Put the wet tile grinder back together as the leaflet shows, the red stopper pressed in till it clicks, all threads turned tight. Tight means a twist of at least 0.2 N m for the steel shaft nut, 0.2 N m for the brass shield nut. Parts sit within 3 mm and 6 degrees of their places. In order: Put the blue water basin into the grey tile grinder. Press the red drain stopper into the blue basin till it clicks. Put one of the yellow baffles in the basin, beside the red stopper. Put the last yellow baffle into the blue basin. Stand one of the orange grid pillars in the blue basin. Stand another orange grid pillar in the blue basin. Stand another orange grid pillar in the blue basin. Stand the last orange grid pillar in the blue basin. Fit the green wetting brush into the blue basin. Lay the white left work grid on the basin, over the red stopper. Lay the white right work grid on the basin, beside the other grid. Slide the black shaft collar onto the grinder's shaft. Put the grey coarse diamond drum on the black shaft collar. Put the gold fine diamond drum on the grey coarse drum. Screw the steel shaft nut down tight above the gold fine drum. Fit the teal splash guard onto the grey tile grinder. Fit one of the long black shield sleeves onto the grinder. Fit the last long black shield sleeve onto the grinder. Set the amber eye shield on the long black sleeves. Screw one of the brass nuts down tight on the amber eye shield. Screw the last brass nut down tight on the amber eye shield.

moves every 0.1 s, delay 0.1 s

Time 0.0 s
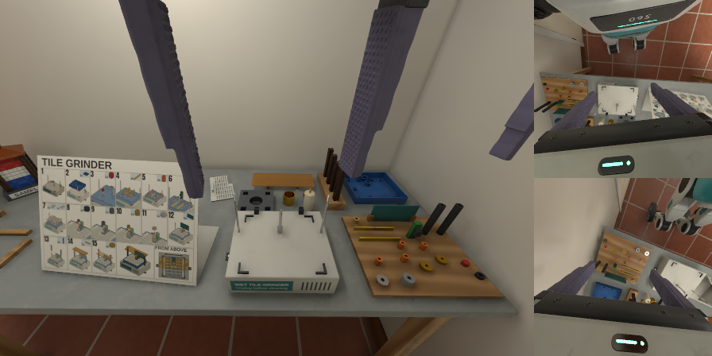C534 R606536324500600500402500479128e614485251 L504525289500600500402500479128e438477257

hold
R500497500 L500497500
R500490500e500491500 L500490500e500491500
R500482500e500482500 L500482500e500482500
R500477500e500478500 L500477500e500478500
R500476500e499478500 L500476500e501479500
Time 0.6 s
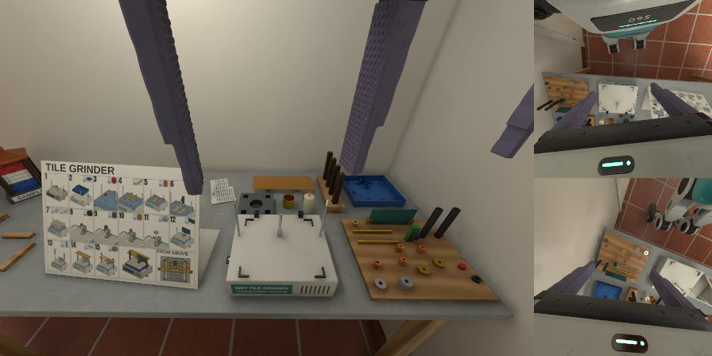C534 R607535324500600500402500479128e614486251 L504524289500600500402500479128e439478257

R500478500e499479500 L500478500e501479500
R500483500e501481499 L500483500e499480500
R500491500e502486499 L500491500e498485501
hold
hold
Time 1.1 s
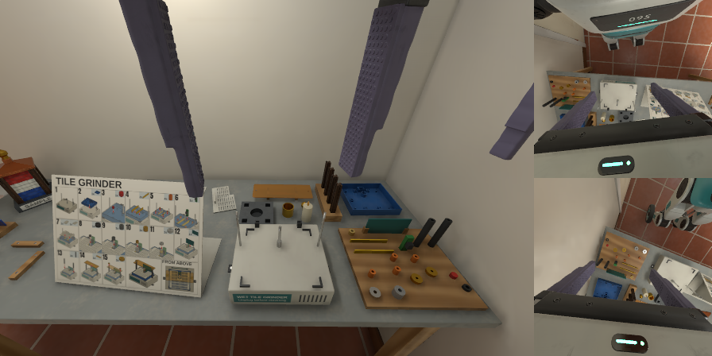C534 R606536324500600500402500479128e614485251 L504525289500600500402500479128e438477257

L500500500
hold
hold
L493502504
L484504511
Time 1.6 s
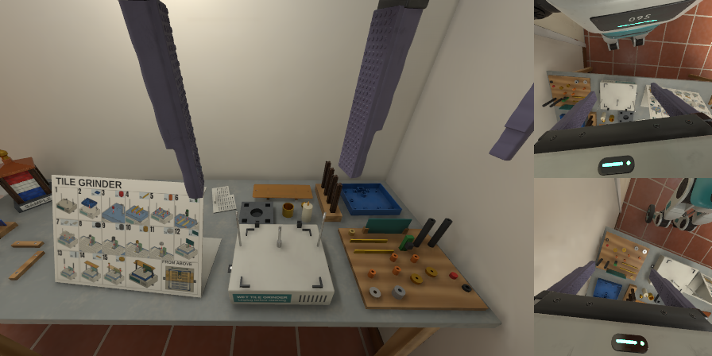C534 R606536324500600500402500479128e614485251 L503526290500600500402500479128e437477257

L473507519
L464510524
L459512527e473510505
L459511527e475510503
L458511523e474510502
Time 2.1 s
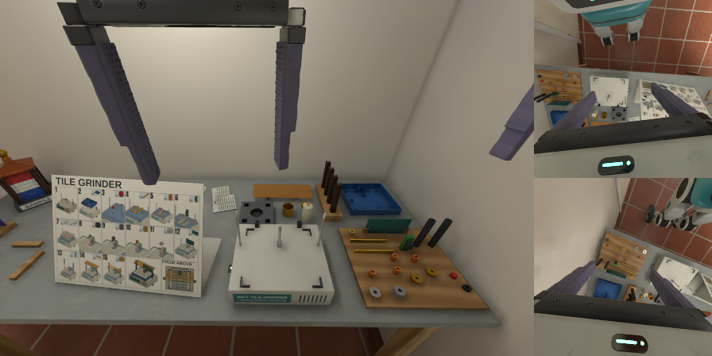C534 R607536324500600500402500479128e614485251 L486530301501600500402500479128e427481260

L456512517e470511499
L454512507e466510493
L453512496e462510486
L454511487e461510481
L454511484e461511478
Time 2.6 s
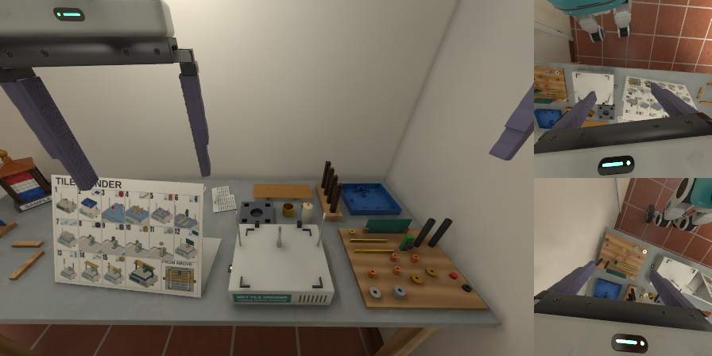C534 R607536324500600500402500479128e614485251 L461537305501600500402501479128e409487257

L455511483e463513476
L455511482e466515475
L455511482e468517474
L455511482e470519473
L454511482e472521473
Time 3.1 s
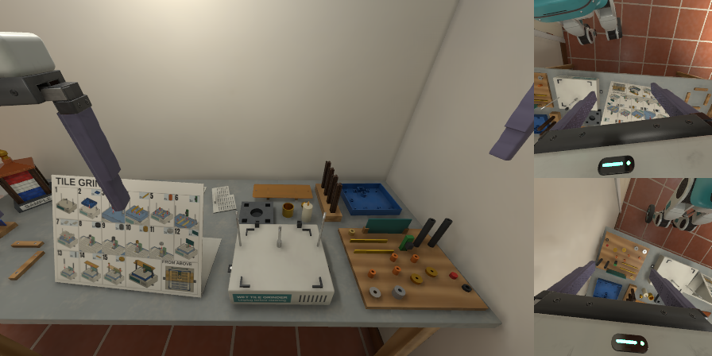C534 R607536324500600500402500479128e614485251 L436543295501600500402501479128e388495243

L454511482e475522472
L455511483e478522472
L455511483
L462509485
L472507489
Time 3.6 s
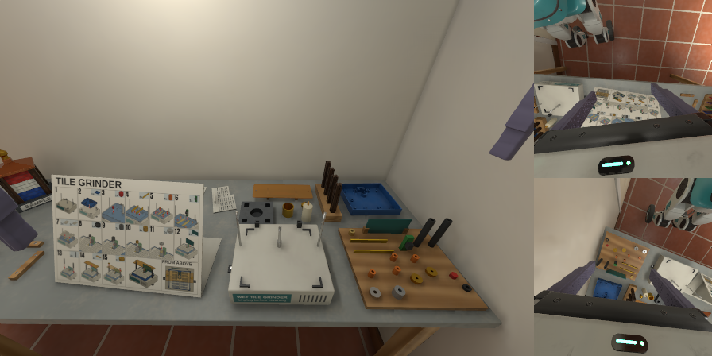C534 R607536324500600500402500479128e614485251 L409550285501600500402501479128e373510225

L485504494
L495501498
hold
hold
R491507497 L500500500
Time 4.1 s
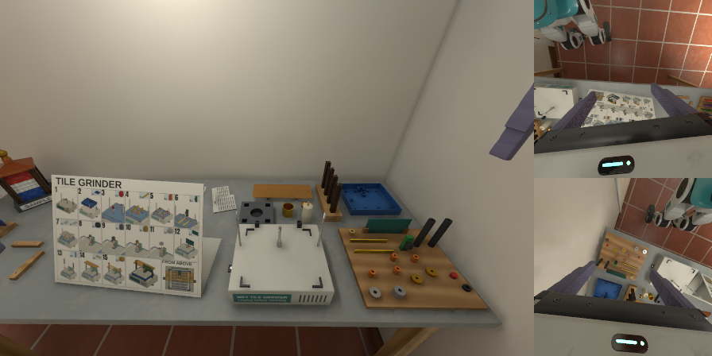C534 R607536324500600500402500479128e614485251 L405551283500600500402500479128e372513223

R482516495
R474524493e511510497
R468529491e512512499
R465532490e506506499
R464532490
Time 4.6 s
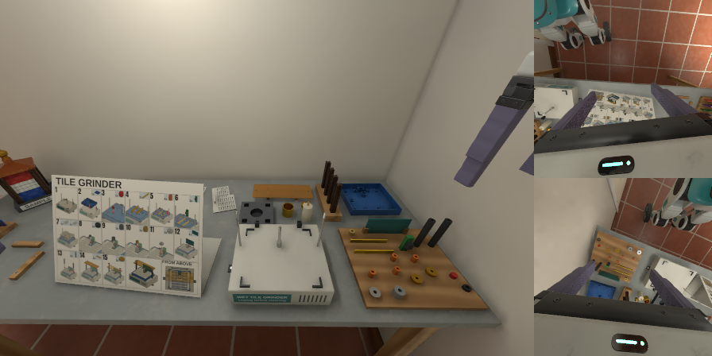C534 R594548320501600500402501479128e617488249 L405551283500600500402500479128e371513223

R464531490
R465532489e501503508
R465532489e502506513
R465532490
R464532490
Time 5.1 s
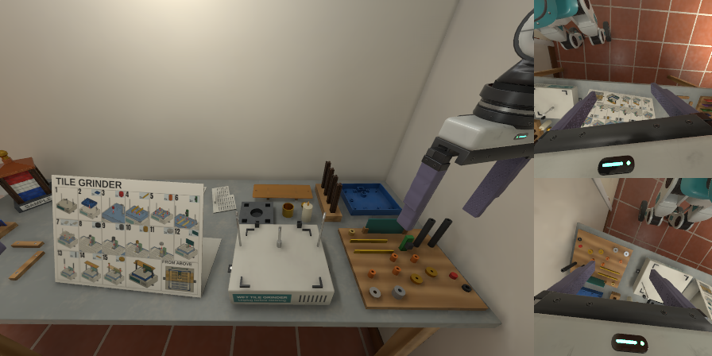C534 R574566314501600500402501479128e617489253 L405551283500600500402500479128e371513223

R464531490e491499521
R465531490e491502525
R465532491e489503529
R465532491e489508534
R466530491e490514536
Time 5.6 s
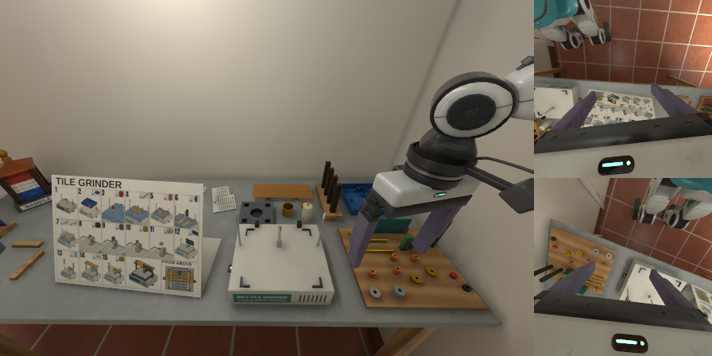C534 R555583309501600500402501479128e611488266 L405551283500600500402500479128e372513223

R473524493e491514531
R481517495e493511522
R490509498e497507512
R497503500e500503503
hold
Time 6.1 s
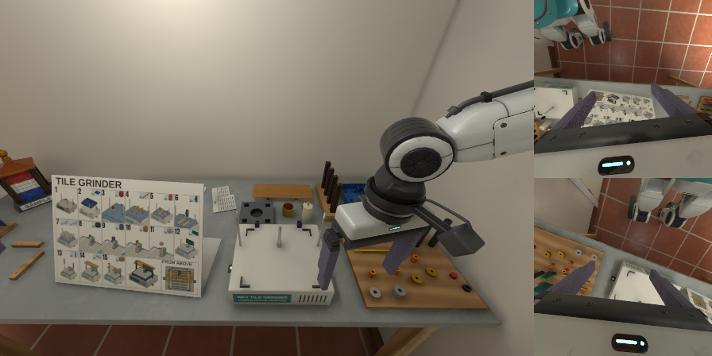C534 R544593305501600500402501479128e606493280 L405551283500600500402500479128e372513223

hold
hold
R500500500
B500500504
B500500516
B500500532
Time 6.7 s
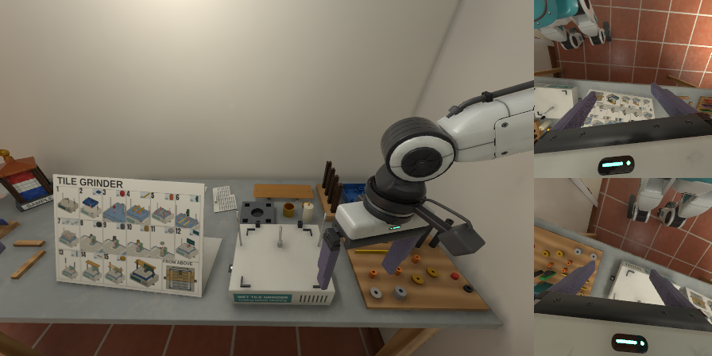C534 R544593306500600500402500479128e607493279 L405551283500600500402500479128e371513223

R499500500 L499500499 B500500547
B500500559
R499500500 L499500499 B500500566
B500500567
B500500563
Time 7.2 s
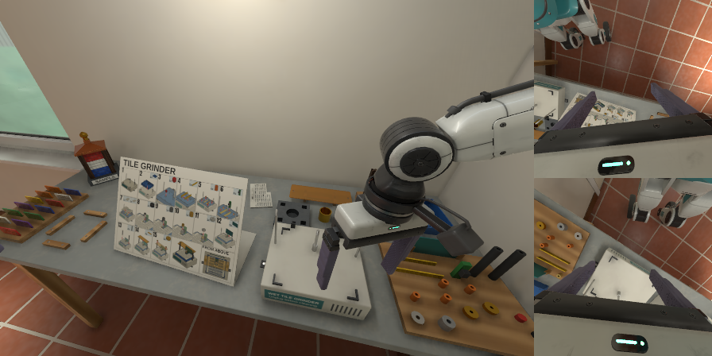C534 R543593306500600500402500479128e606493280 L405551283500600500402500479128e371513222

B500500556
B500500545
B500500529
R501500500 L501500501 B501500512
B508500502
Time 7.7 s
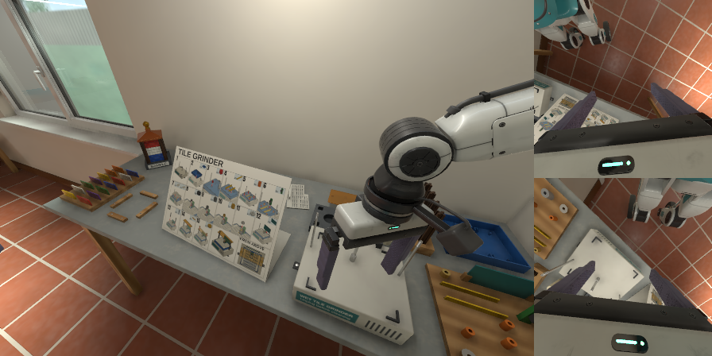C534 R544593306500600500402500479128e606493280 L405551283500600500402500479128e372513223

B523500499
B538500500
L499502504 B547500500
B547500500
B538500500
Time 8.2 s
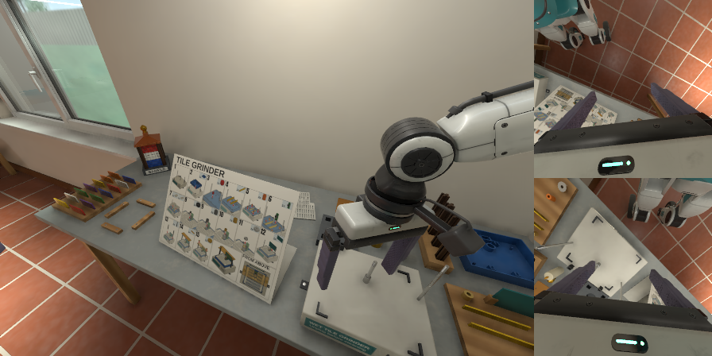C534 R544593305500600500402500479128e607493277 L405551283500600500402500479128e372513220

B522500500
hold
hold
R501499498
hold
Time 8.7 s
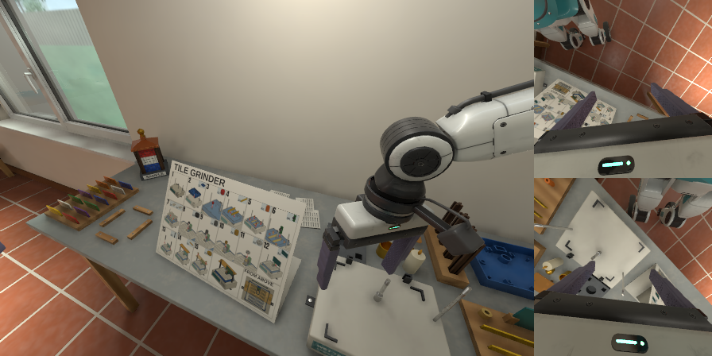C534 R544593306500600500402500479128e606493281 L405551283500600500402500479128e371513223

hold
hold
hold
R513500504500497500460
R527500510500494500460
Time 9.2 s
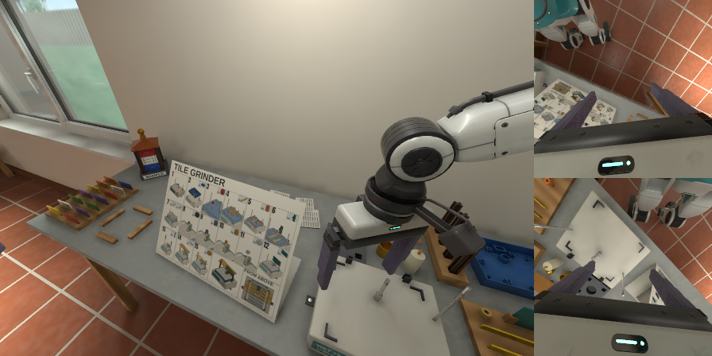C534 R544593306500600500402500478128e607493280 L405551283500600500402500479128e372513223

R539499514500492500460
R547499516500490500500
R550500518500489499500
R551500518500489499460
R552499518500489499460
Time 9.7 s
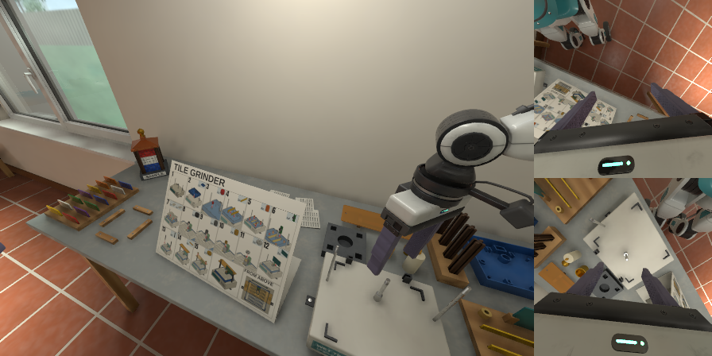C534 R568593314499600500408499461079e624507269 L405551283500600500402500479128e371513223

R552499518501489499460
R552500518501489498467
R552500518500489498500
R553499518500489498500
R553499518500489498500
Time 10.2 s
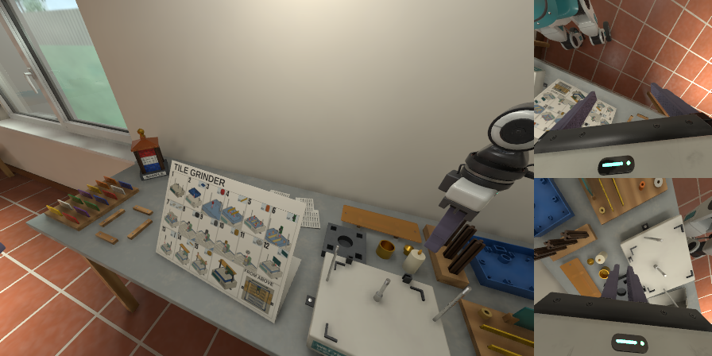C534 R599592325499600500419499441018e635531259 L405551283500600500402500479128e372513223

R553500517500489499500
R553500517501489499500
R553499518501489498500e499491501
R553499516500489498500
R553498507501489498500
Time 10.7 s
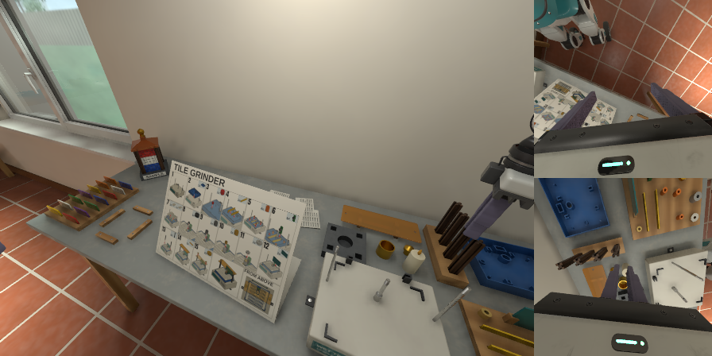C534 R627593334499600499434498425018e635531260 L405551283500600500402500479128e371513223

R553499497502488498500
R548508489501489499500e501557499 Le500501500
R544516484500491499500
R543522480499491498500
R543526480500491498500
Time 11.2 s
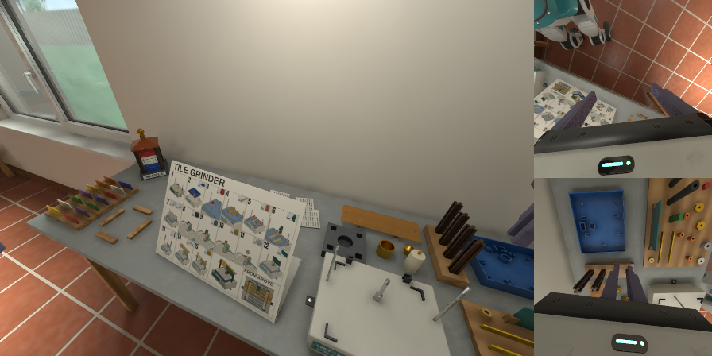C534 R652599328499600500450499413018e635554258 L405551283500600500402500479128e372513223

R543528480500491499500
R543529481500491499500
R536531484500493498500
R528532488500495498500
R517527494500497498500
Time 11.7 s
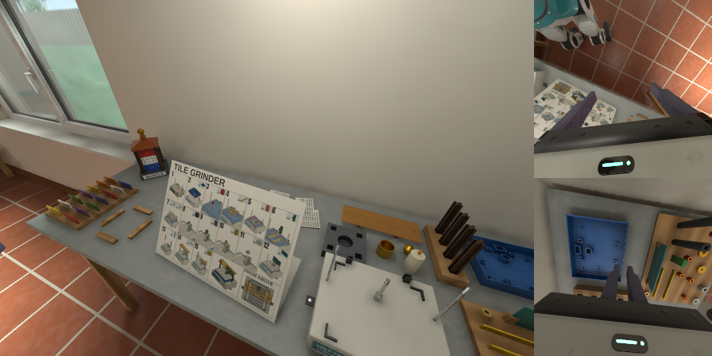C534 R670614319499600500462499407018e634560255 L405551283500600500402500479128e371513223

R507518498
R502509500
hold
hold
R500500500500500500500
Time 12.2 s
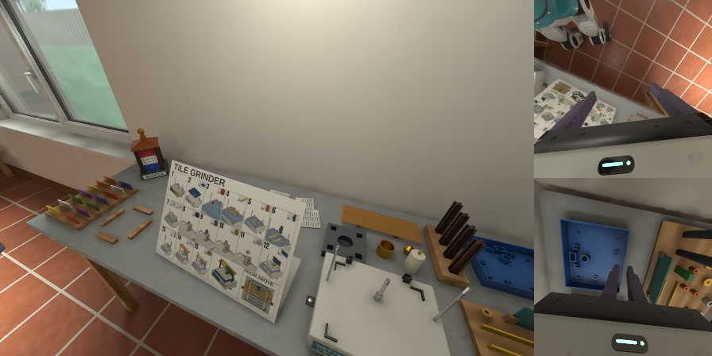C534 R674621318500600500464500407018e634562255 L405551283500600500402500479128e372513223

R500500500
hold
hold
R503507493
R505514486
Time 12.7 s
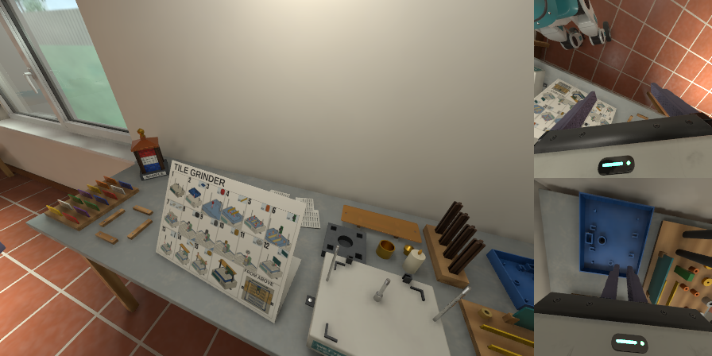C534 R674621317500600500464500407018e634562255 L405551283500600500402500479128e372513223

R507520481500501500500
R507522482
R504523489
R501521497
R500516500
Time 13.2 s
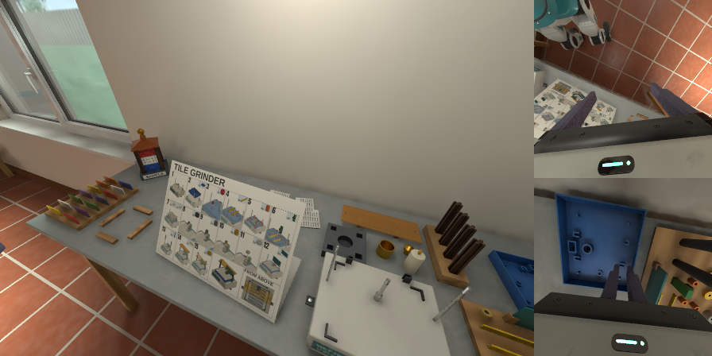C534 R677634310500600500463500407018e632570249 L405551283500600500402500479128e372513223

R500509500
R500504500
hold
hold
R500500500500500500482
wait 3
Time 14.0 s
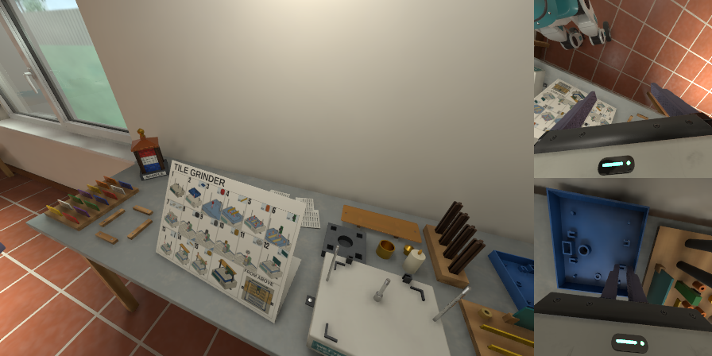C534 R677636310500600500463500407018e632570249 L405551283500600500402500479128e372513223

hold
hold
R500498500
R500490500
R498479500
R492465501
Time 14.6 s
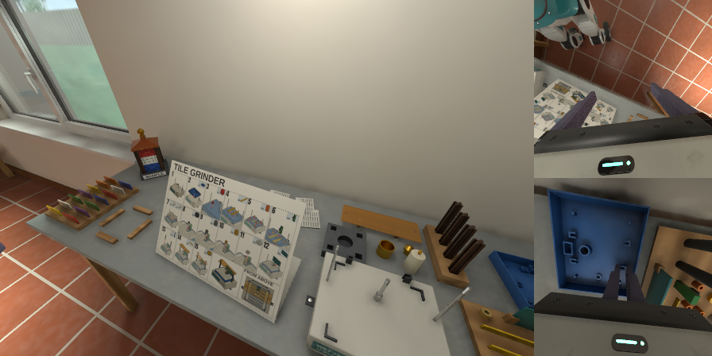C534 R676635309500600500463500407014e632570249 L405551283500600500402500479128e371513223

R485456500
R480453499e504492493
R478453499e506486492
R477453499e508479492
R475454499e508476494
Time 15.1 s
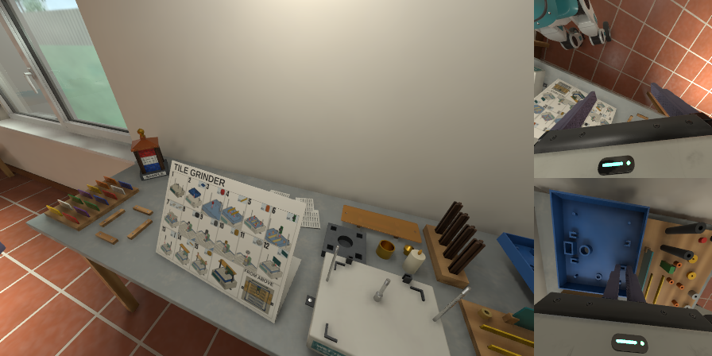C534 R667610309501600500463500407014e635563244 L405551283500600500402500479128e371513223

R472456500e506478495
R468459500e505479496
R461468500e504481494
R455477500500501501500e504481493
R451485499e503485493
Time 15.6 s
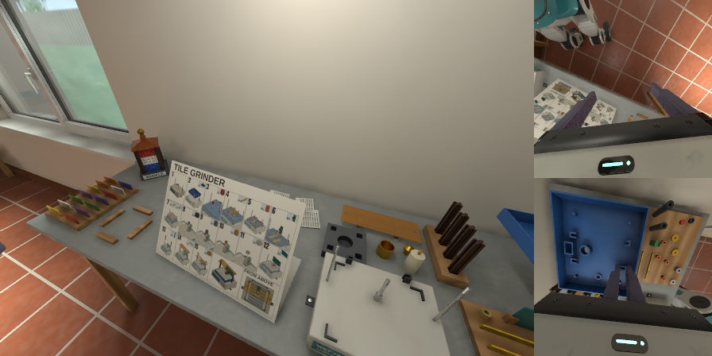C534 R652591309501600500463500407014e637554242 L405551283500600500402500479128e371513223

R449489499e501493499
R448491499e500496505
R448492500e500495508
R448493499e500492511
R448493499e500492514
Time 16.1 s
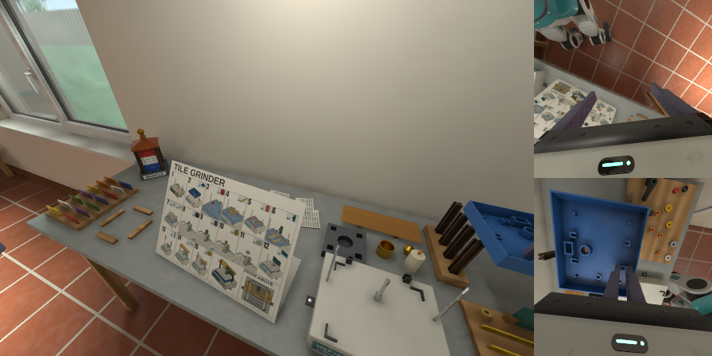C534 R624584308501600500462500407014e638549242 L405551283500600500402500479128e371513223

R448493500e498492521
R447491500e498488523
R448491500e496482525
R448493499e495480527
R448493499e493476530
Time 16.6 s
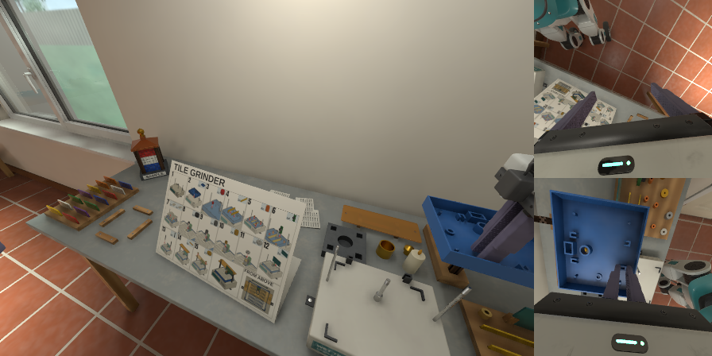C534 R596580308501600500463500407014e637543253 L405551283500600500402500479128e371513223

R447493500e489471531
R447495500500501501500e486465531
R447496499
R448497499
R450498500
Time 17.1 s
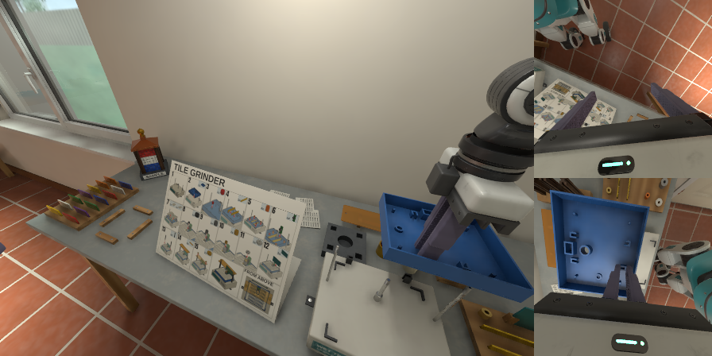C534 R565577307501600500462500408014e628522273 L405551283500600500402500479128e372513223

R458498500
R469499500
R484499500
R495499501
hold
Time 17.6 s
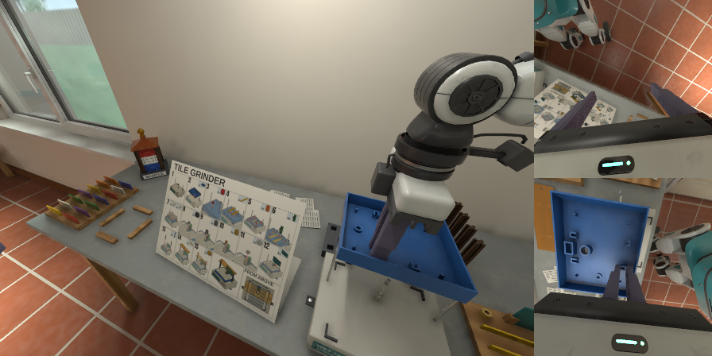C534 R549577307500600500462500408014e620513281 L405551283500600500402500479128e372513223

hold
B498500500
B490500500
B476500500
R500499497501500499500 B461500500
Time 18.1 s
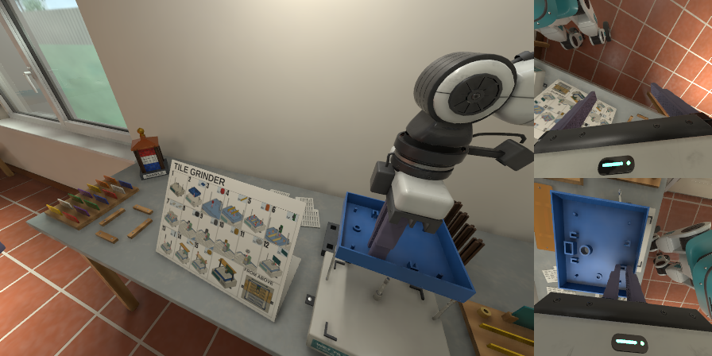C534 R549577307500600499462499408014e620513279 L405551283500600500402500479128e372513220

B453500500
R501498498 B454500500
B464500500
B480500500
hold
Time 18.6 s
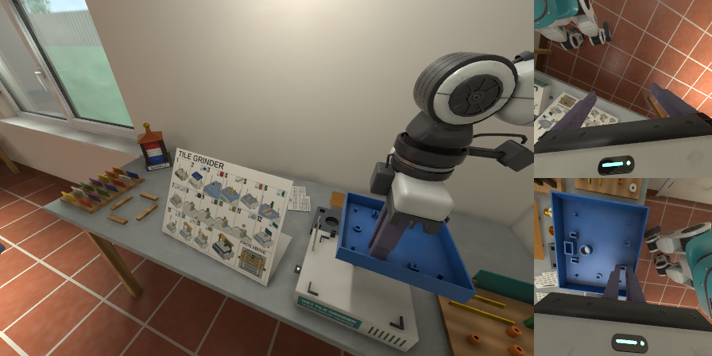C534 R549577307500600501462501408014e619513282 L405551283500600500402500479128e371513223

R499501503
hold
hold
hold
hold
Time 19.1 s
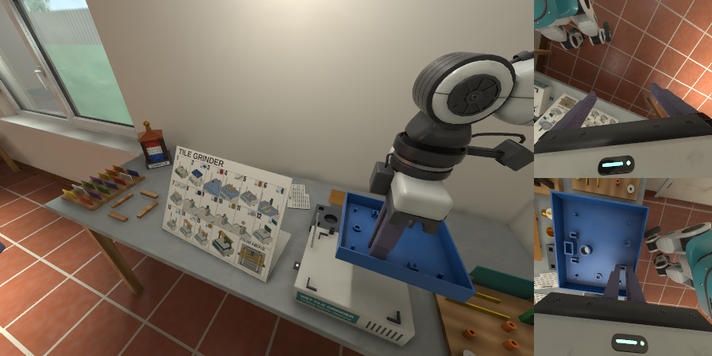C534 R549577307500600500462500408014e619513281 L405551283500600500402500479128e372513223

hold
R499498508
R497496517500500499500
R495498529501500498500
R495503535502500497500
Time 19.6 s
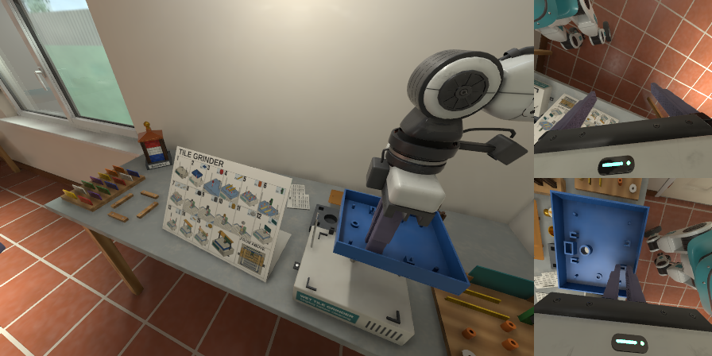C534 R548576310500600500462500408014e618511283 L405551283500600500402500479128e371513223

R496515527501500498500
R498526514e492500508
R499534505e497501504
R500535501e496499503
R500527500e496499503
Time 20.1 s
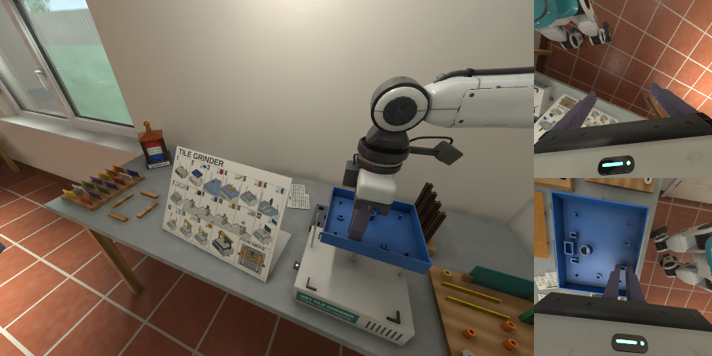C534 R546587322503600501462502408014e611510289 L405551283500600500402500479128e371513223

R500516500
R500507499
hold
hold
hold
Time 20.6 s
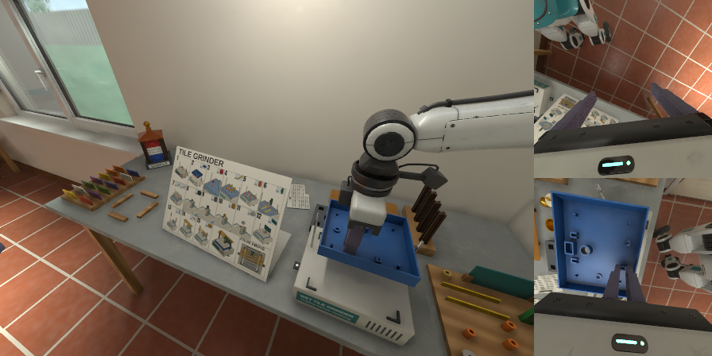C534 R546595322503600501462502408014e611510290 L405551283500600500402500479128e372513223

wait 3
R497502493500500499500
R493505487
R493508487501500498500
R495513491
R497523495
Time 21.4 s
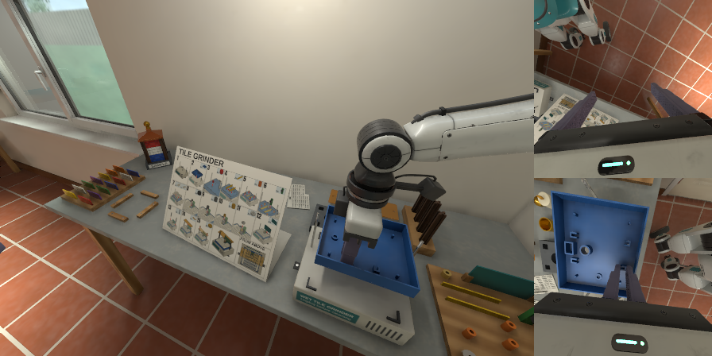C534 R544598317505600502462503408014e609509291 L405551283500600500402500479128e372513223

R499530499e492502508
R501528500e492501507
R500522500e495502506
R500513500
hold
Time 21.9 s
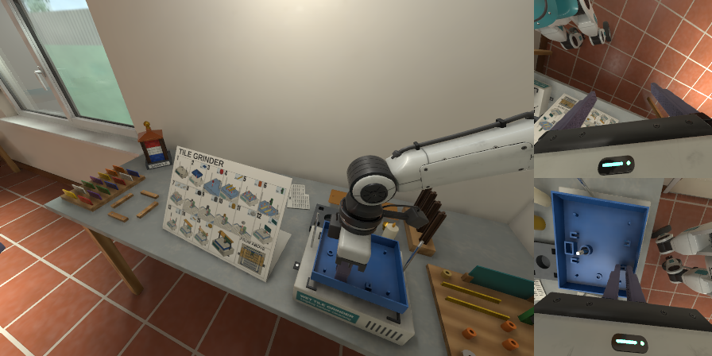C534 R543612316505600501462503408014e605511295 L405551283500600500402500479128e372513223

R500499500500500500500
hold
hold
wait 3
R500503500
R499508500
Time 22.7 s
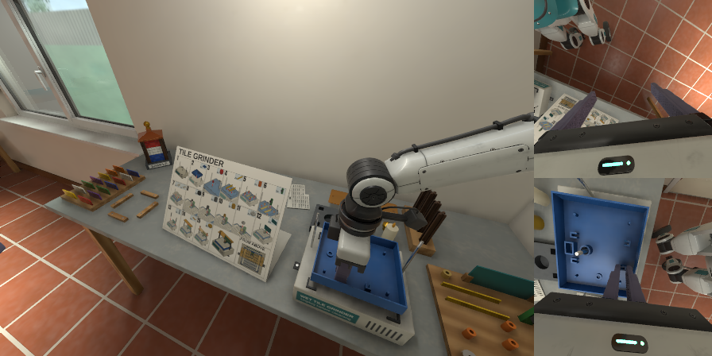C534 R543613316504600501462503407014e605512296 L405551283500600500402500479128e372513223

R499511500
R500511501
R500510501
R500510500
R500506499
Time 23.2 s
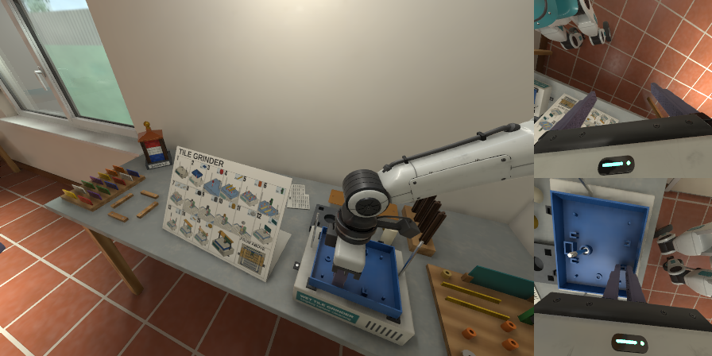C534 R543618317505600501462503408014e603513298 L405551283500600500402500479128e371513223

hold
R500502500
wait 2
R500501499
hold
R500501498
R500502498
hold
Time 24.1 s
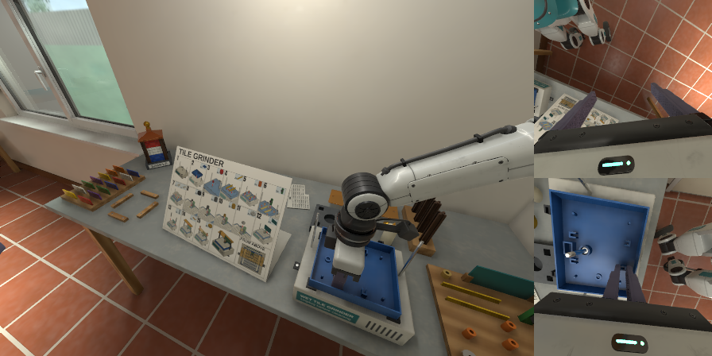C534 R543619316505600501462503407014e603514298 L405551283500600500402500479128e372513223

hold
hold
R500501499
R500500498
R500501498
R500502498
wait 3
R500502498500500500510
R500502498500500500506
hold
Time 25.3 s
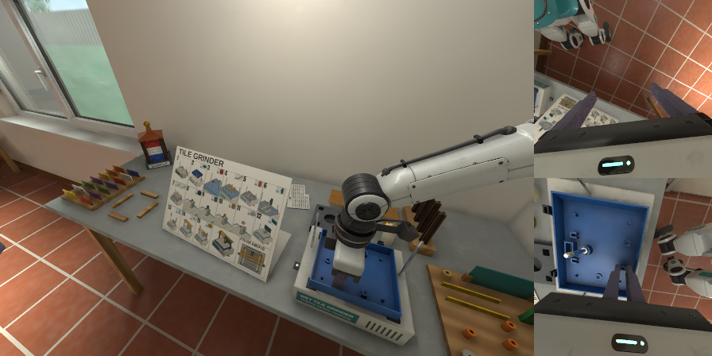C534 R543619316505600502462503408014e603514298 L405551283500600500402500479128e372513223

hold
hold
hold
R500496500
R500488500
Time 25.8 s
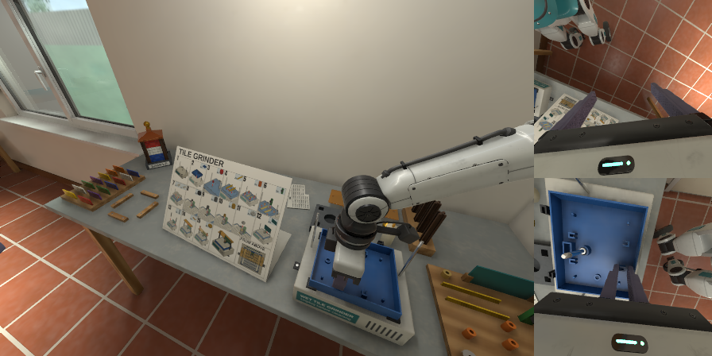C534 R543620315505600501462503408020e603514298 L405551283500600500402500479128e372513223

R500480500
R500474500499500501500
R500466500
R500458500500500501500e511489485
R499454500500500501500e510489485
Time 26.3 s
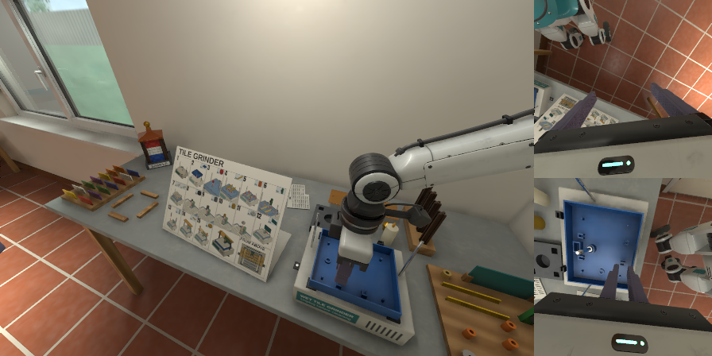C534 R543608316503600501462502407020e606509293 L405551283500600500402500479128e372513223

R499453500499500501500e508488485
R500452500499500501500e505488486
R499452500499500501500
R499459499499500501500
R500470500
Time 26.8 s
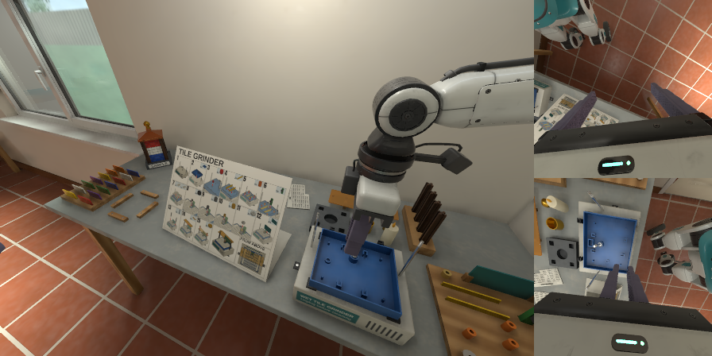C534 R543581315501600500462501407020e610503285 L405551283500600500402500479128e372513223

R500482500
R500492500500500500500
hold
hold
hold
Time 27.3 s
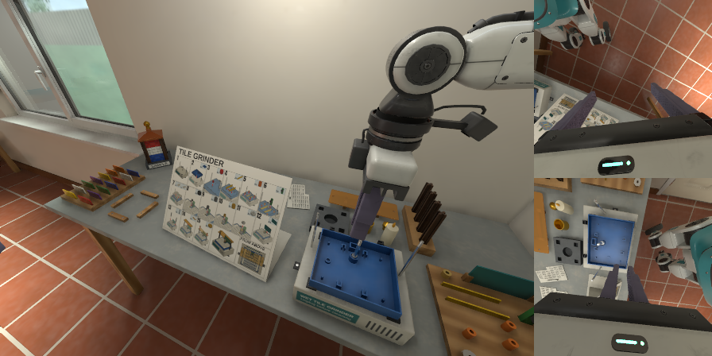C534 R543572315500600500462500407020e610500283 L405551283500600500402500479128e372513223

hold
hold
R500501501
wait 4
R501499501
R503499502500501500500
R506498502501503500500
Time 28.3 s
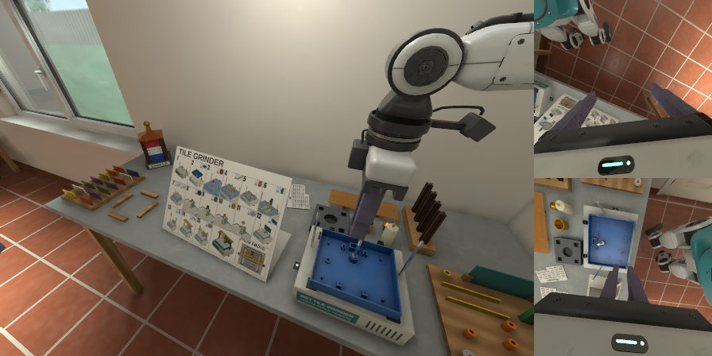C534 R543572316500600500462500407020e610500283 L405551283500600500402500479128e372513223

R509496503501504500500
R512495504501504500500e508498490
R514495504502505500500e508498488
R516494504502506500500e510499487
R518494504501507501500e511500486
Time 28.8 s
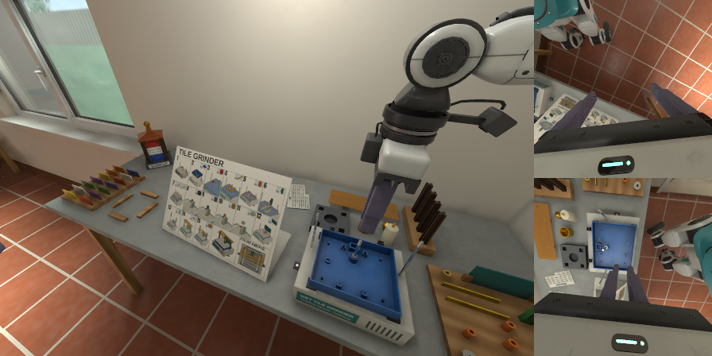C534 R548570318500600502455502411020e614500279 L405551283500600500402500479128e372513223

R520493504501507501500e512501484
R522493503502508501500e512503483
R522493502502509502500e513504481
R522494501501509503500e513505481
R523495501501509503500e514507481
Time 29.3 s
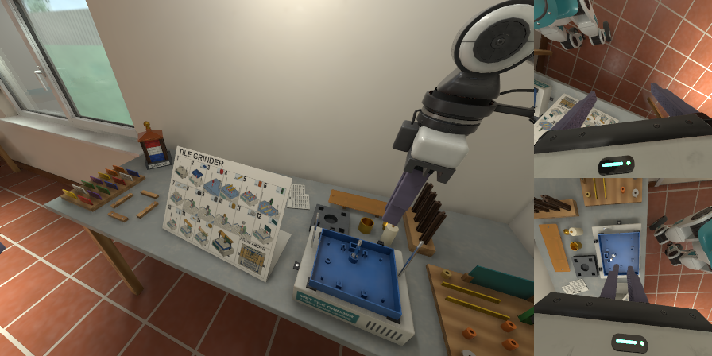C534 R561566319497600506441503419020e622502268 L405551283500600500402500479128e372513223

R522496500501509503500e514510481
R521497498501509504500e513512482
R519498498500509505500e514515482
R517500497500508506500e513517484
R514502496499507507500e512519485
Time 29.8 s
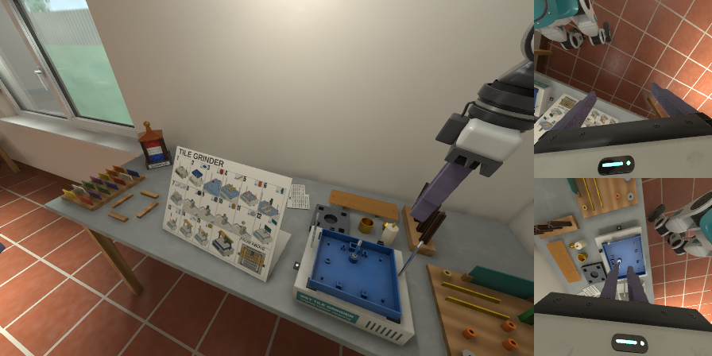C534 R571564319490599508429499429020e629508259 L405551283500600500402500479128e372513223

R511503496499506508500e511521487
R507504497499505508500e510524491
R503505497498503508500e508524495
R499507497498502508500e506524498
R495507497498501508500e505525501
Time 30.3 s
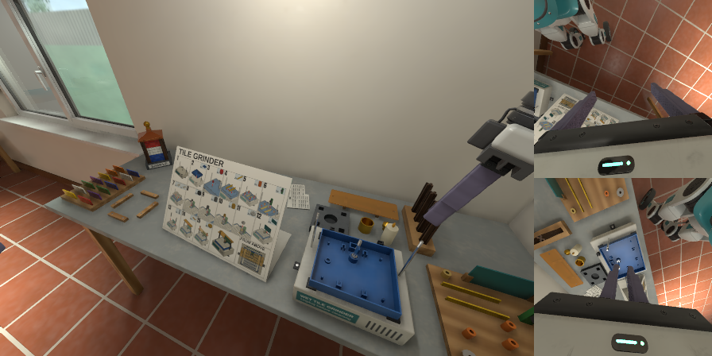C534 R576566317474596507424484438020e636524253 L405551283500600500402500479128e372513223

R491506497498499508500e503525505
R488506498498498508500e502526509
R485506499497496507500
R481504500498495506500
R479503500498494505500e496519519
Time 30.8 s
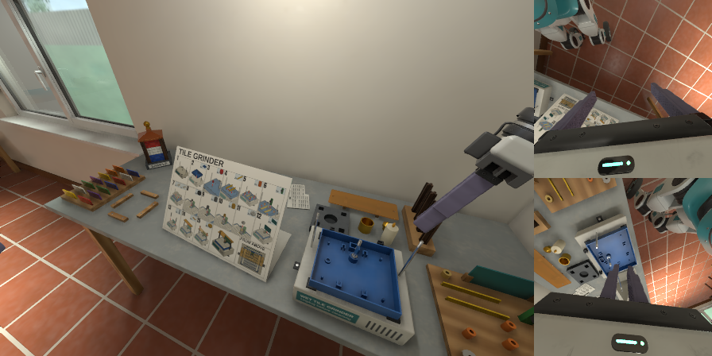C534 R571569316460592503428471436020e637536257 L405551283500600500402500479128e371513223

R477501499499493504500e494518523
R476500500499492503500e492511523 Le501500500
R477499499499491501500e491506524
R476496499500490500500e489502526
R477496499501490499500e489498525
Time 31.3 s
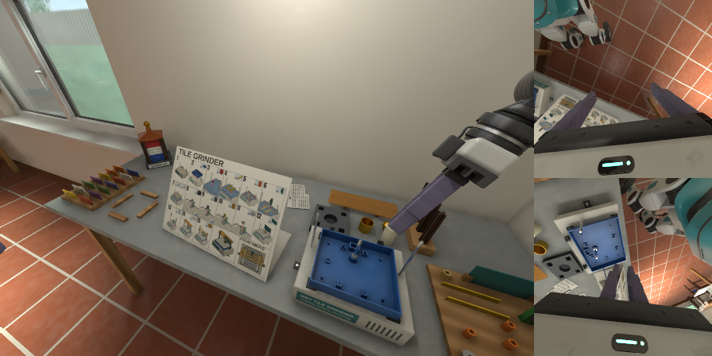C534 R559570316455589494440465428020e633543268 L405551283500600500402500479128e372512223

R479496498501491497500e489495523
R481494498501491496500e488493523
R483494498502491495500e487489521 Le500499500
R485495498502492494500e487487518
R487494499502493494500e488484516
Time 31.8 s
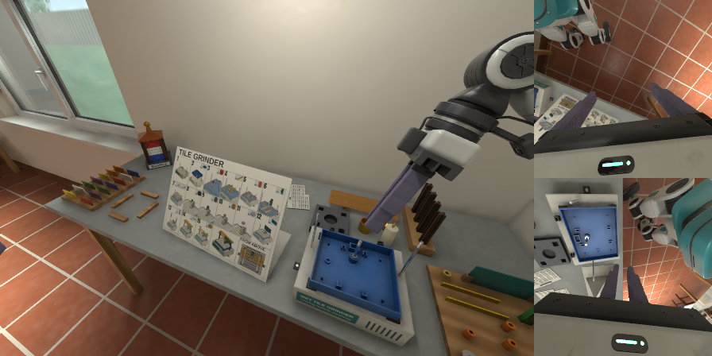C534 R547568315462592489452470418020e625540282 L405551283500600500402500479128e372512223

R490494500503494493500e487482515
R493494499503494492500e488480512
R494494500503495492500e488481511
R496493500504496493500e489481508
R498494500504496493500e490481506
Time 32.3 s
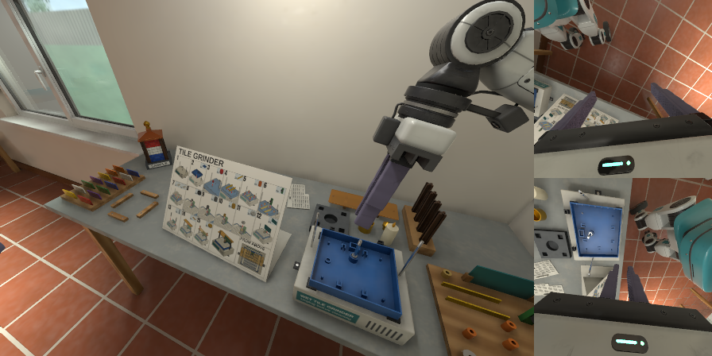C534 R542564314477597490459481411020e618530290 L405551283500600500402500479128e372512223

R499494501503497493500e490481505
R500494502503498493500e491481503
R501495501503498493500e492483502
R502495501503499494500e493485501
R502495501503499495500e494487500
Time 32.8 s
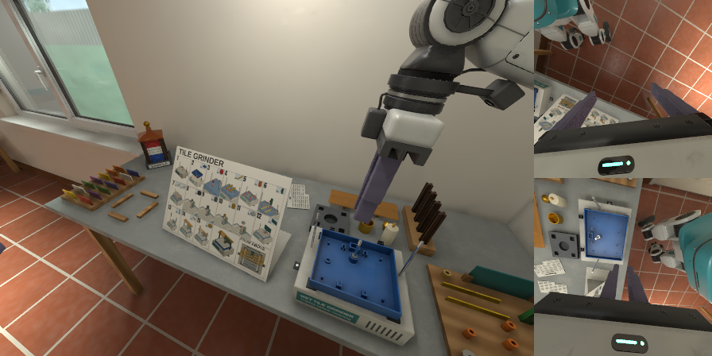C534 R542561315492600496462493408020e613518292 L405551283500600500402500479128e372512223

R502496501503499495500e495489500
R501497501502500496500e496491500
R501498501501500497500
R501498501
R501499501501500499500
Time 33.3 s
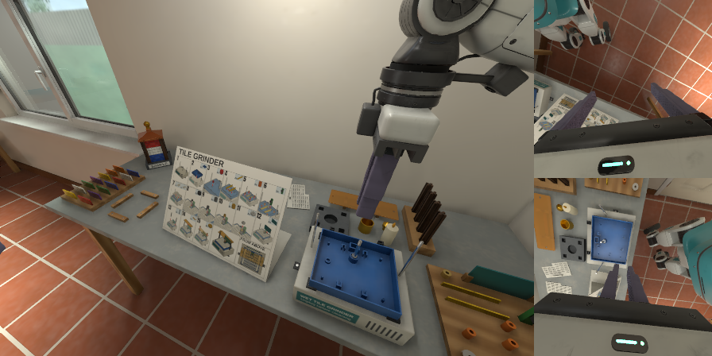C534 R543559316499600499462499407020e610514292 L405551283500600500402500479128e372512223

hold
hold
R507507507
R514516516
R521525525e511513495
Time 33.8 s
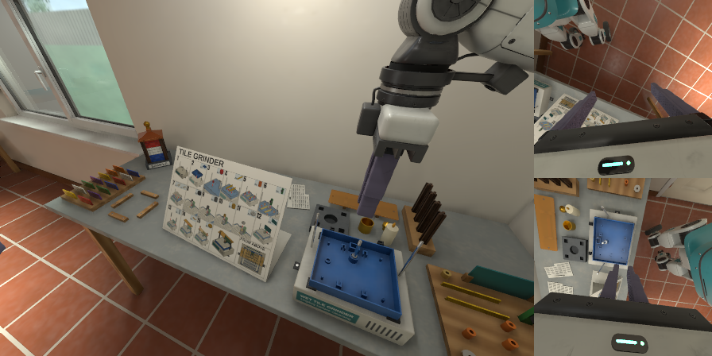C534 R544560317500600500462501407020e611515292 L405551283500600500402500479128e372512223

R526529530
R528531532
R527530531500500500500
R522524526
R516517519
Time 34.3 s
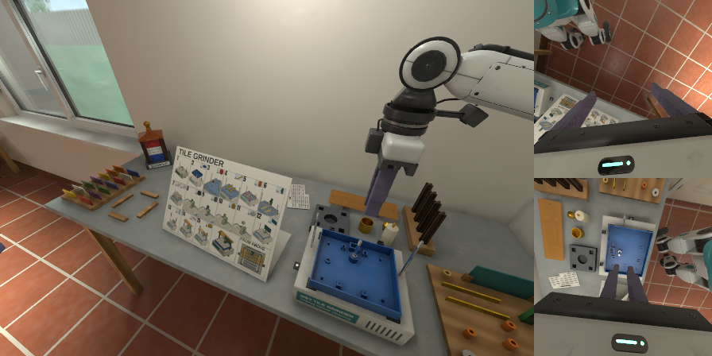C534 R559577334500600499462499407020e617525290 L405551283500600500402500479128e372512222

R508509510
hold
hold
hold
hold
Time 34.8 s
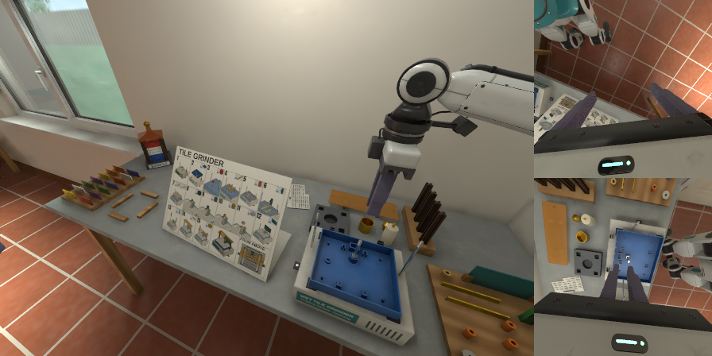C534 R562580338500600500462500407020e617526290 L405551283500600500402500479128e372512223

hold
hold
R500499500
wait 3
B500500505
B500500517
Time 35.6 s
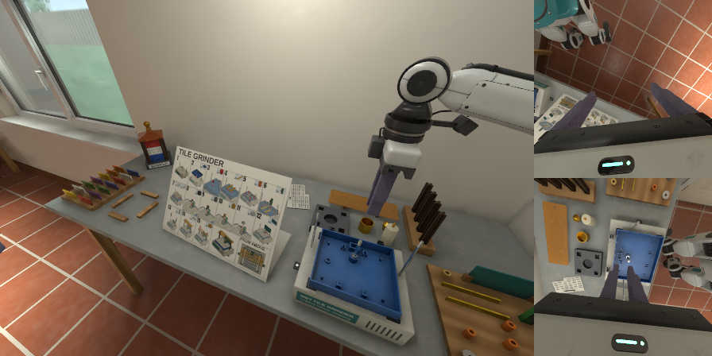C534 R562580338500600500462500407020e618526290 L405551283500600500402500479128e372512223

B500500530
R498500500 L499500499 B500500533
B500500522
R501500500 B504500508
R502500500 L501500501 B515500500
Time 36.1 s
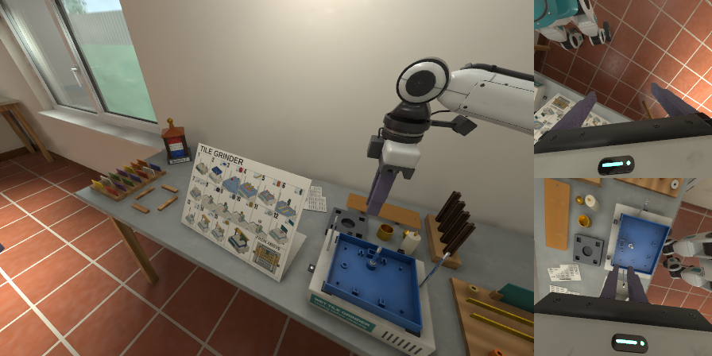C534 R561580338500600500462500407020e618526290 L405551283500600500402500479128e372513222

B529500499
B543500499
B552500500
B557500500
B556500500
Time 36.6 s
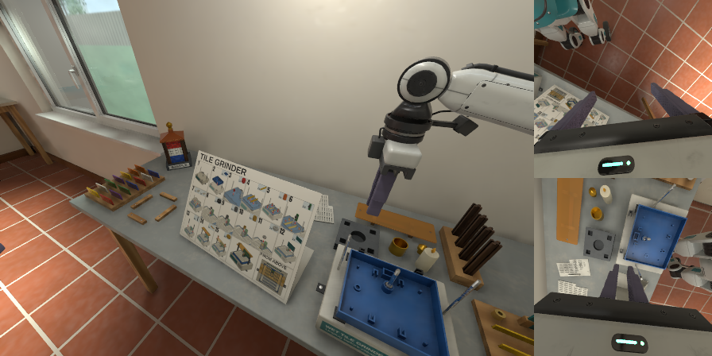C534 R562580338500600500462500407020e617526293 L405551283500600500402500479128e371512226

B550500500
B540500501
L501499498 B528500501
B513500500
B502500496
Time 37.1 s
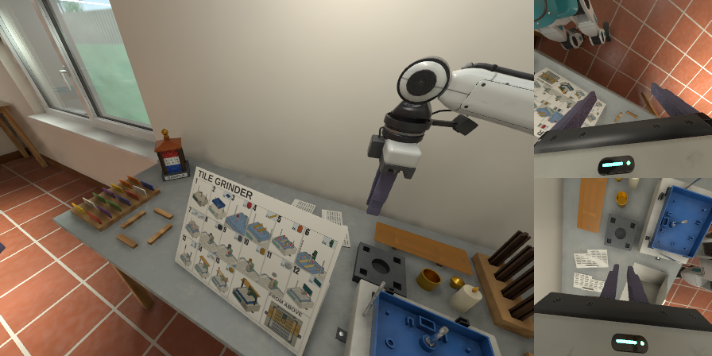C534 R562580337500600499462500407020e617526289 L405551283500600500402500479128e372512222

B498500489
B498500481
B500500472
R501500500 B501500463
L501500501 B501500455
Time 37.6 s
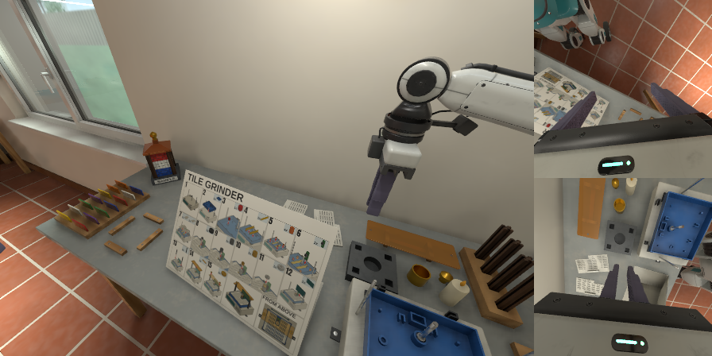C534 R562580338500600500462500407020e618526290 L405551283500600500402500479128e372512223

B500500448
B500500441
B500500436
R501501500 B500500431
B500500427
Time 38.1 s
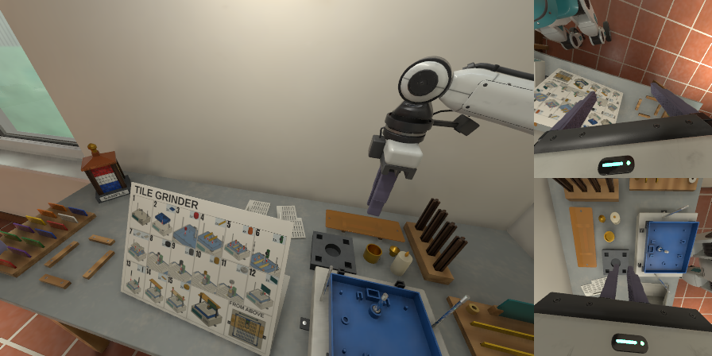C534 R562580337500600500462500407020e618526289 L406551283500600500402500479128e372512223

B500500423
B500500421
L500500501 B500500420
B500500419
B500500420
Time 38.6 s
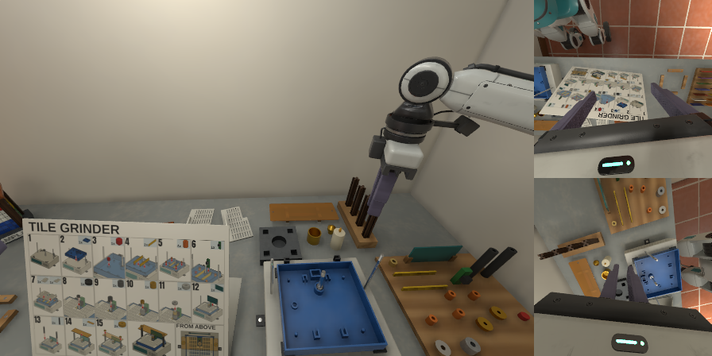C534 R562580337500600500462500407020e618526289 L406551283500600500402500479128e372512223

B500500422
B500500425
L500500499 B500500428
B500500433
B500500438
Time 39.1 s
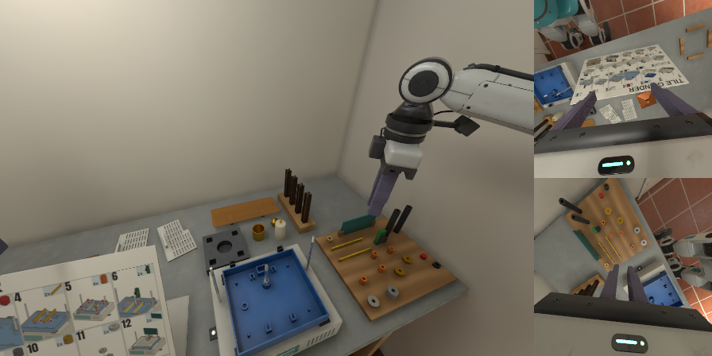C534 R562580337500600500462500407020e618526289 L406551284500600500402500479128e372512223

B500500445
B500500452
B500500459
R499499500 B500500466
L499500499 B500500475
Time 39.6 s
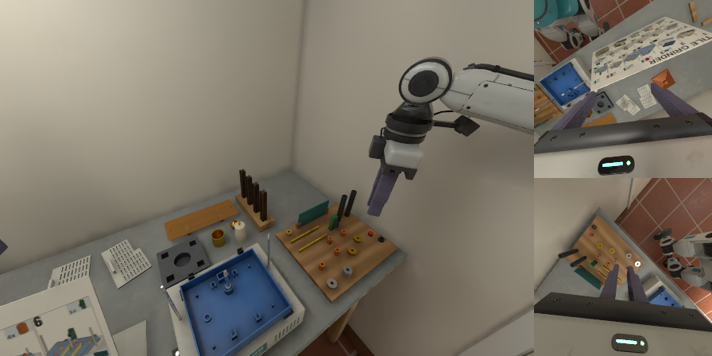C534 R562580337500600500462500407020e618526289 L406551283500600500402500479128e372512223

R499500500 B500500484
R499500500 L499500499
hold
hold
hold
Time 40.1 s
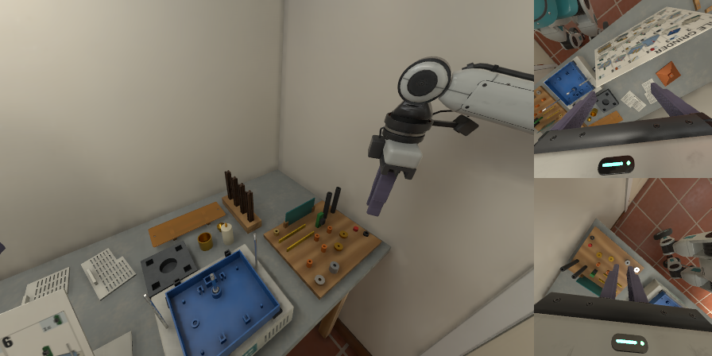C534 R562580338500600500462500407020e618526289 L405551283500600500402500479128e372512223

hold
R502505504500508499507
R504510508500518498500
R506514512501526497500
R508517514502531497500
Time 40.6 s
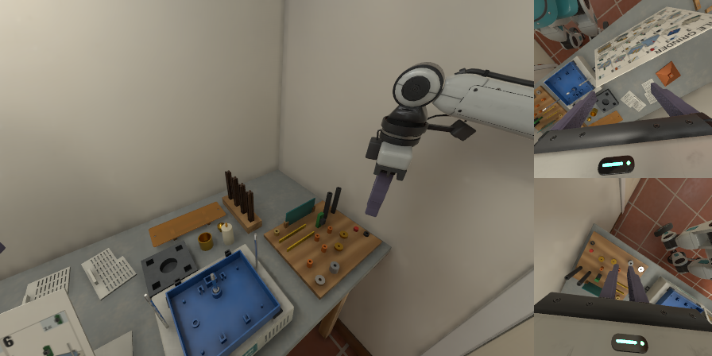C534 R563583341503600500441502419027e616527291 L405551283500600500402500479128e372512223

R508519515502533497500
R508519515502533497500e494500506
R508519516503534496500
R508518516504534496500
R508518515504533497500
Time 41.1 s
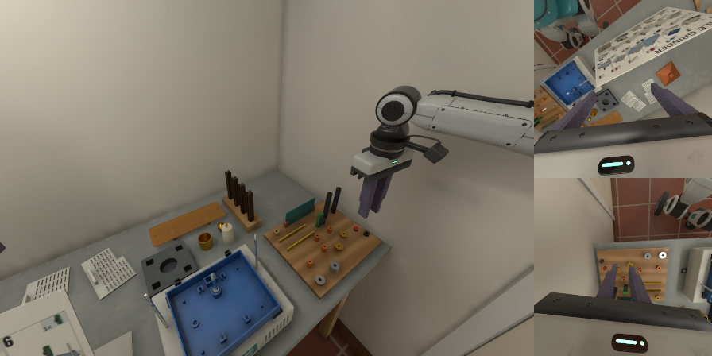C534 R567593348509600500407509465027e614527294 L405551283500600500402500479128e372512223

R508518515505533497500
R509519515505534497500
R509519515505534497500
R508518515506533497500e491503508
R508518516507533497500e491501507
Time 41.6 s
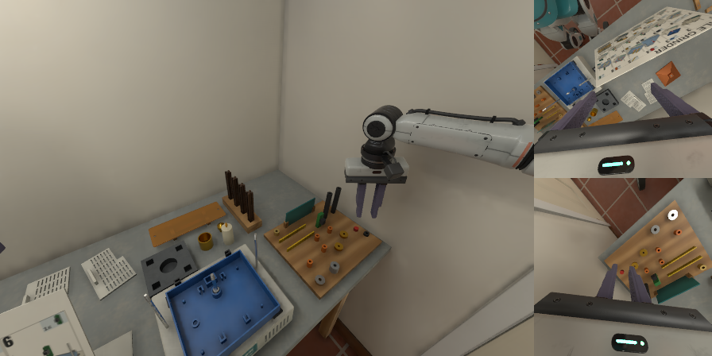C534 R572603357515599501405515528027e610531298 L405551283500600500402500479128e372512223

R508518516507533497500
R508518515507533497500
R508518515508533497500
R508518515508533498500
R508518515509533498500
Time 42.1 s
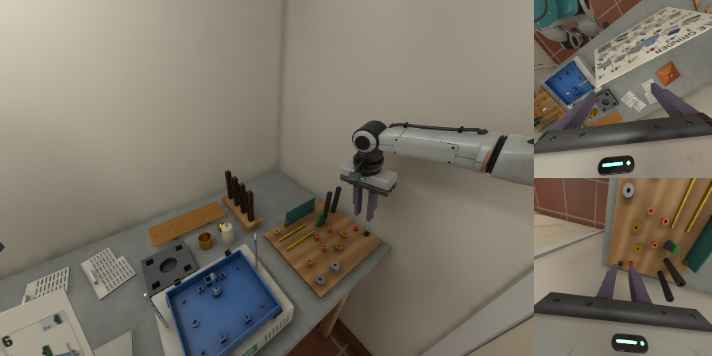C534 R576613365522597502442512580027e604534302 L405550283500600500402500479128e372512223

R507519515509532497500
R507524513508527497500e487510508
R505528510507521498500e489510507
R503524505504511499500
R501516502501503500500
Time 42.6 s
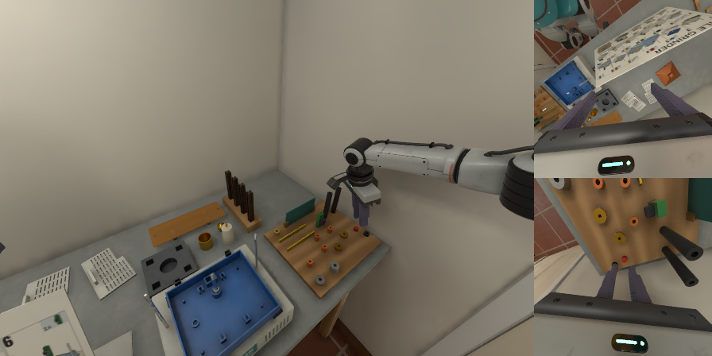C534 R580626372528596503488501599027e597540307 L405551283500600500402500479128e372512222

R500507501
hold
hold
hold
R500500500
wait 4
R500500499
hold
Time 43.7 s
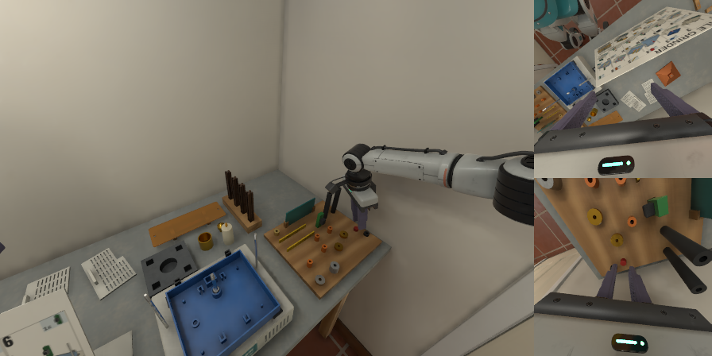C534 R580629372528596503489500599027e596542307 L405551283500600500402500479128e372512223

hold
hold
R501509500
R501517499
R500516500
R500510500501501500473
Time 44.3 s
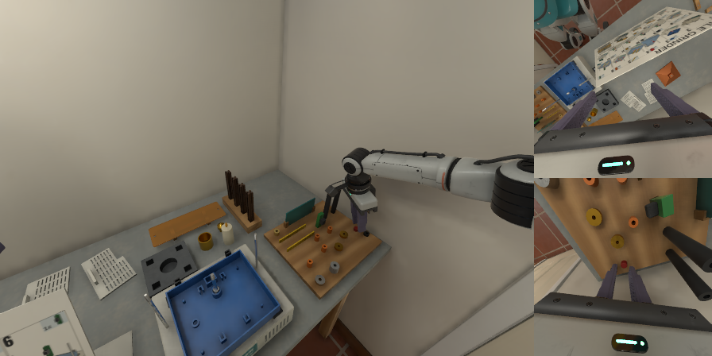C534 R580633372528596503489500599027e596544307 L405551283500600500402500479128e372512223

hold
hold
R500501500
hold
hold
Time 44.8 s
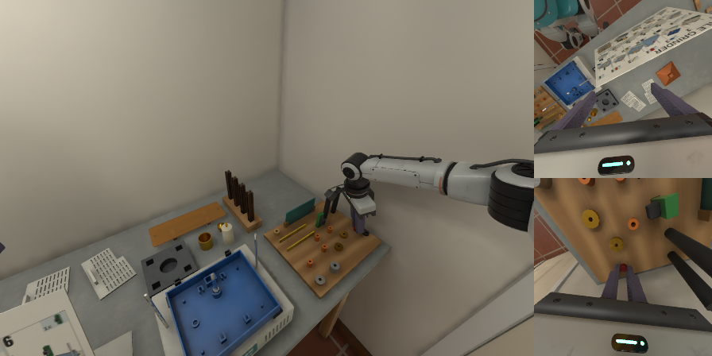C534 R580635372528596503490499599015e596545307 L405551283500600500402500479128e372512223

R500499500
R500491500
R499479499500499500500
R491468495499495501500
R482463488498491502500e508480496
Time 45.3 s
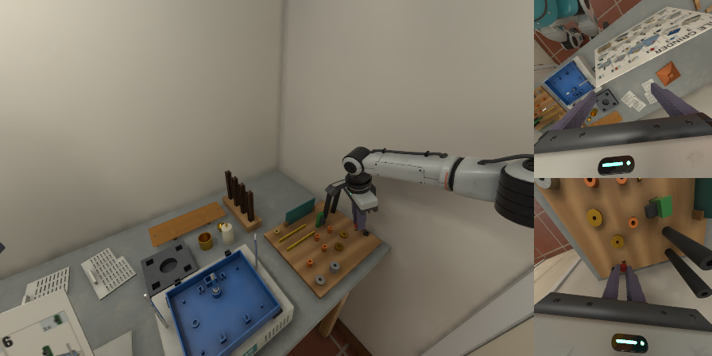C534 R579627371527596504486500599014e598541306 L405551283500600500402500479128e372512223

R471467481497486502500e508481495
R463475476496482503500e505485496
R460479474496480503500
R460479474497479503500
R459479474497479503500
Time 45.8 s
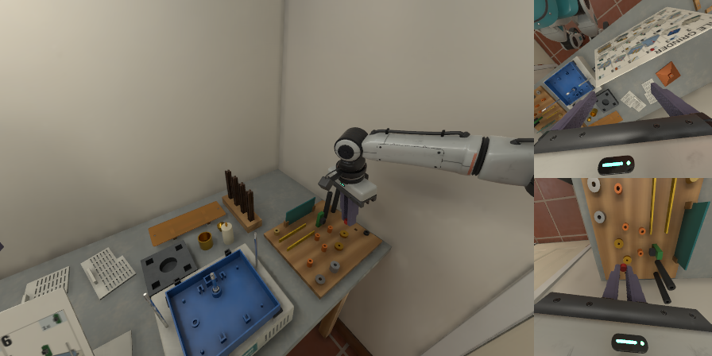C534 R561613360521598507458503591014e601533304 L405550283500600500402500479128e372512223

R458479473497479503500
R459479473498479503500e494488502
R459478474498479503500
R459479474498479503500
R459479475499479503500
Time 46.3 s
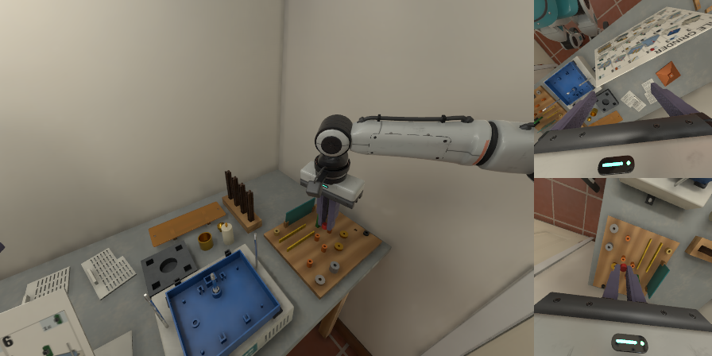C534 R539601345512599511425502566014e598528305 L405551283500600500402500479128e372512223

R459479474500479502500
R459478474500480502500e481486506
R459478474500479502500
R459479474501479502500
R459482474501479502500
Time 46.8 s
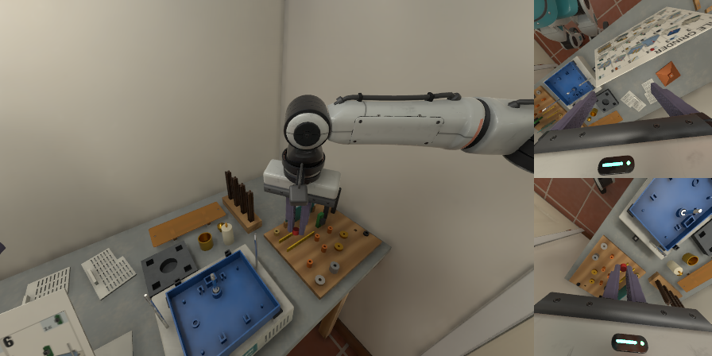C534 R516589331504599514405499531014e589522308 L405551283500600500402500479128e372512223

R458485473501478501500
R456494473502478501500e469492506
R456504473503478502500e467496505
R457513473503478501500e467503506
R459519474503479501500e465507505
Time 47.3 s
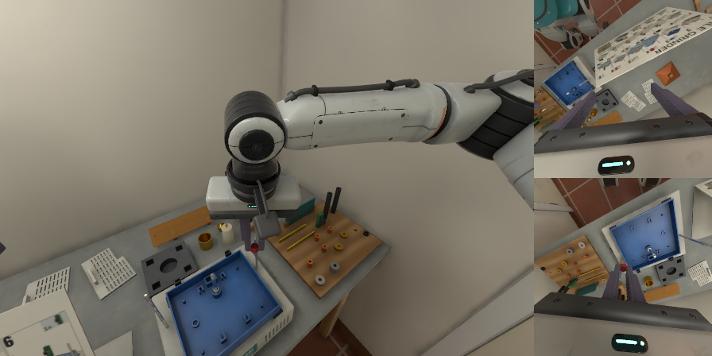C534 R492586316495598519401497490014e572518312 L405551283500600500402500479128e372512223

R459522475503479501500e463507503
R460524475503480501500
R461525476504480501500
R463528477504481501500
R470531481504485501500
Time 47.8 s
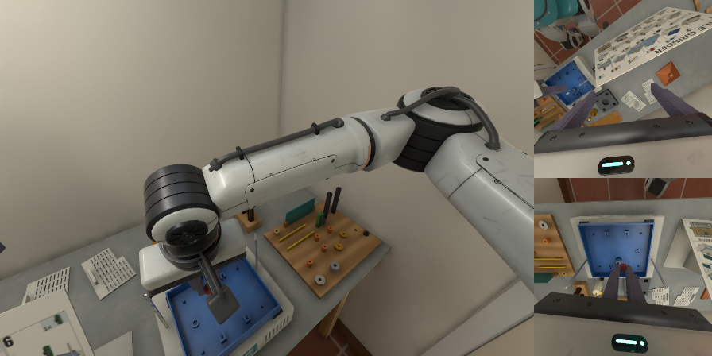C534 R470599302487597522412499452014e551523313 L405551283500600500402500479128e372512223

R479532487503490501500
R490525494501495500500
R498516498
R500508500
hold
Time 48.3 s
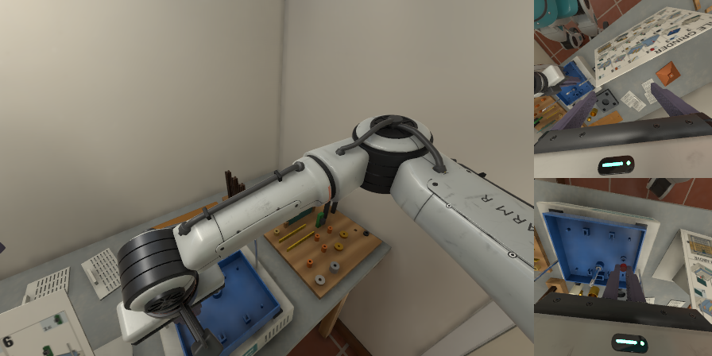C534 R463612297484596523419500441014e540531312 L405551283500600500402500479128e372512223

hold
hold
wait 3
R501506501
R501513501500499500500
R500513501e499503500
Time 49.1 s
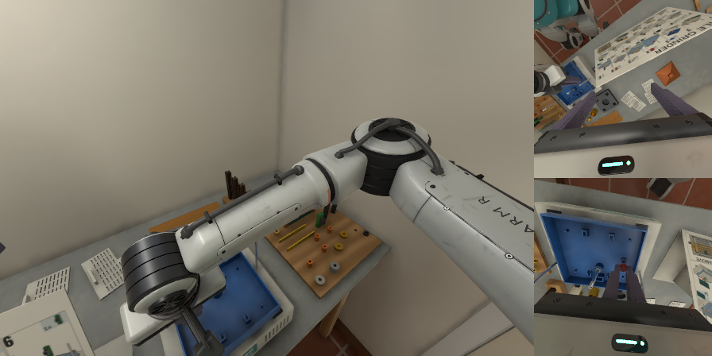C534 R463615297484596522419500441014e540533312 L405551283500600500402500479128e372513223

R500510501
R500510500
R500511500
R500515500500500500500
R500515500
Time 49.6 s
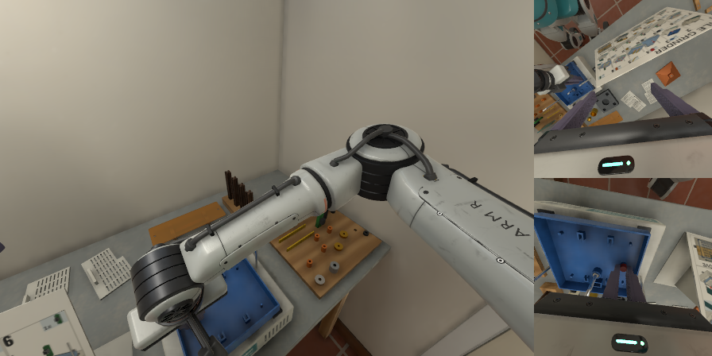C534 R463619297483596523420500441014e539534312 L405550283500600500402500479128e371512223

hold
R501514500
hold
hold
R500508500
R500503500
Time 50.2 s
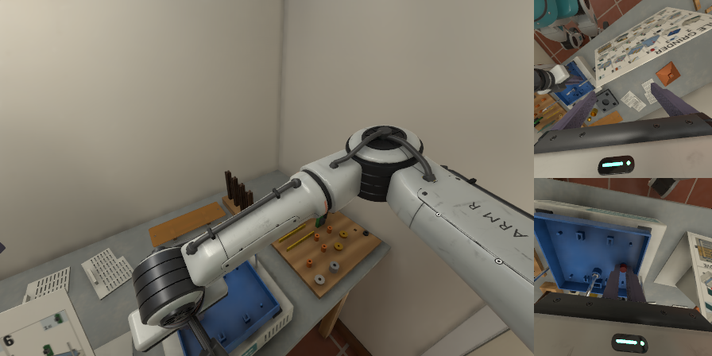C534 R462619298483596524420500441015e539534313 L405551283500600500402500479128e371513223

R500500500
R500498500
hold
R500498500
hold
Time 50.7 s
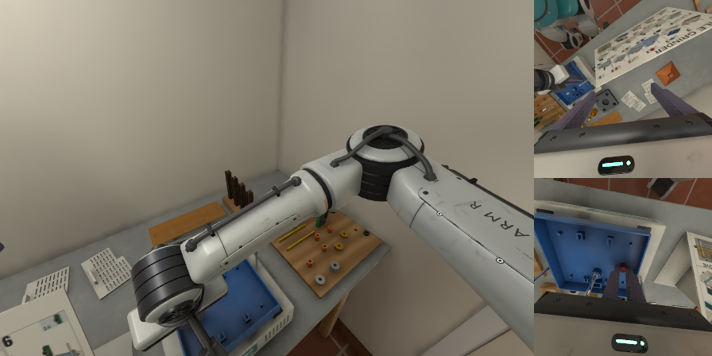C534 R463619297483596523420500441014e540534312 L405550283500600500402500479128e372512223

hold
hold
R501501500
R501502500
R500502500
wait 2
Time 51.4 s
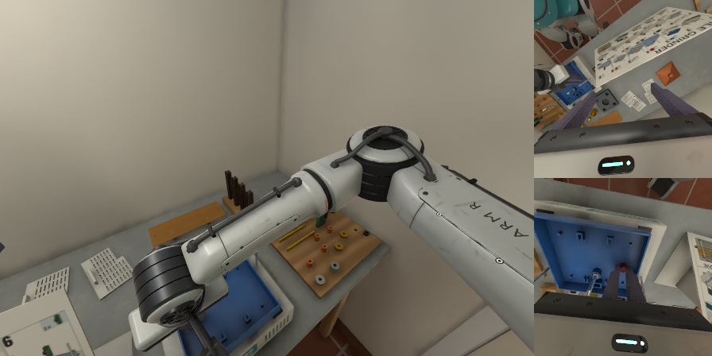C534 R463619297483596523420500441014e540534312 L405550283500600500402500479128e372512223

R500500500500500500510
R500500500500500500508
hold
hold
R500498500
R500488500
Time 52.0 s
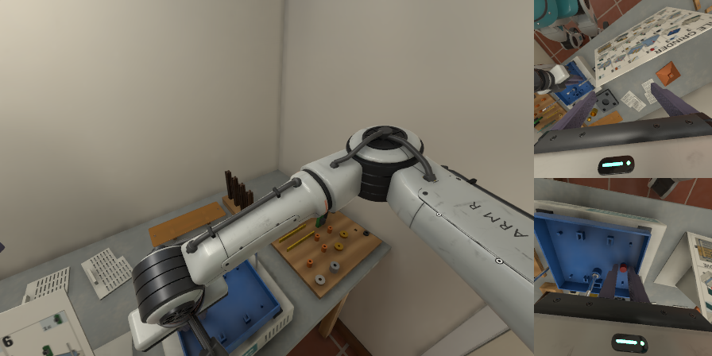C534 R463619297483596523419500441022e540534312 L405551283500600500402500479128e372512223

R501475500500500500491
R502462502500499499500
R505455505500497499500e512473499
R513455512500492497500
R521460519500486495500
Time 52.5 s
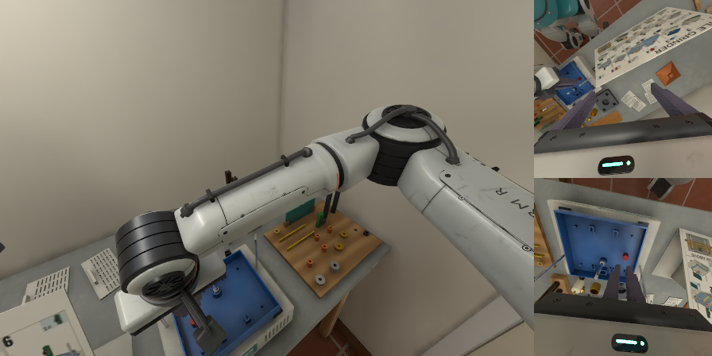C534 R465601299484596523422501438013e546523312 L405551283500600500402500479128e372512223

R527468525500482494500
R531474530500479493500
R534478532499478493500
R534479531499477493500
R533482531500477494500
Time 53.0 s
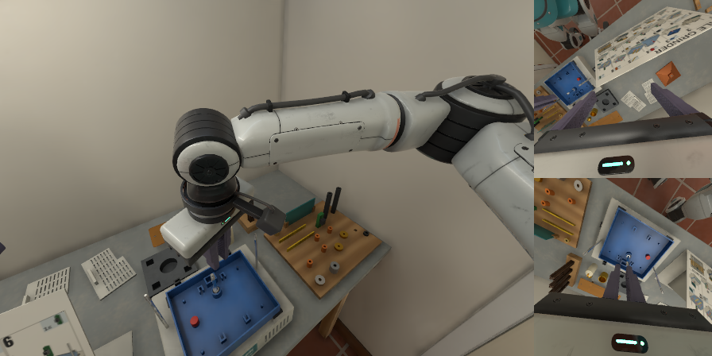C534 R479586312487598517446508416013e562520313 L405551283500600500402500479128e372513223

R533486531500478494500e527497496
R534493532499477494500
R534499532499476494500
R530508528499480495500
R525516523499484496500
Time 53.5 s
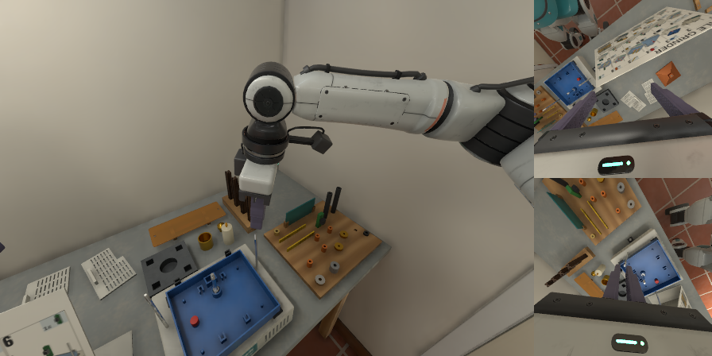C534 R498580330491599511488509401013e577521311 L405551283500600500402500479128e372512223

R523526522499484496500
R524534523499483497500
R525538524499483497500
R526539524499483497500e510516499
R525538524499482497500
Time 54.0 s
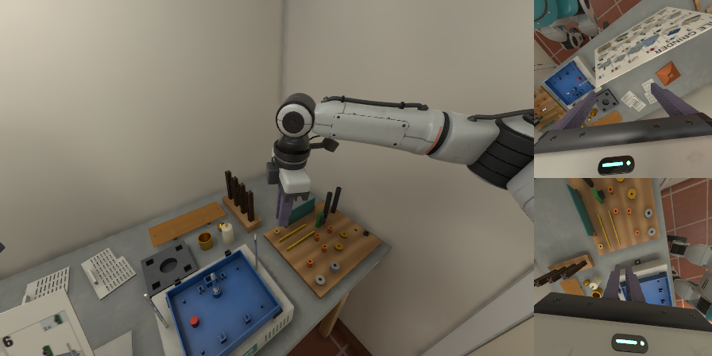C534 R512595343495600505520506402013e584531311 L405551283500600500402500479128e372512222

R525538524499482498500
R525538523499482498500
R524538523499483498500
R519538518499487498500
R513536513499491499500
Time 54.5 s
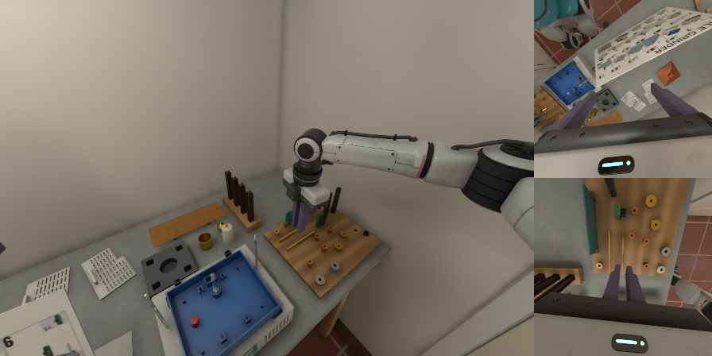C534 R527619357499600501554501416013e586543311 L405551283500600500402500479128e372513222

R506526507500495500500
R501516502e499503500
R500507500e500499500
hold
hold
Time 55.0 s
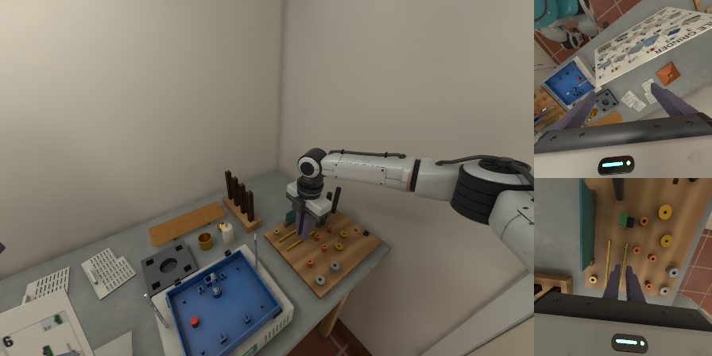C534 R529629359499600500559500419013e585546311 L405551283500600500402500479128e372513223

hold
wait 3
R499509500
R499517499500501500500
R499517499
R500511500500500500486
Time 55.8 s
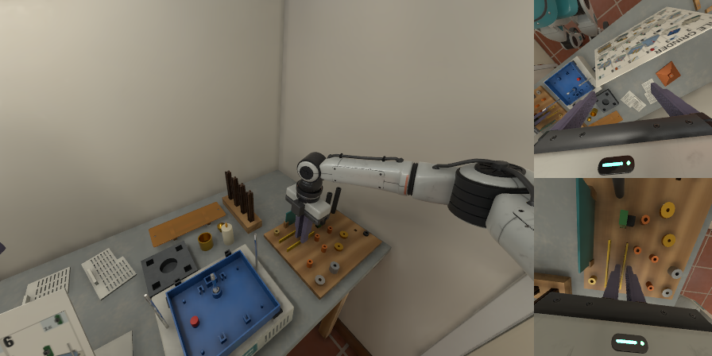C534 R529633359499600500558501419013e585548311 L405551283500600500402500479128e372513223

R500505500
hold
hold
R500499500
R500489500
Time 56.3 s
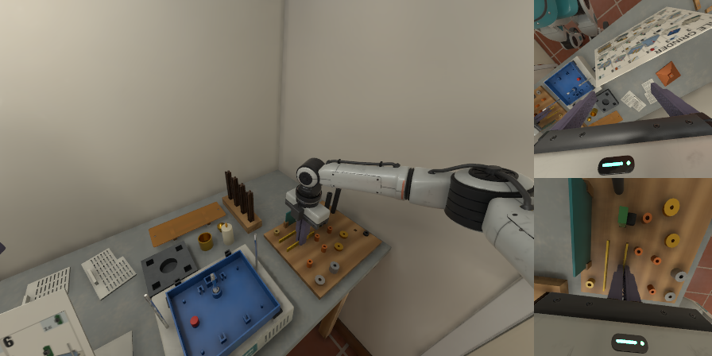C534 R529636359499600500558501419003e584549311 L405551283500600500402500479128e372513223

R499477499
R497463497500502500500
R494454494500505499500e502476501
R486454486500511499500
R477459477499517500500
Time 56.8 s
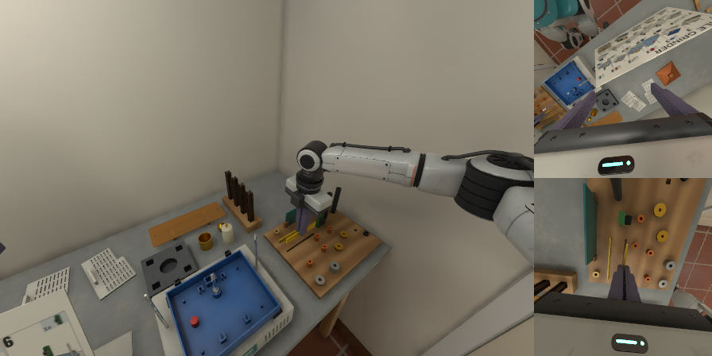C534 R527621358500600501555501417003e586542311 L405551283500600500402500479128e372512223

R474461474499520500500
R474461474499521500500
R473462474499521500500
R473462474499520500500e484478502
R473462473499520500500e483476501
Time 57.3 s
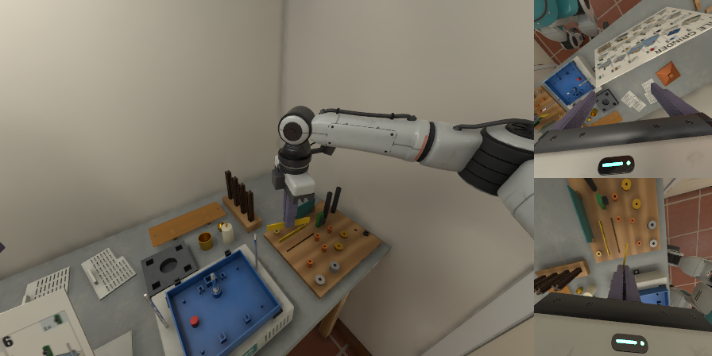C534 R514598344500600501522501402003e582532312 L405551283500600500402500479128e372512223

R473462473500521500500e482478500
R474466474500520500500e482480499
R474472475499520500500e480482499
R471486472499523500500e477487500
R467502468500526500500e474494501
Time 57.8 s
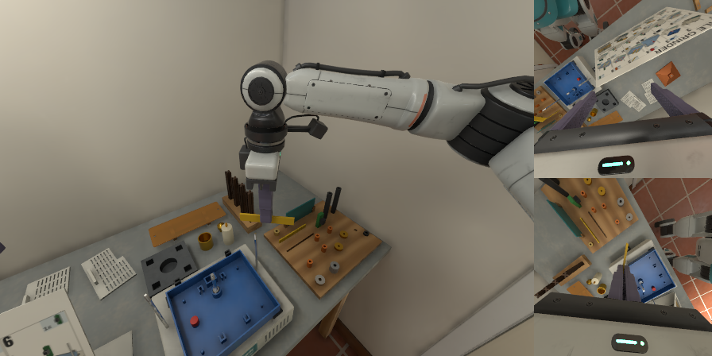C534 R499579330500600501484501401003e572520312 L405551283500600500402500479128e372512223

R465514466500527501500e472498501
R465520465500527501500e471500500
R466522465500527501500e468501499
R467525467499526501500e468505499
R472532473499522501500e470509499
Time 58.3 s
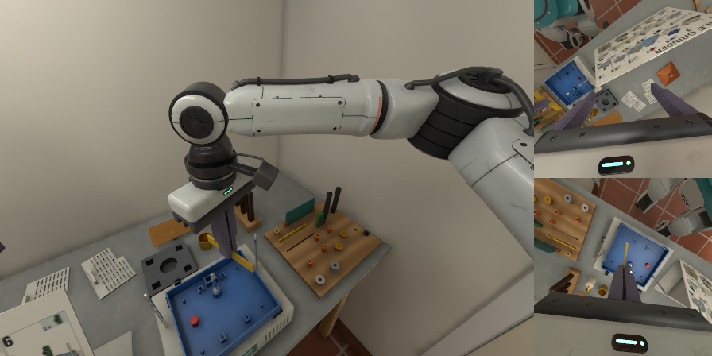C534 R481586311500600501438501421003e555518312 L405551283500600500402500479128e372512223

R479541480500517500500
R488544488500510501500
R494542494500505501500
R498531498
R500519500
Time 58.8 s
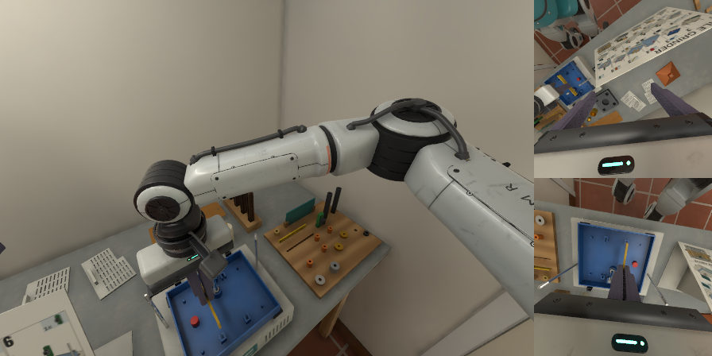C534 R471607301500600500419500441003e544527312 L405551283500600500402500479128e372512223

R500508500
R500502500
hold
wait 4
R500504501
R501509501
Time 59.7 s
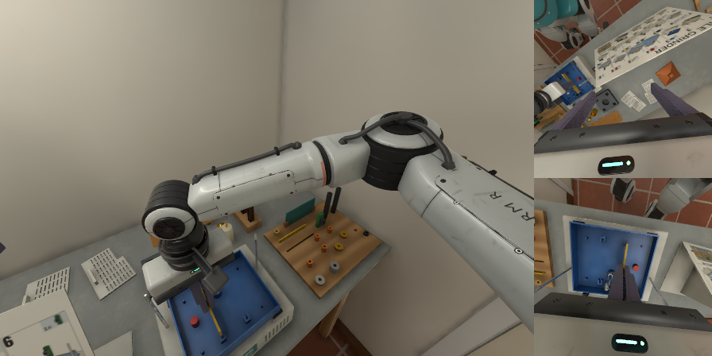C534 R470612301500600500419500441003e543530313 L405551283500600500402500479128e372513223

R501511500
R500510500
R500510500
R500509500
R500506500
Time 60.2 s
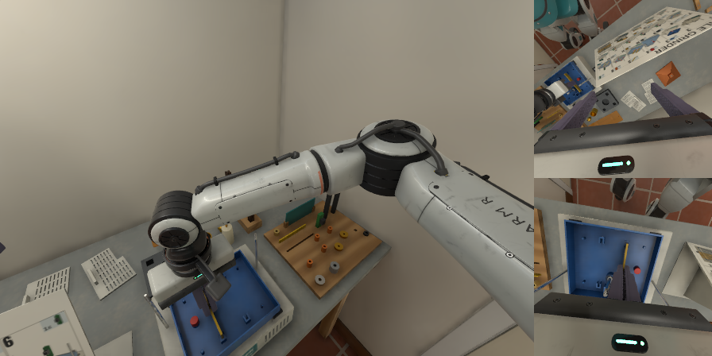C534 R471618301500600500419500441003e543533313 L405551283500600500402500479128e372513223

hold
hold
R500501500500500500510
hold
hold
hold
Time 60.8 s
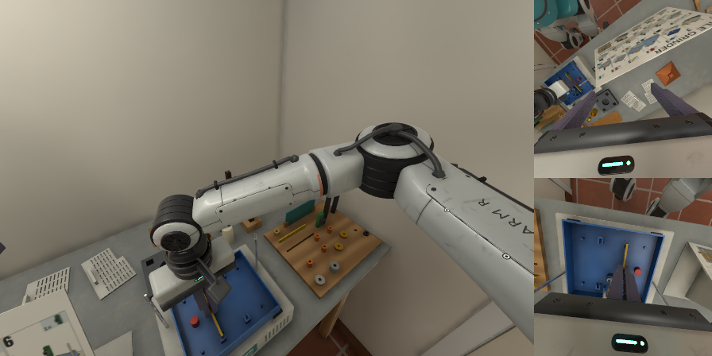C534 R471619301500600501419500441013e543534313 L405551283500600500402500479128e372513223

R500493500e499492499
R500481500
R500467500
R500455500
R503451504500498500500
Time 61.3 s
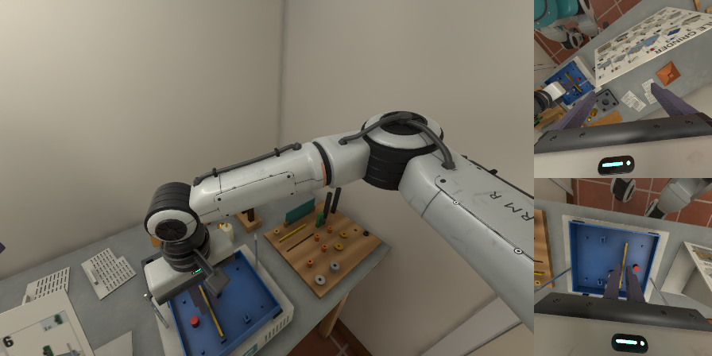C534 R471611301500600501419500441013e543529313 L405551283500600500402500479128e372512223

R509454511500493500500
R517461521499486500500e519482499
R525469530499479499500e526489501
R529475535500476499500e528496502
R529478536500475500500e527498501
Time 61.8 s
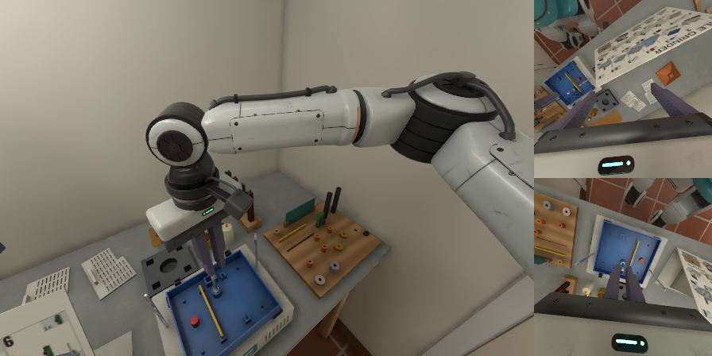C534 R479587312500600500436500423013e556519312 L405551283500600500402500479128e372513223

R529483537500475500500
R531491538500474499500
R531502539500473499500
R530511539501473500500
R529521536501475500500
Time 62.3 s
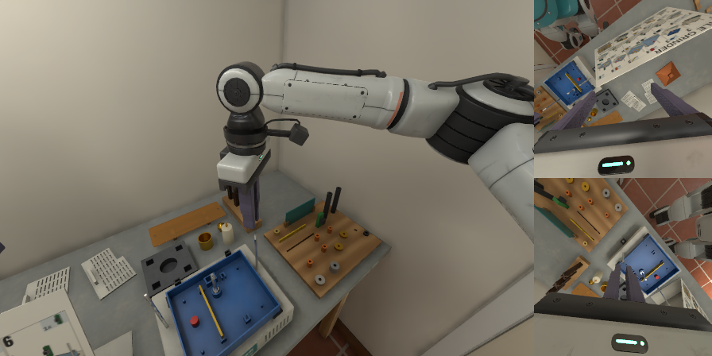C534 R494581331500600499475499403013e567521313 L405551283500600500402500479128e372512223

R526531532501478500500e514516502
R523536529501479500500e513517501
R523537529501480500500e511519501
R523538529500480500500e508521501
R523538529500480500500e505520501
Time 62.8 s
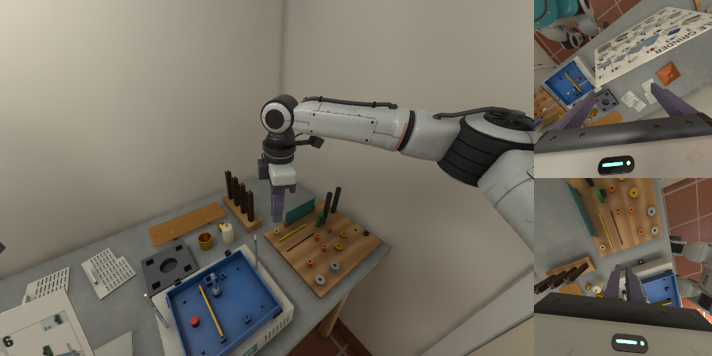C534 R509598348500600500517500402013e575531314 L405551283500600500402500479128e372512223

R523537529501480500500e503519501
R523536528501480500500e501518501
R520537525501482500500e499518500
R515538519501486500500
R509532512501492500500
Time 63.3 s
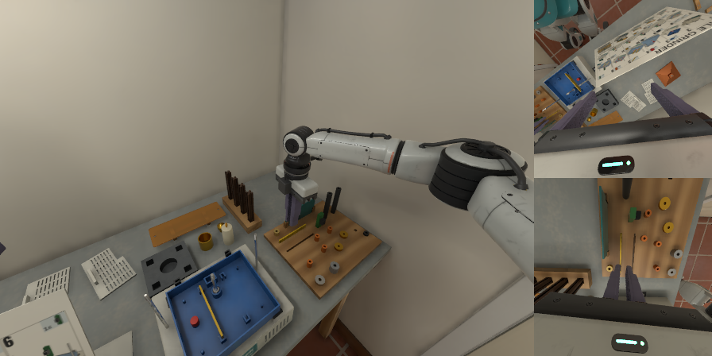C534 R521619364500600499552499414013e576542314 L405551283500600500402500479128e372513222

R503522505501497500500
R500511501
R500504500
R500501500
hold
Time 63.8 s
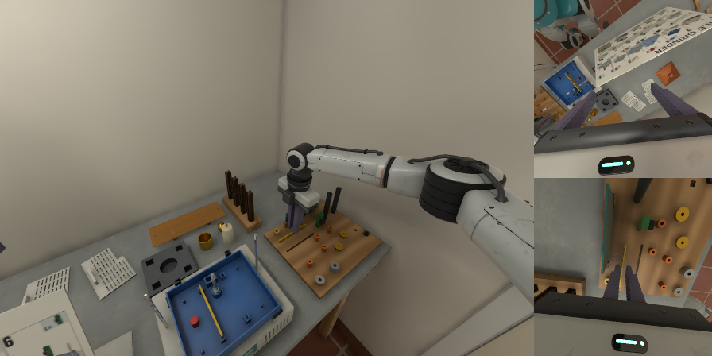C534 R523629367500600500558500418013e575547314 L405551283500600500402500479128e372512223

hold
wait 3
R499509500500499500500
R498517501
R499516500
R499510500500500500487
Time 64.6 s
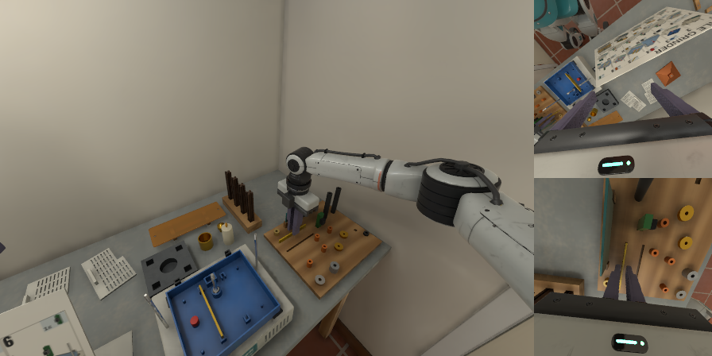C534 R523633367500600500559500419013e574549314 L405551283500600500402500479128e372512223

R500505500
hold
hold
hold
R500500500
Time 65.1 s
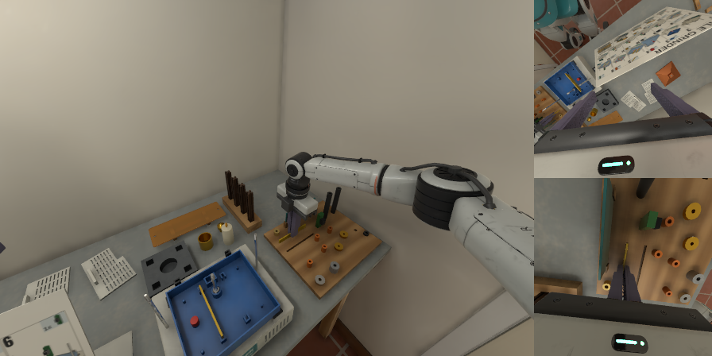C534 R523636367500600500559500419003e573551314 L405551283500600500402500479128e372512223

R500498500
R500490500
R499480499500501500500
R495469493500505500500e506481501
R491461486500510500500
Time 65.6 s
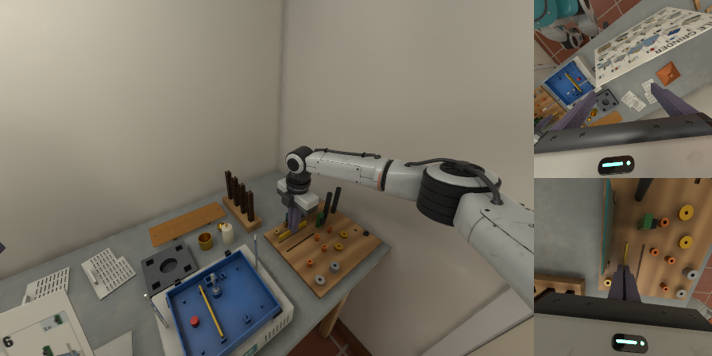C534 R523630366500600500557500418003e574549314 L405551283500600500402500479128e372512222

R486459480500516500500
R482461474499520500500
R481463472499521500500
R480464472499522500500
R481464472499522500500e495479500
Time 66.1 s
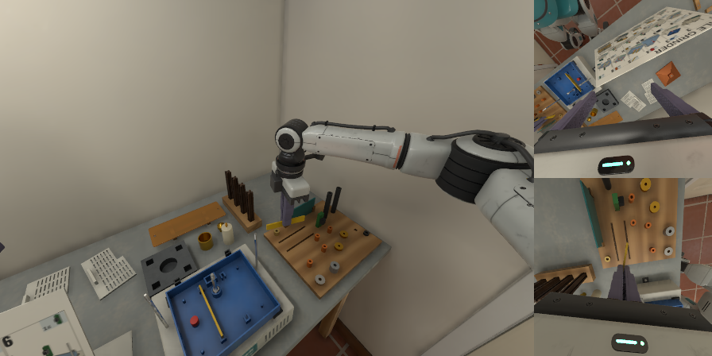C534 R514608354500600501527501404003e578537314 L405551283500600500402500479128e372512223

R480463472499522500500e494477499
R480463472499522500500
R480464472499521500500
R481464473499521500500
R480465473500522500500
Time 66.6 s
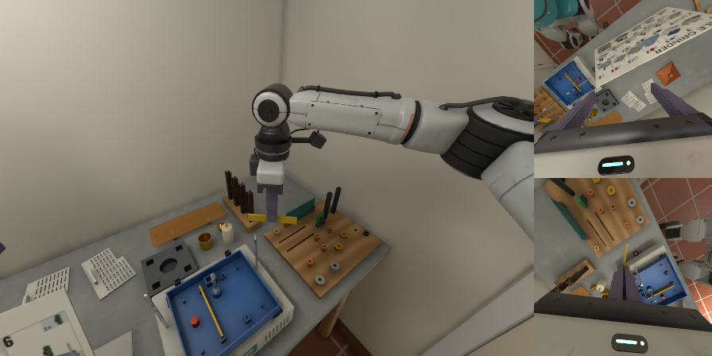C534 R502586337500600500482500402003e573524313 L405551283500600500402500479128e372512223

R480475471500523500500e486480497
R479487470499523500500
R480502472499522500500
R481516474500521500500
R483530476500520501500
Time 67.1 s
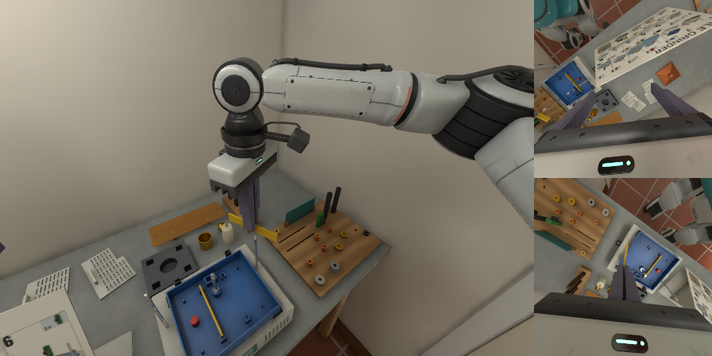C534 R492580323500600501447501415003e566518312 L405551283500600500402500479128e372512223

R484539478499518501500
R485543479499517500500
R486543480500516500500e485514503
R489540484500512501500e487513502
R493536490500508501500
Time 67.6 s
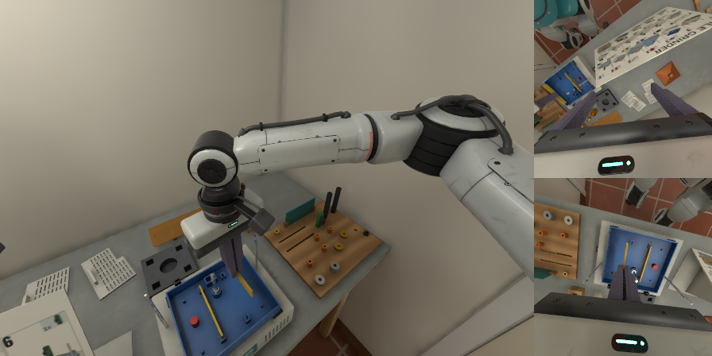C534 R484602311500600500422500437003e559525314 L405551283500600500402500479128e372512223

R497527495
R499516499
R500507500
hold
hold
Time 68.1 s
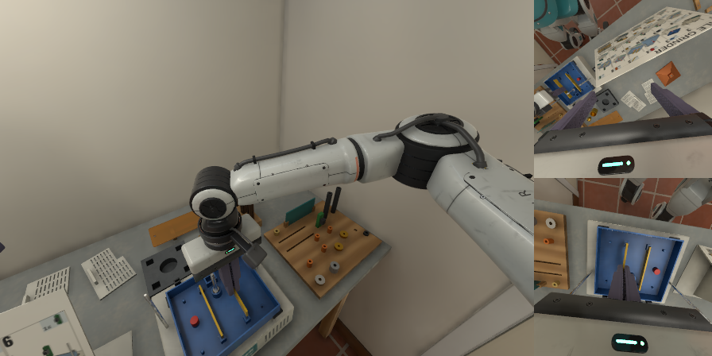C534 R482612309500600500419500441003e556531315 L405551283500600500402500479128e372512223

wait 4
R500505501
R499509501
R499511501500501500500
R499510501
R500509500
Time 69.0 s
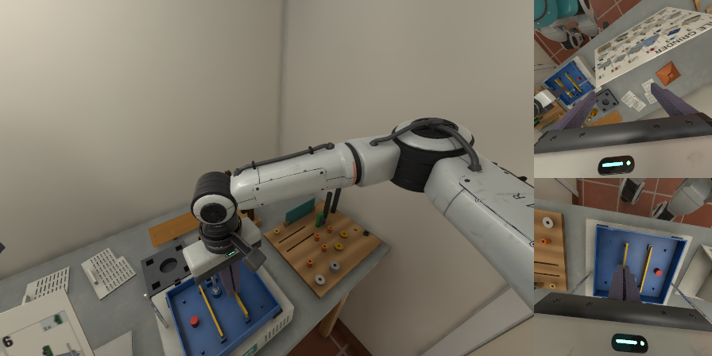C534 R482615309500600500419500441003e555533315 L405551283500600500402500479128e372512223

R500509500
R500506500
hold
R500501500
hold
R500501500500500500510
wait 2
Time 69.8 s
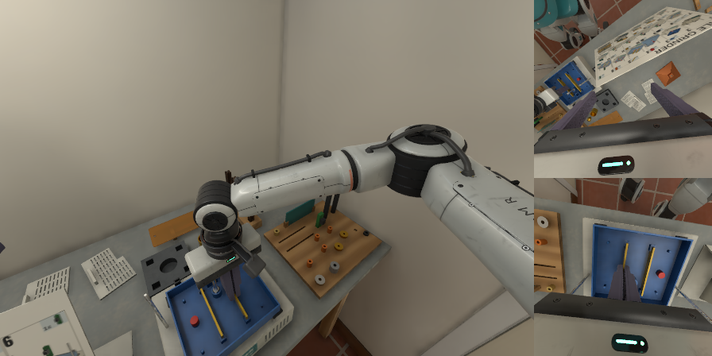C534 R482619310500600500419500442003e555535315 L405551283500600500402500479128e372512223

hold
hold
hold
R500498500
R500488500
R500476500
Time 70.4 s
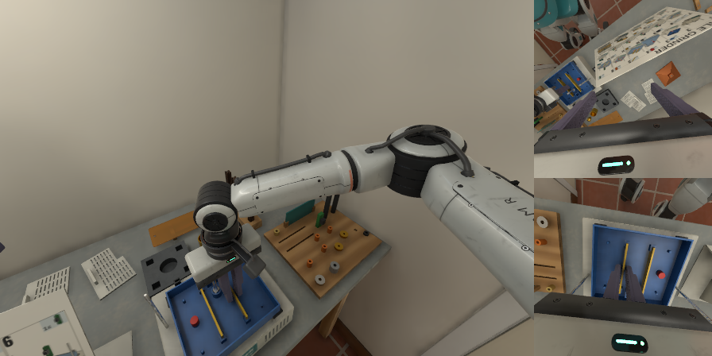C534 R482619309500600500419500442013e555535315 L405551283500600500402500479128e372512223

R500463500e504479498
R501454501500500500514e505475497
R503451503500499500500e506475496
R508453506e509476495
R516458513500499499500
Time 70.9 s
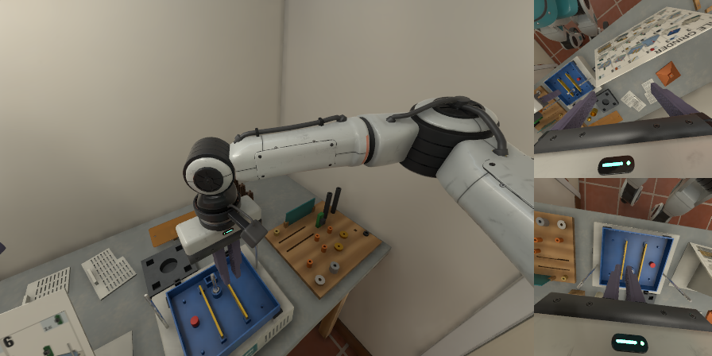C534 R483598310499600500419500441013e558524314 L405551283500600500402500479128e372513223

R524464520500498499500
R530474526500497500500
R535485530500497500500
R537497531500497500500
R536508531500497499500
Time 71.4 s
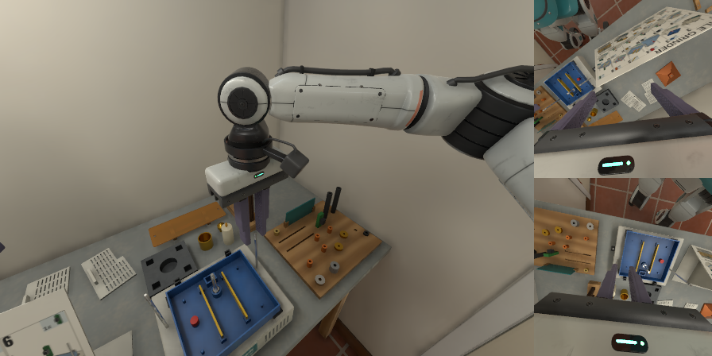C534 R496581322499600501422500438027e571518312 L405551283500600500402500479128e372512223

R534519530500497499500e526511497
R532526528500497499500e523513497
R531529527500498500500e521514497
R530530526500498500500e519516497
R530531526501497500500
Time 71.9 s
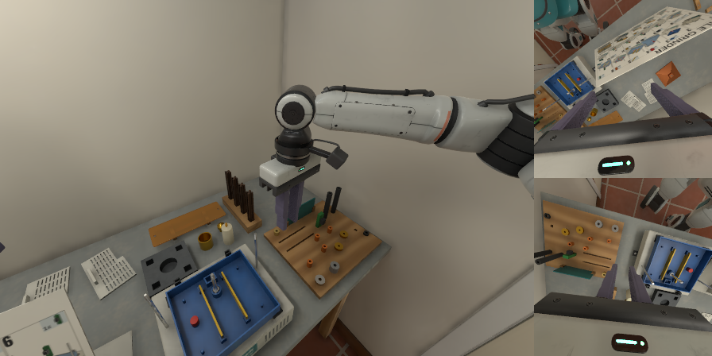C534 R515591338500600500425500434027e585525310 L405551283500600500402500479128e372512223

R530531525501497499500
R530531525500498499500
R530531526500498500500
R530531526501498500500
R528530525501498500500
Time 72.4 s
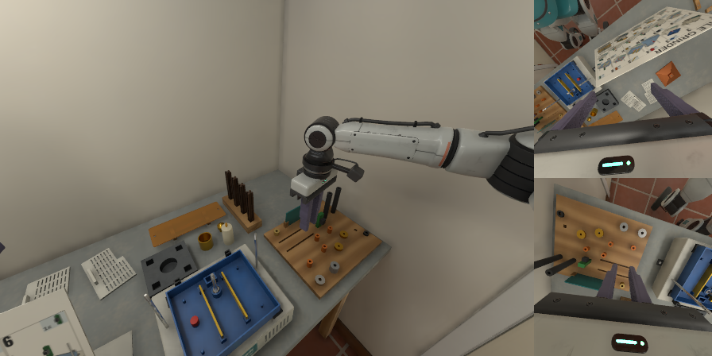C534 R532609352500600499429500430027e592535309 L405551283500600500402500479128e372512223

R522532520501498500500e501511500
R515532513
R507524506
R502515502
R500507501
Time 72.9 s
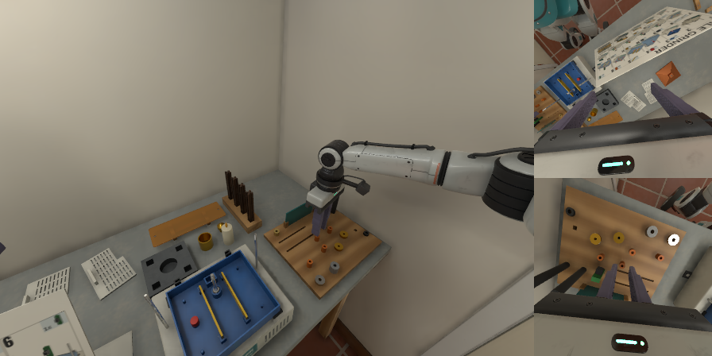C534 R542625361500600500430500428027e593542308 L405551283500600500402500479128e372513222

R499502500500499500500
hold
R500500499500500500500
hold
hold
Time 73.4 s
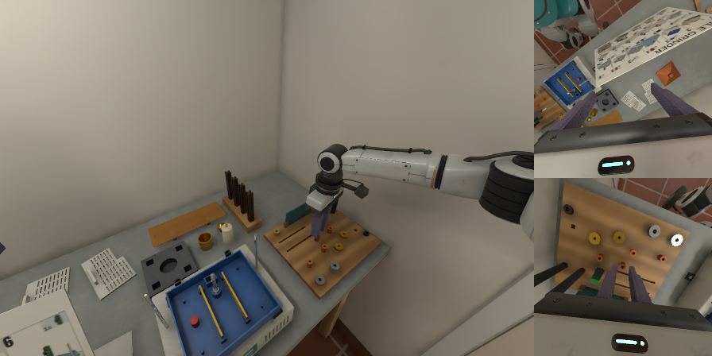C534 R542627361500600500431500428027e593543309 L405551283500600500402500479128e372513223

hold
R500508501
R500517502
R500517501
R500511500
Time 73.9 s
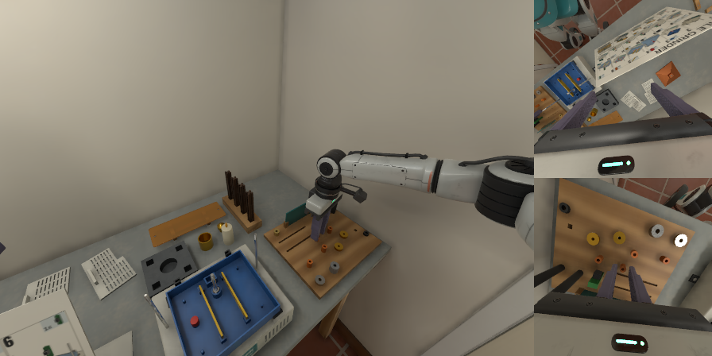C534 R542632361500600500431500428027e593545309 L405551283500600500402500479128e372513223

R500505500
hold
R500500500
R500500500500500500473
hold
R500500500
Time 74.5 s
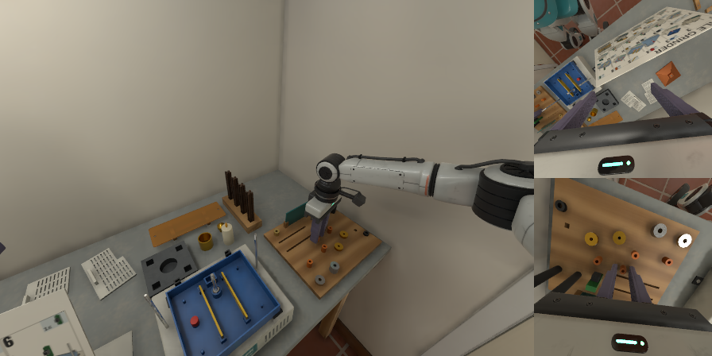C534 R542634361500600500431500428019e592546309 L405551283500600500402500479128e372513223

hold
R500498500
R500490500
R498479499500499500500
R488469493500495500500
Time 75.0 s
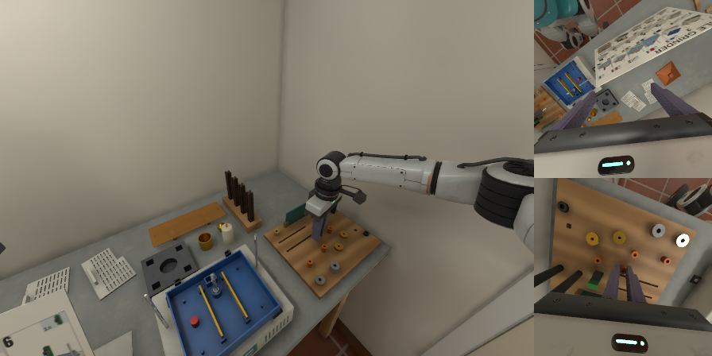C534 R542631361500600500431500428015e592545309 L405551283500600500402500479128e372513222

R478463486500490500500e497481502 Le500500500
R471462482500487499500e491479504
R468464479499485500500
R467465479499485500500
R467465479499485500500
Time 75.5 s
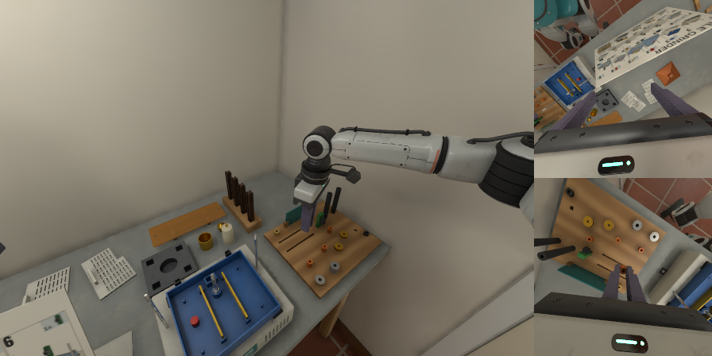C534 R527609352500600501451501413015e589535310 L405551283500600500402500479128e372512223

R467465479499485500500
R466465479499485500500
R467466480500485500500e477481504
R467466480500485500500e477479502
R467465479500485500500
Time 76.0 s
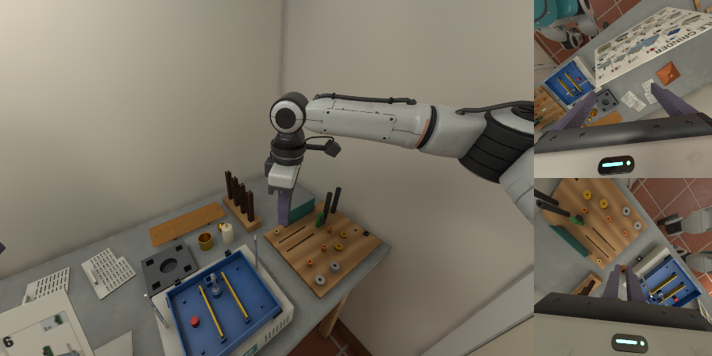C534 R508590340500600501478501403015e578525312 L405551283500600500402500479128e372512223

R466466479499485500500
R466475480499485500500
R466487479500484500500
R463501477500483501500
R459511475500482501500e467503501
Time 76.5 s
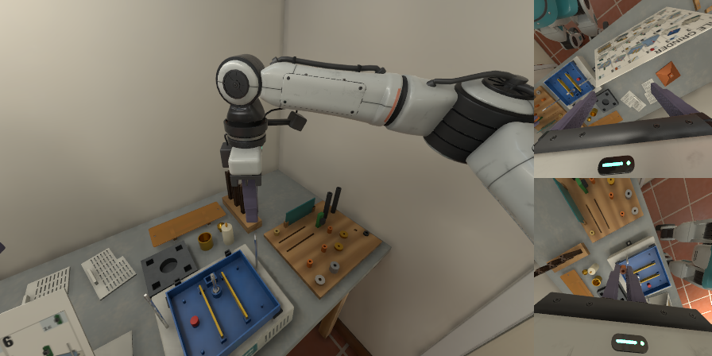C534 R491579330501600500505500400015e565520313 L405551283500600500402500479128e372512223

R458518475500481501500e465506500
R459521475500481500500e464509498
R460523475500482500500e464510496
R461525476500482501500
R463529477500483501500
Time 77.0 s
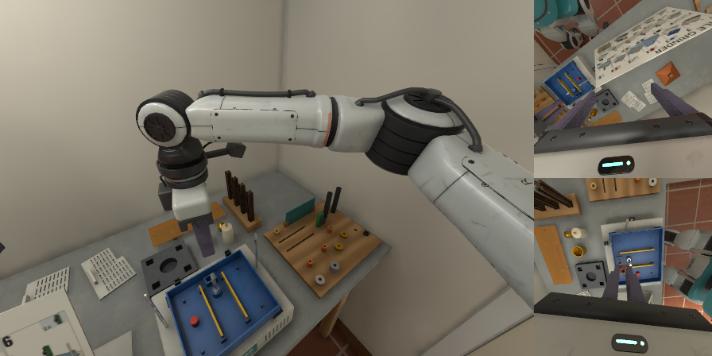C534 R469589316501600500539500408015e545523312 L405551283500600500402500479128e372512223

R467533480500485501500
R474536485500489501500
R483536490500493501500
R492528495500496501500e492512498
R498517499
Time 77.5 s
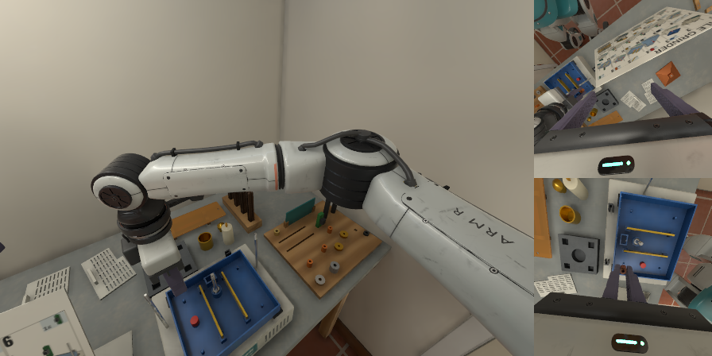C534 R455608307500600500559500419015e530534308 L405551283500600500402500479128e372512223

R500507500
hold
R500500500
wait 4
R501507498
R501514497
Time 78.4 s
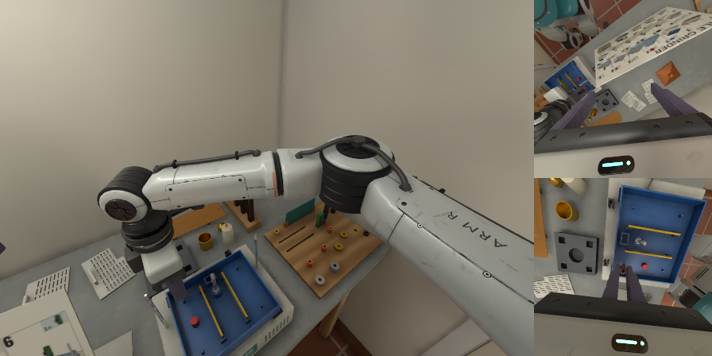C534 R454611307500600500559500419015e529536308 L405551283500600500402500479128e372513223

R501515498
R500512500
R500511500
R500510500
hold
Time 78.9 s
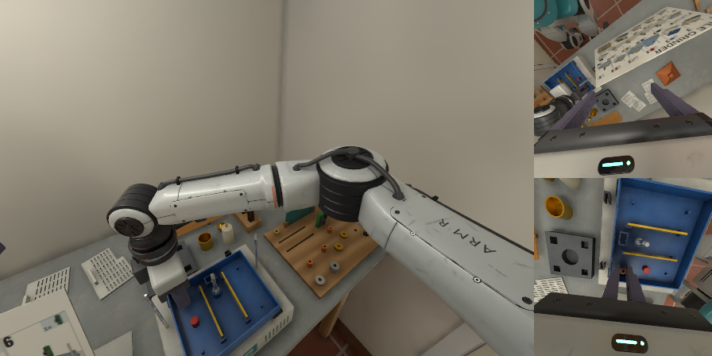C534 R455619306500600500559500419015e529540308 L405551283500600500402500479128e372513223

R500502500
hold
hold
R500502500500500500510
R500502500500500500508
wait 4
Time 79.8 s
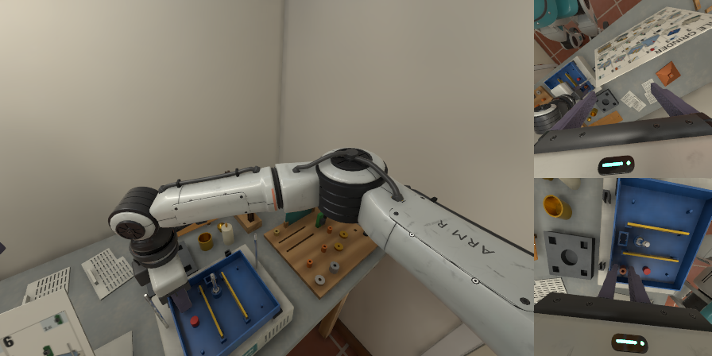C534 R455619306500600500559500419023e529541308 L405551283500600500402500479128e372513223

R500493500
R500482500
R503470502500500500504
R509460504e510476503
R517457507
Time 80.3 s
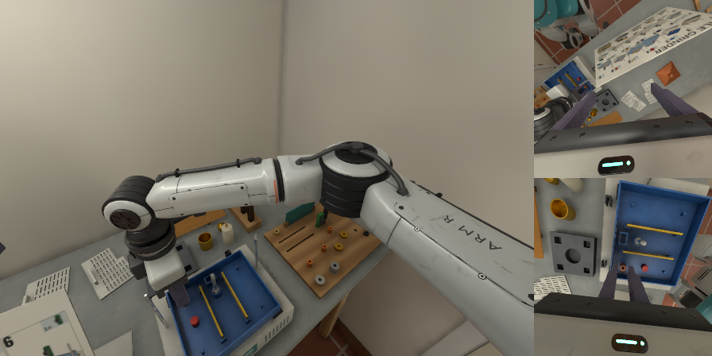C534 R456610306500600500559500419023e532534309 L405551283500600500402500479128e372513223

R526460510
R533466513
R538471516
R540475516e537486505
R541477517e538488503
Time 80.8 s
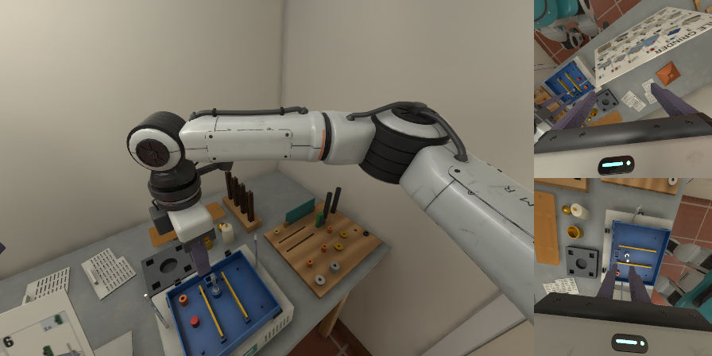C534 R470592312499600500559501419027e546526313 L405551283500600500402500479128e372513222

R542479517e538491501
R543481518e539492499
R544489518
R544499518
R542514517
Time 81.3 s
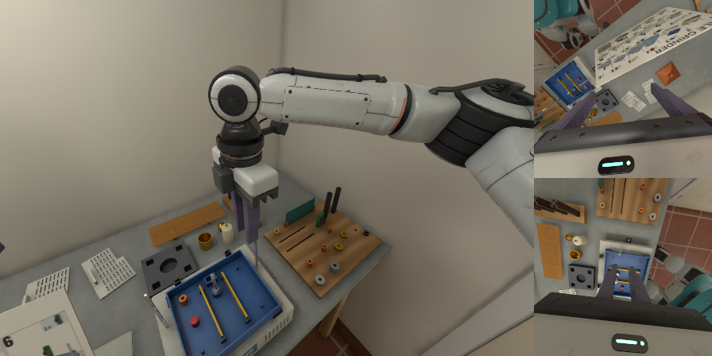C534 R493581322499600500559501419027e568522313 L405551283500600500402500479128e372512223

R536527515
R532535513
R530538513500500499500e525516495
R530539512
R530538512
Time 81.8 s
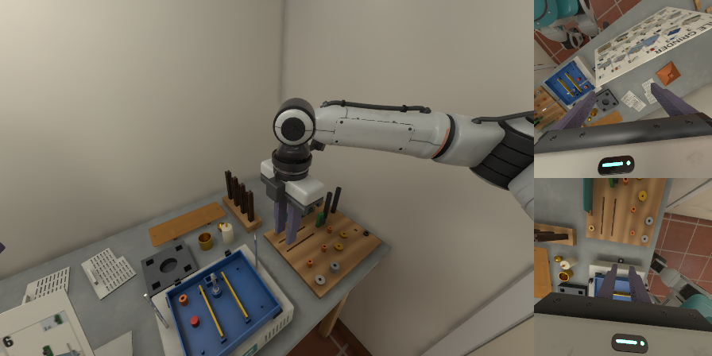C534 R515598331500600500559500419027e589532310 L405551283500600500402500479128e372513222

R530538512
R530538513
R525538511
R518537508
R511531504e503511498
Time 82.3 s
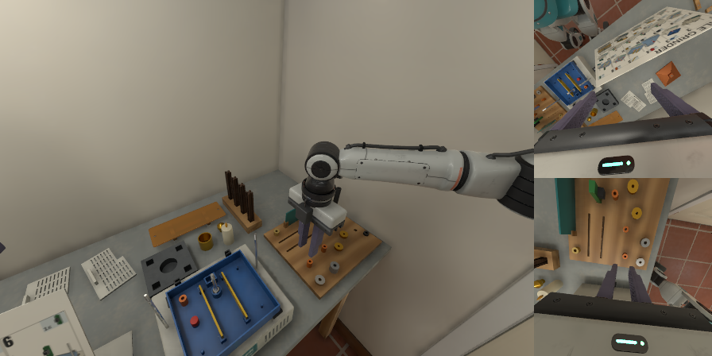C534 R529617337500600500559500419027e597541307 L405551283500600500402500479128e371513222

R505521502e501506499
R501510501e500501500
R499504500e500501500
hold
hold
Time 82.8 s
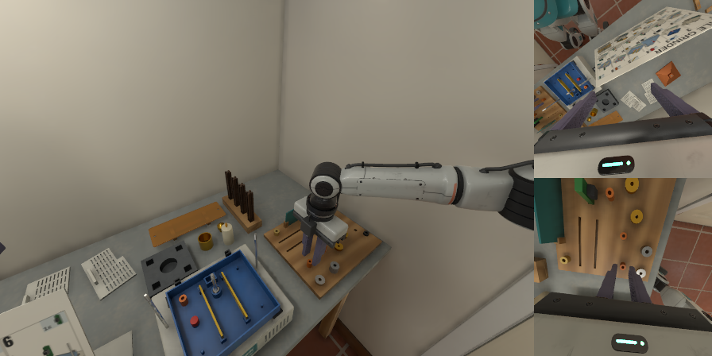C534 R532627338500600500559500419027e598544306 L405551283500600500402500479128e372513223

hold
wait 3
R500509500
R500517500
R500517500
R500511500
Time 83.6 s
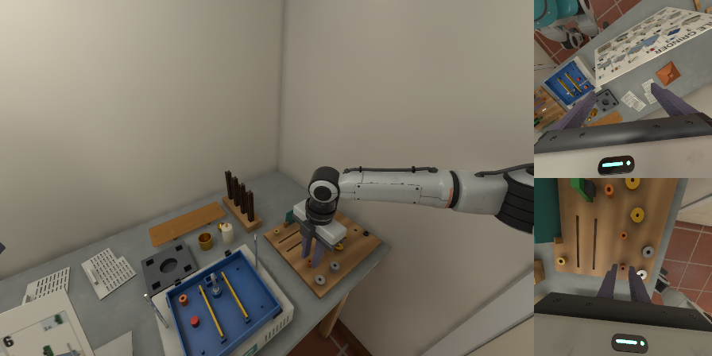C534 R532631338500600500559500419027e598546306 L405551283500600500402500479128e372513223

hold
R500501500
R500500500500500500473
hold
hold
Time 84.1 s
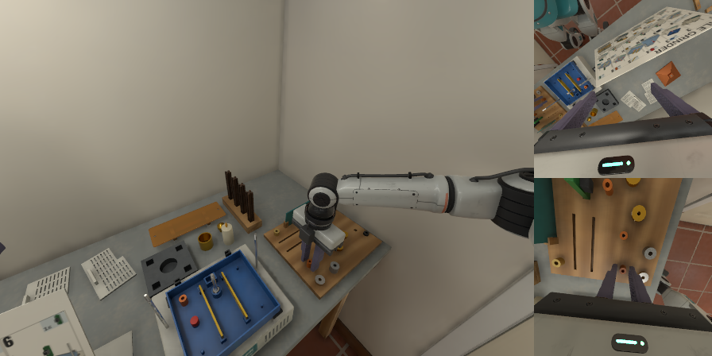C534 R532634338500600500559500419025e597547306 L405551283500600500402500479128e372512223

hold
R499498500
R499489500
R497479498
R488472489
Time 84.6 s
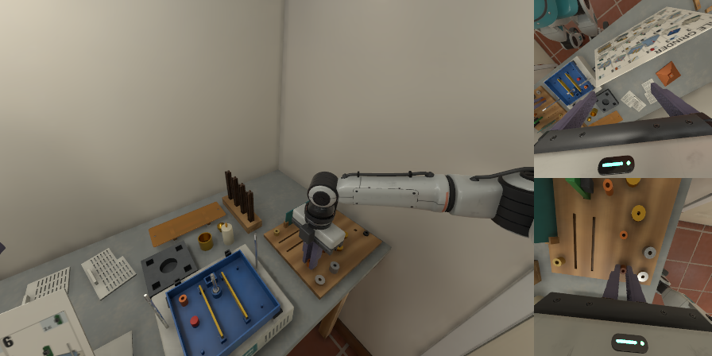C534 R532632338500600500559500419014e597547306 L405551283500600500402500479128e372512222

R477469479
R469469473e483485509
R466472470e479485510
R465474469e475486510
R465475468
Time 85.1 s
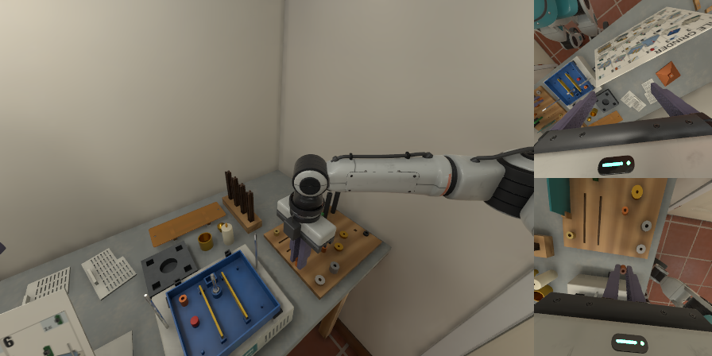C534 R519616327501600501559500419014e591540309 L405551283500600500402500479128e372513223

R464477468
R463480468
R461487466
R461493465
R460497465e455494503
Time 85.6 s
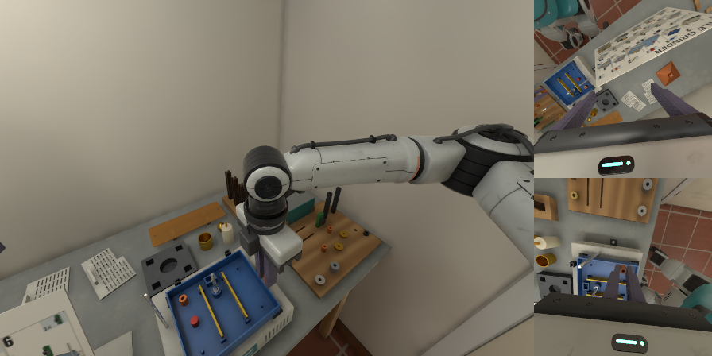C534 R499604309501600500559500419014e573534314 L405551283500600500402500479128e372512223

R460499465
R460500465
R461501466
R468509472
R477516480
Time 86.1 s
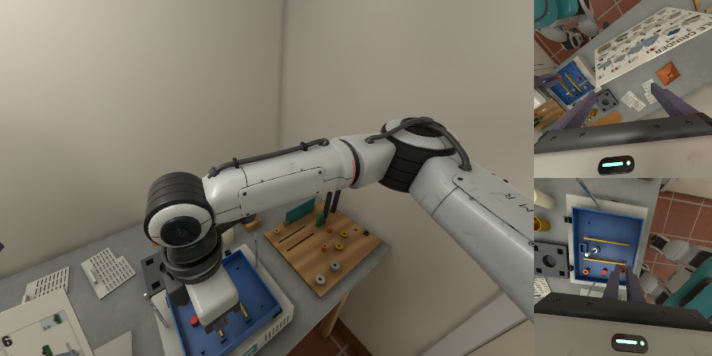C534 R477603289501600500559499419014e547532314 L405550283500600500402500479128e372512223

R488517489
R496514497
R500508500
hold
hold
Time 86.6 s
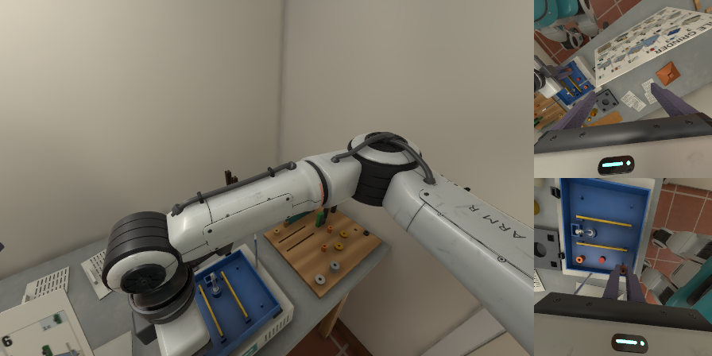C534 R471611284500600500559500419014e539536312 L405550283500600500402500479128e372512223

hold
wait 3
R500507501
R500514501
R500514501
R500512501
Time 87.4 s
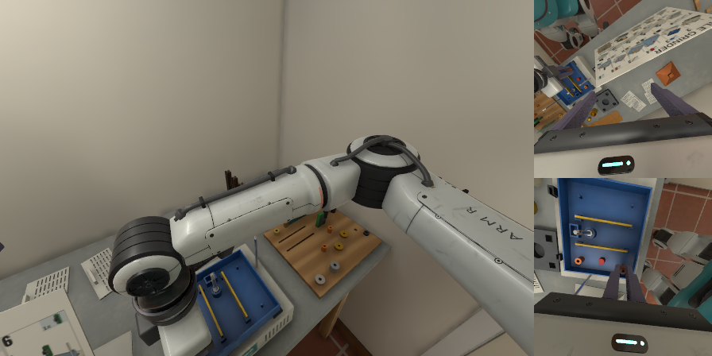C534 R471613284500600500559500419014e540538312 L405550283500600500402500479128e372512223

R500511500
R500510500
R500506500
hold
hold
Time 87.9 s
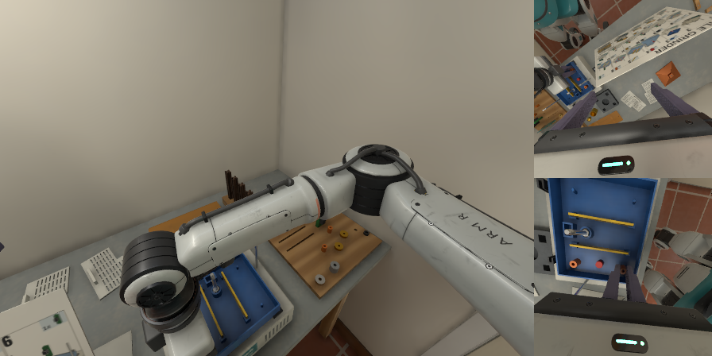C534 R471619284500600500559500419014e539541312 L405550283500600500402500479128e372512223

R500501500500499500510
R500501500500499500509
R500501500500500500500
hold
hold
hold
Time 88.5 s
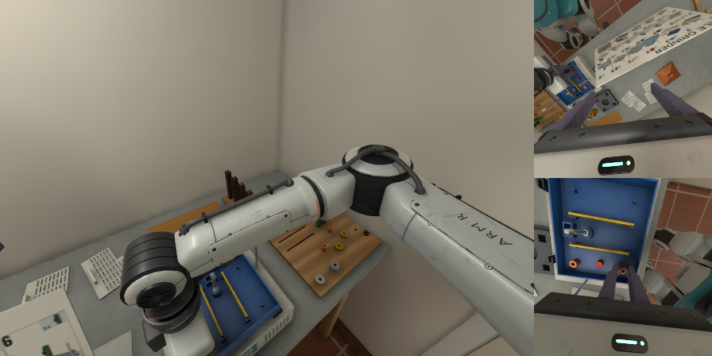C534 R471619284500600500559500420023e539541312 L405550283500600500402500479128e372512223

R500493500e500493501
R500481500e501486500
R501472501500501500504
R504471503
R511478511500504500500
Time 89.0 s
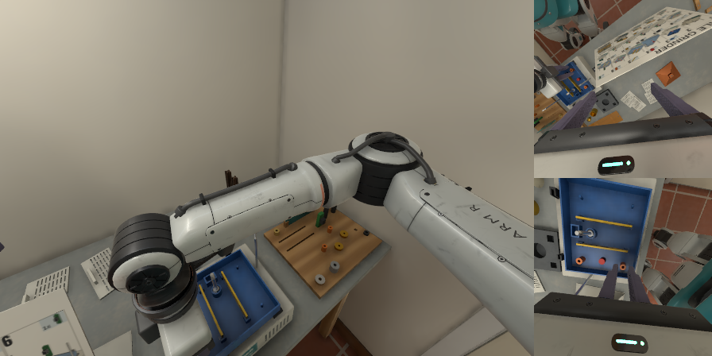C534 R471610284500600500559500419023e540536312 L405550283500600500402500479128e372512223

R521490522500509500500
R530498531500513500500
R535500536500515500500
R537500537500515499500
R538500537500515499500e544498500
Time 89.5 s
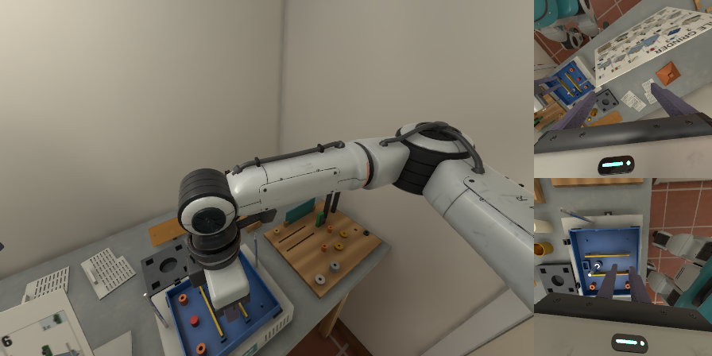C534 R485606299500600500541500409027e556534315 L405550283500600500402500479128e372512223

R537501538500516500500e541497497
R537501538500516500500
R537501538500515499500
R537502538501515499500
R537504538501515500500
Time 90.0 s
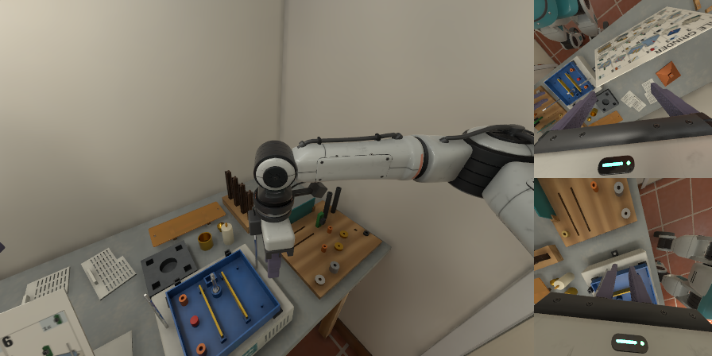C534 R506606320500600500512500401027e579534313 L405551283500600500402500479128e372512222

R537505538501515500500
R537505538500516499500e521500492
R537505537500516499500
R536505538501515500500
R537506538501515500500
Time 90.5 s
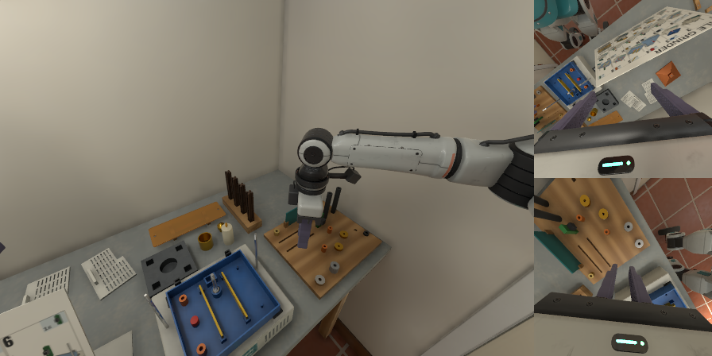C534 R527609341500600500482500402027e593536309 L405551283500600500402500479128e372512223

R537506538501515500500
R537505538501516500500
R536507537500515500500e503501498
R535511536500515499500
R529519531501513499500
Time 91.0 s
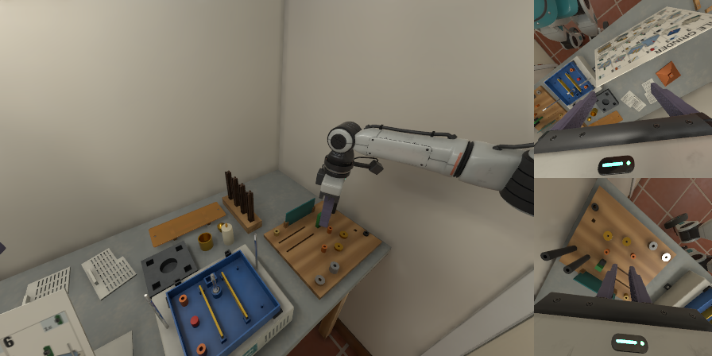C534 R547613362499600499455499411027e598539306 L405551283500600500402500479128e372513223

R520530521501508500500
R511531512501504500500
R504523505
R500512501
R499504500
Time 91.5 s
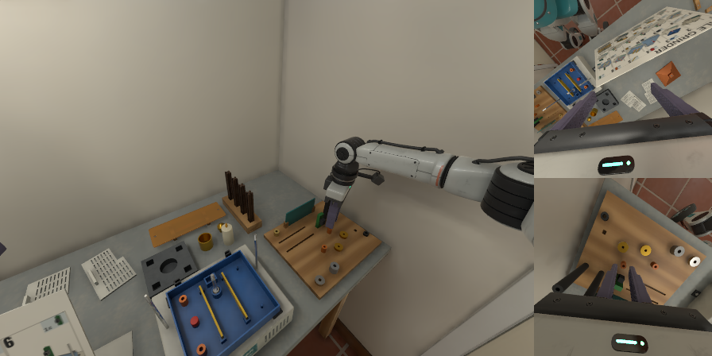C534 R555627370500600500445500417027e595545308 L405551283500600500402500479128e371513222

R499501500
hold
hold
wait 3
R501509499500501500500
R501517499
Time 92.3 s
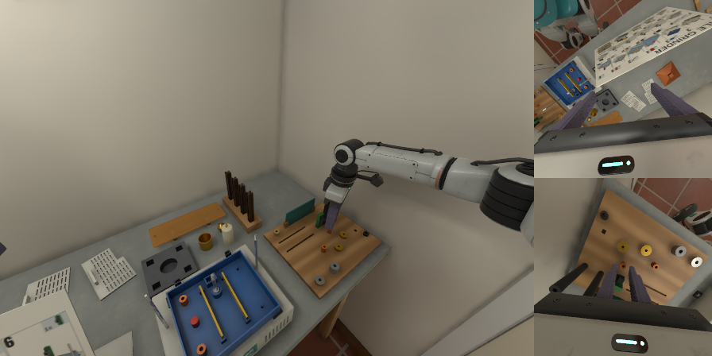C534 R555627370500600500445500416027e595546308 L405551283500600500402500479128e372513222

R501518499
R500512500
R500506500
hold
hold
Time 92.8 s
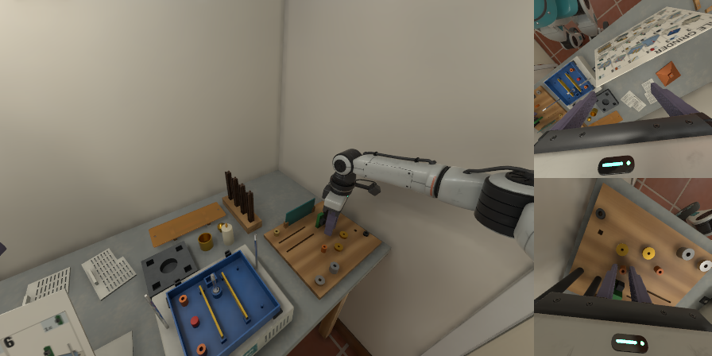C534 R555634370500600500444500417027e594549308 L405551283500600500402500479128e372513222

R500499500500500500473
hold
R500500500
hold
hold
hold
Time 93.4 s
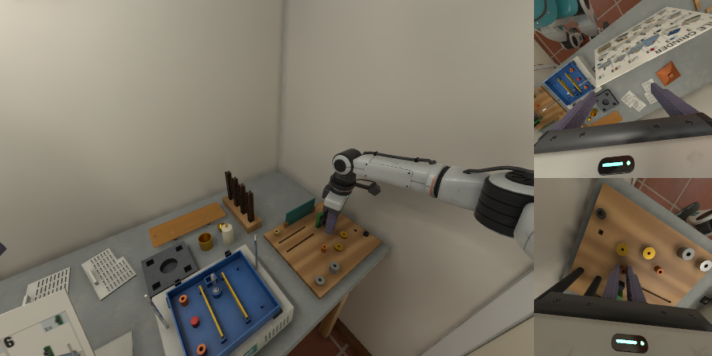C534 R555634370500600500444500417015e594549308 L405551283500600500402500479128e372513222

R500498500
R500490500
R500479500e504487499
R499466499e504481500
R497456498500499500500
R486457491500493500500
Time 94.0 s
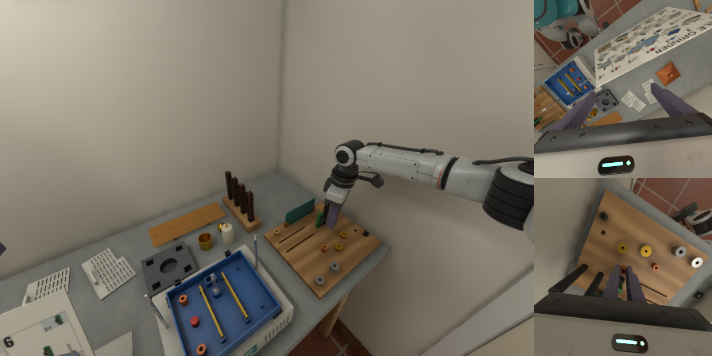C534 R555625370500600501444501417015e596544307 L405551283500600500402500479128e372513222

R474464484499487499500
R466471480499484499500
R462475479499482500500
R461476477499481500500e487487505
R461476477500482500500e486486505
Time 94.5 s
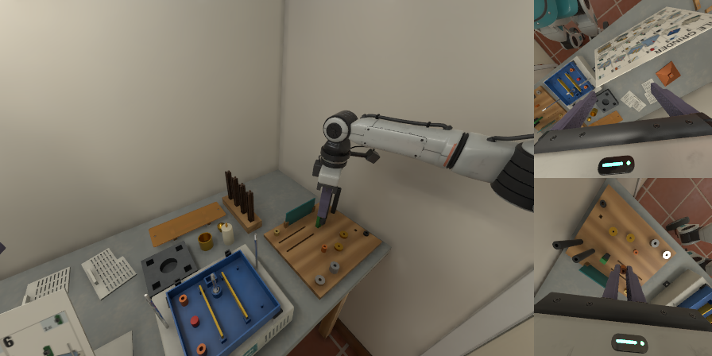C534 R538604360500600500469500405015e592534309 L405551283500600500402500479128e372513223

R461476477500482500500e484487505
R461476477499481501500
R461476477499481501500
R462476477499482500500
R461476477499482500500
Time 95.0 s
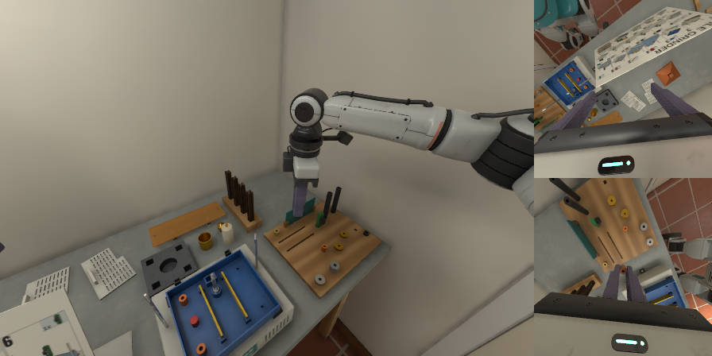C534 R519592348500600500501500400015e584529311 L405551283500600500402500479128e372512223

R461476478500482500500e472486504
R462477477500482500500e472485502
R463480477500482500500e472488501
R462489478499482501500e471493501
R463500479499482501500
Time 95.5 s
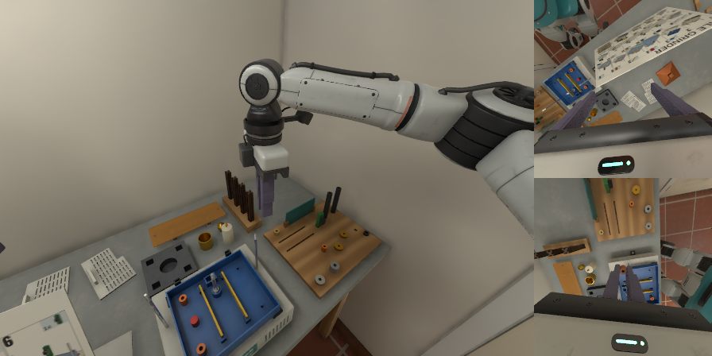C534 R498579336500600500535500406015e569522313 L405551283500600500402500479128e372512223

R472519484500486500500
R481535490500491500500
R488545493500494501500
R491548494500495501500
R493546495e497520502
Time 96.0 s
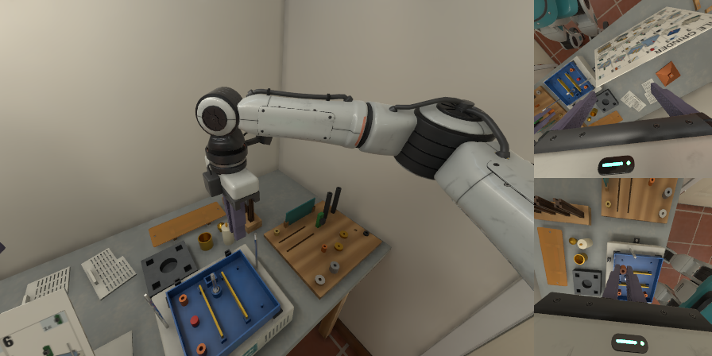C534 R484592328500600500556499417015e558528314 L405551283500600500402500479128e372512223

R495541497500498500500
R498529499
R499516500
R500507500
hold
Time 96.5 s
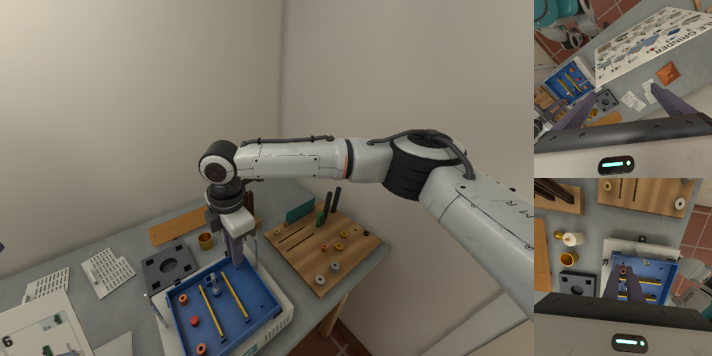C534 R482610326500600499559499419015e556537315 L405551283500600500402500479128e372512223

hold
hold
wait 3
R500507500
R501514500
R500515500
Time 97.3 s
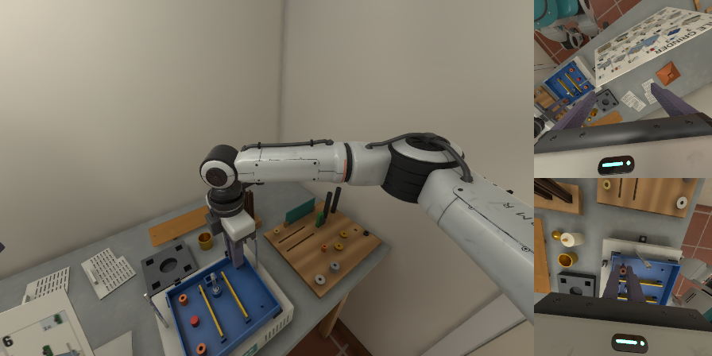C534 R482614326500600499559499419015e556539315 L405551283500600500402500479128e372512223

R500511500
R500510500
R500510500
R500506500
hold
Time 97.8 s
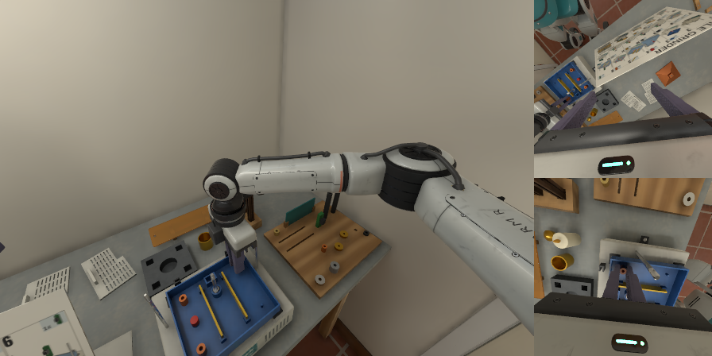C534 R482619326500600500559500419015e555542315 L405551283500600500402500479128e372512223

hold
R500502500500499500510
R500502500500499500508
hold
hold
hold
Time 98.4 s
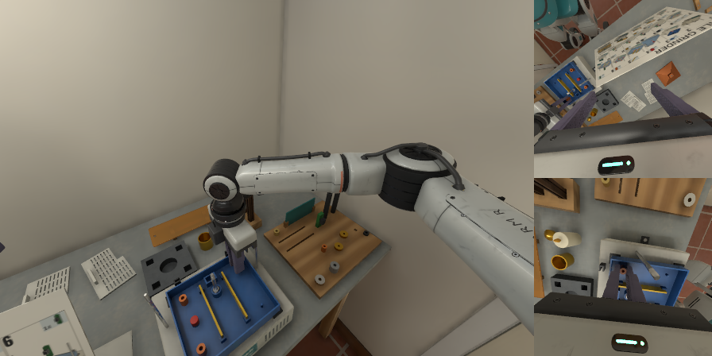C534 R482619326500600500559500420020e556542315 L405551283500600500402500479128e372512223

hold
R500493500
R500481500
R501468500500500500504
R503457501e506474499
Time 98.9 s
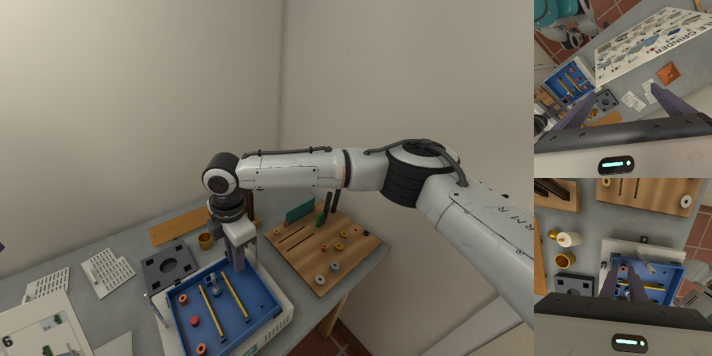C534 R482614326500600500559500420023e556540315 L405551283500600500402500479128e372512223

R506451502
R508449503
R512452504
R517455507
R526468510
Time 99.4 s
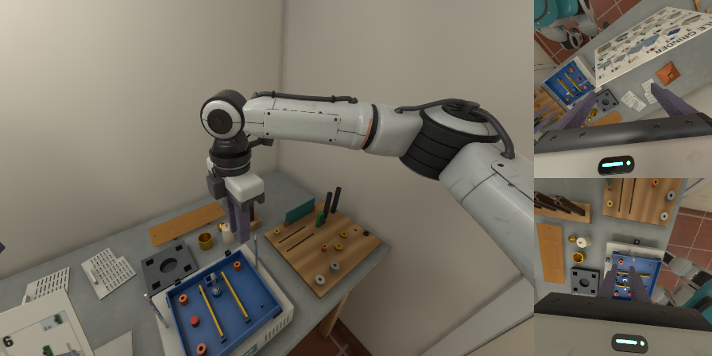C534 R487587328500600500560500420027e560527314 L405551283500600500402500479128e372512223

R537487514e532494497
R542507516500500500500e537503497
R541521516e536512497
R539529515e533516496
R538531515
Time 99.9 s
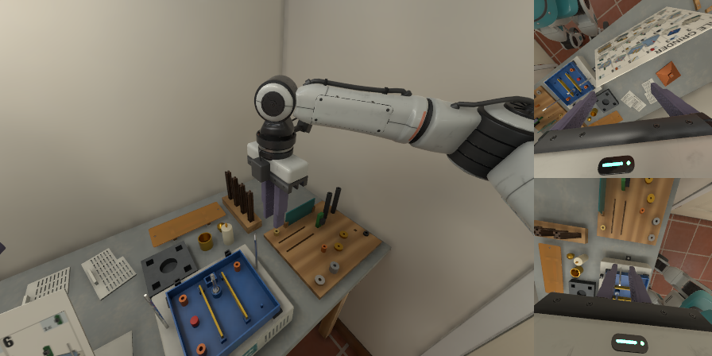C534 R507588336499600500559500420027e576527313 L405551283500600500402500479128e371513222

R538532515
R537532515
R537532515
R537531515
R537531515e523512489
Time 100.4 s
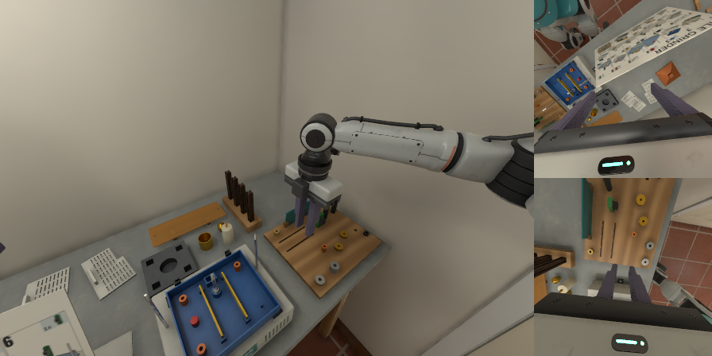C534 R528605344500600500559500420027e593536309 L405551283500600500402500479128e372513223

R538531515e520509490
R533532513
R524534510
R515530506
R506520502
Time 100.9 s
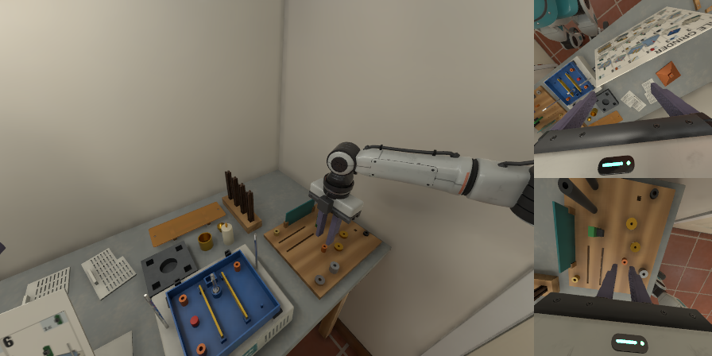C534 R545623351500600499560500420027e602543304 L405551283500600500402500479128e372513222

R501511500
R499504500
hold
hold
hold
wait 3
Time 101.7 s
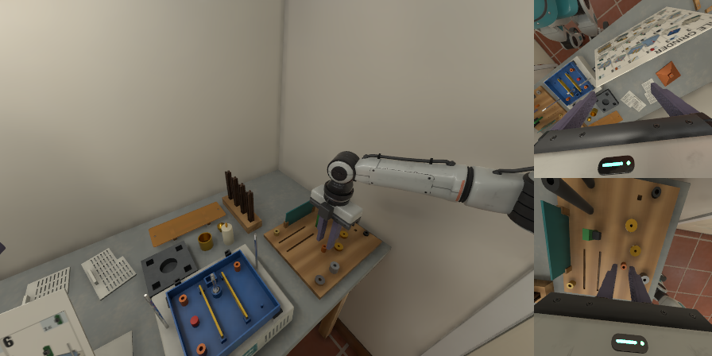C534 R545627351500600500559500420027e602545304 L405551283500600500402500479128e372513223

R500509500
R501517499500501500500
R501517499
R500511500
hold
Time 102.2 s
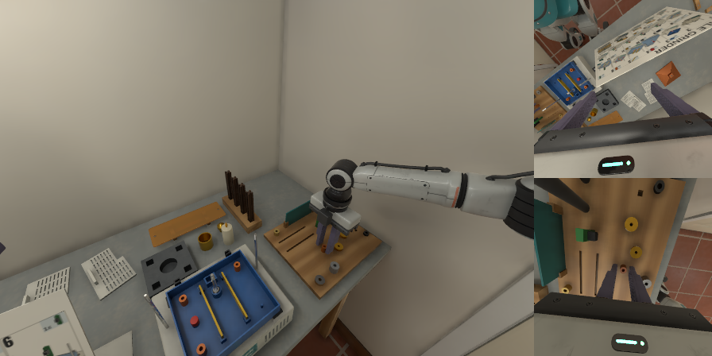C534 R546633351500600500559500419027e601548304 L405551283500600500402500479128e372513222

R500501500
R500500500501500500473
hold
hold
hold
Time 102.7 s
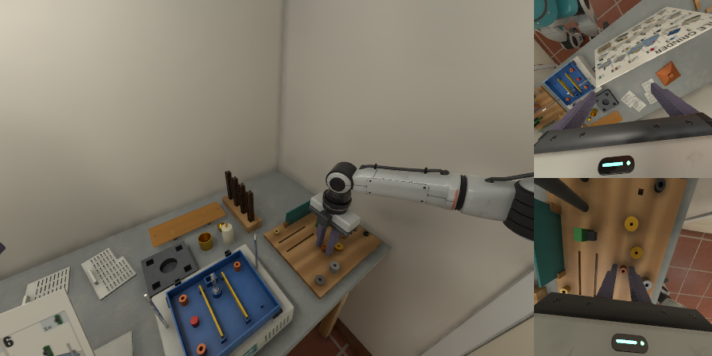C534 R546634351500600501559501419015e602548304 L405551283500600500402500479128e372513223

hold
hold
R500498500
R500490500
R497481498
R488475488e502487500
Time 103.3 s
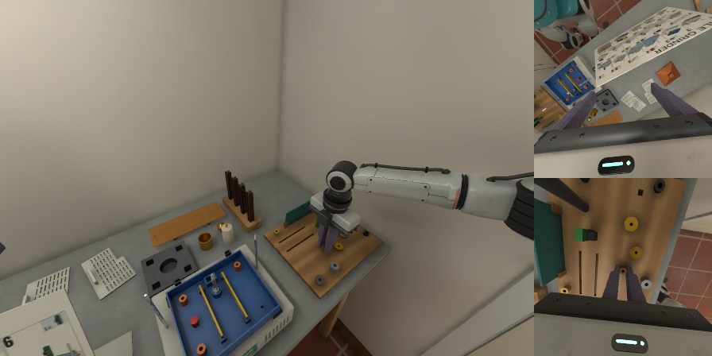C534 R546632351500600501559501419015e602548304 L405551283500600500402500479128e372513222

R479474478e497486503
R472476471
R467479468
R466482467
R466482467
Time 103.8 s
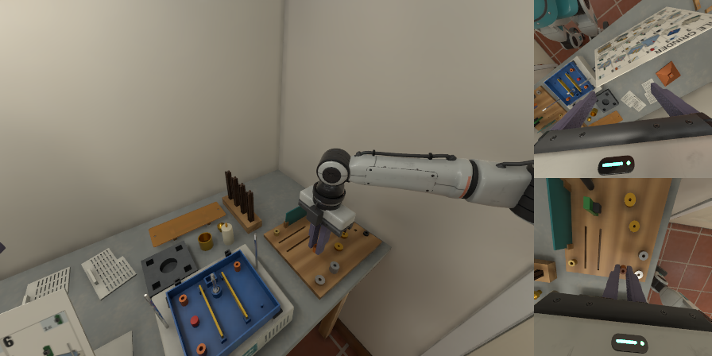C534 R533619339500600501559501419015e600542305 L405551283500600500402500479128e372512223

R466481466
R466481466e478490510
R466482467e476488510
R466482467
R465485466
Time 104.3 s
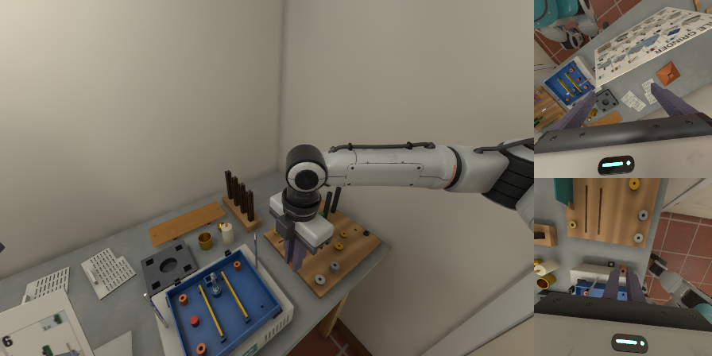C534 R515608320500600501559501419015e589536310 L405550283500600500402500479128e372512223

R466491467
R472504473
R480514481
R490517490
R497514497
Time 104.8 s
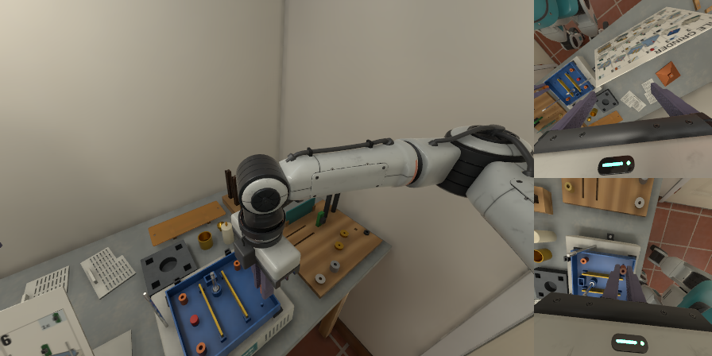C534 R499606305500600501559501419015e573535315 L405550283500600500402500479128e372512223

R500508500
hold
hold
hold
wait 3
R501507500
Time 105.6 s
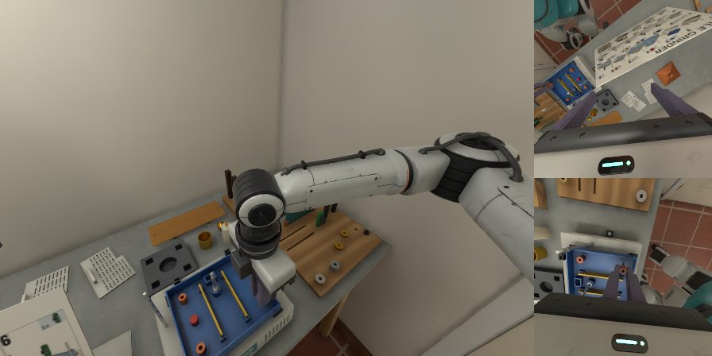C534 R498610304500600501559501419015e572537315 L405550283500600500402500479128e372512223

R501514500
R501514500500499500500
R500510500
R500510500
R500510500
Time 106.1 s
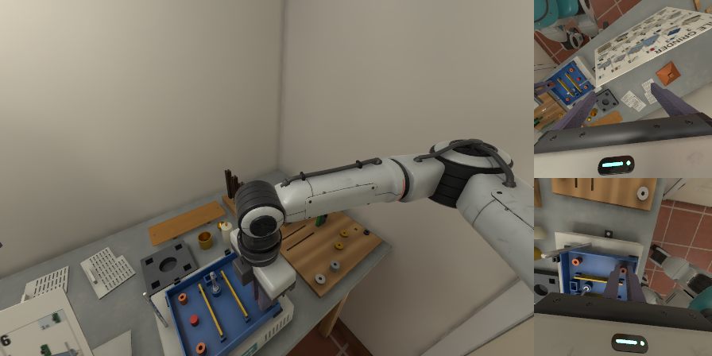C534 R498615304500600501559501420015e572540315 L405550283500600500402500479128e372512223

R500506500
R500502500
hold
hold
R500501500499500500510
R500501500499500500508
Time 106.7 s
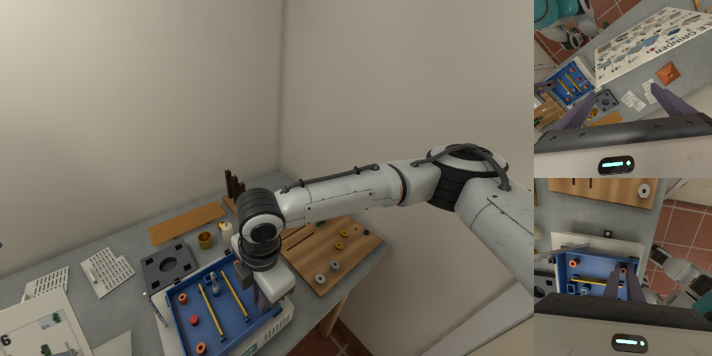C534 R498618304500600501559501420015e572542315 L405550283500600500402500479128e372512223

R500501500500500500500
hold
hold
hold
R500493500
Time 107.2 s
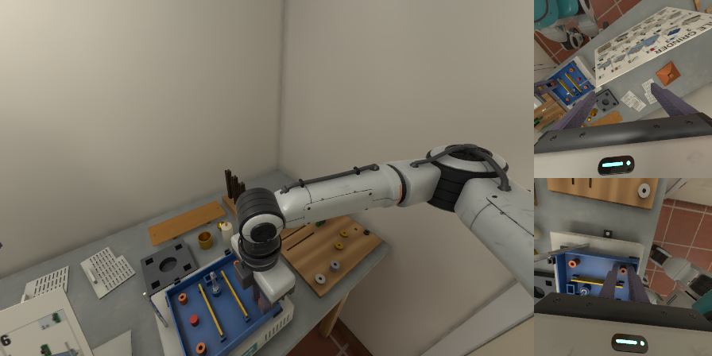C534 R498618304500600500559500420023e572542315 L405550283500600500402500479128e372512223

R500480500
R504471505500504500508
R511470515500510500500
R518477528500517500500
R525488538500523500500
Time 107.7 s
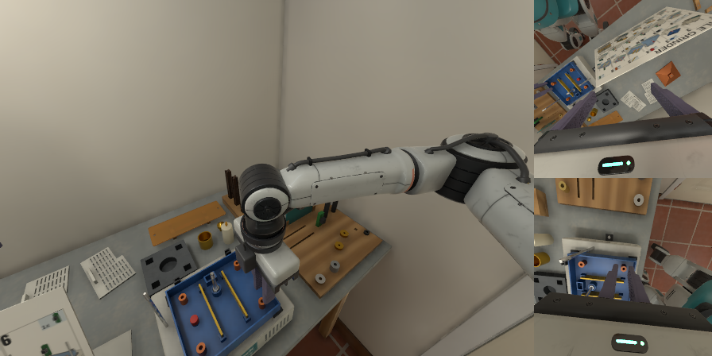C534 R501607307500600501554501416023e575537314 L405550283500600500402500479128e372512223

R529496543499527500500e525496493
R530498545500528500500
R530497545500528500500
R530497544500528499500
R530497544500528499500
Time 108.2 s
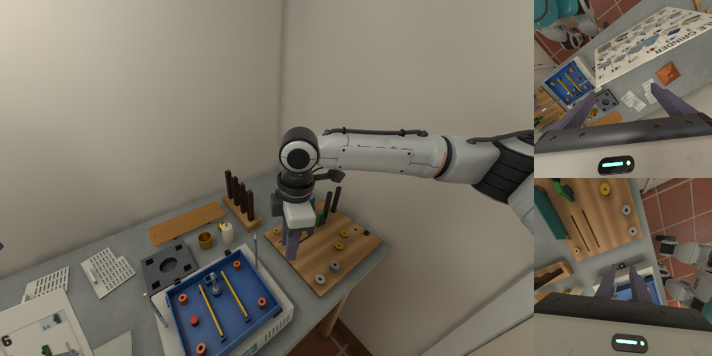C534 R517604333499600499501499400031e590536310 L405550283500600500402500479128e372512223

R530498544501527499500
R530498545501527500500
R530497545501528500500e500497500
R530497545500528499500e497496500
R529497545501528499500e490497504
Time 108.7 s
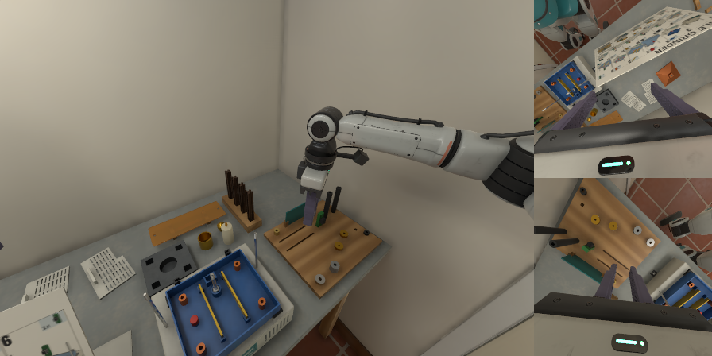C534 R532602355500600499455499411031e592535309 L405550283500600500402500479128e372512223

R528500543501526499500
R525506539501524500500
R518518528501518500500
R509532514501508499500
R502535504
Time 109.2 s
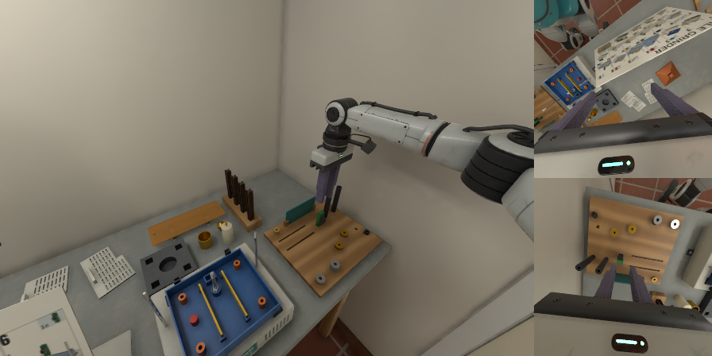C534 R547605376499600499420499441031e585537312 L405549283500600500402500479128e372512223

R499525500501500500500
R499513500
hold
hold
hold
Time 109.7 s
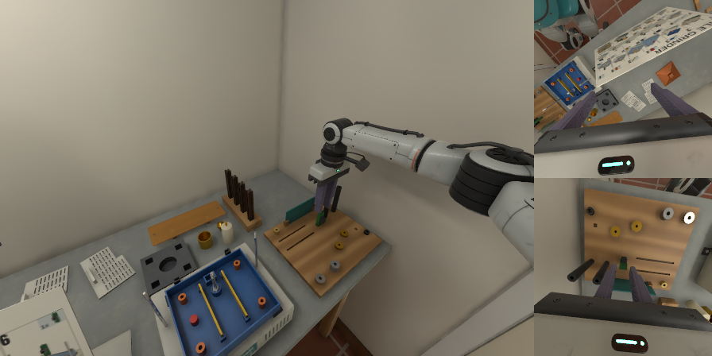C534 R547616377500600500419500442031e584542312 L405549283500600500402500479128e372512223

hold
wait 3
R500510500500499500500
R499519500500498500500
R499518500
R500512500
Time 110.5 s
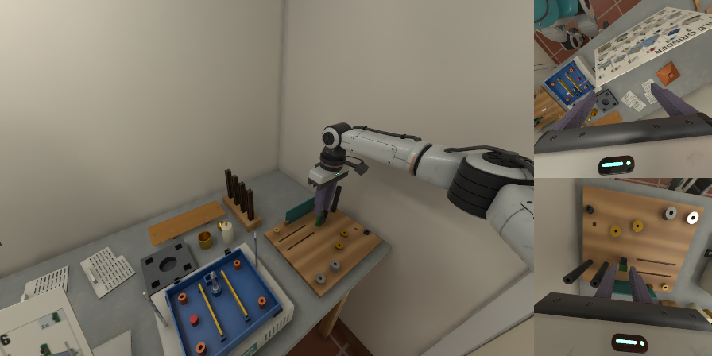C534 R547620377500600500419500441031e584544312 L405549283500600500402500479128e372512223

R500506500
hold
hold
R500500500500500500469
hold
hold
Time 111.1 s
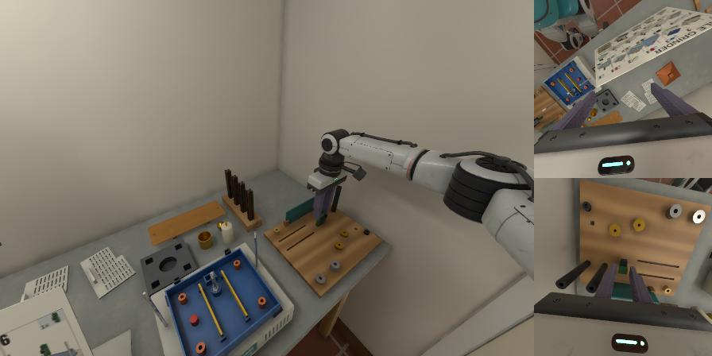C534 R547623377500600500420500440031e583546312 L405549283500600500402500479128e372512223

hold
hold
hold
R500495500
R500485500e501490500
R498472499e502482501
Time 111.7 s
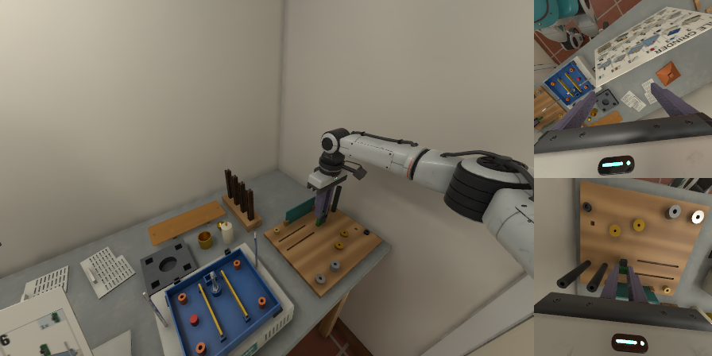C534 R547622377500600500420500440019e584546312 L405549283500600500402500479128e372512223

R495461496
R487459490
R476463482
R468471476
R465473475
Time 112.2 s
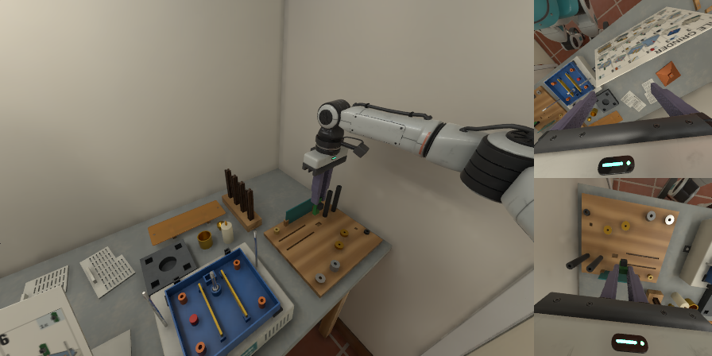C534 R539602371500600500420500440019e585535312 L405549283500600500402500479128e372512223

R465473475
R466473474
R465472474e488483501
R465473475
R466473475
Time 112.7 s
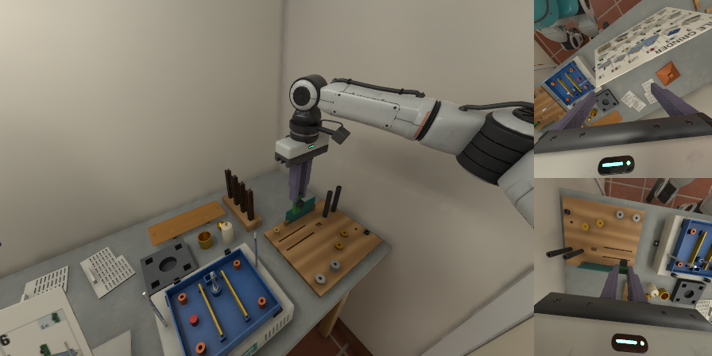C534 R520587357500600500420500440019e581529312 L405549283500600500402500479128e372512223

R466474475
R465473474
R465473474
R465473475500501500500e474482498
R465475475e472483497
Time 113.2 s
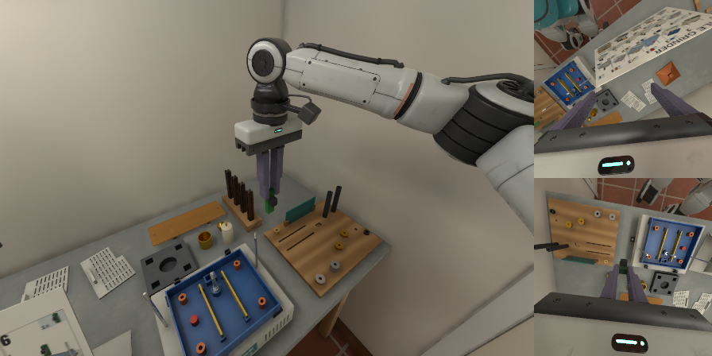C534 R501572343500600500420500441019e569521313 L405550283500600500402500479128e372512223

R464484473e472488497
R462498472e471495498
R462511473e472501499
R463521474e474506499
R466526475
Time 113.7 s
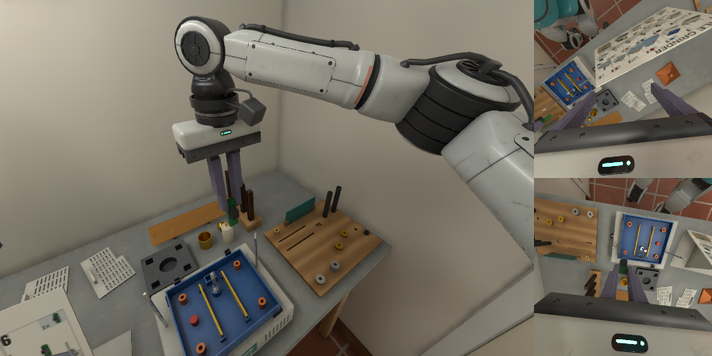C534 R480570328501600500419500441019e553516311 L405550283500600500402500479128e372512223

R467527476
R474528481
R485531489
R494534495
R498537499
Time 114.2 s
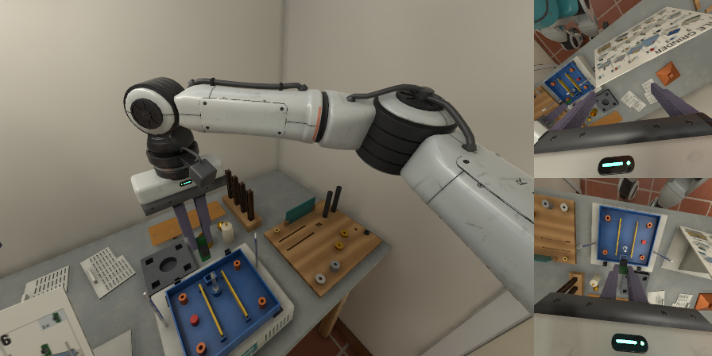C534 R467586318500600500419500441019e542522311 L405549283500600500402500479128e372512223

R500533501e501514503
R500523500
R501512500
hold
hold
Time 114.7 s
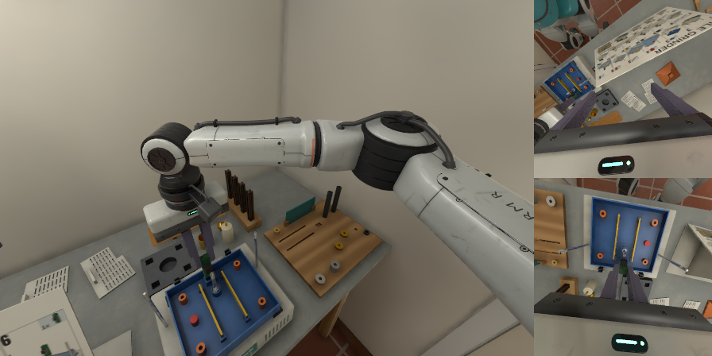C534 R467599318500600500419500441019e542530312 L405550283500600500402500479128e372512223

hold
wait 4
R499505500
R499510501
R499513501
R500512500
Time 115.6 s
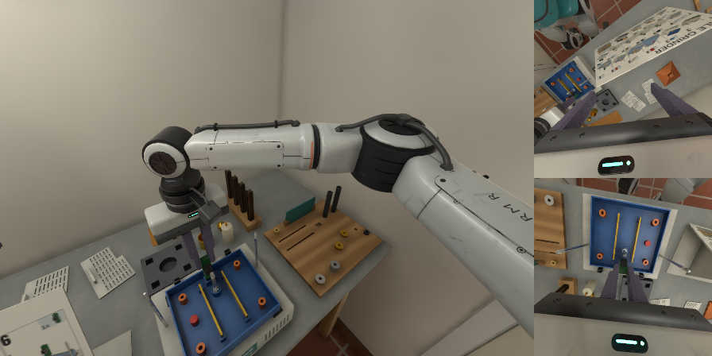C534 R467601318500600500419500441019e541531312 L405550283500600500402500479128e372512223

R500512500
R500511500
R500507500
hold
hold
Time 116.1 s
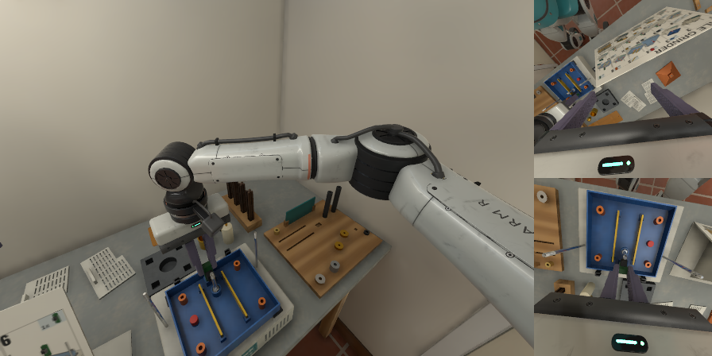C534 R467607318500600500419500441019e541534313 L405550283500600500402500479128e372512223

R500501500500500500510
R500501500500500500508
hold
hold
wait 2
R500493500 L498506504500498500460
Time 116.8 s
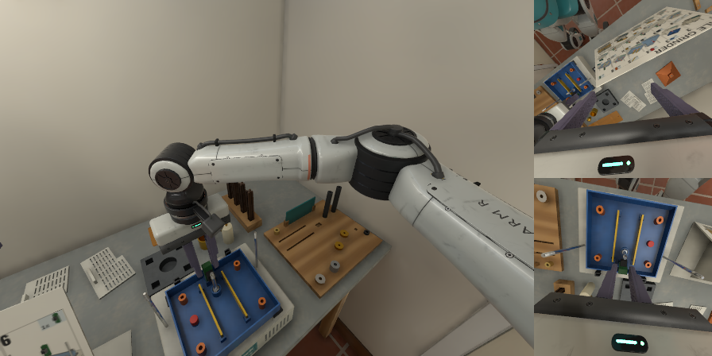C534 R467607318500600500419500441027e541534313 L405550283500600500402500479128e372512223

R500480500 L494516511500495500460
R505467501501500501500 L489527519500492500460
R513459502503500502500e519476501 L485535526500490500460
R523456503504500504500e531472501 L484540529500488500460
R530457504505500505500 L483542530501487500460
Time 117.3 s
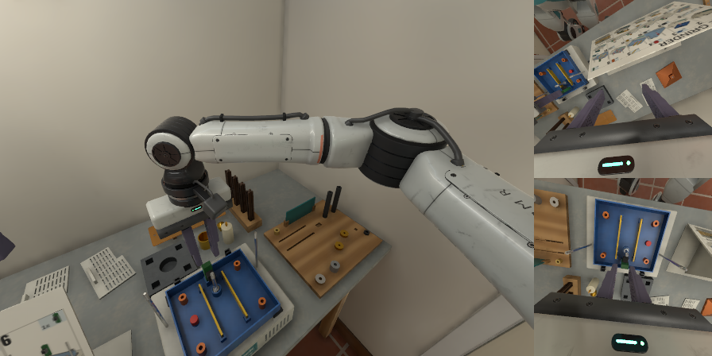C534 R470594318498600502419500441027e546527313 L401561291500600499405500468088e371515226

R535462505505500505500 L483542530501487501460
R540468505505500503500 L483541531501488501462e503505518
R544473505503500501500 L483541531501488500500e504505520
R546475505501500500500 L483542531501487500500e505508522
R548476505501500498500 L483542531501487500500e506510524
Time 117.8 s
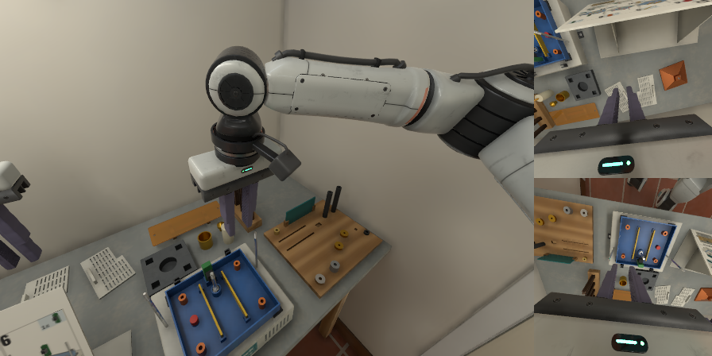C534 R489574321490599512419499441027e570517312 L392583307500600499415500447019e372519235

R548476505 L483541531501487501500e508511526
R548476504499500498500 L483541531501488501500e510513528
R549477504498500497500 L483542531501488500500e512515529
R549477503496500496500 L485542528501489500500e512519527
R549477502493500495500e524491484 L489541522501491501500e511521523
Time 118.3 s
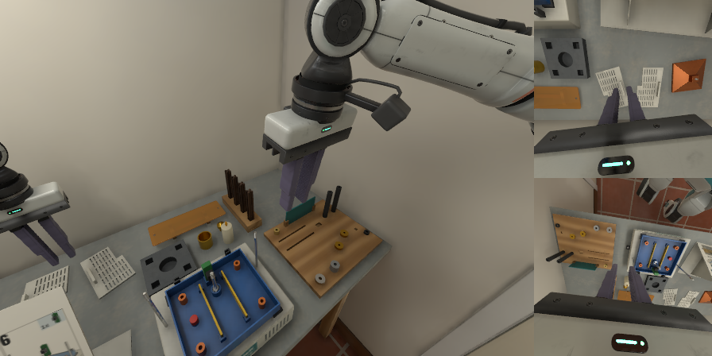C534 R516561324493599512419501441027e592515304 L382606324500600499431500428019e377526251

R544479502492500495500e519486483 L493535514501494501500e508517516
R534484501493501496500e512486486 L497524506
R521490500495501497500e506490491 L499512502
R509495500498500498500 L500504501
hold
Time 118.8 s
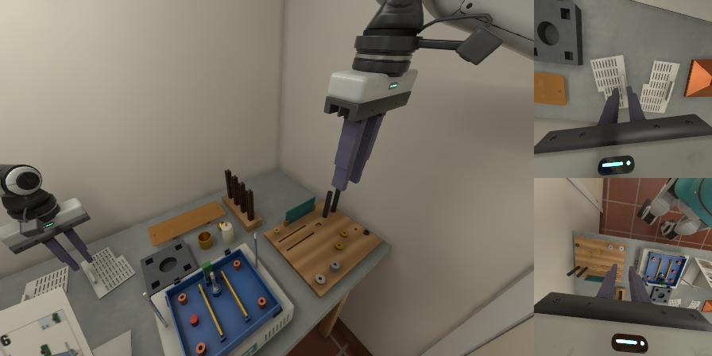C534 R536551324499600500419500441027e602510297 L379623330500600499438499422019e381534258

L500500500
hold
hold
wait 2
L500510500
L499521499
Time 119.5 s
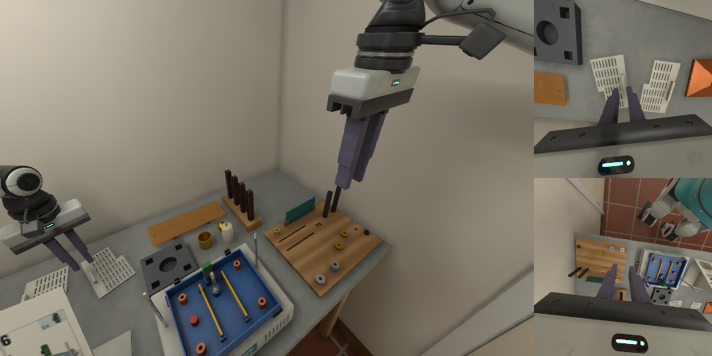C534 R537551324500600500419500441027e602509297 L379623330500600500438500422019e381534258

L499528499
L499527499
L499521499
L500513500
L500506500
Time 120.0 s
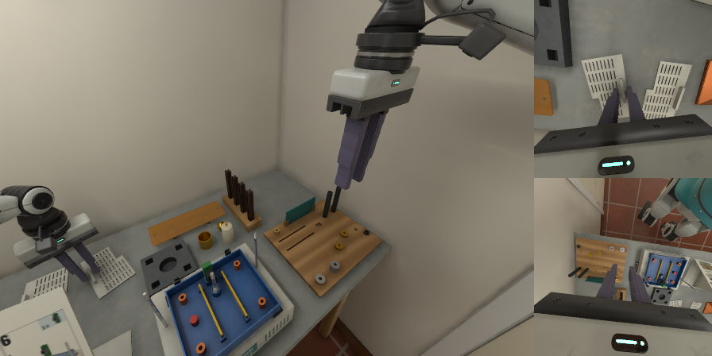C534 R537551324500600500419500441027e602509297 L378635330500600500438499422019e382540260

hold
hold
L500500500500500500482
hold
hold
hold
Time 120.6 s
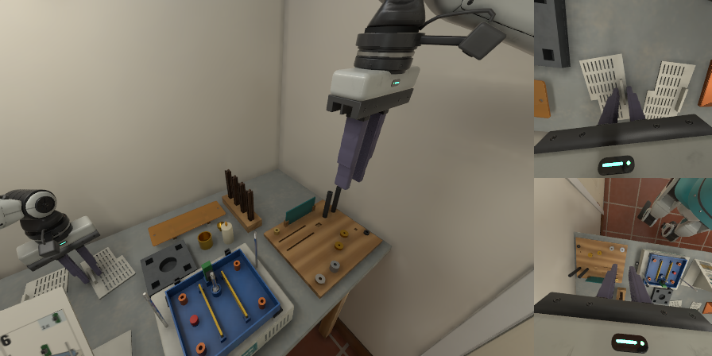C534 R537551324500600500419500441027e602509297 L378637330500600500437500422013e382541260

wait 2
L500498500
L500489500
L501477500
L504463498e495479492
L509455496e494475488
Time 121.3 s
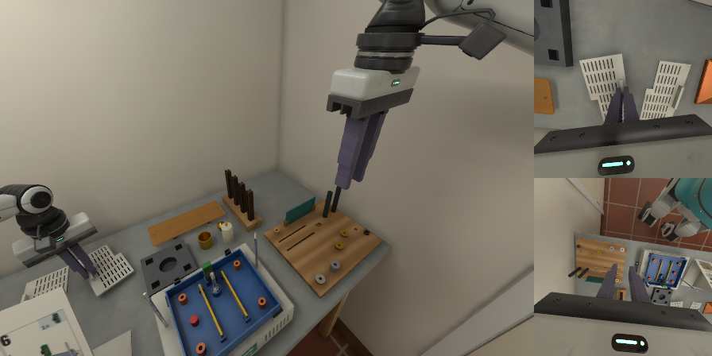C534 R537551324500600500419500441027e602509297 L378632330500600500437500422005e382539259

L521457490500502499500e493475486
R500500500 L533463485500503499500
L538466483499503500500
L539467483499504500500
L539468483500504499500
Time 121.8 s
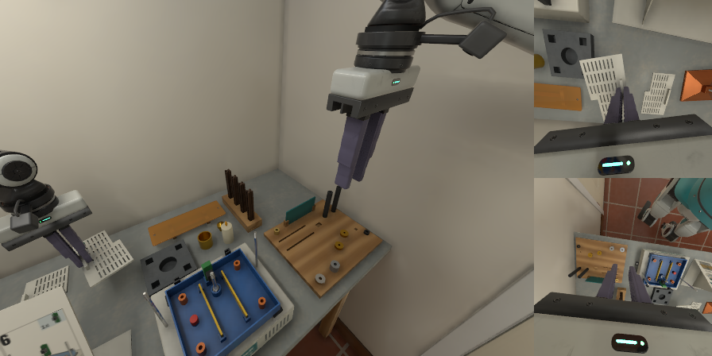C534 R537551324500600500419500441027e602509297 L391610324499600500435500424005e378526251

L539468483500504499500
L539467483499504499500e503482496
L539467483499503499500e505481499
L539468483499503500500e506482500
L539469482499504500500e507483501
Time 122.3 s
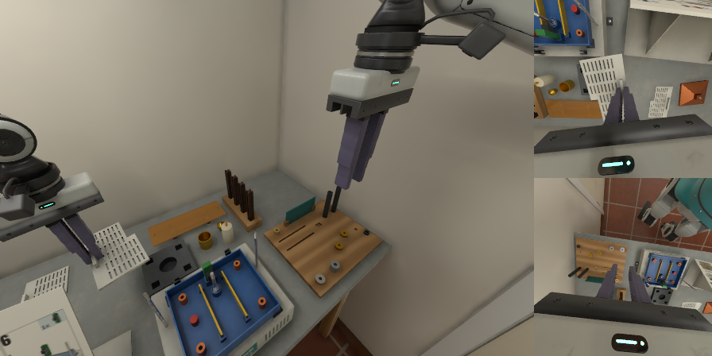C534 R537551324500600500419500441027e602509297 L412592314500600501429500429005e378517248

L541471482499504499500e509484503
L544476481500504499500e511484505
L546484480500504499500e512486508
L547492479500505499500e515487512
L548497479499505499500e517487514
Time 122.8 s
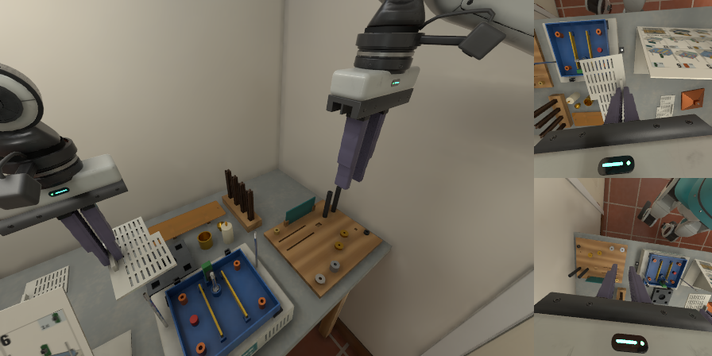C534 R537551324500600500419500441027e602509297 L436578304500600501424500435005e384508250

L546501480500504499500
L537511485500503499500
L525523489500503499500
L516537493
L510547496e506514516
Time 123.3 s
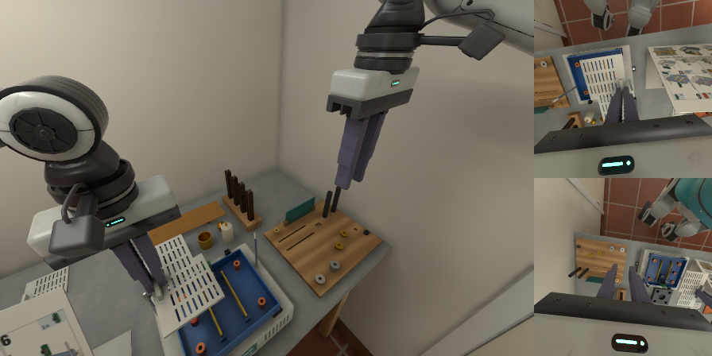C534 R537551324500600500419500441027e602509297 L457582295500600501420500441005e392504258

L505549498
L501544500
L500531500
L500518500500501500500
L500507500
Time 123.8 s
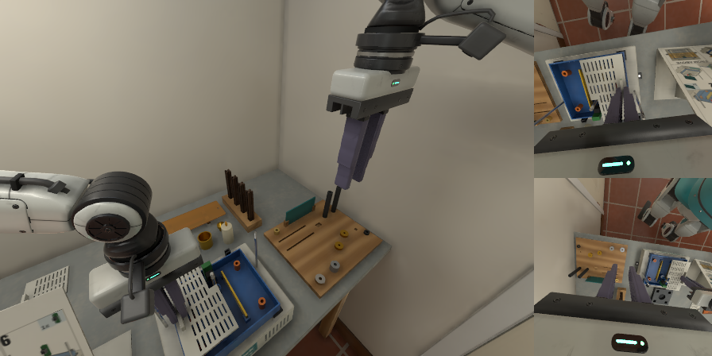C534 R537551324500600500419500441027e602509297 L460606294501600500419501441005e395513266

hold
hold
L500500500
hold
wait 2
L500504499500499500500
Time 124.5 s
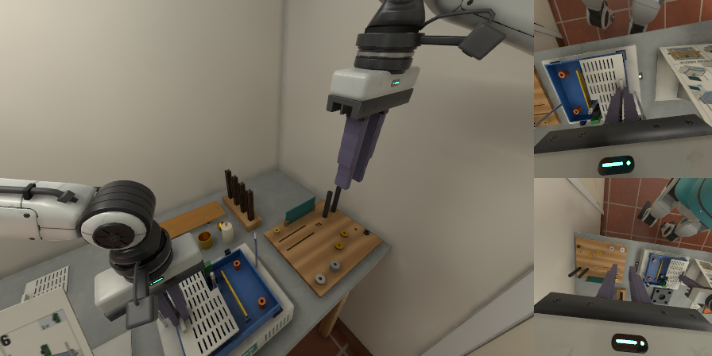C534 R537551324500600500419500441027e602509297 L460608294500600500419500441005e395514267

L500509499
L500510499
L499509499
L499508500
L500507500
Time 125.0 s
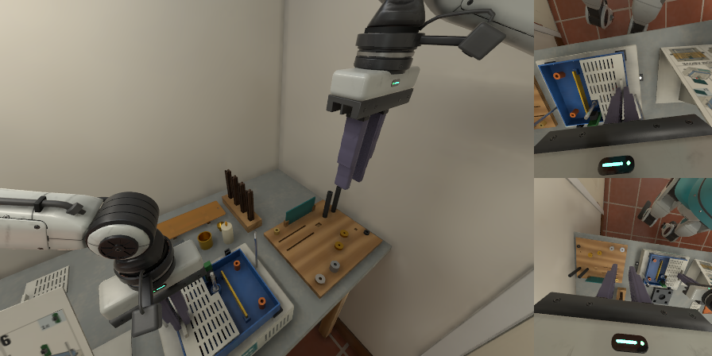C534 R537551324500600500419500441027e602509297 L460612293500600500419500441005e395516268

L501504500e501499501
Le501497500
hold
hold
L500502500500499500510
L500502500500499500508
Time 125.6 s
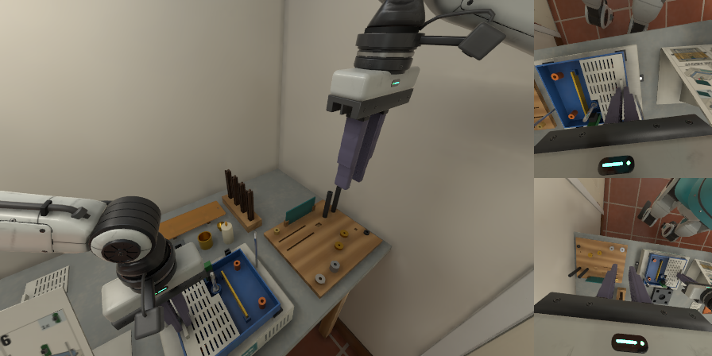C534 R537551324500600500419500441027e602509297 L460613293500600500419500441005e396516268

L500502500500500500500
hold
hold
hold
R501500500 L499499500
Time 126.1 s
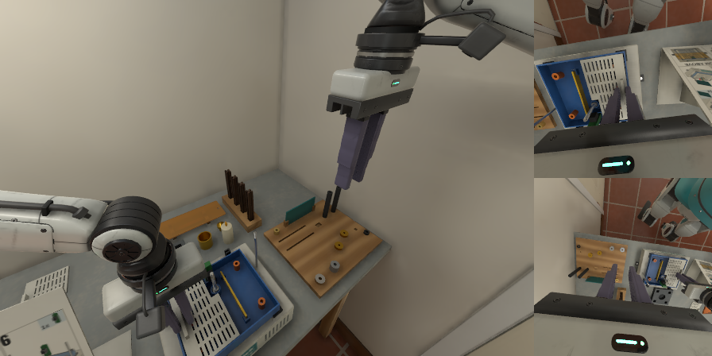C534 R537551324500600500419500441027e602509297 L460613293500600500420500440013e396516269

R510500498e509498493 L499488500
R521500496e518497485 L499474500500500500505
R533499492e525503481 L499459500
R541500490e530510478 L497450501
R545500490e531509473 L494447503
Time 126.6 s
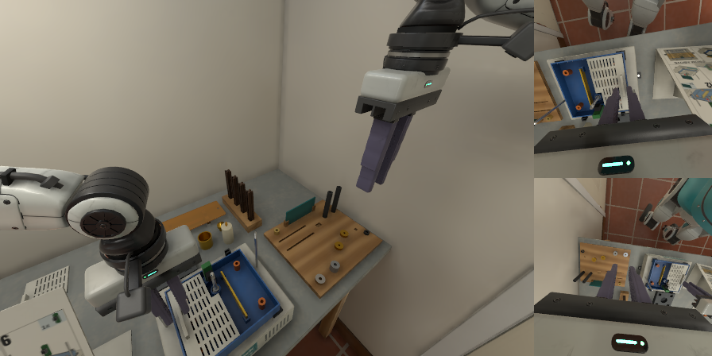C534 R548551322500600500419500441027e609509291 L460600293500600500420500440018e394511265

R543500491e528510474 L490450504
R534500492e520511481 L476462510
R523500495 L463478517
R511500498 L454495520
L451507521
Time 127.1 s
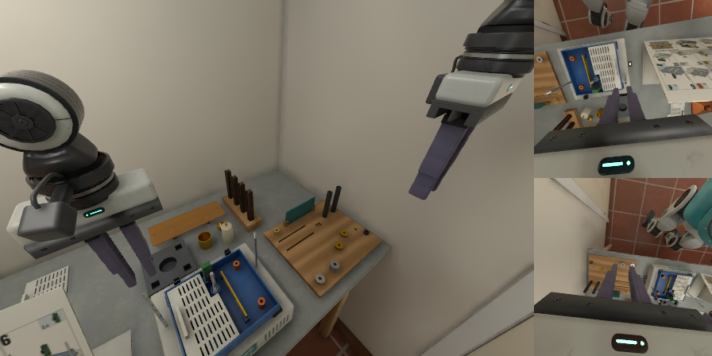C534 R566551318500600500419500441027e622515280 L447580299501600500420501441018e388505254

L452514521
L453517521e488512490
L453518521
L453518521
L454518521
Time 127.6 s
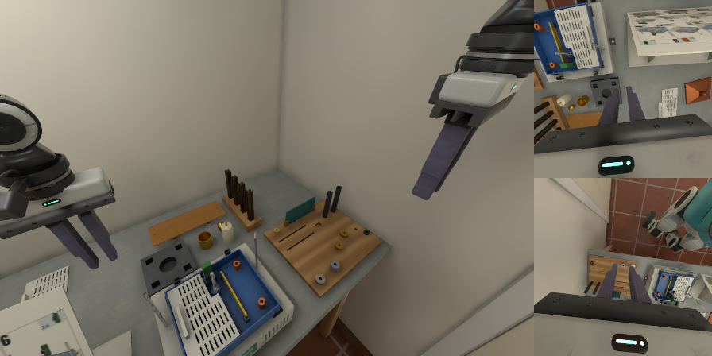C534 R566551318500600500419500441027e622516279 L421588310501600500420500441018e380514248

L454518521
L453517521
L453517520e499509503
L453518517e500509505
L452518513e499511503
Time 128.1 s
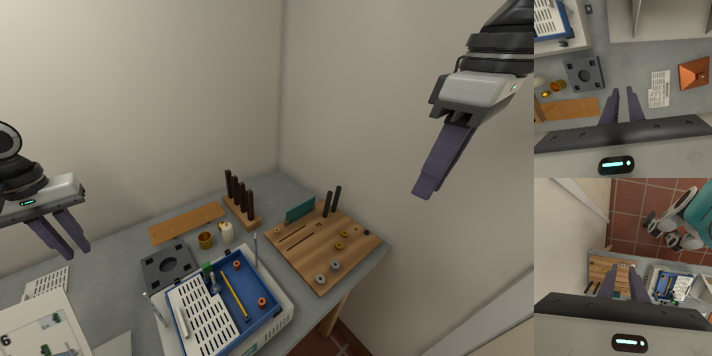C534 R566551318500600500419500441027e622516279 L395598321501600499420500441018e377521248

L451518502e495511496
L452518491
L453518483
L454517480
L454517479
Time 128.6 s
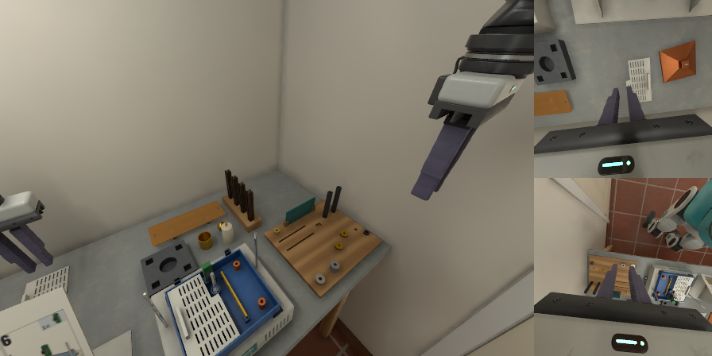C534 R566551318500600500419500441027e622516279 L368608318501600500420500441018e374528245

L456518479e493509487
L463522482e496507491
L473526487
L486522494
L495516498
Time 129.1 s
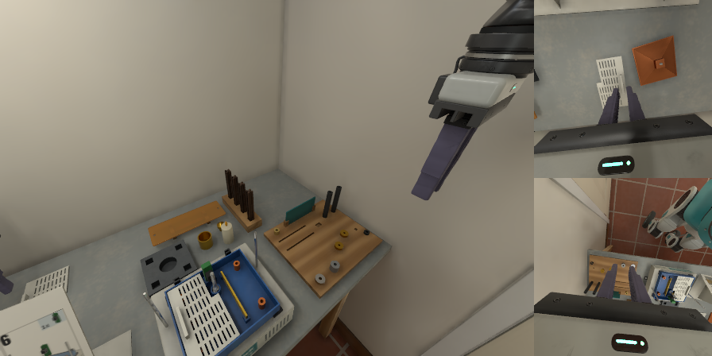C534 R566551318500600500419500441027e622516279 L349620309501600500420500441018e371533239

L500508500
hold
hold
hold
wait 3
L502511502
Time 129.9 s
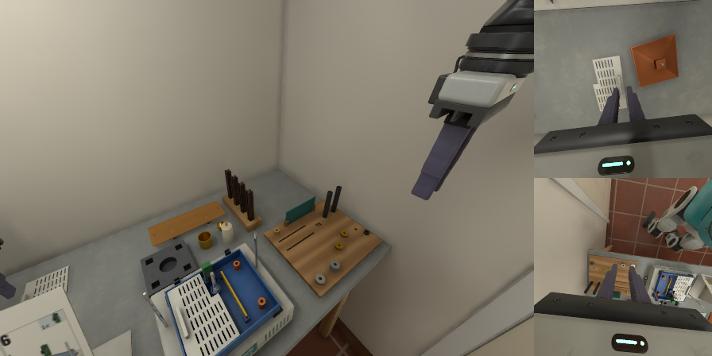C534 R566551318500600500419500441027e622515279 L348623309500600500420500441018e371535240

L503521503
L503527503
L503527504
L502521502
L501513501500501500482
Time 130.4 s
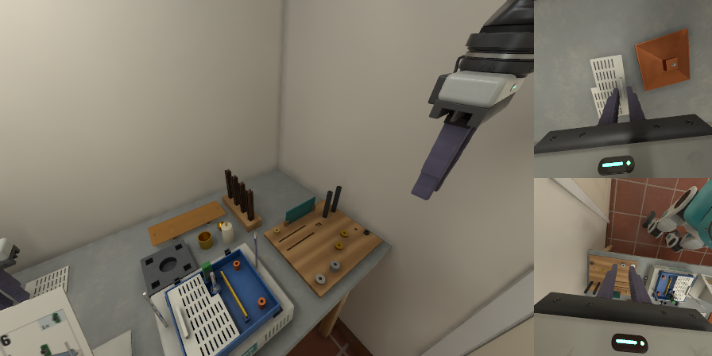C534 R566551318500600500419500441027e622515279 L350634310500600500420500441018e373541244

L500506500
hold
hold
hold
hold
L500498500
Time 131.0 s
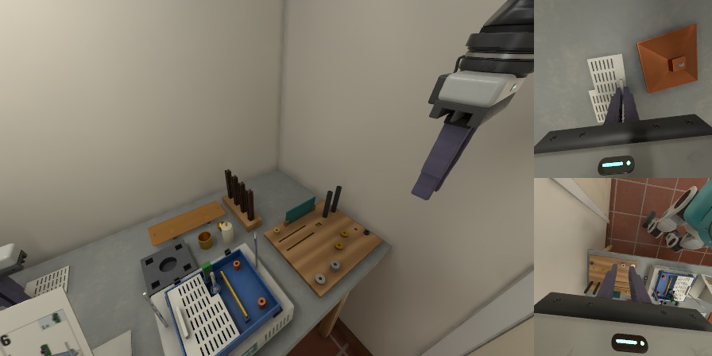C534 R566551318500600500419500441027e622515279 L350637310500600500419500441005e373542244

L501489500
L503480502500502500500
L515475509500510500500e501486501
L528474516500519500500e503485507
L537476521500525500500e505489511
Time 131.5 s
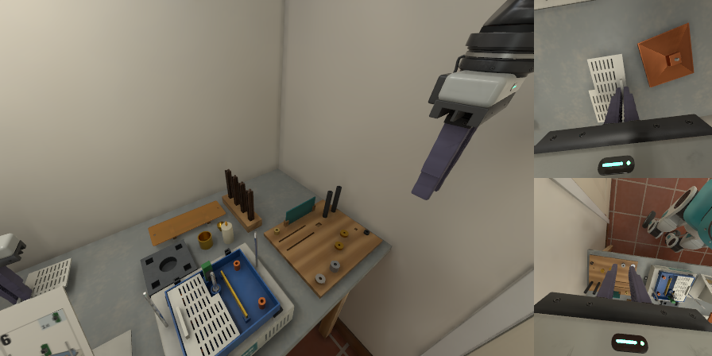C534 R566551318500600500419500441027e622515279 L356626314500600500411500454005e373536244

L540480523500528500500e508489516
R500500500 L542481525500529500500e510491518
L542481525500529500500e512492521
L542481524500529499500
L543481523500529499500
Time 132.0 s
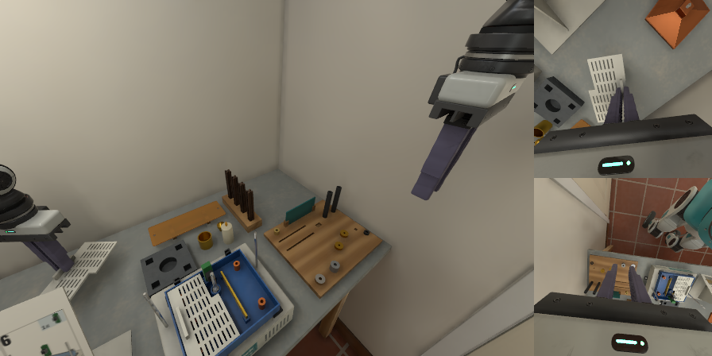C534 R566551318500600500419500441027e622515279 L379616327500600500400500508005e378531254

L544481519500529500500
L546481513500529500500
L547481504500529499500e509489509
L548481498500529499500e507486504
L548481493500529500500e507487505
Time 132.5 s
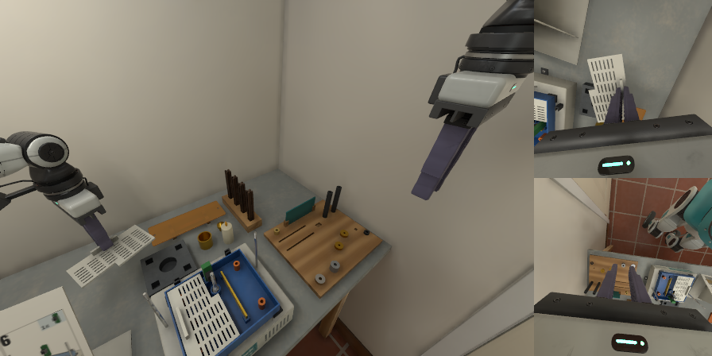C534 R566551318500600500419500441027e622515279 L401606333500600500416500555005e384527260

L548481492500529500500e507489505
L547481491500529499500e509489507
L548482491499529499500
L548482491499529499500
L548482492500529500500
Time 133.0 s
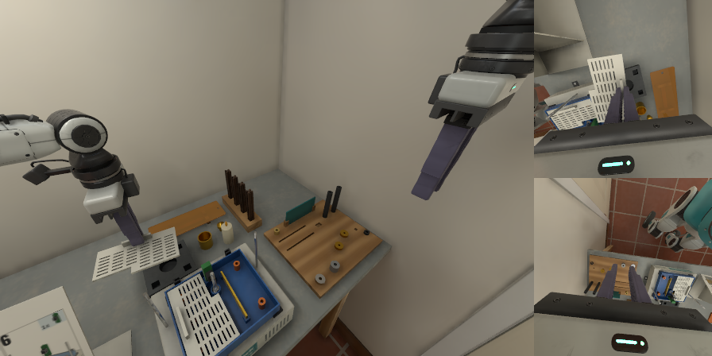C534 R566551318500600500419500441027e622516279 L428596328500600500459500591005e389521264

L548483492500529500500
L549485491500529499500e521490515
L550487491500529499500e523491515
L550488491500530500500e526493516
L549489491499530500500e527495516
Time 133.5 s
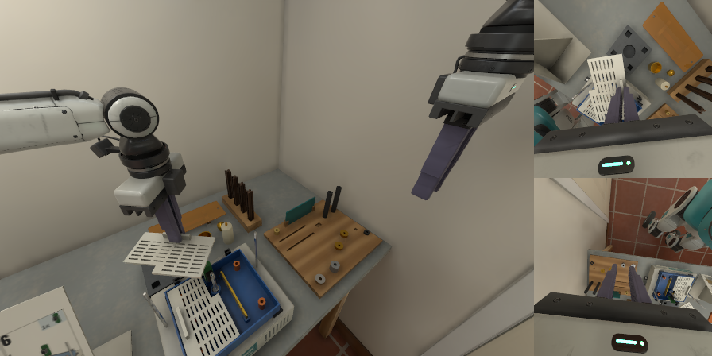C534 R566551318500600500419500441027e622515279 L455588324500600500514500599005e399516271

L550488492499530499500e529496516
L550488492500530499500e531496515
L549490491500530499500e533497514
L546499492500528500500e532501513
L541512493500524500500e529507512
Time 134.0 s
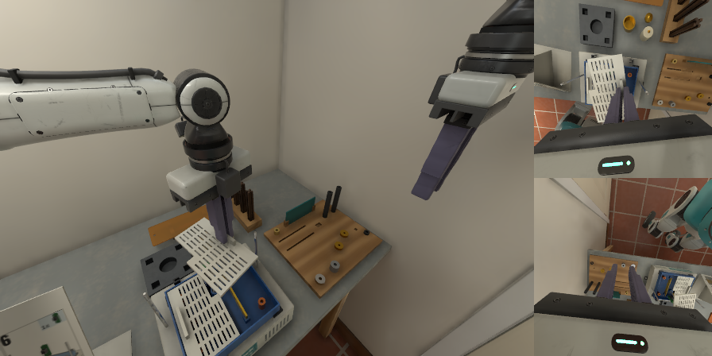C534 R566551318500600500419500441027e622515279 L482582319500600500566500575005e416514280

L528530495500516499500e517515510
L514543498500508499500e506521508
L504547499500503499500e502523507
L501542500
L500530500
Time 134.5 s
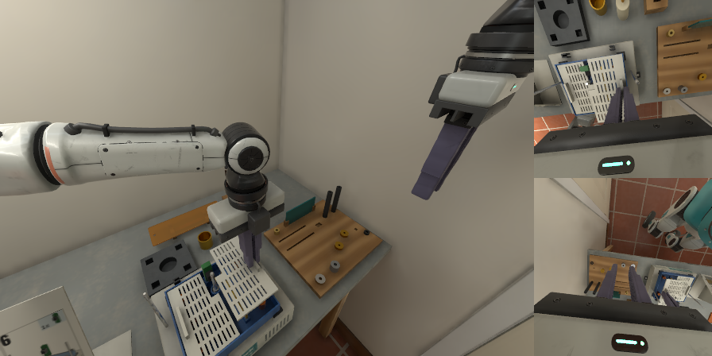C534 R566551318500600500419500441027e622515279 L493603317500600499581500559005e425524286

L500517500
L500507500
L500502500
hold
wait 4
L499504499
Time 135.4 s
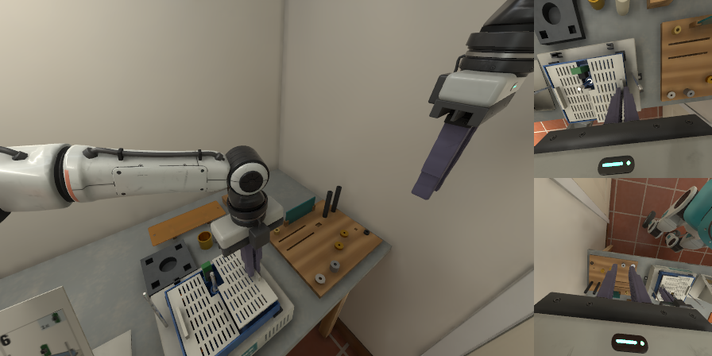C534 R566551318500600500419500441027e622515279 L493608317500600500581500559005e425527287

L499508498
L499509498
L499507499
L500507500
L500507500
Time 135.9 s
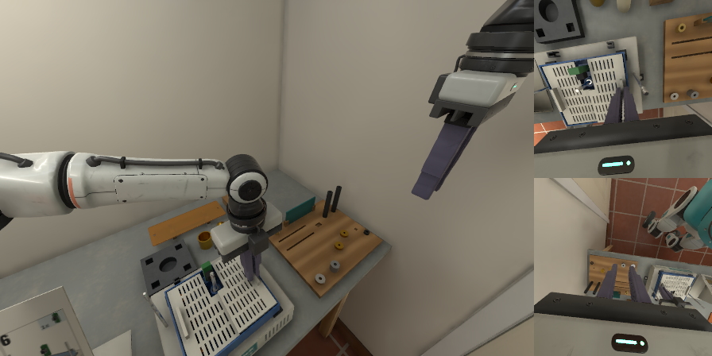C534 R566551318500600500419500441027e622515279 L493612316500600500581500559005e425529287

L500505500
hold
hold
L500501500500500500510
L500501500500500500508
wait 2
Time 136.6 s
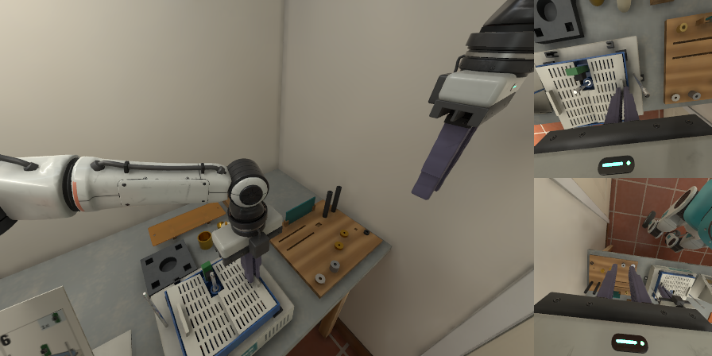C534 R566551318500600500419500441027e622515279 L493613316500600500581500559005e425530287

hold
hold
R502505504501502500503 L500494500
R504514510501507499500 L501482500e500488498
R507525517502512499500 L495469498e493481495
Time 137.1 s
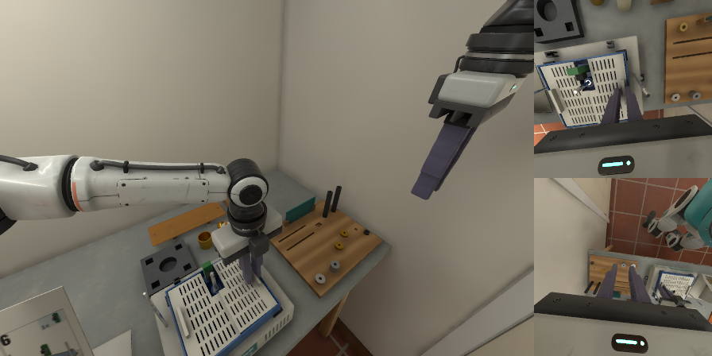C534 R567552319500600501418501442027e623516279 L493612316500600500581500559013e425529287

R510533524504517498500 L483462494e482479491
R511538527505519498500 L471463489e471479486
R511540528505520498500 L463467486e464481481
R511540528505520499500 L459471485
R511540529505520499500 L458473484
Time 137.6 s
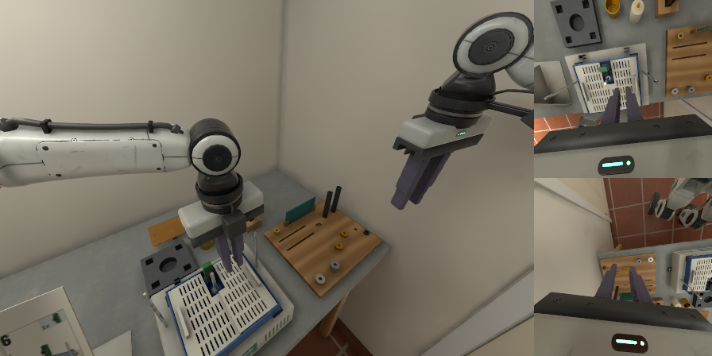C534 R572572333505600507404507474030e624523280 L479592311500600501581499559013e409517278

R511539529506520499500 L457474484
R511539528506520500500 L457474484e465491471
R511539528506519500500 L457474483e468491469
R512540529507519500500 L457474484e470494468
R511540529507520501500 L457474484e472497467
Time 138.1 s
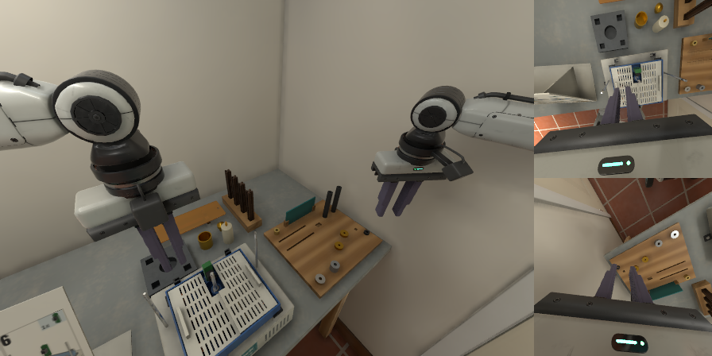C534 R578592347509599513401508509030e623527283 L458579303501600501581499559013e393514265

R511539529507520501500 L457474484e474499467
R511539529507519501500 L456474484e476501466
R511539529507519501500 L456475484e479502466
R509539524507517501500 L456477484e482503467
R506537518505512501500 L455478484
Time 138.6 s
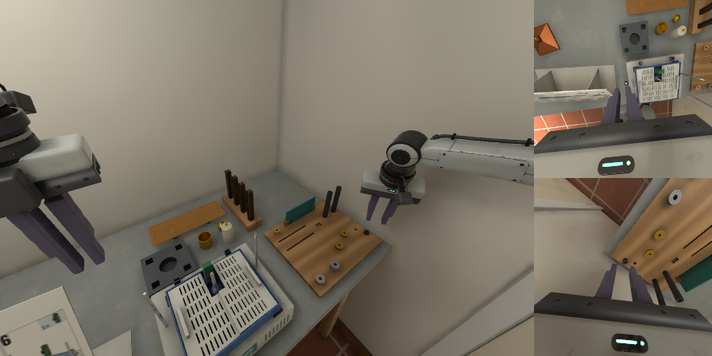C534 R585614363515597520411504545030e618533290 L434565294501600501581499559013e379514246

R503530510503506501500 L455478483500500501500
R501520504502502501500e497504503 L455478483
R500510501 L460481485
R499503501 L469486489e495502482
L480492493e498498488
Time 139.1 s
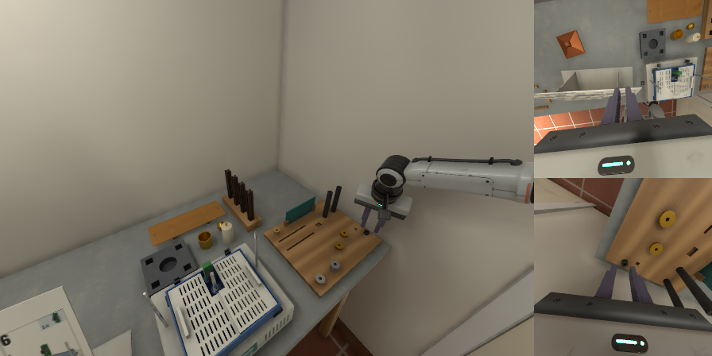C534 R587628368516596523417500556030e615537294 L411553285501600501581499559013e371518229

R500500500 L492496497
L498499500
L500500501
hold
hold
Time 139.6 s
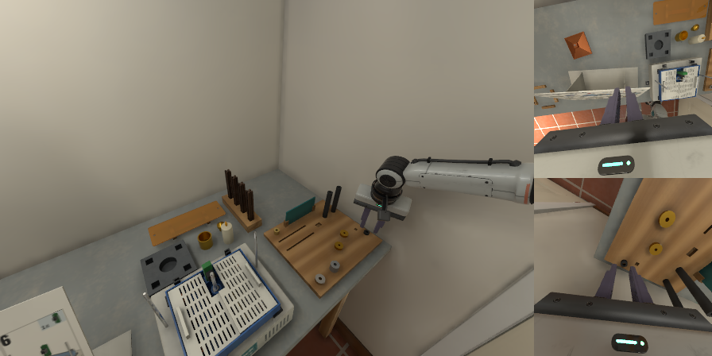C534 R586628368516596523417500556030e615537294 L405551283500600501581500559013e370518226

R501507502
R501514503
R501514502
R500508501
R500503500
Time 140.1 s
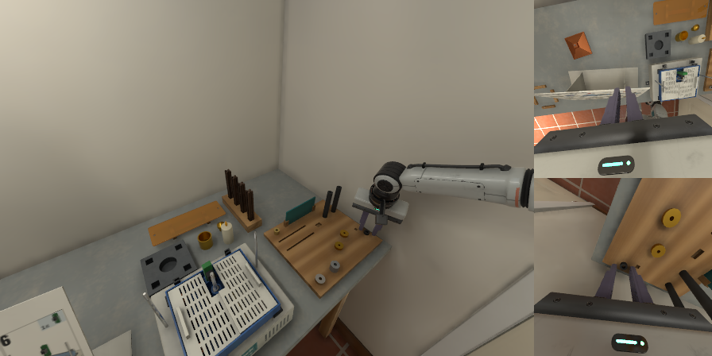C534 R587633368516596523417500556030e614539295 L405551283500600500581500559013e370517226

hold
R500500500500500500470
hold
hold
hold
hold
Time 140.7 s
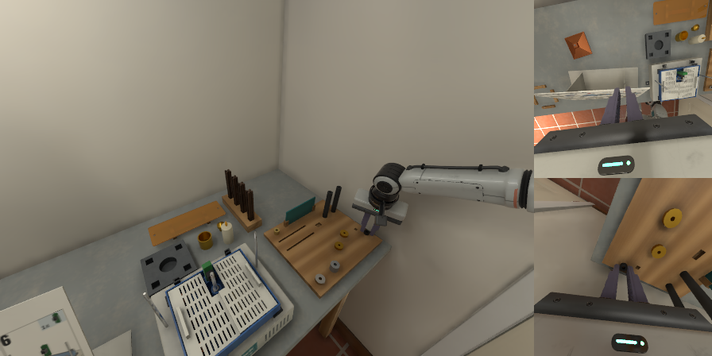C534 R587634368516596523417500556017e614539295 L405551283500600500581500559013e370517226

hold
R500498500
R500490500
R498479499
R489470494499497500500
R478466489499493500500
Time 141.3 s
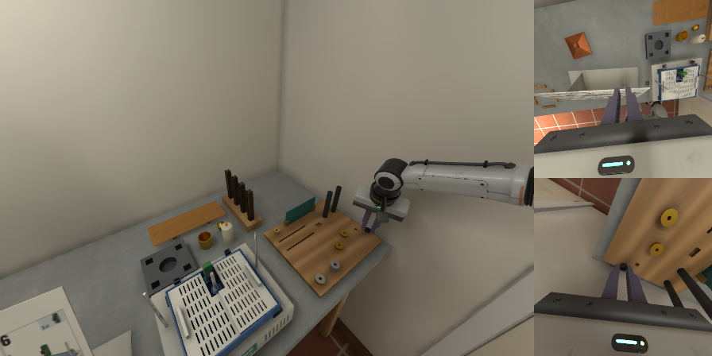C534 R586629368515596523417500556016e615537294 L405551283500600500581500559013e370517226

R467469484498490500500e500487499
R461475481498488500500e496486502
R457478480498487500500
R457478478498487500500
R457477479498487501500
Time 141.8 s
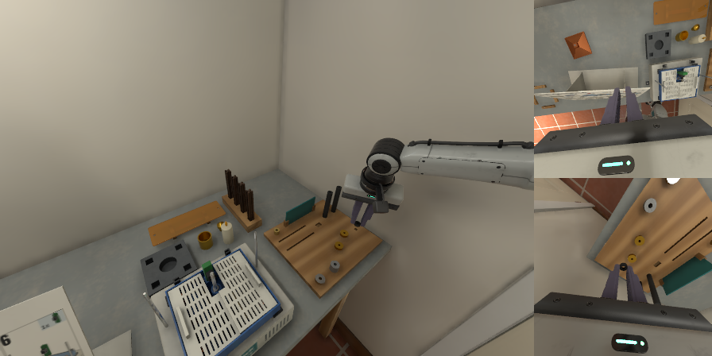C534 R568613360511597524408501539016e614531294 L405551283500600500581500559013e370517226

R456478479498487501500
R456478479498487501500e486486509
R457478479499487501500e483486510
R457478479499487501500e482486510
R457478480499487501500
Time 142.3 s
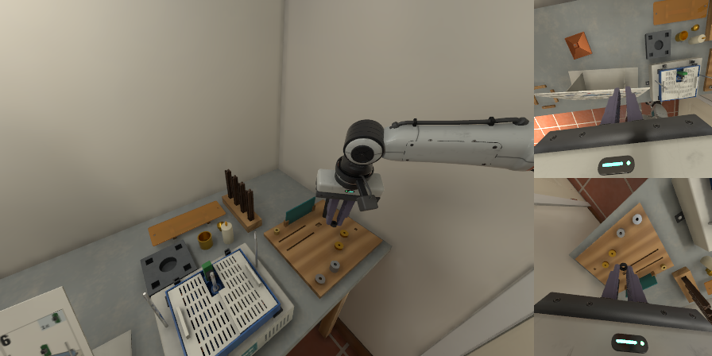C534 R544601348504597523401501514016e608524298 L405551283500600500581500559013e371517226

R457478480499487500500
R457478479500487500500
R457478479500487501500
R457478479500487501500e474485508
R457477480500486501500e471484507
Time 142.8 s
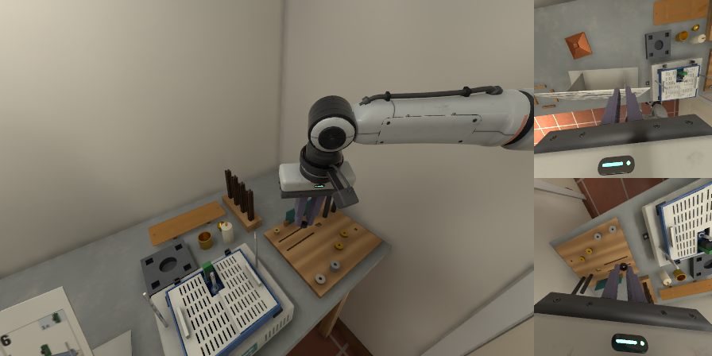C534 R518587335497597523401500487016e592515305 L405551283500600500581500559013e370517226

R457478480500486501500e470485506
R457484479500487501500e470487505
R457491479501487501500
R456502479501487501500
R455511479501487501500
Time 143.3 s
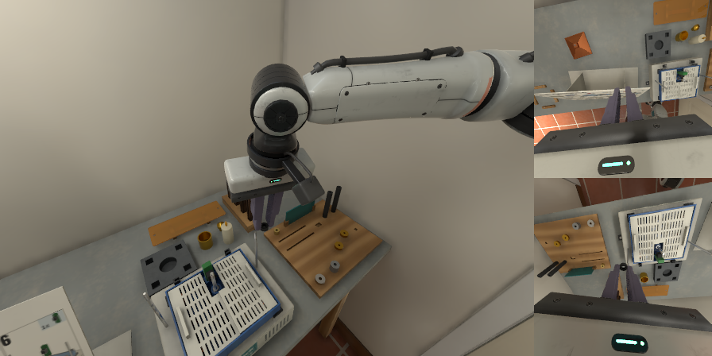C534 R494579323491597523407500462016e573510308 L405551283500600500581500559013e370517226

R456518479502487501500
R458521480502487501500e464506504
R466525484501489501500
R476527489501493501500
R488523494501496502500
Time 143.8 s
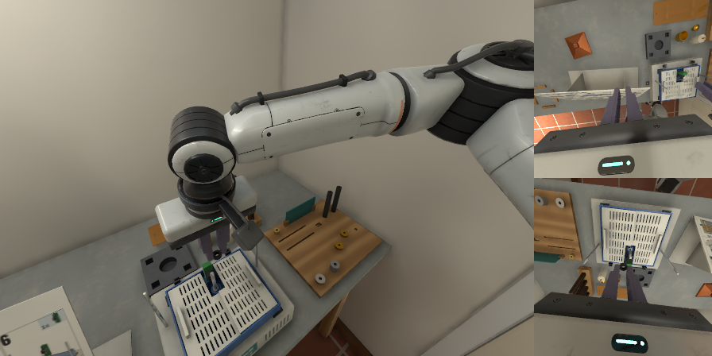C534 R474588314486596522417501444016e557513310 L405551283500600500581500559013e371517226

R497516498
R500508500
hold
hold
hold
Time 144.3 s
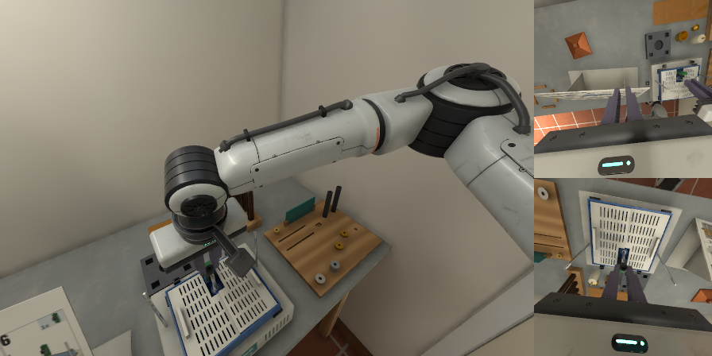C534 R471596312483596523420500441016e554517312 L405551283500600501581500559013e370517226

hold
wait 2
R501505501
R501510502
R501512501
R500514500
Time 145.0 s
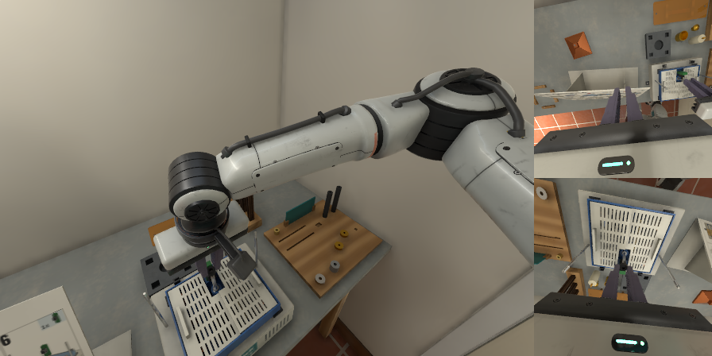C534 R471599313483596523419500441016e554518312 L405551283500600500581500559013e370517226

R500523500
R500531500e495513503
R500527500e494511502
R500518500e495508501
R500509500
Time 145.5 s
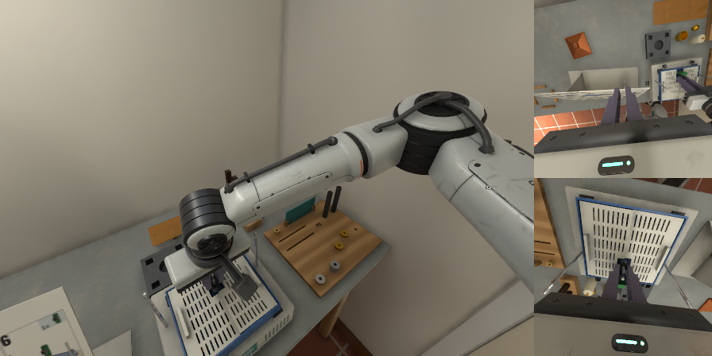C534 R471612313483596523419500441016e552525313 L405551283500600501581500559013e370518226

R500503500
hold
hold
R500500500499501500510
R500500500499501500509
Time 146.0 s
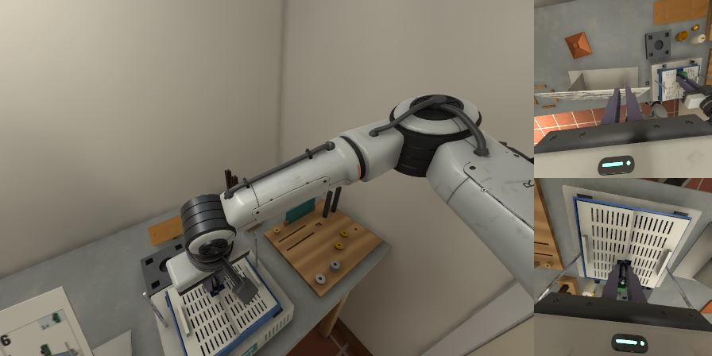C534 R471613313483596523419500441016e552525313 L405551283500600501581500559013e370517226

R500500500500500500500
hold
hold
hold
R500493500
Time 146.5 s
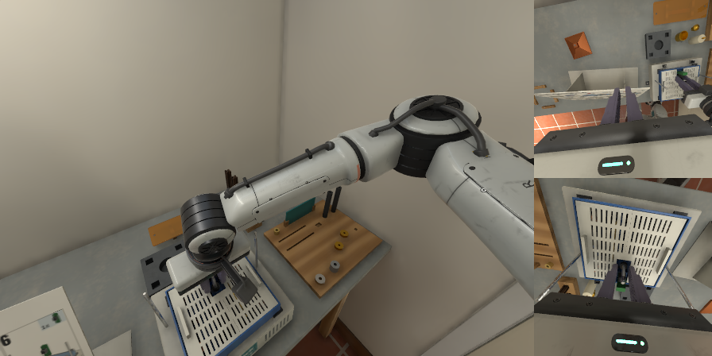C534 R471613313484596522419500441025e552525313 L405551283500600501581500559013e370517226

R500480500
R500466500
R500454500
R508452502499500499511e513475494
R522457507498500498500e525478494
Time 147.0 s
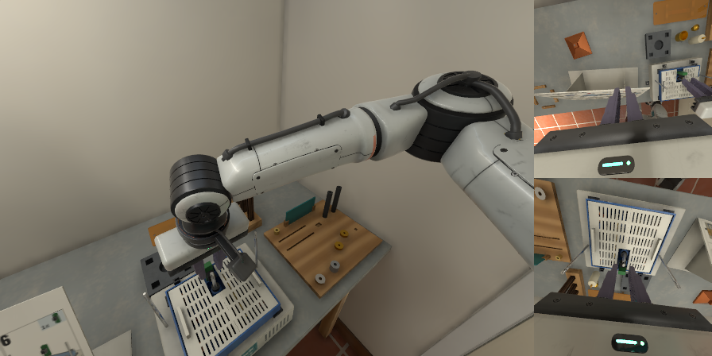C534 R471596313483596522419500441025e554519312 L405551283500600500581500559013e370517226

R534464510497500498500
R540470511496500497500
R540481511497500497500
R538495511497500497500
R539510511496500497500e532508496
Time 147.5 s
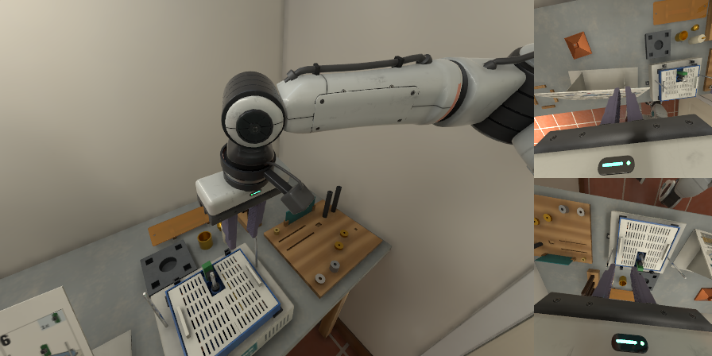C534 R490580318487598517419500441036e572512309 L405551283500600501581500559013e370517226

R541522511496500497500e533512496
R543528512497500497500
R544530512497501497500
R544530512496501497500
R543530512496500496500
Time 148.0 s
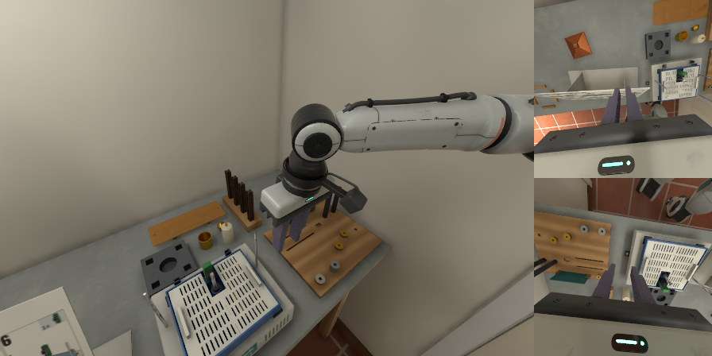C534 R514593325492599510419499441036e591520307 L405551283500600501581500559013e370518226

R543530512496500496500e524515490
R543530513497500497500e524514488
R543529513497500497500e522514488
R544529512497500497500e520515488
R539531511497500497500e516514490
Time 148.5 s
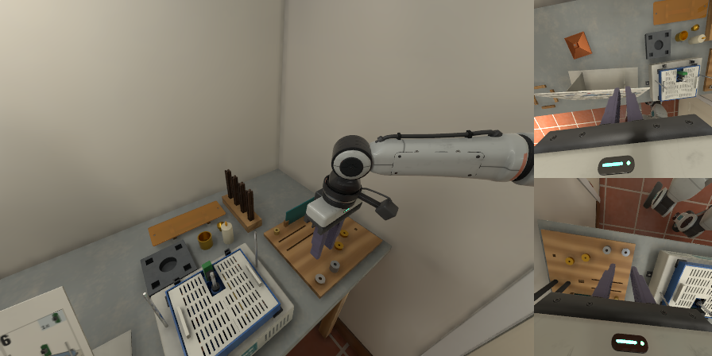C534 R538610332498600503419500441036e606529301 L405551283500600501581500559013e370518226

R531534508497500498500e511513493
R519530506e505510497
R508521502
R501512500
hold
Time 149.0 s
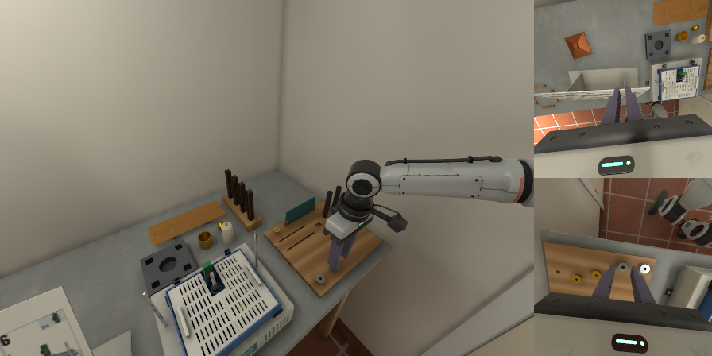C534 R550625335500600499419500441036e611535297 L405551283500600501581500559013e370517226

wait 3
R500500500
hold
hold
R500507501
R500513502500501500500
R499516501
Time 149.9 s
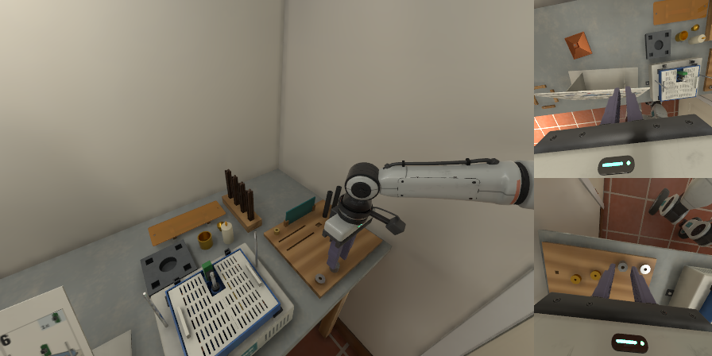C534 R549626335500600500419500441036e610536298 L405551283500600501581500559013e370517226

R499515501
R500511500
R500506500
hold
hold
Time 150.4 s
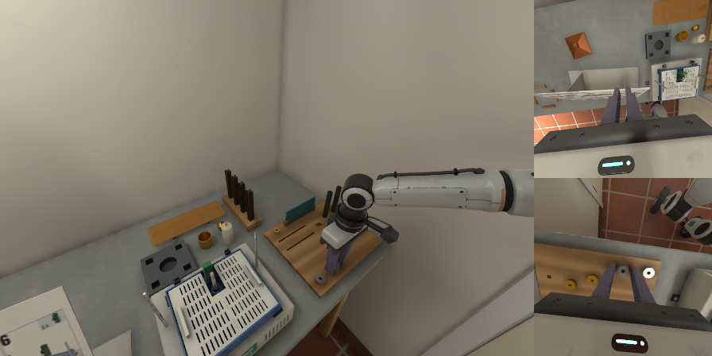C534 R549633335500600500419500442036e609539299 L405551283500600501581500559013e370517226

R500500500500500500464
hold
hold
hold
hold
hold
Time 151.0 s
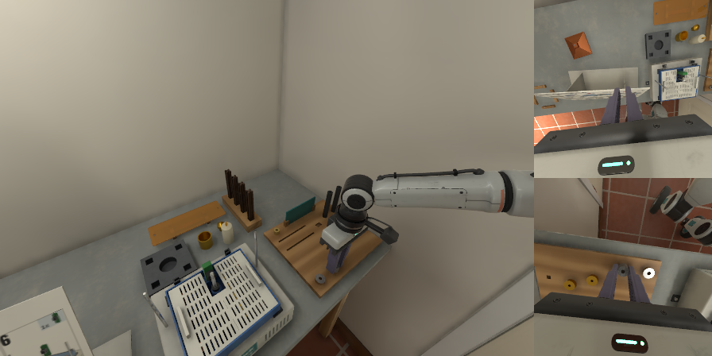C534 R549633335500600500419500442023e609539299 L405551283500600500581500559013e370517226

R500498500
R500490500
R497479499
R486470496
R474464493
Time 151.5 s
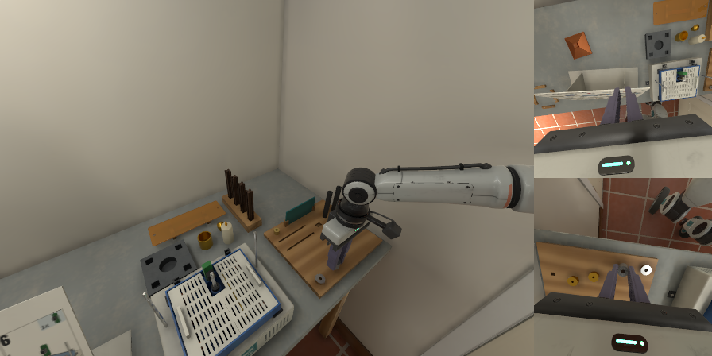C534 R548627335500600500419500442022e610537298 L405551283500600500581500559013e370517226

R465465490e480482513
R461467488
R460468488
R460469488
R460469488
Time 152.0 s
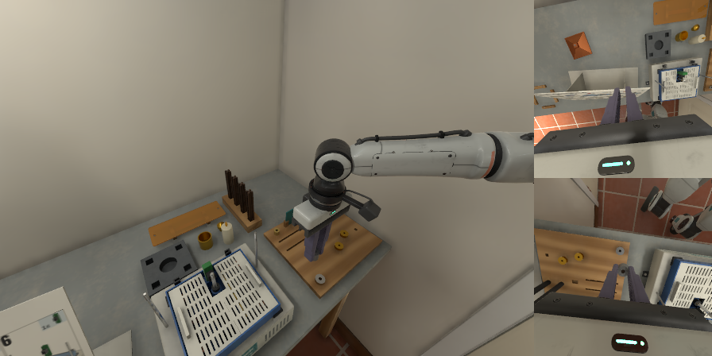C534 R526607328500600500419500442022e596528306 L405551283500600500581500559013e370518226

R460469488e466482511
R460469488e465481509
R460468488500500500500e464482507
R461469488e464483505
R460471488e463484503
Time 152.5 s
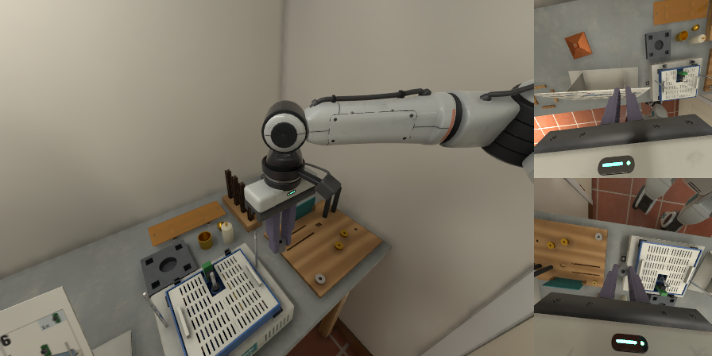C534 R506591322501600500419501442022e581520310 L405551283500600500581500559013e370517226

R456478487e460487502
R453487486e456491501
R452500486e455498500
R454511487e456504499
R464522489e465510500
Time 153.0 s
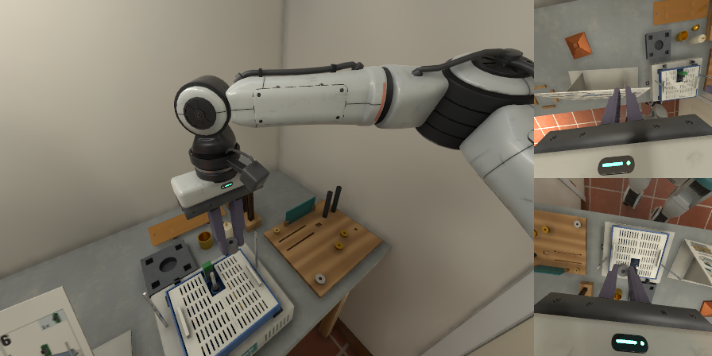C534 R481584315501600500419501442022e558514311 L405551283500600500581500559013e370517226

R475527492e476513501
R487523497e488511501
R496515499
R500507500
hold
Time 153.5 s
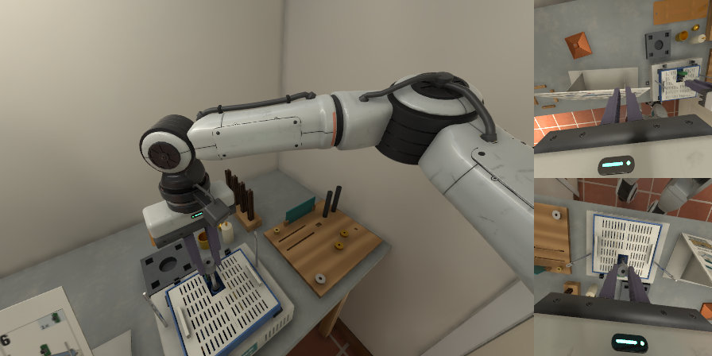C534 R472595312500600500419500442022e546519311 L405551283500600500581500559013e370517226

hold
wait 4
R501505500
R501510499500499500500
R501513499
R500514499
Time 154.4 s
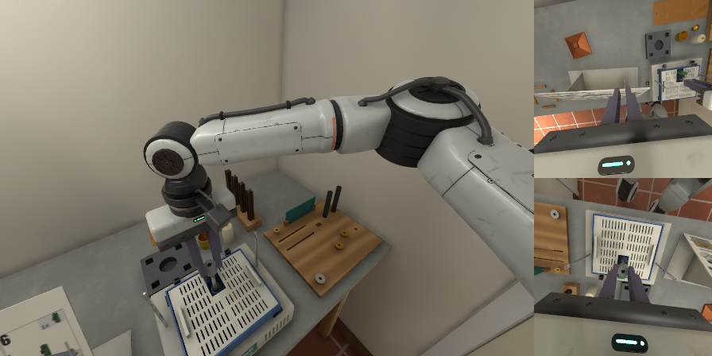C534 R472597312500600500419500441022e546520311 L405551283500600501581500559013e370517226

R500522500
R500529500
R500526500
R500518500
R500509500e498501500
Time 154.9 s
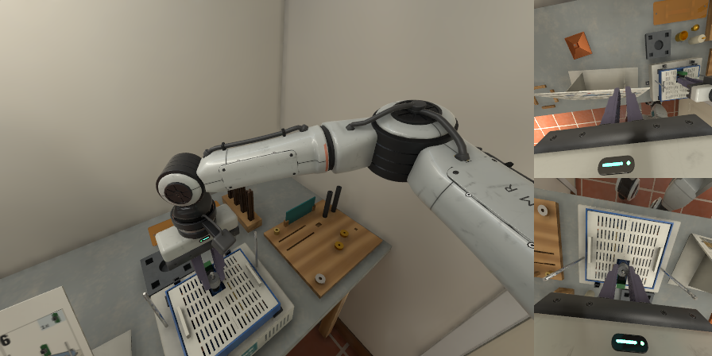C534 R472609311500600500419500441022e545527313 L405551283500600500581500559013e370517226

hold
hold
hold
R500501500500500500510
hold
hold
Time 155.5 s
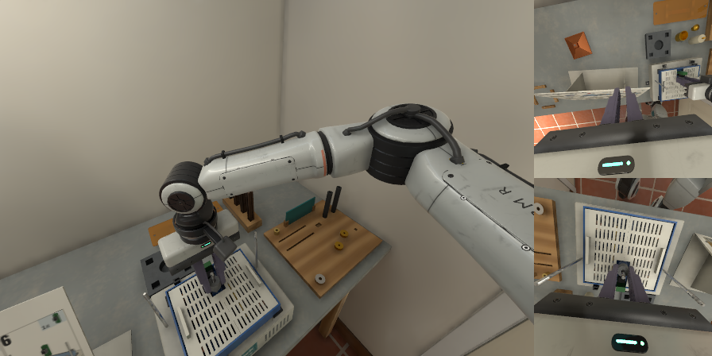C534 R472612312500600500419500441022e545527313 L405551283500600501581500559013e370518226

hold
R500498500
R500488500
R501475500
R501462501
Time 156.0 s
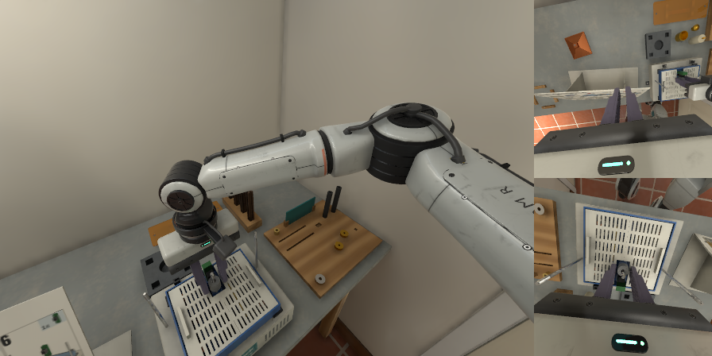C534 R472608312500600500419500441032e546525312 L405551283500600500581500559013e370518226

R502454504500500500497
R509457515e511481497
R518465526e516484498
R523473534e520489499
R525482537
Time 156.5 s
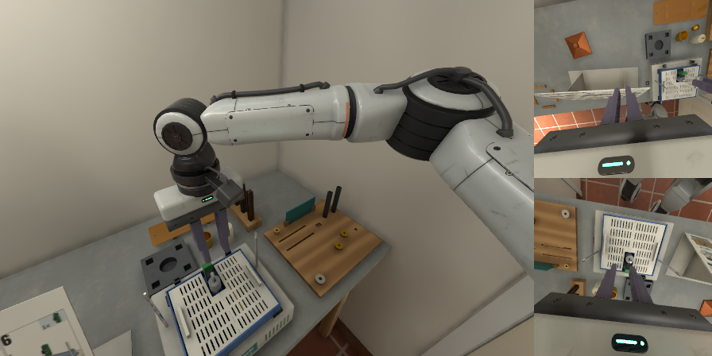C534 R476588318500600500419500441029e551517311 L405551283500600501581500559013e370518226

R526498538
R525513538
R524525537
R522531534
R522534532
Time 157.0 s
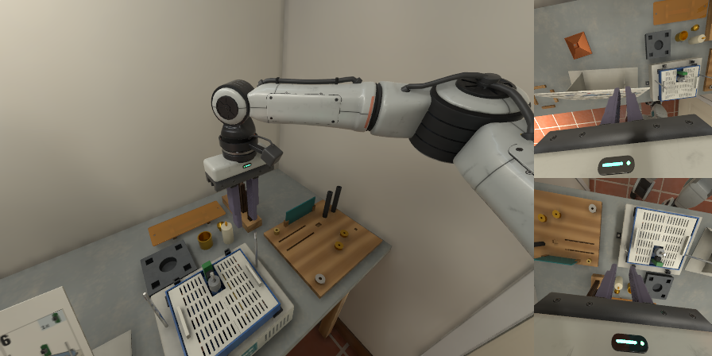C534 R490589338500600499419500441029e560520313 L405551283500600501581500559013e370517226

R522533532e508516503
R521533533
R521533533
R521533532
R520533531
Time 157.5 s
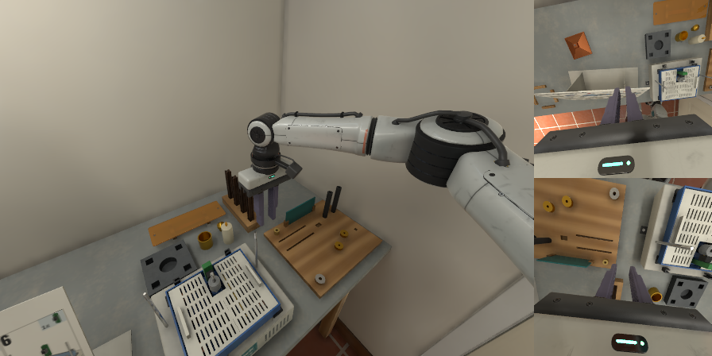C534 R502608356500600499419500441029e563532315 L405551283500600501581500559013e370518226

R516534524
R511533517
R505525509
R501516503
R500507500
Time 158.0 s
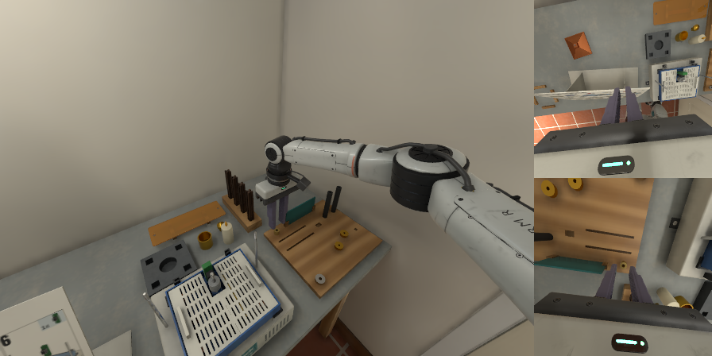C534 R509626368500600499419500441029e561543315 L405551283500600501581500559013e370517226

hold
hold
hold
hold
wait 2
R499509500e498501499
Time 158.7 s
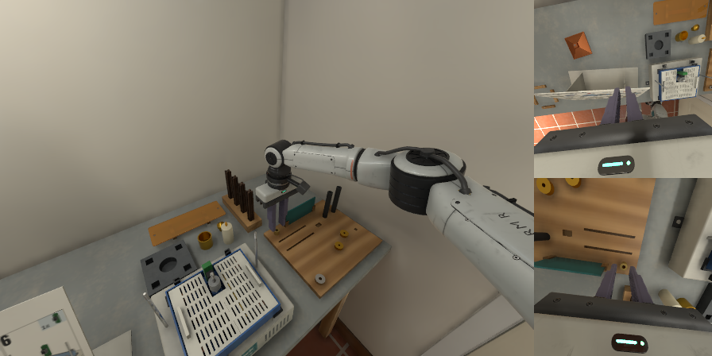C534 R509627368500600500419500441029e561544315 L405551283500600500581500559013e370518226

R499517499
R499517499
R499511500
R500506500
R500502500
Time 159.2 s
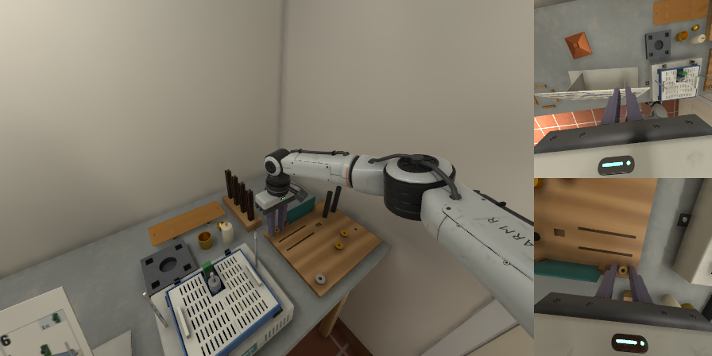C534 R509634367500600500419500441029e559546315 L405551283500600500581500559013e370517226

R500500500
R500500500500500500470
hold
hold
hold
R500498500
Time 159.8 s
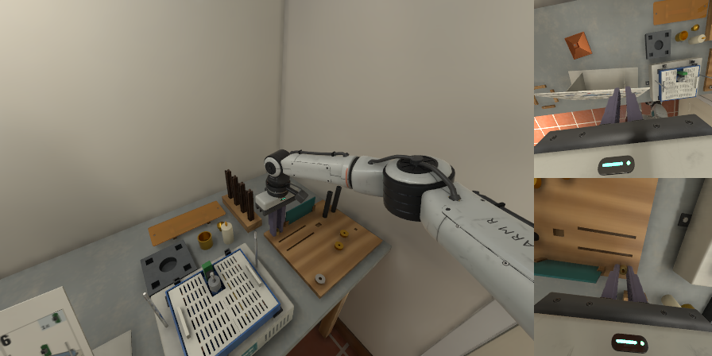C534 R509634367500600500419500441017e559547315 L405551283500600501581500559013e370517226

R500490500
R499480498
R493472489
R486466480
R482466472e507475499
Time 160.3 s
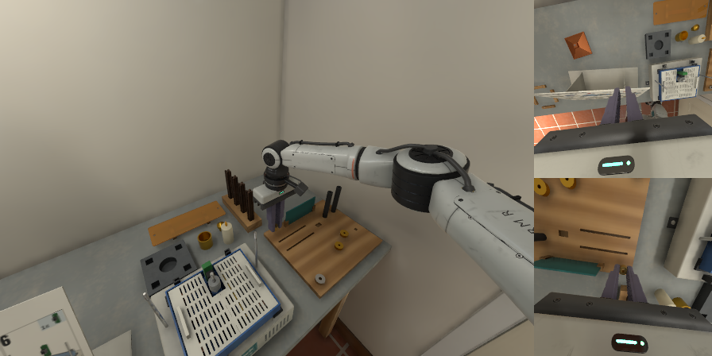C534 R506622363500600500419500441017e562540315 L405551283500600500581500559013e370517226

R479468468
R479470467
R478470467
R479470467
R478470467
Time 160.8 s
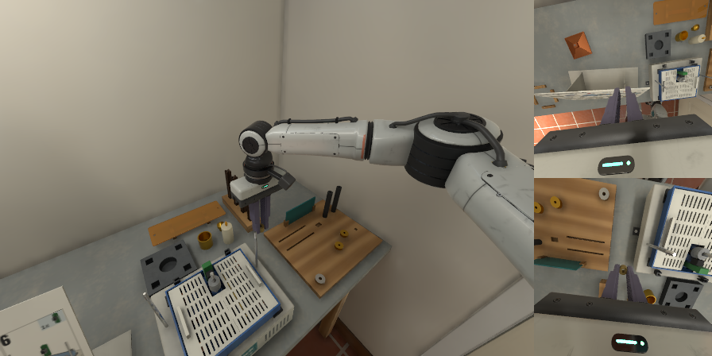C534 R495607347500600501419501441017e563531315 L405551283500600500581500559013e370517226

R478470467e490479496
R477471466
R477475465
R475480463
R474486461
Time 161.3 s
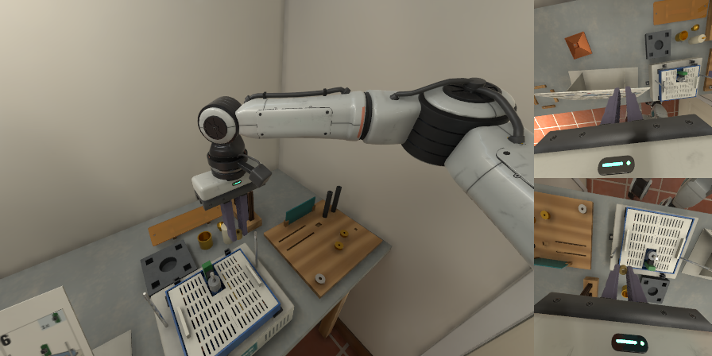C534 R483592328500600500419500441017e557520313 L405551283500600500581500559013e370517226

R474494462
R479506469
R486515479e488503499
R493516490e494504500
R498513497e498505501
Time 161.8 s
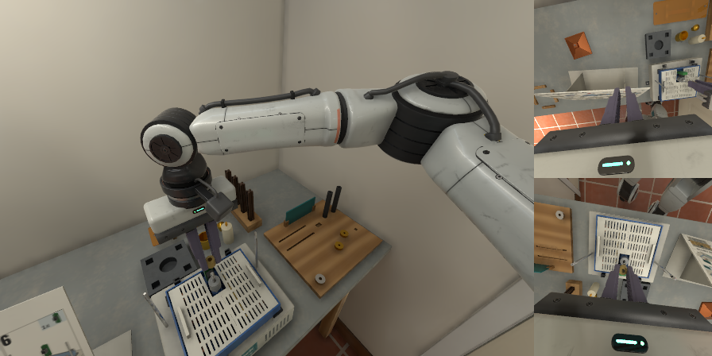C534 R472593312500600500419500441017e547519311 L405551283500600501581500559013e370518226

R500507500e501503501
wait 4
R500500500
hold
hold
R500505500
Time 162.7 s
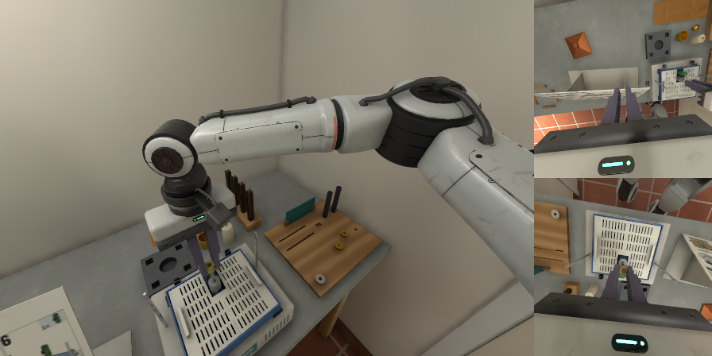C534 R472596311500600500419500441017e546520311 L405551283500600500581500559013e370518226

R500510500
R500511500
R500510501
R500514500
R500518500
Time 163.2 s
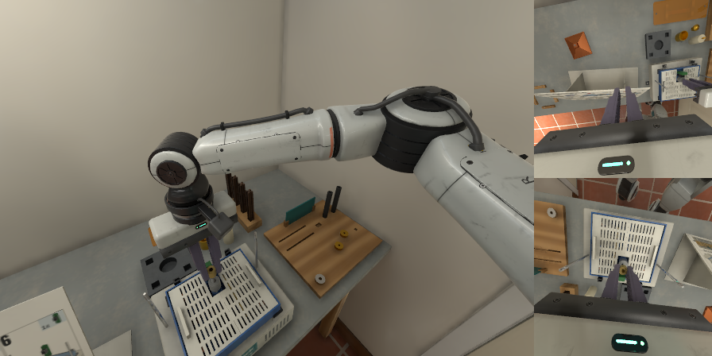C534 R472601312500600500419500441017e546522312 L405551283500600501581500559013e370518226

R500517500
R500512500
R500506500
hold
hold
R500502500500500500510
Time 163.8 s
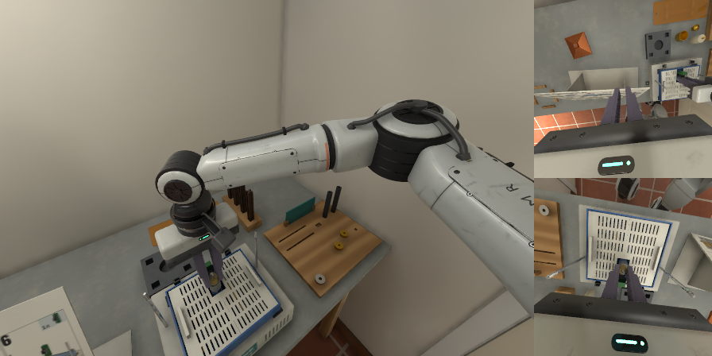C534 R472607312500600500419500441017e545526313 L405551283500600501581500559013e370518226

R500502500500500500509
hold
hold
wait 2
R500492500
R500480500
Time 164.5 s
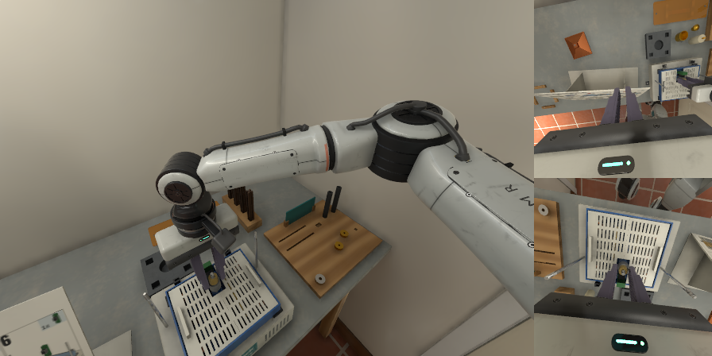C534 R472608312500600500419500441026e545526313 L405551283500600500581500559013e370518226

R503468501500498500512e506482497
R511459502500494500500e514478497
R522459505500487500500e524480498
R535467508500479500500e535487500
R542474509499474500500e542493500
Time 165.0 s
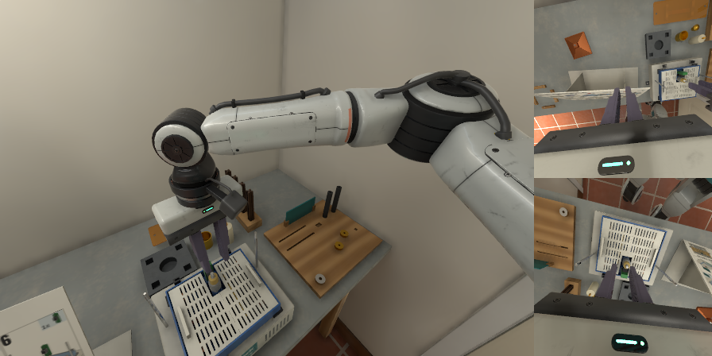C534 R477590313500600500426500433038e552517312 L405551283500600501581500559013e371517226

R543477509499474500500e541495498
R540486508500476499500
R534503507500479499500
R532520507500480499500
R533531508500479499500
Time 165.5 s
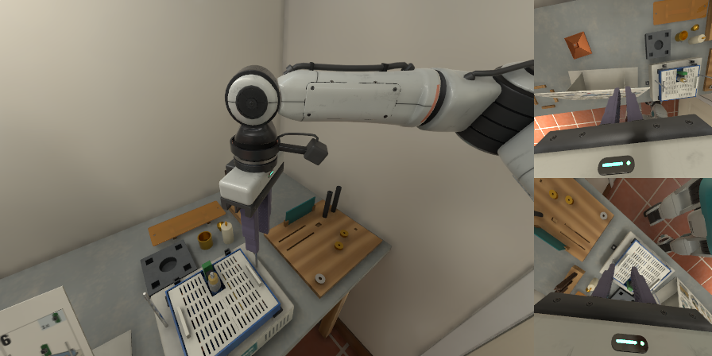C534 R498582317499600500463500407038e574517311 L405551283500600501581500559013e370518226

R535536508500478500500
R536537507500478500500
R536537507500478500500e533519491
R536538508500478499500e529517490
R536537508500477500500e528517488
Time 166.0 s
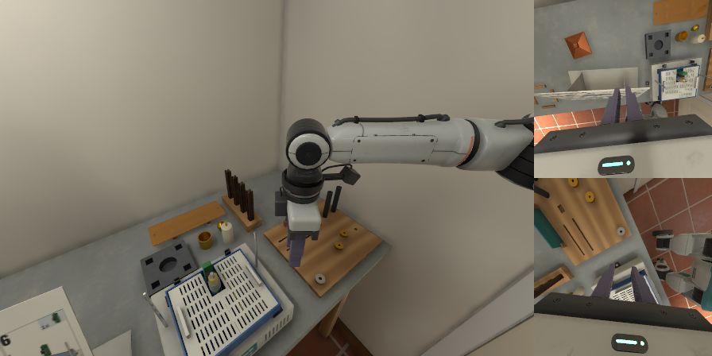C534 R518601322499600500504500400038e592529308 L405551283500600501581500559013e370517226

R536537508500477500500
R531537507501480500500
R524538505500485500500
R515532503500491500500
R506522501
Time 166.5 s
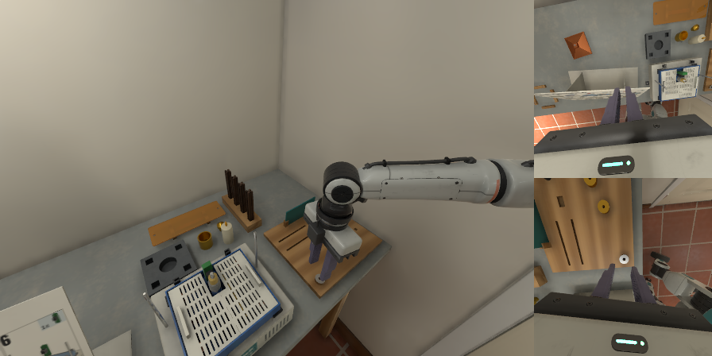C534 R535622325499600499541500409038e605539302 L405551283500600501581500559013e370517226

R501512500
hold
hold
hold
hold
hold
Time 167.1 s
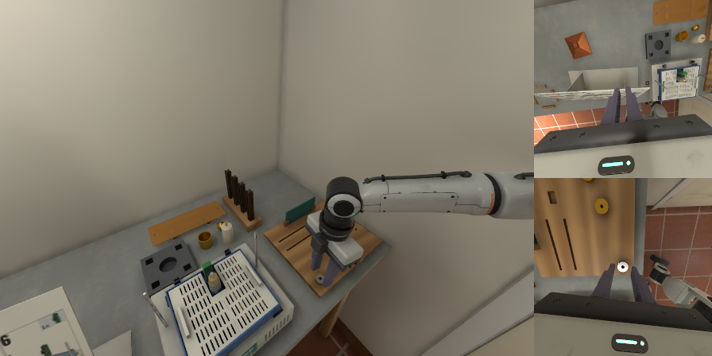C534 R537628326500600500543500410038e606542302 L405551283500600500581500559013e370517226

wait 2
R500508500
R500515501500499500500
R500514501
R500509500
R500504500
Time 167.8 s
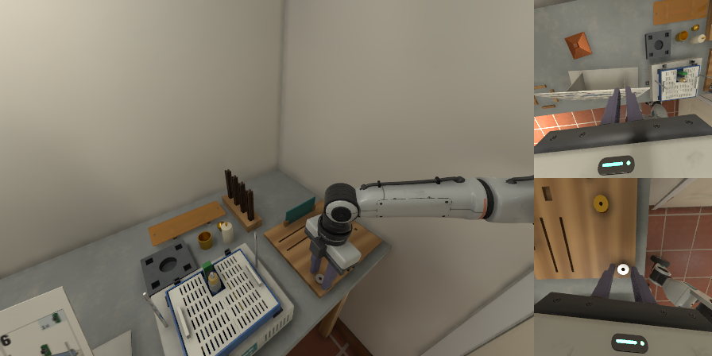C534 R537633326500600500544500410038e605544302 L405551283500600500581500559013e370517226

hold
hold
R500500500500500500462
hold
hold
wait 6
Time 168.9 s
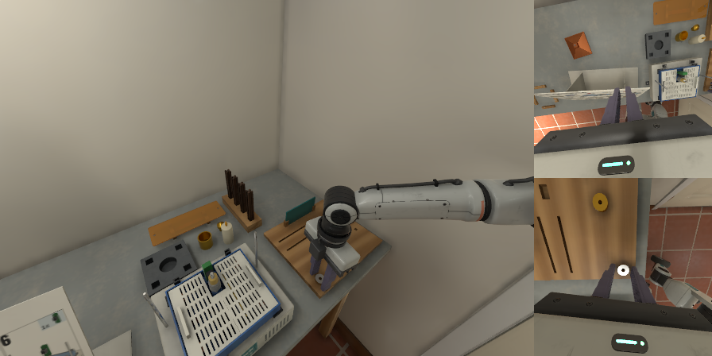C534 R537634326500600500544500410027e605544302 L405551283500600500581500559013e370517226

hold
R500495500
R500485500
R500471500500498500500e503485499
R500458500500495500500e504480497
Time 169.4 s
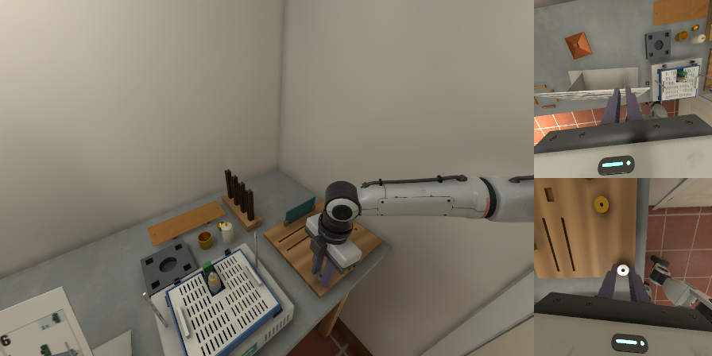C534 R537629326499600500545500410026e605543302 L405551283500600500581500559013e370517226

R500451500500493499500e504480497
R500449499500491499500e502479497
R500449500500490500500e500477497
R500449500499490500500
R500449500499490499500
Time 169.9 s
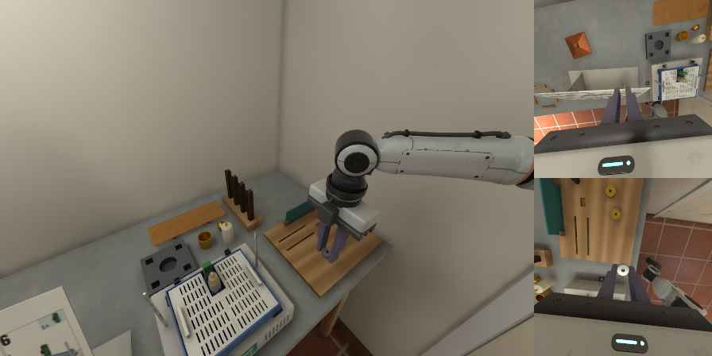C534 R537602326500600501558501419026e607531300 L405551283500600500581500559013e370517226

R499449500500490499500
R499455500500491500500
R500466500500493500500
R500479500500495500500
R500491500
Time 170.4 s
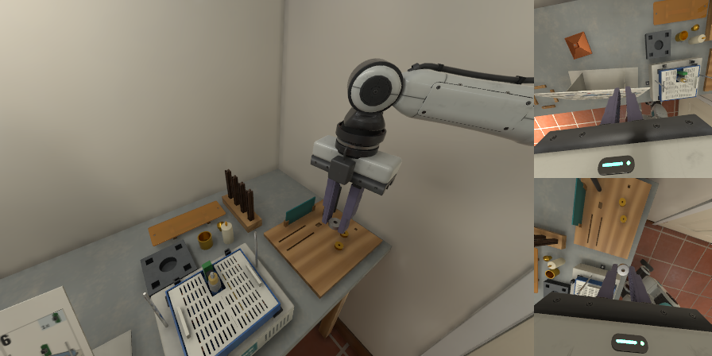C534 R537578326500600500570500429026e606523299 L405551283500600501581500559013e370517226

R500499500
hold
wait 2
B500500501
B500500509
B500500523
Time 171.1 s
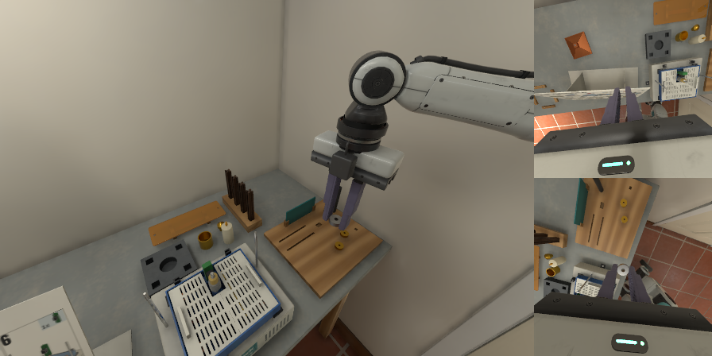C534 R537577326500600500571500430026e606522299 L405551283500600500581500559013e370517226

B500500539
R498499500 L499500499 B500500552
L499500499 B500500562
R499500500 L499500499 B500500567
B500500568
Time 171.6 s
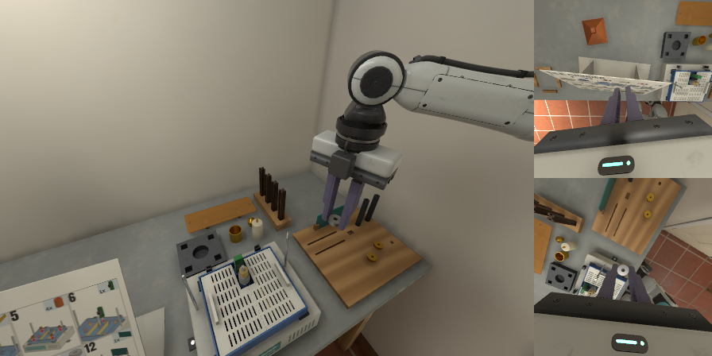C534 R536577326500600500571500430026e608522296 L405551283500600501581500559013e371517229

B500500564
B500500557
B500500545
R501500500 B500500531
L501500501 B500500515
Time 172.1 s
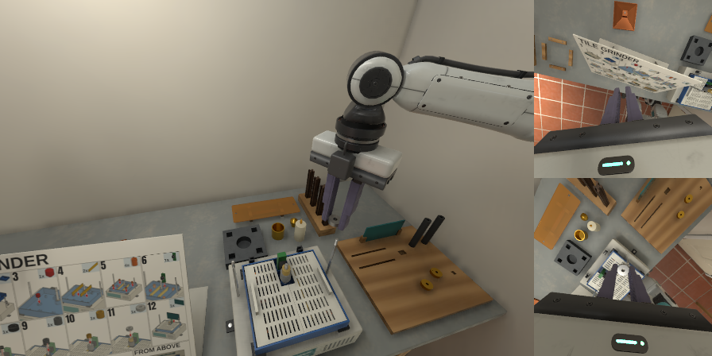C534 R536577326500600500571500430026e606522298 L405551283500600501581500559013e371518227

R502500500
L501500501
hold
hold
R492502497500494500500
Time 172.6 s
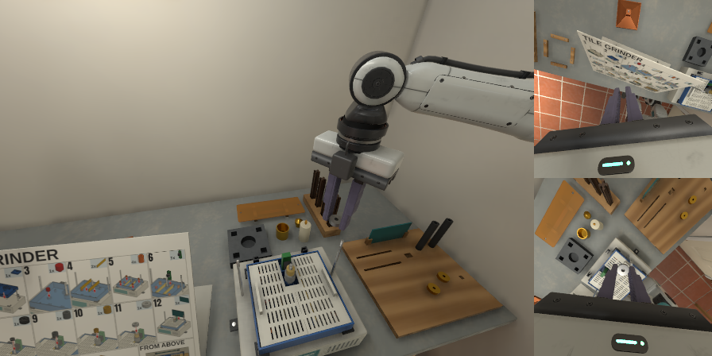C534 R537577326500600500571500430026e606522299 L405551283500600501581500559013e370517226

R483506493500486500500
R474510489500478500500
R467514486500473500500
R464518485499471500500
R466520486499472501500e474505514
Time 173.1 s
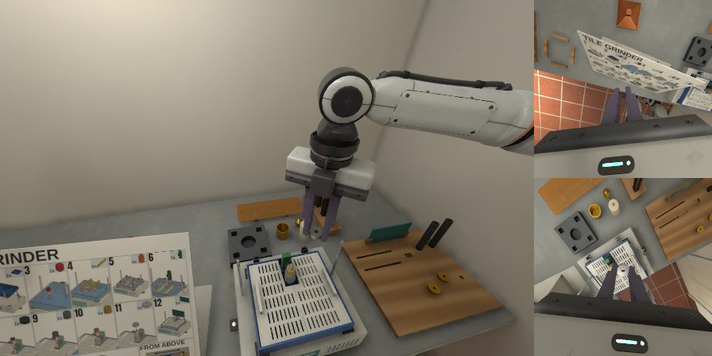C534 R524583320501600500592499460026e598523304 L405551283500600500581500559013e370517226

R475524490500479501500e481507510
R485526493500488501500e488511507
R493521497500495501500e497509503
R498513499
R500506500
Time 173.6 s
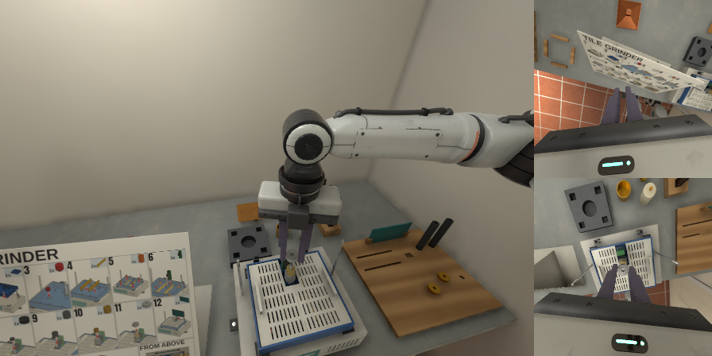C534 R514594316500600500599500486026e589527309 L405551283500600500581500559013e370517226

R501502500500500500500
hold
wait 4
R500504500
R500508499
R500510498
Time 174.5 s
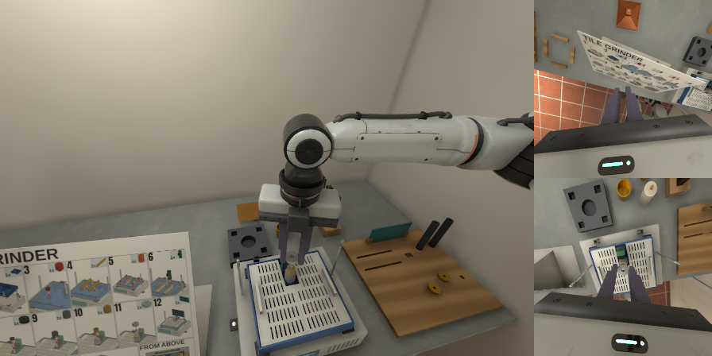C534 R514596316500600500599500486026e589528309 L405551283500600501581500559013e370517226

R500509499
R500509500
R500508500
R500505500
hold
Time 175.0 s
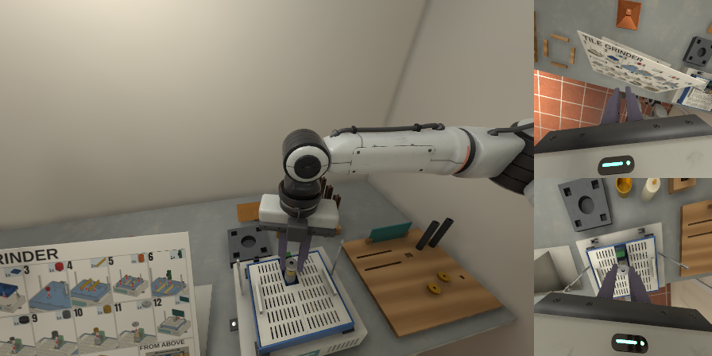C534 R514601316500600499599500486026e589531310 L405551283500600500581500559013e370517226

hold
R500502500500521500500
R500502500500543500500
R500502500500551500500e498497500
R500502500500551499500
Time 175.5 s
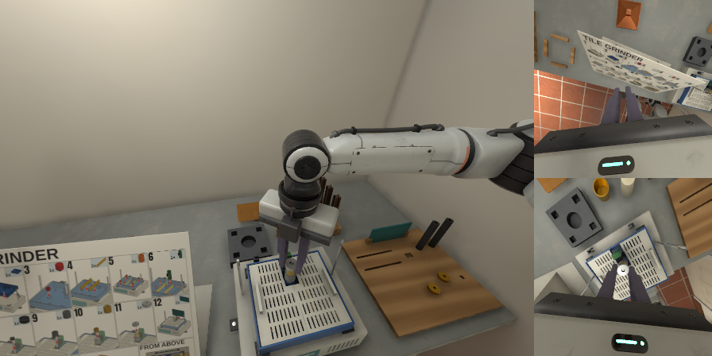C534 R514601316500600500585500448026e589531310 L405551283500600501581500559013e371517226

R501502500500551499500
R501502500500551500500e501496499
R501502500499552500500
R501502499499552499500
R501502499499552499500e499496500
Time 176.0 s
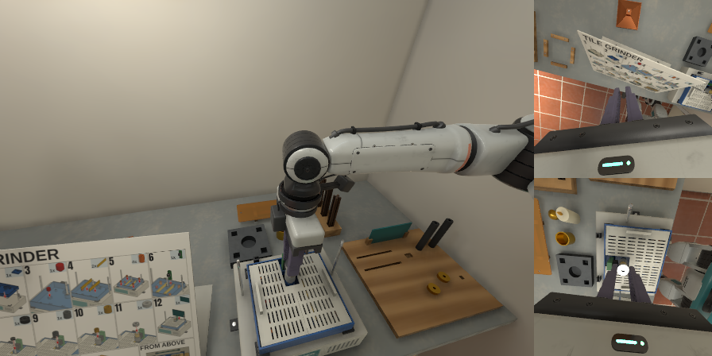C534 R514601316499600500506500400026e589529310 L405551283500600501581500559013e370518226

R501502499499551499500
R501502498499551499500
R501502498499552499500e498496500
R501502498499552499500
R501502498499551500500
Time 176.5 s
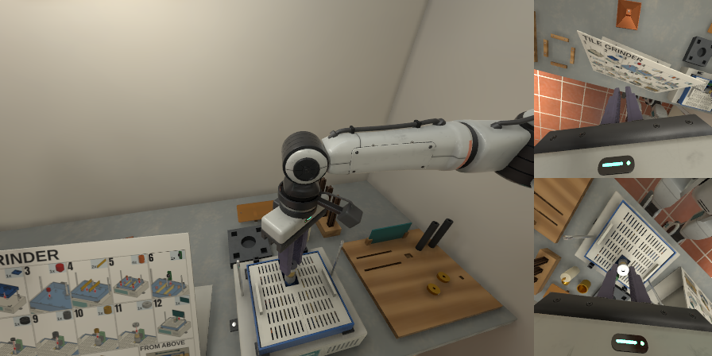C534 R514602316500600500421500439026e589527309 L405551283500600500581500559013e370518226

R501502498499551500500e499496499
R500502497499551499500
R500502497499551500500
R500502497499551500500
R499502497499552500500e497495500
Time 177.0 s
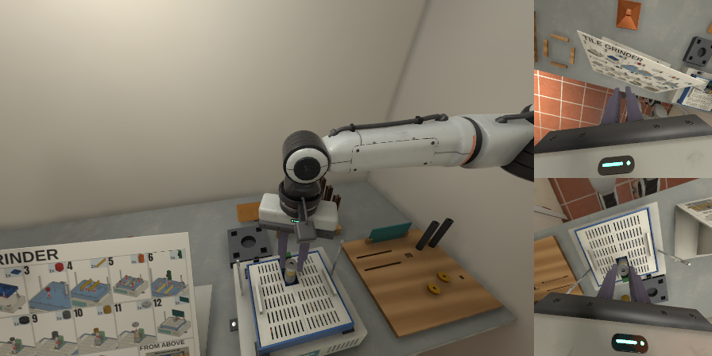C534 R514601316500600500404500530026e589525309 L405551283500600500581500559013e370517226

R499502497499552500500
R499501498499551500500
R499501498499547500500e499495499
R499501498499530500500
hold
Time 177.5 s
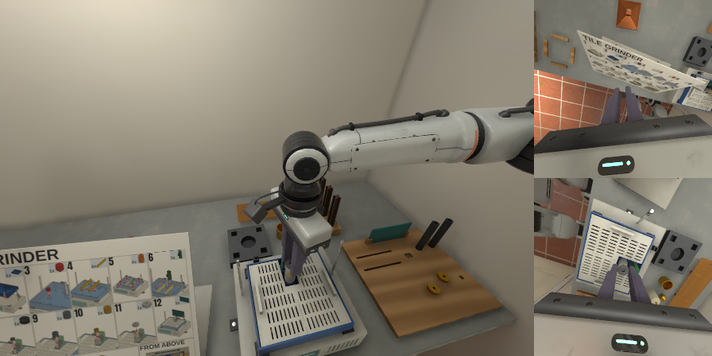C534 R515602316500600500464500593026e588522309 L405551283500600500581500559013e370517226

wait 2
R498501498499500500510
R498501498499500500507
hold
R499501499
R500500501500496501500
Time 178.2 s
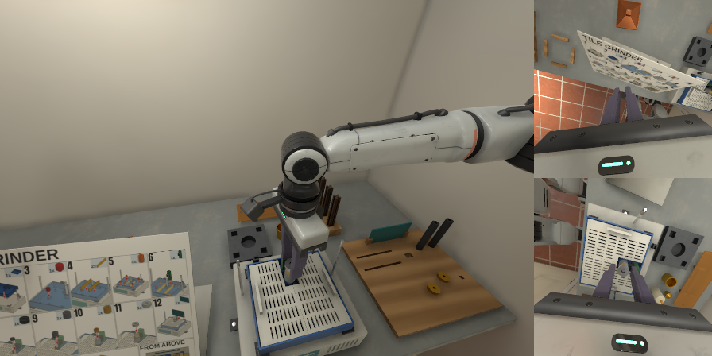C534 R514602316500600500468500595036e588522309 L405551283500600501581500559013e370517226

R500500501500489501500
R500500501500476500500
R500500501500461500500
R500500500500452500500e500504501
R500500500500450500500
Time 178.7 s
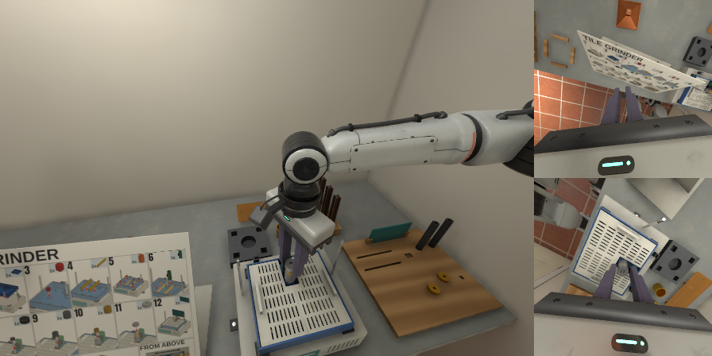C534 R514602316500600499430500571033e588524309 L405551283500600501581500559013e371517226

R500500500500449500500
R500500500500449500500e502502500
R500500500500449500500
R500500500500449500500
R500500500500449500500e500505501
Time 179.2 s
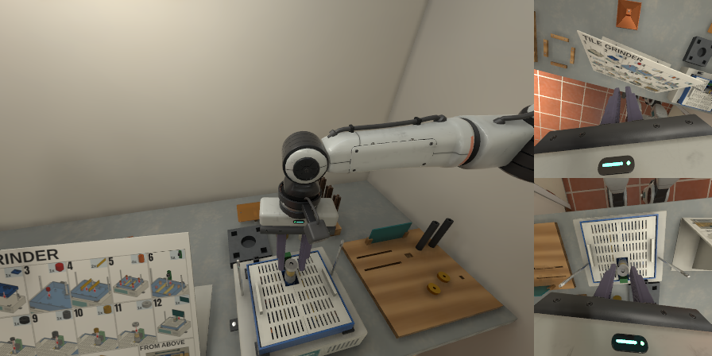C534 R514602316500600500400500492033e588526309 L405551283500600500581500559013e370517226

R500500500500449500500
R500500500500449500500e502501500
R500501500500449500500
R500500500500449500500
R500500500500449500500
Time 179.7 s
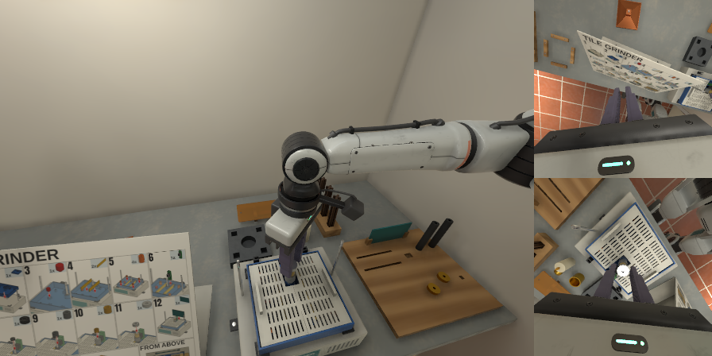C534 R514602316500600500450500413033e589528310 L405551283500600501581500559013e370517226

R500500500500449501500e500503500
R500500500500449501500
R500500500500449500500
R500500500500449500500e500500500
R500500500500449500500
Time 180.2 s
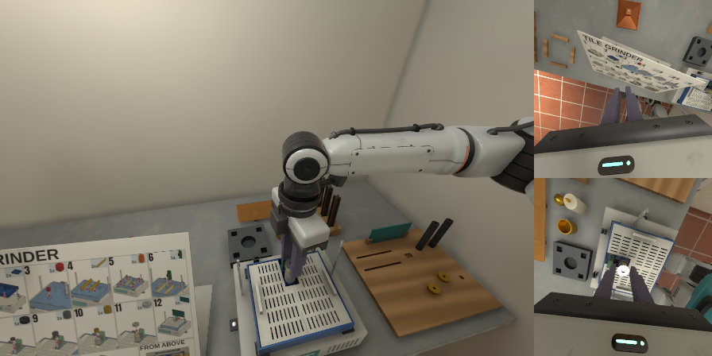C534 R514602316500600499552499415033e589530310 L405551283500600500581500559013e370518226

R500500500500449500500
R500500500500449501500
R500500500500449501500e501502500
R500500500500449500500
R500500500500448500500
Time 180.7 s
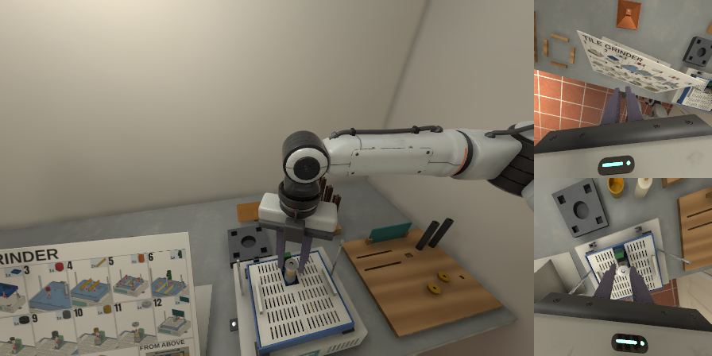C534 R514602316500600499599500485033e589532310 L405551283500600501581500559013e370517226

R500501500500449501500e500503500
R500500500500449501500
R500500500500449500500
R500500500500449500500e500500500
R500500500500460501500
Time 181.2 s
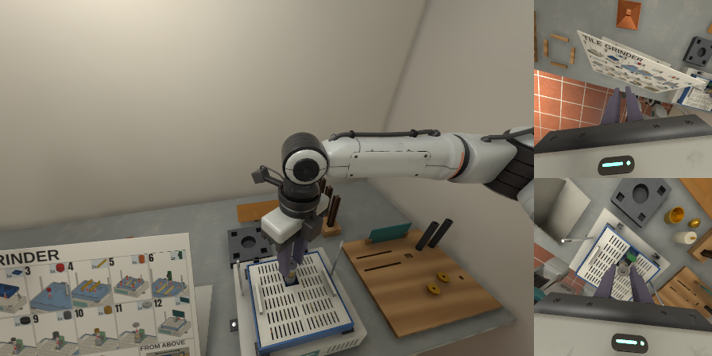C534 R514602316500600499568500573033e589534310 L405551283500600501581500559013e370518226

R500500500500481501500
hold
hold
R500500500500500500467
hold
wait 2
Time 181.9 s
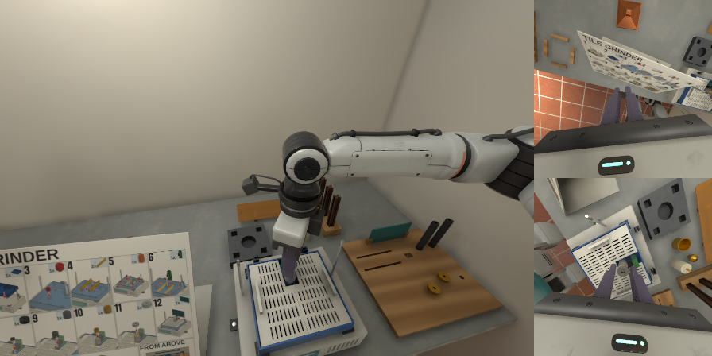C534 R514602316499600499537501593033e589533310 L405551283500600501581500559013e370517226

hold
hold
R500500500500512499500
R500500500500534499500
R500500500500548500500
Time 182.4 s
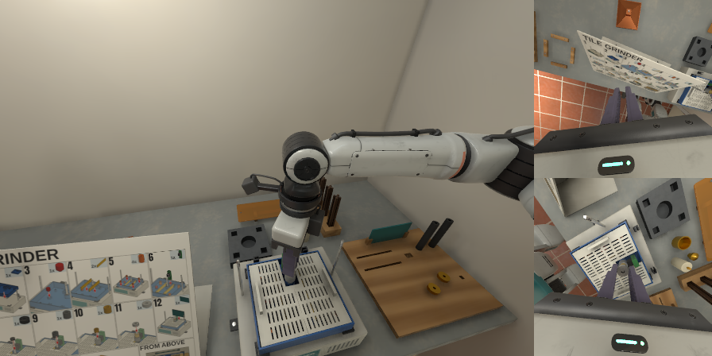C534 R514602316500600499544501590026e589533310 L405551283500600500581500559013e370517226

R500500500500552500500e501496499
R500500500500552499500
R500500500500553499500
R500499500500553499500
R500499500500553499500e499495500
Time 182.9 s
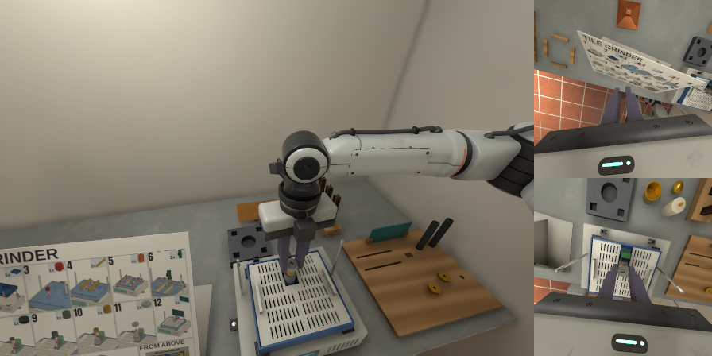C534 R514602316500600499599501516026e589532310 L405550283500600500581500559013e370517226

R500499500500552499500
R500499500500552499500
R500499500500553499500e498495500
R499499500500553499500
R499499500500553499500
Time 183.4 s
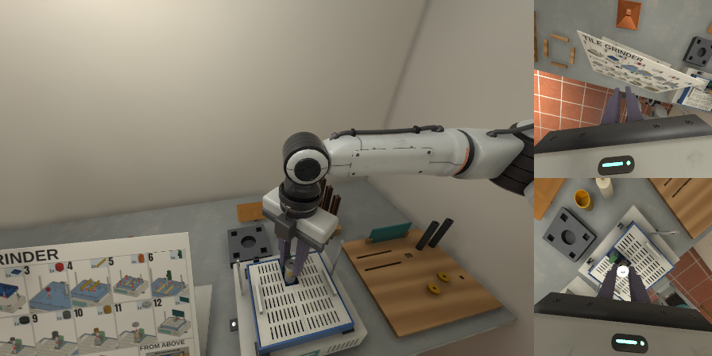C534 R514602316500600500559500419026e589530310 L405551283500600500581500559013e370517226

R499499500500553500500e498496500
R499499500500553500500
R499499500500552500500
R499499500500552500500e501494499
R499499500500553500500
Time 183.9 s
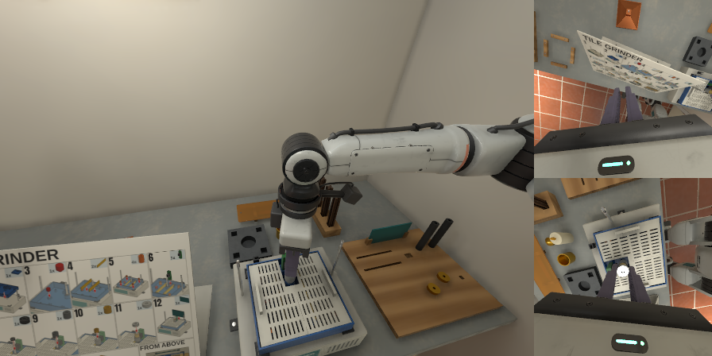C534 R514602316500600500474500404026e589529310 L405551283500600501581500559013e370517226

R499499501500553500500
R499499501500553500500e501494499
R499499501500553500500
R500499501500553500500
R500499501500553500500
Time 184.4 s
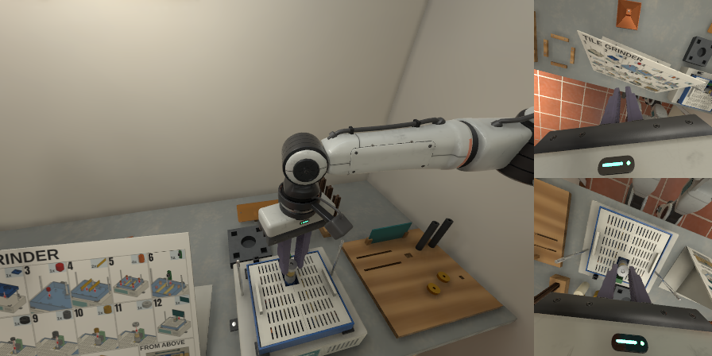C534 R514602316500600500404500470026e589526309 L405551283500600501581500559013e370518226

R500499501500552499500e500493499
R500499501500552499500
R500499501500553499500
R500499501500553500500
R500499501500553500500e498494499
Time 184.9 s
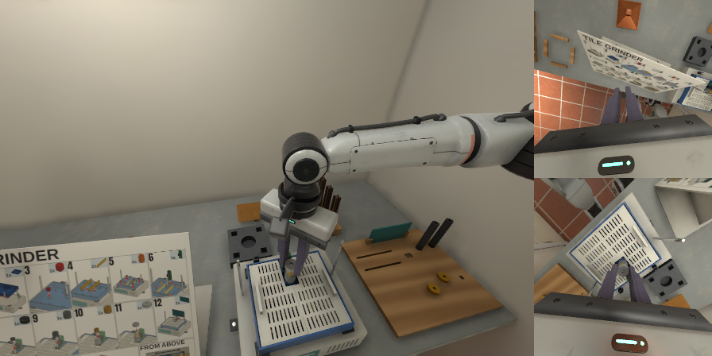C534 R514602316500600499430500572025e588524309 L405551283500600500581500559013e370517226

R500499501500541499500
R500499501500519499500
R500499500500505500500
hold
hold
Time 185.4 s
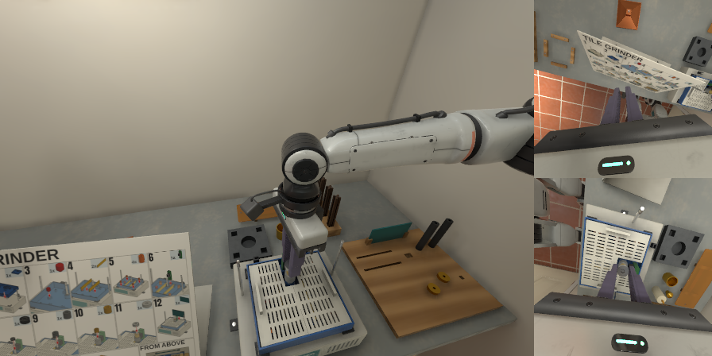C534 R514602316500600499471500596025e588522309 L405551283500600501581500559013e370518226

R500499500500500500510
R500499501500500500508
hold
hold
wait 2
R500500499500488500500
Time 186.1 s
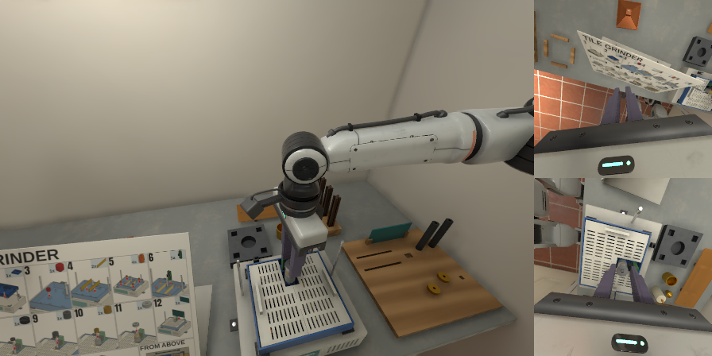C534 R514602316500600500471500596033e588522309 L405551283500600501581500559013e370518226

R500500499500466500500
R501500499500452500500e501503500
R500500500500448500500
R500500500500447500500
R500500500500447500500e501504501
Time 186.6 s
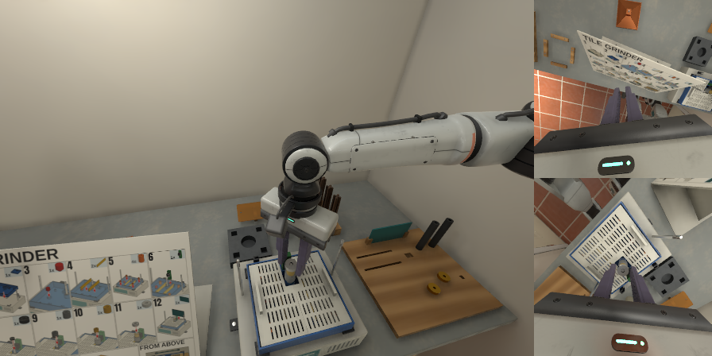C534 R514602316500600500414500552033e588524309 L405551283500600500581500559013e370517226

R500500500500447500500
R500500500500448500500
R500501500500448500500e502502500
R500500500500447500500
R500499500500447500500
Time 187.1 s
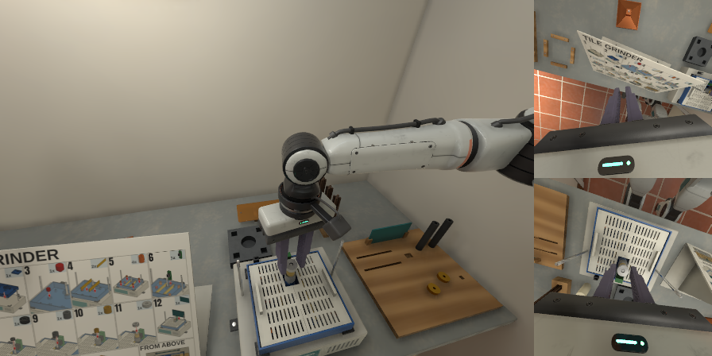C534 R514602316500600500415500447033e589527309 L405551283500600500581500559013e370518226

R500500500499448500500
R500501501500448500500e501502500
R500500500500447501500
R500499500500447501500
R500500500500447500500
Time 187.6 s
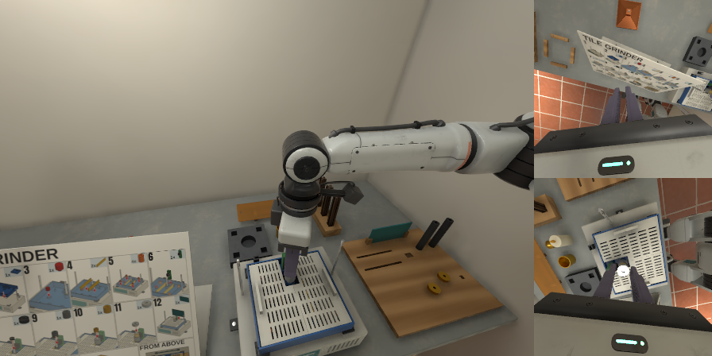C534 R514601316500600499489499401033e589528309 L405551283500600500581500559013e371517226

R500501500500447500500e498501501
R499500500500447500500
R500500500500448501500
R500500500500448501500
R500500500501447500500e501501500
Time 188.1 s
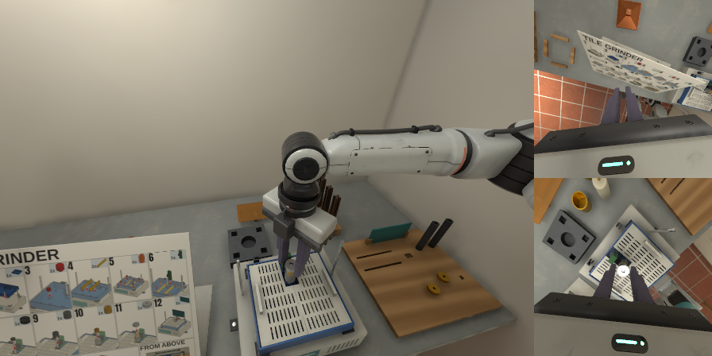C534 R514602316500600499577500437033e589531310 L405551283500600501581500559013e370518226

R500500500501447500500
R500500500500448500500
R500500500500448500500e501501500
R500500500500447501500
R500500500500447501500
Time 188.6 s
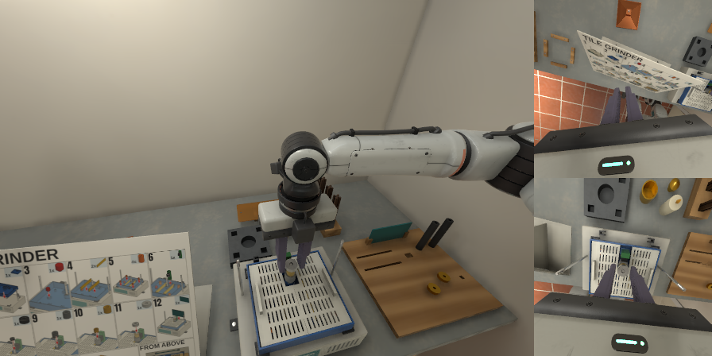C534 R514602316500600500595500531033e589532310 L405551283500600500581500559013e370517226

R501500500500447500500e501502500
R500500500500447500500
R499500500500460500500
R500500500500481500500
hold
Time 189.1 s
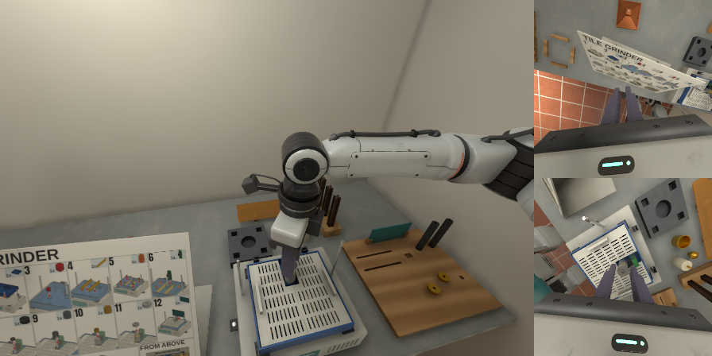C534 R514602316500600500538500592033e589534310 L405551283500600501581500559013e370517226

hold
R500500500500500500466
hold
hold
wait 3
R500500500500512500500
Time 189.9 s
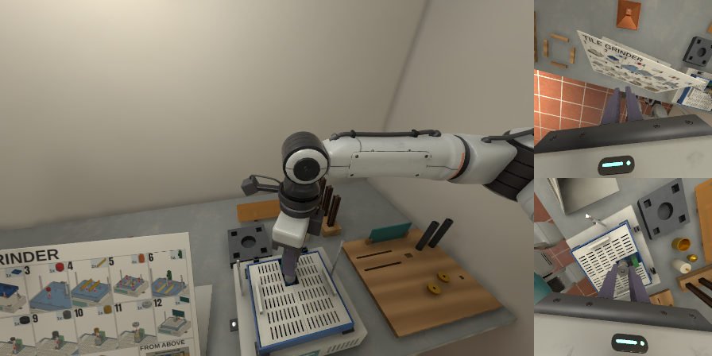C534 R514602316500600500537500593025e589534310 L405551283500600501581500559013e370517226

R500500500500533500500e499497500
R500500500500548500500
R500500500500552500500
R500500500500553500500e498497500
R500500500500553499500
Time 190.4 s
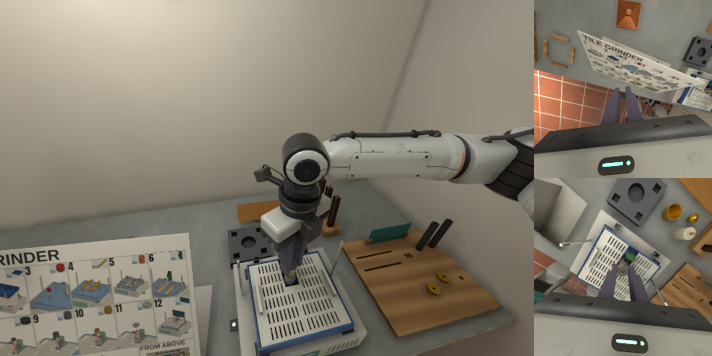C534 R514602316500600500584500554025e589534310 L405551283500600501581500559013e370518226

R500500500500552499500e499495500
R500500500500552500500
R500500500500553500500
R500500500500553500500e498497500
R500500500500553500500
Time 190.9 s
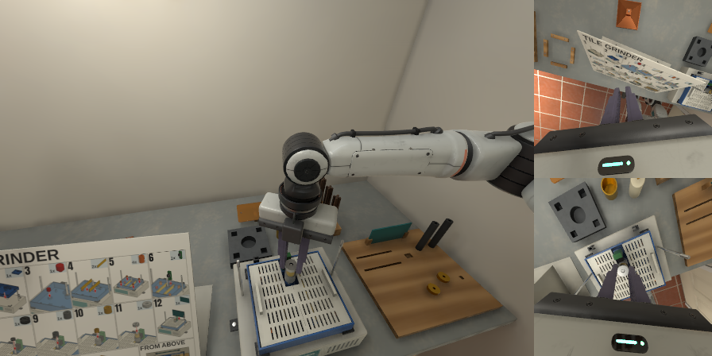C534 R514602316500600500591500458025e589532310 L405551283500600500581500559013e370518226

R499500500500553500500e498496500
R499500500499553500500
R499500500499552500500e500495499
R499500500500552500500
R500500500500553499500
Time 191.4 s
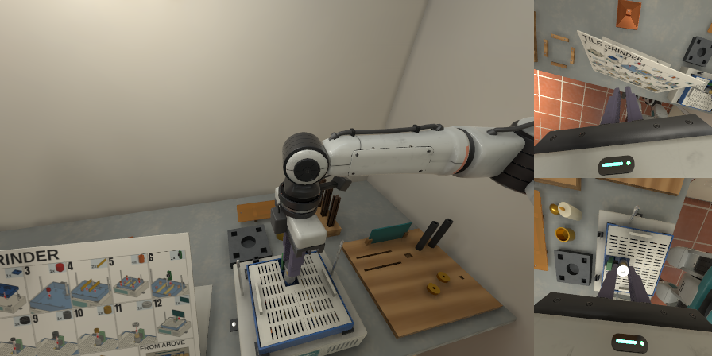C534 R514602316500600499514500401025e589529310 L405551283500600500581500559013e370517226

R500500500500553499500
R500500500500553500500e498495500
R500500500500553500500
R500500500500552500500
R500499500500552500500e499495499
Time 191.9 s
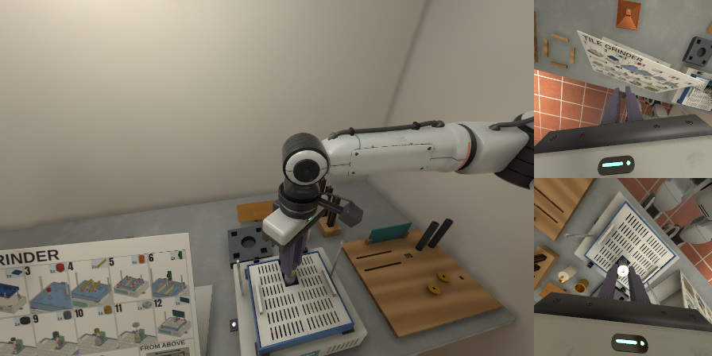C534 R514603316500600500418499443024e589528309 L405551283500600501581500559013e370518226

R500499500500553499500
R500499500500553499500
R500499500500553500500e499494499
R500499500500553500500
R500499500500553500500
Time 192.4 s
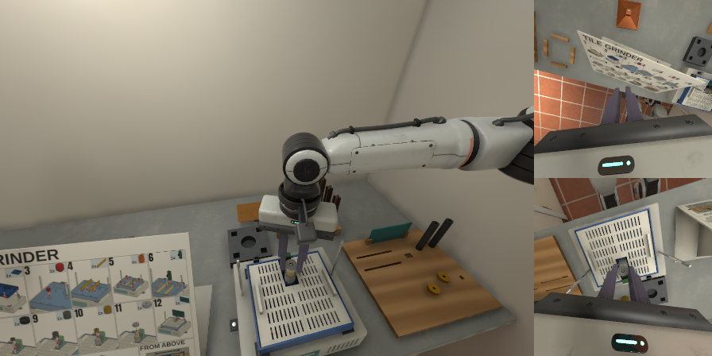C534 R514602316500600500404500529024e589525309 L405551283500600500581500559013e370518226

R500499500500552500500e498494499
R500499500500552499500
R500499500500541499500
R500499500500520500500
hold
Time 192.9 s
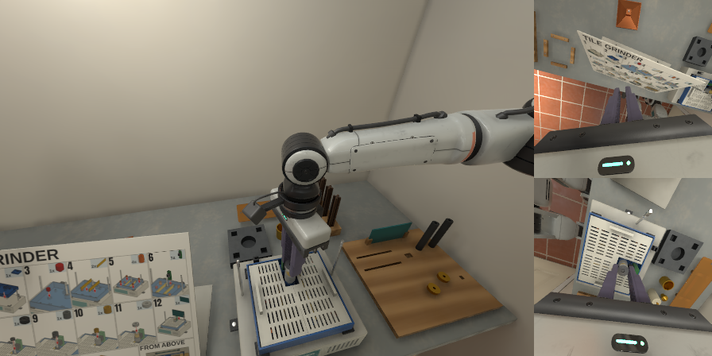C534 R514602316500600500469500595024e588523309 L405551283500600500581500559013e370517226

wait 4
R500498500
hold
hold
R500498500499500500510
R500498500499500500509
R500498500500500500500
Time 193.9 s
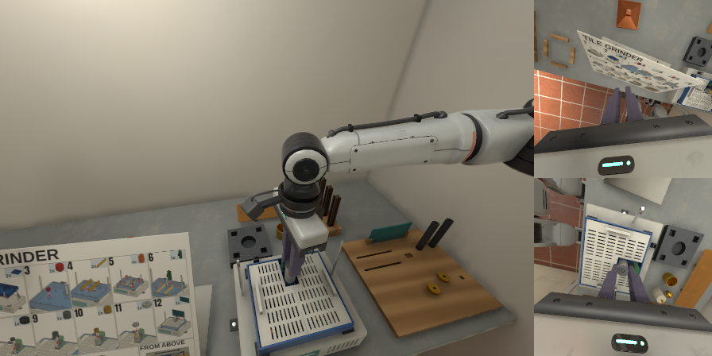C534 R514602316500600499470501595024e588523309 L405551283500600500581500559013e370517226

hold
hold
hold
hold
hold
R500501500500488500500
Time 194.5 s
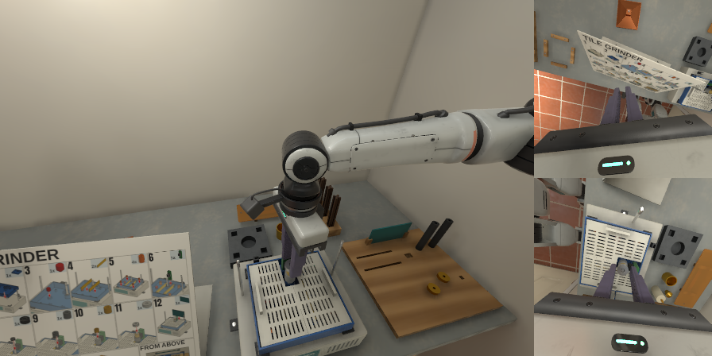C534 R514602316500600500470500595033e588523309 L405551283500600501581500559013e370518226

R500501500500467500500e500500500
R500500500500452500500
R500500500500448500500
R500500500499448500500
R500500500500447500500e500505501
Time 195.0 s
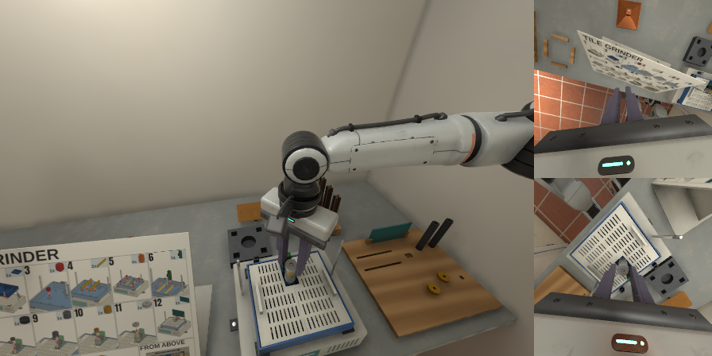C534 R514602316500600500414500551033e588524309 L405551283500600500581500559013e370518226

R500500500500447501500
R500500500500447501500e501503500
R500500500500448500500
R500500500500448500500
R500500500500447500500e499504501
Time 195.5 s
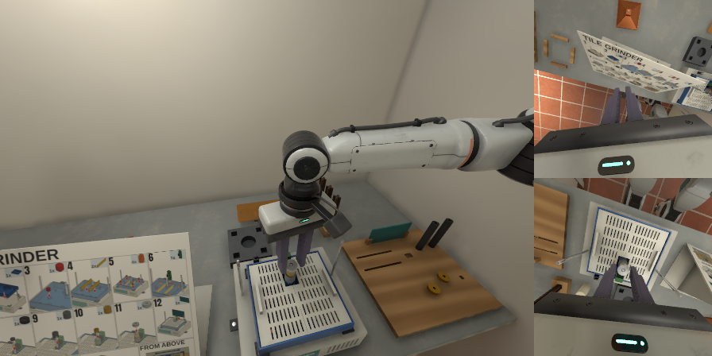C534 R514602316500600500410500456033e589527309 L405551283500600501581500559013e370517226

R500500500500447500500
R500500500500447500500
R500500500500448500500e501501500
R500500500500448500500
R500500500500447501500
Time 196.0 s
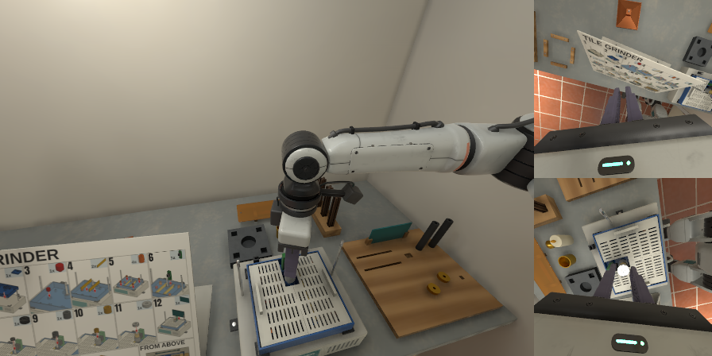C534 R514602316500600499499499400033e589529310 L405551283500600500581500559013e370518226

R500500500500447501500
R500500500500448500500e501500500
R500500500500448500500
R500500500500447500500
R500500500500447501500
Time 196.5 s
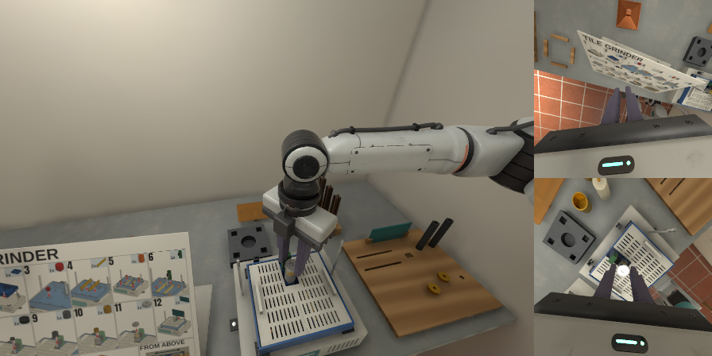C534 R514601316500600499578499437033e589530310 L405551283500600501581500559013e371517226

R500500500500447501500e501502500
R500500500500448500500
R500500500501448500500
R500501500500447501500e500503500
R500500500500447501500
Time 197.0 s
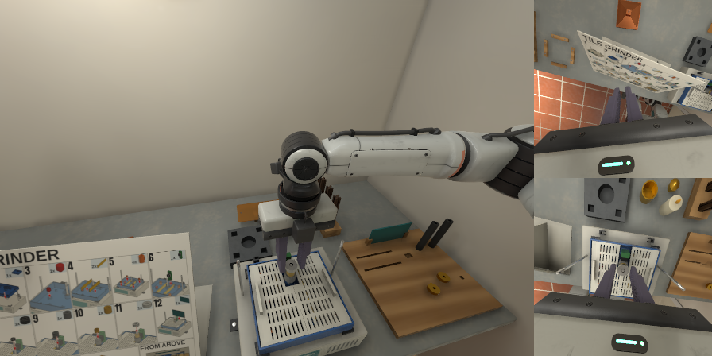C534 R514602316500600499591500541033e589533310 L405551283500600501581500559013e370518226

R500500500500448501500
R500500500500448500500e501501500
R500500500500459500500
R500500500500480500500
hold
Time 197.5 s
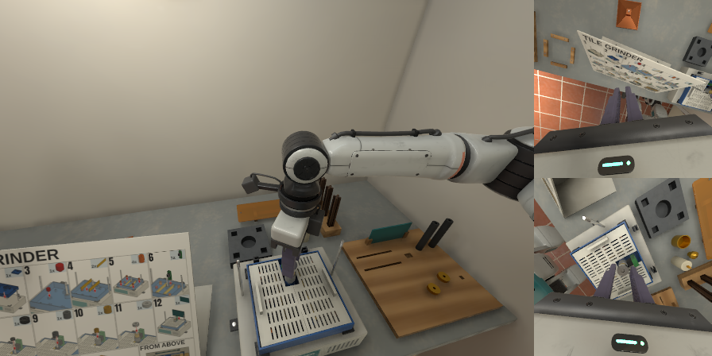C534 R514602316500600500538501593033e589533310 L405551283500600500581500559013e370518226

hold
R500500500500500500467
hold
hold
hold
hold
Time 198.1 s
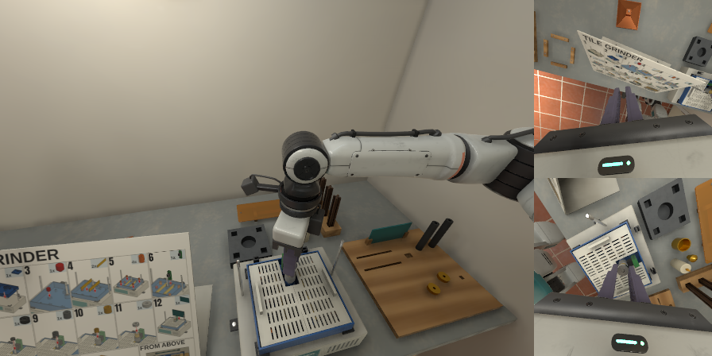C534 R514602316500600499536501593024e589534310 L405551283500600501581500559013e370518226

hold
R500500500500512500500
R500500500500534500500
R500500500500548500500e499497500
R500500500500552499500
R500500500500553499500
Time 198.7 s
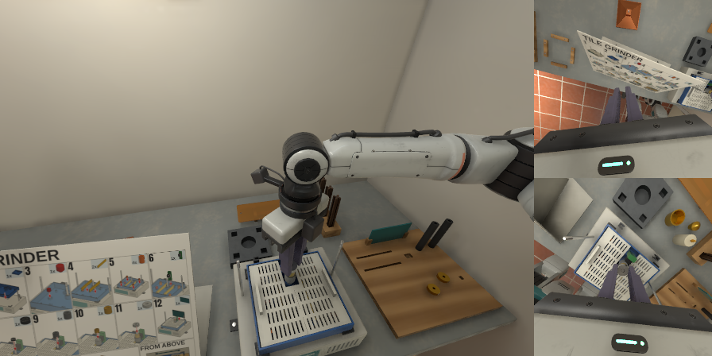C534 R514602316500600500579501562024e589534310 L405551283500600501581500559013e370518226

R500500500500553499500e498495500
R500500500500552500500
R500500500500552499500
R500500500500553499500e499496500
R500500500500553499500
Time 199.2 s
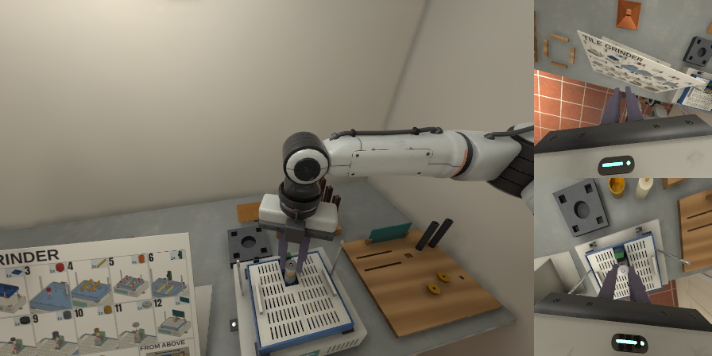C534 R514602316500600500595500467024e589532310 L405551283500600500581500559013e370518226

R500500500500553499500
R500499500500553499500e499495500
R500499500500552500500
R500499500500552500500
R500499500499553500500e500495499
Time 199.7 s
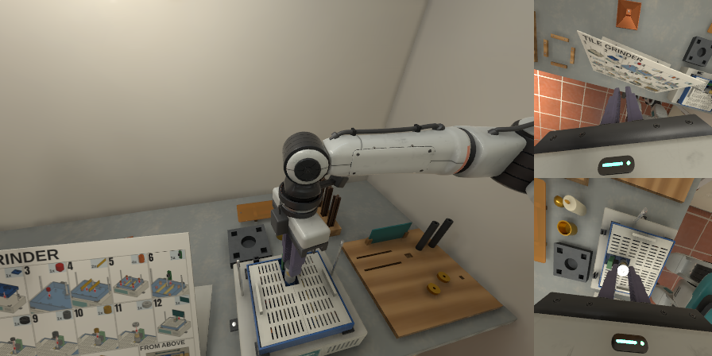C534 R514602316500600500514500401024e589530310 L405551283500600501581500559013e370517226

R500499500499553500500
R500499501500553499500
R500499501500553499500
R500499501500553500500e500494499
R500499501500553500500
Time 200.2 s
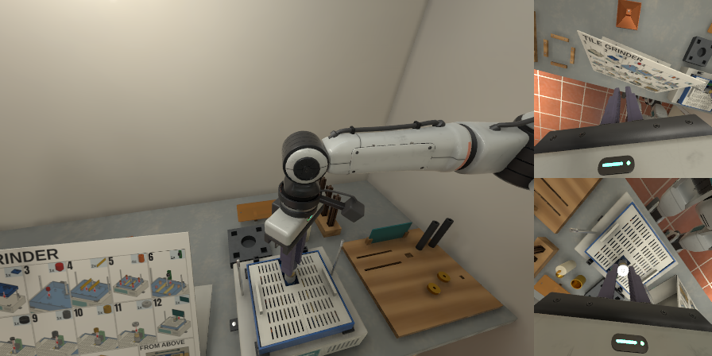C534 R514602316500600500431500428024e589528310 L405551283500600501581500559013e370517226

R500499501500552500500
R500499501500552500500e499494499
R500499501500553499500
R500499501500553499500
R500499501500553500500
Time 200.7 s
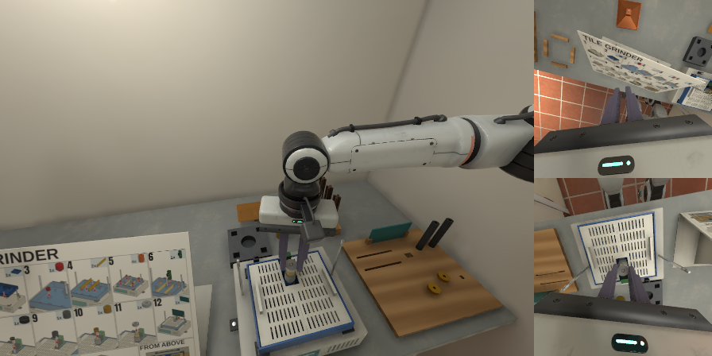C534 R514602316500600499402500519024e589525309 L405551283500600501581500559013e370517226

R500499501500553500500e499493499
R500499501500552499500
R500499501500552499500
R500499501500541499500
R500499501500520500500
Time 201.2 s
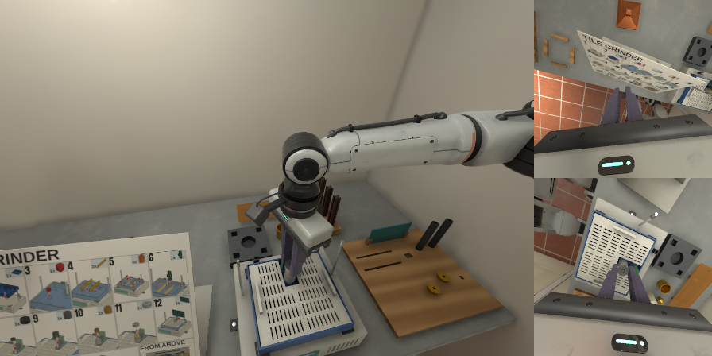C534 R514602316500600499461501592024e588523309 L405551283500600501581500559013e370518226

hold
hold
R500499501500500500510
R500499501500500500509
hold
hold
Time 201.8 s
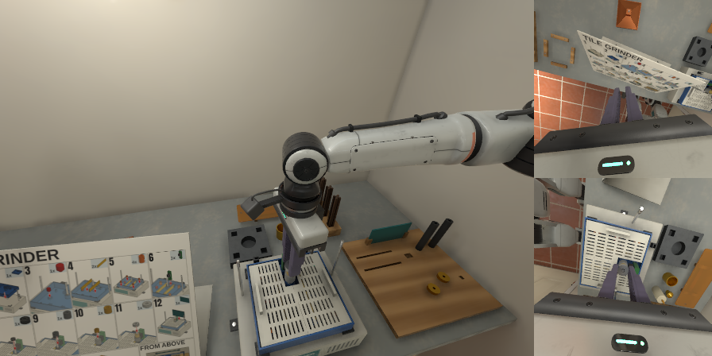C534 R514602316500600500471500596033e588523309 L405551283500600501581500559013e370518226

R501500499500495500500
R500500499500477500500
R500500499500458500500e500500500
R500500500500450500500
R500500500500449500500
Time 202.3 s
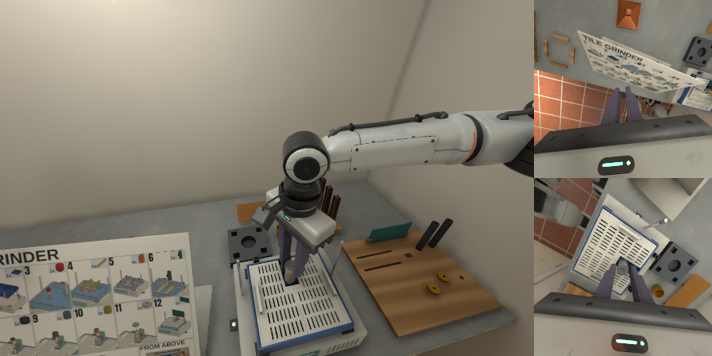C534 R514602316500600500433500575033e588523309 L405551283500600500581500559013e370518226

R500500500500448500500
R500501500500448500500e500504501
R500500500500448500500
R500500500500448500500
R500500500500448500500e502502500
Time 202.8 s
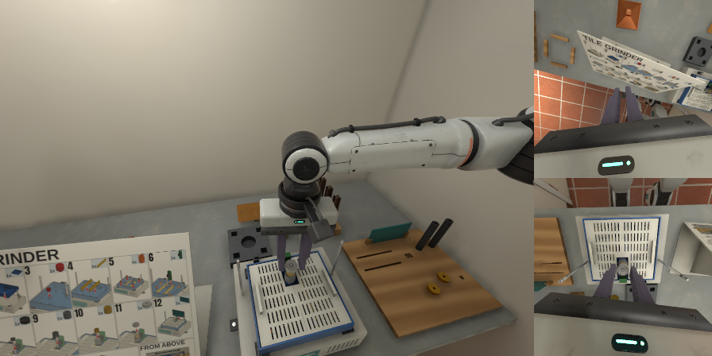C534 R514602316500600500401500486033e589526309 L405551283500600501581500559013e370518226

R500500500500448500500
R500500500500448500500
R500500500500448500500
R500500500500449501500e500502500
R500500500500449500500
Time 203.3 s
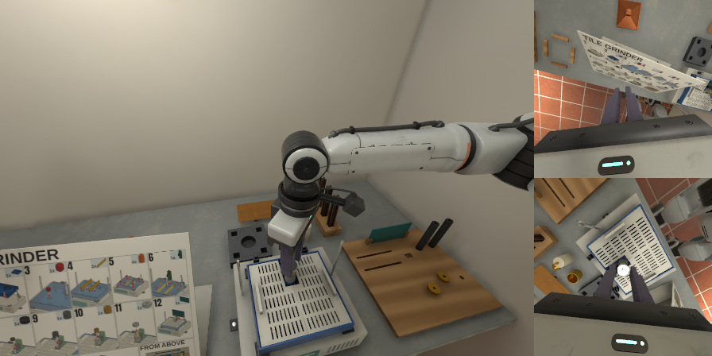C534 R514602316500600500457500409033e589529310 L405551283500600500581500559013e370518226

R500500500500448500500
R500500500500448500500
R500500500500448500500e502502500
R500500500500448500500
R500500500500448500500
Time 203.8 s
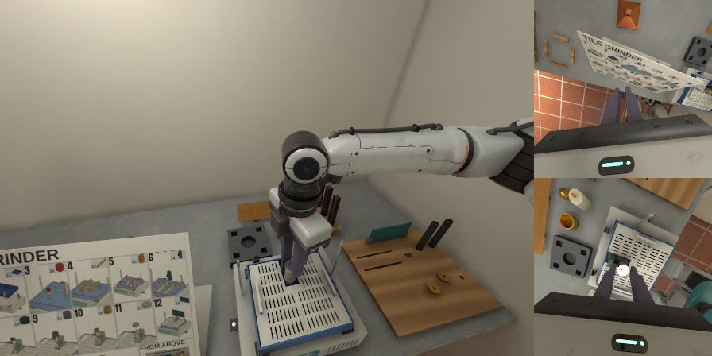C534 R514602316500600500552500414033e589530310 L405551283500600500581500559013e370518226

R500500500500448501500e500503500
R500500500500448501500
R500500500500448500500
R500500500500448500500e501501500
R500500500500448501500
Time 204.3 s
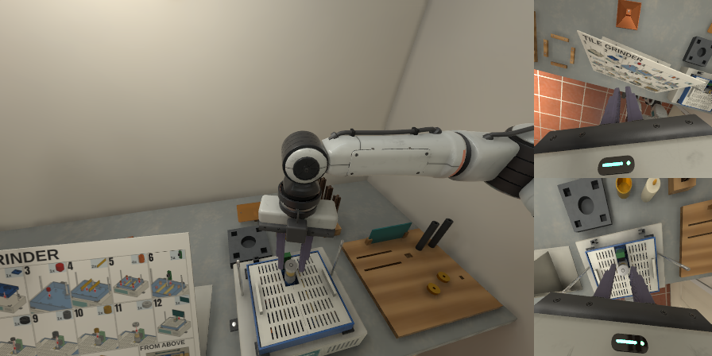C534 R514602316500600499600500496033e589532310 L405551283500600501581500559013e370518226

R500500500500449501500
R500501500500449500500e501500500
R500500500500448500500
R500499500500451500500
R500500500500470500500
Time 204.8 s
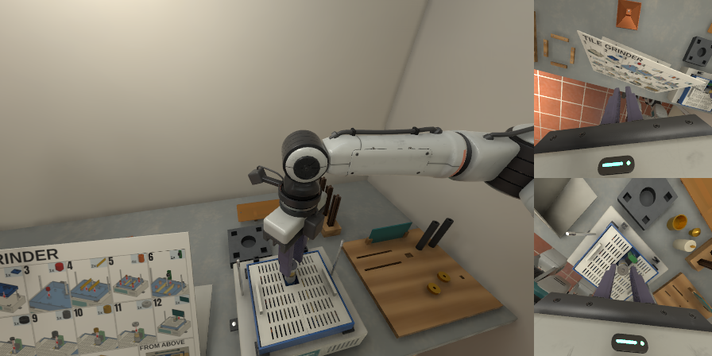C534 R514601316500600499559500581033e589532310 L405551283500600500581500559013e371517226

R500500500500490500500
hold
R500500500500500500467
hold
hold
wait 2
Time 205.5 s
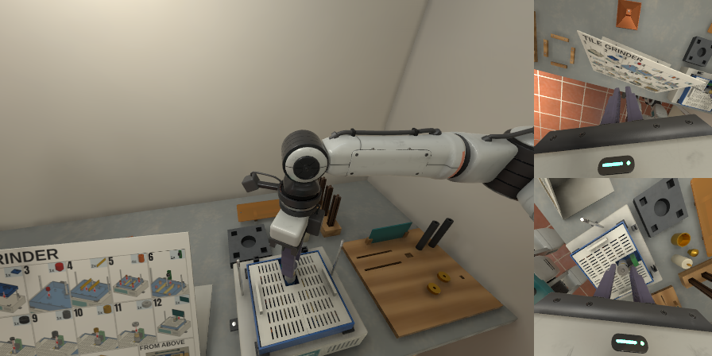C534 R514601316500600500544500590027e589533310 L405551283500600501581500559013e370517226

hold
R500500500500504500500
R500500500500523500500
R500500500500544500500e500498500
R500500500500553500500
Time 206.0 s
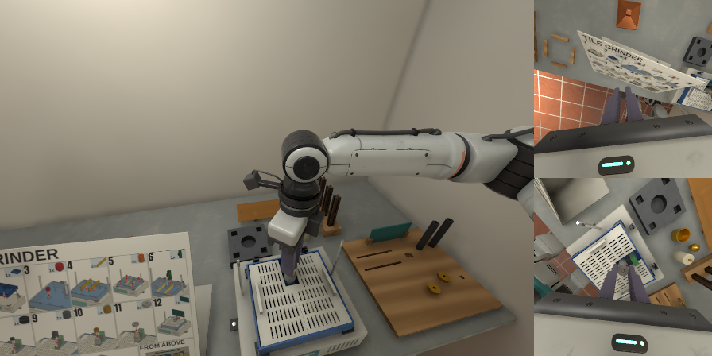C534 R514601316500600499557500582024e589533310 L405551283500600501581500559013e370517226

R500500500500554500500e501494499
R500500500500554499500
R500500500500555499500
R500500500500555500500
R500500500500555500500e501496499
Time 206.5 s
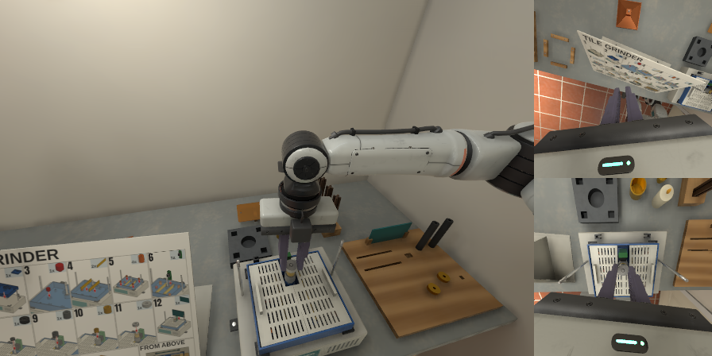C534 R514602316500600499600500495024e589532310 L405551283500600500581500559013e370517226

R500500500500554499500
R500500500500554499500
R500500500500555499500
R500500500500555500500e498495500
R500500500500555500500
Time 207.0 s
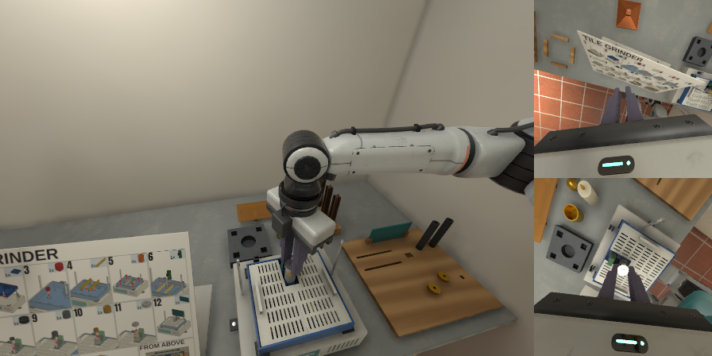C534 R514601316500600500546500411024e589530310 L405550283500600501581500559013e370517226

R500500500500555500500
R500500500500554499500e498496500
R500500501499554499500
R500500501500555500500e499494499
R500500501500555500500
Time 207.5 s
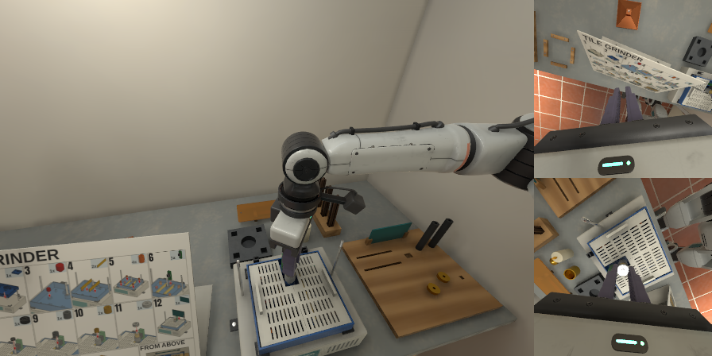C534 R514602316500600499448500415024e589529310 L405551283500600500581500559013e370518226

R500500501500555500500
R500500501500555500500e499494499
R500500501500555500500
R500500500500556499500
R500500500500557499500
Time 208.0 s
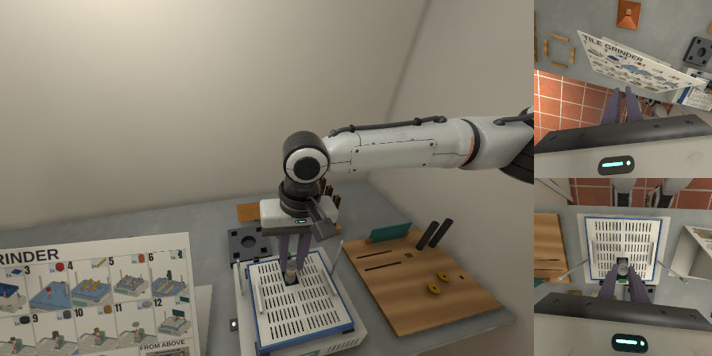C534 R514602316500600499400500500026e589526309 L405551283500600501581500559013e370517226

R500500500500552500500e499494499
R500500500500533500500
hold
hold
hold
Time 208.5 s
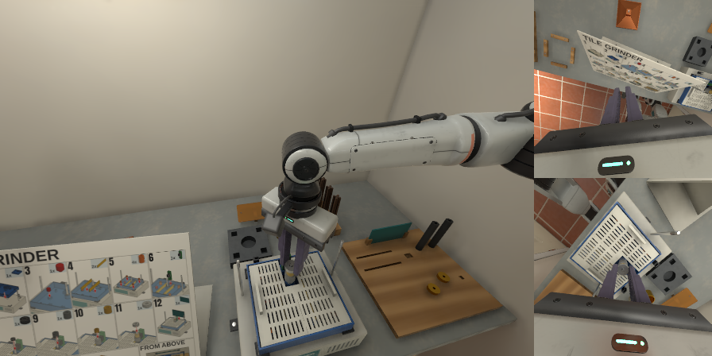C534 R514602316500600499424501565024e588524309 L405551283500600501581500559013e370518226

hold
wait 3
R500501500500515500500
R500501500500527500500
R500500500500521500500
R500500500500509500500
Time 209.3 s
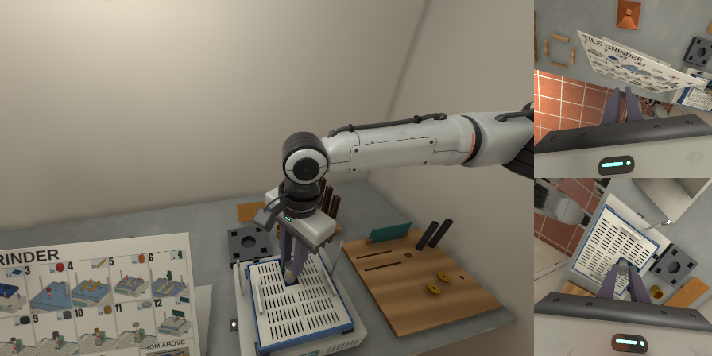C534 R514602316500600499441501581026e588524309 L405551283500600501581500559013e370518226

hold
hold
R500500500500501500510
R500500500500501500508
hold
hold
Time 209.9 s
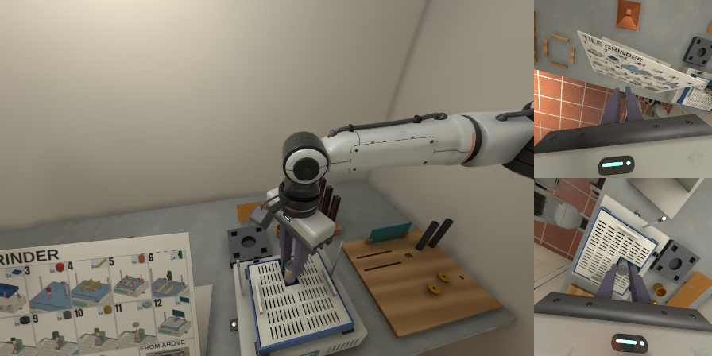C534 R514602316500600499444501583036e588524309 L405551283500600501581500559013e370518226

R500498500
R500487500500499500500
R503474502500497500480
R514467507500488500500
R526464513500477500500
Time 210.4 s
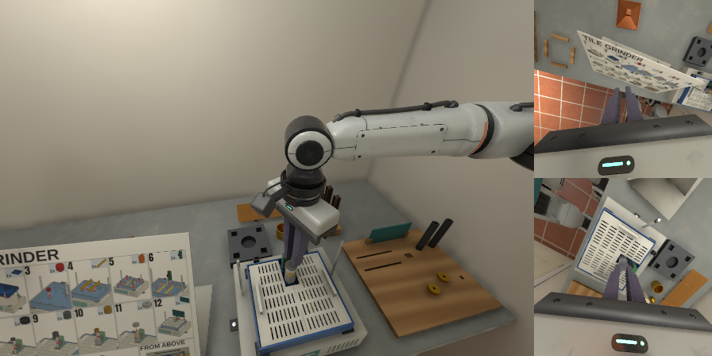C534 R516594317500600499441500580014e589522308 L405551283500600501581500559013e371518226

R534467517500470500500
R537472519500467500500e526497484
R538482519500465500500e524501485
R539492520500465499500e524506486
R539503520500465499500
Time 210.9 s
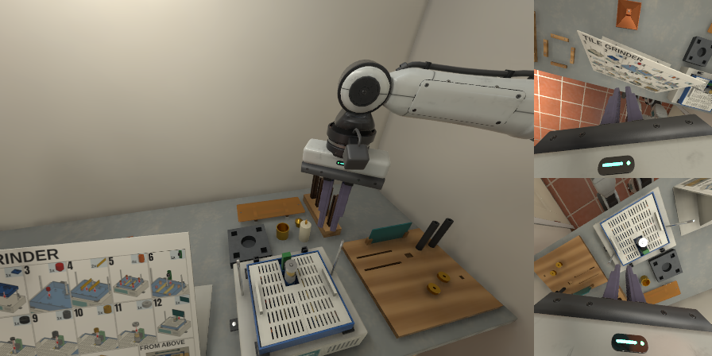C534 R537580328499600499404500528014e606521298 L405551283500600501581500559013e370518226

R539511520500465499500
R538515519500465500500
R538516519501465500500
R539516520501465500500
R539516520501465499500
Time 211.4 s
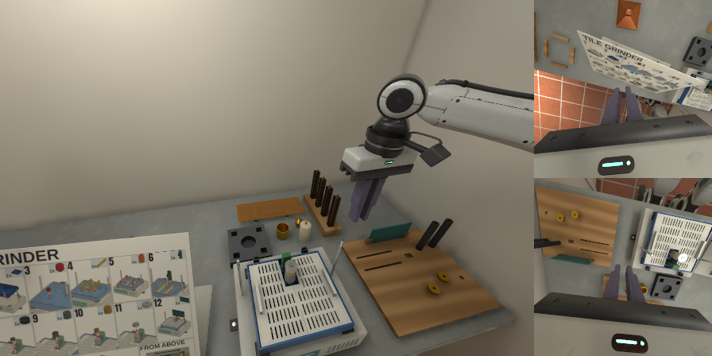C534 R558587339499600499407499463014e616529292 L405551283500600501581500559013e370518226

R538517520501465499500e511506489
R538517519500464500500
R538516520500464500500
R538516520501465500500
R538516520501465499500
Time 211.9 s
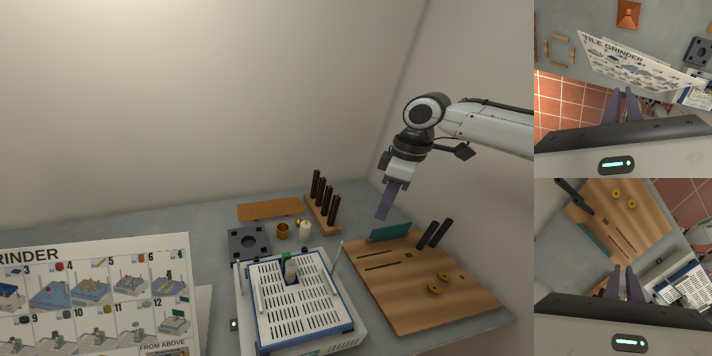C534 R578595348499600499445499417014e620532288 L405551283500600501581500559013e370517226

R539516519501465499500
R538516519501465500500
R537517519501466500500
R531523516501471499500e497502504
R523526513501478499500e497504504
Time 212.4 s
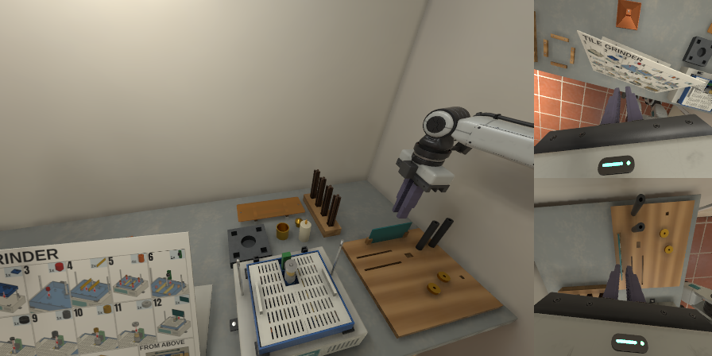C534 R598605359500600499505499400014e621536287 L405551283500600501581500559013e370517226

R513522507501488500500
R504516502501496500500
R500507500
R499502500
hold
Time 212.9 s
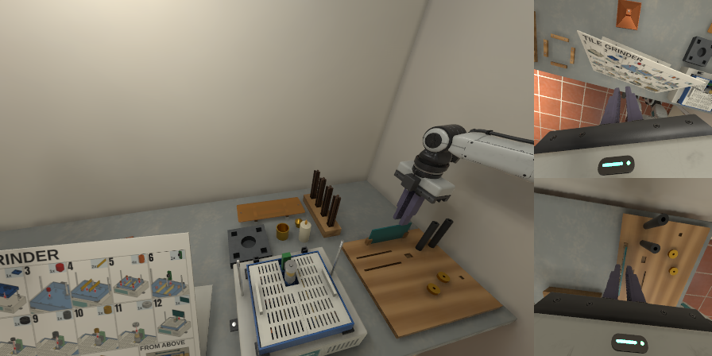C534 R603614361500600500521500402014e620539288 L405551283500600501581500559013e370518226

hold
hold
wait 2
R500507499
R499515499
R499519499
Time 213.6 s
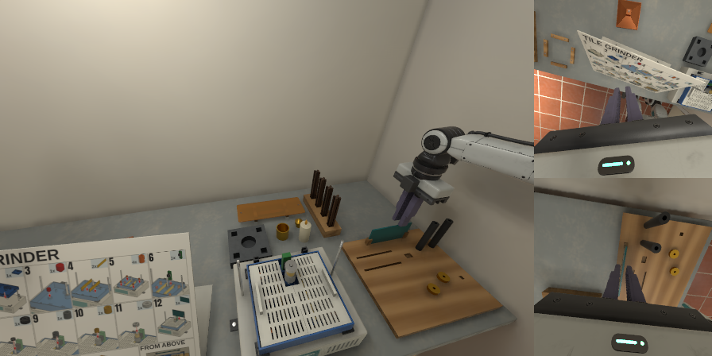C534 R603616361500600500521500402014e620539288 L405551283500600501581500559013e370518226

R500518500
R500513500
R500507500
R500503500
R500501500
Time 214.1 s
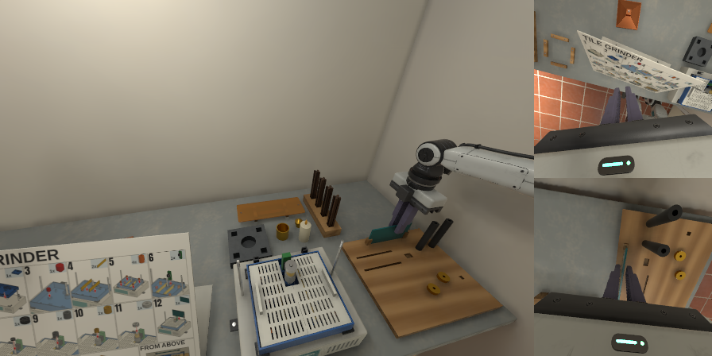C534 R603623361500600500521500402014e620542289 L405551283500600501581500559013e370518226

hold
R500500500500500500486
hold
hold
hold
R500498500
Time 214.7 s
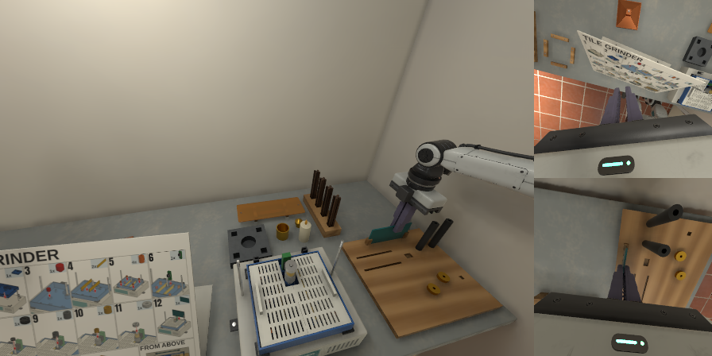C534 R603623361500600500521500402003e620542289 L405551283500600501581500559013e370518226

R500490500
R500480500
R498467500
R493460498
R479465494e500486499
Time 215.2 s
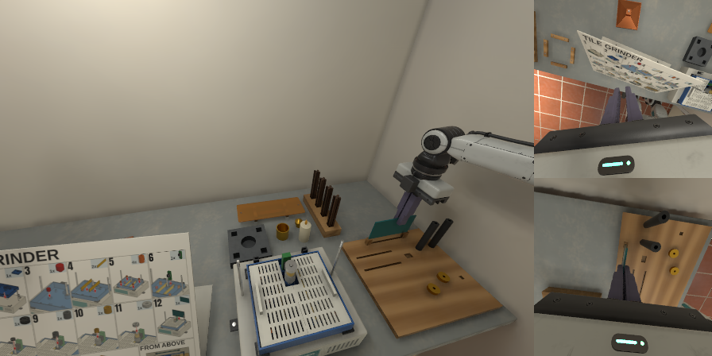C534 R602612361500600501521501402003e620540288 L405551283500600500581500559013e370518226

R465477489
R456484487
R454487486
R453488486
R453488486
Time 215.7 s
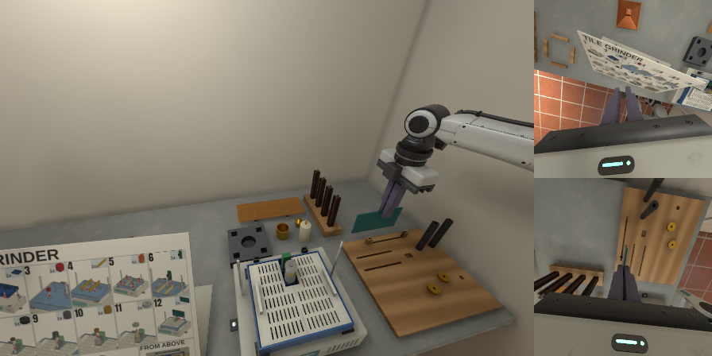C534 R582601355501600501521501402003e620535289 L405551283500600500581500559013e370518226

R453488486499499500500e487491512
R453488486
R453489486
R453490486
R453492486
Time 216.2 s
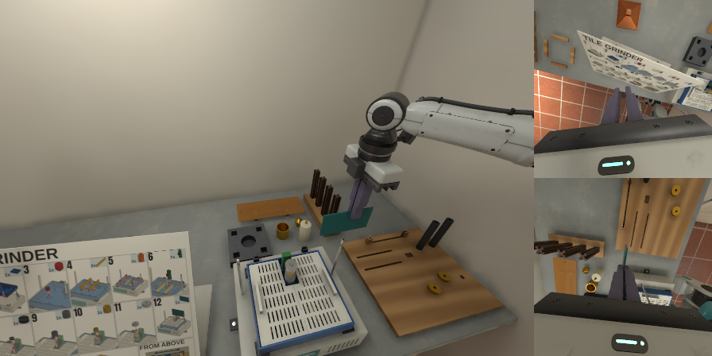C534 R555594347501600500521500402003e612531296 L405550283500600500581500559013e371517226

R453494486e477492516
R453496486e475492516
R452496486e472493516
R452496485e470494515
R454497486e468494514
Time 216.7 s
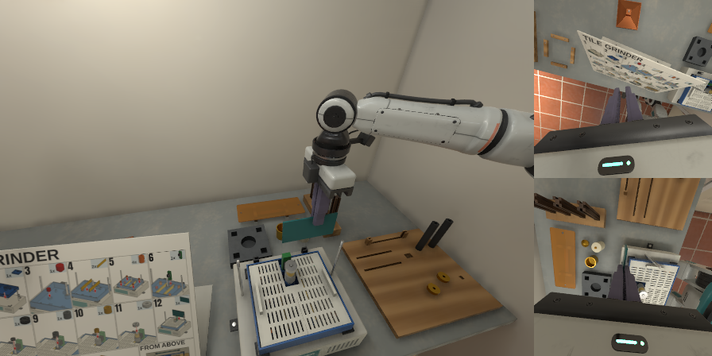C534 R529592339501600500521500402003e598527305 L405551283500600500581500559013e370517226

R464506490
R476515493
R488517496
R496513499
R500507500
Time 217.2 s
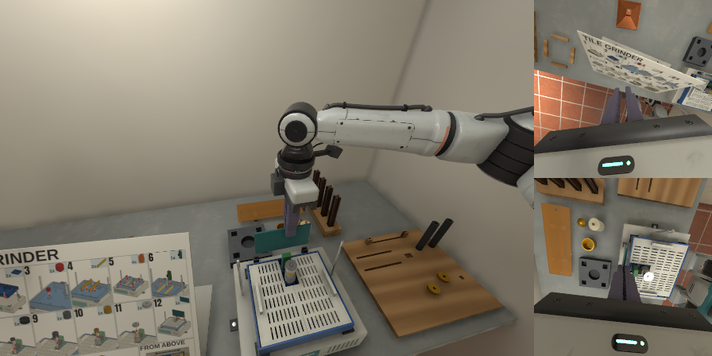C534 R515597334501600500521500402003e586528311 L405551283500600500581500559013e370518226

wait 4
R500500500
hold
hold
R499505501
R499510501
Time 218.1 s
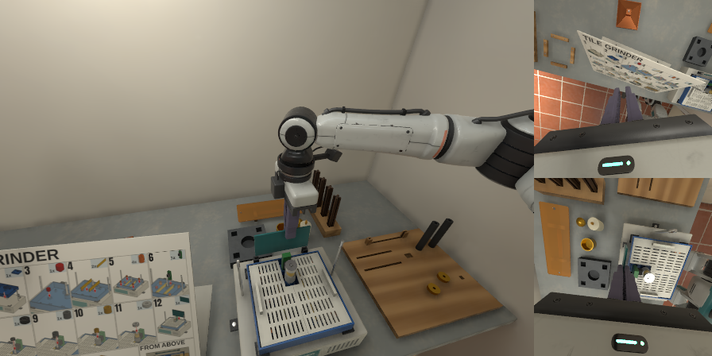C534 R515598335500600500521500402003e586529311 L405551283500600501581500559013e370518226

R499511501
R500509500
R500510500
R500511500
R500511500
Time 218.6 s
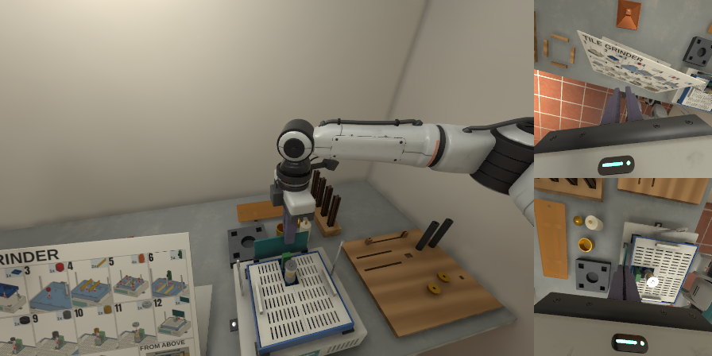C534 R515604335500600500521500402003e585532311 L405551283500600501581500559013e370518226

R500510500
R500506500
R500502500
hold
hold
R500501500500500500510
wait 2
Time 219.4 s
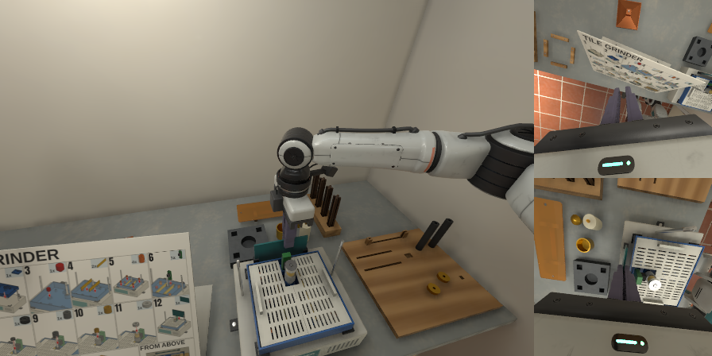C534 R514607335500600500521500402003e585533311 L405551283500600501581500559013e370518226

hold
hold
R500500500
R500494500
R500482500
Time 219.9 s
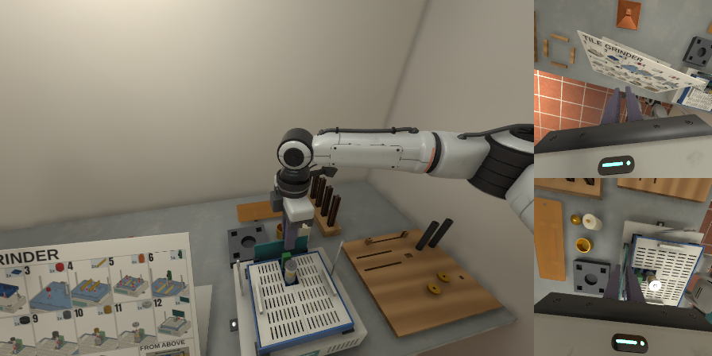C534 R515607335500600500521500402013e585534311 L405551283500600500581500559013e370518226

R503472501500501500516e503484497
R507469501500503500500
R518476503500506500500
R533489505500510500500
R544498507499514500500
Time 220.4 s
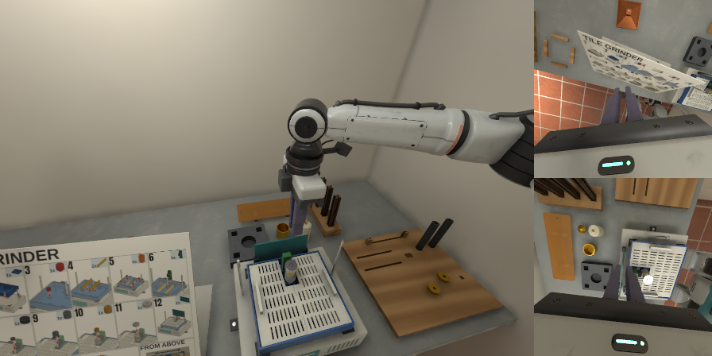C534 R520594336500600501515501401021e589527309 L405551283500600500581500559013e371517226

R548500508499516500500
R549501508500517500500e534502480
R550501507500517499500e531501479
R551500508500516499500e529503478
R551501508500516500500e527506478
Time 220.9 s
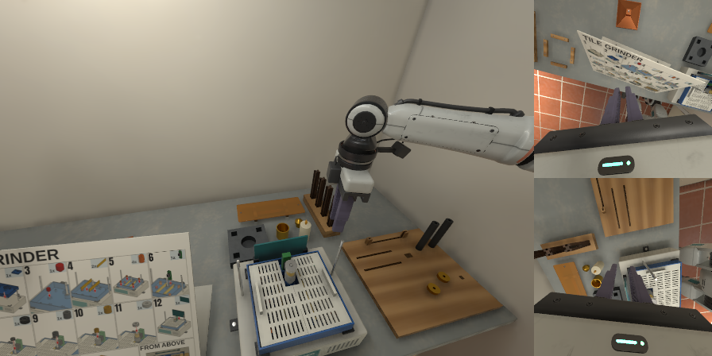C534 R547594340500600500484500401029e608529299 L405551283500600501581500559013e370517226

R550501508500517500500e524504478
R550501508500517499500
R550500508500516499500
R550500508500516500500
R550501508500517500500
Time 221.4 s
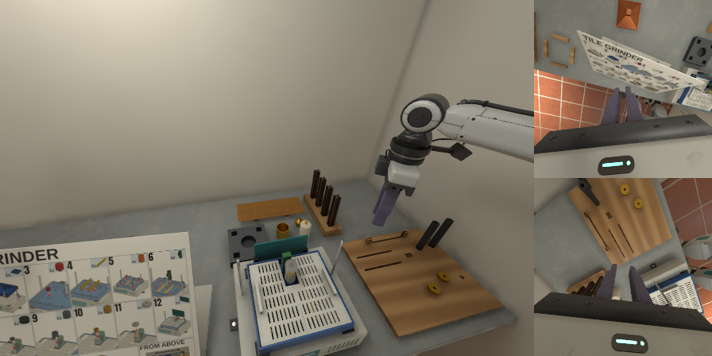C534 R575594345499600500454500411029e621532287 L405551283500600501581500559013e371517226

R550501508500517499500
R550500509500516499500
R550500508500516499500
R550501508500517499500e505500492
R550501508500517500500e504499493
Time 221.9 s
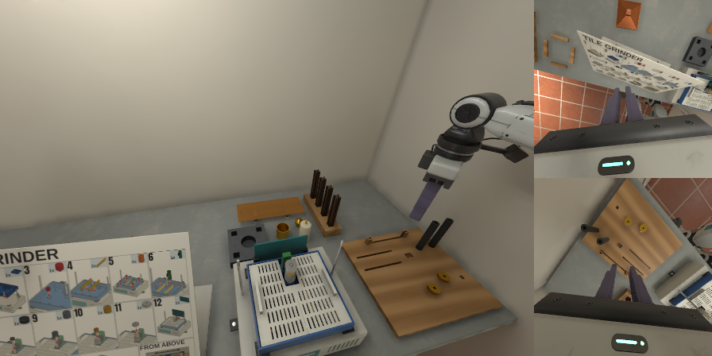C534 R603595349500600500428499430029e627535279 L405551283500600501581500559013e370517226

R543505508501514500500e502500497
R532514505500510499500
R519518503500506499500
R508516502
R502510500
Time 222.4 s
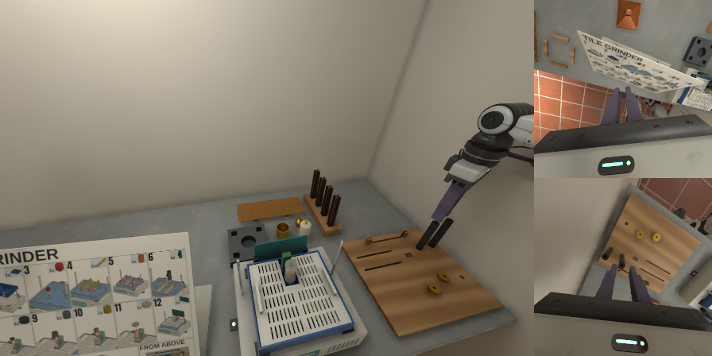C534 R621601352499600500416499446029e628535277 L405551283500600500581500559013e370517226

R500505500
R499501500
hold
hold
hold
hold
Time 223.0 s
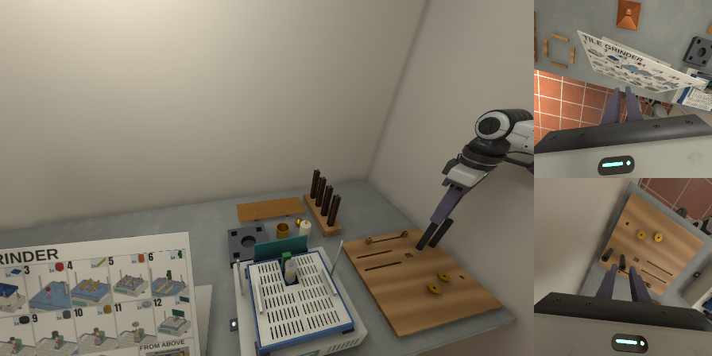C534 R621602352500600500416500446029e628536277 L405551283500600501581500559013e370517226

hold
R501508501500501500500
R501516502
R500520501
R500520500
R500515499
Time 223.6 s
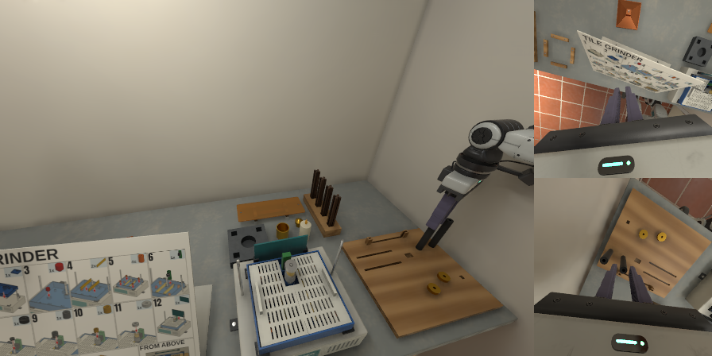C534 R621609352500600500415500447029e628537278 L405551283500600500581500559013e370517226

R500509500
R500504500
hold
R500500500
R500500500500500500471
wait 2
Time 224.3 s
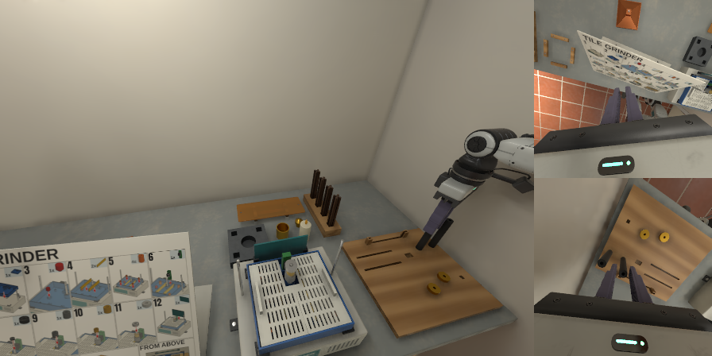C534 R621613352500600500415500447029e628538278 L405551283500600501581500559013e370517226

hold
hold
hold
R500495500
R499485500
R491475497
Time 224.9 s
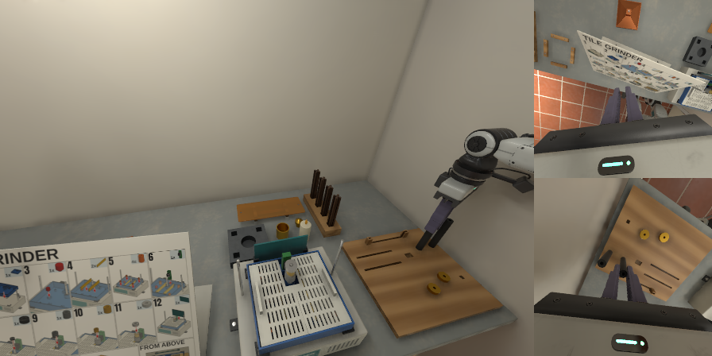C534 R621612352500600500415500447016e628538278 L405551283500600500581500559013e370517226

R478469493
R466468490
R460471488
R458474487e499492500
R457474486e497490504
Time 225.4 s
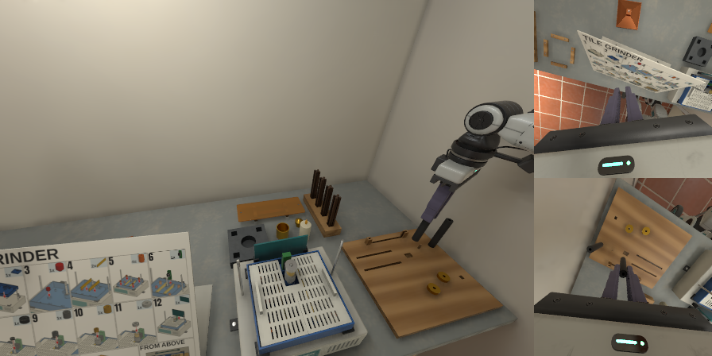C534 R608597348500600501415501447016e629536276 L405551283500600500581500559013e370517226

R457474486e495490507
R457474487
R457474487
R457474487
R457473487
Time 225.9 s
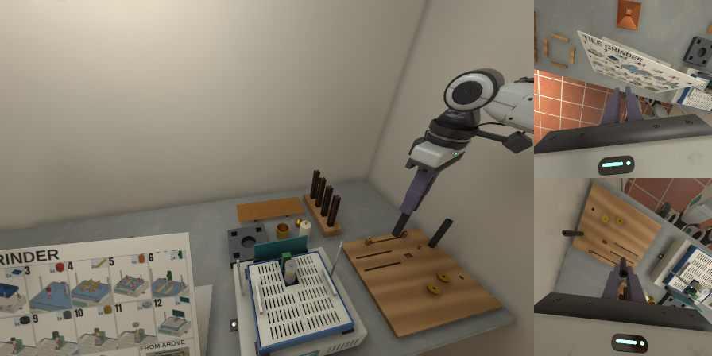C534 R584583341500600500415500447016e626531280 L405551283500600500581500559013e370518226

R457474487
R457474487500500500500e483482516
R457474487
R457474486
R456475486
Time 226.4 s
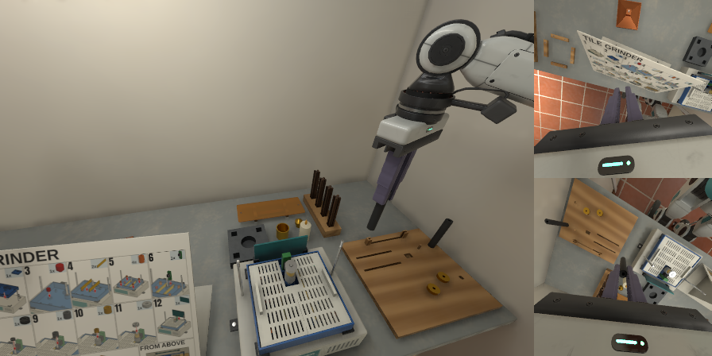C534 R560568334501600501415501447016e617522289 L405551283500600500581500559013e370518226

R455479487
R453484486e471481515
R452489485e469481514
R451494485e467485514
R451497486e465487514
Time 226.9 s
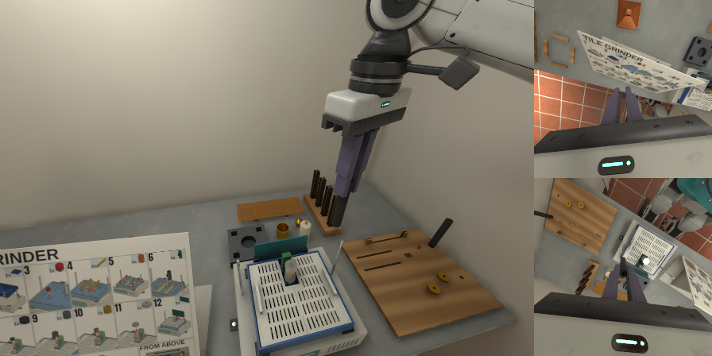C534 R535557326501600500415501447016e601512298 L405551283500600500581500559013e370517226

R451498485e463488512
R450498485e461488510
R450498485
R450497485
R451497485
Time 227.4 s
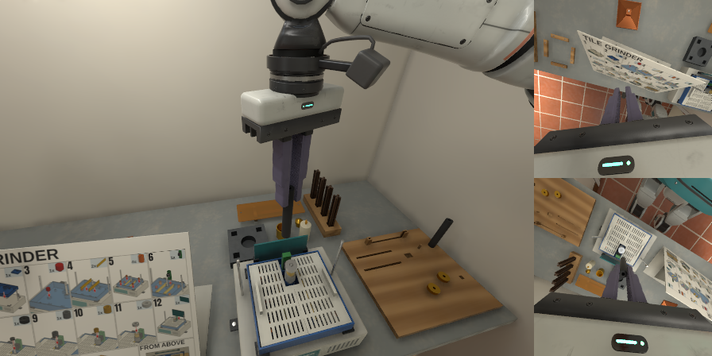C534 R507556317501600500415501447016e579505305 L405551283500600500581500559013e370517226

R456503487
R467512490e472498501
R480517494
R492515498
R499511500
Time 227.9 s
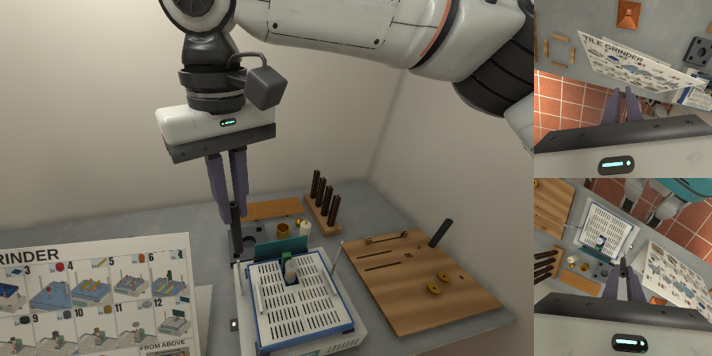C534 R487559311500600500415501447016e561503306 L405551283500600501581500559013e371517226

hold
hold
hold
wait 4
R500504498
R501509497
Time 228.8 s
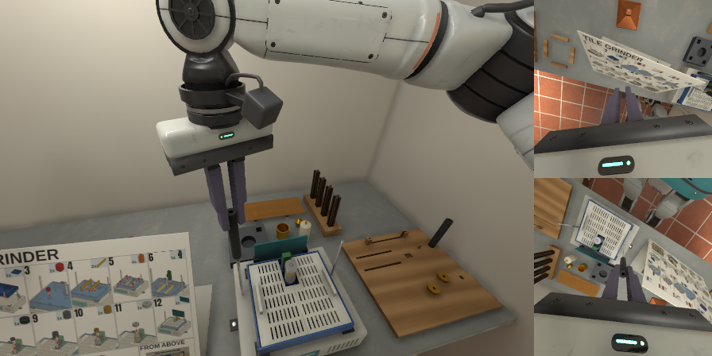C534 R487562311500600500415500447016e561505307 L405551283500600500581500559013e370517226

R501511498
R500512500
R500519500
R500527500
R500532500
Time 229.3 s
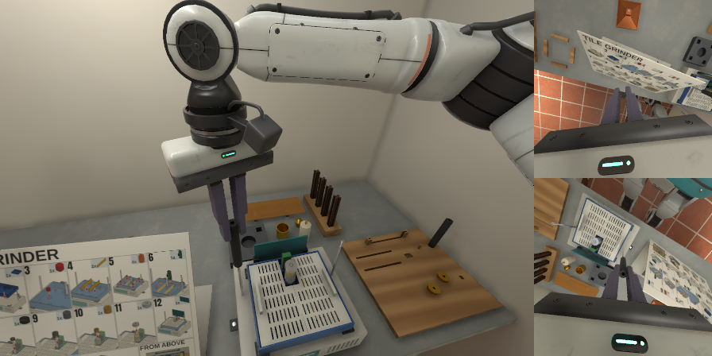C534 R487569310500600500415500447016e562508308 L405551283500600501581500559013e370517226

R500534500
R500534500e500513505
R500534500e500512504
R500533500e499513504
R500532500
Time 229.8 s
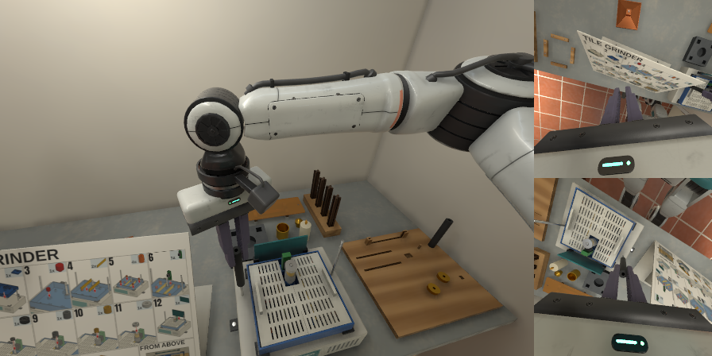C534 R487590310500600500415500447016e561517312 L405551283500600501581500559013e370517226

R500524500
R500516500
R500507500
R500502500
hold
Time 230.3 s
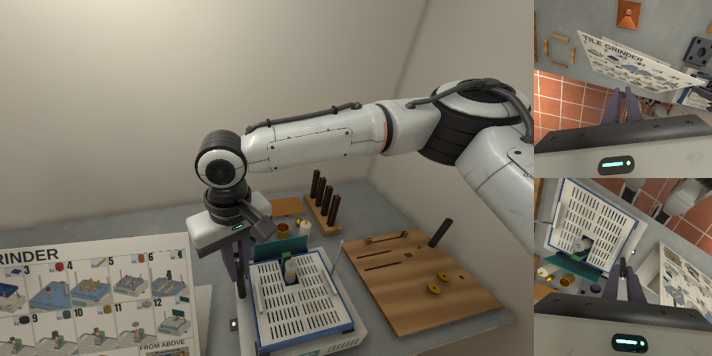C534 R487599310500600500415500447016e561521313 L405551283500600501581500559013e370517226

hold
R500501500500500500510
R500501500500500500509
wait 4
R500493500
R500481501
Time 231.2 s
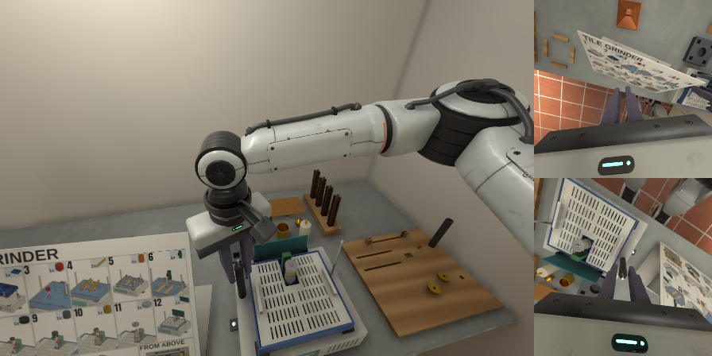C534 R487599310500600500415500447025e561521313 L405551283500600500581500559013e370517226

R500468501
R502458500
R511460503501503499504e511479493
R527474508501509498500e524484493
R541488512501513498500e535492494
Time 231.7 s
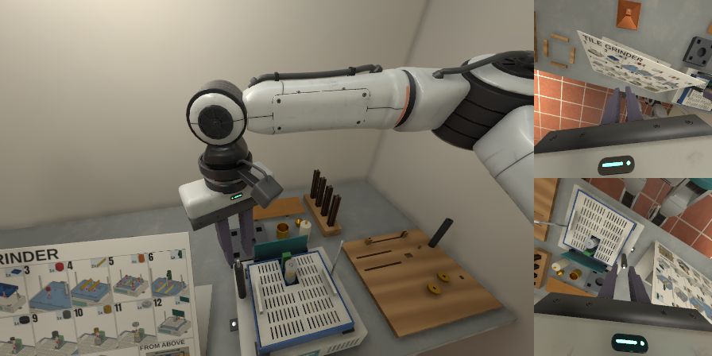C534 R489582311500600501414501448025e564513311 L405551283500600501581500559013e371517226

R548496514501514498500e541498493
R550498515502515498500e542501491
R551499515502515497500e541502489
R550499516502515497500e540501486
R550499515502516498500
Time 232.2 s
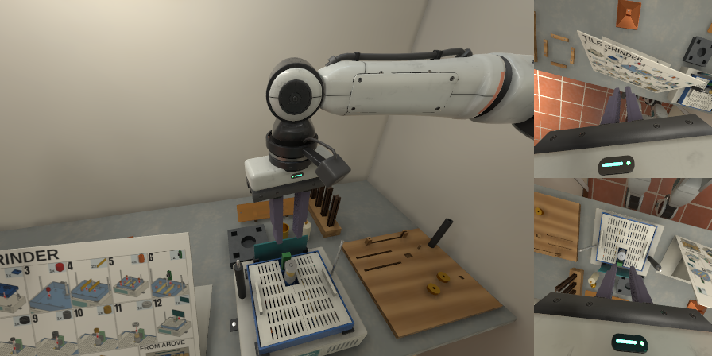C534 R514579319504600504404505473029e586512306 L405551283500600501581500559013e370518226

R551499515502516498500
R550499515502515498500
R550501515502515497500
R550502516503515497500e529508481
R549504516504515498500e528508479
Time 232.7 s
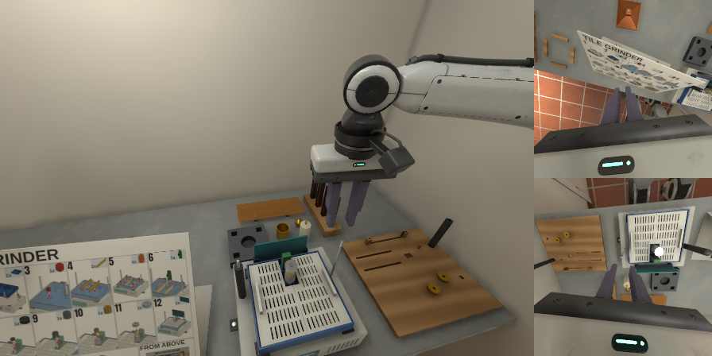C534 R545579328509599506401509506029e609517294 L405551283500600501581500559013e370517226

R550507515503515498500
R550509515503515498500
R549509515504515498500
R549509515504515498500
R549509515504515499500
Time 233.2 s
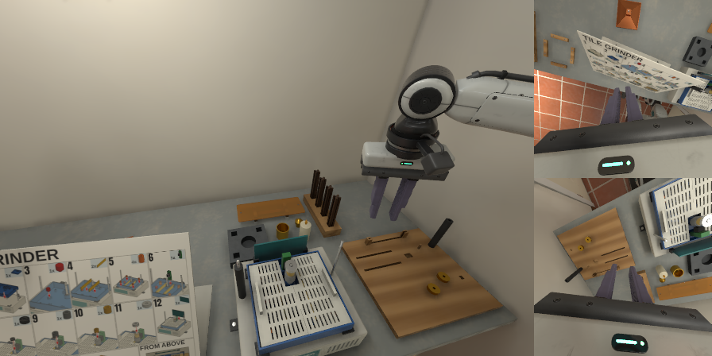C534 R569582335513599509406510532029e620523285 L405551283500600501581500559013e370518226

R549509515504515499500e515510481
R550509515504515499500
R549508516504515499500
R549509516504515498500
R549509515505514498500
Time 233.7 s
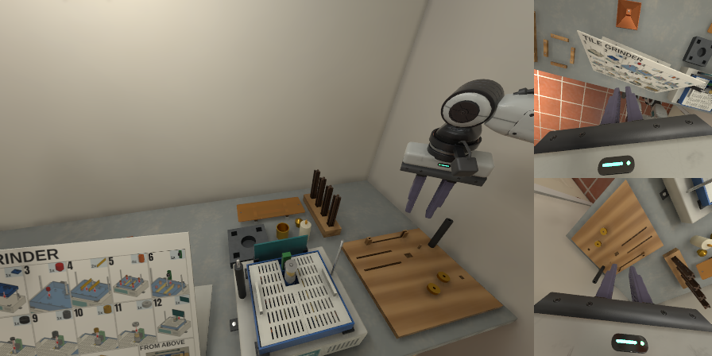C534 R597587344517598511419508558029e628529276 L405551283500600501581500559013e370517226

R549509515505514499500
R550508515505515499500
R549508515505515499500
R543512514505513499500e501501498
R533519511504509499500
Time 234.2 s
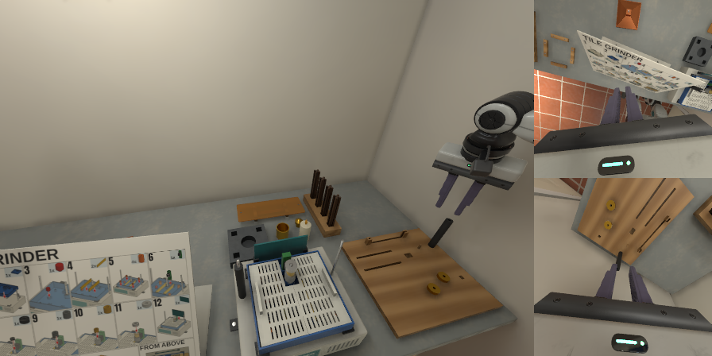C534 R624592352522597513439503579029e631534272 L405551283500600501581500559013e370517226

R519520507503506500500
R507518502
R501511501
hold
hold
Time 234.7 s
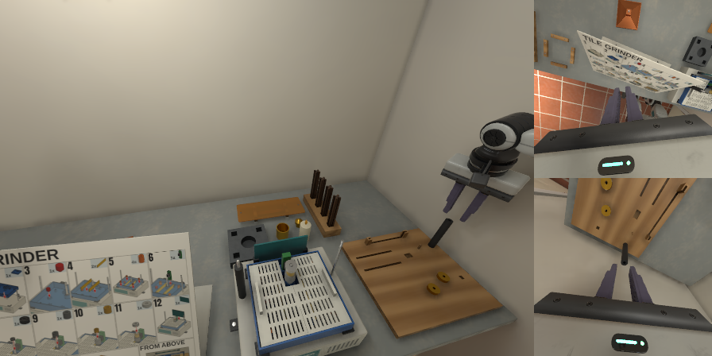C534 R634601355523596515447500585029e631535271 L405551283500600501581500559013e370518226

R499500500
hold
hold
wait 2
R500508500
R500517501
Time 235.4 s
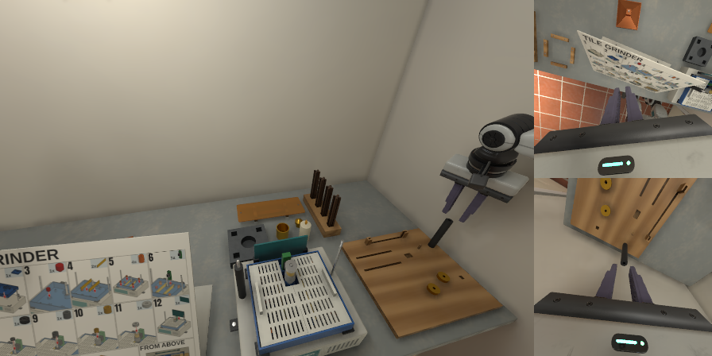C534 R634603355523596515447500585029e631535271 L405551283500600501581500559013e370518226

R500522501
R500521501
R500516500
R500510500
R500504500
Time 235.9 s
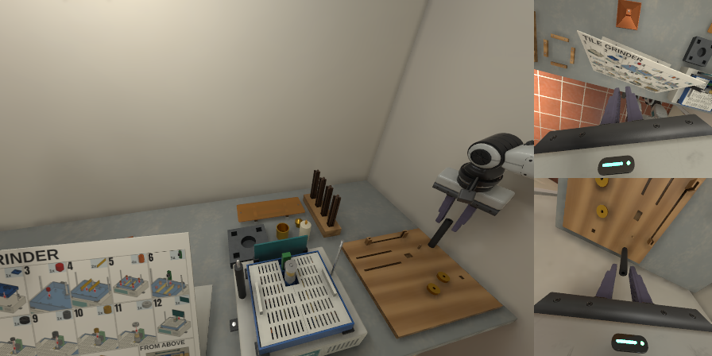C534 R634612355524596515447500585029e631536272 L405551283500600501581500559013e370518226

hold
R500500499500500500471
R500500500
hold
hold
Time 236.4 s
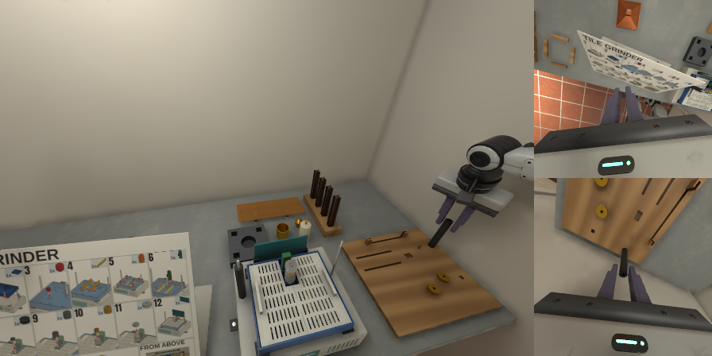C534 R634613355524596515447500585016e631537272 L405551283500600501581500559013e370518226

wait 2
R500499500
R500491500
R498480499
R490470496
R480465493
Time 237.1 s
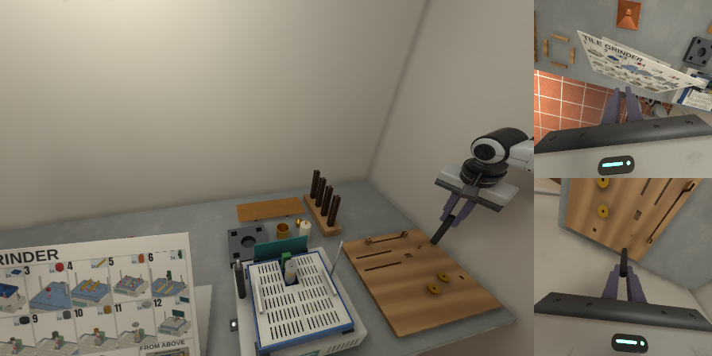C534 R633607355524596515447500585016e631536272 L405551283500600500581500559013e370518226

R469468489
R461474486e499492500
R459477485
R458478485
R457478485
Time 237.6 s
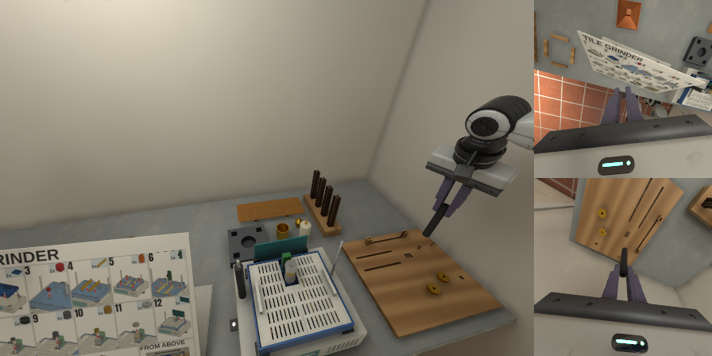C534 R612590348524596515447500585016e631533271 L405551283500600500581500559013e370518226

R457477485
R458478485
R458478485e490484513
R458477485
R458477485
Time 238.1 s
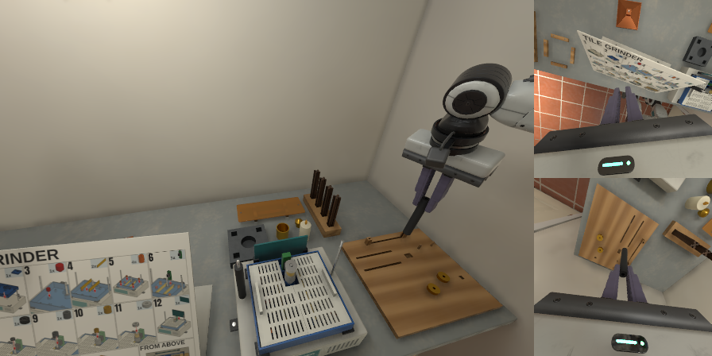C534 R591578340524596515447500585016e628527276 L405551283500600500581500559013e370517226

R458478485
R458478486
R458477485e478477517
R458477485e476471514
R458477485e473463508
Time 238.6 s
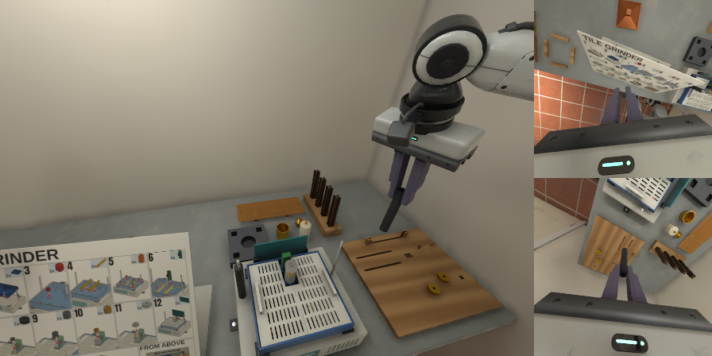C534 R568566332524596515447500585016e618517286 L405551283500600500581500559013e370517226

R458478485e471462505
R459480486e470470507
R462485487e471475506
R472499490e478481502
R483513494e488492502
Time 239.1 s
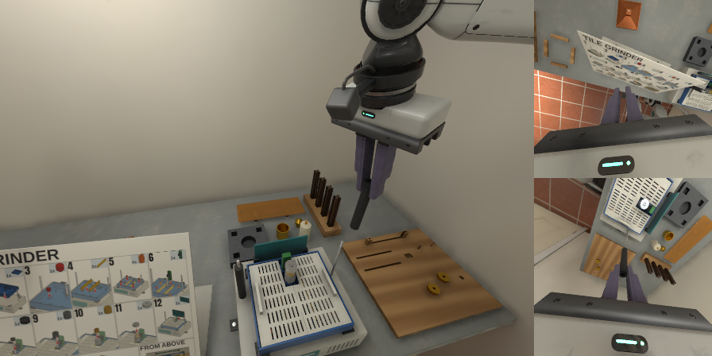C534 R545556324524596515447500585016e600497290 L405551283500600500581500559013e371517226

R493517497
R498514500
R500507500
hold
R500500500
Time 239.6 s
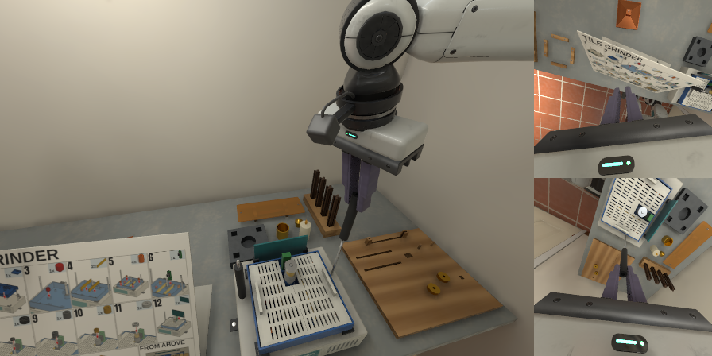C534 R543562323523596515447500585016e599498291 L405551283500600500581500559013e370517226

hold
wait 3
R501504501
R501509502500499499500
R501511501
R500512500500500500500
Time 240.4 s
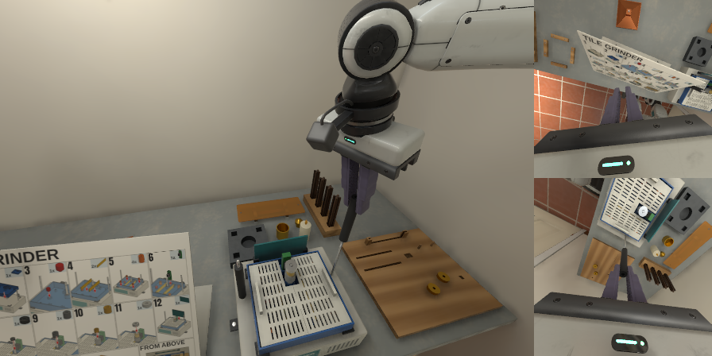C534 R543565323524596515446500584016e599499292 L405551283500600500581500559013e370518226

R500519500
R501527500
R501532500
R500533500e499509507
R500534500e498509507
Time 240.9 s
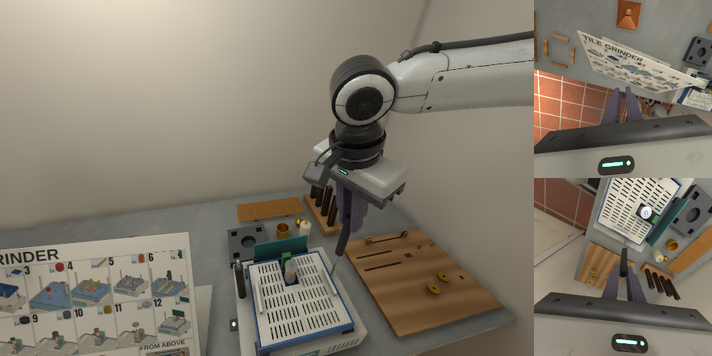C534 R543578323524596515446500584016e599503294 L405551283500600501581500559013e370518226

R500534500e497511508
R500534500e497512508
R500531500
R500524500
R500515500
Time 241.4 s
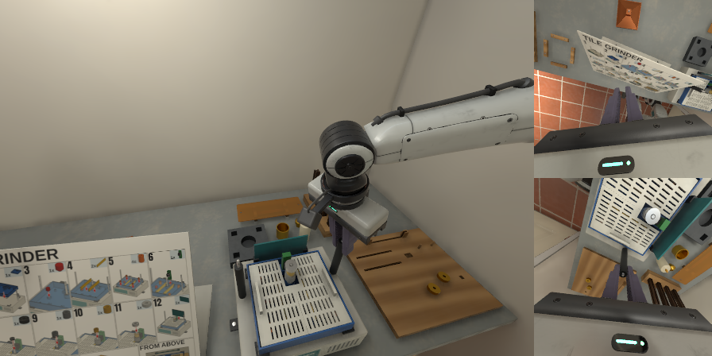C534 R543596323524596515446500584016e598509299 L405551283500600500581500559013e370517226

R500508500
R500502500
hold
hold
R500502500500500500510
R500502500500500500509
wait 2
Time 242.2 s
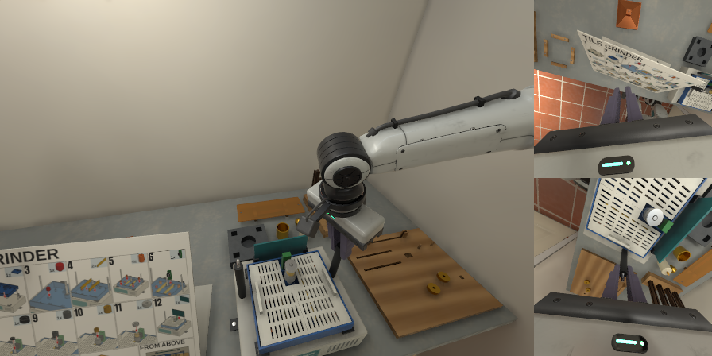C534 R543598323524596515446500584016e597510300 L405551283500600501581500559013e370517226

hold
hold
R500492500
R500481500
R500468500
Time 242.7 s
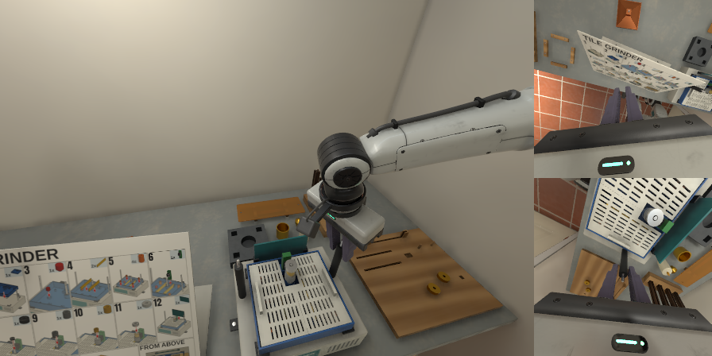C534 R543596323524596515446500584025e598509299 L405551283500600500581500559013e370517226

R500457500e504483489
R501459502499500501500e504484488
R504470506
R512486516498500502500
R521500527497500504500
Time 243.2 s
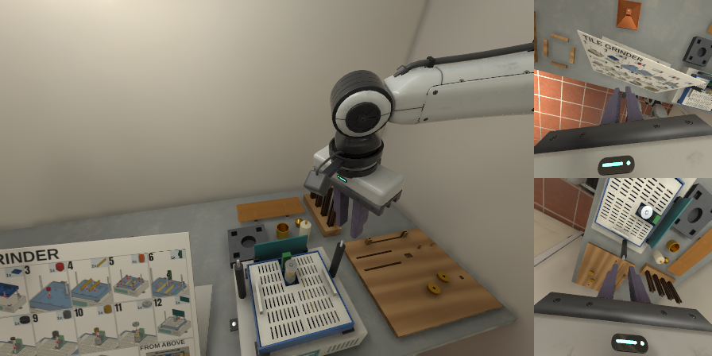C534 R544579324523596515446500584025e600504294 L405551283500600500581500559013e370517226

R527510534496500506500
R529514537496500506500
R529514538496500506500
R529514538497500506500e509514499
R529514537497500506500e505511501
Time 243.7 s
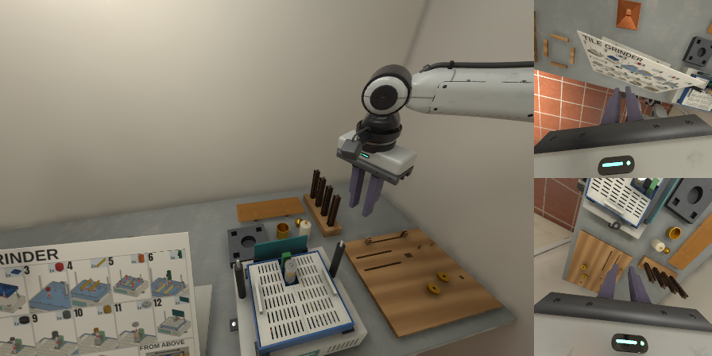C534 R558583342512599507446501584025e609513293 L405551283500600501581500559013e370517226

R529513537497500506500e500511505
R526512534497500506500
R519510526498500504500
R511506516499500502500
R504502506
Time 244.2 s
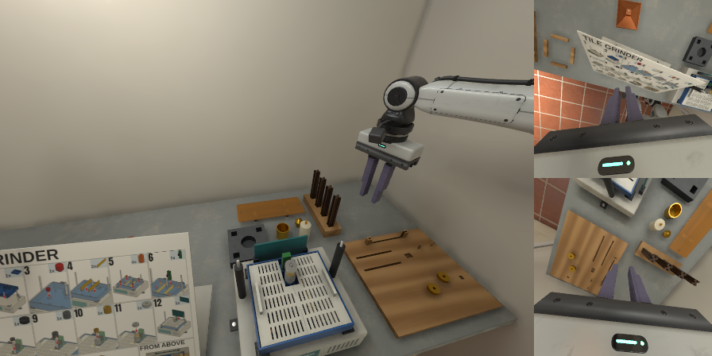C534 R572590360501600500446501584025e609519295 L405551283500600501581500559013e370517226

hold
hold
hold
hold
B500500508
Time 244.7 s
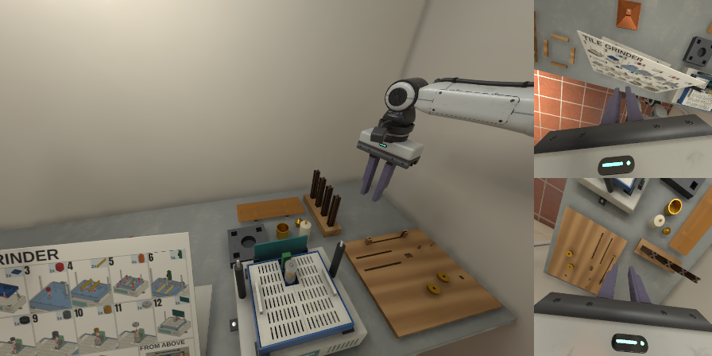C534 R574590362501600500446501584025e609520296 L405551283500600500581500559013e370517226

B500500523
R498499501 B500500539
L498500499 B500500552
R498500500 B500500561
L500500499 B500500566
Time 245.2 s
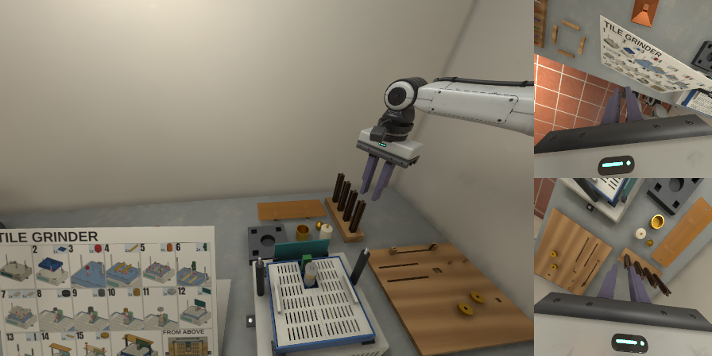C534 R573590362501600500446501584025e610520294 L405551283500600500581500559013e371518229

B500500568
R500500500 B500500566
B500500559
L500500500 B500500548
B500500535
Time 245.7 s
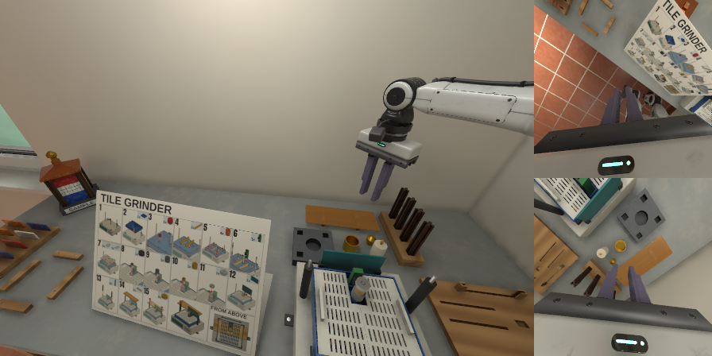C534 R573590362501600500446501584025e610520295 L405551283500600501581500559013e371518228

R502500500 L501500501 B500500520
hold
R502500499 L501500501
hold
R500500500
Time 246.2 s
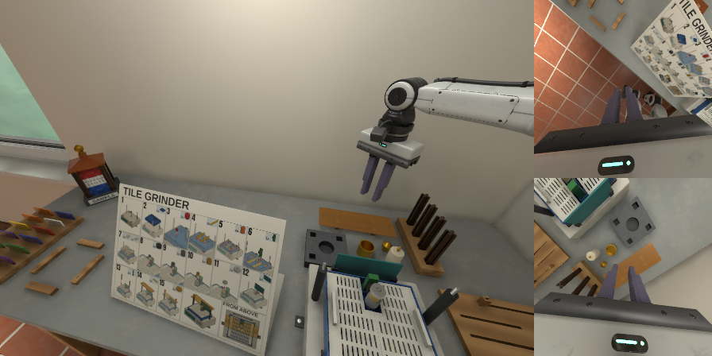C534 R574590362501600500446501584025e608520296 L405551283500600501581500559013e370518226

hold
hold
hold
R501503502500492500540
R503506504500483500540
R504508506500475500540
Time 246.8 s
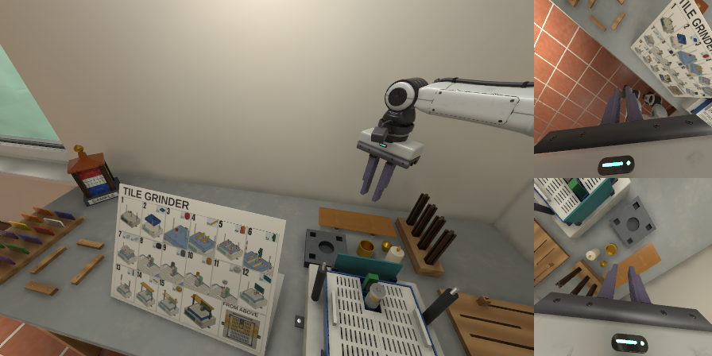C534 R574591363501600500442501582025e608520296 L405551283500600501581500559013e370518226

R505510507500469500540
R505511508500467500540
R505511508500466500540e497504503
R505511507500466500538e497503503
R506511507500467500500e497505504
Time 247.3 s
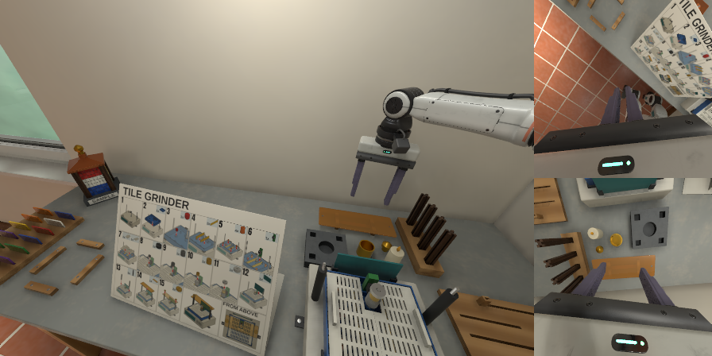C534 R576596366501600500407501538089e607524298 L405551283500600501581500559013e370518226

R506511508500467500500
R506511508500466500500
R505511508500466500500
R505511508500466500500
R505511507500466500500
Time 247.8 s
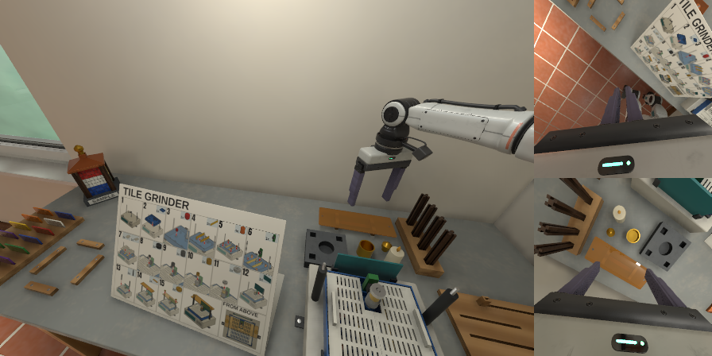C534 R579602370500600500403500475106e605528301 L405551283500600501581500559013e370518226

R506511507501467500500e497504503
R506511508501467500500e495504505
R505510508500466500500e494507505
R505511507500466500500e494508506
R505513507500468500500e494507504
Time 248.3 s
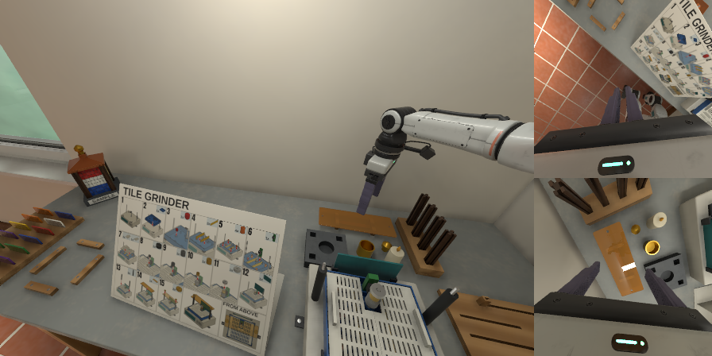C534 R582608375500600500438500422106e603532303 L405551283500600501581500559013e370518226

R504518507501472500500
R503523505501478500500
R503521503500488500500
R501515501
R500507500
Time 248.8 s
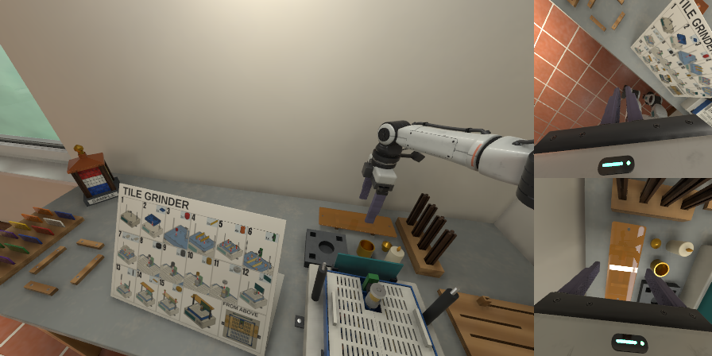C534 R584618377500600500478500402106e600537305 L405551283500600501581500559013e370517226

R500502500
hold
hold
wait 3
R499510499
R498521499
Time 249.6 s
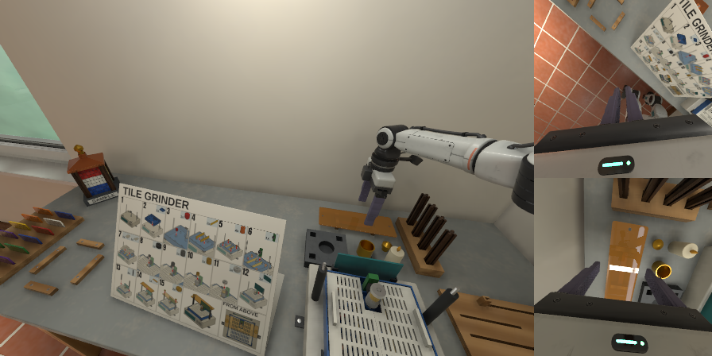C534 R584620377500600500478500402106e599538306 L405551283500600501581500559013e370517226

R497528499500501500500
R497527499
R499521500
R500513500
R500506500
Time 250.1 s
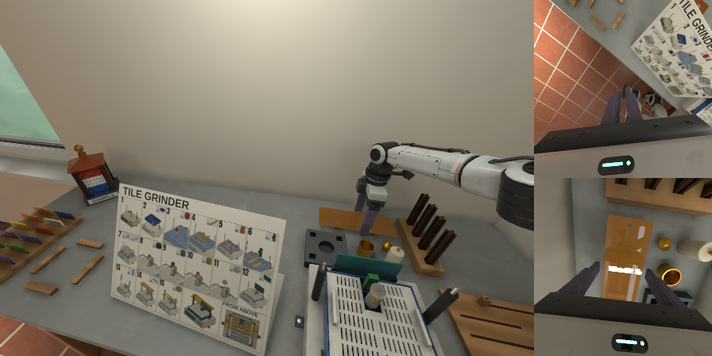C534 R583633377500600500477500403106e597544306 L405551283500600501581500559013e370517226

hold
hold
R500500500500500500460
R500500500500500500460
R500500500500500500460
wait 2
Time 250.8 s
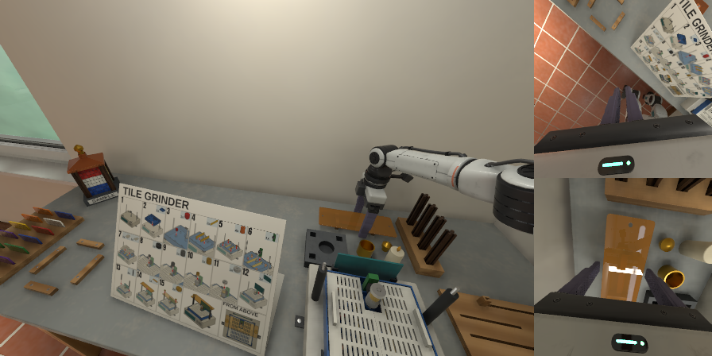C534 R583634377500600500477500403090e597545307 L405551283500600501581500559013e370517226

R500500500500500500460
R500498500500500500490
R500489500500500500490e502491499
R500478499500500500490e505485498
R498467492
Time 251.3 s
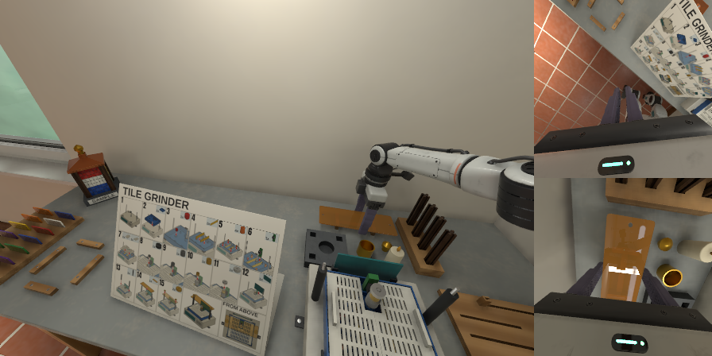C534 R583631377500600500477500403089e597544306 L405551283500600500581500559013e370518226

R495460483
R492459473
R490463466
R488468462e526483476
R487470459e523487477
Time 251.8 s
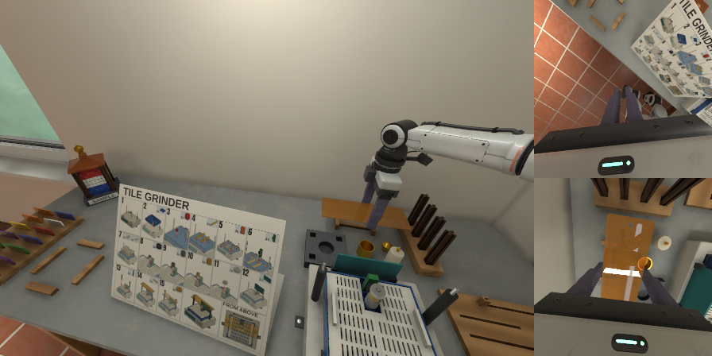C534 R579611364500600501477501403089e610533298 L405551283500600500581500559013e370518226

R487472457e521490477
R487473457499499501500
R487474457
R487474457
R487475456
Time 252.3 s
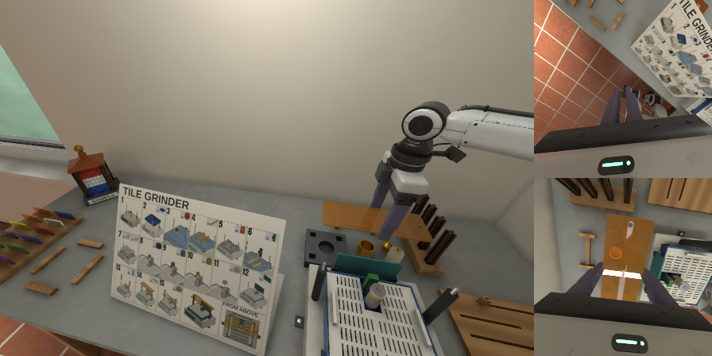C534 R572596341500600501478501402089e622528285 L405551283500600500581500559013e370518226

R487475456
R487474457
R486475456499499500500
R486480454e505494489
R486486455
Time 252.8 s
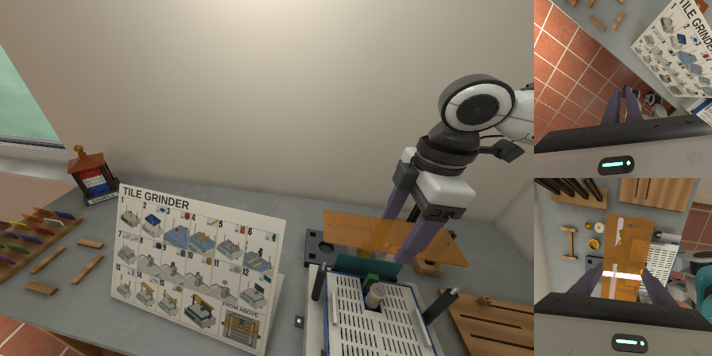C534 R565582317500600502479502402089e627528277 L405551283500600500581500559013e370518226

R488498463
R491510473
R495515485
R499513495
R500507499
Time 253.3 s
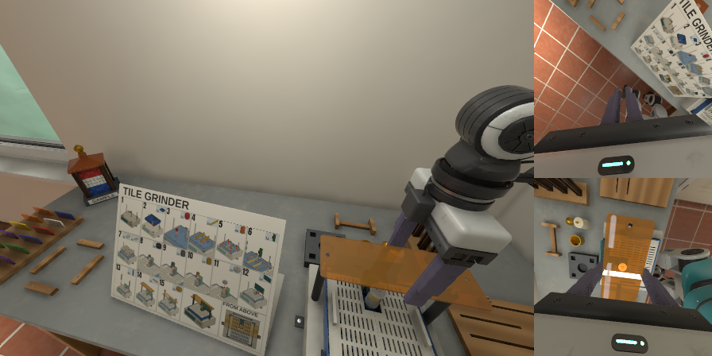C534 R561585302500600501479501402089e629528273 L405551283500600500581500559013e370518226

hold
hold
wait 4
R499504501
R498509501
R499510501
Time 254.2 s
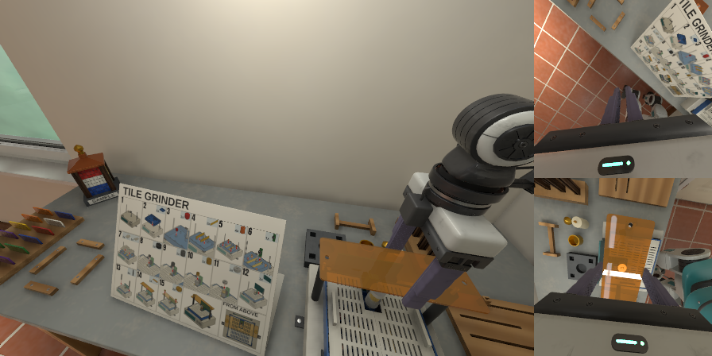C534 R561586302500600501479500402089e630529273 L405551283500600501581500559013e370518226

R499509500
R500509500
R500510500
R500510500
R500508500
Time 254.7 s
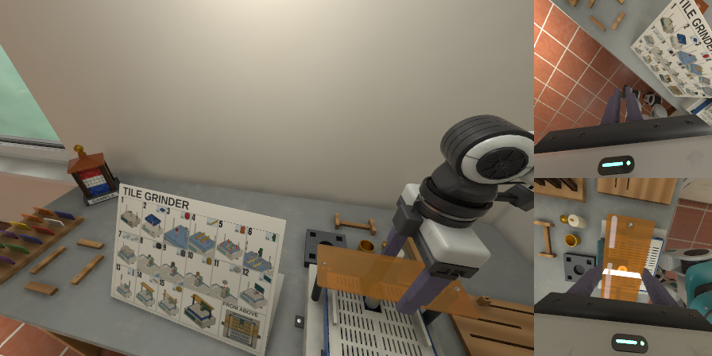C534 R560592302500600500479500402089e630530274 L405551283500600501581500559013e370518226

R500505500
hold
hold
R500501500500499500515
hold
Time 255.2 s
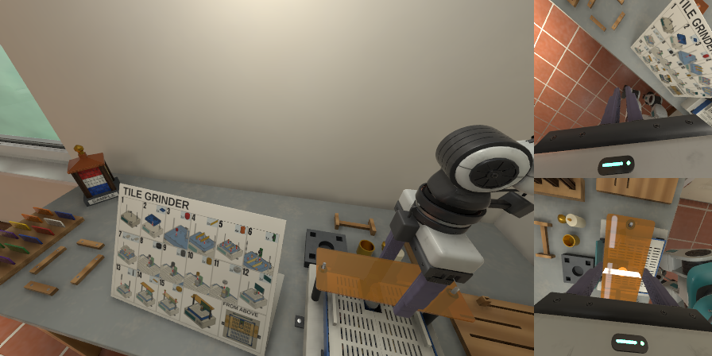C534 R560594302500600500479500402089e630531274 L405551283500600501581500559013e370518226

hold
hold
R500498500
R500488500
R502476501500500500460
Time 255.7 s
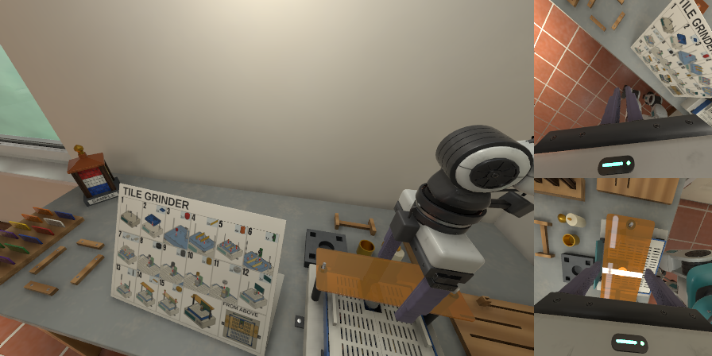C534 R560594302500600500480500402104e630531274 L405551283500600500581500559013e370518226

R512471504500500500460
R524472507500500500460
R537480511
R545488513500501500460
R548494514500501500463
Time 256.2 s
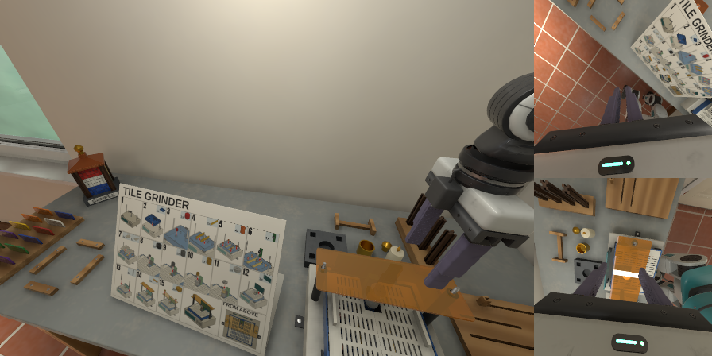C534 R573580306499600501480500402064e633532267 L405551283500600501581500559013e370518226

R549499513500500499500
R548506505
R546514495
R541521483e504528464
R535525475e502528459
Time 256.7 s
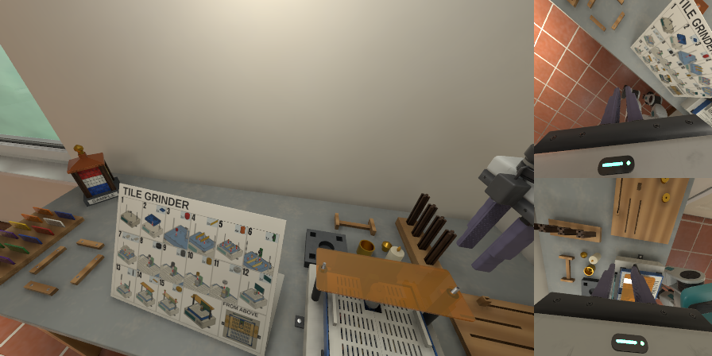C534 R599583308499600500479500402038e638542252 L405551283500600500581500559013e370518226

R532526472e500518453
R532526471e498506448
R532526471e495497447
R532527471e492489449
R532526471e490483452
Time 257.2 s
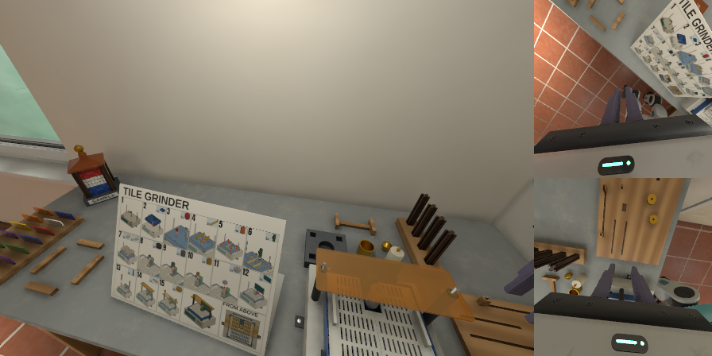C534 R618600291499600500479500402038e636549219 L405551283500600501581500559013e370518226

R532525471
R532525471
R532526471
R532527471e485505473
R531527472e486505477
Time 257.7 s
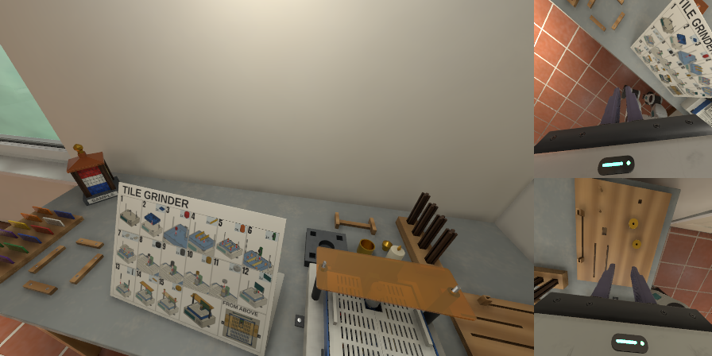C534 R635612276499600500479500402038e630545203 L405550283500600501581500559013e371517226

R524529478e490504485
R517530485e494506492
R508524493
R503515497
R500507500
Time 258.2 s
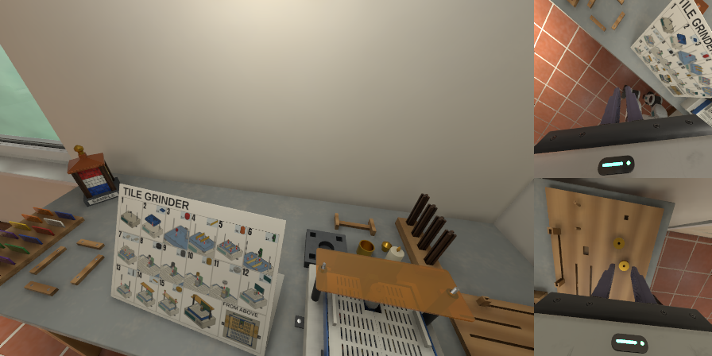C534 R644628267500600500479500402038e625549195 L405551283500600501581500559013e370518226

hold
hold
hold
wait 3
R500508499
R500515498500501500500
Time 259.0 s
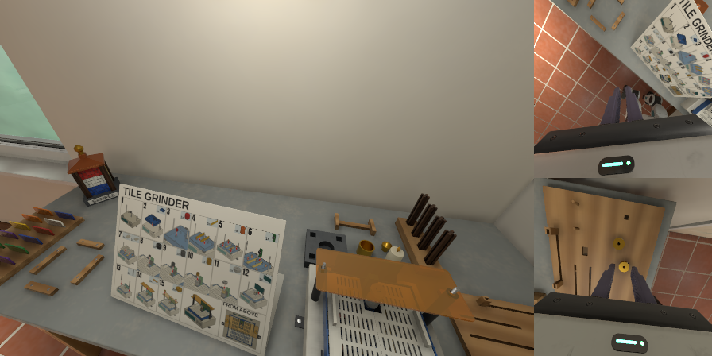C534 R644628267500600500479500402038e626549195 L405551283500600500581500559013e370518226

R500514499
R500509499500500500462
R500505500e502496502
hold
hold
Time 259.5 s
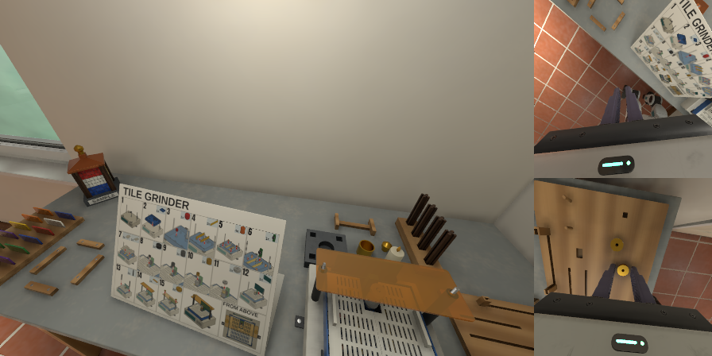C534 R644634267500600500479500402026e626549196 L405551283500600500581500559013e370518226

R500498500
R500490500
R497480501500499500500
R487470505500495500500e500494500
R476465509499490500500e502493502
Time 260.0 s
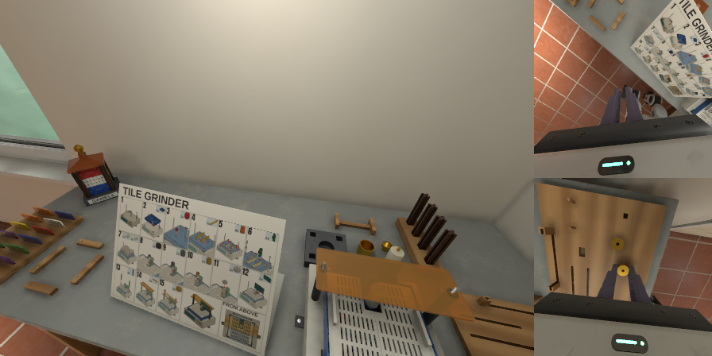C534 R644629267500600500479500402025e626547195 L405551283500600501581500559013e370517226

R468465511499486500500e504492505
R464467513500484500500e505494507
R462468514500483501500e508496513
R462468514500484501500e510495518
R462468514500484501500e511497520
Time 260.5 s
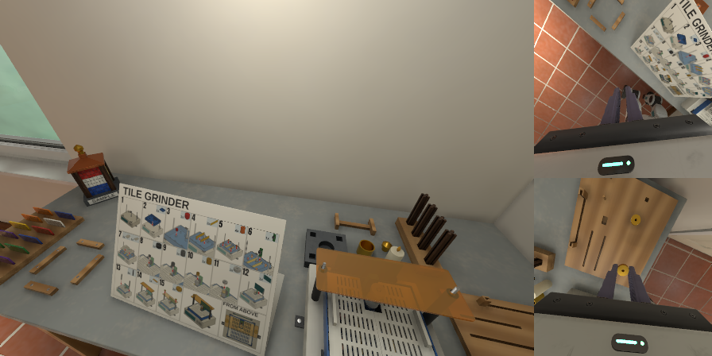C534 R627610273501600500505500400025e628543198 L405550283500600501581500559013e371517226

R463468514500484501500
R463469514499484501500e514487530 Le500499499
R463469514499484501500e513480534 Le501501500
R462468514500484501500e512483537
R462469514500483501500e510486544
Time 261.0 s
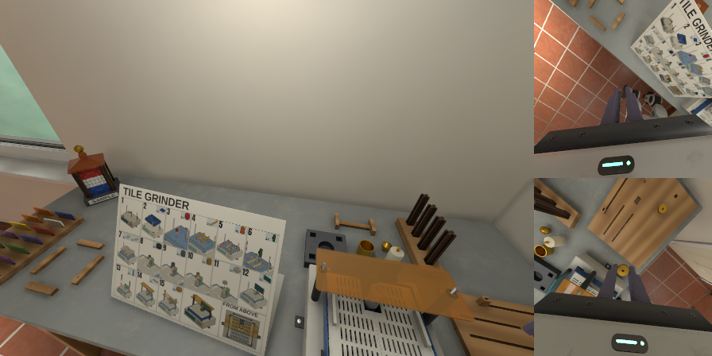C534 R606593281501600500535499406025e635538213 L405551283500600500581500559013e370517226

R460473515500482501500e508491554
R457478516499482501500
R455484517500481501500
R454491518500480500500
R453495518500479500500
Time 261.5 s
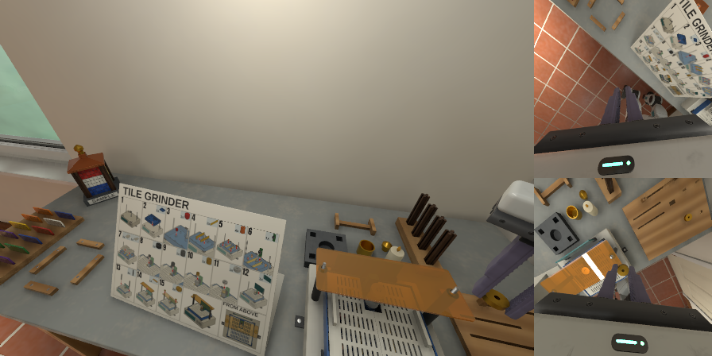C534 R583579289500600500565500424025e638536245 L405551283500600500581500559013e370517226

R452497518500479501500e474508572
R451498518500479501500e469504566 Le500499499
R451498518500479501500e464499558
R451497518500479501500e463491549 Le500503502
R451497518500479501500e464482540
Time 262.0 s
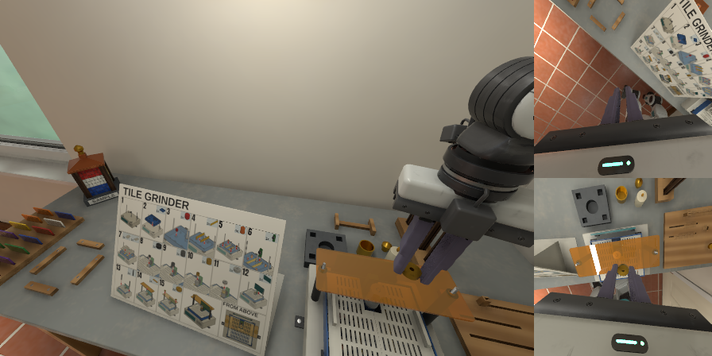C534 R557577299501600499590499455025e624539284 L405551283500600501581500559013e370517225

R452497518501480501500e463477533
R454499517501480501500e465475526
R463507514500484501500e472486519
R474515510500489501500
R487517505501494502500
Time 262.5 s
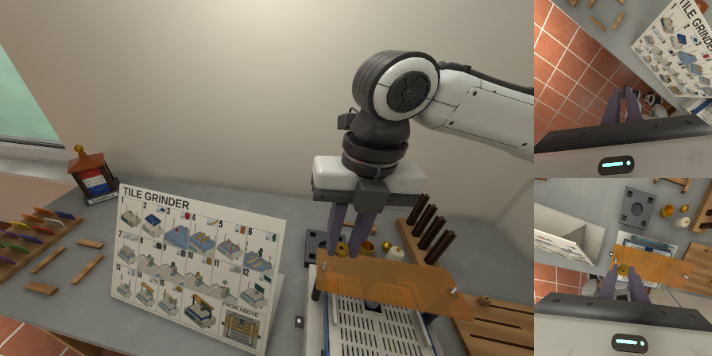C534 R532577308501600499600498491025e604529302 L405551283500600501581500559013e371517226

R496513502
R500507500
hold
hold
hold
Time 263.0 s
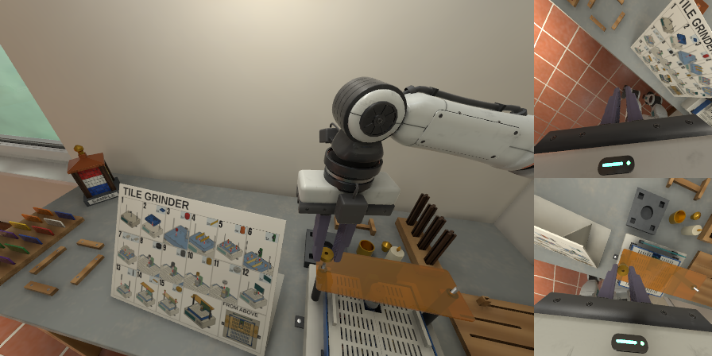C534 R529583309500600500600500496025e602532303 L405551283500600501581500559013e370518226

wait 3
R500505499
R500509497
R500510498
R500510499
R500510500
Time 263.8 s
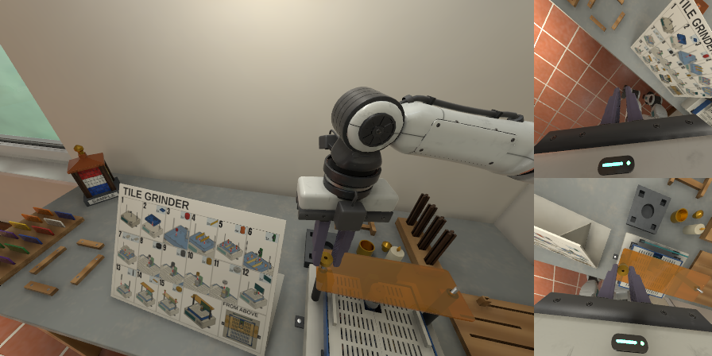C534 R529586309500600500600500496025e602533303 L405551283500600500581500559013e370518226

R500510500
R500506500
R500503499499499500500
hold
hold
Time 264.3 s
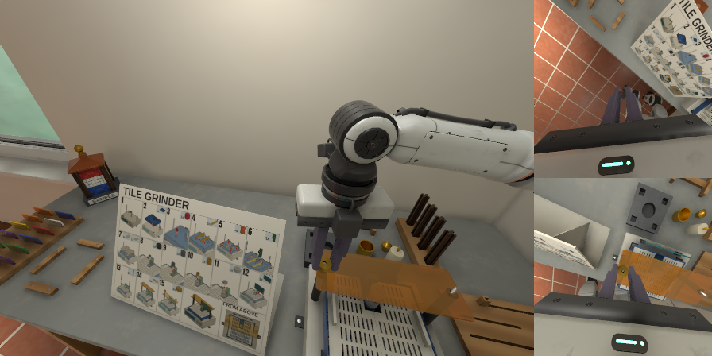C534 R529589309500600500600500496024e603535304 L405551283500600501581500559013e370518226

R500503499500522500500
R500503499500544500500
R500503499499552500500e500496499
R500503499499552499500
R500502499500552499500
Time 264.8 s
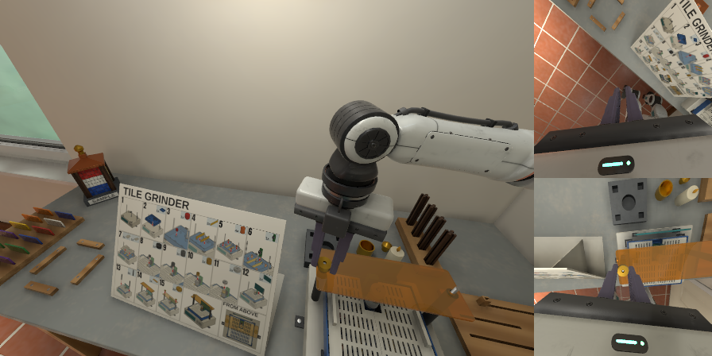C534 R529589309500600500585500447024e603534303 L405551283500600501581500559013e370518226

R500502499500553500500e499495499
R500502499499553500500
R500502499499552499500
R500502499499552499500
R500502499499553500500e499495499
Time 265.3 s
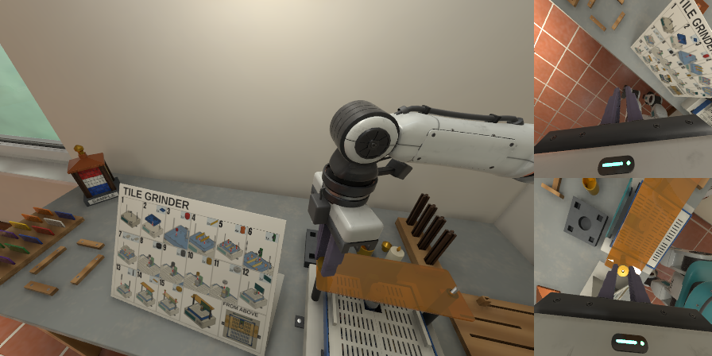C534 R529589309500600500503500400024e603531303 L405551283500600500581500559013e370518226

R500502499499553499500
R500502499499553499500
R500502499499553500500e499496499
R500502499500552500500
R500502499500552499500
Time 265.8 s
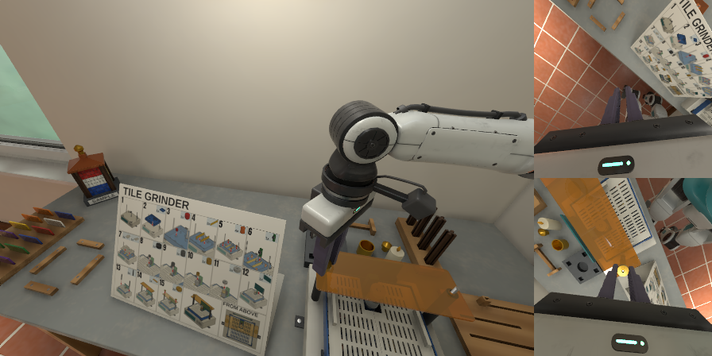C534 R529589309500600500413500451024e603528302 L405551283500600501581500559013e370518226

R500502499499553500500e499495499
R500502499499553500500
R500502499499552499500
R500502499499552499500e500493499
R500502499500553500500
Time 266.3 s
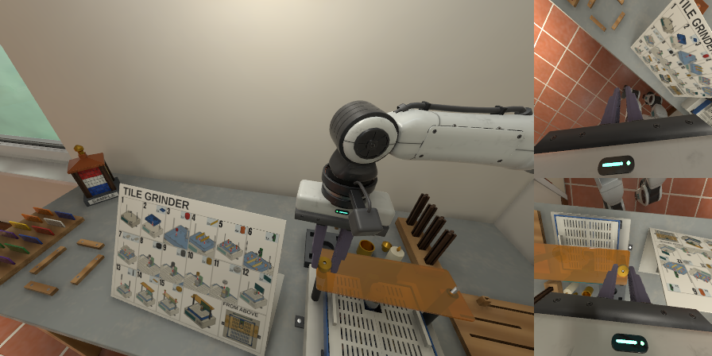C534 R529589309500600500411500545024e603525301 L405551283500600501581500559013e370517226

R500502499500553499500
R500502499499549499500
R500502499499531500500
hold
hold
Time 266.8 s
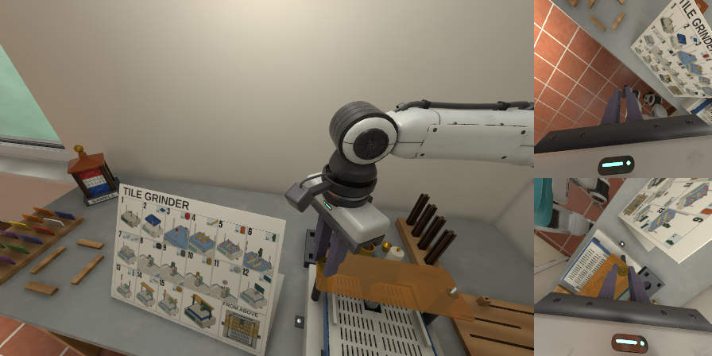C534 R529589309500600500466500594024e603524301 L405551283500600501581500559013e370518226

hold
R500502499499500500510
R500502499499500500509
hold
hold
R500500500500496500500
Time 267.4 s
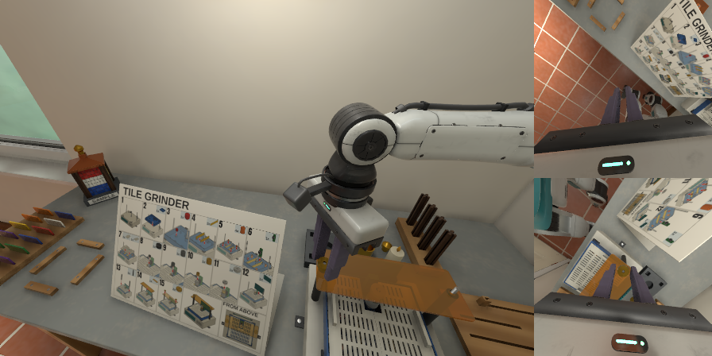C534 R529590309500600499467501595033e603524301 L405551283500600500581500559013e370518226

R500500501500489500500
R500500501500475500500
R500500501500459500500e501500500
R500500500500449501500
R500499500500445501500
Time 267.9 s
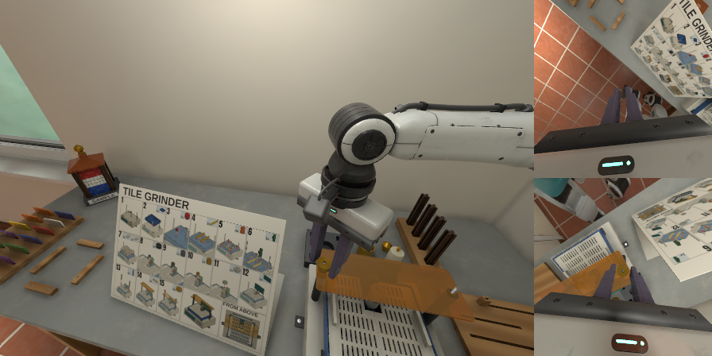C534 R529590309500600499428500569033e603525301 L405551283500600500581500559013e370517226

R500500500500445500500
R500500500500445500500
R500500500500445500500e500503501
R500500500500445500500
R500500500500445501500
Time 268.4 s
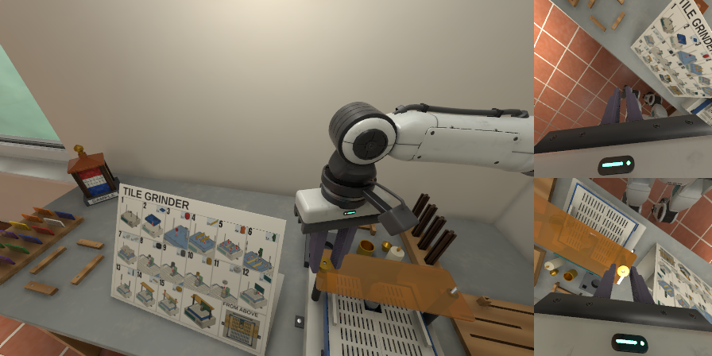C534 R529590309500600499404500472033e603528302 L405551283500600501581500559013e370517226

R500500500500445501500
R500500500500445500500e500503501
R500501500500445500500
R500500500500445500500
R500500500500445500500
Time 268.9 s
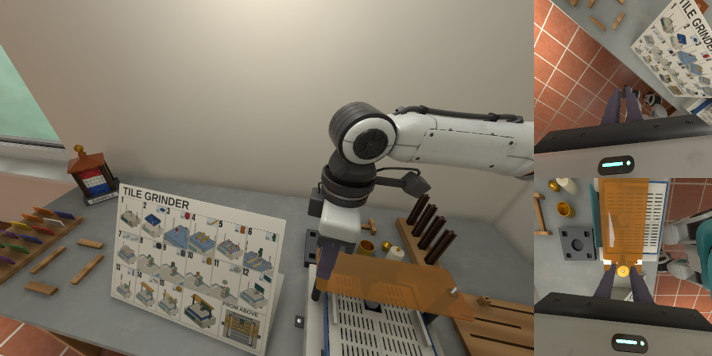C534 R529590309500600499476499403033e603530303 L405551283500600500581500559013e371517226

R500500500500445501500e500502500
R500500500500446501500
R500500500500446500500
R500500500500445500500
R500500500500445501500e501504500
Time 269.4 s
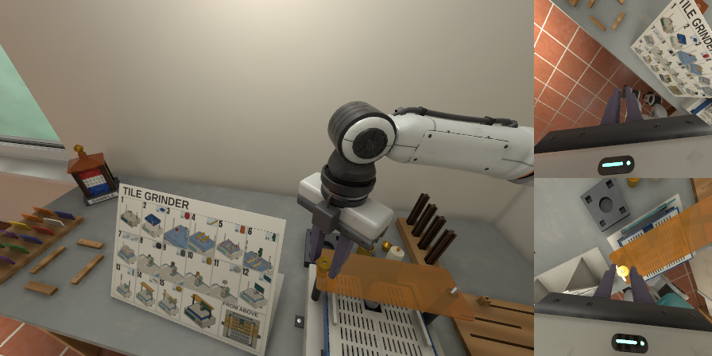C534 R529590309500600499572499430033e603533303 L405551283500600501581500559013e370517226

R500500500500445501500
R500501500500445501500
R500500500500445501500e500503500
R500500500500445500500
R500500500500445500500
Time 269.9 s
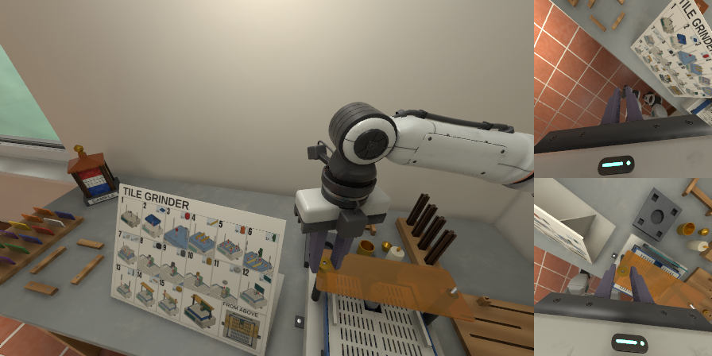C534 R529590309500600499596500527033e603536303 L405551283500600500581500559013e370518226

R500500500500445501500e500504500
R500500501500445501500
R500500500500458501500
R500500500500480500500
R500500500
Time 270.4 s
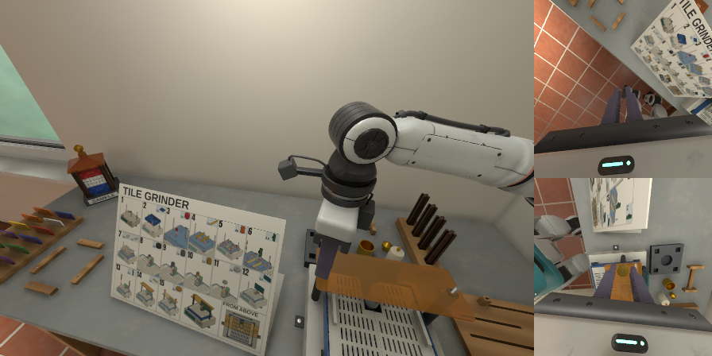C534 R529590309500600499539501592033e602538304 L405551283500600500581500559013e370517226

hold
R500500500500500500467
hold
hold
hold
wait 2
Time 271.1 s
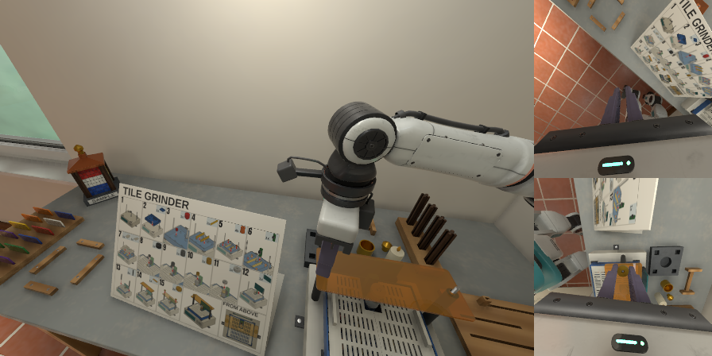C534 R529590309500600499538501593024e602538304 L405551283500600501581500559013e370517226

R500500500500512500500
R500500500500533500500e501495499
R500500500500548500500
R500500500500552499500
R500500500500553499500
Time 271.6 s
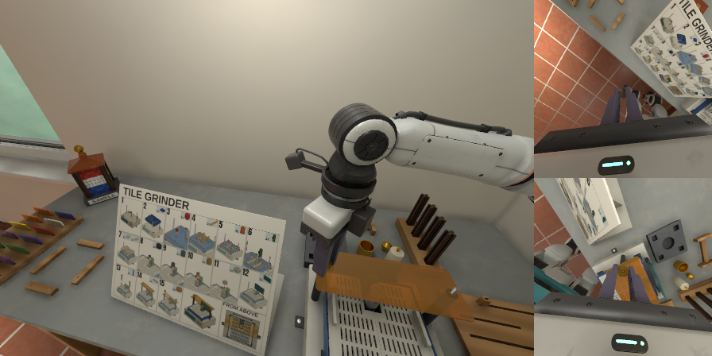C534 R529590309500600499579501561024e602537304 L405551283500600501581500559013e370518226

R500500500500553499500e502494499
R500500500500553499500
R500500500500552499500
R500500500500552499500
R500500500500553499500e499495500
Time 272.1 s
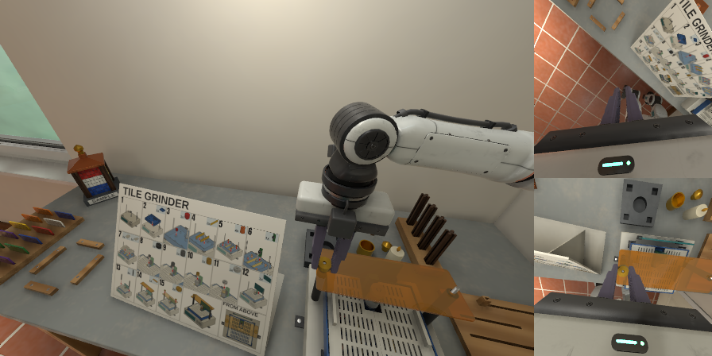C534 R529590309499600499594500467024e603535303 L405551283500600500581500559013e370517226

R500500500500553499500
R500500500500553499500
R500500500499553499500e498493500
R500500500499552499500
R500500500499552499500
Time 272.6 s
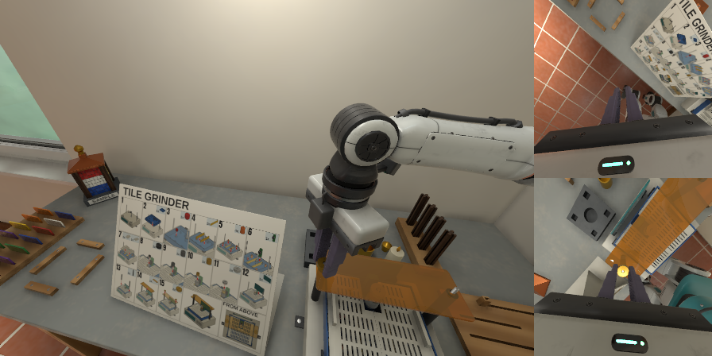C534 R529590309499600500522500403024e603532303 L405551283500600501581500559013e370518226

R500500500499553499500
R500500500499553499500e498494500
R500499500499553499500
R500499500500553499500
R500499500500552499500
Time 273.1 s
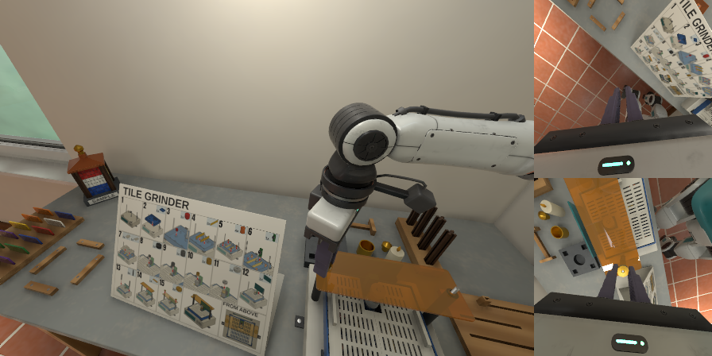C534 R529590309500600499430500429024e603530302 L405551283500600500581500559013e370518226

R500499500500552500500e501493498
R500499500500553500500
R500499500500553499500
R500499500500553499500
R500499500500553499500e500493499
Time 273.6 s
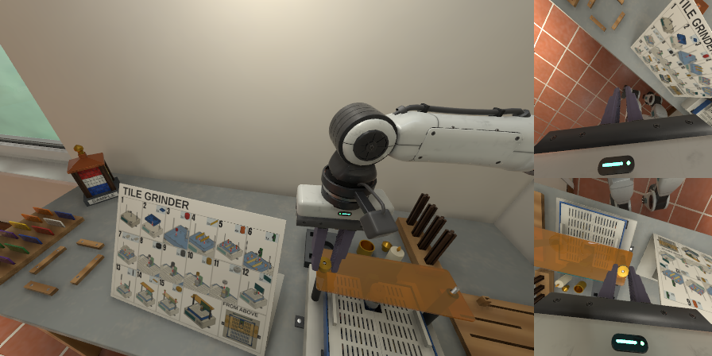C534 R529590309500600499402500520024e603527302 L405551283500600500581500559013e370517226

R500499500500552499500
R500499500500552499500
R500499500500553499500
R500499500500541499500
R500499500499520499500
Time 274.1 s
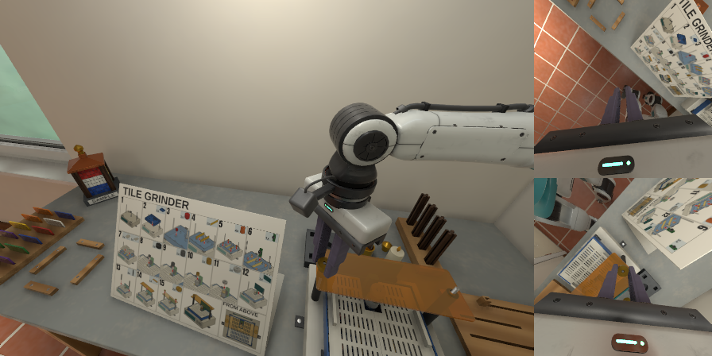C534 R529590309500600500462500592024e603525301 L405551283500600500581500559013e370517226

hold
R500499500500500500500
hold
hold
R500499500500500500510
R500499500500500500509
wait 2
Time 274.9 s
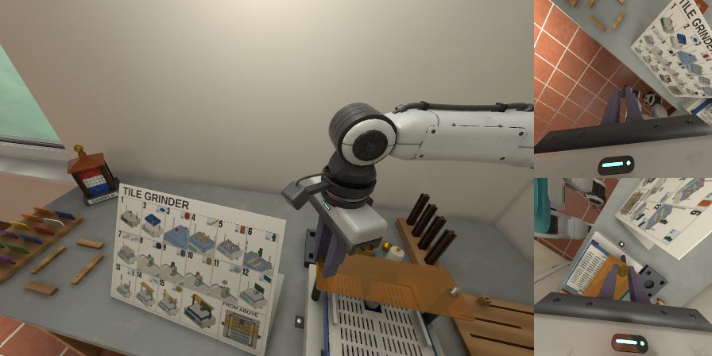C534 R529590309500600500471500596032e603525301 L405551283500600500581500559013e370517226

hold
hold
R500500500500488500500e499498500
R500500500500467500500
R500500500500452500500
R500501500499448500500
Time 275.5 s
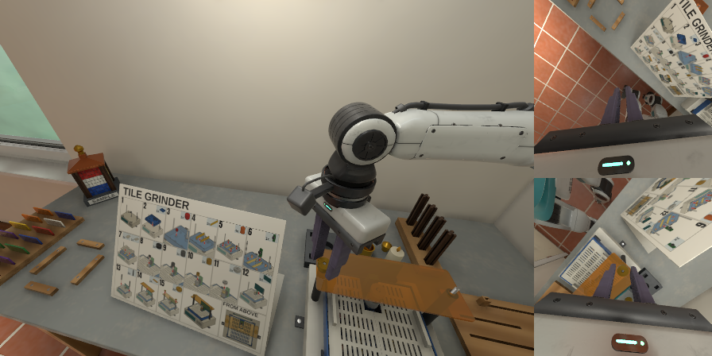C534 R529590309500600500450500587033e603525301 L405551283500600501581500559013e370518226

R500500500499447500500e500503501
R500500500500447501500
R500500500500447501500
R500500500500447500500
R500500501500447500500e499501501
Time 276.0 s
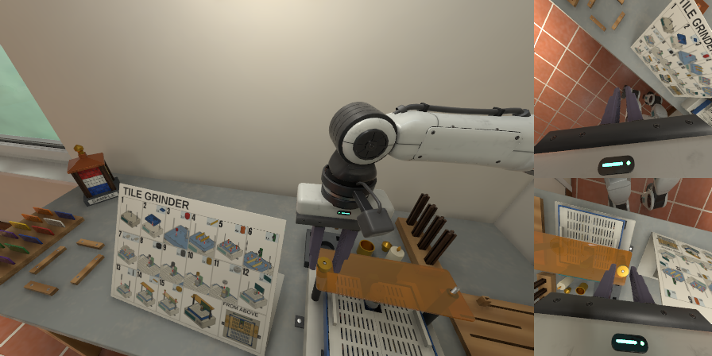C534 R529590309500600499400500504033e603528302 L405551283500600500581500559013e370518226

R500500500500448501500
R500500500500448501500
R500500500500447500500
R500500500500447500500
R500500500500447500500e500503501
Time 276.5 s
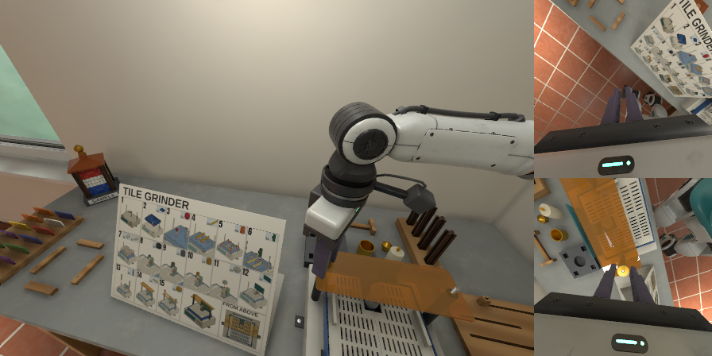C534 R529590309500600499451499413033e603531303 L405551283500600501581500559013e370517226

R500500500500448501500
R500500500500448501500
R500500500500447500500
R500500500501447500500e498502501
R500500500500447501500
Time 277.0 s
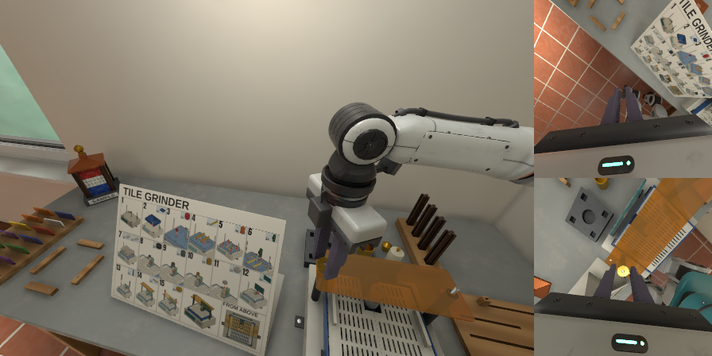C534 R529590309500600499538499407033e603533303 L405551283500600501581500559013e370518226

R500500500500447501500
R500500500500448500500e500503501
R500500500500448500500
R500500500500447500500
R500500500500447501500e500503500
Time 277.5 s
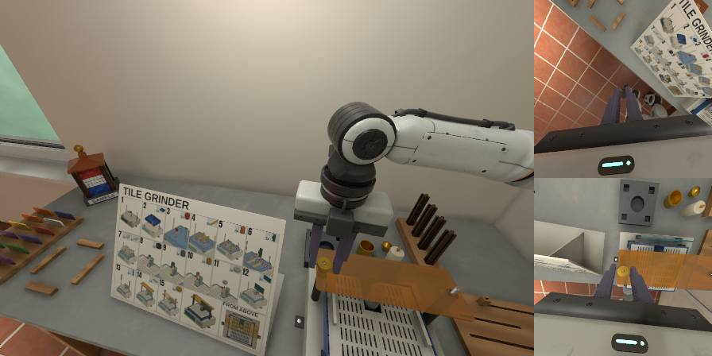C534 R529590309500600499598500482033e602535304 L405551283500600501581500559013e370517226

R500500500500447501500
R500500500500447501500
R500501500500448500500
R500500500500448500500e501500500
R500500500500459500500
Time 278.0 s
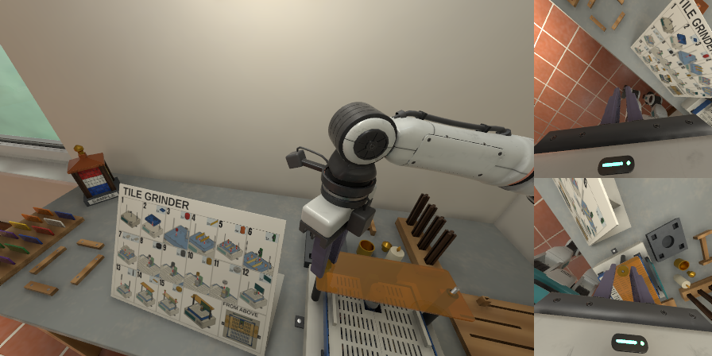C534 R529590309500600499561500579033e602537304 L405551283500600500581500559013e370518226

R500500500500480500500
R500500500
hold
R500500500500501500467
hold
hold
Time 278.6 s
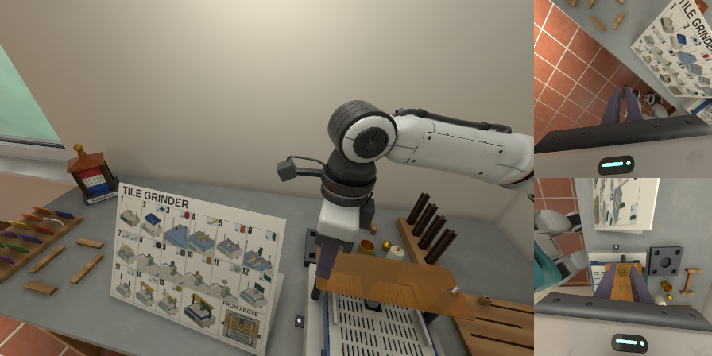C534 R529589309500600499537501593033e602536304 L405550283500600501581500559013e371517226

hold
hold
hold
R500500500500512500500
R500500500500533500500
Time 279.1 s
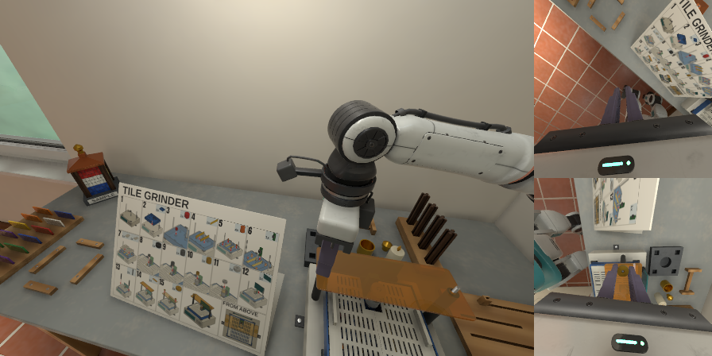C534 R529589309500600499544500590024e602536304 L405550283500600500581500559013e371517226

R500500500500547500500
R500500500500552500500
R500500500500553500500
R500500500500553499500e502492499
R500500500500552499500
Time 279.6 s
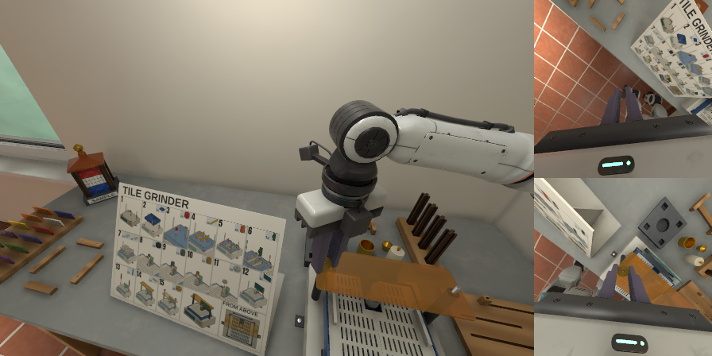C534 R529589309500600499597501526024e602536304 L405550283500600500581500559013e371517226

R500500500500552499500
R500500500500553499500
R500499500500553499500
R500499500500553499500
R500499500500553499500e498493500
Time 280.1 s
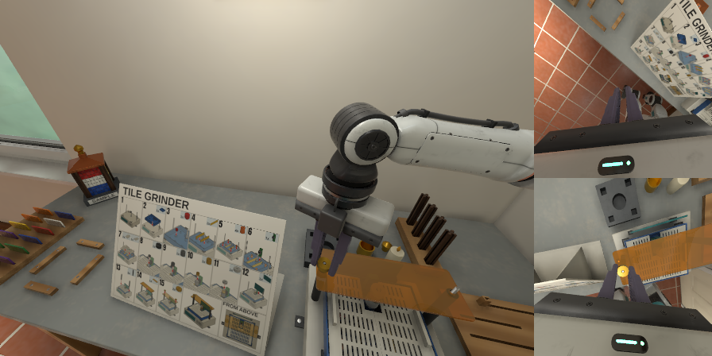C534 R529590309499600499574500433024e603534303 L405551283500600500581500559013e370517226

R500499500500552499500
R500499500499552499500
R500499500499553499500
R500499500499553499500e498494500
R500499500499553499500
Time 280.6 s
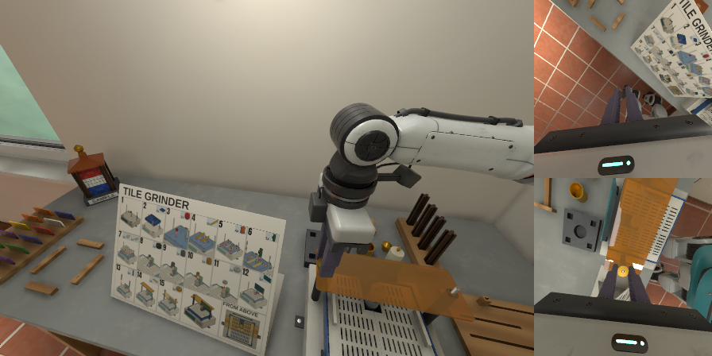C534 R529590309500600500474499403024e603531303 L405551283500600500581500559013e370517226

R500499500500553499500
R500499500500553499500e498493500
R500499500500552499500
R500499501500552499500
R500499501500553500500
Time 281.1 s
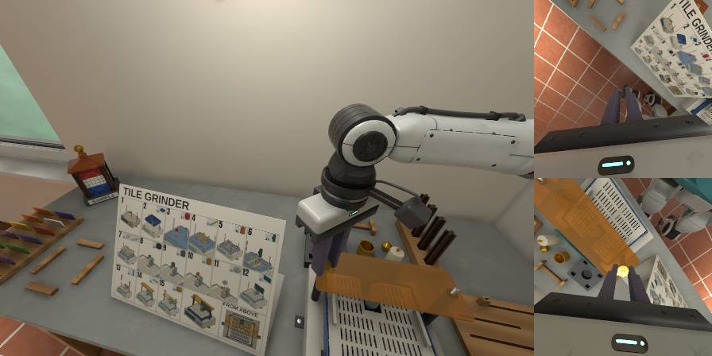C534 R529590309500600499408500460024e603529302 L405551283500600501581500559013e370518226

R500499501500553500500e500493498
R500499501500553499500
R500499501500553499500
R500499501500553499500
R500499501500552499500e499492499
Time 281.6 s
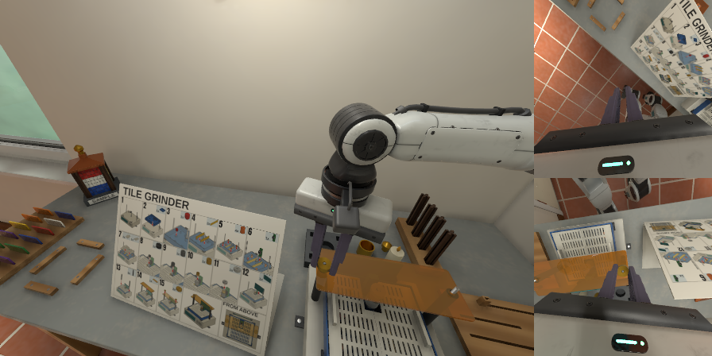C534 R529590309499600499417500556024e603527302 L405551283500600500581500559013e370518226

R500499501500552499500
R500499500500541499500
R500499500500520499500
hold
hold
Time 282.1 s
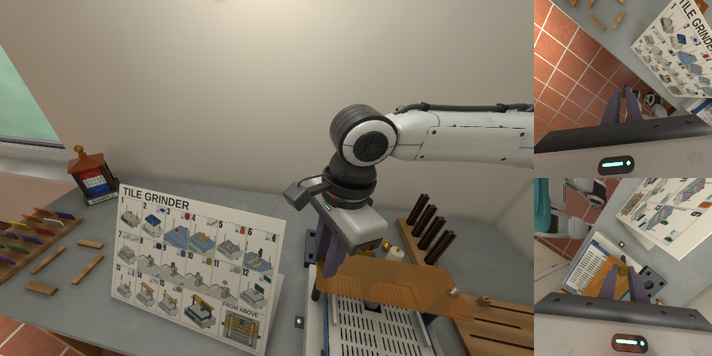C534 R529590309499600499470500595024e604524301 L405551283500600500581500559013e370518226

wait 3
R500498500
hold
hold
R500498500500500499510
R500498500500500499509
hold
hold
R500500500500488500500
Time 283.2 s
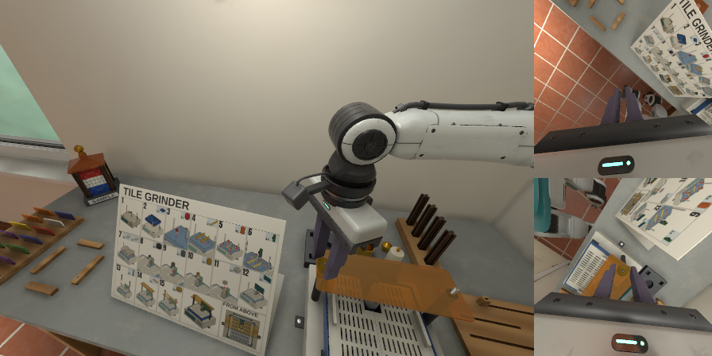C534 R529590309500600500470500595033e603524301 L405551283500600501581500559013e370518226

R500501500500467500500
R501501500500453500500
R501500500499448500500e501502500
R500500500499447500500
R499500500500447501500
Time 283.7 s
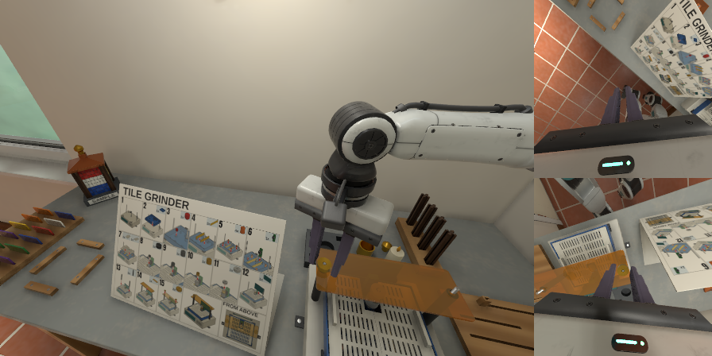C534 R529590309500600499414501551033e603525302 L405551283500600500581500559013e370517226

R500500500500448501500
R501500500500448500500
R500500500500447500500e500502501
R499500500500447500500
R500500500500448500500
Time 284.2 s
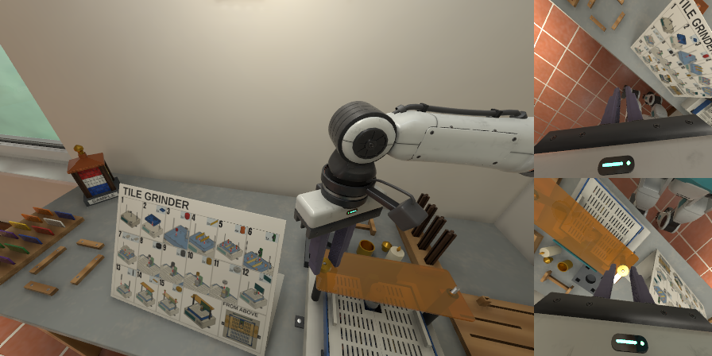C534 R529590309500600499411500455033e603528302 L405551283500600501581500559013e370518226

R500500500500448501500
R500500500500448501500
R500500500500447500500e500503501
R500500500500447500500
R500500500500448500500
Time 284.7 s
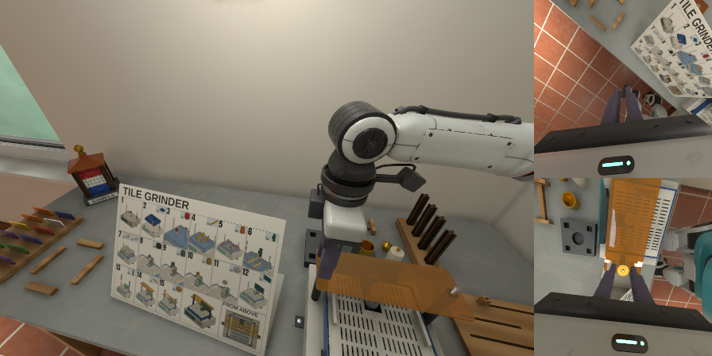C534 R529589309500600499489499401033e603531303 L405551283500600500581500559013e370517226

R500500500500448501500e500502500
R500500500500447501500
R500500500500447500500
R500500500500448500500
R500500500500448501500e501504500
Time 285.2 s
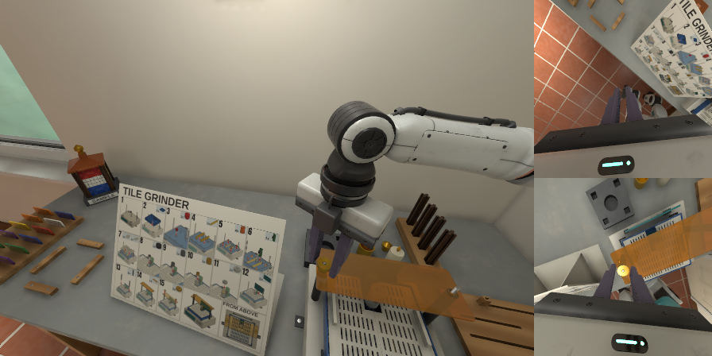C534 R529589309500600499578499437033e602533303 L405551283500600501581500559013e370517226

R501500500500447501500
R500500500500447501500
R500500500500448501500e500503500
R500500500500448500500
R500500500500447500500
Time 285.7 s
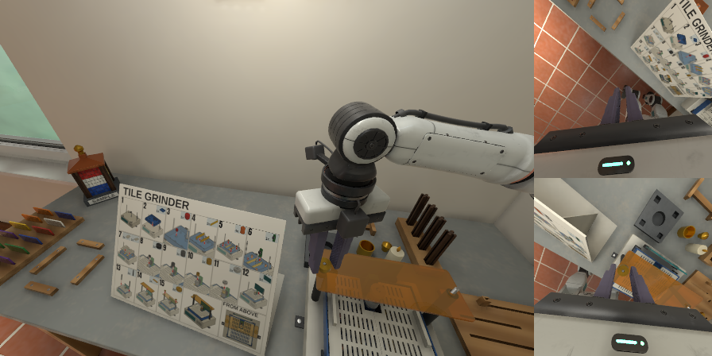C534 R529590309500600499595500531033e602536304 L405551283500600500581500559013e370518226

R500500500500447501500e499502500
R500500500500448501500
R500500500500460500500
R500500500500481500500
R500500500500495500500
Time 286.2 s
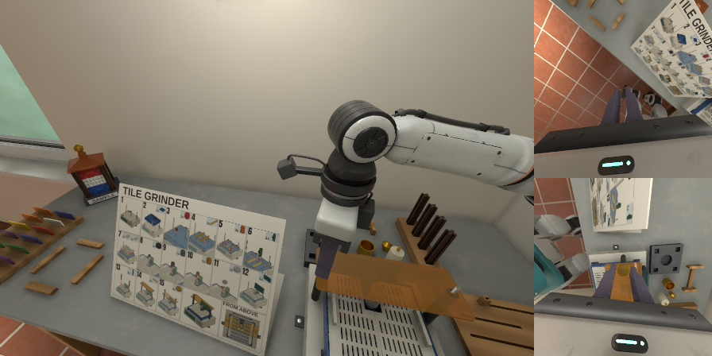C534 R529589309500600499539501592033e602537304 L405551283500600501581500559013e370517226

R500500500
R500500500500500500467
hold
hold
hold
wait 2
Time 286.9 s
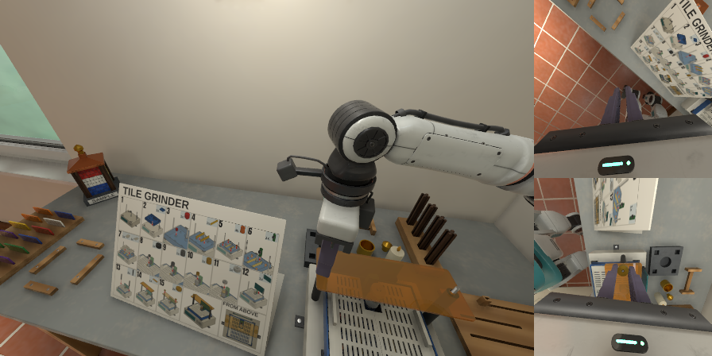C534 R529589309500600499538501593025e602537304 L405551283500600501581500559013e370517226

R500500500500512500500
R500500500500533500500
R500500500500548500500e501496499
R500500500500552500500
R500500500500553499500
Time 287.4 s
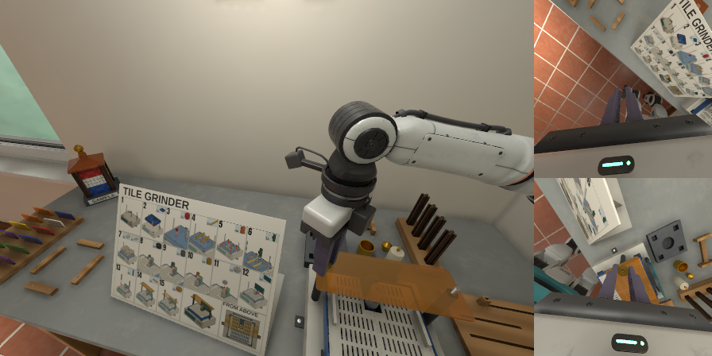C534 R529590309500600499579501561024e602537304 L405551283500600501581500559013e370518226

R500500500500553499500e501493499
R500500500500552499500
R500500500500552499500
R500500500500553499500
R500500500500553499500
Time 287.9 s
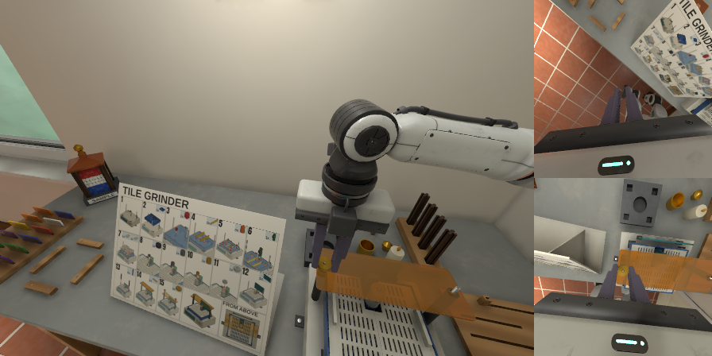C534 R529589309499600499594500467024e603534303 L405550283500600501581500559013e370517226

R500500500500553499500e498494500
R500500500500553499500
R500500500500553499500
R500500500500552499500
R500500500499552499500e498494500
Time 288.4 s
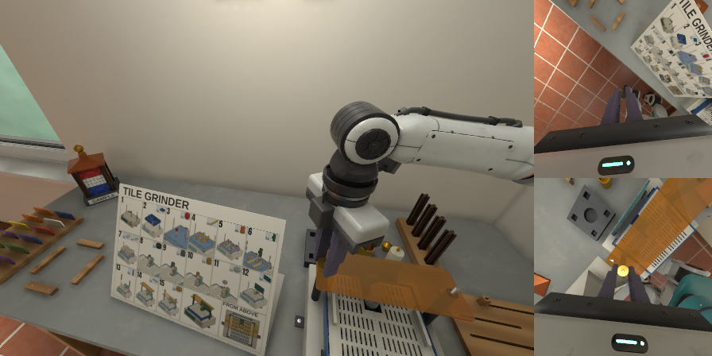C534 R529590309499600500513500401024e603532303 L405551283500600500581500559013e370517226

R500500500499553499500
R500500500500553499500
R500500500500553499500e498494500
R500500500500553499500
R500500500500552500500
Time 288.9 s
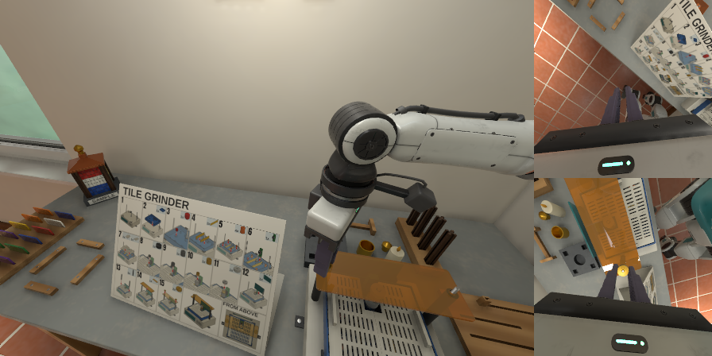C534 R529590309500600499423500436024e603529302 L405551283500600501581500559013e370518226

R500500500500552500500
R500500500500553500500e500492498
R500500500500553499500
R500500500500553499500
R500500500500553499500
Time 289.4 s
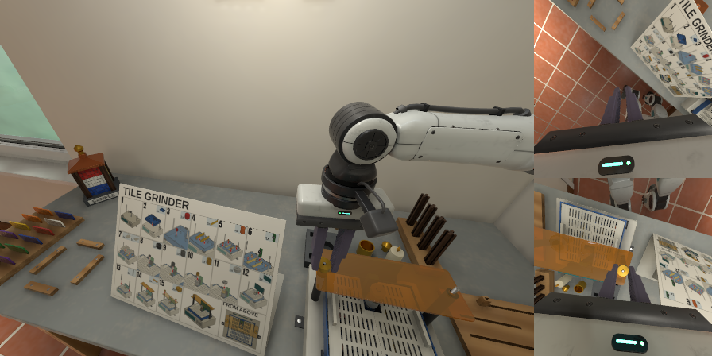C534 R529590309500600499405500530024e603527302 L405551283500600500581500559013e370518226

R500500500500552499500
R500500500500552499500e499493499
R500500500500553499500
R500500500500541499500
R500499500500519499500
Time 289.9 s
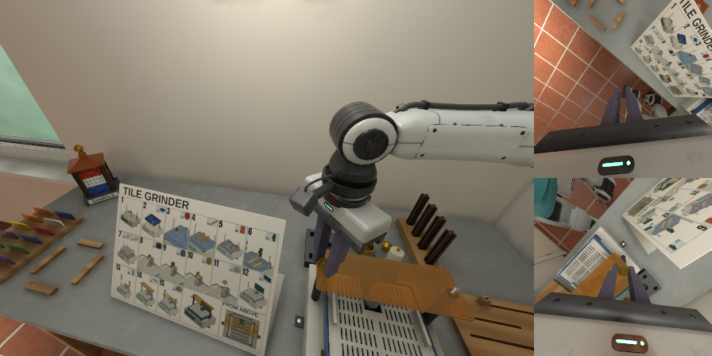C534 R529590309500600500462500592024e603524301 L405551283500600500581500559013e370517226

R500499500500505500500
hold
hold
R500499500500500500510
R500499500500500500509
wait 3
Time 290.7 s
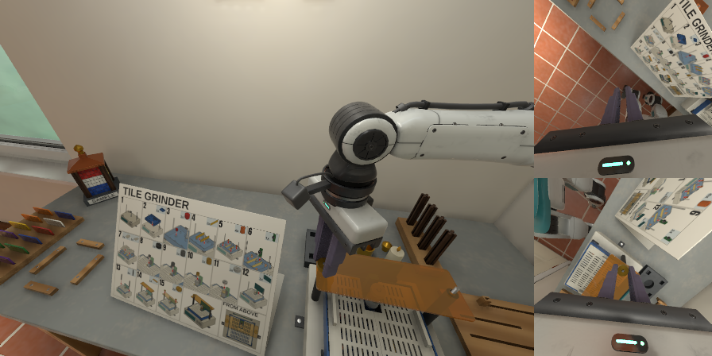C534 R529590309500600500471500596024e603524301 L405551283500600500581500559013e370517226

R500500500
R500501500499488500500
R500501500499467500500
R500500500500454500500e500502501
R500500500500450501500
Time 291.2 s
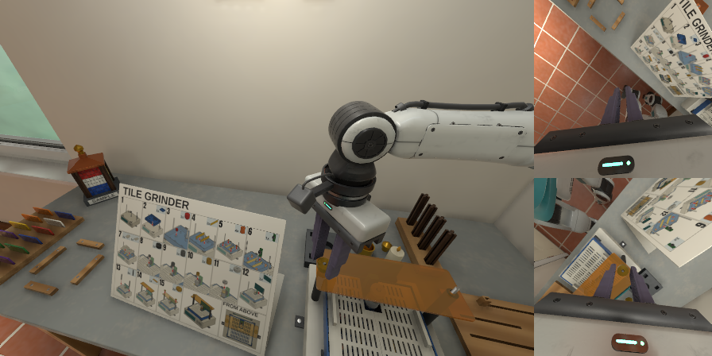C534 R529590309500600499450501587033e603525301 L405551283500600501581500559013e370517226

R500500500500449501500
R500500500500449500500
R500500500500449500500e500503501
R500500500500449500500
R500500500500449500500
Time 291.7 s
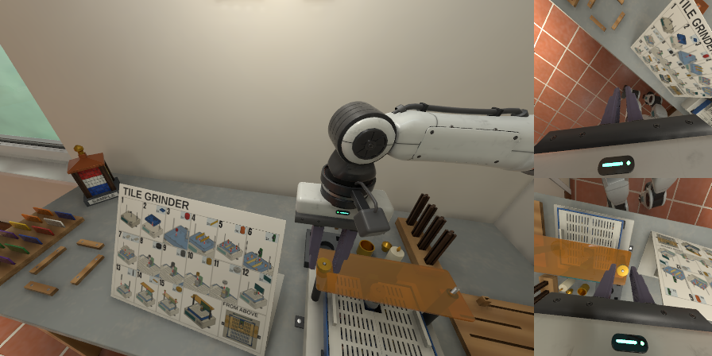C534 R529590309500600499400500499033e603528302 L405551283500600500581500559013e370518226

R500500500500448501500
R500500500500449501500e500503500
R500500500500449500500
R500500500500449500500
R500500500500449500500
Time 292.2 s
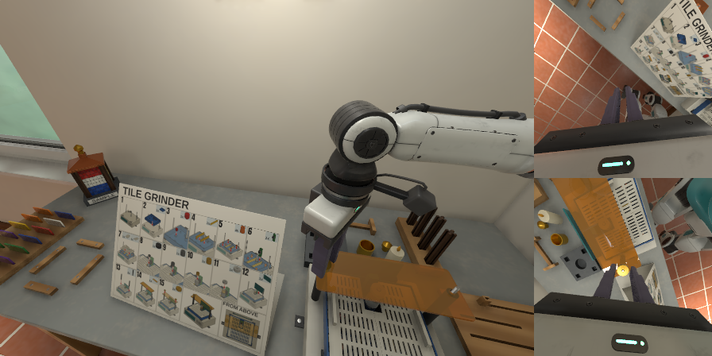C534 R529589309500600499445499416033e603530303 L405551283500600501581500559013e370517226

R500500500500449501500e500501500
R500500500500449501500
R500500500500449500500
R500501500500449500500
R500500501500449501500
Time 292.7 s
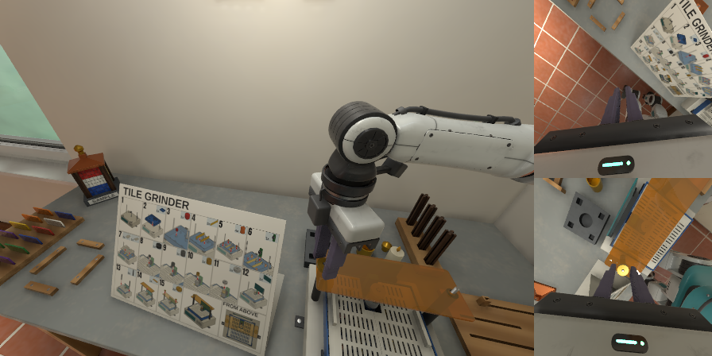C534 R529590309500600499529499404033e603532303 L405551283500600501581500559013e370518226

R501500500500449501500e502502499
R500500500500449500500
R500500500500449500500
R500500500500449501500
R500500500500449501500e501503500
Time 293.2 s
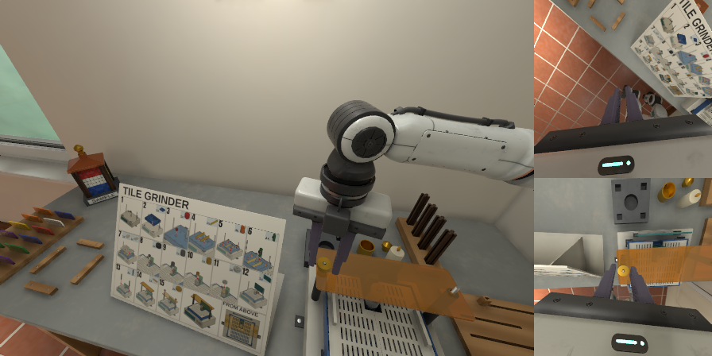C534 R529589309500600499598499479033e602535304 L405551283500600500581500559013e371517226

R500500500500449501500
R500500500500448500500
R500500500500448500500
R500500500500449501500e499502500
R500500500500461501500
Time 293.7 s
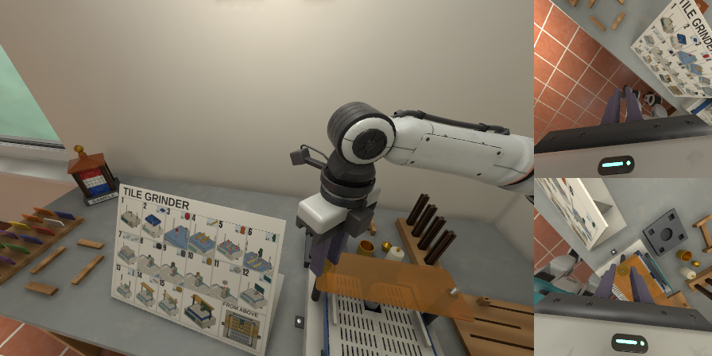C534 R529590309501600499578500562033e602537304 L405551283500600500581500559013e370518226

R500500500500481500500
hold
hold
R500500500500501500467
hold
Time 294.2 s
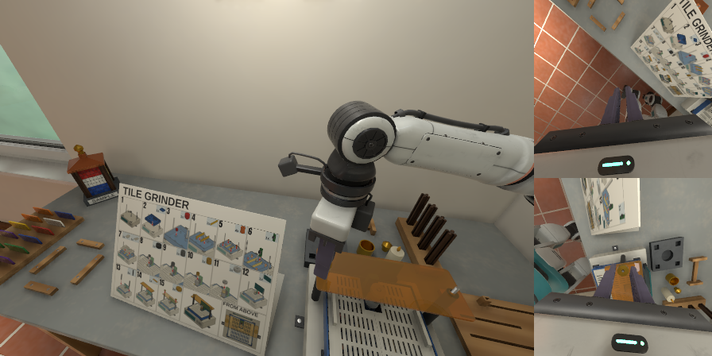C534 R529589309500600499551500586033e602537304 L405551283500600501581500559013e370517226

hold
hold
hold
hold
R500500500500512500500
R500500500500534500500
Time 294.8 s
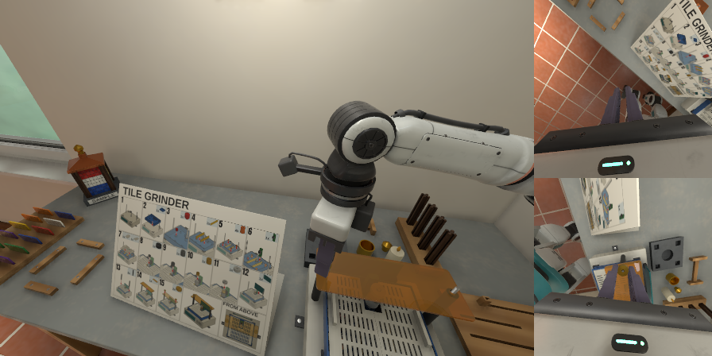C534 R529589309501600499552500585024e602537304 L405551283500600500581500559013e370517226

R500500500500549500500
R500500500500553500500e503494498
R500500500500553500500
R500500500500553499500
R500500500500554499500
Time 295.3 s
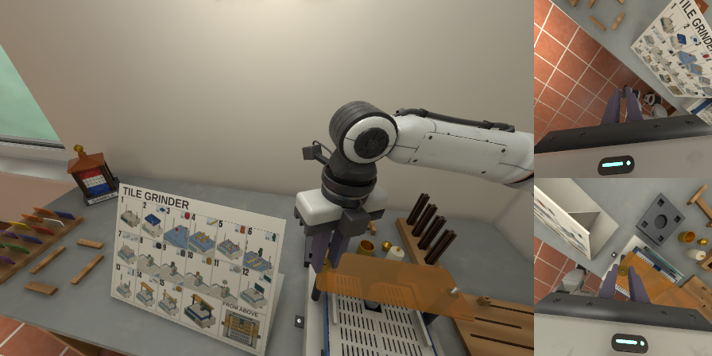C534 R529589309500600499598501518024e603535303 L405551283500600500581500559013e370517226

R500500500500554499500e499495500
R500500500500553499500
R500500500500553499500
R500500500500554499500e498494500
R500500500499554499500
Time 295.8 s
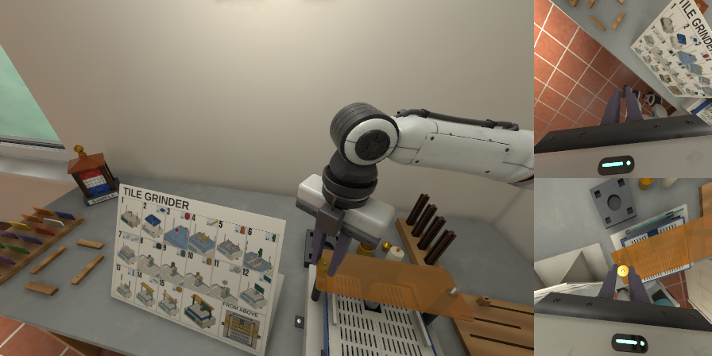C534 R529590309499600500567500426024e603534303 L405551283500600501581500559013e370518226

R500499500499554499500
R500499500499554499500e499495500
R499499500500553499500
R500499500500553499500
R500499500500554500500e501493498
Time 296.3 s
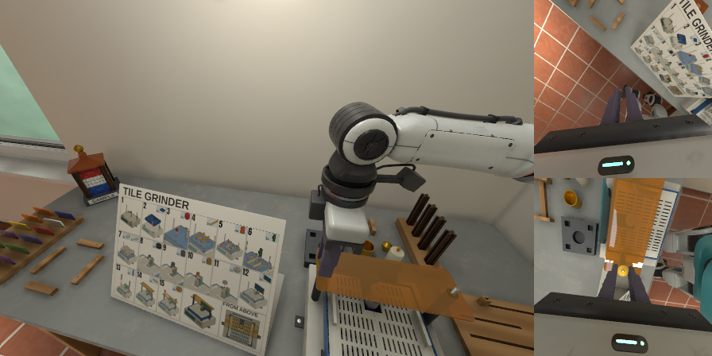C534 R529590309500600499472500404024e603531303 L405551283500600500581500559013e370517226

R500499500500554500500
R500499500500554500500
R500499500500554499500
R500499500500553499500e500492499
R500499500500554499500
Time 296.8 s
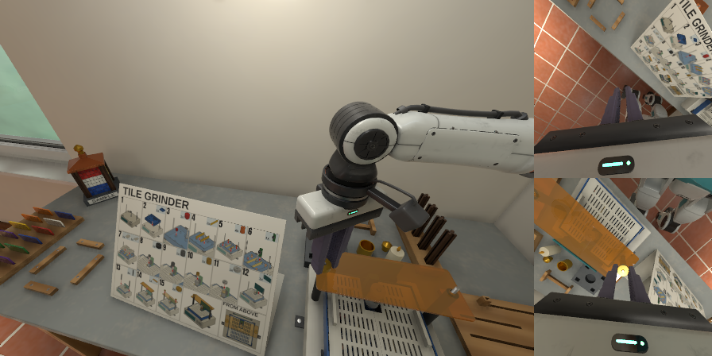C534 R529590309500600499404500473024e603529302 L405551283500600500581500559013e370517226

R500499500500555499500
R500499501500555500500
R500500501500543500500
R500500500500522500500
hold
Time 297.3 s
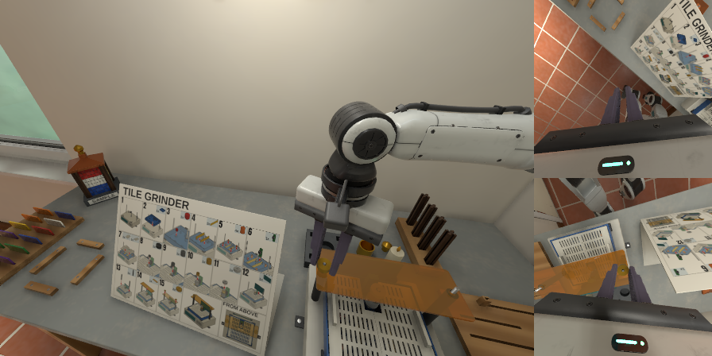C534 R529590309500600499423501564025e603526302 L405551283500600501581500559013e370518226

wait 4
R499501500
hold
hold
R499501500500514500500
R499501500500526500500e500495499
R500501500500520500500
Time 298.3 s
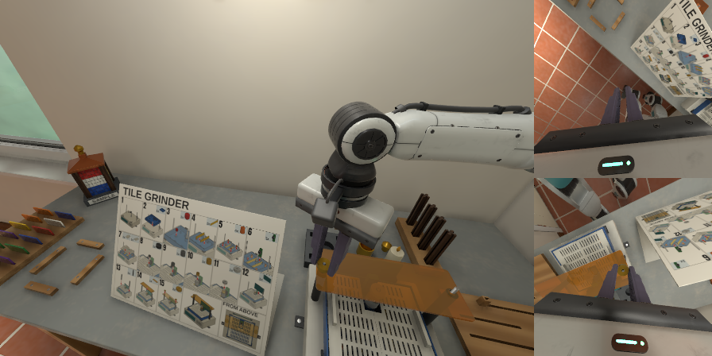C534 R529590309500600499431501572024e603526302 L405551283500600501581500559013e370518226

hold
hold
hold
R500501500500501500510
R500501500500501500509
hold
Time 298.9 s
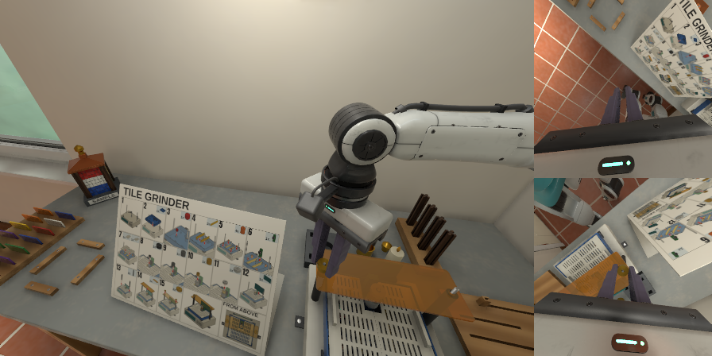C534 R529590309500600499443501582025e603525301 L405551283500600501581500559013e370518226

R500500500
R500493500
R500480500
R504475501500499500503
R509478502500497500500
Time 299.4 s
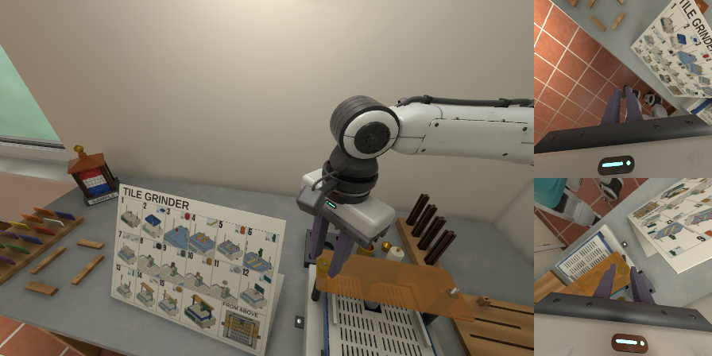C534 R529586309500600499444501583034e603524301 L405551283500600500581500559013e370518226

R522486505500494500500
R538495508500489500500
R549501510500486500500
R552502511500484500500
R553503511500484499500
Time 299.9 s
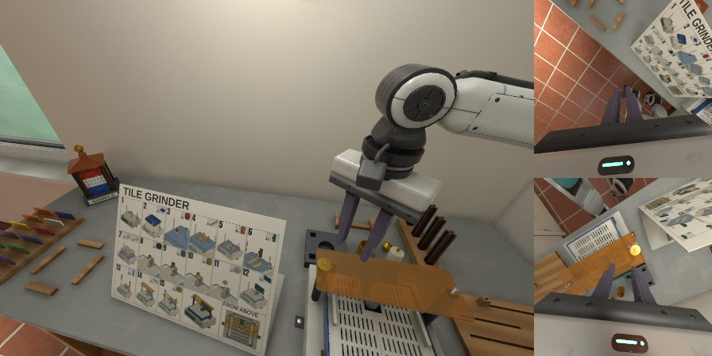C534 R544580312499600499432500573037e615526292 L405551283500600501581500559013e370518226

R553503510500484499500
R553503506500484499500
R553503500500484499500
R551503491500483499500
R549503483501483499500
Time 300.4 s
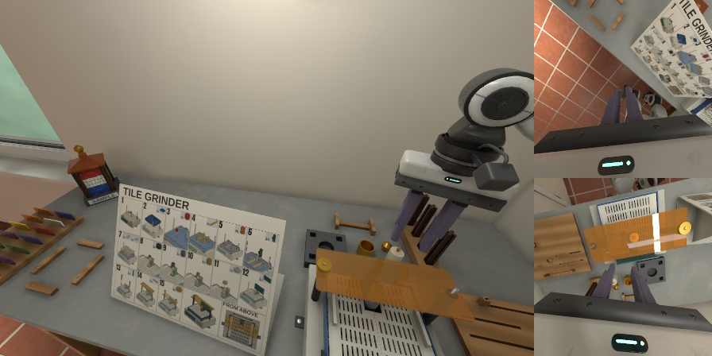C534 R573582316500600499413500549037e631534272 L405551283500600501581500559013e370518226

R548504476500484499500
R546505473500484499500e511517450
R545509474500484500500e507519450
R543515475500485500500
R542521475499485499500e500506450
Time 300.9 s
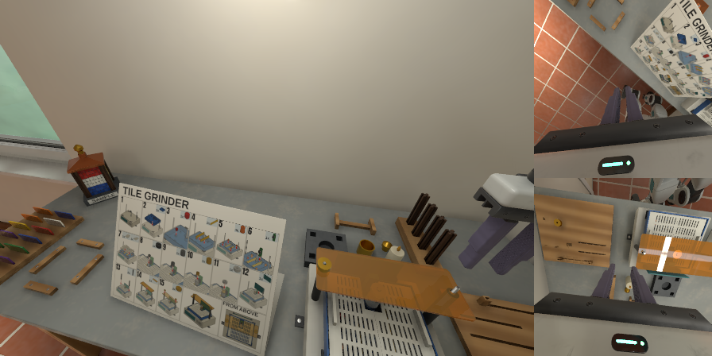C534 R602585302499600500402499518037e639545239 L405551283500600500581500559013e370517226

R541525475499485499500e497496448
R541525476500486499500e494487449
R541525476500486499500e490487455
R541524477500486499500
R541525477501486500500
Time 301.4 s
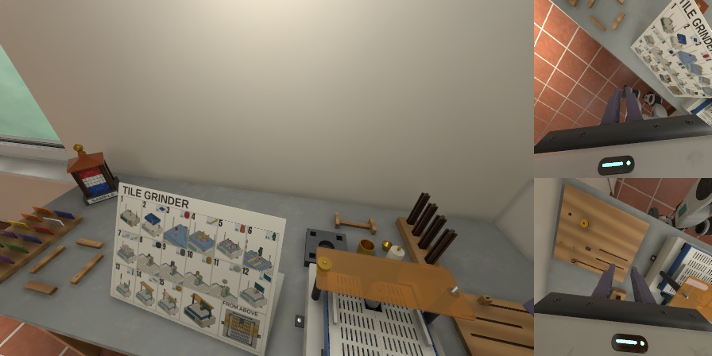C534 R623597290500600499400500494037e636541217 L405550283500600501581500559013e371517226

R541526476500486500500
R541525476500486499500
R541525476500486499500
R540526476500486499500e493505487
R536528479500487499500e495507491
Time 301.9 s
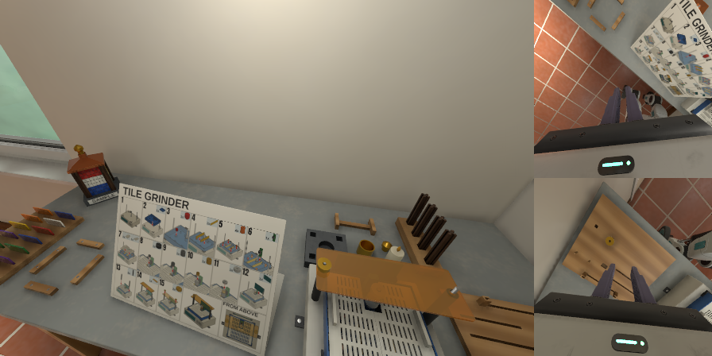C534 R646611277500600499405500468037e631541203 L405551283500600500581500559013e370517226

R528530484500490499500e497508495
R519528490500494499500
R508521496
R501511500
R499504500
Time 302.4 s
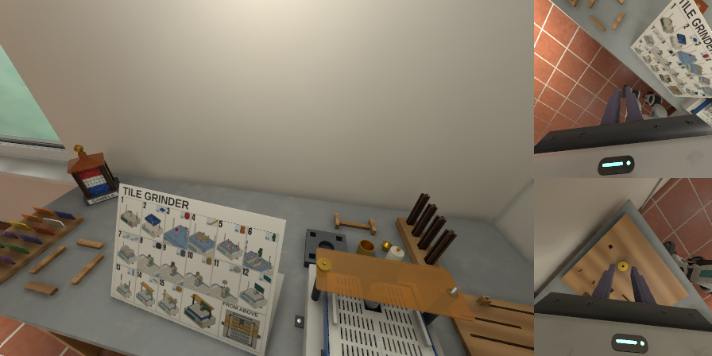C534 R659626269500600499411500454037e630544201 L405551283500600501581500559013e370517226

hold
R500500500
hold
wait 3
R500509500500499500500
R500517501
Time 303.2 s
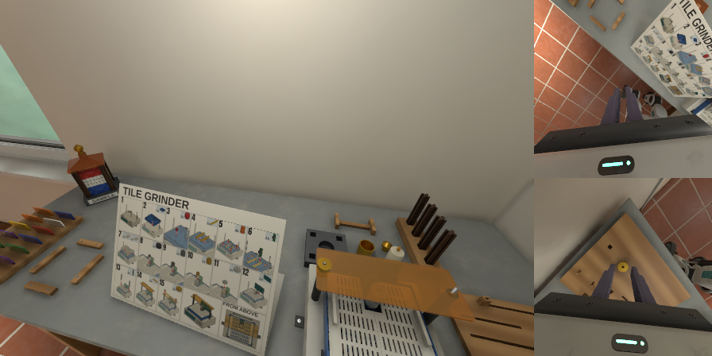C534 R659627269501600499411500454037e630544202 L405551283500600500581500559013e370517226

R500516501
R500510500500500500463
R500505500
hold
hold
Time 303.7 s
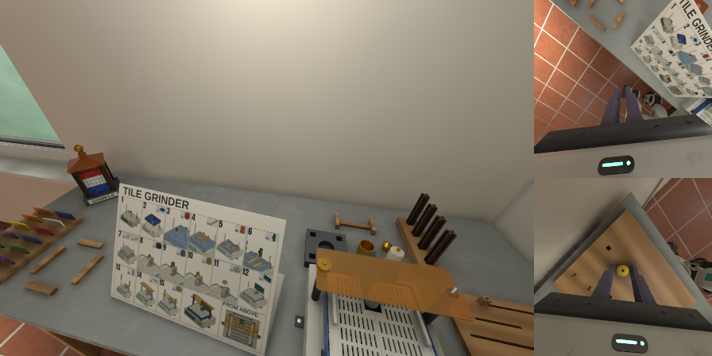C534 R659634269501600499412500453037e630546203 L405551283500600501581500559013e370517226

hold
hold
R500498500
R500489500
R497479501500498500500e498498496
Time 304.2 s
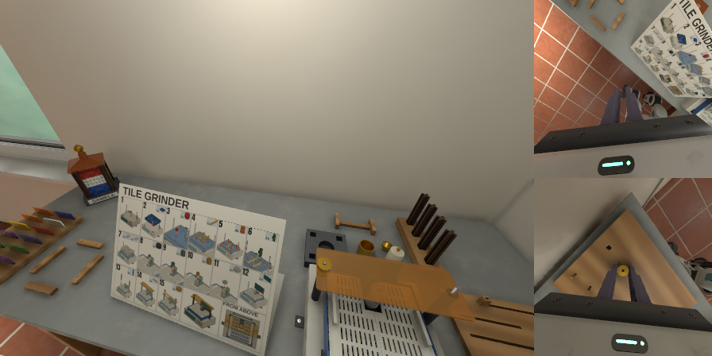C534 R659633269501600499412500453026e630546203 L405551283500600500581500559013e370517226

R485472505500489500500
R474467510500480500500
R465467512500475501500
R461470514500472501500e501494501
R460472515500470501500e503498505
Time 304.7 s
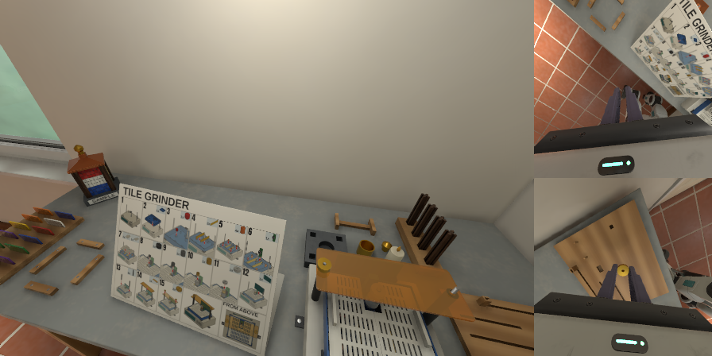C534 R646617273501600500431501428026e630542201 L405551283500600500581500559013e370517226

R459471515500470501500e505497509
R459471515500471501500e507496512
R459471514500471501500e509498517
R460471514500470501500e510500521
R460472515500470500500e512500527
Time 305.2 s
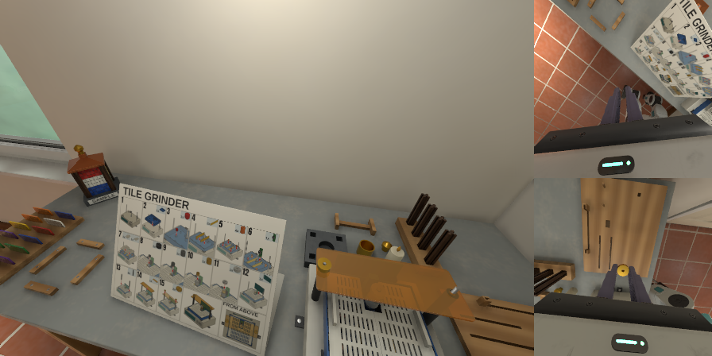C534 R622599282501600500487500401026e633540209 L405551283500600500581500559013e370517226

R460472515500471500500e511493531 Le500500500
R460471515500471501500e509487535
R460471514500471501500e508488539
R459472515500470501500e507494547
R458475515500470501500
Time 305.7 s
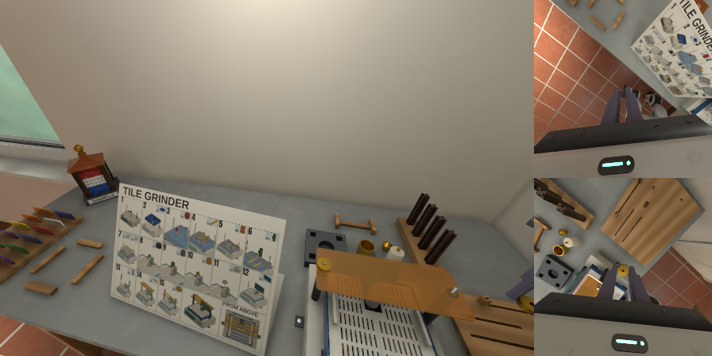C534 R602584290501600501537500407026e638536224 L405551283500600501581500559013e370518226

R459480515500471500500
R466492513500475500500
R476506509500482501500
R488513504500491501500
R496512501
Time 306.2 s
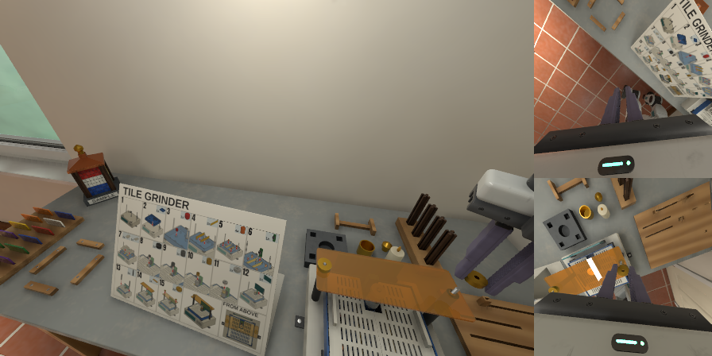C534 R584580296500600501574500433026e638537249 L405551283500600500581500559013e370517226

R500507500
hold
hold
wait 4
R500505502
R501511504
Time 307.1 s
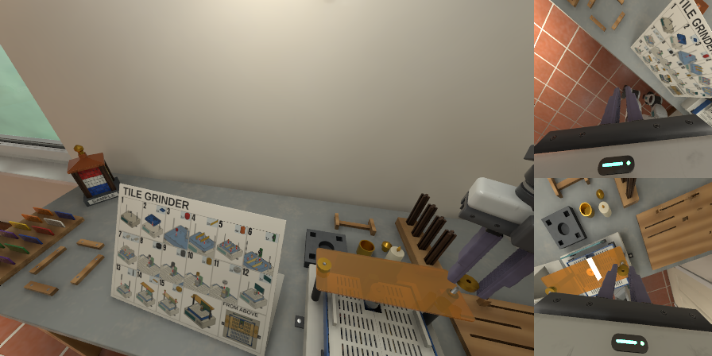C534 R583583296500600501574501433026e638537249 L405551283500600500581500559013e370518226

R501512503
R500510501
R500510500
R500510500
hold
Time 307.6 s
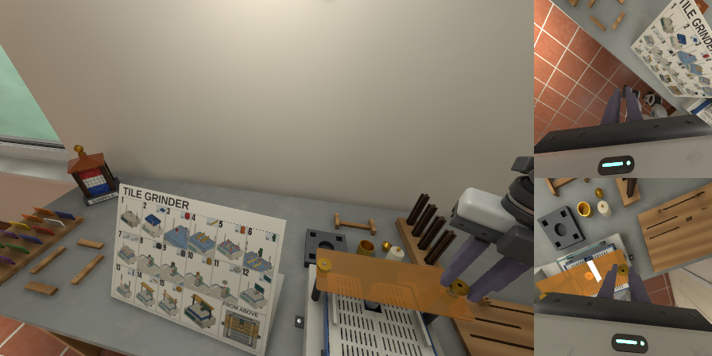C534 R584588297500600501574500433026e638537248 L405551283500600501581500559013e370518226

R500503500
hold
hold
R500503501500522500500
R500503501500544500500
R500503500500551501500
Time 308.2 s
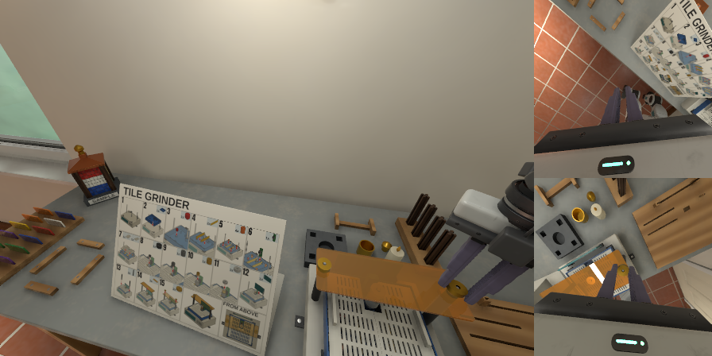C534 R584589297500600501557500418026e638536248 L405551283500600501581500559013e370518226

R500503500500552501500
R500503500500552500500
R500503500500552500500
R500503500500552501500e500502500
R500503500500552501500
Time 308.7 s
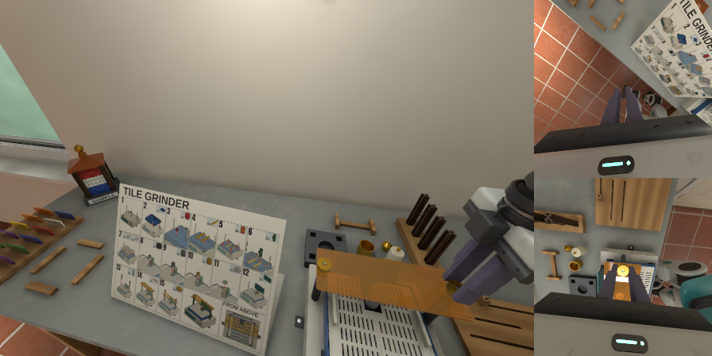C534 R584589297500600501465501406026e638536248 L405551283500600501581500559013e371518226

R500503500500552500500
R500503500500552500500
R500503499500552501500
R500503499500552501500
R500502499499552501500
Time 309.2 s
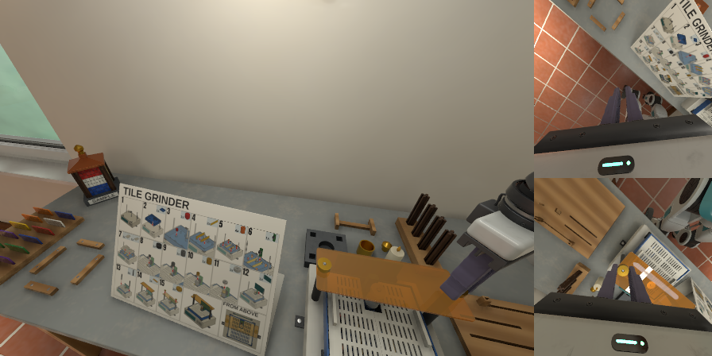C534 R584589298500600502403501477026e638536247 L405551283500600501581500559013e371518226

R500502499499552501500
R499502499500552501500e500502501
R499502499500552501500
R499502499500552501500
R499502499500552501500
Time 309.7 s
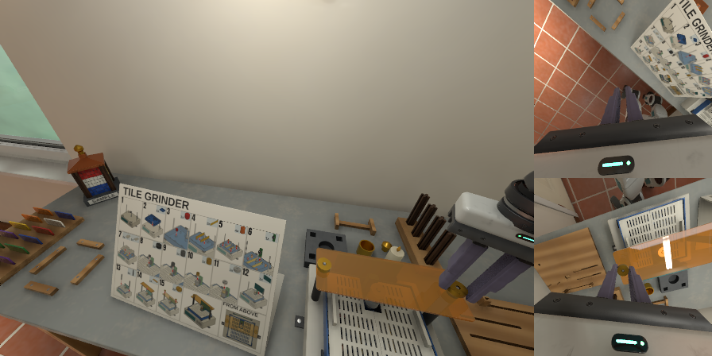C534 R584589297501600501427500568026e638536248 L405551283500600501581500559013e370518226

R499502499500552501500
R499502500500552502500
R499502500501552502500
R499502500501549501500
R499502500500531500500
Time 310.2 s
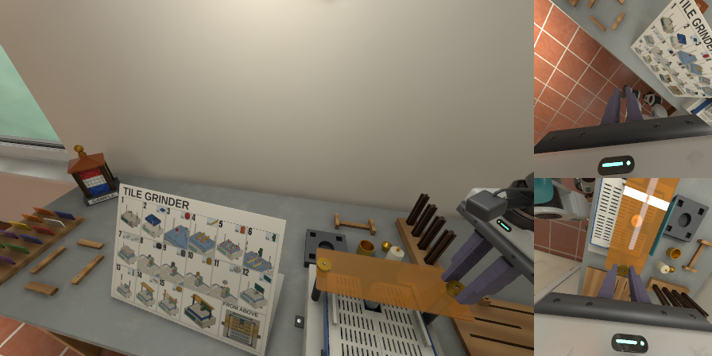C534 R584589297500600501515499599026e638535247 L405551283500600501581500559013e370518226

hold
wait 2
R499502500500500500510
R499502500500500500507
hold
hold
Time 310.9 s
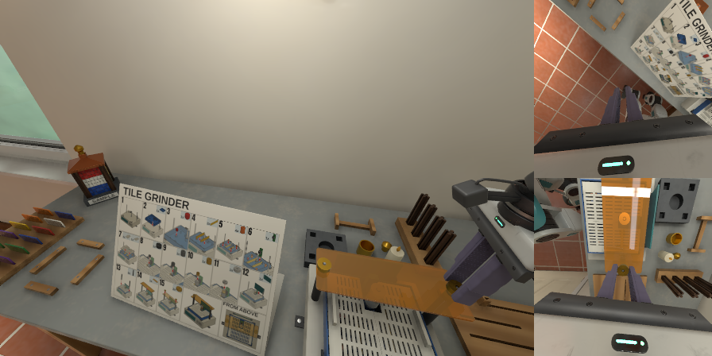C534 R584589297501600501532499595027e638535247 L405551283500600501581500559013e370518226

hold
hold
R500500500500496500500
R500500501500489500500
R500500501500476500500e501502500
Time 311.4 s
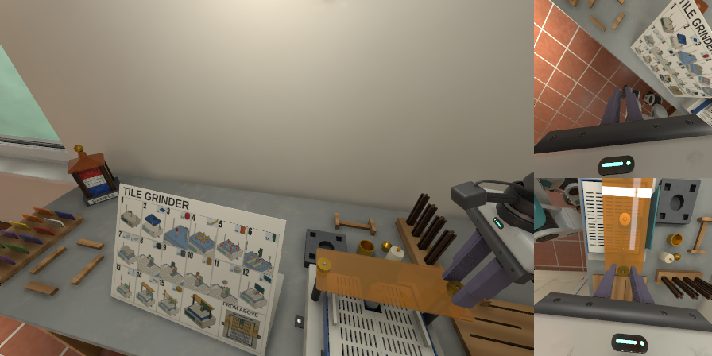C534 R584590297501600501530499596032e638535247 L405551283500600501581500559013e370518226

R500500500500461500500
R500500500500452500500
R500500500500449500500
R500500500500449500500
R500500500500449499500e500504503
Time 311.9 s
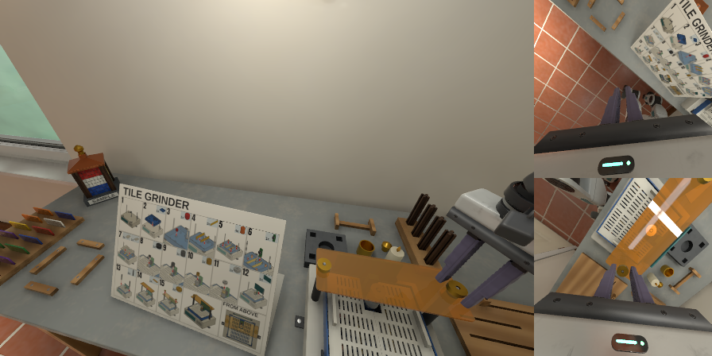C534 R584590297500600501459499591032e638535247 L405551283500600501581500559013e370518226

R500500500500449499500
R500500500500449499500
R500500500500449500500
R500500500500449500500
R500500500500449499500
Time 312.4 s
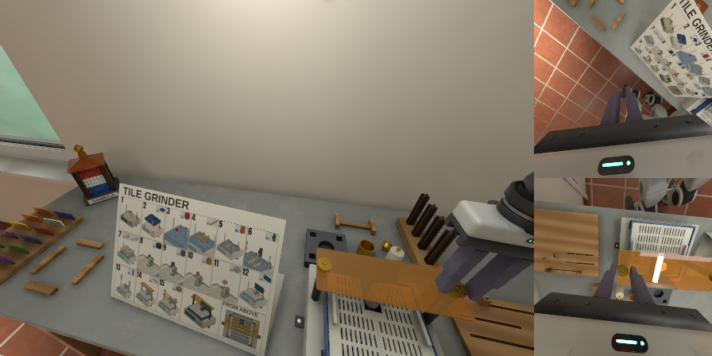C534 R584590297500600501402500517032e638536247 L405551283500600500581500559013e370517226

R500500500500449499500
R500500500500448500500
R500500500500449500500
R500500500500449499500
R500500500500449499500e501503502
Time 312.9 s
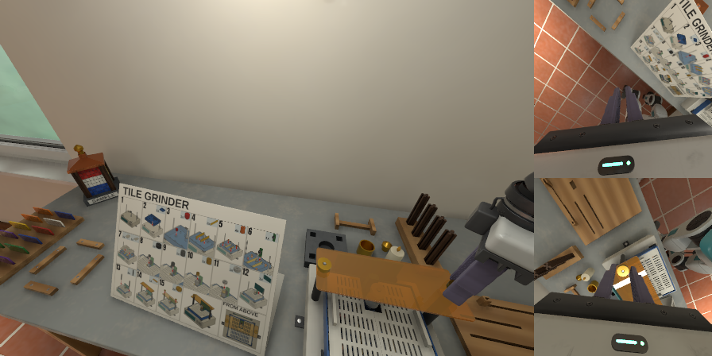C534 R584590297500600501430500429032e638535247 L405551283500600501581500559013e370517226

R500500500500449500500
R500500500500449500500
R500500500500449499500
R500500500500448499500
R500500500500448500500
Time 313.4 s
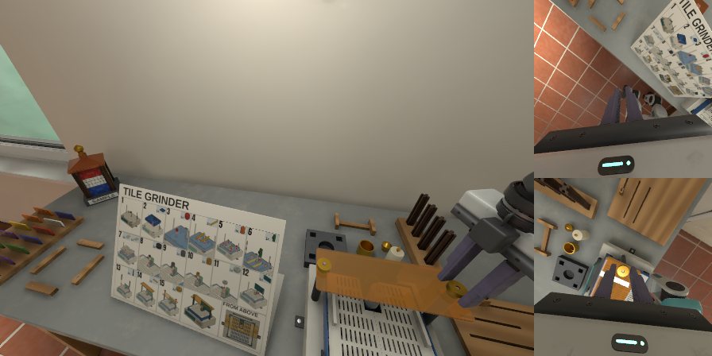C534 R584590297501600501529501404032e638536248 L405551283500600500581500559013e370518226

R500500500500449500500
R500500500500449500500e501503500
R500500500500449500500
R500500500500449500500
R500500500500449499500
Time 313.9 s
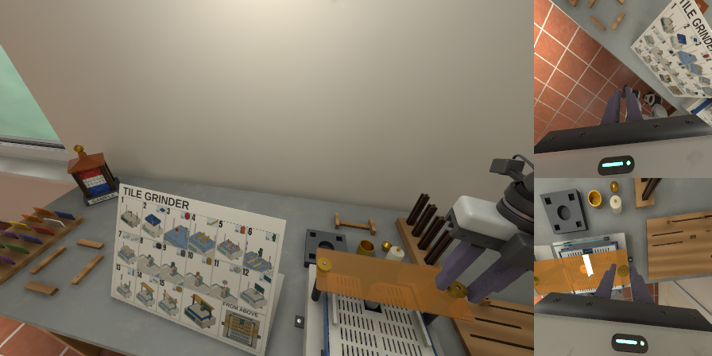C534 R584590297500600501592500461032e638537248 L405551283500600500581500559013e370518226

R500500500500449500500
R500500500500449500500
R501500500500461500500
R500500500500481500500
hold
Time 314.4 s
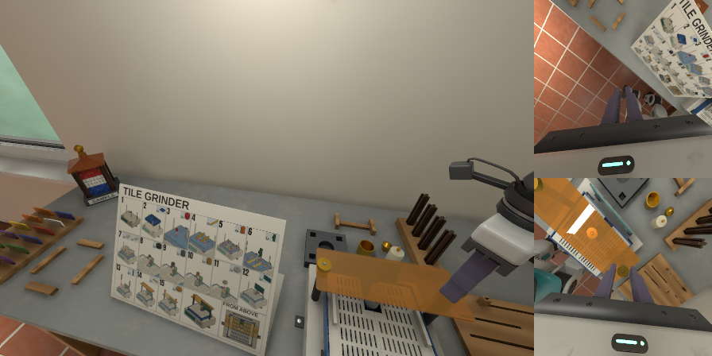C534 R584590297500600501588500548032e638536248 L405551283500600501581500559013e370518226

hold
R500500500500500500467
hold
hold
hold
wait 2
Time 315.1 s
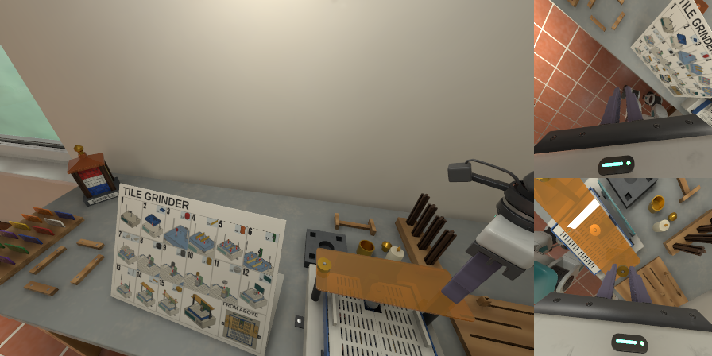C534 R584590297500600501585500552025e638536248 L405551283500600501581500559013e370518226

R500500500500512500500
R500500500500533500500
R500500500500548500500
R500500500500552500500e501501500
R500500500500553500500
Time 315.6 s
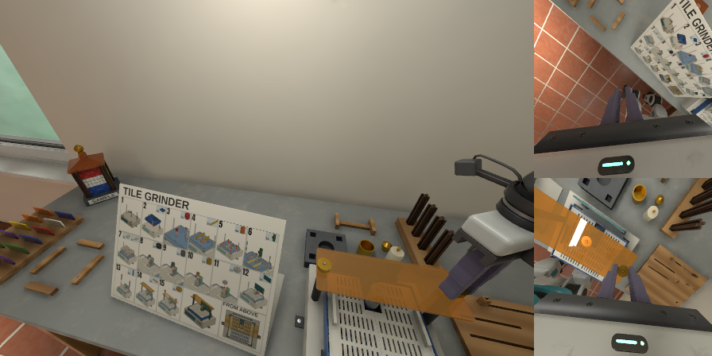C534 R584590297500600501600500502025e638536248 L405551283500600500581500559013e370518226

R500500500500553500500
R500500500501552501500
R500500500501552501500
R499500500500553500500e501503502
R499500500500553500500
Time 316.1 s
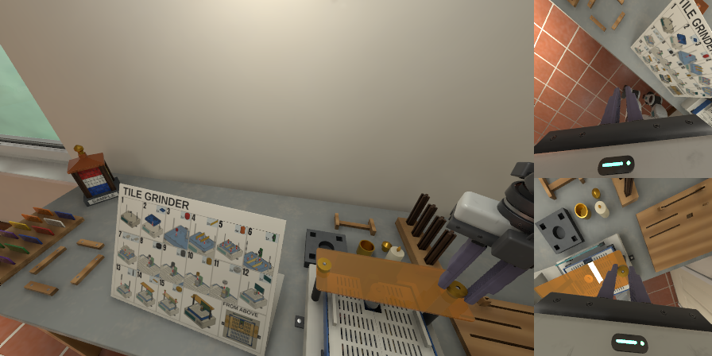C534 R584590297500600501564501423025e638536247 L405551283500600501581500559013e370518226

R499500500500553501500
R499500500500553501500
R499500500500552501500
R499500501500552501500
R499500501500553501500
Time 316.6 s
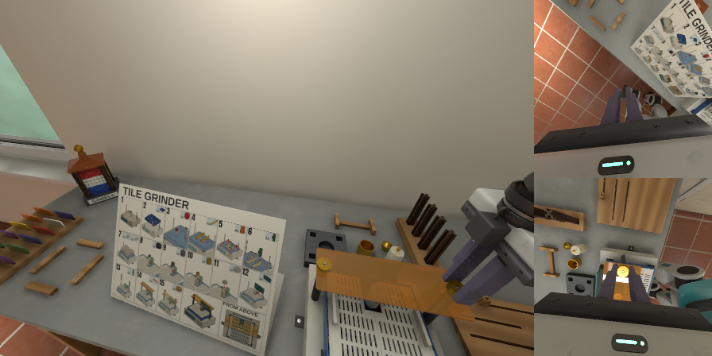C534 R584590297500600501470501405025e638536247 L405551283500600501581500559013e370517226

R499500501500553500500
R499500501500553500500
R500500501501553501500e500501499
R500500501501553501500
R500500501500552501500
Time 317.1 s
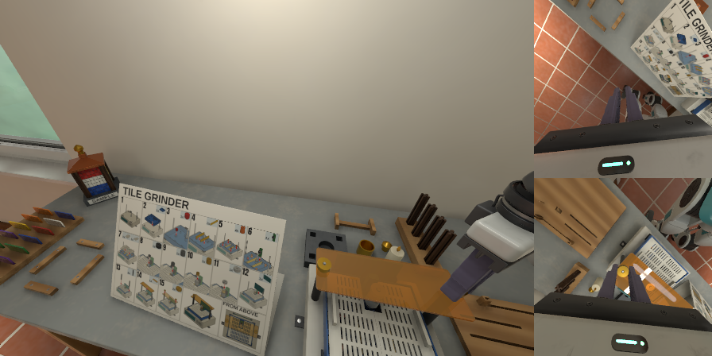C534 R584590297501600501403501474025e638536247 L405551283500600501581500559013e370517226

R500500501500552501500
R500500501501553500500
R500500501501553500500
R500500501500553501500
R500500501500553501500e500502501
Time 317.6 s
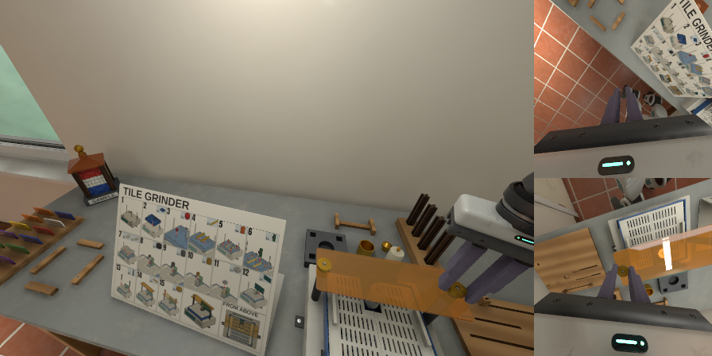C534 R584590297501600501426500567025e638535247 L405551283500600501581500559013e370518226

R500500501501553500500
R500499501501553500500
R500499501501553501500
R500499501501540501500
R500499500500519500500
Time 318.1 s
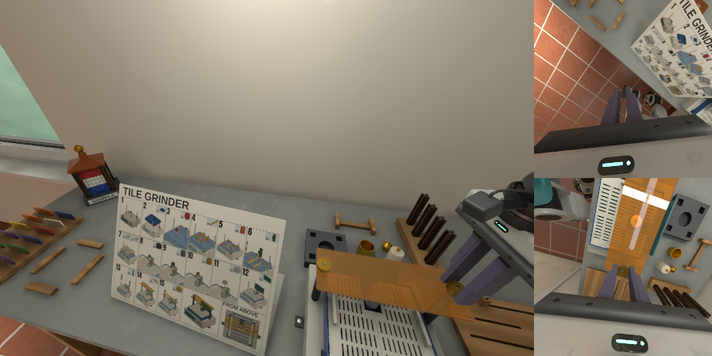C534 R584590297500600501524499597025e638535247 L405551283500600501581500559013e370518226

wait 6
R500498500
hold
hold
R500498500500500500510
R500498500500500500508
hold
hold
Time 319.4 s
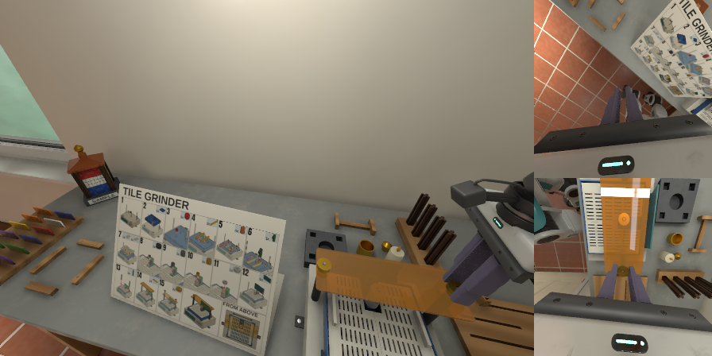C534 R584590297500600500533500594025e638535247 L405551283500600500581500559013e370518226

hold
hold
R500501500500489500500
R500501500500467500500
R500500500500452499500
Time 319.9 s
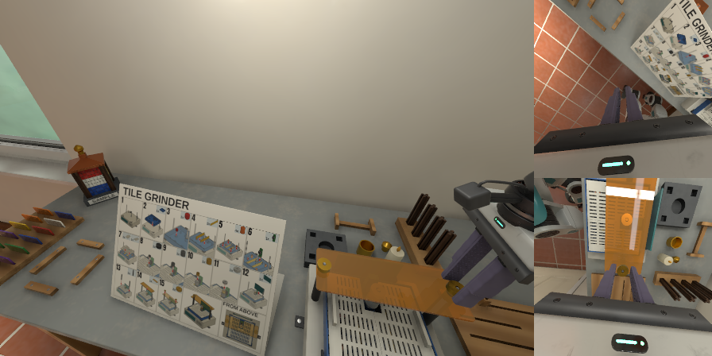C534 R584590297500600501520499598033e638535247 L405551283500600501581500559013e370518226

R500500500500448499500
R500500500500448500500e500503501
R500500500500447500500
R500500500500447500500
R500500500500448499500
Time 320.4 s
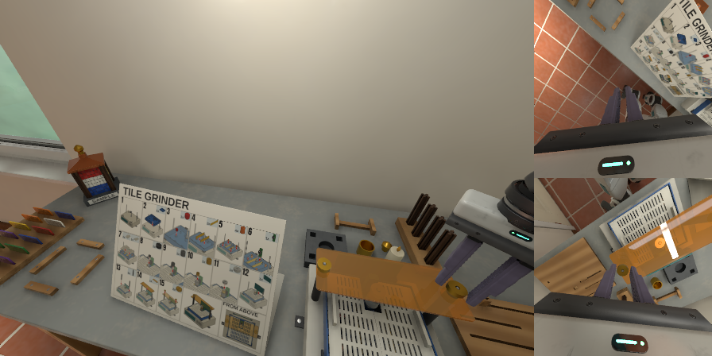C534 R584590298500600501429499570033e638536247 L405551283500600500581500559013e370518226

R500500500500448499500
R500500500500447500500
R500500500500447500500
R500500500500447499500
R500500500500447499500e501504502
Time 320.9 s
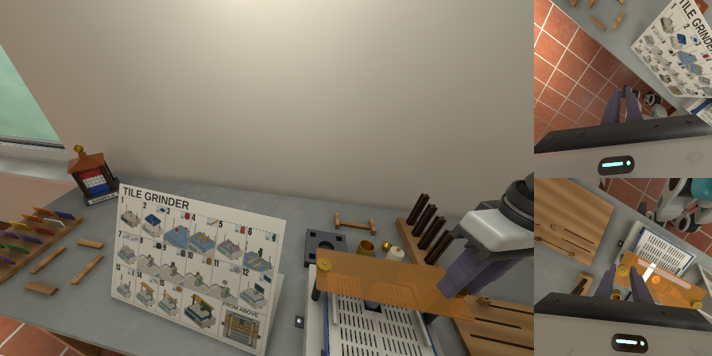C534 R584590297500600501402500478033e638535247 L405551283500600501581500559013e370518226

R500500500500448499500
R500500500500448500500
R500500499500447500500
R500500500500447499500
R500500500500447499500
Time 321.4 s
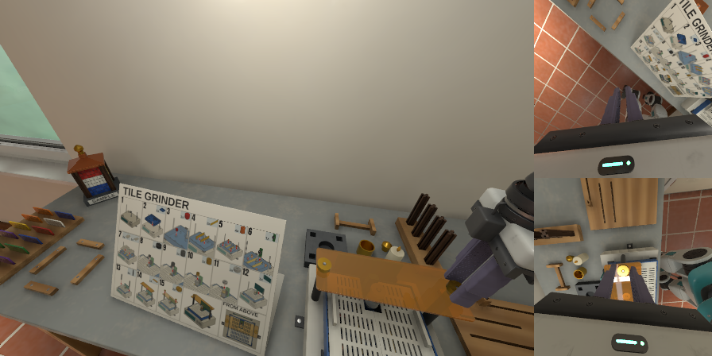C534 R584590297500600501475501403033e638536247 L405551283500600501581500559013e370518226

R500500500500448500500
R501500500500448500500
R500500500500447499500
R500500500500447499500
R500500500500448500500e501503500
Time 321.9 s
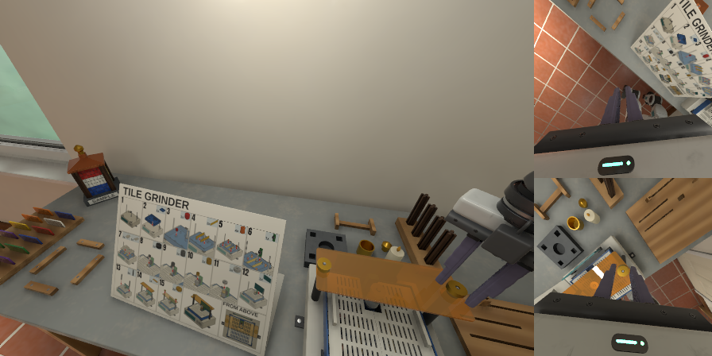C534 R584590297501600501561500420033e638536248 L405551283500600501581500559013e370518226

R500500500500448500500
R500500500500447500500
R500500500500447500500
R500500500500448500500
R500500500500448500500
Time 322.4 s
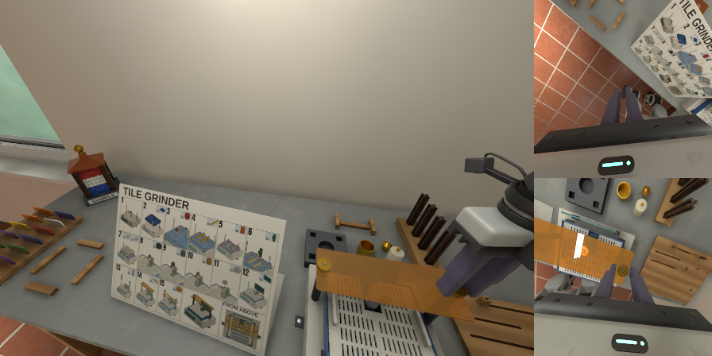C534 R584590297500600501600500508033e638537247 L405551283500600501581500559013e370518226

R500500500500459500500
R500500500500480500500
hold
hold
R500500500500500500467
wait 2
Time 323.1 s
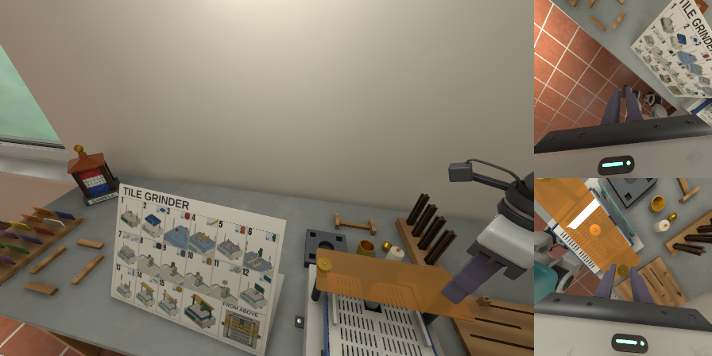C534 R584590297500600501585500553033e638536247 L405551283500600500581500559013e370518226

hold
hold
hold
R500500500500512500500
R500500500500534500500
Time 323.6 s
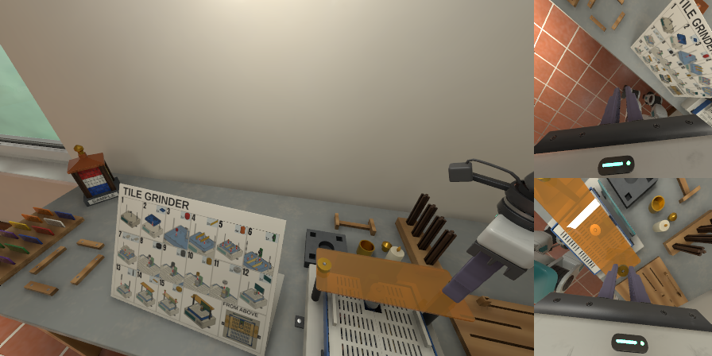C534 R584590297500600501589500546024e638536247 L405551283500600501581500559013e370518226

R500500500500548500500e500502502
R500500500500552500500
R500500500500553500500
R500500500500553500500
R500500500500552501500
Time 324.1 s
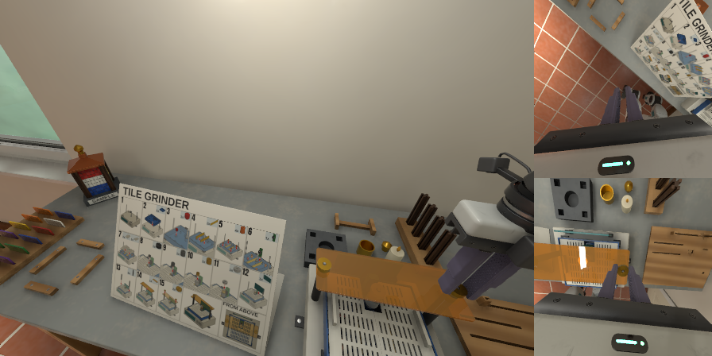C534 R584590297500600501593500463024e638537248 L405551283500600500581500559013e370518226

R500500500500552501500
R500500500500553500500
R500500500501553500500
R500500500501553501500e500502499
R500500500500553501500
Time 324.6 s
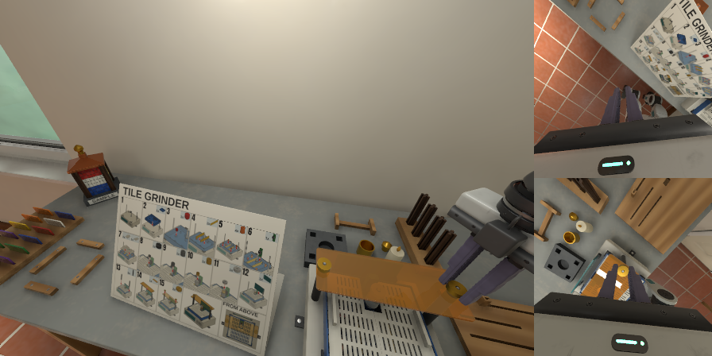C534 R584590297501600501519500402024e638536247 L405551283500600500581500559013e370518226

R500500500500552501500
R500500500501552500500
R500500501500553500500
R500500501500553501500
R500500501501553501500
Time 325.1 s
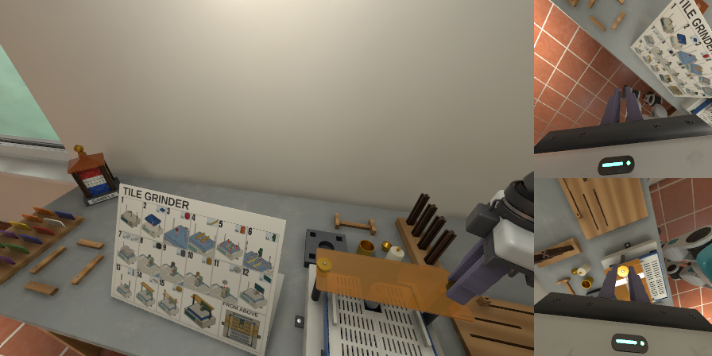C534 R584590297500600500421501438024e638536247 L405551283500600501581500559013e370518226

R500500501501553500500
R500500501500553500500
R500499501500553501500e500502501
R500499501500552501500
R500499501501552501500
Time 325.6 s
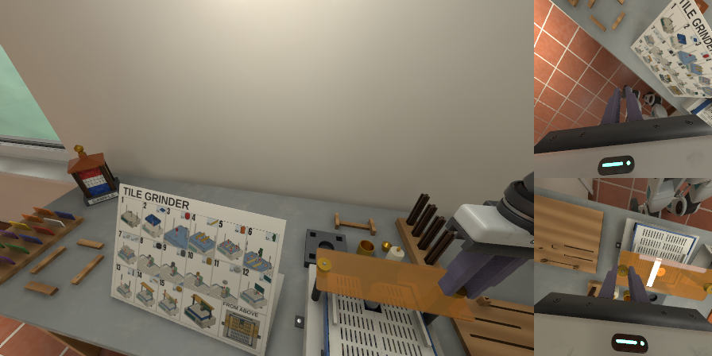C534 R584590297500600500403500524024e638536247 L405551283500600501581500559013e370518226

R500499501501553500500
R500499501500553501500
R500499501501553501500
R500499501501553500500
R500499501501553500500
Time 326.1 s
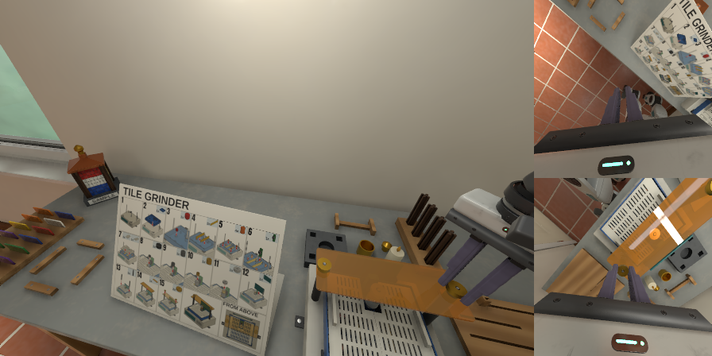C534 R584590297500600500467500594024e638535247 L405551283500600500581500559013e370518226

R500499501501552500500e501501499
R500499500501540500500
R500499500501520500500
hold
hold
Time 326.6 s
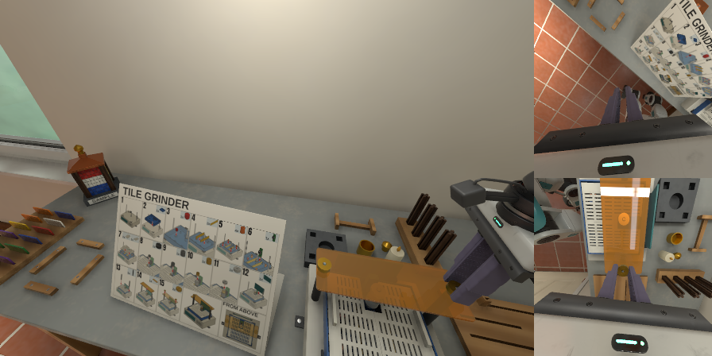C534 R584590297500600500534500594024e638535247 L405551283500600500581500559013e370518226

R500499500501500500510
R500499500501500500509
hold
hold
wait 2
R500500500500496500500
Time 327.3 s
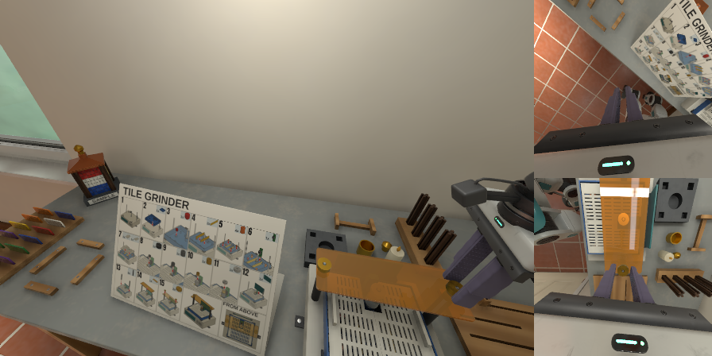C534 R584590297500600501534499594033e638535247 L405551283500600501581500559013e370518226

R500500500500477500500
R500500500500458500500
R500500500500449500500
R500500500500447499500
R501500500500447499500e500503502
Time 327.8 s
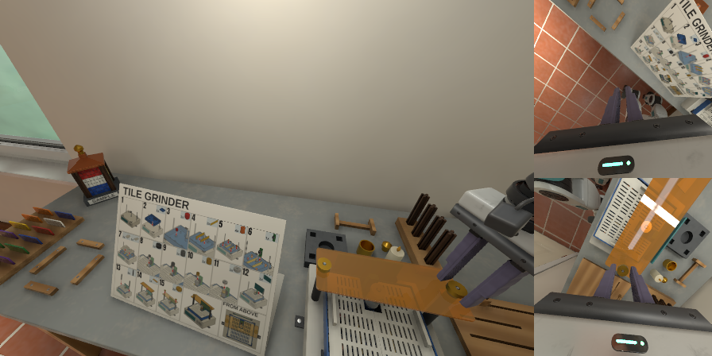C534 R584589297500600501471499596033e638535247 L405551283500600500581500559013e370518226

R500501500499447499500
R500500500500448500500
R500500500500448500500
R500500500500447499500
R500500500500447499500
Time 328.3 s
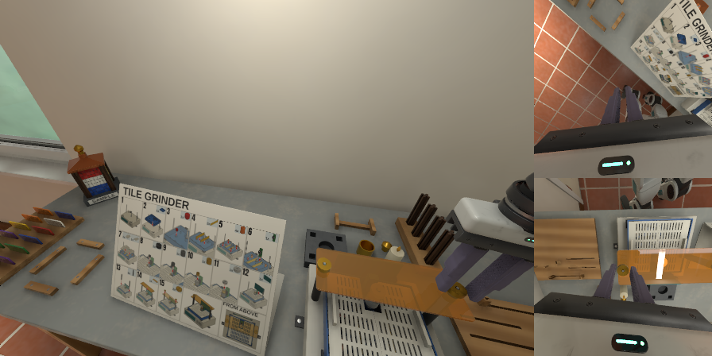C534 R584590297500600501404500528033e638535247 L405551283500600501581500559013e370518226

R500500500500447499500
R500500500500447500500
R500500500500447500500e500504502
R500500500500448499500
R500500500500448499500
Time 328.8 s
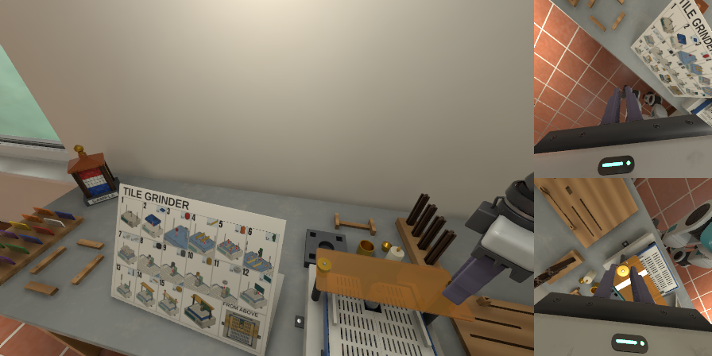C534 R584590297500600501425501434033e638536247 L405551283500600501581500559013e370518226

R500500500500447499500
R500500500500447500500
R500500500500447500500
R500500500500447500500
R500500500500448499500
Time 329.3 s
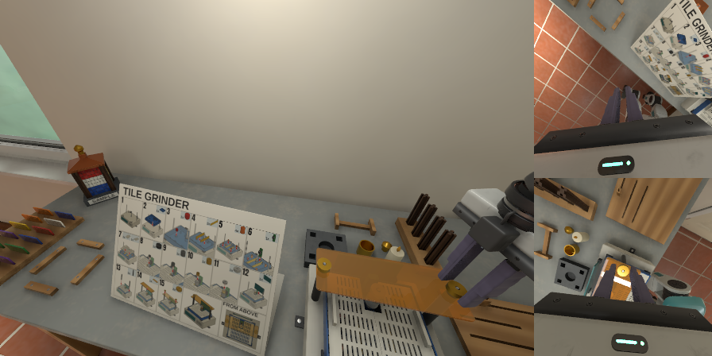C534 R584590297500600501516501401033e638536247 L405551283500600500581500559013e370518226

R500500500500448499500
R500500500500447500500
R500500500500447500500
R500500500500447500500e500502501
R500500500500447500500
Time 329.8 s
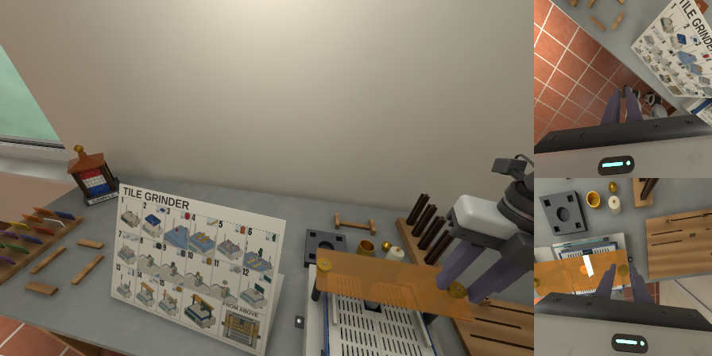C534 R584590297500600501595500469033e638536248 L405551283500600501581500559013e370518226

R500500500500448500500
R500500500500448499500
R500500500500451499500
R500500500500469500500
hold
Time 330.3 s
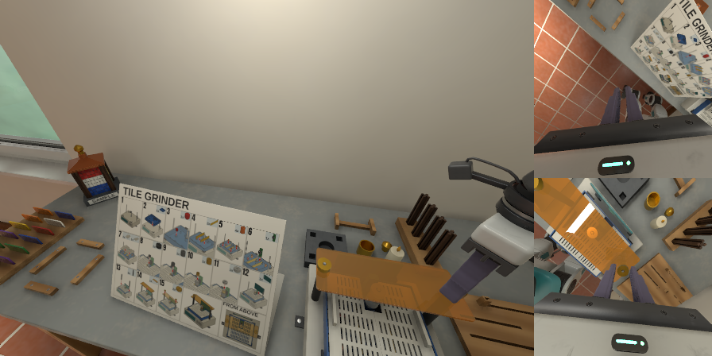C534 R584590297501600501587499550033e638536248 L405551283500600500581500559013e370518226

hold
R500500500500500500467
hold
hold
hold
hold
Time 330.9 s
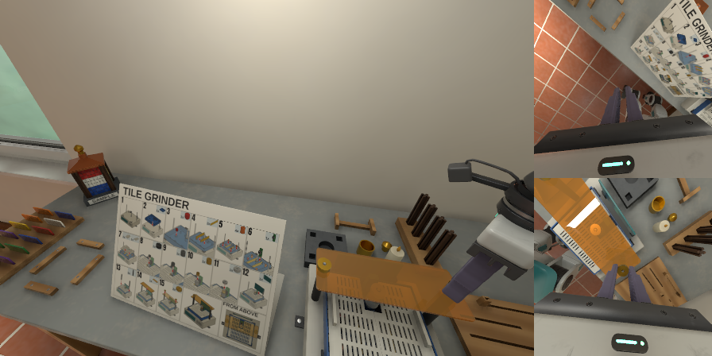C534 R584590297500600501585499553025e638536248 L405551283500600501581500559013e370518226

hold
R500500500500504500500
R500500500500522500500
R500500500500542500500e501503501
R500500500500551501500
R500500500500552501500
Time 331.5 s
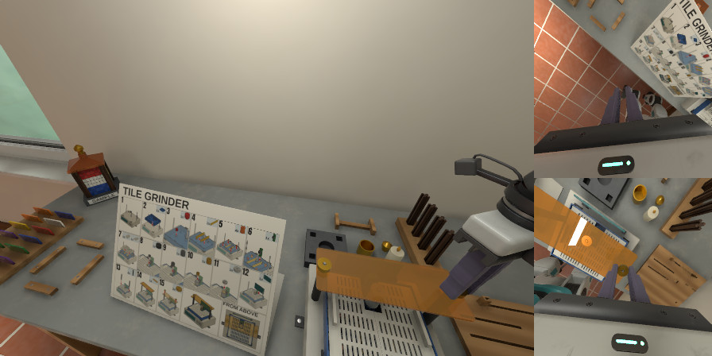C534 R584589297500600501599500513024e638536248 L405551283500600500581500559013e370517226

R500500500500553500500
R500500500500553500500
R500500500500553501500
R500500500501552501500
R500500500501552500500
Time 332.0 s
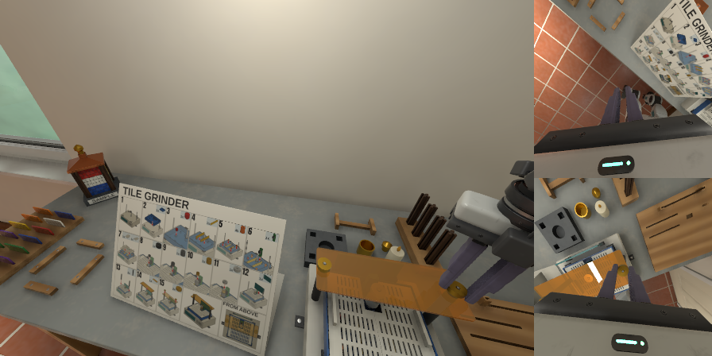C534 R584589297500600501565500424024e638536247 L405551283500600501581500559013e370517226

R500500500500553500500
R500500500500553501500e500502501
R500500500500553501500
R500500500500553501500
R500500501500553501500
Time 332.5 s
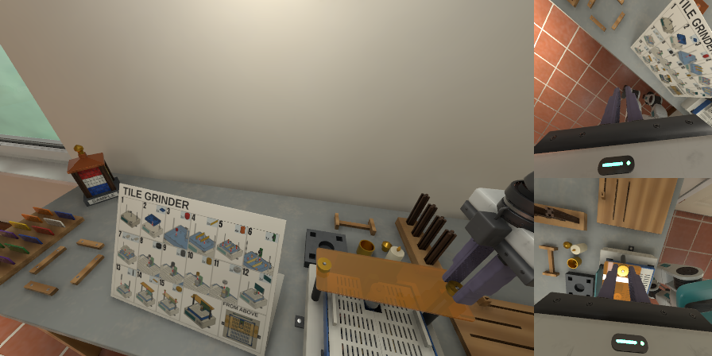C534 R584590297500600501461501408024e638536247 L405551283500600501581500559013e370517226

R500500501500552500500
R500500501500552500500
R500500501501553500500
R500500501501553500500
R500500501501553501500e500502500
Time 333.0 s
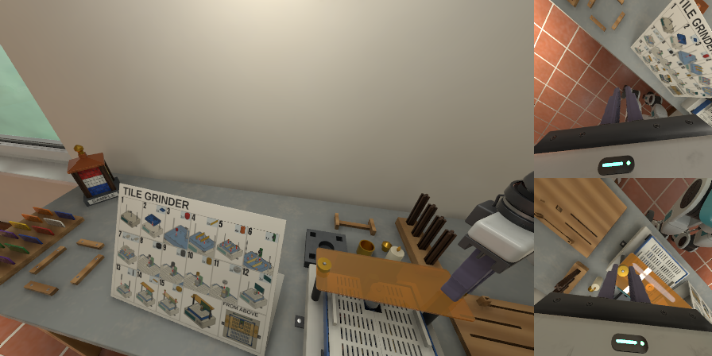C534 R584590297500600501404501473024e638535247 L405551283500600501581500559013e370518226

R500500501501553501500
R500499501500552501500
R500499501500552501500
R500499501501553500500
R500499501501553500500
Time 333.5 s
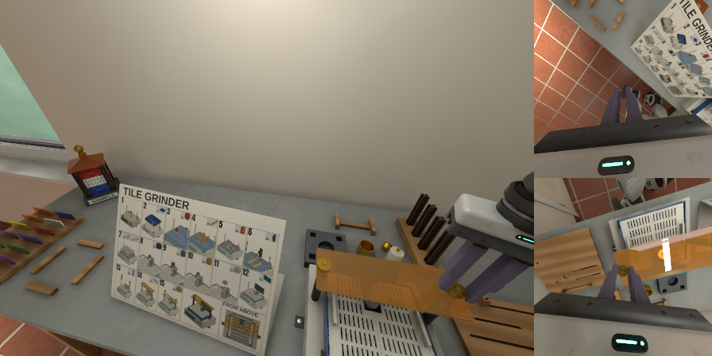C534 R584590297500600500425500566024e638536247 L405551283500600500581500559013e370518226

R500499501501553501500
R500499501501553501500
R500499501501553501500
R500499501501549500500e501501499
R500499500501530500500
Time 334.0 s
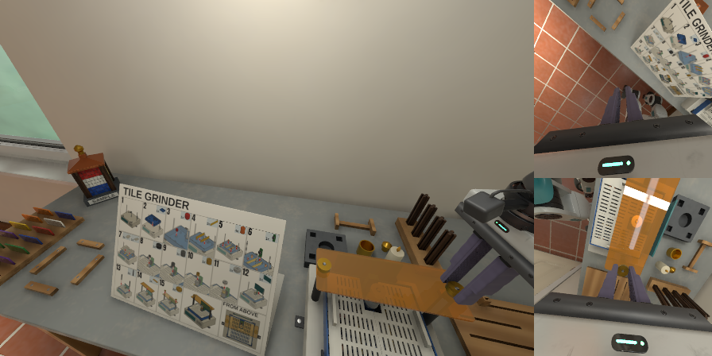C534 R584590297500600500515499599024e638535247 L405551283500600501581500559013e370518226

R500499500501511500500
hold
hold
R500499500500499500510
R500499500500499500509
hold
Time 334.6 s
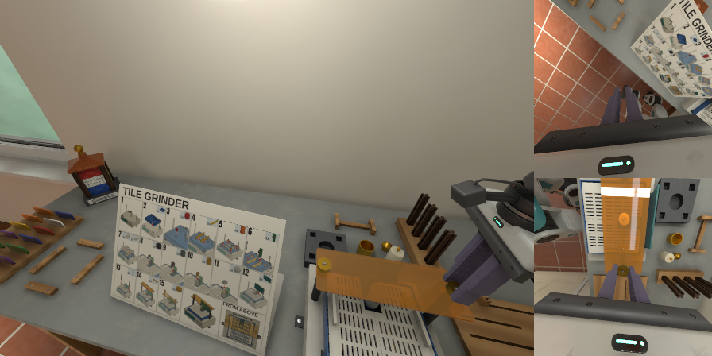C534 R584590297500600500532500595024e638535247 L405551283500600501581500559013e370517226

R500500500
R500500500500497500500
R500500500500479500500
R500500500500459500500
R500500500500450500500
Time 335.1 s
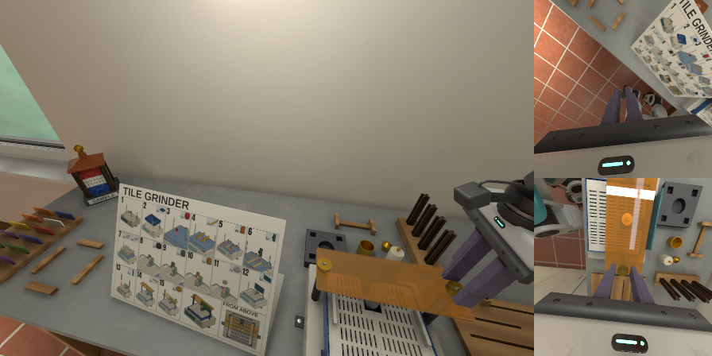C534 R584590297500600501510499599033e638535247 L405551283500600500581500559013e370518226

R500500500500448500500
R500500500500448499500
R500500500500449499500e501504502
R500501500500449500500
R500500500500448500500
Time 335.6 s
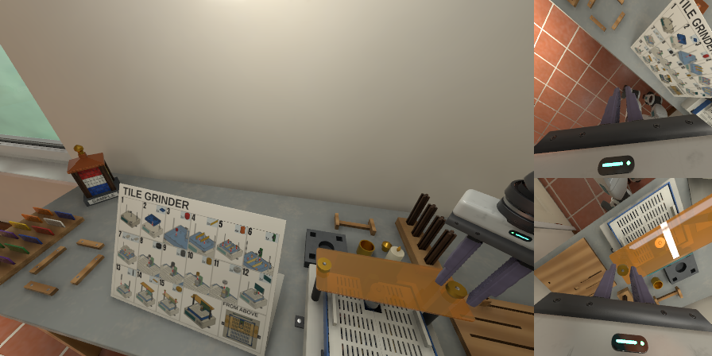C534 R584590297500600501430500571033e638536247 L405551283500600500581500559013e370518226

R500500499500448499500
R500500500500449499500
R500500500500449500500
R500500500500448500500
R500500500500448499500
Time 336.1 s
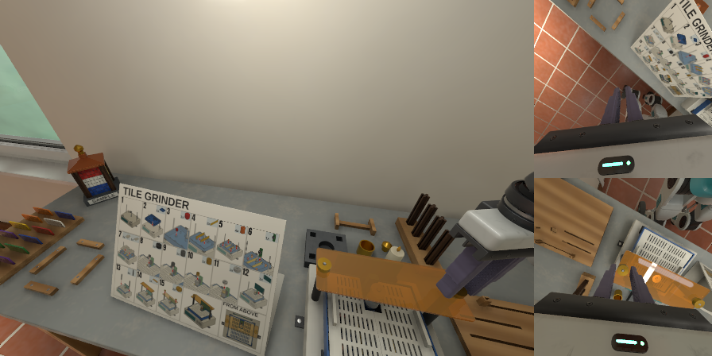C534 R584590297500600501402500482033e638535247 L405551283500600500581500559013e370518226

R500500500500449499500
R500500500500449499500e501504502
R500500500500449500500
R500500500500448500500
R501500500500448499500
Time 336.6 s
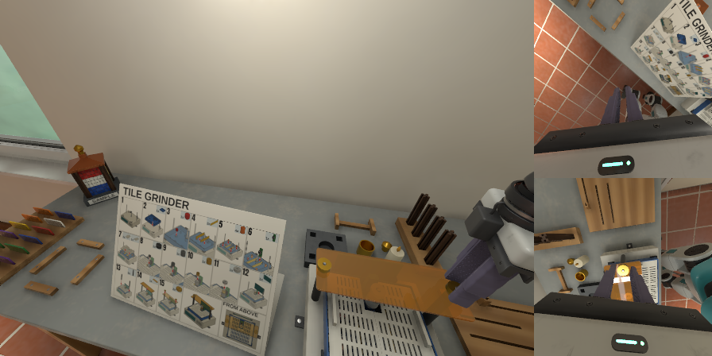C534 R584590297500600501460501408033e638536247 L405551283500600501581500559013e370518226

R500500500500449499500
R500500500500449500500
R500500500500448500500
R500500500500448500500
R500500500500449500500
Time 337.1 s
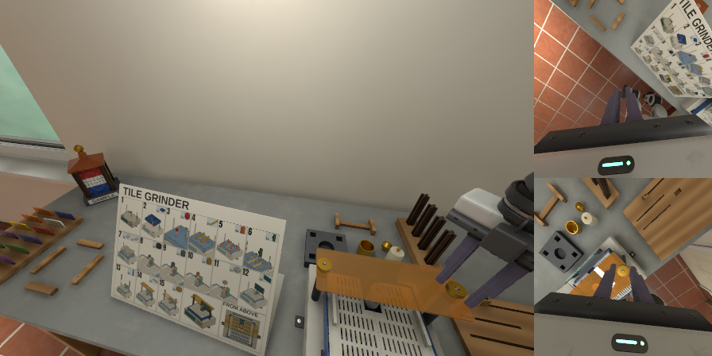C534 R584590297500600501562500422033e638536247 L405551283500600501581500559013e370518226

R500500500500449500500
R500500500500449499500e501503502
R500500500501448499500
R500500501500448500500
R500500500500452500500
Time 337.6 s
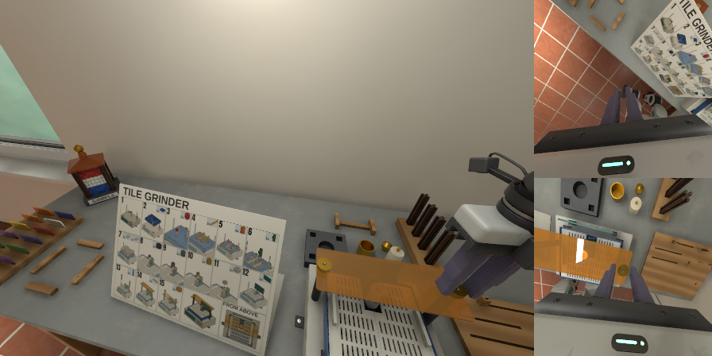C534 R584590297500600501600500498033e638537248 L405551283500600500581500559013e370518226

R500500500500471500500
R500500500500490500500
R500500500
R500500500500500500467
hold
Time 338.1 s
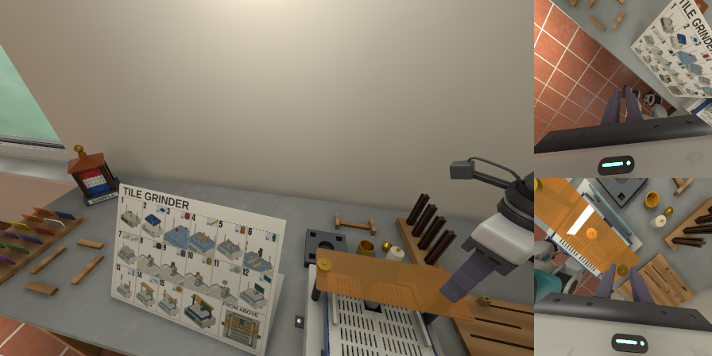C534 R584590297500600501590499543033e638536247 L405551283500600501581500559013e370518226

hold
hold
hold
hold
R500500500500504500500
R500500500500523500500
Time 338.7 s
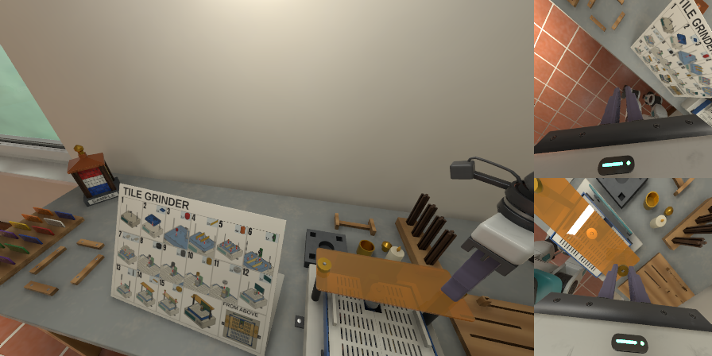C534 R584590297500600501591500541024e638536247 L405551283500600501581500559013e370518226

R500500500500543500500
R500500500500552500500
R500500500500554500500e501502501
R500500500500554501500
R500500500500554501500
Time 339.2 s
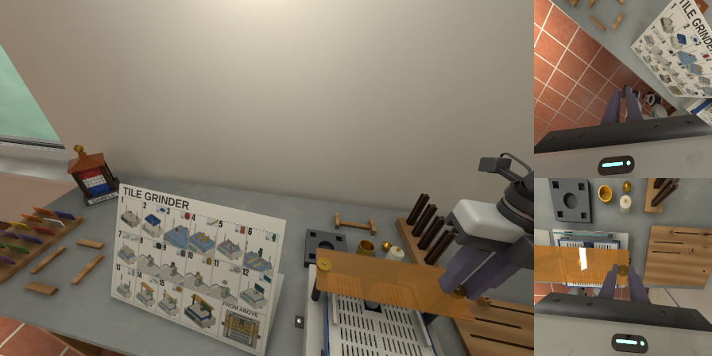C534 R584590297501600501592500460024e638536248 L405551283500600500581500559013e370517226

R500500500500554501500
R500500500500554501500
R500500500501554501500
R499500500501555500500
R499500500500554500500e501501501
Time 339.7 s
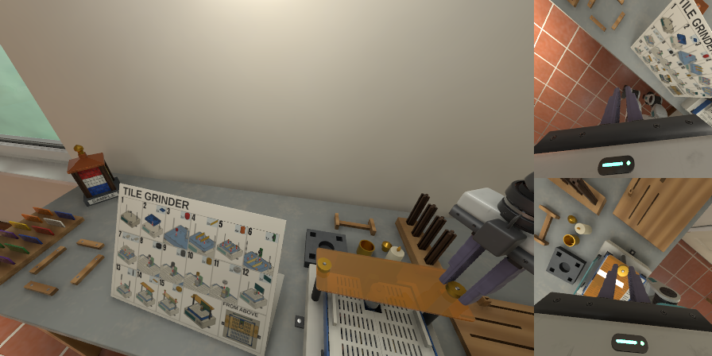C534 R584590297500600501514501401024e638536247 L405551283500600500581500559013e370517226

R499500500500554501500
R499500501500554501500
R500500501500554501500
R500500501501554501500
R500500501501554501500e500502499
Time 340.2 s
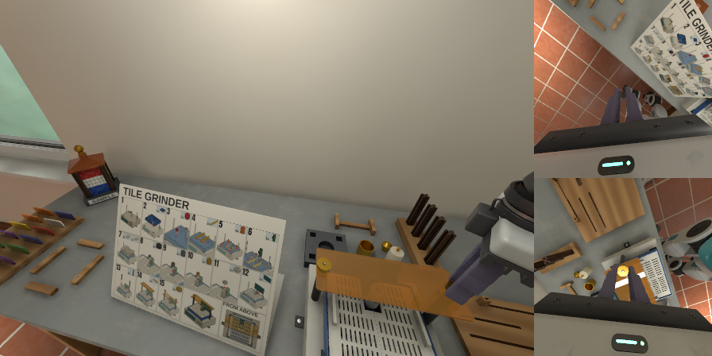C534 R584590297500600501422501437024e638536247 L405551283500600501581500559013e370518226

R500500501500554501500
R500499501500554501500
R500499501500555501500
R500499501501555501500
R500499501501555500500
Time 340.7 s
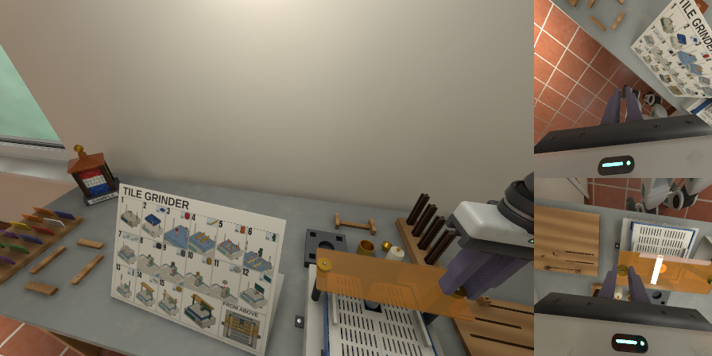C534 R584590297500600500406500533024e638536247 L405551283500600500581500559013e370518226

R500500501500555500500
R500500500500556501500
R499500500500552501500e500502501
R500500500500533501500
hold
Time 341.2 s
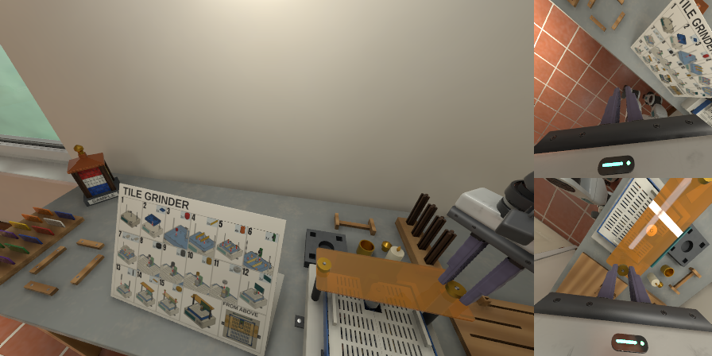C534 R584590297500600501475499597025e638535247 L405551283500600500581500559013e370517226

R500500500500503500500
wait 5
R500501500
hold
hold
R500501500500515500500
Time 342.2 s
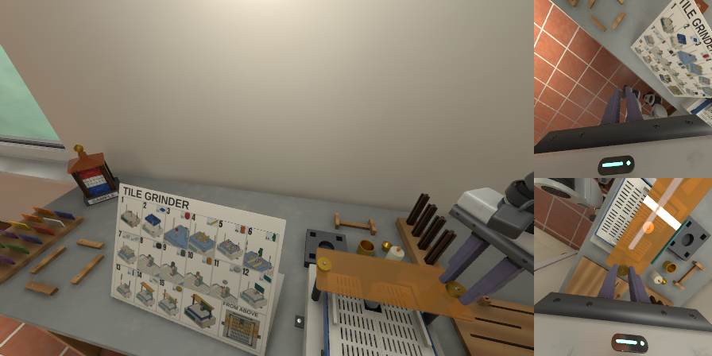C534 R584590297500600501477499597025e638535247 L405551283500600501581500559013e370517226

R500501500500527500500
R500501501500521500500
hold
hold
R500500500501501500510
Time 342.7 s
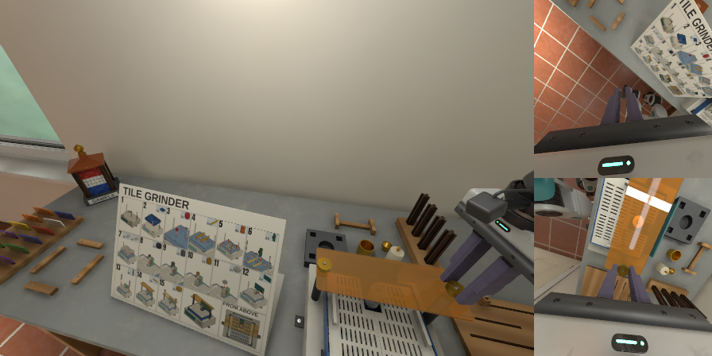C534 R584590297500600500502500600026e638535248 L405551283500600501581500559013e370517226

R500500500501501500508
hold
hold
hold
hold
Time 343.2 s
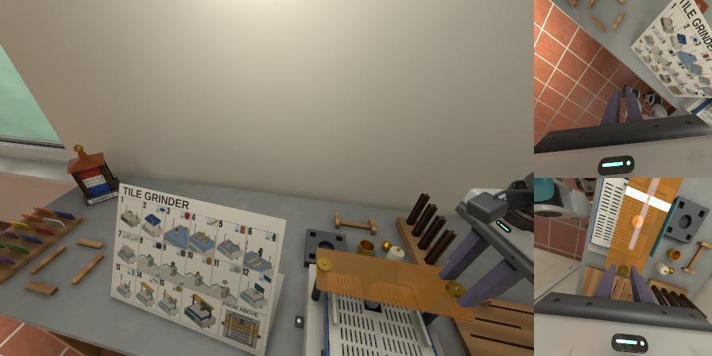C534 R584590297500600501503499600034e638535247 L405551283500600500581500559013e370517226

R500499500
R500490500
R498479500500500500526
R489470500
R480466500
R475472500
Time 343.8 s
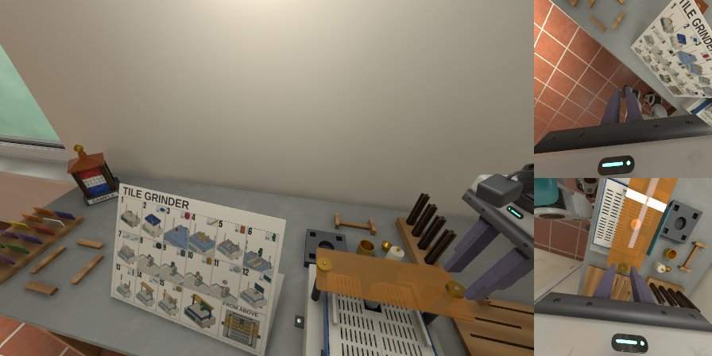C534 R582581297500600502503498600034e638536252 L405551283500600501581500559013e370517226

R474480500
R473483500e485496539 Le500500500
R468481500e481483537
R463478499e478475537
R468480499e480471526
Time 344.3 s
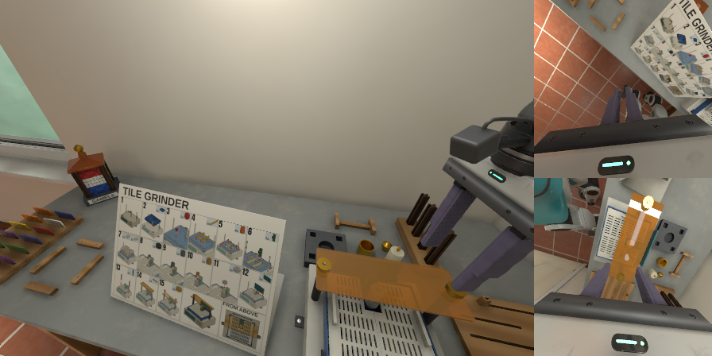C534 R567569297501600501503499600060e629535275 L405551283500600500581500559013e370517226

R478486500e489469508
R489493500e496479499
R496497500
hold
hold
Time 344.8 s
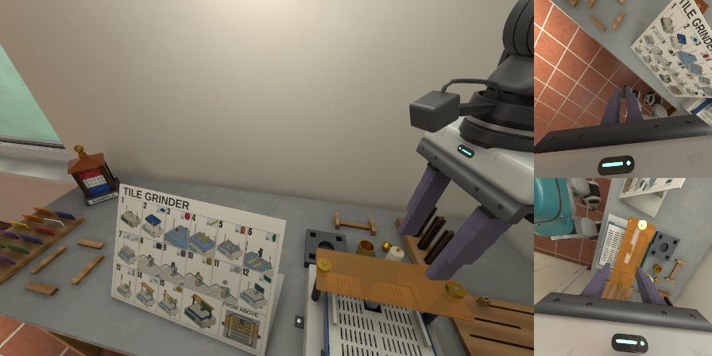C534 R556562297501600501503499600060e624524281 L405551283500600501581500559013e370518226

hold
hold
hold
hold
hold
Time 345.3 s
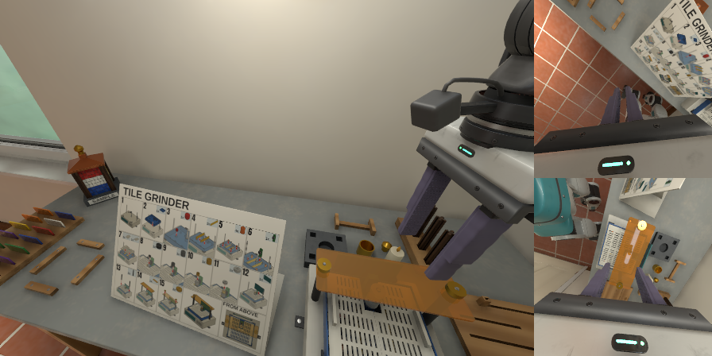C534 R556562297500600501503499600060e624524281 L405551283500600500581500559013e370518226

hold
hold
hold
hold
hold
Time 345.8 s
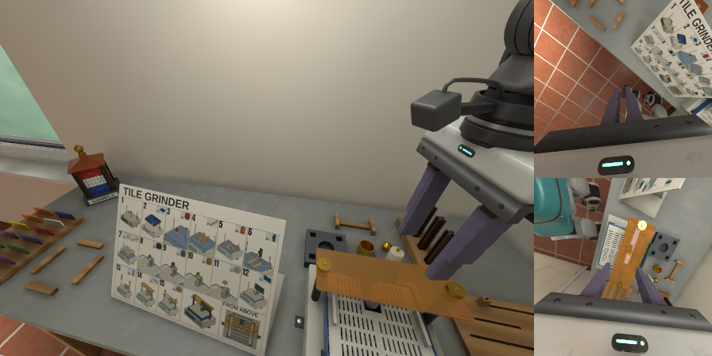C534 R556562297500600501503499600060e624524281 L405551283500600500581500559013e370518226

done
